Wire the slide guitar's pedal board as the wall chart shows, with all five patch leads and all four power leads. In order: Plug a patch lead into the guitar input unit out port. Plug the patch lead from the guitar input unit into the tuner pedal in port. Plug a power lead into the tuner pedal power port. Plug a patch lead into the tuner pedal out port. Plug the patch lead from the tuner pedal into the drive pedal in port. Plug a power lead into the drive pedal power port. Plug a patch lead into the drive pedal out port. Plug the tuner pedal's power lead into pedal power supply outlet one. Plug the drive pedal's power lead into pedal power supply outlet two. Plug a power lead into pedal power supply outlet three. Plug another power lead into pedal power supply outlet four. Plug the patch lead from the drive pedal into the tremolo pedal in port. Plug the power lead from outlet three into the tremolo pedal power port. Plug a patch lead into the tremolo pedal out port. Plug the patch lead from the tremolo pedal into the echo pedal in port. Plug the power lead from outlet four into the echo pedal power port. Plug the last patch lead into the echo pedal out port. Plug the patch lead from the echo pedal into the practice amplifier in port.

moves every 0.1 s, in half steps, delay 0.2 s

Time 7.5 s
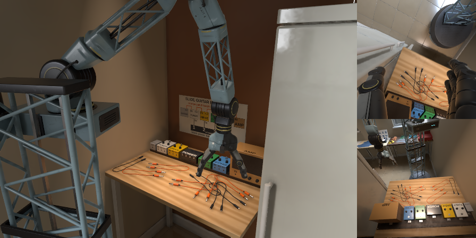C517 R544627482501600500403501524152t500408676i530590678m500590678r470590678e507455447

hold
Ri500503499r500503499
Ri500513494r500513494
Ri500520490r500520490
Ri500528483r500528483
Ri500521485r500521485
Ri500511491r500511491
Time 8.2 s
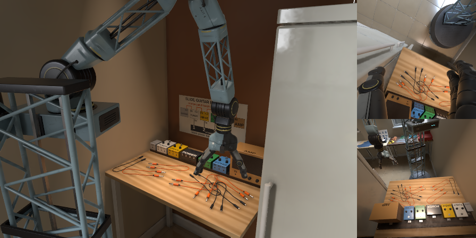C517 R544627482501600500403501524152t500408676i530611668m500590678r470611668e507455447

Ri500505496r500505496
hold
Ri500505496r500505496
Ri500505496r500505496
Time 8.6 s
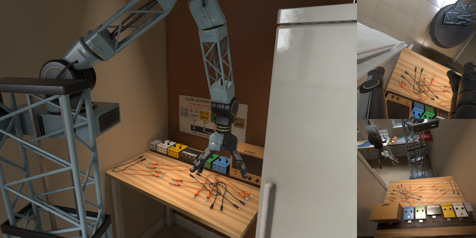C517 R544627482501600500403501524152t500407676i530619662m500590678r470619662e507455447

R501500503500498500500
R501500506500494500500
R502502508500492500500i500502498r500502498
R502502511499488497500
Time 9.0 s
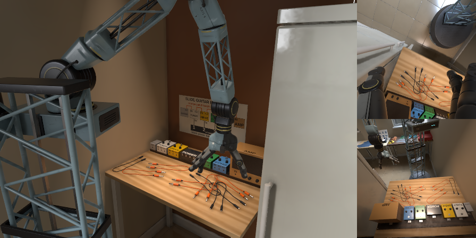C517 R544627482501600500403501523152t500407676i530623659m500590678r470623659e508455447

R502504516499484497500
R501504520499480497500i500503497r500503497
R503506524499476497500e505504518
R505504525499474497500e506504523
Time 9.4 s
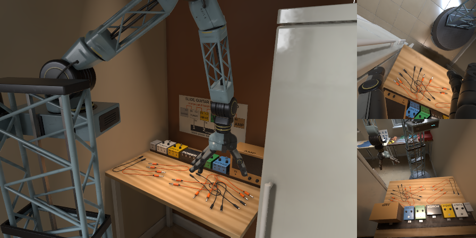C517 R545628485502600500401502512152t500407676i530622659m500590678r470622659e508456449

R506506531501470496500e506504526
R504506534501466496500e506504526
R503508538501462496500e507508529
R502508543501458496500e506508533
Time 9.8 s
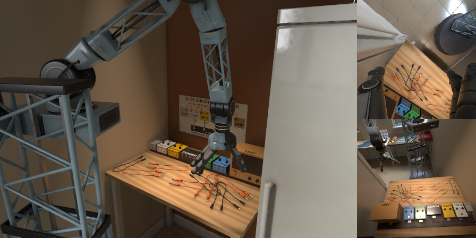C517 R546629490504600501400504495152t500407676i530622659m500590678r470622659e509456453

R502510547499456494500e507508536
R499510552499454494500e507510539
R499510555499450494500e506510541
R498510559499446494500e506510545
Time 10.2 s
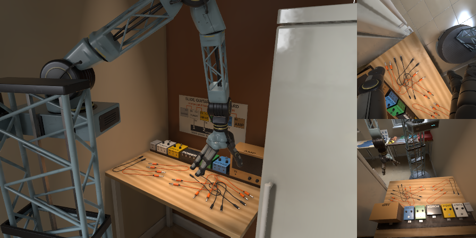C517 R546631500507600502408507462152t500407676i530622659m500590678r470622659e511458460

R496512563500442493500
R493512568500440493500
R491512571498438492500e503512553
R489512573498436492500e500510560
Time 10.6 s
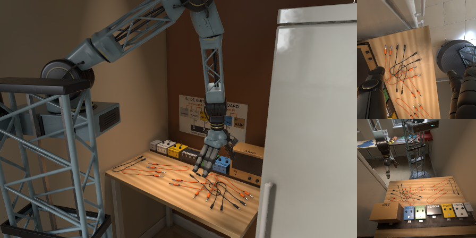C517 R546634513510599505430511429152t500407676i530622659m500590678r470622659e513461468

R485514579498432492500e499510562
R479514580498430492500e498512559
R477514581498428492500e497512561
R473514583500426490500e496512563
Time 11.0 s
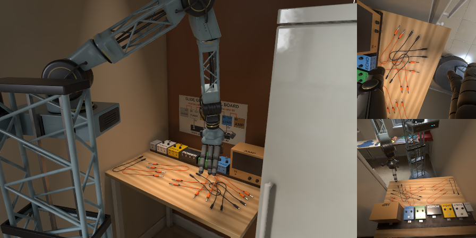C517 R543637528513599509471512405152t500407676i530622659m500590678r470622659e513464480

R468516587500424490500e495514564
R461516590500422490500e491516567
R458516590498420489500e488516567
R453516591500418490500e486516568
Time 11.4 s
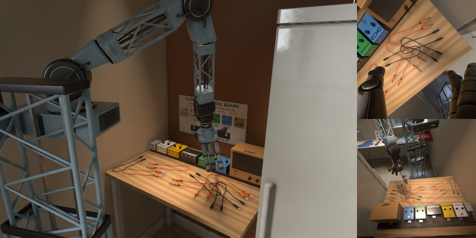C517 R538639543513598514517511402152t500407676i530622659m500590678r470622659e513466489

R446516591501416488500e485516569
R439516589501414488500e483516568
R433516588499412487500e481518567
R430518585499412487500e480520566
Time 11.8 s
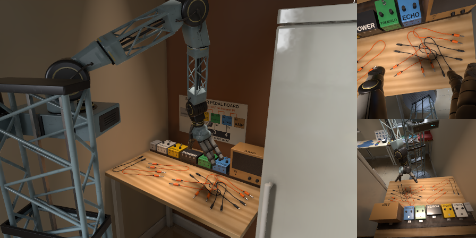C517 R526643564511597521575506434152t500407676i530622659m500590678r470622659e509470507

R426518585502412487500e477520566
R422518580502412487500e475520565
R417518577502410487500
R415518573503408485500
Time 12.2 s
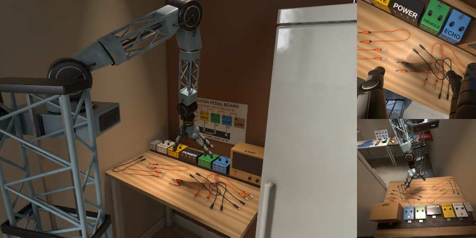C517 R511647581505597526599497490152t500407676i530622659m500590678r470622659e504474521

R411518568505408486500
R411516560505410486500
R411514556505410486500
R411514553506408485500
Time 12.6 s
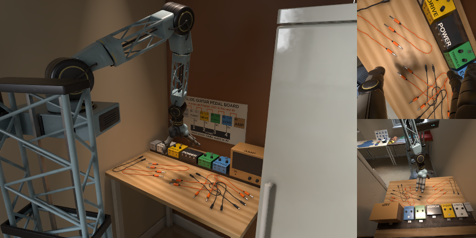C517 R496650593499596528589488545152t500407676i530622659m500590678r470622659e498476531

R413516547506408485500
R413516540506408485500
R416514535506408485500
R417512530507410486500
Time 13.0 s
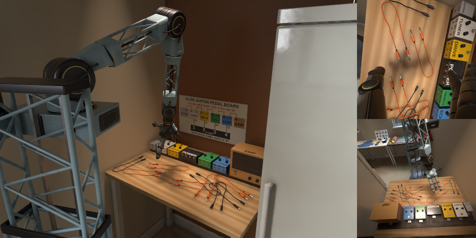C517 R478653603491596528542478588152t500407676i530622659m500590678r470622659e490479543

R422512527507410486500e453510545
R423514521507412486500e447510546
R423514518507408486500
R421514514506408487500
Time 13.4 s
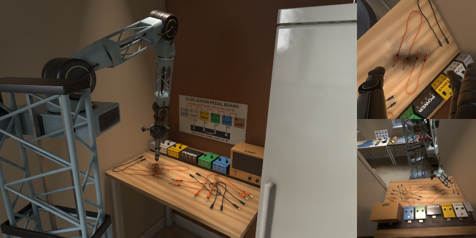C517 R460656610484596524473472592152t500407676i530622659m500590678r470622659e478482555

R431512509506414487500
R436512505506416487500
R437512503505418489500e444506537
R438512502505420489500e442506536
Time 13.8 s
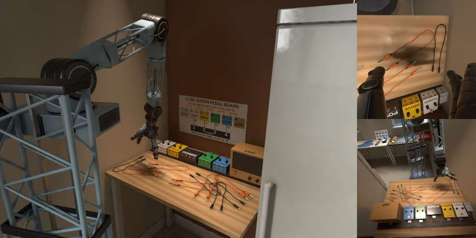C517 R445659612480596517422474556152t500407676i530622659m500590678r470622659e468484563

R442512500506422492500e444506532
R449512497506424492500e447508529
R452510496504426491500
R455510496503428492500
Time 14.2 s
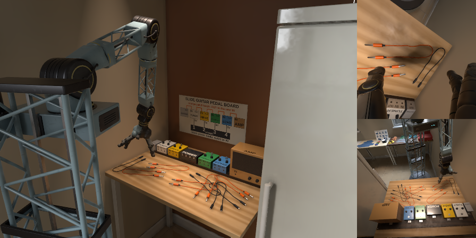C517 R434662611479597510403478505152t500407676i530622659m500590678r470622659e457486569

R456510497503432492500
R461510493502434494500
R464510493502438494500e448504520
R466508494502440494500e449504518
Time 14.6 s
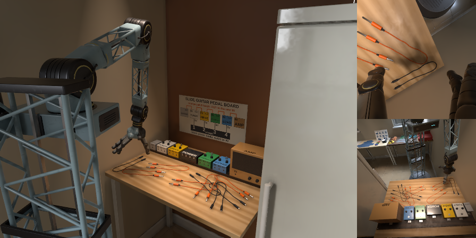C517 R425664610481598502411484458152t500407676i530622659m500590678r470622659e448487574

R469508496502442494500e450504517
R475506495502446494500e457504514
R477506494501450496500e458504512
R479506495501452496500e462504510
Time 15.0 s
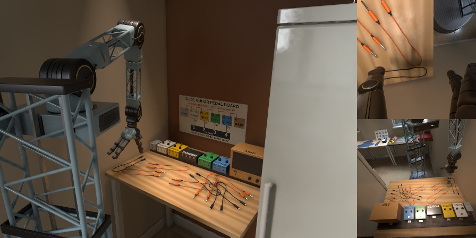C517 R419666609486599497435488425152t500407676i530622659m500590678r470622659e438488577

R481506497499456497500e464504510
R482504498499458497500e467504509
R485504497499462497500
R485504497501466496500
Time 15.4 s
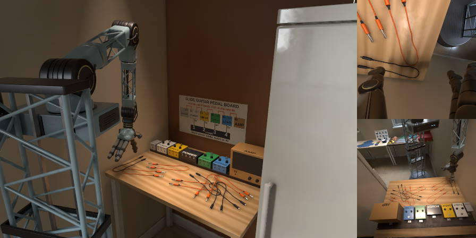C517 R415667608490599493462489408152t500407676i530622659m500590678r470622659e432489579

R488502497499472497500
R489502498499474497500
R491502499499478497500
R493502500499480497500
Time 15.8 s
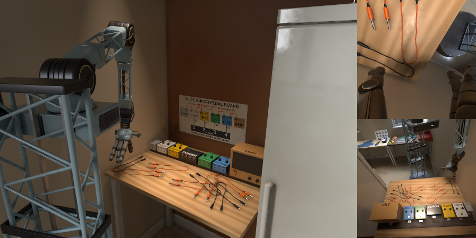C517 R413667608493599491482490402152t500407676i530622659m500590678r470622659e427489580

R494502498498486499500
R496502499500488500500
hold
R498500499500496500500
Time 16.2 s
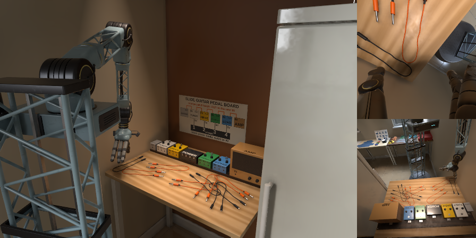C517 R412668607495599490493489401152t500407676i530622659m500590678r470622659e425490580

hold
R500500500
hold
hold
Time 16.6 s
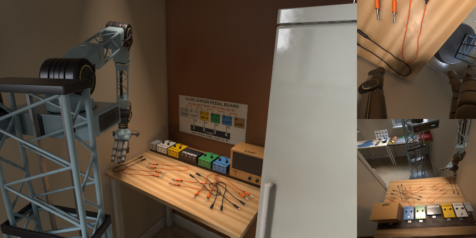C517 R411668607496599490495489401152t500407676i530622659m500590678r470622659e425490580

R500504500t500501500i500502498m500499500r500502498
R500506500t500505500m500495500
Rt500508500m500492500
R500502500t500510500i500503497m500491500r500503497
Rt500510499m500490499
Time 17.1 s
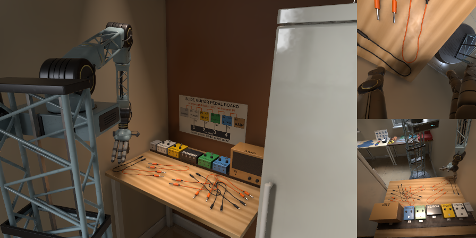C517 R411669608496599490495489401152t500411676i530621660m500586679r470621660e425491581

Rt500509499m500490499
Rt500507500m500490500
Rt500506500m500490500
Rt500506500m500489500
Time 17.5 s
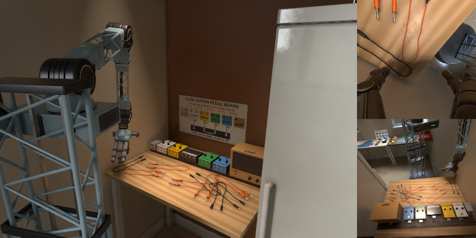C517 R411669608496599490495489401129t500422676i530621661m500575678r470621661e425491581

Rt500507500m500489500
R501498498t500508500m500489500
Rt500508499m500489500e499500497
Rt500509500m500488500
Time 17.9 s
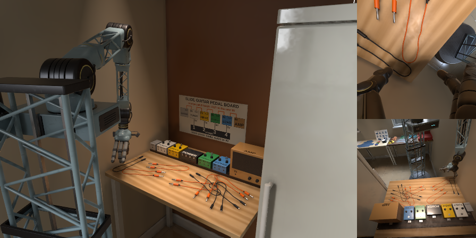C517 R411669608496599490495489401107t500430676i530621661m500560678r470621661e425491581

Rt500509500m500488496e499502494
R499498502t500509500m500488491
Rt500509500m500489486e502502494
Rt500509500m500490486e502500494
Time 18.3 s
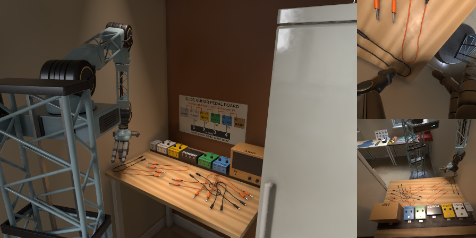C517 R412669607496599490495489401082t500439676i530621661m500545676r470621661e425491580

Rt500509499m500491491e503504492
Rt500510494m500491496e501502491
Rt500511489e502504489
Rt500511485m500495500e502502489
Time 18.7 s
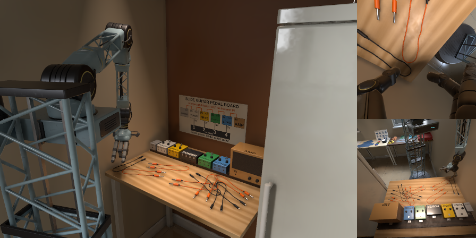C517 R411669608496599490495490401061t500448676i530621661m500533661r470621661e425491579

Rt500510487m500495500e503504488
Rt500510492m500495500e503504488
Rt500508497e505506486
R500498500t500506500e503506485
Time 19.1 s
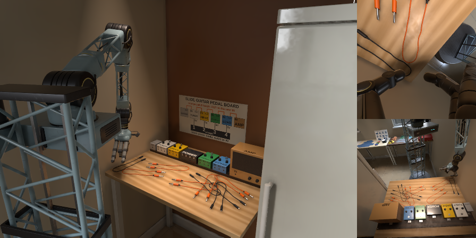C517 R411669607496599490495490401037t500464660i530621661m500525660r470621661e425492576

Rt500505500e504506483
Rt500506500e505506482
Rt500503499i500503497m500495498r500503497e505508482
Rt500499500i500504496m500499500r500504496e503508481
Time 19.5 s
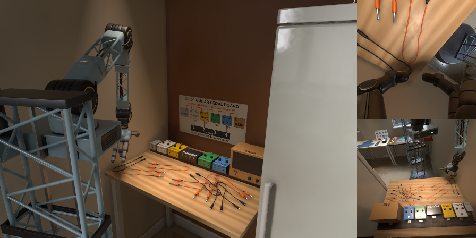C517 R412669607496599490495490401027t500472658i530621661m500522660r470621661e426493573

R499500502t500502500m500501500e503510481
Ri500503497r500503497e505510479
Re503510478
Ri500503497r500503497e503510478
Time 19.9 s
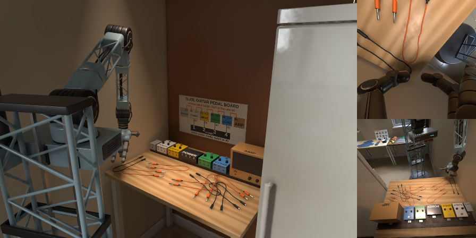C517 R411669607496599490495490401024t500474658i530620661m500521660r470620661e427495569

Ri500503497r500503497e503510478
Ri500506494r500503497e506512477
Rr500503497e504512476
Rr500504497e504514476
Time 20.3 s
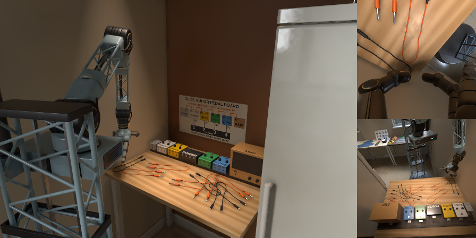C517 R411669607496599490495490401023t500476658i530618663m500522660r470618663e427497565

Re502514475
Re502514475
Rr500505496e502514475
R499498502r500505496e502516475
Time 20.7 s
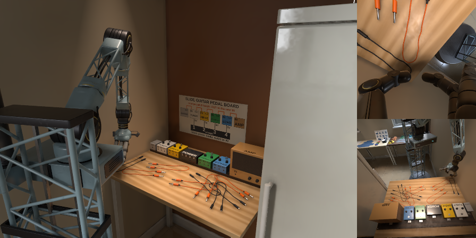C517 R411669607496599490495490401023t500476658i530619662m500522660r470619662e427500559

Rr500504496e502516475
R502500501e502516475
Rr500503497e502518475
Rr500503497e501518474
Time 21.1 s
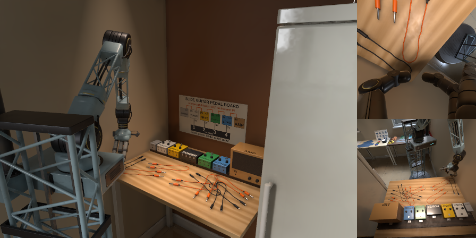C517 R411668607496599490495490401023t500476658i530619662m500522660r470622659e428503554

Re501518474
Re501518474
Re501520474
R500500500r500503497e501520474
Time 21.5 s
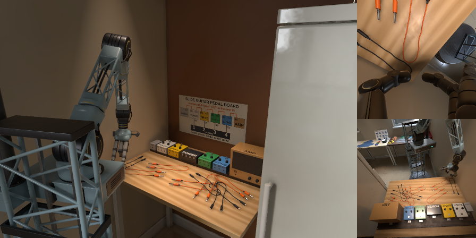C517 R411668607496599490495490401023t500476658i530619662m500522660r470621660e428506549

Re500520476
Re500520476
Rr500503497e498522474
Re498524474
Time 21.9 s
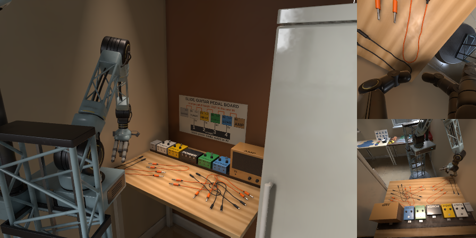C517 R412668607496599490495490401023t500476658i530619662m500522660r470620661e428509545

R500502500r500503497e498524474
Rr500503497e498524474
Rr500506494e498524474
Re498524474
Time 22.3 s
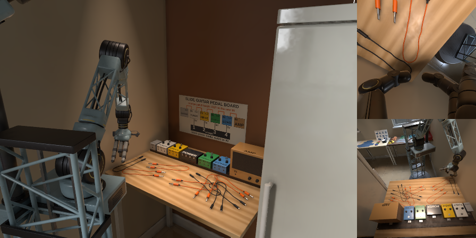C517 R412669607496599490495490401023t500476658i530619662m500522660r470618663e427515539

Re497520479
Re498518482
Re498516484
Re497516486
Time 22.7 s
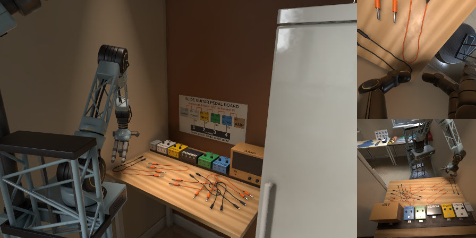C517 R412669607496599490495490401023t500476658i530619662m500522660r470619662e427519534

Re499514487
Re498514489
Re498512489
hold
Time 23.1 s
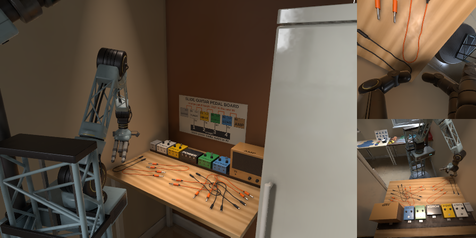C517 R411669607496599490495490401023t500476658i530619662m500522660r470619662e426522531

Re499510494
R500502500
Re499510494
hold
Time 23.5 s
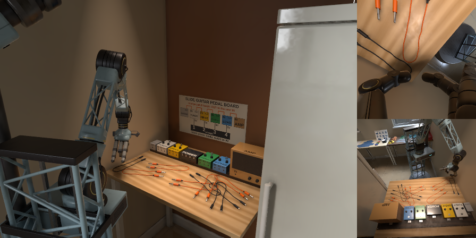C517 R412669608496599490495490401023t500476658i530619662m500522660r470619662e426523530

hold
hold
hold
R491512503e510508510
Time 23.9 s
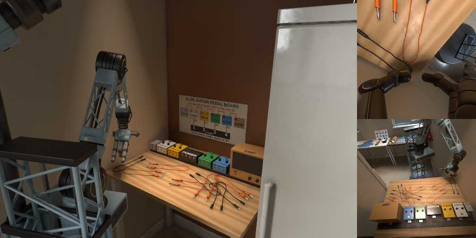C517 R411669607496599490495489401023t500476658i530619662m500522660r470619662e426524529

R479524505e519518518
R468540508e529528529
R463546509500502500500e520530535
R460546509e506526538
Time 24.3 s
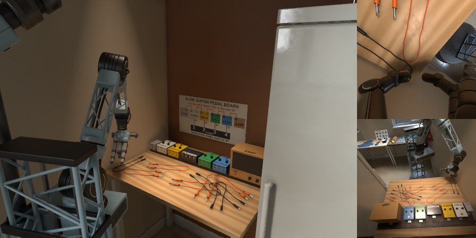C517 R408673608496599490495489401023t500476658i530619662m500522660r470619662e429527533

R462542510e492522533
R471532507e490518525
R482522505502500501500e493512514
R492512502e497504508
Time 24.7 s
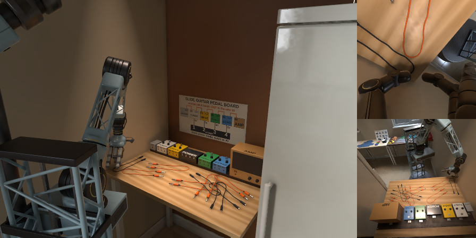C517 R401681610496599489494489401023t500476658i530619662m500522660r470619662e429531538

R497506501e499502504
Re499500502
R499500502
hold
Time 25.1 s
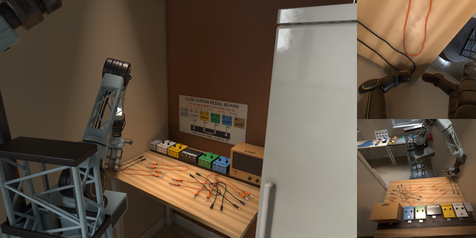C517 R400683611496599490494490401023t500476658i530619662m500522660r470619662e428533541

hold
hold
R501516498
R501532498
R499550497
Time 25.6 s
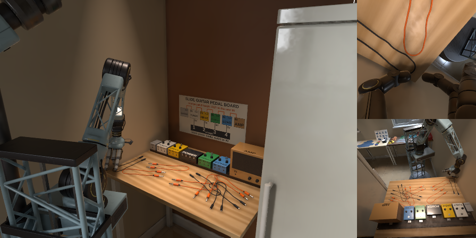C517 R399683611496599490494490401023t500476658i530619662m500522660r470619662e428533541

R498556499
R498554499
R502546501
R503534499
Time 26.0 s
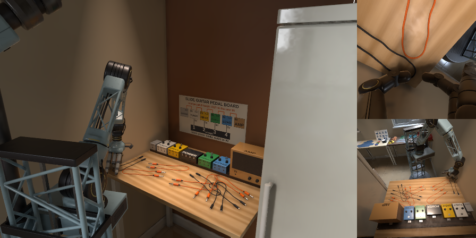C517 R399693611496599490495490401023t500476658i530619662m500522660r470619662e428538547

R501522498
R498510499
hold
hold
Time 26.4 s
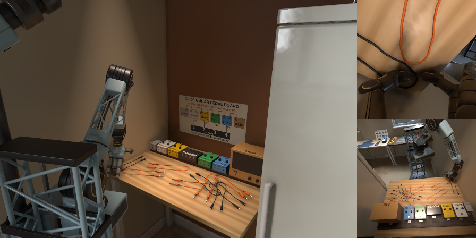C517 R400699611496599490494490401022t500476657i530619662m500522660r470619662e429541550

R499504497
Rt500502501m500497500
Rt500504501m500495500
hold
Rt500503501m500495500
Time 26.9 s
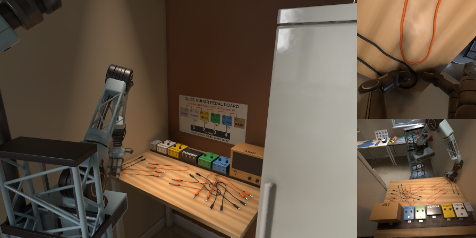C517 R399699611496599491494491401018t500478657i530619662m500520660r470619662e429541550

Rt500502501m500495500
Rt500502501m500495500
Rt500503501m500495500
Rt500503501m500495500
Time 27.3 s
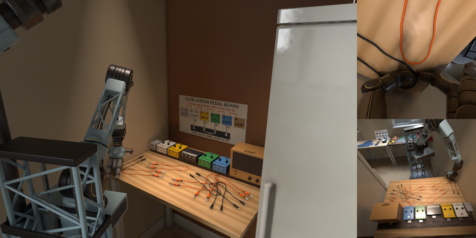C517 R399699611496599491494490401009t500481657i530619662m500514660r470619662e429541550

Rt500503501m500495500
Rt500503501m500495500
Rt500503501
Rt500504501m500495500
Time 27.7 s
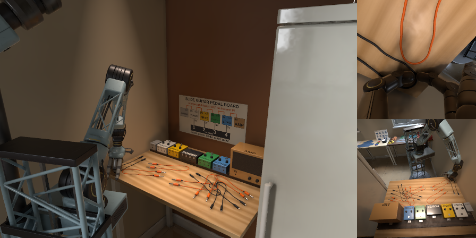C517 R399699611496599491495490401001t500484657i530619662m500509660r470619662e429541550

Rt500504501m500495500
Rt500504501m500499500
Rt500504497i500505496m500492495r500505495
Rt500513491i500502498m500478484r500502498
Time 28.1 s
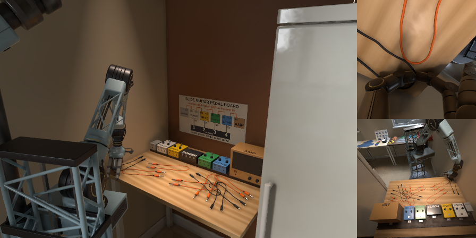C517 R399699611496599491495490401000t500487658i530619662m500507661r470619662e429541550

Rt500521485i500498502m500467472r500499501
Rt500523483i500493505m500464468r500496503
R500500500i500493505r500495504
R500492500i500493505r500494504
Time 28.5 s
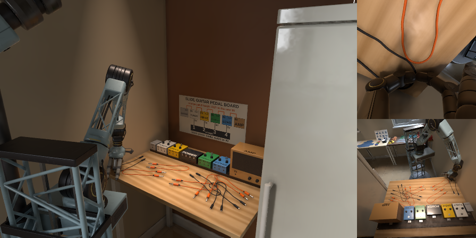C517 R399699611496599490495490401000t500488658i530616664m500506660r470616664e429541550

R500484500t500523482i500492505r500494504
R500478500t500524482i500492505m500464468r500495503
R502472497i500493504r500494504
R506468494497500501500i500494503r500494504
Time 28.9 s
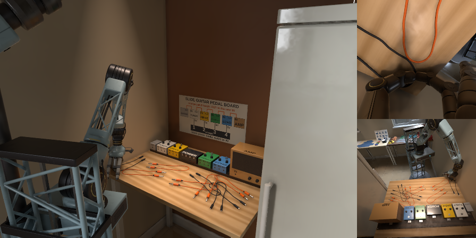C517 R399696611496599490495490401000t500488658i530607671m500505660r470609669e429539548

R517460490t500525481i500495503m500463467r500495503
R528452483494502501500i500495502r500498501
R540446474490508500500i500496502m500463466e516472462
R551442467484514502500r500499500e519472462
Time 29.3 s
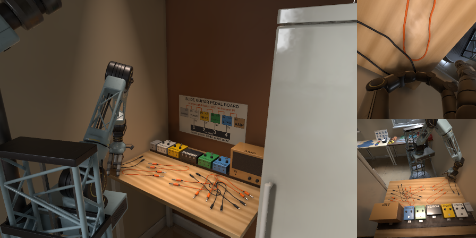C517 R402689609496599489494488401000t500488659i530600674m500505661r470603673e431535543

R561450459482518502500t500526480i500496501
R570460453482524502500i500497501r500497501
R576472448485530504500r500496502
R577480446488534504500r500496502
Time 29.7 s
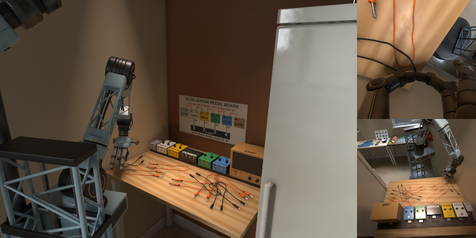C517 R414678600493598479483478404000t500488659i530595676m500505661r470601674e435530535

R579488445492536502500r500496502
R579494445496538499500
R580498446500540500500m500462465r500498501
R580502443499542502500r500498500
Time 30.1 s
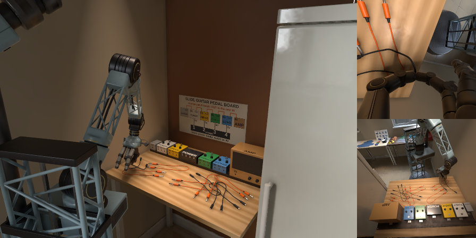C517 R429676590486596477460473412000t500488659i530595676m500506662r470597676e442526526

R580504446497542501500
R579508445498540499500r500499500e517488464
R577510446498538499500e517488464
R579514445500536500500e522494467
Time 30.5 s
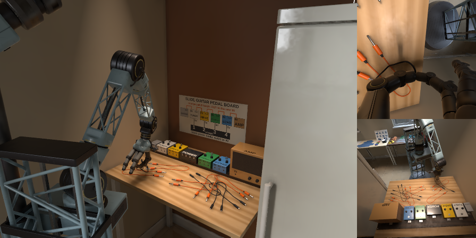C517 R445676579479596482437472428000t500488659i530595676m500506662r470594676e447523517

R580518446500534500500
R580520443500530500500
R579524445498526499500
R579528445498520499500
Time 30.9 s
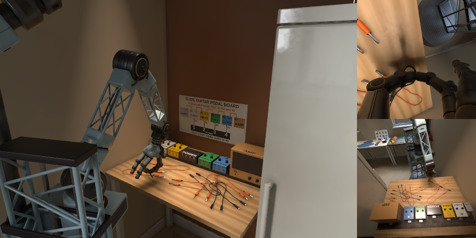C517 R460680568475596487422472445000t500488659i530595676m500506662r470595676e452522511

R577532443498514499500
R577532443
R577534446501502498500
R574536448
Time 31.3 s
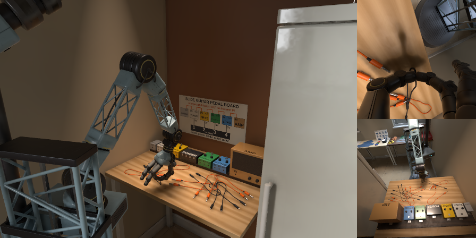C517 R476686556474596490416472453000t500488659i530595676m500506662r470594676e461525508

R567534451
R557530459e553522478
R546526468e556522468
R536522476e551522467
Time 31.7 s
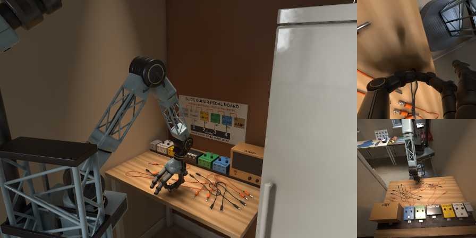C517 R489692547474596490416472453000t500488659i530595676m500506662r470594676e471529504

R523516484t500522482i500503499m500466469r500503499e533516476
Rt500509491i500514493m500484484r500514493
R502502497t500494497i500517491m500507496r500521488
Rt500488499i500516490m500516498r500516490
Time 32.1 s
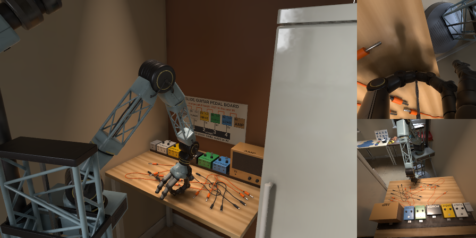C517 R495696543474596490416472453000t500488659i530600674m500506662r470599674e479532499

Rt500486500i500515489m500518500r500516489
Rt500490501i500513490m500513502r500512490
Rt500496501i500510492m500504501r500509493
hold
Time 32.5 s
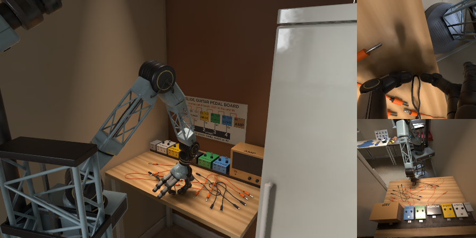C517 R495696543474596490416473453023t500476657i530620661m500522660r470621660e478532499

hold
Rt500501500
hold
hold
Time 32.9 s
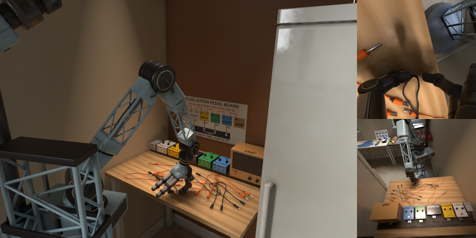C517 R494696543474596490416473453024t500475658i530625657m500522660r470625657e478532499

hold
R500492500
R500482500e501494481
R500466500e497486469
R500454500e486480467
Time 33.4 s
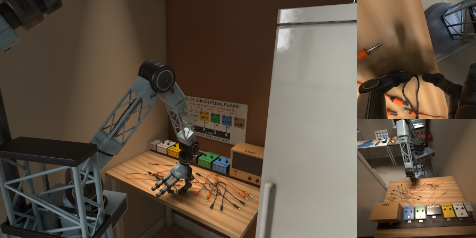C517 R494694543474596490416473453023t500476658i530625657m500522660r470625657e478531498

R500448500e475474473
R497450501
R500464500
R500478500
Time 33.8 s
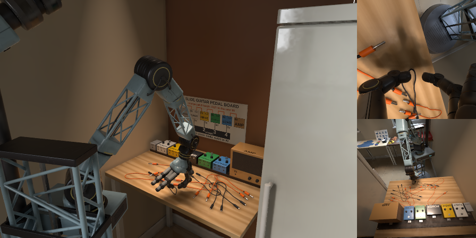C517 R494685543475596490416473453023t500476658i530625657m500522660r470625657e474526492

R500490500
hold
R500500500
hold
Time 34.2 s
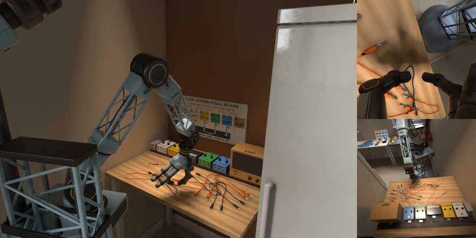C517 R494682543474596490416473453023t500476658i530625657m500522660r470625657e472525491

hold
R492500519
R484500538500502500500
R474500560499508497500
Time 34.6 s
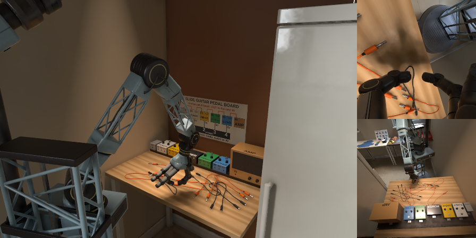C517 R494682544474596490416473453023t500476658i530625657m500522660r470625657e472525491

R471500567499520494500
R472498566498538492500
R476500556495556489500
R481498545493566488500
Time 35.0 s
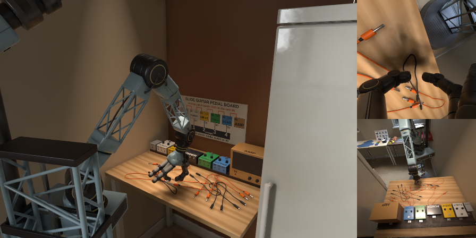C517 R489682557476597492410475466023t500476658i530625657m500522660r470625657e470526498

R480500540493570488500
R484500535493570488500
R486500532492570490500
R489498531491570492500
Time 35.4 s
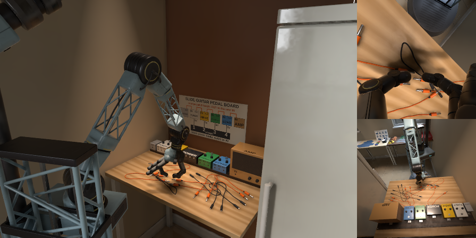C517 R485682565482598498402482513023t500476658i530625657m500522660r470625657e462524505

R489498531490570493500
R488500528489572495500
R489500527491572496500
R490500525489572498500
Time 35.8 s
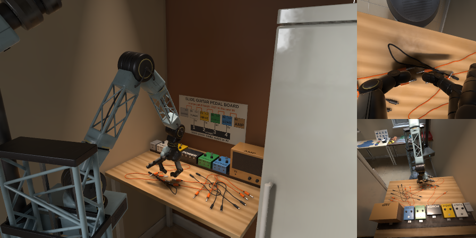C517 R483682571485599499420489559023t500476658i530625657m500522660r470625657e455523511

R490500525491572499500
R490500525490572500500
R492500523492572502500
R492498523492572502500
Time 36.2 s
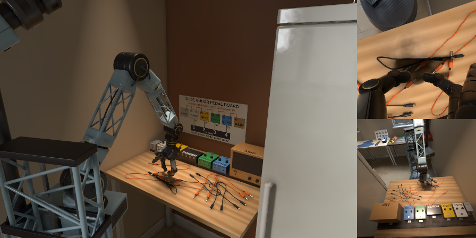C517 R481682577486599500459494591023t500476658i530625657m500522660r470625657e449524517

R492500523493574503500
R492500523494574501500
R491500520496574502500e472500520
R491500520496574502500
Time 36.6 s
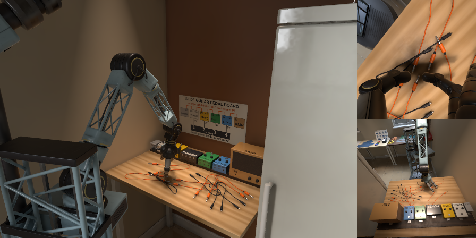C517 R479682581485599502510499600023t500476658i530625657m500522660r470625657e445525522

R491500520496574502500
R493500522497574501500
R490500522498574499500
R488498521498574499500
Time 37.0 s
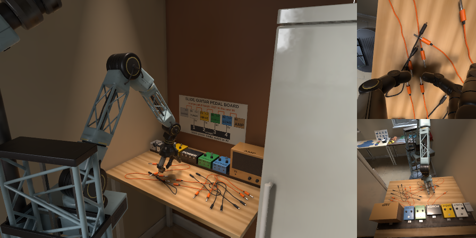C517 R478682586486599507558502581023t500476658i530625657m500522660r470625657e439525525

R491500520498574499500
R491500520498574499500
R490500522498572499500
R489498524497572498500
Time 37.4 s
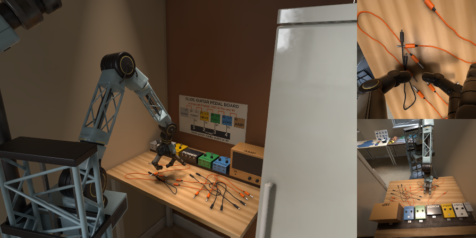C517 R476682590491599512591503541023t500476658i530625657m500522660r470625657e432525529

R490498522495574497500
R489500524495574497500
R488500525495574497500
R489500527493572496500
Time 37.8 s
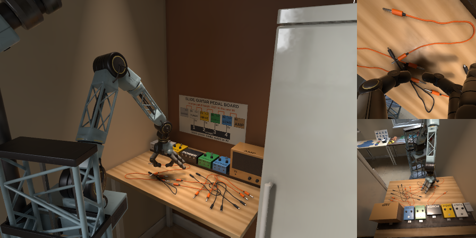C517 R474682594497599512600503497023t500476658i530625657m500522660r470625657e424525532

R488500525492572497500
R486500527491574499500
R488500528491574499500
R487500530490572500500e432550551
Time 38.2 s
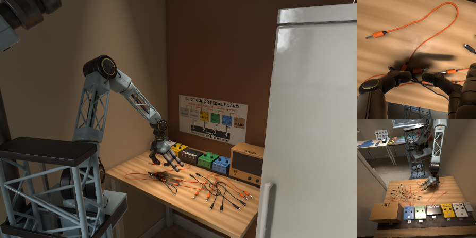C517 R472682599504600506582500443023t500476658i530625657m500522660r470625657e407531542

R486500532491572503500e442552550
R486500534492572504500
R487502537491572506500
R482502541491572506500
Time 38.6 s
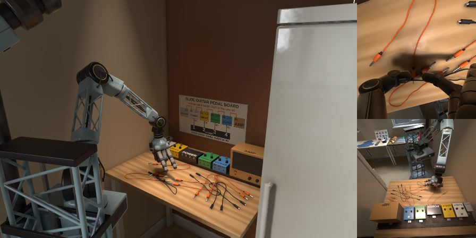C517 R469682605503600497544496410023t500476658i530625657m500522660r470625657e395541552

R480502547492570509500
R473504564494558508500
R469504578496544507500
R466506583498524506500
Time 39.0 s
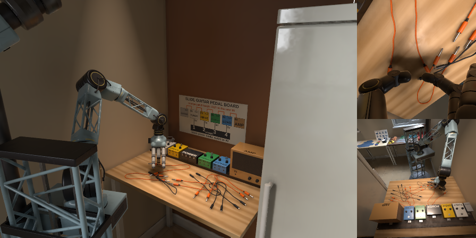C517 R465682615495600491498491400023t500476658i530625657m500522660r470625657e391552561

R468504572
R481502545
hold
hold
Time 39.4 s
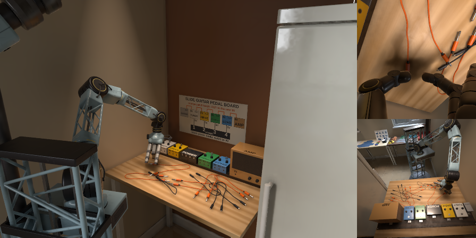C517 R459683628492599491487490401023t500476658i530625657m500522660r470625657e390558565

hold
R500500500500500500500
hold
hold
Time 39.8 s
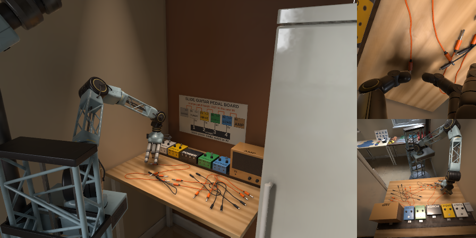C517 R459683629492599491487490401023t500476658i530625657m500522660r470625657e390559566

R496500509
R492502519
R491502520
R494502513
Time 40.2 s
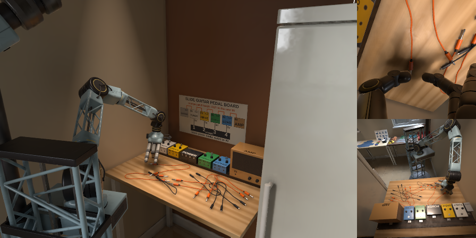C517 R458683630492599491487490401023t500476658i530625657m500522660r470625657e390560566

hold
hold
R502500501
hold
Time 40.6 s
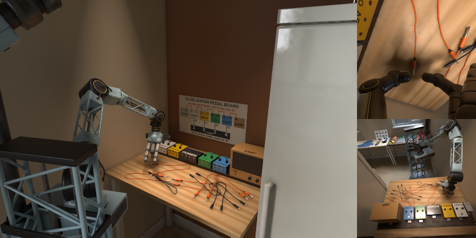C517 R457683633492599491487490401023t500476658i530625657m500522660r470625657e390561567

hold
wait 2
R501500498e523482491
Re542470485
Re551464482
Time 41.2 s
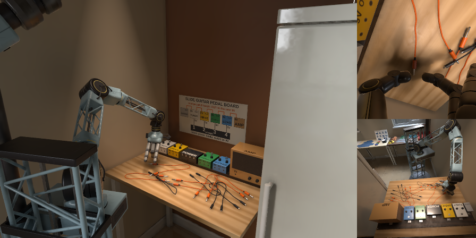C517 R457683633492599491487490401023t500476658i530625657m500522660r470625657e391560567

R500500500e550470483
R497500501e550470483
Re549474485
Re549476485
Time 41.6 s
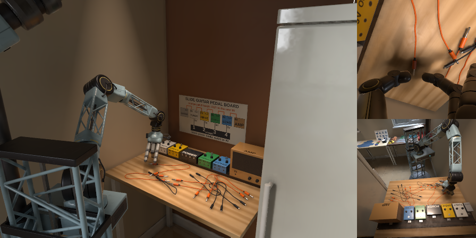C517 R457683633492599491488490401023t500476658i530625657m500522660r470625657e401554563

R500500500499500502500e549480485
Re550482483
R501500498e550484483
Re548484482
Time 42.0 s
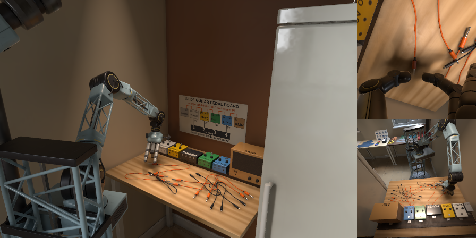C517 R457683633492599490488489401023t500476658i530625657m500522660r470625657e411549560

Re547486484
Re547488484
R500500500e547490484
Re547490484
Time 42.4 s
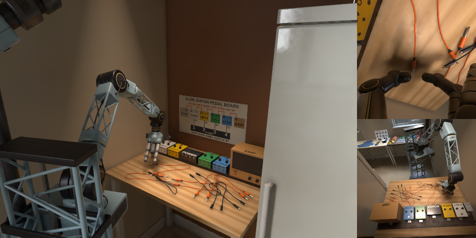C517 R457683633492599490488489401023t500476658i530625657m500522660r470625657e418547557

Re539494488
hold
hold
hold
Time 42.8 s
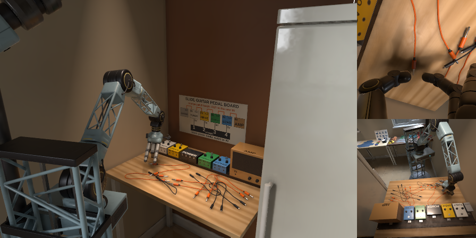C517 R457683633492599490488489401023t500476658i530625657m500522660r470625657e427545554

R501514498500502500500
R504532498
R504548498500504500500
R504552498
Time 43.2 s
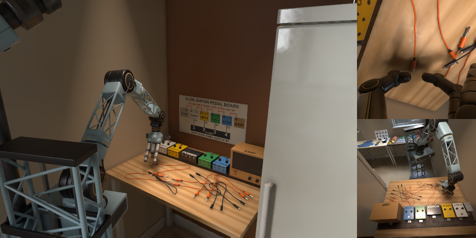C517 R458684633492599491487489401023t500476658i530625657m500522660r470625657e428547555

R504548498e498524521
R501544498501502498500e487522523
R500532500e486516517
R497520501e493512510
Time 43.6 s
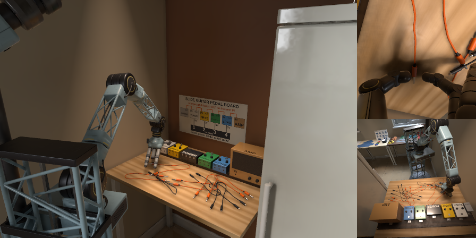C517 R458694632491599491486489402023t500476658i530625657m500522660r470625657e427552560

R503510499e499506504
Re499502502
hold
Rt500501500m500498500
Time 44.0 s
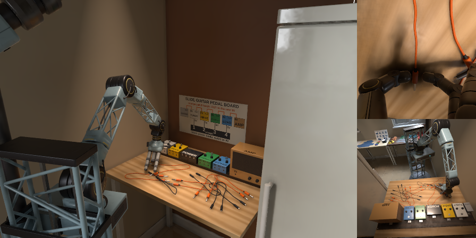C517 R458698632492599491485490402023t500476658i530625657m500522660r470625657e427553561

Rt500504500m500495500
Rm500495500
Rt500504500m500495500
Rt500504500m500495500
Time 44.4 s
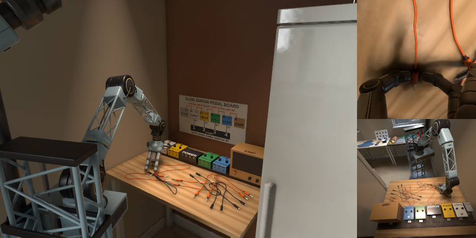C517 R458698632492599491485490402017t500478658i530625657m500519660r470625657e426553561

Rm500495500
Rt500504500m500495500
Rt500504500m500498500
Rt500507495i500498502m500487492r500498502
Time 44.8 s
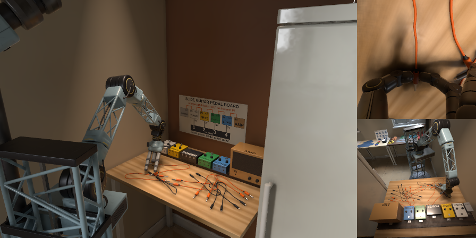C517 R458698632492599491485490402008t500482658i530625657m500514661r470625657e426553561

Rt500515489i500495505m500473481r500495505
Rt500522484i500491507m500465471r500491508
R500492500i500491507r500491507
R500482500t500523484i500492506m500464472r500492506
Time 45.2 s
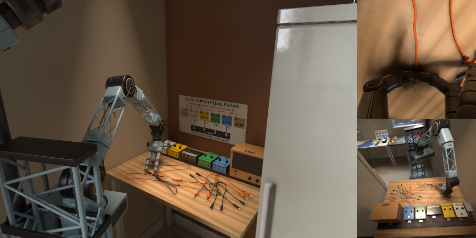C517 R458698632492599491485490402005t500484657i530620661m500512659r470620661e426553561

R500468500i500492506r500492506
R498458499i500492505r500492505
R498450499i500492505m500465470r500492505
R499452502i500492505r500495503
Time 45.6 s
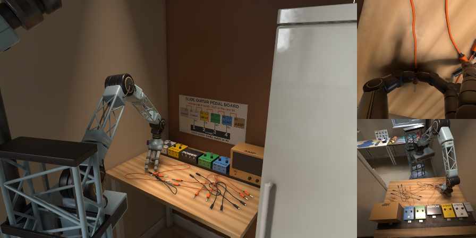C517 R458693632492599491485490402004t500484658i530610668m500511660r470610669e425550559

R500462500i500492505r500494503
R500476500i500493504
R500488500
Ri500497501r500495502
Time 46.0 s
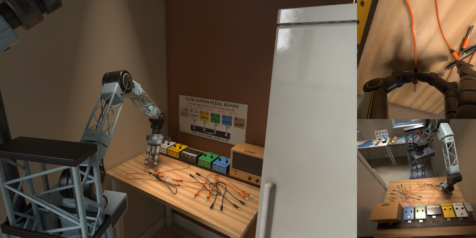C517 R458685632492599491485490402004t500484658i530601674m500511660r470602673e424546556

R500500500499500502500
Ri500498501r500495502
Ri500497501
hold
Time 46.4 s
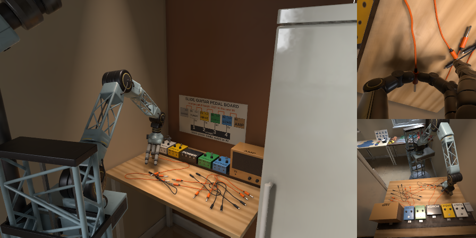C517 R458685632491599491485489402004t500484658i530598675m500511660r470597675e425546556

R494496508500498500500
R485488519503494499500
R478484529503482499500
R478486526503464499500
R483492522503446499500
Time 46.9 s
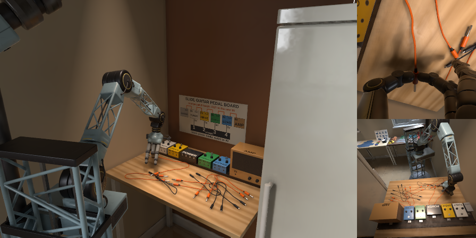C517 R456683635492599492488491401004t500484658i530595676m500511660r470595676e423547556

R486496517504432498500
R487496515504426498500
R487498515503424499500
R489498517503424499500e519500496
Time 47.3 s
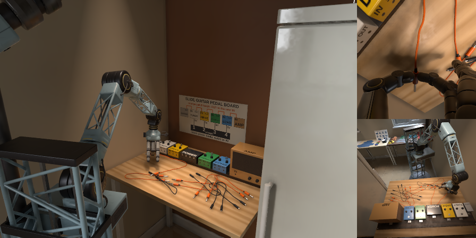C517 R453682639496600491526492404004t500484658i530595676m500511660r470595676e424547556

R491500513503422499500
R491498513503422499500
R489500512501422498500
R490500510501424498500
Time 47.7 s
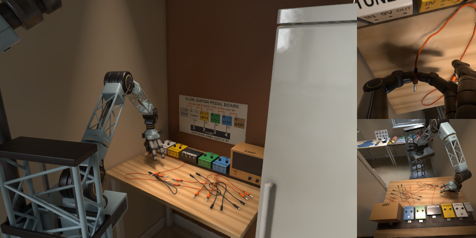C517 R451681642501600492572493431004t500484658i530595676m500511660r470595676e427547556

R492500509499424497500
R490498510501424496500
R489500512502424494500
R490500510503424492500
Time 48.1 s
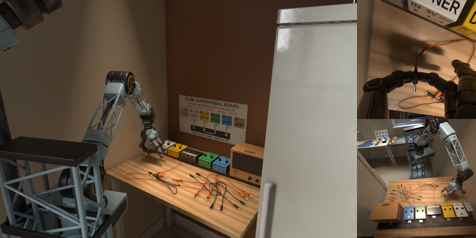C517 R449681644507600494597492478004t500484658i530595676m500511660r470595676e429547555

R492500509503424492500e513490487
R492500509506424492500
R492502509507424490500
R492500509508426491500
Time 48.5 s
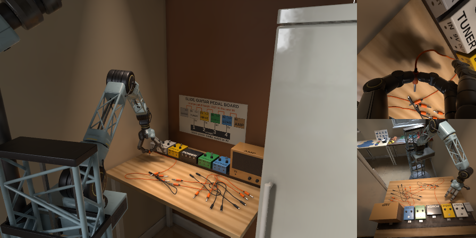C517 R448681647514599501594487531004t500484658i530595676m500511660r470595676e431545553

R490500508510426490500
R494500508513426492500
R493502507514426493500
R492502509516428494500e550488469
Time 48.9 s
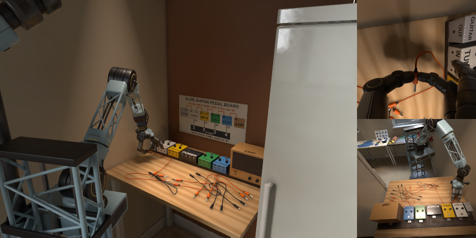C517 R446682649516598515565478573004t500484658i530595676m500511660r470595676e433541549

R493502507518428495500
R496504507518432498500
R496504507519436501500
R496508507518440502500
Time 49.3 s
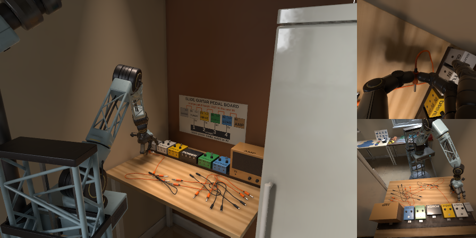C517 R444682651509594532520467592004t500484658i530595676m500511660r470595676e444540543

R498508506518444505500e603532473
R501508506517446507500e610544473
R502510508516446508500e622560469
R503512509516448508500e635582468
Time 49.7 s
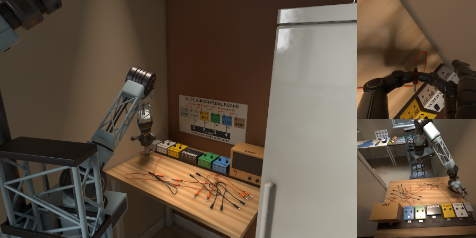C517 R443683653493590543482456588004t500484658i530595676m500511660r470595676e463545538

R506512509517448511500e638598468
R505512511515448513500e629610469
R508512513513448513500e615618476
R510516514512452515500e594620486
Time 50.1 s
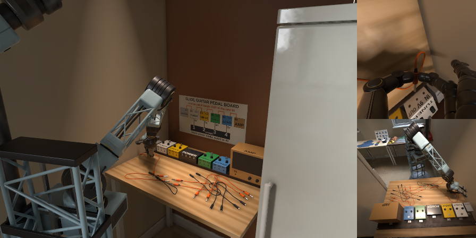C517 R443685654475585546457448574004t500484658i530593677m500511660r470595676e481557533

R517520521510458514500e568612500
R521524529509468511500
R520520531504482508500
R518512524
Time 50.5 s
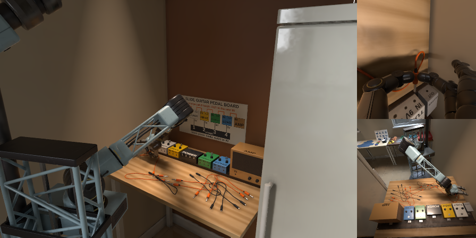C517 R445688658452578540440438550004t500484658i530594676m500511660r470595676e501583531

R510502517
R508500510
hold
hold
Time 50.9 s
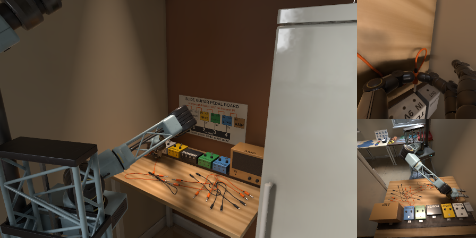C517 R448690662448576538439435546004t500484658i530594676m500511660r470595676e502589533

hold
R507496504
R513494509497498501500
R515494513
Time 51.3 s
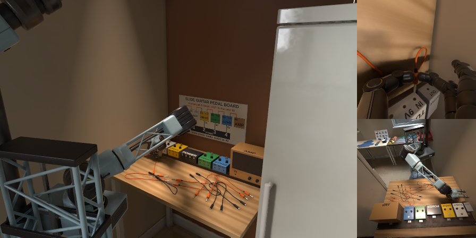C517 R449690663448576538439435546004t500484658i530594676m500511660r470595676e502589533

R512498515
R512500515
R512500515
R512500515
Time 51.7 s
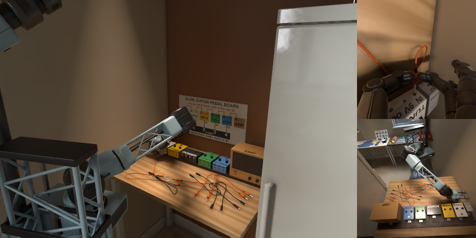C517 R452689666447577537439436546004t500484658i530594676m500511660r470595676e502591535

R512500515
R513500516
R513500516
R514500515
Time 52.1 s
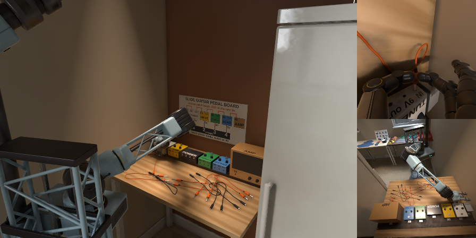C517 R454689669447577537439436546004t500484658i530594676m500512660r470595676e501593537

R514500515
R509500508
hold
hold
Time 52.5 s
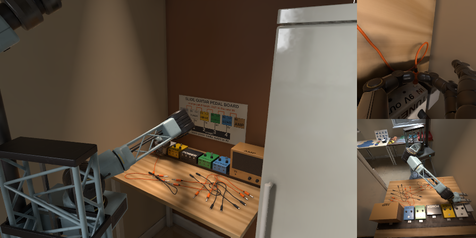C517 R455689670447577537439436546004t500484658i530594676m500511660r470595676e501595539

R504500505t500518488m500471478
R501500503t500506496m500489494
Rt500499500m500499500
Rm500501500
R501500503t500499500
Rt500499500m500501500
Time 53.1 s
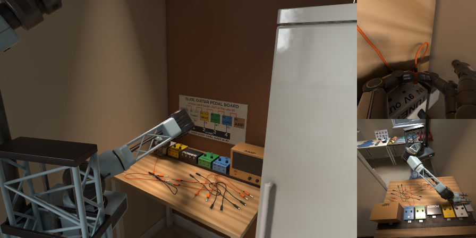C517 R455689671448577537439436546006t500483658i530594676m500512661r470595676e501594538

Rt500497500m500503500
Rt500493500i500510495m500509500r500510495
Rt500492500i500519489r500519489
Rt500496500i500520488m500505500r500520488
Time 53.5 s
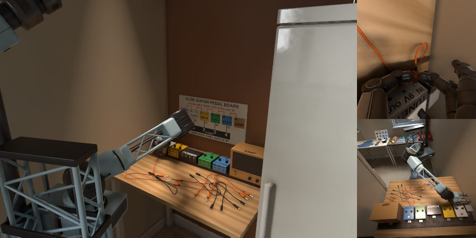C517 R456689671448577537439436546010t500481658i530595676m500514661r470595676e501594539

Rt500501500i500518488r500518488
R501498498i500513491r500511492
R501496496i500508494m500499499r500508494
R503492492i500504496
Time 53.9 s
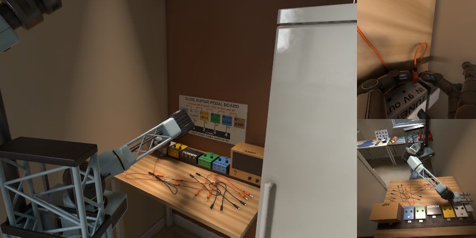C517 R455689671448577537439436546021t500476658i530618662m500521661r470619662e501594539

R504484483
R506478477t500498500i500501499m500502500r500501499
R506474473503502499500i500503497
R508474474506504499500i500503497
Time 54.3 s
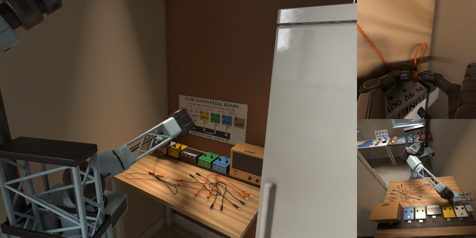C517 R456687669448577537439436546019t500478658i530620661m500520660r470624657e502591536

R507476476511512495500i500505496
R503480478518518491500
R500482478525524485500i500505496
R498484477528528483500
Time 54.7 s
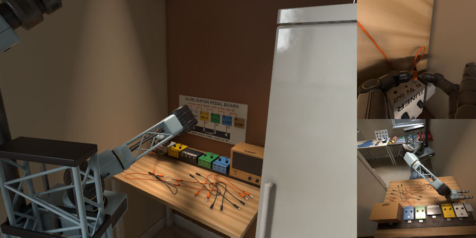C517 R457682664452576544440435546022t500476658i530621660m500522660r470624657e504583528

R495486479527530482500
R491490482525528481500
R488490482523526480500
R488490482523526480500
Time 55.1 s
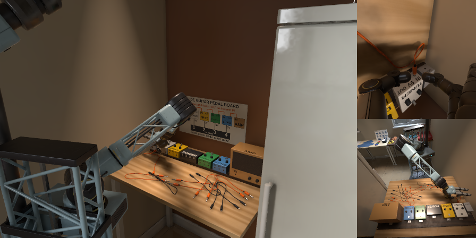C517 R457679660470570565441433545023t500476658i530625657m500522660r470625657e496564523

R491488482523528477500e376410544
R491488482522528474500e382430546
R492490480519528472500e387446546
R488488475517524475500e390456541
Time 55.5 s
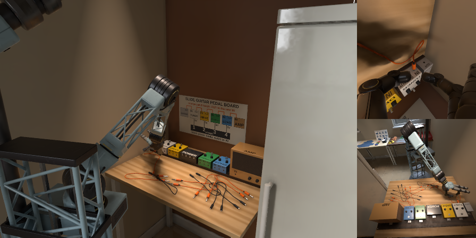C517 R455677657492561579440434545023t500476658i530625657m500522660r470625657e475547530

R486484474512520479500
R488482475506512487500
R490486479502506494500
R493492486
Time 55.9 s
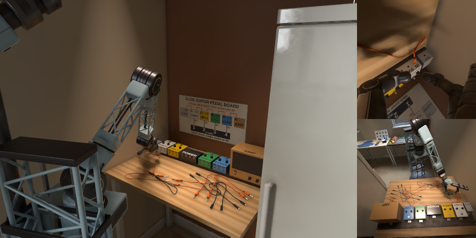C517 R453674652511552585438437547023t500476658i530625657m500522660r470625657e458540535

R494496494
R497498498
hold
hold
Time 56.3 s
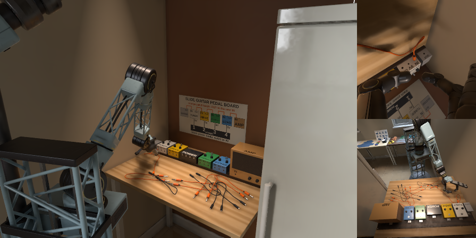C517 R452672650513551585437438547023t500476658i530625657m500522660r470625657e457538534

hold
Rt500497504i500498502m500503504r500498502
Rt500481515i500489508m500519514r500490508
Rt500459521i500478516m500544520r500478516
Rt500444515i500473517m500558513r500471518
Rt500452505i500476513m500543504r500476513
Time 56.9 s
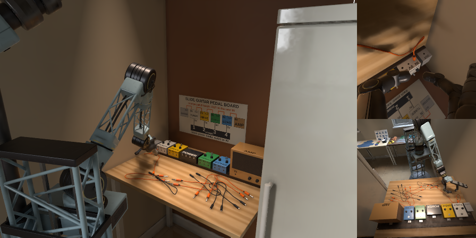C517 R452672650513552585437438547044t500466668i530618662m500534671r470619662e456538534

Ri500485507
Rt500484496m500511498
hold
Rm500503499r500499500
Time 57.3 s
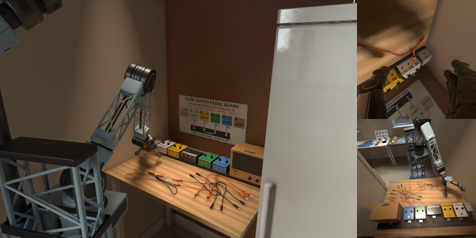C517 R452672650513552585437438547148t500413678i530592678m500585680r470592678e456538534

Rt500501499i500496500m500496499r500495500
Rt500506499i500492500m500492499r500492500
Rt500509500i500490500m500490500r500491500
Rt500510500i500490500m500490500r500491500
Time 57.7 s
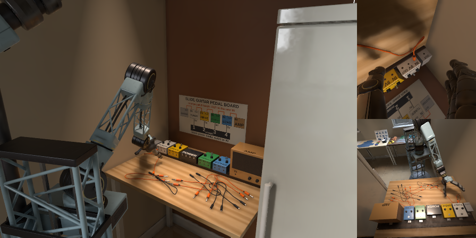C517 R452672650513552585437438547152t500410676i530588678m500586678r470587678e456538534

Rt500510500i500490500m500490500r500490500
Rt500508500i500490500m500489500r500489500
Rt500507500i500490500m500489500r500489500
Rt500506499i500489500m500489500r500489500
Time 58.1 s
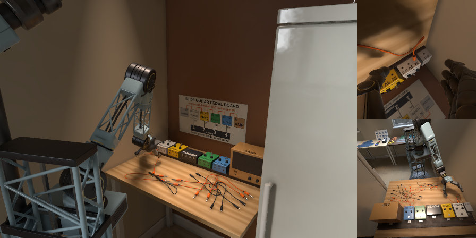C517 R452672650513552585437438547128t500422677i530575678m500573678r470575678e456538534

Rt500507499i500489500m500489500r500489500
Rt500507499i500489500m500489500r500489500
Rt500509500i500489500m500489500r500489500
Rt500509500i500488500m500489500r500489500
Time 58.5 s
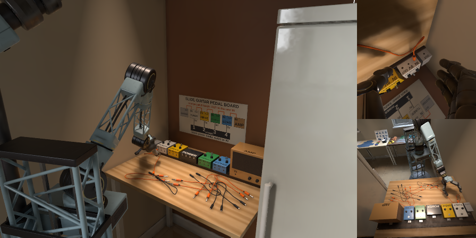C517 R452672650513552585437438547106t500430676i530561678m500560678r470561678e456538534

Rt500510500i500488500m500488500r500489500
Rt500510500i500488500m500488500r500488500
Rt500511500i500489500m500488500r500488500
Rt500510500i500489500m500489500r500488500
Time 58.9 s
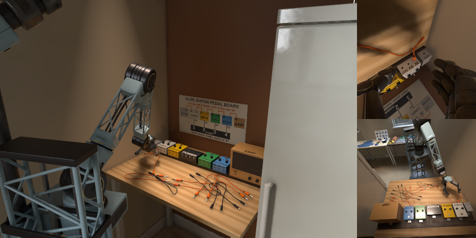C517 R452672650513552585437438547083t500439676i530547678m500546678r470548678e456538534

Rt500510500i500489500m500489500r500489500
Rt500510500i500488500m500489500r500489500
Rt500511500i500494500m500495500r500494500
Rt500512500i500495500m500496500r500494500
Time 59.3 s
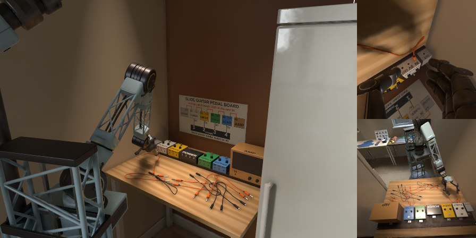C517 R452672650513552585437438547061t500449676i530536678m500534678r470535678e456538534

Rt500512500i500497500r500497500
Rt500512500
Rt500505499i500496499m500496499r500496499
Rt500516495i500490497m500490497r500490497
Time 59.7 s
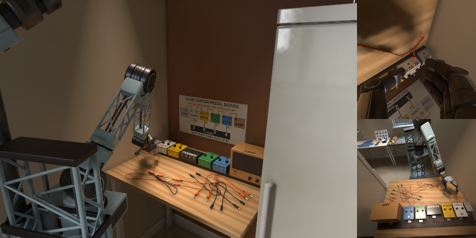C517 R452672650513552585437438547040t500464676i530528678m500527678r470527678e456538534

Rt500502500i500501500m500501500r500501500
Rt500504499i500500501m500501500r500501500
Rt500497502i500505501m500505501r500505501
hold
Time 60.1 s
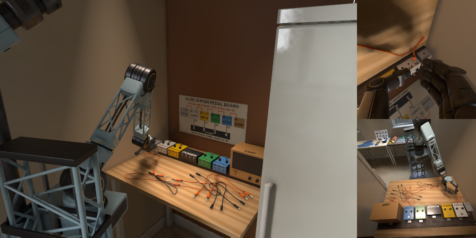C517 R452672650513552585437438547026t500473674i530523677m500523677r470523677e456538534

Ri500502500m500502501
hold
R499500502
hold
R501502503
hold
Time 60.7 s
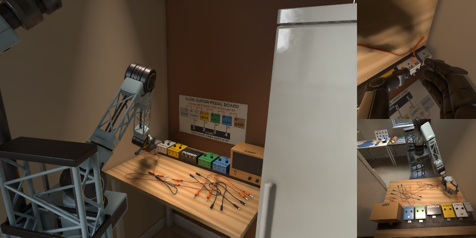C517 R452672650513551585437438547032t500471676i530526678m500527678r470526678e456538534

R501502503
R499502502499500497500
R501502503
R501502503
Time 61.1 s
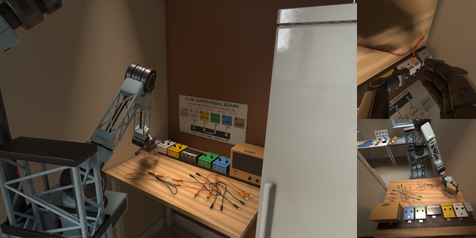C517 R452673650513552585437438547032t500471676i530526678m500527678r470526678e456538535

R502502504
R501504506
R500504507498500499500
R500504507
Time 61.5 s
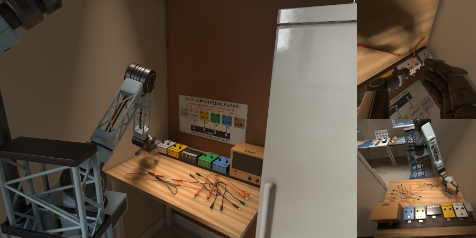C517 R452673651514552585437439548032t500471676i530526678m500527678r470526678e456539535

R500504507
R500506507498500499500
R500508507
R500506507499500497500
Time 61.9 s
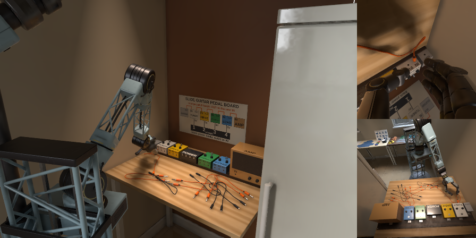C517 R452674653514552584436440548032t500471676i530526678m500527678r470526678e455540537

R502508508499500497500
R500506510
R500508510498500499500
R500506510497500498500
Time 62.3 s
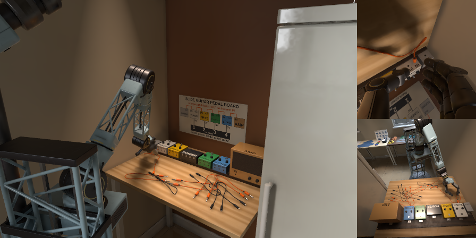C517 R452676654515553584435441548032t500471676i530526678m500527678r470526678e454541539

R500508510
R499508512498500496500
R502508511
R501508513
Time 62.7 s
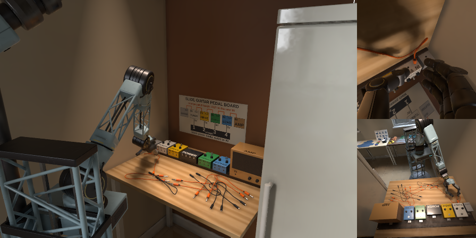C517 R452677656515554583435443549032t500471676i530526678m500527678r470526678e453542541

R501508513498500499500
R502510511497500498500
R499508512
R500508510498500496500
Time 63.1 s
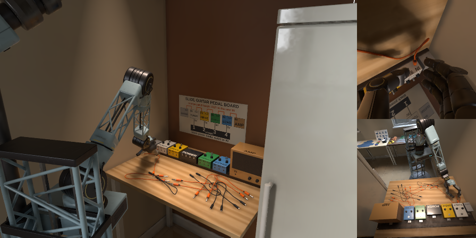C517 R453679659516554582434444550032t500471676i530526678m500527678r470526678e452544543

R502508511
R499508512
R500508510498500499500
R500506510
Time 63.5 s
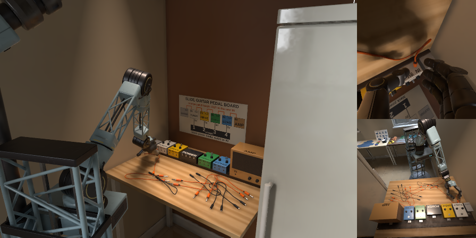C517 R453681661517555582433446550032t500471676i530526678m500527678r470526678e451545545

R500506510499500497500
R502506508499500497500
R501506506
R501504506498500499500
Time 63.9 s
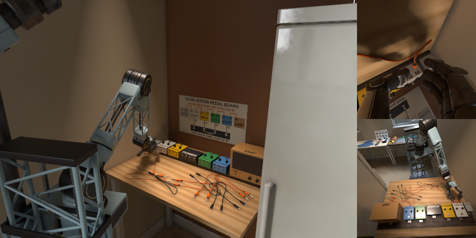C517 R453682663518555581432447551032t500471676i530526678m500527678r470526678e449546547

hold
R499502504
hold
hold
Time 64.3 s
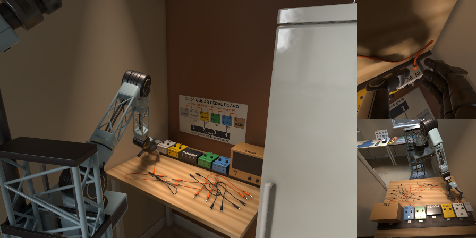C517 R453683664518556581431448551032t500471676i530526678m500527678r470526678e449547548

Rm500499500
Rt500503500i500497500m500497500r500498500
Rt500508497i500496499m500495498r500497499
Rt500501500i500499500m500498500r500499500
Rt500504499i500499500m500498500r500499500
Rt500512496i500494498m500493498r500494498
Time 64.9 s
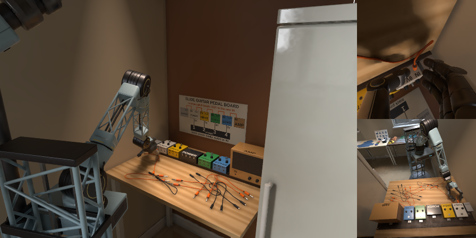C517 R453683664518556581432448551025t500475675i530524677m500523677r470524677e449547548

Rt500499501i500500501m500500501r500500501
Rt500502500i500498500m500499500r500499500
Rt500493502i500503501m500504501r500502501
hold
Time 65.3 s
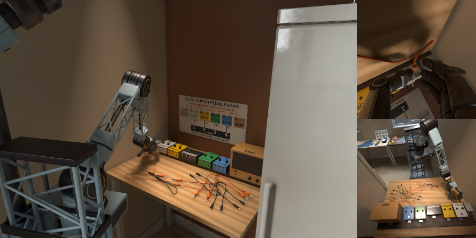C517 R453683664518556581432448551018t500479674i530522677m500521678r470522677e449547548

R502502501t500498501i500500501m500501500r500500501
R502508504t500502500i500499500m500498500e508508506
R504516508t500509498i500495499m500494499r500496499e510516510
R505520511t500500501i500499500m500499500r500499500e510520514
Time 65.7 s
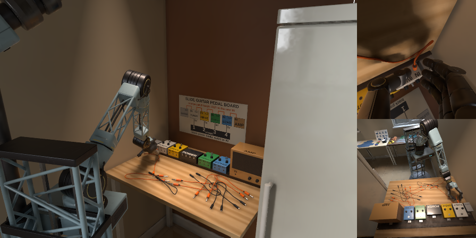C517 R453684665518556581432448551023t500476675i530523678m500523678r470523678e449548549

R504520512e507520514
R503516509e504514512
R503510507e502512508
R501506503e502506504
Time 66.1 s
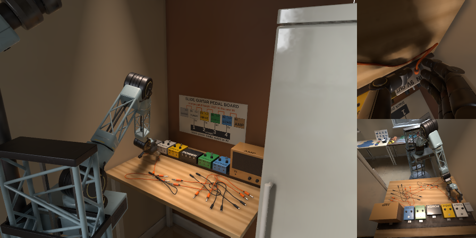C517 R454688667518556581432448551020t500477676i530521678m500521678r470522678e451551551

Re502502501
hold
Rt500502500i500498500m500499500r500498500
Ri500499500m500500501r500499500
Rt500507498i500496499m500497500r500496499
Rt500502500i500498500m500499500r500498500
Rt500503499m500498499
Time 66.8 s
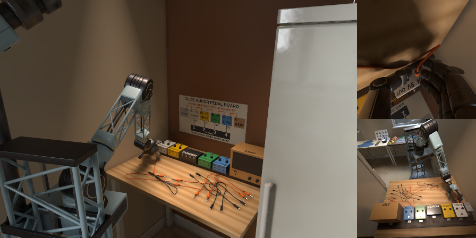C517 R454688667518556581432448551020t500478676i530520678m500521678r470521678e451552552

Rt500509497i500495499m500494499r500495499
Rt500500501i500499500m500499500r500499500
R503500499t500502501i500496500r500496500
Rt500498501i500501500r500501500
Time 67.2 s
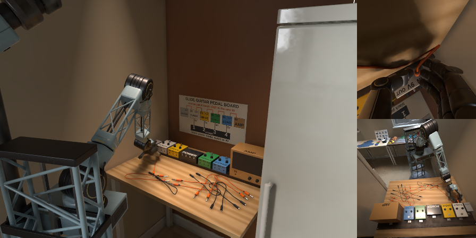C517 R454688667518556581432448551011t500483674i530517678m500518678r470517678e451552552

Rt500508497i500496499m500495499r500496499
Rt500515493i500493497m500490497r500493497
Rt500519490i500490496m500488495r500490496
Rt500516492m500487495
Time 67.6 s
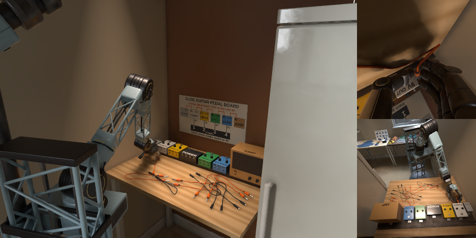C517 R455688667518556581432448551010t500485675i530514677m500518678r470515677e451552552

R501502498t500515493i500495498m500484494r500495498
R502502497
Rm500483494
R502502497i500499500m500482494r500499500
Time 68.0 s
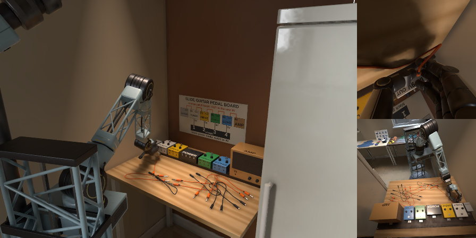C517 R455689667518556581431448551008t500489673i530506674m500520678r470506674e451552552

Rt500513494m500481494
R502500497
hold
Ri500499500m500479493r500499500
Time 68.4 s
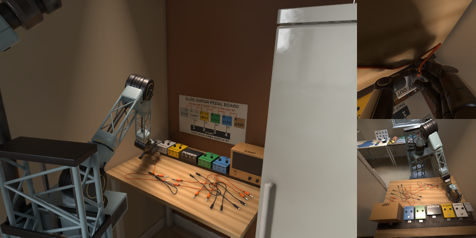C517 R455689667518556581431448551008t500490673i530505673m500521678r470505673e452552552

hold
R498500499
R495500497t500513494i500499500r500499500
R491500492
R488500485m500478492
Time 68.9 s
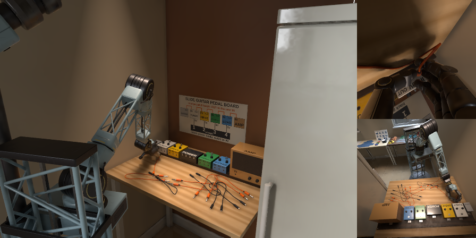C517 R455689667518556581431448551008t500490673i530504673m500521679r470504673e452552552

R488500485
R493500488
R499500494
hold
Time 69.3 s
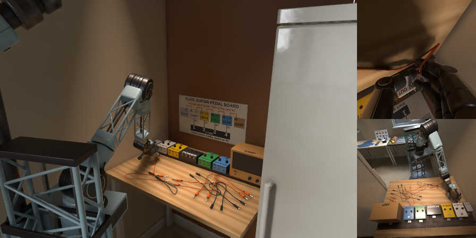C517 R453689665518556581431448551007t500490673i530503673m500521679r470503673e451551551

hold
hold
Rt500509496i500501501m500482494r500501501
R499500497t500506498i500503502m500483495r500503502
R496500495t500504499i500504502m500484495r500504502
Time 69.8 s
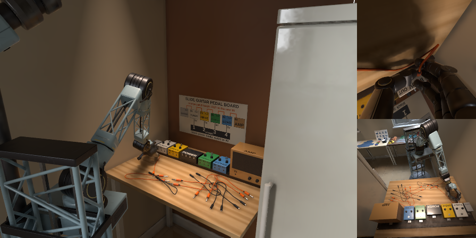C517 R453689664518556581431448551007t500490673i530503673m500521679r470504673e451551551

R491500489t500503499m500485495
R483498486i500503501m500486495r500503501
R476498486500502500500t500503499
R465500498499502502500i500502501r500502501
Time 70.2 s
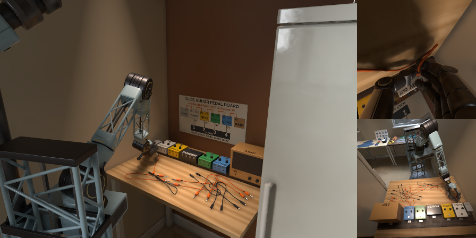C517 R452689663518556581431448551008t500488675i530506675m500520679r470507675e450551551

R458502512499504502500e474502514
R455502523499504502500e472506517
R460504524499504502500e470508519
R465502522t500504498i500501500r500501500e472506517
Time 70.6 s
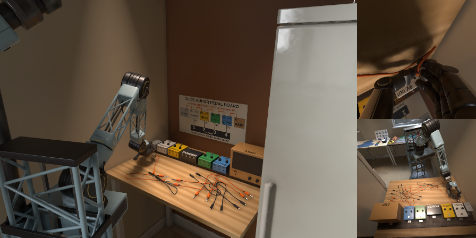C517 R445689663519556580433448553009t500486675i530509676m500518679r470509676e445550553

R474502521m500489496e477506513
R482500517e483504510
R488500511e490504508
Re495502504
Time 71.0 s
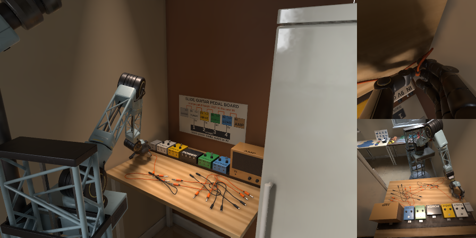C517 R439690668520557580434447554009t500486675i530509676m500518679r470510676e440552556

R498500503
hold
hold
R500500500
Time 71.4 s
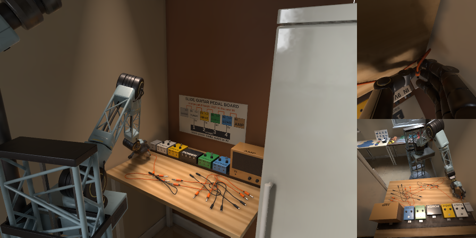C517 R437690669520557580434447554009t500486675i530509676m500518679r470510676e439552556

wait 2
R503494502502500501500
R507490507
R509492511
R508496513
R508500510
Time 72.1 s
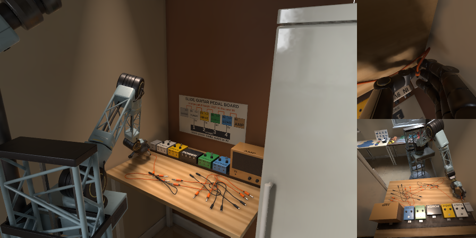C517 R438688670519556580434447553009t500486675i530509676m500518679r470510676e440552556

R508500510
R506500509
R506500509
R507498507
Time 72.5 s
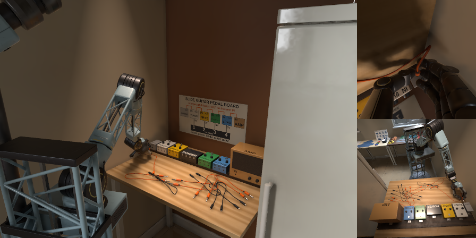C517 R440688672519556580434447553009t500486675i530509676m500518679r470510676e441553557

R507498507
hold
hold
hold
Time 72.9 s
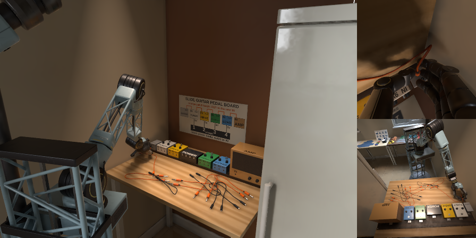C517 R441688674519556580434447553009t500486675i530509676m500518679r470510676e441553557

R500500500t500510496i500497499m500486495r500497499
Rt500517493i500493498m500482493r500493498
R503502499503494499500t500519491i500493497m500481492r500493497
R506504499504488498500t500518492m500480492
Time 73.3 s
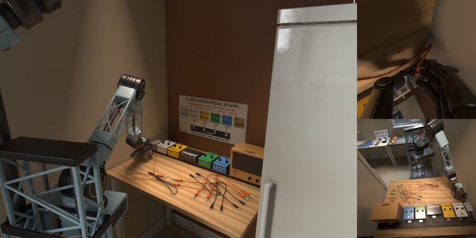C517 R441688674519556580434447553008t500487675i530507676m500518679r470507676e441553557

R509506497504484498500i500497499m500478491r500497499
R508504498505484496500t500515494m500476491
R509502501t500514494m500476490
R510502507
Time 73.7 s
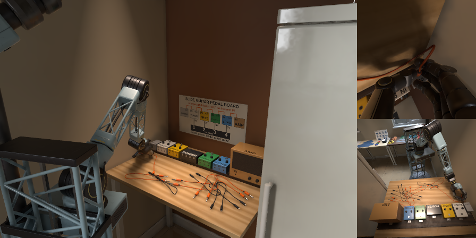C517 R442689674514554583429447547007t500490674i530502674m500520679r470502674e446554556

R510500510i500499500m500474490r500499500
R512500511t500518491m500479494
R512500511
R509502508
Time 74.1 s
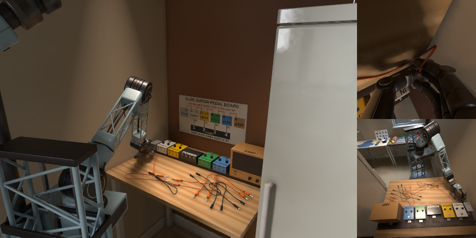C517 R443689674512553584428447544007t500490674i530501674m500521680r470501674e450556556

R506500506500500500500t500517491i500498499m500477492r500499500
hold
R502500504
R499500502
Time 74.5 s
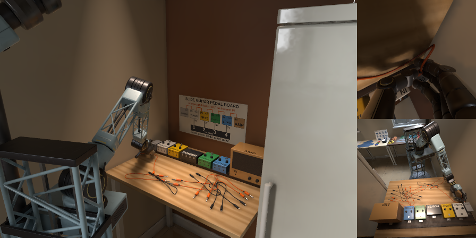C517 R444689675511553584427447544006t500493673i530501674m500523681r470500674e450556556

Rt500509495i500502501m500480493r500503501
Rt500498500i500510503m500488496r500511503
Rt500489502i500515504m500493497r500515504
R501500503t500489502r500513503
Rt500490502m500494497
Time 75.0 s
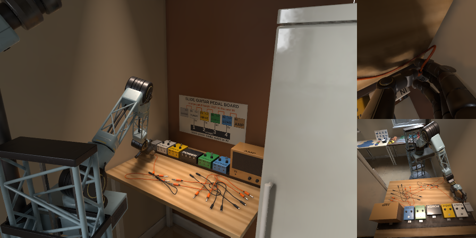C517 R444689675512553584427447544008t500490674i530506675m500522681r470506675e450556556

Rt500495501m500493497r500503501
R500498500t500495500i500504500m500497497r500504500
R496496502t500498500m500496497r500503500
R493494503t500497500i500504500m500498498r500504500
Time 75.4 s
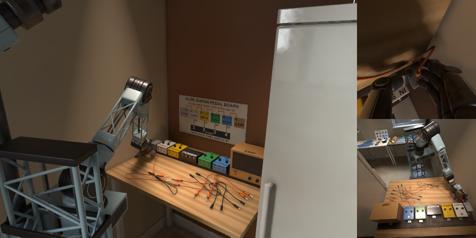C517 R444689676512553584427447544016t500480676i530516678m500520679r470516678e450556556

R492494502m500499499
R490496493t500499500m500501500
R487498487m500502501
R485498483i500502501m500503502
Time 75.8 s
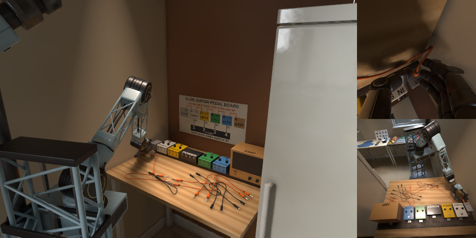C517 R443688676512553584428447544017t500477676i530519677m500518676r470520678e448555556

R488500485
R492502490
R495500497i500502501
R497500498
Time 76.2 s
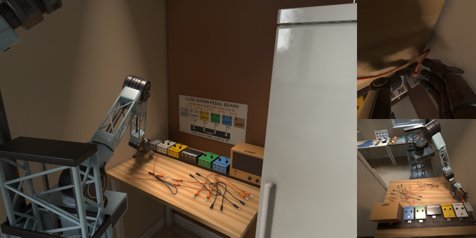C517 R440688673512553584428447544019t500477676i530520678m500520678r470521678e447554555

hold
Ri500503500
hold
hold
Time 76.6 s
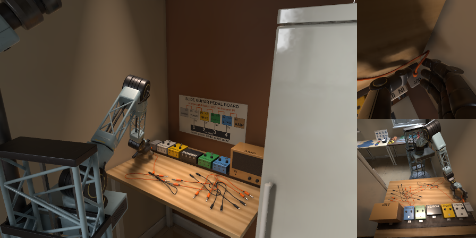C517 R440688672512553584428447544020t500477676i530519678m500521678r470521678e447554555

R503502502i500501500m500499499
R507506504t500503499i500499500m500497499r500499500
Rt500507497i500497499m500495498r500497499
Rt500512495i500494498m500494498r500494498
R503498499t500511496i500494498m500494498r500494498
Rt500496502i500502501m500502501r500501501
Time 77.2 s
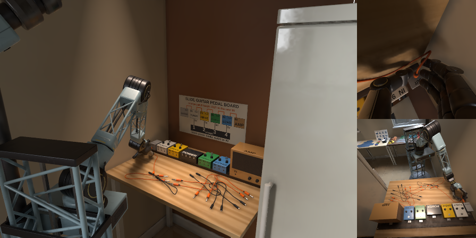C517 R441689673512553584427447544010t500483673i530517677m500516677r470518677e448555556

Rt500496504i500500502m500500502r500500502
R500500500t500492504i500499502m500504502r500499502
Ri500497501r500496501
Ri500495500r500495500
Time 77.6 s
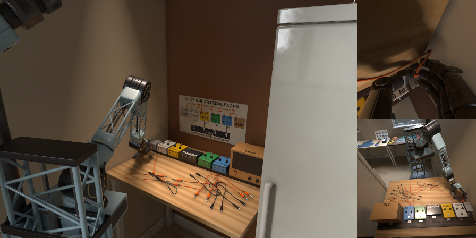C517 R441689673512553584428447544011t500482675i530516678m500516678r470516678e448555555

Rt500499500i500495500r500494500
Ri500495500r500494500
Rt500501500i500498500m500499500r500498500
Rt500507498i500498499m500496499r500498499
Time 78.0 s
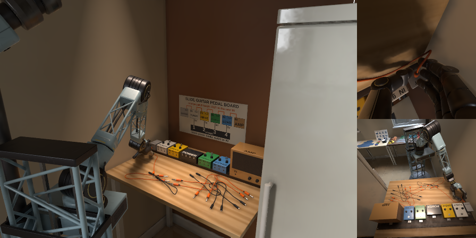C517 R441689673512553584428447544015t500480676i530511678m500519678r470511679e448555555

Rt500502500i500498500m500498500r500497500
Rt500504500i500497500m500496500
Rt500504501i500498500m500495500r500498500
Rm500495500
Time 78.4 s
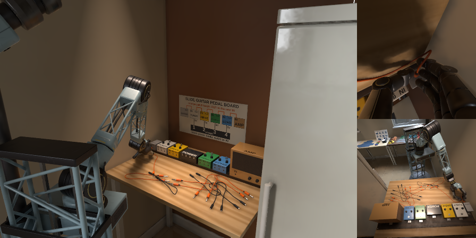C517 R441689673512553584428447544009t500483676i530508678m500516678r470507679e448555555

Rt500505500m500499500
Rt500502500m500499500r500499500
R503500502t500507497i500496499m500495498r500496499
R509502504t500511495i500494498m500492497r500493497
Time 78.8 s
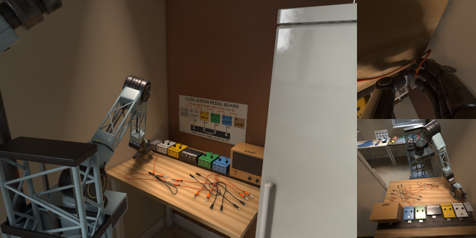C517 R441689673512553584428447544004t500487676i530507678m500514679r470506678e448555555

R513502506t500514494i500493498m500490497r500492497
R516502508i500495498
R517502511
R518502512i500498499m500488496
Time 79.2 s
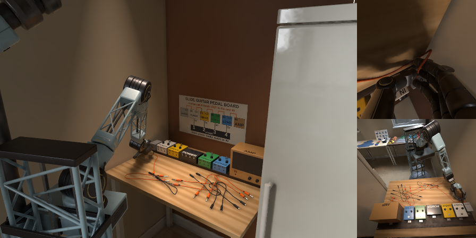C517 R442689673511553584427447544001t500490675i530501676m500515679r470499676e448555556

R519502515t500510495
R520502516t500508496m500488496
R518502517t500507497i500501501m500489497r500501501
R517500514
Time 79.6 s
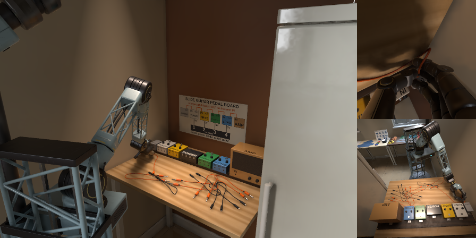C517 R443689675511553584427447543001t500492674i530499675m500517679r470497675e450556556

R517500514t500508496i500499500m500487496e508508503
Rr500499499e506506502
R515500510t500505498i500501500m500489497r500501500
Rt500501500i500503501m500490498r500503501
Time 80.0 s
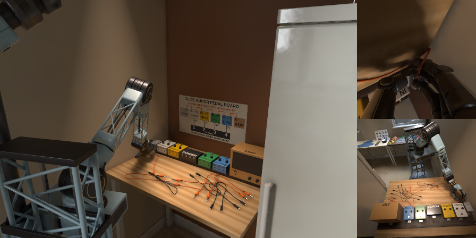C517 R444689676511553584427447543001t500493674i530499676m500517679r470498676e451557556

Rm500491498
Rt500501500
hold
R510502510t500499500i500502501m500492499r500502501
R503502507t500495500i500508501m500496498r500509501
R499502504t500495501i500508501m500494499r500509501
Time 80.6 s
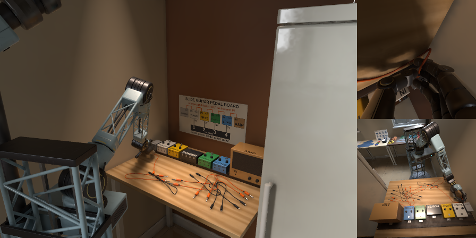C517 R444689676511553584427447543002t500492675i530502677m500518679r470501677e451557556

Rt500492501i500511501m500498499r500512501
Rt500489502i500512501m500502500r500512501
Rt500487501i500512500m500506499r500512500
Rt500492500i500508500m500506499r500508500
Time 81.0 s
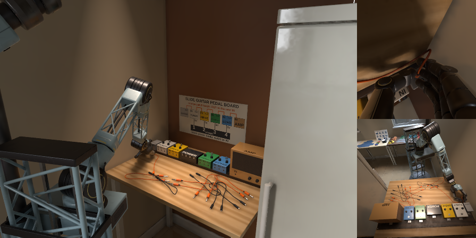C517 R443689676511553584427447544007t500486675i530512678m500517678r470512678e450557556

Rm500505500
Rm500503500
Rm500500501
R498498496m500498500
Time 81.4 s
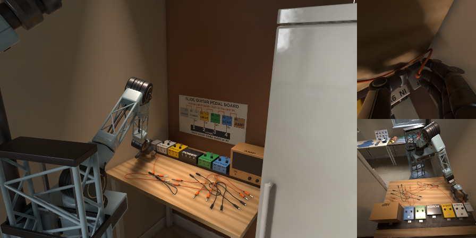C517 R444690676512553584428447544024t500476676i530521678m500523678r470521678e450557556

R497494491
R493490481
R491486470
R488484461498500499500
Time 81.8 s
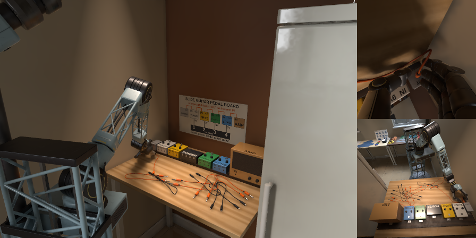C517 R443689674512553584428447544022t500476676i530521678m500522678r470522678e449556555

R488482458497500498500
R488478458492496497500e489460471
R491476456482492498500e491452460
R505474457470486501500e493446449
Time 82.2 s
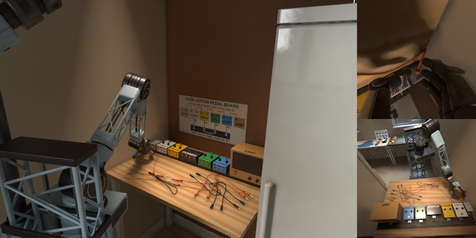C517 R441685666512555583426449544022t500476676i530522678m500522678r470522678e447549551

R516476462462482506500
R526478469461480512500
R528480473463480519500
R528484473467482521500
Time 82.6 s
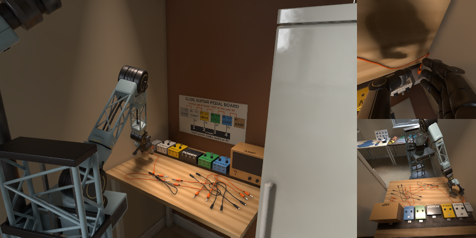C517 R442681658502572570423457547022t500476676i530522678m500522678r470522678e448540541

R526486476474484524500
R522488479480484525500e595528463
R526488479483484529500e592534468
R528486476485482533500e596542466
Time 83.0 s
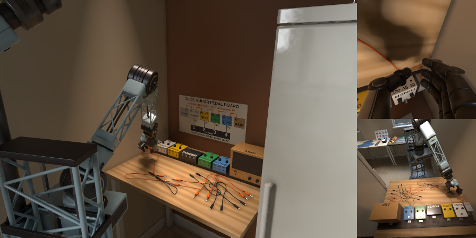C517 R447679653484582555424454546022t500476676i530522678m500522678r470522678e463541533

R532484471488482535500e603550459
R539480464493484532500e594544450
R540478459498490525500e572528450
R531482465500494514500e547512459
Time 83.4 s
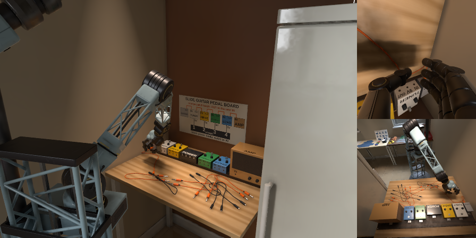C517 R453675647462581545430443543022t500476676i530522678m500522678r470522678e480549525

R524488475
R513494487
R506498492
R502498497
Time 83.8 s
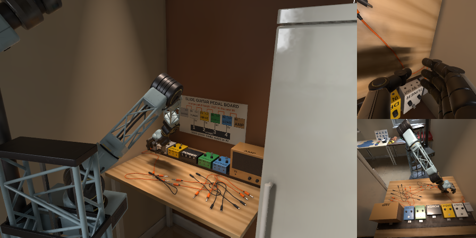C517 R458673641456578544432439541022t500476676i530522678m500522678r470522678e487549519

hold
hold
hold
Rt500499501i500502500m500501501r500502500
Rt500488505i500519505m500512504r500519505
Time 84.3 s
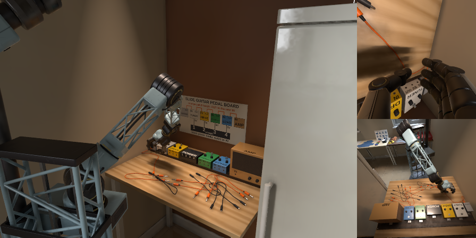C517 R458672641455578543432439541022t500476676i530522678m500522678r470522678e487549519

Rt500465507i500554503m500534506r500554504
Rt500449504i500583489m500555502r500583489
Rt500445497i500574480m500555496r500574480
Rt500462494i500544481r500542481
Rt500476493m500517495r500518488
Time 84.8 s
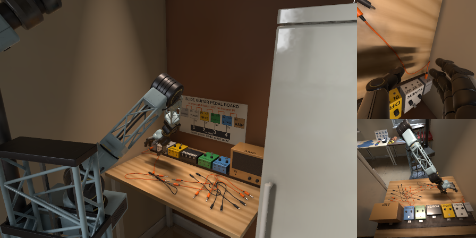C517 R458672641455578543432439541102t500439683i530588679m500565684r470588679e487549519

Rt500489496i500513490r500512491
Rr500511492
R501502496t500500499m500499500
R501504481500502500500t500505500m500495500
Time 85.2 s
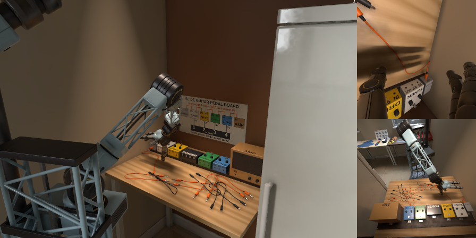C517 R458672641455578543432439541152t500408677i530621661m500590678r470620661e487549519

R501508467497506498500t500508500m500491500
R500508464489516495500t500510499m500490499
R499506470483528493500t500509499m500490499
R496506478477538492500t500508499m500490500
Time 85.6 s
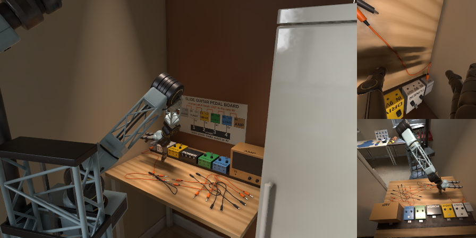C517 R458674636457579544433440544144t500415677i530624657m500582679r470623658e485546516

R499504480475544490500t500507499m500490500e396440529
R500502483472546491500t500507500m500490500e403450529
R500502483473548494500t500507500m500489500e414462527
R501502484473550496500t500507500m500489500e420470528
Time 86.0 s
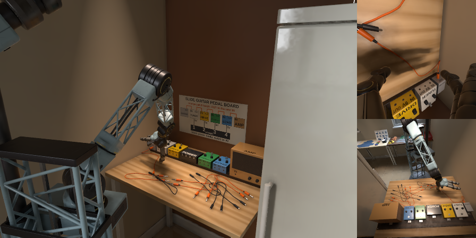C517 R458675632472587540446451568122t500425676i530624657m500570678r470623659e468535521

R499502487474552499500t500508500m500489500e418476532
R499502487474554502500t500508500m500489500
R498504484473558504500t500509500m500488500
R500504486476562503500t500509500m500488495
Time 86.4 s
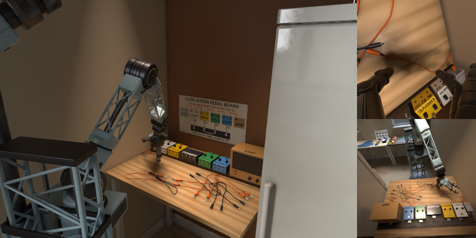C517 R459676628485594531474466590100t500432676i530624657m500556678r470623659e453531526

R500502486478564504500t500509500m500488490
R500504483482568505500t500509499m500489485
R501504484485570504500t500509500m500490487
R500504483486570503500t500509498m500491492
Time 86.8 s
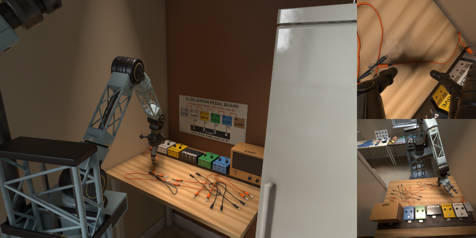C517 R459677625492597521516480597074t500442676i530624657m500540671r470623659e439529532

R500504483487570501500t500510493m500491497
R500506483488572499500t500511488m500494499
R500504483489574498500t500511485m500495500
R501504481489572495500t500510488m500495500
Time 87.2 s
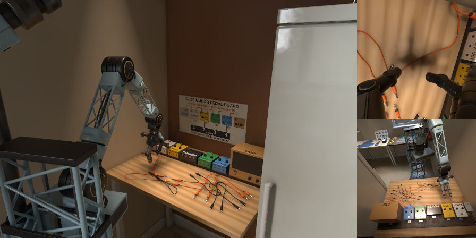C517 R459678621499599515561489578051t500454672i530624657m500529660r470623659e427529536

R500506478487572494500t500509493
R500508476486570493500t500507498m500497500
R500508476486566493500t500506500
R500508468487556494500t500506501
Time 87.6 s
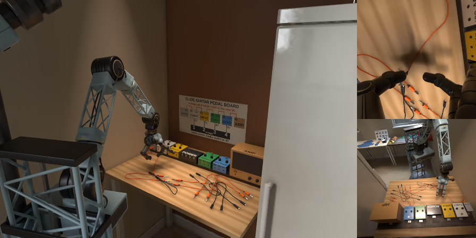C517 R459679617506600506592492539033t500467657i530624657m500523660r470623659e414530541

R501510460489540495500t500503501
R502512458492524497500t500502499i500499500m500496498r500501499
R502510465t500501500i500500499m500499500r500502498
R501508474498502499500i500501499r500502498
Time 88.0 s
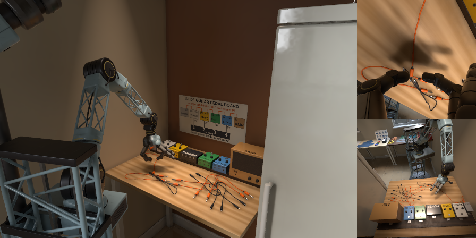C517 R459680611509599496599491507026t500472658i530624657m500522660r470623659e408532543

R500504486t500504498i500498502m500496498r500500499
R500502493t500503500i500501500m500501500r500503497
Rt500502500r500505496
Rr500503497
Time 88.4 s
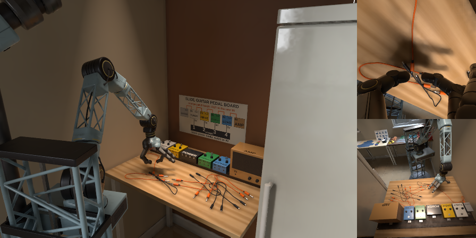C517 R460682605510599494599490503021t500475657i530623658m500519659r470620661e407532542

Rr500503497
hold
hold
R498512496499512502500t500498500m500503500
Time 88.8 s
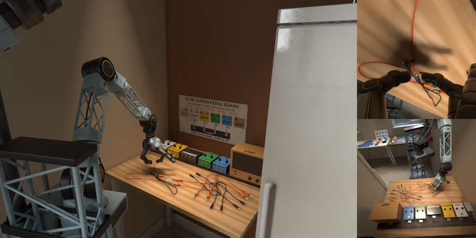C517 R460682605510599494599490503022t500476658i530625657m500521660r470624657e407532542

R496522495499524502500t500496500m500505500
R494530494501542503500t500496500
R494528494501554506500
R497532493501560506500
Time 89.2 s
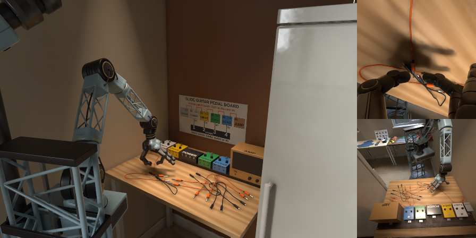C517 R459685605509599492599491493028t500473658i530625657m500525660r470624657e406533544

R498536496501558506500
R498540496502540504500
R501538498502520501500
R501532498
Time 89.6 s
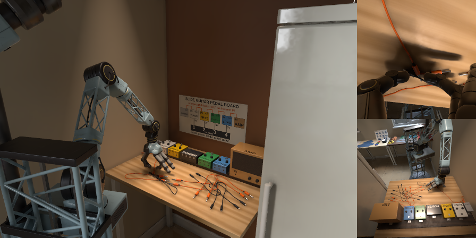C517 R458693603501600491588495452031t500472658i530625657m500526660r470624657e406539550

R500522500t500504500m500499500
R500510500t500507500m500495500
R500504500
Rm500495500
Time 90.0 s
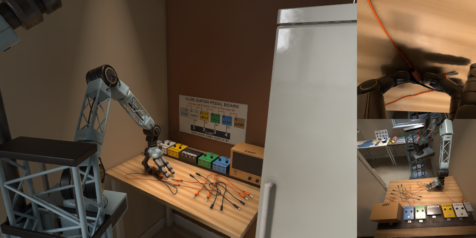C517 R458697603501600491586495450029t500473658i530625657m500526660r470624657e407541553

Rm500495500
Rt500502500m500495500
Rt500503500m500495500
Rt500504500m500495501
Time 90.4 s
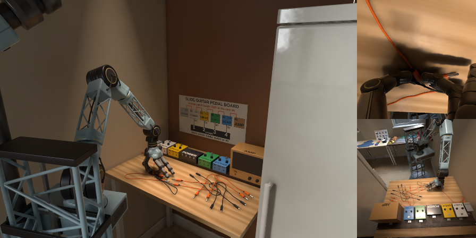C517 R458698603501600491587495450017t500478658i530625657m500519660r470624657e407542553

Rt500501499m500499500
Rt500506496i500498502m500490494r500497503
Rt500510493i500493506m500483488r500493506
Ri500492507m500484490
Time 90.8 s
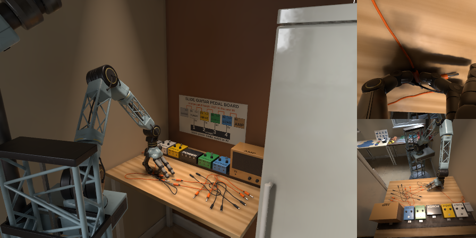C517 R458698603501600491587495450010t500481658i530625657m500515659r470624657e407542553

R500498500t500510495i500492506m500485493r500492506
R500492500t500511495i500492506r500492506
R500482500t500511494i500492506r500492506
R501468498t500512493i500492505m500484491r500492505
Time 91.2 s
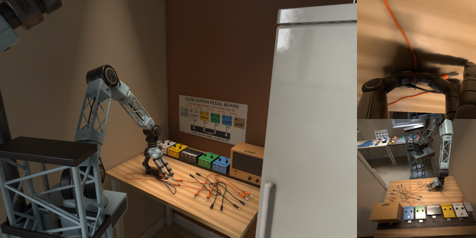C517 R458697603501600491587495450006t500482658i530615665m500512659r470615665e407541553

R501456498t500512493i500492505m500483490r500492505
R500450500r500492505
R500452500i500494504r500492505
R502462501
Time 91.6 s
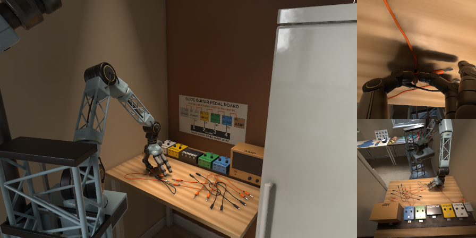C517 R458690603501600492587495450006t500483658i530606671m500512659r470605671e405537549

R500474500
R500488500t500512493i500499500r500499500
Ri500501499
hold
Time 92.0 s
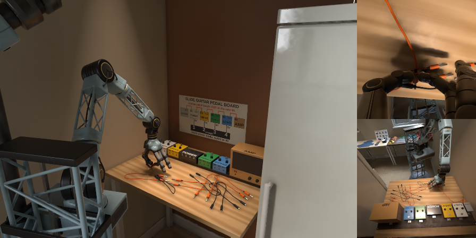C517 R458684603501600492587495450006t500483658i530601674m500512659r470599675e405534546

Ri500498501r500497501
hold
hold
Ri500498501r500497501
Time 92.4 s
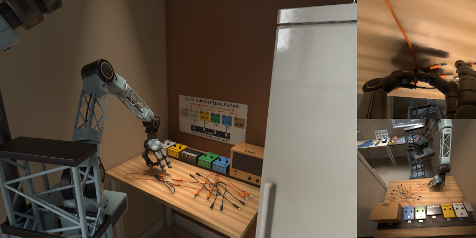C517 R458684603501600491587495450006t500483658i530600674m500512659r470597675e405534546

hold
R500502500
R499512502499500497500
R501522503496500492500
R501532506492500487500
R503534509490500483500
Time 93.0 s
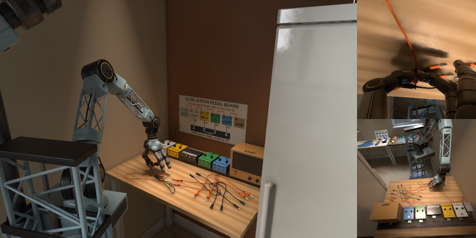C517 R458685603502600491587494450006t500483658i530599675m500512659r470594676e404535546

R508532517493500486500
R514524526495500489500
R519510532
R521498536
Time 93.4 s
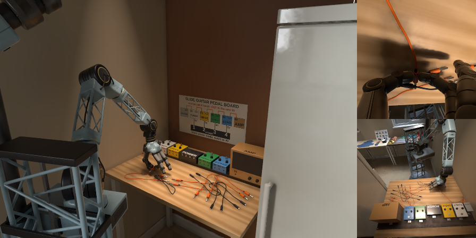C517 R459692606511598485585483451006t500483658i530599675m500512659r470594676e397544555

R521486533
R519482532
R515480527
R511484522
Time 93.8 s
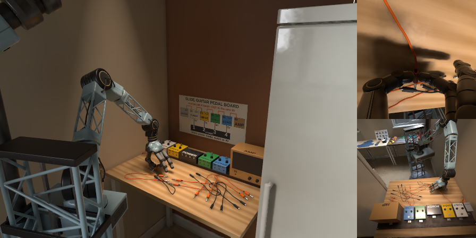C517 R464691613513598484585481451006t500483658i530599675m500513659r470594676e399547558

R507490512
hold
R501500498
hold
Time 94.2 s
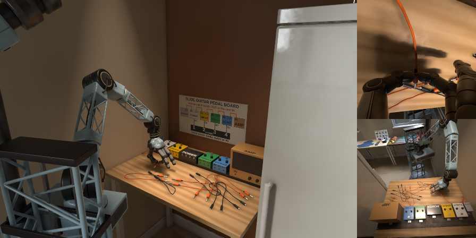C517 R466688616513598485585481451006t500483658i530599675m500513659r470594676e400548558

hold
R494492508
R488480521
R482470534503490499500
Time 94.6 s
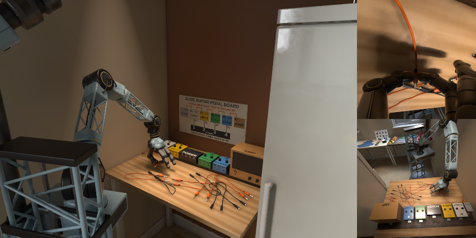C517 R465688617513598485585481451006t500483658i530599675m500513659r470594676e399548558

R478470540507472500500
R476476539510454500500
R478484536512440501500t500514491i500499500m500479487
R480490533512432501500t500517489m500475484
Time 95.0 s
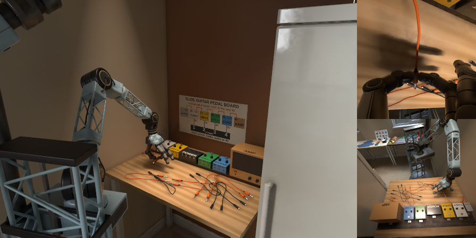C517 R462682624515598491592483465006t500483658i530599675m500513659r470594676e398544555

R483492529512428501500t500519487i500499500m500472481
R485494526512426501500t500521485i500498501m500469477
R486496524512426501500t500523483i500497501m500466474
R487498523509426501500t500524482m500465472
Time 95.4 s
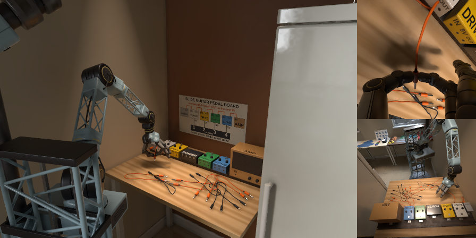C517 R458681631516599506598484512006t500483658i530597675m500512660r470594676e404538550

R488498521509426501500t500526481m500464471
R487500523508426498500
R490498522509428497500
R487502520508428496500
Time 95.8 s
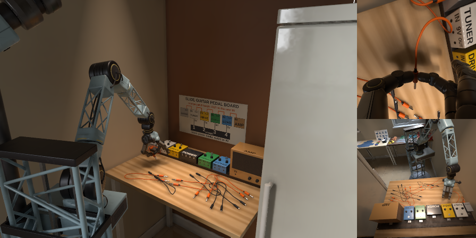C517 R455680636510598518579481558005t500483659i530594676m500512660r470594676e416534545

R489500519509430494500
R489500519512430493500
R488500521512432493500
R489502519514434493500
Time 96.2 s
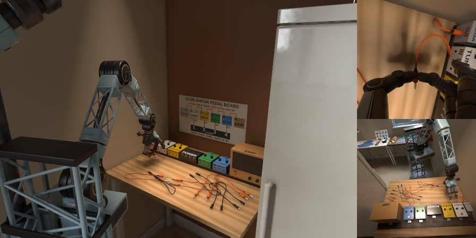C517 R452681640503596528541473587005t500483659i530594676m500512660r470594676e429534542

R489502519516436491500
R489502519520438492500
R489502519521442495500
R490504518521444497500
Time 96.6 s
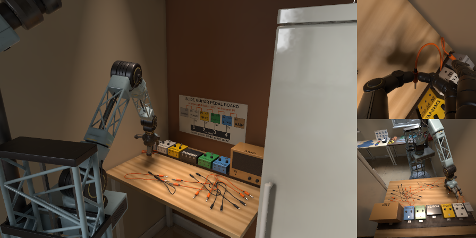C517 R450680645495593537496463593005t500483659i530594676m500512660r470594676e444535538

R490502518521446497500e602536477
R489506519522448500500e601544479
R486508524525448502500e610560480
R488512528527448506500e628582478
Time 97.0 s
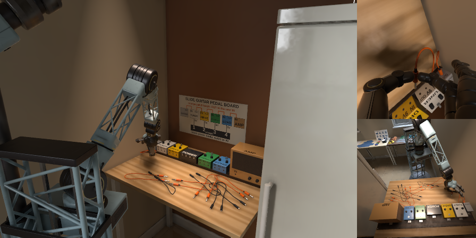C517 R447681649483587545462451579005t500483659i530594676m500512660r470594676e462541534

R495520533526450508500e629600484
R503528538522458510500e614608495
R514538543516474508500
R526538544508488506500
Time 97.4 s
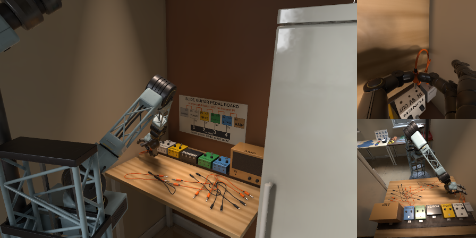C517 R445684655464579550440439553005t500483659i530594676m500512660r470594676e484558532

R524526536
R519514525
R512504515502502501500
hold
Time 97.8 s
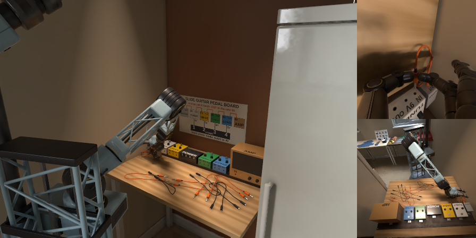C517 R450689663459576551439436547005t500483659i530594676m500512660r470594676e490569535

R502500504t500526479m500464472
hold
R500500500
hold
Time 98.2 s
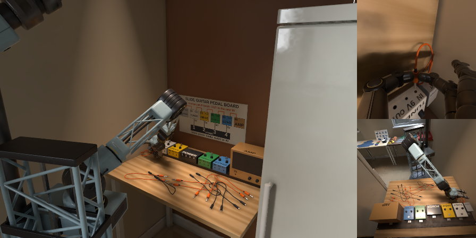C517 R451689664459576551440436547005t500483659i530594676m500512660r470594676e490570536

hold
hold
R502500504502500504500
R504498508503500507500
R508498513503500507500
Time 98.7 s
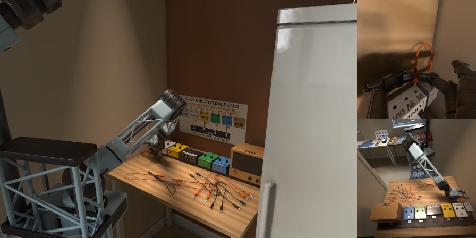C517 R450689664459576551440436547005t500483659i530594676m500512660r470594676e490570536

R508496513
R507500512
R509500511
R506500509
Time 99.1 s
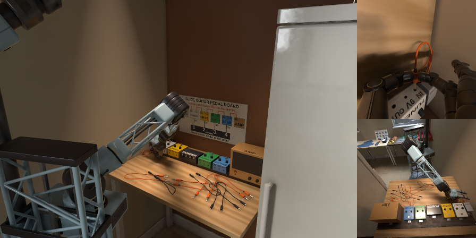C517 R452689666457573552442433546005t500483660i530594676m500512660r470594676e493574535

R506500506
hold
hold
hold
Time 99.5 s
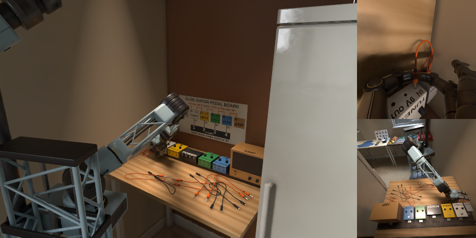C517 R453689668457573552442433546005t500483660i530594676m500512660r470594676e493575536

R502500504499500502500
R506500506
R506500509499498502500
R507502507
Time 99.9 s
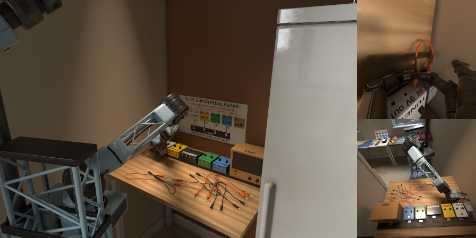C517 R453689668456573552442433546005t500483660i530594676m500512660r470594676e493576536

R507502507
Rt500521485m500472481
R504502505t500508496m500489495
R502502504t500499500m500499500
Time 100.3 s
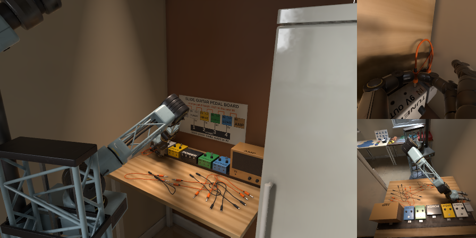C517 R454689669455573551442432546005t500483660i530594676m500512660r470594676e494576537

Rm500501500
Rt500499500
R500502500t500498500m500501500
Rt500496500m500503500
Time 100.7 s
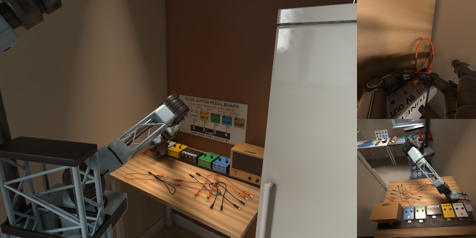C517 R454689669456573552442432546007t500482659i530594676m500512661r470594676e494577537

Rt500493499i500510495m500508499r500510495
Rt500495499i500519489m500508499r500517491
Rt500498499i500520488m500505500r500517491
Rt500501499i500519487m500501500r500516489
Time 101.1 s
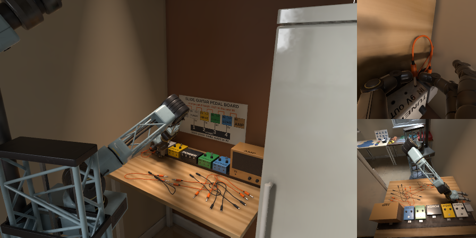C517 R454689669455573552442432546018t500477659i530603672m500518660r470603672e494577537

Ri500513491r500514489
R498500499i500508494r500511491
R493500493498498499500i500504497
R490498486r500504497
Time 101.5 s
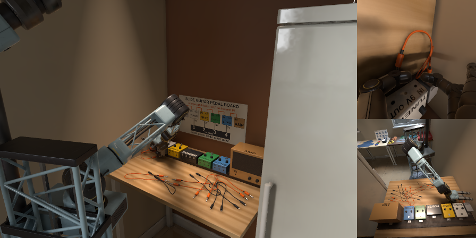C517 R454689669455573552442432546019t500478658i530623659m500520660r470621660e494577537

R488498485500496500500i500501499
R490500486
R492502490
Ri500502498
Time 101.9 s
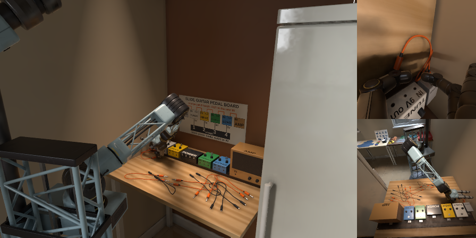C517 R452689666455573551441433545018t500478658i530623658m500520660r470625656e494576536

hold
hold
hold
hold
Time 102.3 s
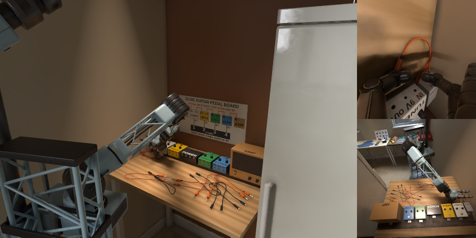C517 R452689666455573550441433545018t500478658i530623659m500520660r470625657e494575536

R493486486t500501500i500502498m500499500
R486472471498498499500t500502499i500501499m500496498r500498502
R488456461497490493500t500506497i500498502m500491496r500493506
R493456461496480485500t500509496i500495504m500487494r500493506
R497468454495468475500t500499501i500504496m500503502r500502498
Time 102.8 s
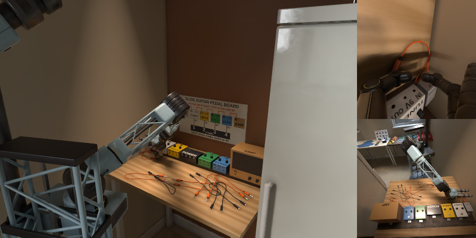C517 R450686662455574550440433545015t500479657i530622660m500518659r470624657e493570532

R495482446494460469500t500497502i500505496
R497494445496456466500i500508493m500508504
R498498450500456464500i500505496
R500498457503454463500
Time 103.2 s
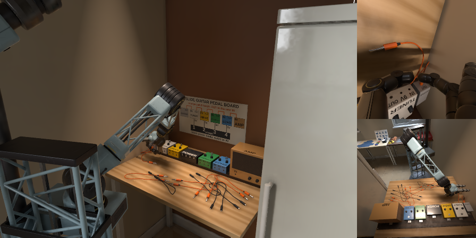C517 R449681652458583538421446531012t500481657i530622660m500517659r470624658e486559531

R500498468506454463500
R502500501510452463500i500501499
R502502533514452466500
R506504559516454470500
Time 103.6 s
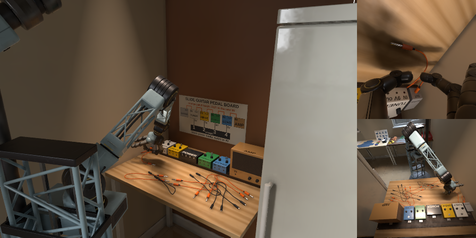C517 R449680644470590530405468502015t500480658i530623658m500518660r470625657e479552531

R506508567515460474500
R506522567512472482500
R506534559508486488500
R504540541
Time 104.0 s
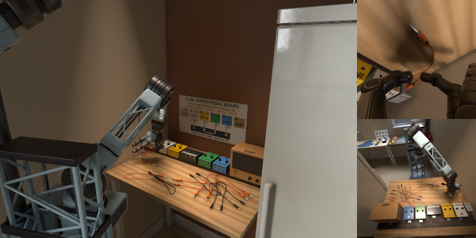C517 R451681656478592531405488470015t500480658i530623658m500518660r470625657e476557539

R503532521
R503520507
R502512501
hold
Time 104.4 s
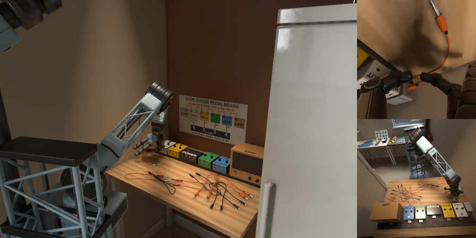C517 R451688663480592533406492466015t500479658i530623658m500518660r470625657e476563544

hold
R500500500500498500500
hold
R500500500
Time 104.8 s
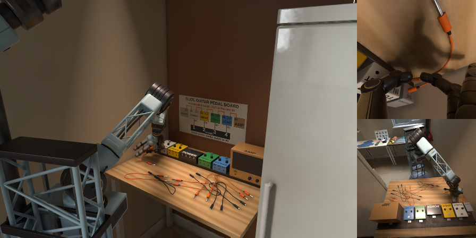C517 R452689663480592533406492466015t500480658i530623658m500518660r470625657e476563545

hold
hold
R500516500
R500532500
R500540500
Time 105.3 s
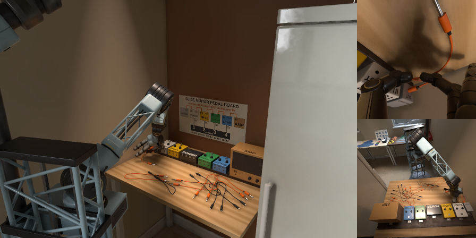C517 R451689663480592533406492466015t500480658i530623658m500518660r470625657e476564545

R501532498
R504518483
R511508469
R517500454
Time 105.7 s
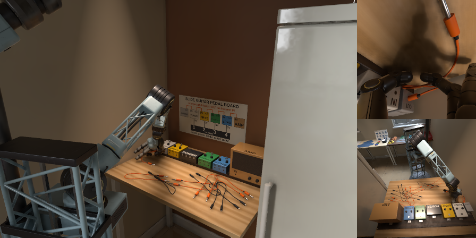C517 R452696663480592533406492466015t500480658i530623658m500518660r470625657e477567546

R520498449
R519500447
R519498447
R519500447
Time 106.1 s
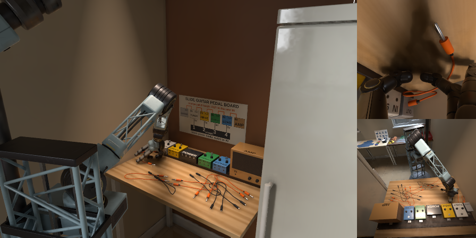C517 R455697654480592533406492466015t500480658i530623658m500518660r470625657e480562540

R520498449
R519496447
R519492450
R513476463
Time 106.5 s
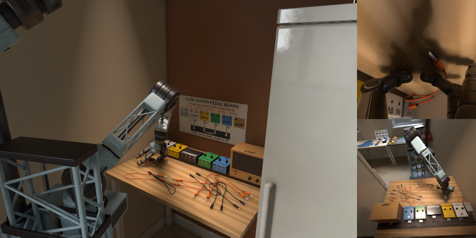C517 R459697644480592533406492466015t500479658i530623658m500518660r470625657e484558533

R507458478t500498500m500502500e497468469
R505448489t500496500m500504500e490466472
R504446491
R503454492
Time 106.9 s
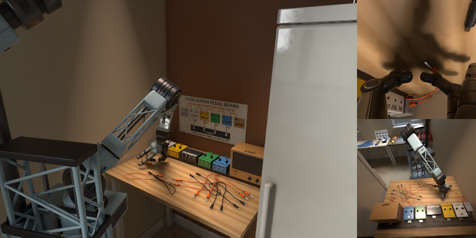C517 R461691637480592533406492466017t500479658i530623658m500519660r470625657e484552526

R503462495
R501480498
R500492500
hold
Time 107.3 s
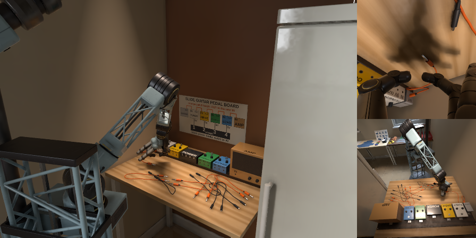C517 R462682635480592533406492466023t500476658i530623658m500522660r470625657e483548522

hold
R490496500496508499500
R483494500492516497500
R477492502486526495500
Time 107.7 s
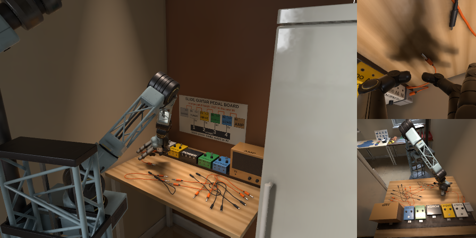C517 R461682635481593532406492467023t500476658i530623658m500522660r470625657e482548523

R484496502481536497500
R488496504475548498500
R486498503472556498500
R486496503471560500500
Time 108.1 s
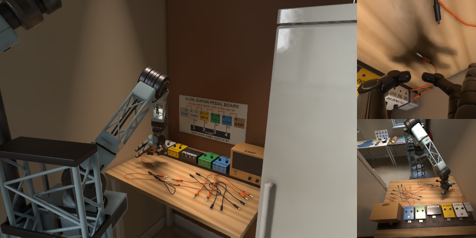C517 R458681636489596524401490492023t500476658i530623658m500522660r470625657e468542530

R489498502472562503500
R493498503474564506500
R492500502477566509500
R492500502482568509500
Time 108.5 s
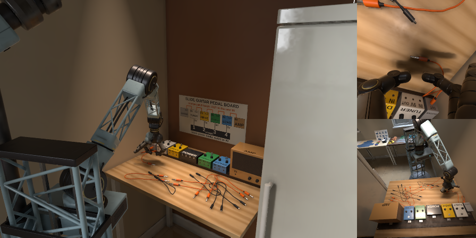C517 R456681636494599511405490530023t500476658i530623658m500522660r470625657e458541537

R490500500486570510500
R492500502492572509500
R491500499496574507500
R491500499498576503500
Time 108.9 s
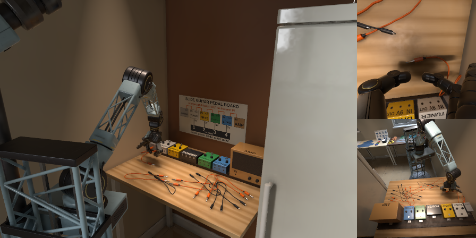C517 R454681636490599504436490576023t500476658i530623658m500522660r470625657e450542542

R491498499500576500500
R490498500502576494500
R489500498502574489500
R486500500500572486500
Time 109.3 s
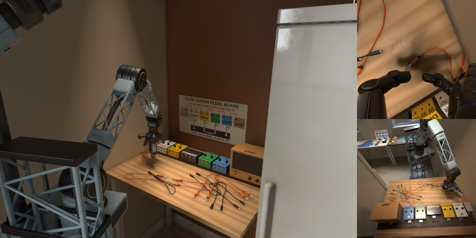C517 R452681636492599509484490598023t500476658i530623658m500522660r470625657e441539543

R486500500497568486500
R484500502497560486500
R486500500498548489500
R481502499498528492500
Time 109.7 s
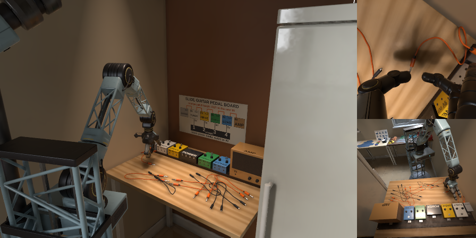C517 R450681636505600509531490595023t500476658i530623658m500522660r470625657e425537546

R481506499497512493500
R483506500498504496500
R488504499
hold
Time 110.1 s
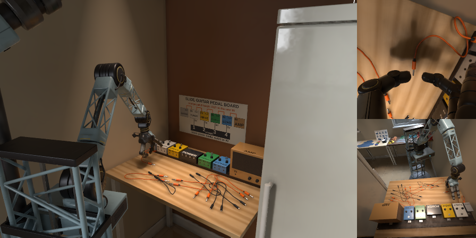C517 R446682636510599506543490590023t500476658i530623658m500522660r470625657e417537548

hold
hold
R502516501
R503532499500502500500
R506550499500504500500
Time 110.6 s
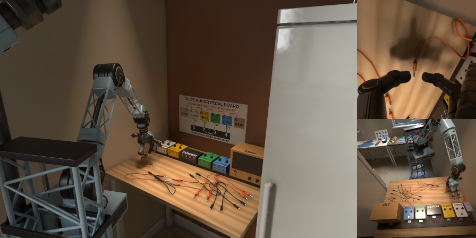C517 R446683636510599507543490590023t500476658i530623658m500522660r470625657e417538548

R504552498500504500500
R503552499
R500546500500502500500
R500532500
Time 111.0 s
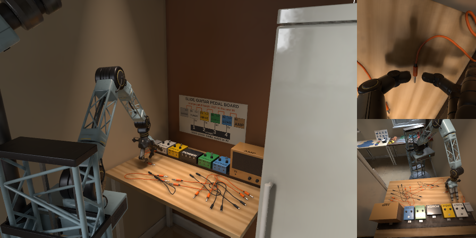C517 R447692636510599506545490589023t500476658i530623658m500522660r470625657e417541552

R501520498
R501510498
hold
hold
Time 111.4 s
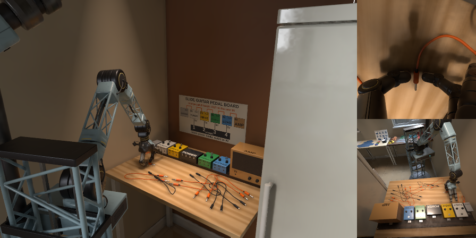C517 R447698636510599506546490588023t500476658i530623658m500522660r470625657e418545556

Rt500503500m500498500
Rt500507500m500495500
Rt500506500
Rm500495500
Rt500503500m500495500
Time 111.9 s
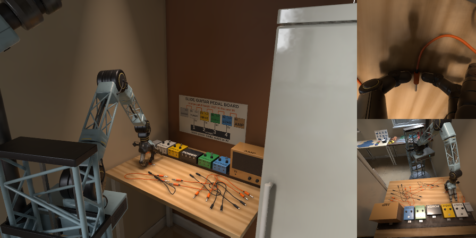C517 R447698636510599506546490588016t500479658i530623658m500519660r470625657e418545556

Rm500495500
Rt500503500m500495500
Rt500504500m500500499
R500498500t500502498i500500499m500495497r500498502
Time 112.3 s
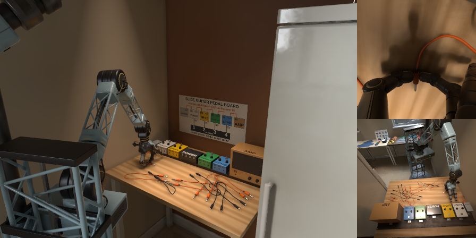C517 R447698636510599506546490588008t500482658i530623658m500514660r470625657e418545556

R500492500t500502498i500499501m500494497r500496504
R500484500r500495504
R500468500t500503499i500500499m500494498
R500456500t500504498i500499500m500494497
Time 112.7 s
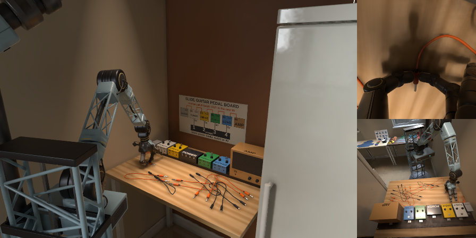C517 R447697636510599506546490588006t500483658i530621661m500513660r470623659e417545555

R500448500i500499501m500493497r500497502
R500452500t500505497i500496503m500492496r500497503
R500462500
R500476500t500506497i500497502m500490495r500497502
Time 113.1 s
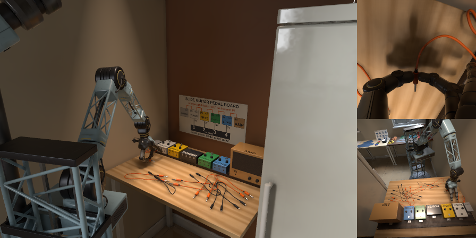C517 R447689636510599506546490588006t500483658i530621660m500512660r470618662e417540551

Rt500507496i500498502r500499501
Ri500498502m500489494r500499501
Rt500508496i500497502m500488494r500498501
Rt500509495i500499501m500487493r500501499
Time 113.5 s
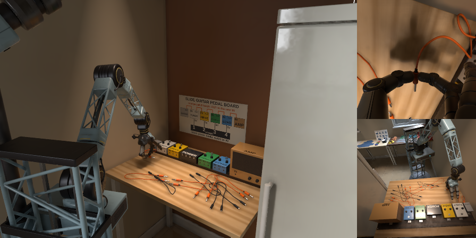C517 R447684636510599506546490588006t500483658i530616664m500512660r470616664e417538549

Ri500499501m500486492r500501499
R501490503t500510495i500498501r500498501
R499474509502498501500t500510494i500500499m500485491
R498460518506490502500i500500499m500484491r500496502
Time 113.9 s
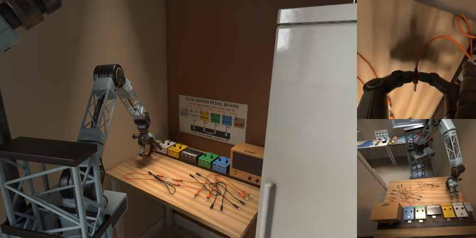C517 R447684636510599506546490588006t500483658i530614666m500512660r470616664e417538549

R496458524512478503500t500511494i500499501m500483490r500498501
R496466527517464507500
R496476527520454509500t500512493i500497502m500482489r500499501
R498484528522450510500i500497502m500481488
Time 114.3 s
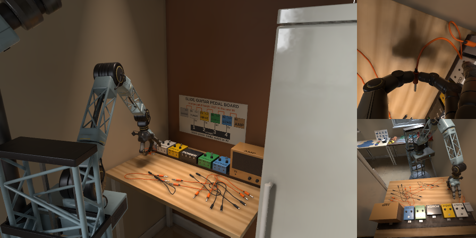C517 R446678639509599510539487591005t500483658i530613666m500512661r470611667e418536546

R496494527522450510500
R496498524520452509500t500513492i500498501m500479487r500498501
R497504522520454509500
R496506524519452511500t500514491m500478486r500498502
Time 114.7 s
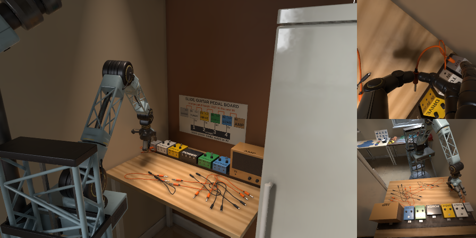C517 R445675645496596526505474596005t500484658i530610668m500513661r470610668e436534540

R497510522519452511500
R499514523520450509500i500499501m500477485r500498501
R497520519523448508500t500515490i500498501m500476484
R499528516525444510500e624572488
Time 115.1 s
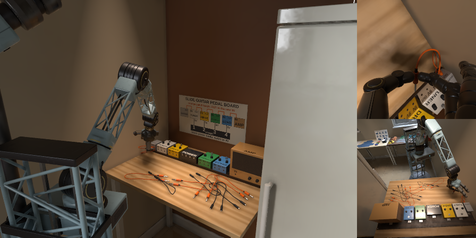C517 R444676650481592534476462589005t500484659i530608669m500512661r470609669e456540537

R500532514525444510500t500516490i500499500m500475483r500499501e627586487
R502538518526448508500
R507540522523454508500t500517489i500501500m500474482r500498501
R517540528519466508500
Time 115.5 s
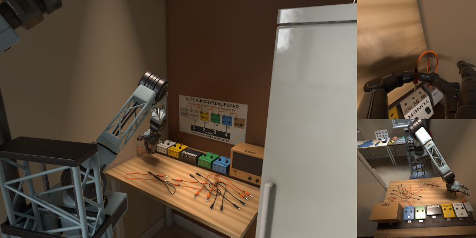C517 R443681653463585538448447567005t500484659i530603672m500512661r470607670e479556535

R527536535514480505500t500518488i500499501m500473481r500498501
R528526533i500498501m500472480
R520514528
R512504518500500500500t500519487i500498501m500471479r500498501
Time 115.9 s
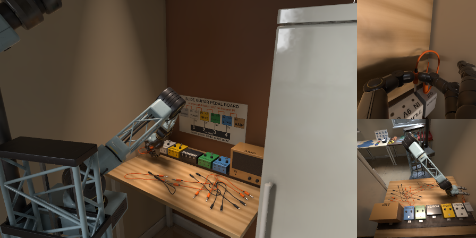C517 R447688660452579539438438548005t500484659i530605671m500513661r470604671e491573537

R508502510
Rt500520486i500498501m500470477r500498501
hold
Ri500498501m500469476r500498501
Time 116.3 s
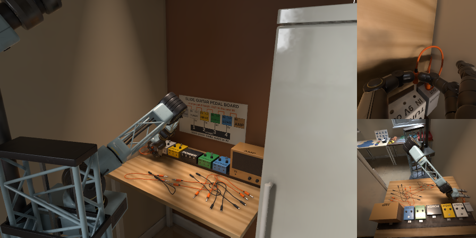C517 R450689663452579539438438548005t500484659i530603672m500513661r470603672e491575539

hold
Rt500521485i500498501m500468475r500498501
hold
Rt500522484i500498501m500467474r500498501
R501500503i500498501m500466473r500498501
R506500509502502497500
R512500515t500523483i500498501m500465472r500498501
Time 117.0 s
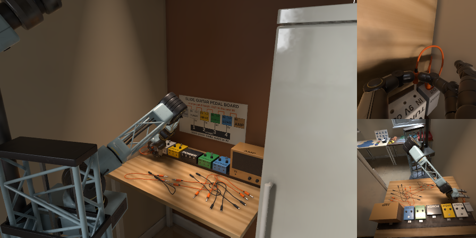C517 R450689663452579539438438548005t500484659i530599674m500512661r470600674e491575539

R513500516
R513500516t500524482i500498501m500464470r500497501
R512500515
R510500517t500525481i500498501m500463469r500498501
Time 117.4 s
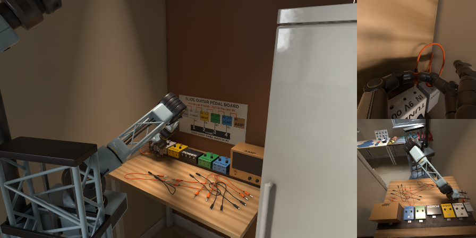C517 R452689666453579540437439548005t500484659i530598675m500512661r470598675e490575540

R514500519
R517502518
R521500519
R523500523
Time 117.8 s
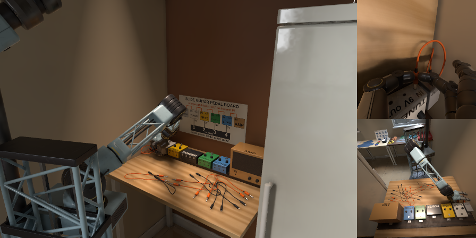C517 R454689669453579540437439548005t500484659i530596676m500512661r470596676e490578541

R521500522503502499500
R522502525
R518502520
R514500515
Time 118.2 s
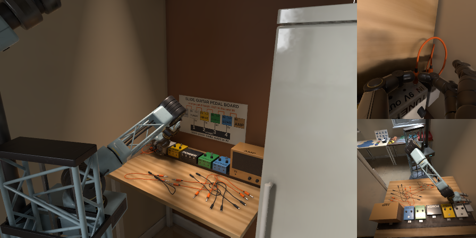C517 R456689671453579540437438547005t500484659i530596676m500513661r470596676e490580543

hold
hold
R504502508t500516489m500475483r500499500
R499502504t500503499m500495498r500499500
R498502503t500499500m500500501r500501500
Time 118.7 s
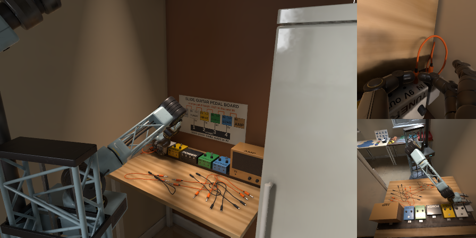C517 R457689672453579540437438547005t500484659i530596676m500513661r470595676e490581543

Rm500501500r500501500
Rt500499500
Rt500498500m500502500
R499500502t500495500m500505500
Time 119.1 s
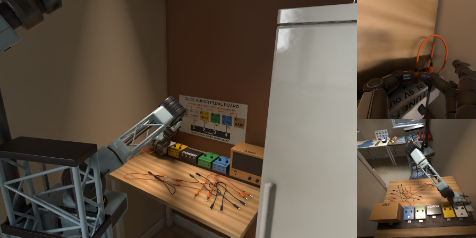C517 R457689673454579541437438548007t500483659i530596676m500513661r470596676e490580543

Rt500492499i500513493m500509499r500513493
Rt500493499i500517491m500506499r500517491
Rt500497499i500516490r500516490
Rt500501500i500516489r500516489
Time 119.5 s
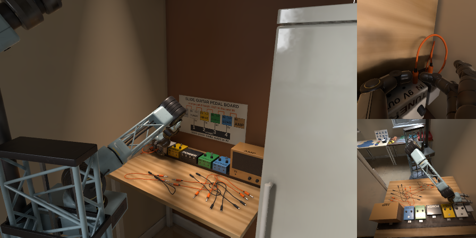C517 R457689673453579541437438548020t500477658i530606670m500520660r470606671e490581543

Ri500512490m500499500r500512490
R501496496i500509493r500509493
R501492491i500505496r500503497
R504482483r500505496
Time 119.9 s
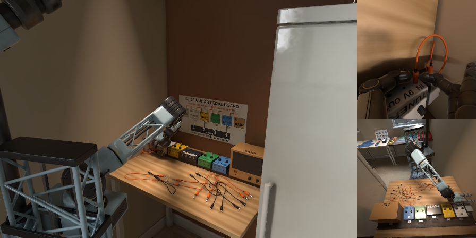C517 R457689673453578541437438547020t500477658i530620661m500520660r470621660e490581543

R506476477t500498500m500502500
R506470470t500496500i500501499m500505500
R507470461r500501499
R508472442497496498500m500503500
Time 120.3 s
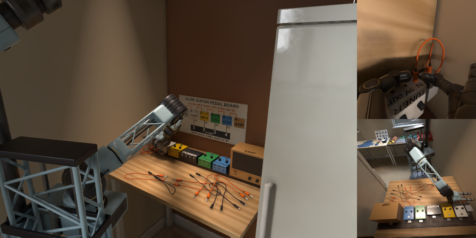C517 R458685668454579541437438548022t500476658i530625657m500522660r470625657e491576539

R508478424494490494500
R507486408492478487500
R506494402487468479500
R505498407485458473500
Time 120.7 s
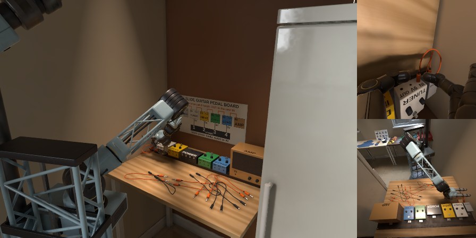C517 R459680654455582536432442545027t500474658i530625657m500525660r470625657e492566530

R502498415485454468500
R502500419486454467500
R503500420489454466500
R502500422493454464500
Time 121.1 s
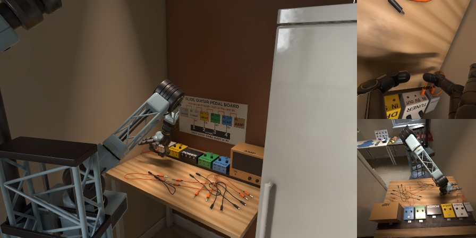C517 R460681636465592517411461526027t500474658i530625657m500525660r470625657e486555527

R502498419496452463500
R502498412497454464500
R503500406501458467500
R506502395502466472500
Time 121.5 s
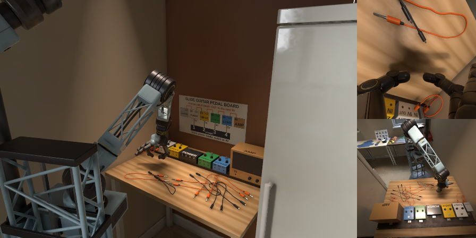C517 R461681619484599507401485497028t500474658i530625657m500525660r470625657e476543523

R505502390502474479500
R506502398501486488500
R505504414
R504504437
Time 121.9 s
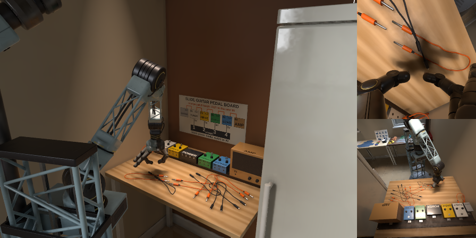C517 R462681599498600508402500478028t500474658i530625657m500525660r470625657e467530513

R504502459
R501502477
R501502488
hold
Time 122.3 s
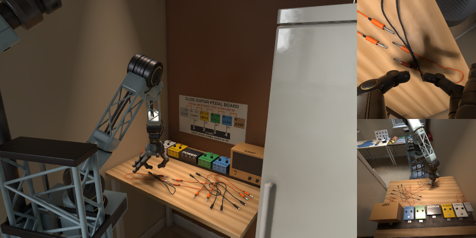C517 R463682589498600507402500478028t500474658i530625657m500525660r470625657e466527508

hold
hold
R491496513501494503500t500502500m500499500
R480490525499486504500t500504499i500498502m500495498r500498502
R474492535497470508500t500502500i500499500m500498500r500499500
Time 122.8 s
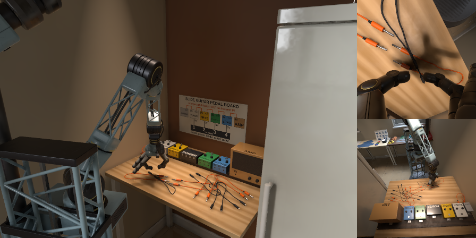C517 R462682589498600507403499477027t500474658i530625657m500525660r470625657e466527508

R474496535496458509500t500502500i500499501m500497499r500499501
R475500536497454512500t500505498i500496503m500492497r500497503
R475502534495458511500t500499500i500501499m500500501r500504496
R474506531497472508500m500502501r500503497
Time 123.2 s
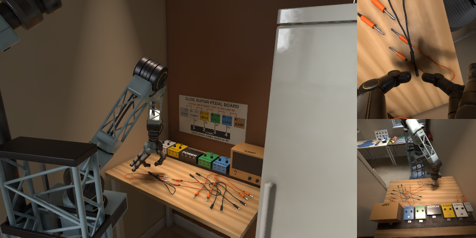C517 R458681595492600504410494457021t500476658i530624658m500521659r470622660e471531510

R480508525498488503500
R487506515t500499501
R492504509500500500500
hold
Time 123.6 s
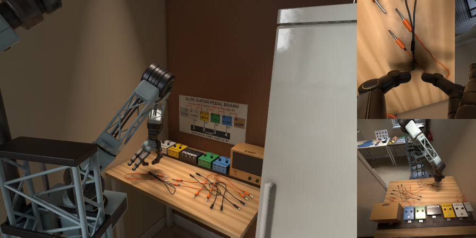C517 R453682601487599499419489443022t500476658i530624657m500521660r470625657e478539515

hold
hold
R500500500e492496502
Re476486508
Re459478514
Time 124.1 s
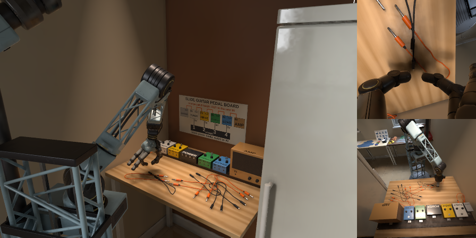C517 R453682601487599500419489443022t500476658i530624657m500522660r470625657e477539516

Re456476516
Re456478516
Re456480516
Re456482516
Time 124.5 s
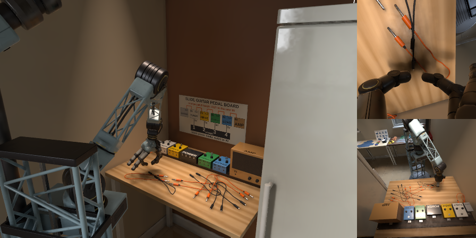C517 R453682601487599500419489443022t500476658i530624657m500522660r470625657e471536518

Re457484514
Re457486514
Re457486514
Re458488515
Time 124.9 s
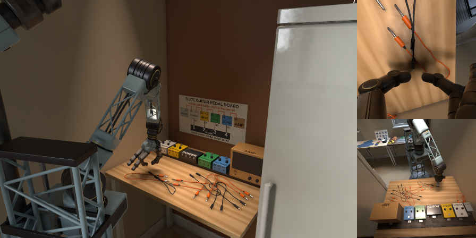C517 R453682601487599500419489443022t500476658i530624657m500522660r470625657e463532521

R502500501e460488516
Re461490515
Re459490514
Re459492514
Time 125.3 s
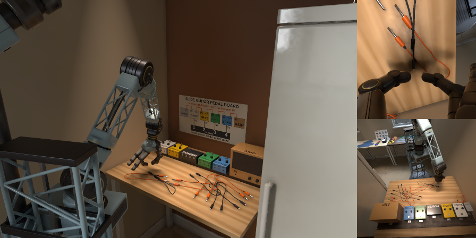C517 R453682602487599500419489443022t500476658i530624657m500522660r470625657e453529524

Re459492514
hold
hold
hold
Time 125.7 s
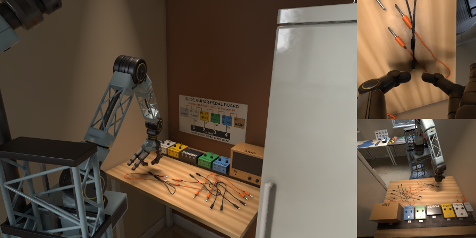C517 R453682602487599500419489443022t500476658i530624657m500522660r470625657e446528527

hold
hold
R501514503
R504532505
R504550508501498498500
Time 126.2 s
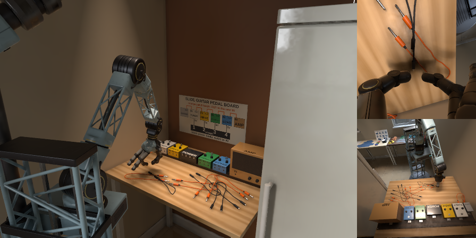C517 R453683602487599500419489443022t500476658i530624657m500522660r470625657e446528527

R504554505
R501552503499498497500
R500546500e503524531
R500534500e502516523
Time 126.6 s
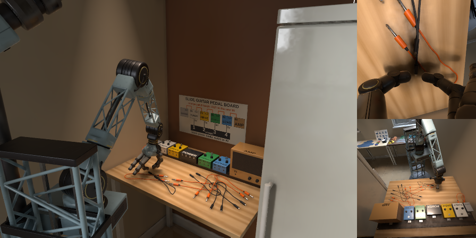C517 R453693603487599499419489442022t500476658i530624657m500522660r470625657e449534534

R501522498e503510514
Re501506506
R500504500
hold
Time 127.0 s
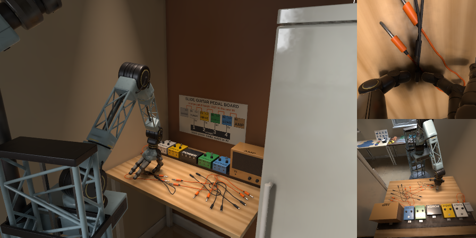C517 R454698603488599499419490442022t500476658i530624657m500522660r470625657e449537537

R500500500t500504500m500497500
Rt500506500m500495500
hold
Rt500504500m500495500
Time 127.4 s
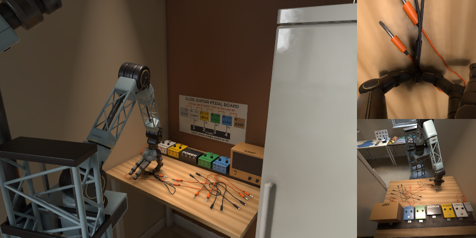C517 R454698603488599499419490442017t500478658i530624657m500519660r470625657e449537537

Rt500503500m500495500
Rt500503500m500495500
Rt500504499m500495500
Rt500504499m500500501
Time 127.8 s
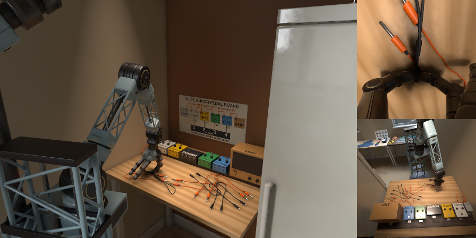C517 R454698603488599499419490442008t500482658i530624657m500514660r470625657e449537537

Rt500508495i500497503m500487492r500497503
Rt500515489i500494505m500474480r500493506
Rt500520485i500493506m500466472r500493506
Ri500492506r500492506
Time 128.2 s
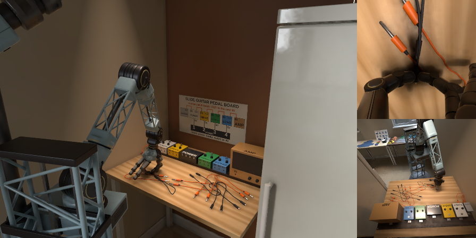C517 R454698603488599499419490442004t500485657i530622659m500512660r470622659e449537537

R500496500t500522484i500492506m500464471r500492506
R500488500i500492506r500492506
R500476500i500492505m500464470r500492505
R500462500t500523483i500492505r500492505
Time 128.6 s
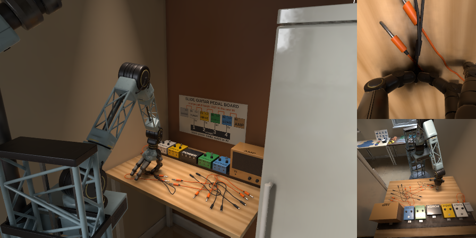C517 R454697603488599499419490442003t500485658i530612667m500512660r470612667e449536537

R500452500i500492505r500492505
R498448499i500492505r500492505
R499456502i500492504r500493504
R500470500
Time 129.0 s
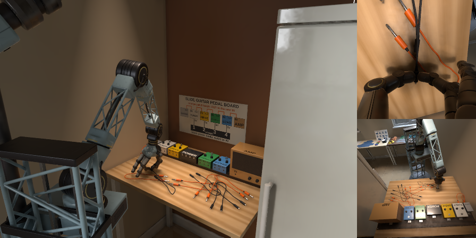C517 R454689603488599500419490442003t500485658i530603673m500512660r470603673e447532532

R500484500
Ri500497501
R500498500
hold
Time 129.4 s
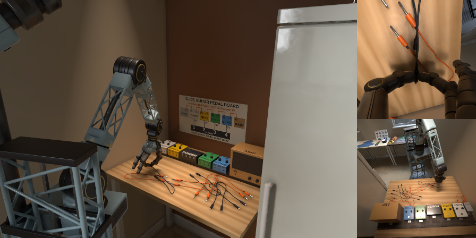C517 R453685603488599499419490442003t500485658i530596676m500512660r470599675e446529529

hold
R499494516
R499486538500502500500
R498482559498508503500
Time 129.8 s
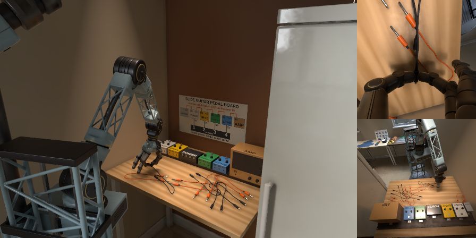C517 R454684604488599499419490442003t500485658i530595676m500512660r470599675e446530529

R499484572496520507500e500526536
R501490578494536513500e505534542
R499494577493548517500
R502496569494556520500
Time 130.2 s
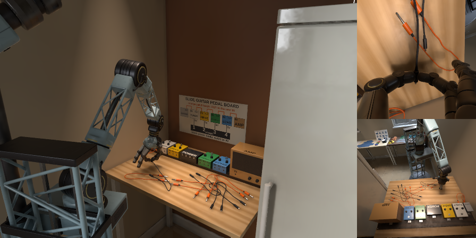C517 R453681617484599498413485453003t500485658i530595676m500512660r470599675e446535536

R503498563494560523500
R501500559496562524500
R502502557500562524500
R503500555503562524500
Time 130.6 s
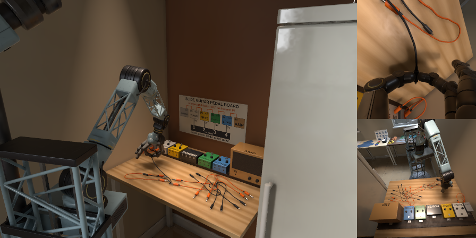C517 R453681630470595503405470492003t500485658i530595676m500512660r470599675e451542542

R502502554506562523500
R502502562509562523500
R501508563510560521500e523516501
R503518570511552519500e522524510
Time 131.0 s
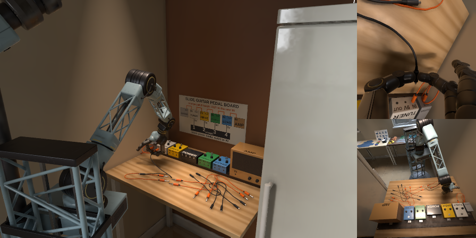C517 R453681642460589521416455530003t500485658i530595676m500512660r470599675e456546543

R508530573510544514500e525536520
R522538568509526508500e528548526
R531540555505512503500t500522484m500464468r500499500
R529528539
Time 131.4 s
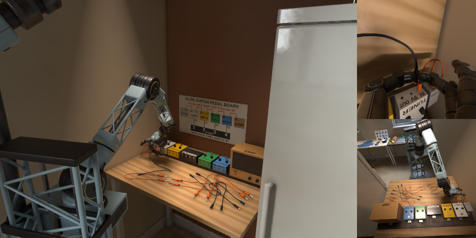C517 R455685657459583537433445550003t500485658i530595676m500512660r470599675e460553547

R521514526
R513502516r500497501
R508502510
hold
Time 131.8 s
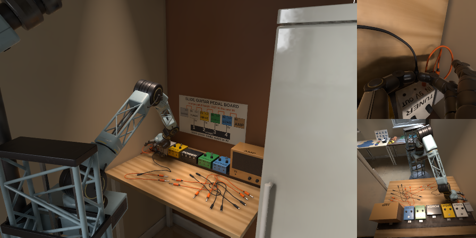C517 R460689663459583538434444551003t500485658i530595676m500512660r470597676e462559551

hold
hold
hold
R503500507498496503500
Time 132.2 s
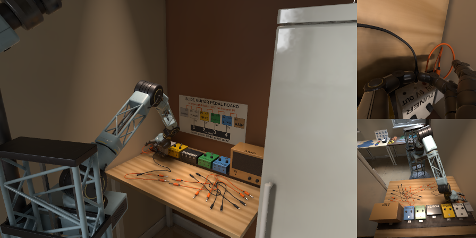C517 R460690664460583539434444550003t500485658i530595676m500512660r470595676e462560551

R505500511495494504500
R508502513495496504500
R506502509
R506500509
R508498510
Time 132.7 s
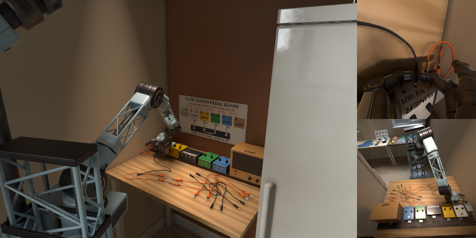C517 R461690666457583535434444550003t500485658i530595676m500512660r470595676e463563554

R508500510
R506500509
hold
R504498505t500524483m500464470
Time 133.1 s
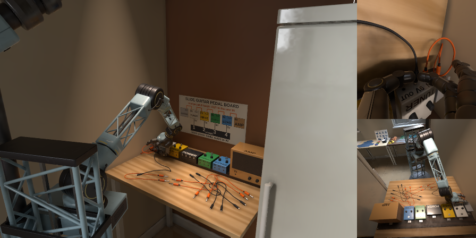C517 R462690667457583535434444550002t500485658i530595676m500511660r470595676e463565555

hold
hold
R506500506
R509500508
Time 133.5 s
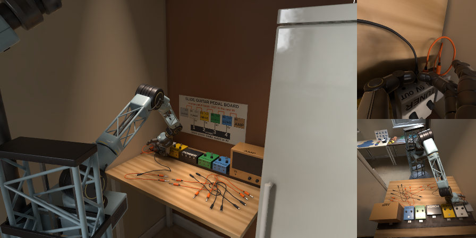C517 R462690668457583536434444550002t500485658i530595676m500511660r470595676e463565555

R513500513
R516500516
R518500517
R513500513
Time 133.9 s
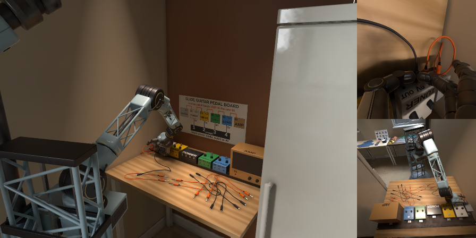C517 R463690668457583536434444550002t500486658i530595676m500511661r470595676e463566555

R513500513t500524482m500463469
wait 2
R503500509t500522484i500503499m500466472r500503499
R497500505t500514491i500514493m500478485r500514493
R497500505t500501498i500517491m500497496r500524486
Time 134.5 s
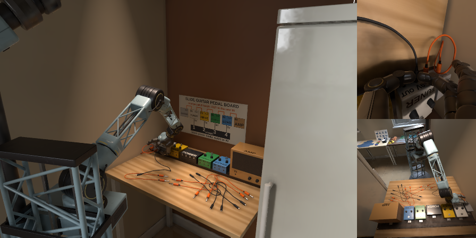C517 R463690669456583535434444550002t500486658i530595676m500511661r470595676e464566555

R497500505t500493500i500520487m500508499r500521486
Rt500491500i500516489m500510499r500516487
Rt500491501i500513490m500511501r500508493
Rt500494500m500505501
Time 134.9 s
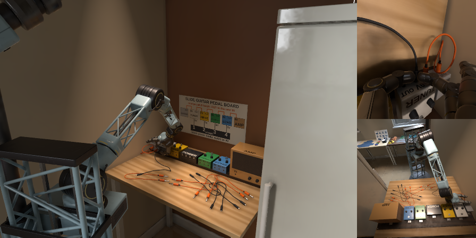C517 R463689669457583536434444550008t500482657i530615665m500514659r470617664e463566555

Rt500499500m500500501
R501496496t500501500r500504496
R501490491
R503482485r500503497
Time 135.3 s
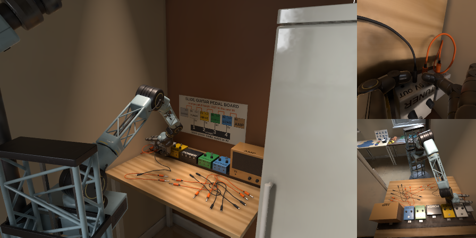C517 R463690669457583536434444550021t500476658i530624658m500521660r470623659e463566555

R505476479t500499500m500502500r500504496
R506470470
R507466464r500503497
R508470445497506498500
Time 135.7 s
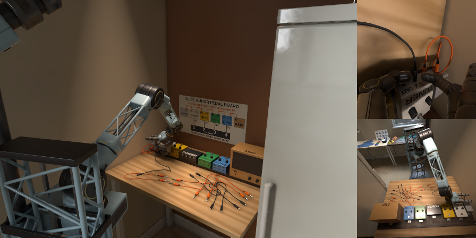C517 R463686666457583536434444550021t500477658i530624658m500521660r470622660e463561552

R508476428494514494500
R504484416491530489500e452416453
R505492414486544485500r500503497
R504498423482552483500
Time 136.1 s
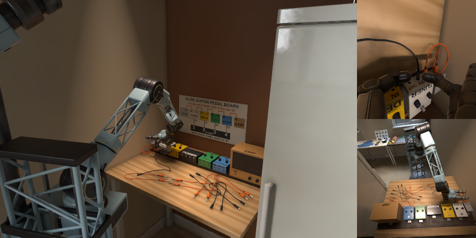C517 R465681654462585537436447555022t500476658i530624658m500522660r470621660e460548543

R504500430481554482500
R504498437480552484500r500503497e406454492
R501498445477548487500e418466496
R503498449476548489500r500503497e427476501
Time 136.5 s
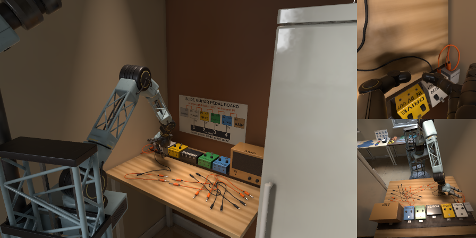C517 R466681639484591537456460580023t500476658i530624658m500522660r470620661e443535538

R503500449475548490500r500503497e428482507
R503498446477550492500r500503497e429488508
R505500436476552493500r500503497e427492511
R506500427473552494500e433496510
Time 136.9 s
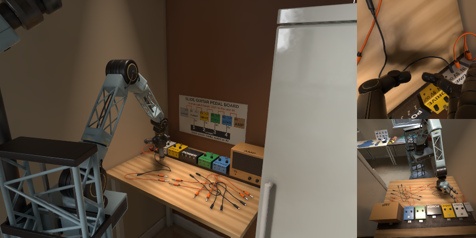C517 R467680628500597525484475595023t500476658i530624658m500522660r470617663e430531538

R507500415475548498500r500505496
R508502406479540498500
R511504406486524500500r500505496
R507506415r500505496
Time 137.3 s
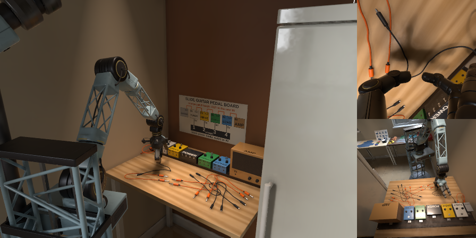C517 R469681612508599509517490598023t500476658i530624658m500522660r470617663e421529537

R507506437r500504496
R505504457
R502502479r500504496
R501502488
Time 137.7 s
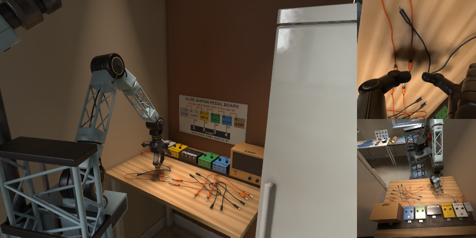C517 R470682597508600504524494597023t500476658i530624658m500522660r470621660e421525532

hold
hold
R500500500
hold
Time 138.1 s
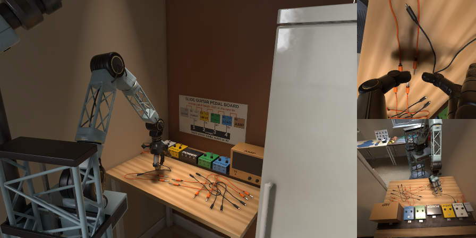C517 R470682594508600503523495597023t500476658i530624658m500522660r470621660e421525532

hold
R498514499503502499500
R498532499504504498500
R498548496507508497500r500505496
R497552498508508498500
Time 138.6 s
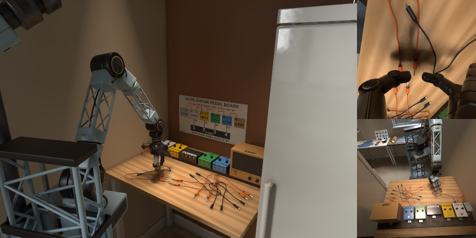C517 R470685594509600505525493597023t500476658i530624658m500522660r470621660e421526533

R498550496506506499500r500503497
R500546500
R502534501
R500522500
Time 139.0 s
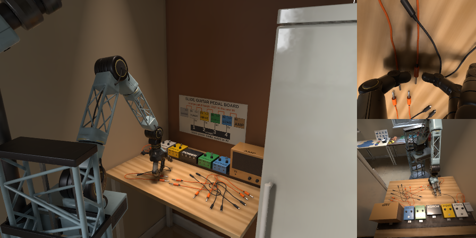C517 R469694594510599507529490595023t500476658i530624658m500522660r470625657e423529537

R500508500
hold
R500502500
Rt500503500m500496499
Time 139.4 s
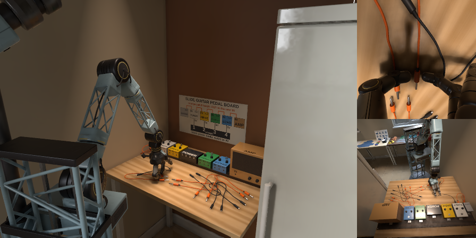C517 R469698594510599507529490595023t500476658i530624658m500522660r470625656e425532540

Rt500505500m500495499
Rm500495500
Rt500504500m500495500
Rt500503500m500495500
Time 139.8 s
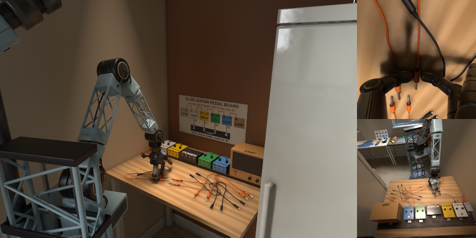C517 R469698594510599507529490595015t500480657i530624658m500518660r470625656e425532540

Rt500503500m500495500
Rt500503500m500495500
Rt500504500m500495500
Rt500499500m500499500
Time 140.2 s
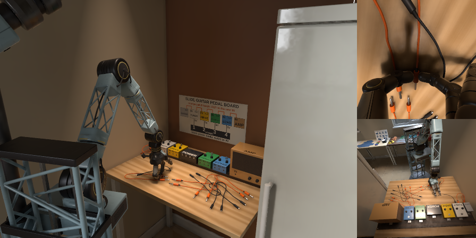C517 R469698594510599507529490595007t500483658i530624658m500513660r470625656e425532540

Rt500508495i500499501m500485491r500496504
Rt500517488i500495504m500473479r500493506
Rt500523483i500491507m500465470r500493506
R500496500i500492507r500492506
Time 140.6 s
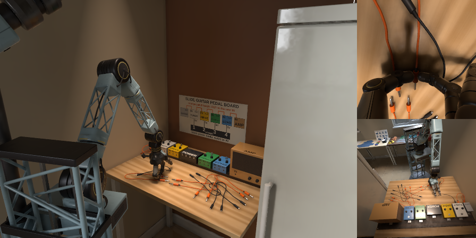C517 R469698594510599508529490595006t500483658i530622659m500512660r470622659e425532540

R500488500t500525482i500492506m500463470r500492506
R500476500i500492506r500492506
R500462500i500492505r500492505
R500452500t500526480i500493505r500492505
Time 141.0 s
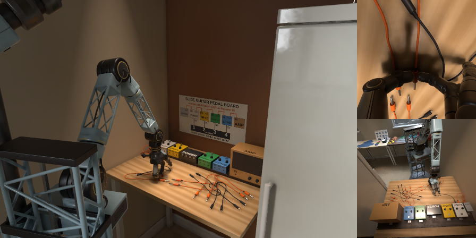C517 R469696594510599508529490595005t500483659i530613667m500511660r470614666e425531540

R500450500i500494503r500492505
R500456500i500496502r500492505
R500470500i500499500r500493504
R499482502i500496502m500464471r500496502
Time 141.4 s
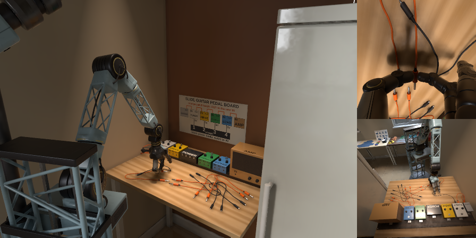C517 R469686594510599508529490595005t500483659i530603673m500511660r470603673e421526533

hold
hold
Ri500496502r500498500
hold
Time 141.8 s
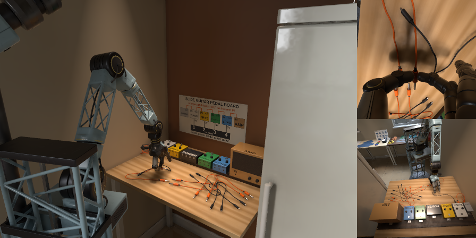C517 R469684594510599508529490595005t500483660i530600674m500511660r470599675e421525532

Rr500497501
hold
hold
R501498503
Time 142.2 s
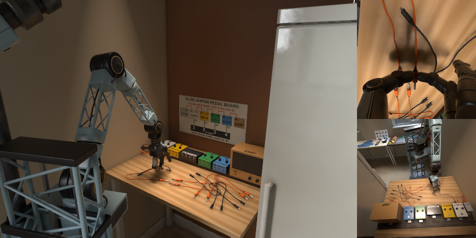C517 R469684594510599508529490595005t500483660i530597676m500511660r470595676e421525532

R495492518
R490488539501498503500
R483486561499490509500
R482488573498478513500
R481490579498462521500e550524522
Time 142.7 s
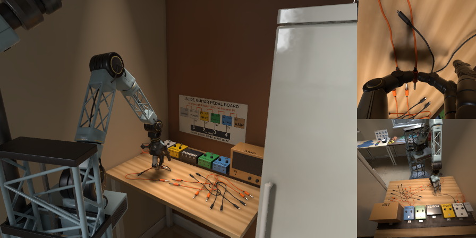C517 R468683599509599508528490596005t500483660i530597676m500511660r470595676e421526533

R479494578500448524500e568530522
R481498574505438525500e577532518
R483500568510432521500
R483500564519432515500
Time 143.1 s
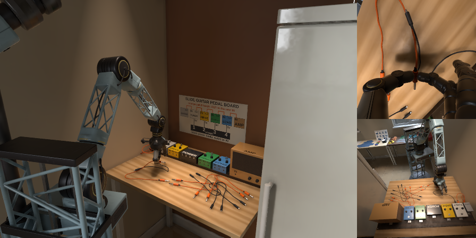C517 R464681615494600506501494600005t500483660i530597676m500511660r470595676e432532538

R484500559524436511500
R486500556530444509500
R486502553535450509500t500526479i500498500m500465472r500499500
R485504550539456510500
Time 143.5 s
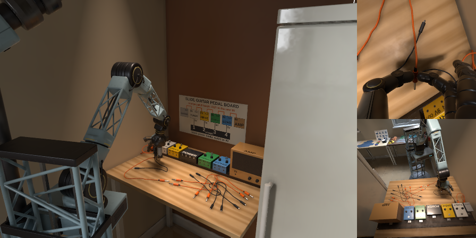C517 R460681627481597512458481589005t500483660i530597676m500511660r470595676e445537539

R487506551541460511500
R490512558540468512500
R495520564536474515500
R510532564527486511500
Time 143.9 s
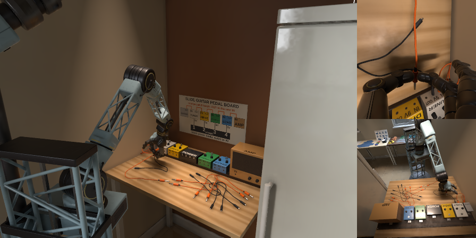C517 R457681638469591528436458565005t500483659i530595676m500511660r470594676e462543536

R524538557517494507500
R526530544
R522518532506502502500
R514506519
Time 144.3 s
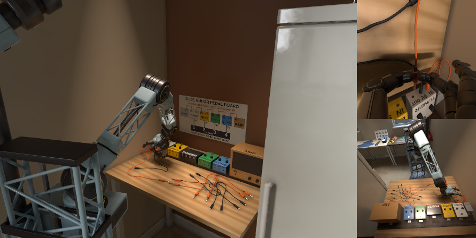C517 R459687651461584538433446551005t500483659i530595676m500511660r470594676e474555539

R508502510
hold
hold
hold
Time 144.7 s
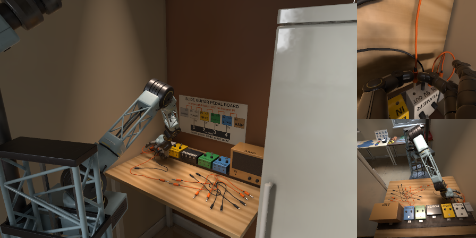C517 R462689654460583540434444551005t500483659i530595676m500511660r470594676e476558540

R507500507499500502500
R513500513
R515502517
R512500515499500502500
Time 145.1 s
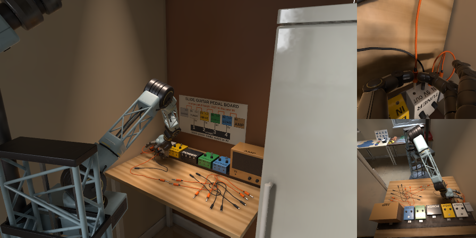C517 R463689655460583540435444551005t500483659i530595676m500511660r470594676e476559541

R510498517e495510514
R512498518e494510515
R515500520
R517502518
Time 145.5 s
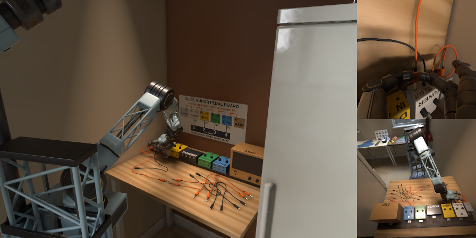C517 R465688659459583539435444551005t500483659i530595676m500511660r470594676e476561543

R520500521
R520502521t500526478i500499501m500465473
R523500523501500498500t500525481m500464470
R522500525
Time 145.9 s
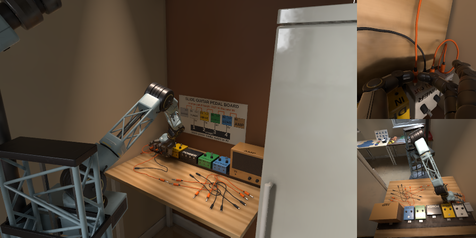C517 R467688661459583538435444551005t500483659i530595676m500511660r470594676e476564545

R515500517
R514502515
hold
R514500515
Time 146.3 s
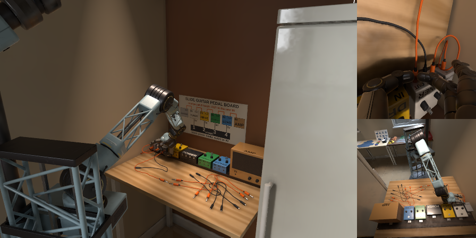C517 R469689663459583538434444551005t500483659i530594677m500511660r470594676e476565546

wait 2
R505502511t500514491m500479487
R498502506t500501500m500499500
R497502505t500499500m500500501
Rm500501500
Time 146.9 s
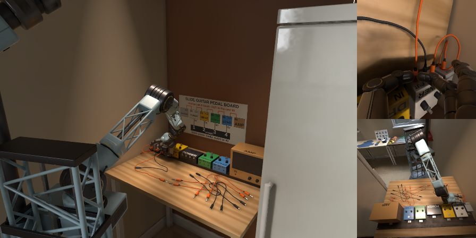C517 R469688664459583539435444551005t500482660i530594677m500511661r470594676e476565546

Rt500499500m500502500
R497500501t500498500i500502499m500502500r500502499
R494500501t500495500i500504498m500506500r500504498
Rt500492499i500516491m500508499r500517491
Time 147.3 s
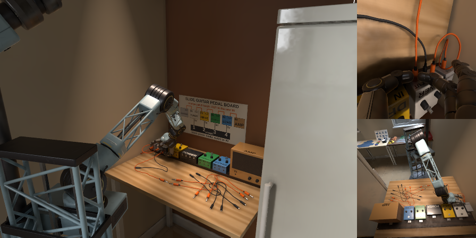C517 R470689664460583539435444551007t500481659i530594677m500512661r470594676e476565546

R498500499i500520489r500520489
Rt500496498i500519488r500516490
Rt500501499i500514489m500501500r500513491
Rt500503500i500506495r500510492
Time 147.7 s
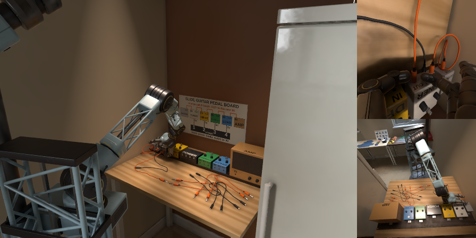C517 R469689664459583539435444551022t500474658i530616665m500520660r470613666e476565546

R499496497r500508494
R501490491t500502500i500505496
R503482485i500505496r500502498
R503476478t500499500i500505496m500502500
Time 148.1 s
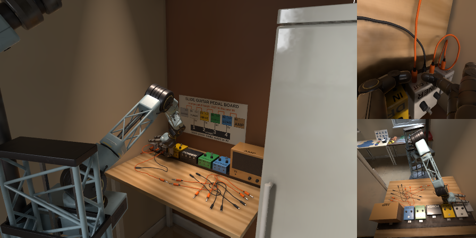C517 R469688663459583539435444551020t500477658i530620662m500520660r470624657e476564545

R506470470r500501499
R506468463497500501500r500504496
R506472448492504497500
R503476435486508495500i500501499r500504497
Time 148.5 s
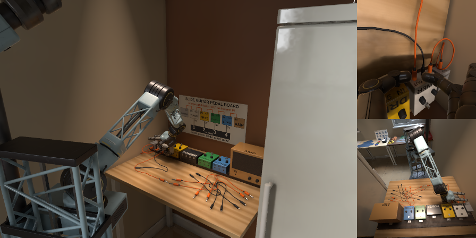C517 R470683658460583539435444551022t500476658i530624658m500522660r470622659e476558540

R502484426478520493500
R502494429472530491500r500502498
R499500437467538492500
R500500442464542493500
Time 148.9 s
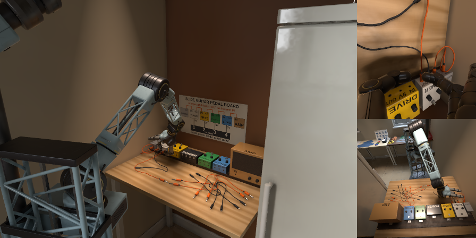C517 R470680646466588534439452563023t500476658i530625657m500522660r470625657e471549536

R501500445464546493500
R500500450466550494500
R500500447469554496500
R503500446472560498500
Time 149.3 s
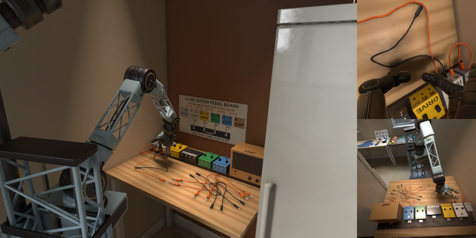C517 R471680632479596520464474589023t500476658i530625657m500522660r470625657e452539538

R500500442476564496500
R502500441480566494500e430476501
R499500437485566490500e426474496
R502500433489566488500e425474493
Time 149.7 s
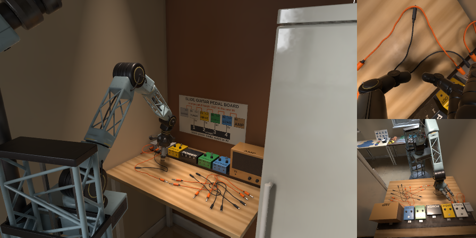C517 R471680621487599511505489599023t500476658i530625657m500522660r470625657e439534539

R501500431490566483500
R501500423492562480500
R501502413492550480500
R500504403492538483500
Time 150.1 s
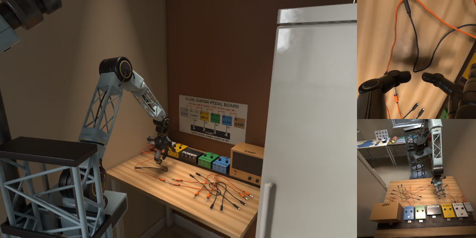C517 R472681607501600508548493588023t500476658i530625657m500522660r470625657e424529536

R502504407495522487500
R502506419497508491500
R503504439
R501504460
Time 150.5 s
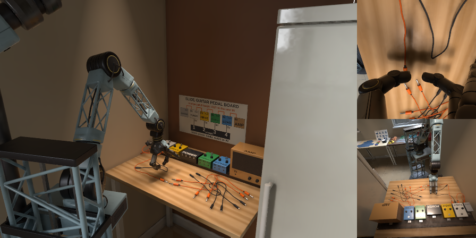C517 R472681591510599504562490578023t500476658i530625657m500522660r470625657e417525533

R500502478499500497500
R501502488
hold
R501500498
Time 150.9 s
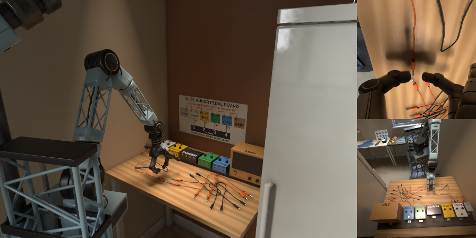C517 R472682583513599504562489578023t500476658i530625657m500522660r470625657e416522528

hold
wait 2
R500516500
R499532497500498500500
R499550497500496500500
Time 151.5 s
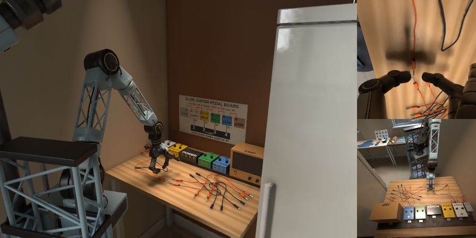C517 R472682583513599504562489578023t500476658i530625657m500522660r470625657e416522529

R499554497500496500500
R501552498500496500500
R500544500
R501532498
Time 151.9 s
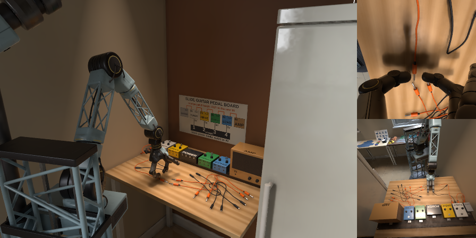C517 R472692582513599504560489579023t500476658i530625657m500522660r470625657e420527535

R500522500
hold
R500504500
hold
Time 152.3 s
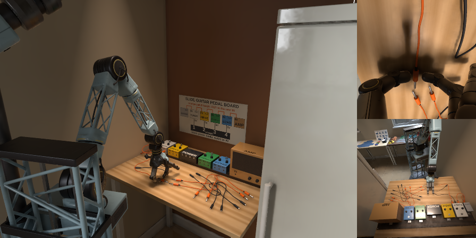C517 R472698582512599504559489580023t500476658i530625657m500522660r470625657e422530539

Rt500504500m500496500
Rt500505500m500495500
Rm500495500
Rt500504500m500495500
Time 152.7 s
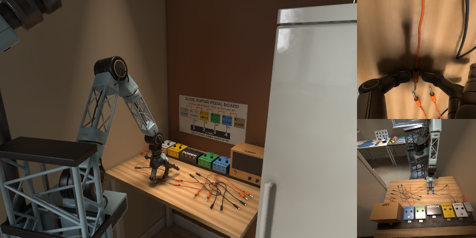C517 R472698582512599504559489580020t500477658i530625657m500520660r470625657e422530539

Rt500503500m500495500
Rt500503500m500495500
Rt500504500m500495500
Rt500504500m500495500
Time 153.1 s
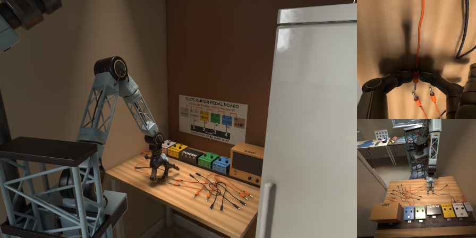C517 R472698582512599504559489580009t500482658i530625657m500514660r470625657e422530539

Rt500502498i500499501m500495497r500499501
Ri500497503r500496503
R500496500i500496504r500495504
R500488500t500503498m500495497r500495504
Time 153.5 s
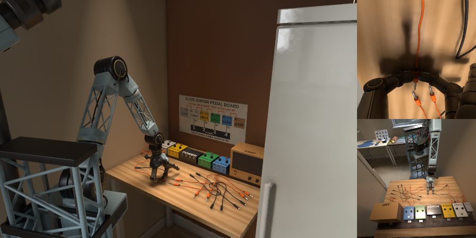C517 R472698582512599504559489580006t500483659i530624657m500512661r470625657e422530539

R500476500t500505498m500493497r500496503
R500464500
R500452500t500506497i500499501m500492496r500497503
R500448500t500506497m500491495
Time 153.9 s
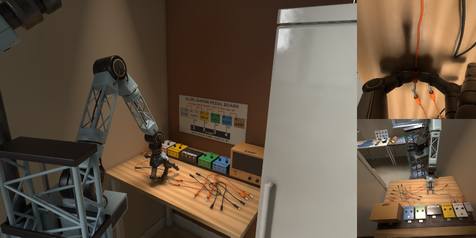C517 R472695582513599504560489580006t500482658i530621660m500512660r470618662e421528536

R500456500
R500470500t500507496i500498501m500489494
R500484500
Rt500508495i500499501m500487493r500501499
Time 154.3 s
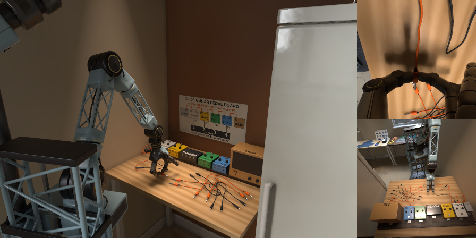C517 R472686582512599505559489580006t500483658i530620661m500512660r470617664e418523530

R500498500t500509495i500495504
Ri500495504m500486492r500499500
Rt500510495i500498501m500485492r500498502
R499500504t500510494i500499500m500485491r500496503
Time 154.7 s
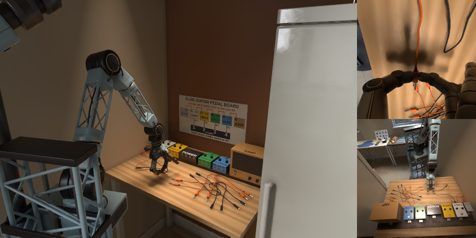C517 R472684582513599504560489580006t500483658i530616664m500512660r470617664e417523529

R498494521499500502500t500511494i500498501m500484491
R495488540499498504500i500497502m500483490r500501499
R492486562502488508500
R491488574502476511500t500512493i500497502m500482489r500507495
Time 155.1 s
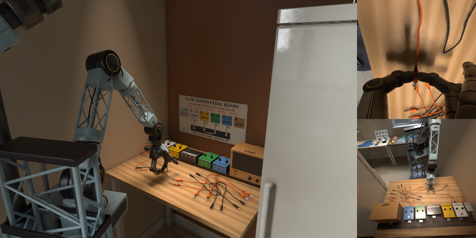C517 R472684585512599504560490580006t500483659i530613666m500512661r470610669e417523530

R494490576504462515500t500512492m500481488e548514511
R495494569507450519500e565514508
R495496564508440520500t500513492i500498501m500480487r500501499e577516504
R495498562509432518500
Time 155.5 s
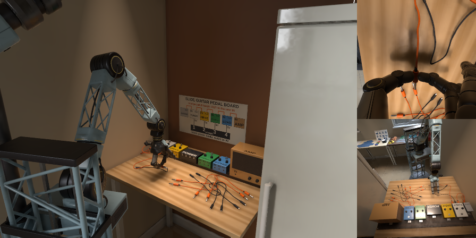C517 R470681599503600507544493590006t500483659i530610668m500512661r470616665e425526533

R493500560512428515500t500514491i500498501m500478486r500499500
R494500559515428510500i500498501m500478485r500497502
R495500554520432506500t500515491m500477485r500495503
R495500554525434505500t500515490i500499501m500477484r500494504
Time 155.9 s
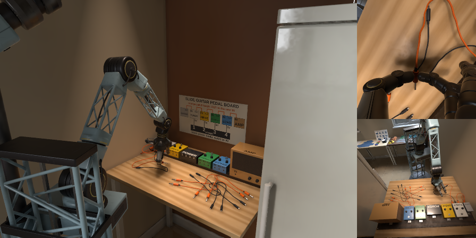C517 R469681611488599510499490599005t500483659i530608669m500512661r470615665e439531534

R495502550531438504500
R496502548534444504500t500516489i500498501m500475483r500495503
R495502550537450506500
R496504553538454509500t500517489i500498501m500474482r500496502
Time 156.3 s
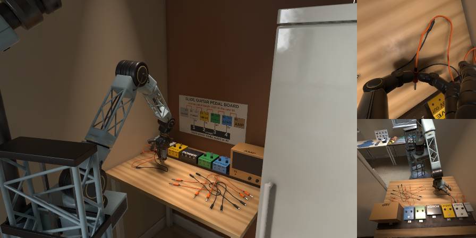C517 R467681622479596519457474586005t500483659i530607670m500512661r470609669e453535532

R498512559537460510500
R498520567535466512500t500518488i500499501m500473481r500498501
R509530569527476511500e585576509
R525540563517490507500t500519487i500498501m500472480r500498501e561574524
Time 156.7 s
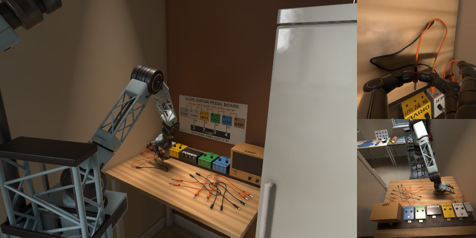C517 R466682634467589533436453561005t500483659i530605671m500512661r470605671e472544530

R530536549509498504500e536556525
R525522534t500520486i500498501m500471478r500498501e523538516
R518508520
R508502513i500498501m500470477r500498501
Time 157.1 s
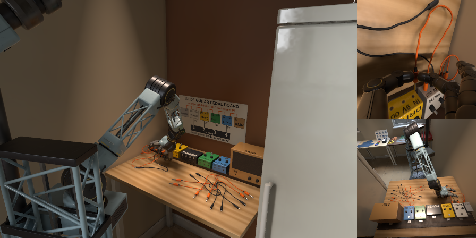C517 R470688645460583539433445550005t500483659i530603672m500512661r470603672e480556534

R503502507t500521485m500469477
hold
Rt500522484i500498501m500468475r500498501
hold
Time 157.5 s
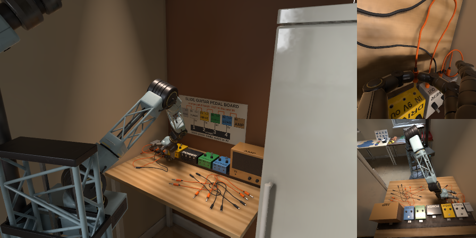C517 R472689648460583539434445550005t500483659i530601673m500512661r470601673e481557535

Ri500498502m500467474r500498502
Rt500523483i500498501m500467473r500498501
hold
R502498501502502501500t500524482i500498501m500466472r500498501
R504500505
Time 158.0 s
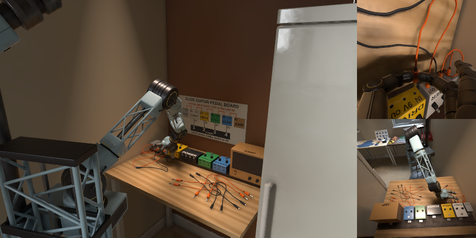C517 R472689648460583539434445550005t500483659i530599674m500512661r470599674e481557535

R508500510502504501500t500524481i500498501m500465471r500498501
R507500514
R509500516t500525481i500498501m500464470r500498501
R512500515
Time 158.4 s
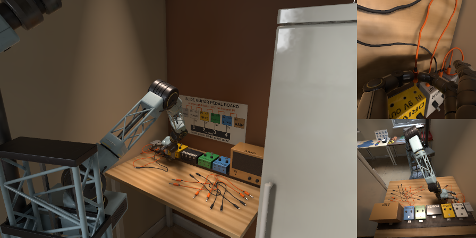C517 R473689649461582541435444551005t500483659i530598675m500512661r470598675e481558535

R513500516
R517498518
R517500518
R521500522
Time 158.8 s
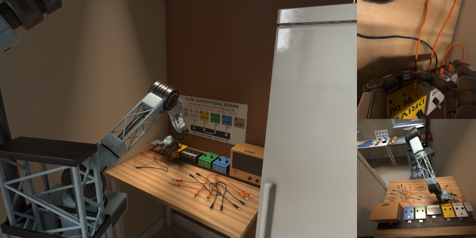C517 R475689652461582541435444551005t500483659i530596676m500511660r470596676e482561537

R524500526
R520500523
R521502526
R519502522
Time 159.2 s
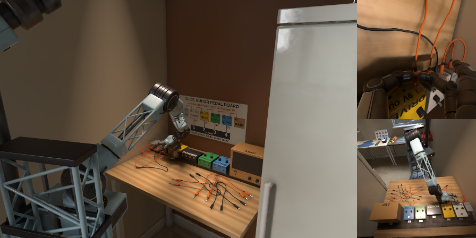C517 R477689655460582540435444551005t500483659i530596676m500511660r470596676e482563539

hold
R509502511
hold
hold
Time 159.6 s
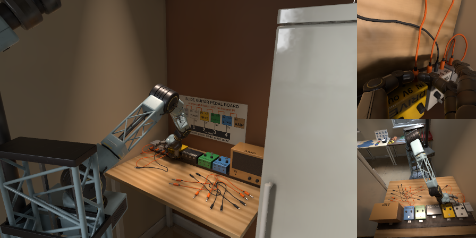C517 R479689657460582540435444551005t500483659i530596676m500512660r470596676e482564540

R504502508t500517488i500499500m500474482r500499500
R499502504t500504498i500499500m500493497r500499500
R498502503t500499500i500501500m500500501r500501500
Ri500501500m500501500r500501500
Rt500499500m500501500
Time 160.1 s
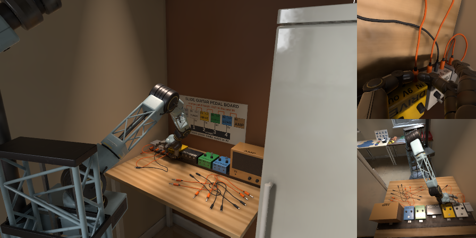C517 R479689657461582541435444551005t500483659i530595676m500512661r470595676e482563539

Rt500498500m500502500
Rt500495500m500504500
Rt500493499i500512494m500508499r500512494
Rt500493499i500517490r500517490
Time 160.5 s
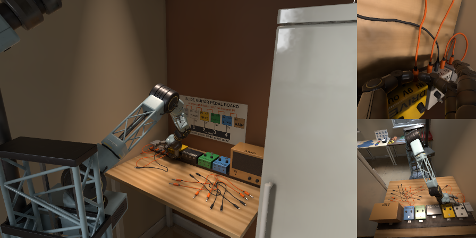C517 R479689657461582541435444551010t500480659i530596676m500514661r470596676e482564540

Rt500497499i500516490r500520487
Rt500501500i500514490m500501500r500514490
Ri500513490r500512491
R501496496t500502500i500510492r500508494
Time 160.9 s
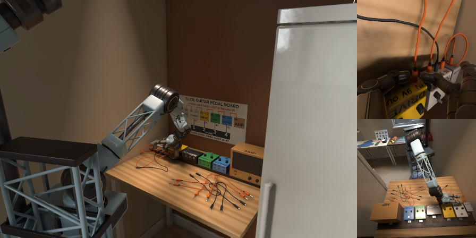C517 R479689657461582541435444551021t500475658i530614665m500520660r470616664e482564540

R501490491
R501482484t500501500r500502498
R503476478t500499500m500502500
R506470470i500501499
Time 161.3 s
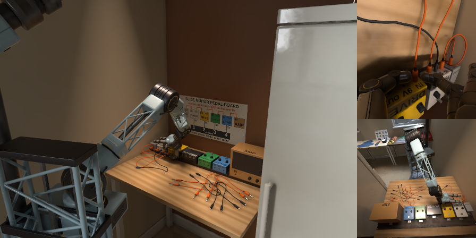C517 R479688655461582541435444551019t500477658i530624658m500520660r470623658e482562538

R512468460500498500500
R528470449497492498500r500503497
R543478437494482494500
R556488434492464490500e506492485
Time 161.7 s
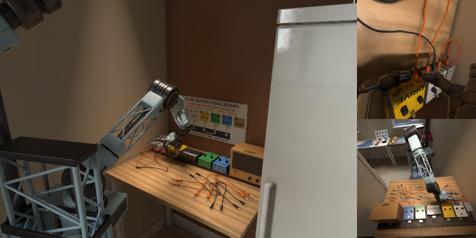C517 R481682648461583540434444550022t500476658i530624657m500522660r470622659e482556532

R561496435491450484500
R559500441489440481500
R554502445490436476500
R550500447492434476500
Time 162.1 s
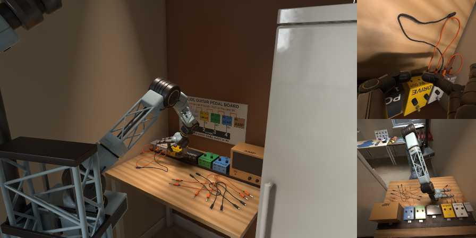C517 R493680635460588524416454530022t500476658i530625657m500522660r470622659e484555530

R546500449495434475500
R548500450498434474500
R549502449501434474500
R553502444502436475500
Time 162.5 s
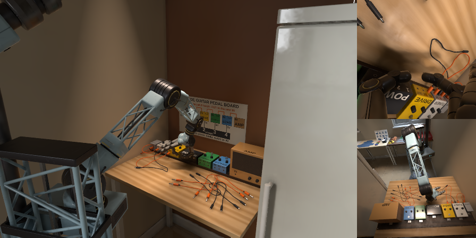C517 R501680625467594507406468495022t500476658i530625657m500522660r470622659e484556530

R556502439504440476500
R564502430506448480500
R570502425507458483500
R572504426504474491500
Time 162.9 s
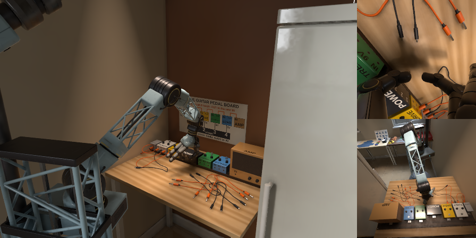C517 R514681612483599499414485451022t500476658i530625657m500522660r470622659e484551524

R563504436
R546504454
R529502469
R516502484
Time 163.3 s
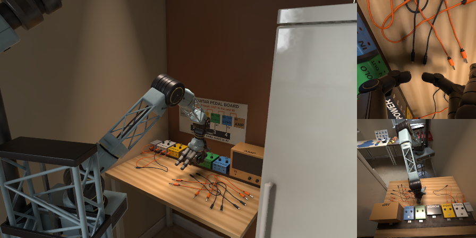C517 R527682599487599500420490441022t500476658i530625657m500522660r470622659e489549516

R508502491
hold
hold
hold
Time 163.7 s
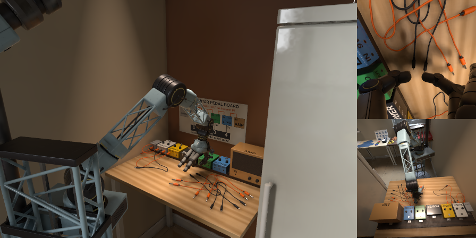C517 R529682596487599499420490441022t500476658i530625657m500522660r470622659e490549514

hold
R504516498
R507532497
R507550497500502500500
R506556499
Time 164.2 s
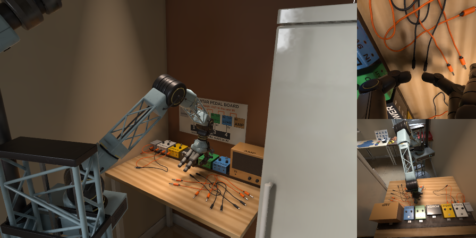C517 R529684596488599499420490441022t500476658i530625657m500522660r470622659e491551515

R503556499
R503548499
R500534500
R498522499501502498500
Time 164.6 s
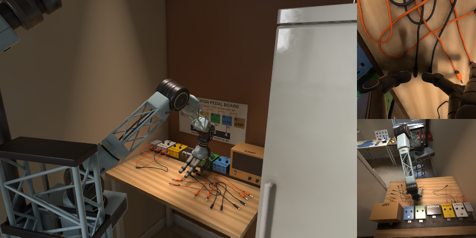C517 R530694596487599499419489442022t500476658i530625657m500522660r470622659e494557517

hold
R498504499
hold
Rt500501500m500498500r500502498
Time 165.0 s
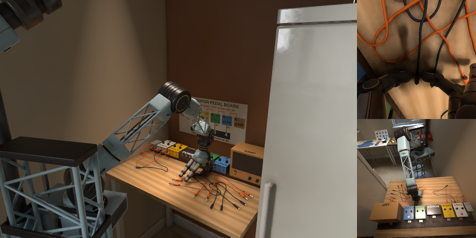C517 R530698596488599500419490443022t500476657i530625657m500522660r470622659e494558518

Rt500505500m500495500
hold
Rm500495500r500503497
Rt500503501m500495500
Rm500495500
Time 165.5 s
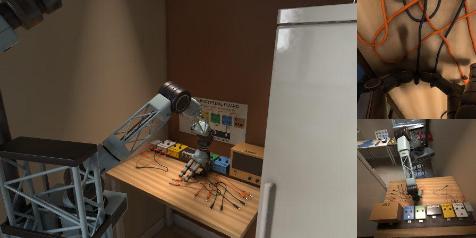C517 R530698596488599500419490443013t500481657i530625657m500517660r470621660e494558518

Rt500503500m500495500
Rt500499500m500499500
Rt500508495i500497503m500486491r500502498
Rt500516490i500493506m500474481r500499501
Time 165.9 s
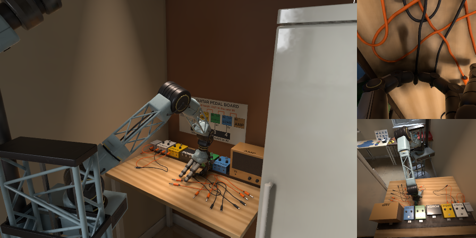C517 R530698596488599500419490443008t500482658i530625657m500513661r470621661e494558518

R500500500t500523484i500493506m500466472r500495504
R500492500t500521486i500492506m500468475r500493505
R500482500t500522486i500492506m500467475r500492506
R500468500i500492506r500492505e488482497
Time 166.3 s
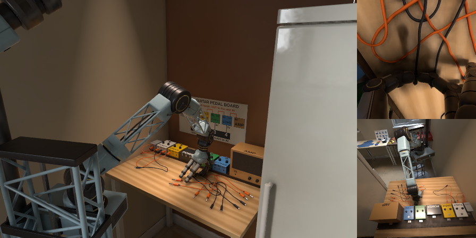C517 R530698596488599500419490443003t500484656i530617663m500511658r470615665e494558518

R500456500i500492505m500466474r500492505e485476494
R499448502i500492505r500494504
R500450500i500492505m500466473r500493504
R500462500i500492505
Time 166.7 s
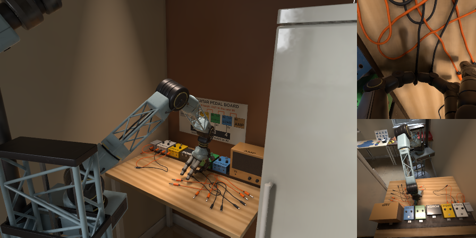C517 R530690596488599500419490443002t500485656i530607670m500511659r470606671e492553517

R500476500
R500490500r500497501
R502496501
Rr500497501
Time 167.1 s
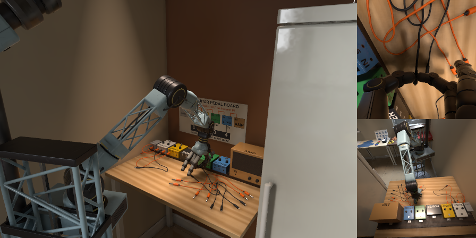C517 R530685596488599500419490443002t500485656i530600675m500511659r470600674e490551515

Rr500496502
hold
R501490496
R502474489
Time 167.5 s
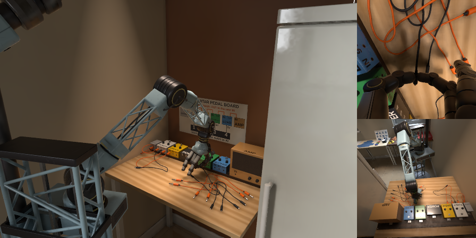C517 R530685596488599500419490443002t500485656i530599675m500511659r470596676e490551515

R506450480
R509432472
R512414465
R514398458499502502500
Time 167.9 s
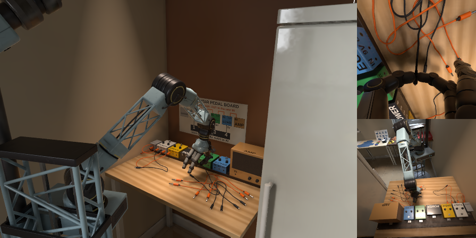C517 R531676593488599500419490443002t500485656i530599675m500511659r470595676e488546511

R517380454502508501500
R518368449503514499500
R519360447507520497500
R517360446512524496500
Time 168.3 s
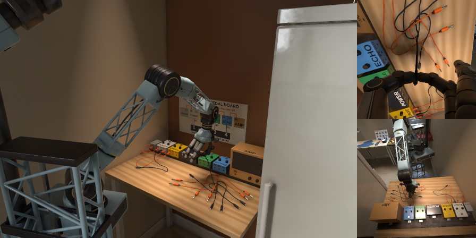C517 R534654584489599502416491447002t500485656i530599675m500511659r470595676e481534500

R518364449516528494500
R514366451520530492500
R512366460519530489500
R509368465521530487500
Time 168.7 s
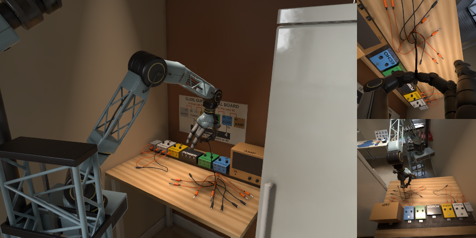C517 R538627574495599514407500463002t500485656i530599675m500511659r470595676e466520485

R508368474520528485500
R506366480521526483500
R504362483518526483500
R502362487518524483500
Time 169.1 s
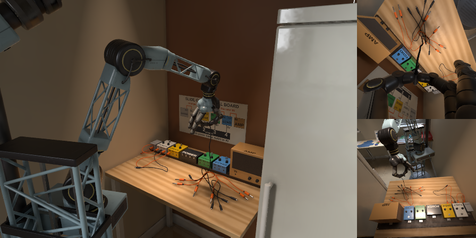C517 R539600568509596528403514483002t500485656i530599675m500511659r470595676e447510476

R501366491516520484500
R499372494512516486500
R501386496507510490500
R501402498504506493500
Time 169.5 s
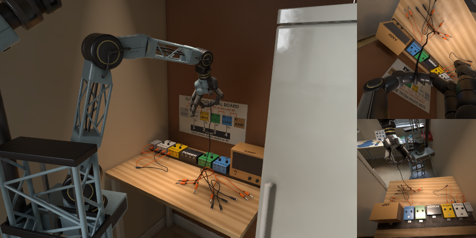C517 R540573566524590536403526499002t500485656i530599675m500511659r470595676e432506472

R501422498502504497500
R502440501
R502464501
R502484501
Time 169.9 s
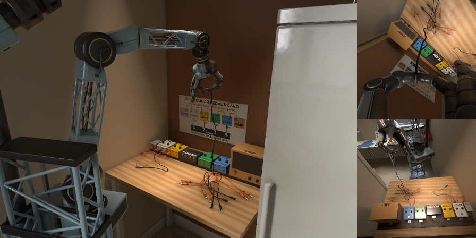C517 R540556566528589537404529503002t500485656i530599675m500511659r470595676e429505472

R500496500
R498500499501500498500
R500500500
hold
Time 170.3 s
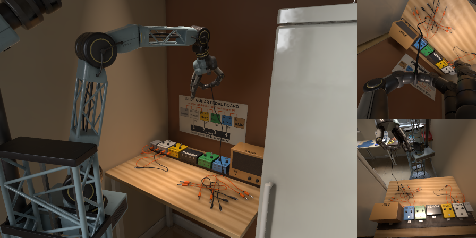C517 R540554566528589537404529503002t500485656i530599675m500511659r470595676e429505472

hold
hold
hold
R483502508
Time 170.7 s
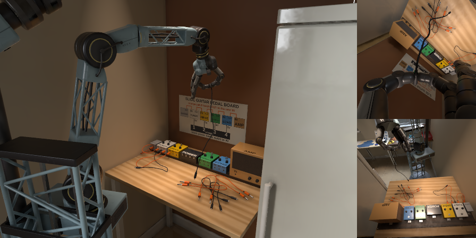C517 R540554566528588537404529503002t500485656i530599675m500511659r470595676e429505472

R462506517
R435510531
R418512539500502500500
R403516548499504502500
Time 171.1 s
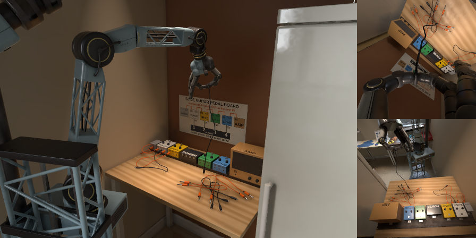C517 R534556569529588537405529504002t500485656i530599675m500511659r470595676e425504471

R392518552498506503500
R384520557497508508500
R383522559498510513500
R384526557497514519500
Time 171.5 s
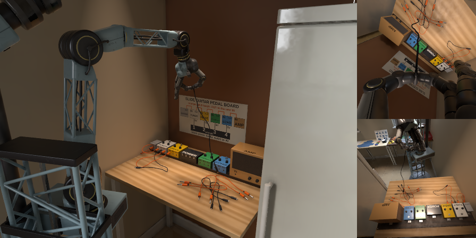C517 R516559578529589536404528506002t500485656i530599675m500511659r470595676e417503471

R383526559496514524500
R385528560497516529500
R388532559498518535500
R397536556497518537500
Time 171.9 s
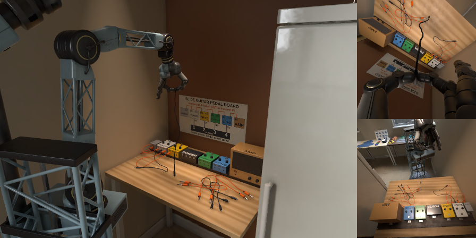C517 R489565591519593531402514517002t500485656i530599675m500511659r470595676e415503472

R406536553500516536500
R422538544500512532500
R439540533501510527500
R463544526502510523500e531506511
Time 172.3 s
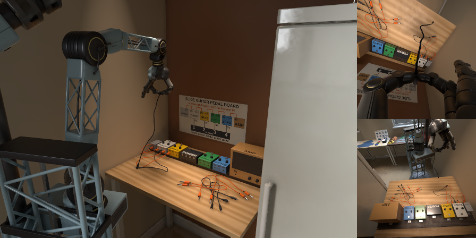C517 R470572601501596530405492529002t500485656i530599675m500511659r470595676e420504477

R481550521503508521500
R499562516504508522500
R505576521505510525500
R513592531504514529500
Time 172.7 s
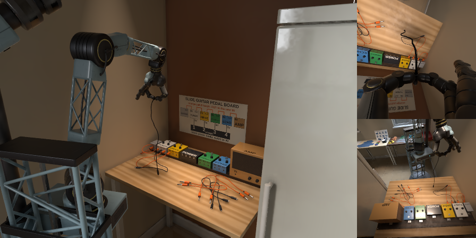C517 R464582606488594531409477534002t500485656i530599675m500511659r470595676e426506480

R518606541505514532500
R521620551508514532500
R521630558509516530500
R520636557509516526500
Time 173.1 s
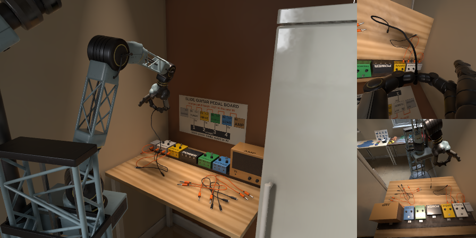C517 R466602614472589536419458542002t500485656i530599675m500511659r470595676e442510487

R519644554508514520500
R515652546507512512500
R512656542505512503500
R511658537503508499500
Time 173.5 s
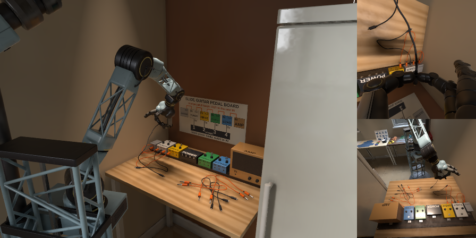C517 R470630625463583542431445547002t500485656i530599675m500511659r470595676e462521499

R511658534503506499500
R512658532
R514652533
R515636535501500496500
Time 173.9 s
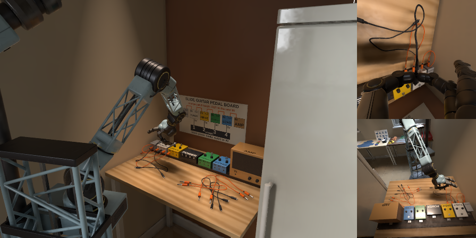C517 R472661632464582545433444549002t500485656i530599675m500511659r470595676e477536511

R520618535
R526588540
R531562543
R530534537
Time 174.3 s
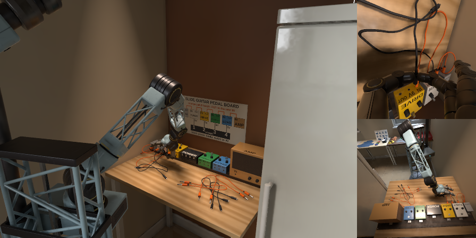C517 R475683639464582545433444549002t500485656i530599675m500511659r470595676e485549521

R521516529
R515504517
R508502510
hold
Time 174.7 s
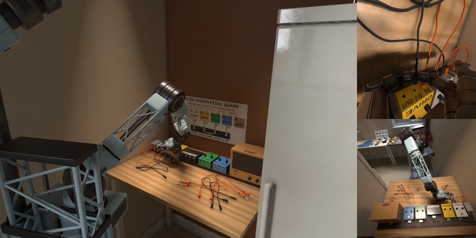C517 R480690646465582545433445549002t500485656i530599675m500511659r470595676e489560528

hold
hold
R505498503502500501500
R509496508
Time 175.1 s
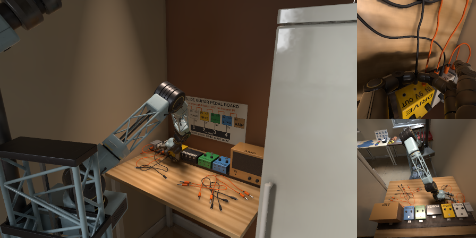C517 R481690646465582545433445549002t500485656i530599675m500511659r470595676e489560528

R510498510
R508498510
R506500509
R508500510
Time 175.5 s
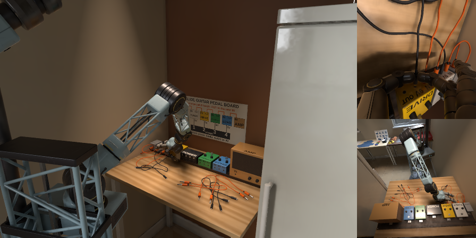C517 R482690648465582545433444548002t500485656i530599675m500511659r470595676e490561529

R506500509
R506498509
R506498506
hold
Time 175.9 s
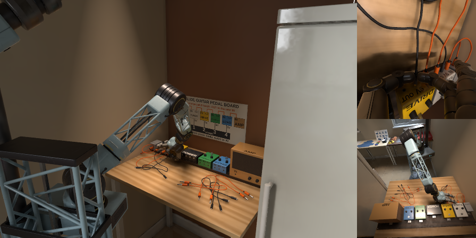C517 R483690650464582545433444548002t500485656i530599675m500511659r470595676e489562530

hold
R503498502
hold
R505498503
R507498504
R510498510
R514498515
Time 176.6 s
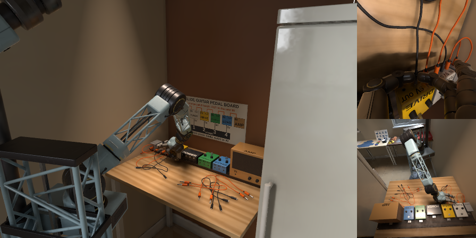C517 R483690650464582545433444548002t500485656i530599675m500511659r470595676e490563530

R516498516
R516498516
R514498512
hold
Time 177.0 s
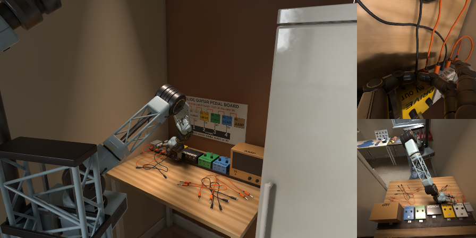C517 R484690652464582545433444548002t500485656i530599675m500511659r470595676e490564531

hold
R508496506t500517490m500473481e495496504
R502496504t500506497m500489495
R501498503t500499500m500499500
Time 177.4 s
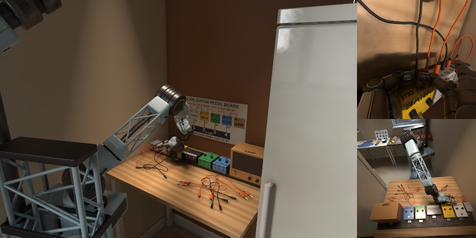C517 R484690652464582545433444548002t500485656i530599675m500511659r470595676e489564531

Rm500500499
Rt500500499m500500499
Rt500499499m500500499
Rt500497500m500502500
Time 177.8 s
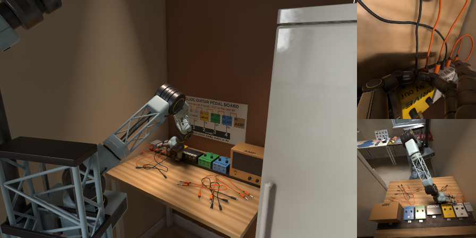C517 R485690652465582546433444549006t500483657i530599675m500512660r470595676e489563532

Rt500493500i500508495m500508500r500510495
Rt500492500i500514491m500509500r500517491
Rt500496501i500515490m500506501r500522486
Rt500500501i500515489r500518487
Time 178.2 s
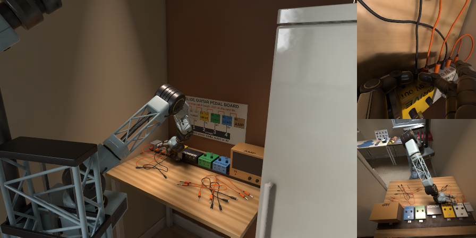C517 R485690652465582546433444548017t500478657i530606671m500518659r470604672e489563532

R501498498i500512491r500510492
R501494496i500509493m500499500r500507494
R501490491i500505496r500504496
R501482484i500502498r500503497
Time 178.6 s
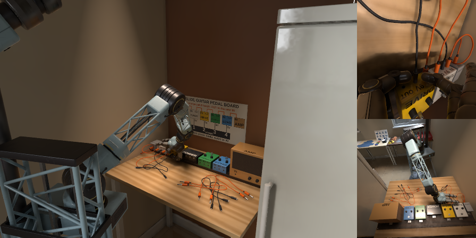C517 R485689652465582546433444548020t500477658i530622659m500521660r470621660e489563531

R502476475t500498500m500502500
R504470466
R504470462497502501500
R509472451496510499500r500501500
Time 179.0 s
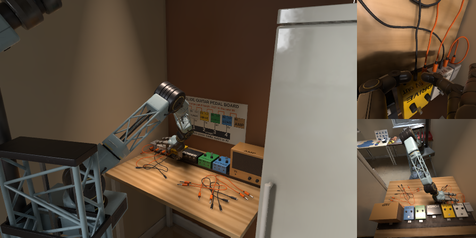C517 R485685647465582546433444548022t500476658i530624657m500521660r470624657e489558527

R514476444492522497500
R516484444488538497500
R515492452482552498500
R511498462481560499500
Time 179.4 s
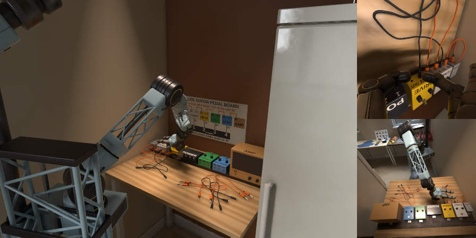C517 R488680637473584547440447560023t500476658i530624657m500522660r470625657e484548521

R511498466481560499500
R510498471483558500500
R508498477482556502500
R509498480483556503500
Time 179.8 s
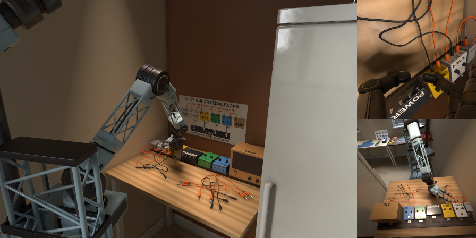C517 R490680629490589544471455585023t500476658i530624657m500522660r470625657e467537524

R508498481485558504500
R507500478487560505500
R507500478487564508500
R507500478487566508500
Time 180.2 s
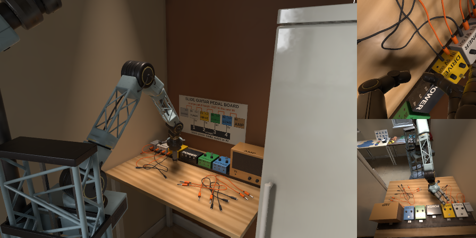C517 R493680625502593536509464593023t500476658i530624657m500522660r470625657e451533531

R509498480489568509500e408506546
R509498480492570509500e414510545
R509500480492572509500e423512542
R507500478494572508500e433514539
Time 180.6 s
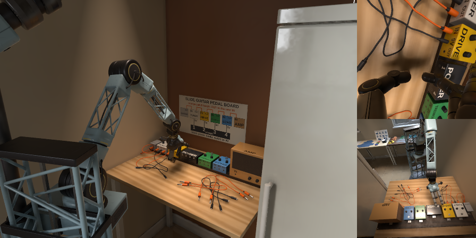C517 R494680621509596528547471583023t500476658i530624657m500522660r470625657e439533537

R509500480494572508500
R507500478497572508500
R509500480498574506500
R509500480498574506500
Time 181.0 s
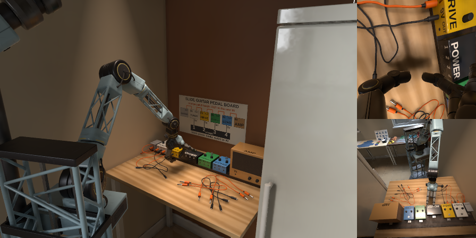C517 R496680615514597518587479545023t500476658i530624657m500522660r470625657e423536546

R506500480499574504500
R507500478498574503500
R508500477498574503500
R509500480498574503500
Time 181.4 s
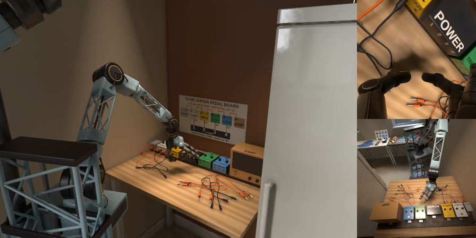C517 R498681611517598509598483495023t500476658i530624657m500522660r470625657e412541552

R510500478496574502500e450548541
R508500477496574502500
R508500477496574502500
R512500475495574504500
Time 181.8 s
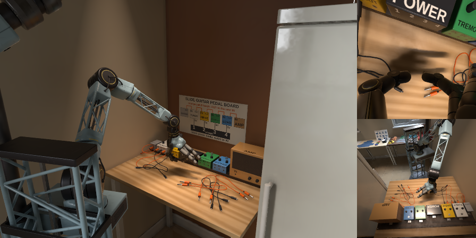C517 R500680606517598500587485452023t500476658i530624657m500522660r470625657e406547558

R512500475492574504500
R512502475492574504500
R513502470494574506500
R514502466496574507500e520542528
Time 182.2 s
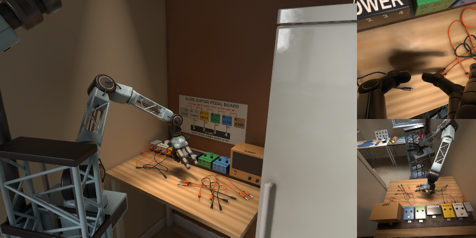C517 R502680600511599487546484413023t500476658i530624657m500522660r470625657e401558566

R516502462496574509500e529538525
R519502457496572509500
R525502445496566509500
R528502430496552509500
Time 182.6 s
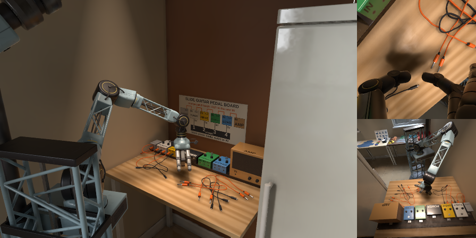C517 R504681593498598482498482402023t500476658i530624657m500522660r470625657e406566571

R530504424498528506500
R526504433499510504500
R515502460
hold
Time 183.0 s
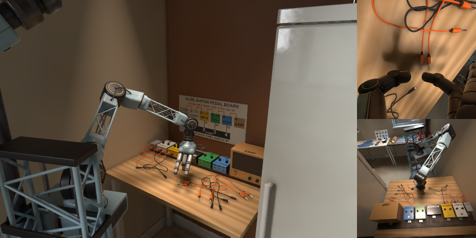C517 R510681579489598482474480405023t500476658i530624657m500522660r470625657e414565570

hold
R505500489
R509502480
R509502480
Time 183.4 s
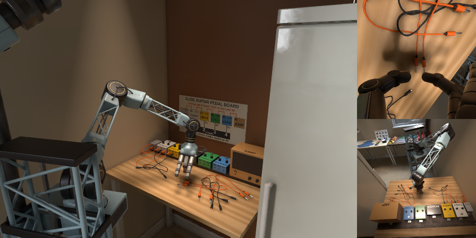C517 R511682577488598482475480405023t500476658i530624657m500522660r470625657e416565570

R505502489
hold
R501500498
hold
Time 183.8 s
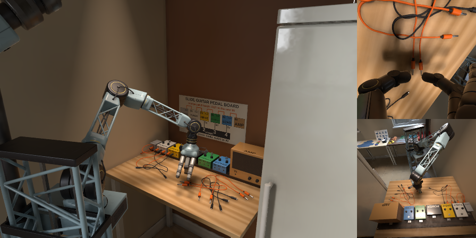C517 R512682574488598482475480405023t500476658i530624657m500522660r470625657e417564570

hold
Re502494497
Re516476484
Re527458470
R499500497e536450461
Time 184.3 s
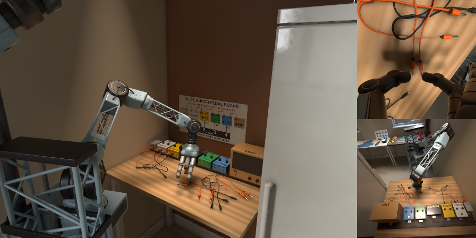C517 R512682574488598482475480405023t500476658i530624657m500522660r470625657e418563569

Re536452461
Re537456463
Re537460463
Re539464461
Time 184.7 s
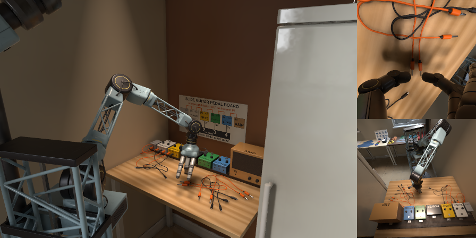C517 R512682574488598482475480405023t500476658i530624657m500522660r470625657e423555563

R500500500e539466461
Re539468464
Re539470464
Re539474464
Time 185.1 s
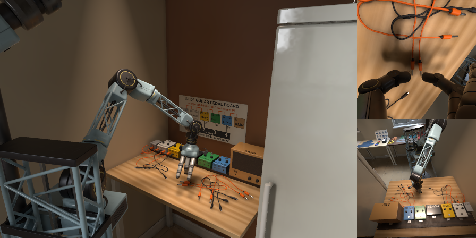C517 R512682574489598482475480405023t500476658i530624657m500522660r470625657e432546554

R500500500e539476464
Re539480464
Re539482464
Re538484465
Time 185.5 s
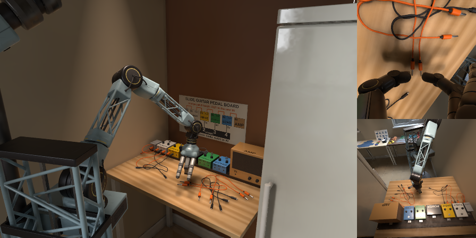C517 R512682574489598482475480405023t500476658i530624657m500522660r470625657e440541547

R498500499499500502500e538484465
R498500499e540486466
Re538488465
Re535488466
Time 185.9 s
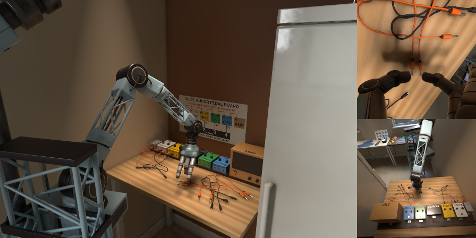C517 R512682574488598481475479405023t500476658i530624657m500522660r470625657e447538540

Re535490466
Re534492468
hold
hold
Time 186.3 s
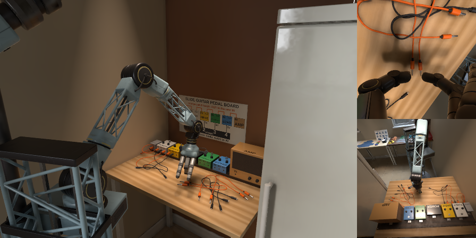C517 R512682574489598481475479405023t500476658i530624657m500522660r470625657e454536533

hold
R502514501
R503530502502502501500
R503546502
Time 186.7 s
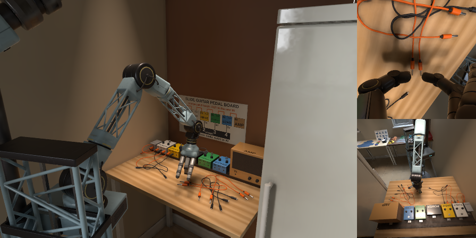C517 R512682574489598481475479405023t500476658i530624657m500522660r470625657e455536532

R503550502
R502548501
R502540501
R500530500e515514506
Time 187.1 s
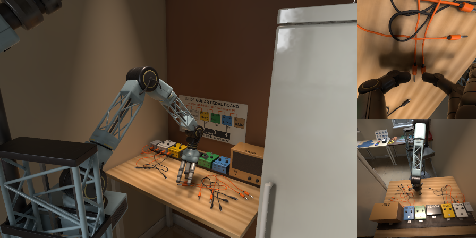C517 R513692575488598482475479406023t500476658i530624657m500522660r470625657e459542537

R500520500
R499512502
R501504506
R500502507
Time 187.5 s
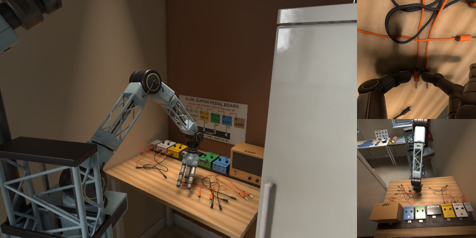C517 R513697575488598482474479406023t500476658i530624657m500522660r470625657e461544538

R501502506
R501504503
R502504501
Rt500502500m500498500
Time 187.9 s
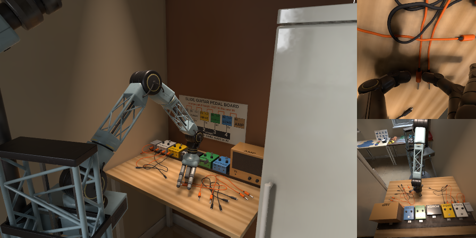C517 R513697576488598482475479406023t500476658i530624657m500522660r470625657e461545539

Rt500505500m500495500
Rm500495500
Rt500504500m500499500
Rt500503501m500502500
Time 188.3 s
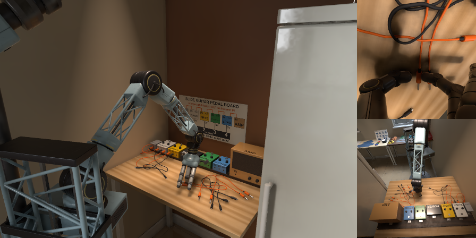C517 R513698576488598482475480405016t500479658i530624657m500519660r470625657e462545539

Rt500503500m500502500
Rt500503500
Rt500504500
Rt500504500
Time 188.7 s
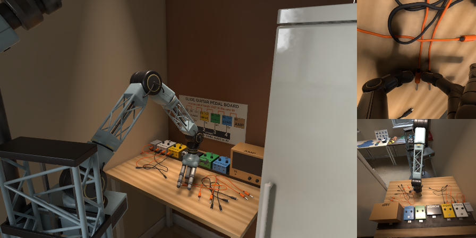C517 R513698576488598482475480405014t500482658i530624657m500520660r470625657e462545539

Rt500504500
Rt500503500
Rt500503500
Rt500503500
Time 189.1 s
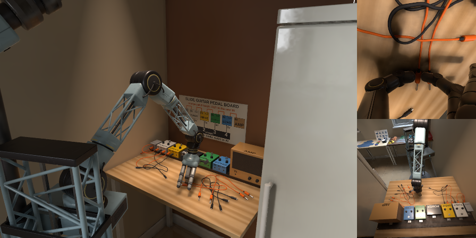C517 R513698576488598482475480405010t500487658i530624657m500520660r470625657e462545539

Rt500503500
Rt500501500m500499500
Rt500504497i500497502m500490495r500498502
Rt500499500i500501500m500498500r500499500
Rt500502498i500501500m500494497
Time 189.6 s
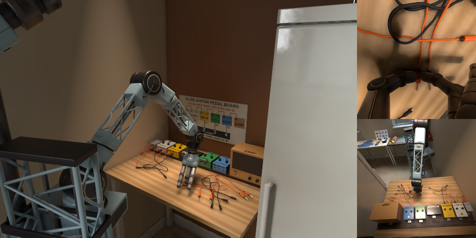C517 R513698576488598482475480405007t500489658i530624657m500519660r470625657e462545539

Rt500512492i500496503m500480489r500497502
Rt500520485i500493506m500468478r500497503
Rt500523482i500490508m500464473r500495504
R500492500t500524481i500494505r500494504
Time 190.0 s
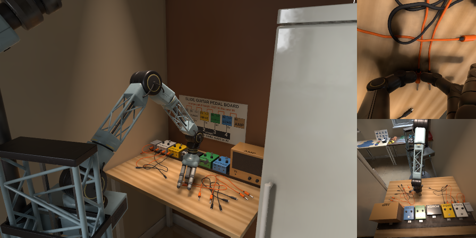C517 R513698576488598482474480405006t500489658i530620661m500518660r470618663e462545539

R500484500i500496503r500494505
R500468500t500525479i500498501m500465474r500493505
R500456500i500498501r500492505
R500450500i500498501r500495503
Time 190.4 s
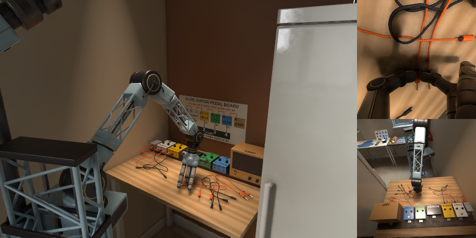C517 R513696576488598482474480405005t500488660i530610669m500517659r470611668e460543538

R498452499i500495503m500465475
R500462500t500526478i500494503r500497501
R500474500
Ri500495502r500496502
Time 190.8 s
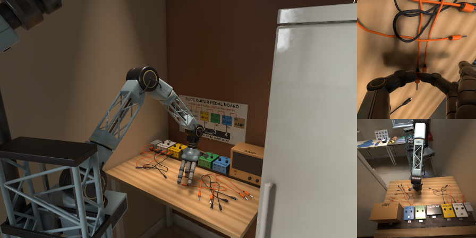C517 R513686576488598482474480405005t500488660i530606671m500517659r470605672e457539534

R500496500i500495503r500495503
Rt500526477i500494503r500494503
hold
hold
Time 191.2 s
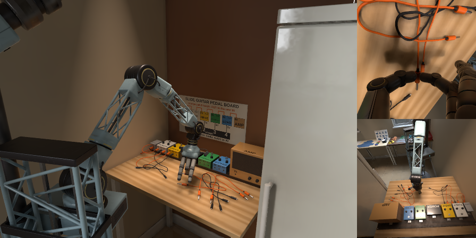C517 R513684576488598482474480405005t500488660i530600674m500517659r470599675e457538534

R508480496
R516458491
R526432486i500498500m500466476r500499500
R533418484e498470460
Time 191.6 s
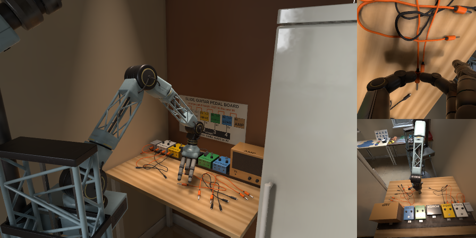C517 R514682575488598482475479406005t500488660i530596676m500517659r470596676e456536532

R543394479500502500500
R550376473502504501500
R554360474504506498500
R555352472509508494500
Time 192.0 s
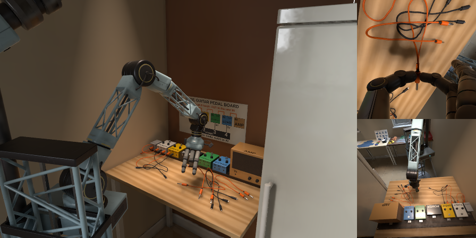C517 R520667572488598482474480406005t500488660i530594676m500517659r470595676e455532526

R553350471514510490500
R549352470519512486500
R543354476521512483500
R536354479523514480500
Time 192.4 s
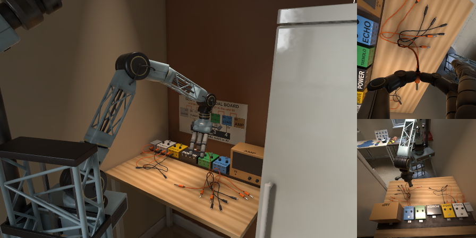C517 R532635566492599491467489406005t500488660i530594676m500517659r470595676e449520510

R527354482525514478500t500526476m500466477
R520354485525516478500
R516352491523514477500
R513352492522514479500
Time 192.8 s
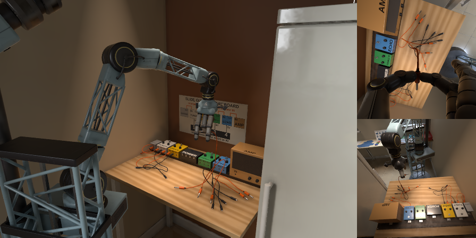C517 R539606562506600507458509410005t500488660i530594676m500517659r470595676e438511495

R506356494518512481500
R505364496515510486500
R503380499510508490500
R503400499507504493500
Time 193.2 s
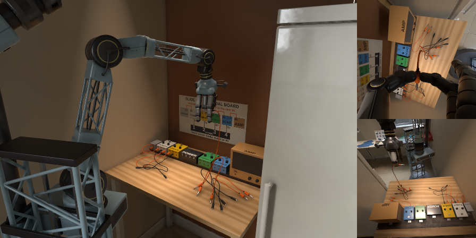C517 R541576561521596520453528416005t500488660i530594676m500517659r470595676e429507485

R500424500503502495500
R501444498t500526475m500466478
R502470501
hold
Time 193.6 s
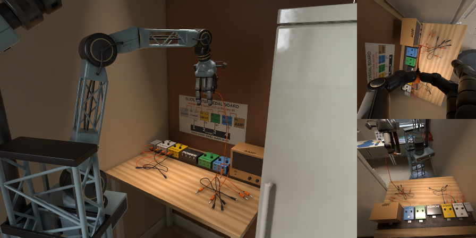C517 R541557560526594523452534419005t500488660i530594676m500517659r470595676e427506483

hold
Rt500525477m500464474
Rt500521481m500461470
Rt500517490m500465472
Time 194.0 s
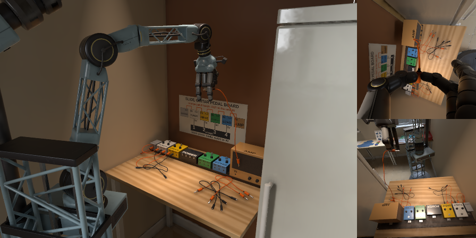C517 R542555561526594523452533419000t500496653i530594676m500513660r470595676e427506483

R494502498
R477506494t500517489
R456510490
R444514486500498500500m500465471
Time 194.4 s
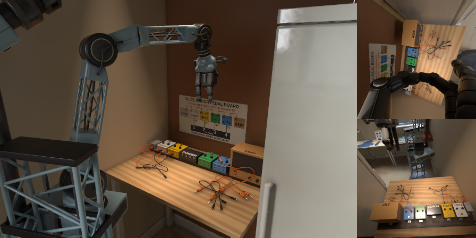C517 R541555561526594523452533419000t500496654i530594676m500513660r470595676e426506482

R461510490
R486504495500498500500t500515489i500494503m500469475r500493503
Rt500511492i500492503m500474480r500491504
Rt500508494i500491503m500479484r500491503
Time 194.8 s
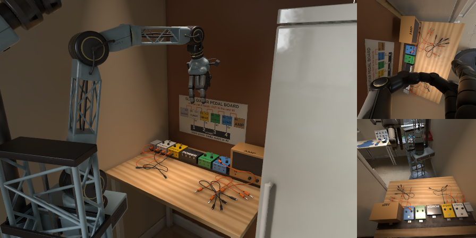C517 R532557558527593524453534419000t500496654i530594676m500512660r470595676e421504476

Rt500504497i500491503m500484489r500491503
Rt500502498i500492503m500488491r500493502
R500500500493500503500t500499499i500505499m500491493r500505498
R499500502487500508500t500493502i500524490m500498497r500525489
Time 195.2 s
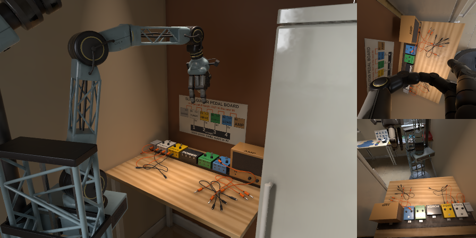C517 R533557559526594524453534419000t500495654i530583680m500512660r470583680e421504476

R499500504479500513500t500485504i500531485m500506501r500533484
R502500504472500517500t500488504i500526486m500505501
R502500504465500520500t500489503i500516490m500507502r500516489
R504502505461500522500t500495501i500514489r500512490
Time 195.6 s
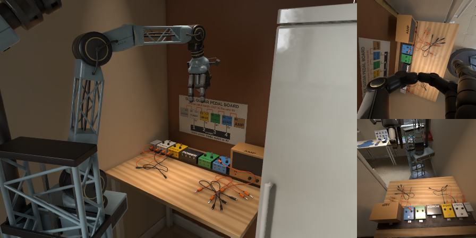C517 R532557559521597514451523416004t500486656i530607670m500514659r470609669e427506484

R504502505462500520500t500494501m500505500r500509492
R502502504468500519500t500494501m500506500r500506495
R499500502477500513500m500504500
R500502500484500509500
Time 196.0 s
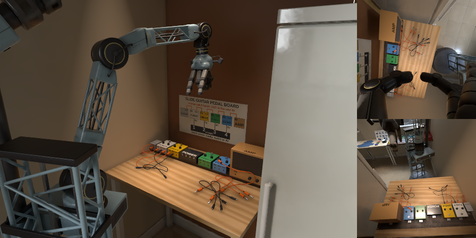C517 R533557559507599490450495414018t500478657i530623658m500520660r470623658e438513500

R498500499491500506500t500499500
R500500500495500504500
hold
Rt500501500m500499499
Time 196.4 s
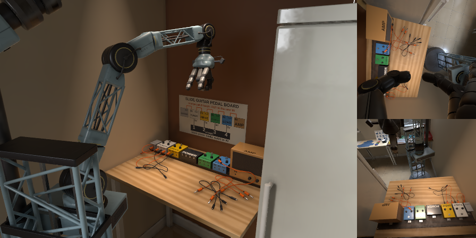C517 R532557558501598480450484415025t500475658i530624657m500523660r470625657e442516505

hold
Rm500499500
hold
hold
R504518498
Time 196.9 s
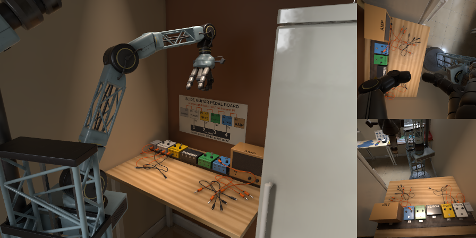C517 R533557559501598480450483415023t500475658i530624657m500522660r470625657e442516506

R508540496
R513566495
R518582495500496500500
R521600495502488501500
R523610494502480501500
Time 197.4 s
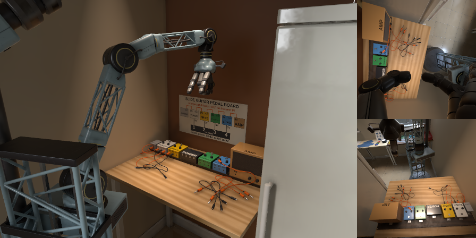C517 R535566558501598480451483415023t500476658i530624657m500522660r470625657e442516505

R524614492503470502500
R524614492505460503500
R524610492507452504500
R523606491506450506500
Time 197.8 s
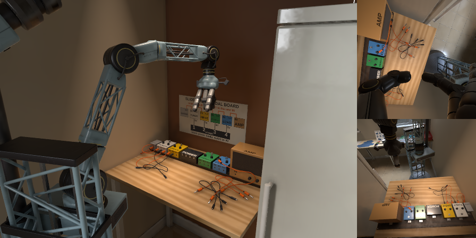C517 R539585557502598481462483409023t500476658i530624657m500522660r470625657e443516505

R522602493506446506500
R521600495504444505500e529508496
R522598493503444507500
R522598493503444507500
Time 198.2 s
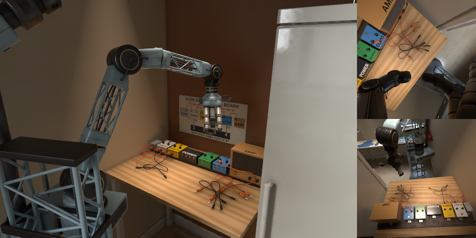C517 R544610556503599485501485401023t500476658i530624657m500522660r470625657e448518505

R523602494503446507500
R522604496503448507500
R523606494500450507500
R524612492498454506500
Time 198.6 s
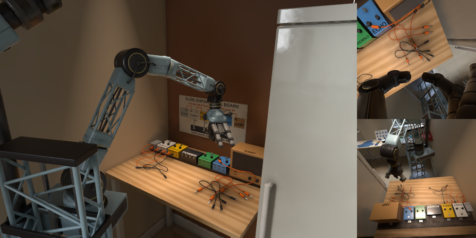C517 R548630554503599487539487409023t500476658i530624657m500522660r470625657e456522507

R526618494499462504500
R527620492501470503500e559542516
R526620494502482501500
R524614492
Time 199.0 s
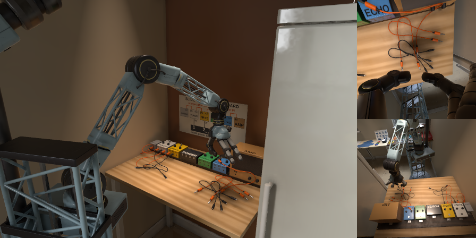C517 R553653553502599487565489425023t500476658i530624657m500522660r470625657e467530511

R521598495501498498500
R518582495
R512558496
R508540498
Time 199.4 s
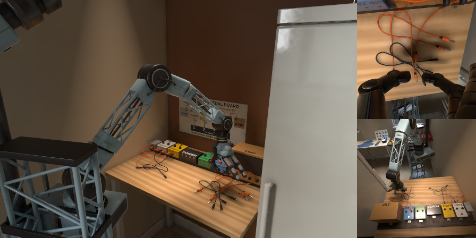C517 R558674552502599487570490429023t500476658i530624657m500522660r470625657e477539515

R504520498
R503512499
hold
hold
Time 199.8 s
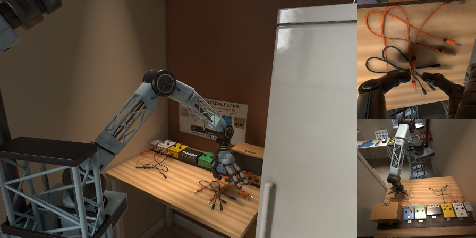C517 R560682552502599488569490429023t500476658i530624657m500522660r470625657e479541517

hold
R504514501
R508530498
R511546498500502500500
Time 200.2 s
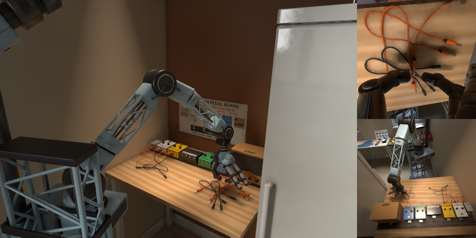C517 R560683552503599488569490429023t500476658i530624657m500522660r470625657e479542517

R511552498
R506550499e523528508
R501544498e520522506
R500530500e512516503
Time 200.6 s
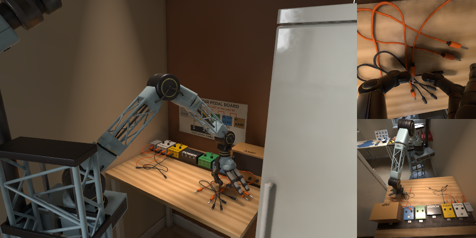C517 R562692551502599488569490428023t500476658i530624657m500522660r470625657e484548520

R500520500e507510504
R500512500e503506502
Re502500501
hold
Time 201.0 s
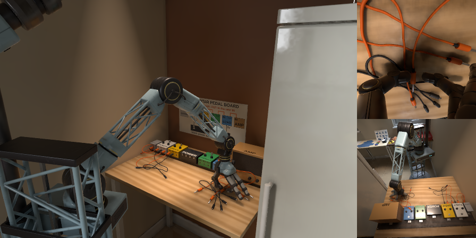C517 R562697551502599488569490428023t500476657i530624657m500522660r470625657e486550520

Rt500501501m500498500
Rt500504501m500495500
Rm500495500
Rt500504500m500495500
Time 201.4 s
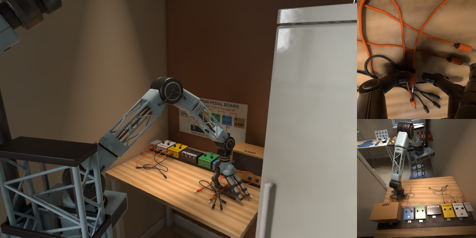C517 R562697551502599488569490428019t500477658i530624657m500520660r470625657e486550520

Rt500504500m500495500
Rm500495500
Rt500504500m500495500
Rt500504500m500495500
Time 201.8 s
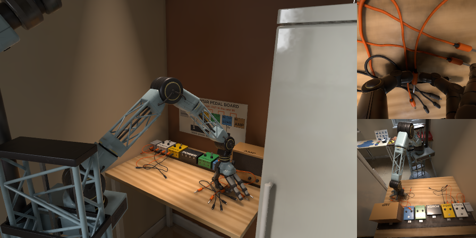C517 R562697551502599488569490428009t500481658i530624657m500514660r470625657e486550520

Rt500500499m500499500
Rt500503497i500498502m500493496r500497502
R500500500t500504497i500496504r500496504
R500492500t500504498i500495504r500495504
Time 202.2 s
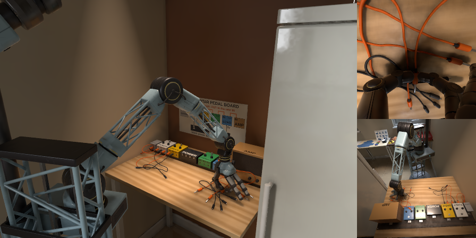C517 R562697551502599488569490428006t500482658i530624657m500512661r470624658e486550520

R500482500t500505498i500496504m500493496r500496504
R498468499m500492496r500496503
R497458501t500506497i500497502m500491495r500497502
R499450502i500498501r500499501
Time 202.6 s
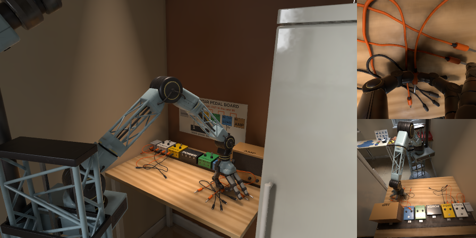C517 R562694551502599488569490428006t500482658i530620661m500512660r470619662e485548520

R502450501i500498501m500490495r500498501
R500462500t500507496i500498502m500489494r500497502
R500476500i500497502m500488494r500499501
Rt500508496i500497502m500488493r500499501
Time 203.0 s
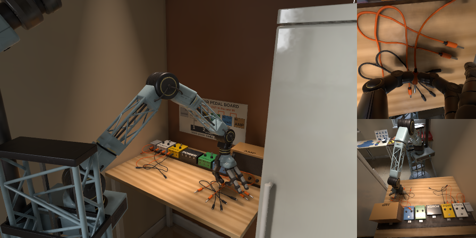C517 R562685551503599488569490428006t500482658i530617663m500512660r470615665e481544518

R500496500
Rt500509495i500499501m500486492r500500499
Ri500499501r500499500
Rt500510494i500498501m500485491r500498501
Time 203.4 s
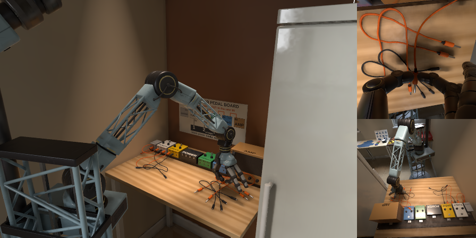C517 R562683551502599488569490428006t500482659i530614666m500511661r470614665e481543517

R496496492
R487488477t500511494i500499501m500483490r500497502
R479478459
R475470452t500512493i500498501m500482489r500498502
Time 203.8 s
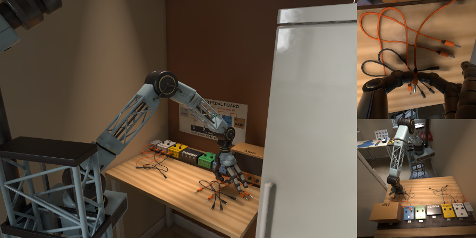C517 R561683550502599488569490428006t500482659i530612667m500511661r470612666e480542516

R473464450
R473458450t500513492i500498501m500481488r500498501e472460459
R474452456
R476448464i500499501m500479487r500498501
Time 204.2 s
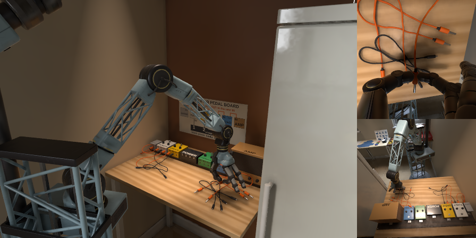C517 R556676540503599488569489428005t500482659i530610668m500511661r470610668e474534510

R476436479t500514491m500479486
R478422493
R483402508t500515490i500498501m500478485r500498501
R486388524
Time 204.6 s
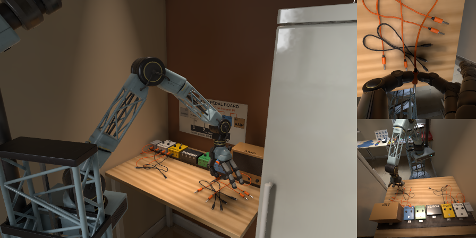C517 R551664535503599488569489428005t500482659i530609669m500511661r470609669e466526503

R490380537499504502500t500516490i500498501m500476484r500498501
R492378543501510503500
R495380550502518501500t500517489i500498501m500475483r500499501e475484490
R497380554504526501500
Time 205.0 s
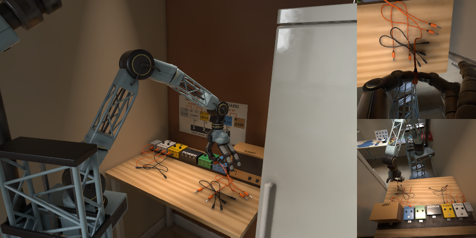C517 R548641541502599488567490426005t500482659i530607670m500511661r470607670e457520500

R500384553507532500500t500518488i500498501m500474482r500498501
R502388554510538500500
R503390555511540498500i500498501m500473480r500498501
R503392555511542498500t500519487m500472480r500498501
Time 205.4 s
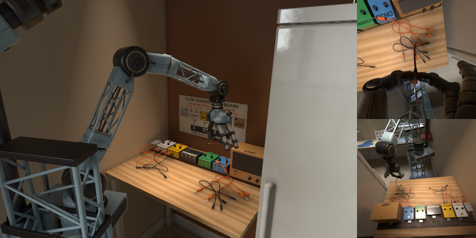C517 R548617551501600492550493413005t500482659i530605671m500511661r470605671e453517499

R507396558512542496500
R509398562511544495500t500520486i500498501m500471479r500498501
R509396562512542493500
R508394559510542492500t500521485i500498502m500470477r500498501
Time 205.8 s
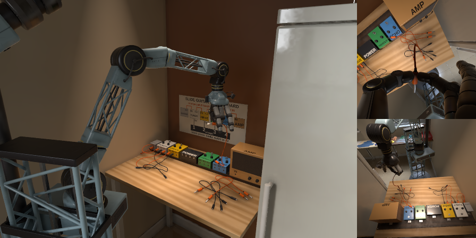C517 R549596562503600500522499402005t500482659i530603672m500511661r470603672e450517501

R510388550510538492500
R507384543507532493500
R505390535506524494500t500522484i500498501m500469476r500498501
R502402526505518496500
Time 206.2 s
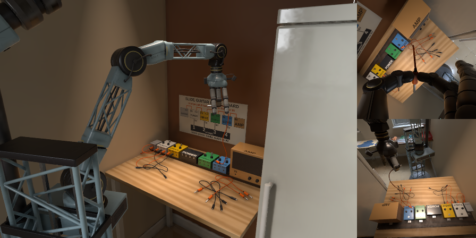C517 R551574572509600504496505400005t500482659i530602673m500511660r470601673e450518505

R500420517504512498500t500523483i500498501m500468474r500498501
R502436508
R501458506i500498501m500467473r500498501
hold
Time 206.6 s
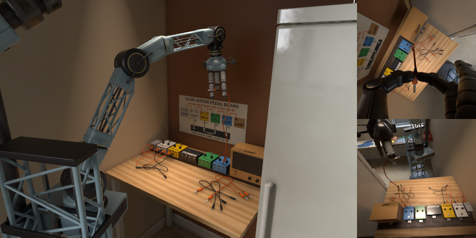C517 R551557576511599506487507401005t500482659i530600674m500511660r470600674e453521508

Rt500524482i500497501m500466472r500498501
hold
Rt500525481i500498501m500465471r500498501
hold
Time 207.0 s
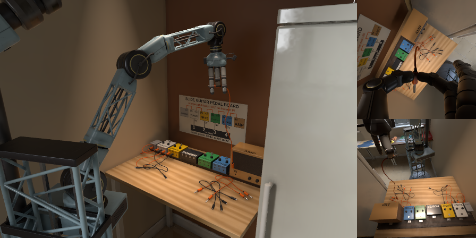C517 R551555576511599506487507401005t500482659i530597675m500511660r470598674e454522509

Rt500525480i500499501m500464470r500498501
hold
hold
hold
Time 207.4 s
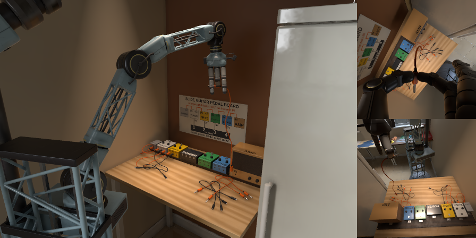C517 R551555576511599506487507401005t500483659i530596676m500511661r470596675e454522509

hold
hold
hold
hold
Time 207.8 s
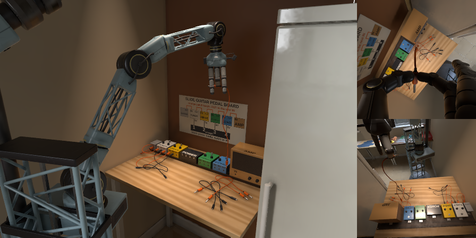C517 R551555576511599506487507401005t500483659i530596676m500511661r470596675e454522509

hold
R482502490
R462508481
R439510469500498500500e441458448
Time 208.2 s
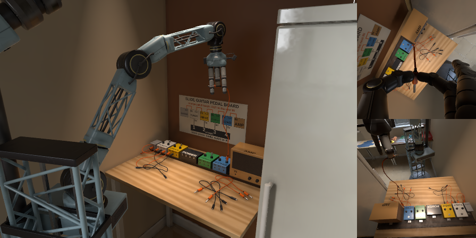C517 R551555576511599506487507401005t500483659i530596676m500511661r470596675e453521508

R428514463500494500500
R422518462500484500500
R418520461500474500500
R416520460500464500500
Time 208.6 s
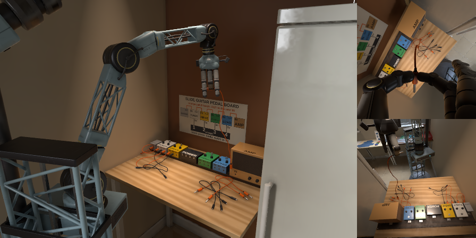C517 R540558570511599506490508401005t500483659i530596676m500511661r470596675e444514500

R420522458499456502500
R420524461499446502500
R419526462499438502500
R423528465500434500500
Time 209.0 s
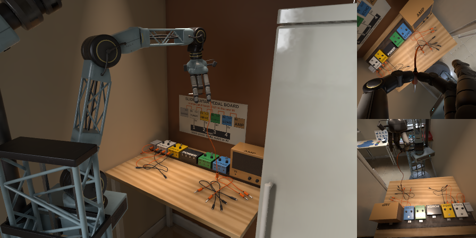C517 R521563561508599509521507403005t500482659i530596676m500511660r470596675e426506482

R426528467500432500500
R431530473500430500500
R438532477499432502500i500499500m500465471r500499501
R448534484499436502500
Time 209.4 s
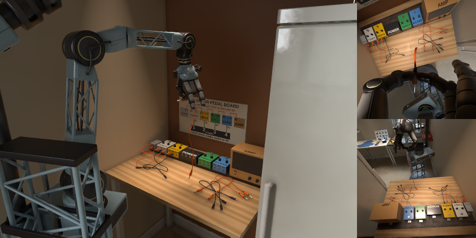C517 R506569555504599512564507423005t500482660i530596676m500511660r470596675e416504471

R458536491499444502500
R471536500500450500500
R482538505500454500500
R490542515498450499500
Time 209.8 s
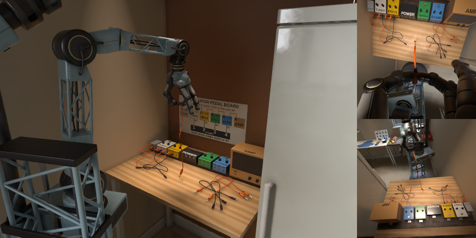C517 R497576553499599512589507455005t500483659i530594676m500511660r470595676e413503467

R494546523498444499500
R493550532498438496500
R491552538499432494500
R488550543500430493500
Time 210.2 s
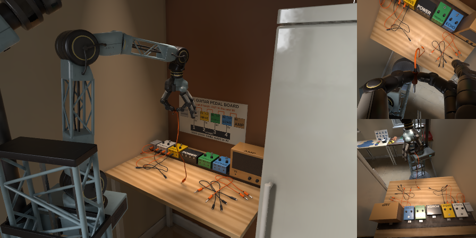C517 R495585557496599510600505492005t500483659i530594676m500511660r470595676e416504471

R489548545503428492500
R490544544504428491500
R487544544506428492500
R486542549507430490500
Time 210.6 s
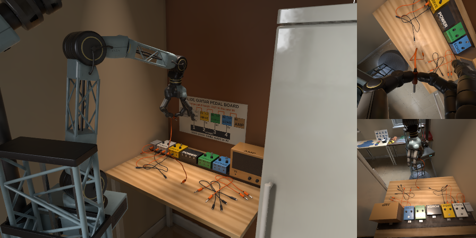C517 R493595566496600508591500541005t500483659i530594676m500511660r470595676e419504477

R486542549508430491500
R486540549510430490500t500526479m500465472
R486540549511430491500
R488540550514432493500
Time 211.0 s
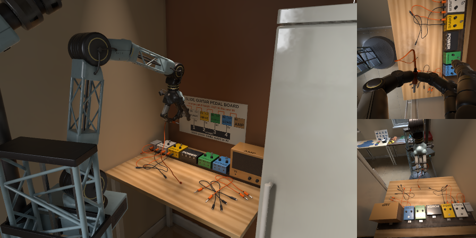C517 R490603574497599511566494575005t500483659i530594676m500511660r470595676e421505481

R486542549515432496500
R487546547515432496500
R487550547517432497500
R489552548520434499500
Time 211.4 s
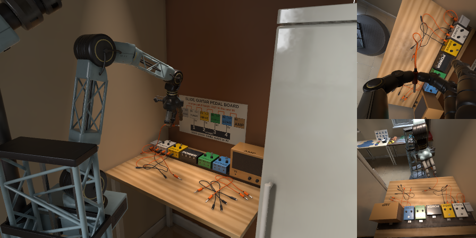C517 R487612585494598518517483597005t500483660i530594676m500511661r470595676e425507487

R490554547521434502500
R489558548519434503500
R491564549521436505500
R491572549520438509500
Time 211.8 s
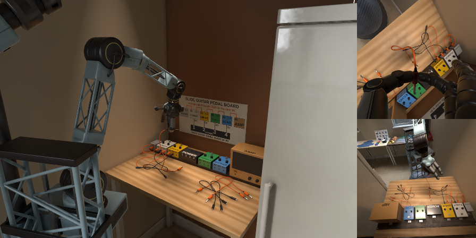C517 R485623595483595525472471591005t500483660i530595676m500511661r470595676e434510494

R489580548521440512500
R490592551520446513500
R490598551519452515500
R489608553516466516500
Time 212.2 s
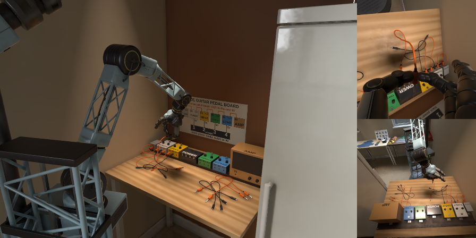C517 R482639606466590527440457568005t500483660i530595676m500511661r470595676e449518505

R487618559516478516500e588578567
R487628561513490513500e579584568
R488632564510496510500e573590571
R492626565507500507500e561590568
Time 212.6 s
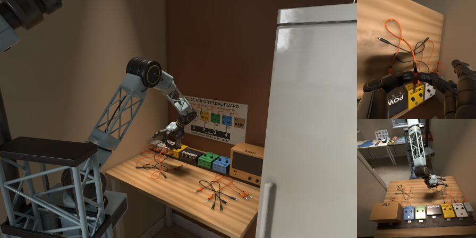C517 R480661617452583528434445551005t500483660i530595676m500511661r470595676e467534519

R497612561
R501576544
R501534520
hold
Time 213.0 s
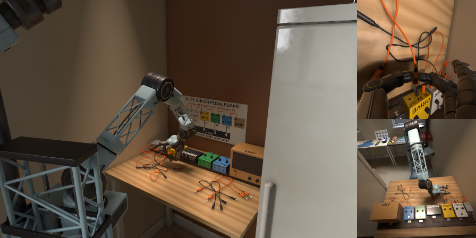C517 R479683629448580529436441549005t500483660i530595676m500511661r470595676e477551532

hold
R500500500501502498500
hold
hold
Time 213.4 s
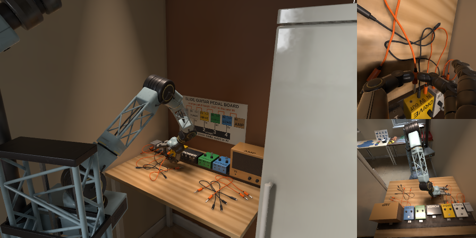C517 R479684630449581530436441549005t500483660i530595676m500511661r470595676e477551532

hold
R514518519
R524534536
R528536541
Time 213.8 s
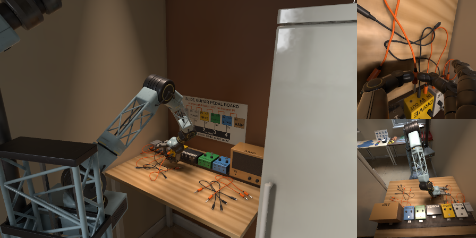C517 R479684630449581531436441549005t500483660i530595676m500511661r470595676e477551532

R520518531
R512502518
R506502509
hold
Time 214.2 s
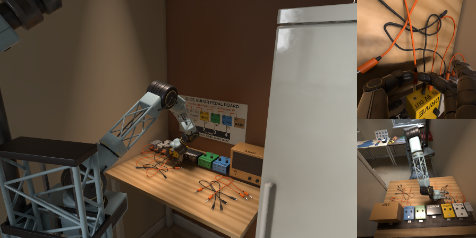C517 R484689637449581530436441549005t500483660i530595676m500511661r470595676e480559537

R502498501
hold
hold
hold
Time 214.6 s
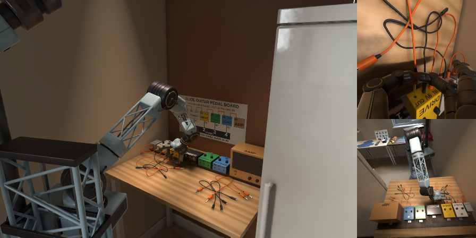C517 R484689638449581531436441549005t500483660i530595676m500511661r470595676e480560538

hold
Rt500526478m500465473
R501498503
R501496506500498500500
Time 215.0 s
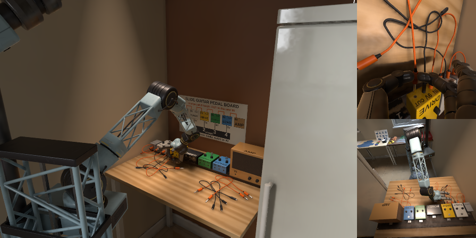C517 R484689638450581531436441549005t500483660i530595676m500511661r470595676e480560538

R505496511
R508498513
R510500514t500524479m500463469
R510500517
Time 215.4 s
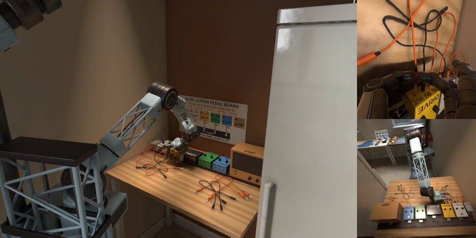C517 R485689639449581530435441549005t500485658i530595676m500513663r470595676e480561539

R512500518
R519498522501500498500t500523481m500462467
R524498528t500522484m500461465
R528498531
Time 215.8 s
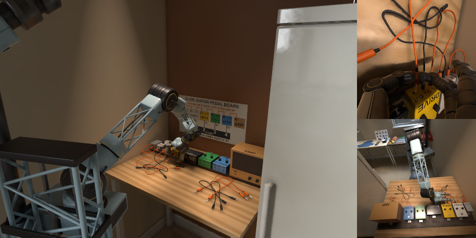C517 R486689641449581529435441548005t500485658i530595676m500513663r470595676e481563540

R528498531
R527498528
R524498526
R521498519
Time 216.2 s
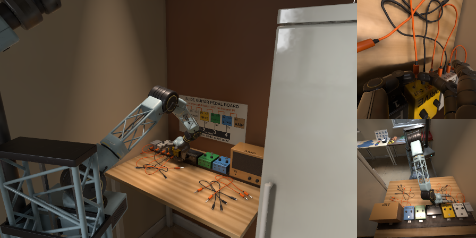C517 R489689645449581530435441548004t500484659i530595676m500512663r470595676e481566542

R514500512t500523484m500468473
hold
hold
Rt500524482m500467472
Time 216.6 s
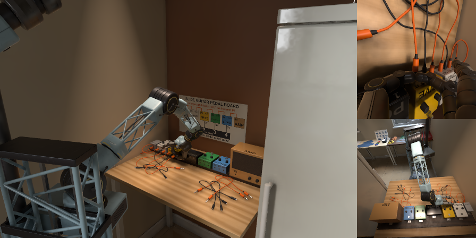C517 R492689648450581531435442549000t500487658i530595676m500506660r470595676e481567543

hold
R503500499t500518487m500473480
R495496489497496501500t500507496m500489494
R486490478495496497500t500500499m500499500
R477480473491496489500t500499500m500501500
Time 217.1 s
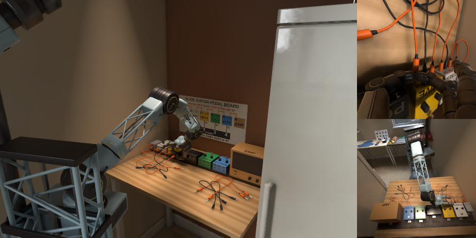C517 R491689647450581531435442549000t500487659i530595676m500506660r470595676e481567543

R476474474486498481500t500500499m500500499
R479468481481498475500
R482468480475500469500t500499500i500515492m500503500r500514492
R479472478474500468500t500496500i500520489m500507500r500517491
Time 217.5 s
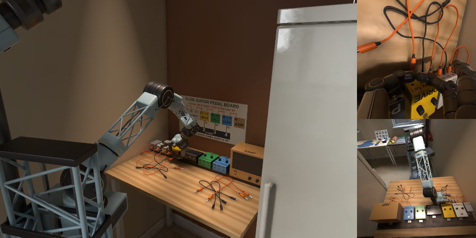C517 R488684642459588523429454553000t500486658i530595676m500507660r470595676e472557543

R472482474475500469500t500493500i500520488m500509500r500517490e400458526
R472492467481498475500t500490499i500515489m500511500r500516489
R471496464486498481500t500491499i500511491m500509500r500512490
R476500467491500489500t500495500r500509492
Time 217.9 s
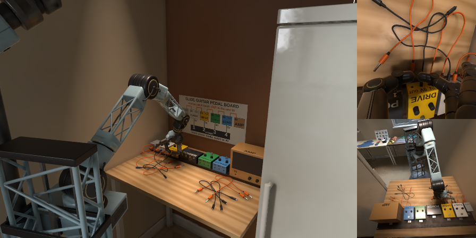C517 R483681637478597509422477558012t500480658i530617664m500516660r470615665e454548547

R482498476i500504496r500504496
R488502485i500502498r500503497
R494500491r500503497
hold
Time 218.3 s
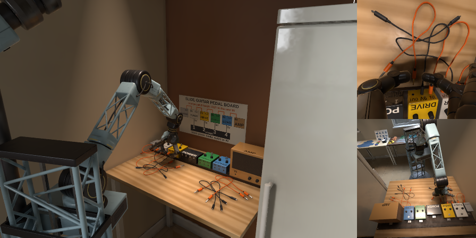C517 R480681631482598505421483559023t500475658i530624657m500522660r470619662e449544546

Rr500506494
hold
hold
R503500509502494497500t500498500m500503500
R508500517503488495500
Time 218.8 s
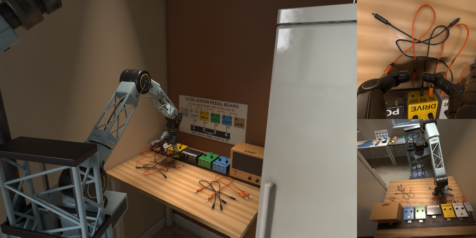C517 R479681631482598505421483559023t500475658i530624657m500522660r470618662e448544546

R509500523507480490500
R508500520506474487500
R506500516509470487500
R506502516509472487500
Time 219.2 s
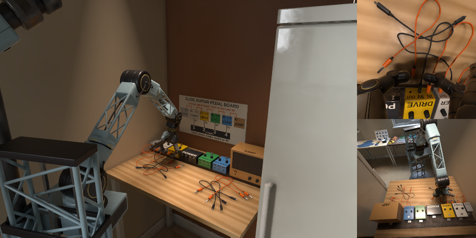C517 R481681635487599507413486548027t500473658i530624657m500524660r470619662e448545547

R509504516507482490500
R506506516503490495500
R504506512
R503504507
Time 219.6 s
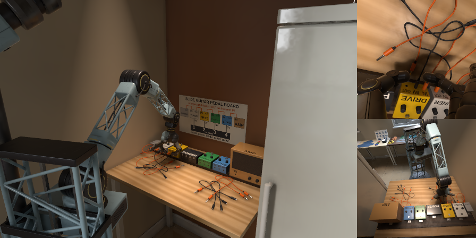C517 R482681638493599509407490535028t500473658i530624657m500525660r470619662e448545547

R501500503
hold
hold
hold
R500514500
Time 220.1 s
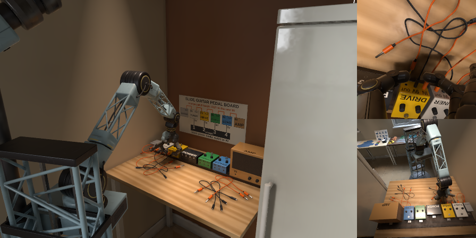C517 R483682639493599510407490534028t500473658i530624657m500525660r470619662e448546548

R503532499
R503548499
R503552499500502500500
R501548498
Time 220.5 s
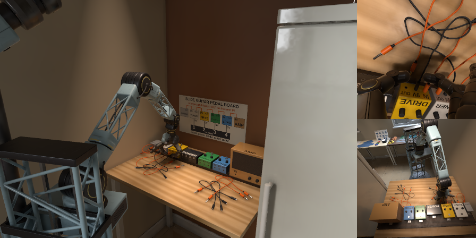C517 R483687639493599509407490534028t500473658i530624657m500525660r470619662e450549550

R501542498
R500530500
R498522499r500506494e496510509
R500514500501500498500r500504496
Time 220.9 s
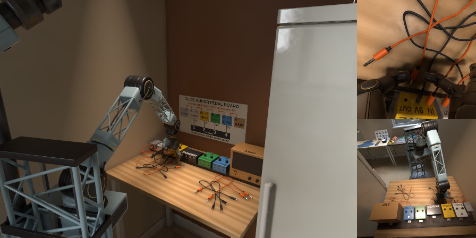C517 R483696639492599510407490535027t500473658i530624657m500524660r470619662e451553552

Rr500505495
Rr500505495
Rt500502500m500499501r500506494
Rt500505500m500496501r500505496
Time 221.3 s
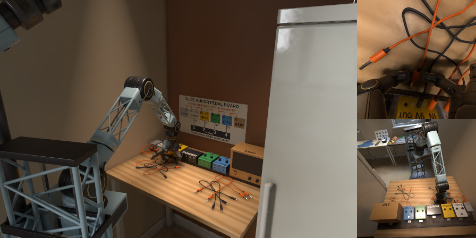C517 R483697639493599511407489535027t500473658i530624657m500524660r470620661e451554553

Rt500505500
Rt500504500m500495500
Rt500503500m500495500r500501499
Rt500503500m500495500
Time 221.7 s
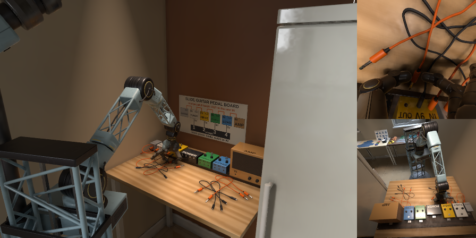C517 R483697639493599511407489535019t500478658i530624657m500520660r470625657e451554553

Rt500503500m500495500
Rt500504499m500495500
Rt500504499m500495500
Rt500504500m500495500
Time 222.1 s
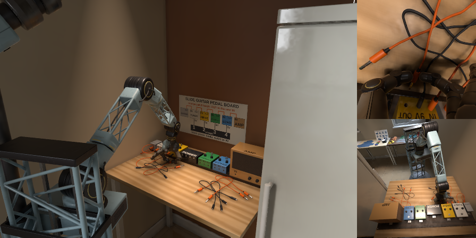C517 R483697639493599510407490535011t500481658i530624657m500515660r470625657e451554553

Rt500499500m500499500
Rt500509495i500497503m500485491r500497503
Rt500518488i500494505m500472480r500494505
Rt500524483i500493506m500464471r500493506
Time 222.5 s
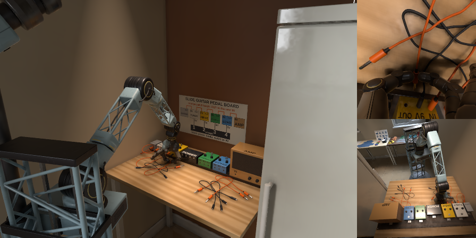C517 R483697639493599510407490535006t500483658i530624657m500512660r470625657e451554553

R498498499t500525482i500492506r500492506
R500492500t500526481i500492506m500464471r500492506
R500484500i500492506m500464471r500492506
R502470501t500527480i500492505r500492506
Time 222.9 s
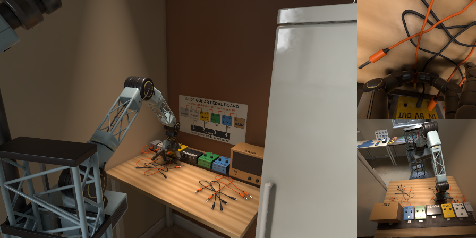C517 R483697639493599510407490535005t500482660i530615665m500511659r470618663e451553553

R502456501i500492505r500492505
R500448500i500492505m500463470r500492505
R499450502i500492505r500492505
R499462502i500492504r500492505
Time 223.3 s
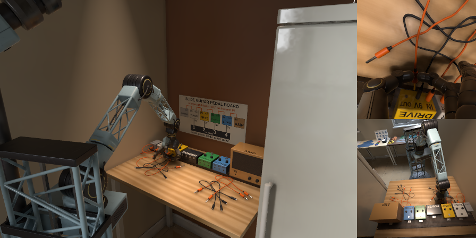C517 R483689639493599510407490535005t500483660i530605671m500511660r470608669e449549550

R500476500t500528479r500492505
R500488500
Ri500497501r500496502
hold
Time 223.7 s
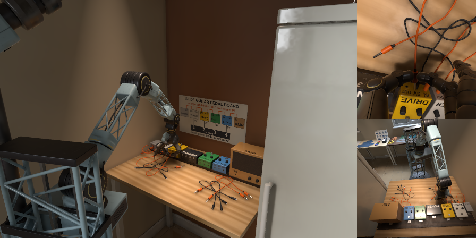C517 R483684639493599510407490535005t500483661i530597675m500511660r470600675e448547548

hold
hold
R494482494r500499500
R488460485
R481434478r500498500
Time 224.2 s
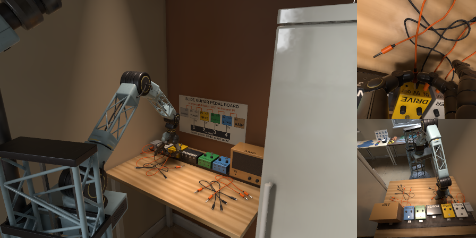C517 R483683639493599510407490535005t500483661i530595676m500511660r470597676e448546548

R476418472
R472398467
R466380458e457428432
R464364454502502501500e450422418
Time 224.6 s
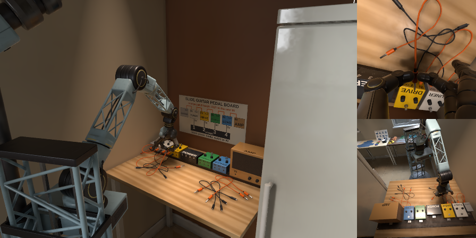C517 R478667633494599511407490535004t500483661i530595676m500511660r470595676e443535539

R459356453504504501500e446422405
R462354453510506500500
R464354454514506497500
R468354459517508497500
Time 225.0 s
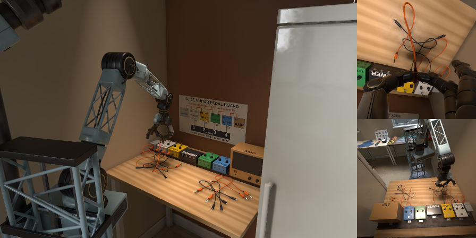C517 R471640624494599515408489537004t500483661i530595676m500511660r470595676e432520520

R471350464518508495500
R477346470519508496500
R481344478521508495500
R487344484521508495500
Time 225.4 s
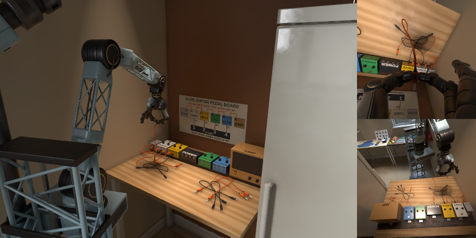C517 R465610617499596528409487540004t500483661i530595676m500511660r470595676e422509497

R491346489519508493500
R494352491516508494500
R494364494512506496500
R497382498508504498500
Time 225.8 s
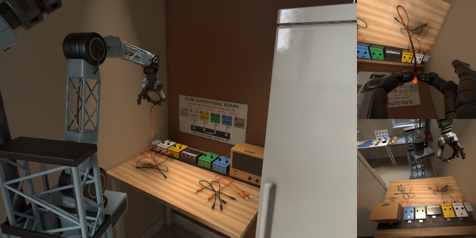C517 R463579614505591541411486543004t500483661i530595676m500511660r470595676e415504481

R500400500506502499500
R502424501
R500444500503500499500
R500470500
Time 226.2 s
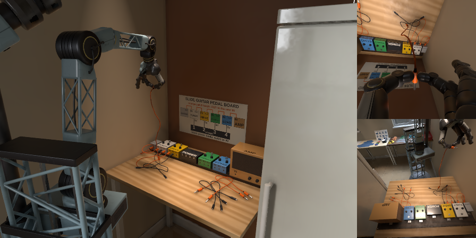C517 R462558614507589545412485545004t500483661i530595676m500511660r470595676e413504477

R500488500
hold
hold
hold
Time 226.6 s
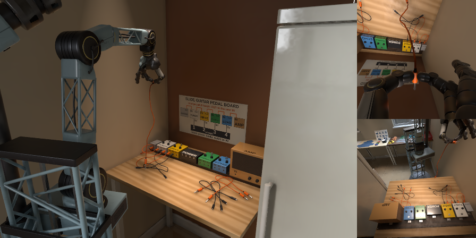C517 R462554614507589546412484544004t500483661i530595676m500511660r470595676e413504477

hold
R492516497
R483536493
R473558489
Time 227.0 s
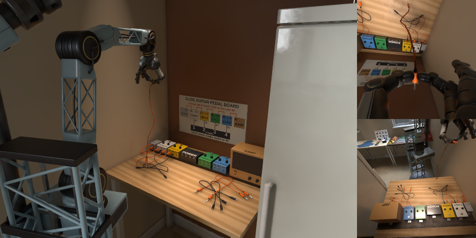C517 R462555614507589546412484544004t500483661i530595676m500511660r470595676e413504476

R473574489
R480596491498502503500
R489614498497504508500
R506626509497504515500
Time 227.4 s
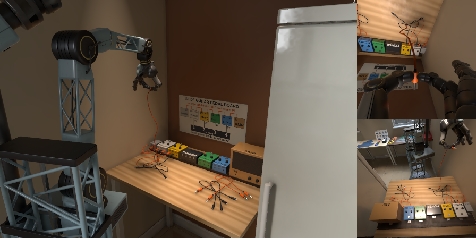C517 R457570612507589545412484545004t500483661i530595676m500511660r470595676e411503473

R520632516495504521500
R535630524495504528500
R540626527495504533500
R541622528496504534500
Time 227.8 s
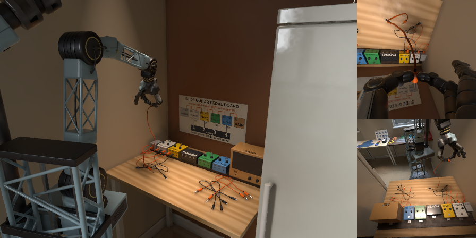C517 R460596615496590542416474548004t500483661i530595676m500511660r470595676e416505484

R540622527496502534500
R536626525498500532500
R534628521499500533500
R531636519500502529500
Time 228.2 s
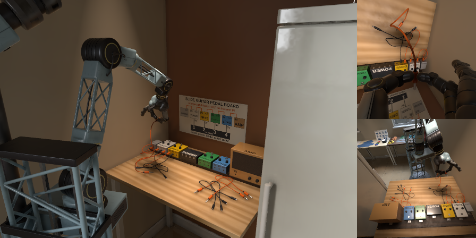C517 R467620620476589540425457550004t500483661i530595676m500511660r470595676e430512502

R526642518500502524500e583560580
R522648517502502516500e575564575
R520652516e571566570
R522648515502502501500e567568565
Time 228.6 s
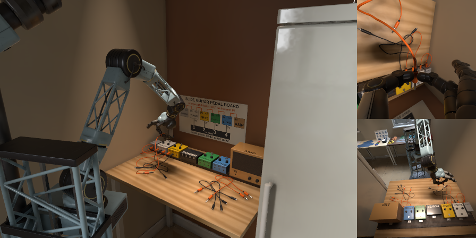C517 R471644623462584539433446551004t500483661i530595676m500511660r470595676e443520514

R522642517e564570563
R526626522e558572556
R527604528501502498500e550568551
R530576535e537560545
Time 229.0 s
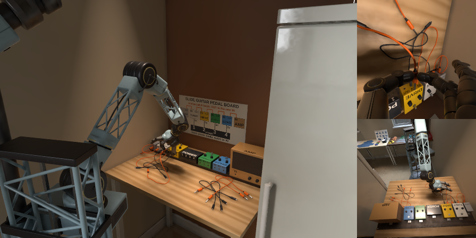C517 R476673627461583540435444551004t500483661i530595676m500511660r470595676e457534528

R529552539
R526528537
R520512528
R510502517
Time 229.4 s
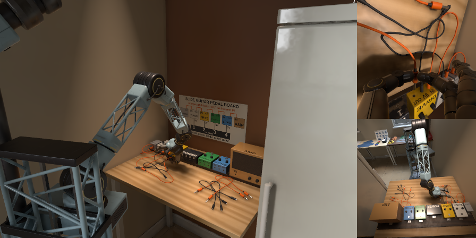C517 R482688635461583540435444552004t500483661i530595676m500511660r470595676e466549539

R506500509
hold
hold
hold
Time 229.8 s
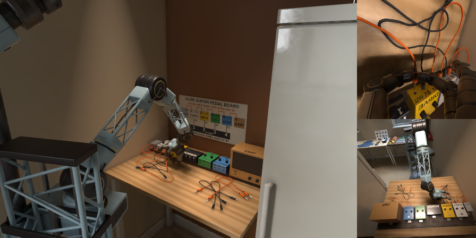C517 R484689637462583541435444552004t500483661i530595676m500511660r470595676e467550540

R504500508503500499500
R507500514504502498500
R510500517
R509498516
R510498517
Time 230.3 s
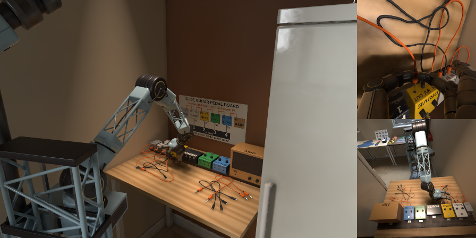C517 R485689639462582542435444551004t500483661i530595676m500511660r470595676e467551541

R512500518
R514500519
R517500518
R519498522
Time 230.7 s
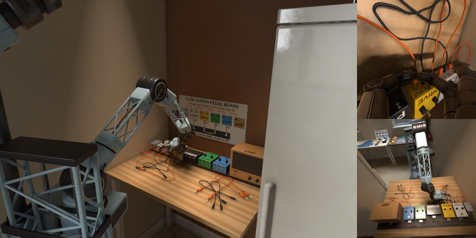C517 R487689642463583542435444551004t500483661i530595676m500511660r470595676e468553543

R521500526
R521500526
R520502528
R521502526
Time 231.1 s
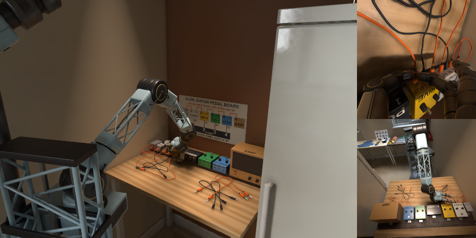C517 R489688644462583542435444551005t500483661i530595676m500511660r470595676e469556544

R503504514t500526480m500472478r500500501
R498498506t500526481
hold
Rm500471478r500499500
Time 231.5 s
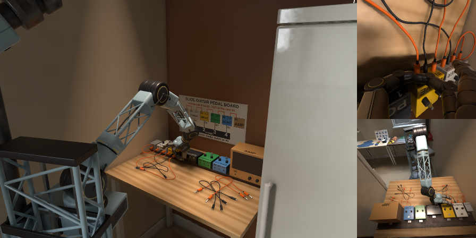C517 R493689648463583542435444551000t500485659i530595676m500502655r470595676e469558545

Rm500471477
hold
Rt500524482i500503499m500474480r500503498
R492502502t500513490i500513493m500489492r500514492
Rt500505497i500521488m500503502r500526484
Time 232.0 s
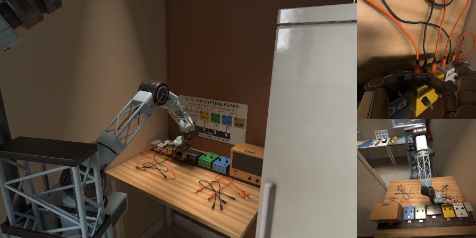C517 R493688648463583543435444551000t500485659i530596676m500502656r470595676e469558545

Rt500497499i500525483m500513505r500522487
R493502500t500494499i500518487m500516505r500514490
Rt500494499m500516505r500508494
Rt500495499m500515505
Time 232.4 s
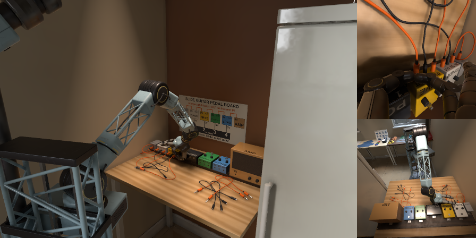C517 R492688648463582543435444551003t500482659i530621660m500509656r470621660e469557545

R500502500m500505501
Rm500501500r500504496
Rm500498500
R496500492500498500500t500500501r500503497
R484500477t500501500r500505496
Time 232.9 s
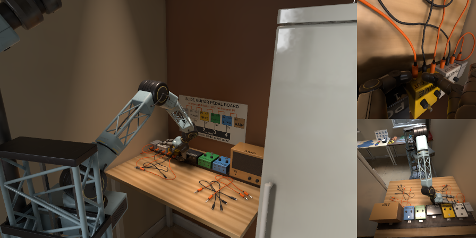C517 R491689648463582543435444551020t500478658i530625657m500521660r470622659e469557545

R478498468500498500500t500501500e492478487
R475498469500498500500r500503497
R481500478
R490502486500498500500
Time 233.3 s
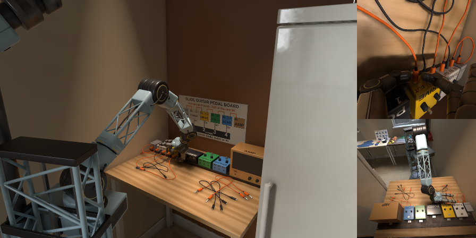C517 R489689643462582542434444550018t500478658i530625657m500519661r470625657e468554543

R496498492
hold
hold
hold
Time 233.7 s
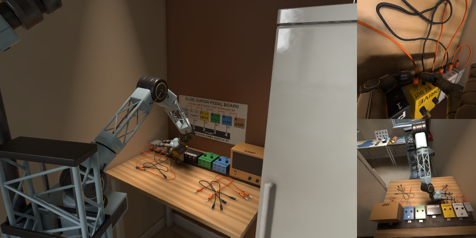C517 R487689641462582542434444550018t500478658i530625657m500519661r470625656e468552542

R498500499t500502500m500499500
R498500496t500503498i500499501m500494497r500498502
Rt500501500i500500499m500498500r500500501
Rt500504500i500500499m500496500
Ri500501499m500496501
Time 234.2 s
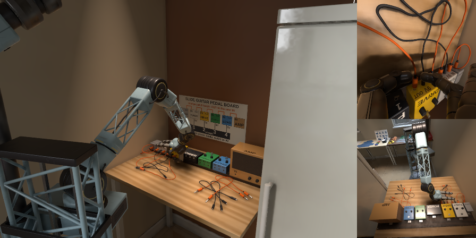C517 R486689640462582542434444550013t500480657i530624657m500517659r470625657e468552541

Rt500504500m500495500
Rt500504500m500495500
Rt500504500m500495500
Rt500504500m500495500
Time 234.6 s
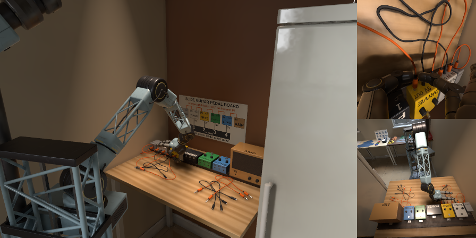C517 R486689640462582542434444550005t500483658i530625656m500512660r470623658e468552541

Rt500504500
R502500504t500502499i500499501m500496498
R506500509t500511492i500495505m500481487r500498501
R511500512t500519486i500493506m500470475r500495504
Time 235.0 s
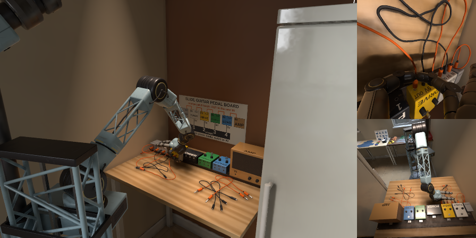C517 R486689640462582542434444550000t500486659i530625657m500509661r470623658e468552541

R514500515t500523482i500493506m500465469r500492507
R517500518i500492506m500468473r500493505
R516498523t500520487i500492506m500471478r500495504
R512498518t500518489i500492506m500473481
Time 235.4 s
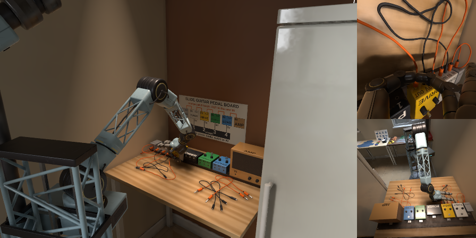C517 R488689641462582542434444550000t500488656i530618663m500505657r470615666e469554542

R508498513t500516490i500492505m500476483r500496503
Rt500514492m500479486r500499501
R507500512t500513493i500498501m500482489r500502499
Rt500510494i500498501m500485491r500504497
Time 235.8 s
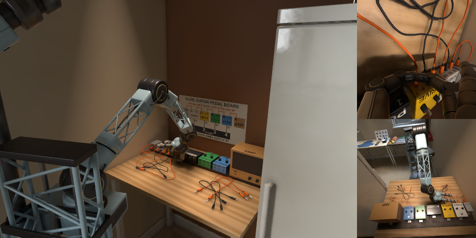C517 R489689643462582542434444550000t500488656i530608670m500504657r470610669e469555543

Rt500508496i500500499m500488494r500504497
Rt500506497i500502498m500491496r500504497
R503500509t500505498i500505497m500493497r500504497
R498500506t500500499i500509494m500501499r500506495
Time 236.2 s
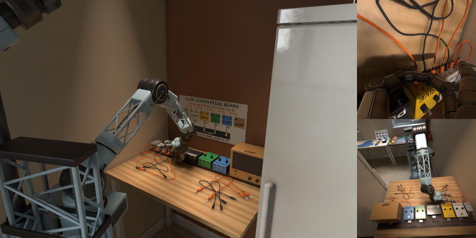C517 R489689643462582542434444550000t500488657i530605671m500505658r470613667e469555543

R498500503t500499500i500512492m500506501r500508493
Rt500494501i500513491m500511502r500508493
Rt500490501i500510492m500513502
Rt500488502
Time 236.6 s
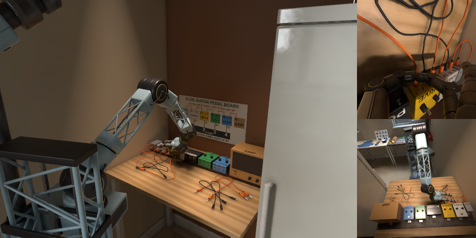C517 R489689643462582542434444550000t500487657i530617663m500509658r470620661e469554543

R501500503
Rt500497500
Rt500501500
hold
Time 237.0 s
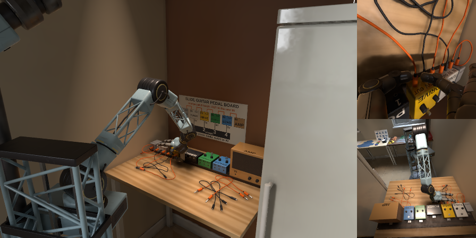C517 R489689644462582542434444550021t500476658i530624657m500520660r470624657e469555543

R499498497
R500494493
R502488487
R503480481
R502472475t500498500m500502500
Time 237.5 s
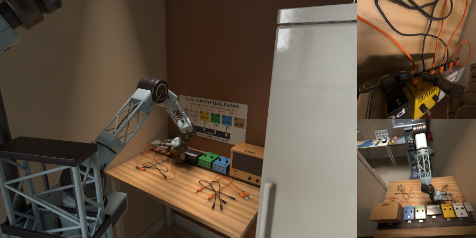C517 R489688642462582542434444550019t500477658i530624657m500520660r470624657e469553542

R501466467
R487468462500492500500m500502500
R469474460499478502500e487476484
R451484465499458502500e488492499
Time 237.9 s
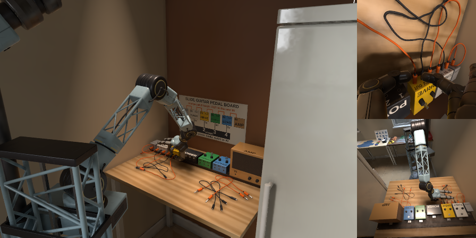C517 R488682636462582542433444549023t500476658i530624657m500522660r470624657e468547537

R443494471499442502500
R442500478499430502500
R447504481497426501500
R452502485497424498500
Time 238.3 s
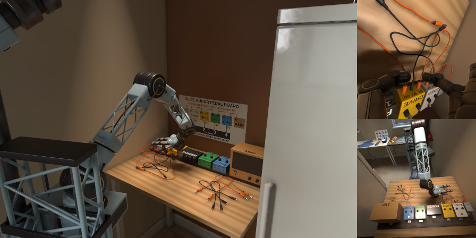C517 R477680629449582526420444522023t500476658i530624657m500522660r470624657e466548538

R452502485499424494500
R454500486500424490500e466518540
R455502484501428484500
R454500486505430479500
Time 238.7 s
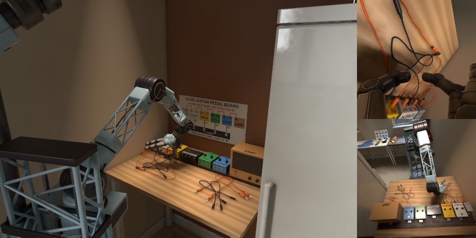C517 R469680626446584502417446485023t500475658i530624657m500522660r470624657e466552543

R455500484510434475500
R454500483515436474500
R452500482518440474500
R449500480521446473500
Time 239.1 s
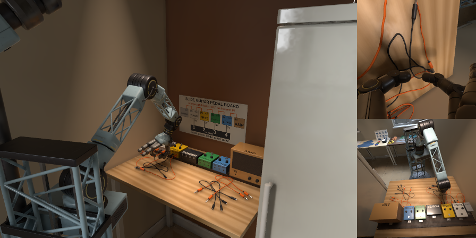C517 R460680622465592484429462440023t500475658i530624657m500522660r470624657e453548547

R445500477524452475500e460442459
R439502473523466480500e482448452
R435504471517482485500e482458459
R439504476510494492500
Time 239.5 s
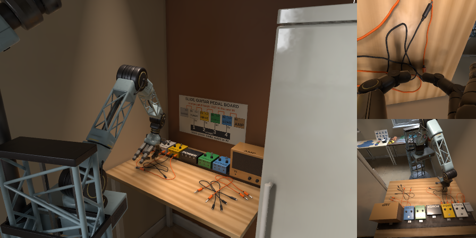C517 R450681618485598490449484416023t500475658i530624657m500522660r470624657e445537540

R451504484
R472504488500500500500
R486502493
R492500497
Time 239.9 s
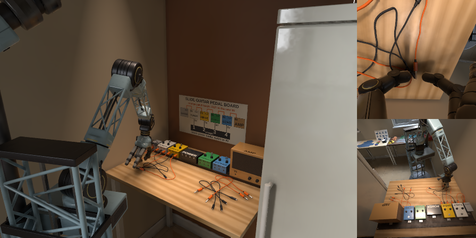C517 R440682614489599495451490414023t500475658i530624657m500522660r470624657e441533536

hold
R500500500
hold
hold
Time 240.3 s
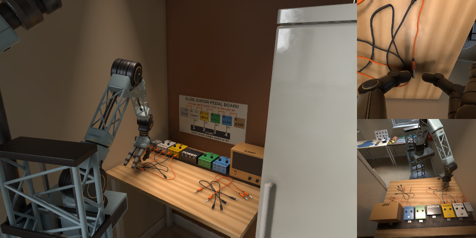C517 R439682614489599494451490414023t500475658i530624657m500522660r470624657e441533536

hold
R501514498
R501530496500502500500
R501548496500504500500
R501552496500506500500
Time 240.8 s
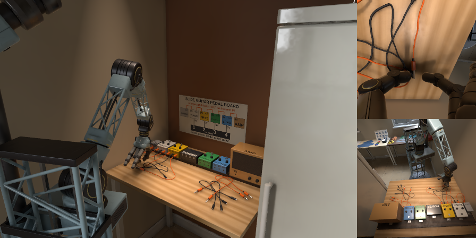C517 R439685613489599494450489414023t500475658i530624657m500522660r470624657e441534537

R499550497
R501542498
R501530498
R501520498
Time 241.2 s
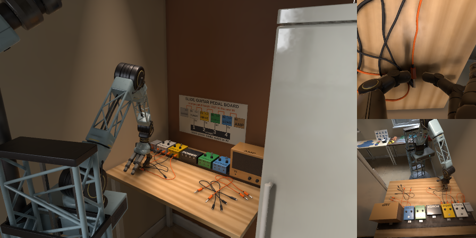C517 R439695613489599494448489415023t500475658i530624657m500522660r470624657e443539542

R500510500
hold
hold
Rt500502500m500498500
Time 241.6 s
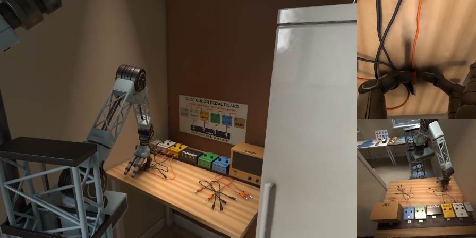C517 R439697613489599495448490415023t500476658i530624657m500522660r470624657e444540544

Rt500506500m500495500
Rm500495500
Rm500495500
R500500500t500503500m500495500
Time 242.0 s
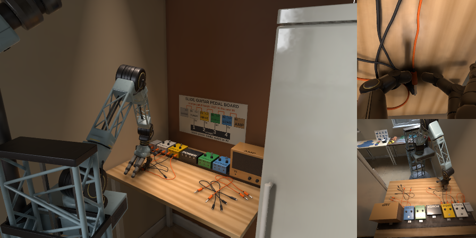C517 R439697613489599495448490415016t500479658i530624657m500519660r470624657e444540544

Rt500503500m500495500
Rt500503500m500495500
Rt500504500m500495500
Rt500504497i500499501m500493496r500499500
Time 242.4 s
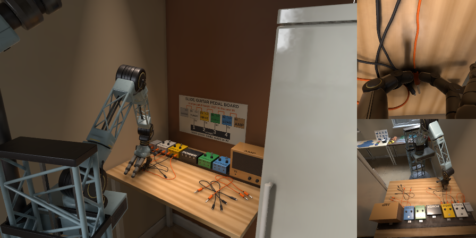C517 R439697613489599495448490415008t500482658i530624657m500514660r470624657e444540544

Rt500514491i500495505m500479486r500494505
Rt500522485i500493506m500467474r500493506
Rt500525483i500493506m500464470r500492506
R500498500t500525482i500492506m500463470r500492506
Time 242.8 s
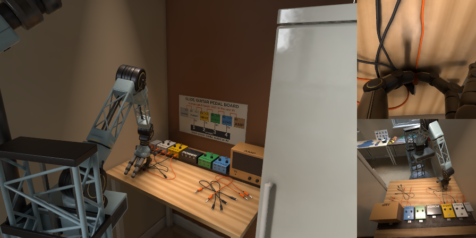C517 R439697613489599495448490415005t500483659i530621660m500512660r470620661e444540544

R500492500i500492506r500492506
R500484500t500526481i500492506m500462469r500492505
R500468500i500492505r500492505
R500456500i500492505m500462468r500492505
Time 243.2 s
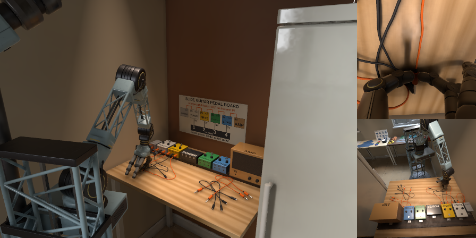C517 R439696613489599495448489415005t500483659i530611668m500512661r470610668e444539543

R500450500t500526480r500492505e485472475
R500452500i500494503r500492504
R499462502
R500476500i500496502r500496502
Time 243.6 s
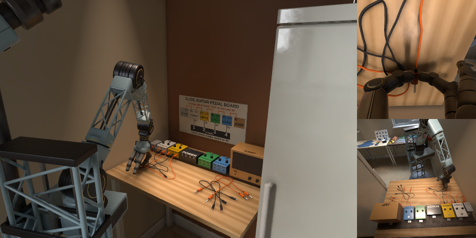C517 R439687613489599495448490415005t500484659i530603673m500512661r470600674e441534538

R500490500i500496502r500497501
R500496500
hold
Ri500497501
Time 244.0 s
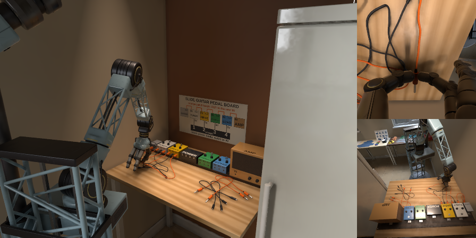C517 R439684613489599495448490415005t500484659i530598675m500512661r470595676e441533536

hold
R500496490
R499488473
R497482447497496498500
R495484422493490496500
R493498406488482492500
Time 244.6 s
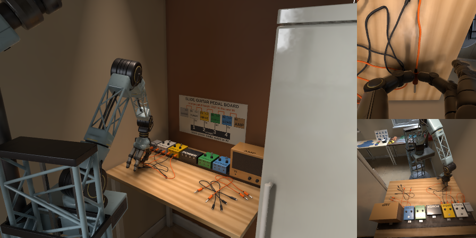C517 R439682609489599495448490415005t500484659i530595676m500512661r470595676e440530533

R493516396485476490500
R494540416484478492500
R496562452488484492500
R500568483492492494500e495534550
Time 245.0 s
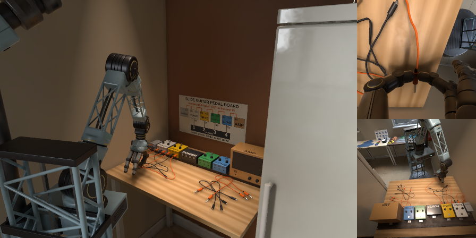C517 R438683590496599486459486410005t500484659i530595676m500512661r470595676e437526528

R498556496e495530543
R500532500e498518525
R500516500
R500508500
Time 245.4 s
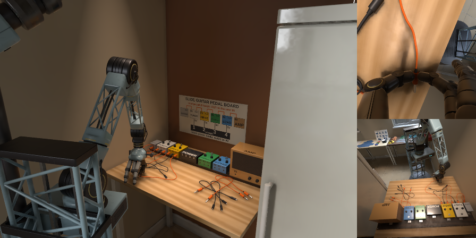C517 R437695587499598481463482409005t500484659i530595676m500512661r470595676e436531536

hold
hold
hold
Rt500514491m500478486
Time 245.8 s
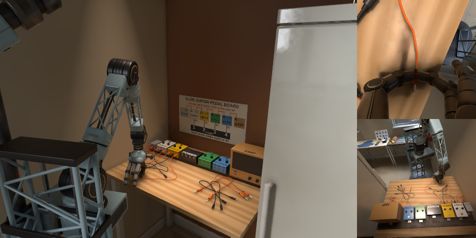C517 R438696587499598482463483409005t500484659i530595676m500512661r470595676e436532537

Rt500501500m500499500
Rt500499500m500501500
Rt500499500
Rt500498500m500501500
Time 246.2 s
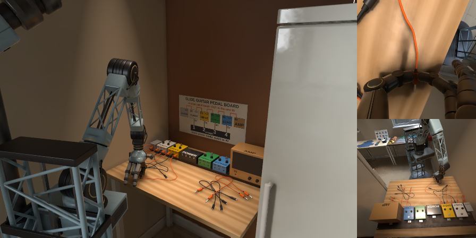C517 R438696587499598482463483409005t500483660i530595676m500512662r470595676e436532537

Rt500498500m500502500
Rt500495500i500502499m500505500r500502499
Rt500495499i500515492m500506499r500514493
Rt500498499i500517491r500520489
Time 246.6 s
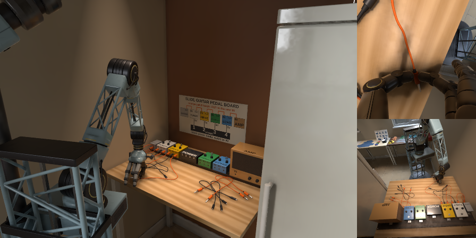C517 R438696587499598482463483409010t500481660i530595676m500515662r470595676e436532537

Rt500500499i500516490m500502499r500517490
Ri500515489r500515489
Ri500513490r500511491
Rt500498500m500503500r500508493
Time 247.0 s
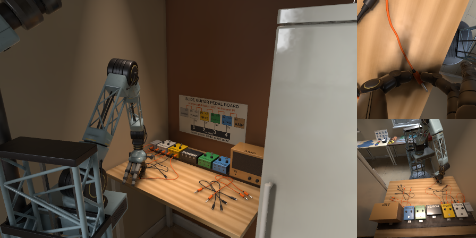C517 R438696587499598482463483409016t500479658i530615665m500519660r470616664e436532537

Rt500497500i500504496r500505496
Ri500501499m500503500
Ri500501499
hold
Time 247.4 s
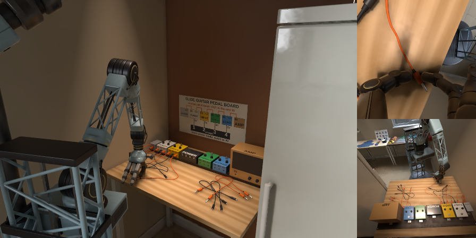C517 R438696587499598482463483409022t500476658i530624657m500522660r470625657e436532537

hold
R500496500
R500488500
R500476500
R500464500
R499458502t500498500m500502500
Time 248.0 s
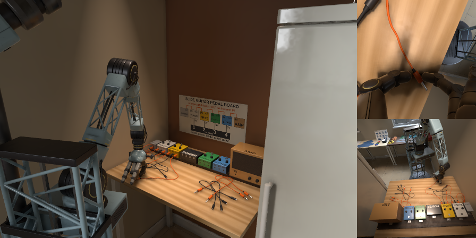C517 R438694587499598482463483409022t500476658i530625657m500522660r470625657e436531536

R499456502
R497456515500498500500
R494456534500496500500
R490466561501494503500
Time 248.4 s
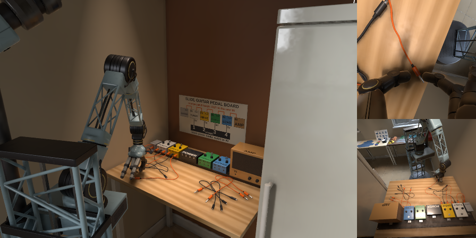C517 R437686588500598482463483408025t500475658i530625657m500524661r470625657e435526530

R483480585504490505500
R484494595509490508500
R483502593514492512500e546534524
R486504582514494515500e566536516
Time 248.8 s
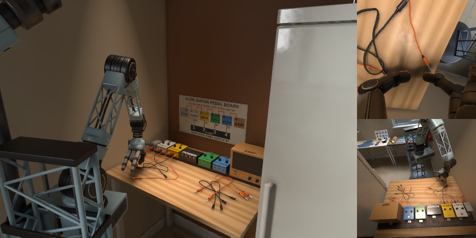C517 R434681603498599484469484406026t500475658i530625657m500524661r470625657e436529534

R489504570512498511500e556534516
R491504557507500507500e530526520
R489506541
R496504524
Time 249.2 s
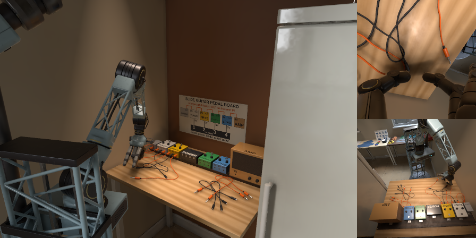C517 R432681617491599491473489405026t500475658i530625657m500524661r470625657e445536538

R498504511
R498500506
hold
hold
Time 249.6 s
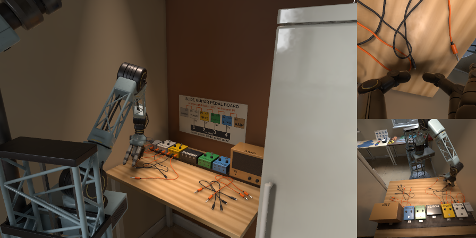C517 R431682621490599491472489405026t500475658i530625657m500524661r470625657e446538541

hold
R491512496500498500500t500501500m500498500
R480528494500496500500
R472544491500492500500
R472550491501492498500e507522522
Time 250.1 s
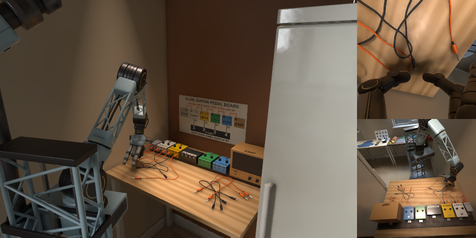C517 R430684621490599491473489404025t500475658i530625657m500523660r470625657e445539542

R481552492500494500500e520528521
R492546497e521528519
R501536498e512522515
R500522500e505512511
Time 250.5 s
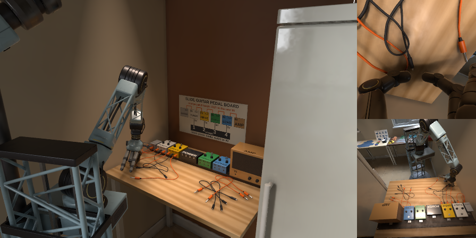C517 R426693619491599491478489403023t500475658i530625657m500522660r470625657e448544546

R503512499e504506505
R509504501
R516500498
R523500498
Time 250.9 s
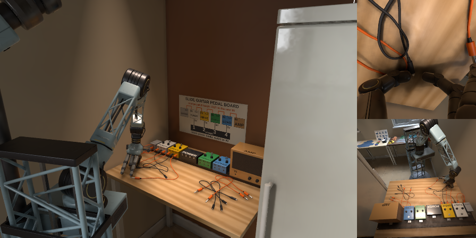C517 R426697619491599491478489403023t500476658i530625657m500522660r470625657e449546548

R524500500
R523502501
R519502501
R513502499
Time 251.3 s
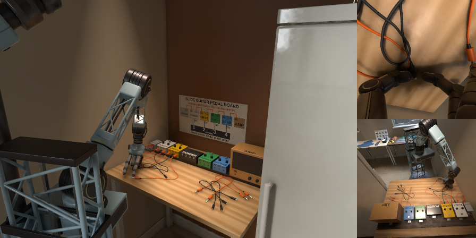C517 R430697619491599491478489403022t500476658i530625657m500522660r470625657e451546547

R507504500
hold
Rt500500501m500498500
R501504498t500503501m500495500
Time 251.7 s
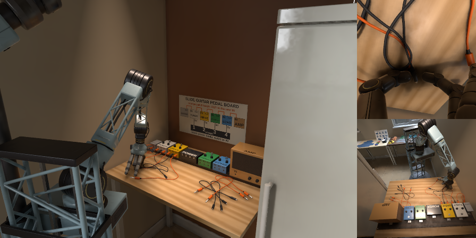C517 R432698619491599491478489403022t500476657i530625657m500522660r470625657e452547546

R501504498500500500500m500495500
Rt500503501m500494500
Rt500503501m500494500
Rt500503501m500494500
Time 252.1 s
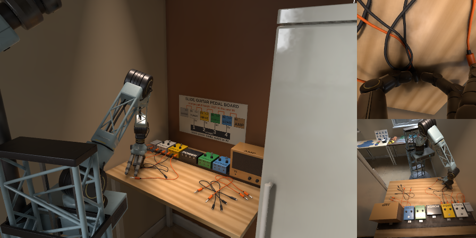C517 R432698620491599492478490403015t500479657i530625657m500518660r470625657e452547546

Rt500503500m500494499
Rt500504500m500494499
Rt500504500m500495500
Rt500503498i500499501m500494496r500499501
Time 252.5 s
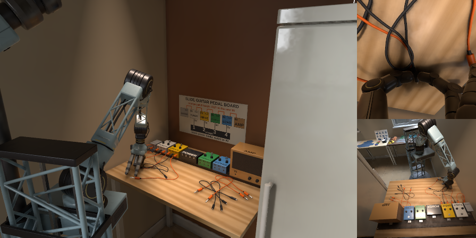C517 R432698620491599492478490403006t500481658i530625657m500511660r470625657e452547546

Rt500513492i500494505m500479485r500495504
Rt500522486i500493506m500467473r500493506
Rt500525484i500492506m500464469r500493506
R499496497t500525483i500492506r500492506
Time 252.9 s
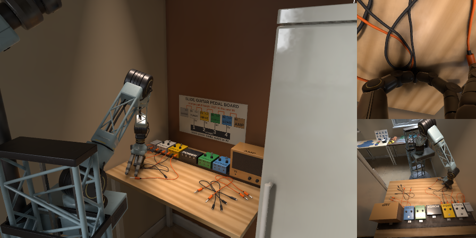C517 R432698620491599492478490403004t500482658i530621660m500510660r470622659e452547546

R499488497i500492506m500463468r500492506
R498472499t500526481i500492505r500492506
R497456501i500492505m500463468r500492505
R499448502i500492505r500492505
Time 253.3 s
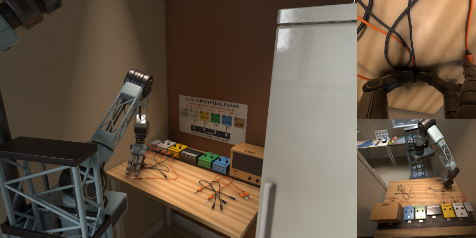C517 R432696619491599491478490403003t500482659i530612667m500509660r470613667e452545545

R501452498i500492505m500462468
R500464500t500527480i500492505r500494503
R498476499
R499488502r500495502
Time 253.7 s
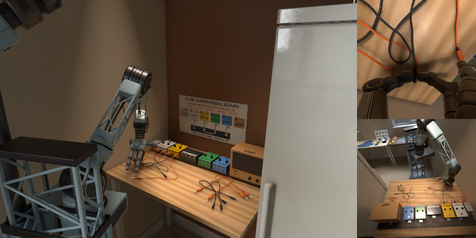C517 R432688619491599492478490403003t500482659i530603672m500509661r470605672e451541541

Ri500499500m500462466r500495502
R500500500r500495502
hold
Ri500498501
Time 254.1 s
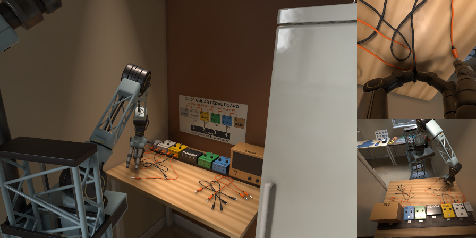C517 R432685619491599491478490403003t500483660i530598675m500509661r470598675e451540540

R512496501
R529490503
R552486506497506501500e538510487
R569486505496518502500e548516486
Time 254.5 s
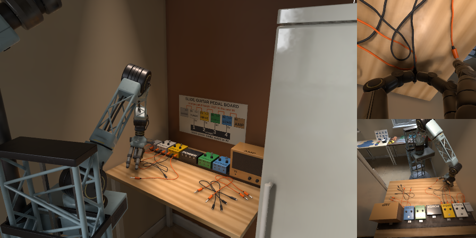C517 R433684619491599491478490403003t500483660i530596676m500509661r470595676e452540539

R576490508493534503500e544518491
R574490509489552505500e532516500
R567494509486564507500
R562498508484570509500
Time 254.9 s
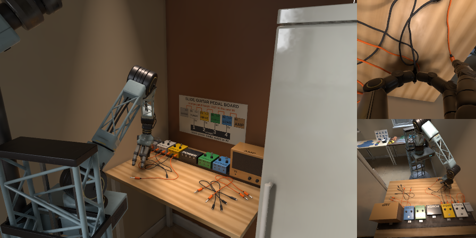C517 R447681621488599490463486408003t500483660i530596676m500509661r470595676e460543538

R557498505486570510500
R552500506489570512500
R548500504491570513500
R550500505492572516500
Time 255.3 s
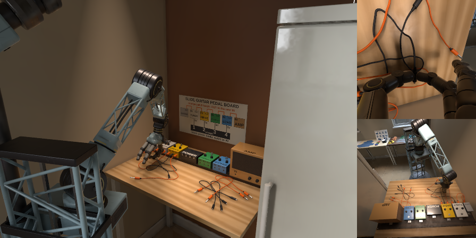C517 R458681622476596488426474438003t500483660i530596676m500509661r470595676e466547538

R548500504493572517500
R548500504496570517500
R549500502499570516500
R551500503503570517500
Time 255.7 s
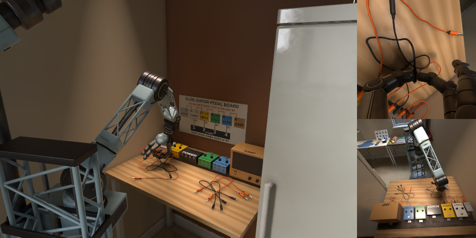C517 R466681623464593497410464476003t500483660i530596676m500509661r470595676e471548535

R557502502505572518500
R559504502506570516500e531494454
R564508505507566514500e532498459
R573516511508560513500e538510465
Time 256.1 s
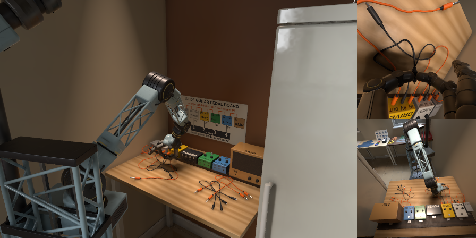C517 R478681624456588520416452526003t500483660i530596676m500509661r470595676e479547525

R573526520508544510500e540526484
R561538534504522505500e537546510
R541536542e525548527
R529524536501500498500e514536526
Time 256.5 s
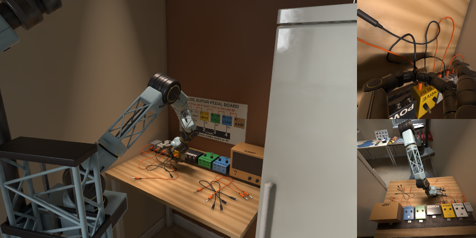C517 R492684628460583539435444551003t500483660i530596676m500509661r470595676e486552523

R519510522
R510502514
hold
R501500503
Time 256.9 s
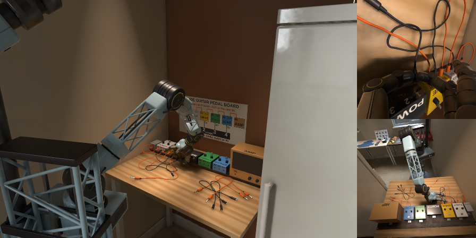C517 R497688634460583539435444552003t500483660i530596676m500509661r470595676e488558527

hold
R500500500
hold
hold
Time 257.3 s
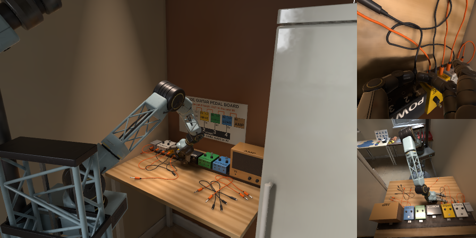C517 R498688635460583540435444552003t500483660i530596676m500509661r470595676e488558527

hold
R502500504506504494500
R503500507510508492500
R504498508509506494500
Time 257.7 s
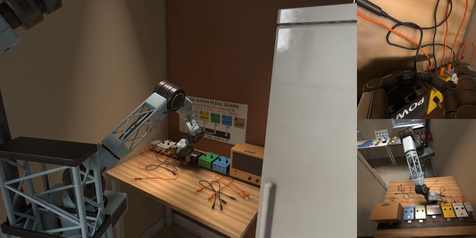C517 R498689635461583540435444552003t500483660i530596676m500509661r470595676e489558526

R506500509
R509500511
R508500510
R508498510
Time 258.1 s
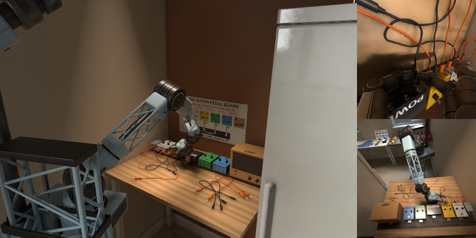C517 R499689637465582545435444551003t500483660i530596676m500509661r470595676e489557525

R508498510
hold
hold
hold
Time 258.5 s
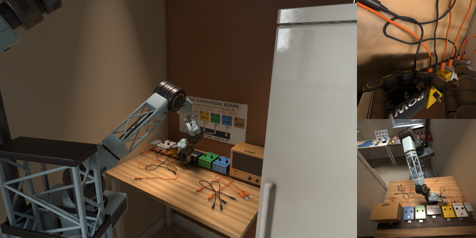C517 R500689638465582545435444551003t500483660i530596676m500509661r470595676e489558526

R506498506
R509498508
R513498513
R515498517
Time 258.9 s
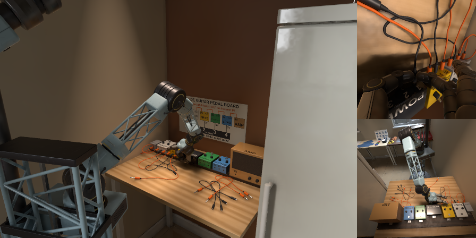C517 R500689638465582545435444551003t500483660i530596676m500509661r470595676e489559526

R517498518
R518498517
hold
R515498513
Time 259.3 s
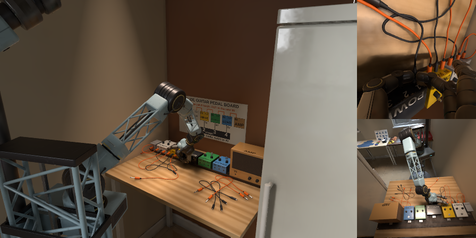C517 R500689639464582544435444551002t500483660i530596676m500509661r470595676e490560527

hold
hold
hold
hold
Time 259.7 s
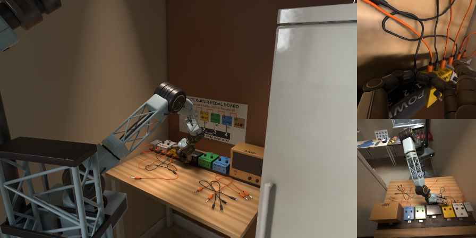C517 R501689640464582545435444551002t500483660i530596676m500509661r470595676e490560528

hold
hold
R507498504t500520486i500499500m500471478
R503498499t500506497i500499500m500490495
R504498498t500499500i500501500m500499500
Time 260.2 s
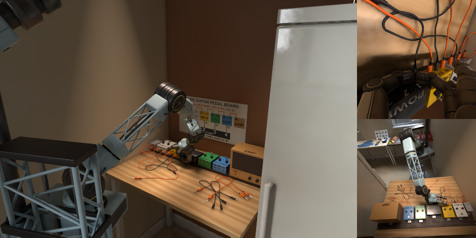C517 R501689640464582545435444551002t500483660i530596676m500509662r470595676e490560527

R503498495i500501500m500501500
R496500488t500499500
R487500479500498500500t500498500m500501499
R482498476t500496500m500503499
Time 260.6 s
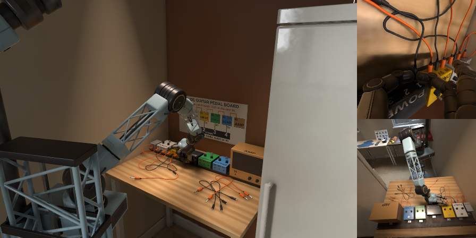C517 R502689639465582545435444551004t500482660i530596676m500510662r470595676e490559526

R485500480500498500500t500494499i500511494m500509498r500511494
R490500486t500494499i500516491m500510499r500517491
R494500491500498500500t500497498i500516490m500507499r500517490
Rt500500499i500514490m500503500r500515490
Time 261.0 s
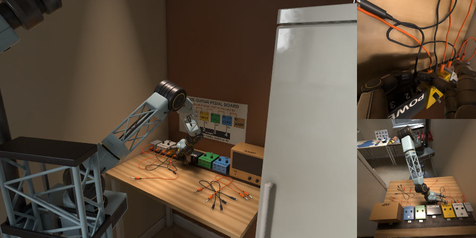C517 R499688635465582545434444550011t500479660i530598675m500513661r470597675e490557524

R498500499t500502500i500513490r500513490
Rt500502500i500511492r500510492
Rr500506495
hold
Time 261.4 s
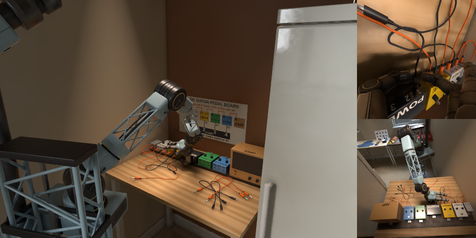C517 R498689634464582545434444550019t500477658i530620661m500520660r470620661e490556523

Ri500501499r500502499
hold
R499500502m500499499
R498504503t500503498i500500499m500494497r500497502
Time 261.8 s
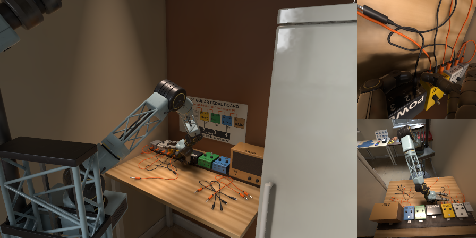C517 R498689634464582545434444550018t500478658i530623658m500520660r470625657e490557523

Rt500501500i500502498m500498500r500499500
Rt500504500i500502498m500496501r500501499
R500500500t500504500m500497501
Rt500504500m500495500
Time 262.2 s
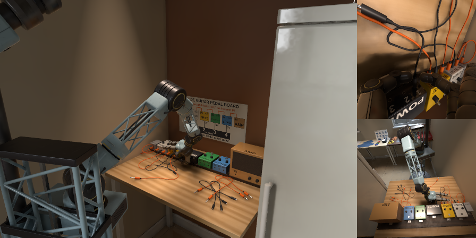C517 R498689635464582544434444550014t500479657i530621660m500517659r470623658e490557524

Rt500504500m500495500
Rt500504500m500495500
Rt500504500m500495500
Rt500504500m500496500
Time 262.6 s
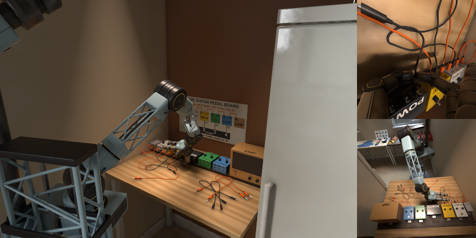C517 R498689635464582545434444550004t500484658i530621660m500512660r470625657e490557524

Rt500504500m500497500
Rt500508495i500501499m500486491r500497503
Rt500516488i500498501m500473479r500493506
Rt500522482i500494504m500464468r500493506
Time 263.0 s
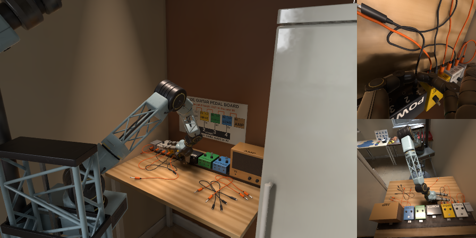C517 R498689635464582545434444550000t500486659i530621660m500510661r470625657e490557524

Ri500493505r500492506
R502498501t500524481i500495503m500462467r500492506
R502496501i500498501r500492506
R503496499i500501499r500492505
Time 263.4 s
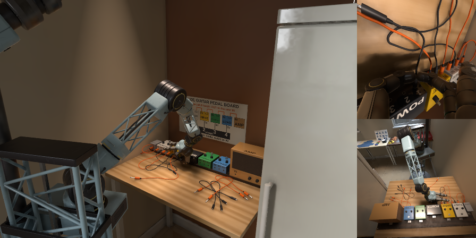C517 R498689635464582545434444550000t500487659i530609669m500510661r470616664e490557524

R504496501i500503498r500492505
R507498504r500492505
R509498508m500463466r500492505
R510498510
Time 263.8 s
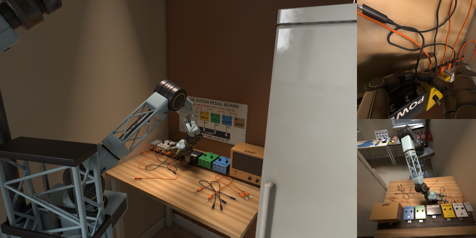C517 R498689635464582544434444550000t500487659i530604673m500509662r470606670e490557524

R510498510
R509498508
hold
hold
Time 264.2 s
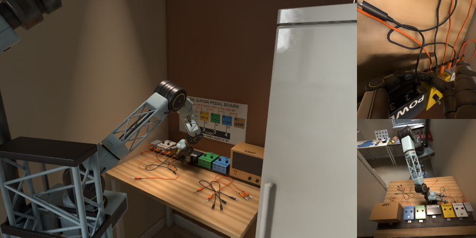C517 R499689635464582544434444550000t500487659i530605672m500509661r470600675e490558524

hold
R504498505t500513491i500502499m500478485
R501498503t500499500i500501500m500499500
Rm500501500
R501500503t500499500i500499500
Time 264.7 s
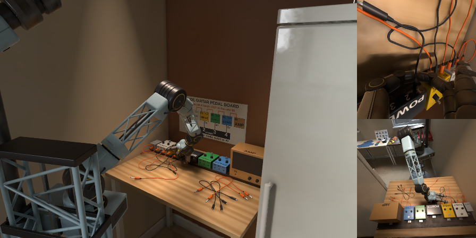C517 R499689635464582544434444550000t500486659i530605672m500509662r470600675e490557524

Rt500499500m500502500
Rt500498500i500502499m500502500r500502499
Rt500494500i500506496m500506500r500503498
Rt500491499i500516490m500508499r500513492
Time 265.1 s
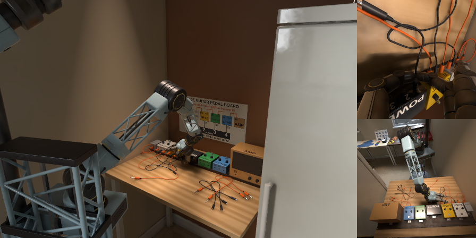C517 R499689635464582544434444550001t500485659i530600675m500510662r470600675e490557524

Rt500488499i500511492m500509499r500515491
Rt500494499i500516488m500506499r500515490
Rt500499500i500510492r500510492
Rt500502500i500510493r500505496
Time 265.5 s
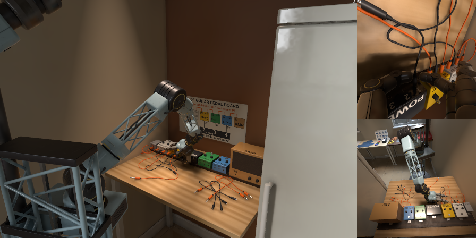C517 R499689636464582545434444550019t500476658i530610669m500518661r470614666e490557524

R499496494i500505496r500505496
R500490490t500502500i500505496r500505496
R502482482i500507494r500505496
R503476478t500499500m500502500r500504496
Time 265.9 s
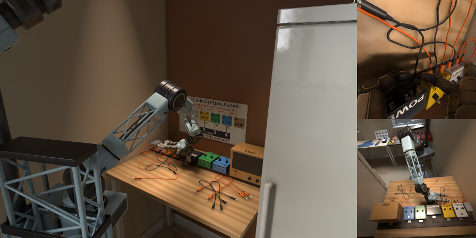C517 R499688635464582544434444550020t500477658i530618663m500520660r470620661e490556523

R502472472500502500500
R501472470497508501500r500503497
R499474473491520499500i500501499
R497480476487532498500r500505496e443448505
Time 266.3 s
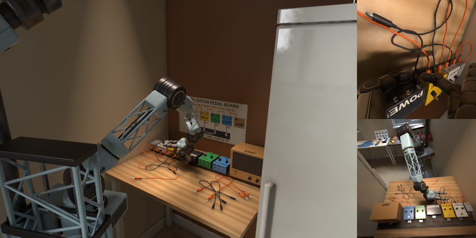C517 R499684630465582545434444551022t500477658i530624658m500522660r470621660e488551519

R495484479483542500500
R496488478480550501500r500502498
R495494479478556500500i500502498
R491498482478560500500
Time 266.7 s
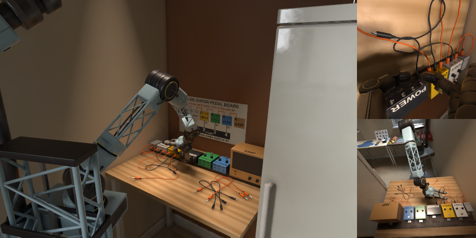C517 R499680626475586544449449569022t500476658i530623658m500522660r470625657e476541520

R490500483480560501500
R491500484482558502500
R493500486482554502500
R492500487484552502500
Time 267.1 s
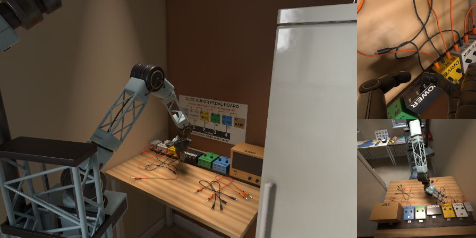C517 R498680622491592539483460590023t500476658i530623659m500522660r470625657e460534527

R493500488486552500500
R492498487486554500500e421496538
R491500489484554499500e432500533
R492502487484552499500e436504534
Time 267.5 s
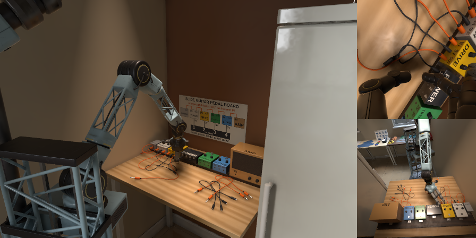C517 R497680619502595531518469593023t500476658i530623659m500522660r470625657e444532534

R493502486483552500500
R493502486483554500500
R491502484483556500500
R490502479482558502500
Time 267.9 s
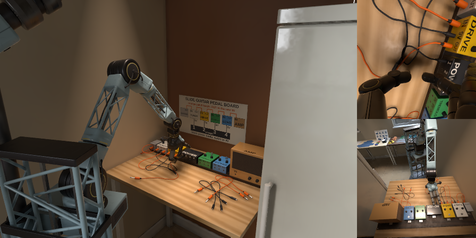C517 R496680616509597521548477585023t500476658i530623659m500522660r470625657e435533538

R486504471482550502500
R484506467486538500500
R486506467491520499500
R489508471
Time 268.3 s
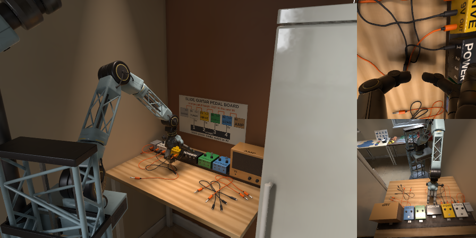C517 R493681611512599504579488560023t500476658i530623659m500522660r470625657e420537547

R495506479
R495504489
R498500496
hold
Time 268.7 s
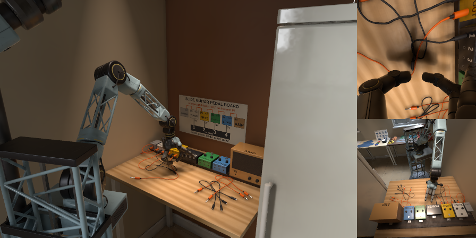C517 R491682605513599501582489556023t500476658i530623659m500522660r470625657e419536547

hold
hold
R491514503
R482530505500502500500
R477546506
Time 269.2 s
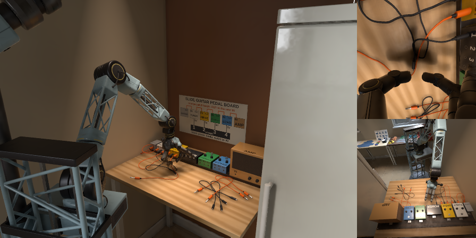C517 R491682605513599501582489556023t500476658i530623659m500522660r470625657e419536547

R478552507500502500500
R487550505500502500500
R493546503
R500534500
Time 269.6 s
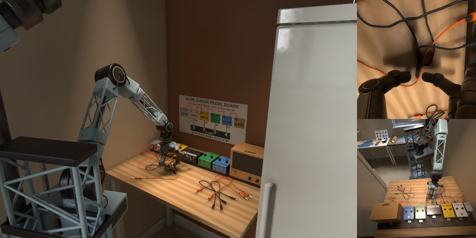C517 R487692606513599500583489555023t500476658i530623659m500522660r470625657e418541552

R502524497
R504512498
R508504496
R513500492
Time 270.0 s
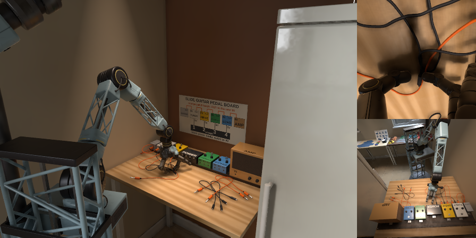C517 R487698606513599500583489555023t500476658i530623659m500522660r470625657e420544554

R517498490
R514500490
R510500492
R505502496
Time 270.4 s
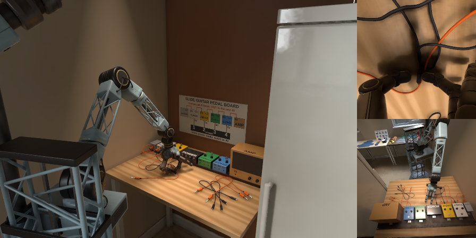C517 R490698605513599500583489555023t500476658i530623659m500522660r470625657e422544554

R504504498
hold
Rt500503500i500502498m500496500
Rt500505500m500495500
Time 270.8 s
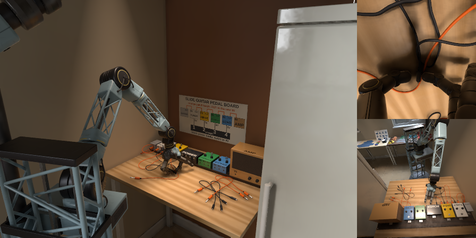C517 R490698604513599500583489555023t500476658i530623659m500522660r470625657e423544554

Rm500495500
Rt500504500m500495500
Rt500503500m500495500
Rt500503500m500495500
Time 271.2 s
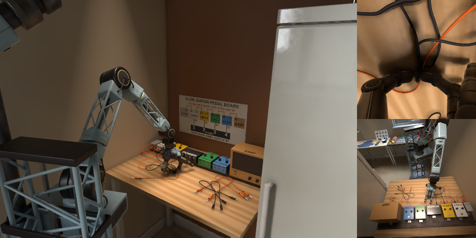C517 R490698604513599500583489555013t500481658i530622660m500517660r470625657e422544554

Rt500503500m500494500
Rt500504500m500494500
Rt500501500m500498500
R500500500t500503498i500502498m500493496r500498502
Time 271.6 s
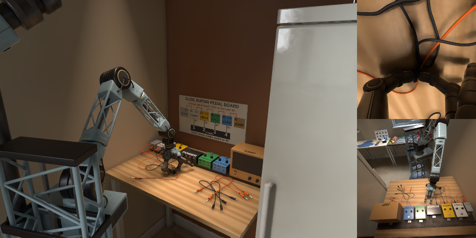C517 R490698604513599500583489555005t500483658i530622660m500512661r470625657e422544554

R500496500t500504498i500500499r500495504
R500488500r500496504
R500476500t500504498i500501499m500493497
R500462500i500502498m500492496r500496503
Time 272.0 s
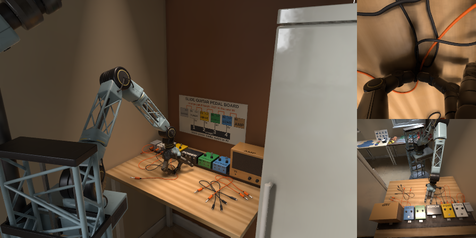C517 R490697604513599500583489555004t500484658i530618663m500511660r470621660e422544554

R500454500t500505497r500498501
R500450500t500506497i500502498m500491495r500498501
R500456500t500506496m500490494r500498502
R500468500
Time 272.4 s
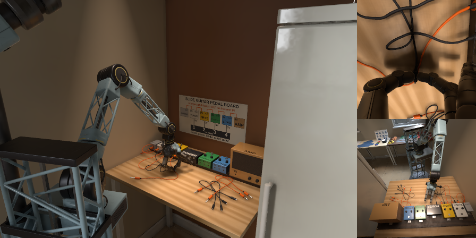C517 R490689604513599500583489555004t500484658i530616665m500511661r470618662e420539550

R500482500t500507496i500504497m500488494r500496503
Rm500488493r500499500
hold
Rt500509495i500501499m500486492r500499501
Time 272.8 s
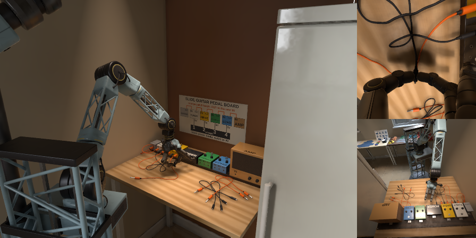C517 R490684604513599500583489555004t500484658i530617664m500511661r470614665e419537547

hold
R501498503m500485491r500497503
R505488511502498501500t500510494i500498501m500484490
R510480521503492499500i500497502r500500499
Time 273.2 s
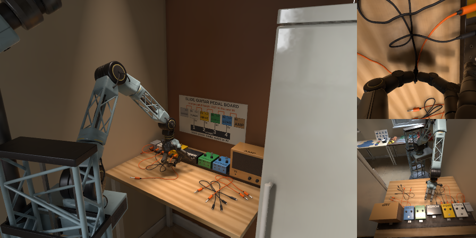C517 R490684604513599500583489555003t500484659i530618663m500511661r470614666e419537548

R514480526507476500500t500511493i500496503m500483489r500503497
R513486528513462499500i500495503m500482488r500503497e535482473
R514492522517454500500e552478463
R510496517519450501500t500512492i500496502m500481487r500505496
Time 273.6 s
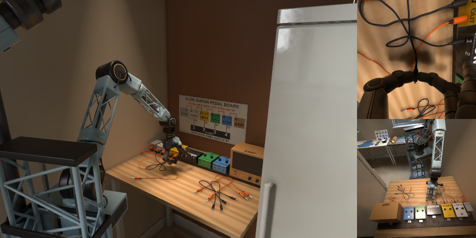C517 R493681609513599506574486566003t500484659i530613666m500511661r470611668e423535545

R509498516518448502500e571482456
R509500516518448502500t500513492i500499501m500479486e565488464
R507500514516448501500e559494470
R508500513515448503500t500514491i500498501m500478485r500504497e557500476
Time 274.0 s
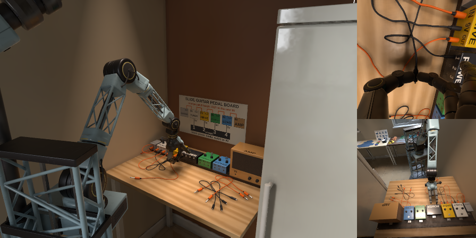C517 R494681613507597521547478585003t500484658i530609668m500511661r470611668e435532537

R511500512515448503500e560504475
R510502514517448504500t500515491i500498501m500477484e572508472
R508504513517444504500
R510504514517442504500t500515490i500499501m500475483r500503498
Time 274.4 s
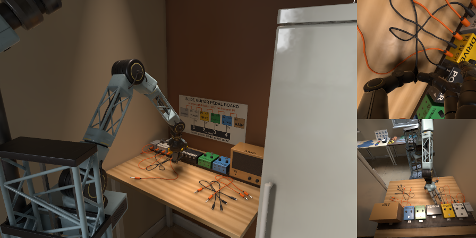C517 R496681616497595531514469594003t500484659i530607669m500511661r470612668e446532533

R509506516518438502500
R509510516518436502500t500516489i500498501m500474481r500502499
R510514514519434503500
R512516515519434503500t500517489i500498501m500473480
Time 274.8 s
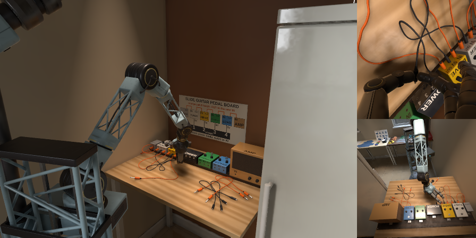C517 R497682619482591537476459588003t500484659i530606670m500511661r470614666e463537527

R513518516521438505500t500517488m500472479r500499501
R512520518521442505500t500518488i500498501r500498501
R517524521517454504500
R521524526512466503500t500519487i500498501m500471477r500499500
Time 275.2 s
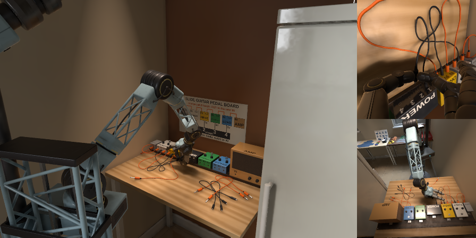C517 R499685622464586537443449564003t500484659i530604671m500511661r470613667e480548525

R521520529508480503500
R519512525i500498501m500469476r500505497
R512504518
R507500512t500520486i500498502m500468475
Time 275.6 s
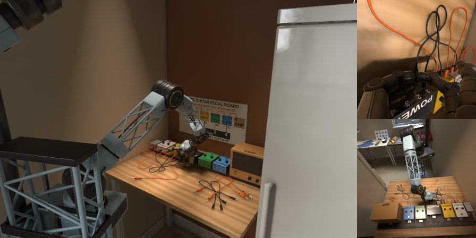C517 R503689627456583535434444550003t500484659i530602672m500511661r470606671e487558528

R504502505
Rt500521485i500498501m500467474r500501499
hold
Rt500522484i500498501m500466472
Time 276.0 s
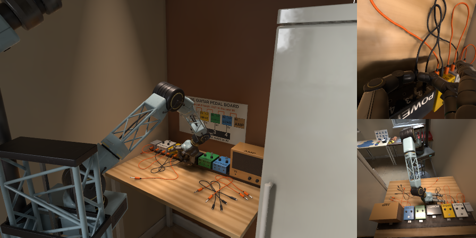C517 R504689629457583535434444550003t500484659i530601673m500511661r470610669e488559529

hold
Rt500523483i500498501m500466470r500503498
hold
R501498503i500498501m500465469r500503498
R504496505
R508494510t500524482i500498501m500464468r500502499
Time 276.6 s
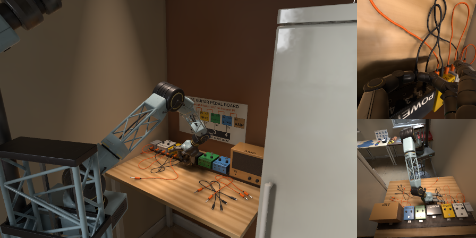C517 R504689629457583535434444550003t500484659i530597675m500511661r470607671e488559529

R508496510
R508498510
R509498508
R509498508
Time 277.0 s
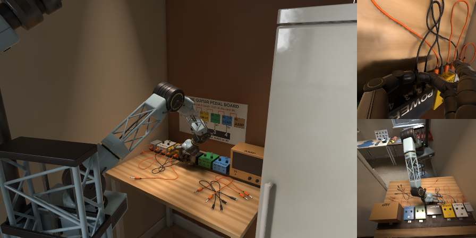C517 R505688631457583535434444550003t500484659i530596676m500511661r470608670e488560530

R506500509
R506500509
hold
hold
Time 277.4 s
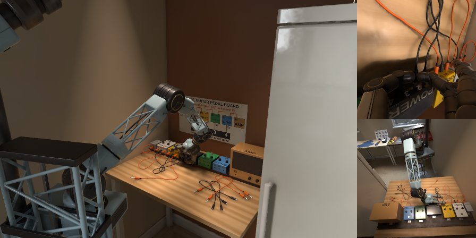C517 R507688633457583535434444550003t500484659i530596676m500511661r470608670e488561531

hold
R502498501
hold
R503498502
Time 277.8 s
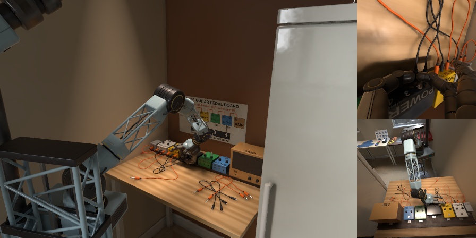C517 R507688633457583535434444550003t500484659i530596676m500511661r470608670e488562531

R507498504
R509498508
R513498513
R514498515
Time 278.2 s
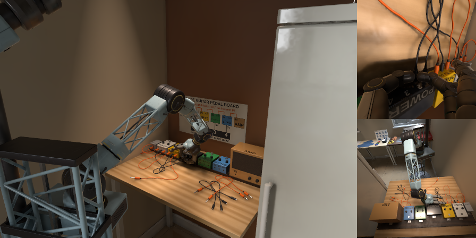C517 R507688633456583535434444550003t500484659i530596676m500511661r470608670e488563531

R514498515
hold
R509496508
hold
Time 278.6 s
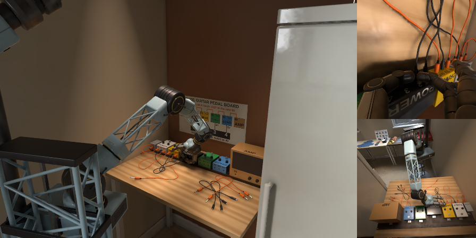C517 R508689635456583535434444550003t500484659i530596676m500511661r470608670e489564532

hold
R507496504t500517488i500499500m500474481
R502496501t500504498i500499500m500493497
Rt500499500i500501500m500500501
Ri500501500m500501500
Rt500499500
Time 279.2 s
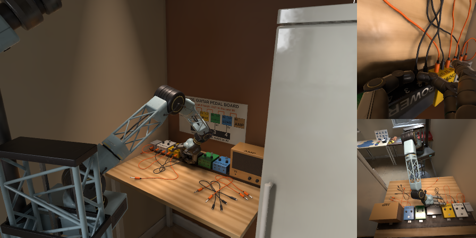C517 R508688635457583535434444550003t500484659i530595676m500510661r470608670e489564532

Rt500498500m500502500
Rt500496500m500504500
Rt500494499i500512494m500508499r500507495
Rt500494499i500517490m500508499r500509494
Rt500497499i500522486
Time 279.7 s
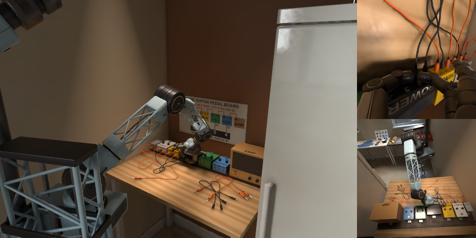C517 R509688635457583535434444550009t500481659i530596676m500513661r470609670e489563532

Rr500506495
Rt500501500i500511491r500505496
Ri500506495r500505496
Ri500504496r500505496
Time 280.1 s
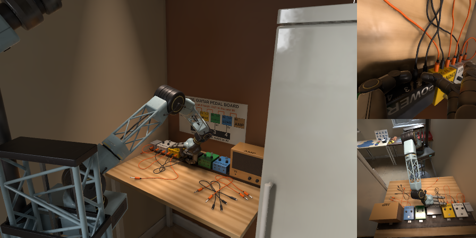C517 R509688635457583535434444550020t500477658i530620662m500520661r470616665e489563532

R501496496i500505496r500505495
R501490491r500505496
R503482485r500505496
R505476479t500499499i500501499m500501499
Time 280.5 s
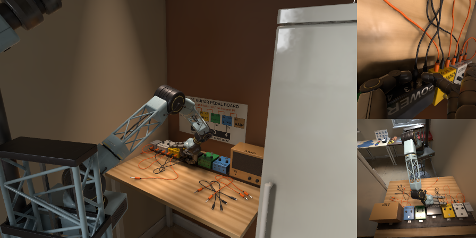C517 R509688635457583535434444550019t500478658i530622660m500520661r470621661e489563532

R506472470t500498499m500502499r500503497
R510468461t500498500
R515470442497500501500m500501500
R522476425494506498500
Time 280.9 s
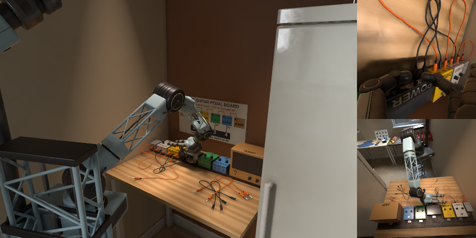C517 R509683630457583535434444550021t500477658i530625657m500521660r470625657e488557527

R525486413488520497500
R526494411482536495500
R524500418477546494500
R520500427475552495500
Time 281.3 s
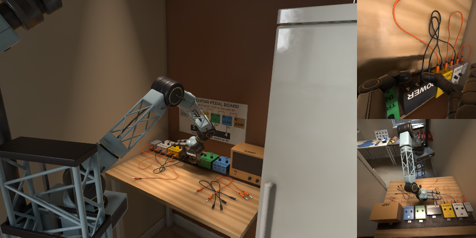C517 R514679615461586535438448559022t500476658i530625657m500522660r470625657e485547518

R517500436475556498500
R518500442474560499500
R518500445476560500500
R516498448477562502500
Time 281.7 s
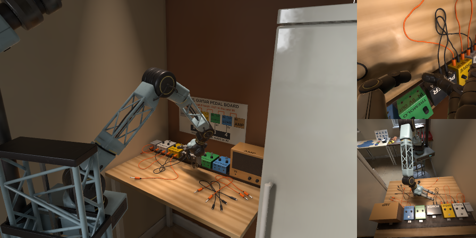C517 R518679600476591532464461585022t500476658i530625657m500522660r470625657e475538517

R515500450481564504500e450478520
R515500450481566507500
R515502450482568505500
R516500451485570504500
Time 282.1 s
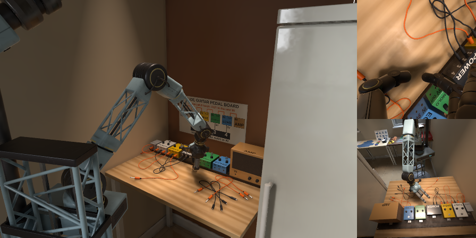C517 R522680589486595527506473596022t500476658i530625657m500522660r470625657e466533520

R515500450488570504500
R516500448488570504500
R516500448489572502500
R516498448490572500500
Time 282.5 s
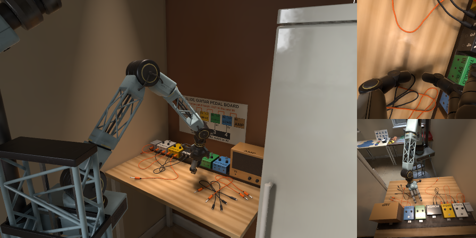C517 R525680579495597523552483583022t500476658i530625657m500522660r470625657e459531522

R516500448489572498500
R515500445489572498500
R515500445488572497500
R516500441486570495500
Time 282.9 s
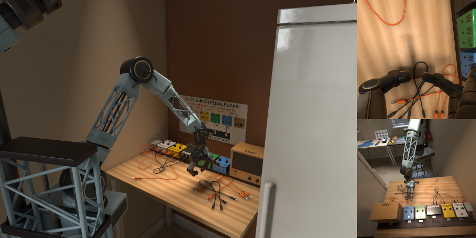C517 R529680568504599517587488548022t500476658i530625657m500522660r470625657e451529525

R520502439485570494500e452520557
R522502432483568496500e459528561
R524502422485564497500e470534559
R529504411485558497500e486534549
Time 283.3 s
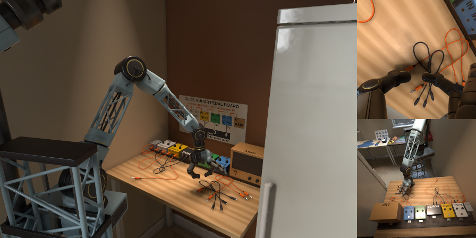C517 R532680556512599505599488501022t500476658i530625657m500522660r470625657e443532534

R532504399487542498500
R534504393488524499500
R531506398
R526506416494502498500
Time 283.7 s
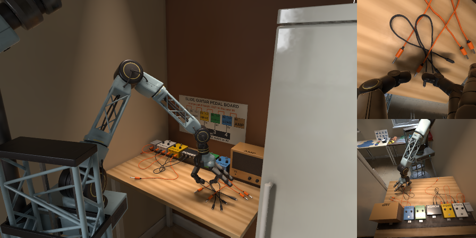C517 R538681538512599492594486468022t500476658i530625657m500522660r470625657e444536539

R519504440
R512502460
R506500477
R503500488
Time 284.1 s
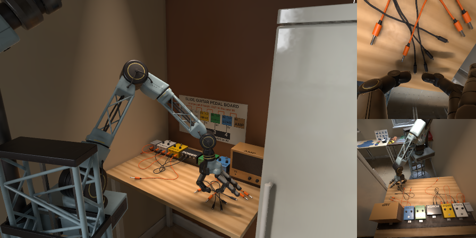C517 R543682522512599489593485466022t500476658i530625657m500522660r470625657e449536536

R501500496
hold
hold
hold
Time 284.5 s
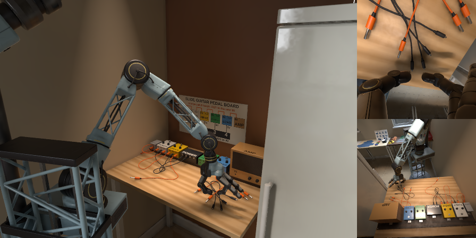C517 R543682520512599488593484466022t500476658i530625657m500522660r470625657e450536535

Re503498495
Re510488478
R500500500e516482465
R501500498e521480459
Re521480459
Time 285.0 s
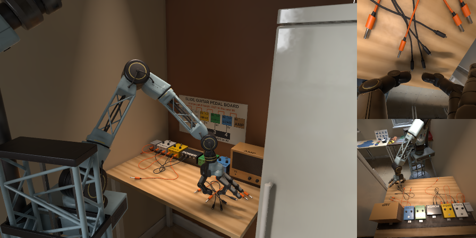C517 R543682520512599488593484466022t500476658i530625657m500522660r470625657e452534532

Re520482460
R500500500e518484459
Re519486462
Re519486462
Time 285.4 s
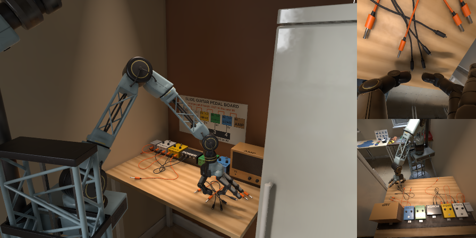C517 R544682520513598488593484466022t500476658i530625657m500522660r470625657e455530524

Re519486462
R498500499e519490462
Re515492467
hold
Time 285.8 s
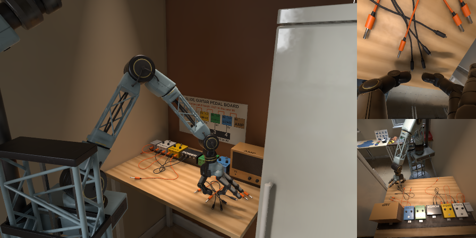C517 R544682520513598488593484466022t500476658i530625657m500522660r470625657e459528517

R500500500
hold
hold
hold
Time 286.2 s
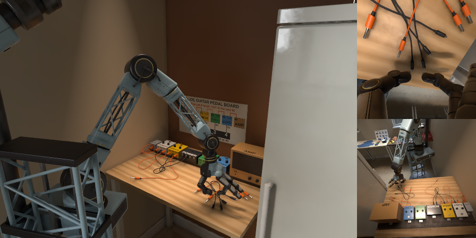C517 R543682520513598488593484466022t500476658i530625657m500522660r470625657e460527514

R498516499
R498532499500498500500
R498550499
R498556499500496500500
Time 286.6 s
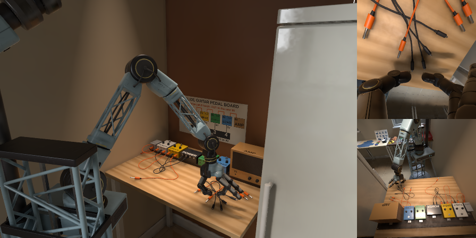C517 R543685519513598488593484467022t500476658i530625657m500522660r470625657e462529515

R496556499
R498548499
R498534499
R500522500
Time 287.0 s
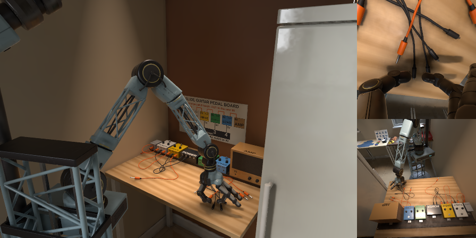C517 R543696519513598488594484468022t500476658i530625657m500522660r470625657e467534519

R500510500
R500504500
hold
Rt500502500m500499500
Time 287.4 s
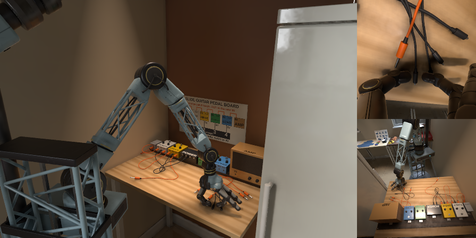C517 R543698519513599488594484468022t500476658i530625657m500522660r470625657e469536519

Rt500505500m500495500
hold
Rm500495500
Rt500503500m500495500
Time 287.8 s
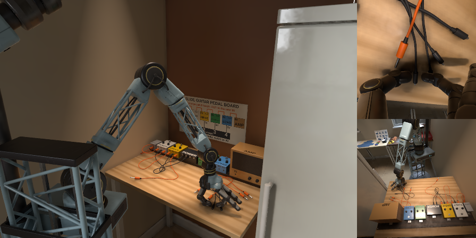C517 R543699519513599488594484468015t500480657i530625657m500518660r470625657e469536519

Rm500495500
Rt500503500m500495500
Rt500503500m500495500
Rt500504500m500495500
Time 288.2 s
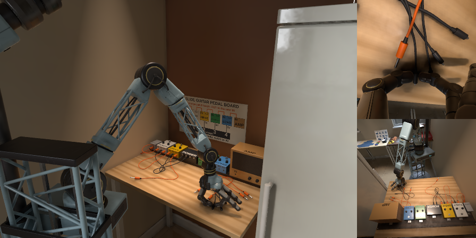C517 R543699519513598488594484468007t500483657i530625657m500513660r470625657e469536519

Rt500502499i500499501m500496498r500499501
R500498500i500497502m500496497r500497503
R500492500t500503498i500497503m500494496r500495504
R500484500i500496503m500494497
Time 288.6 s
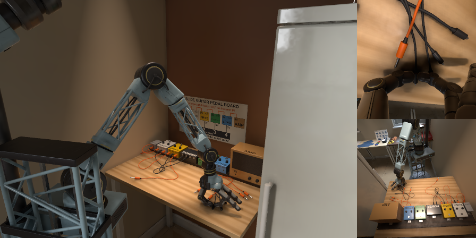C517 R543699519513598488594484468004t500484658i530624657m500511660r470624657e469536519

R500468500t500504498i500496503
R500458500i500498502m500493497r500497502
R500450500
R500452500t500506497i500504496m500492496r500497503
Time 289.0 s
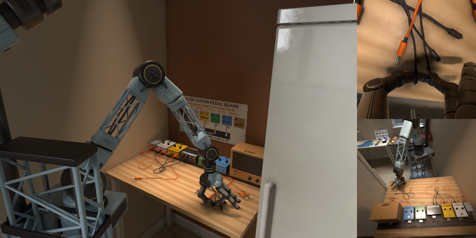C517 R543693519513598488594484468004t500484658i530615665m500511660r470619661e466532518

R500462500
R500474500t500507497i500501499m500490495r500497502
hold
Rt500508496m500488494r500498501
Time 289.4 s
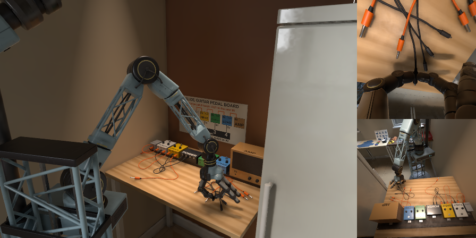C517 R543685519513598488594484468003t500484658i530615665m500511660r470616664e461528515

Rt500508495i500503497m500487493r500499501
hold
Rt500509494i500503498m500486491r500498501
R501490506
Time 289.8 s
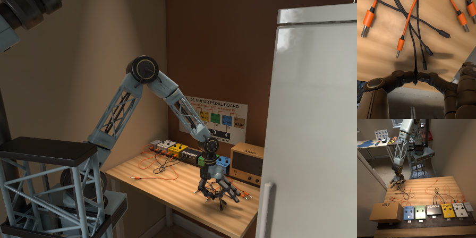C517 R543685519513598488594484468003t500484658i530614666m500511661r470614665e461528515

R503472514t500510494i500504497m500484491r500499501
R506448523
R508428532t500511493i500501499m500483489r500499501
R510408538501494503500
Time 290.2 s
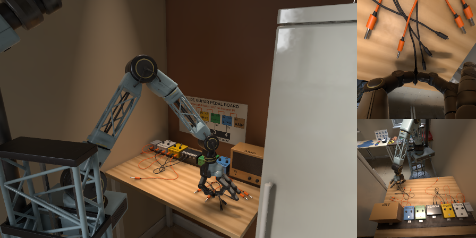C517 R544680522513598488593484468003t500484659i530617664m500511661r470613666e459527514

R512392547501482503500t500512492m500482488r500498501
R512382549499468502500
R512382549497454501500t500513492i500502498m500480487r500498501
R512388547493444500500
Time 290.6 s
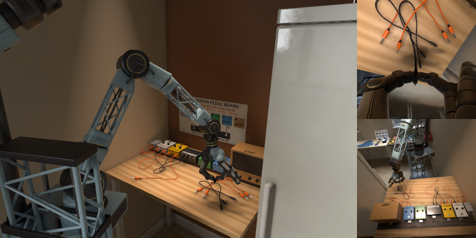C517 R546662529513599490596485476003t500484658i530614666m500511661r470611668e453522511

R511398541490438500500t500514491i500502498m500479486r500498501
R509406540487434501500
R508414534488434499500t500515490i500504497m500478485r500499501
R508418532488434497500
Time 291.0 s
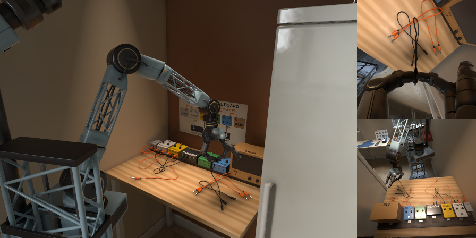C517 R548641538517598490598485515003t500484659i530610669m500511661r470608669e445516503

R507422529487434494500t500516490m500476484r500498501
R504422527487432494500
R504422522488434492500t500516489i500503498m500475483r500498501
R503420517488434489500
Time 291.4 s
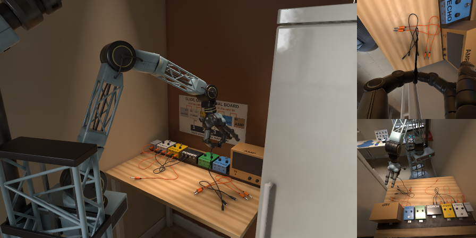C517 R549624544524597491580485559003t500484659i530611668m500511661r470607670e441513498

R502420516490434486500t500517488m500474481r500498501
R503420514493434486500
R503418509496434485500t500518487i500499500m500473480r500498501
R502416508496434485500
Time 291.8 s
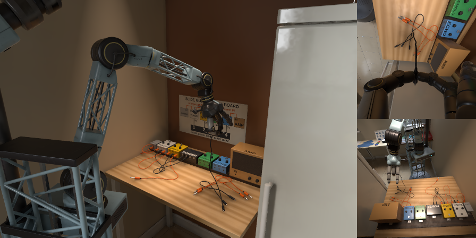C517 R550606548536593499538487592003t500484659i530614666m500511661r470605671e434509488

R501414506497436483500t500519487i500499501m500471479r500498501
R501410506498438484500t500519486i500494503m500471478
R502404504501440484500
R502400504503442485500t500520486i500496502m500470477r500498501
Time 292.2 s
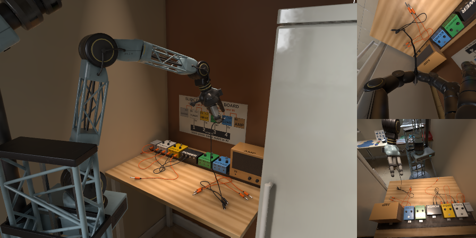C517 R551589550543589514493488599003t500484659i530611668m500511661r470603672e427506478

R501398503505448486500t500520485i500494503m500469476
R502400501505456489500
R502406501504468493500t500521484i500494503m500468475r500498501
R502418501503480495500
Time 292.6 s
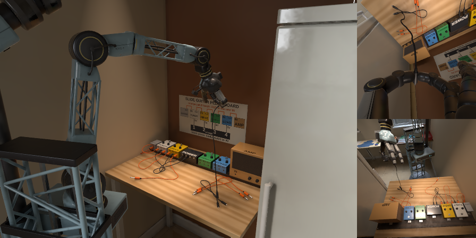C517 R551569551543585532457488589003t500484659i530603672m500511661r470601673e422504472

R502436501501490498500t500522484i500498501m500467474r500498502
R502458501
R502478501500498500500t500523483i500498501m500466472r500498501
R500494500
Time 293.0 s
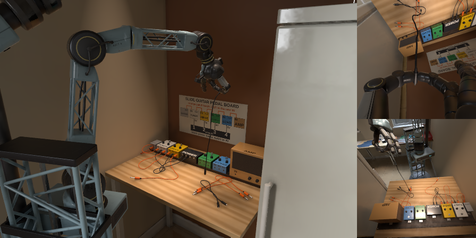C517 R551555551541584537448488585003t500484659i530600673m500511661r470600674e421504471

Rt500523482i500498501m500465471r500498501
hold
Rt500524481i500498501m500464469r500498501
hold
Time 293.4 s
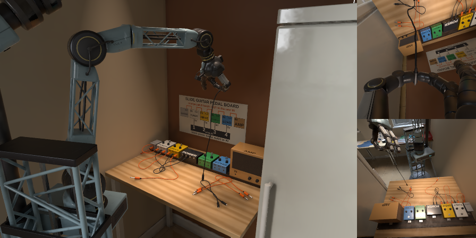C517 R551554551541584537448488584003t500484659i530598674m500511661r470598675e421504471

R493502503t500525481i500497501r500498501
R477506506
R459512511
R443516512
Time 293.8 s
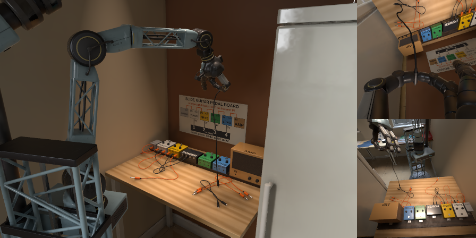C517 R549555552541584537448488584003t500485659i530595675m500511661r470596676e420504471

R438518516
R436520517
R436520520502498501500
R437522518501496503500
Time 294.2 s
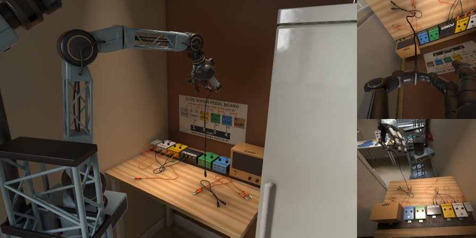C517 R538559555541583537448489584003t500485659i530595676m500511661r470595676e413503466

R437522518499496504500
R440524517501496506500
R440526517500494507500
R441528516500494510500
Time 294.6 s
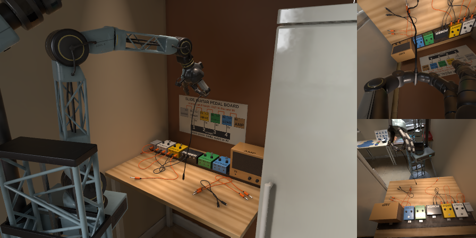C517 R525563558539584538446487583003t500485659i530595676m500511661r470595676e407503461

R443530520501494513500
R446534519503492514500
R450542520502490516500
R460550519502490516500
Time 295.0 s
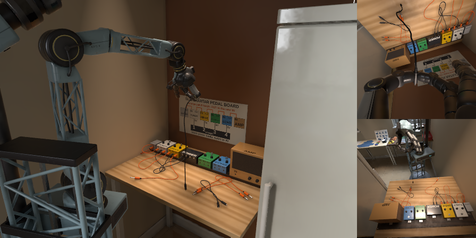C517 R514569562531586541443482581003t500485659i530595676m500511661r470595676e405503459

R472560520502490518500
R486570524503490521500
R495580533503486524500
R499592545503482528500
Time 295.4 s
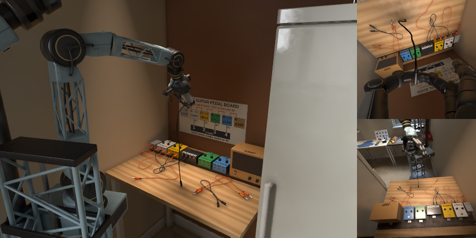C517 R507581566518588543441475576003t500485659i530595676m500511661r470595676e408503462

R498596557502480533500
R500596565502478533500
R499594569502478533500
R498594571503476531500e606534589
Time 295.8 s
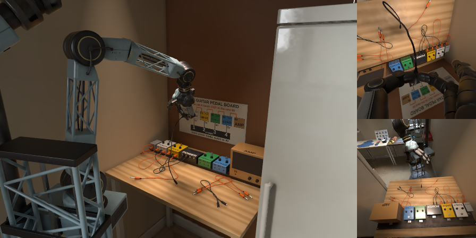C517 R506599577494589545438461568003t500485659i530595676m500511661r470595676e424505478

R499596569501478530500
R499604562501478527500
R496610560502478523500
R495622557502480518500
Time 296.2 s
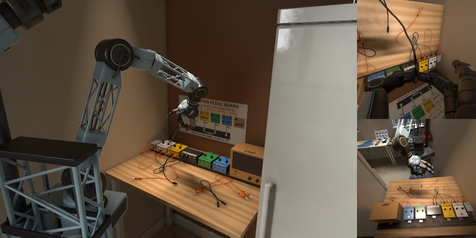C517 R505619590469585542437448558003t500485659i530595676m500511661r470595676e445513496

R496634555501484513500
R496644553500490507500
R494648552501494503500
R495646550e558574568
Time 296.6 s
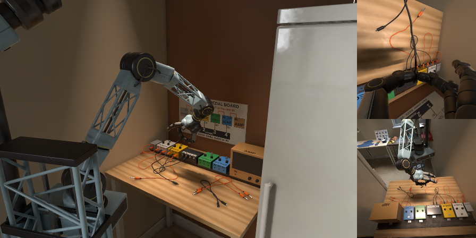C517 R504645602455581538436442550003t500485659i530595676m500511661r470595676e462527511

R499646548e551576568
R502634547
R507618543
R516592544
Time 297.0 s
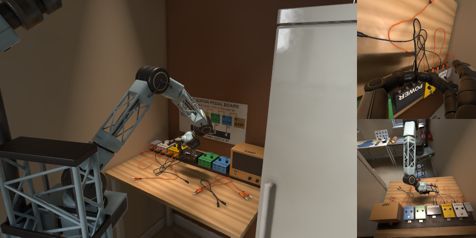C517 R503673612454581537436441549003t500485659i530595676m500511661r470595676e474543525

R525568546
R527540542501500498500
R524520533
R516506523
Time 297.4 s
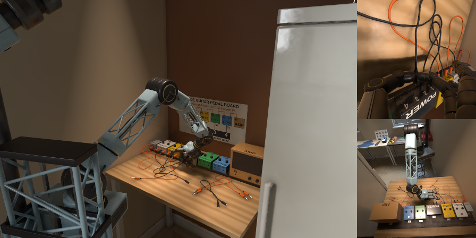C517 R508688621454581537436441549003t500485659i530595676m500511661r470595676e481556533

R510502514
R506500506
hold
hold
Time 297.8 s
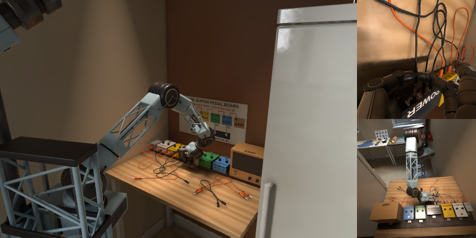C517 R510690624454581537436441549003t500485659i530595676m500511661r470595676e482559535

hold
R500500500
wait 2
R503500507500498500500
R507498512
R507500514498498499500
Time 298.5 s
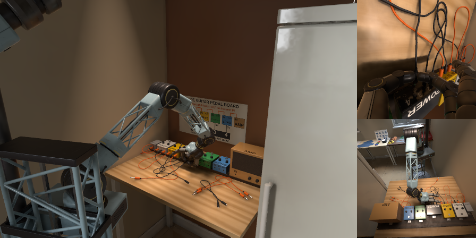C517 R510689624454581537436441549003t500485659i530595676m500511661r470595676e482559535

R507498512
R505498511
R508500510
R508500510
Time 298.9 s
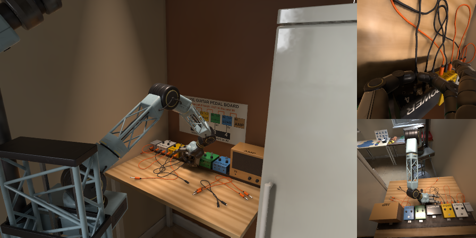C517 R512689627454581536435442548003t500485659i530595676m500511661r470595676e482561537

R506500509
R504500508
Re497504508
hold
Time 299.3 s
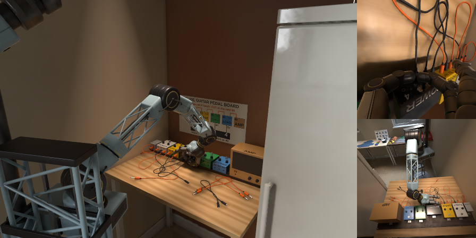C517 R513689628454581536435442548002t500485659i530595676m500511661r470595676e483562537

hold
hold
R506500506
R508500510
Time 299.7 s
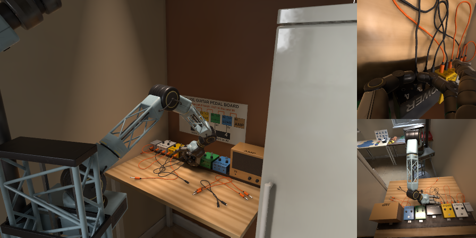C517 R513689628454581536435441548002t500485659i530595676m500511661r470595676e482562538

R512500515
R515500517
R515500517
R512500515
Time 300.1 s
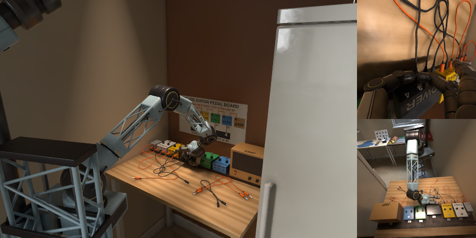C517 R514689629454581536435442548002t500485659i530595676m500511661r470595676e482563538

hold
hold
hold
hold
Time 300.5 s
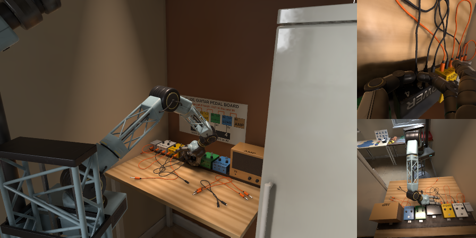C517 R514689629454581536435441548002t500485659i530595676m500511661r470595676e483564539

R506500509t500515490m500475483
R501500506t500503499m500495498
R499500504t500499500m500500501
Rm500501500
Rt500499500m500501500
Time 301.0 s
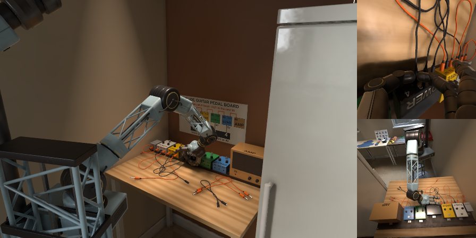C517 R514689629454581536435442548003t500484659i530595676m500511661r470595676e483563538

Rt500499500m500501500
Rt500496500i500504498m500505500r500504498
Rt500492499i500516492m500509499r500515492
Rt500491499i500520489m500509499r500519489
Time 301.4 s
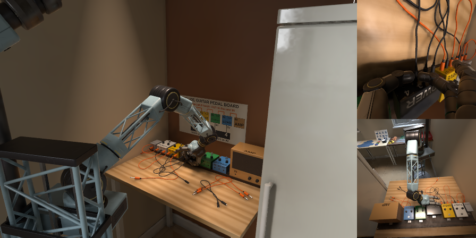C517 R514689630454581536435442548006t500483659i530595676m500512662r470595676e483563538

Rt500494499i500516490m500505499r500520486
Rt500499500i500513490m500501500r500514490
R501498498t500502500i500510492m500499500r500510492
R501494496i500507495r500506495
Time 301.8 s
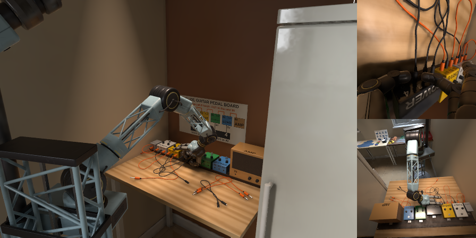C517 R514689630454581536435442548022t500475658i530614665m500521660r470616664e483563539

R501490491i500504497
R503484485i500502498r500504496
R506478477t500499500m500502500
R509472470
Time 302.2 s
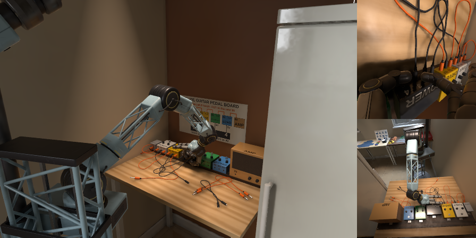C517 R514688628454581536435442548019t500477658i530623658m500520660r470621660e482562537

R511468462
R515470445497500501500t500499500i500501500
R522476428494506498500
R526486416486520495500e476452472
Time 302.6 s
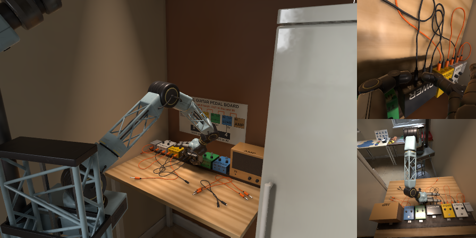C517 R516682621454581536435442549022t500476658i530625656m500522660r470622660e482556532

R527494414480534494500e464448478
R523498424476544493500e456450487
R522498432475550495500e452456492
R519498440473554496500e451462501
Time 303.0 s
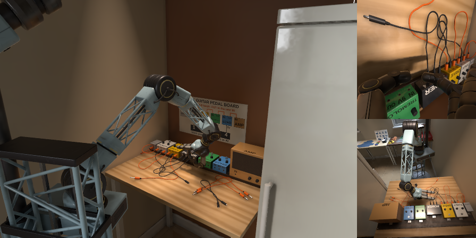C517 R521680606463586535443449564022t500476658i530625657m500522660r470622660e478548527

R518498445475556498500e452470506
R519498447476558500500
R518500449477562502500
R516500451479564503500
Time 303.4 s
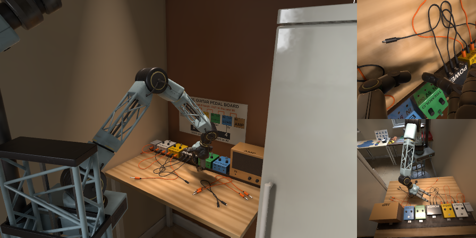C517 R526680592478592531476464590022t500476658i530625657m500522660r470622660e467539527

R516500451481564504500
R516498448482566505500
R518500449485568504500
R516500448487570501500e460490516
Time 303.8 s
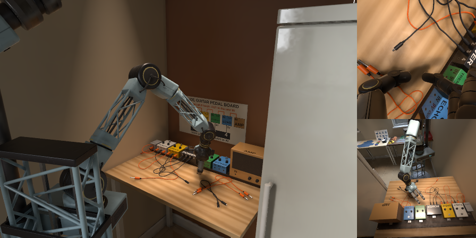C517 R529680582488596526520476595022t500476658i530625657m500522660r470622660e461536528

R518498449488570499500e458492520
R516498448489572498500e457492521
R517500446491572496500
R518500445489570495500
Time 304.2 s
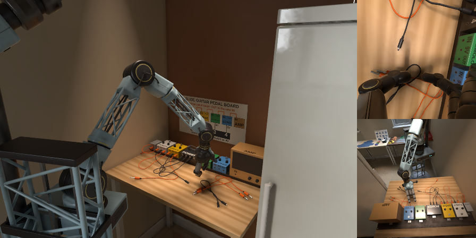C517 R533680573498597523559483579022t500476658i530625657m500522660r470622660e455535530

R518500445487570494500
R519500440487570491500
R519500436485568490500e447526556
R523500426484564492500e453536562
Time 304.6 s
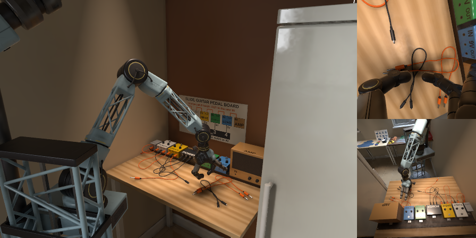C517 R537681560512599512592485537022t500476658i530625657m500522660r470622660e445535537

R528502420484558492500
R532504406486542493500
R536504397489524495500
R534504400492512497500
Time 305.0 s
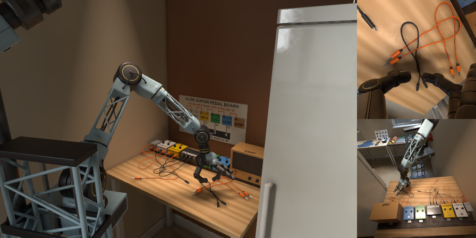C517 R542681544519598497598481500022t500476658i530625657m500522660r470622660e439541546

R529504418
R516504444497500498500
R511504462e516500494
R507502478e507504500
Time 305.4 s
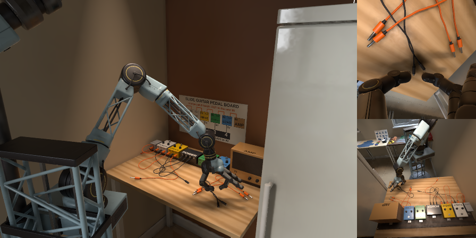C517 R548682527520598493598480495022t500476658i530625657m500522660r470622660e446540543

R505500489
R502500494
hold
hold
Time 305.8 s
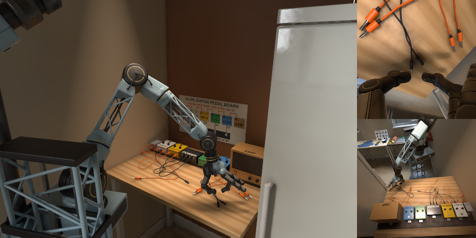C517 R549682523520598492598479495022t500476658i530625657m500522660r470622660e447540542

hold
Re506494492
Re514482473
R500500500e521474459
R500500500e523472452
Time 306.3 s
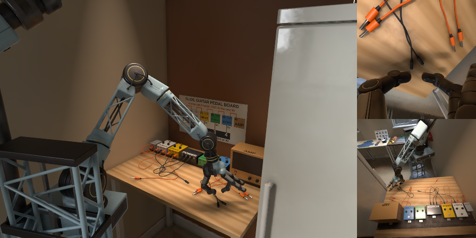C517 R549682524520598492598479495022t500476658i530625657m500522660r470622660e447540542

Re523474452
R500500500e521476454
Re522480457
Re522480457
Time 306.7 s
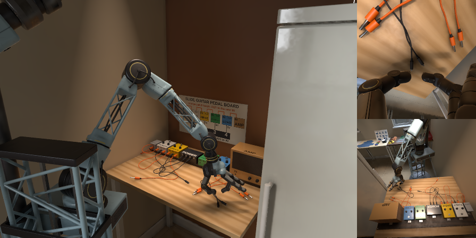C517 R549682523520598492598479496022t500476658i530625657m500522660r470622660e452534531

Re521482459
Re521484459
Re520486460
R498500499e520488460
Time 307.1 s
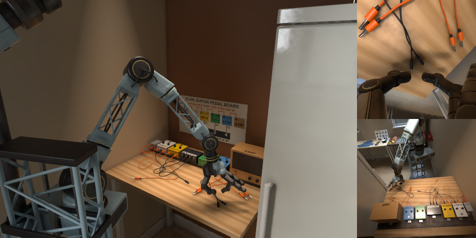C517 R549682524521598492598479496022t500476658i530625657m500522660r470622660e455531525

Re520490460
Re520490463
R500500500e520492463
Re520492463
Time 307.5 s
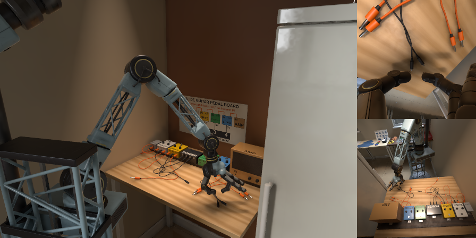C517 R549682523521597492598479496022t500476658i530625657m500522660r470622660e460528516

Re519494465
R500500500
hold
hold
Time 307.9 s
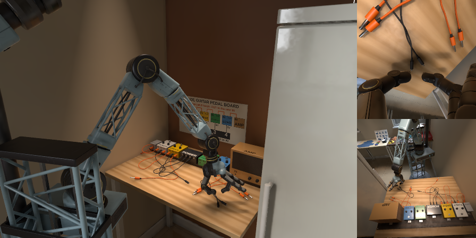C517 R549682523521597492598479496022t500476658i530625657m500522660r470622660e463526510

hold
hold
R500516500
R500534500501500503500
R498552499501498503500
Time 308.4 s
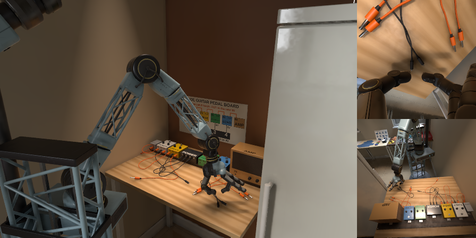C517 R549682523521597492598479496022t500476658i530625657m500522660r470622660e464527510

R500556500
R497554501
R499546502
R498534499
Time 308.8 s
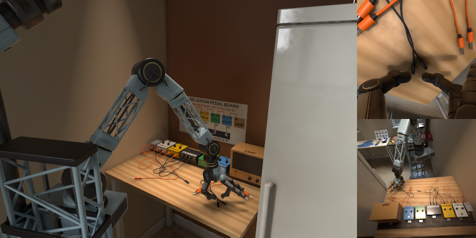C517 R549692523519598492598480497022t500476658i530625657m500522660r470622660e470532513

R500522500
R500512500
hold
Rt500503501m500496500r500503497
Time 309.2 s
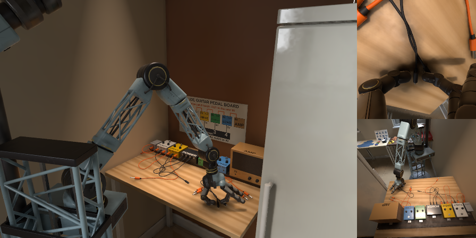C517 R549698524520598492598480497022t500476658i530625657m500522660r470622660e473535515

Rt500505501m500495500
Rm500495500
Rm500495500
Rt500503500m500495499
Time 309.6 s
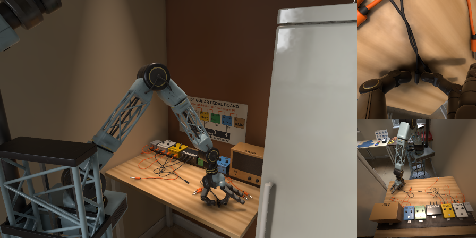C517 R549698524519598493598481497016t500479658i530625657m500518660r470621660e473535514

Rt500503500m500495500
Rt500504500m500495500
Rt500504500m500495500
Rt500504500m500501500
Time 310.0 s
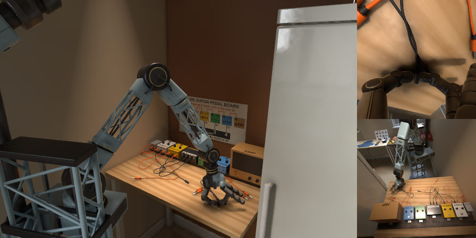C517 R549698524519598493598481496007t500482658i530625657m500513660r470621661e473535514

Rt500502499i500499501m500495497r500503497
R500498500i500498502r500502498
R501490498i500497502m500493497r500501499
R500476500t500502499i500497502m500493497
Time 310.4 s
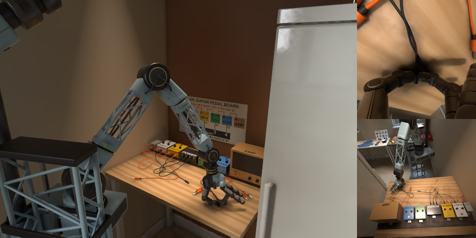C517 R549698524519598493598480496004t500485658i530625657m500512660r470620661e473535515

R500462500t500504498i500498502m500493497r500501499
R500452500i500496504m500492496
R500448500t500505497i500495504
R500456500t500506497i500498501m500491495r500502498
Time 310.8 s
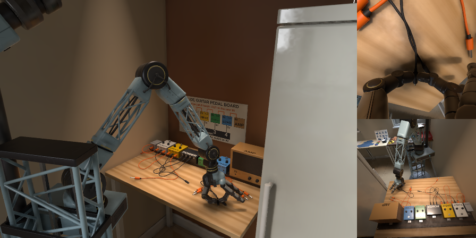C517 R549693524520598493598480496004t500483658i530622660m500511660r470618663e469531512

R500468500
R500484500t500507496i500498502m500489494r500502498
hold
Rt500508495i500495503m500487493
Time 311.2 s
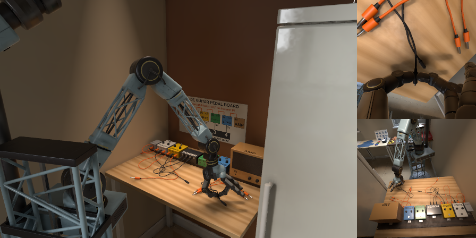C517 R549685523520598493598480497004t500483658i530618662m500511660r470615665e465528510

Ri500501499r500504497
Rt500509495i500501499m500486492
Ri500498501
R498498503t500510494m500485491r500501499
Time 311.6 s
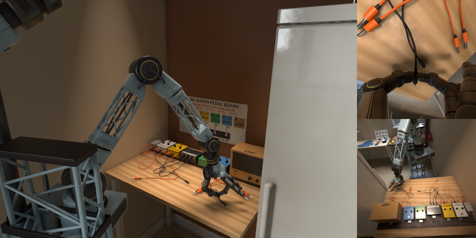C517 R549685523520598492598480497004t500483658i530616664m500511660r470615665e465528510

R492494519
R483488539499498502500t500511494i500498501m500483490
R472486563501494503500t500511493i500498501m500483489r500498501
R463486579499486504500t500512493i500498501m500482489r500497502
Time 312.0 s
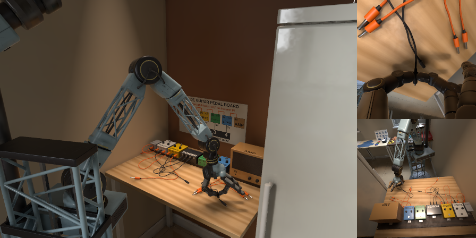C517 R548684526520598493598480497003t500483658i530612666m500511661r470617664e464528512

R461488587500468507500i500499501m500481488r500496503
R458490590499450509500t500513492i500499501r500495503
R464494582500436510500m500480487
R466496571500430507500e519498472
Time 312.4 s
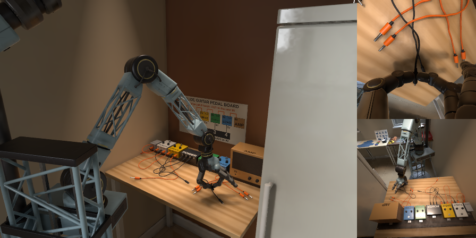C517 R541682541517598495598483512003t500484658i530610668m500511661r470613666e460527514

R471498565500428507500t500514491i500498501m500478486r500498502
R471496560501426506500
R472498559503424502500i500498501m500477485r500497502
R476498554504424501500t500515490i500498501m500477484r500499500
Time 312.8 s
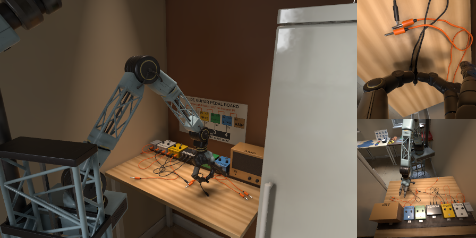C517 R535681556513599501582488556003t500484658i530608669m500511661r470610669e464527509

R475500551507426497500
R477500552511426498500t500516489i500498501m500476482r500498501
R475502551514428497500
R479500549517430500500t500517489i500498501m500474482r500497502
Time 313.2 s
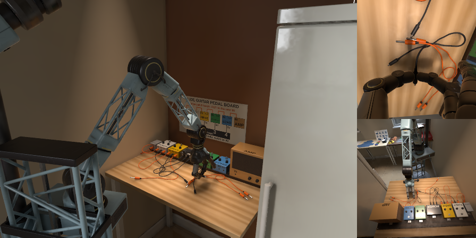C517 R529681567511599510542486590003t500484658i530606670m500510661r470608669e469527504

R479502546519434501500
R481500543521438502500t500518488i500498501m500473480r500498501
R481502543521440505500
R480502544523440508500t500518487i500498502m500472479r500498501
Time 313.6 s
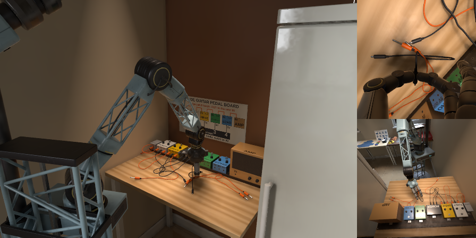C517 R525680577504597524496476597003t500484659i530605671m500510661r470605671e480531493

R480502547524440511500
R480502551525440512500t500519487m500471478r500498501e599586439
R477502559525442517500e588588470
R471506567525442520500t500520486i500498501m500470477r500498501e570586507
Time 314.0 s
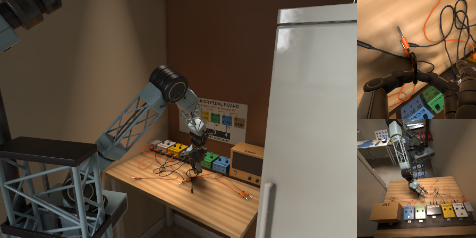C517 R520680587487593535458463583003t500484659i530603672m500510661r470603672e497543481

R468510580521450519500t500520485i500498501m500469476e557584541
R462522595515462517500e548586561
R473532597510478514500t500521484i500498501m500468474r500498501e539584567
R497544583506490509500
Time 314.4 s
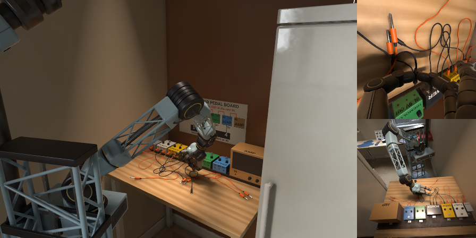C517 R514681601463584539437446556003t500484659i530601673m500510661r470601673e509559487

R519540561
R525526541t500522484i500498501m500467473r500498501
R518512527503502499500t500523483i500498501m500466472r500498501
R510504514
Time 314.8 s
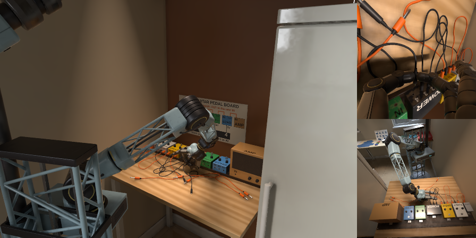C517 R514689616455581539436441549003t500484659i530600674m500511661r470600674e513573498

R506502506t500523482i500498501m500465470r500498501
hold
Rt500524481i500497501m500464469r500498501
R500498500
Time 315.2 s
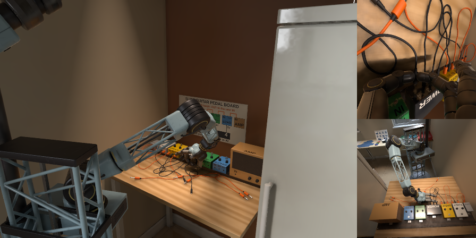C517 R516690619456580540436441549003t500484659i530598675m500511661r470598675e514574500

Rr500498501
hold
R500500500
hold
R504498505
R508498510497498501500
R511498512
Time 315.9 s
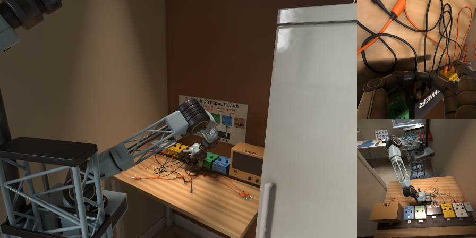C517 R516690619456580540436441549003t500484659i530595676m500511661r470596676e514574500

R508500513
R508500510
R506500509
R508500510
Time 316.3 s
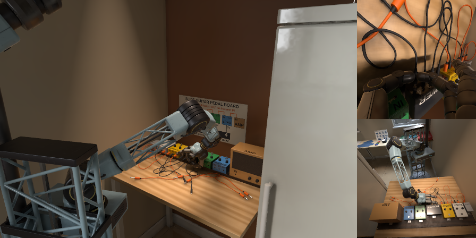C517 R518689622455581538436441549003t500484659i530595676m500511661r470596676e514576503

R507500507
R506500506
R504500505
hold
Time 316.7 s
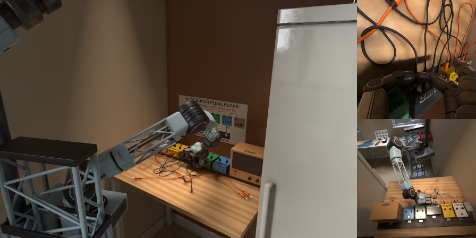C517 R519689623455581538436441549002t500484658i530595676m500510661r470596676e514577504

hold
R506500506
R508500510
R510500514
R515500517
R515500517
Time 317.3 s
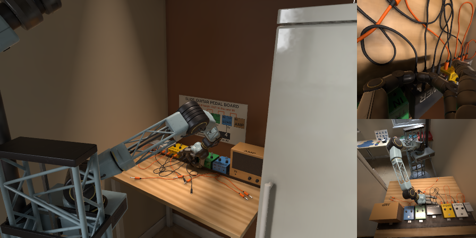C517 R519689623455581538436441549003t500484658i530595676m500510661r470596676e514578504

R512500515
R512498515
hold
hold
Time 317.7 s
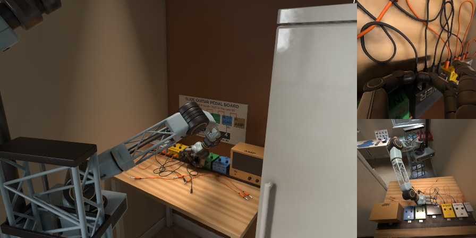C517 R520689624455581538436441549002t500485658i530595676m500510661r470596676e514579505

R506498509t500513492m500479486
R501498503t500501500m500499500
Rt500499500m500500501
Rm500501500
R498502503t500499499
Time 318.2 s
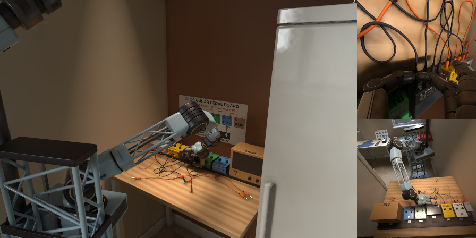C517 R520689624455581538436441549002t500484658i530595676m500510661r470596676e514578505

Rt500499499m500501499
Rt500495500i500502499m500505500r500502499
Rt500491500i500515492m500511499r500515492
Rt500491500i500517491m500509499r500519489
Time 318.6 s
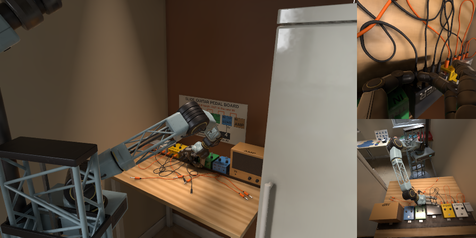C517 R520689625455581538436441549006t500483658i530595676m500512661r470596676e514578505

Rt500496500i500516490m500505499r500519488
Rt500501500i500515489m500501500r500515489
Ri500512490m500499500r500510492
R501496496i500509493r500506495
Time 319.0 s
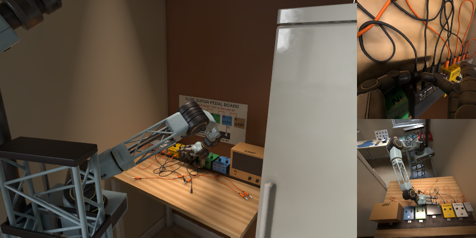C517 R520689625455581538436441549022t500475658i530611667m500521660r470613666e514578505

R501490491r500503497
R504482483t500501500r500502498
R505476479t500499500i500501499m500502500
R503470471
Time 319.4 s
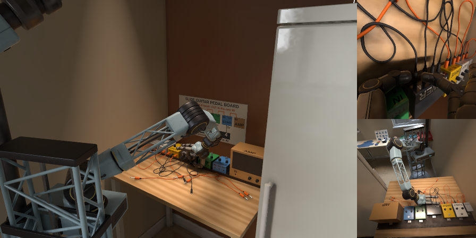C517 R520688624455581538436441549019t500477658i530624657m500520660r470623658e514576503

R495468465498500499500
R474470460496506495500
R452476460493516493500
R440484467490530490500e456416473
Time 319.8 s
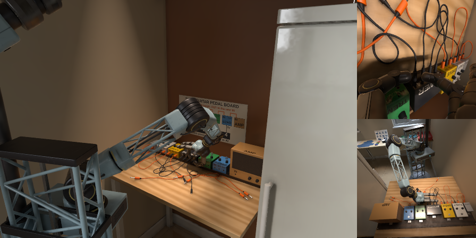C517 R520682618456581538436442550022t500476658i530625657m500522660r470624657e511569497

R444492476487540487500e446418487
R451500484483546486500e428414514
R457498488482546488500
R462498491482546488500
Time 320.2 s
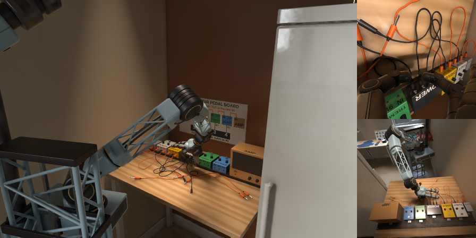C517 R510680612471587540445450567022t500476658i530625657m500522660r470624657e501552495

R468498490481546489500e399428560
R470496491480548491500e406442557
R472496491478548493500e413456554
R471498493478550493500e420466554
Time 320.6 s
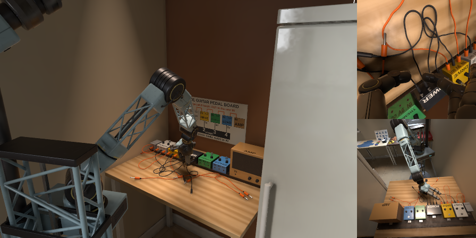C517 R503680609490593535468463587022t500476658i530625656m500522660r470624657e482537505

R471500493479550495500e426476552
R473500494479552498500e430482554
R476500493478552500500e430488554
R473498494478556500500e431492555
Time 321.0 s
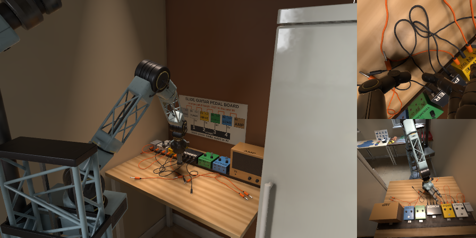C517 R498680608502597525495475597022t500476658i530625656m500522660r470624657e471533513

R471500493479560503500e438498552
R470500491479566505500e448502549
R470500491481568507500
R470500491484570509500
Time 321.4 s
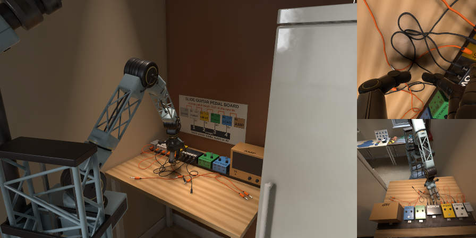C517 R492680605507599508539489592022t500476658i530625656m500522660r470624657e456531525

R470500491487570508500
R471500490489570509500
R469500489492572509500
R470500487494572508500
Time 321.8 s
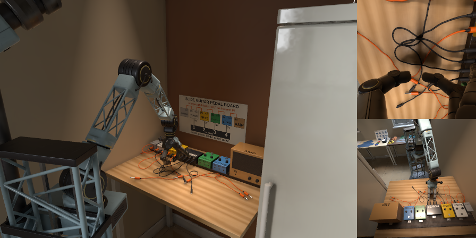C517 R486680603502600496578500563022t500476658i530625656m500522660r470624657e450532531

R469500489497572505500
R467500488498572503500
R467500488497574501500
R467498488498574499500
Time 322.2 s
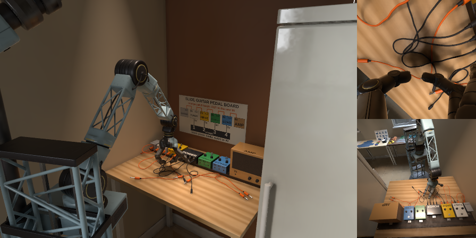C517 R480680601495600494598506517022t500476658i530625656m500522660r470624657e445531532

R466498486498572499500e466486496
R463498487498572496500e462486496
R464500485496572495500
R458500486494572494500
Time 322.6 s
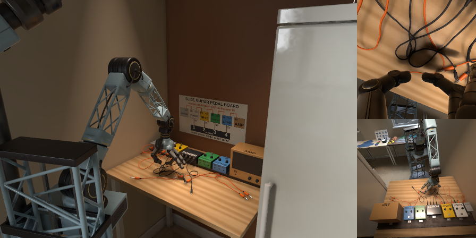C517 R473680599492600496594506466022t500476658i530625656m500522660r470624657e437528532

R457500485493572493500
R454498483490570493500
R446498483490568493500
R435500478489562495500
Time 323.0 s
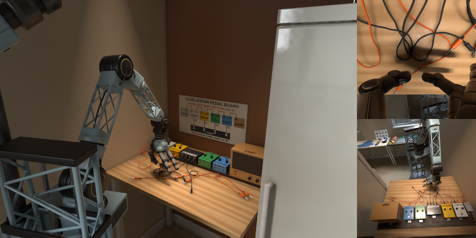C517 R465680596495600496565500424022t500476658i530625656m500522660r470624657e426526533

R418502471489548495500
R410502468491532496500
R414504471494514498500
R429504476
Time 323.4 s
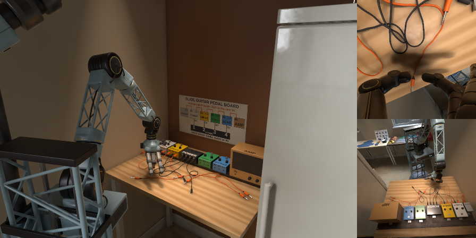C517 R451680591495599491531492405022t500476658i530625656m500522660r470624657e413524532

R451504484
R471502490
R489502495497500501500
R498500499
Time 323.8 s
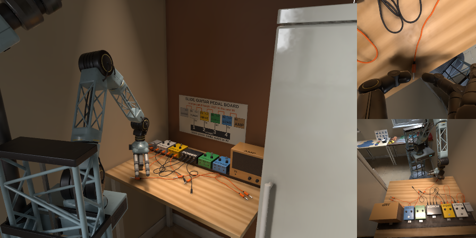C517 R438681586496599489527491404022t500476658i530625656m500522660r470624657e408522529

hold
hold
R497500498
R494500498
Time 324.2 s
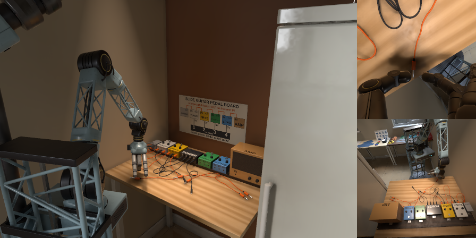C517 R437681586496599488527490404022t500476658i530625656m500522660r470624657e408523530

hold
hold
hold
R499516497
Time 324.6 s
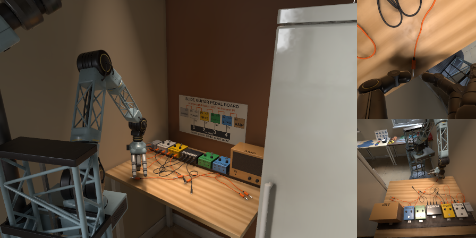C517 R436681586496599488527490404022t500476658i530625656m500522660r470624657e408523530

R498532496500502500500
R498548496500504500500
R498552496500506500500e514522533
R499552497
R501544498
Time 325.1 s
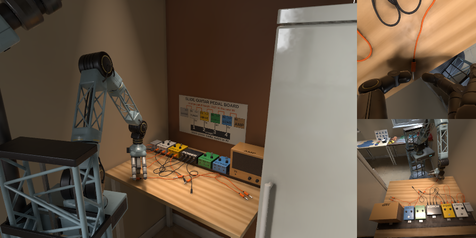C517 R436688585495599488526489404022t500476658i530625656m500522660r470624657e409526535

R500532500
R500520500
R500512500
hold
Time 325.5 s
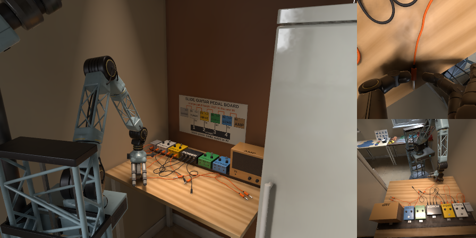C517 R436696585495599488524489404022t500476658i530625656m500522660r470624657e410530540

hold
Rt500502500m500498500
Rt500505500m500495500
Rt500505500
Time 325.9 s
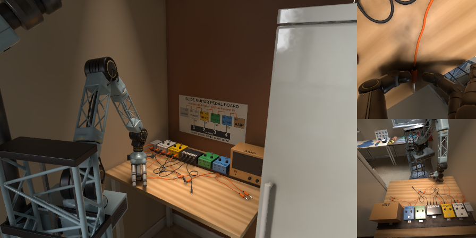C517 R436697585495599488524490404022t500476658i530625656m500522660r470624657e411530541

Rt500504500m500495500
Rt500503500m500495500
Rt500503500m500495500
Rt500503500m500495500
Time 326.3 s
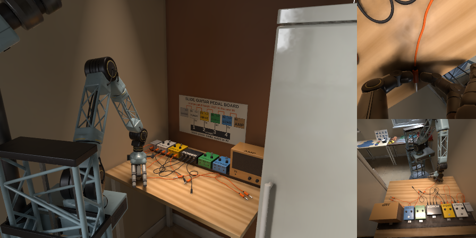C517 R436697585495599488524490404011t500481658i530625656m500516660r470624657e410530541

Rt500504500m500495500
Rt500504500m500495500
Rt500504497i500498502m500493495r500499501
Rt500513491i500495504m500478485r500495505
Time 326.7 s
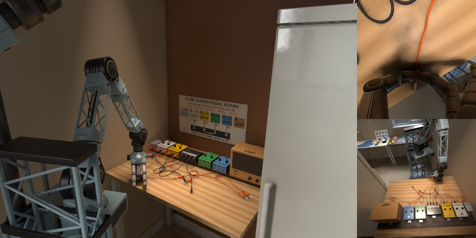C517 R436697585495599488524490404006t500483659i530625656m500512661r470624657e410530540

Rt500521484i500493506m500467472r500493506
R500498500t500524482i500492506m500465470r500493506
R500492500t500526481i500492506m500463469r500492506
R500482500t500526480i500492506m500463470r500492506
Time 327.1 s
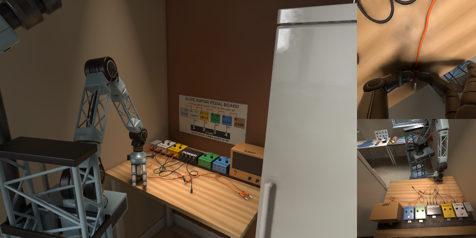C517 R436697585495599488524490404005t500483659i530618662m500512660r470618662e410530540

R501468498i500492505r500492506
R501456498i500492505r500492505
R500450500i500492505r500493505
R500452500t500527479i500492505r500495503
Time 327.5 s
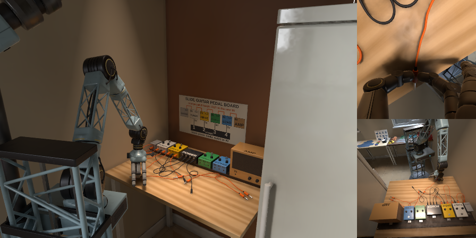C517 R436692585495599488524490404005t500483660i530608669m500511660r470609669e409527536

R500464500i500492504r500496502
R500476500i500491504r500500499
Rr500498501
Ri500496502r500496502
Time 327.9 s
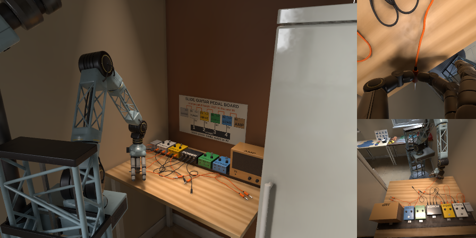C517 R436684585495599488524490404005t500483660i530598674m500511660r470603673e408523531

R500500500m500464470r500494503
hold
Rt500527478r500497501
R512498501r500497501
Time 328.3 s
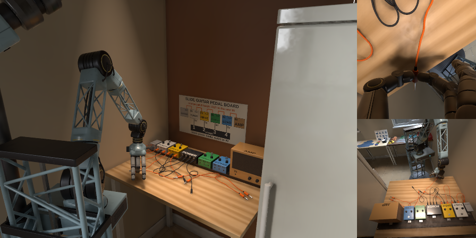C517 R436683585495599488524490404005t500483660i530595676m500511660r470599675e408523531

R529494503502500501500r500497501
R552490509504496501500
R571490512504488501500
R578492514506472502500
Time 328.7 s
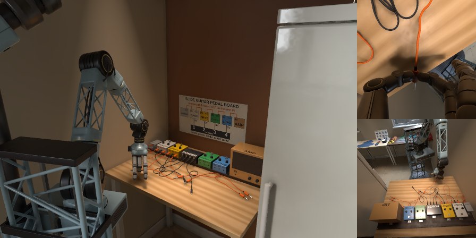C517 R441682586495599489525491404005t500483660i530594676m500511660r470595676e411523531

R574496512509454504500
R567496509512440503500
R558496508512432503500
R549498509511428505500
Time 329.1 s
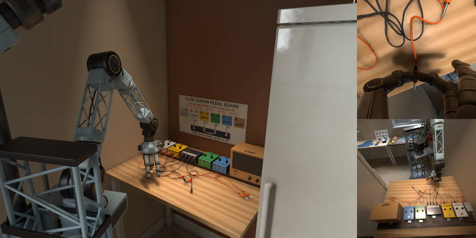C517 R456681588495600493552497414005t500483660i530594676m500511660r470595676e421524530

R545498509510428507500
R542500506508428506500m500464472
R539500507506428506500
R539500507506426506500e558508489
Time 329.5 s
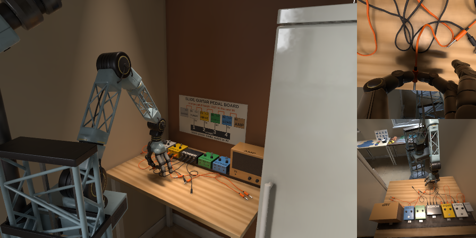C517 R465681590494600497586504450005t500483660i530594676m500511660r470595676e432524528

R539500507504426505500e556510489
R535500505503426502500
R532500507503426499500
R532500507504428498500
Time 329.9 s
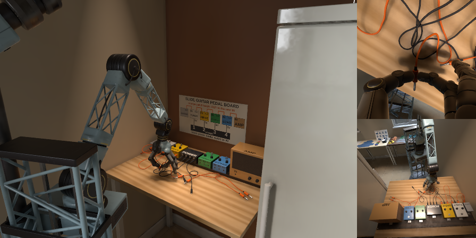C517 R473681591493600496600507500005t500483660i530594676m500511661r470595676e442526526

R534500506504428498500
R533500505505428496500
R530500506506428494500
R530500506510428492500
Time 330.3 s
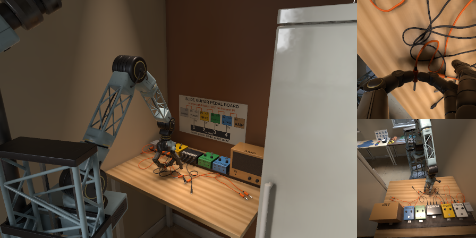C517 R479681593496600496587505549005t500483660i530594676m500511661r470595676e448528525

R531500504513428492500
R531500504514430493500
R531500504514430493500
R531500504518432495500
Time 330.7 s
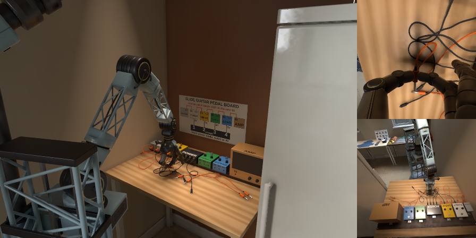C517 R485681594502600502558497582005t500483660i530594676m500511661r470595676e452527522

R529500503519436496500
R529500500520442499500
R528500502519446501500e564512449
R529500503521450502500e560514454
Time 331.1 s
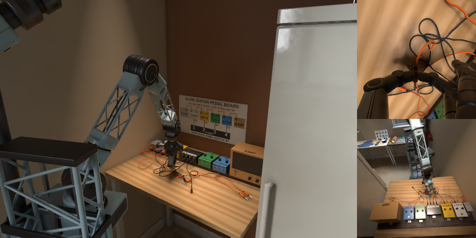C517 R491681595501599516510484598005t500483660i530594676m500511661r470595676e464528511

R528500505519450503500e561520457
R527502504518450505500e568528457
R531502504519450508500e574536456
R534502504519450511500e575542457
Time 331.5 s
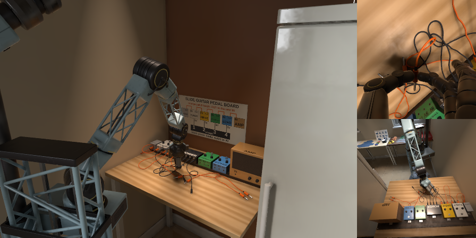C517 R496681596492596527475472593005t500483660i530594676m500511661r470595676e476531503

R535502505521450512500e585554453
R539504507520448513500
R549504506520446516500e601586457
R561508510519448518500e593596481
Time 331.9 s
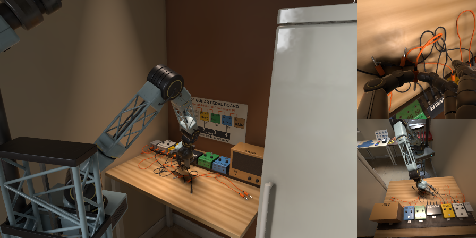C517 R502681597477592532451460578005t500483660i530594676m500512661r470595676e487538497

R575518517515456517500
R577530528510470514500
R565540539506486509500
R543538544
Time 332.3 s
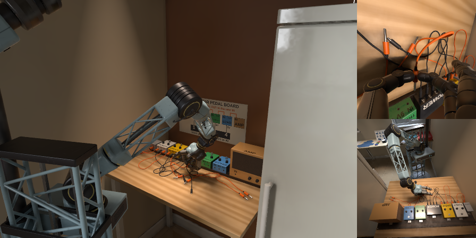C517 R515683599457585531434447552005t500483660i530594676m500512662r470595676e505555492

R527524538
R516510526500502500500
R510504514
R506502506
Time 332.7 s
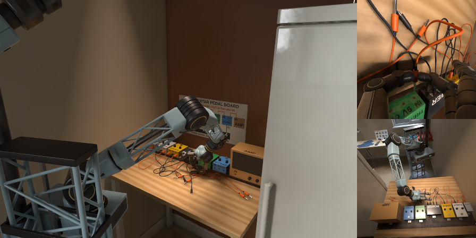C517 R523689607453583531433444549005t500483660i530594676m500512662r470595676e512570498

hold
hold
R499498502
R499498502500498500500
hold
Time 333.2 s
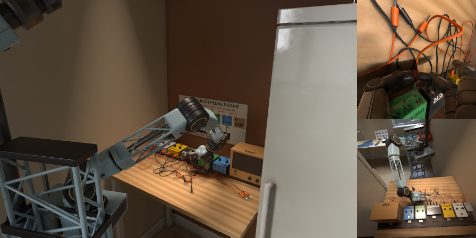C517 R524689608453583531434444549005t500483660i530594676m500512662r470595676e513572499

hold
hold
hold
hold
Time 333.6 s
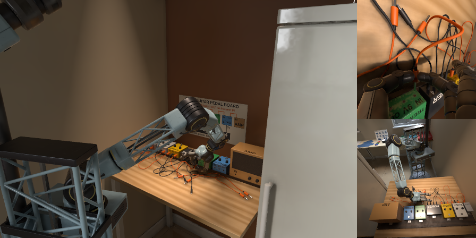C517 R524689608453583531433444549005t500483660i530594676m500512662r470595676e513572500

R502496504501502498500
R506494509501504498500
R509494511
R510498514
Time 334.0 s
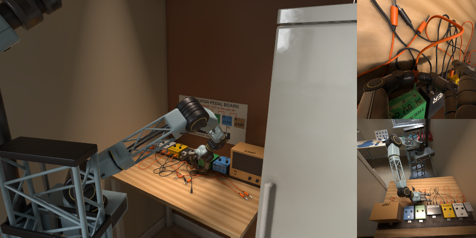C517 R525689609453583532434444549005t500483660i530594676m500512662r470595676e513572500

R512500515
R510502517
R514502519
R513500521t500527477
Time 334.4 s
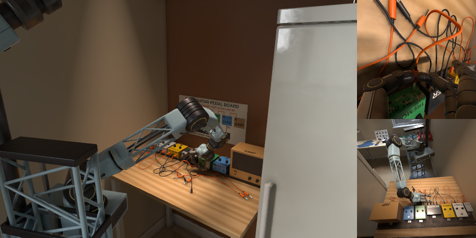C517 R527688611454583532434444550005t500483660i530594676m500511662r470595676e513574502

R514500519
R512500518
R508500513
Rt500526479m500463467
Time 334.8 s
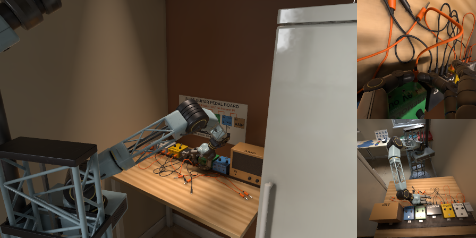C517 R529688614454583532434444550005t500483660i530594676m500512662r470595676e513576504

hold
hold
R507502512
R508502513
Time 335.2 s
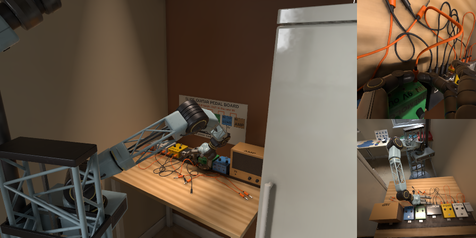C517 R529688615453583532434444550005t500483660i530594676m500512661r470595676e513577505

R511502519
R515502525
R514502522
R510502517
hold
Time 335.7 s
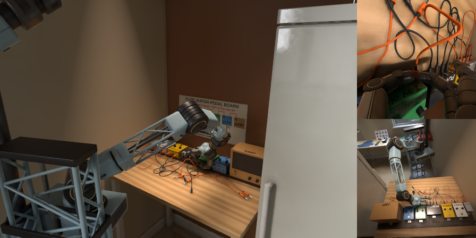C517 R531688617453583532434444550005t500483660i530594676m500512661r470595676e513578507

hold
R504502508t500520485m500470477
R501502503t500507496m500488494
R499502502t500499500m500499500
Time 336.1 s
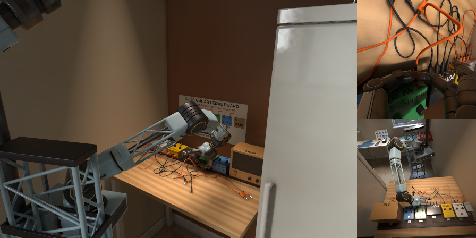C517 R531688617454583532434444550005t500483660i530594676m500511661r470595676e513578506

Rm500501500
Rt500499500
Rt500499500m500502500
Rt500496500m500504500
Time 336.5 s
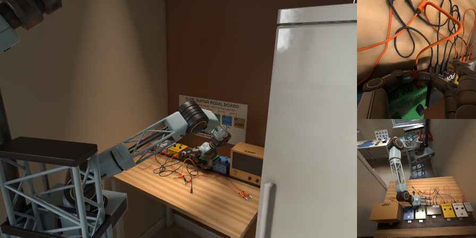C517 R531689617454583532434444550006t500482660i530594676m500512661r470595676e513578506

Rt500494499i500510495m500507500r500510495
Rt500492498i500517491m500508499r500519489
Rt500497498i500517491m500505499r500520488
Rt500500499i500516489r500518488
R500498500t500502500i500514490r500511492
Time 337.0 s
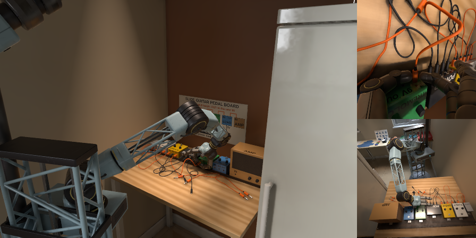C517 R531689617454583532434444550020t500476659i530606670m500519661r470608669e513578506

R502494497t500502500i500511492r500507494
R503490492i500506495r500504496
R503484485
R505476479t500499500m500502500
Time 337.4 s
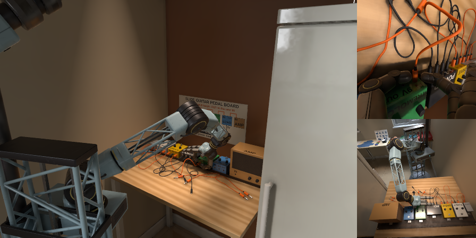C517 R531688617454583532434444550020t500477658i530622659m500520660r470621660e513578506

R509470472498500499500t500498500i500501499
R512466467497502498500
R511466462494514494500t500499500
R509466458491528489500
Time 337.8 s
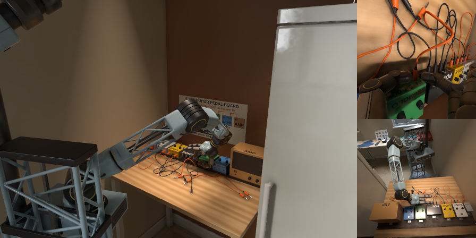C517 R533683612455583532434444550022t500476658i530624657m500522660r470624657e512572502

R506470458485544483500
R501476462480554479500
R499482466476558482500
R498484467475560483500
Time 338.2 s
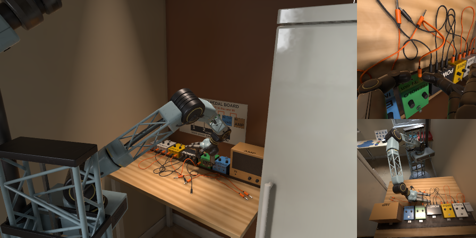C517 R535678604469589534443454568023t500476658i530624657m500522660r470624657e502554497

R499490470474562485500
R495492472475566488500
R490492472476568493500
R489492473477568494500
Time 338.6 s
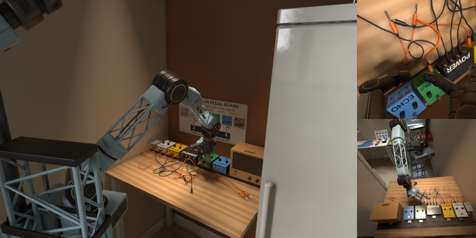C517 R535675598492596527474472592023t500476658i530624657m500522660r470624657e484539506

R486496474481568497500
R482498476482570498500
R481500475486574500500
R477500477490574500500
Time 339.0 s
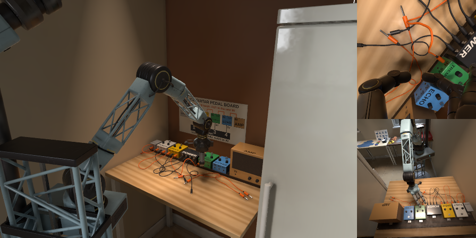C517 R533674592504599515520485597023t500476658i530624657m500522660r470624657e469533516

R472502477494574498500
R471504478496574495500
R469506479498574492500
R464506478501572491500
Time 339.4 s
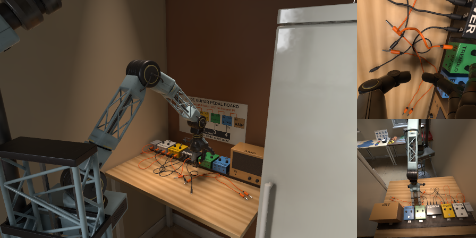C517 R528675587509599506566489574023t500476658i530624657m500522660r470624657e457531523

R459510479500566490500
R451514484500560490500
R440522496500542490500
R436526502500522493500
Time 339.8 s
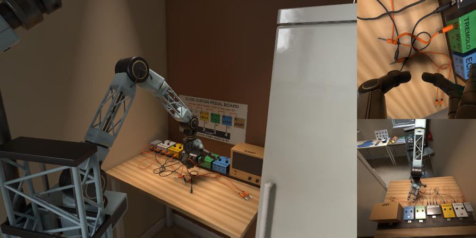C517 R521676582517599500592484535023t500476658i530624657m500522660r470624657e443529530

R447524507
R464520507498502499500
R479512503498500499500
R487508501
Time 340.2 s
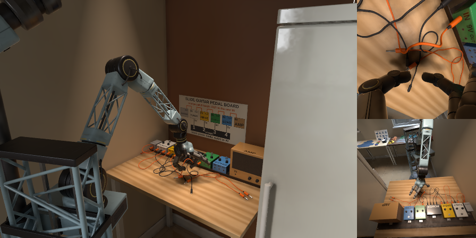C517 R510681583521598498596480520023t500476658i530624657m500522660r470624657e435529534

hold
hold
hold
hold
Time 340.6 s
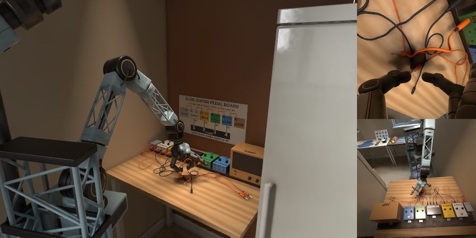C517 R508682583521598498596480520023t500476658i530624657m500522660r470624657e434529535

R497516501499500504500
R494532501498500506500
R494550501497502512500
R492554502497502515500
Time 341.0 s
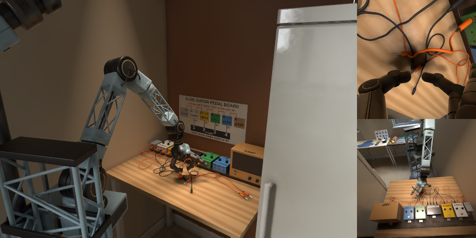C517 R508685583519598497596482520023t500476658i530624657m500522660r470624657e436531536

R496554499498500513500
R498546499500500507500
R499534502
R500522500
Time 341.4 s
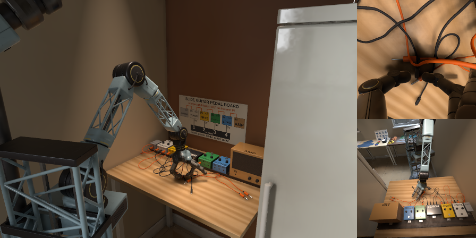C517 R506696583511599495597490520023t500476658i530624657m500522660r470624657e443537540

R500512500
hold
hold
Rt500502500m500498500
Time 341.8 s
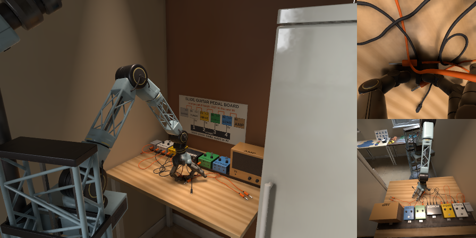C517 R506699583511599495598490520023t500476658i530624657m500522660r470624657e445539542

Rt500505500m500495500
Rt500505500m500495500
Rt500504500m500495500
Rt500503500m500494500
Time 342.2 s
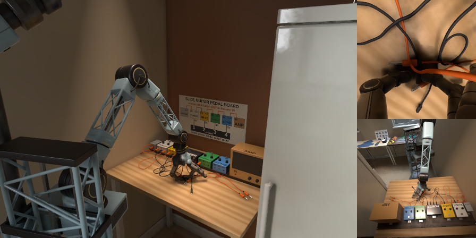C517 R506699583511599495598490520016t500479658i530624657m500518660r470624657e445539541

Rt500503500m500494500
Rt500504500m500500499
Rt500504500
Rt500504500m500502500
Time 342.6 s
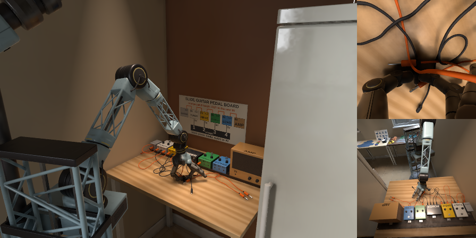C517 R506699583511599495598490520007t500483658i530624657m500514660r470624657e445539541

Rt500504499
Rt500500499
Rt500502498i500498502m500495497r500498502
Ri500496503m500494497r500497503
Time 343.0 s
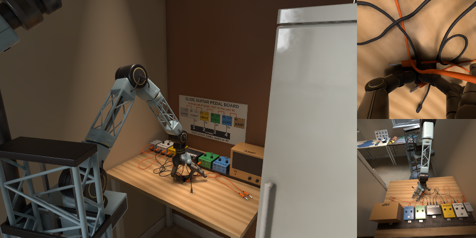C517 R506699583511599495598490520006t500486658i530624657m500516660r470624657e445539541

R500492500i500495504r500496504
R500484500i500496503r500496504
R500468500t500503499i500497502m500495498r500496503
R500456500t500503498i500497502r500498501
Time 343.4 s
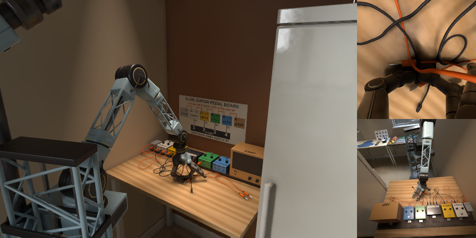C517 R506697583511599495598490520004t500486657i530620661m500514659r470621660e444538541

R500450500t500504498i500497502m500493497
R500452500i500498502r500498502
R500464500t500505497m500492496
R500474500t500506497i500498502m500491496r500496503
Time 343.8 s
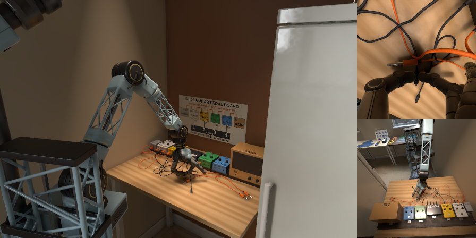C517 R506689583511599496598490520004t500486658i530617663m500514659r470618662e442534537

Rm500490495r500499500
Rt500507496i500498501r500500499
Rt500508496i500498501m500488494r500499501
hold
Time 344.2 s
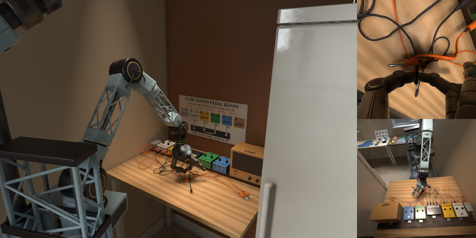C517 R506685583511599495598490520004t500486658i530614665m500513660r470615664e440531535

Rt500509495i500499501m500487493r500497502
Ri500499501m500486492r500497502
R498504496t500510494m500485491
R493514493499500497500
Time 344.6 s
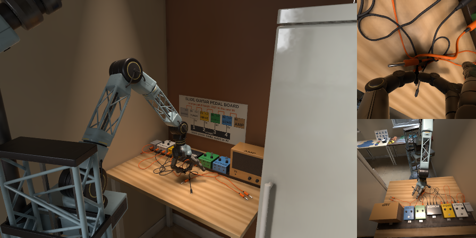C517 R506685583511599495598490520004t500486658i530613666m500514660r470613666e440532535

R485522487503496492500t500511493i500498501m500483490r500498501
R476530482505488486500
R466526475505478486500i500498501m500482489r500498501
R457520474503468488500
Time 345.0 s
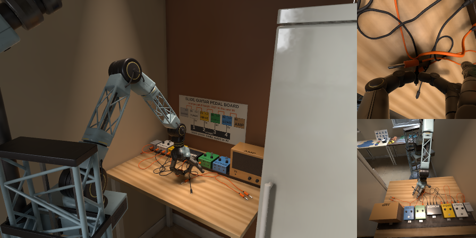C517 R504689581516599497596485523004t500486658i530611667m500514660r470611667e438531536

R454510476502460494500t500512492i500499501m500481488r500499501
R451502476501458498500
R452494477500462500500t500513491i500498501m500479487r500498501
R451486479500470500500
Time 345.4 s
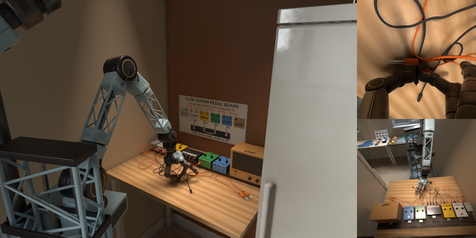C517 R495692576521598504587480546004t500486658i530610668m500514660r470610668e434528532

R455482484500482500500t500514491i500498501m500478486r500498501
R466480489
R480484494t500515490i500499501m500477485r500499501
R491492496499500502500
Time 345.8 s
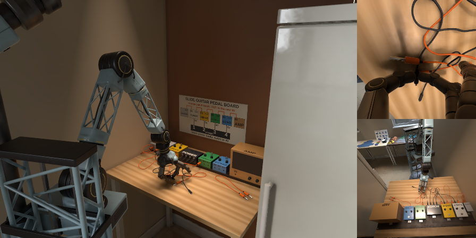C517 R487689573521598507579479558004t500486658i530607669m500513660r470607669e431523526

Rt500516489i500498501m500476484r500498501
Ri500498501m500475483r500498501
hold
Rt500517488i500498501m500474482r500499501
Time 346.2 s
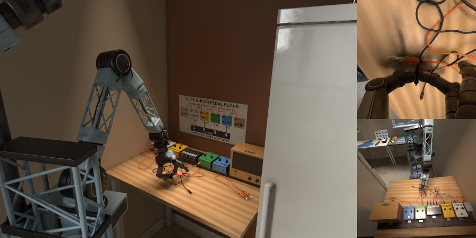C517 R486688572520598507579480558004t500486659i530606670m500513660r470605671e430522525

hold
Rt500518487m500473481r500498501
hold
Rt500519487i500498501m500471480r500498501
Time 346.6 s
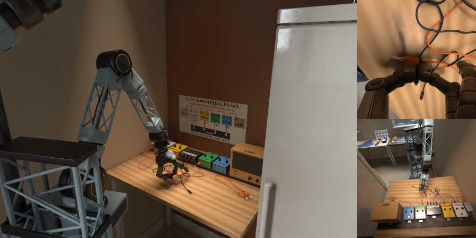C517 R486688572520598506579480558004t500486659i530604671m500513660r470605671e430522525

hold
Rt500519486i500498502m500470479r500498501
hold
Rt500520485i500498501m500469477r500498501
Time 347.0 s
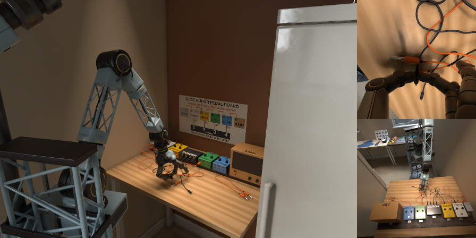C517 R486688572520598506579480558003t500486659i530603672m500513660r470602672e430522525

hold
Rt500521484i500498501m500468476r500498501
hold
Rt500522483i500498501m500467474r500498501
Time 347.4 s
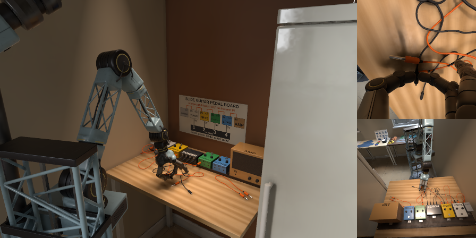C517 R486688572520598506579480558003t500486659i530600673m500513660r470601673e430522525

hold
Rt500523482i500498501m500466473r500498501
hold
Ri500498501m500465472r500498501
hold
R502498497t500524481i500498501m500464471r500497501
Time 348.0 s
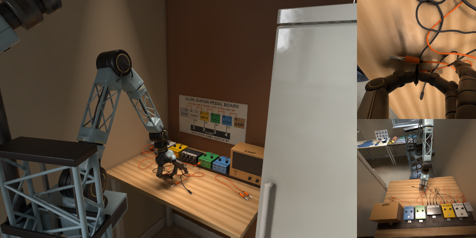C517 R486688572520598506579480558003t500486659i530598675m500513660r470598675e430522525

R516498487
R536496476499498502500
R558494467498490503500
R575490464498480506500e561498467
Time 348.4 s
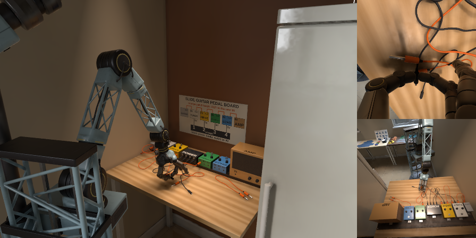C517 R488688570520598506579480559003t500486659i530596676m500513660r470595676e432522523

R575488471497466508500e560500468
R569486484496456507500e555504472
R561484495496448507500t500524480i500499500r500499501e555506472
R558484503497442505500
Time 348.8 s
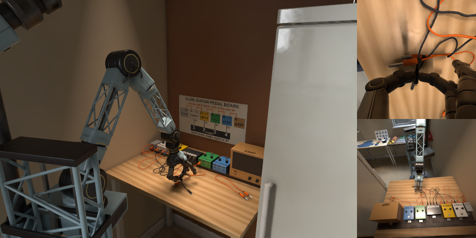C517 R502685565514599507565485574003t500486659i530596676m500513660r470595676e444522517

R555484508498438503500
R549486516501436503500
R546486521505436503500
R541488525511438502500
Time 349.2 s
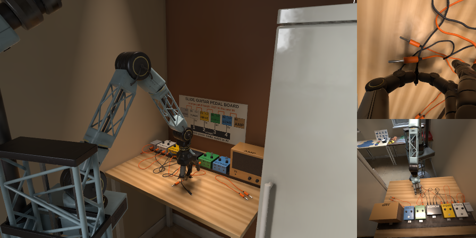C517 R513682566508599510530488595003t500486659i530595676m500513660r470594676e456523511

R535490526513442502500
R530490530516446501500
R528492531517448504500e561522459
R528492531520448506500e560526465
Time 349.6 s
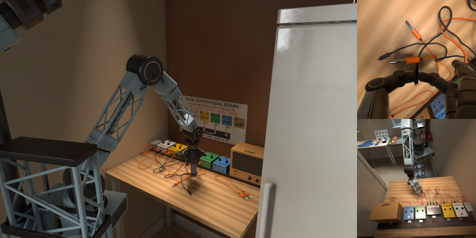C517 R520680572501598519489481598003t500486659i530595676m500513660r470594677e469526501

R523498537522448510500e573538463
R518502541525446512500e592554454
R514506548528444516500e605570452
R508508556527446521500e607586464
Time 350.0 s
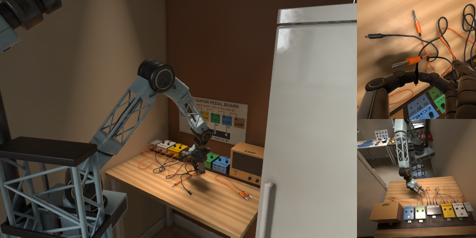C517 R525679579487595530457467584003t500486659i530595676m500513660r470594677e483534494

R507514565526450522500e598598491
R507528575523456523500e577602535
R511540580518464520500e556598567
R520548574511480512500e542590570
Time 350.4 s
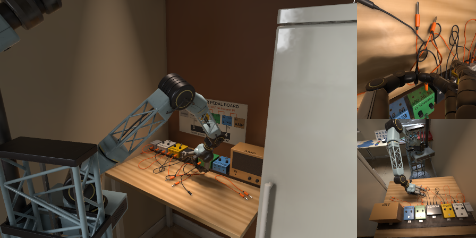C517 R527681591462585536437448558003t500486659i530595676m500513660r470594677e501551493

R528546558506494506500e531574550
R527530538
R518514527502502501500
R509504518
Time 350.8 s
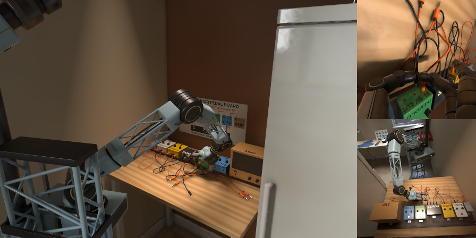C517 R531689604454581536436441549003t500486659i530595676m500513660r470594677e508566504

hold
R502500504
hold
hold
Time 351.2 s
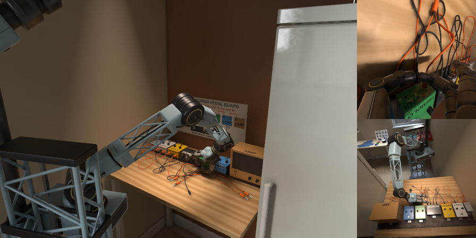C517 R533690606453581537436441549003t500486659i530595676m500513660r470594677e508568506

hold
R506498506501500498500
R509496511
R510498514501502498500
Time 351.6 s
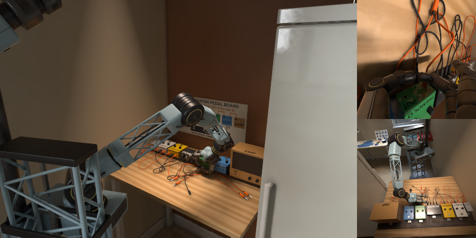C517 R533690606454581537436441549003t500486659i530595676m500513660r470594677e508568506

R507500512
R508500510
R508498510
R508498510
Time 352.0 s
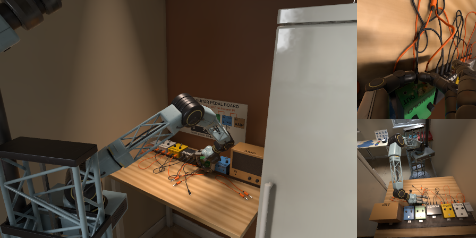C517 R535689609455581538436441549003t500486659i530595676m500513660r470594677e508570507

R506500509
R506500506
hold
hold
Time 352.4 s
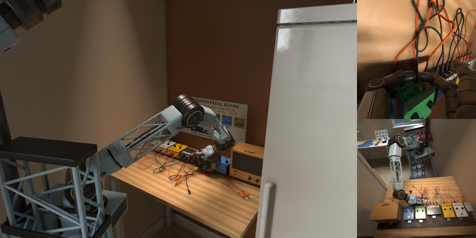C517 R536689610455581538436441549003t500486659i530595676m500513660r470594677e509571508

hold
hold
R504500505
R506500509
R510500514
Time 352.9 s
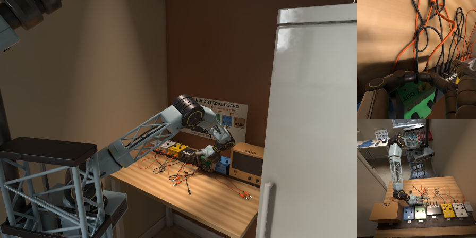C517 R536689610455581538436441549003t500486659i530595676m500513660r470594677e509571508

R512500518
R514500519
R510500514
R512500515
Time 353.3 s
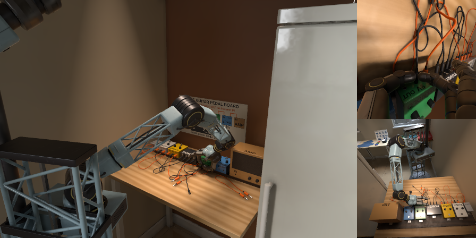C517 R537689611454581537436441549003t500486659i530595676m500513660r470594677e509572509

hold
hold
R508500510
hold
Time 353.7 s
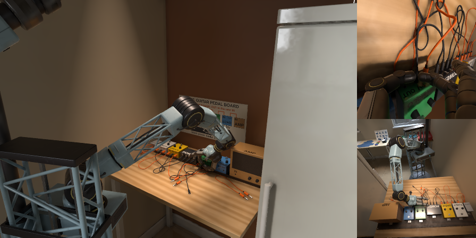C517 R537689612454581537436441549003t500487659i530595676m500513660r470594677e509573509

hold
R504500505500500500500t500517488m500474482
R502500501t500504498m500493497
Rt500499500m500500501
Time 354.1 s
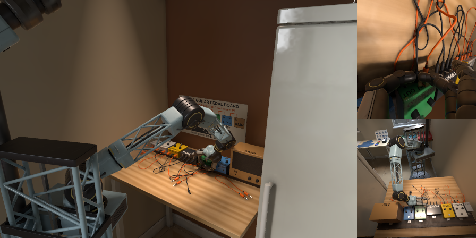C517 R537689612454581537436441549003t500486659i530595676m500513660r470594677e509573509

Rm500501500
R499502502t500499500
Rt500498500m500502500
Rt500495500m500504500
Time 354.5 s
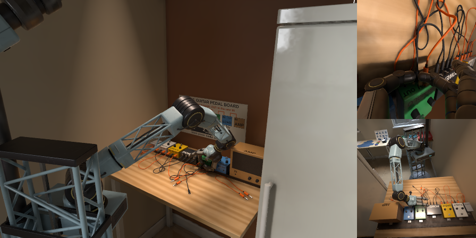C517 R537689612454581537436441549005t500486659i530595676m500514660r470594677e509572509

Rt500490500i500512494m500508500r500513494
Rt500492499i500517491m500506499r500517491
Rt500496499i500517490m500503500r500521487
Ri500516489r500518487
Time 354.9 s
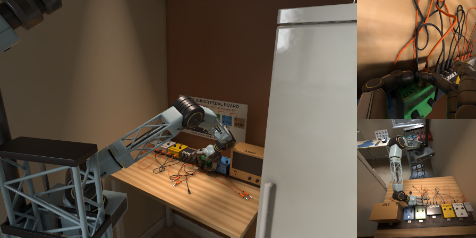C517 R537689612454581537436441549018t500478659i530604671m500520660r470604672e509572509

R500498500i500513490r500513490
R502494497i500510492r500508493
R503490492
R504484483i500503498
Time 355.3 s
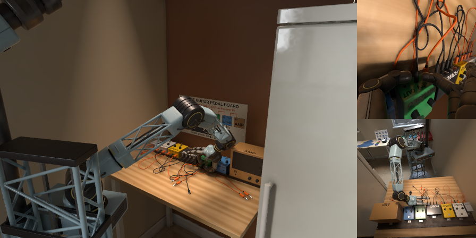C517 R537689612454581537436441549020t500477658i530621659m500521660r470622659e509572509

R503478478t500499500i500502499m500501500
R503470471
R501466467498502499500r500501500
R493470464492512497500t500499500
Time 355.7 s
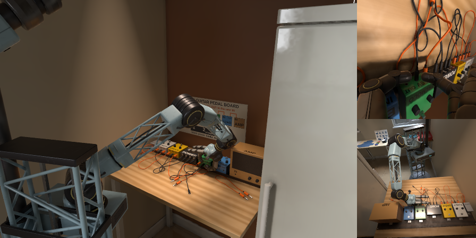C517 R538685608455581538436441549021t500477658i530625657m500521660r470624657e508568506

R483478464486526495500
R474486470481540492500
R471492475477550492500
R471498483475556495500
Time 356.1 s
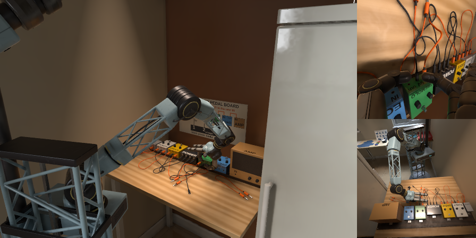C517 R536681601463585538443447563022t500476658i530624658m500522660r470625657e501556502

R476500486473558496500
R478498485474558499500
R480496487476560500500
R479498488476560503500
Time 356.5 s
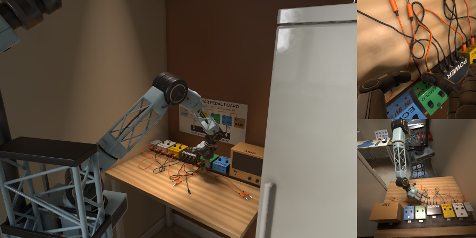C517 R531681598479592534473461588022t500476658i530624658m500522660r470625657e487543508

R481500489477562506500
R481500489478564507500
R482498488478566507500
R482500488480566508500
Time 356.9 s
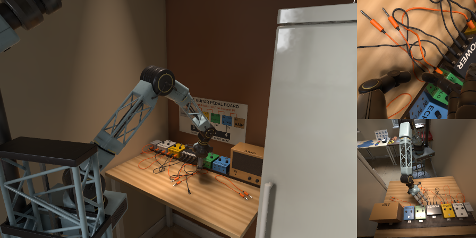C517 R527681595489596526516475596022t500476658i530624658m500522660r470625657e474537516

R483500489484568509500
R483500489486568510500
R482498488487570508500
R479500488487570508500
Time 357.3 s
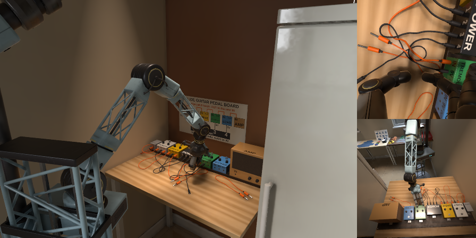C517 R524681592493598520560488579022t500476658i530624658m500522660r470625657e464535524

R480500487488572507500e444494537
R481500485489572505500
R480500487488570504500
R479500488488570504500
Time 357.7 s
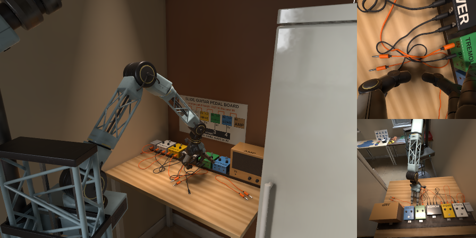C517 R521681590496599515588496546022t500476658i530624658m500522660r470625657e457534529

R480500487488570504500
R478500485488572504500
R478500485488572504500
R475500483486570503500
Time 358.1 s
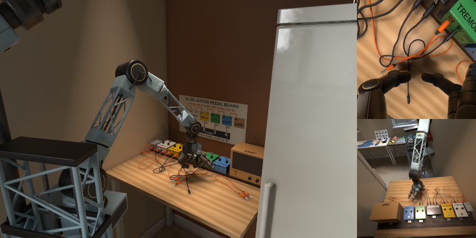C517 R516681586499600508600502492022t500476658i530624658m500522660r470625657e444534537

R474500482485568504500
R469500479487566505500
R464502475488560507500
R453504466489542505500
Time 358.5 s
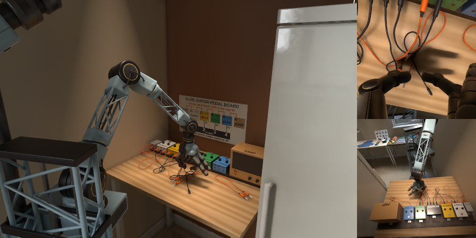C517 R511681583498600500584502446022t500476658i530624658m500522660r470625657e435536543

R448504462493522503500
R454504469
R469504479
R483504489
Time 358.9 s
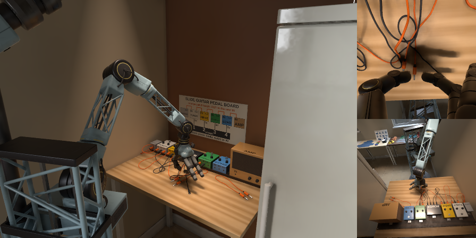C517 R501682576495600496572501430022t500476658i530624658m500522660r470625657e428534543

R490502493
R495500497499500502500
hold
hold
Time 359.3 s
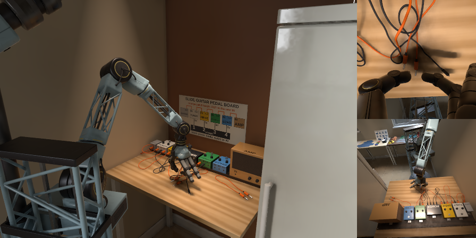C517 R499682574495600496572501430022t500476658i530624658m500522660r470625657e427533542

hold
hold
R501516498500494500500t500499500m500501500
R502532497500488500500
R501548496500478500500
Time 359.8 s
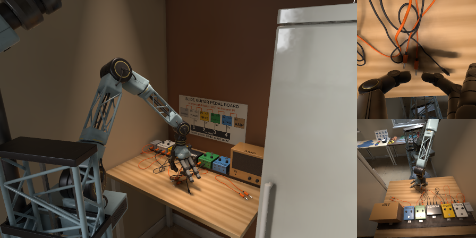C517 R499683574495600496573501431022t500476658i530624658m500522660r470625657e427534542

R499552497500474500500
R497550498500480500500
R498546499500490500500
R498534499
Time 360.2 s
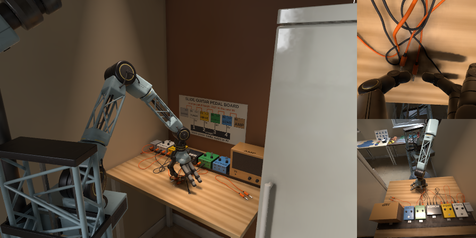C517 R499693574495600494582501443024t500475658i530624658m500522661r470625657e432538546

R501522498
R501510498
hold
hold
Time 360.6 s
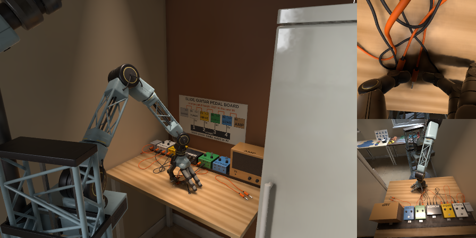C517 R499698573495600494583501444024t500475658i530624658m500522661r470625657e434540548

Rt500502500m500498499
Rt500505500m500494499
hold
Rt500504500m500495500
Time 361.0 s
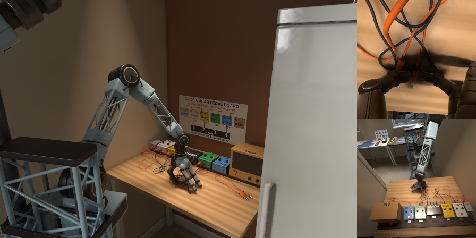C517 R499698573495600494583501444020t500477658i530624658m500521660r470625657e434540548

Rt500503500m500495500
Rt500503500m500496500
Rt500503500m500495500
Rt500504500m500495500
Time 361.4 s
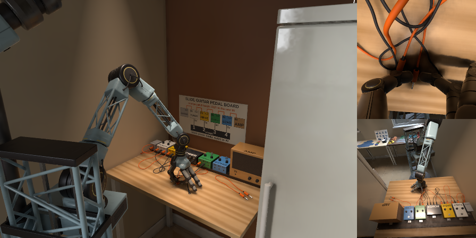C517 R499698573495600494583501444010t500481658i530624658m500514660r470625657e434540547

Rt500499500m500500501
Rt500508495i500499501m500487492r500497502
Rt500517489i500496504m500474481r500494505
Rt500523483i500492507m500466471r500493506
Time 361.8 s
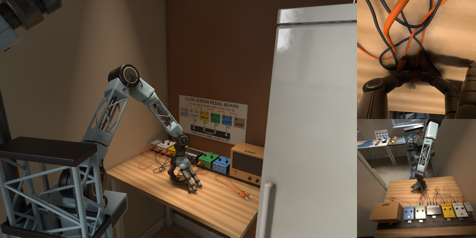C517 R499698573495600495583501444006t500482658i530624658m500512660r470624658e434540547

Ri500491507r500492506
R500494500t500526482i500492506m500464471r500492506
R500484500t500526481i500492506r500492506
R500468500i500492505r500492505
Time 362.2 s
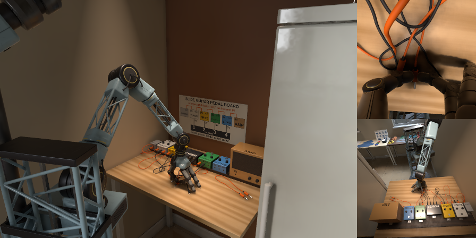C517 R499698573495600494583501444005t500482659i530615665m500511660r470614665e434540547

R500456500t500526480i500493505r500492505
R500450500r500492505
R500452500i500496502r500492505
R500462500i500501499r500493504
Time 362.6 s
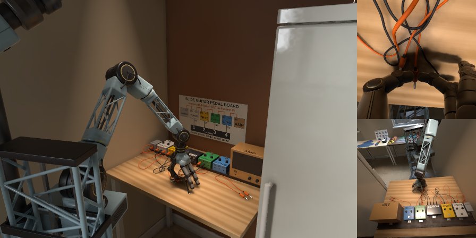C517 R499690574495600495583501444005t500483660i530607671m500511660r470605671e431536544

R502474501i500501499r500496502
R500488500i500497501r500498501
hold
Ri500495503r500498501
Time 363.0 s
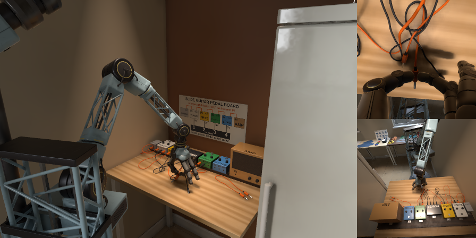C517 R499684574495600495583501444005t500483660i530605672m500511660r470599675e429533541

Ri500495503
hold
R508496506i500498501
R524488511501498498500e503506507
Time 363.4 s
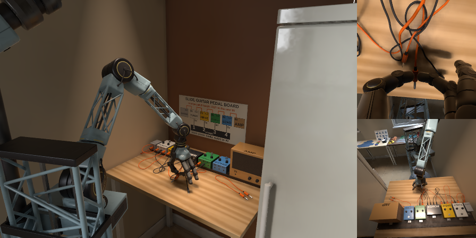C517 R499684573495600494583501444005t500483660i530600675m500511660r470597676e429533541

R536484517504488498500
R540486520507472497500
R536490517509454497500
R533494515512440496500
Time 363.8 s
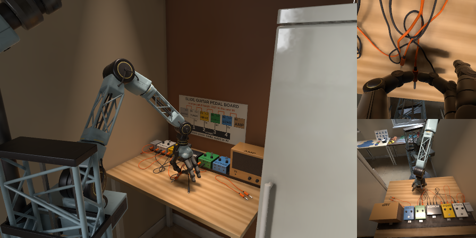C517 R505682576497600496587501451005t500483660i530598675m500511660r470597676e432534541

R530496513514434497500
R527496511516430498500
R524498511516428498500
R522498510514428497500
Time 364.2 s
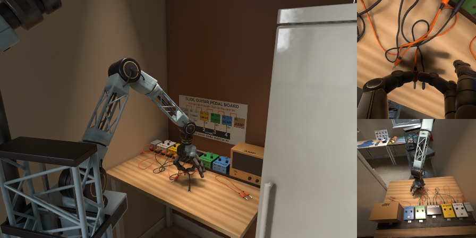C517 R511681580498600504600502494005t500483660i530599675m500511660r470597676e441532535

R521500512511428498500
R521500512511428498500
R519500511511428498500
R519500508512428496500
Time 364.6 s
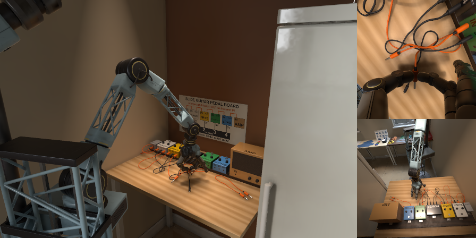C517 R515681582496599511590499544005t500483660i530599675m500511660r470597676e451531528

R519500508511428495500t500526479i500499500m500465472
R519500508512428493500
R518500510513430492500
R517500507516432491500i500498501
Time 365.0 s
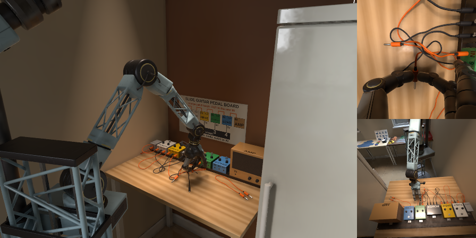C517 R518681584494599514562493578005t500483660i530598675m500511660r470597676e458531523

R516500508516432491500e542506466
R517502507518434491500e547510462
R519502508520434492500
R520502506523436494500
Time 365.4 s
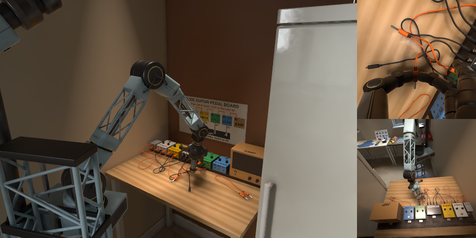C517 R522681586491597522513480597005t500483660i530596676m500511660r470597676e469533515

R520502506525438495500
R519504508527440496500
R520506509527442499500
R522508510528442502500
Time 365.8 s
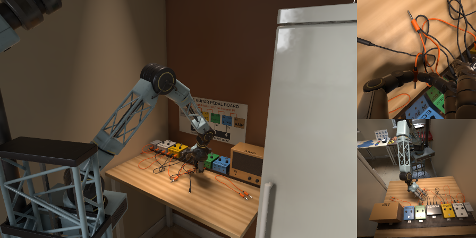C517 R526681588484594531470465589005t500483660i530596676m500511660r470597676e482537504

R524514511527444506500
R523518516528448509500
R526526522523458508500
R528532533517474507500
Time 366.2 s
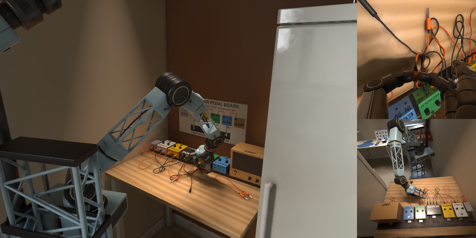C517 R530683590468587538440450563005t500483660i530595676m500511660r470597676e498549495

R526530537508488506500
R522520532503496502500
R517508521
R508502513
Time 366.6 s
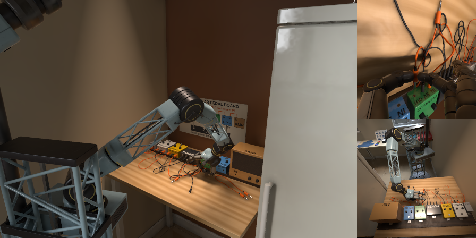C517 R535689597459582540435444551005t500483660i530595676m500511660r470597676e508562497

R504500508
hold
hold
hold
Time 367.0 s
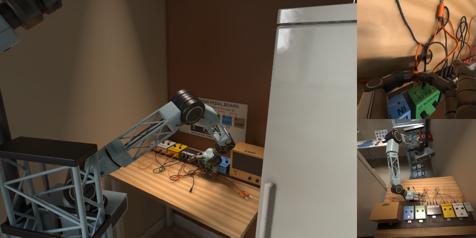C517 R537689599460582540435444551005t500483660i530595676m500511660r470597676e508563498

R504500508
R508498517501500498500
R510500521
R510500517
R512500515
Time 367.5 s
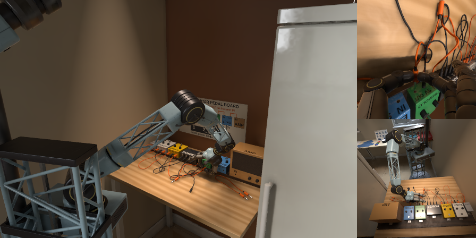C517 R538689601460582540435444551005t500483660i530595676m500511660r470597676e508565500

R510500517
R514498522t500526478i500499500m500465473
R514502522
R514500522
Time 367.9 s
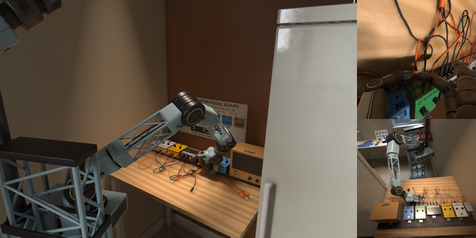C517 R540689604460583540434444551005t500483660i530595676m500511660r470597676e509567502

R513502521e497510522
Rt500525481m500463470e498506518
hold
R505502511
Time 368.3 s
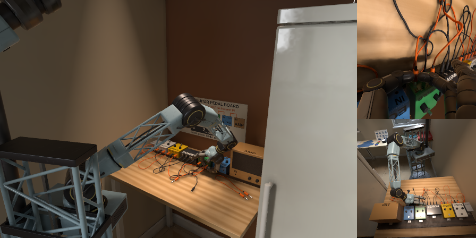C517 R542689606460582540435444551005t500483659i530594676m500512661r470597676e509568505

hold
hold
R501502506t500514491m500479486
R501502503t500500499m500499500
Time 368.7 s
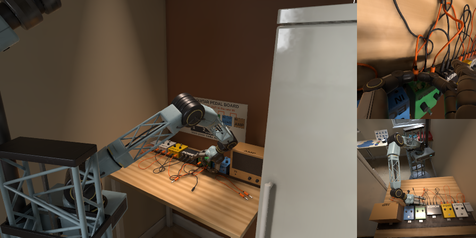C517 R542689606460582540435444551005t500483659i530594676m500512661r470597676e509568505

R500504500t500499500m500500501
Rm500501500
Rt500499500m500501500
Rt500498500m500502500
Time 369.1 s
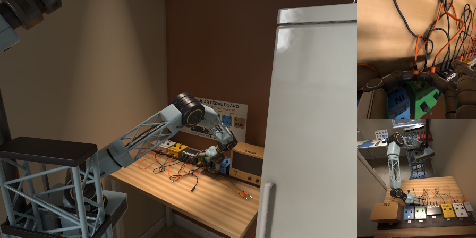C517 R542689606461582540435444551006t500482659i530594676m500512661r470597676e509568504

Rt500494500i500502499m500506500r500502499
Rt500492499i500515492m500509499r500514492
R500500500t500495499i500520489m500507499r500520487
Rt500500499i500520488m500503499r500520486
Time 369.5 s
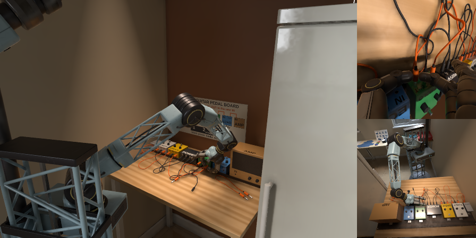C517 R542689606460582540435444551016t500478659i530598675m500517661r470601674e509568504

Ri500516489r500514489
R499500497i500510492m500499500r500509493
R491500489i500506494
R485500480t500501500i500504496r500503498
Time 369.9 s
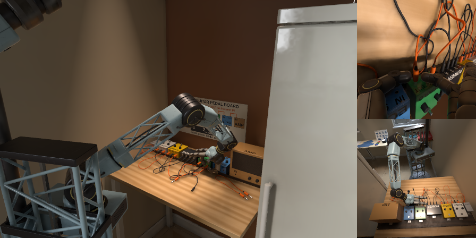C517 R542689606460582540435444551019t500477658i530621661m500520660r470622659e509568504

R482498476500498500500i500505496r500501499
R486498478i500503497
R490500486i500504496
R494498494i500502498r500503497
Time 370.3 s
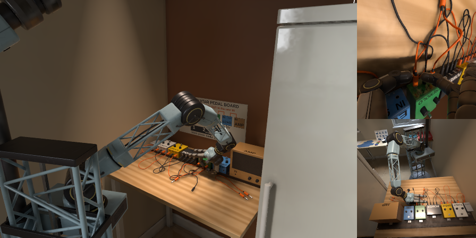C517 R539689602460583540434444550018t500478658i530623659m500520660r470623659e508565501

R497500498
hold
hold
hold
Rt500502500m500499500r500503497
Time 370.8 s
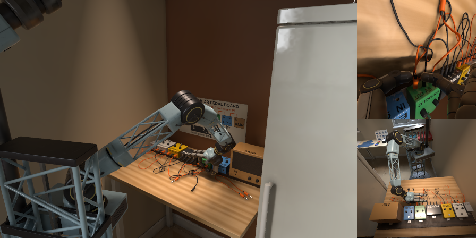C517 R538689601460582540434444550018t500478658i530625656m500520660r470622660e508565501

Rt500502499i500499501m500497499r500502498
R498500499t500506498i500494505m500490496r500499500
Rt500502500i500500501m500498500r500503497
Rt500503501i500501499m500497502
Rt500503501m500498502
Rt500504501m500496501
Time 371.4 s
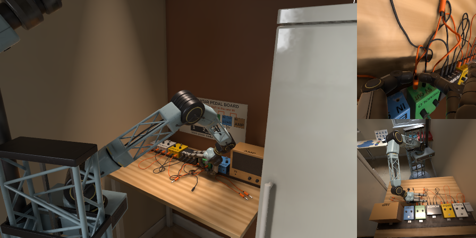C517 R538689601460582540434444550009t500482657i530622659m500514658r470619662e508565501

Rt500504500m500495500
Rt500505500m500495500
Rm500496500
Rt500504500m500497500
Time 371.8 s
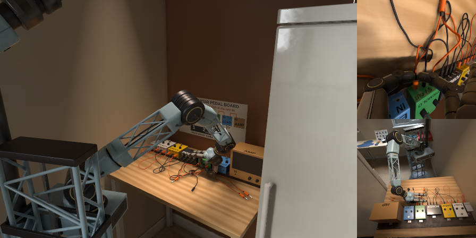C517 R538689601460582540434444550001t500485658i530624657m500510660r470620661e508565501

R502500504t500506496i500498502m500489493r500503497
R506500509t500514489i500493506m500476481r500500499
R510500514t500523482m500464469r500496503
R514498519t500524481i500492506m500463468r500495504
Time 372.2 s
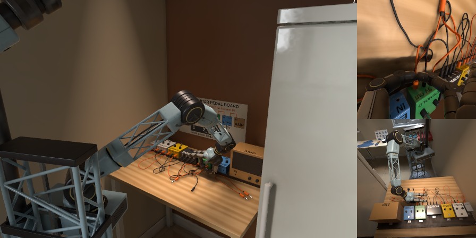C517 R538690601460582540434444550000t500487658i530622659m500509660r470618662e508565501

R517496521i500492506r500495503
R517498521i500492506r500497502
R515498517t500524481i500492505r500498501
R512498515i500492505
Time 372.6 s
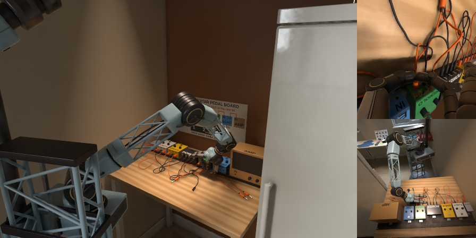C517 R540689603459582539434444550000t500488658i530612667m500508661r470608671e509567503

Ri500492505r500502499
Ri500492505
Ri500493504
R512498515501500498500
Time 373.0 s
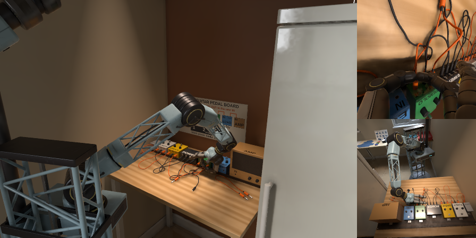C517 R540689603459582539434444550000t500488658i530604672m500508661r470605672e509567503

hold
hold
R507498507t500522483i500501499m500466471r500503498
R504498501t500515490i500512493m500478484r500509493
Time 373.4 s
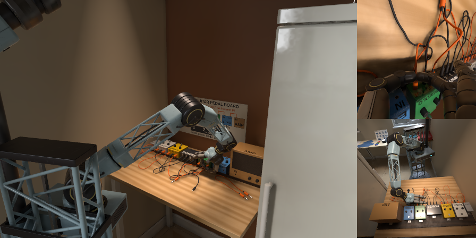C517 R540689603459583539434444550000t500488658i530599675m500508661r470607671e509568503

R503498499t500502497i500521487m500498496r500515488
R503498499t500494499i500522485m500508499r500514489
Rt500488500i500512490m500514499
Rt500487501i500506494m500514501r500508493
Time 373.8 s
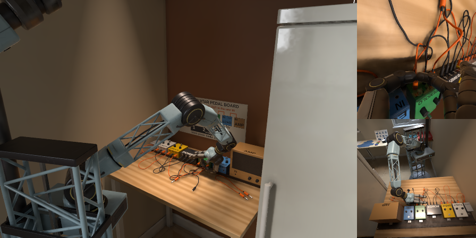C517 R540689603460583539434444550000t500487657i530617663m500510659r470616665e509567503

Rt500493500i500504496m500507500r500505496
Rt500499500m500501501
Rm500498500
hold
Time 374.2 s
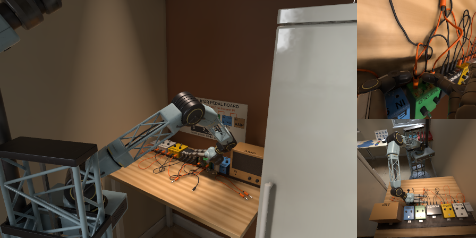C517 R540689603460583540434444550022t500476658i530624657m500522660r470623658e509567503

R501496496
R501490491
R502482482
R501476477t500498500m500502500
R500470471
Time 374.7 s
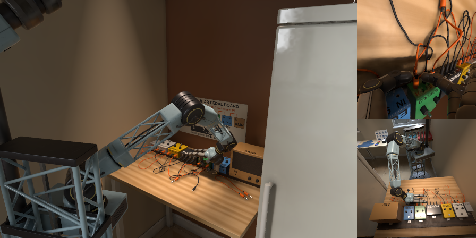C517 R540688602460583540434444550019t500478658i530624657m500520660r470625657e508565501

R499468470498502499500
R490470469492514497500
R477476473486530495500
R469484481482544495500
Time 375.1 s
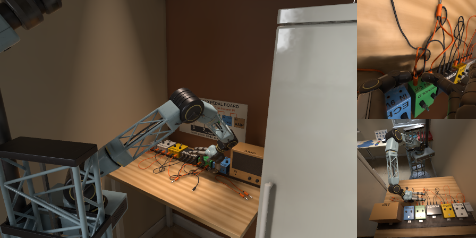C517 R540682597461583540434445551022t500476658i530624657m500522660r470625657e505558497

R469494489479552495500
R470500494476556496500
R472500495476560496500
R473498496477562499500
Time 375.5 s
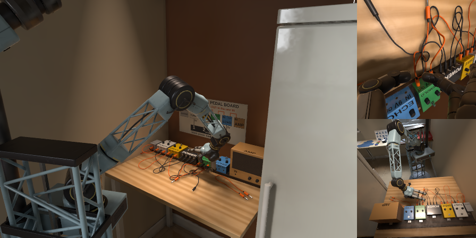C517 R535680593476589539453454575023t500476658i530624657m500522660r470625657e492544500

R475498495477562502500
R478498497478564504500
R478498497479564505500
R478498497482566505500
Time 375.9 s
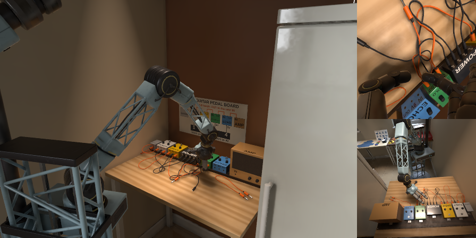C517 R531681592489594533485466593023t500476658i530624657m500522660r470625657e481538508

R481500497484566506500
R478500497486568507500
R479500498486570507500
R479498498488570507500
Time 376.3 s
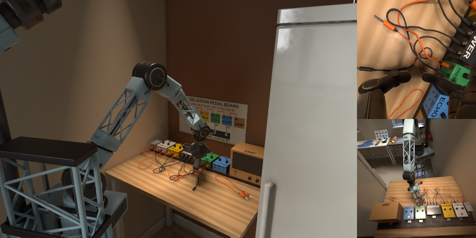C517 R526680591498597523536479591023t500476658i530624657m500522660r470625657e464533521

R478500497489570505500
R479500495491572503500
R479500495489572502500
R478500497489572502500
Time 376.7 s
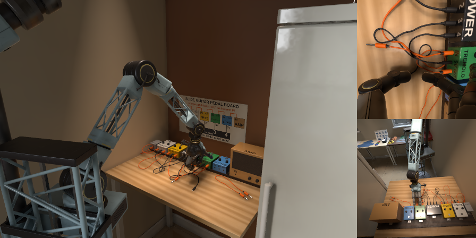C517 R522680590503599516576487564023t500476658i530624657m500522660r470625657e452533530

R478500497489572502500
R478500497488572499500e429520558
R478500497488572499500e429526558
R475502498486572500500
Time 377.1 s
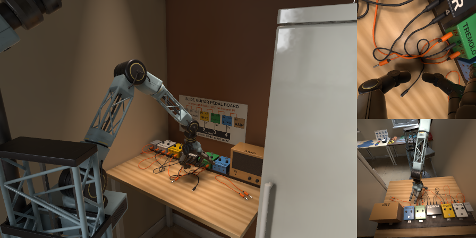C517 R518680589507600507598492519023t500476658i530624657m500522660r470625657e440535539

R475502495484572502500
R472502495484570502500
R472502495484570502500
R466502494485568504500
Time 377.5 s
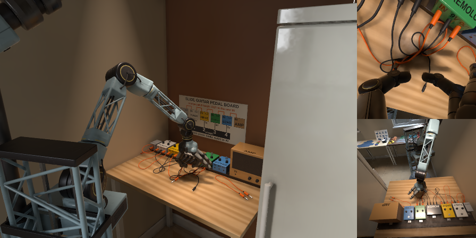C517 R513680588506600494595492469023t500476658i530624657m500522660r470625657e428541550

R460504492486562507500
R449504490489542505500
R441504487493522503500
R446506487496508502500
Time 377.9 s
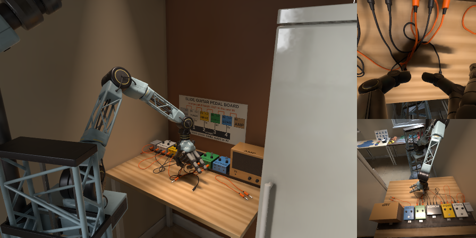C517 R506681586498599483572490431023t500476658i530624657m500522660r470625657e421546556

R463504490
R481504497
R489502498
hold
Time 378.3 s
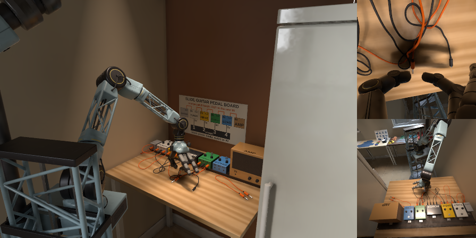C517 R497682584496598481568489427023t500476658i530624657m500522660r470625657e417545555

R498500499
hold
hold
hold
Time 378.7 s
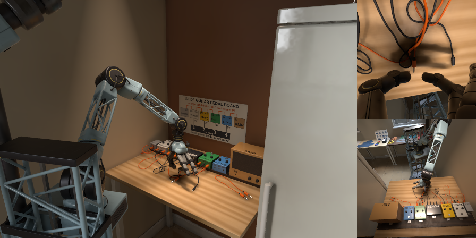C517 R496682584496598481568489428023t500476658i530624657m500522660r470625657e416544555

R493510488501500498500
R484522474505498496500
R476536464509496494500
R474544460511496491500
R482550473509496494500
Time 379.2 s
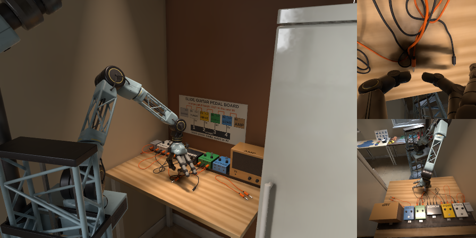C517 R494685581498599483568489428023t500476658i530624657m500522660r470625657e415542553

R489548488
R499540497
R500528500
R503512502
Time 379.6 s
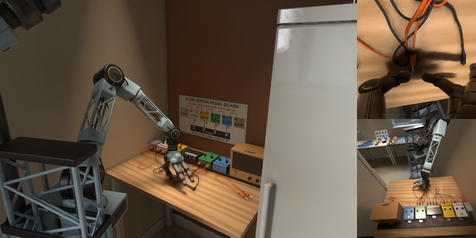C517 R491693576501599488570491429023t500476658i530624657m500522660r470625657e416542553

R509504508
R514500515
R518500517
R521502519
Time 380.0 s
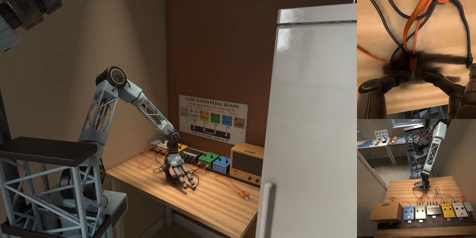C517 R492697577501599488570490429023t500476658i530624657m500522660r470625657e418545555

R521500519
R518500517
R512500511
R506504506
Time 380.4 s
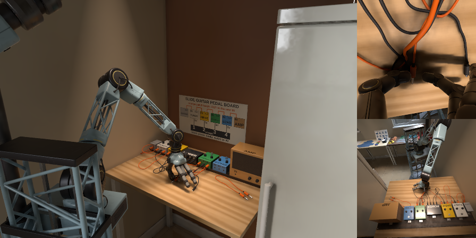C517 R496697581501599488570490429023t500476658i530624657m500522660r470625657e420547557

R502504501
hold
R500502500
Rt500503500m500498500
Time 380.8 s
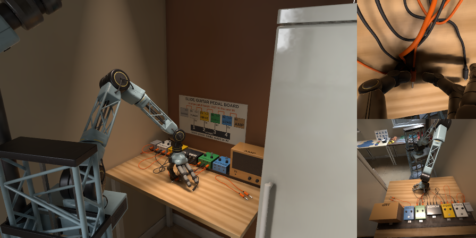C517 R497698582501599488570490429023t500476658i530624657m500522660r470625657e420548558

Rt500506500m500495500
hold
Rm500495500
R500500500t500503500m500495500
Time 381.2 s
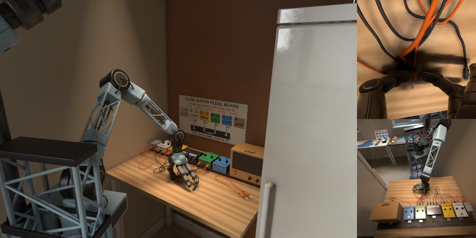C517 R497698582501599488570491429017t500479658i530624657m500519660r470625657e420548558

Rt500503500m500495500
Rt500504500m500495500
Rt500504500m500495500
Rt500500499m500499499
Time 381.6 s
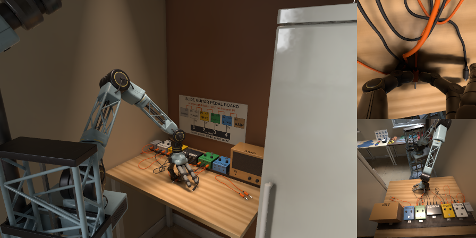C517 R497698582501599488570491429008t500482658i530624657m500513660r470625657e420548558

Rt500503497i500498502m500493496r500498502
R500500500t500504497i500496504m500492496r500496503
R500492500i500495504
R500482500i500494504m500492496r500497503
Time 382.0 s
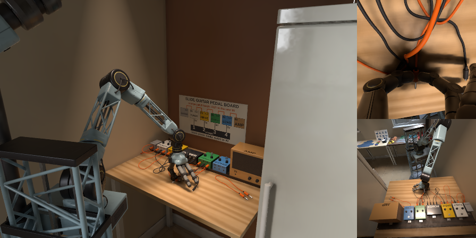C517 R497698582501599488570491429006t500483658i530623658m500512660r470624658e420548558

R500468500t500506497i500496503m500491495r500496503
R501458498i500497502r500495504
R501450498e480478484
R501450498t500507496i500498502m500489494r500497502e480480484
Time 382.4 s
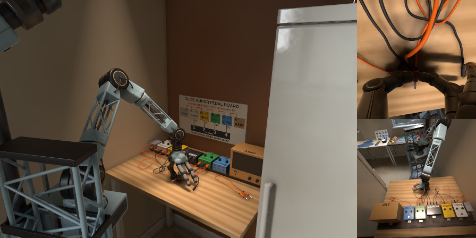C517 R497694582501599488570491429006t500483658i530617663m500512661r470618662e419545555

R499464502e485484487
R500476500t500508496i500498502m500488493
Rm500487492r500499501
R502496501t500509495i500498501m500486492r500499501
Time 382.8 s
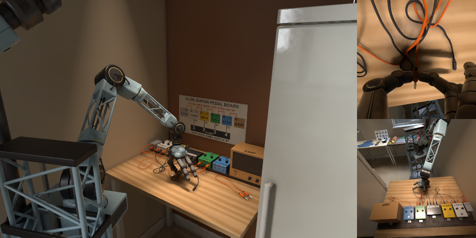C517 R497685582501599488570491429006t500483658i530616664m500512661r470614665e416542553

hold
Rt500510494i500498501m500485491r500498501
hold
R510496500t500511494m500483490r500498501
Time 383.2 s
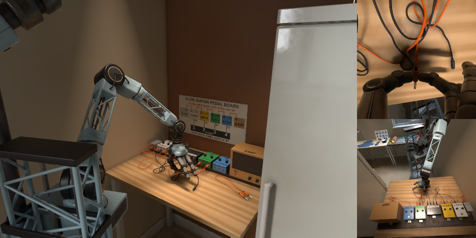C517 R497684582501599488570490429006t500483659i530613666m500512661r470614666e416542553

R527490499501500498500t500511493i500498501
R542486499504492498500t500512493m500482489r500499501
R549486499507474497500
R549490499509456497500t500513492i500499501m500481488r500498501
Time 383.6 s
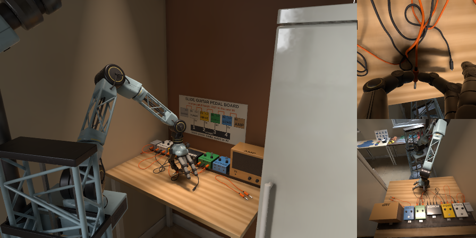C517 R500683582502599488570490429006t500483659i530611667m500512661r470611667e418541552

R544494499509442497500
R537494499512434496500i500498502m500479487r500498501
R533496498512430496500
R530496499514428497500t500514491i500498501m500478486r500498501
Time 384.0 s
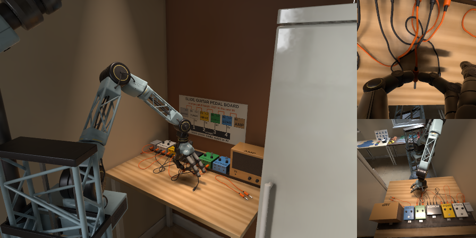C517 R509681582506600495589492454005t500483659i530610668m500512661r470609668e428537546

R527500499513428499500
R527500499510428500500t500515490i500498501m500477485r500498501
R526500498510428500500
R524500500510428500500t500516489m500476483r500499501
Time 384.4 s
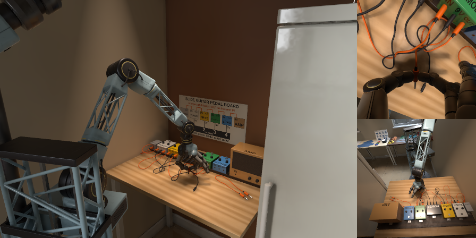C517 R515681583507600506600493496005t500483659i530608670m500512661r470607669e437532537

R524500500508428498500
R523498501507428497500t500517488i500498501m500474482r500498502
R522500500508428496500
R523500498511428495500
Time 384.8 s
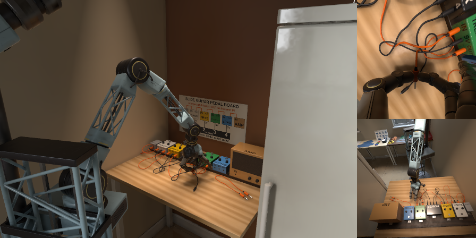C517 R520681583503599514589491545005t500483659i530606670m500512661r470607670e450530528

R523500498510428492500t500518488i500498501m500473481r500498501e553504461
R522500500510430492500t500519487m500472480r500498501e550506462
R519502501513432492500e552508458
R524502497514432493500t500520486i500498501m500471479r500498501
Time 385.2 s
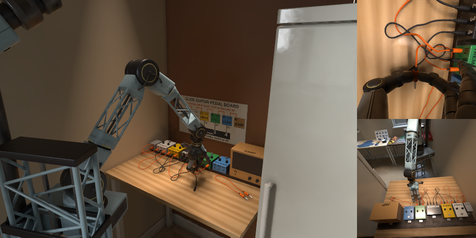C517 R525681583498598521550483585005t500483659i530604671m500512661r470604672e464531518

R524502497516434491500
R523502498518436491500i500498501m500470478r500498501
R523502498522436493500t500521485i500498501m500469477r500498501
R526502498522438496500
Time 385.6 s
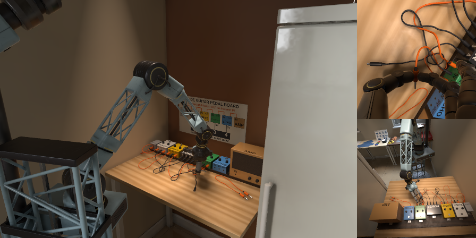C517 R529681583493596527505473596005t500483659i530603672m500512661r470602673e475534508

R526504498524440497500
R527504499524440500500t500522483i500498501m500468475r500498501
R531506497526442501500
R533514501525444505500t500523483i500497502m500467474r500498501
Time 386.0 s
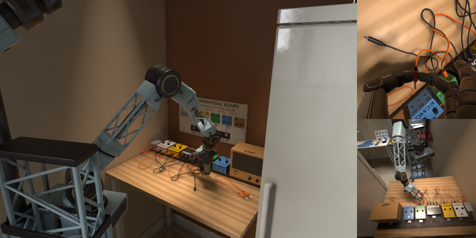C517 R533682583483592536464460584005t500483659i530601673m500512661r470601673e489540496

R533522508524448507500
R534530521520460506500t500524482m500466473r500498501
R535536534512476503500
R530534537506490502500t500524481i500498501m500465472r500498501
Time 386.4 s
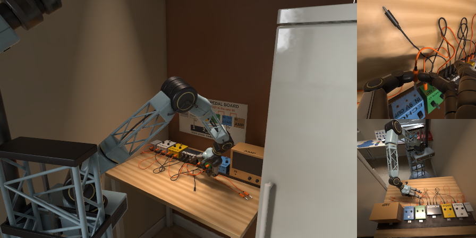C517 R540684584465585541437447557005t500483659i530598675m500512661r470599674e505555490

R522522535
R517508521502502501500t500525480i500498501m500464470r500498501
R508500513
R503500507
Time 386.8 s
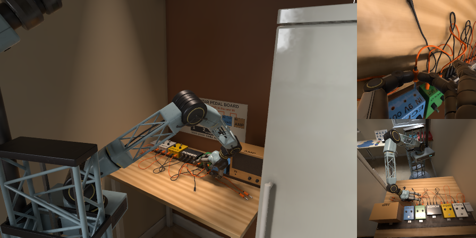C517 R546689590461582541434444550005t500483659i530597675m500512661r470597675e510565494

R501500503
Ri500498501r500498501
hold
hold
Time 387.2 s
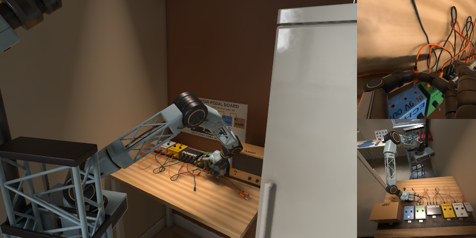C517 R547690592461582542435443551005t500483659i530595676m500512661r470596676e511565494

R501498506496500495500
R504496512493500493500
R506494516
R510498514
R511500512
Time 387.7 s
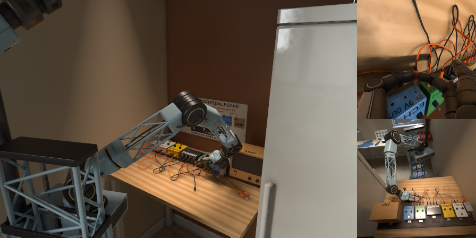C517 R547689593464584540433447552005t500483659i530595677m500512661r470595676e509564497

R507500512
R504500508
R506500509
Rt500526479m500465472
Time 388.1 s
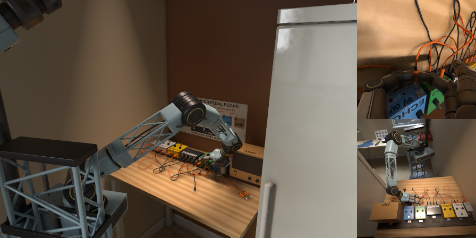C517 R548689595464584539433447552005t500483659i530595677m500512660r470595676e509566498

hold
hold
R503500502496498502500
R504500505495496504500t500520485m500472480
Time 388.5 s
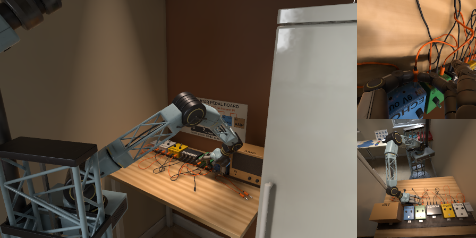C517 R549689596464584540433447552005t500483660i530595677m500511660r470595676e510566499

R504502505t500507496m500489495
R500504500499498502500t500499500m500499500
R501504498m500501500
Rt500499500
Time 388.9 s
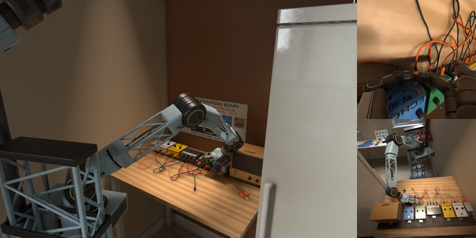C517 R550689597462585537433447552005t500483660i530595677m500511661r470595676e510568501

Rt500498500m500501500
Rt500496500m500503500
Rt500494499i500510495m500507499r500510495
Rt500496499i500517491m500509499r500517491
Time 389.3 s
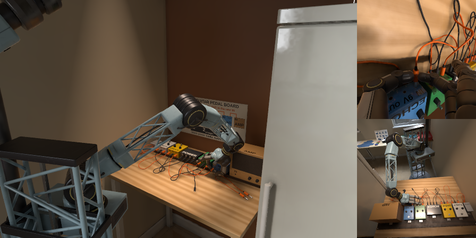C517 R550689596462585537433447552008t500481659i530595677m500513661r470595676e510568501

Rt500498499i500519489m500505500r500519489
Rt500500499i500516489r500516489
Ri500512491m500499500r500512491
R498500499t500501500i500510492r500510492
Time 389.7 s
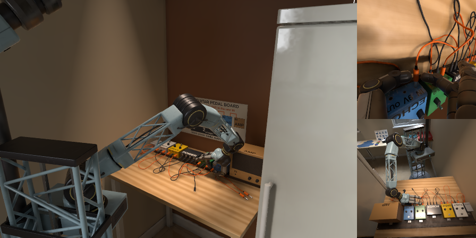C517 R550689596462585537433447552020t500477658i530612667m500520660r470612667e510568501

R492500490
R485500483i500503497r500503497
R485498480501500498500e492480490
R487498484i500501499
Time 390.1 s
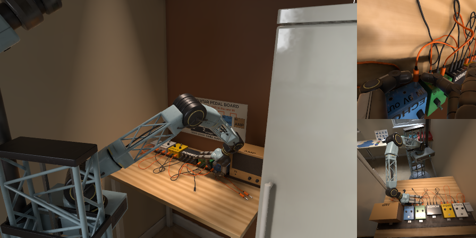C517 R549690595462585537433447552018t500478658i530624658m500520660r470624658e510567500

R492500487i500504496r500503497
R496500492
Ri500504496r500505496
hold
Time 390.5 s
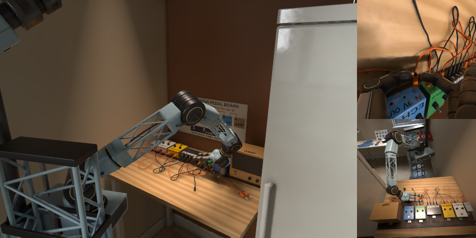C517 R547689592462585537433447552018t500478658i530622659m500520660r470621660e509564498

Rr500502498
hold
Ri500504496
hold
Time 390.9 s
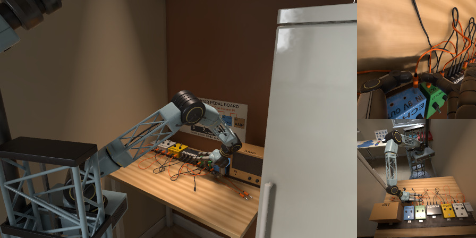C517 R547689592462585537433447552018t500478658i530622659m500520660r470624657e509564498

hold
R497504501t500501499i500502498m500498499
R496508499t500505497i500501499m500492496r500497503
Rt500503500i500503497m500497500r500500499
R498502499t500504500m500496501
Rt500503501m500497502r500501499
Rt500503501m500496501
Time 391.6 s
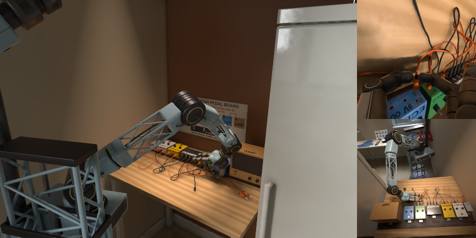C517 R546691592462585537433447552010t500481657i530621661m500515659r470623659e509565498

Rt500504500m500495500
Rt500504500m500495500
Rt500504500m500495500
Rt500504500
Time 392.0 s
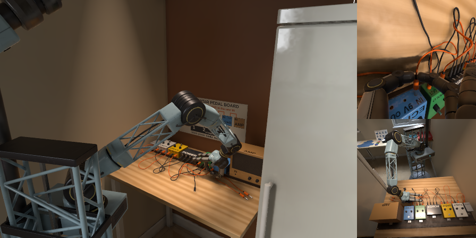C517 R546691592462585537433447552001t500485658i530621660m500510660r470623659e509565498

R500498500t500504497i500503497m500492495r500501499
R502496501t500512491i500500499m500478484r500498501
R503494499t500520484i500497503m500467471r500495504
R503494499t500522483i500494505m500465469r500493506
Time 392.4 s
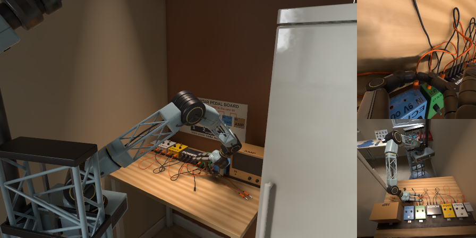C517 R546690592462585537433447552000t500487658i530620661m500508661r470622659e509565498

R503496502t500523482i500494504m500464468r500494504
R507496507t500524482i500493505r500495503
R512498515i500495504r500496503
R515498520i500493504m500463467r500492505
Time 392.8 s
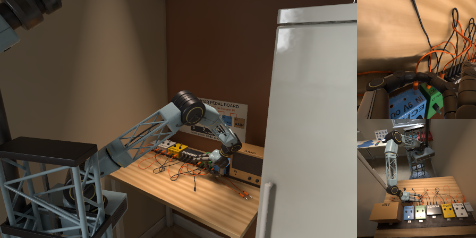C517 R546690592462585537433447552000t500487658i530611668m500508661r470611668e509565499

R514498519i500496502r500493504
R515496520503500499500t500524482i500499500r500497502
R518498524r500497502
R518498527
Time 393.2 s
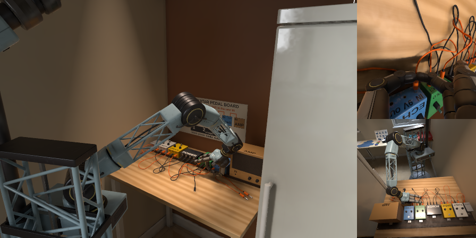C517 R548690594461584536433447552000t500488658i530602674m500508661r470604672e510567500

R520498528502500497500r500499500
R513500521
Rt500525481m500462466r500500499
Rr500497502
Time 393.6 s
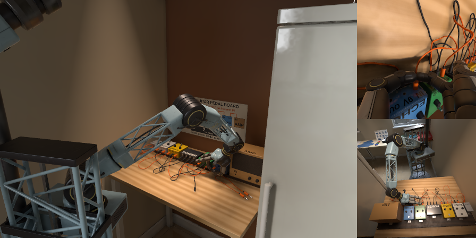C517 R549690596461584536433447551000t500488659i530602674m500508661r470603673e510569502

R510498514r500495503
hold
Rr500499500
R508498510t500522483i500508495m500465470r500503498
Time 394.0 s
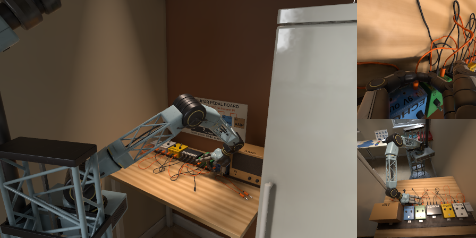C517 R549690596461584536433447551000t500488659i530602674m500508661r470599675e510569502

R505498503t500511491m500480484r500513492
R503498499t500504497i500515489m500495495r500520487
Rt500496499i500519485m500506498r500521485
Rt500492500i500517486m500511499r500514489
Rt500488499i500514489m500514499r500508494
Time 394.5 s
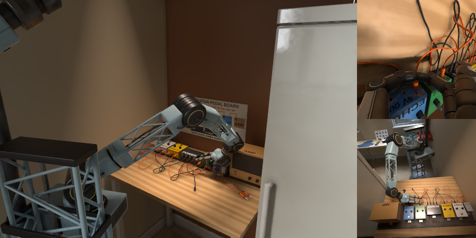C517 R550690596461584537433447551000t500488658i530610669m500509661r470614666e510568501

Rt500492500m500509500
Rt500496500i500505496m500503500
Rm500499501
hold
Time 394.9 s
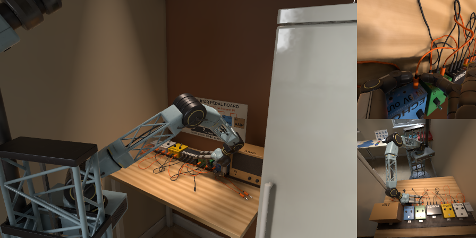C517 R550689596461584537432447551020t500478657i530624658m500521659r470625657e510568501

R499498497
R499494494i500502498
R501486488
R501478481
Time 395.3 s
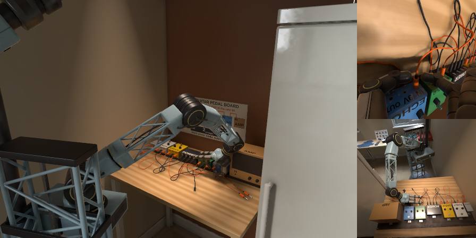C517 R550689596462584537432447551019t500477658i530623659m500520660r470624658e510568500

R502472475t500499500m500502500
R502466468498502499500
R499468466494510498500
R492472466488522497500t500499500
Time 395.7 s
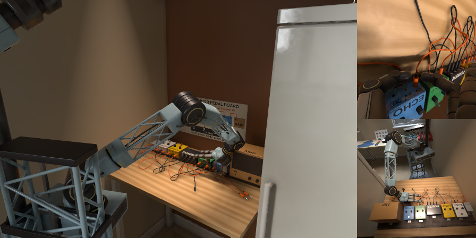C517 R550686593462584537432447551020t500477658i530623659m500520660r470624658e509565498

R485480473480534494500
R480490477475544495500
R477496480472552495500
R479500481472556498500
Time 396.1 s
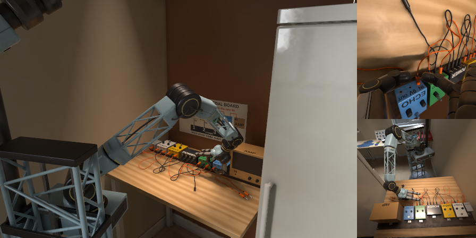C517 R548680586471589535441454567022t500476658i530623659m500522660r470624658e499551497

R480498484471558500500
R481500485472560503500
R482500488475562505500
R483500486477564506500
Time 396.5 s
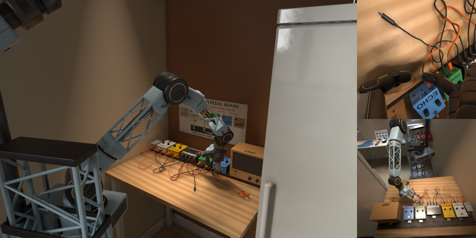C517 R545680582483595527473470591022t500476658i530623659m500522660r470624658e487542506

R482498483479566505500
R481498485481568507500
R481500485485570504500
R484500484488572504500
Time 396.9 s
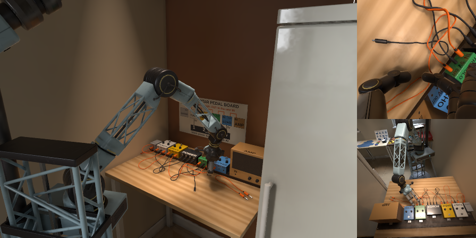C517 R542681579488597519513482598022t500476658i530623659m500522660r470624658e480539512

R482500483489572502500
R482498483490572500500
R481498485489572498500e438486542
R478500483488574497500e433490549
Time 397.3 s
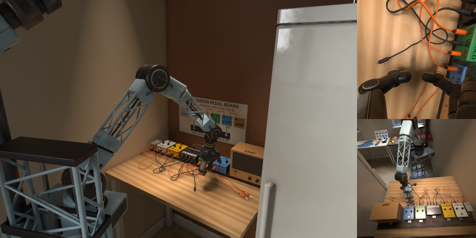C517 R538681575495599515564492577022t500476658i530623659m500522660r470624658e468535520

R478500483487572494500
R476500482486572493500
R476500479484570492500
R471502478483566493500
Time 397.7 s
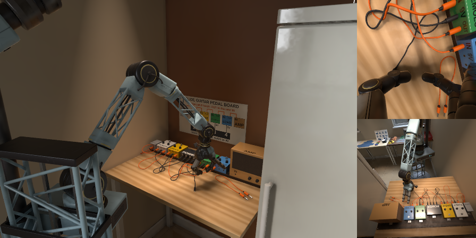C517 R534681571503600508593494536022t500476658i530623659m500522660r470624658e455533529

R466504472485554494500
R460504463486538495500
R458504462491520496500
R466506468
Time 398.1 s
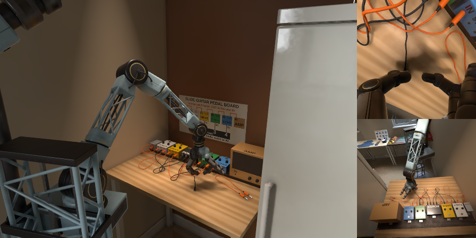C517 R529681567508600497600492498022t500476658i530623659m500522660r470624658e445534536

R479506478
R489504488
hold
R498500499
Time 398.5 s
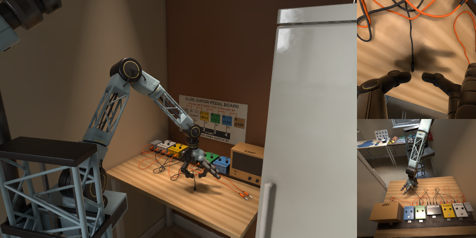C517 R523682560509599493599490489022t500476658i530623659m500522660r470624658e439532536

hold
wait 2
R500516500
R498532499
R498550499
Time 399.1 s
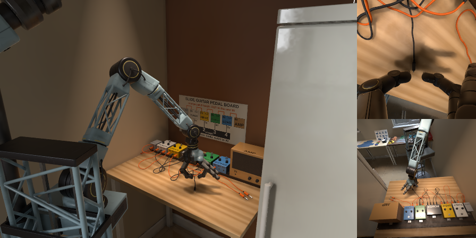C517 R522682560509599492599490489022t500476658i530623659m500522660r470624658e439533537

R498556499
R498554499
R499546497
R498532499
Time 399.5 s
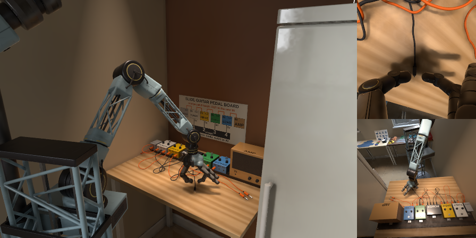C517 R522692560509599492599491490022t500476658i530623659m500522660r470624658e444538541

R498522499
R500512500
hold
hold
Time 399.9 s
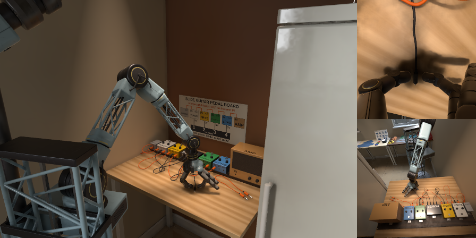C517 R521698560509599492599491490022t500476658i530623659m500522660r470624658e446540543

Rt500502500i500502498m500498500
Rt500505500m500495500
Rm500495500
Rt500504500m500495500
Rt500503500m500495500
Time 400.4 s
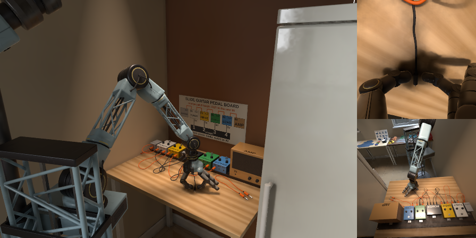C517 R522699560509599492599490490017t500479658i530622659m500519660r470624658e446540543

Rt500503500m500495500
Rt500503500m500495500
Rt500504500m500495500
Rt500504500m500495500
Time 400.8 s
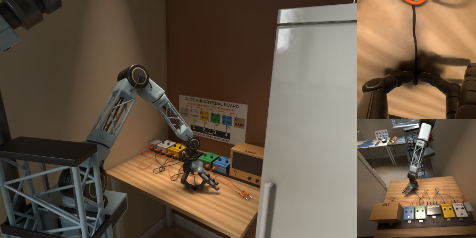C517 R522699560509599492599490490009t500482658i530622659m500514660r470624658e446540543

Rt500504497i500501499m500492495r500499500
R500498500t500501498i500499500m500495496r500498501
R500492500t500503498m500493496r500499501
R500484500t500504498r500501499
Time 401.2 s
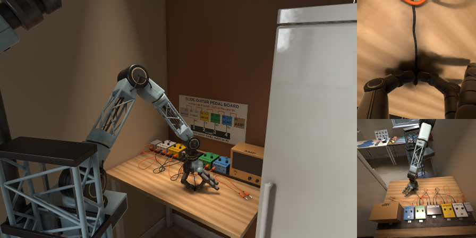C517 R521698560509599493599490490004t500484658i530622659m500511661r470623659e446540543

R500470500t500505498i500502498m500493497
R500458500
R500450500t500506497m500492495r500498502
R500450500i500504497m500491495r500496503
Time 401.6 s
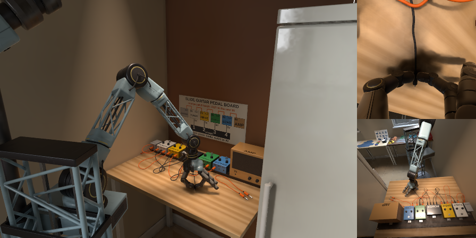C517 R522694560509599493599490489003t500484658i530616665m500511660r470620661e444537540

R500462500t500507496m500490494r500497503
R500474500
R500490500i500501499m500488494r500499501
Rt500508496m500488493r500499500
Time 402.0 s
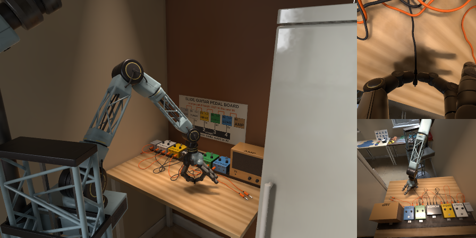C517 R522686560509599493599490489003t500484658i530618663m500511660r470617663e440533537

R500500500t500509495m500487492r500501499
Ri500498501m500486492r500500499
Ri500497502m500485491r500496503
R508496506t500510494i500496503
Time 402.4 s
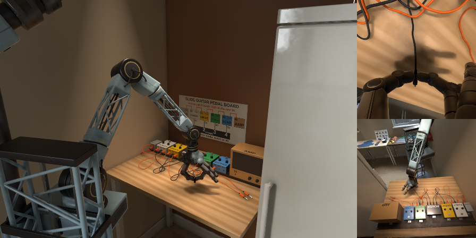C517 R522685560509599492599490489003t500484658i530618663m500511661r470617664e440533537

R520486516500498500500i500495503m500484490r500496503
R530482523503488502500
R535484526509472504500t500511493i500497502m500483489r500498501
R535490524513456506500
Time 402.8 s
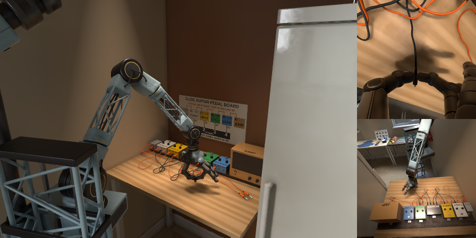C517 R523684561509599492599490490003t500484658i530614666m500511661r470613667e441534537

R531492521514444507500t500512493i500498501m500481488r500498501
R525496520516436508500
R525496517516430508500t500513492i500498501m500480487
R523498516515428510500
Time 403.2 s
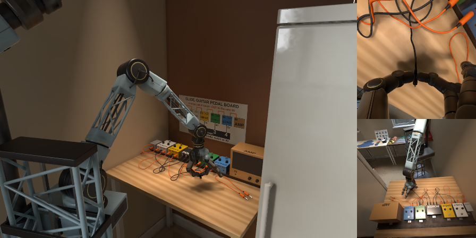C517 R530681567505600502597494522003t500484658i530610668m500511661r470610668e453532528

R522500517513428509500t500514492i500499501m500479486r500499501
R520502516512428508500
R522500515511426505500t500515491i500498501m500477485r500498501e558520472
R522500515512426503500e551520474
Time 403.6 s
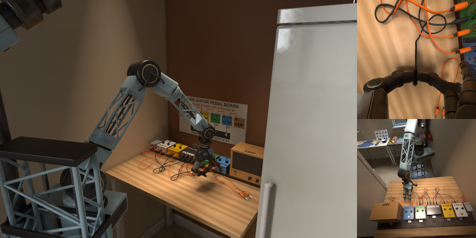C517 R535681570496599511576496565003t500484658i530609669m500511661r470609669e467534519

R519502515512428501500t500515490i500498501m500476483r500498501
R519502515513428499500
R517500514514428497500t500516489i500499501m500475482r500498501
R517502514515430496500i500498501m500474481r500498501
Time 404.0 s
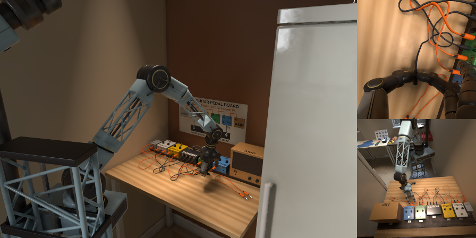C517 R538681573488598514534491594003t500484659i530606670m500511661r470607670e476538515

R517502514518434495500
R517502514521436495500t500517488i500498501m500473480r500498501
R520504513524436497500
R520506513526438498500t500518488i500499501m500472479r500498501
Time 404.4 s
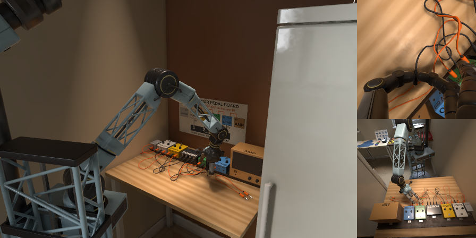C517 R542681576483597517486480597003t500484659i530604671m500511661r470605671e485542509

R522510515528440502500
R520514516529444503500t500519487i500498501m500470478r500498501
R522522517527448506500
R523528523523456506500t500520486i500498501m500469476r500498502
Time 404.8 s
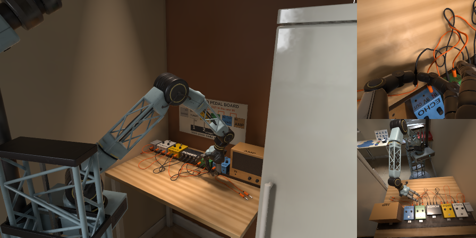C517 R546683579475594525447465577003t500484659i530604672m500511661r470603672e497550500

R526532532517470504500
R526530537509486504500t500521485i500498501m500468475r500498501
R521520533506496502500
R515510525t500521484i500498501m500467473r500498501
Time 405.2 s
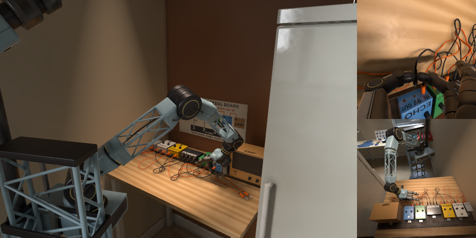C517 R551688585464589529430454555003t500484659i530601673m500511661r470602673e507563500

R510502514
R506500506t500522484i500498501m500466472r500498501
hold
R500498500t500523483i500498501m500465471r500498501
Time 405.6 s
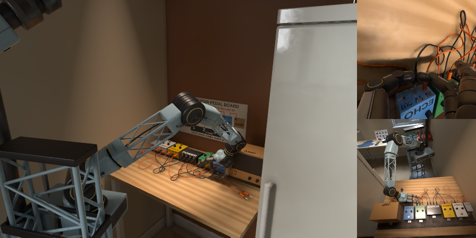C517 R554690589463588530430453553003t500484659i530600674m500511661r470599674e509567501

R500498500
Rt500524482i500498501m500464469r500498501
hold
Rt500524481i500497501m500464468r500498501
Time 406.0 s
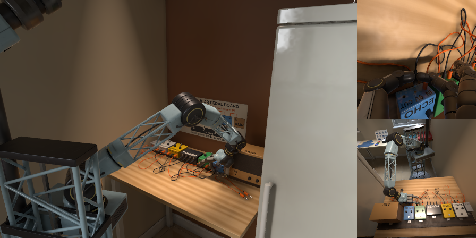C517 R554690589464588531430453554003t500484659i530597675m500511661r470596676e509567501

hold
R502498504504502498500
R506496509506504494500
R507496512
R507498512
R507502512501500498500
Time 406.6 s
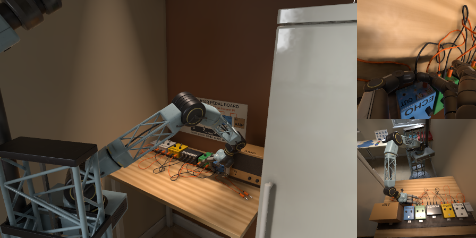C517 R555689591466588533430453553003t500484659i530595676m500511661r470595676e509566500

R508500510
R506500509
R508500510
hold
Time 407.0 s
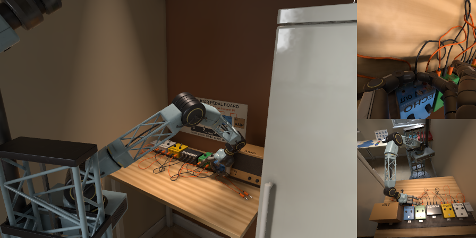C517 R556690593467588535430453553003t500484659i530595676m500511661r470595676e509567501

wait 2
R506498506
R508498510
R510498517
R513498521498498503500
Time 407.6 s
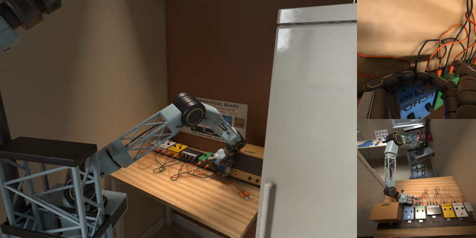C517 R556690593469588536429453553003t500484659i530595676m500511661r470596676e509567501

R514498522
R515498520495496504500
hold
hold
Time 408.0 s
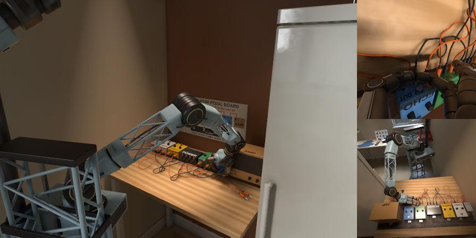C517 R557690594470588538430453553002t500484659i530595676m500511661r470596676e509567500

hold
R509496508t500519487m500470478
R504494501t500507496m500488494
R506492499t500499500m500499500r500501500
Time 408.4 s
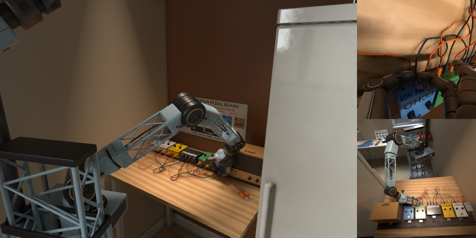C517 R557690594471588539430453553002t500485659i530595676m500511661r470596676e509567500

R503490499m500501500r500501500
R499494497494496506500t500499500r500500499
R494494491t500499500m500502500r500499500
R492496487495496504500t500497500i500504498m500504500r500503498
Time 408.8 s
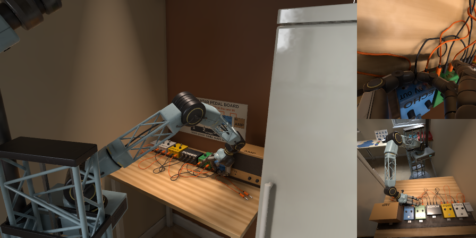C517 R557689594471588538430453553004t500483659i530595676m500511661r470597676e509566500

R492500490498498503500t500494499i500513494m500507499r500512494
R493502493i500520489m500507499r500517490
R496500495t500497499i500516490r500516490
Ri500515490r500515489
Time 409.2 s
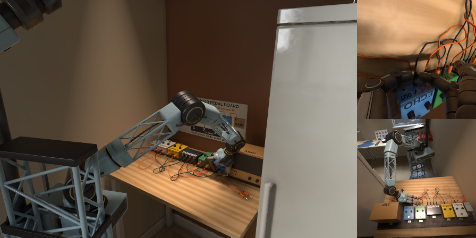C517 R556689592469588537430453553013t500480658i530603672m500516661r470603672e509565499

Ri500511492r500511492
Ri500508494r500508493
Ri500503497r500505496
Ri500502498
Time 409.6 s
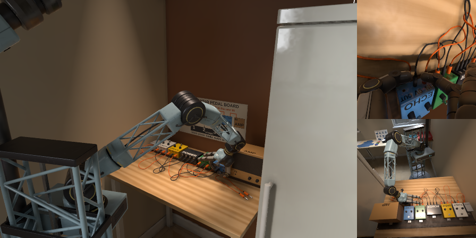C517 R556689591469588536430453553018t500478658i530623659m500520660r470622659e509565499

hold
hold
R499504502m500499499
R498508503t500504499i500498502m500493497r500498502
Rt500501500i500500499m500498500r500500499
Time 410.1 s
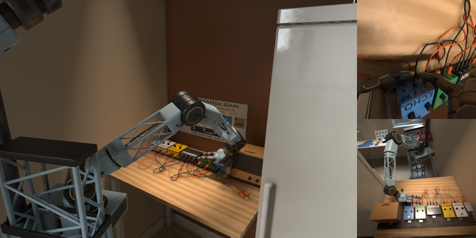C517 R556689591469588536430453553018t500478658i530624657m500519660r470625657e509565499

Rt500504501m500496501r500500499
Rt500504500m500497501r500501499
Rt500504500i500502499m500495500
R499500502t500504500m500495500
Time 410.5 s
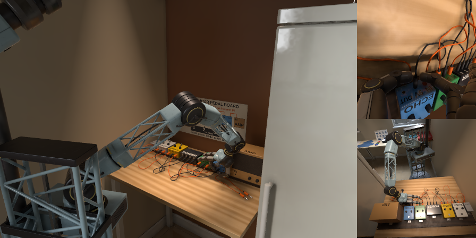C517 R555690592469588536430453553010t500481658i530624657m500515660r470624657e509565499

Rt500504500m500495500
Rt500504500m500495500
Rt500504500
Rt500501500m500499500
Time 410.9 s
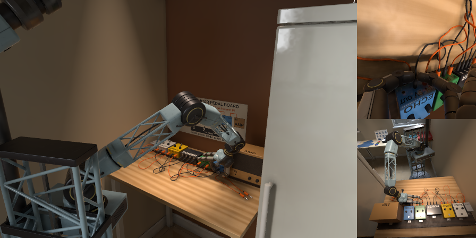C517 R555690592469588536430453553000t500485658i530625656m500509660r470625657e509566499

Rt500509494i500497502m500485490r500496503
Rt500517488i500494505m500473479r500493506
Rt500523482i500493506m500465469r500492506
R501496498t500524482i500492506m500464469r500492506
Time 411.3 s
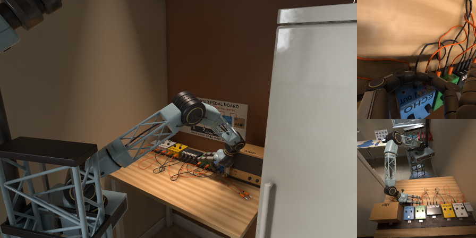C517 R555690592469588536430453553000t500486658i530622659m500508660r470621660e509566499

R503494499i500492506r500492506
R504492498t500524481i500492506m500463468r500492505
R504492498t500525481i500492505m500463467r500492505
R504494501i500492505r500492505
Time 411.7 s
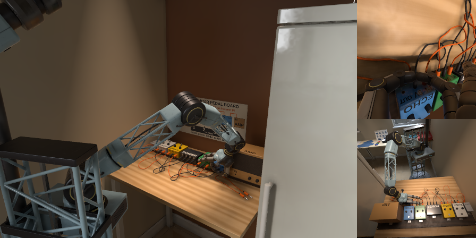C517 R555689592468588536430453553000t500487659i530613667m500508661r470611667e509566499

R507494504t500526480i500492505m500463466r500492505
R507496507i500492505m500462466r500492504
Ri500493504r500492504
R507496507i500496502r500493504
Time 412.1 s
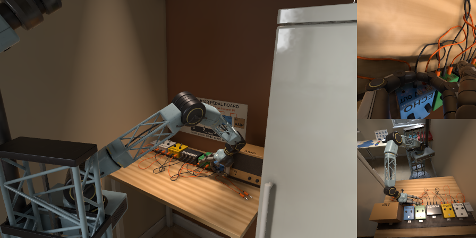C517 R556689592468588536430453553000t500487659i530603673m500508662r470602673e509566500

R507494507
Ri500498501m500462465
hold
hold
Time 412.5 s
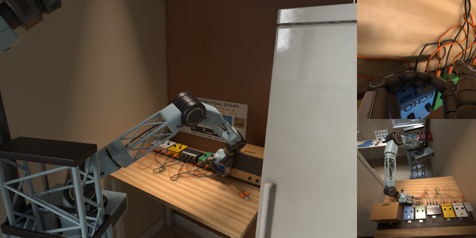C517 R556689592468588536430453553000t500487659i530598675m500508662r470595677e509566500

R505494503t500524482i500501499m500465469r500503498
R503494499t500516489i500512493m500476482r500514492
Rt500504496i500517490m500496495r500520489
R503496499t500496498i500519488m500507498r500521487
Rt500491498i500515489m500512498r500516489
Rt500488498i500510492m500515498r500507494
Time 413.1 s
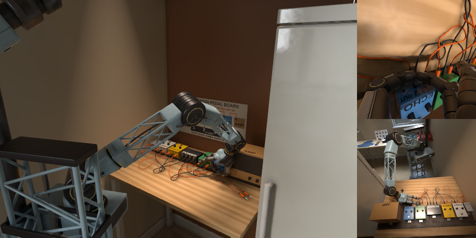C517 R556689592468588536430453553000t500487659i530611668m500508661r470611668e509566500

Rt500489500i500506495m500508500r500505495
Rt500496500i500504496r500504496
Rt500500501m500499501
Rt500502501
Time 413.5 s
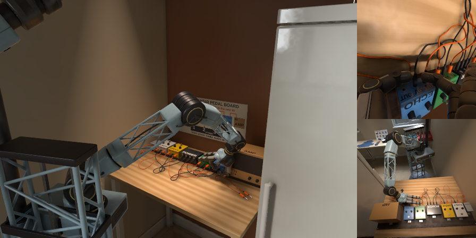C517 R556689592469588536430453553021t500477657i530622659m500521659r470621660e509566499

R501494496i500504496
R500490490t500501500i500503497
R500480483
R500474478t500498500m500502500e490476490
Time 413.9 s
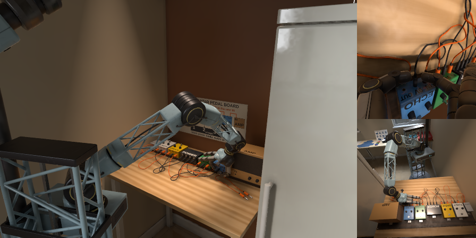C517 R556688592469588536430453553020t500477658i530621660m500520660r470624657e509565499

R502466475t500495500i500503497m500505500
R503458471498500499500t500494500m500506500
R505446467494508498500i500503497
R508434467488520499500i500503497
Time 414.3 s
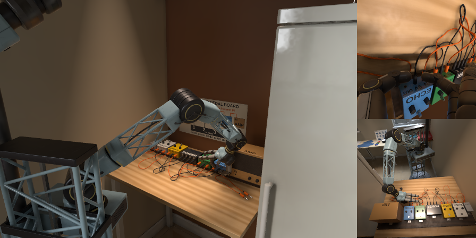C517 R556683587469588536430453553025t500475658i530620661m500523660r470624657e506559496

R509432472484536502500i500503497
R511438476480550501500i500503497
R516448477479558503500i500503497
R514458476478562504500
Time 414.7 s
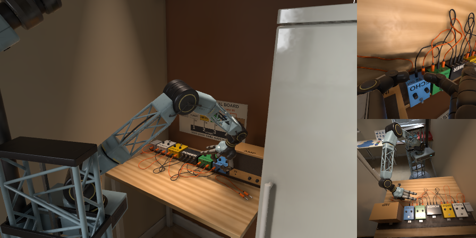C517 R558671581475591534441458569032t500471658i530617663m500526660r470624657e497548495

R519470472481564507500i500505496
R520476470484566506500
R522480467488570507500i500505496
R522484467491572506500i500505496
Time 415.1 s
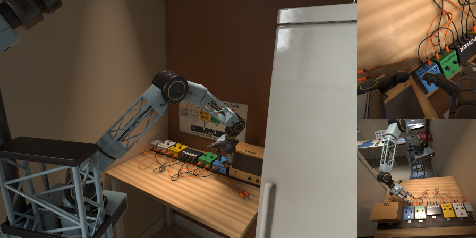C517 R562663576486594530478467592032t500471658i530617663m500526660r470624657e488540499

R521490466492574504500i500504496
R522494464492574502500
R523494462489576498500i500504496r500498502
R527500460489578498500i500503497r500495506
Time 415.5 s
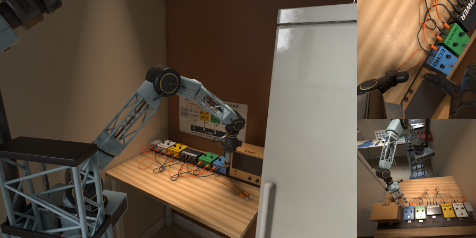C517 R566660570497596529526473593032t500471658i530621660m500526660r470630652e481534501

R521502466486578495500r500497503
R532506456485582494500i500498502r500494506
R527516463482578495500i500498502r500495505
R521520466479576495500i500499501
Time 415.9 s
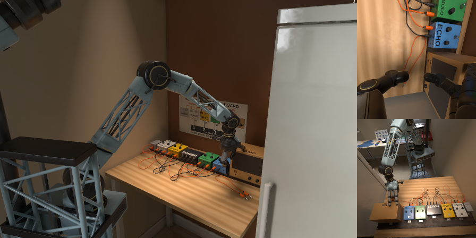C517 R571659562514597521569475568032t500471658i530624657m500527660r470627654e472531508

R521530466475574498500i500499501
R526538462471572500500i500497502r500498502
R526554457469566503500r500501499
R527572456468558508500i500489511
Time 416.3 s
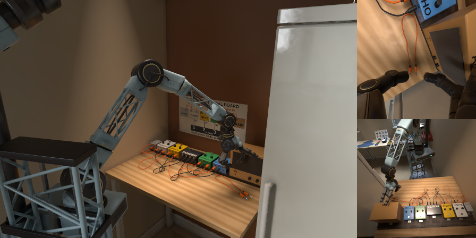C517 R576661554526597502593475528032t500471658i530633648m500527660r470623658e465536525

R526592455474540514500i500487513
R522606460479520520500i500485515r500502498
R520570475i500498501
R504538483i500502498
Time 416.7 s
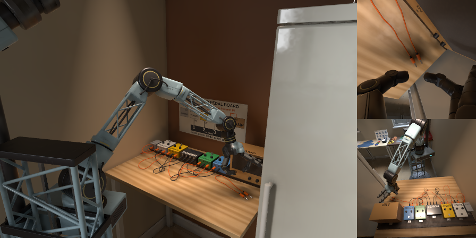C517 R582674546523595480597476500032t500471658i530622659m500527660r470623659e470551539

R502522494498500503500i500503498
R503516495
Ri500505496
R498500499i500505496
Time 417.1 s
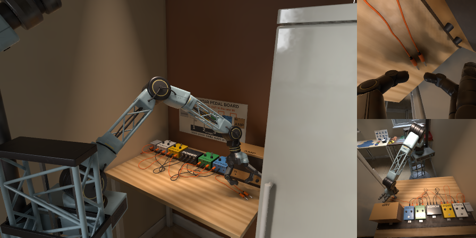C517 R583682543519595476598480500032t500471658i530619662m500527660r470623659e474556540

hold
hold
hold
R501514498
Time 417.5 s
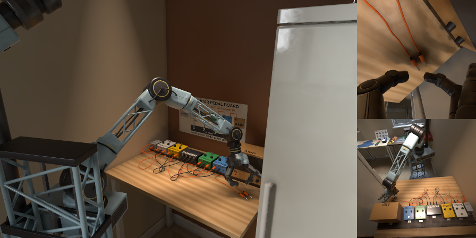C517 R583682543519595476598480500032t500471658i530624658m500527660r470623659e474556540

R501530498
R501548498500502500500
R501554498
R500550500
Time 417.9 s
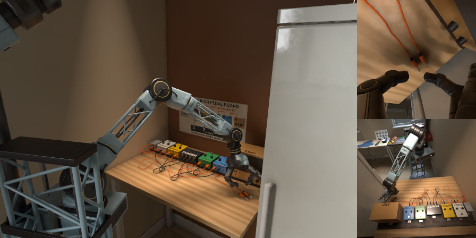C517 R583686542519595476598480500032t500471658i530625657m500527660r470623659e475558541

R500542500
R499530502
R498522499
hold
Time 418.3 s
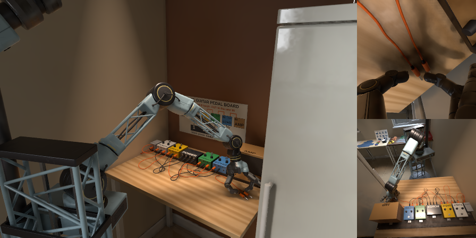C517 R584696542519595476598480499032t500471658i530625657m500527660r470623659e478563543

hold
hold
Rt500504500m500497500r500502498
Rt500505500m500495500
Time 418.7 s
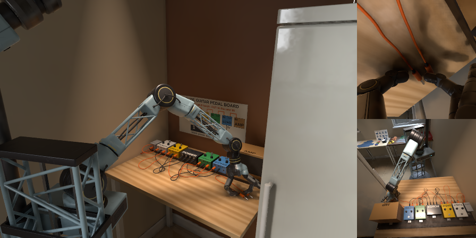C517 R583698542519595476598480499032t500471658i530625657m500526660r470623659e478564543

Rm500495500
R500500500t500504500m500495500
Rm500495500
Rt500503500m500495500
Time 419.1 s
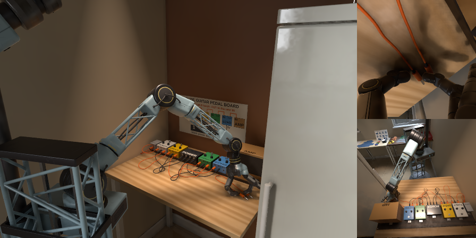C517 R583698542519595476598480499024t500475658i530625657m500522660r470622659e478564543

Rt500503500m500495500
Rt500504500m500495500
Rt500504500m500495500
Rt500501500m500501500
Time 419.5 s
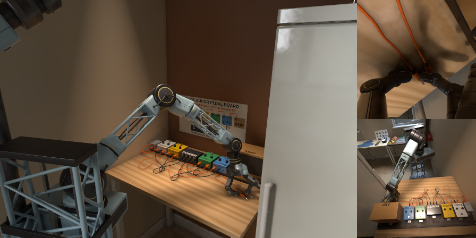C517 R584698542519595476598480499014t500478658i530625657m500516660r470622659e478564543

Rt500502498i500498502m500496497r500501499
Rt500503498i500497503m500494497
R500496500r500499500
R500488500t500503499
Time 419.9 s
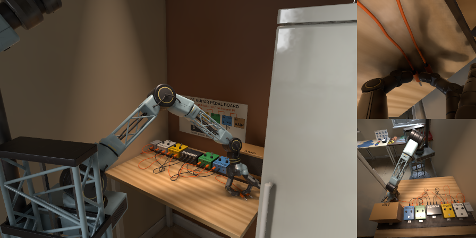C517 R584698542519595476598480499009t500481658i530624658m500513659r470622660e478564543

R500476500t500504498i500498501m500496499
R500462500t500505498i500498501m500495498r500502498
R500452500t500505497i500499501m500493497
R500448500t500506497i500496503m500492496r500504497
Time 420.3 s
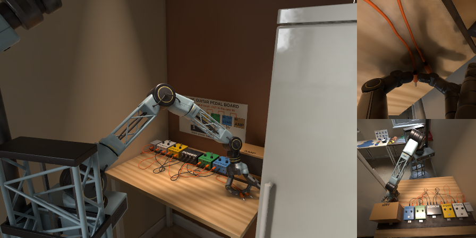C517 R584695542519595476598480499006t500481658i530620661m500511659r470616664e477562542

R500456500i500495504m500491496r500504497
R501470503t500507496i500497502m500490495
R500482500t500508496i500497502m500489495r500501499
hold
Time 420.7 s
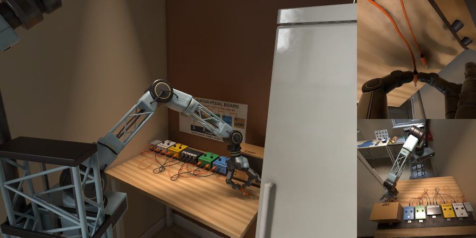C517 R584685542519595476598480499006t500482658i530616664m500511660r470618663e475557540

Rt500509495m500488493
R500500500t500509495i500498501m500486492r500498501
hold
R498498503t500510495i500498501m500484491r500496503
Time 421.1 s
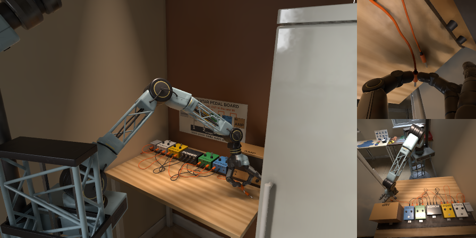C517 R584684542519595476598480499006t500482658i530614665m500512660r470618663e475557540

R487494513t500511494i500499501m500484490r500495503
R473488523502498501500e474488509
R461484532503484502500i500498501m500482489r500497502
R459486532507468504500
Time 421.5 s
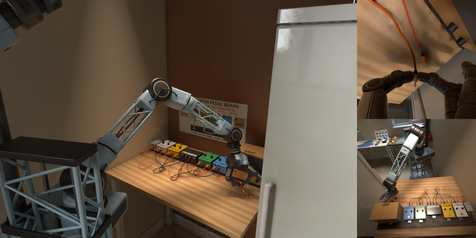C517 R581683545519595476598480499006t500482658i530612667m500511661r470612667e472556541

R461490532512450508500t500513493i500498501m500481488r500498501
R465496527513438509500
R469496525515432510500t500514492i500499501m500479487r500498501
R471498521512430511500
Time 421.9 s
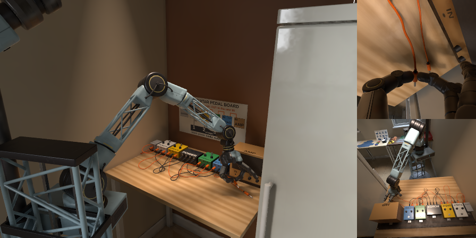C517 R574681551520597488594484528005t500482659i530610668m500511660r470609668e470546533

R475498519510428510500t500515491i500499501m500478486r500499501
R475500522509426508500
R475498522510426507500t500516489i500501499m500477484r500498502
R477498520509426504500
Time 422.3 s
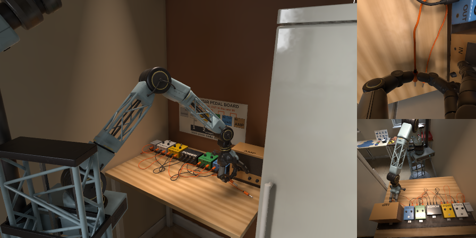C517 R569681555517598502575485565005t500482659i530605671m500511661r470609669e474540522

R479500517512428501500t500517488i500499501m500476483r500498501
R478502519512430496500
R479502517515430496500t500518488m500475482r500501499
R479500517516432494500
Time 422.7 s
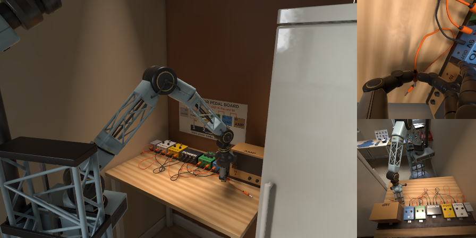C517 R563681560511598517528480594005t500482659i530606670m500511660r470603672e482537504

R480500515519436493500t500519487i500498501m500474481
R480500515521440495500m500473481r500499501
R478504514524444497500
R479504513526446498500t500520486i500498501m500472479r500498501
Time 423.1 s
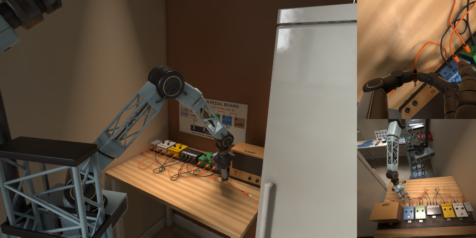C517 R559680564505595531483470594005t500482660i530605671m500511660r470605671e490538489

R477506516526448501500
R478506519528448502500t500521485i500498501m500471478r500498501
R479514524528450505500
R485522529529454507500t500522484i500498501m500470477
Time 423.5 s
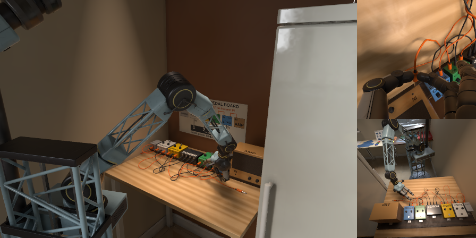C517 R555681567494589544454458578005t500482660i530603672m500511660r470603672e498543475

R499532538523468508500
R516540544515482506500t500523483i500498501m500469476r500498501
R524534540
R522520532
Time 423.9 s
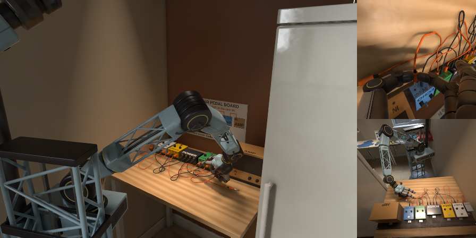C517 R553686575477580555437445554005t500482660i530601673m500510660r470601673e514562464

R514506519502502501500t500524482i500498501m500468475r500498501
R507502512
Rt500525481i500497501m500467474r500498501
hold
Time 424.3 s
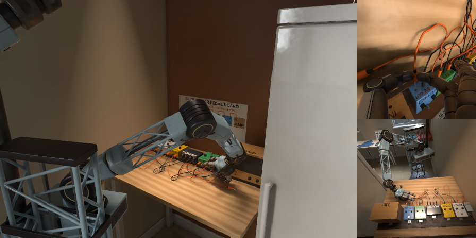C517 R557689580476579556437443553005t500482660i530600674m500510660r470599674e517567467

Rt500526479i500498501m500466472r500498501
hold
Rt500527478i500498501m500466472r500497501
hold
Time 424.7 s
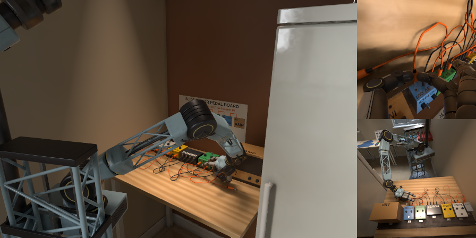C517 R557689580476579556437443553004t500482661i530597675m500510660r470598675e517568467

hold
R502496504497502501500
R503494509494504501500e490488525
R504496515t500528476i500499501m500467475r500499501e493492529
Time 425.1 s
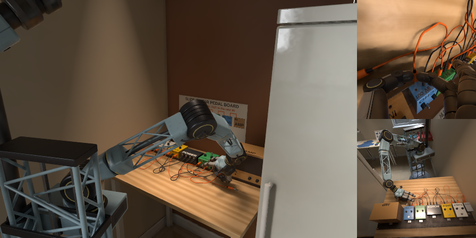C517 R557689580476580556437444554004t500482661i530596676m500509659r470595676e516567467

R506500516t500524483m500471478
R512500515
R513500513m500470478
R508500513t500524482m500470477
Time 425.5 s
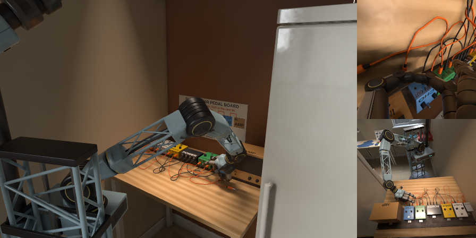C517 R558688583477581554438444556000t500487658i530595676m500503655r470595676e516566471

R508500510m500469476
Rt500525481
Rt500522483i500495502m500473479r500495502
Rt500519486i500491503m500477483r500492503
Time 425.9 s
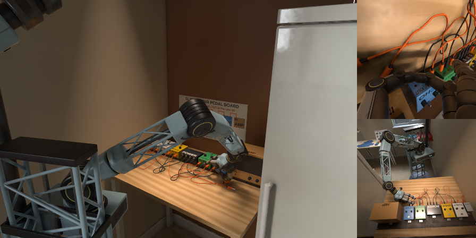C517 R560688585476581554438444556000t500487658i530595676m500503656r470594677e516568474

R498498496498500499500t500516487i500494502m500480485r500494502
R489494488496500495500t500509492i500511495m500491493r500511495
R482490480492500490500t500501497i500523488m500504501r500523489
R480484477485500483500t500493499i500527485m500515504r500524487
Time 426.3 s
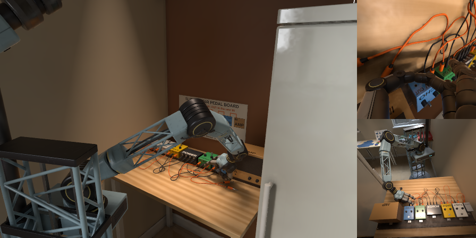C517 R560688584477581554438446556000t500486658i530591678m500503656r470590678e515567474

R483480482477500477500t500495500m500512505r500516490
R486476488473500472500t500493500i500514490m500512503r500514489
R488472492471500471500t500496500i500510492m500505501r500512490
R490472490475500473500t500495500m500506500
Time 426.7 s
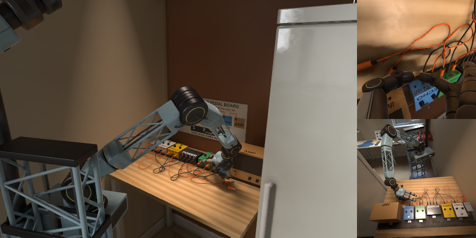C517 R556685580490590543431463562011t500481658i530618663m500516660r470616664e505553480

R488476489479500478500t500494500m500506500
R487486484487500487500m500504500
R488494482t500497501
R491500484r500501500
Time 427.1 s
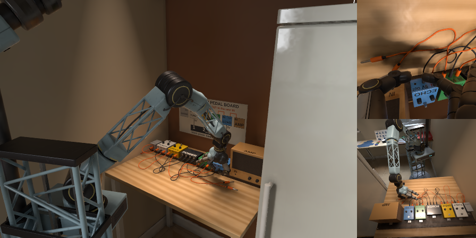C517 R554681578503595531427481566024t500475657i530624657m500523660r470624657e493542491

R496500492t500500501
R497500498t500501500
Rm500499500
Rt500501500
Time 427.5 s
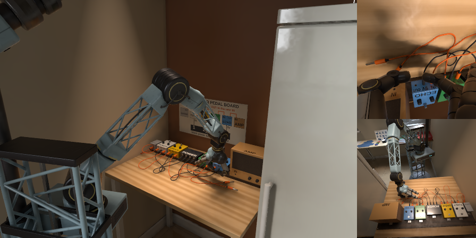C517 R553681575504595530427482566025t500475658i530625657m500523660r470625657e492540490

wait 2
R482500502498498499500
R464500507498494499500
R450498510497482501500
R451498508493466503500
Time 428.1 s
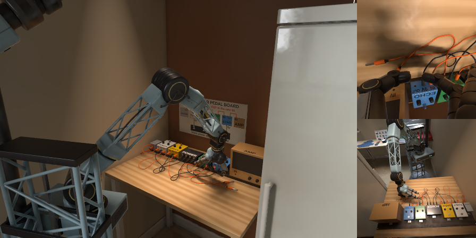C517 R550681576504595529426483565023t500475658i530625657m500522660r470625657e490539490

R455500506491450503500
R456500509489440502500
R458500508487434501500
R460500509486432500500
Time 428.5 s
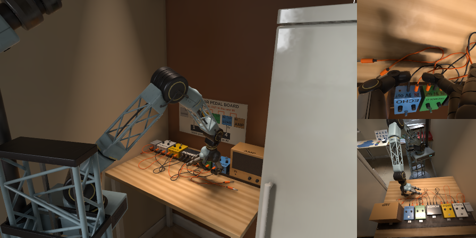C517 R541681577496597525412485545023t500475658i530625657m500522660r470625657e491539490

R459500511486432500500
R457500510487434498500
R457502507488436497500
R451500508489442495500
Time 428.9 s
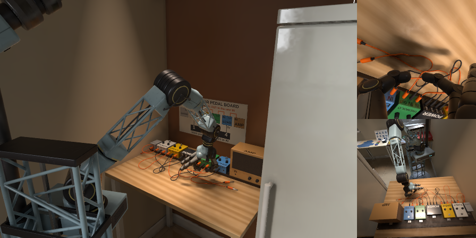C517 R533681578488599511401488501023t500475658i530625657m500522660r470625657e493543492

R446504509491458496500
R443504510495474497500
R451504508
R465504505
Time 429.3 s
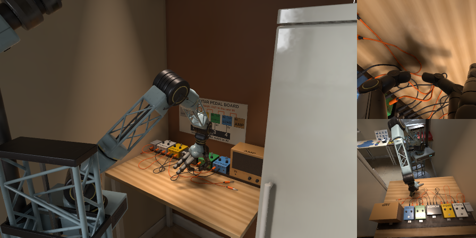C517 R522681580489599500407490466023t500475658i530625657m500522660r470625657e491542497

R482504502499500502500
R492504502
R496500502
hold
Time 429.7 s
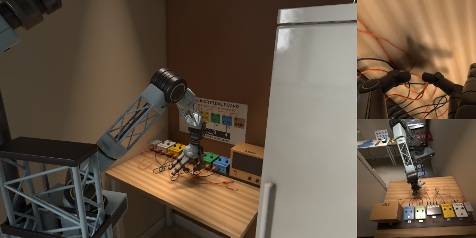C517 R517682581489599500407489464023t500475658i530625657m500522660r470625657e490542499

hold
hold
R500516500
R500532500
R498550499
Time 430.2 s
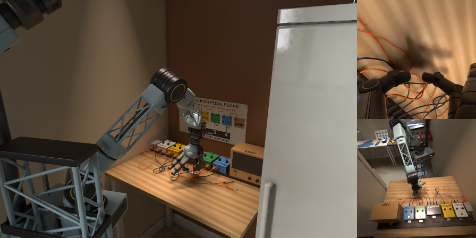C517 R517682581489599500407489464023t500475658i530625657m500522660r470625657e490542499

R500554500
R499554497
R501548498
R500534500
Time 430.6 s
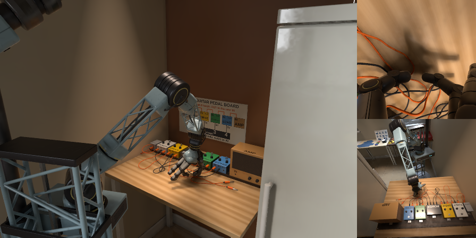C517 R517693581488599499407489464023t500475658i530625657m500522660r470625657e494547502

R499522502
hold
hold
R498502499
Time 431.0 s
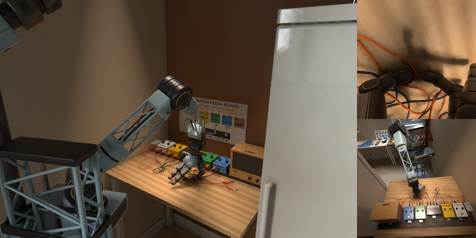C517 R517698581489599500407489464023t500476658i530625657m500522660r470625657e496550504

Rt500503500m500497500
Rt500504500m500495500
hold
Rt500504500m500495500
Rm500495500
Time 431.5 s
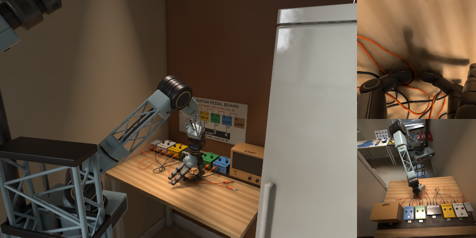C517 R517698581489599500407489464017t500478657i530625657m500519660r470625657e495550504

Rt500503500
Rt500503500m500495500
Rt500504500m500495500
Rt500504500m500495500
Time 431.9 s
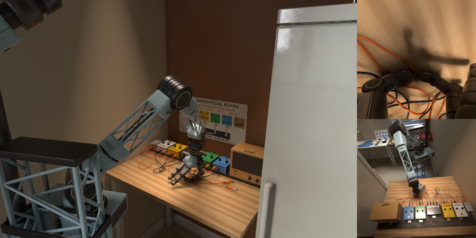C517 R517698581489599500407489464008t500482657i530625657m500513660r470625657e495550504

Rt500504500m500495500
Rt500504500
Rt500504500m500496500
R500496500t500504500m500495500
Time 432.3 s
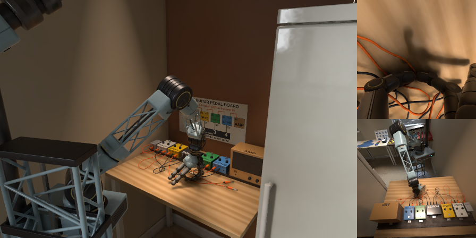C517 R517698581489599500407489464000t500486658i530625657m500508660r470625657e495550504

R500488500t500504500
R500480500t500505499
R500476500t500505496i500499501m500491494r500499501
R499476494t500515490i500496503m500477483r500496503
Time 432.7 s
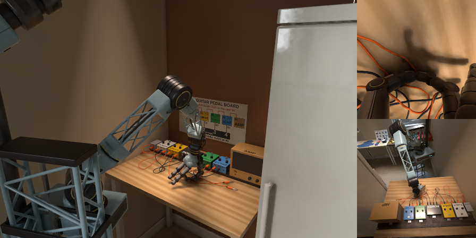C517 R517697581489599500407489464000t500487659i530625657m500507662r470625657e495549504

R496476488498500503500t500523483i500493506m500466470r500493506
R494478474496500509500t500525480i500493506m500463466r500493506
R490482462492500519500i500492506m500463466r500492506
R487488448489500527500t500524481i500492506m500464469r500492506
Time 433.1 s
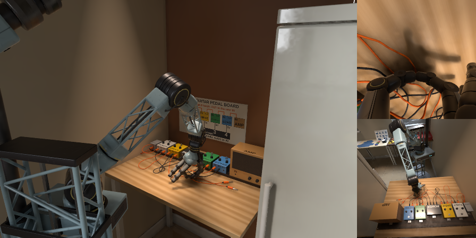C517 R516692579486599499408487464000t500489659i530619662m500504660r470619662e494546500

R485490439489500531500i500492506r500492506
R482494430492500526500i500492505m500464468r500492505
R479496423494500515500i500493505r500493505
R476498421i500496502
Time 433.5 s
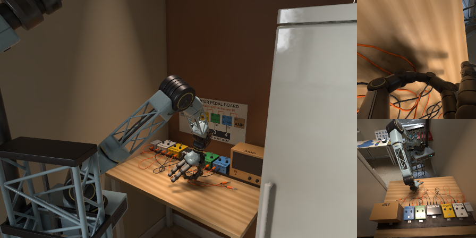C517 R513690567469595492411469466000t500489658i530609669m500505660r470609669e499549492

R476498418i500497502r500496502
R477500417t500507496i500503498m500491494r500504497
R477502417i500511493r500508495
R476504418t500510493i500513491m500486490r500505496
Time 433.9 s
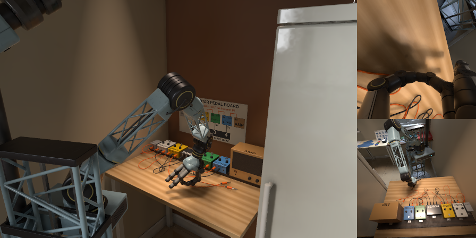C517 R508689550467594491412466466000t500489658i530602674m500505660r470604672e497543483

R477506419t500516488i500501499m500476481r500496503
R478508425t500515489i500493504m500478483r500492505
R482512434t500512491i500491506m500481486r500492505
R486516449t500510493i500494503m500484489r500492505
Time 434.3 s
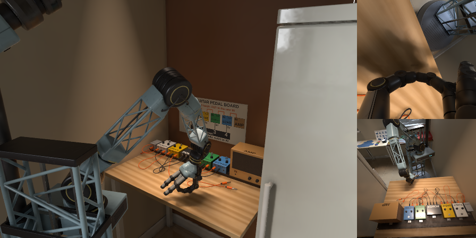C517 R503691534467594491412466466000t500490658i530605672m500506659r470606671e493538474

R490520464t500506495i500498501m500490493r500491504
R493518481t500503496i500503498m500493494r500496502
Rt500494498i500516490m500504498r500509495
Rt500485501i500524484m500516501r500518489
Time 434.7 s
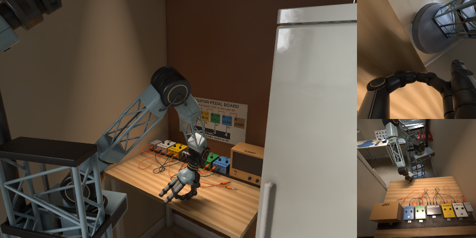C517 R501694527467594491412466466000t500489657i530595678m500507659r470596677e493538471

Rt500483502i500526481m500520502r500523484
Rt500488501i500520484m500515502
Ri500512490m500506501r500513490
Rt500499500i500505496r500508493
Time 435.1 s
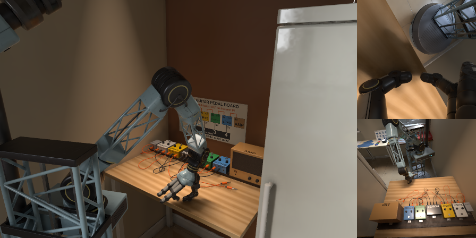C517 R501695526467594491412466466026t500474658i530619662m500524660r470617664e493538471

Ri500503497m500499500r500504496
R500496500t500501501
R500488500t500502500m500498500
R500474500t500502500
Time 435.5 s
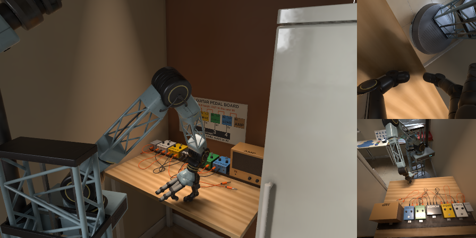C517 R501694526467594491412466466028t500473658i530624657m500525660r470624657e493538471

R500460500
R500450500
R500448500
R500456500t500501500m500499500
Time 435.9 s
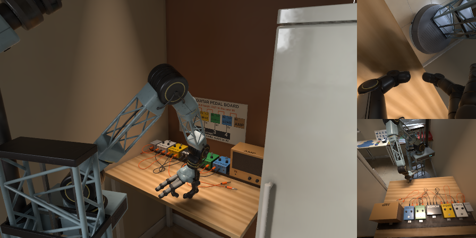C517 R501687526467594491412466466025t500475658i530625657m500523660r470624657e489533469

R500470500
R500484500
hold
hold
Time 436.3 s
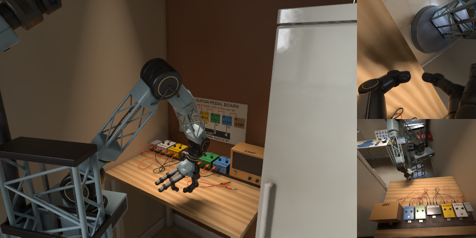C517 R501681526467594491412466466024t500475658i530625657m500522660r470624657e484530467

hold
R506502516501502498500t500503500m500497500
R514502536501506498500t500502499i500499501m500496498r500500501
R522502556502514494500t500510495i500495505m500484492r500495504
R527502567504524491500t500502500i500500501m500498500r500499500
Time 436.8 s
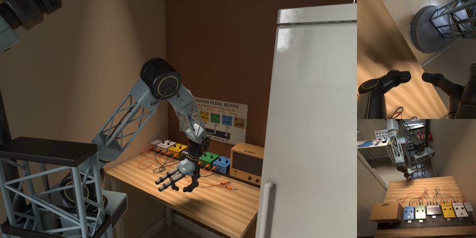C517 R502681528468594492412467467021t500476658i530625657m500521660r470625657e485531469

R529502575503536485500t500503499i500499501m500496499r500499500
R530502581503546481500t500498502i500502498m500506504r500503497
R532504585502550479500r500503497
R534506586502550479500i500503497r500503497
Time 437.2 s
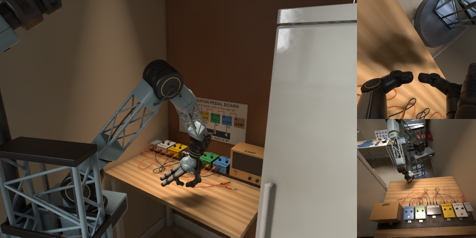C517 R507681540472596497406472480010t500481656i530623659m500514657r470619662e486532474

R537510592501544481500m500502501
R537514595500536483500i500504496
R533526590499522487500
R531540576
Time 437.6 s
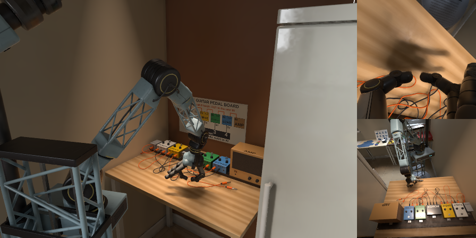C517 R514682558485599505402484513015t500480657i530622660m500518660r470616664e483531486

R519556547r500506495
R509560518
R500552500
R498538496r500505496
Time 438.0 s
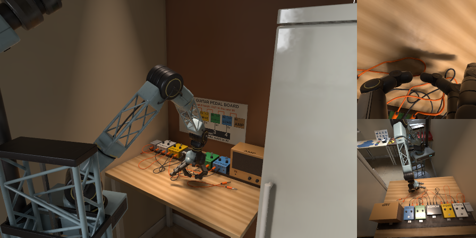C517 R520691573490599505403489522015t500479657i530622659m500518660r470617664e488541500

R495520487r500505496
R489506473r500505496
R485498458r500504496
R480498450
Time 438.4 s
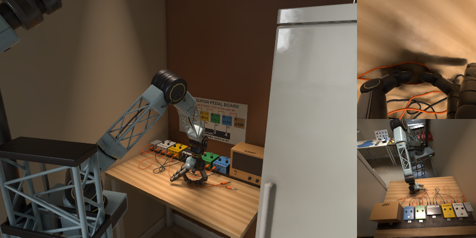C517 R519698572490599506403489522015t500479657i530622659m500518660r470621661e490543502

R480500448
R479500445
R478500444
R479498442t500500501
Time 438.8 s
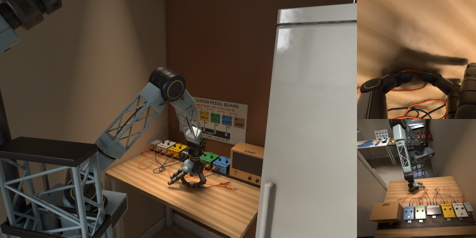C517 R515698562491599506403490522015t500479657i530622659m500518660r470624657e487538495

R478500444
R478500444
R478500444
R478500444
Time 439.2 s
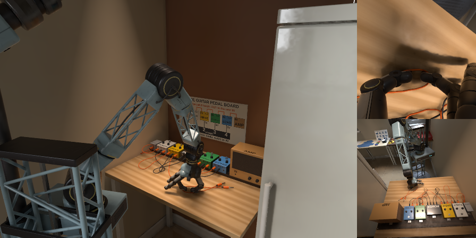C517 R511698551491599506403490522015t500479658i530622659m500518660r470624657e485534489

R479500445
R480500448
R483500454
R486498464
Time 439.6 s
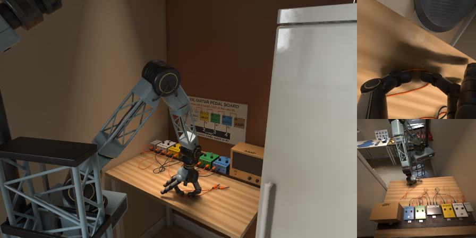C517 R507698541491599506403490522015t500479658i530622659m500518660r470624657e483531485

R493490481
R500480493
R508464503
R511450505t500498500m500502500
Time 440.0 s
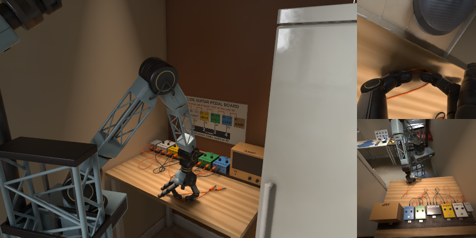C517 R504697534491599506403490522016t500479658i530622659m500518660r470624657e480528480

R508444506t500497500m500504501
R507448504m500503500
R507462504m500502500
R505476503
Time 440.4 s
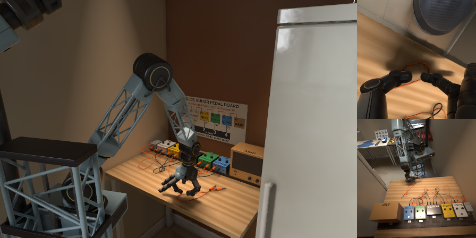C517 R506687534491599506403490522020t500477658i530622659m500521660r470624657e474523476

hold
Rt500499500
hold
hold
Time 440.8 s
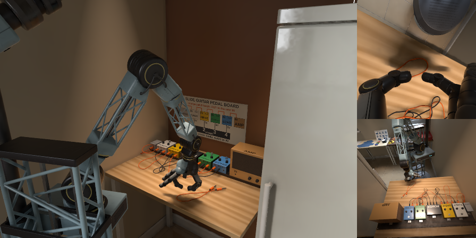C517 R507683535491599506403490522022t500476658i530622659m500522660r470624657e472522475

hold
R516494508
R534490521500504500500
R554490531503514499500
R564492538506524499500
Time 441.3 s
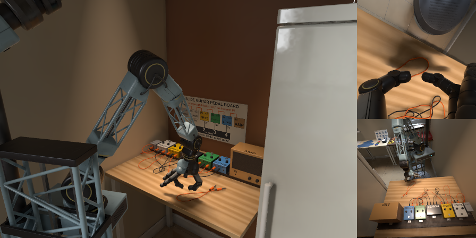C517 R510682536491599506403490523022t500476658i530622659m500522660r470624657e474523475

R573494542508540498500
R578498545509550497500
R580500547511554495500
R578500545511550495500
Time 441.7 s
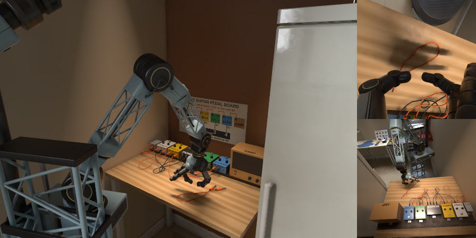C517 R524681545494599512412489545022t500476658i530622659m500522660r470624657e478527478

R573502545508536496500
R567506540505518496500
R549506531502506497500
R533504520
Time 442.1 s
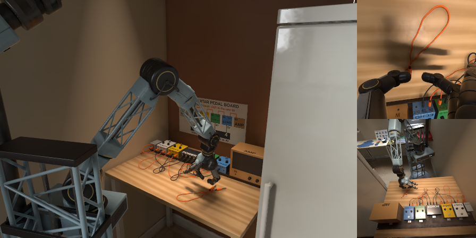C517 R539681554499598518426487566022t500476658i530622659m500522660r470624657e483531483

R517502511
R508502506
hold
hold
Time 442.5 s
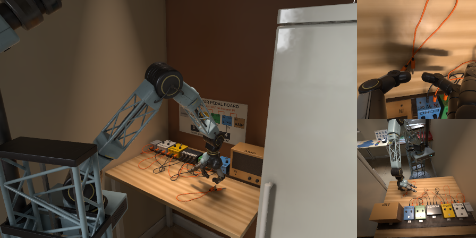C517 R544682557500598518426488566022t500476658i530622659m500522660r470624657e486534485

hold
R501514506
R502530508498500499500
R502546511498498499500
R502550511498498499500
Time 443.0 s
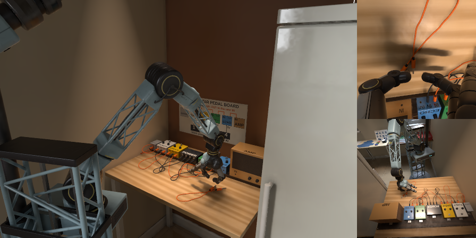C517 R544684557501598519426488566022t500476658i530622659m500522660r470624657e487535486

R501548506498498499500
R499544504
R498532499
R498520499
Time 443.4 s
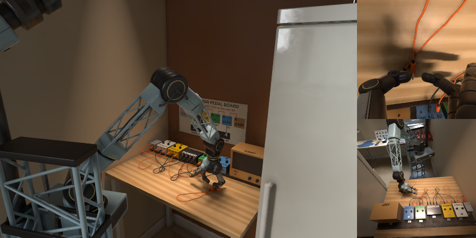C517 R544693559501599517425489565022t500476658i530622659m500522660r470624657e492541490

R498510496
R494506494
R493504493
R494504494
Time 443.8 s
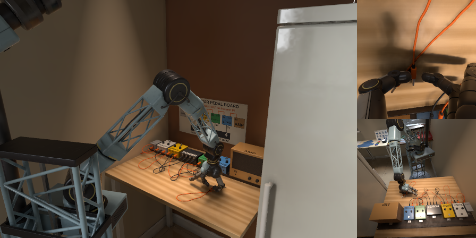C517 R544697558501599517425490566021t500477657i530622659m500522660r470624657e493541491

R495504497
R498506499
Rt500498502
hold
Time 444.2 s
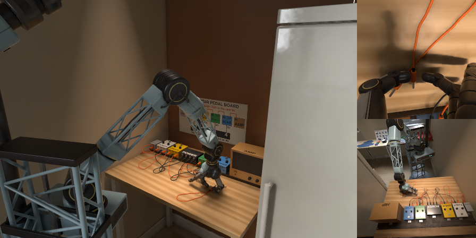C517 R543697557501599517425490566022t500477657i530622659m500522660r470624657e493541491

R500502500t500500501i500503497m500498500
Rt500504501m500495500
hold
Rt500504501i500503497m500495500
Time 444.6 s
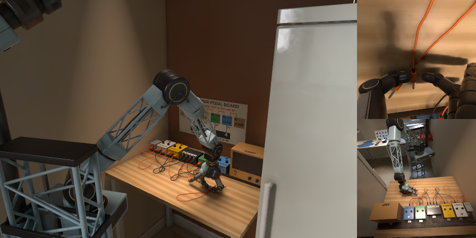C517 R543698557501599517425490566020t500477657i530622660m500521660r470624657e493541491

Rt500503500m500495500
Rt500503500m500495500
Rt500503500m500495500
Rt500504500m500495500
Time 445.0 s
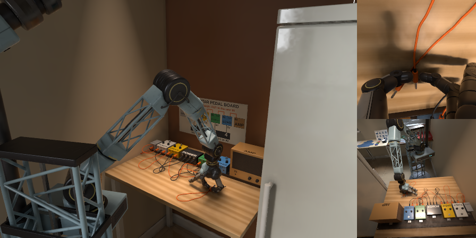C517 R543698557501599517425490566010t500481658i530621661m500515660r470624657e493541491

Rt500502499m500494497r500499501
Rt500503498i500502498m500493496r500496503
Rt500504498i500501499m500492496r500495505
R499494502t500505498i500500499m500492496r500495505
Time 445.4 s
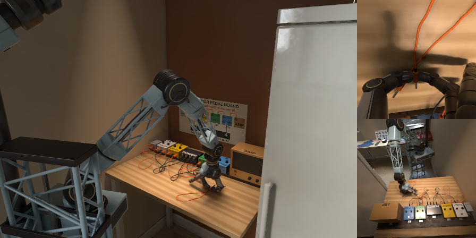C517 R543698557501598517425490566006t500482658i530621661m500512661r470624657e493541491

R499484502i500501499m500491495r500495504
R500468500t500506497i500501499m500490495r500499501
R500456500t500507496i500502499m500489494r500499501
R498450499i500500499r500496503
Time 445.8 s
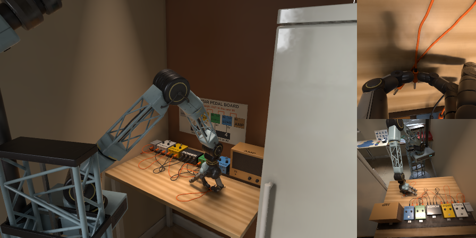C517 R543696557501599517425489565006t500482658i530617664m500512660r470619662e492541490

R500452500t500508496i500499500m500488493r500497503e474474492
R500462500i500496503m500487493r500497502
R500474500t500509495i500492505m500486492r500497502
hold
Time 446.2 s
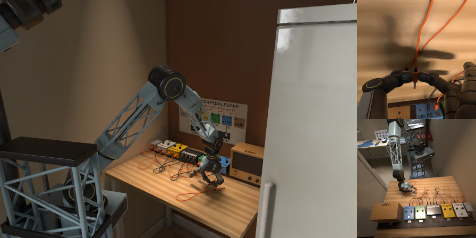C517 R543686557501598517425489566006t500482658i530615664m500512660r470616664e486535488

Rt500510495i500493504m500485491
Rt500510494i500493504r500502498
Rt500511494i500493504m500484490r500503498
hold
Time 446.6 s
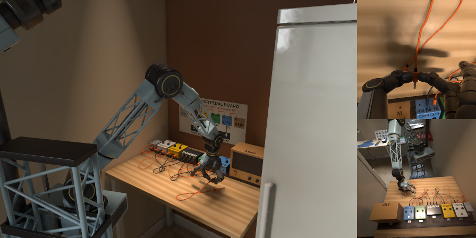C517 R543684557501598517425489566006t500482658i530608669m500512661r470609670e486534487

R504494508i500496502m500482489r500503498
R511484522502500501500t500512493i500496502
R519480537507498507500i500496502m500481488r500499501
R523486545513496516500
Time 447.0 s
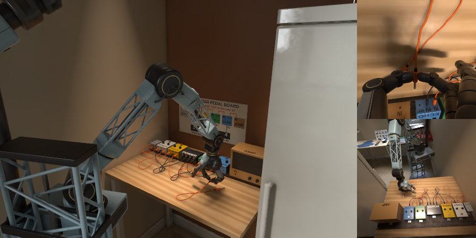C517 R543683558501598517425489566006t500482658i530600673m500512661r470610669e486534488

R527496545521496526500t500513492i500497502m500479487
R529502546528496533500i500499501m500479486
R529512543531494536500t500514491i500501500r500501499e594592447
R529524539533494537500t500515491i500503498m500478485r500502499e586600469
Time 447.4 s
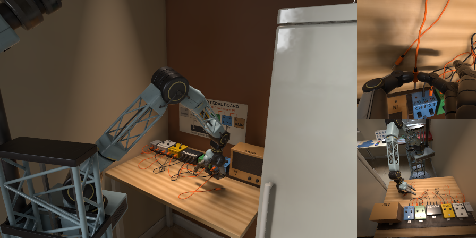C517 R548681567488596527426474562006t500482659i530597675m500511661r470609670e498544481

R528534541528494533500i500504497m500477485e574600490
R531538540522496525500t500515490i500505497m500476484r500500499e563596504
R529532539514498515500t500516489i500505498m500476483r500501499
R522520532m500475482r500500499
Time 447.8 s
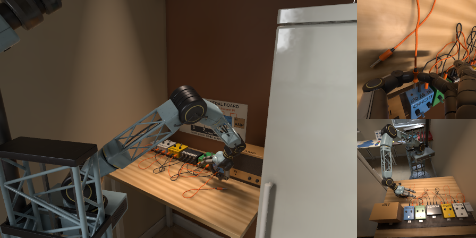C517 R553685576466584543433446551005t500482659i530600674m500511661r470611669e513563479

R516508523t500517489r500496502
R510502514t500516490i500497501m500475483r500494504
R506502506t500513492i500495503m500480487r500492505
Ri500494503m500481488r500492505
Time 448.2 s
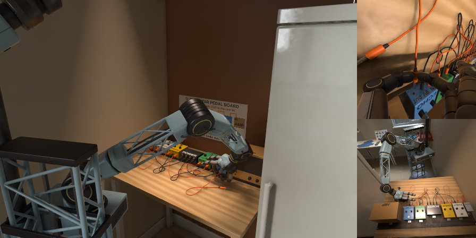C517 R557689581462580546435441549005t500482659i530604672m500511661r470608669e516570481

Ri500494503r500494503
Ri500497501
Ri500497501r500498501
Rr500497501
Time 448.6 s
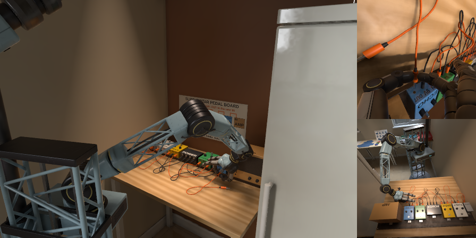C517 R558689582462580546435441549005t500482659i530597675m500511661r470599675e517571481

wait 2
R502498504r500498501
R506498509500502500500
R510500514
R510500514
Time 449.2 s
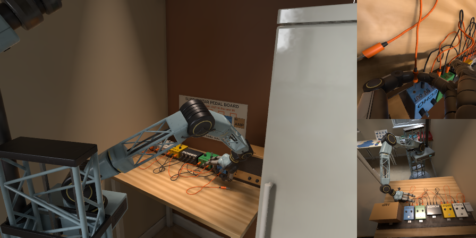C517 R558689583463580546435441549005t500482659i530595676m500511661r470595676e517571482

R508500513
R508498510
R506500506
R506500506
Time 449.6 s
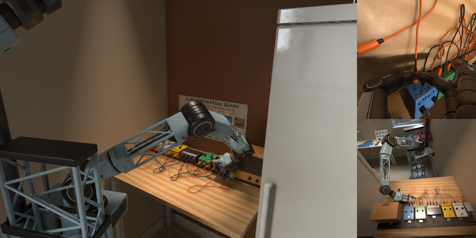C517 R560689585463580547436441549005t500482659i530595676m500511661r470594677e517573484

hold
hold
hold
R502500504499498502500
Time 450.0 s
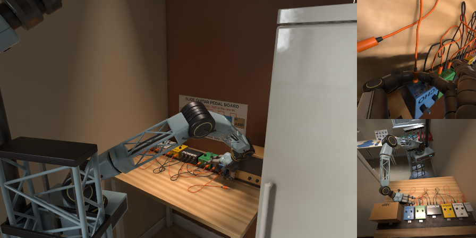C517 R561689586463580547436441549005t500482659i530595676m500511661r470594677e517573485

R506500506
R506500509499498502500
R504500508
Rt500515490m500477485
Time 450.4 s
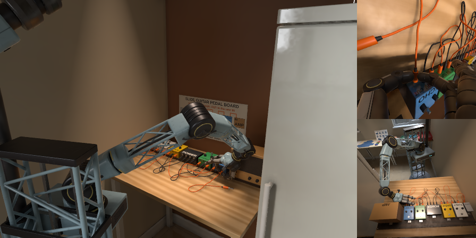C517 R562689587461580546436441549005t500483659i530595676m500511661r470594677e518575486

R503500507t500512492m500481488
R501500503t500504498m500493497
R500500500t500499500m500501500
R499500497
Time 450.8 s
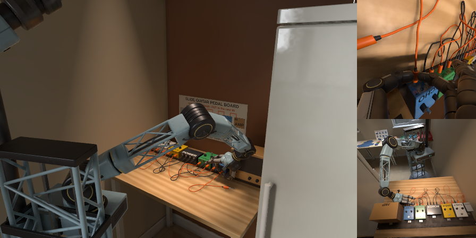C517 R562689587461580546436441549005t500482659i530595676m500511661r470594677e518575487

Rt500499500
Rt500498500m500502500
Rt500496500m500504500
R500500500t500494500i500510495m500508500r500510495
Rt500497500i500517491m500506500r500517491
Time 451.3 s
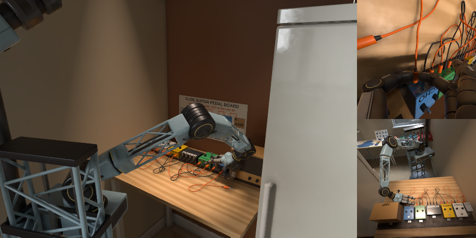C517 R562689587461580546436441549010t500480659i530595676m500514661r470594677e518575486

Rt500499499i500517490r500517490
Ri500516489r500516489
Ri500514490m500500499r500514489
R499500497t500501500i500511492r500511491
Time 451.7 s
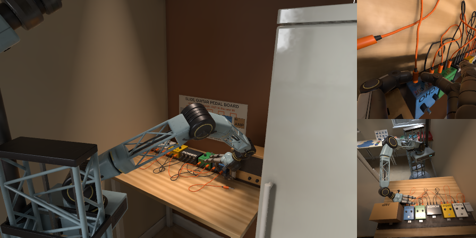C517 R562689587461580546436441549018t500477658i530611667m500519661r470611668e518575486

R494500491r500507494
R488500485i500502498
R485498483501500498500
R488498485i500502498
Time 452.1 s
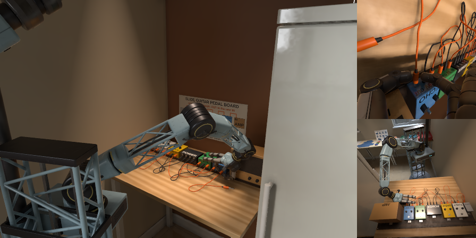C517 R562689586461580546436441549017t500478658i530623658m500519660r470623658e518575486

R493498488i500504497
R497500493
R497500498i500502498r500501500
hold
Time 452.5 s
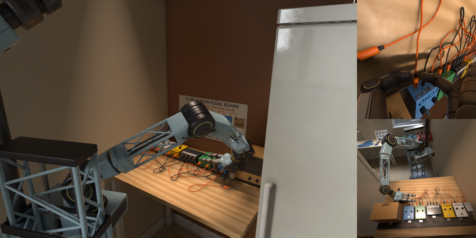C517 R560689583462580546435441549017t500478658i530624657m500519660r470624657e517572483

hold
hold
R499500497t500501500m500499500
R498500496t500505498i500496503m500493497r500498502
Rt500503500i500499500m500497500r500499500
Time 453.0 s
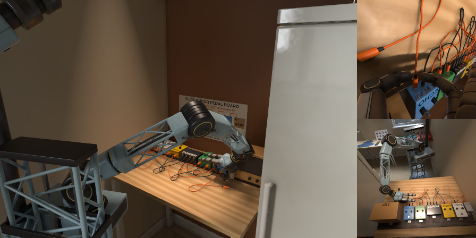C517 R559689583462580546435441549017t500478658i530625657m500519660r470625657e517572483

Rt500504500i500501499m500496501
Rt500503501m500497502r500501499
Rt500503501m500496501
Rt500504500m500495500
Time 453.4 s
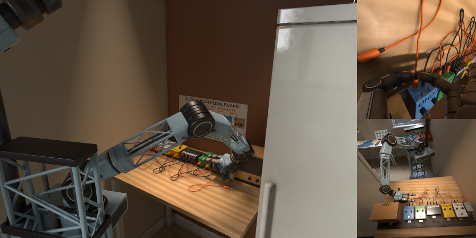C517 R559689583462580546435441549009t500482658i530624657m500515660r470620661e517572482

Rt500504500m500495500
Rt500504500m500495500
Rt500504500
R502498504t500503498i500499501m500493496r500502498
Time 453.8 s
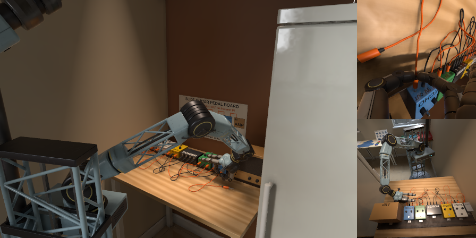C517 R559689583462580546435441549000t500486658i530625656m500509660r470622659e517572482

R504500508t500512491i500494505m500479485r500499501
R509500518t500520484i500493506m500468472r500495504
R511502522t500518487i500492506m500473478r500493506
R513500523t500518489i500492506m500472479r500492506
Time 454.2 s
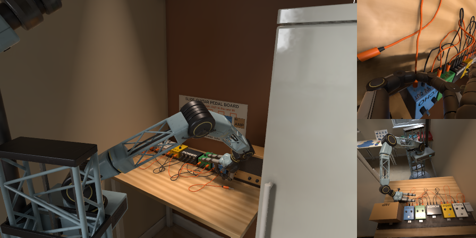C517 R560689584462580546435441549000t500488657i530622659m500505658r470621660e517573483

R513498521i500492506r500493505
R513500521t500518489i500492505m500472479r500494504
R507500514t500518488i500492505m500471478r500494504
R505500511t500519488i500492505m500470477r500493504
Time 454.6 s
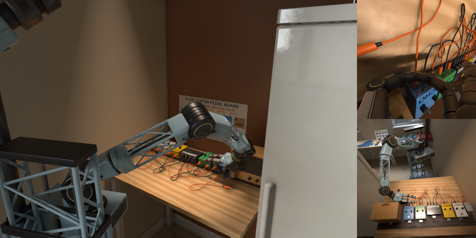C517 R562689586462580546435441549000t500489656i530614666m500505658r470613667e518574485

Rt500515490i500492505m500475481r500492505
Rt500512492i500492505m500480485r500492505
Rt500508495i500491504m500485490r500492505
Rt500504497i500491504m500490494r500491504
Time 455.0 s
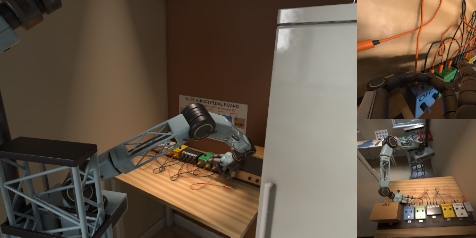C517 R563689587462580546435441549000t500489656i530603672m500505658r470604672e518575486

Rt500502497i500497501m500493495r500497501
R501502503t500497500i500512494m500502499r500511493
R500502500t500494502i500520489m500510502r500522487
Rt500489502i500522486m500516503r500519488
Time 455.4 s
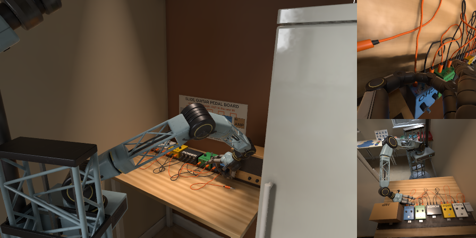C517 R562689587462580546435441549000t500487655i530595676m500505657r470596676e518575486

Rt500486503i500517488m500515503r500514489
Rt500488502i500512490r500506495
Rt500495501m500503500
Rt500500501
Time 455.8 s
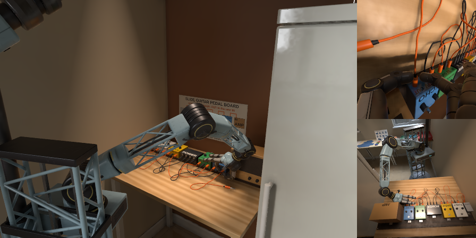C517 R562689588462580546435441549020t500477657i530620661m500521660r470616665e518575486

R499498497t500502500r500505496
R500494493t500503500m500499500r500505496
R502486487r500505496
R502478479m500499500r500503497
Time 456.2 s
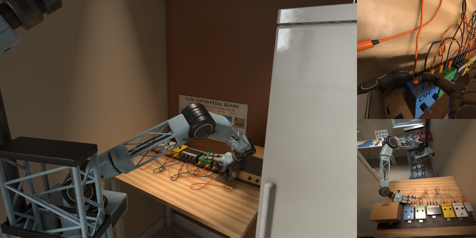C517 R562689587462580546435441549024t500475658i530624657m500522660r470620662e518575486

R502474472t500502500m500497500
R504470469499498497500t500501499i500500501m500496498r500501499
R505470467494492491500t500508496i500498503m500486493r500495504
R504474469488484482500t500502500i500500501m500499500r500501500
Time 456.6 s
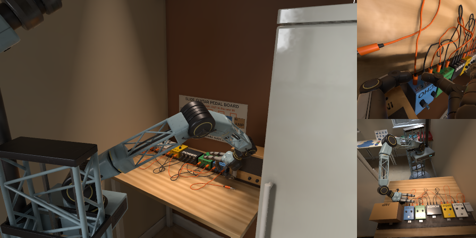C517 R563685583462580546435441549020t500477658i530624657m500520660r470624657e517571482

R507482471485478473500t500504499i500498502m500494498r500498501
R514492468482474466500t500498502i500501499m500506504r500503497
R520500467483472462500
R520506467482472459500
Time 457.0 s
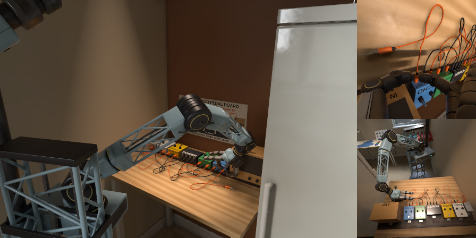C517 R565680576469588536423455545009t500481656i530623658m500514657r470622659e511562484

R516516470487476462500i500502498
R514528473490480469500
R512536479492488480500
R509534487495494489500
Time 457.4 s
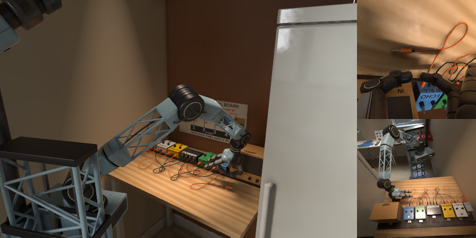C517 R569683570488597523407481532016t500479658i530623659m500518660r470624657e505555488

R503526495
R502516497
R501506498
hold
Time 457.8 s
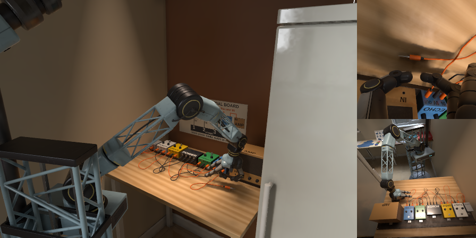C517 R570689567493598520405488529016t500479658i530623659m500518660r470624657e506556489

hold
R500500500
hold
hold
R500516500
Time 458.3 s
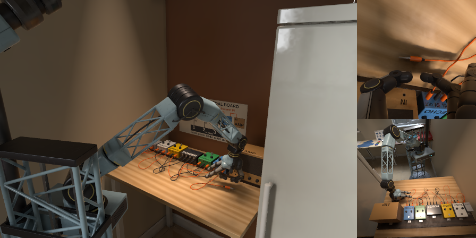C517 R570690567494598520405488529016t500479658i530623659m500518660r470624657e506556489

R500532500
R498542499
R498534496
R492518483
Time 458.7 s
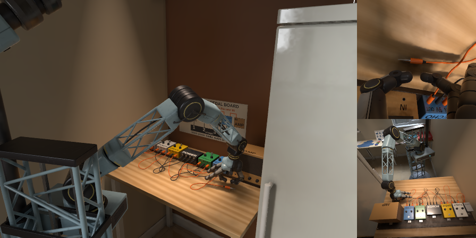C517 R570695567493598520405488529016t500479658i530623659m500518660r470624657e507559490

R489506466
R485498451
R485498444
R482500442
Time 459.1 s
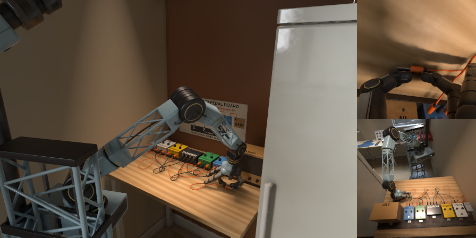C517 R569697561494598520405488529016t500479658i530623659m500519660r470624657e507557486

R483496443
R486480457
R491462470t500499500m500502500
R494446484t500497500m500504500
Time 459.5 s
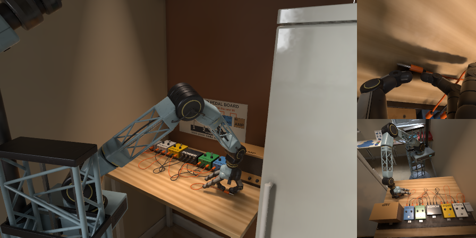C517 R565696550494598520405488529016t500479658i530623659m500519660r470624657e505552479

R496444488m500503500
R498448492
R497460493
R498476496
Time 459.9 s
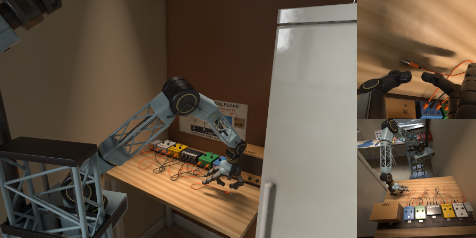C517 R564685547494598520405488529021t500477657i530623659m500522660r470624657e500546476

hold
hold
hold
hold
R500496500500510500500
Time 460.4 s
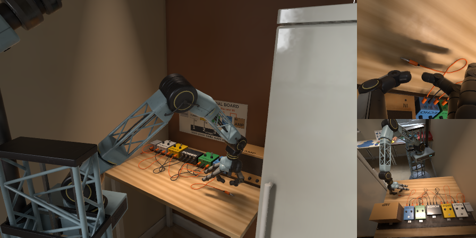C517 R564682547494598520405488529022t500476658i530623659m500522660r470624657e499544475

R500494500500522500500
R499494502500536500500
R499496502500546500500
R499498502500558500500
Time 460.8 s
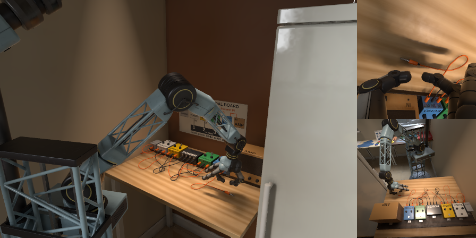C517 R564682547496598521410488541022t500476658i530623659m500522660r470624657e497542476

R500496500500566500500
R499496502501570498500
R499498502501572498500
R499496502501572498500
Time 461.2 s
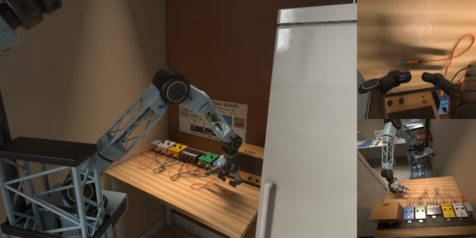C517 R564681547505598521436487576022t500476658i530623659m500522660r470624657e491537483

R499496502498572499500
R498496503498572499500
R497498505498572499500
R499498504498572499500
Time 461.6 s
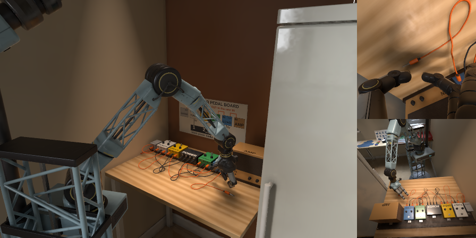C517 R564681548515598516481487597022t500476658i530623659m500522660r470624657e482534495

R501500503498572499500e452502586
R499502504499570497500
R499502504499566497500
R499500502498556499500
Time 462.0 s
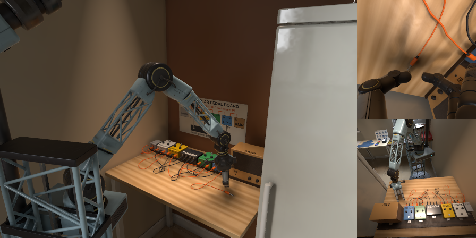C517 R564681548521597507530486594022t500476658i530623659m500522660r470624657e474534510

R501502503498546499500
R499504502498532499500
R499506502498520499500
hold
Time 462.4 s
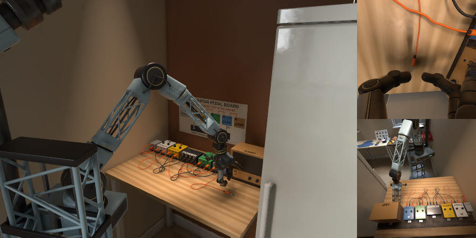C517 R565681548523597500558486580022t500476658i530623659m500522660r470624657e469535519

R500502500498504499500
hold
hold
hold
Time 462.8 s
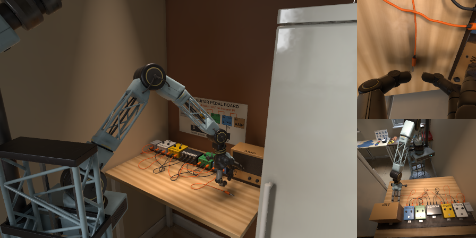C517 R564682548523597498564486576022t500476658i530623659m500522660r470624657e468537523

R499516502500502500500
R498532503500504500500
R497548505500508500500
R498552503500510500500
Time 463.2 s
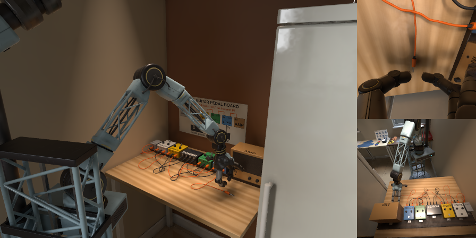C517 R564685549523597497565486575022t500476658i530623659m500522660r470624657e468539524

R499550502
R499544502
R500532500
R498522499
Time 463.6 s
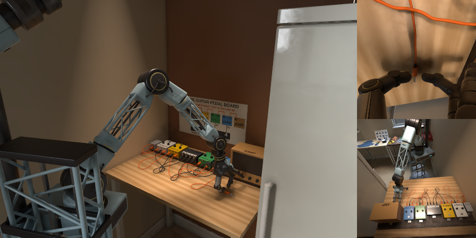C517 R564695549523597496568487572022t500476658i530623659m500522660r470624657e472544529

R500510500
hold
R500500500500502500500
Rt500505501i500502498m500496500
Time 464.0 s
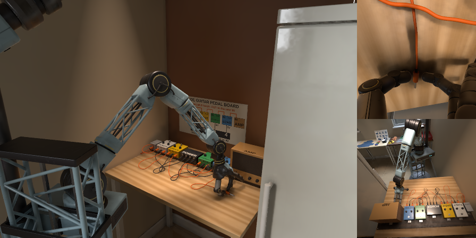C517 R564698549523597496568487572022t500476658i530623659m500522660r470624657e473546529

Rt500506501m500495500
Rt500506500m500495500
Rt500504500m500495500
Rt500503500m500495500
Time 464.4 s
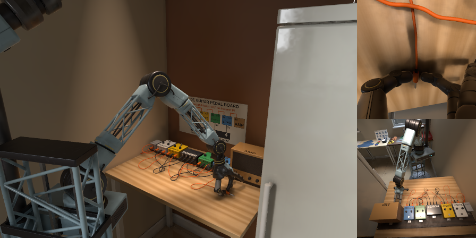C517 R564698549523597496568487572013t500481658i530622659m500518660r470624657e473546530

Rt500503500m500495500
Rt500504500m500495500
Rt500500499m500499499
Rt500502497i500501499m500494496r500498502
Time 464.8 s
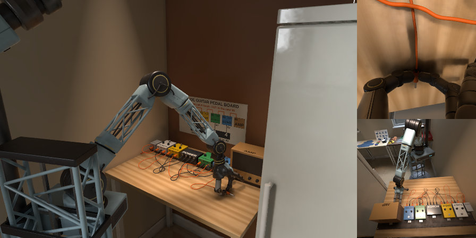C517 R564698549523597496568487572006t500484659i530622660m500513661r470624657e473546530

Rt500504497i500500499m500492496r500497503
R500496500t500505497i500499500
R500488500m500491496r500495504
R500474500t500506497i500502499r500494505
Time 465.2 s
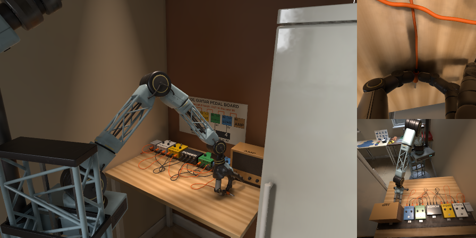C517 R564697549523597496568487572006t500483658i530618663m500513660r470622659e473546530

R500462500t500507497m500490495
R500452500t500507496i500503498m500489494r500496503
R499450502
R499456502t500508495m500488493r500498502
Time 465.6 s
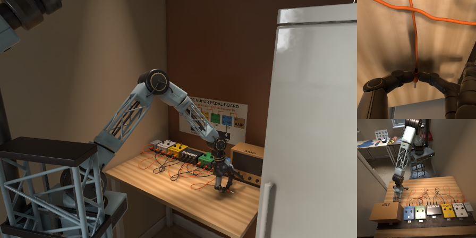C517 R564691549523597496568486572006t500483659i530619662m500513661r470616664e470542528

R500468500
R501482498t500509495i500500499m500486492r500498502
Rr500499500
Rt500510494i500501499m500485491r500500499
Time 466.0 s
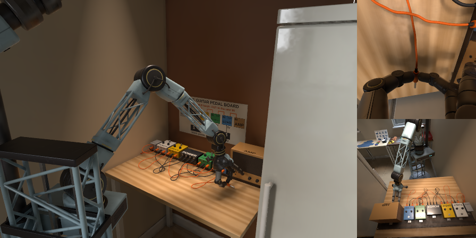C517 R564684549523597496568487572006t500483659i530617664m500513661r470615665e467539526

Ri500503498m500484491r500499500
Rt500511493m500483490r500498502
R501498503500498500500
R502488511501494503500
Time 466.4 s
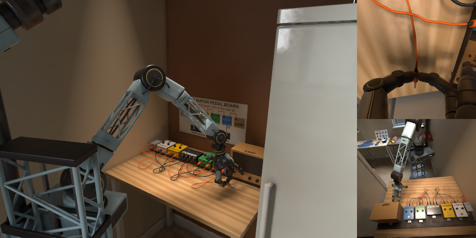C517 R564684549523597496568487572006t500483659i530616665m500512661r470613666e467539526

R505480521503488507500t500512493i500499500m500481489
R509482526504472512500t500513492m500481488r500500499
R508492524503458517500i500498501m500480487
R509498523504442519500i500494504r500499500
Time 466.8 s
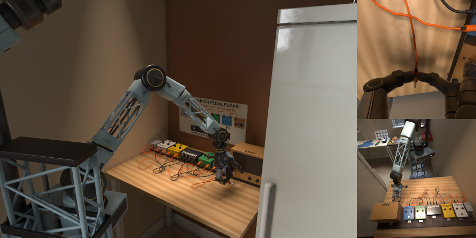C517 R565681552521598498564488576006t500483659i530616664m500512661r470612668e468538524

R508500524505434521500t500514491i500493505m500479486r500497502
R507504522507428519500
R507508522509424516500t500515490i500496502m500478485r500499501e559524453
R505512518512424508500
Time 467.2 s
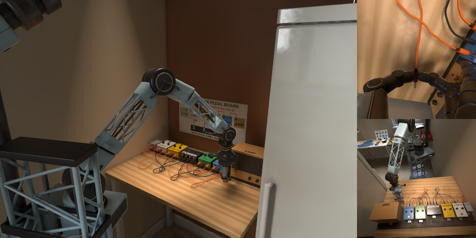C517 R566681557505600506525492597005t500483659i530609669m500512661r470605671e481541512

R504514515517426504500t500516490i500498501m500476484r500502499
R506516509523430501500
R507516507527434499500t500517489i500499501m500475483r500498501
R509514508532440500500
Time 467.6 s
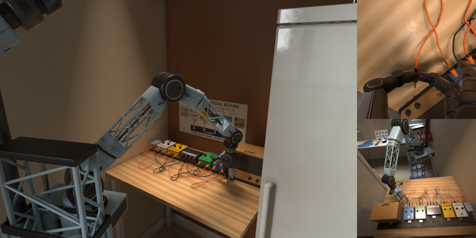C517 R567683561496599516474483595005t500483659i530607670m500512661r470607670e492545502

R506514509535446502500t500517488i500498501m500474482r500498501
R510516510537452506500
R510518510536456507500t500518487i500498501m500473480r500498501
R514516515532464507500
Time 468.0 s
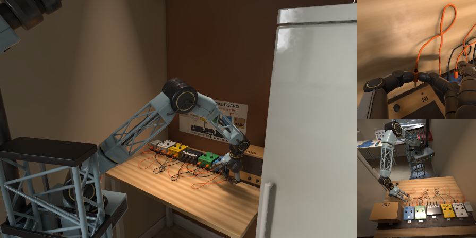C517 R568686563486593534441465573005t500483659i530605671m500512661r470605671e504553486

R517516518526474508500t500519486i500498501m500472479r500498501
R519512522517486507500
R516510523t500520486i500498501m500470478r500498501
R511504519
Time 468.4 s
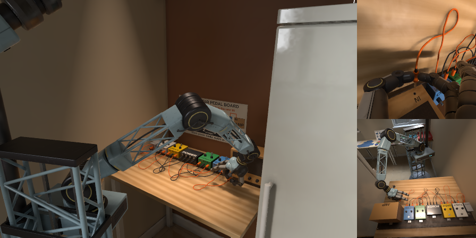C517 R572689566474585545430451552005t500483659i530603672m500512661r470603672e514565477

R507502512
Rt500521484i500498501m500469476r500498501
R500500500
hold
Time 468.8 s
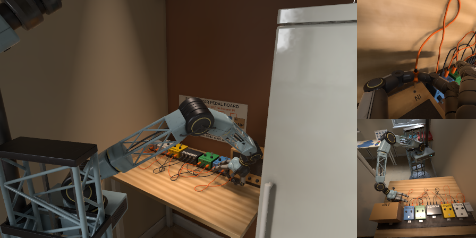C517 R573689569473585546430450552005t500483659i530602673m500512661r470602673e516568479

Rt500522483i500498501m500468475r500498501
Rt500523483i500498501m500467474
hold
Rt500524482i500498501m500466473r500498501
R502498504
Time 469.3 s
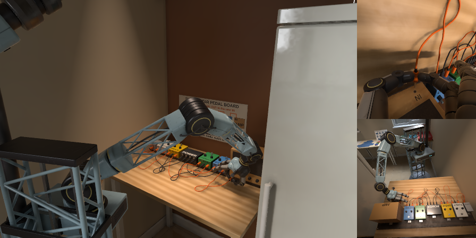C517 R573689569473585546431450552005t500483659i530600674m500512660r470599674e516568478

R506496509499502502500t500524481i500497501m500465472r500498501
R508496513
R510498514t500525480i500498501m500464470r500498501
R508500513
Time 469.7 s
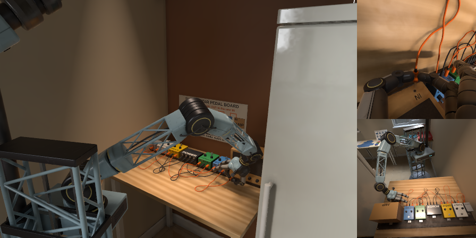C517 R574689570473585546431450553005t500483659i530597675m500512660r470598675e516569480

R508500513
R505500511i500499501r500498501
R506498509
hold
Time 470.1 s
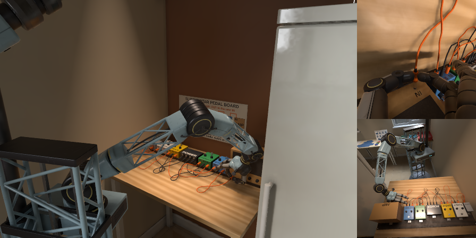C517 R576689573473585546431450553005t500483660i530596675m500512660r470596675e517571482

hold
hold
R502500504t500526479i500499500m500465472
R504500508500500500500
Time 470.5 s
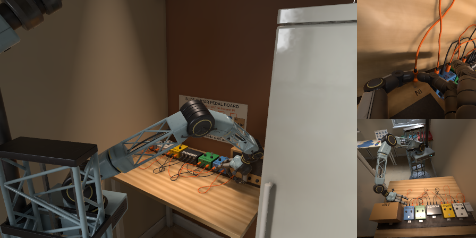C517 R577689573473585546432450553004t500483660i530595676m500511660r470595676e517571482

R506500509
R504498508
R503498507
R503500507t500521485m500472480
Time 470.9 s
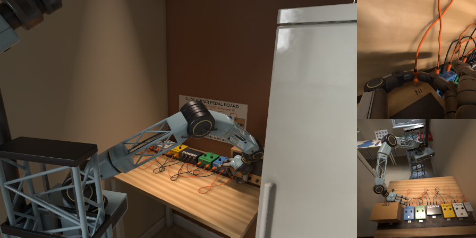C517 R577689574473585546432450553005t500483660i530594676m500511660r470595676e517572483

R501500503t500508495m500489494
R500502500t500499500m500499500
Rm500501500
R498502499t500499500
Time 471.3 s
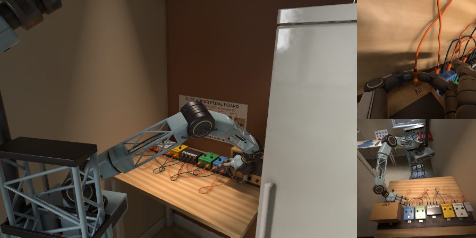C517 R578689575473585546432450553005t500483660i530594676m500511660r470595676e517572483

R494502494t500498500m500501500
R491502489500498500500t500496500m500503500
R490500486t500493499i500510495m500508499r500510495
R492500487i500517491m500508500r500517491
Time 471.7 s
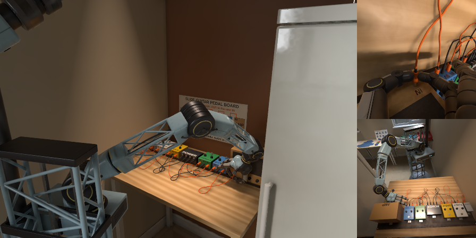C517 R577689574473585546431450553008t500481660i530594676m500513661r470595676e517572483

R494498491t500498499i500517491m500505500r500517490
R496498495500498500500t500501499i500516490r500516489
Ri500514490r500514490
Ri500511491r500510492
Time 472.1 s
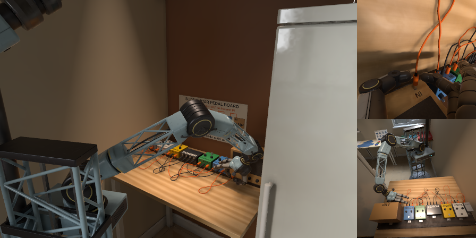C517 R575689572473585545431450552020t500476659i530611668m500520660r470611667e517570481

R499500502t500501500r500506495
hold
Ri500504496
hold
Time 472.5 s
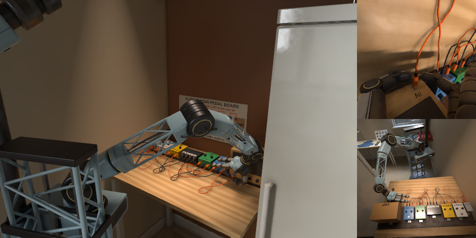C517 R575689572472585545431450552019t500478658i530622660m500520660r470623658e517571481

Ri500503497
R498500496t500501499i500504497m500498499
R494500494t500504498i500502498m500493497r500497503
R494500494t500503500i500504496m500497500r500500499
Rt500504501m500496501
Rt500503501m500497501
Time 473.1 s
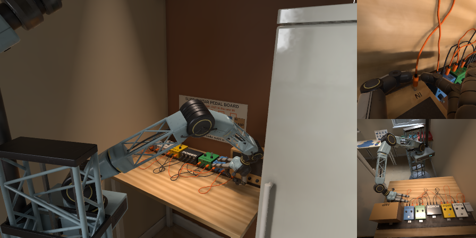C517 R575689571472585545431450552015t500479657i530622659m500518659r470624658e516570481

Rt500504500m500495500
Rt500504500m500495500
Rt500504500m500495500
Rt500504500m500495500
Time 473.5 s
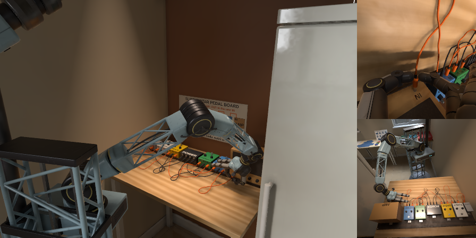C517 R575689571472585545431450552007t500483658i530625657m500513660r470620662e516570480

Rt500504500
R502498501t500504497i500499501m500493496r500505496
R504498505t500513491i500494505m500479485r500502498
R507500512t500520484i500493506m500468472r500498502
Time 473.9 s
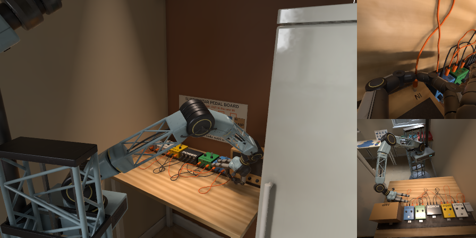C517 R575689571472585545431450552000t500486659i530625657m500509661r470619662e516570480

R509500518t500523482i500492506m500465469r500493505
R511500522t500524481i500492506m500463468r500493505
R508500520i500492506r500493505
R511500522i500492505r500492505
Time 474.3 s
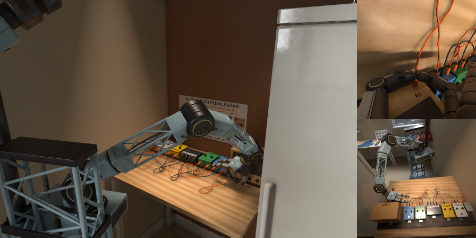C517 R576689572472585545431450552000t500487659i530617663m500509660r470615665e517572482

R513502523500500500500i500492505r500492505
R515500525i500492505r500493504
R509502518t500525479i500492505m500464469r500493504
R504502515t500525481i500492505m500469474r500494503
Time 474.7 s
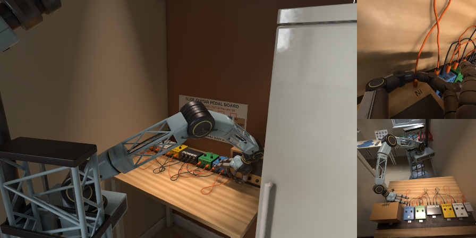C517 R577689575472585545431450552000t500486660i530607670m500508659r470606671e517573484

Rt500523484i500492504m500470476r500495502
R501500513t500521486i500495502m500472479
Rt500519488i500498500m500474482r500498501
Rt500517489i500502499m500477484r500501500
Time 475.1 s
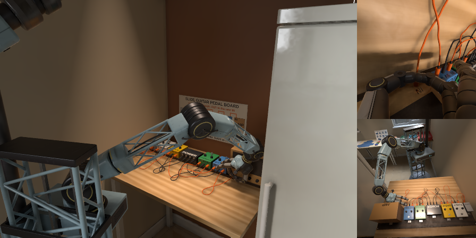C517 R578689575472585545431450552000t500488657i530598675m500504657r470598675e518574484

Rt500516490i500504498m500479486r500502499
R500502507t500511493i500510495m500486491r500508495
R498502503t500505497i500516490m500496498r500516490
Rt500497500i500521486m500508502r500520487
R498502503t500493501i500519487m500512503r500519487
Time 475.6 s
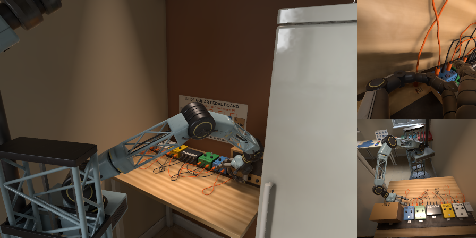C517 R578689575472585545431450552000t500488657i530603672m500505657r470603672e518574484

Rt500491501m500514503
Rt500491501
Rt500492501
Rt500496500m500502500
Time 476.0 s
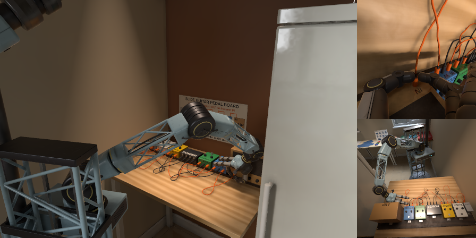C517 R578689576472585545431450552011t500482658i530624658m500517660r470623658e518574484

R501500498t500499500
hold
R501496496t500501500
R498490492
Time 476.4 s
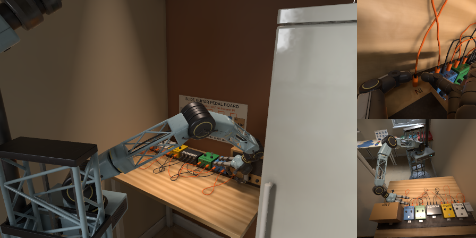C517 R578689576472585545431450552020t500477658i530624657m500520660r470624657e518574484

R497480483
R498474474t500499500m500502500
R499468470t500495500m500505500
R494464467t500492500m500508500
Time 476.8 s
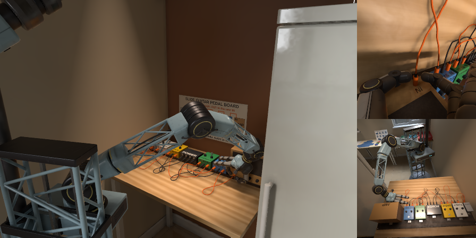C517 R578687573472585545431450552019t500478658i530624657m500520660r470624657e517571482

R478454465498500499500t500489501m500510500
R456444461496500495500t500491501m500509500
R431434463491500489500t500494500e440402464
R411432467486498485500e429398452
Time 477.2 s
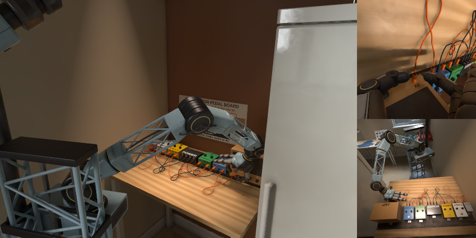C517 R575679566473585545430451552036t500469658i530624657m500529660r470624657e511561476

R403430468482498483500e422400447
R402430470482498480500e416404453
R402430470484498484500e406406470
R406432470486498488500e401412486
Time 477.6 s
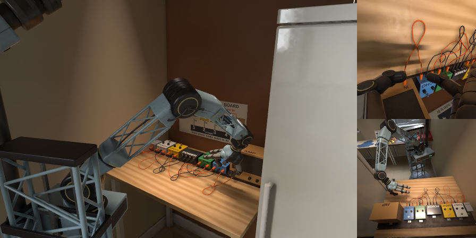C517 R558666559483592536426464556045t500465658i530625657m500533661r470624657e496540466

R419442474492500494500
R432452478
R452466485
R471476490
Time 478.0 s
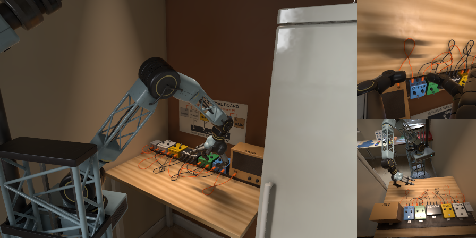C517 R540654554491595529423475558045t500465658i530625657m500533661r470624657e478525464

R483488496
R492494497
R497498498
hold
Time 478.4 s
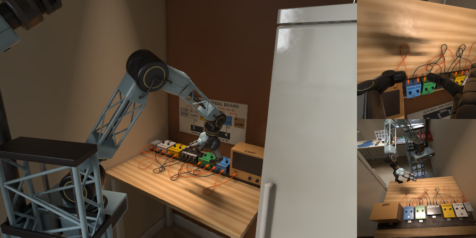C517 R535650552491595529423475558045t500465658i530625657m500533661r470624657e473522462

R500500500
hold
hold
hold
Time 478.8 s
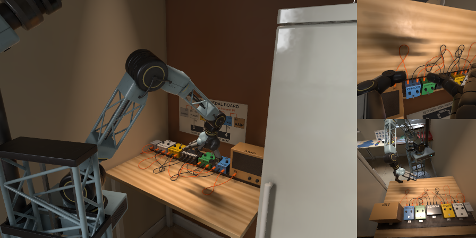C517 R534649552490595529423474558045t500465658i530625657m500533661r470624657e473522462

hold
hold
hold
hold
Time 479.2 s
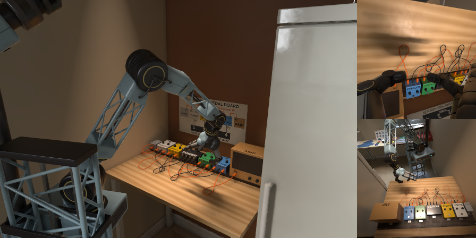C517 R534649552490595529423474558045t500465658i530625657m500533661r470624657e473522462

done
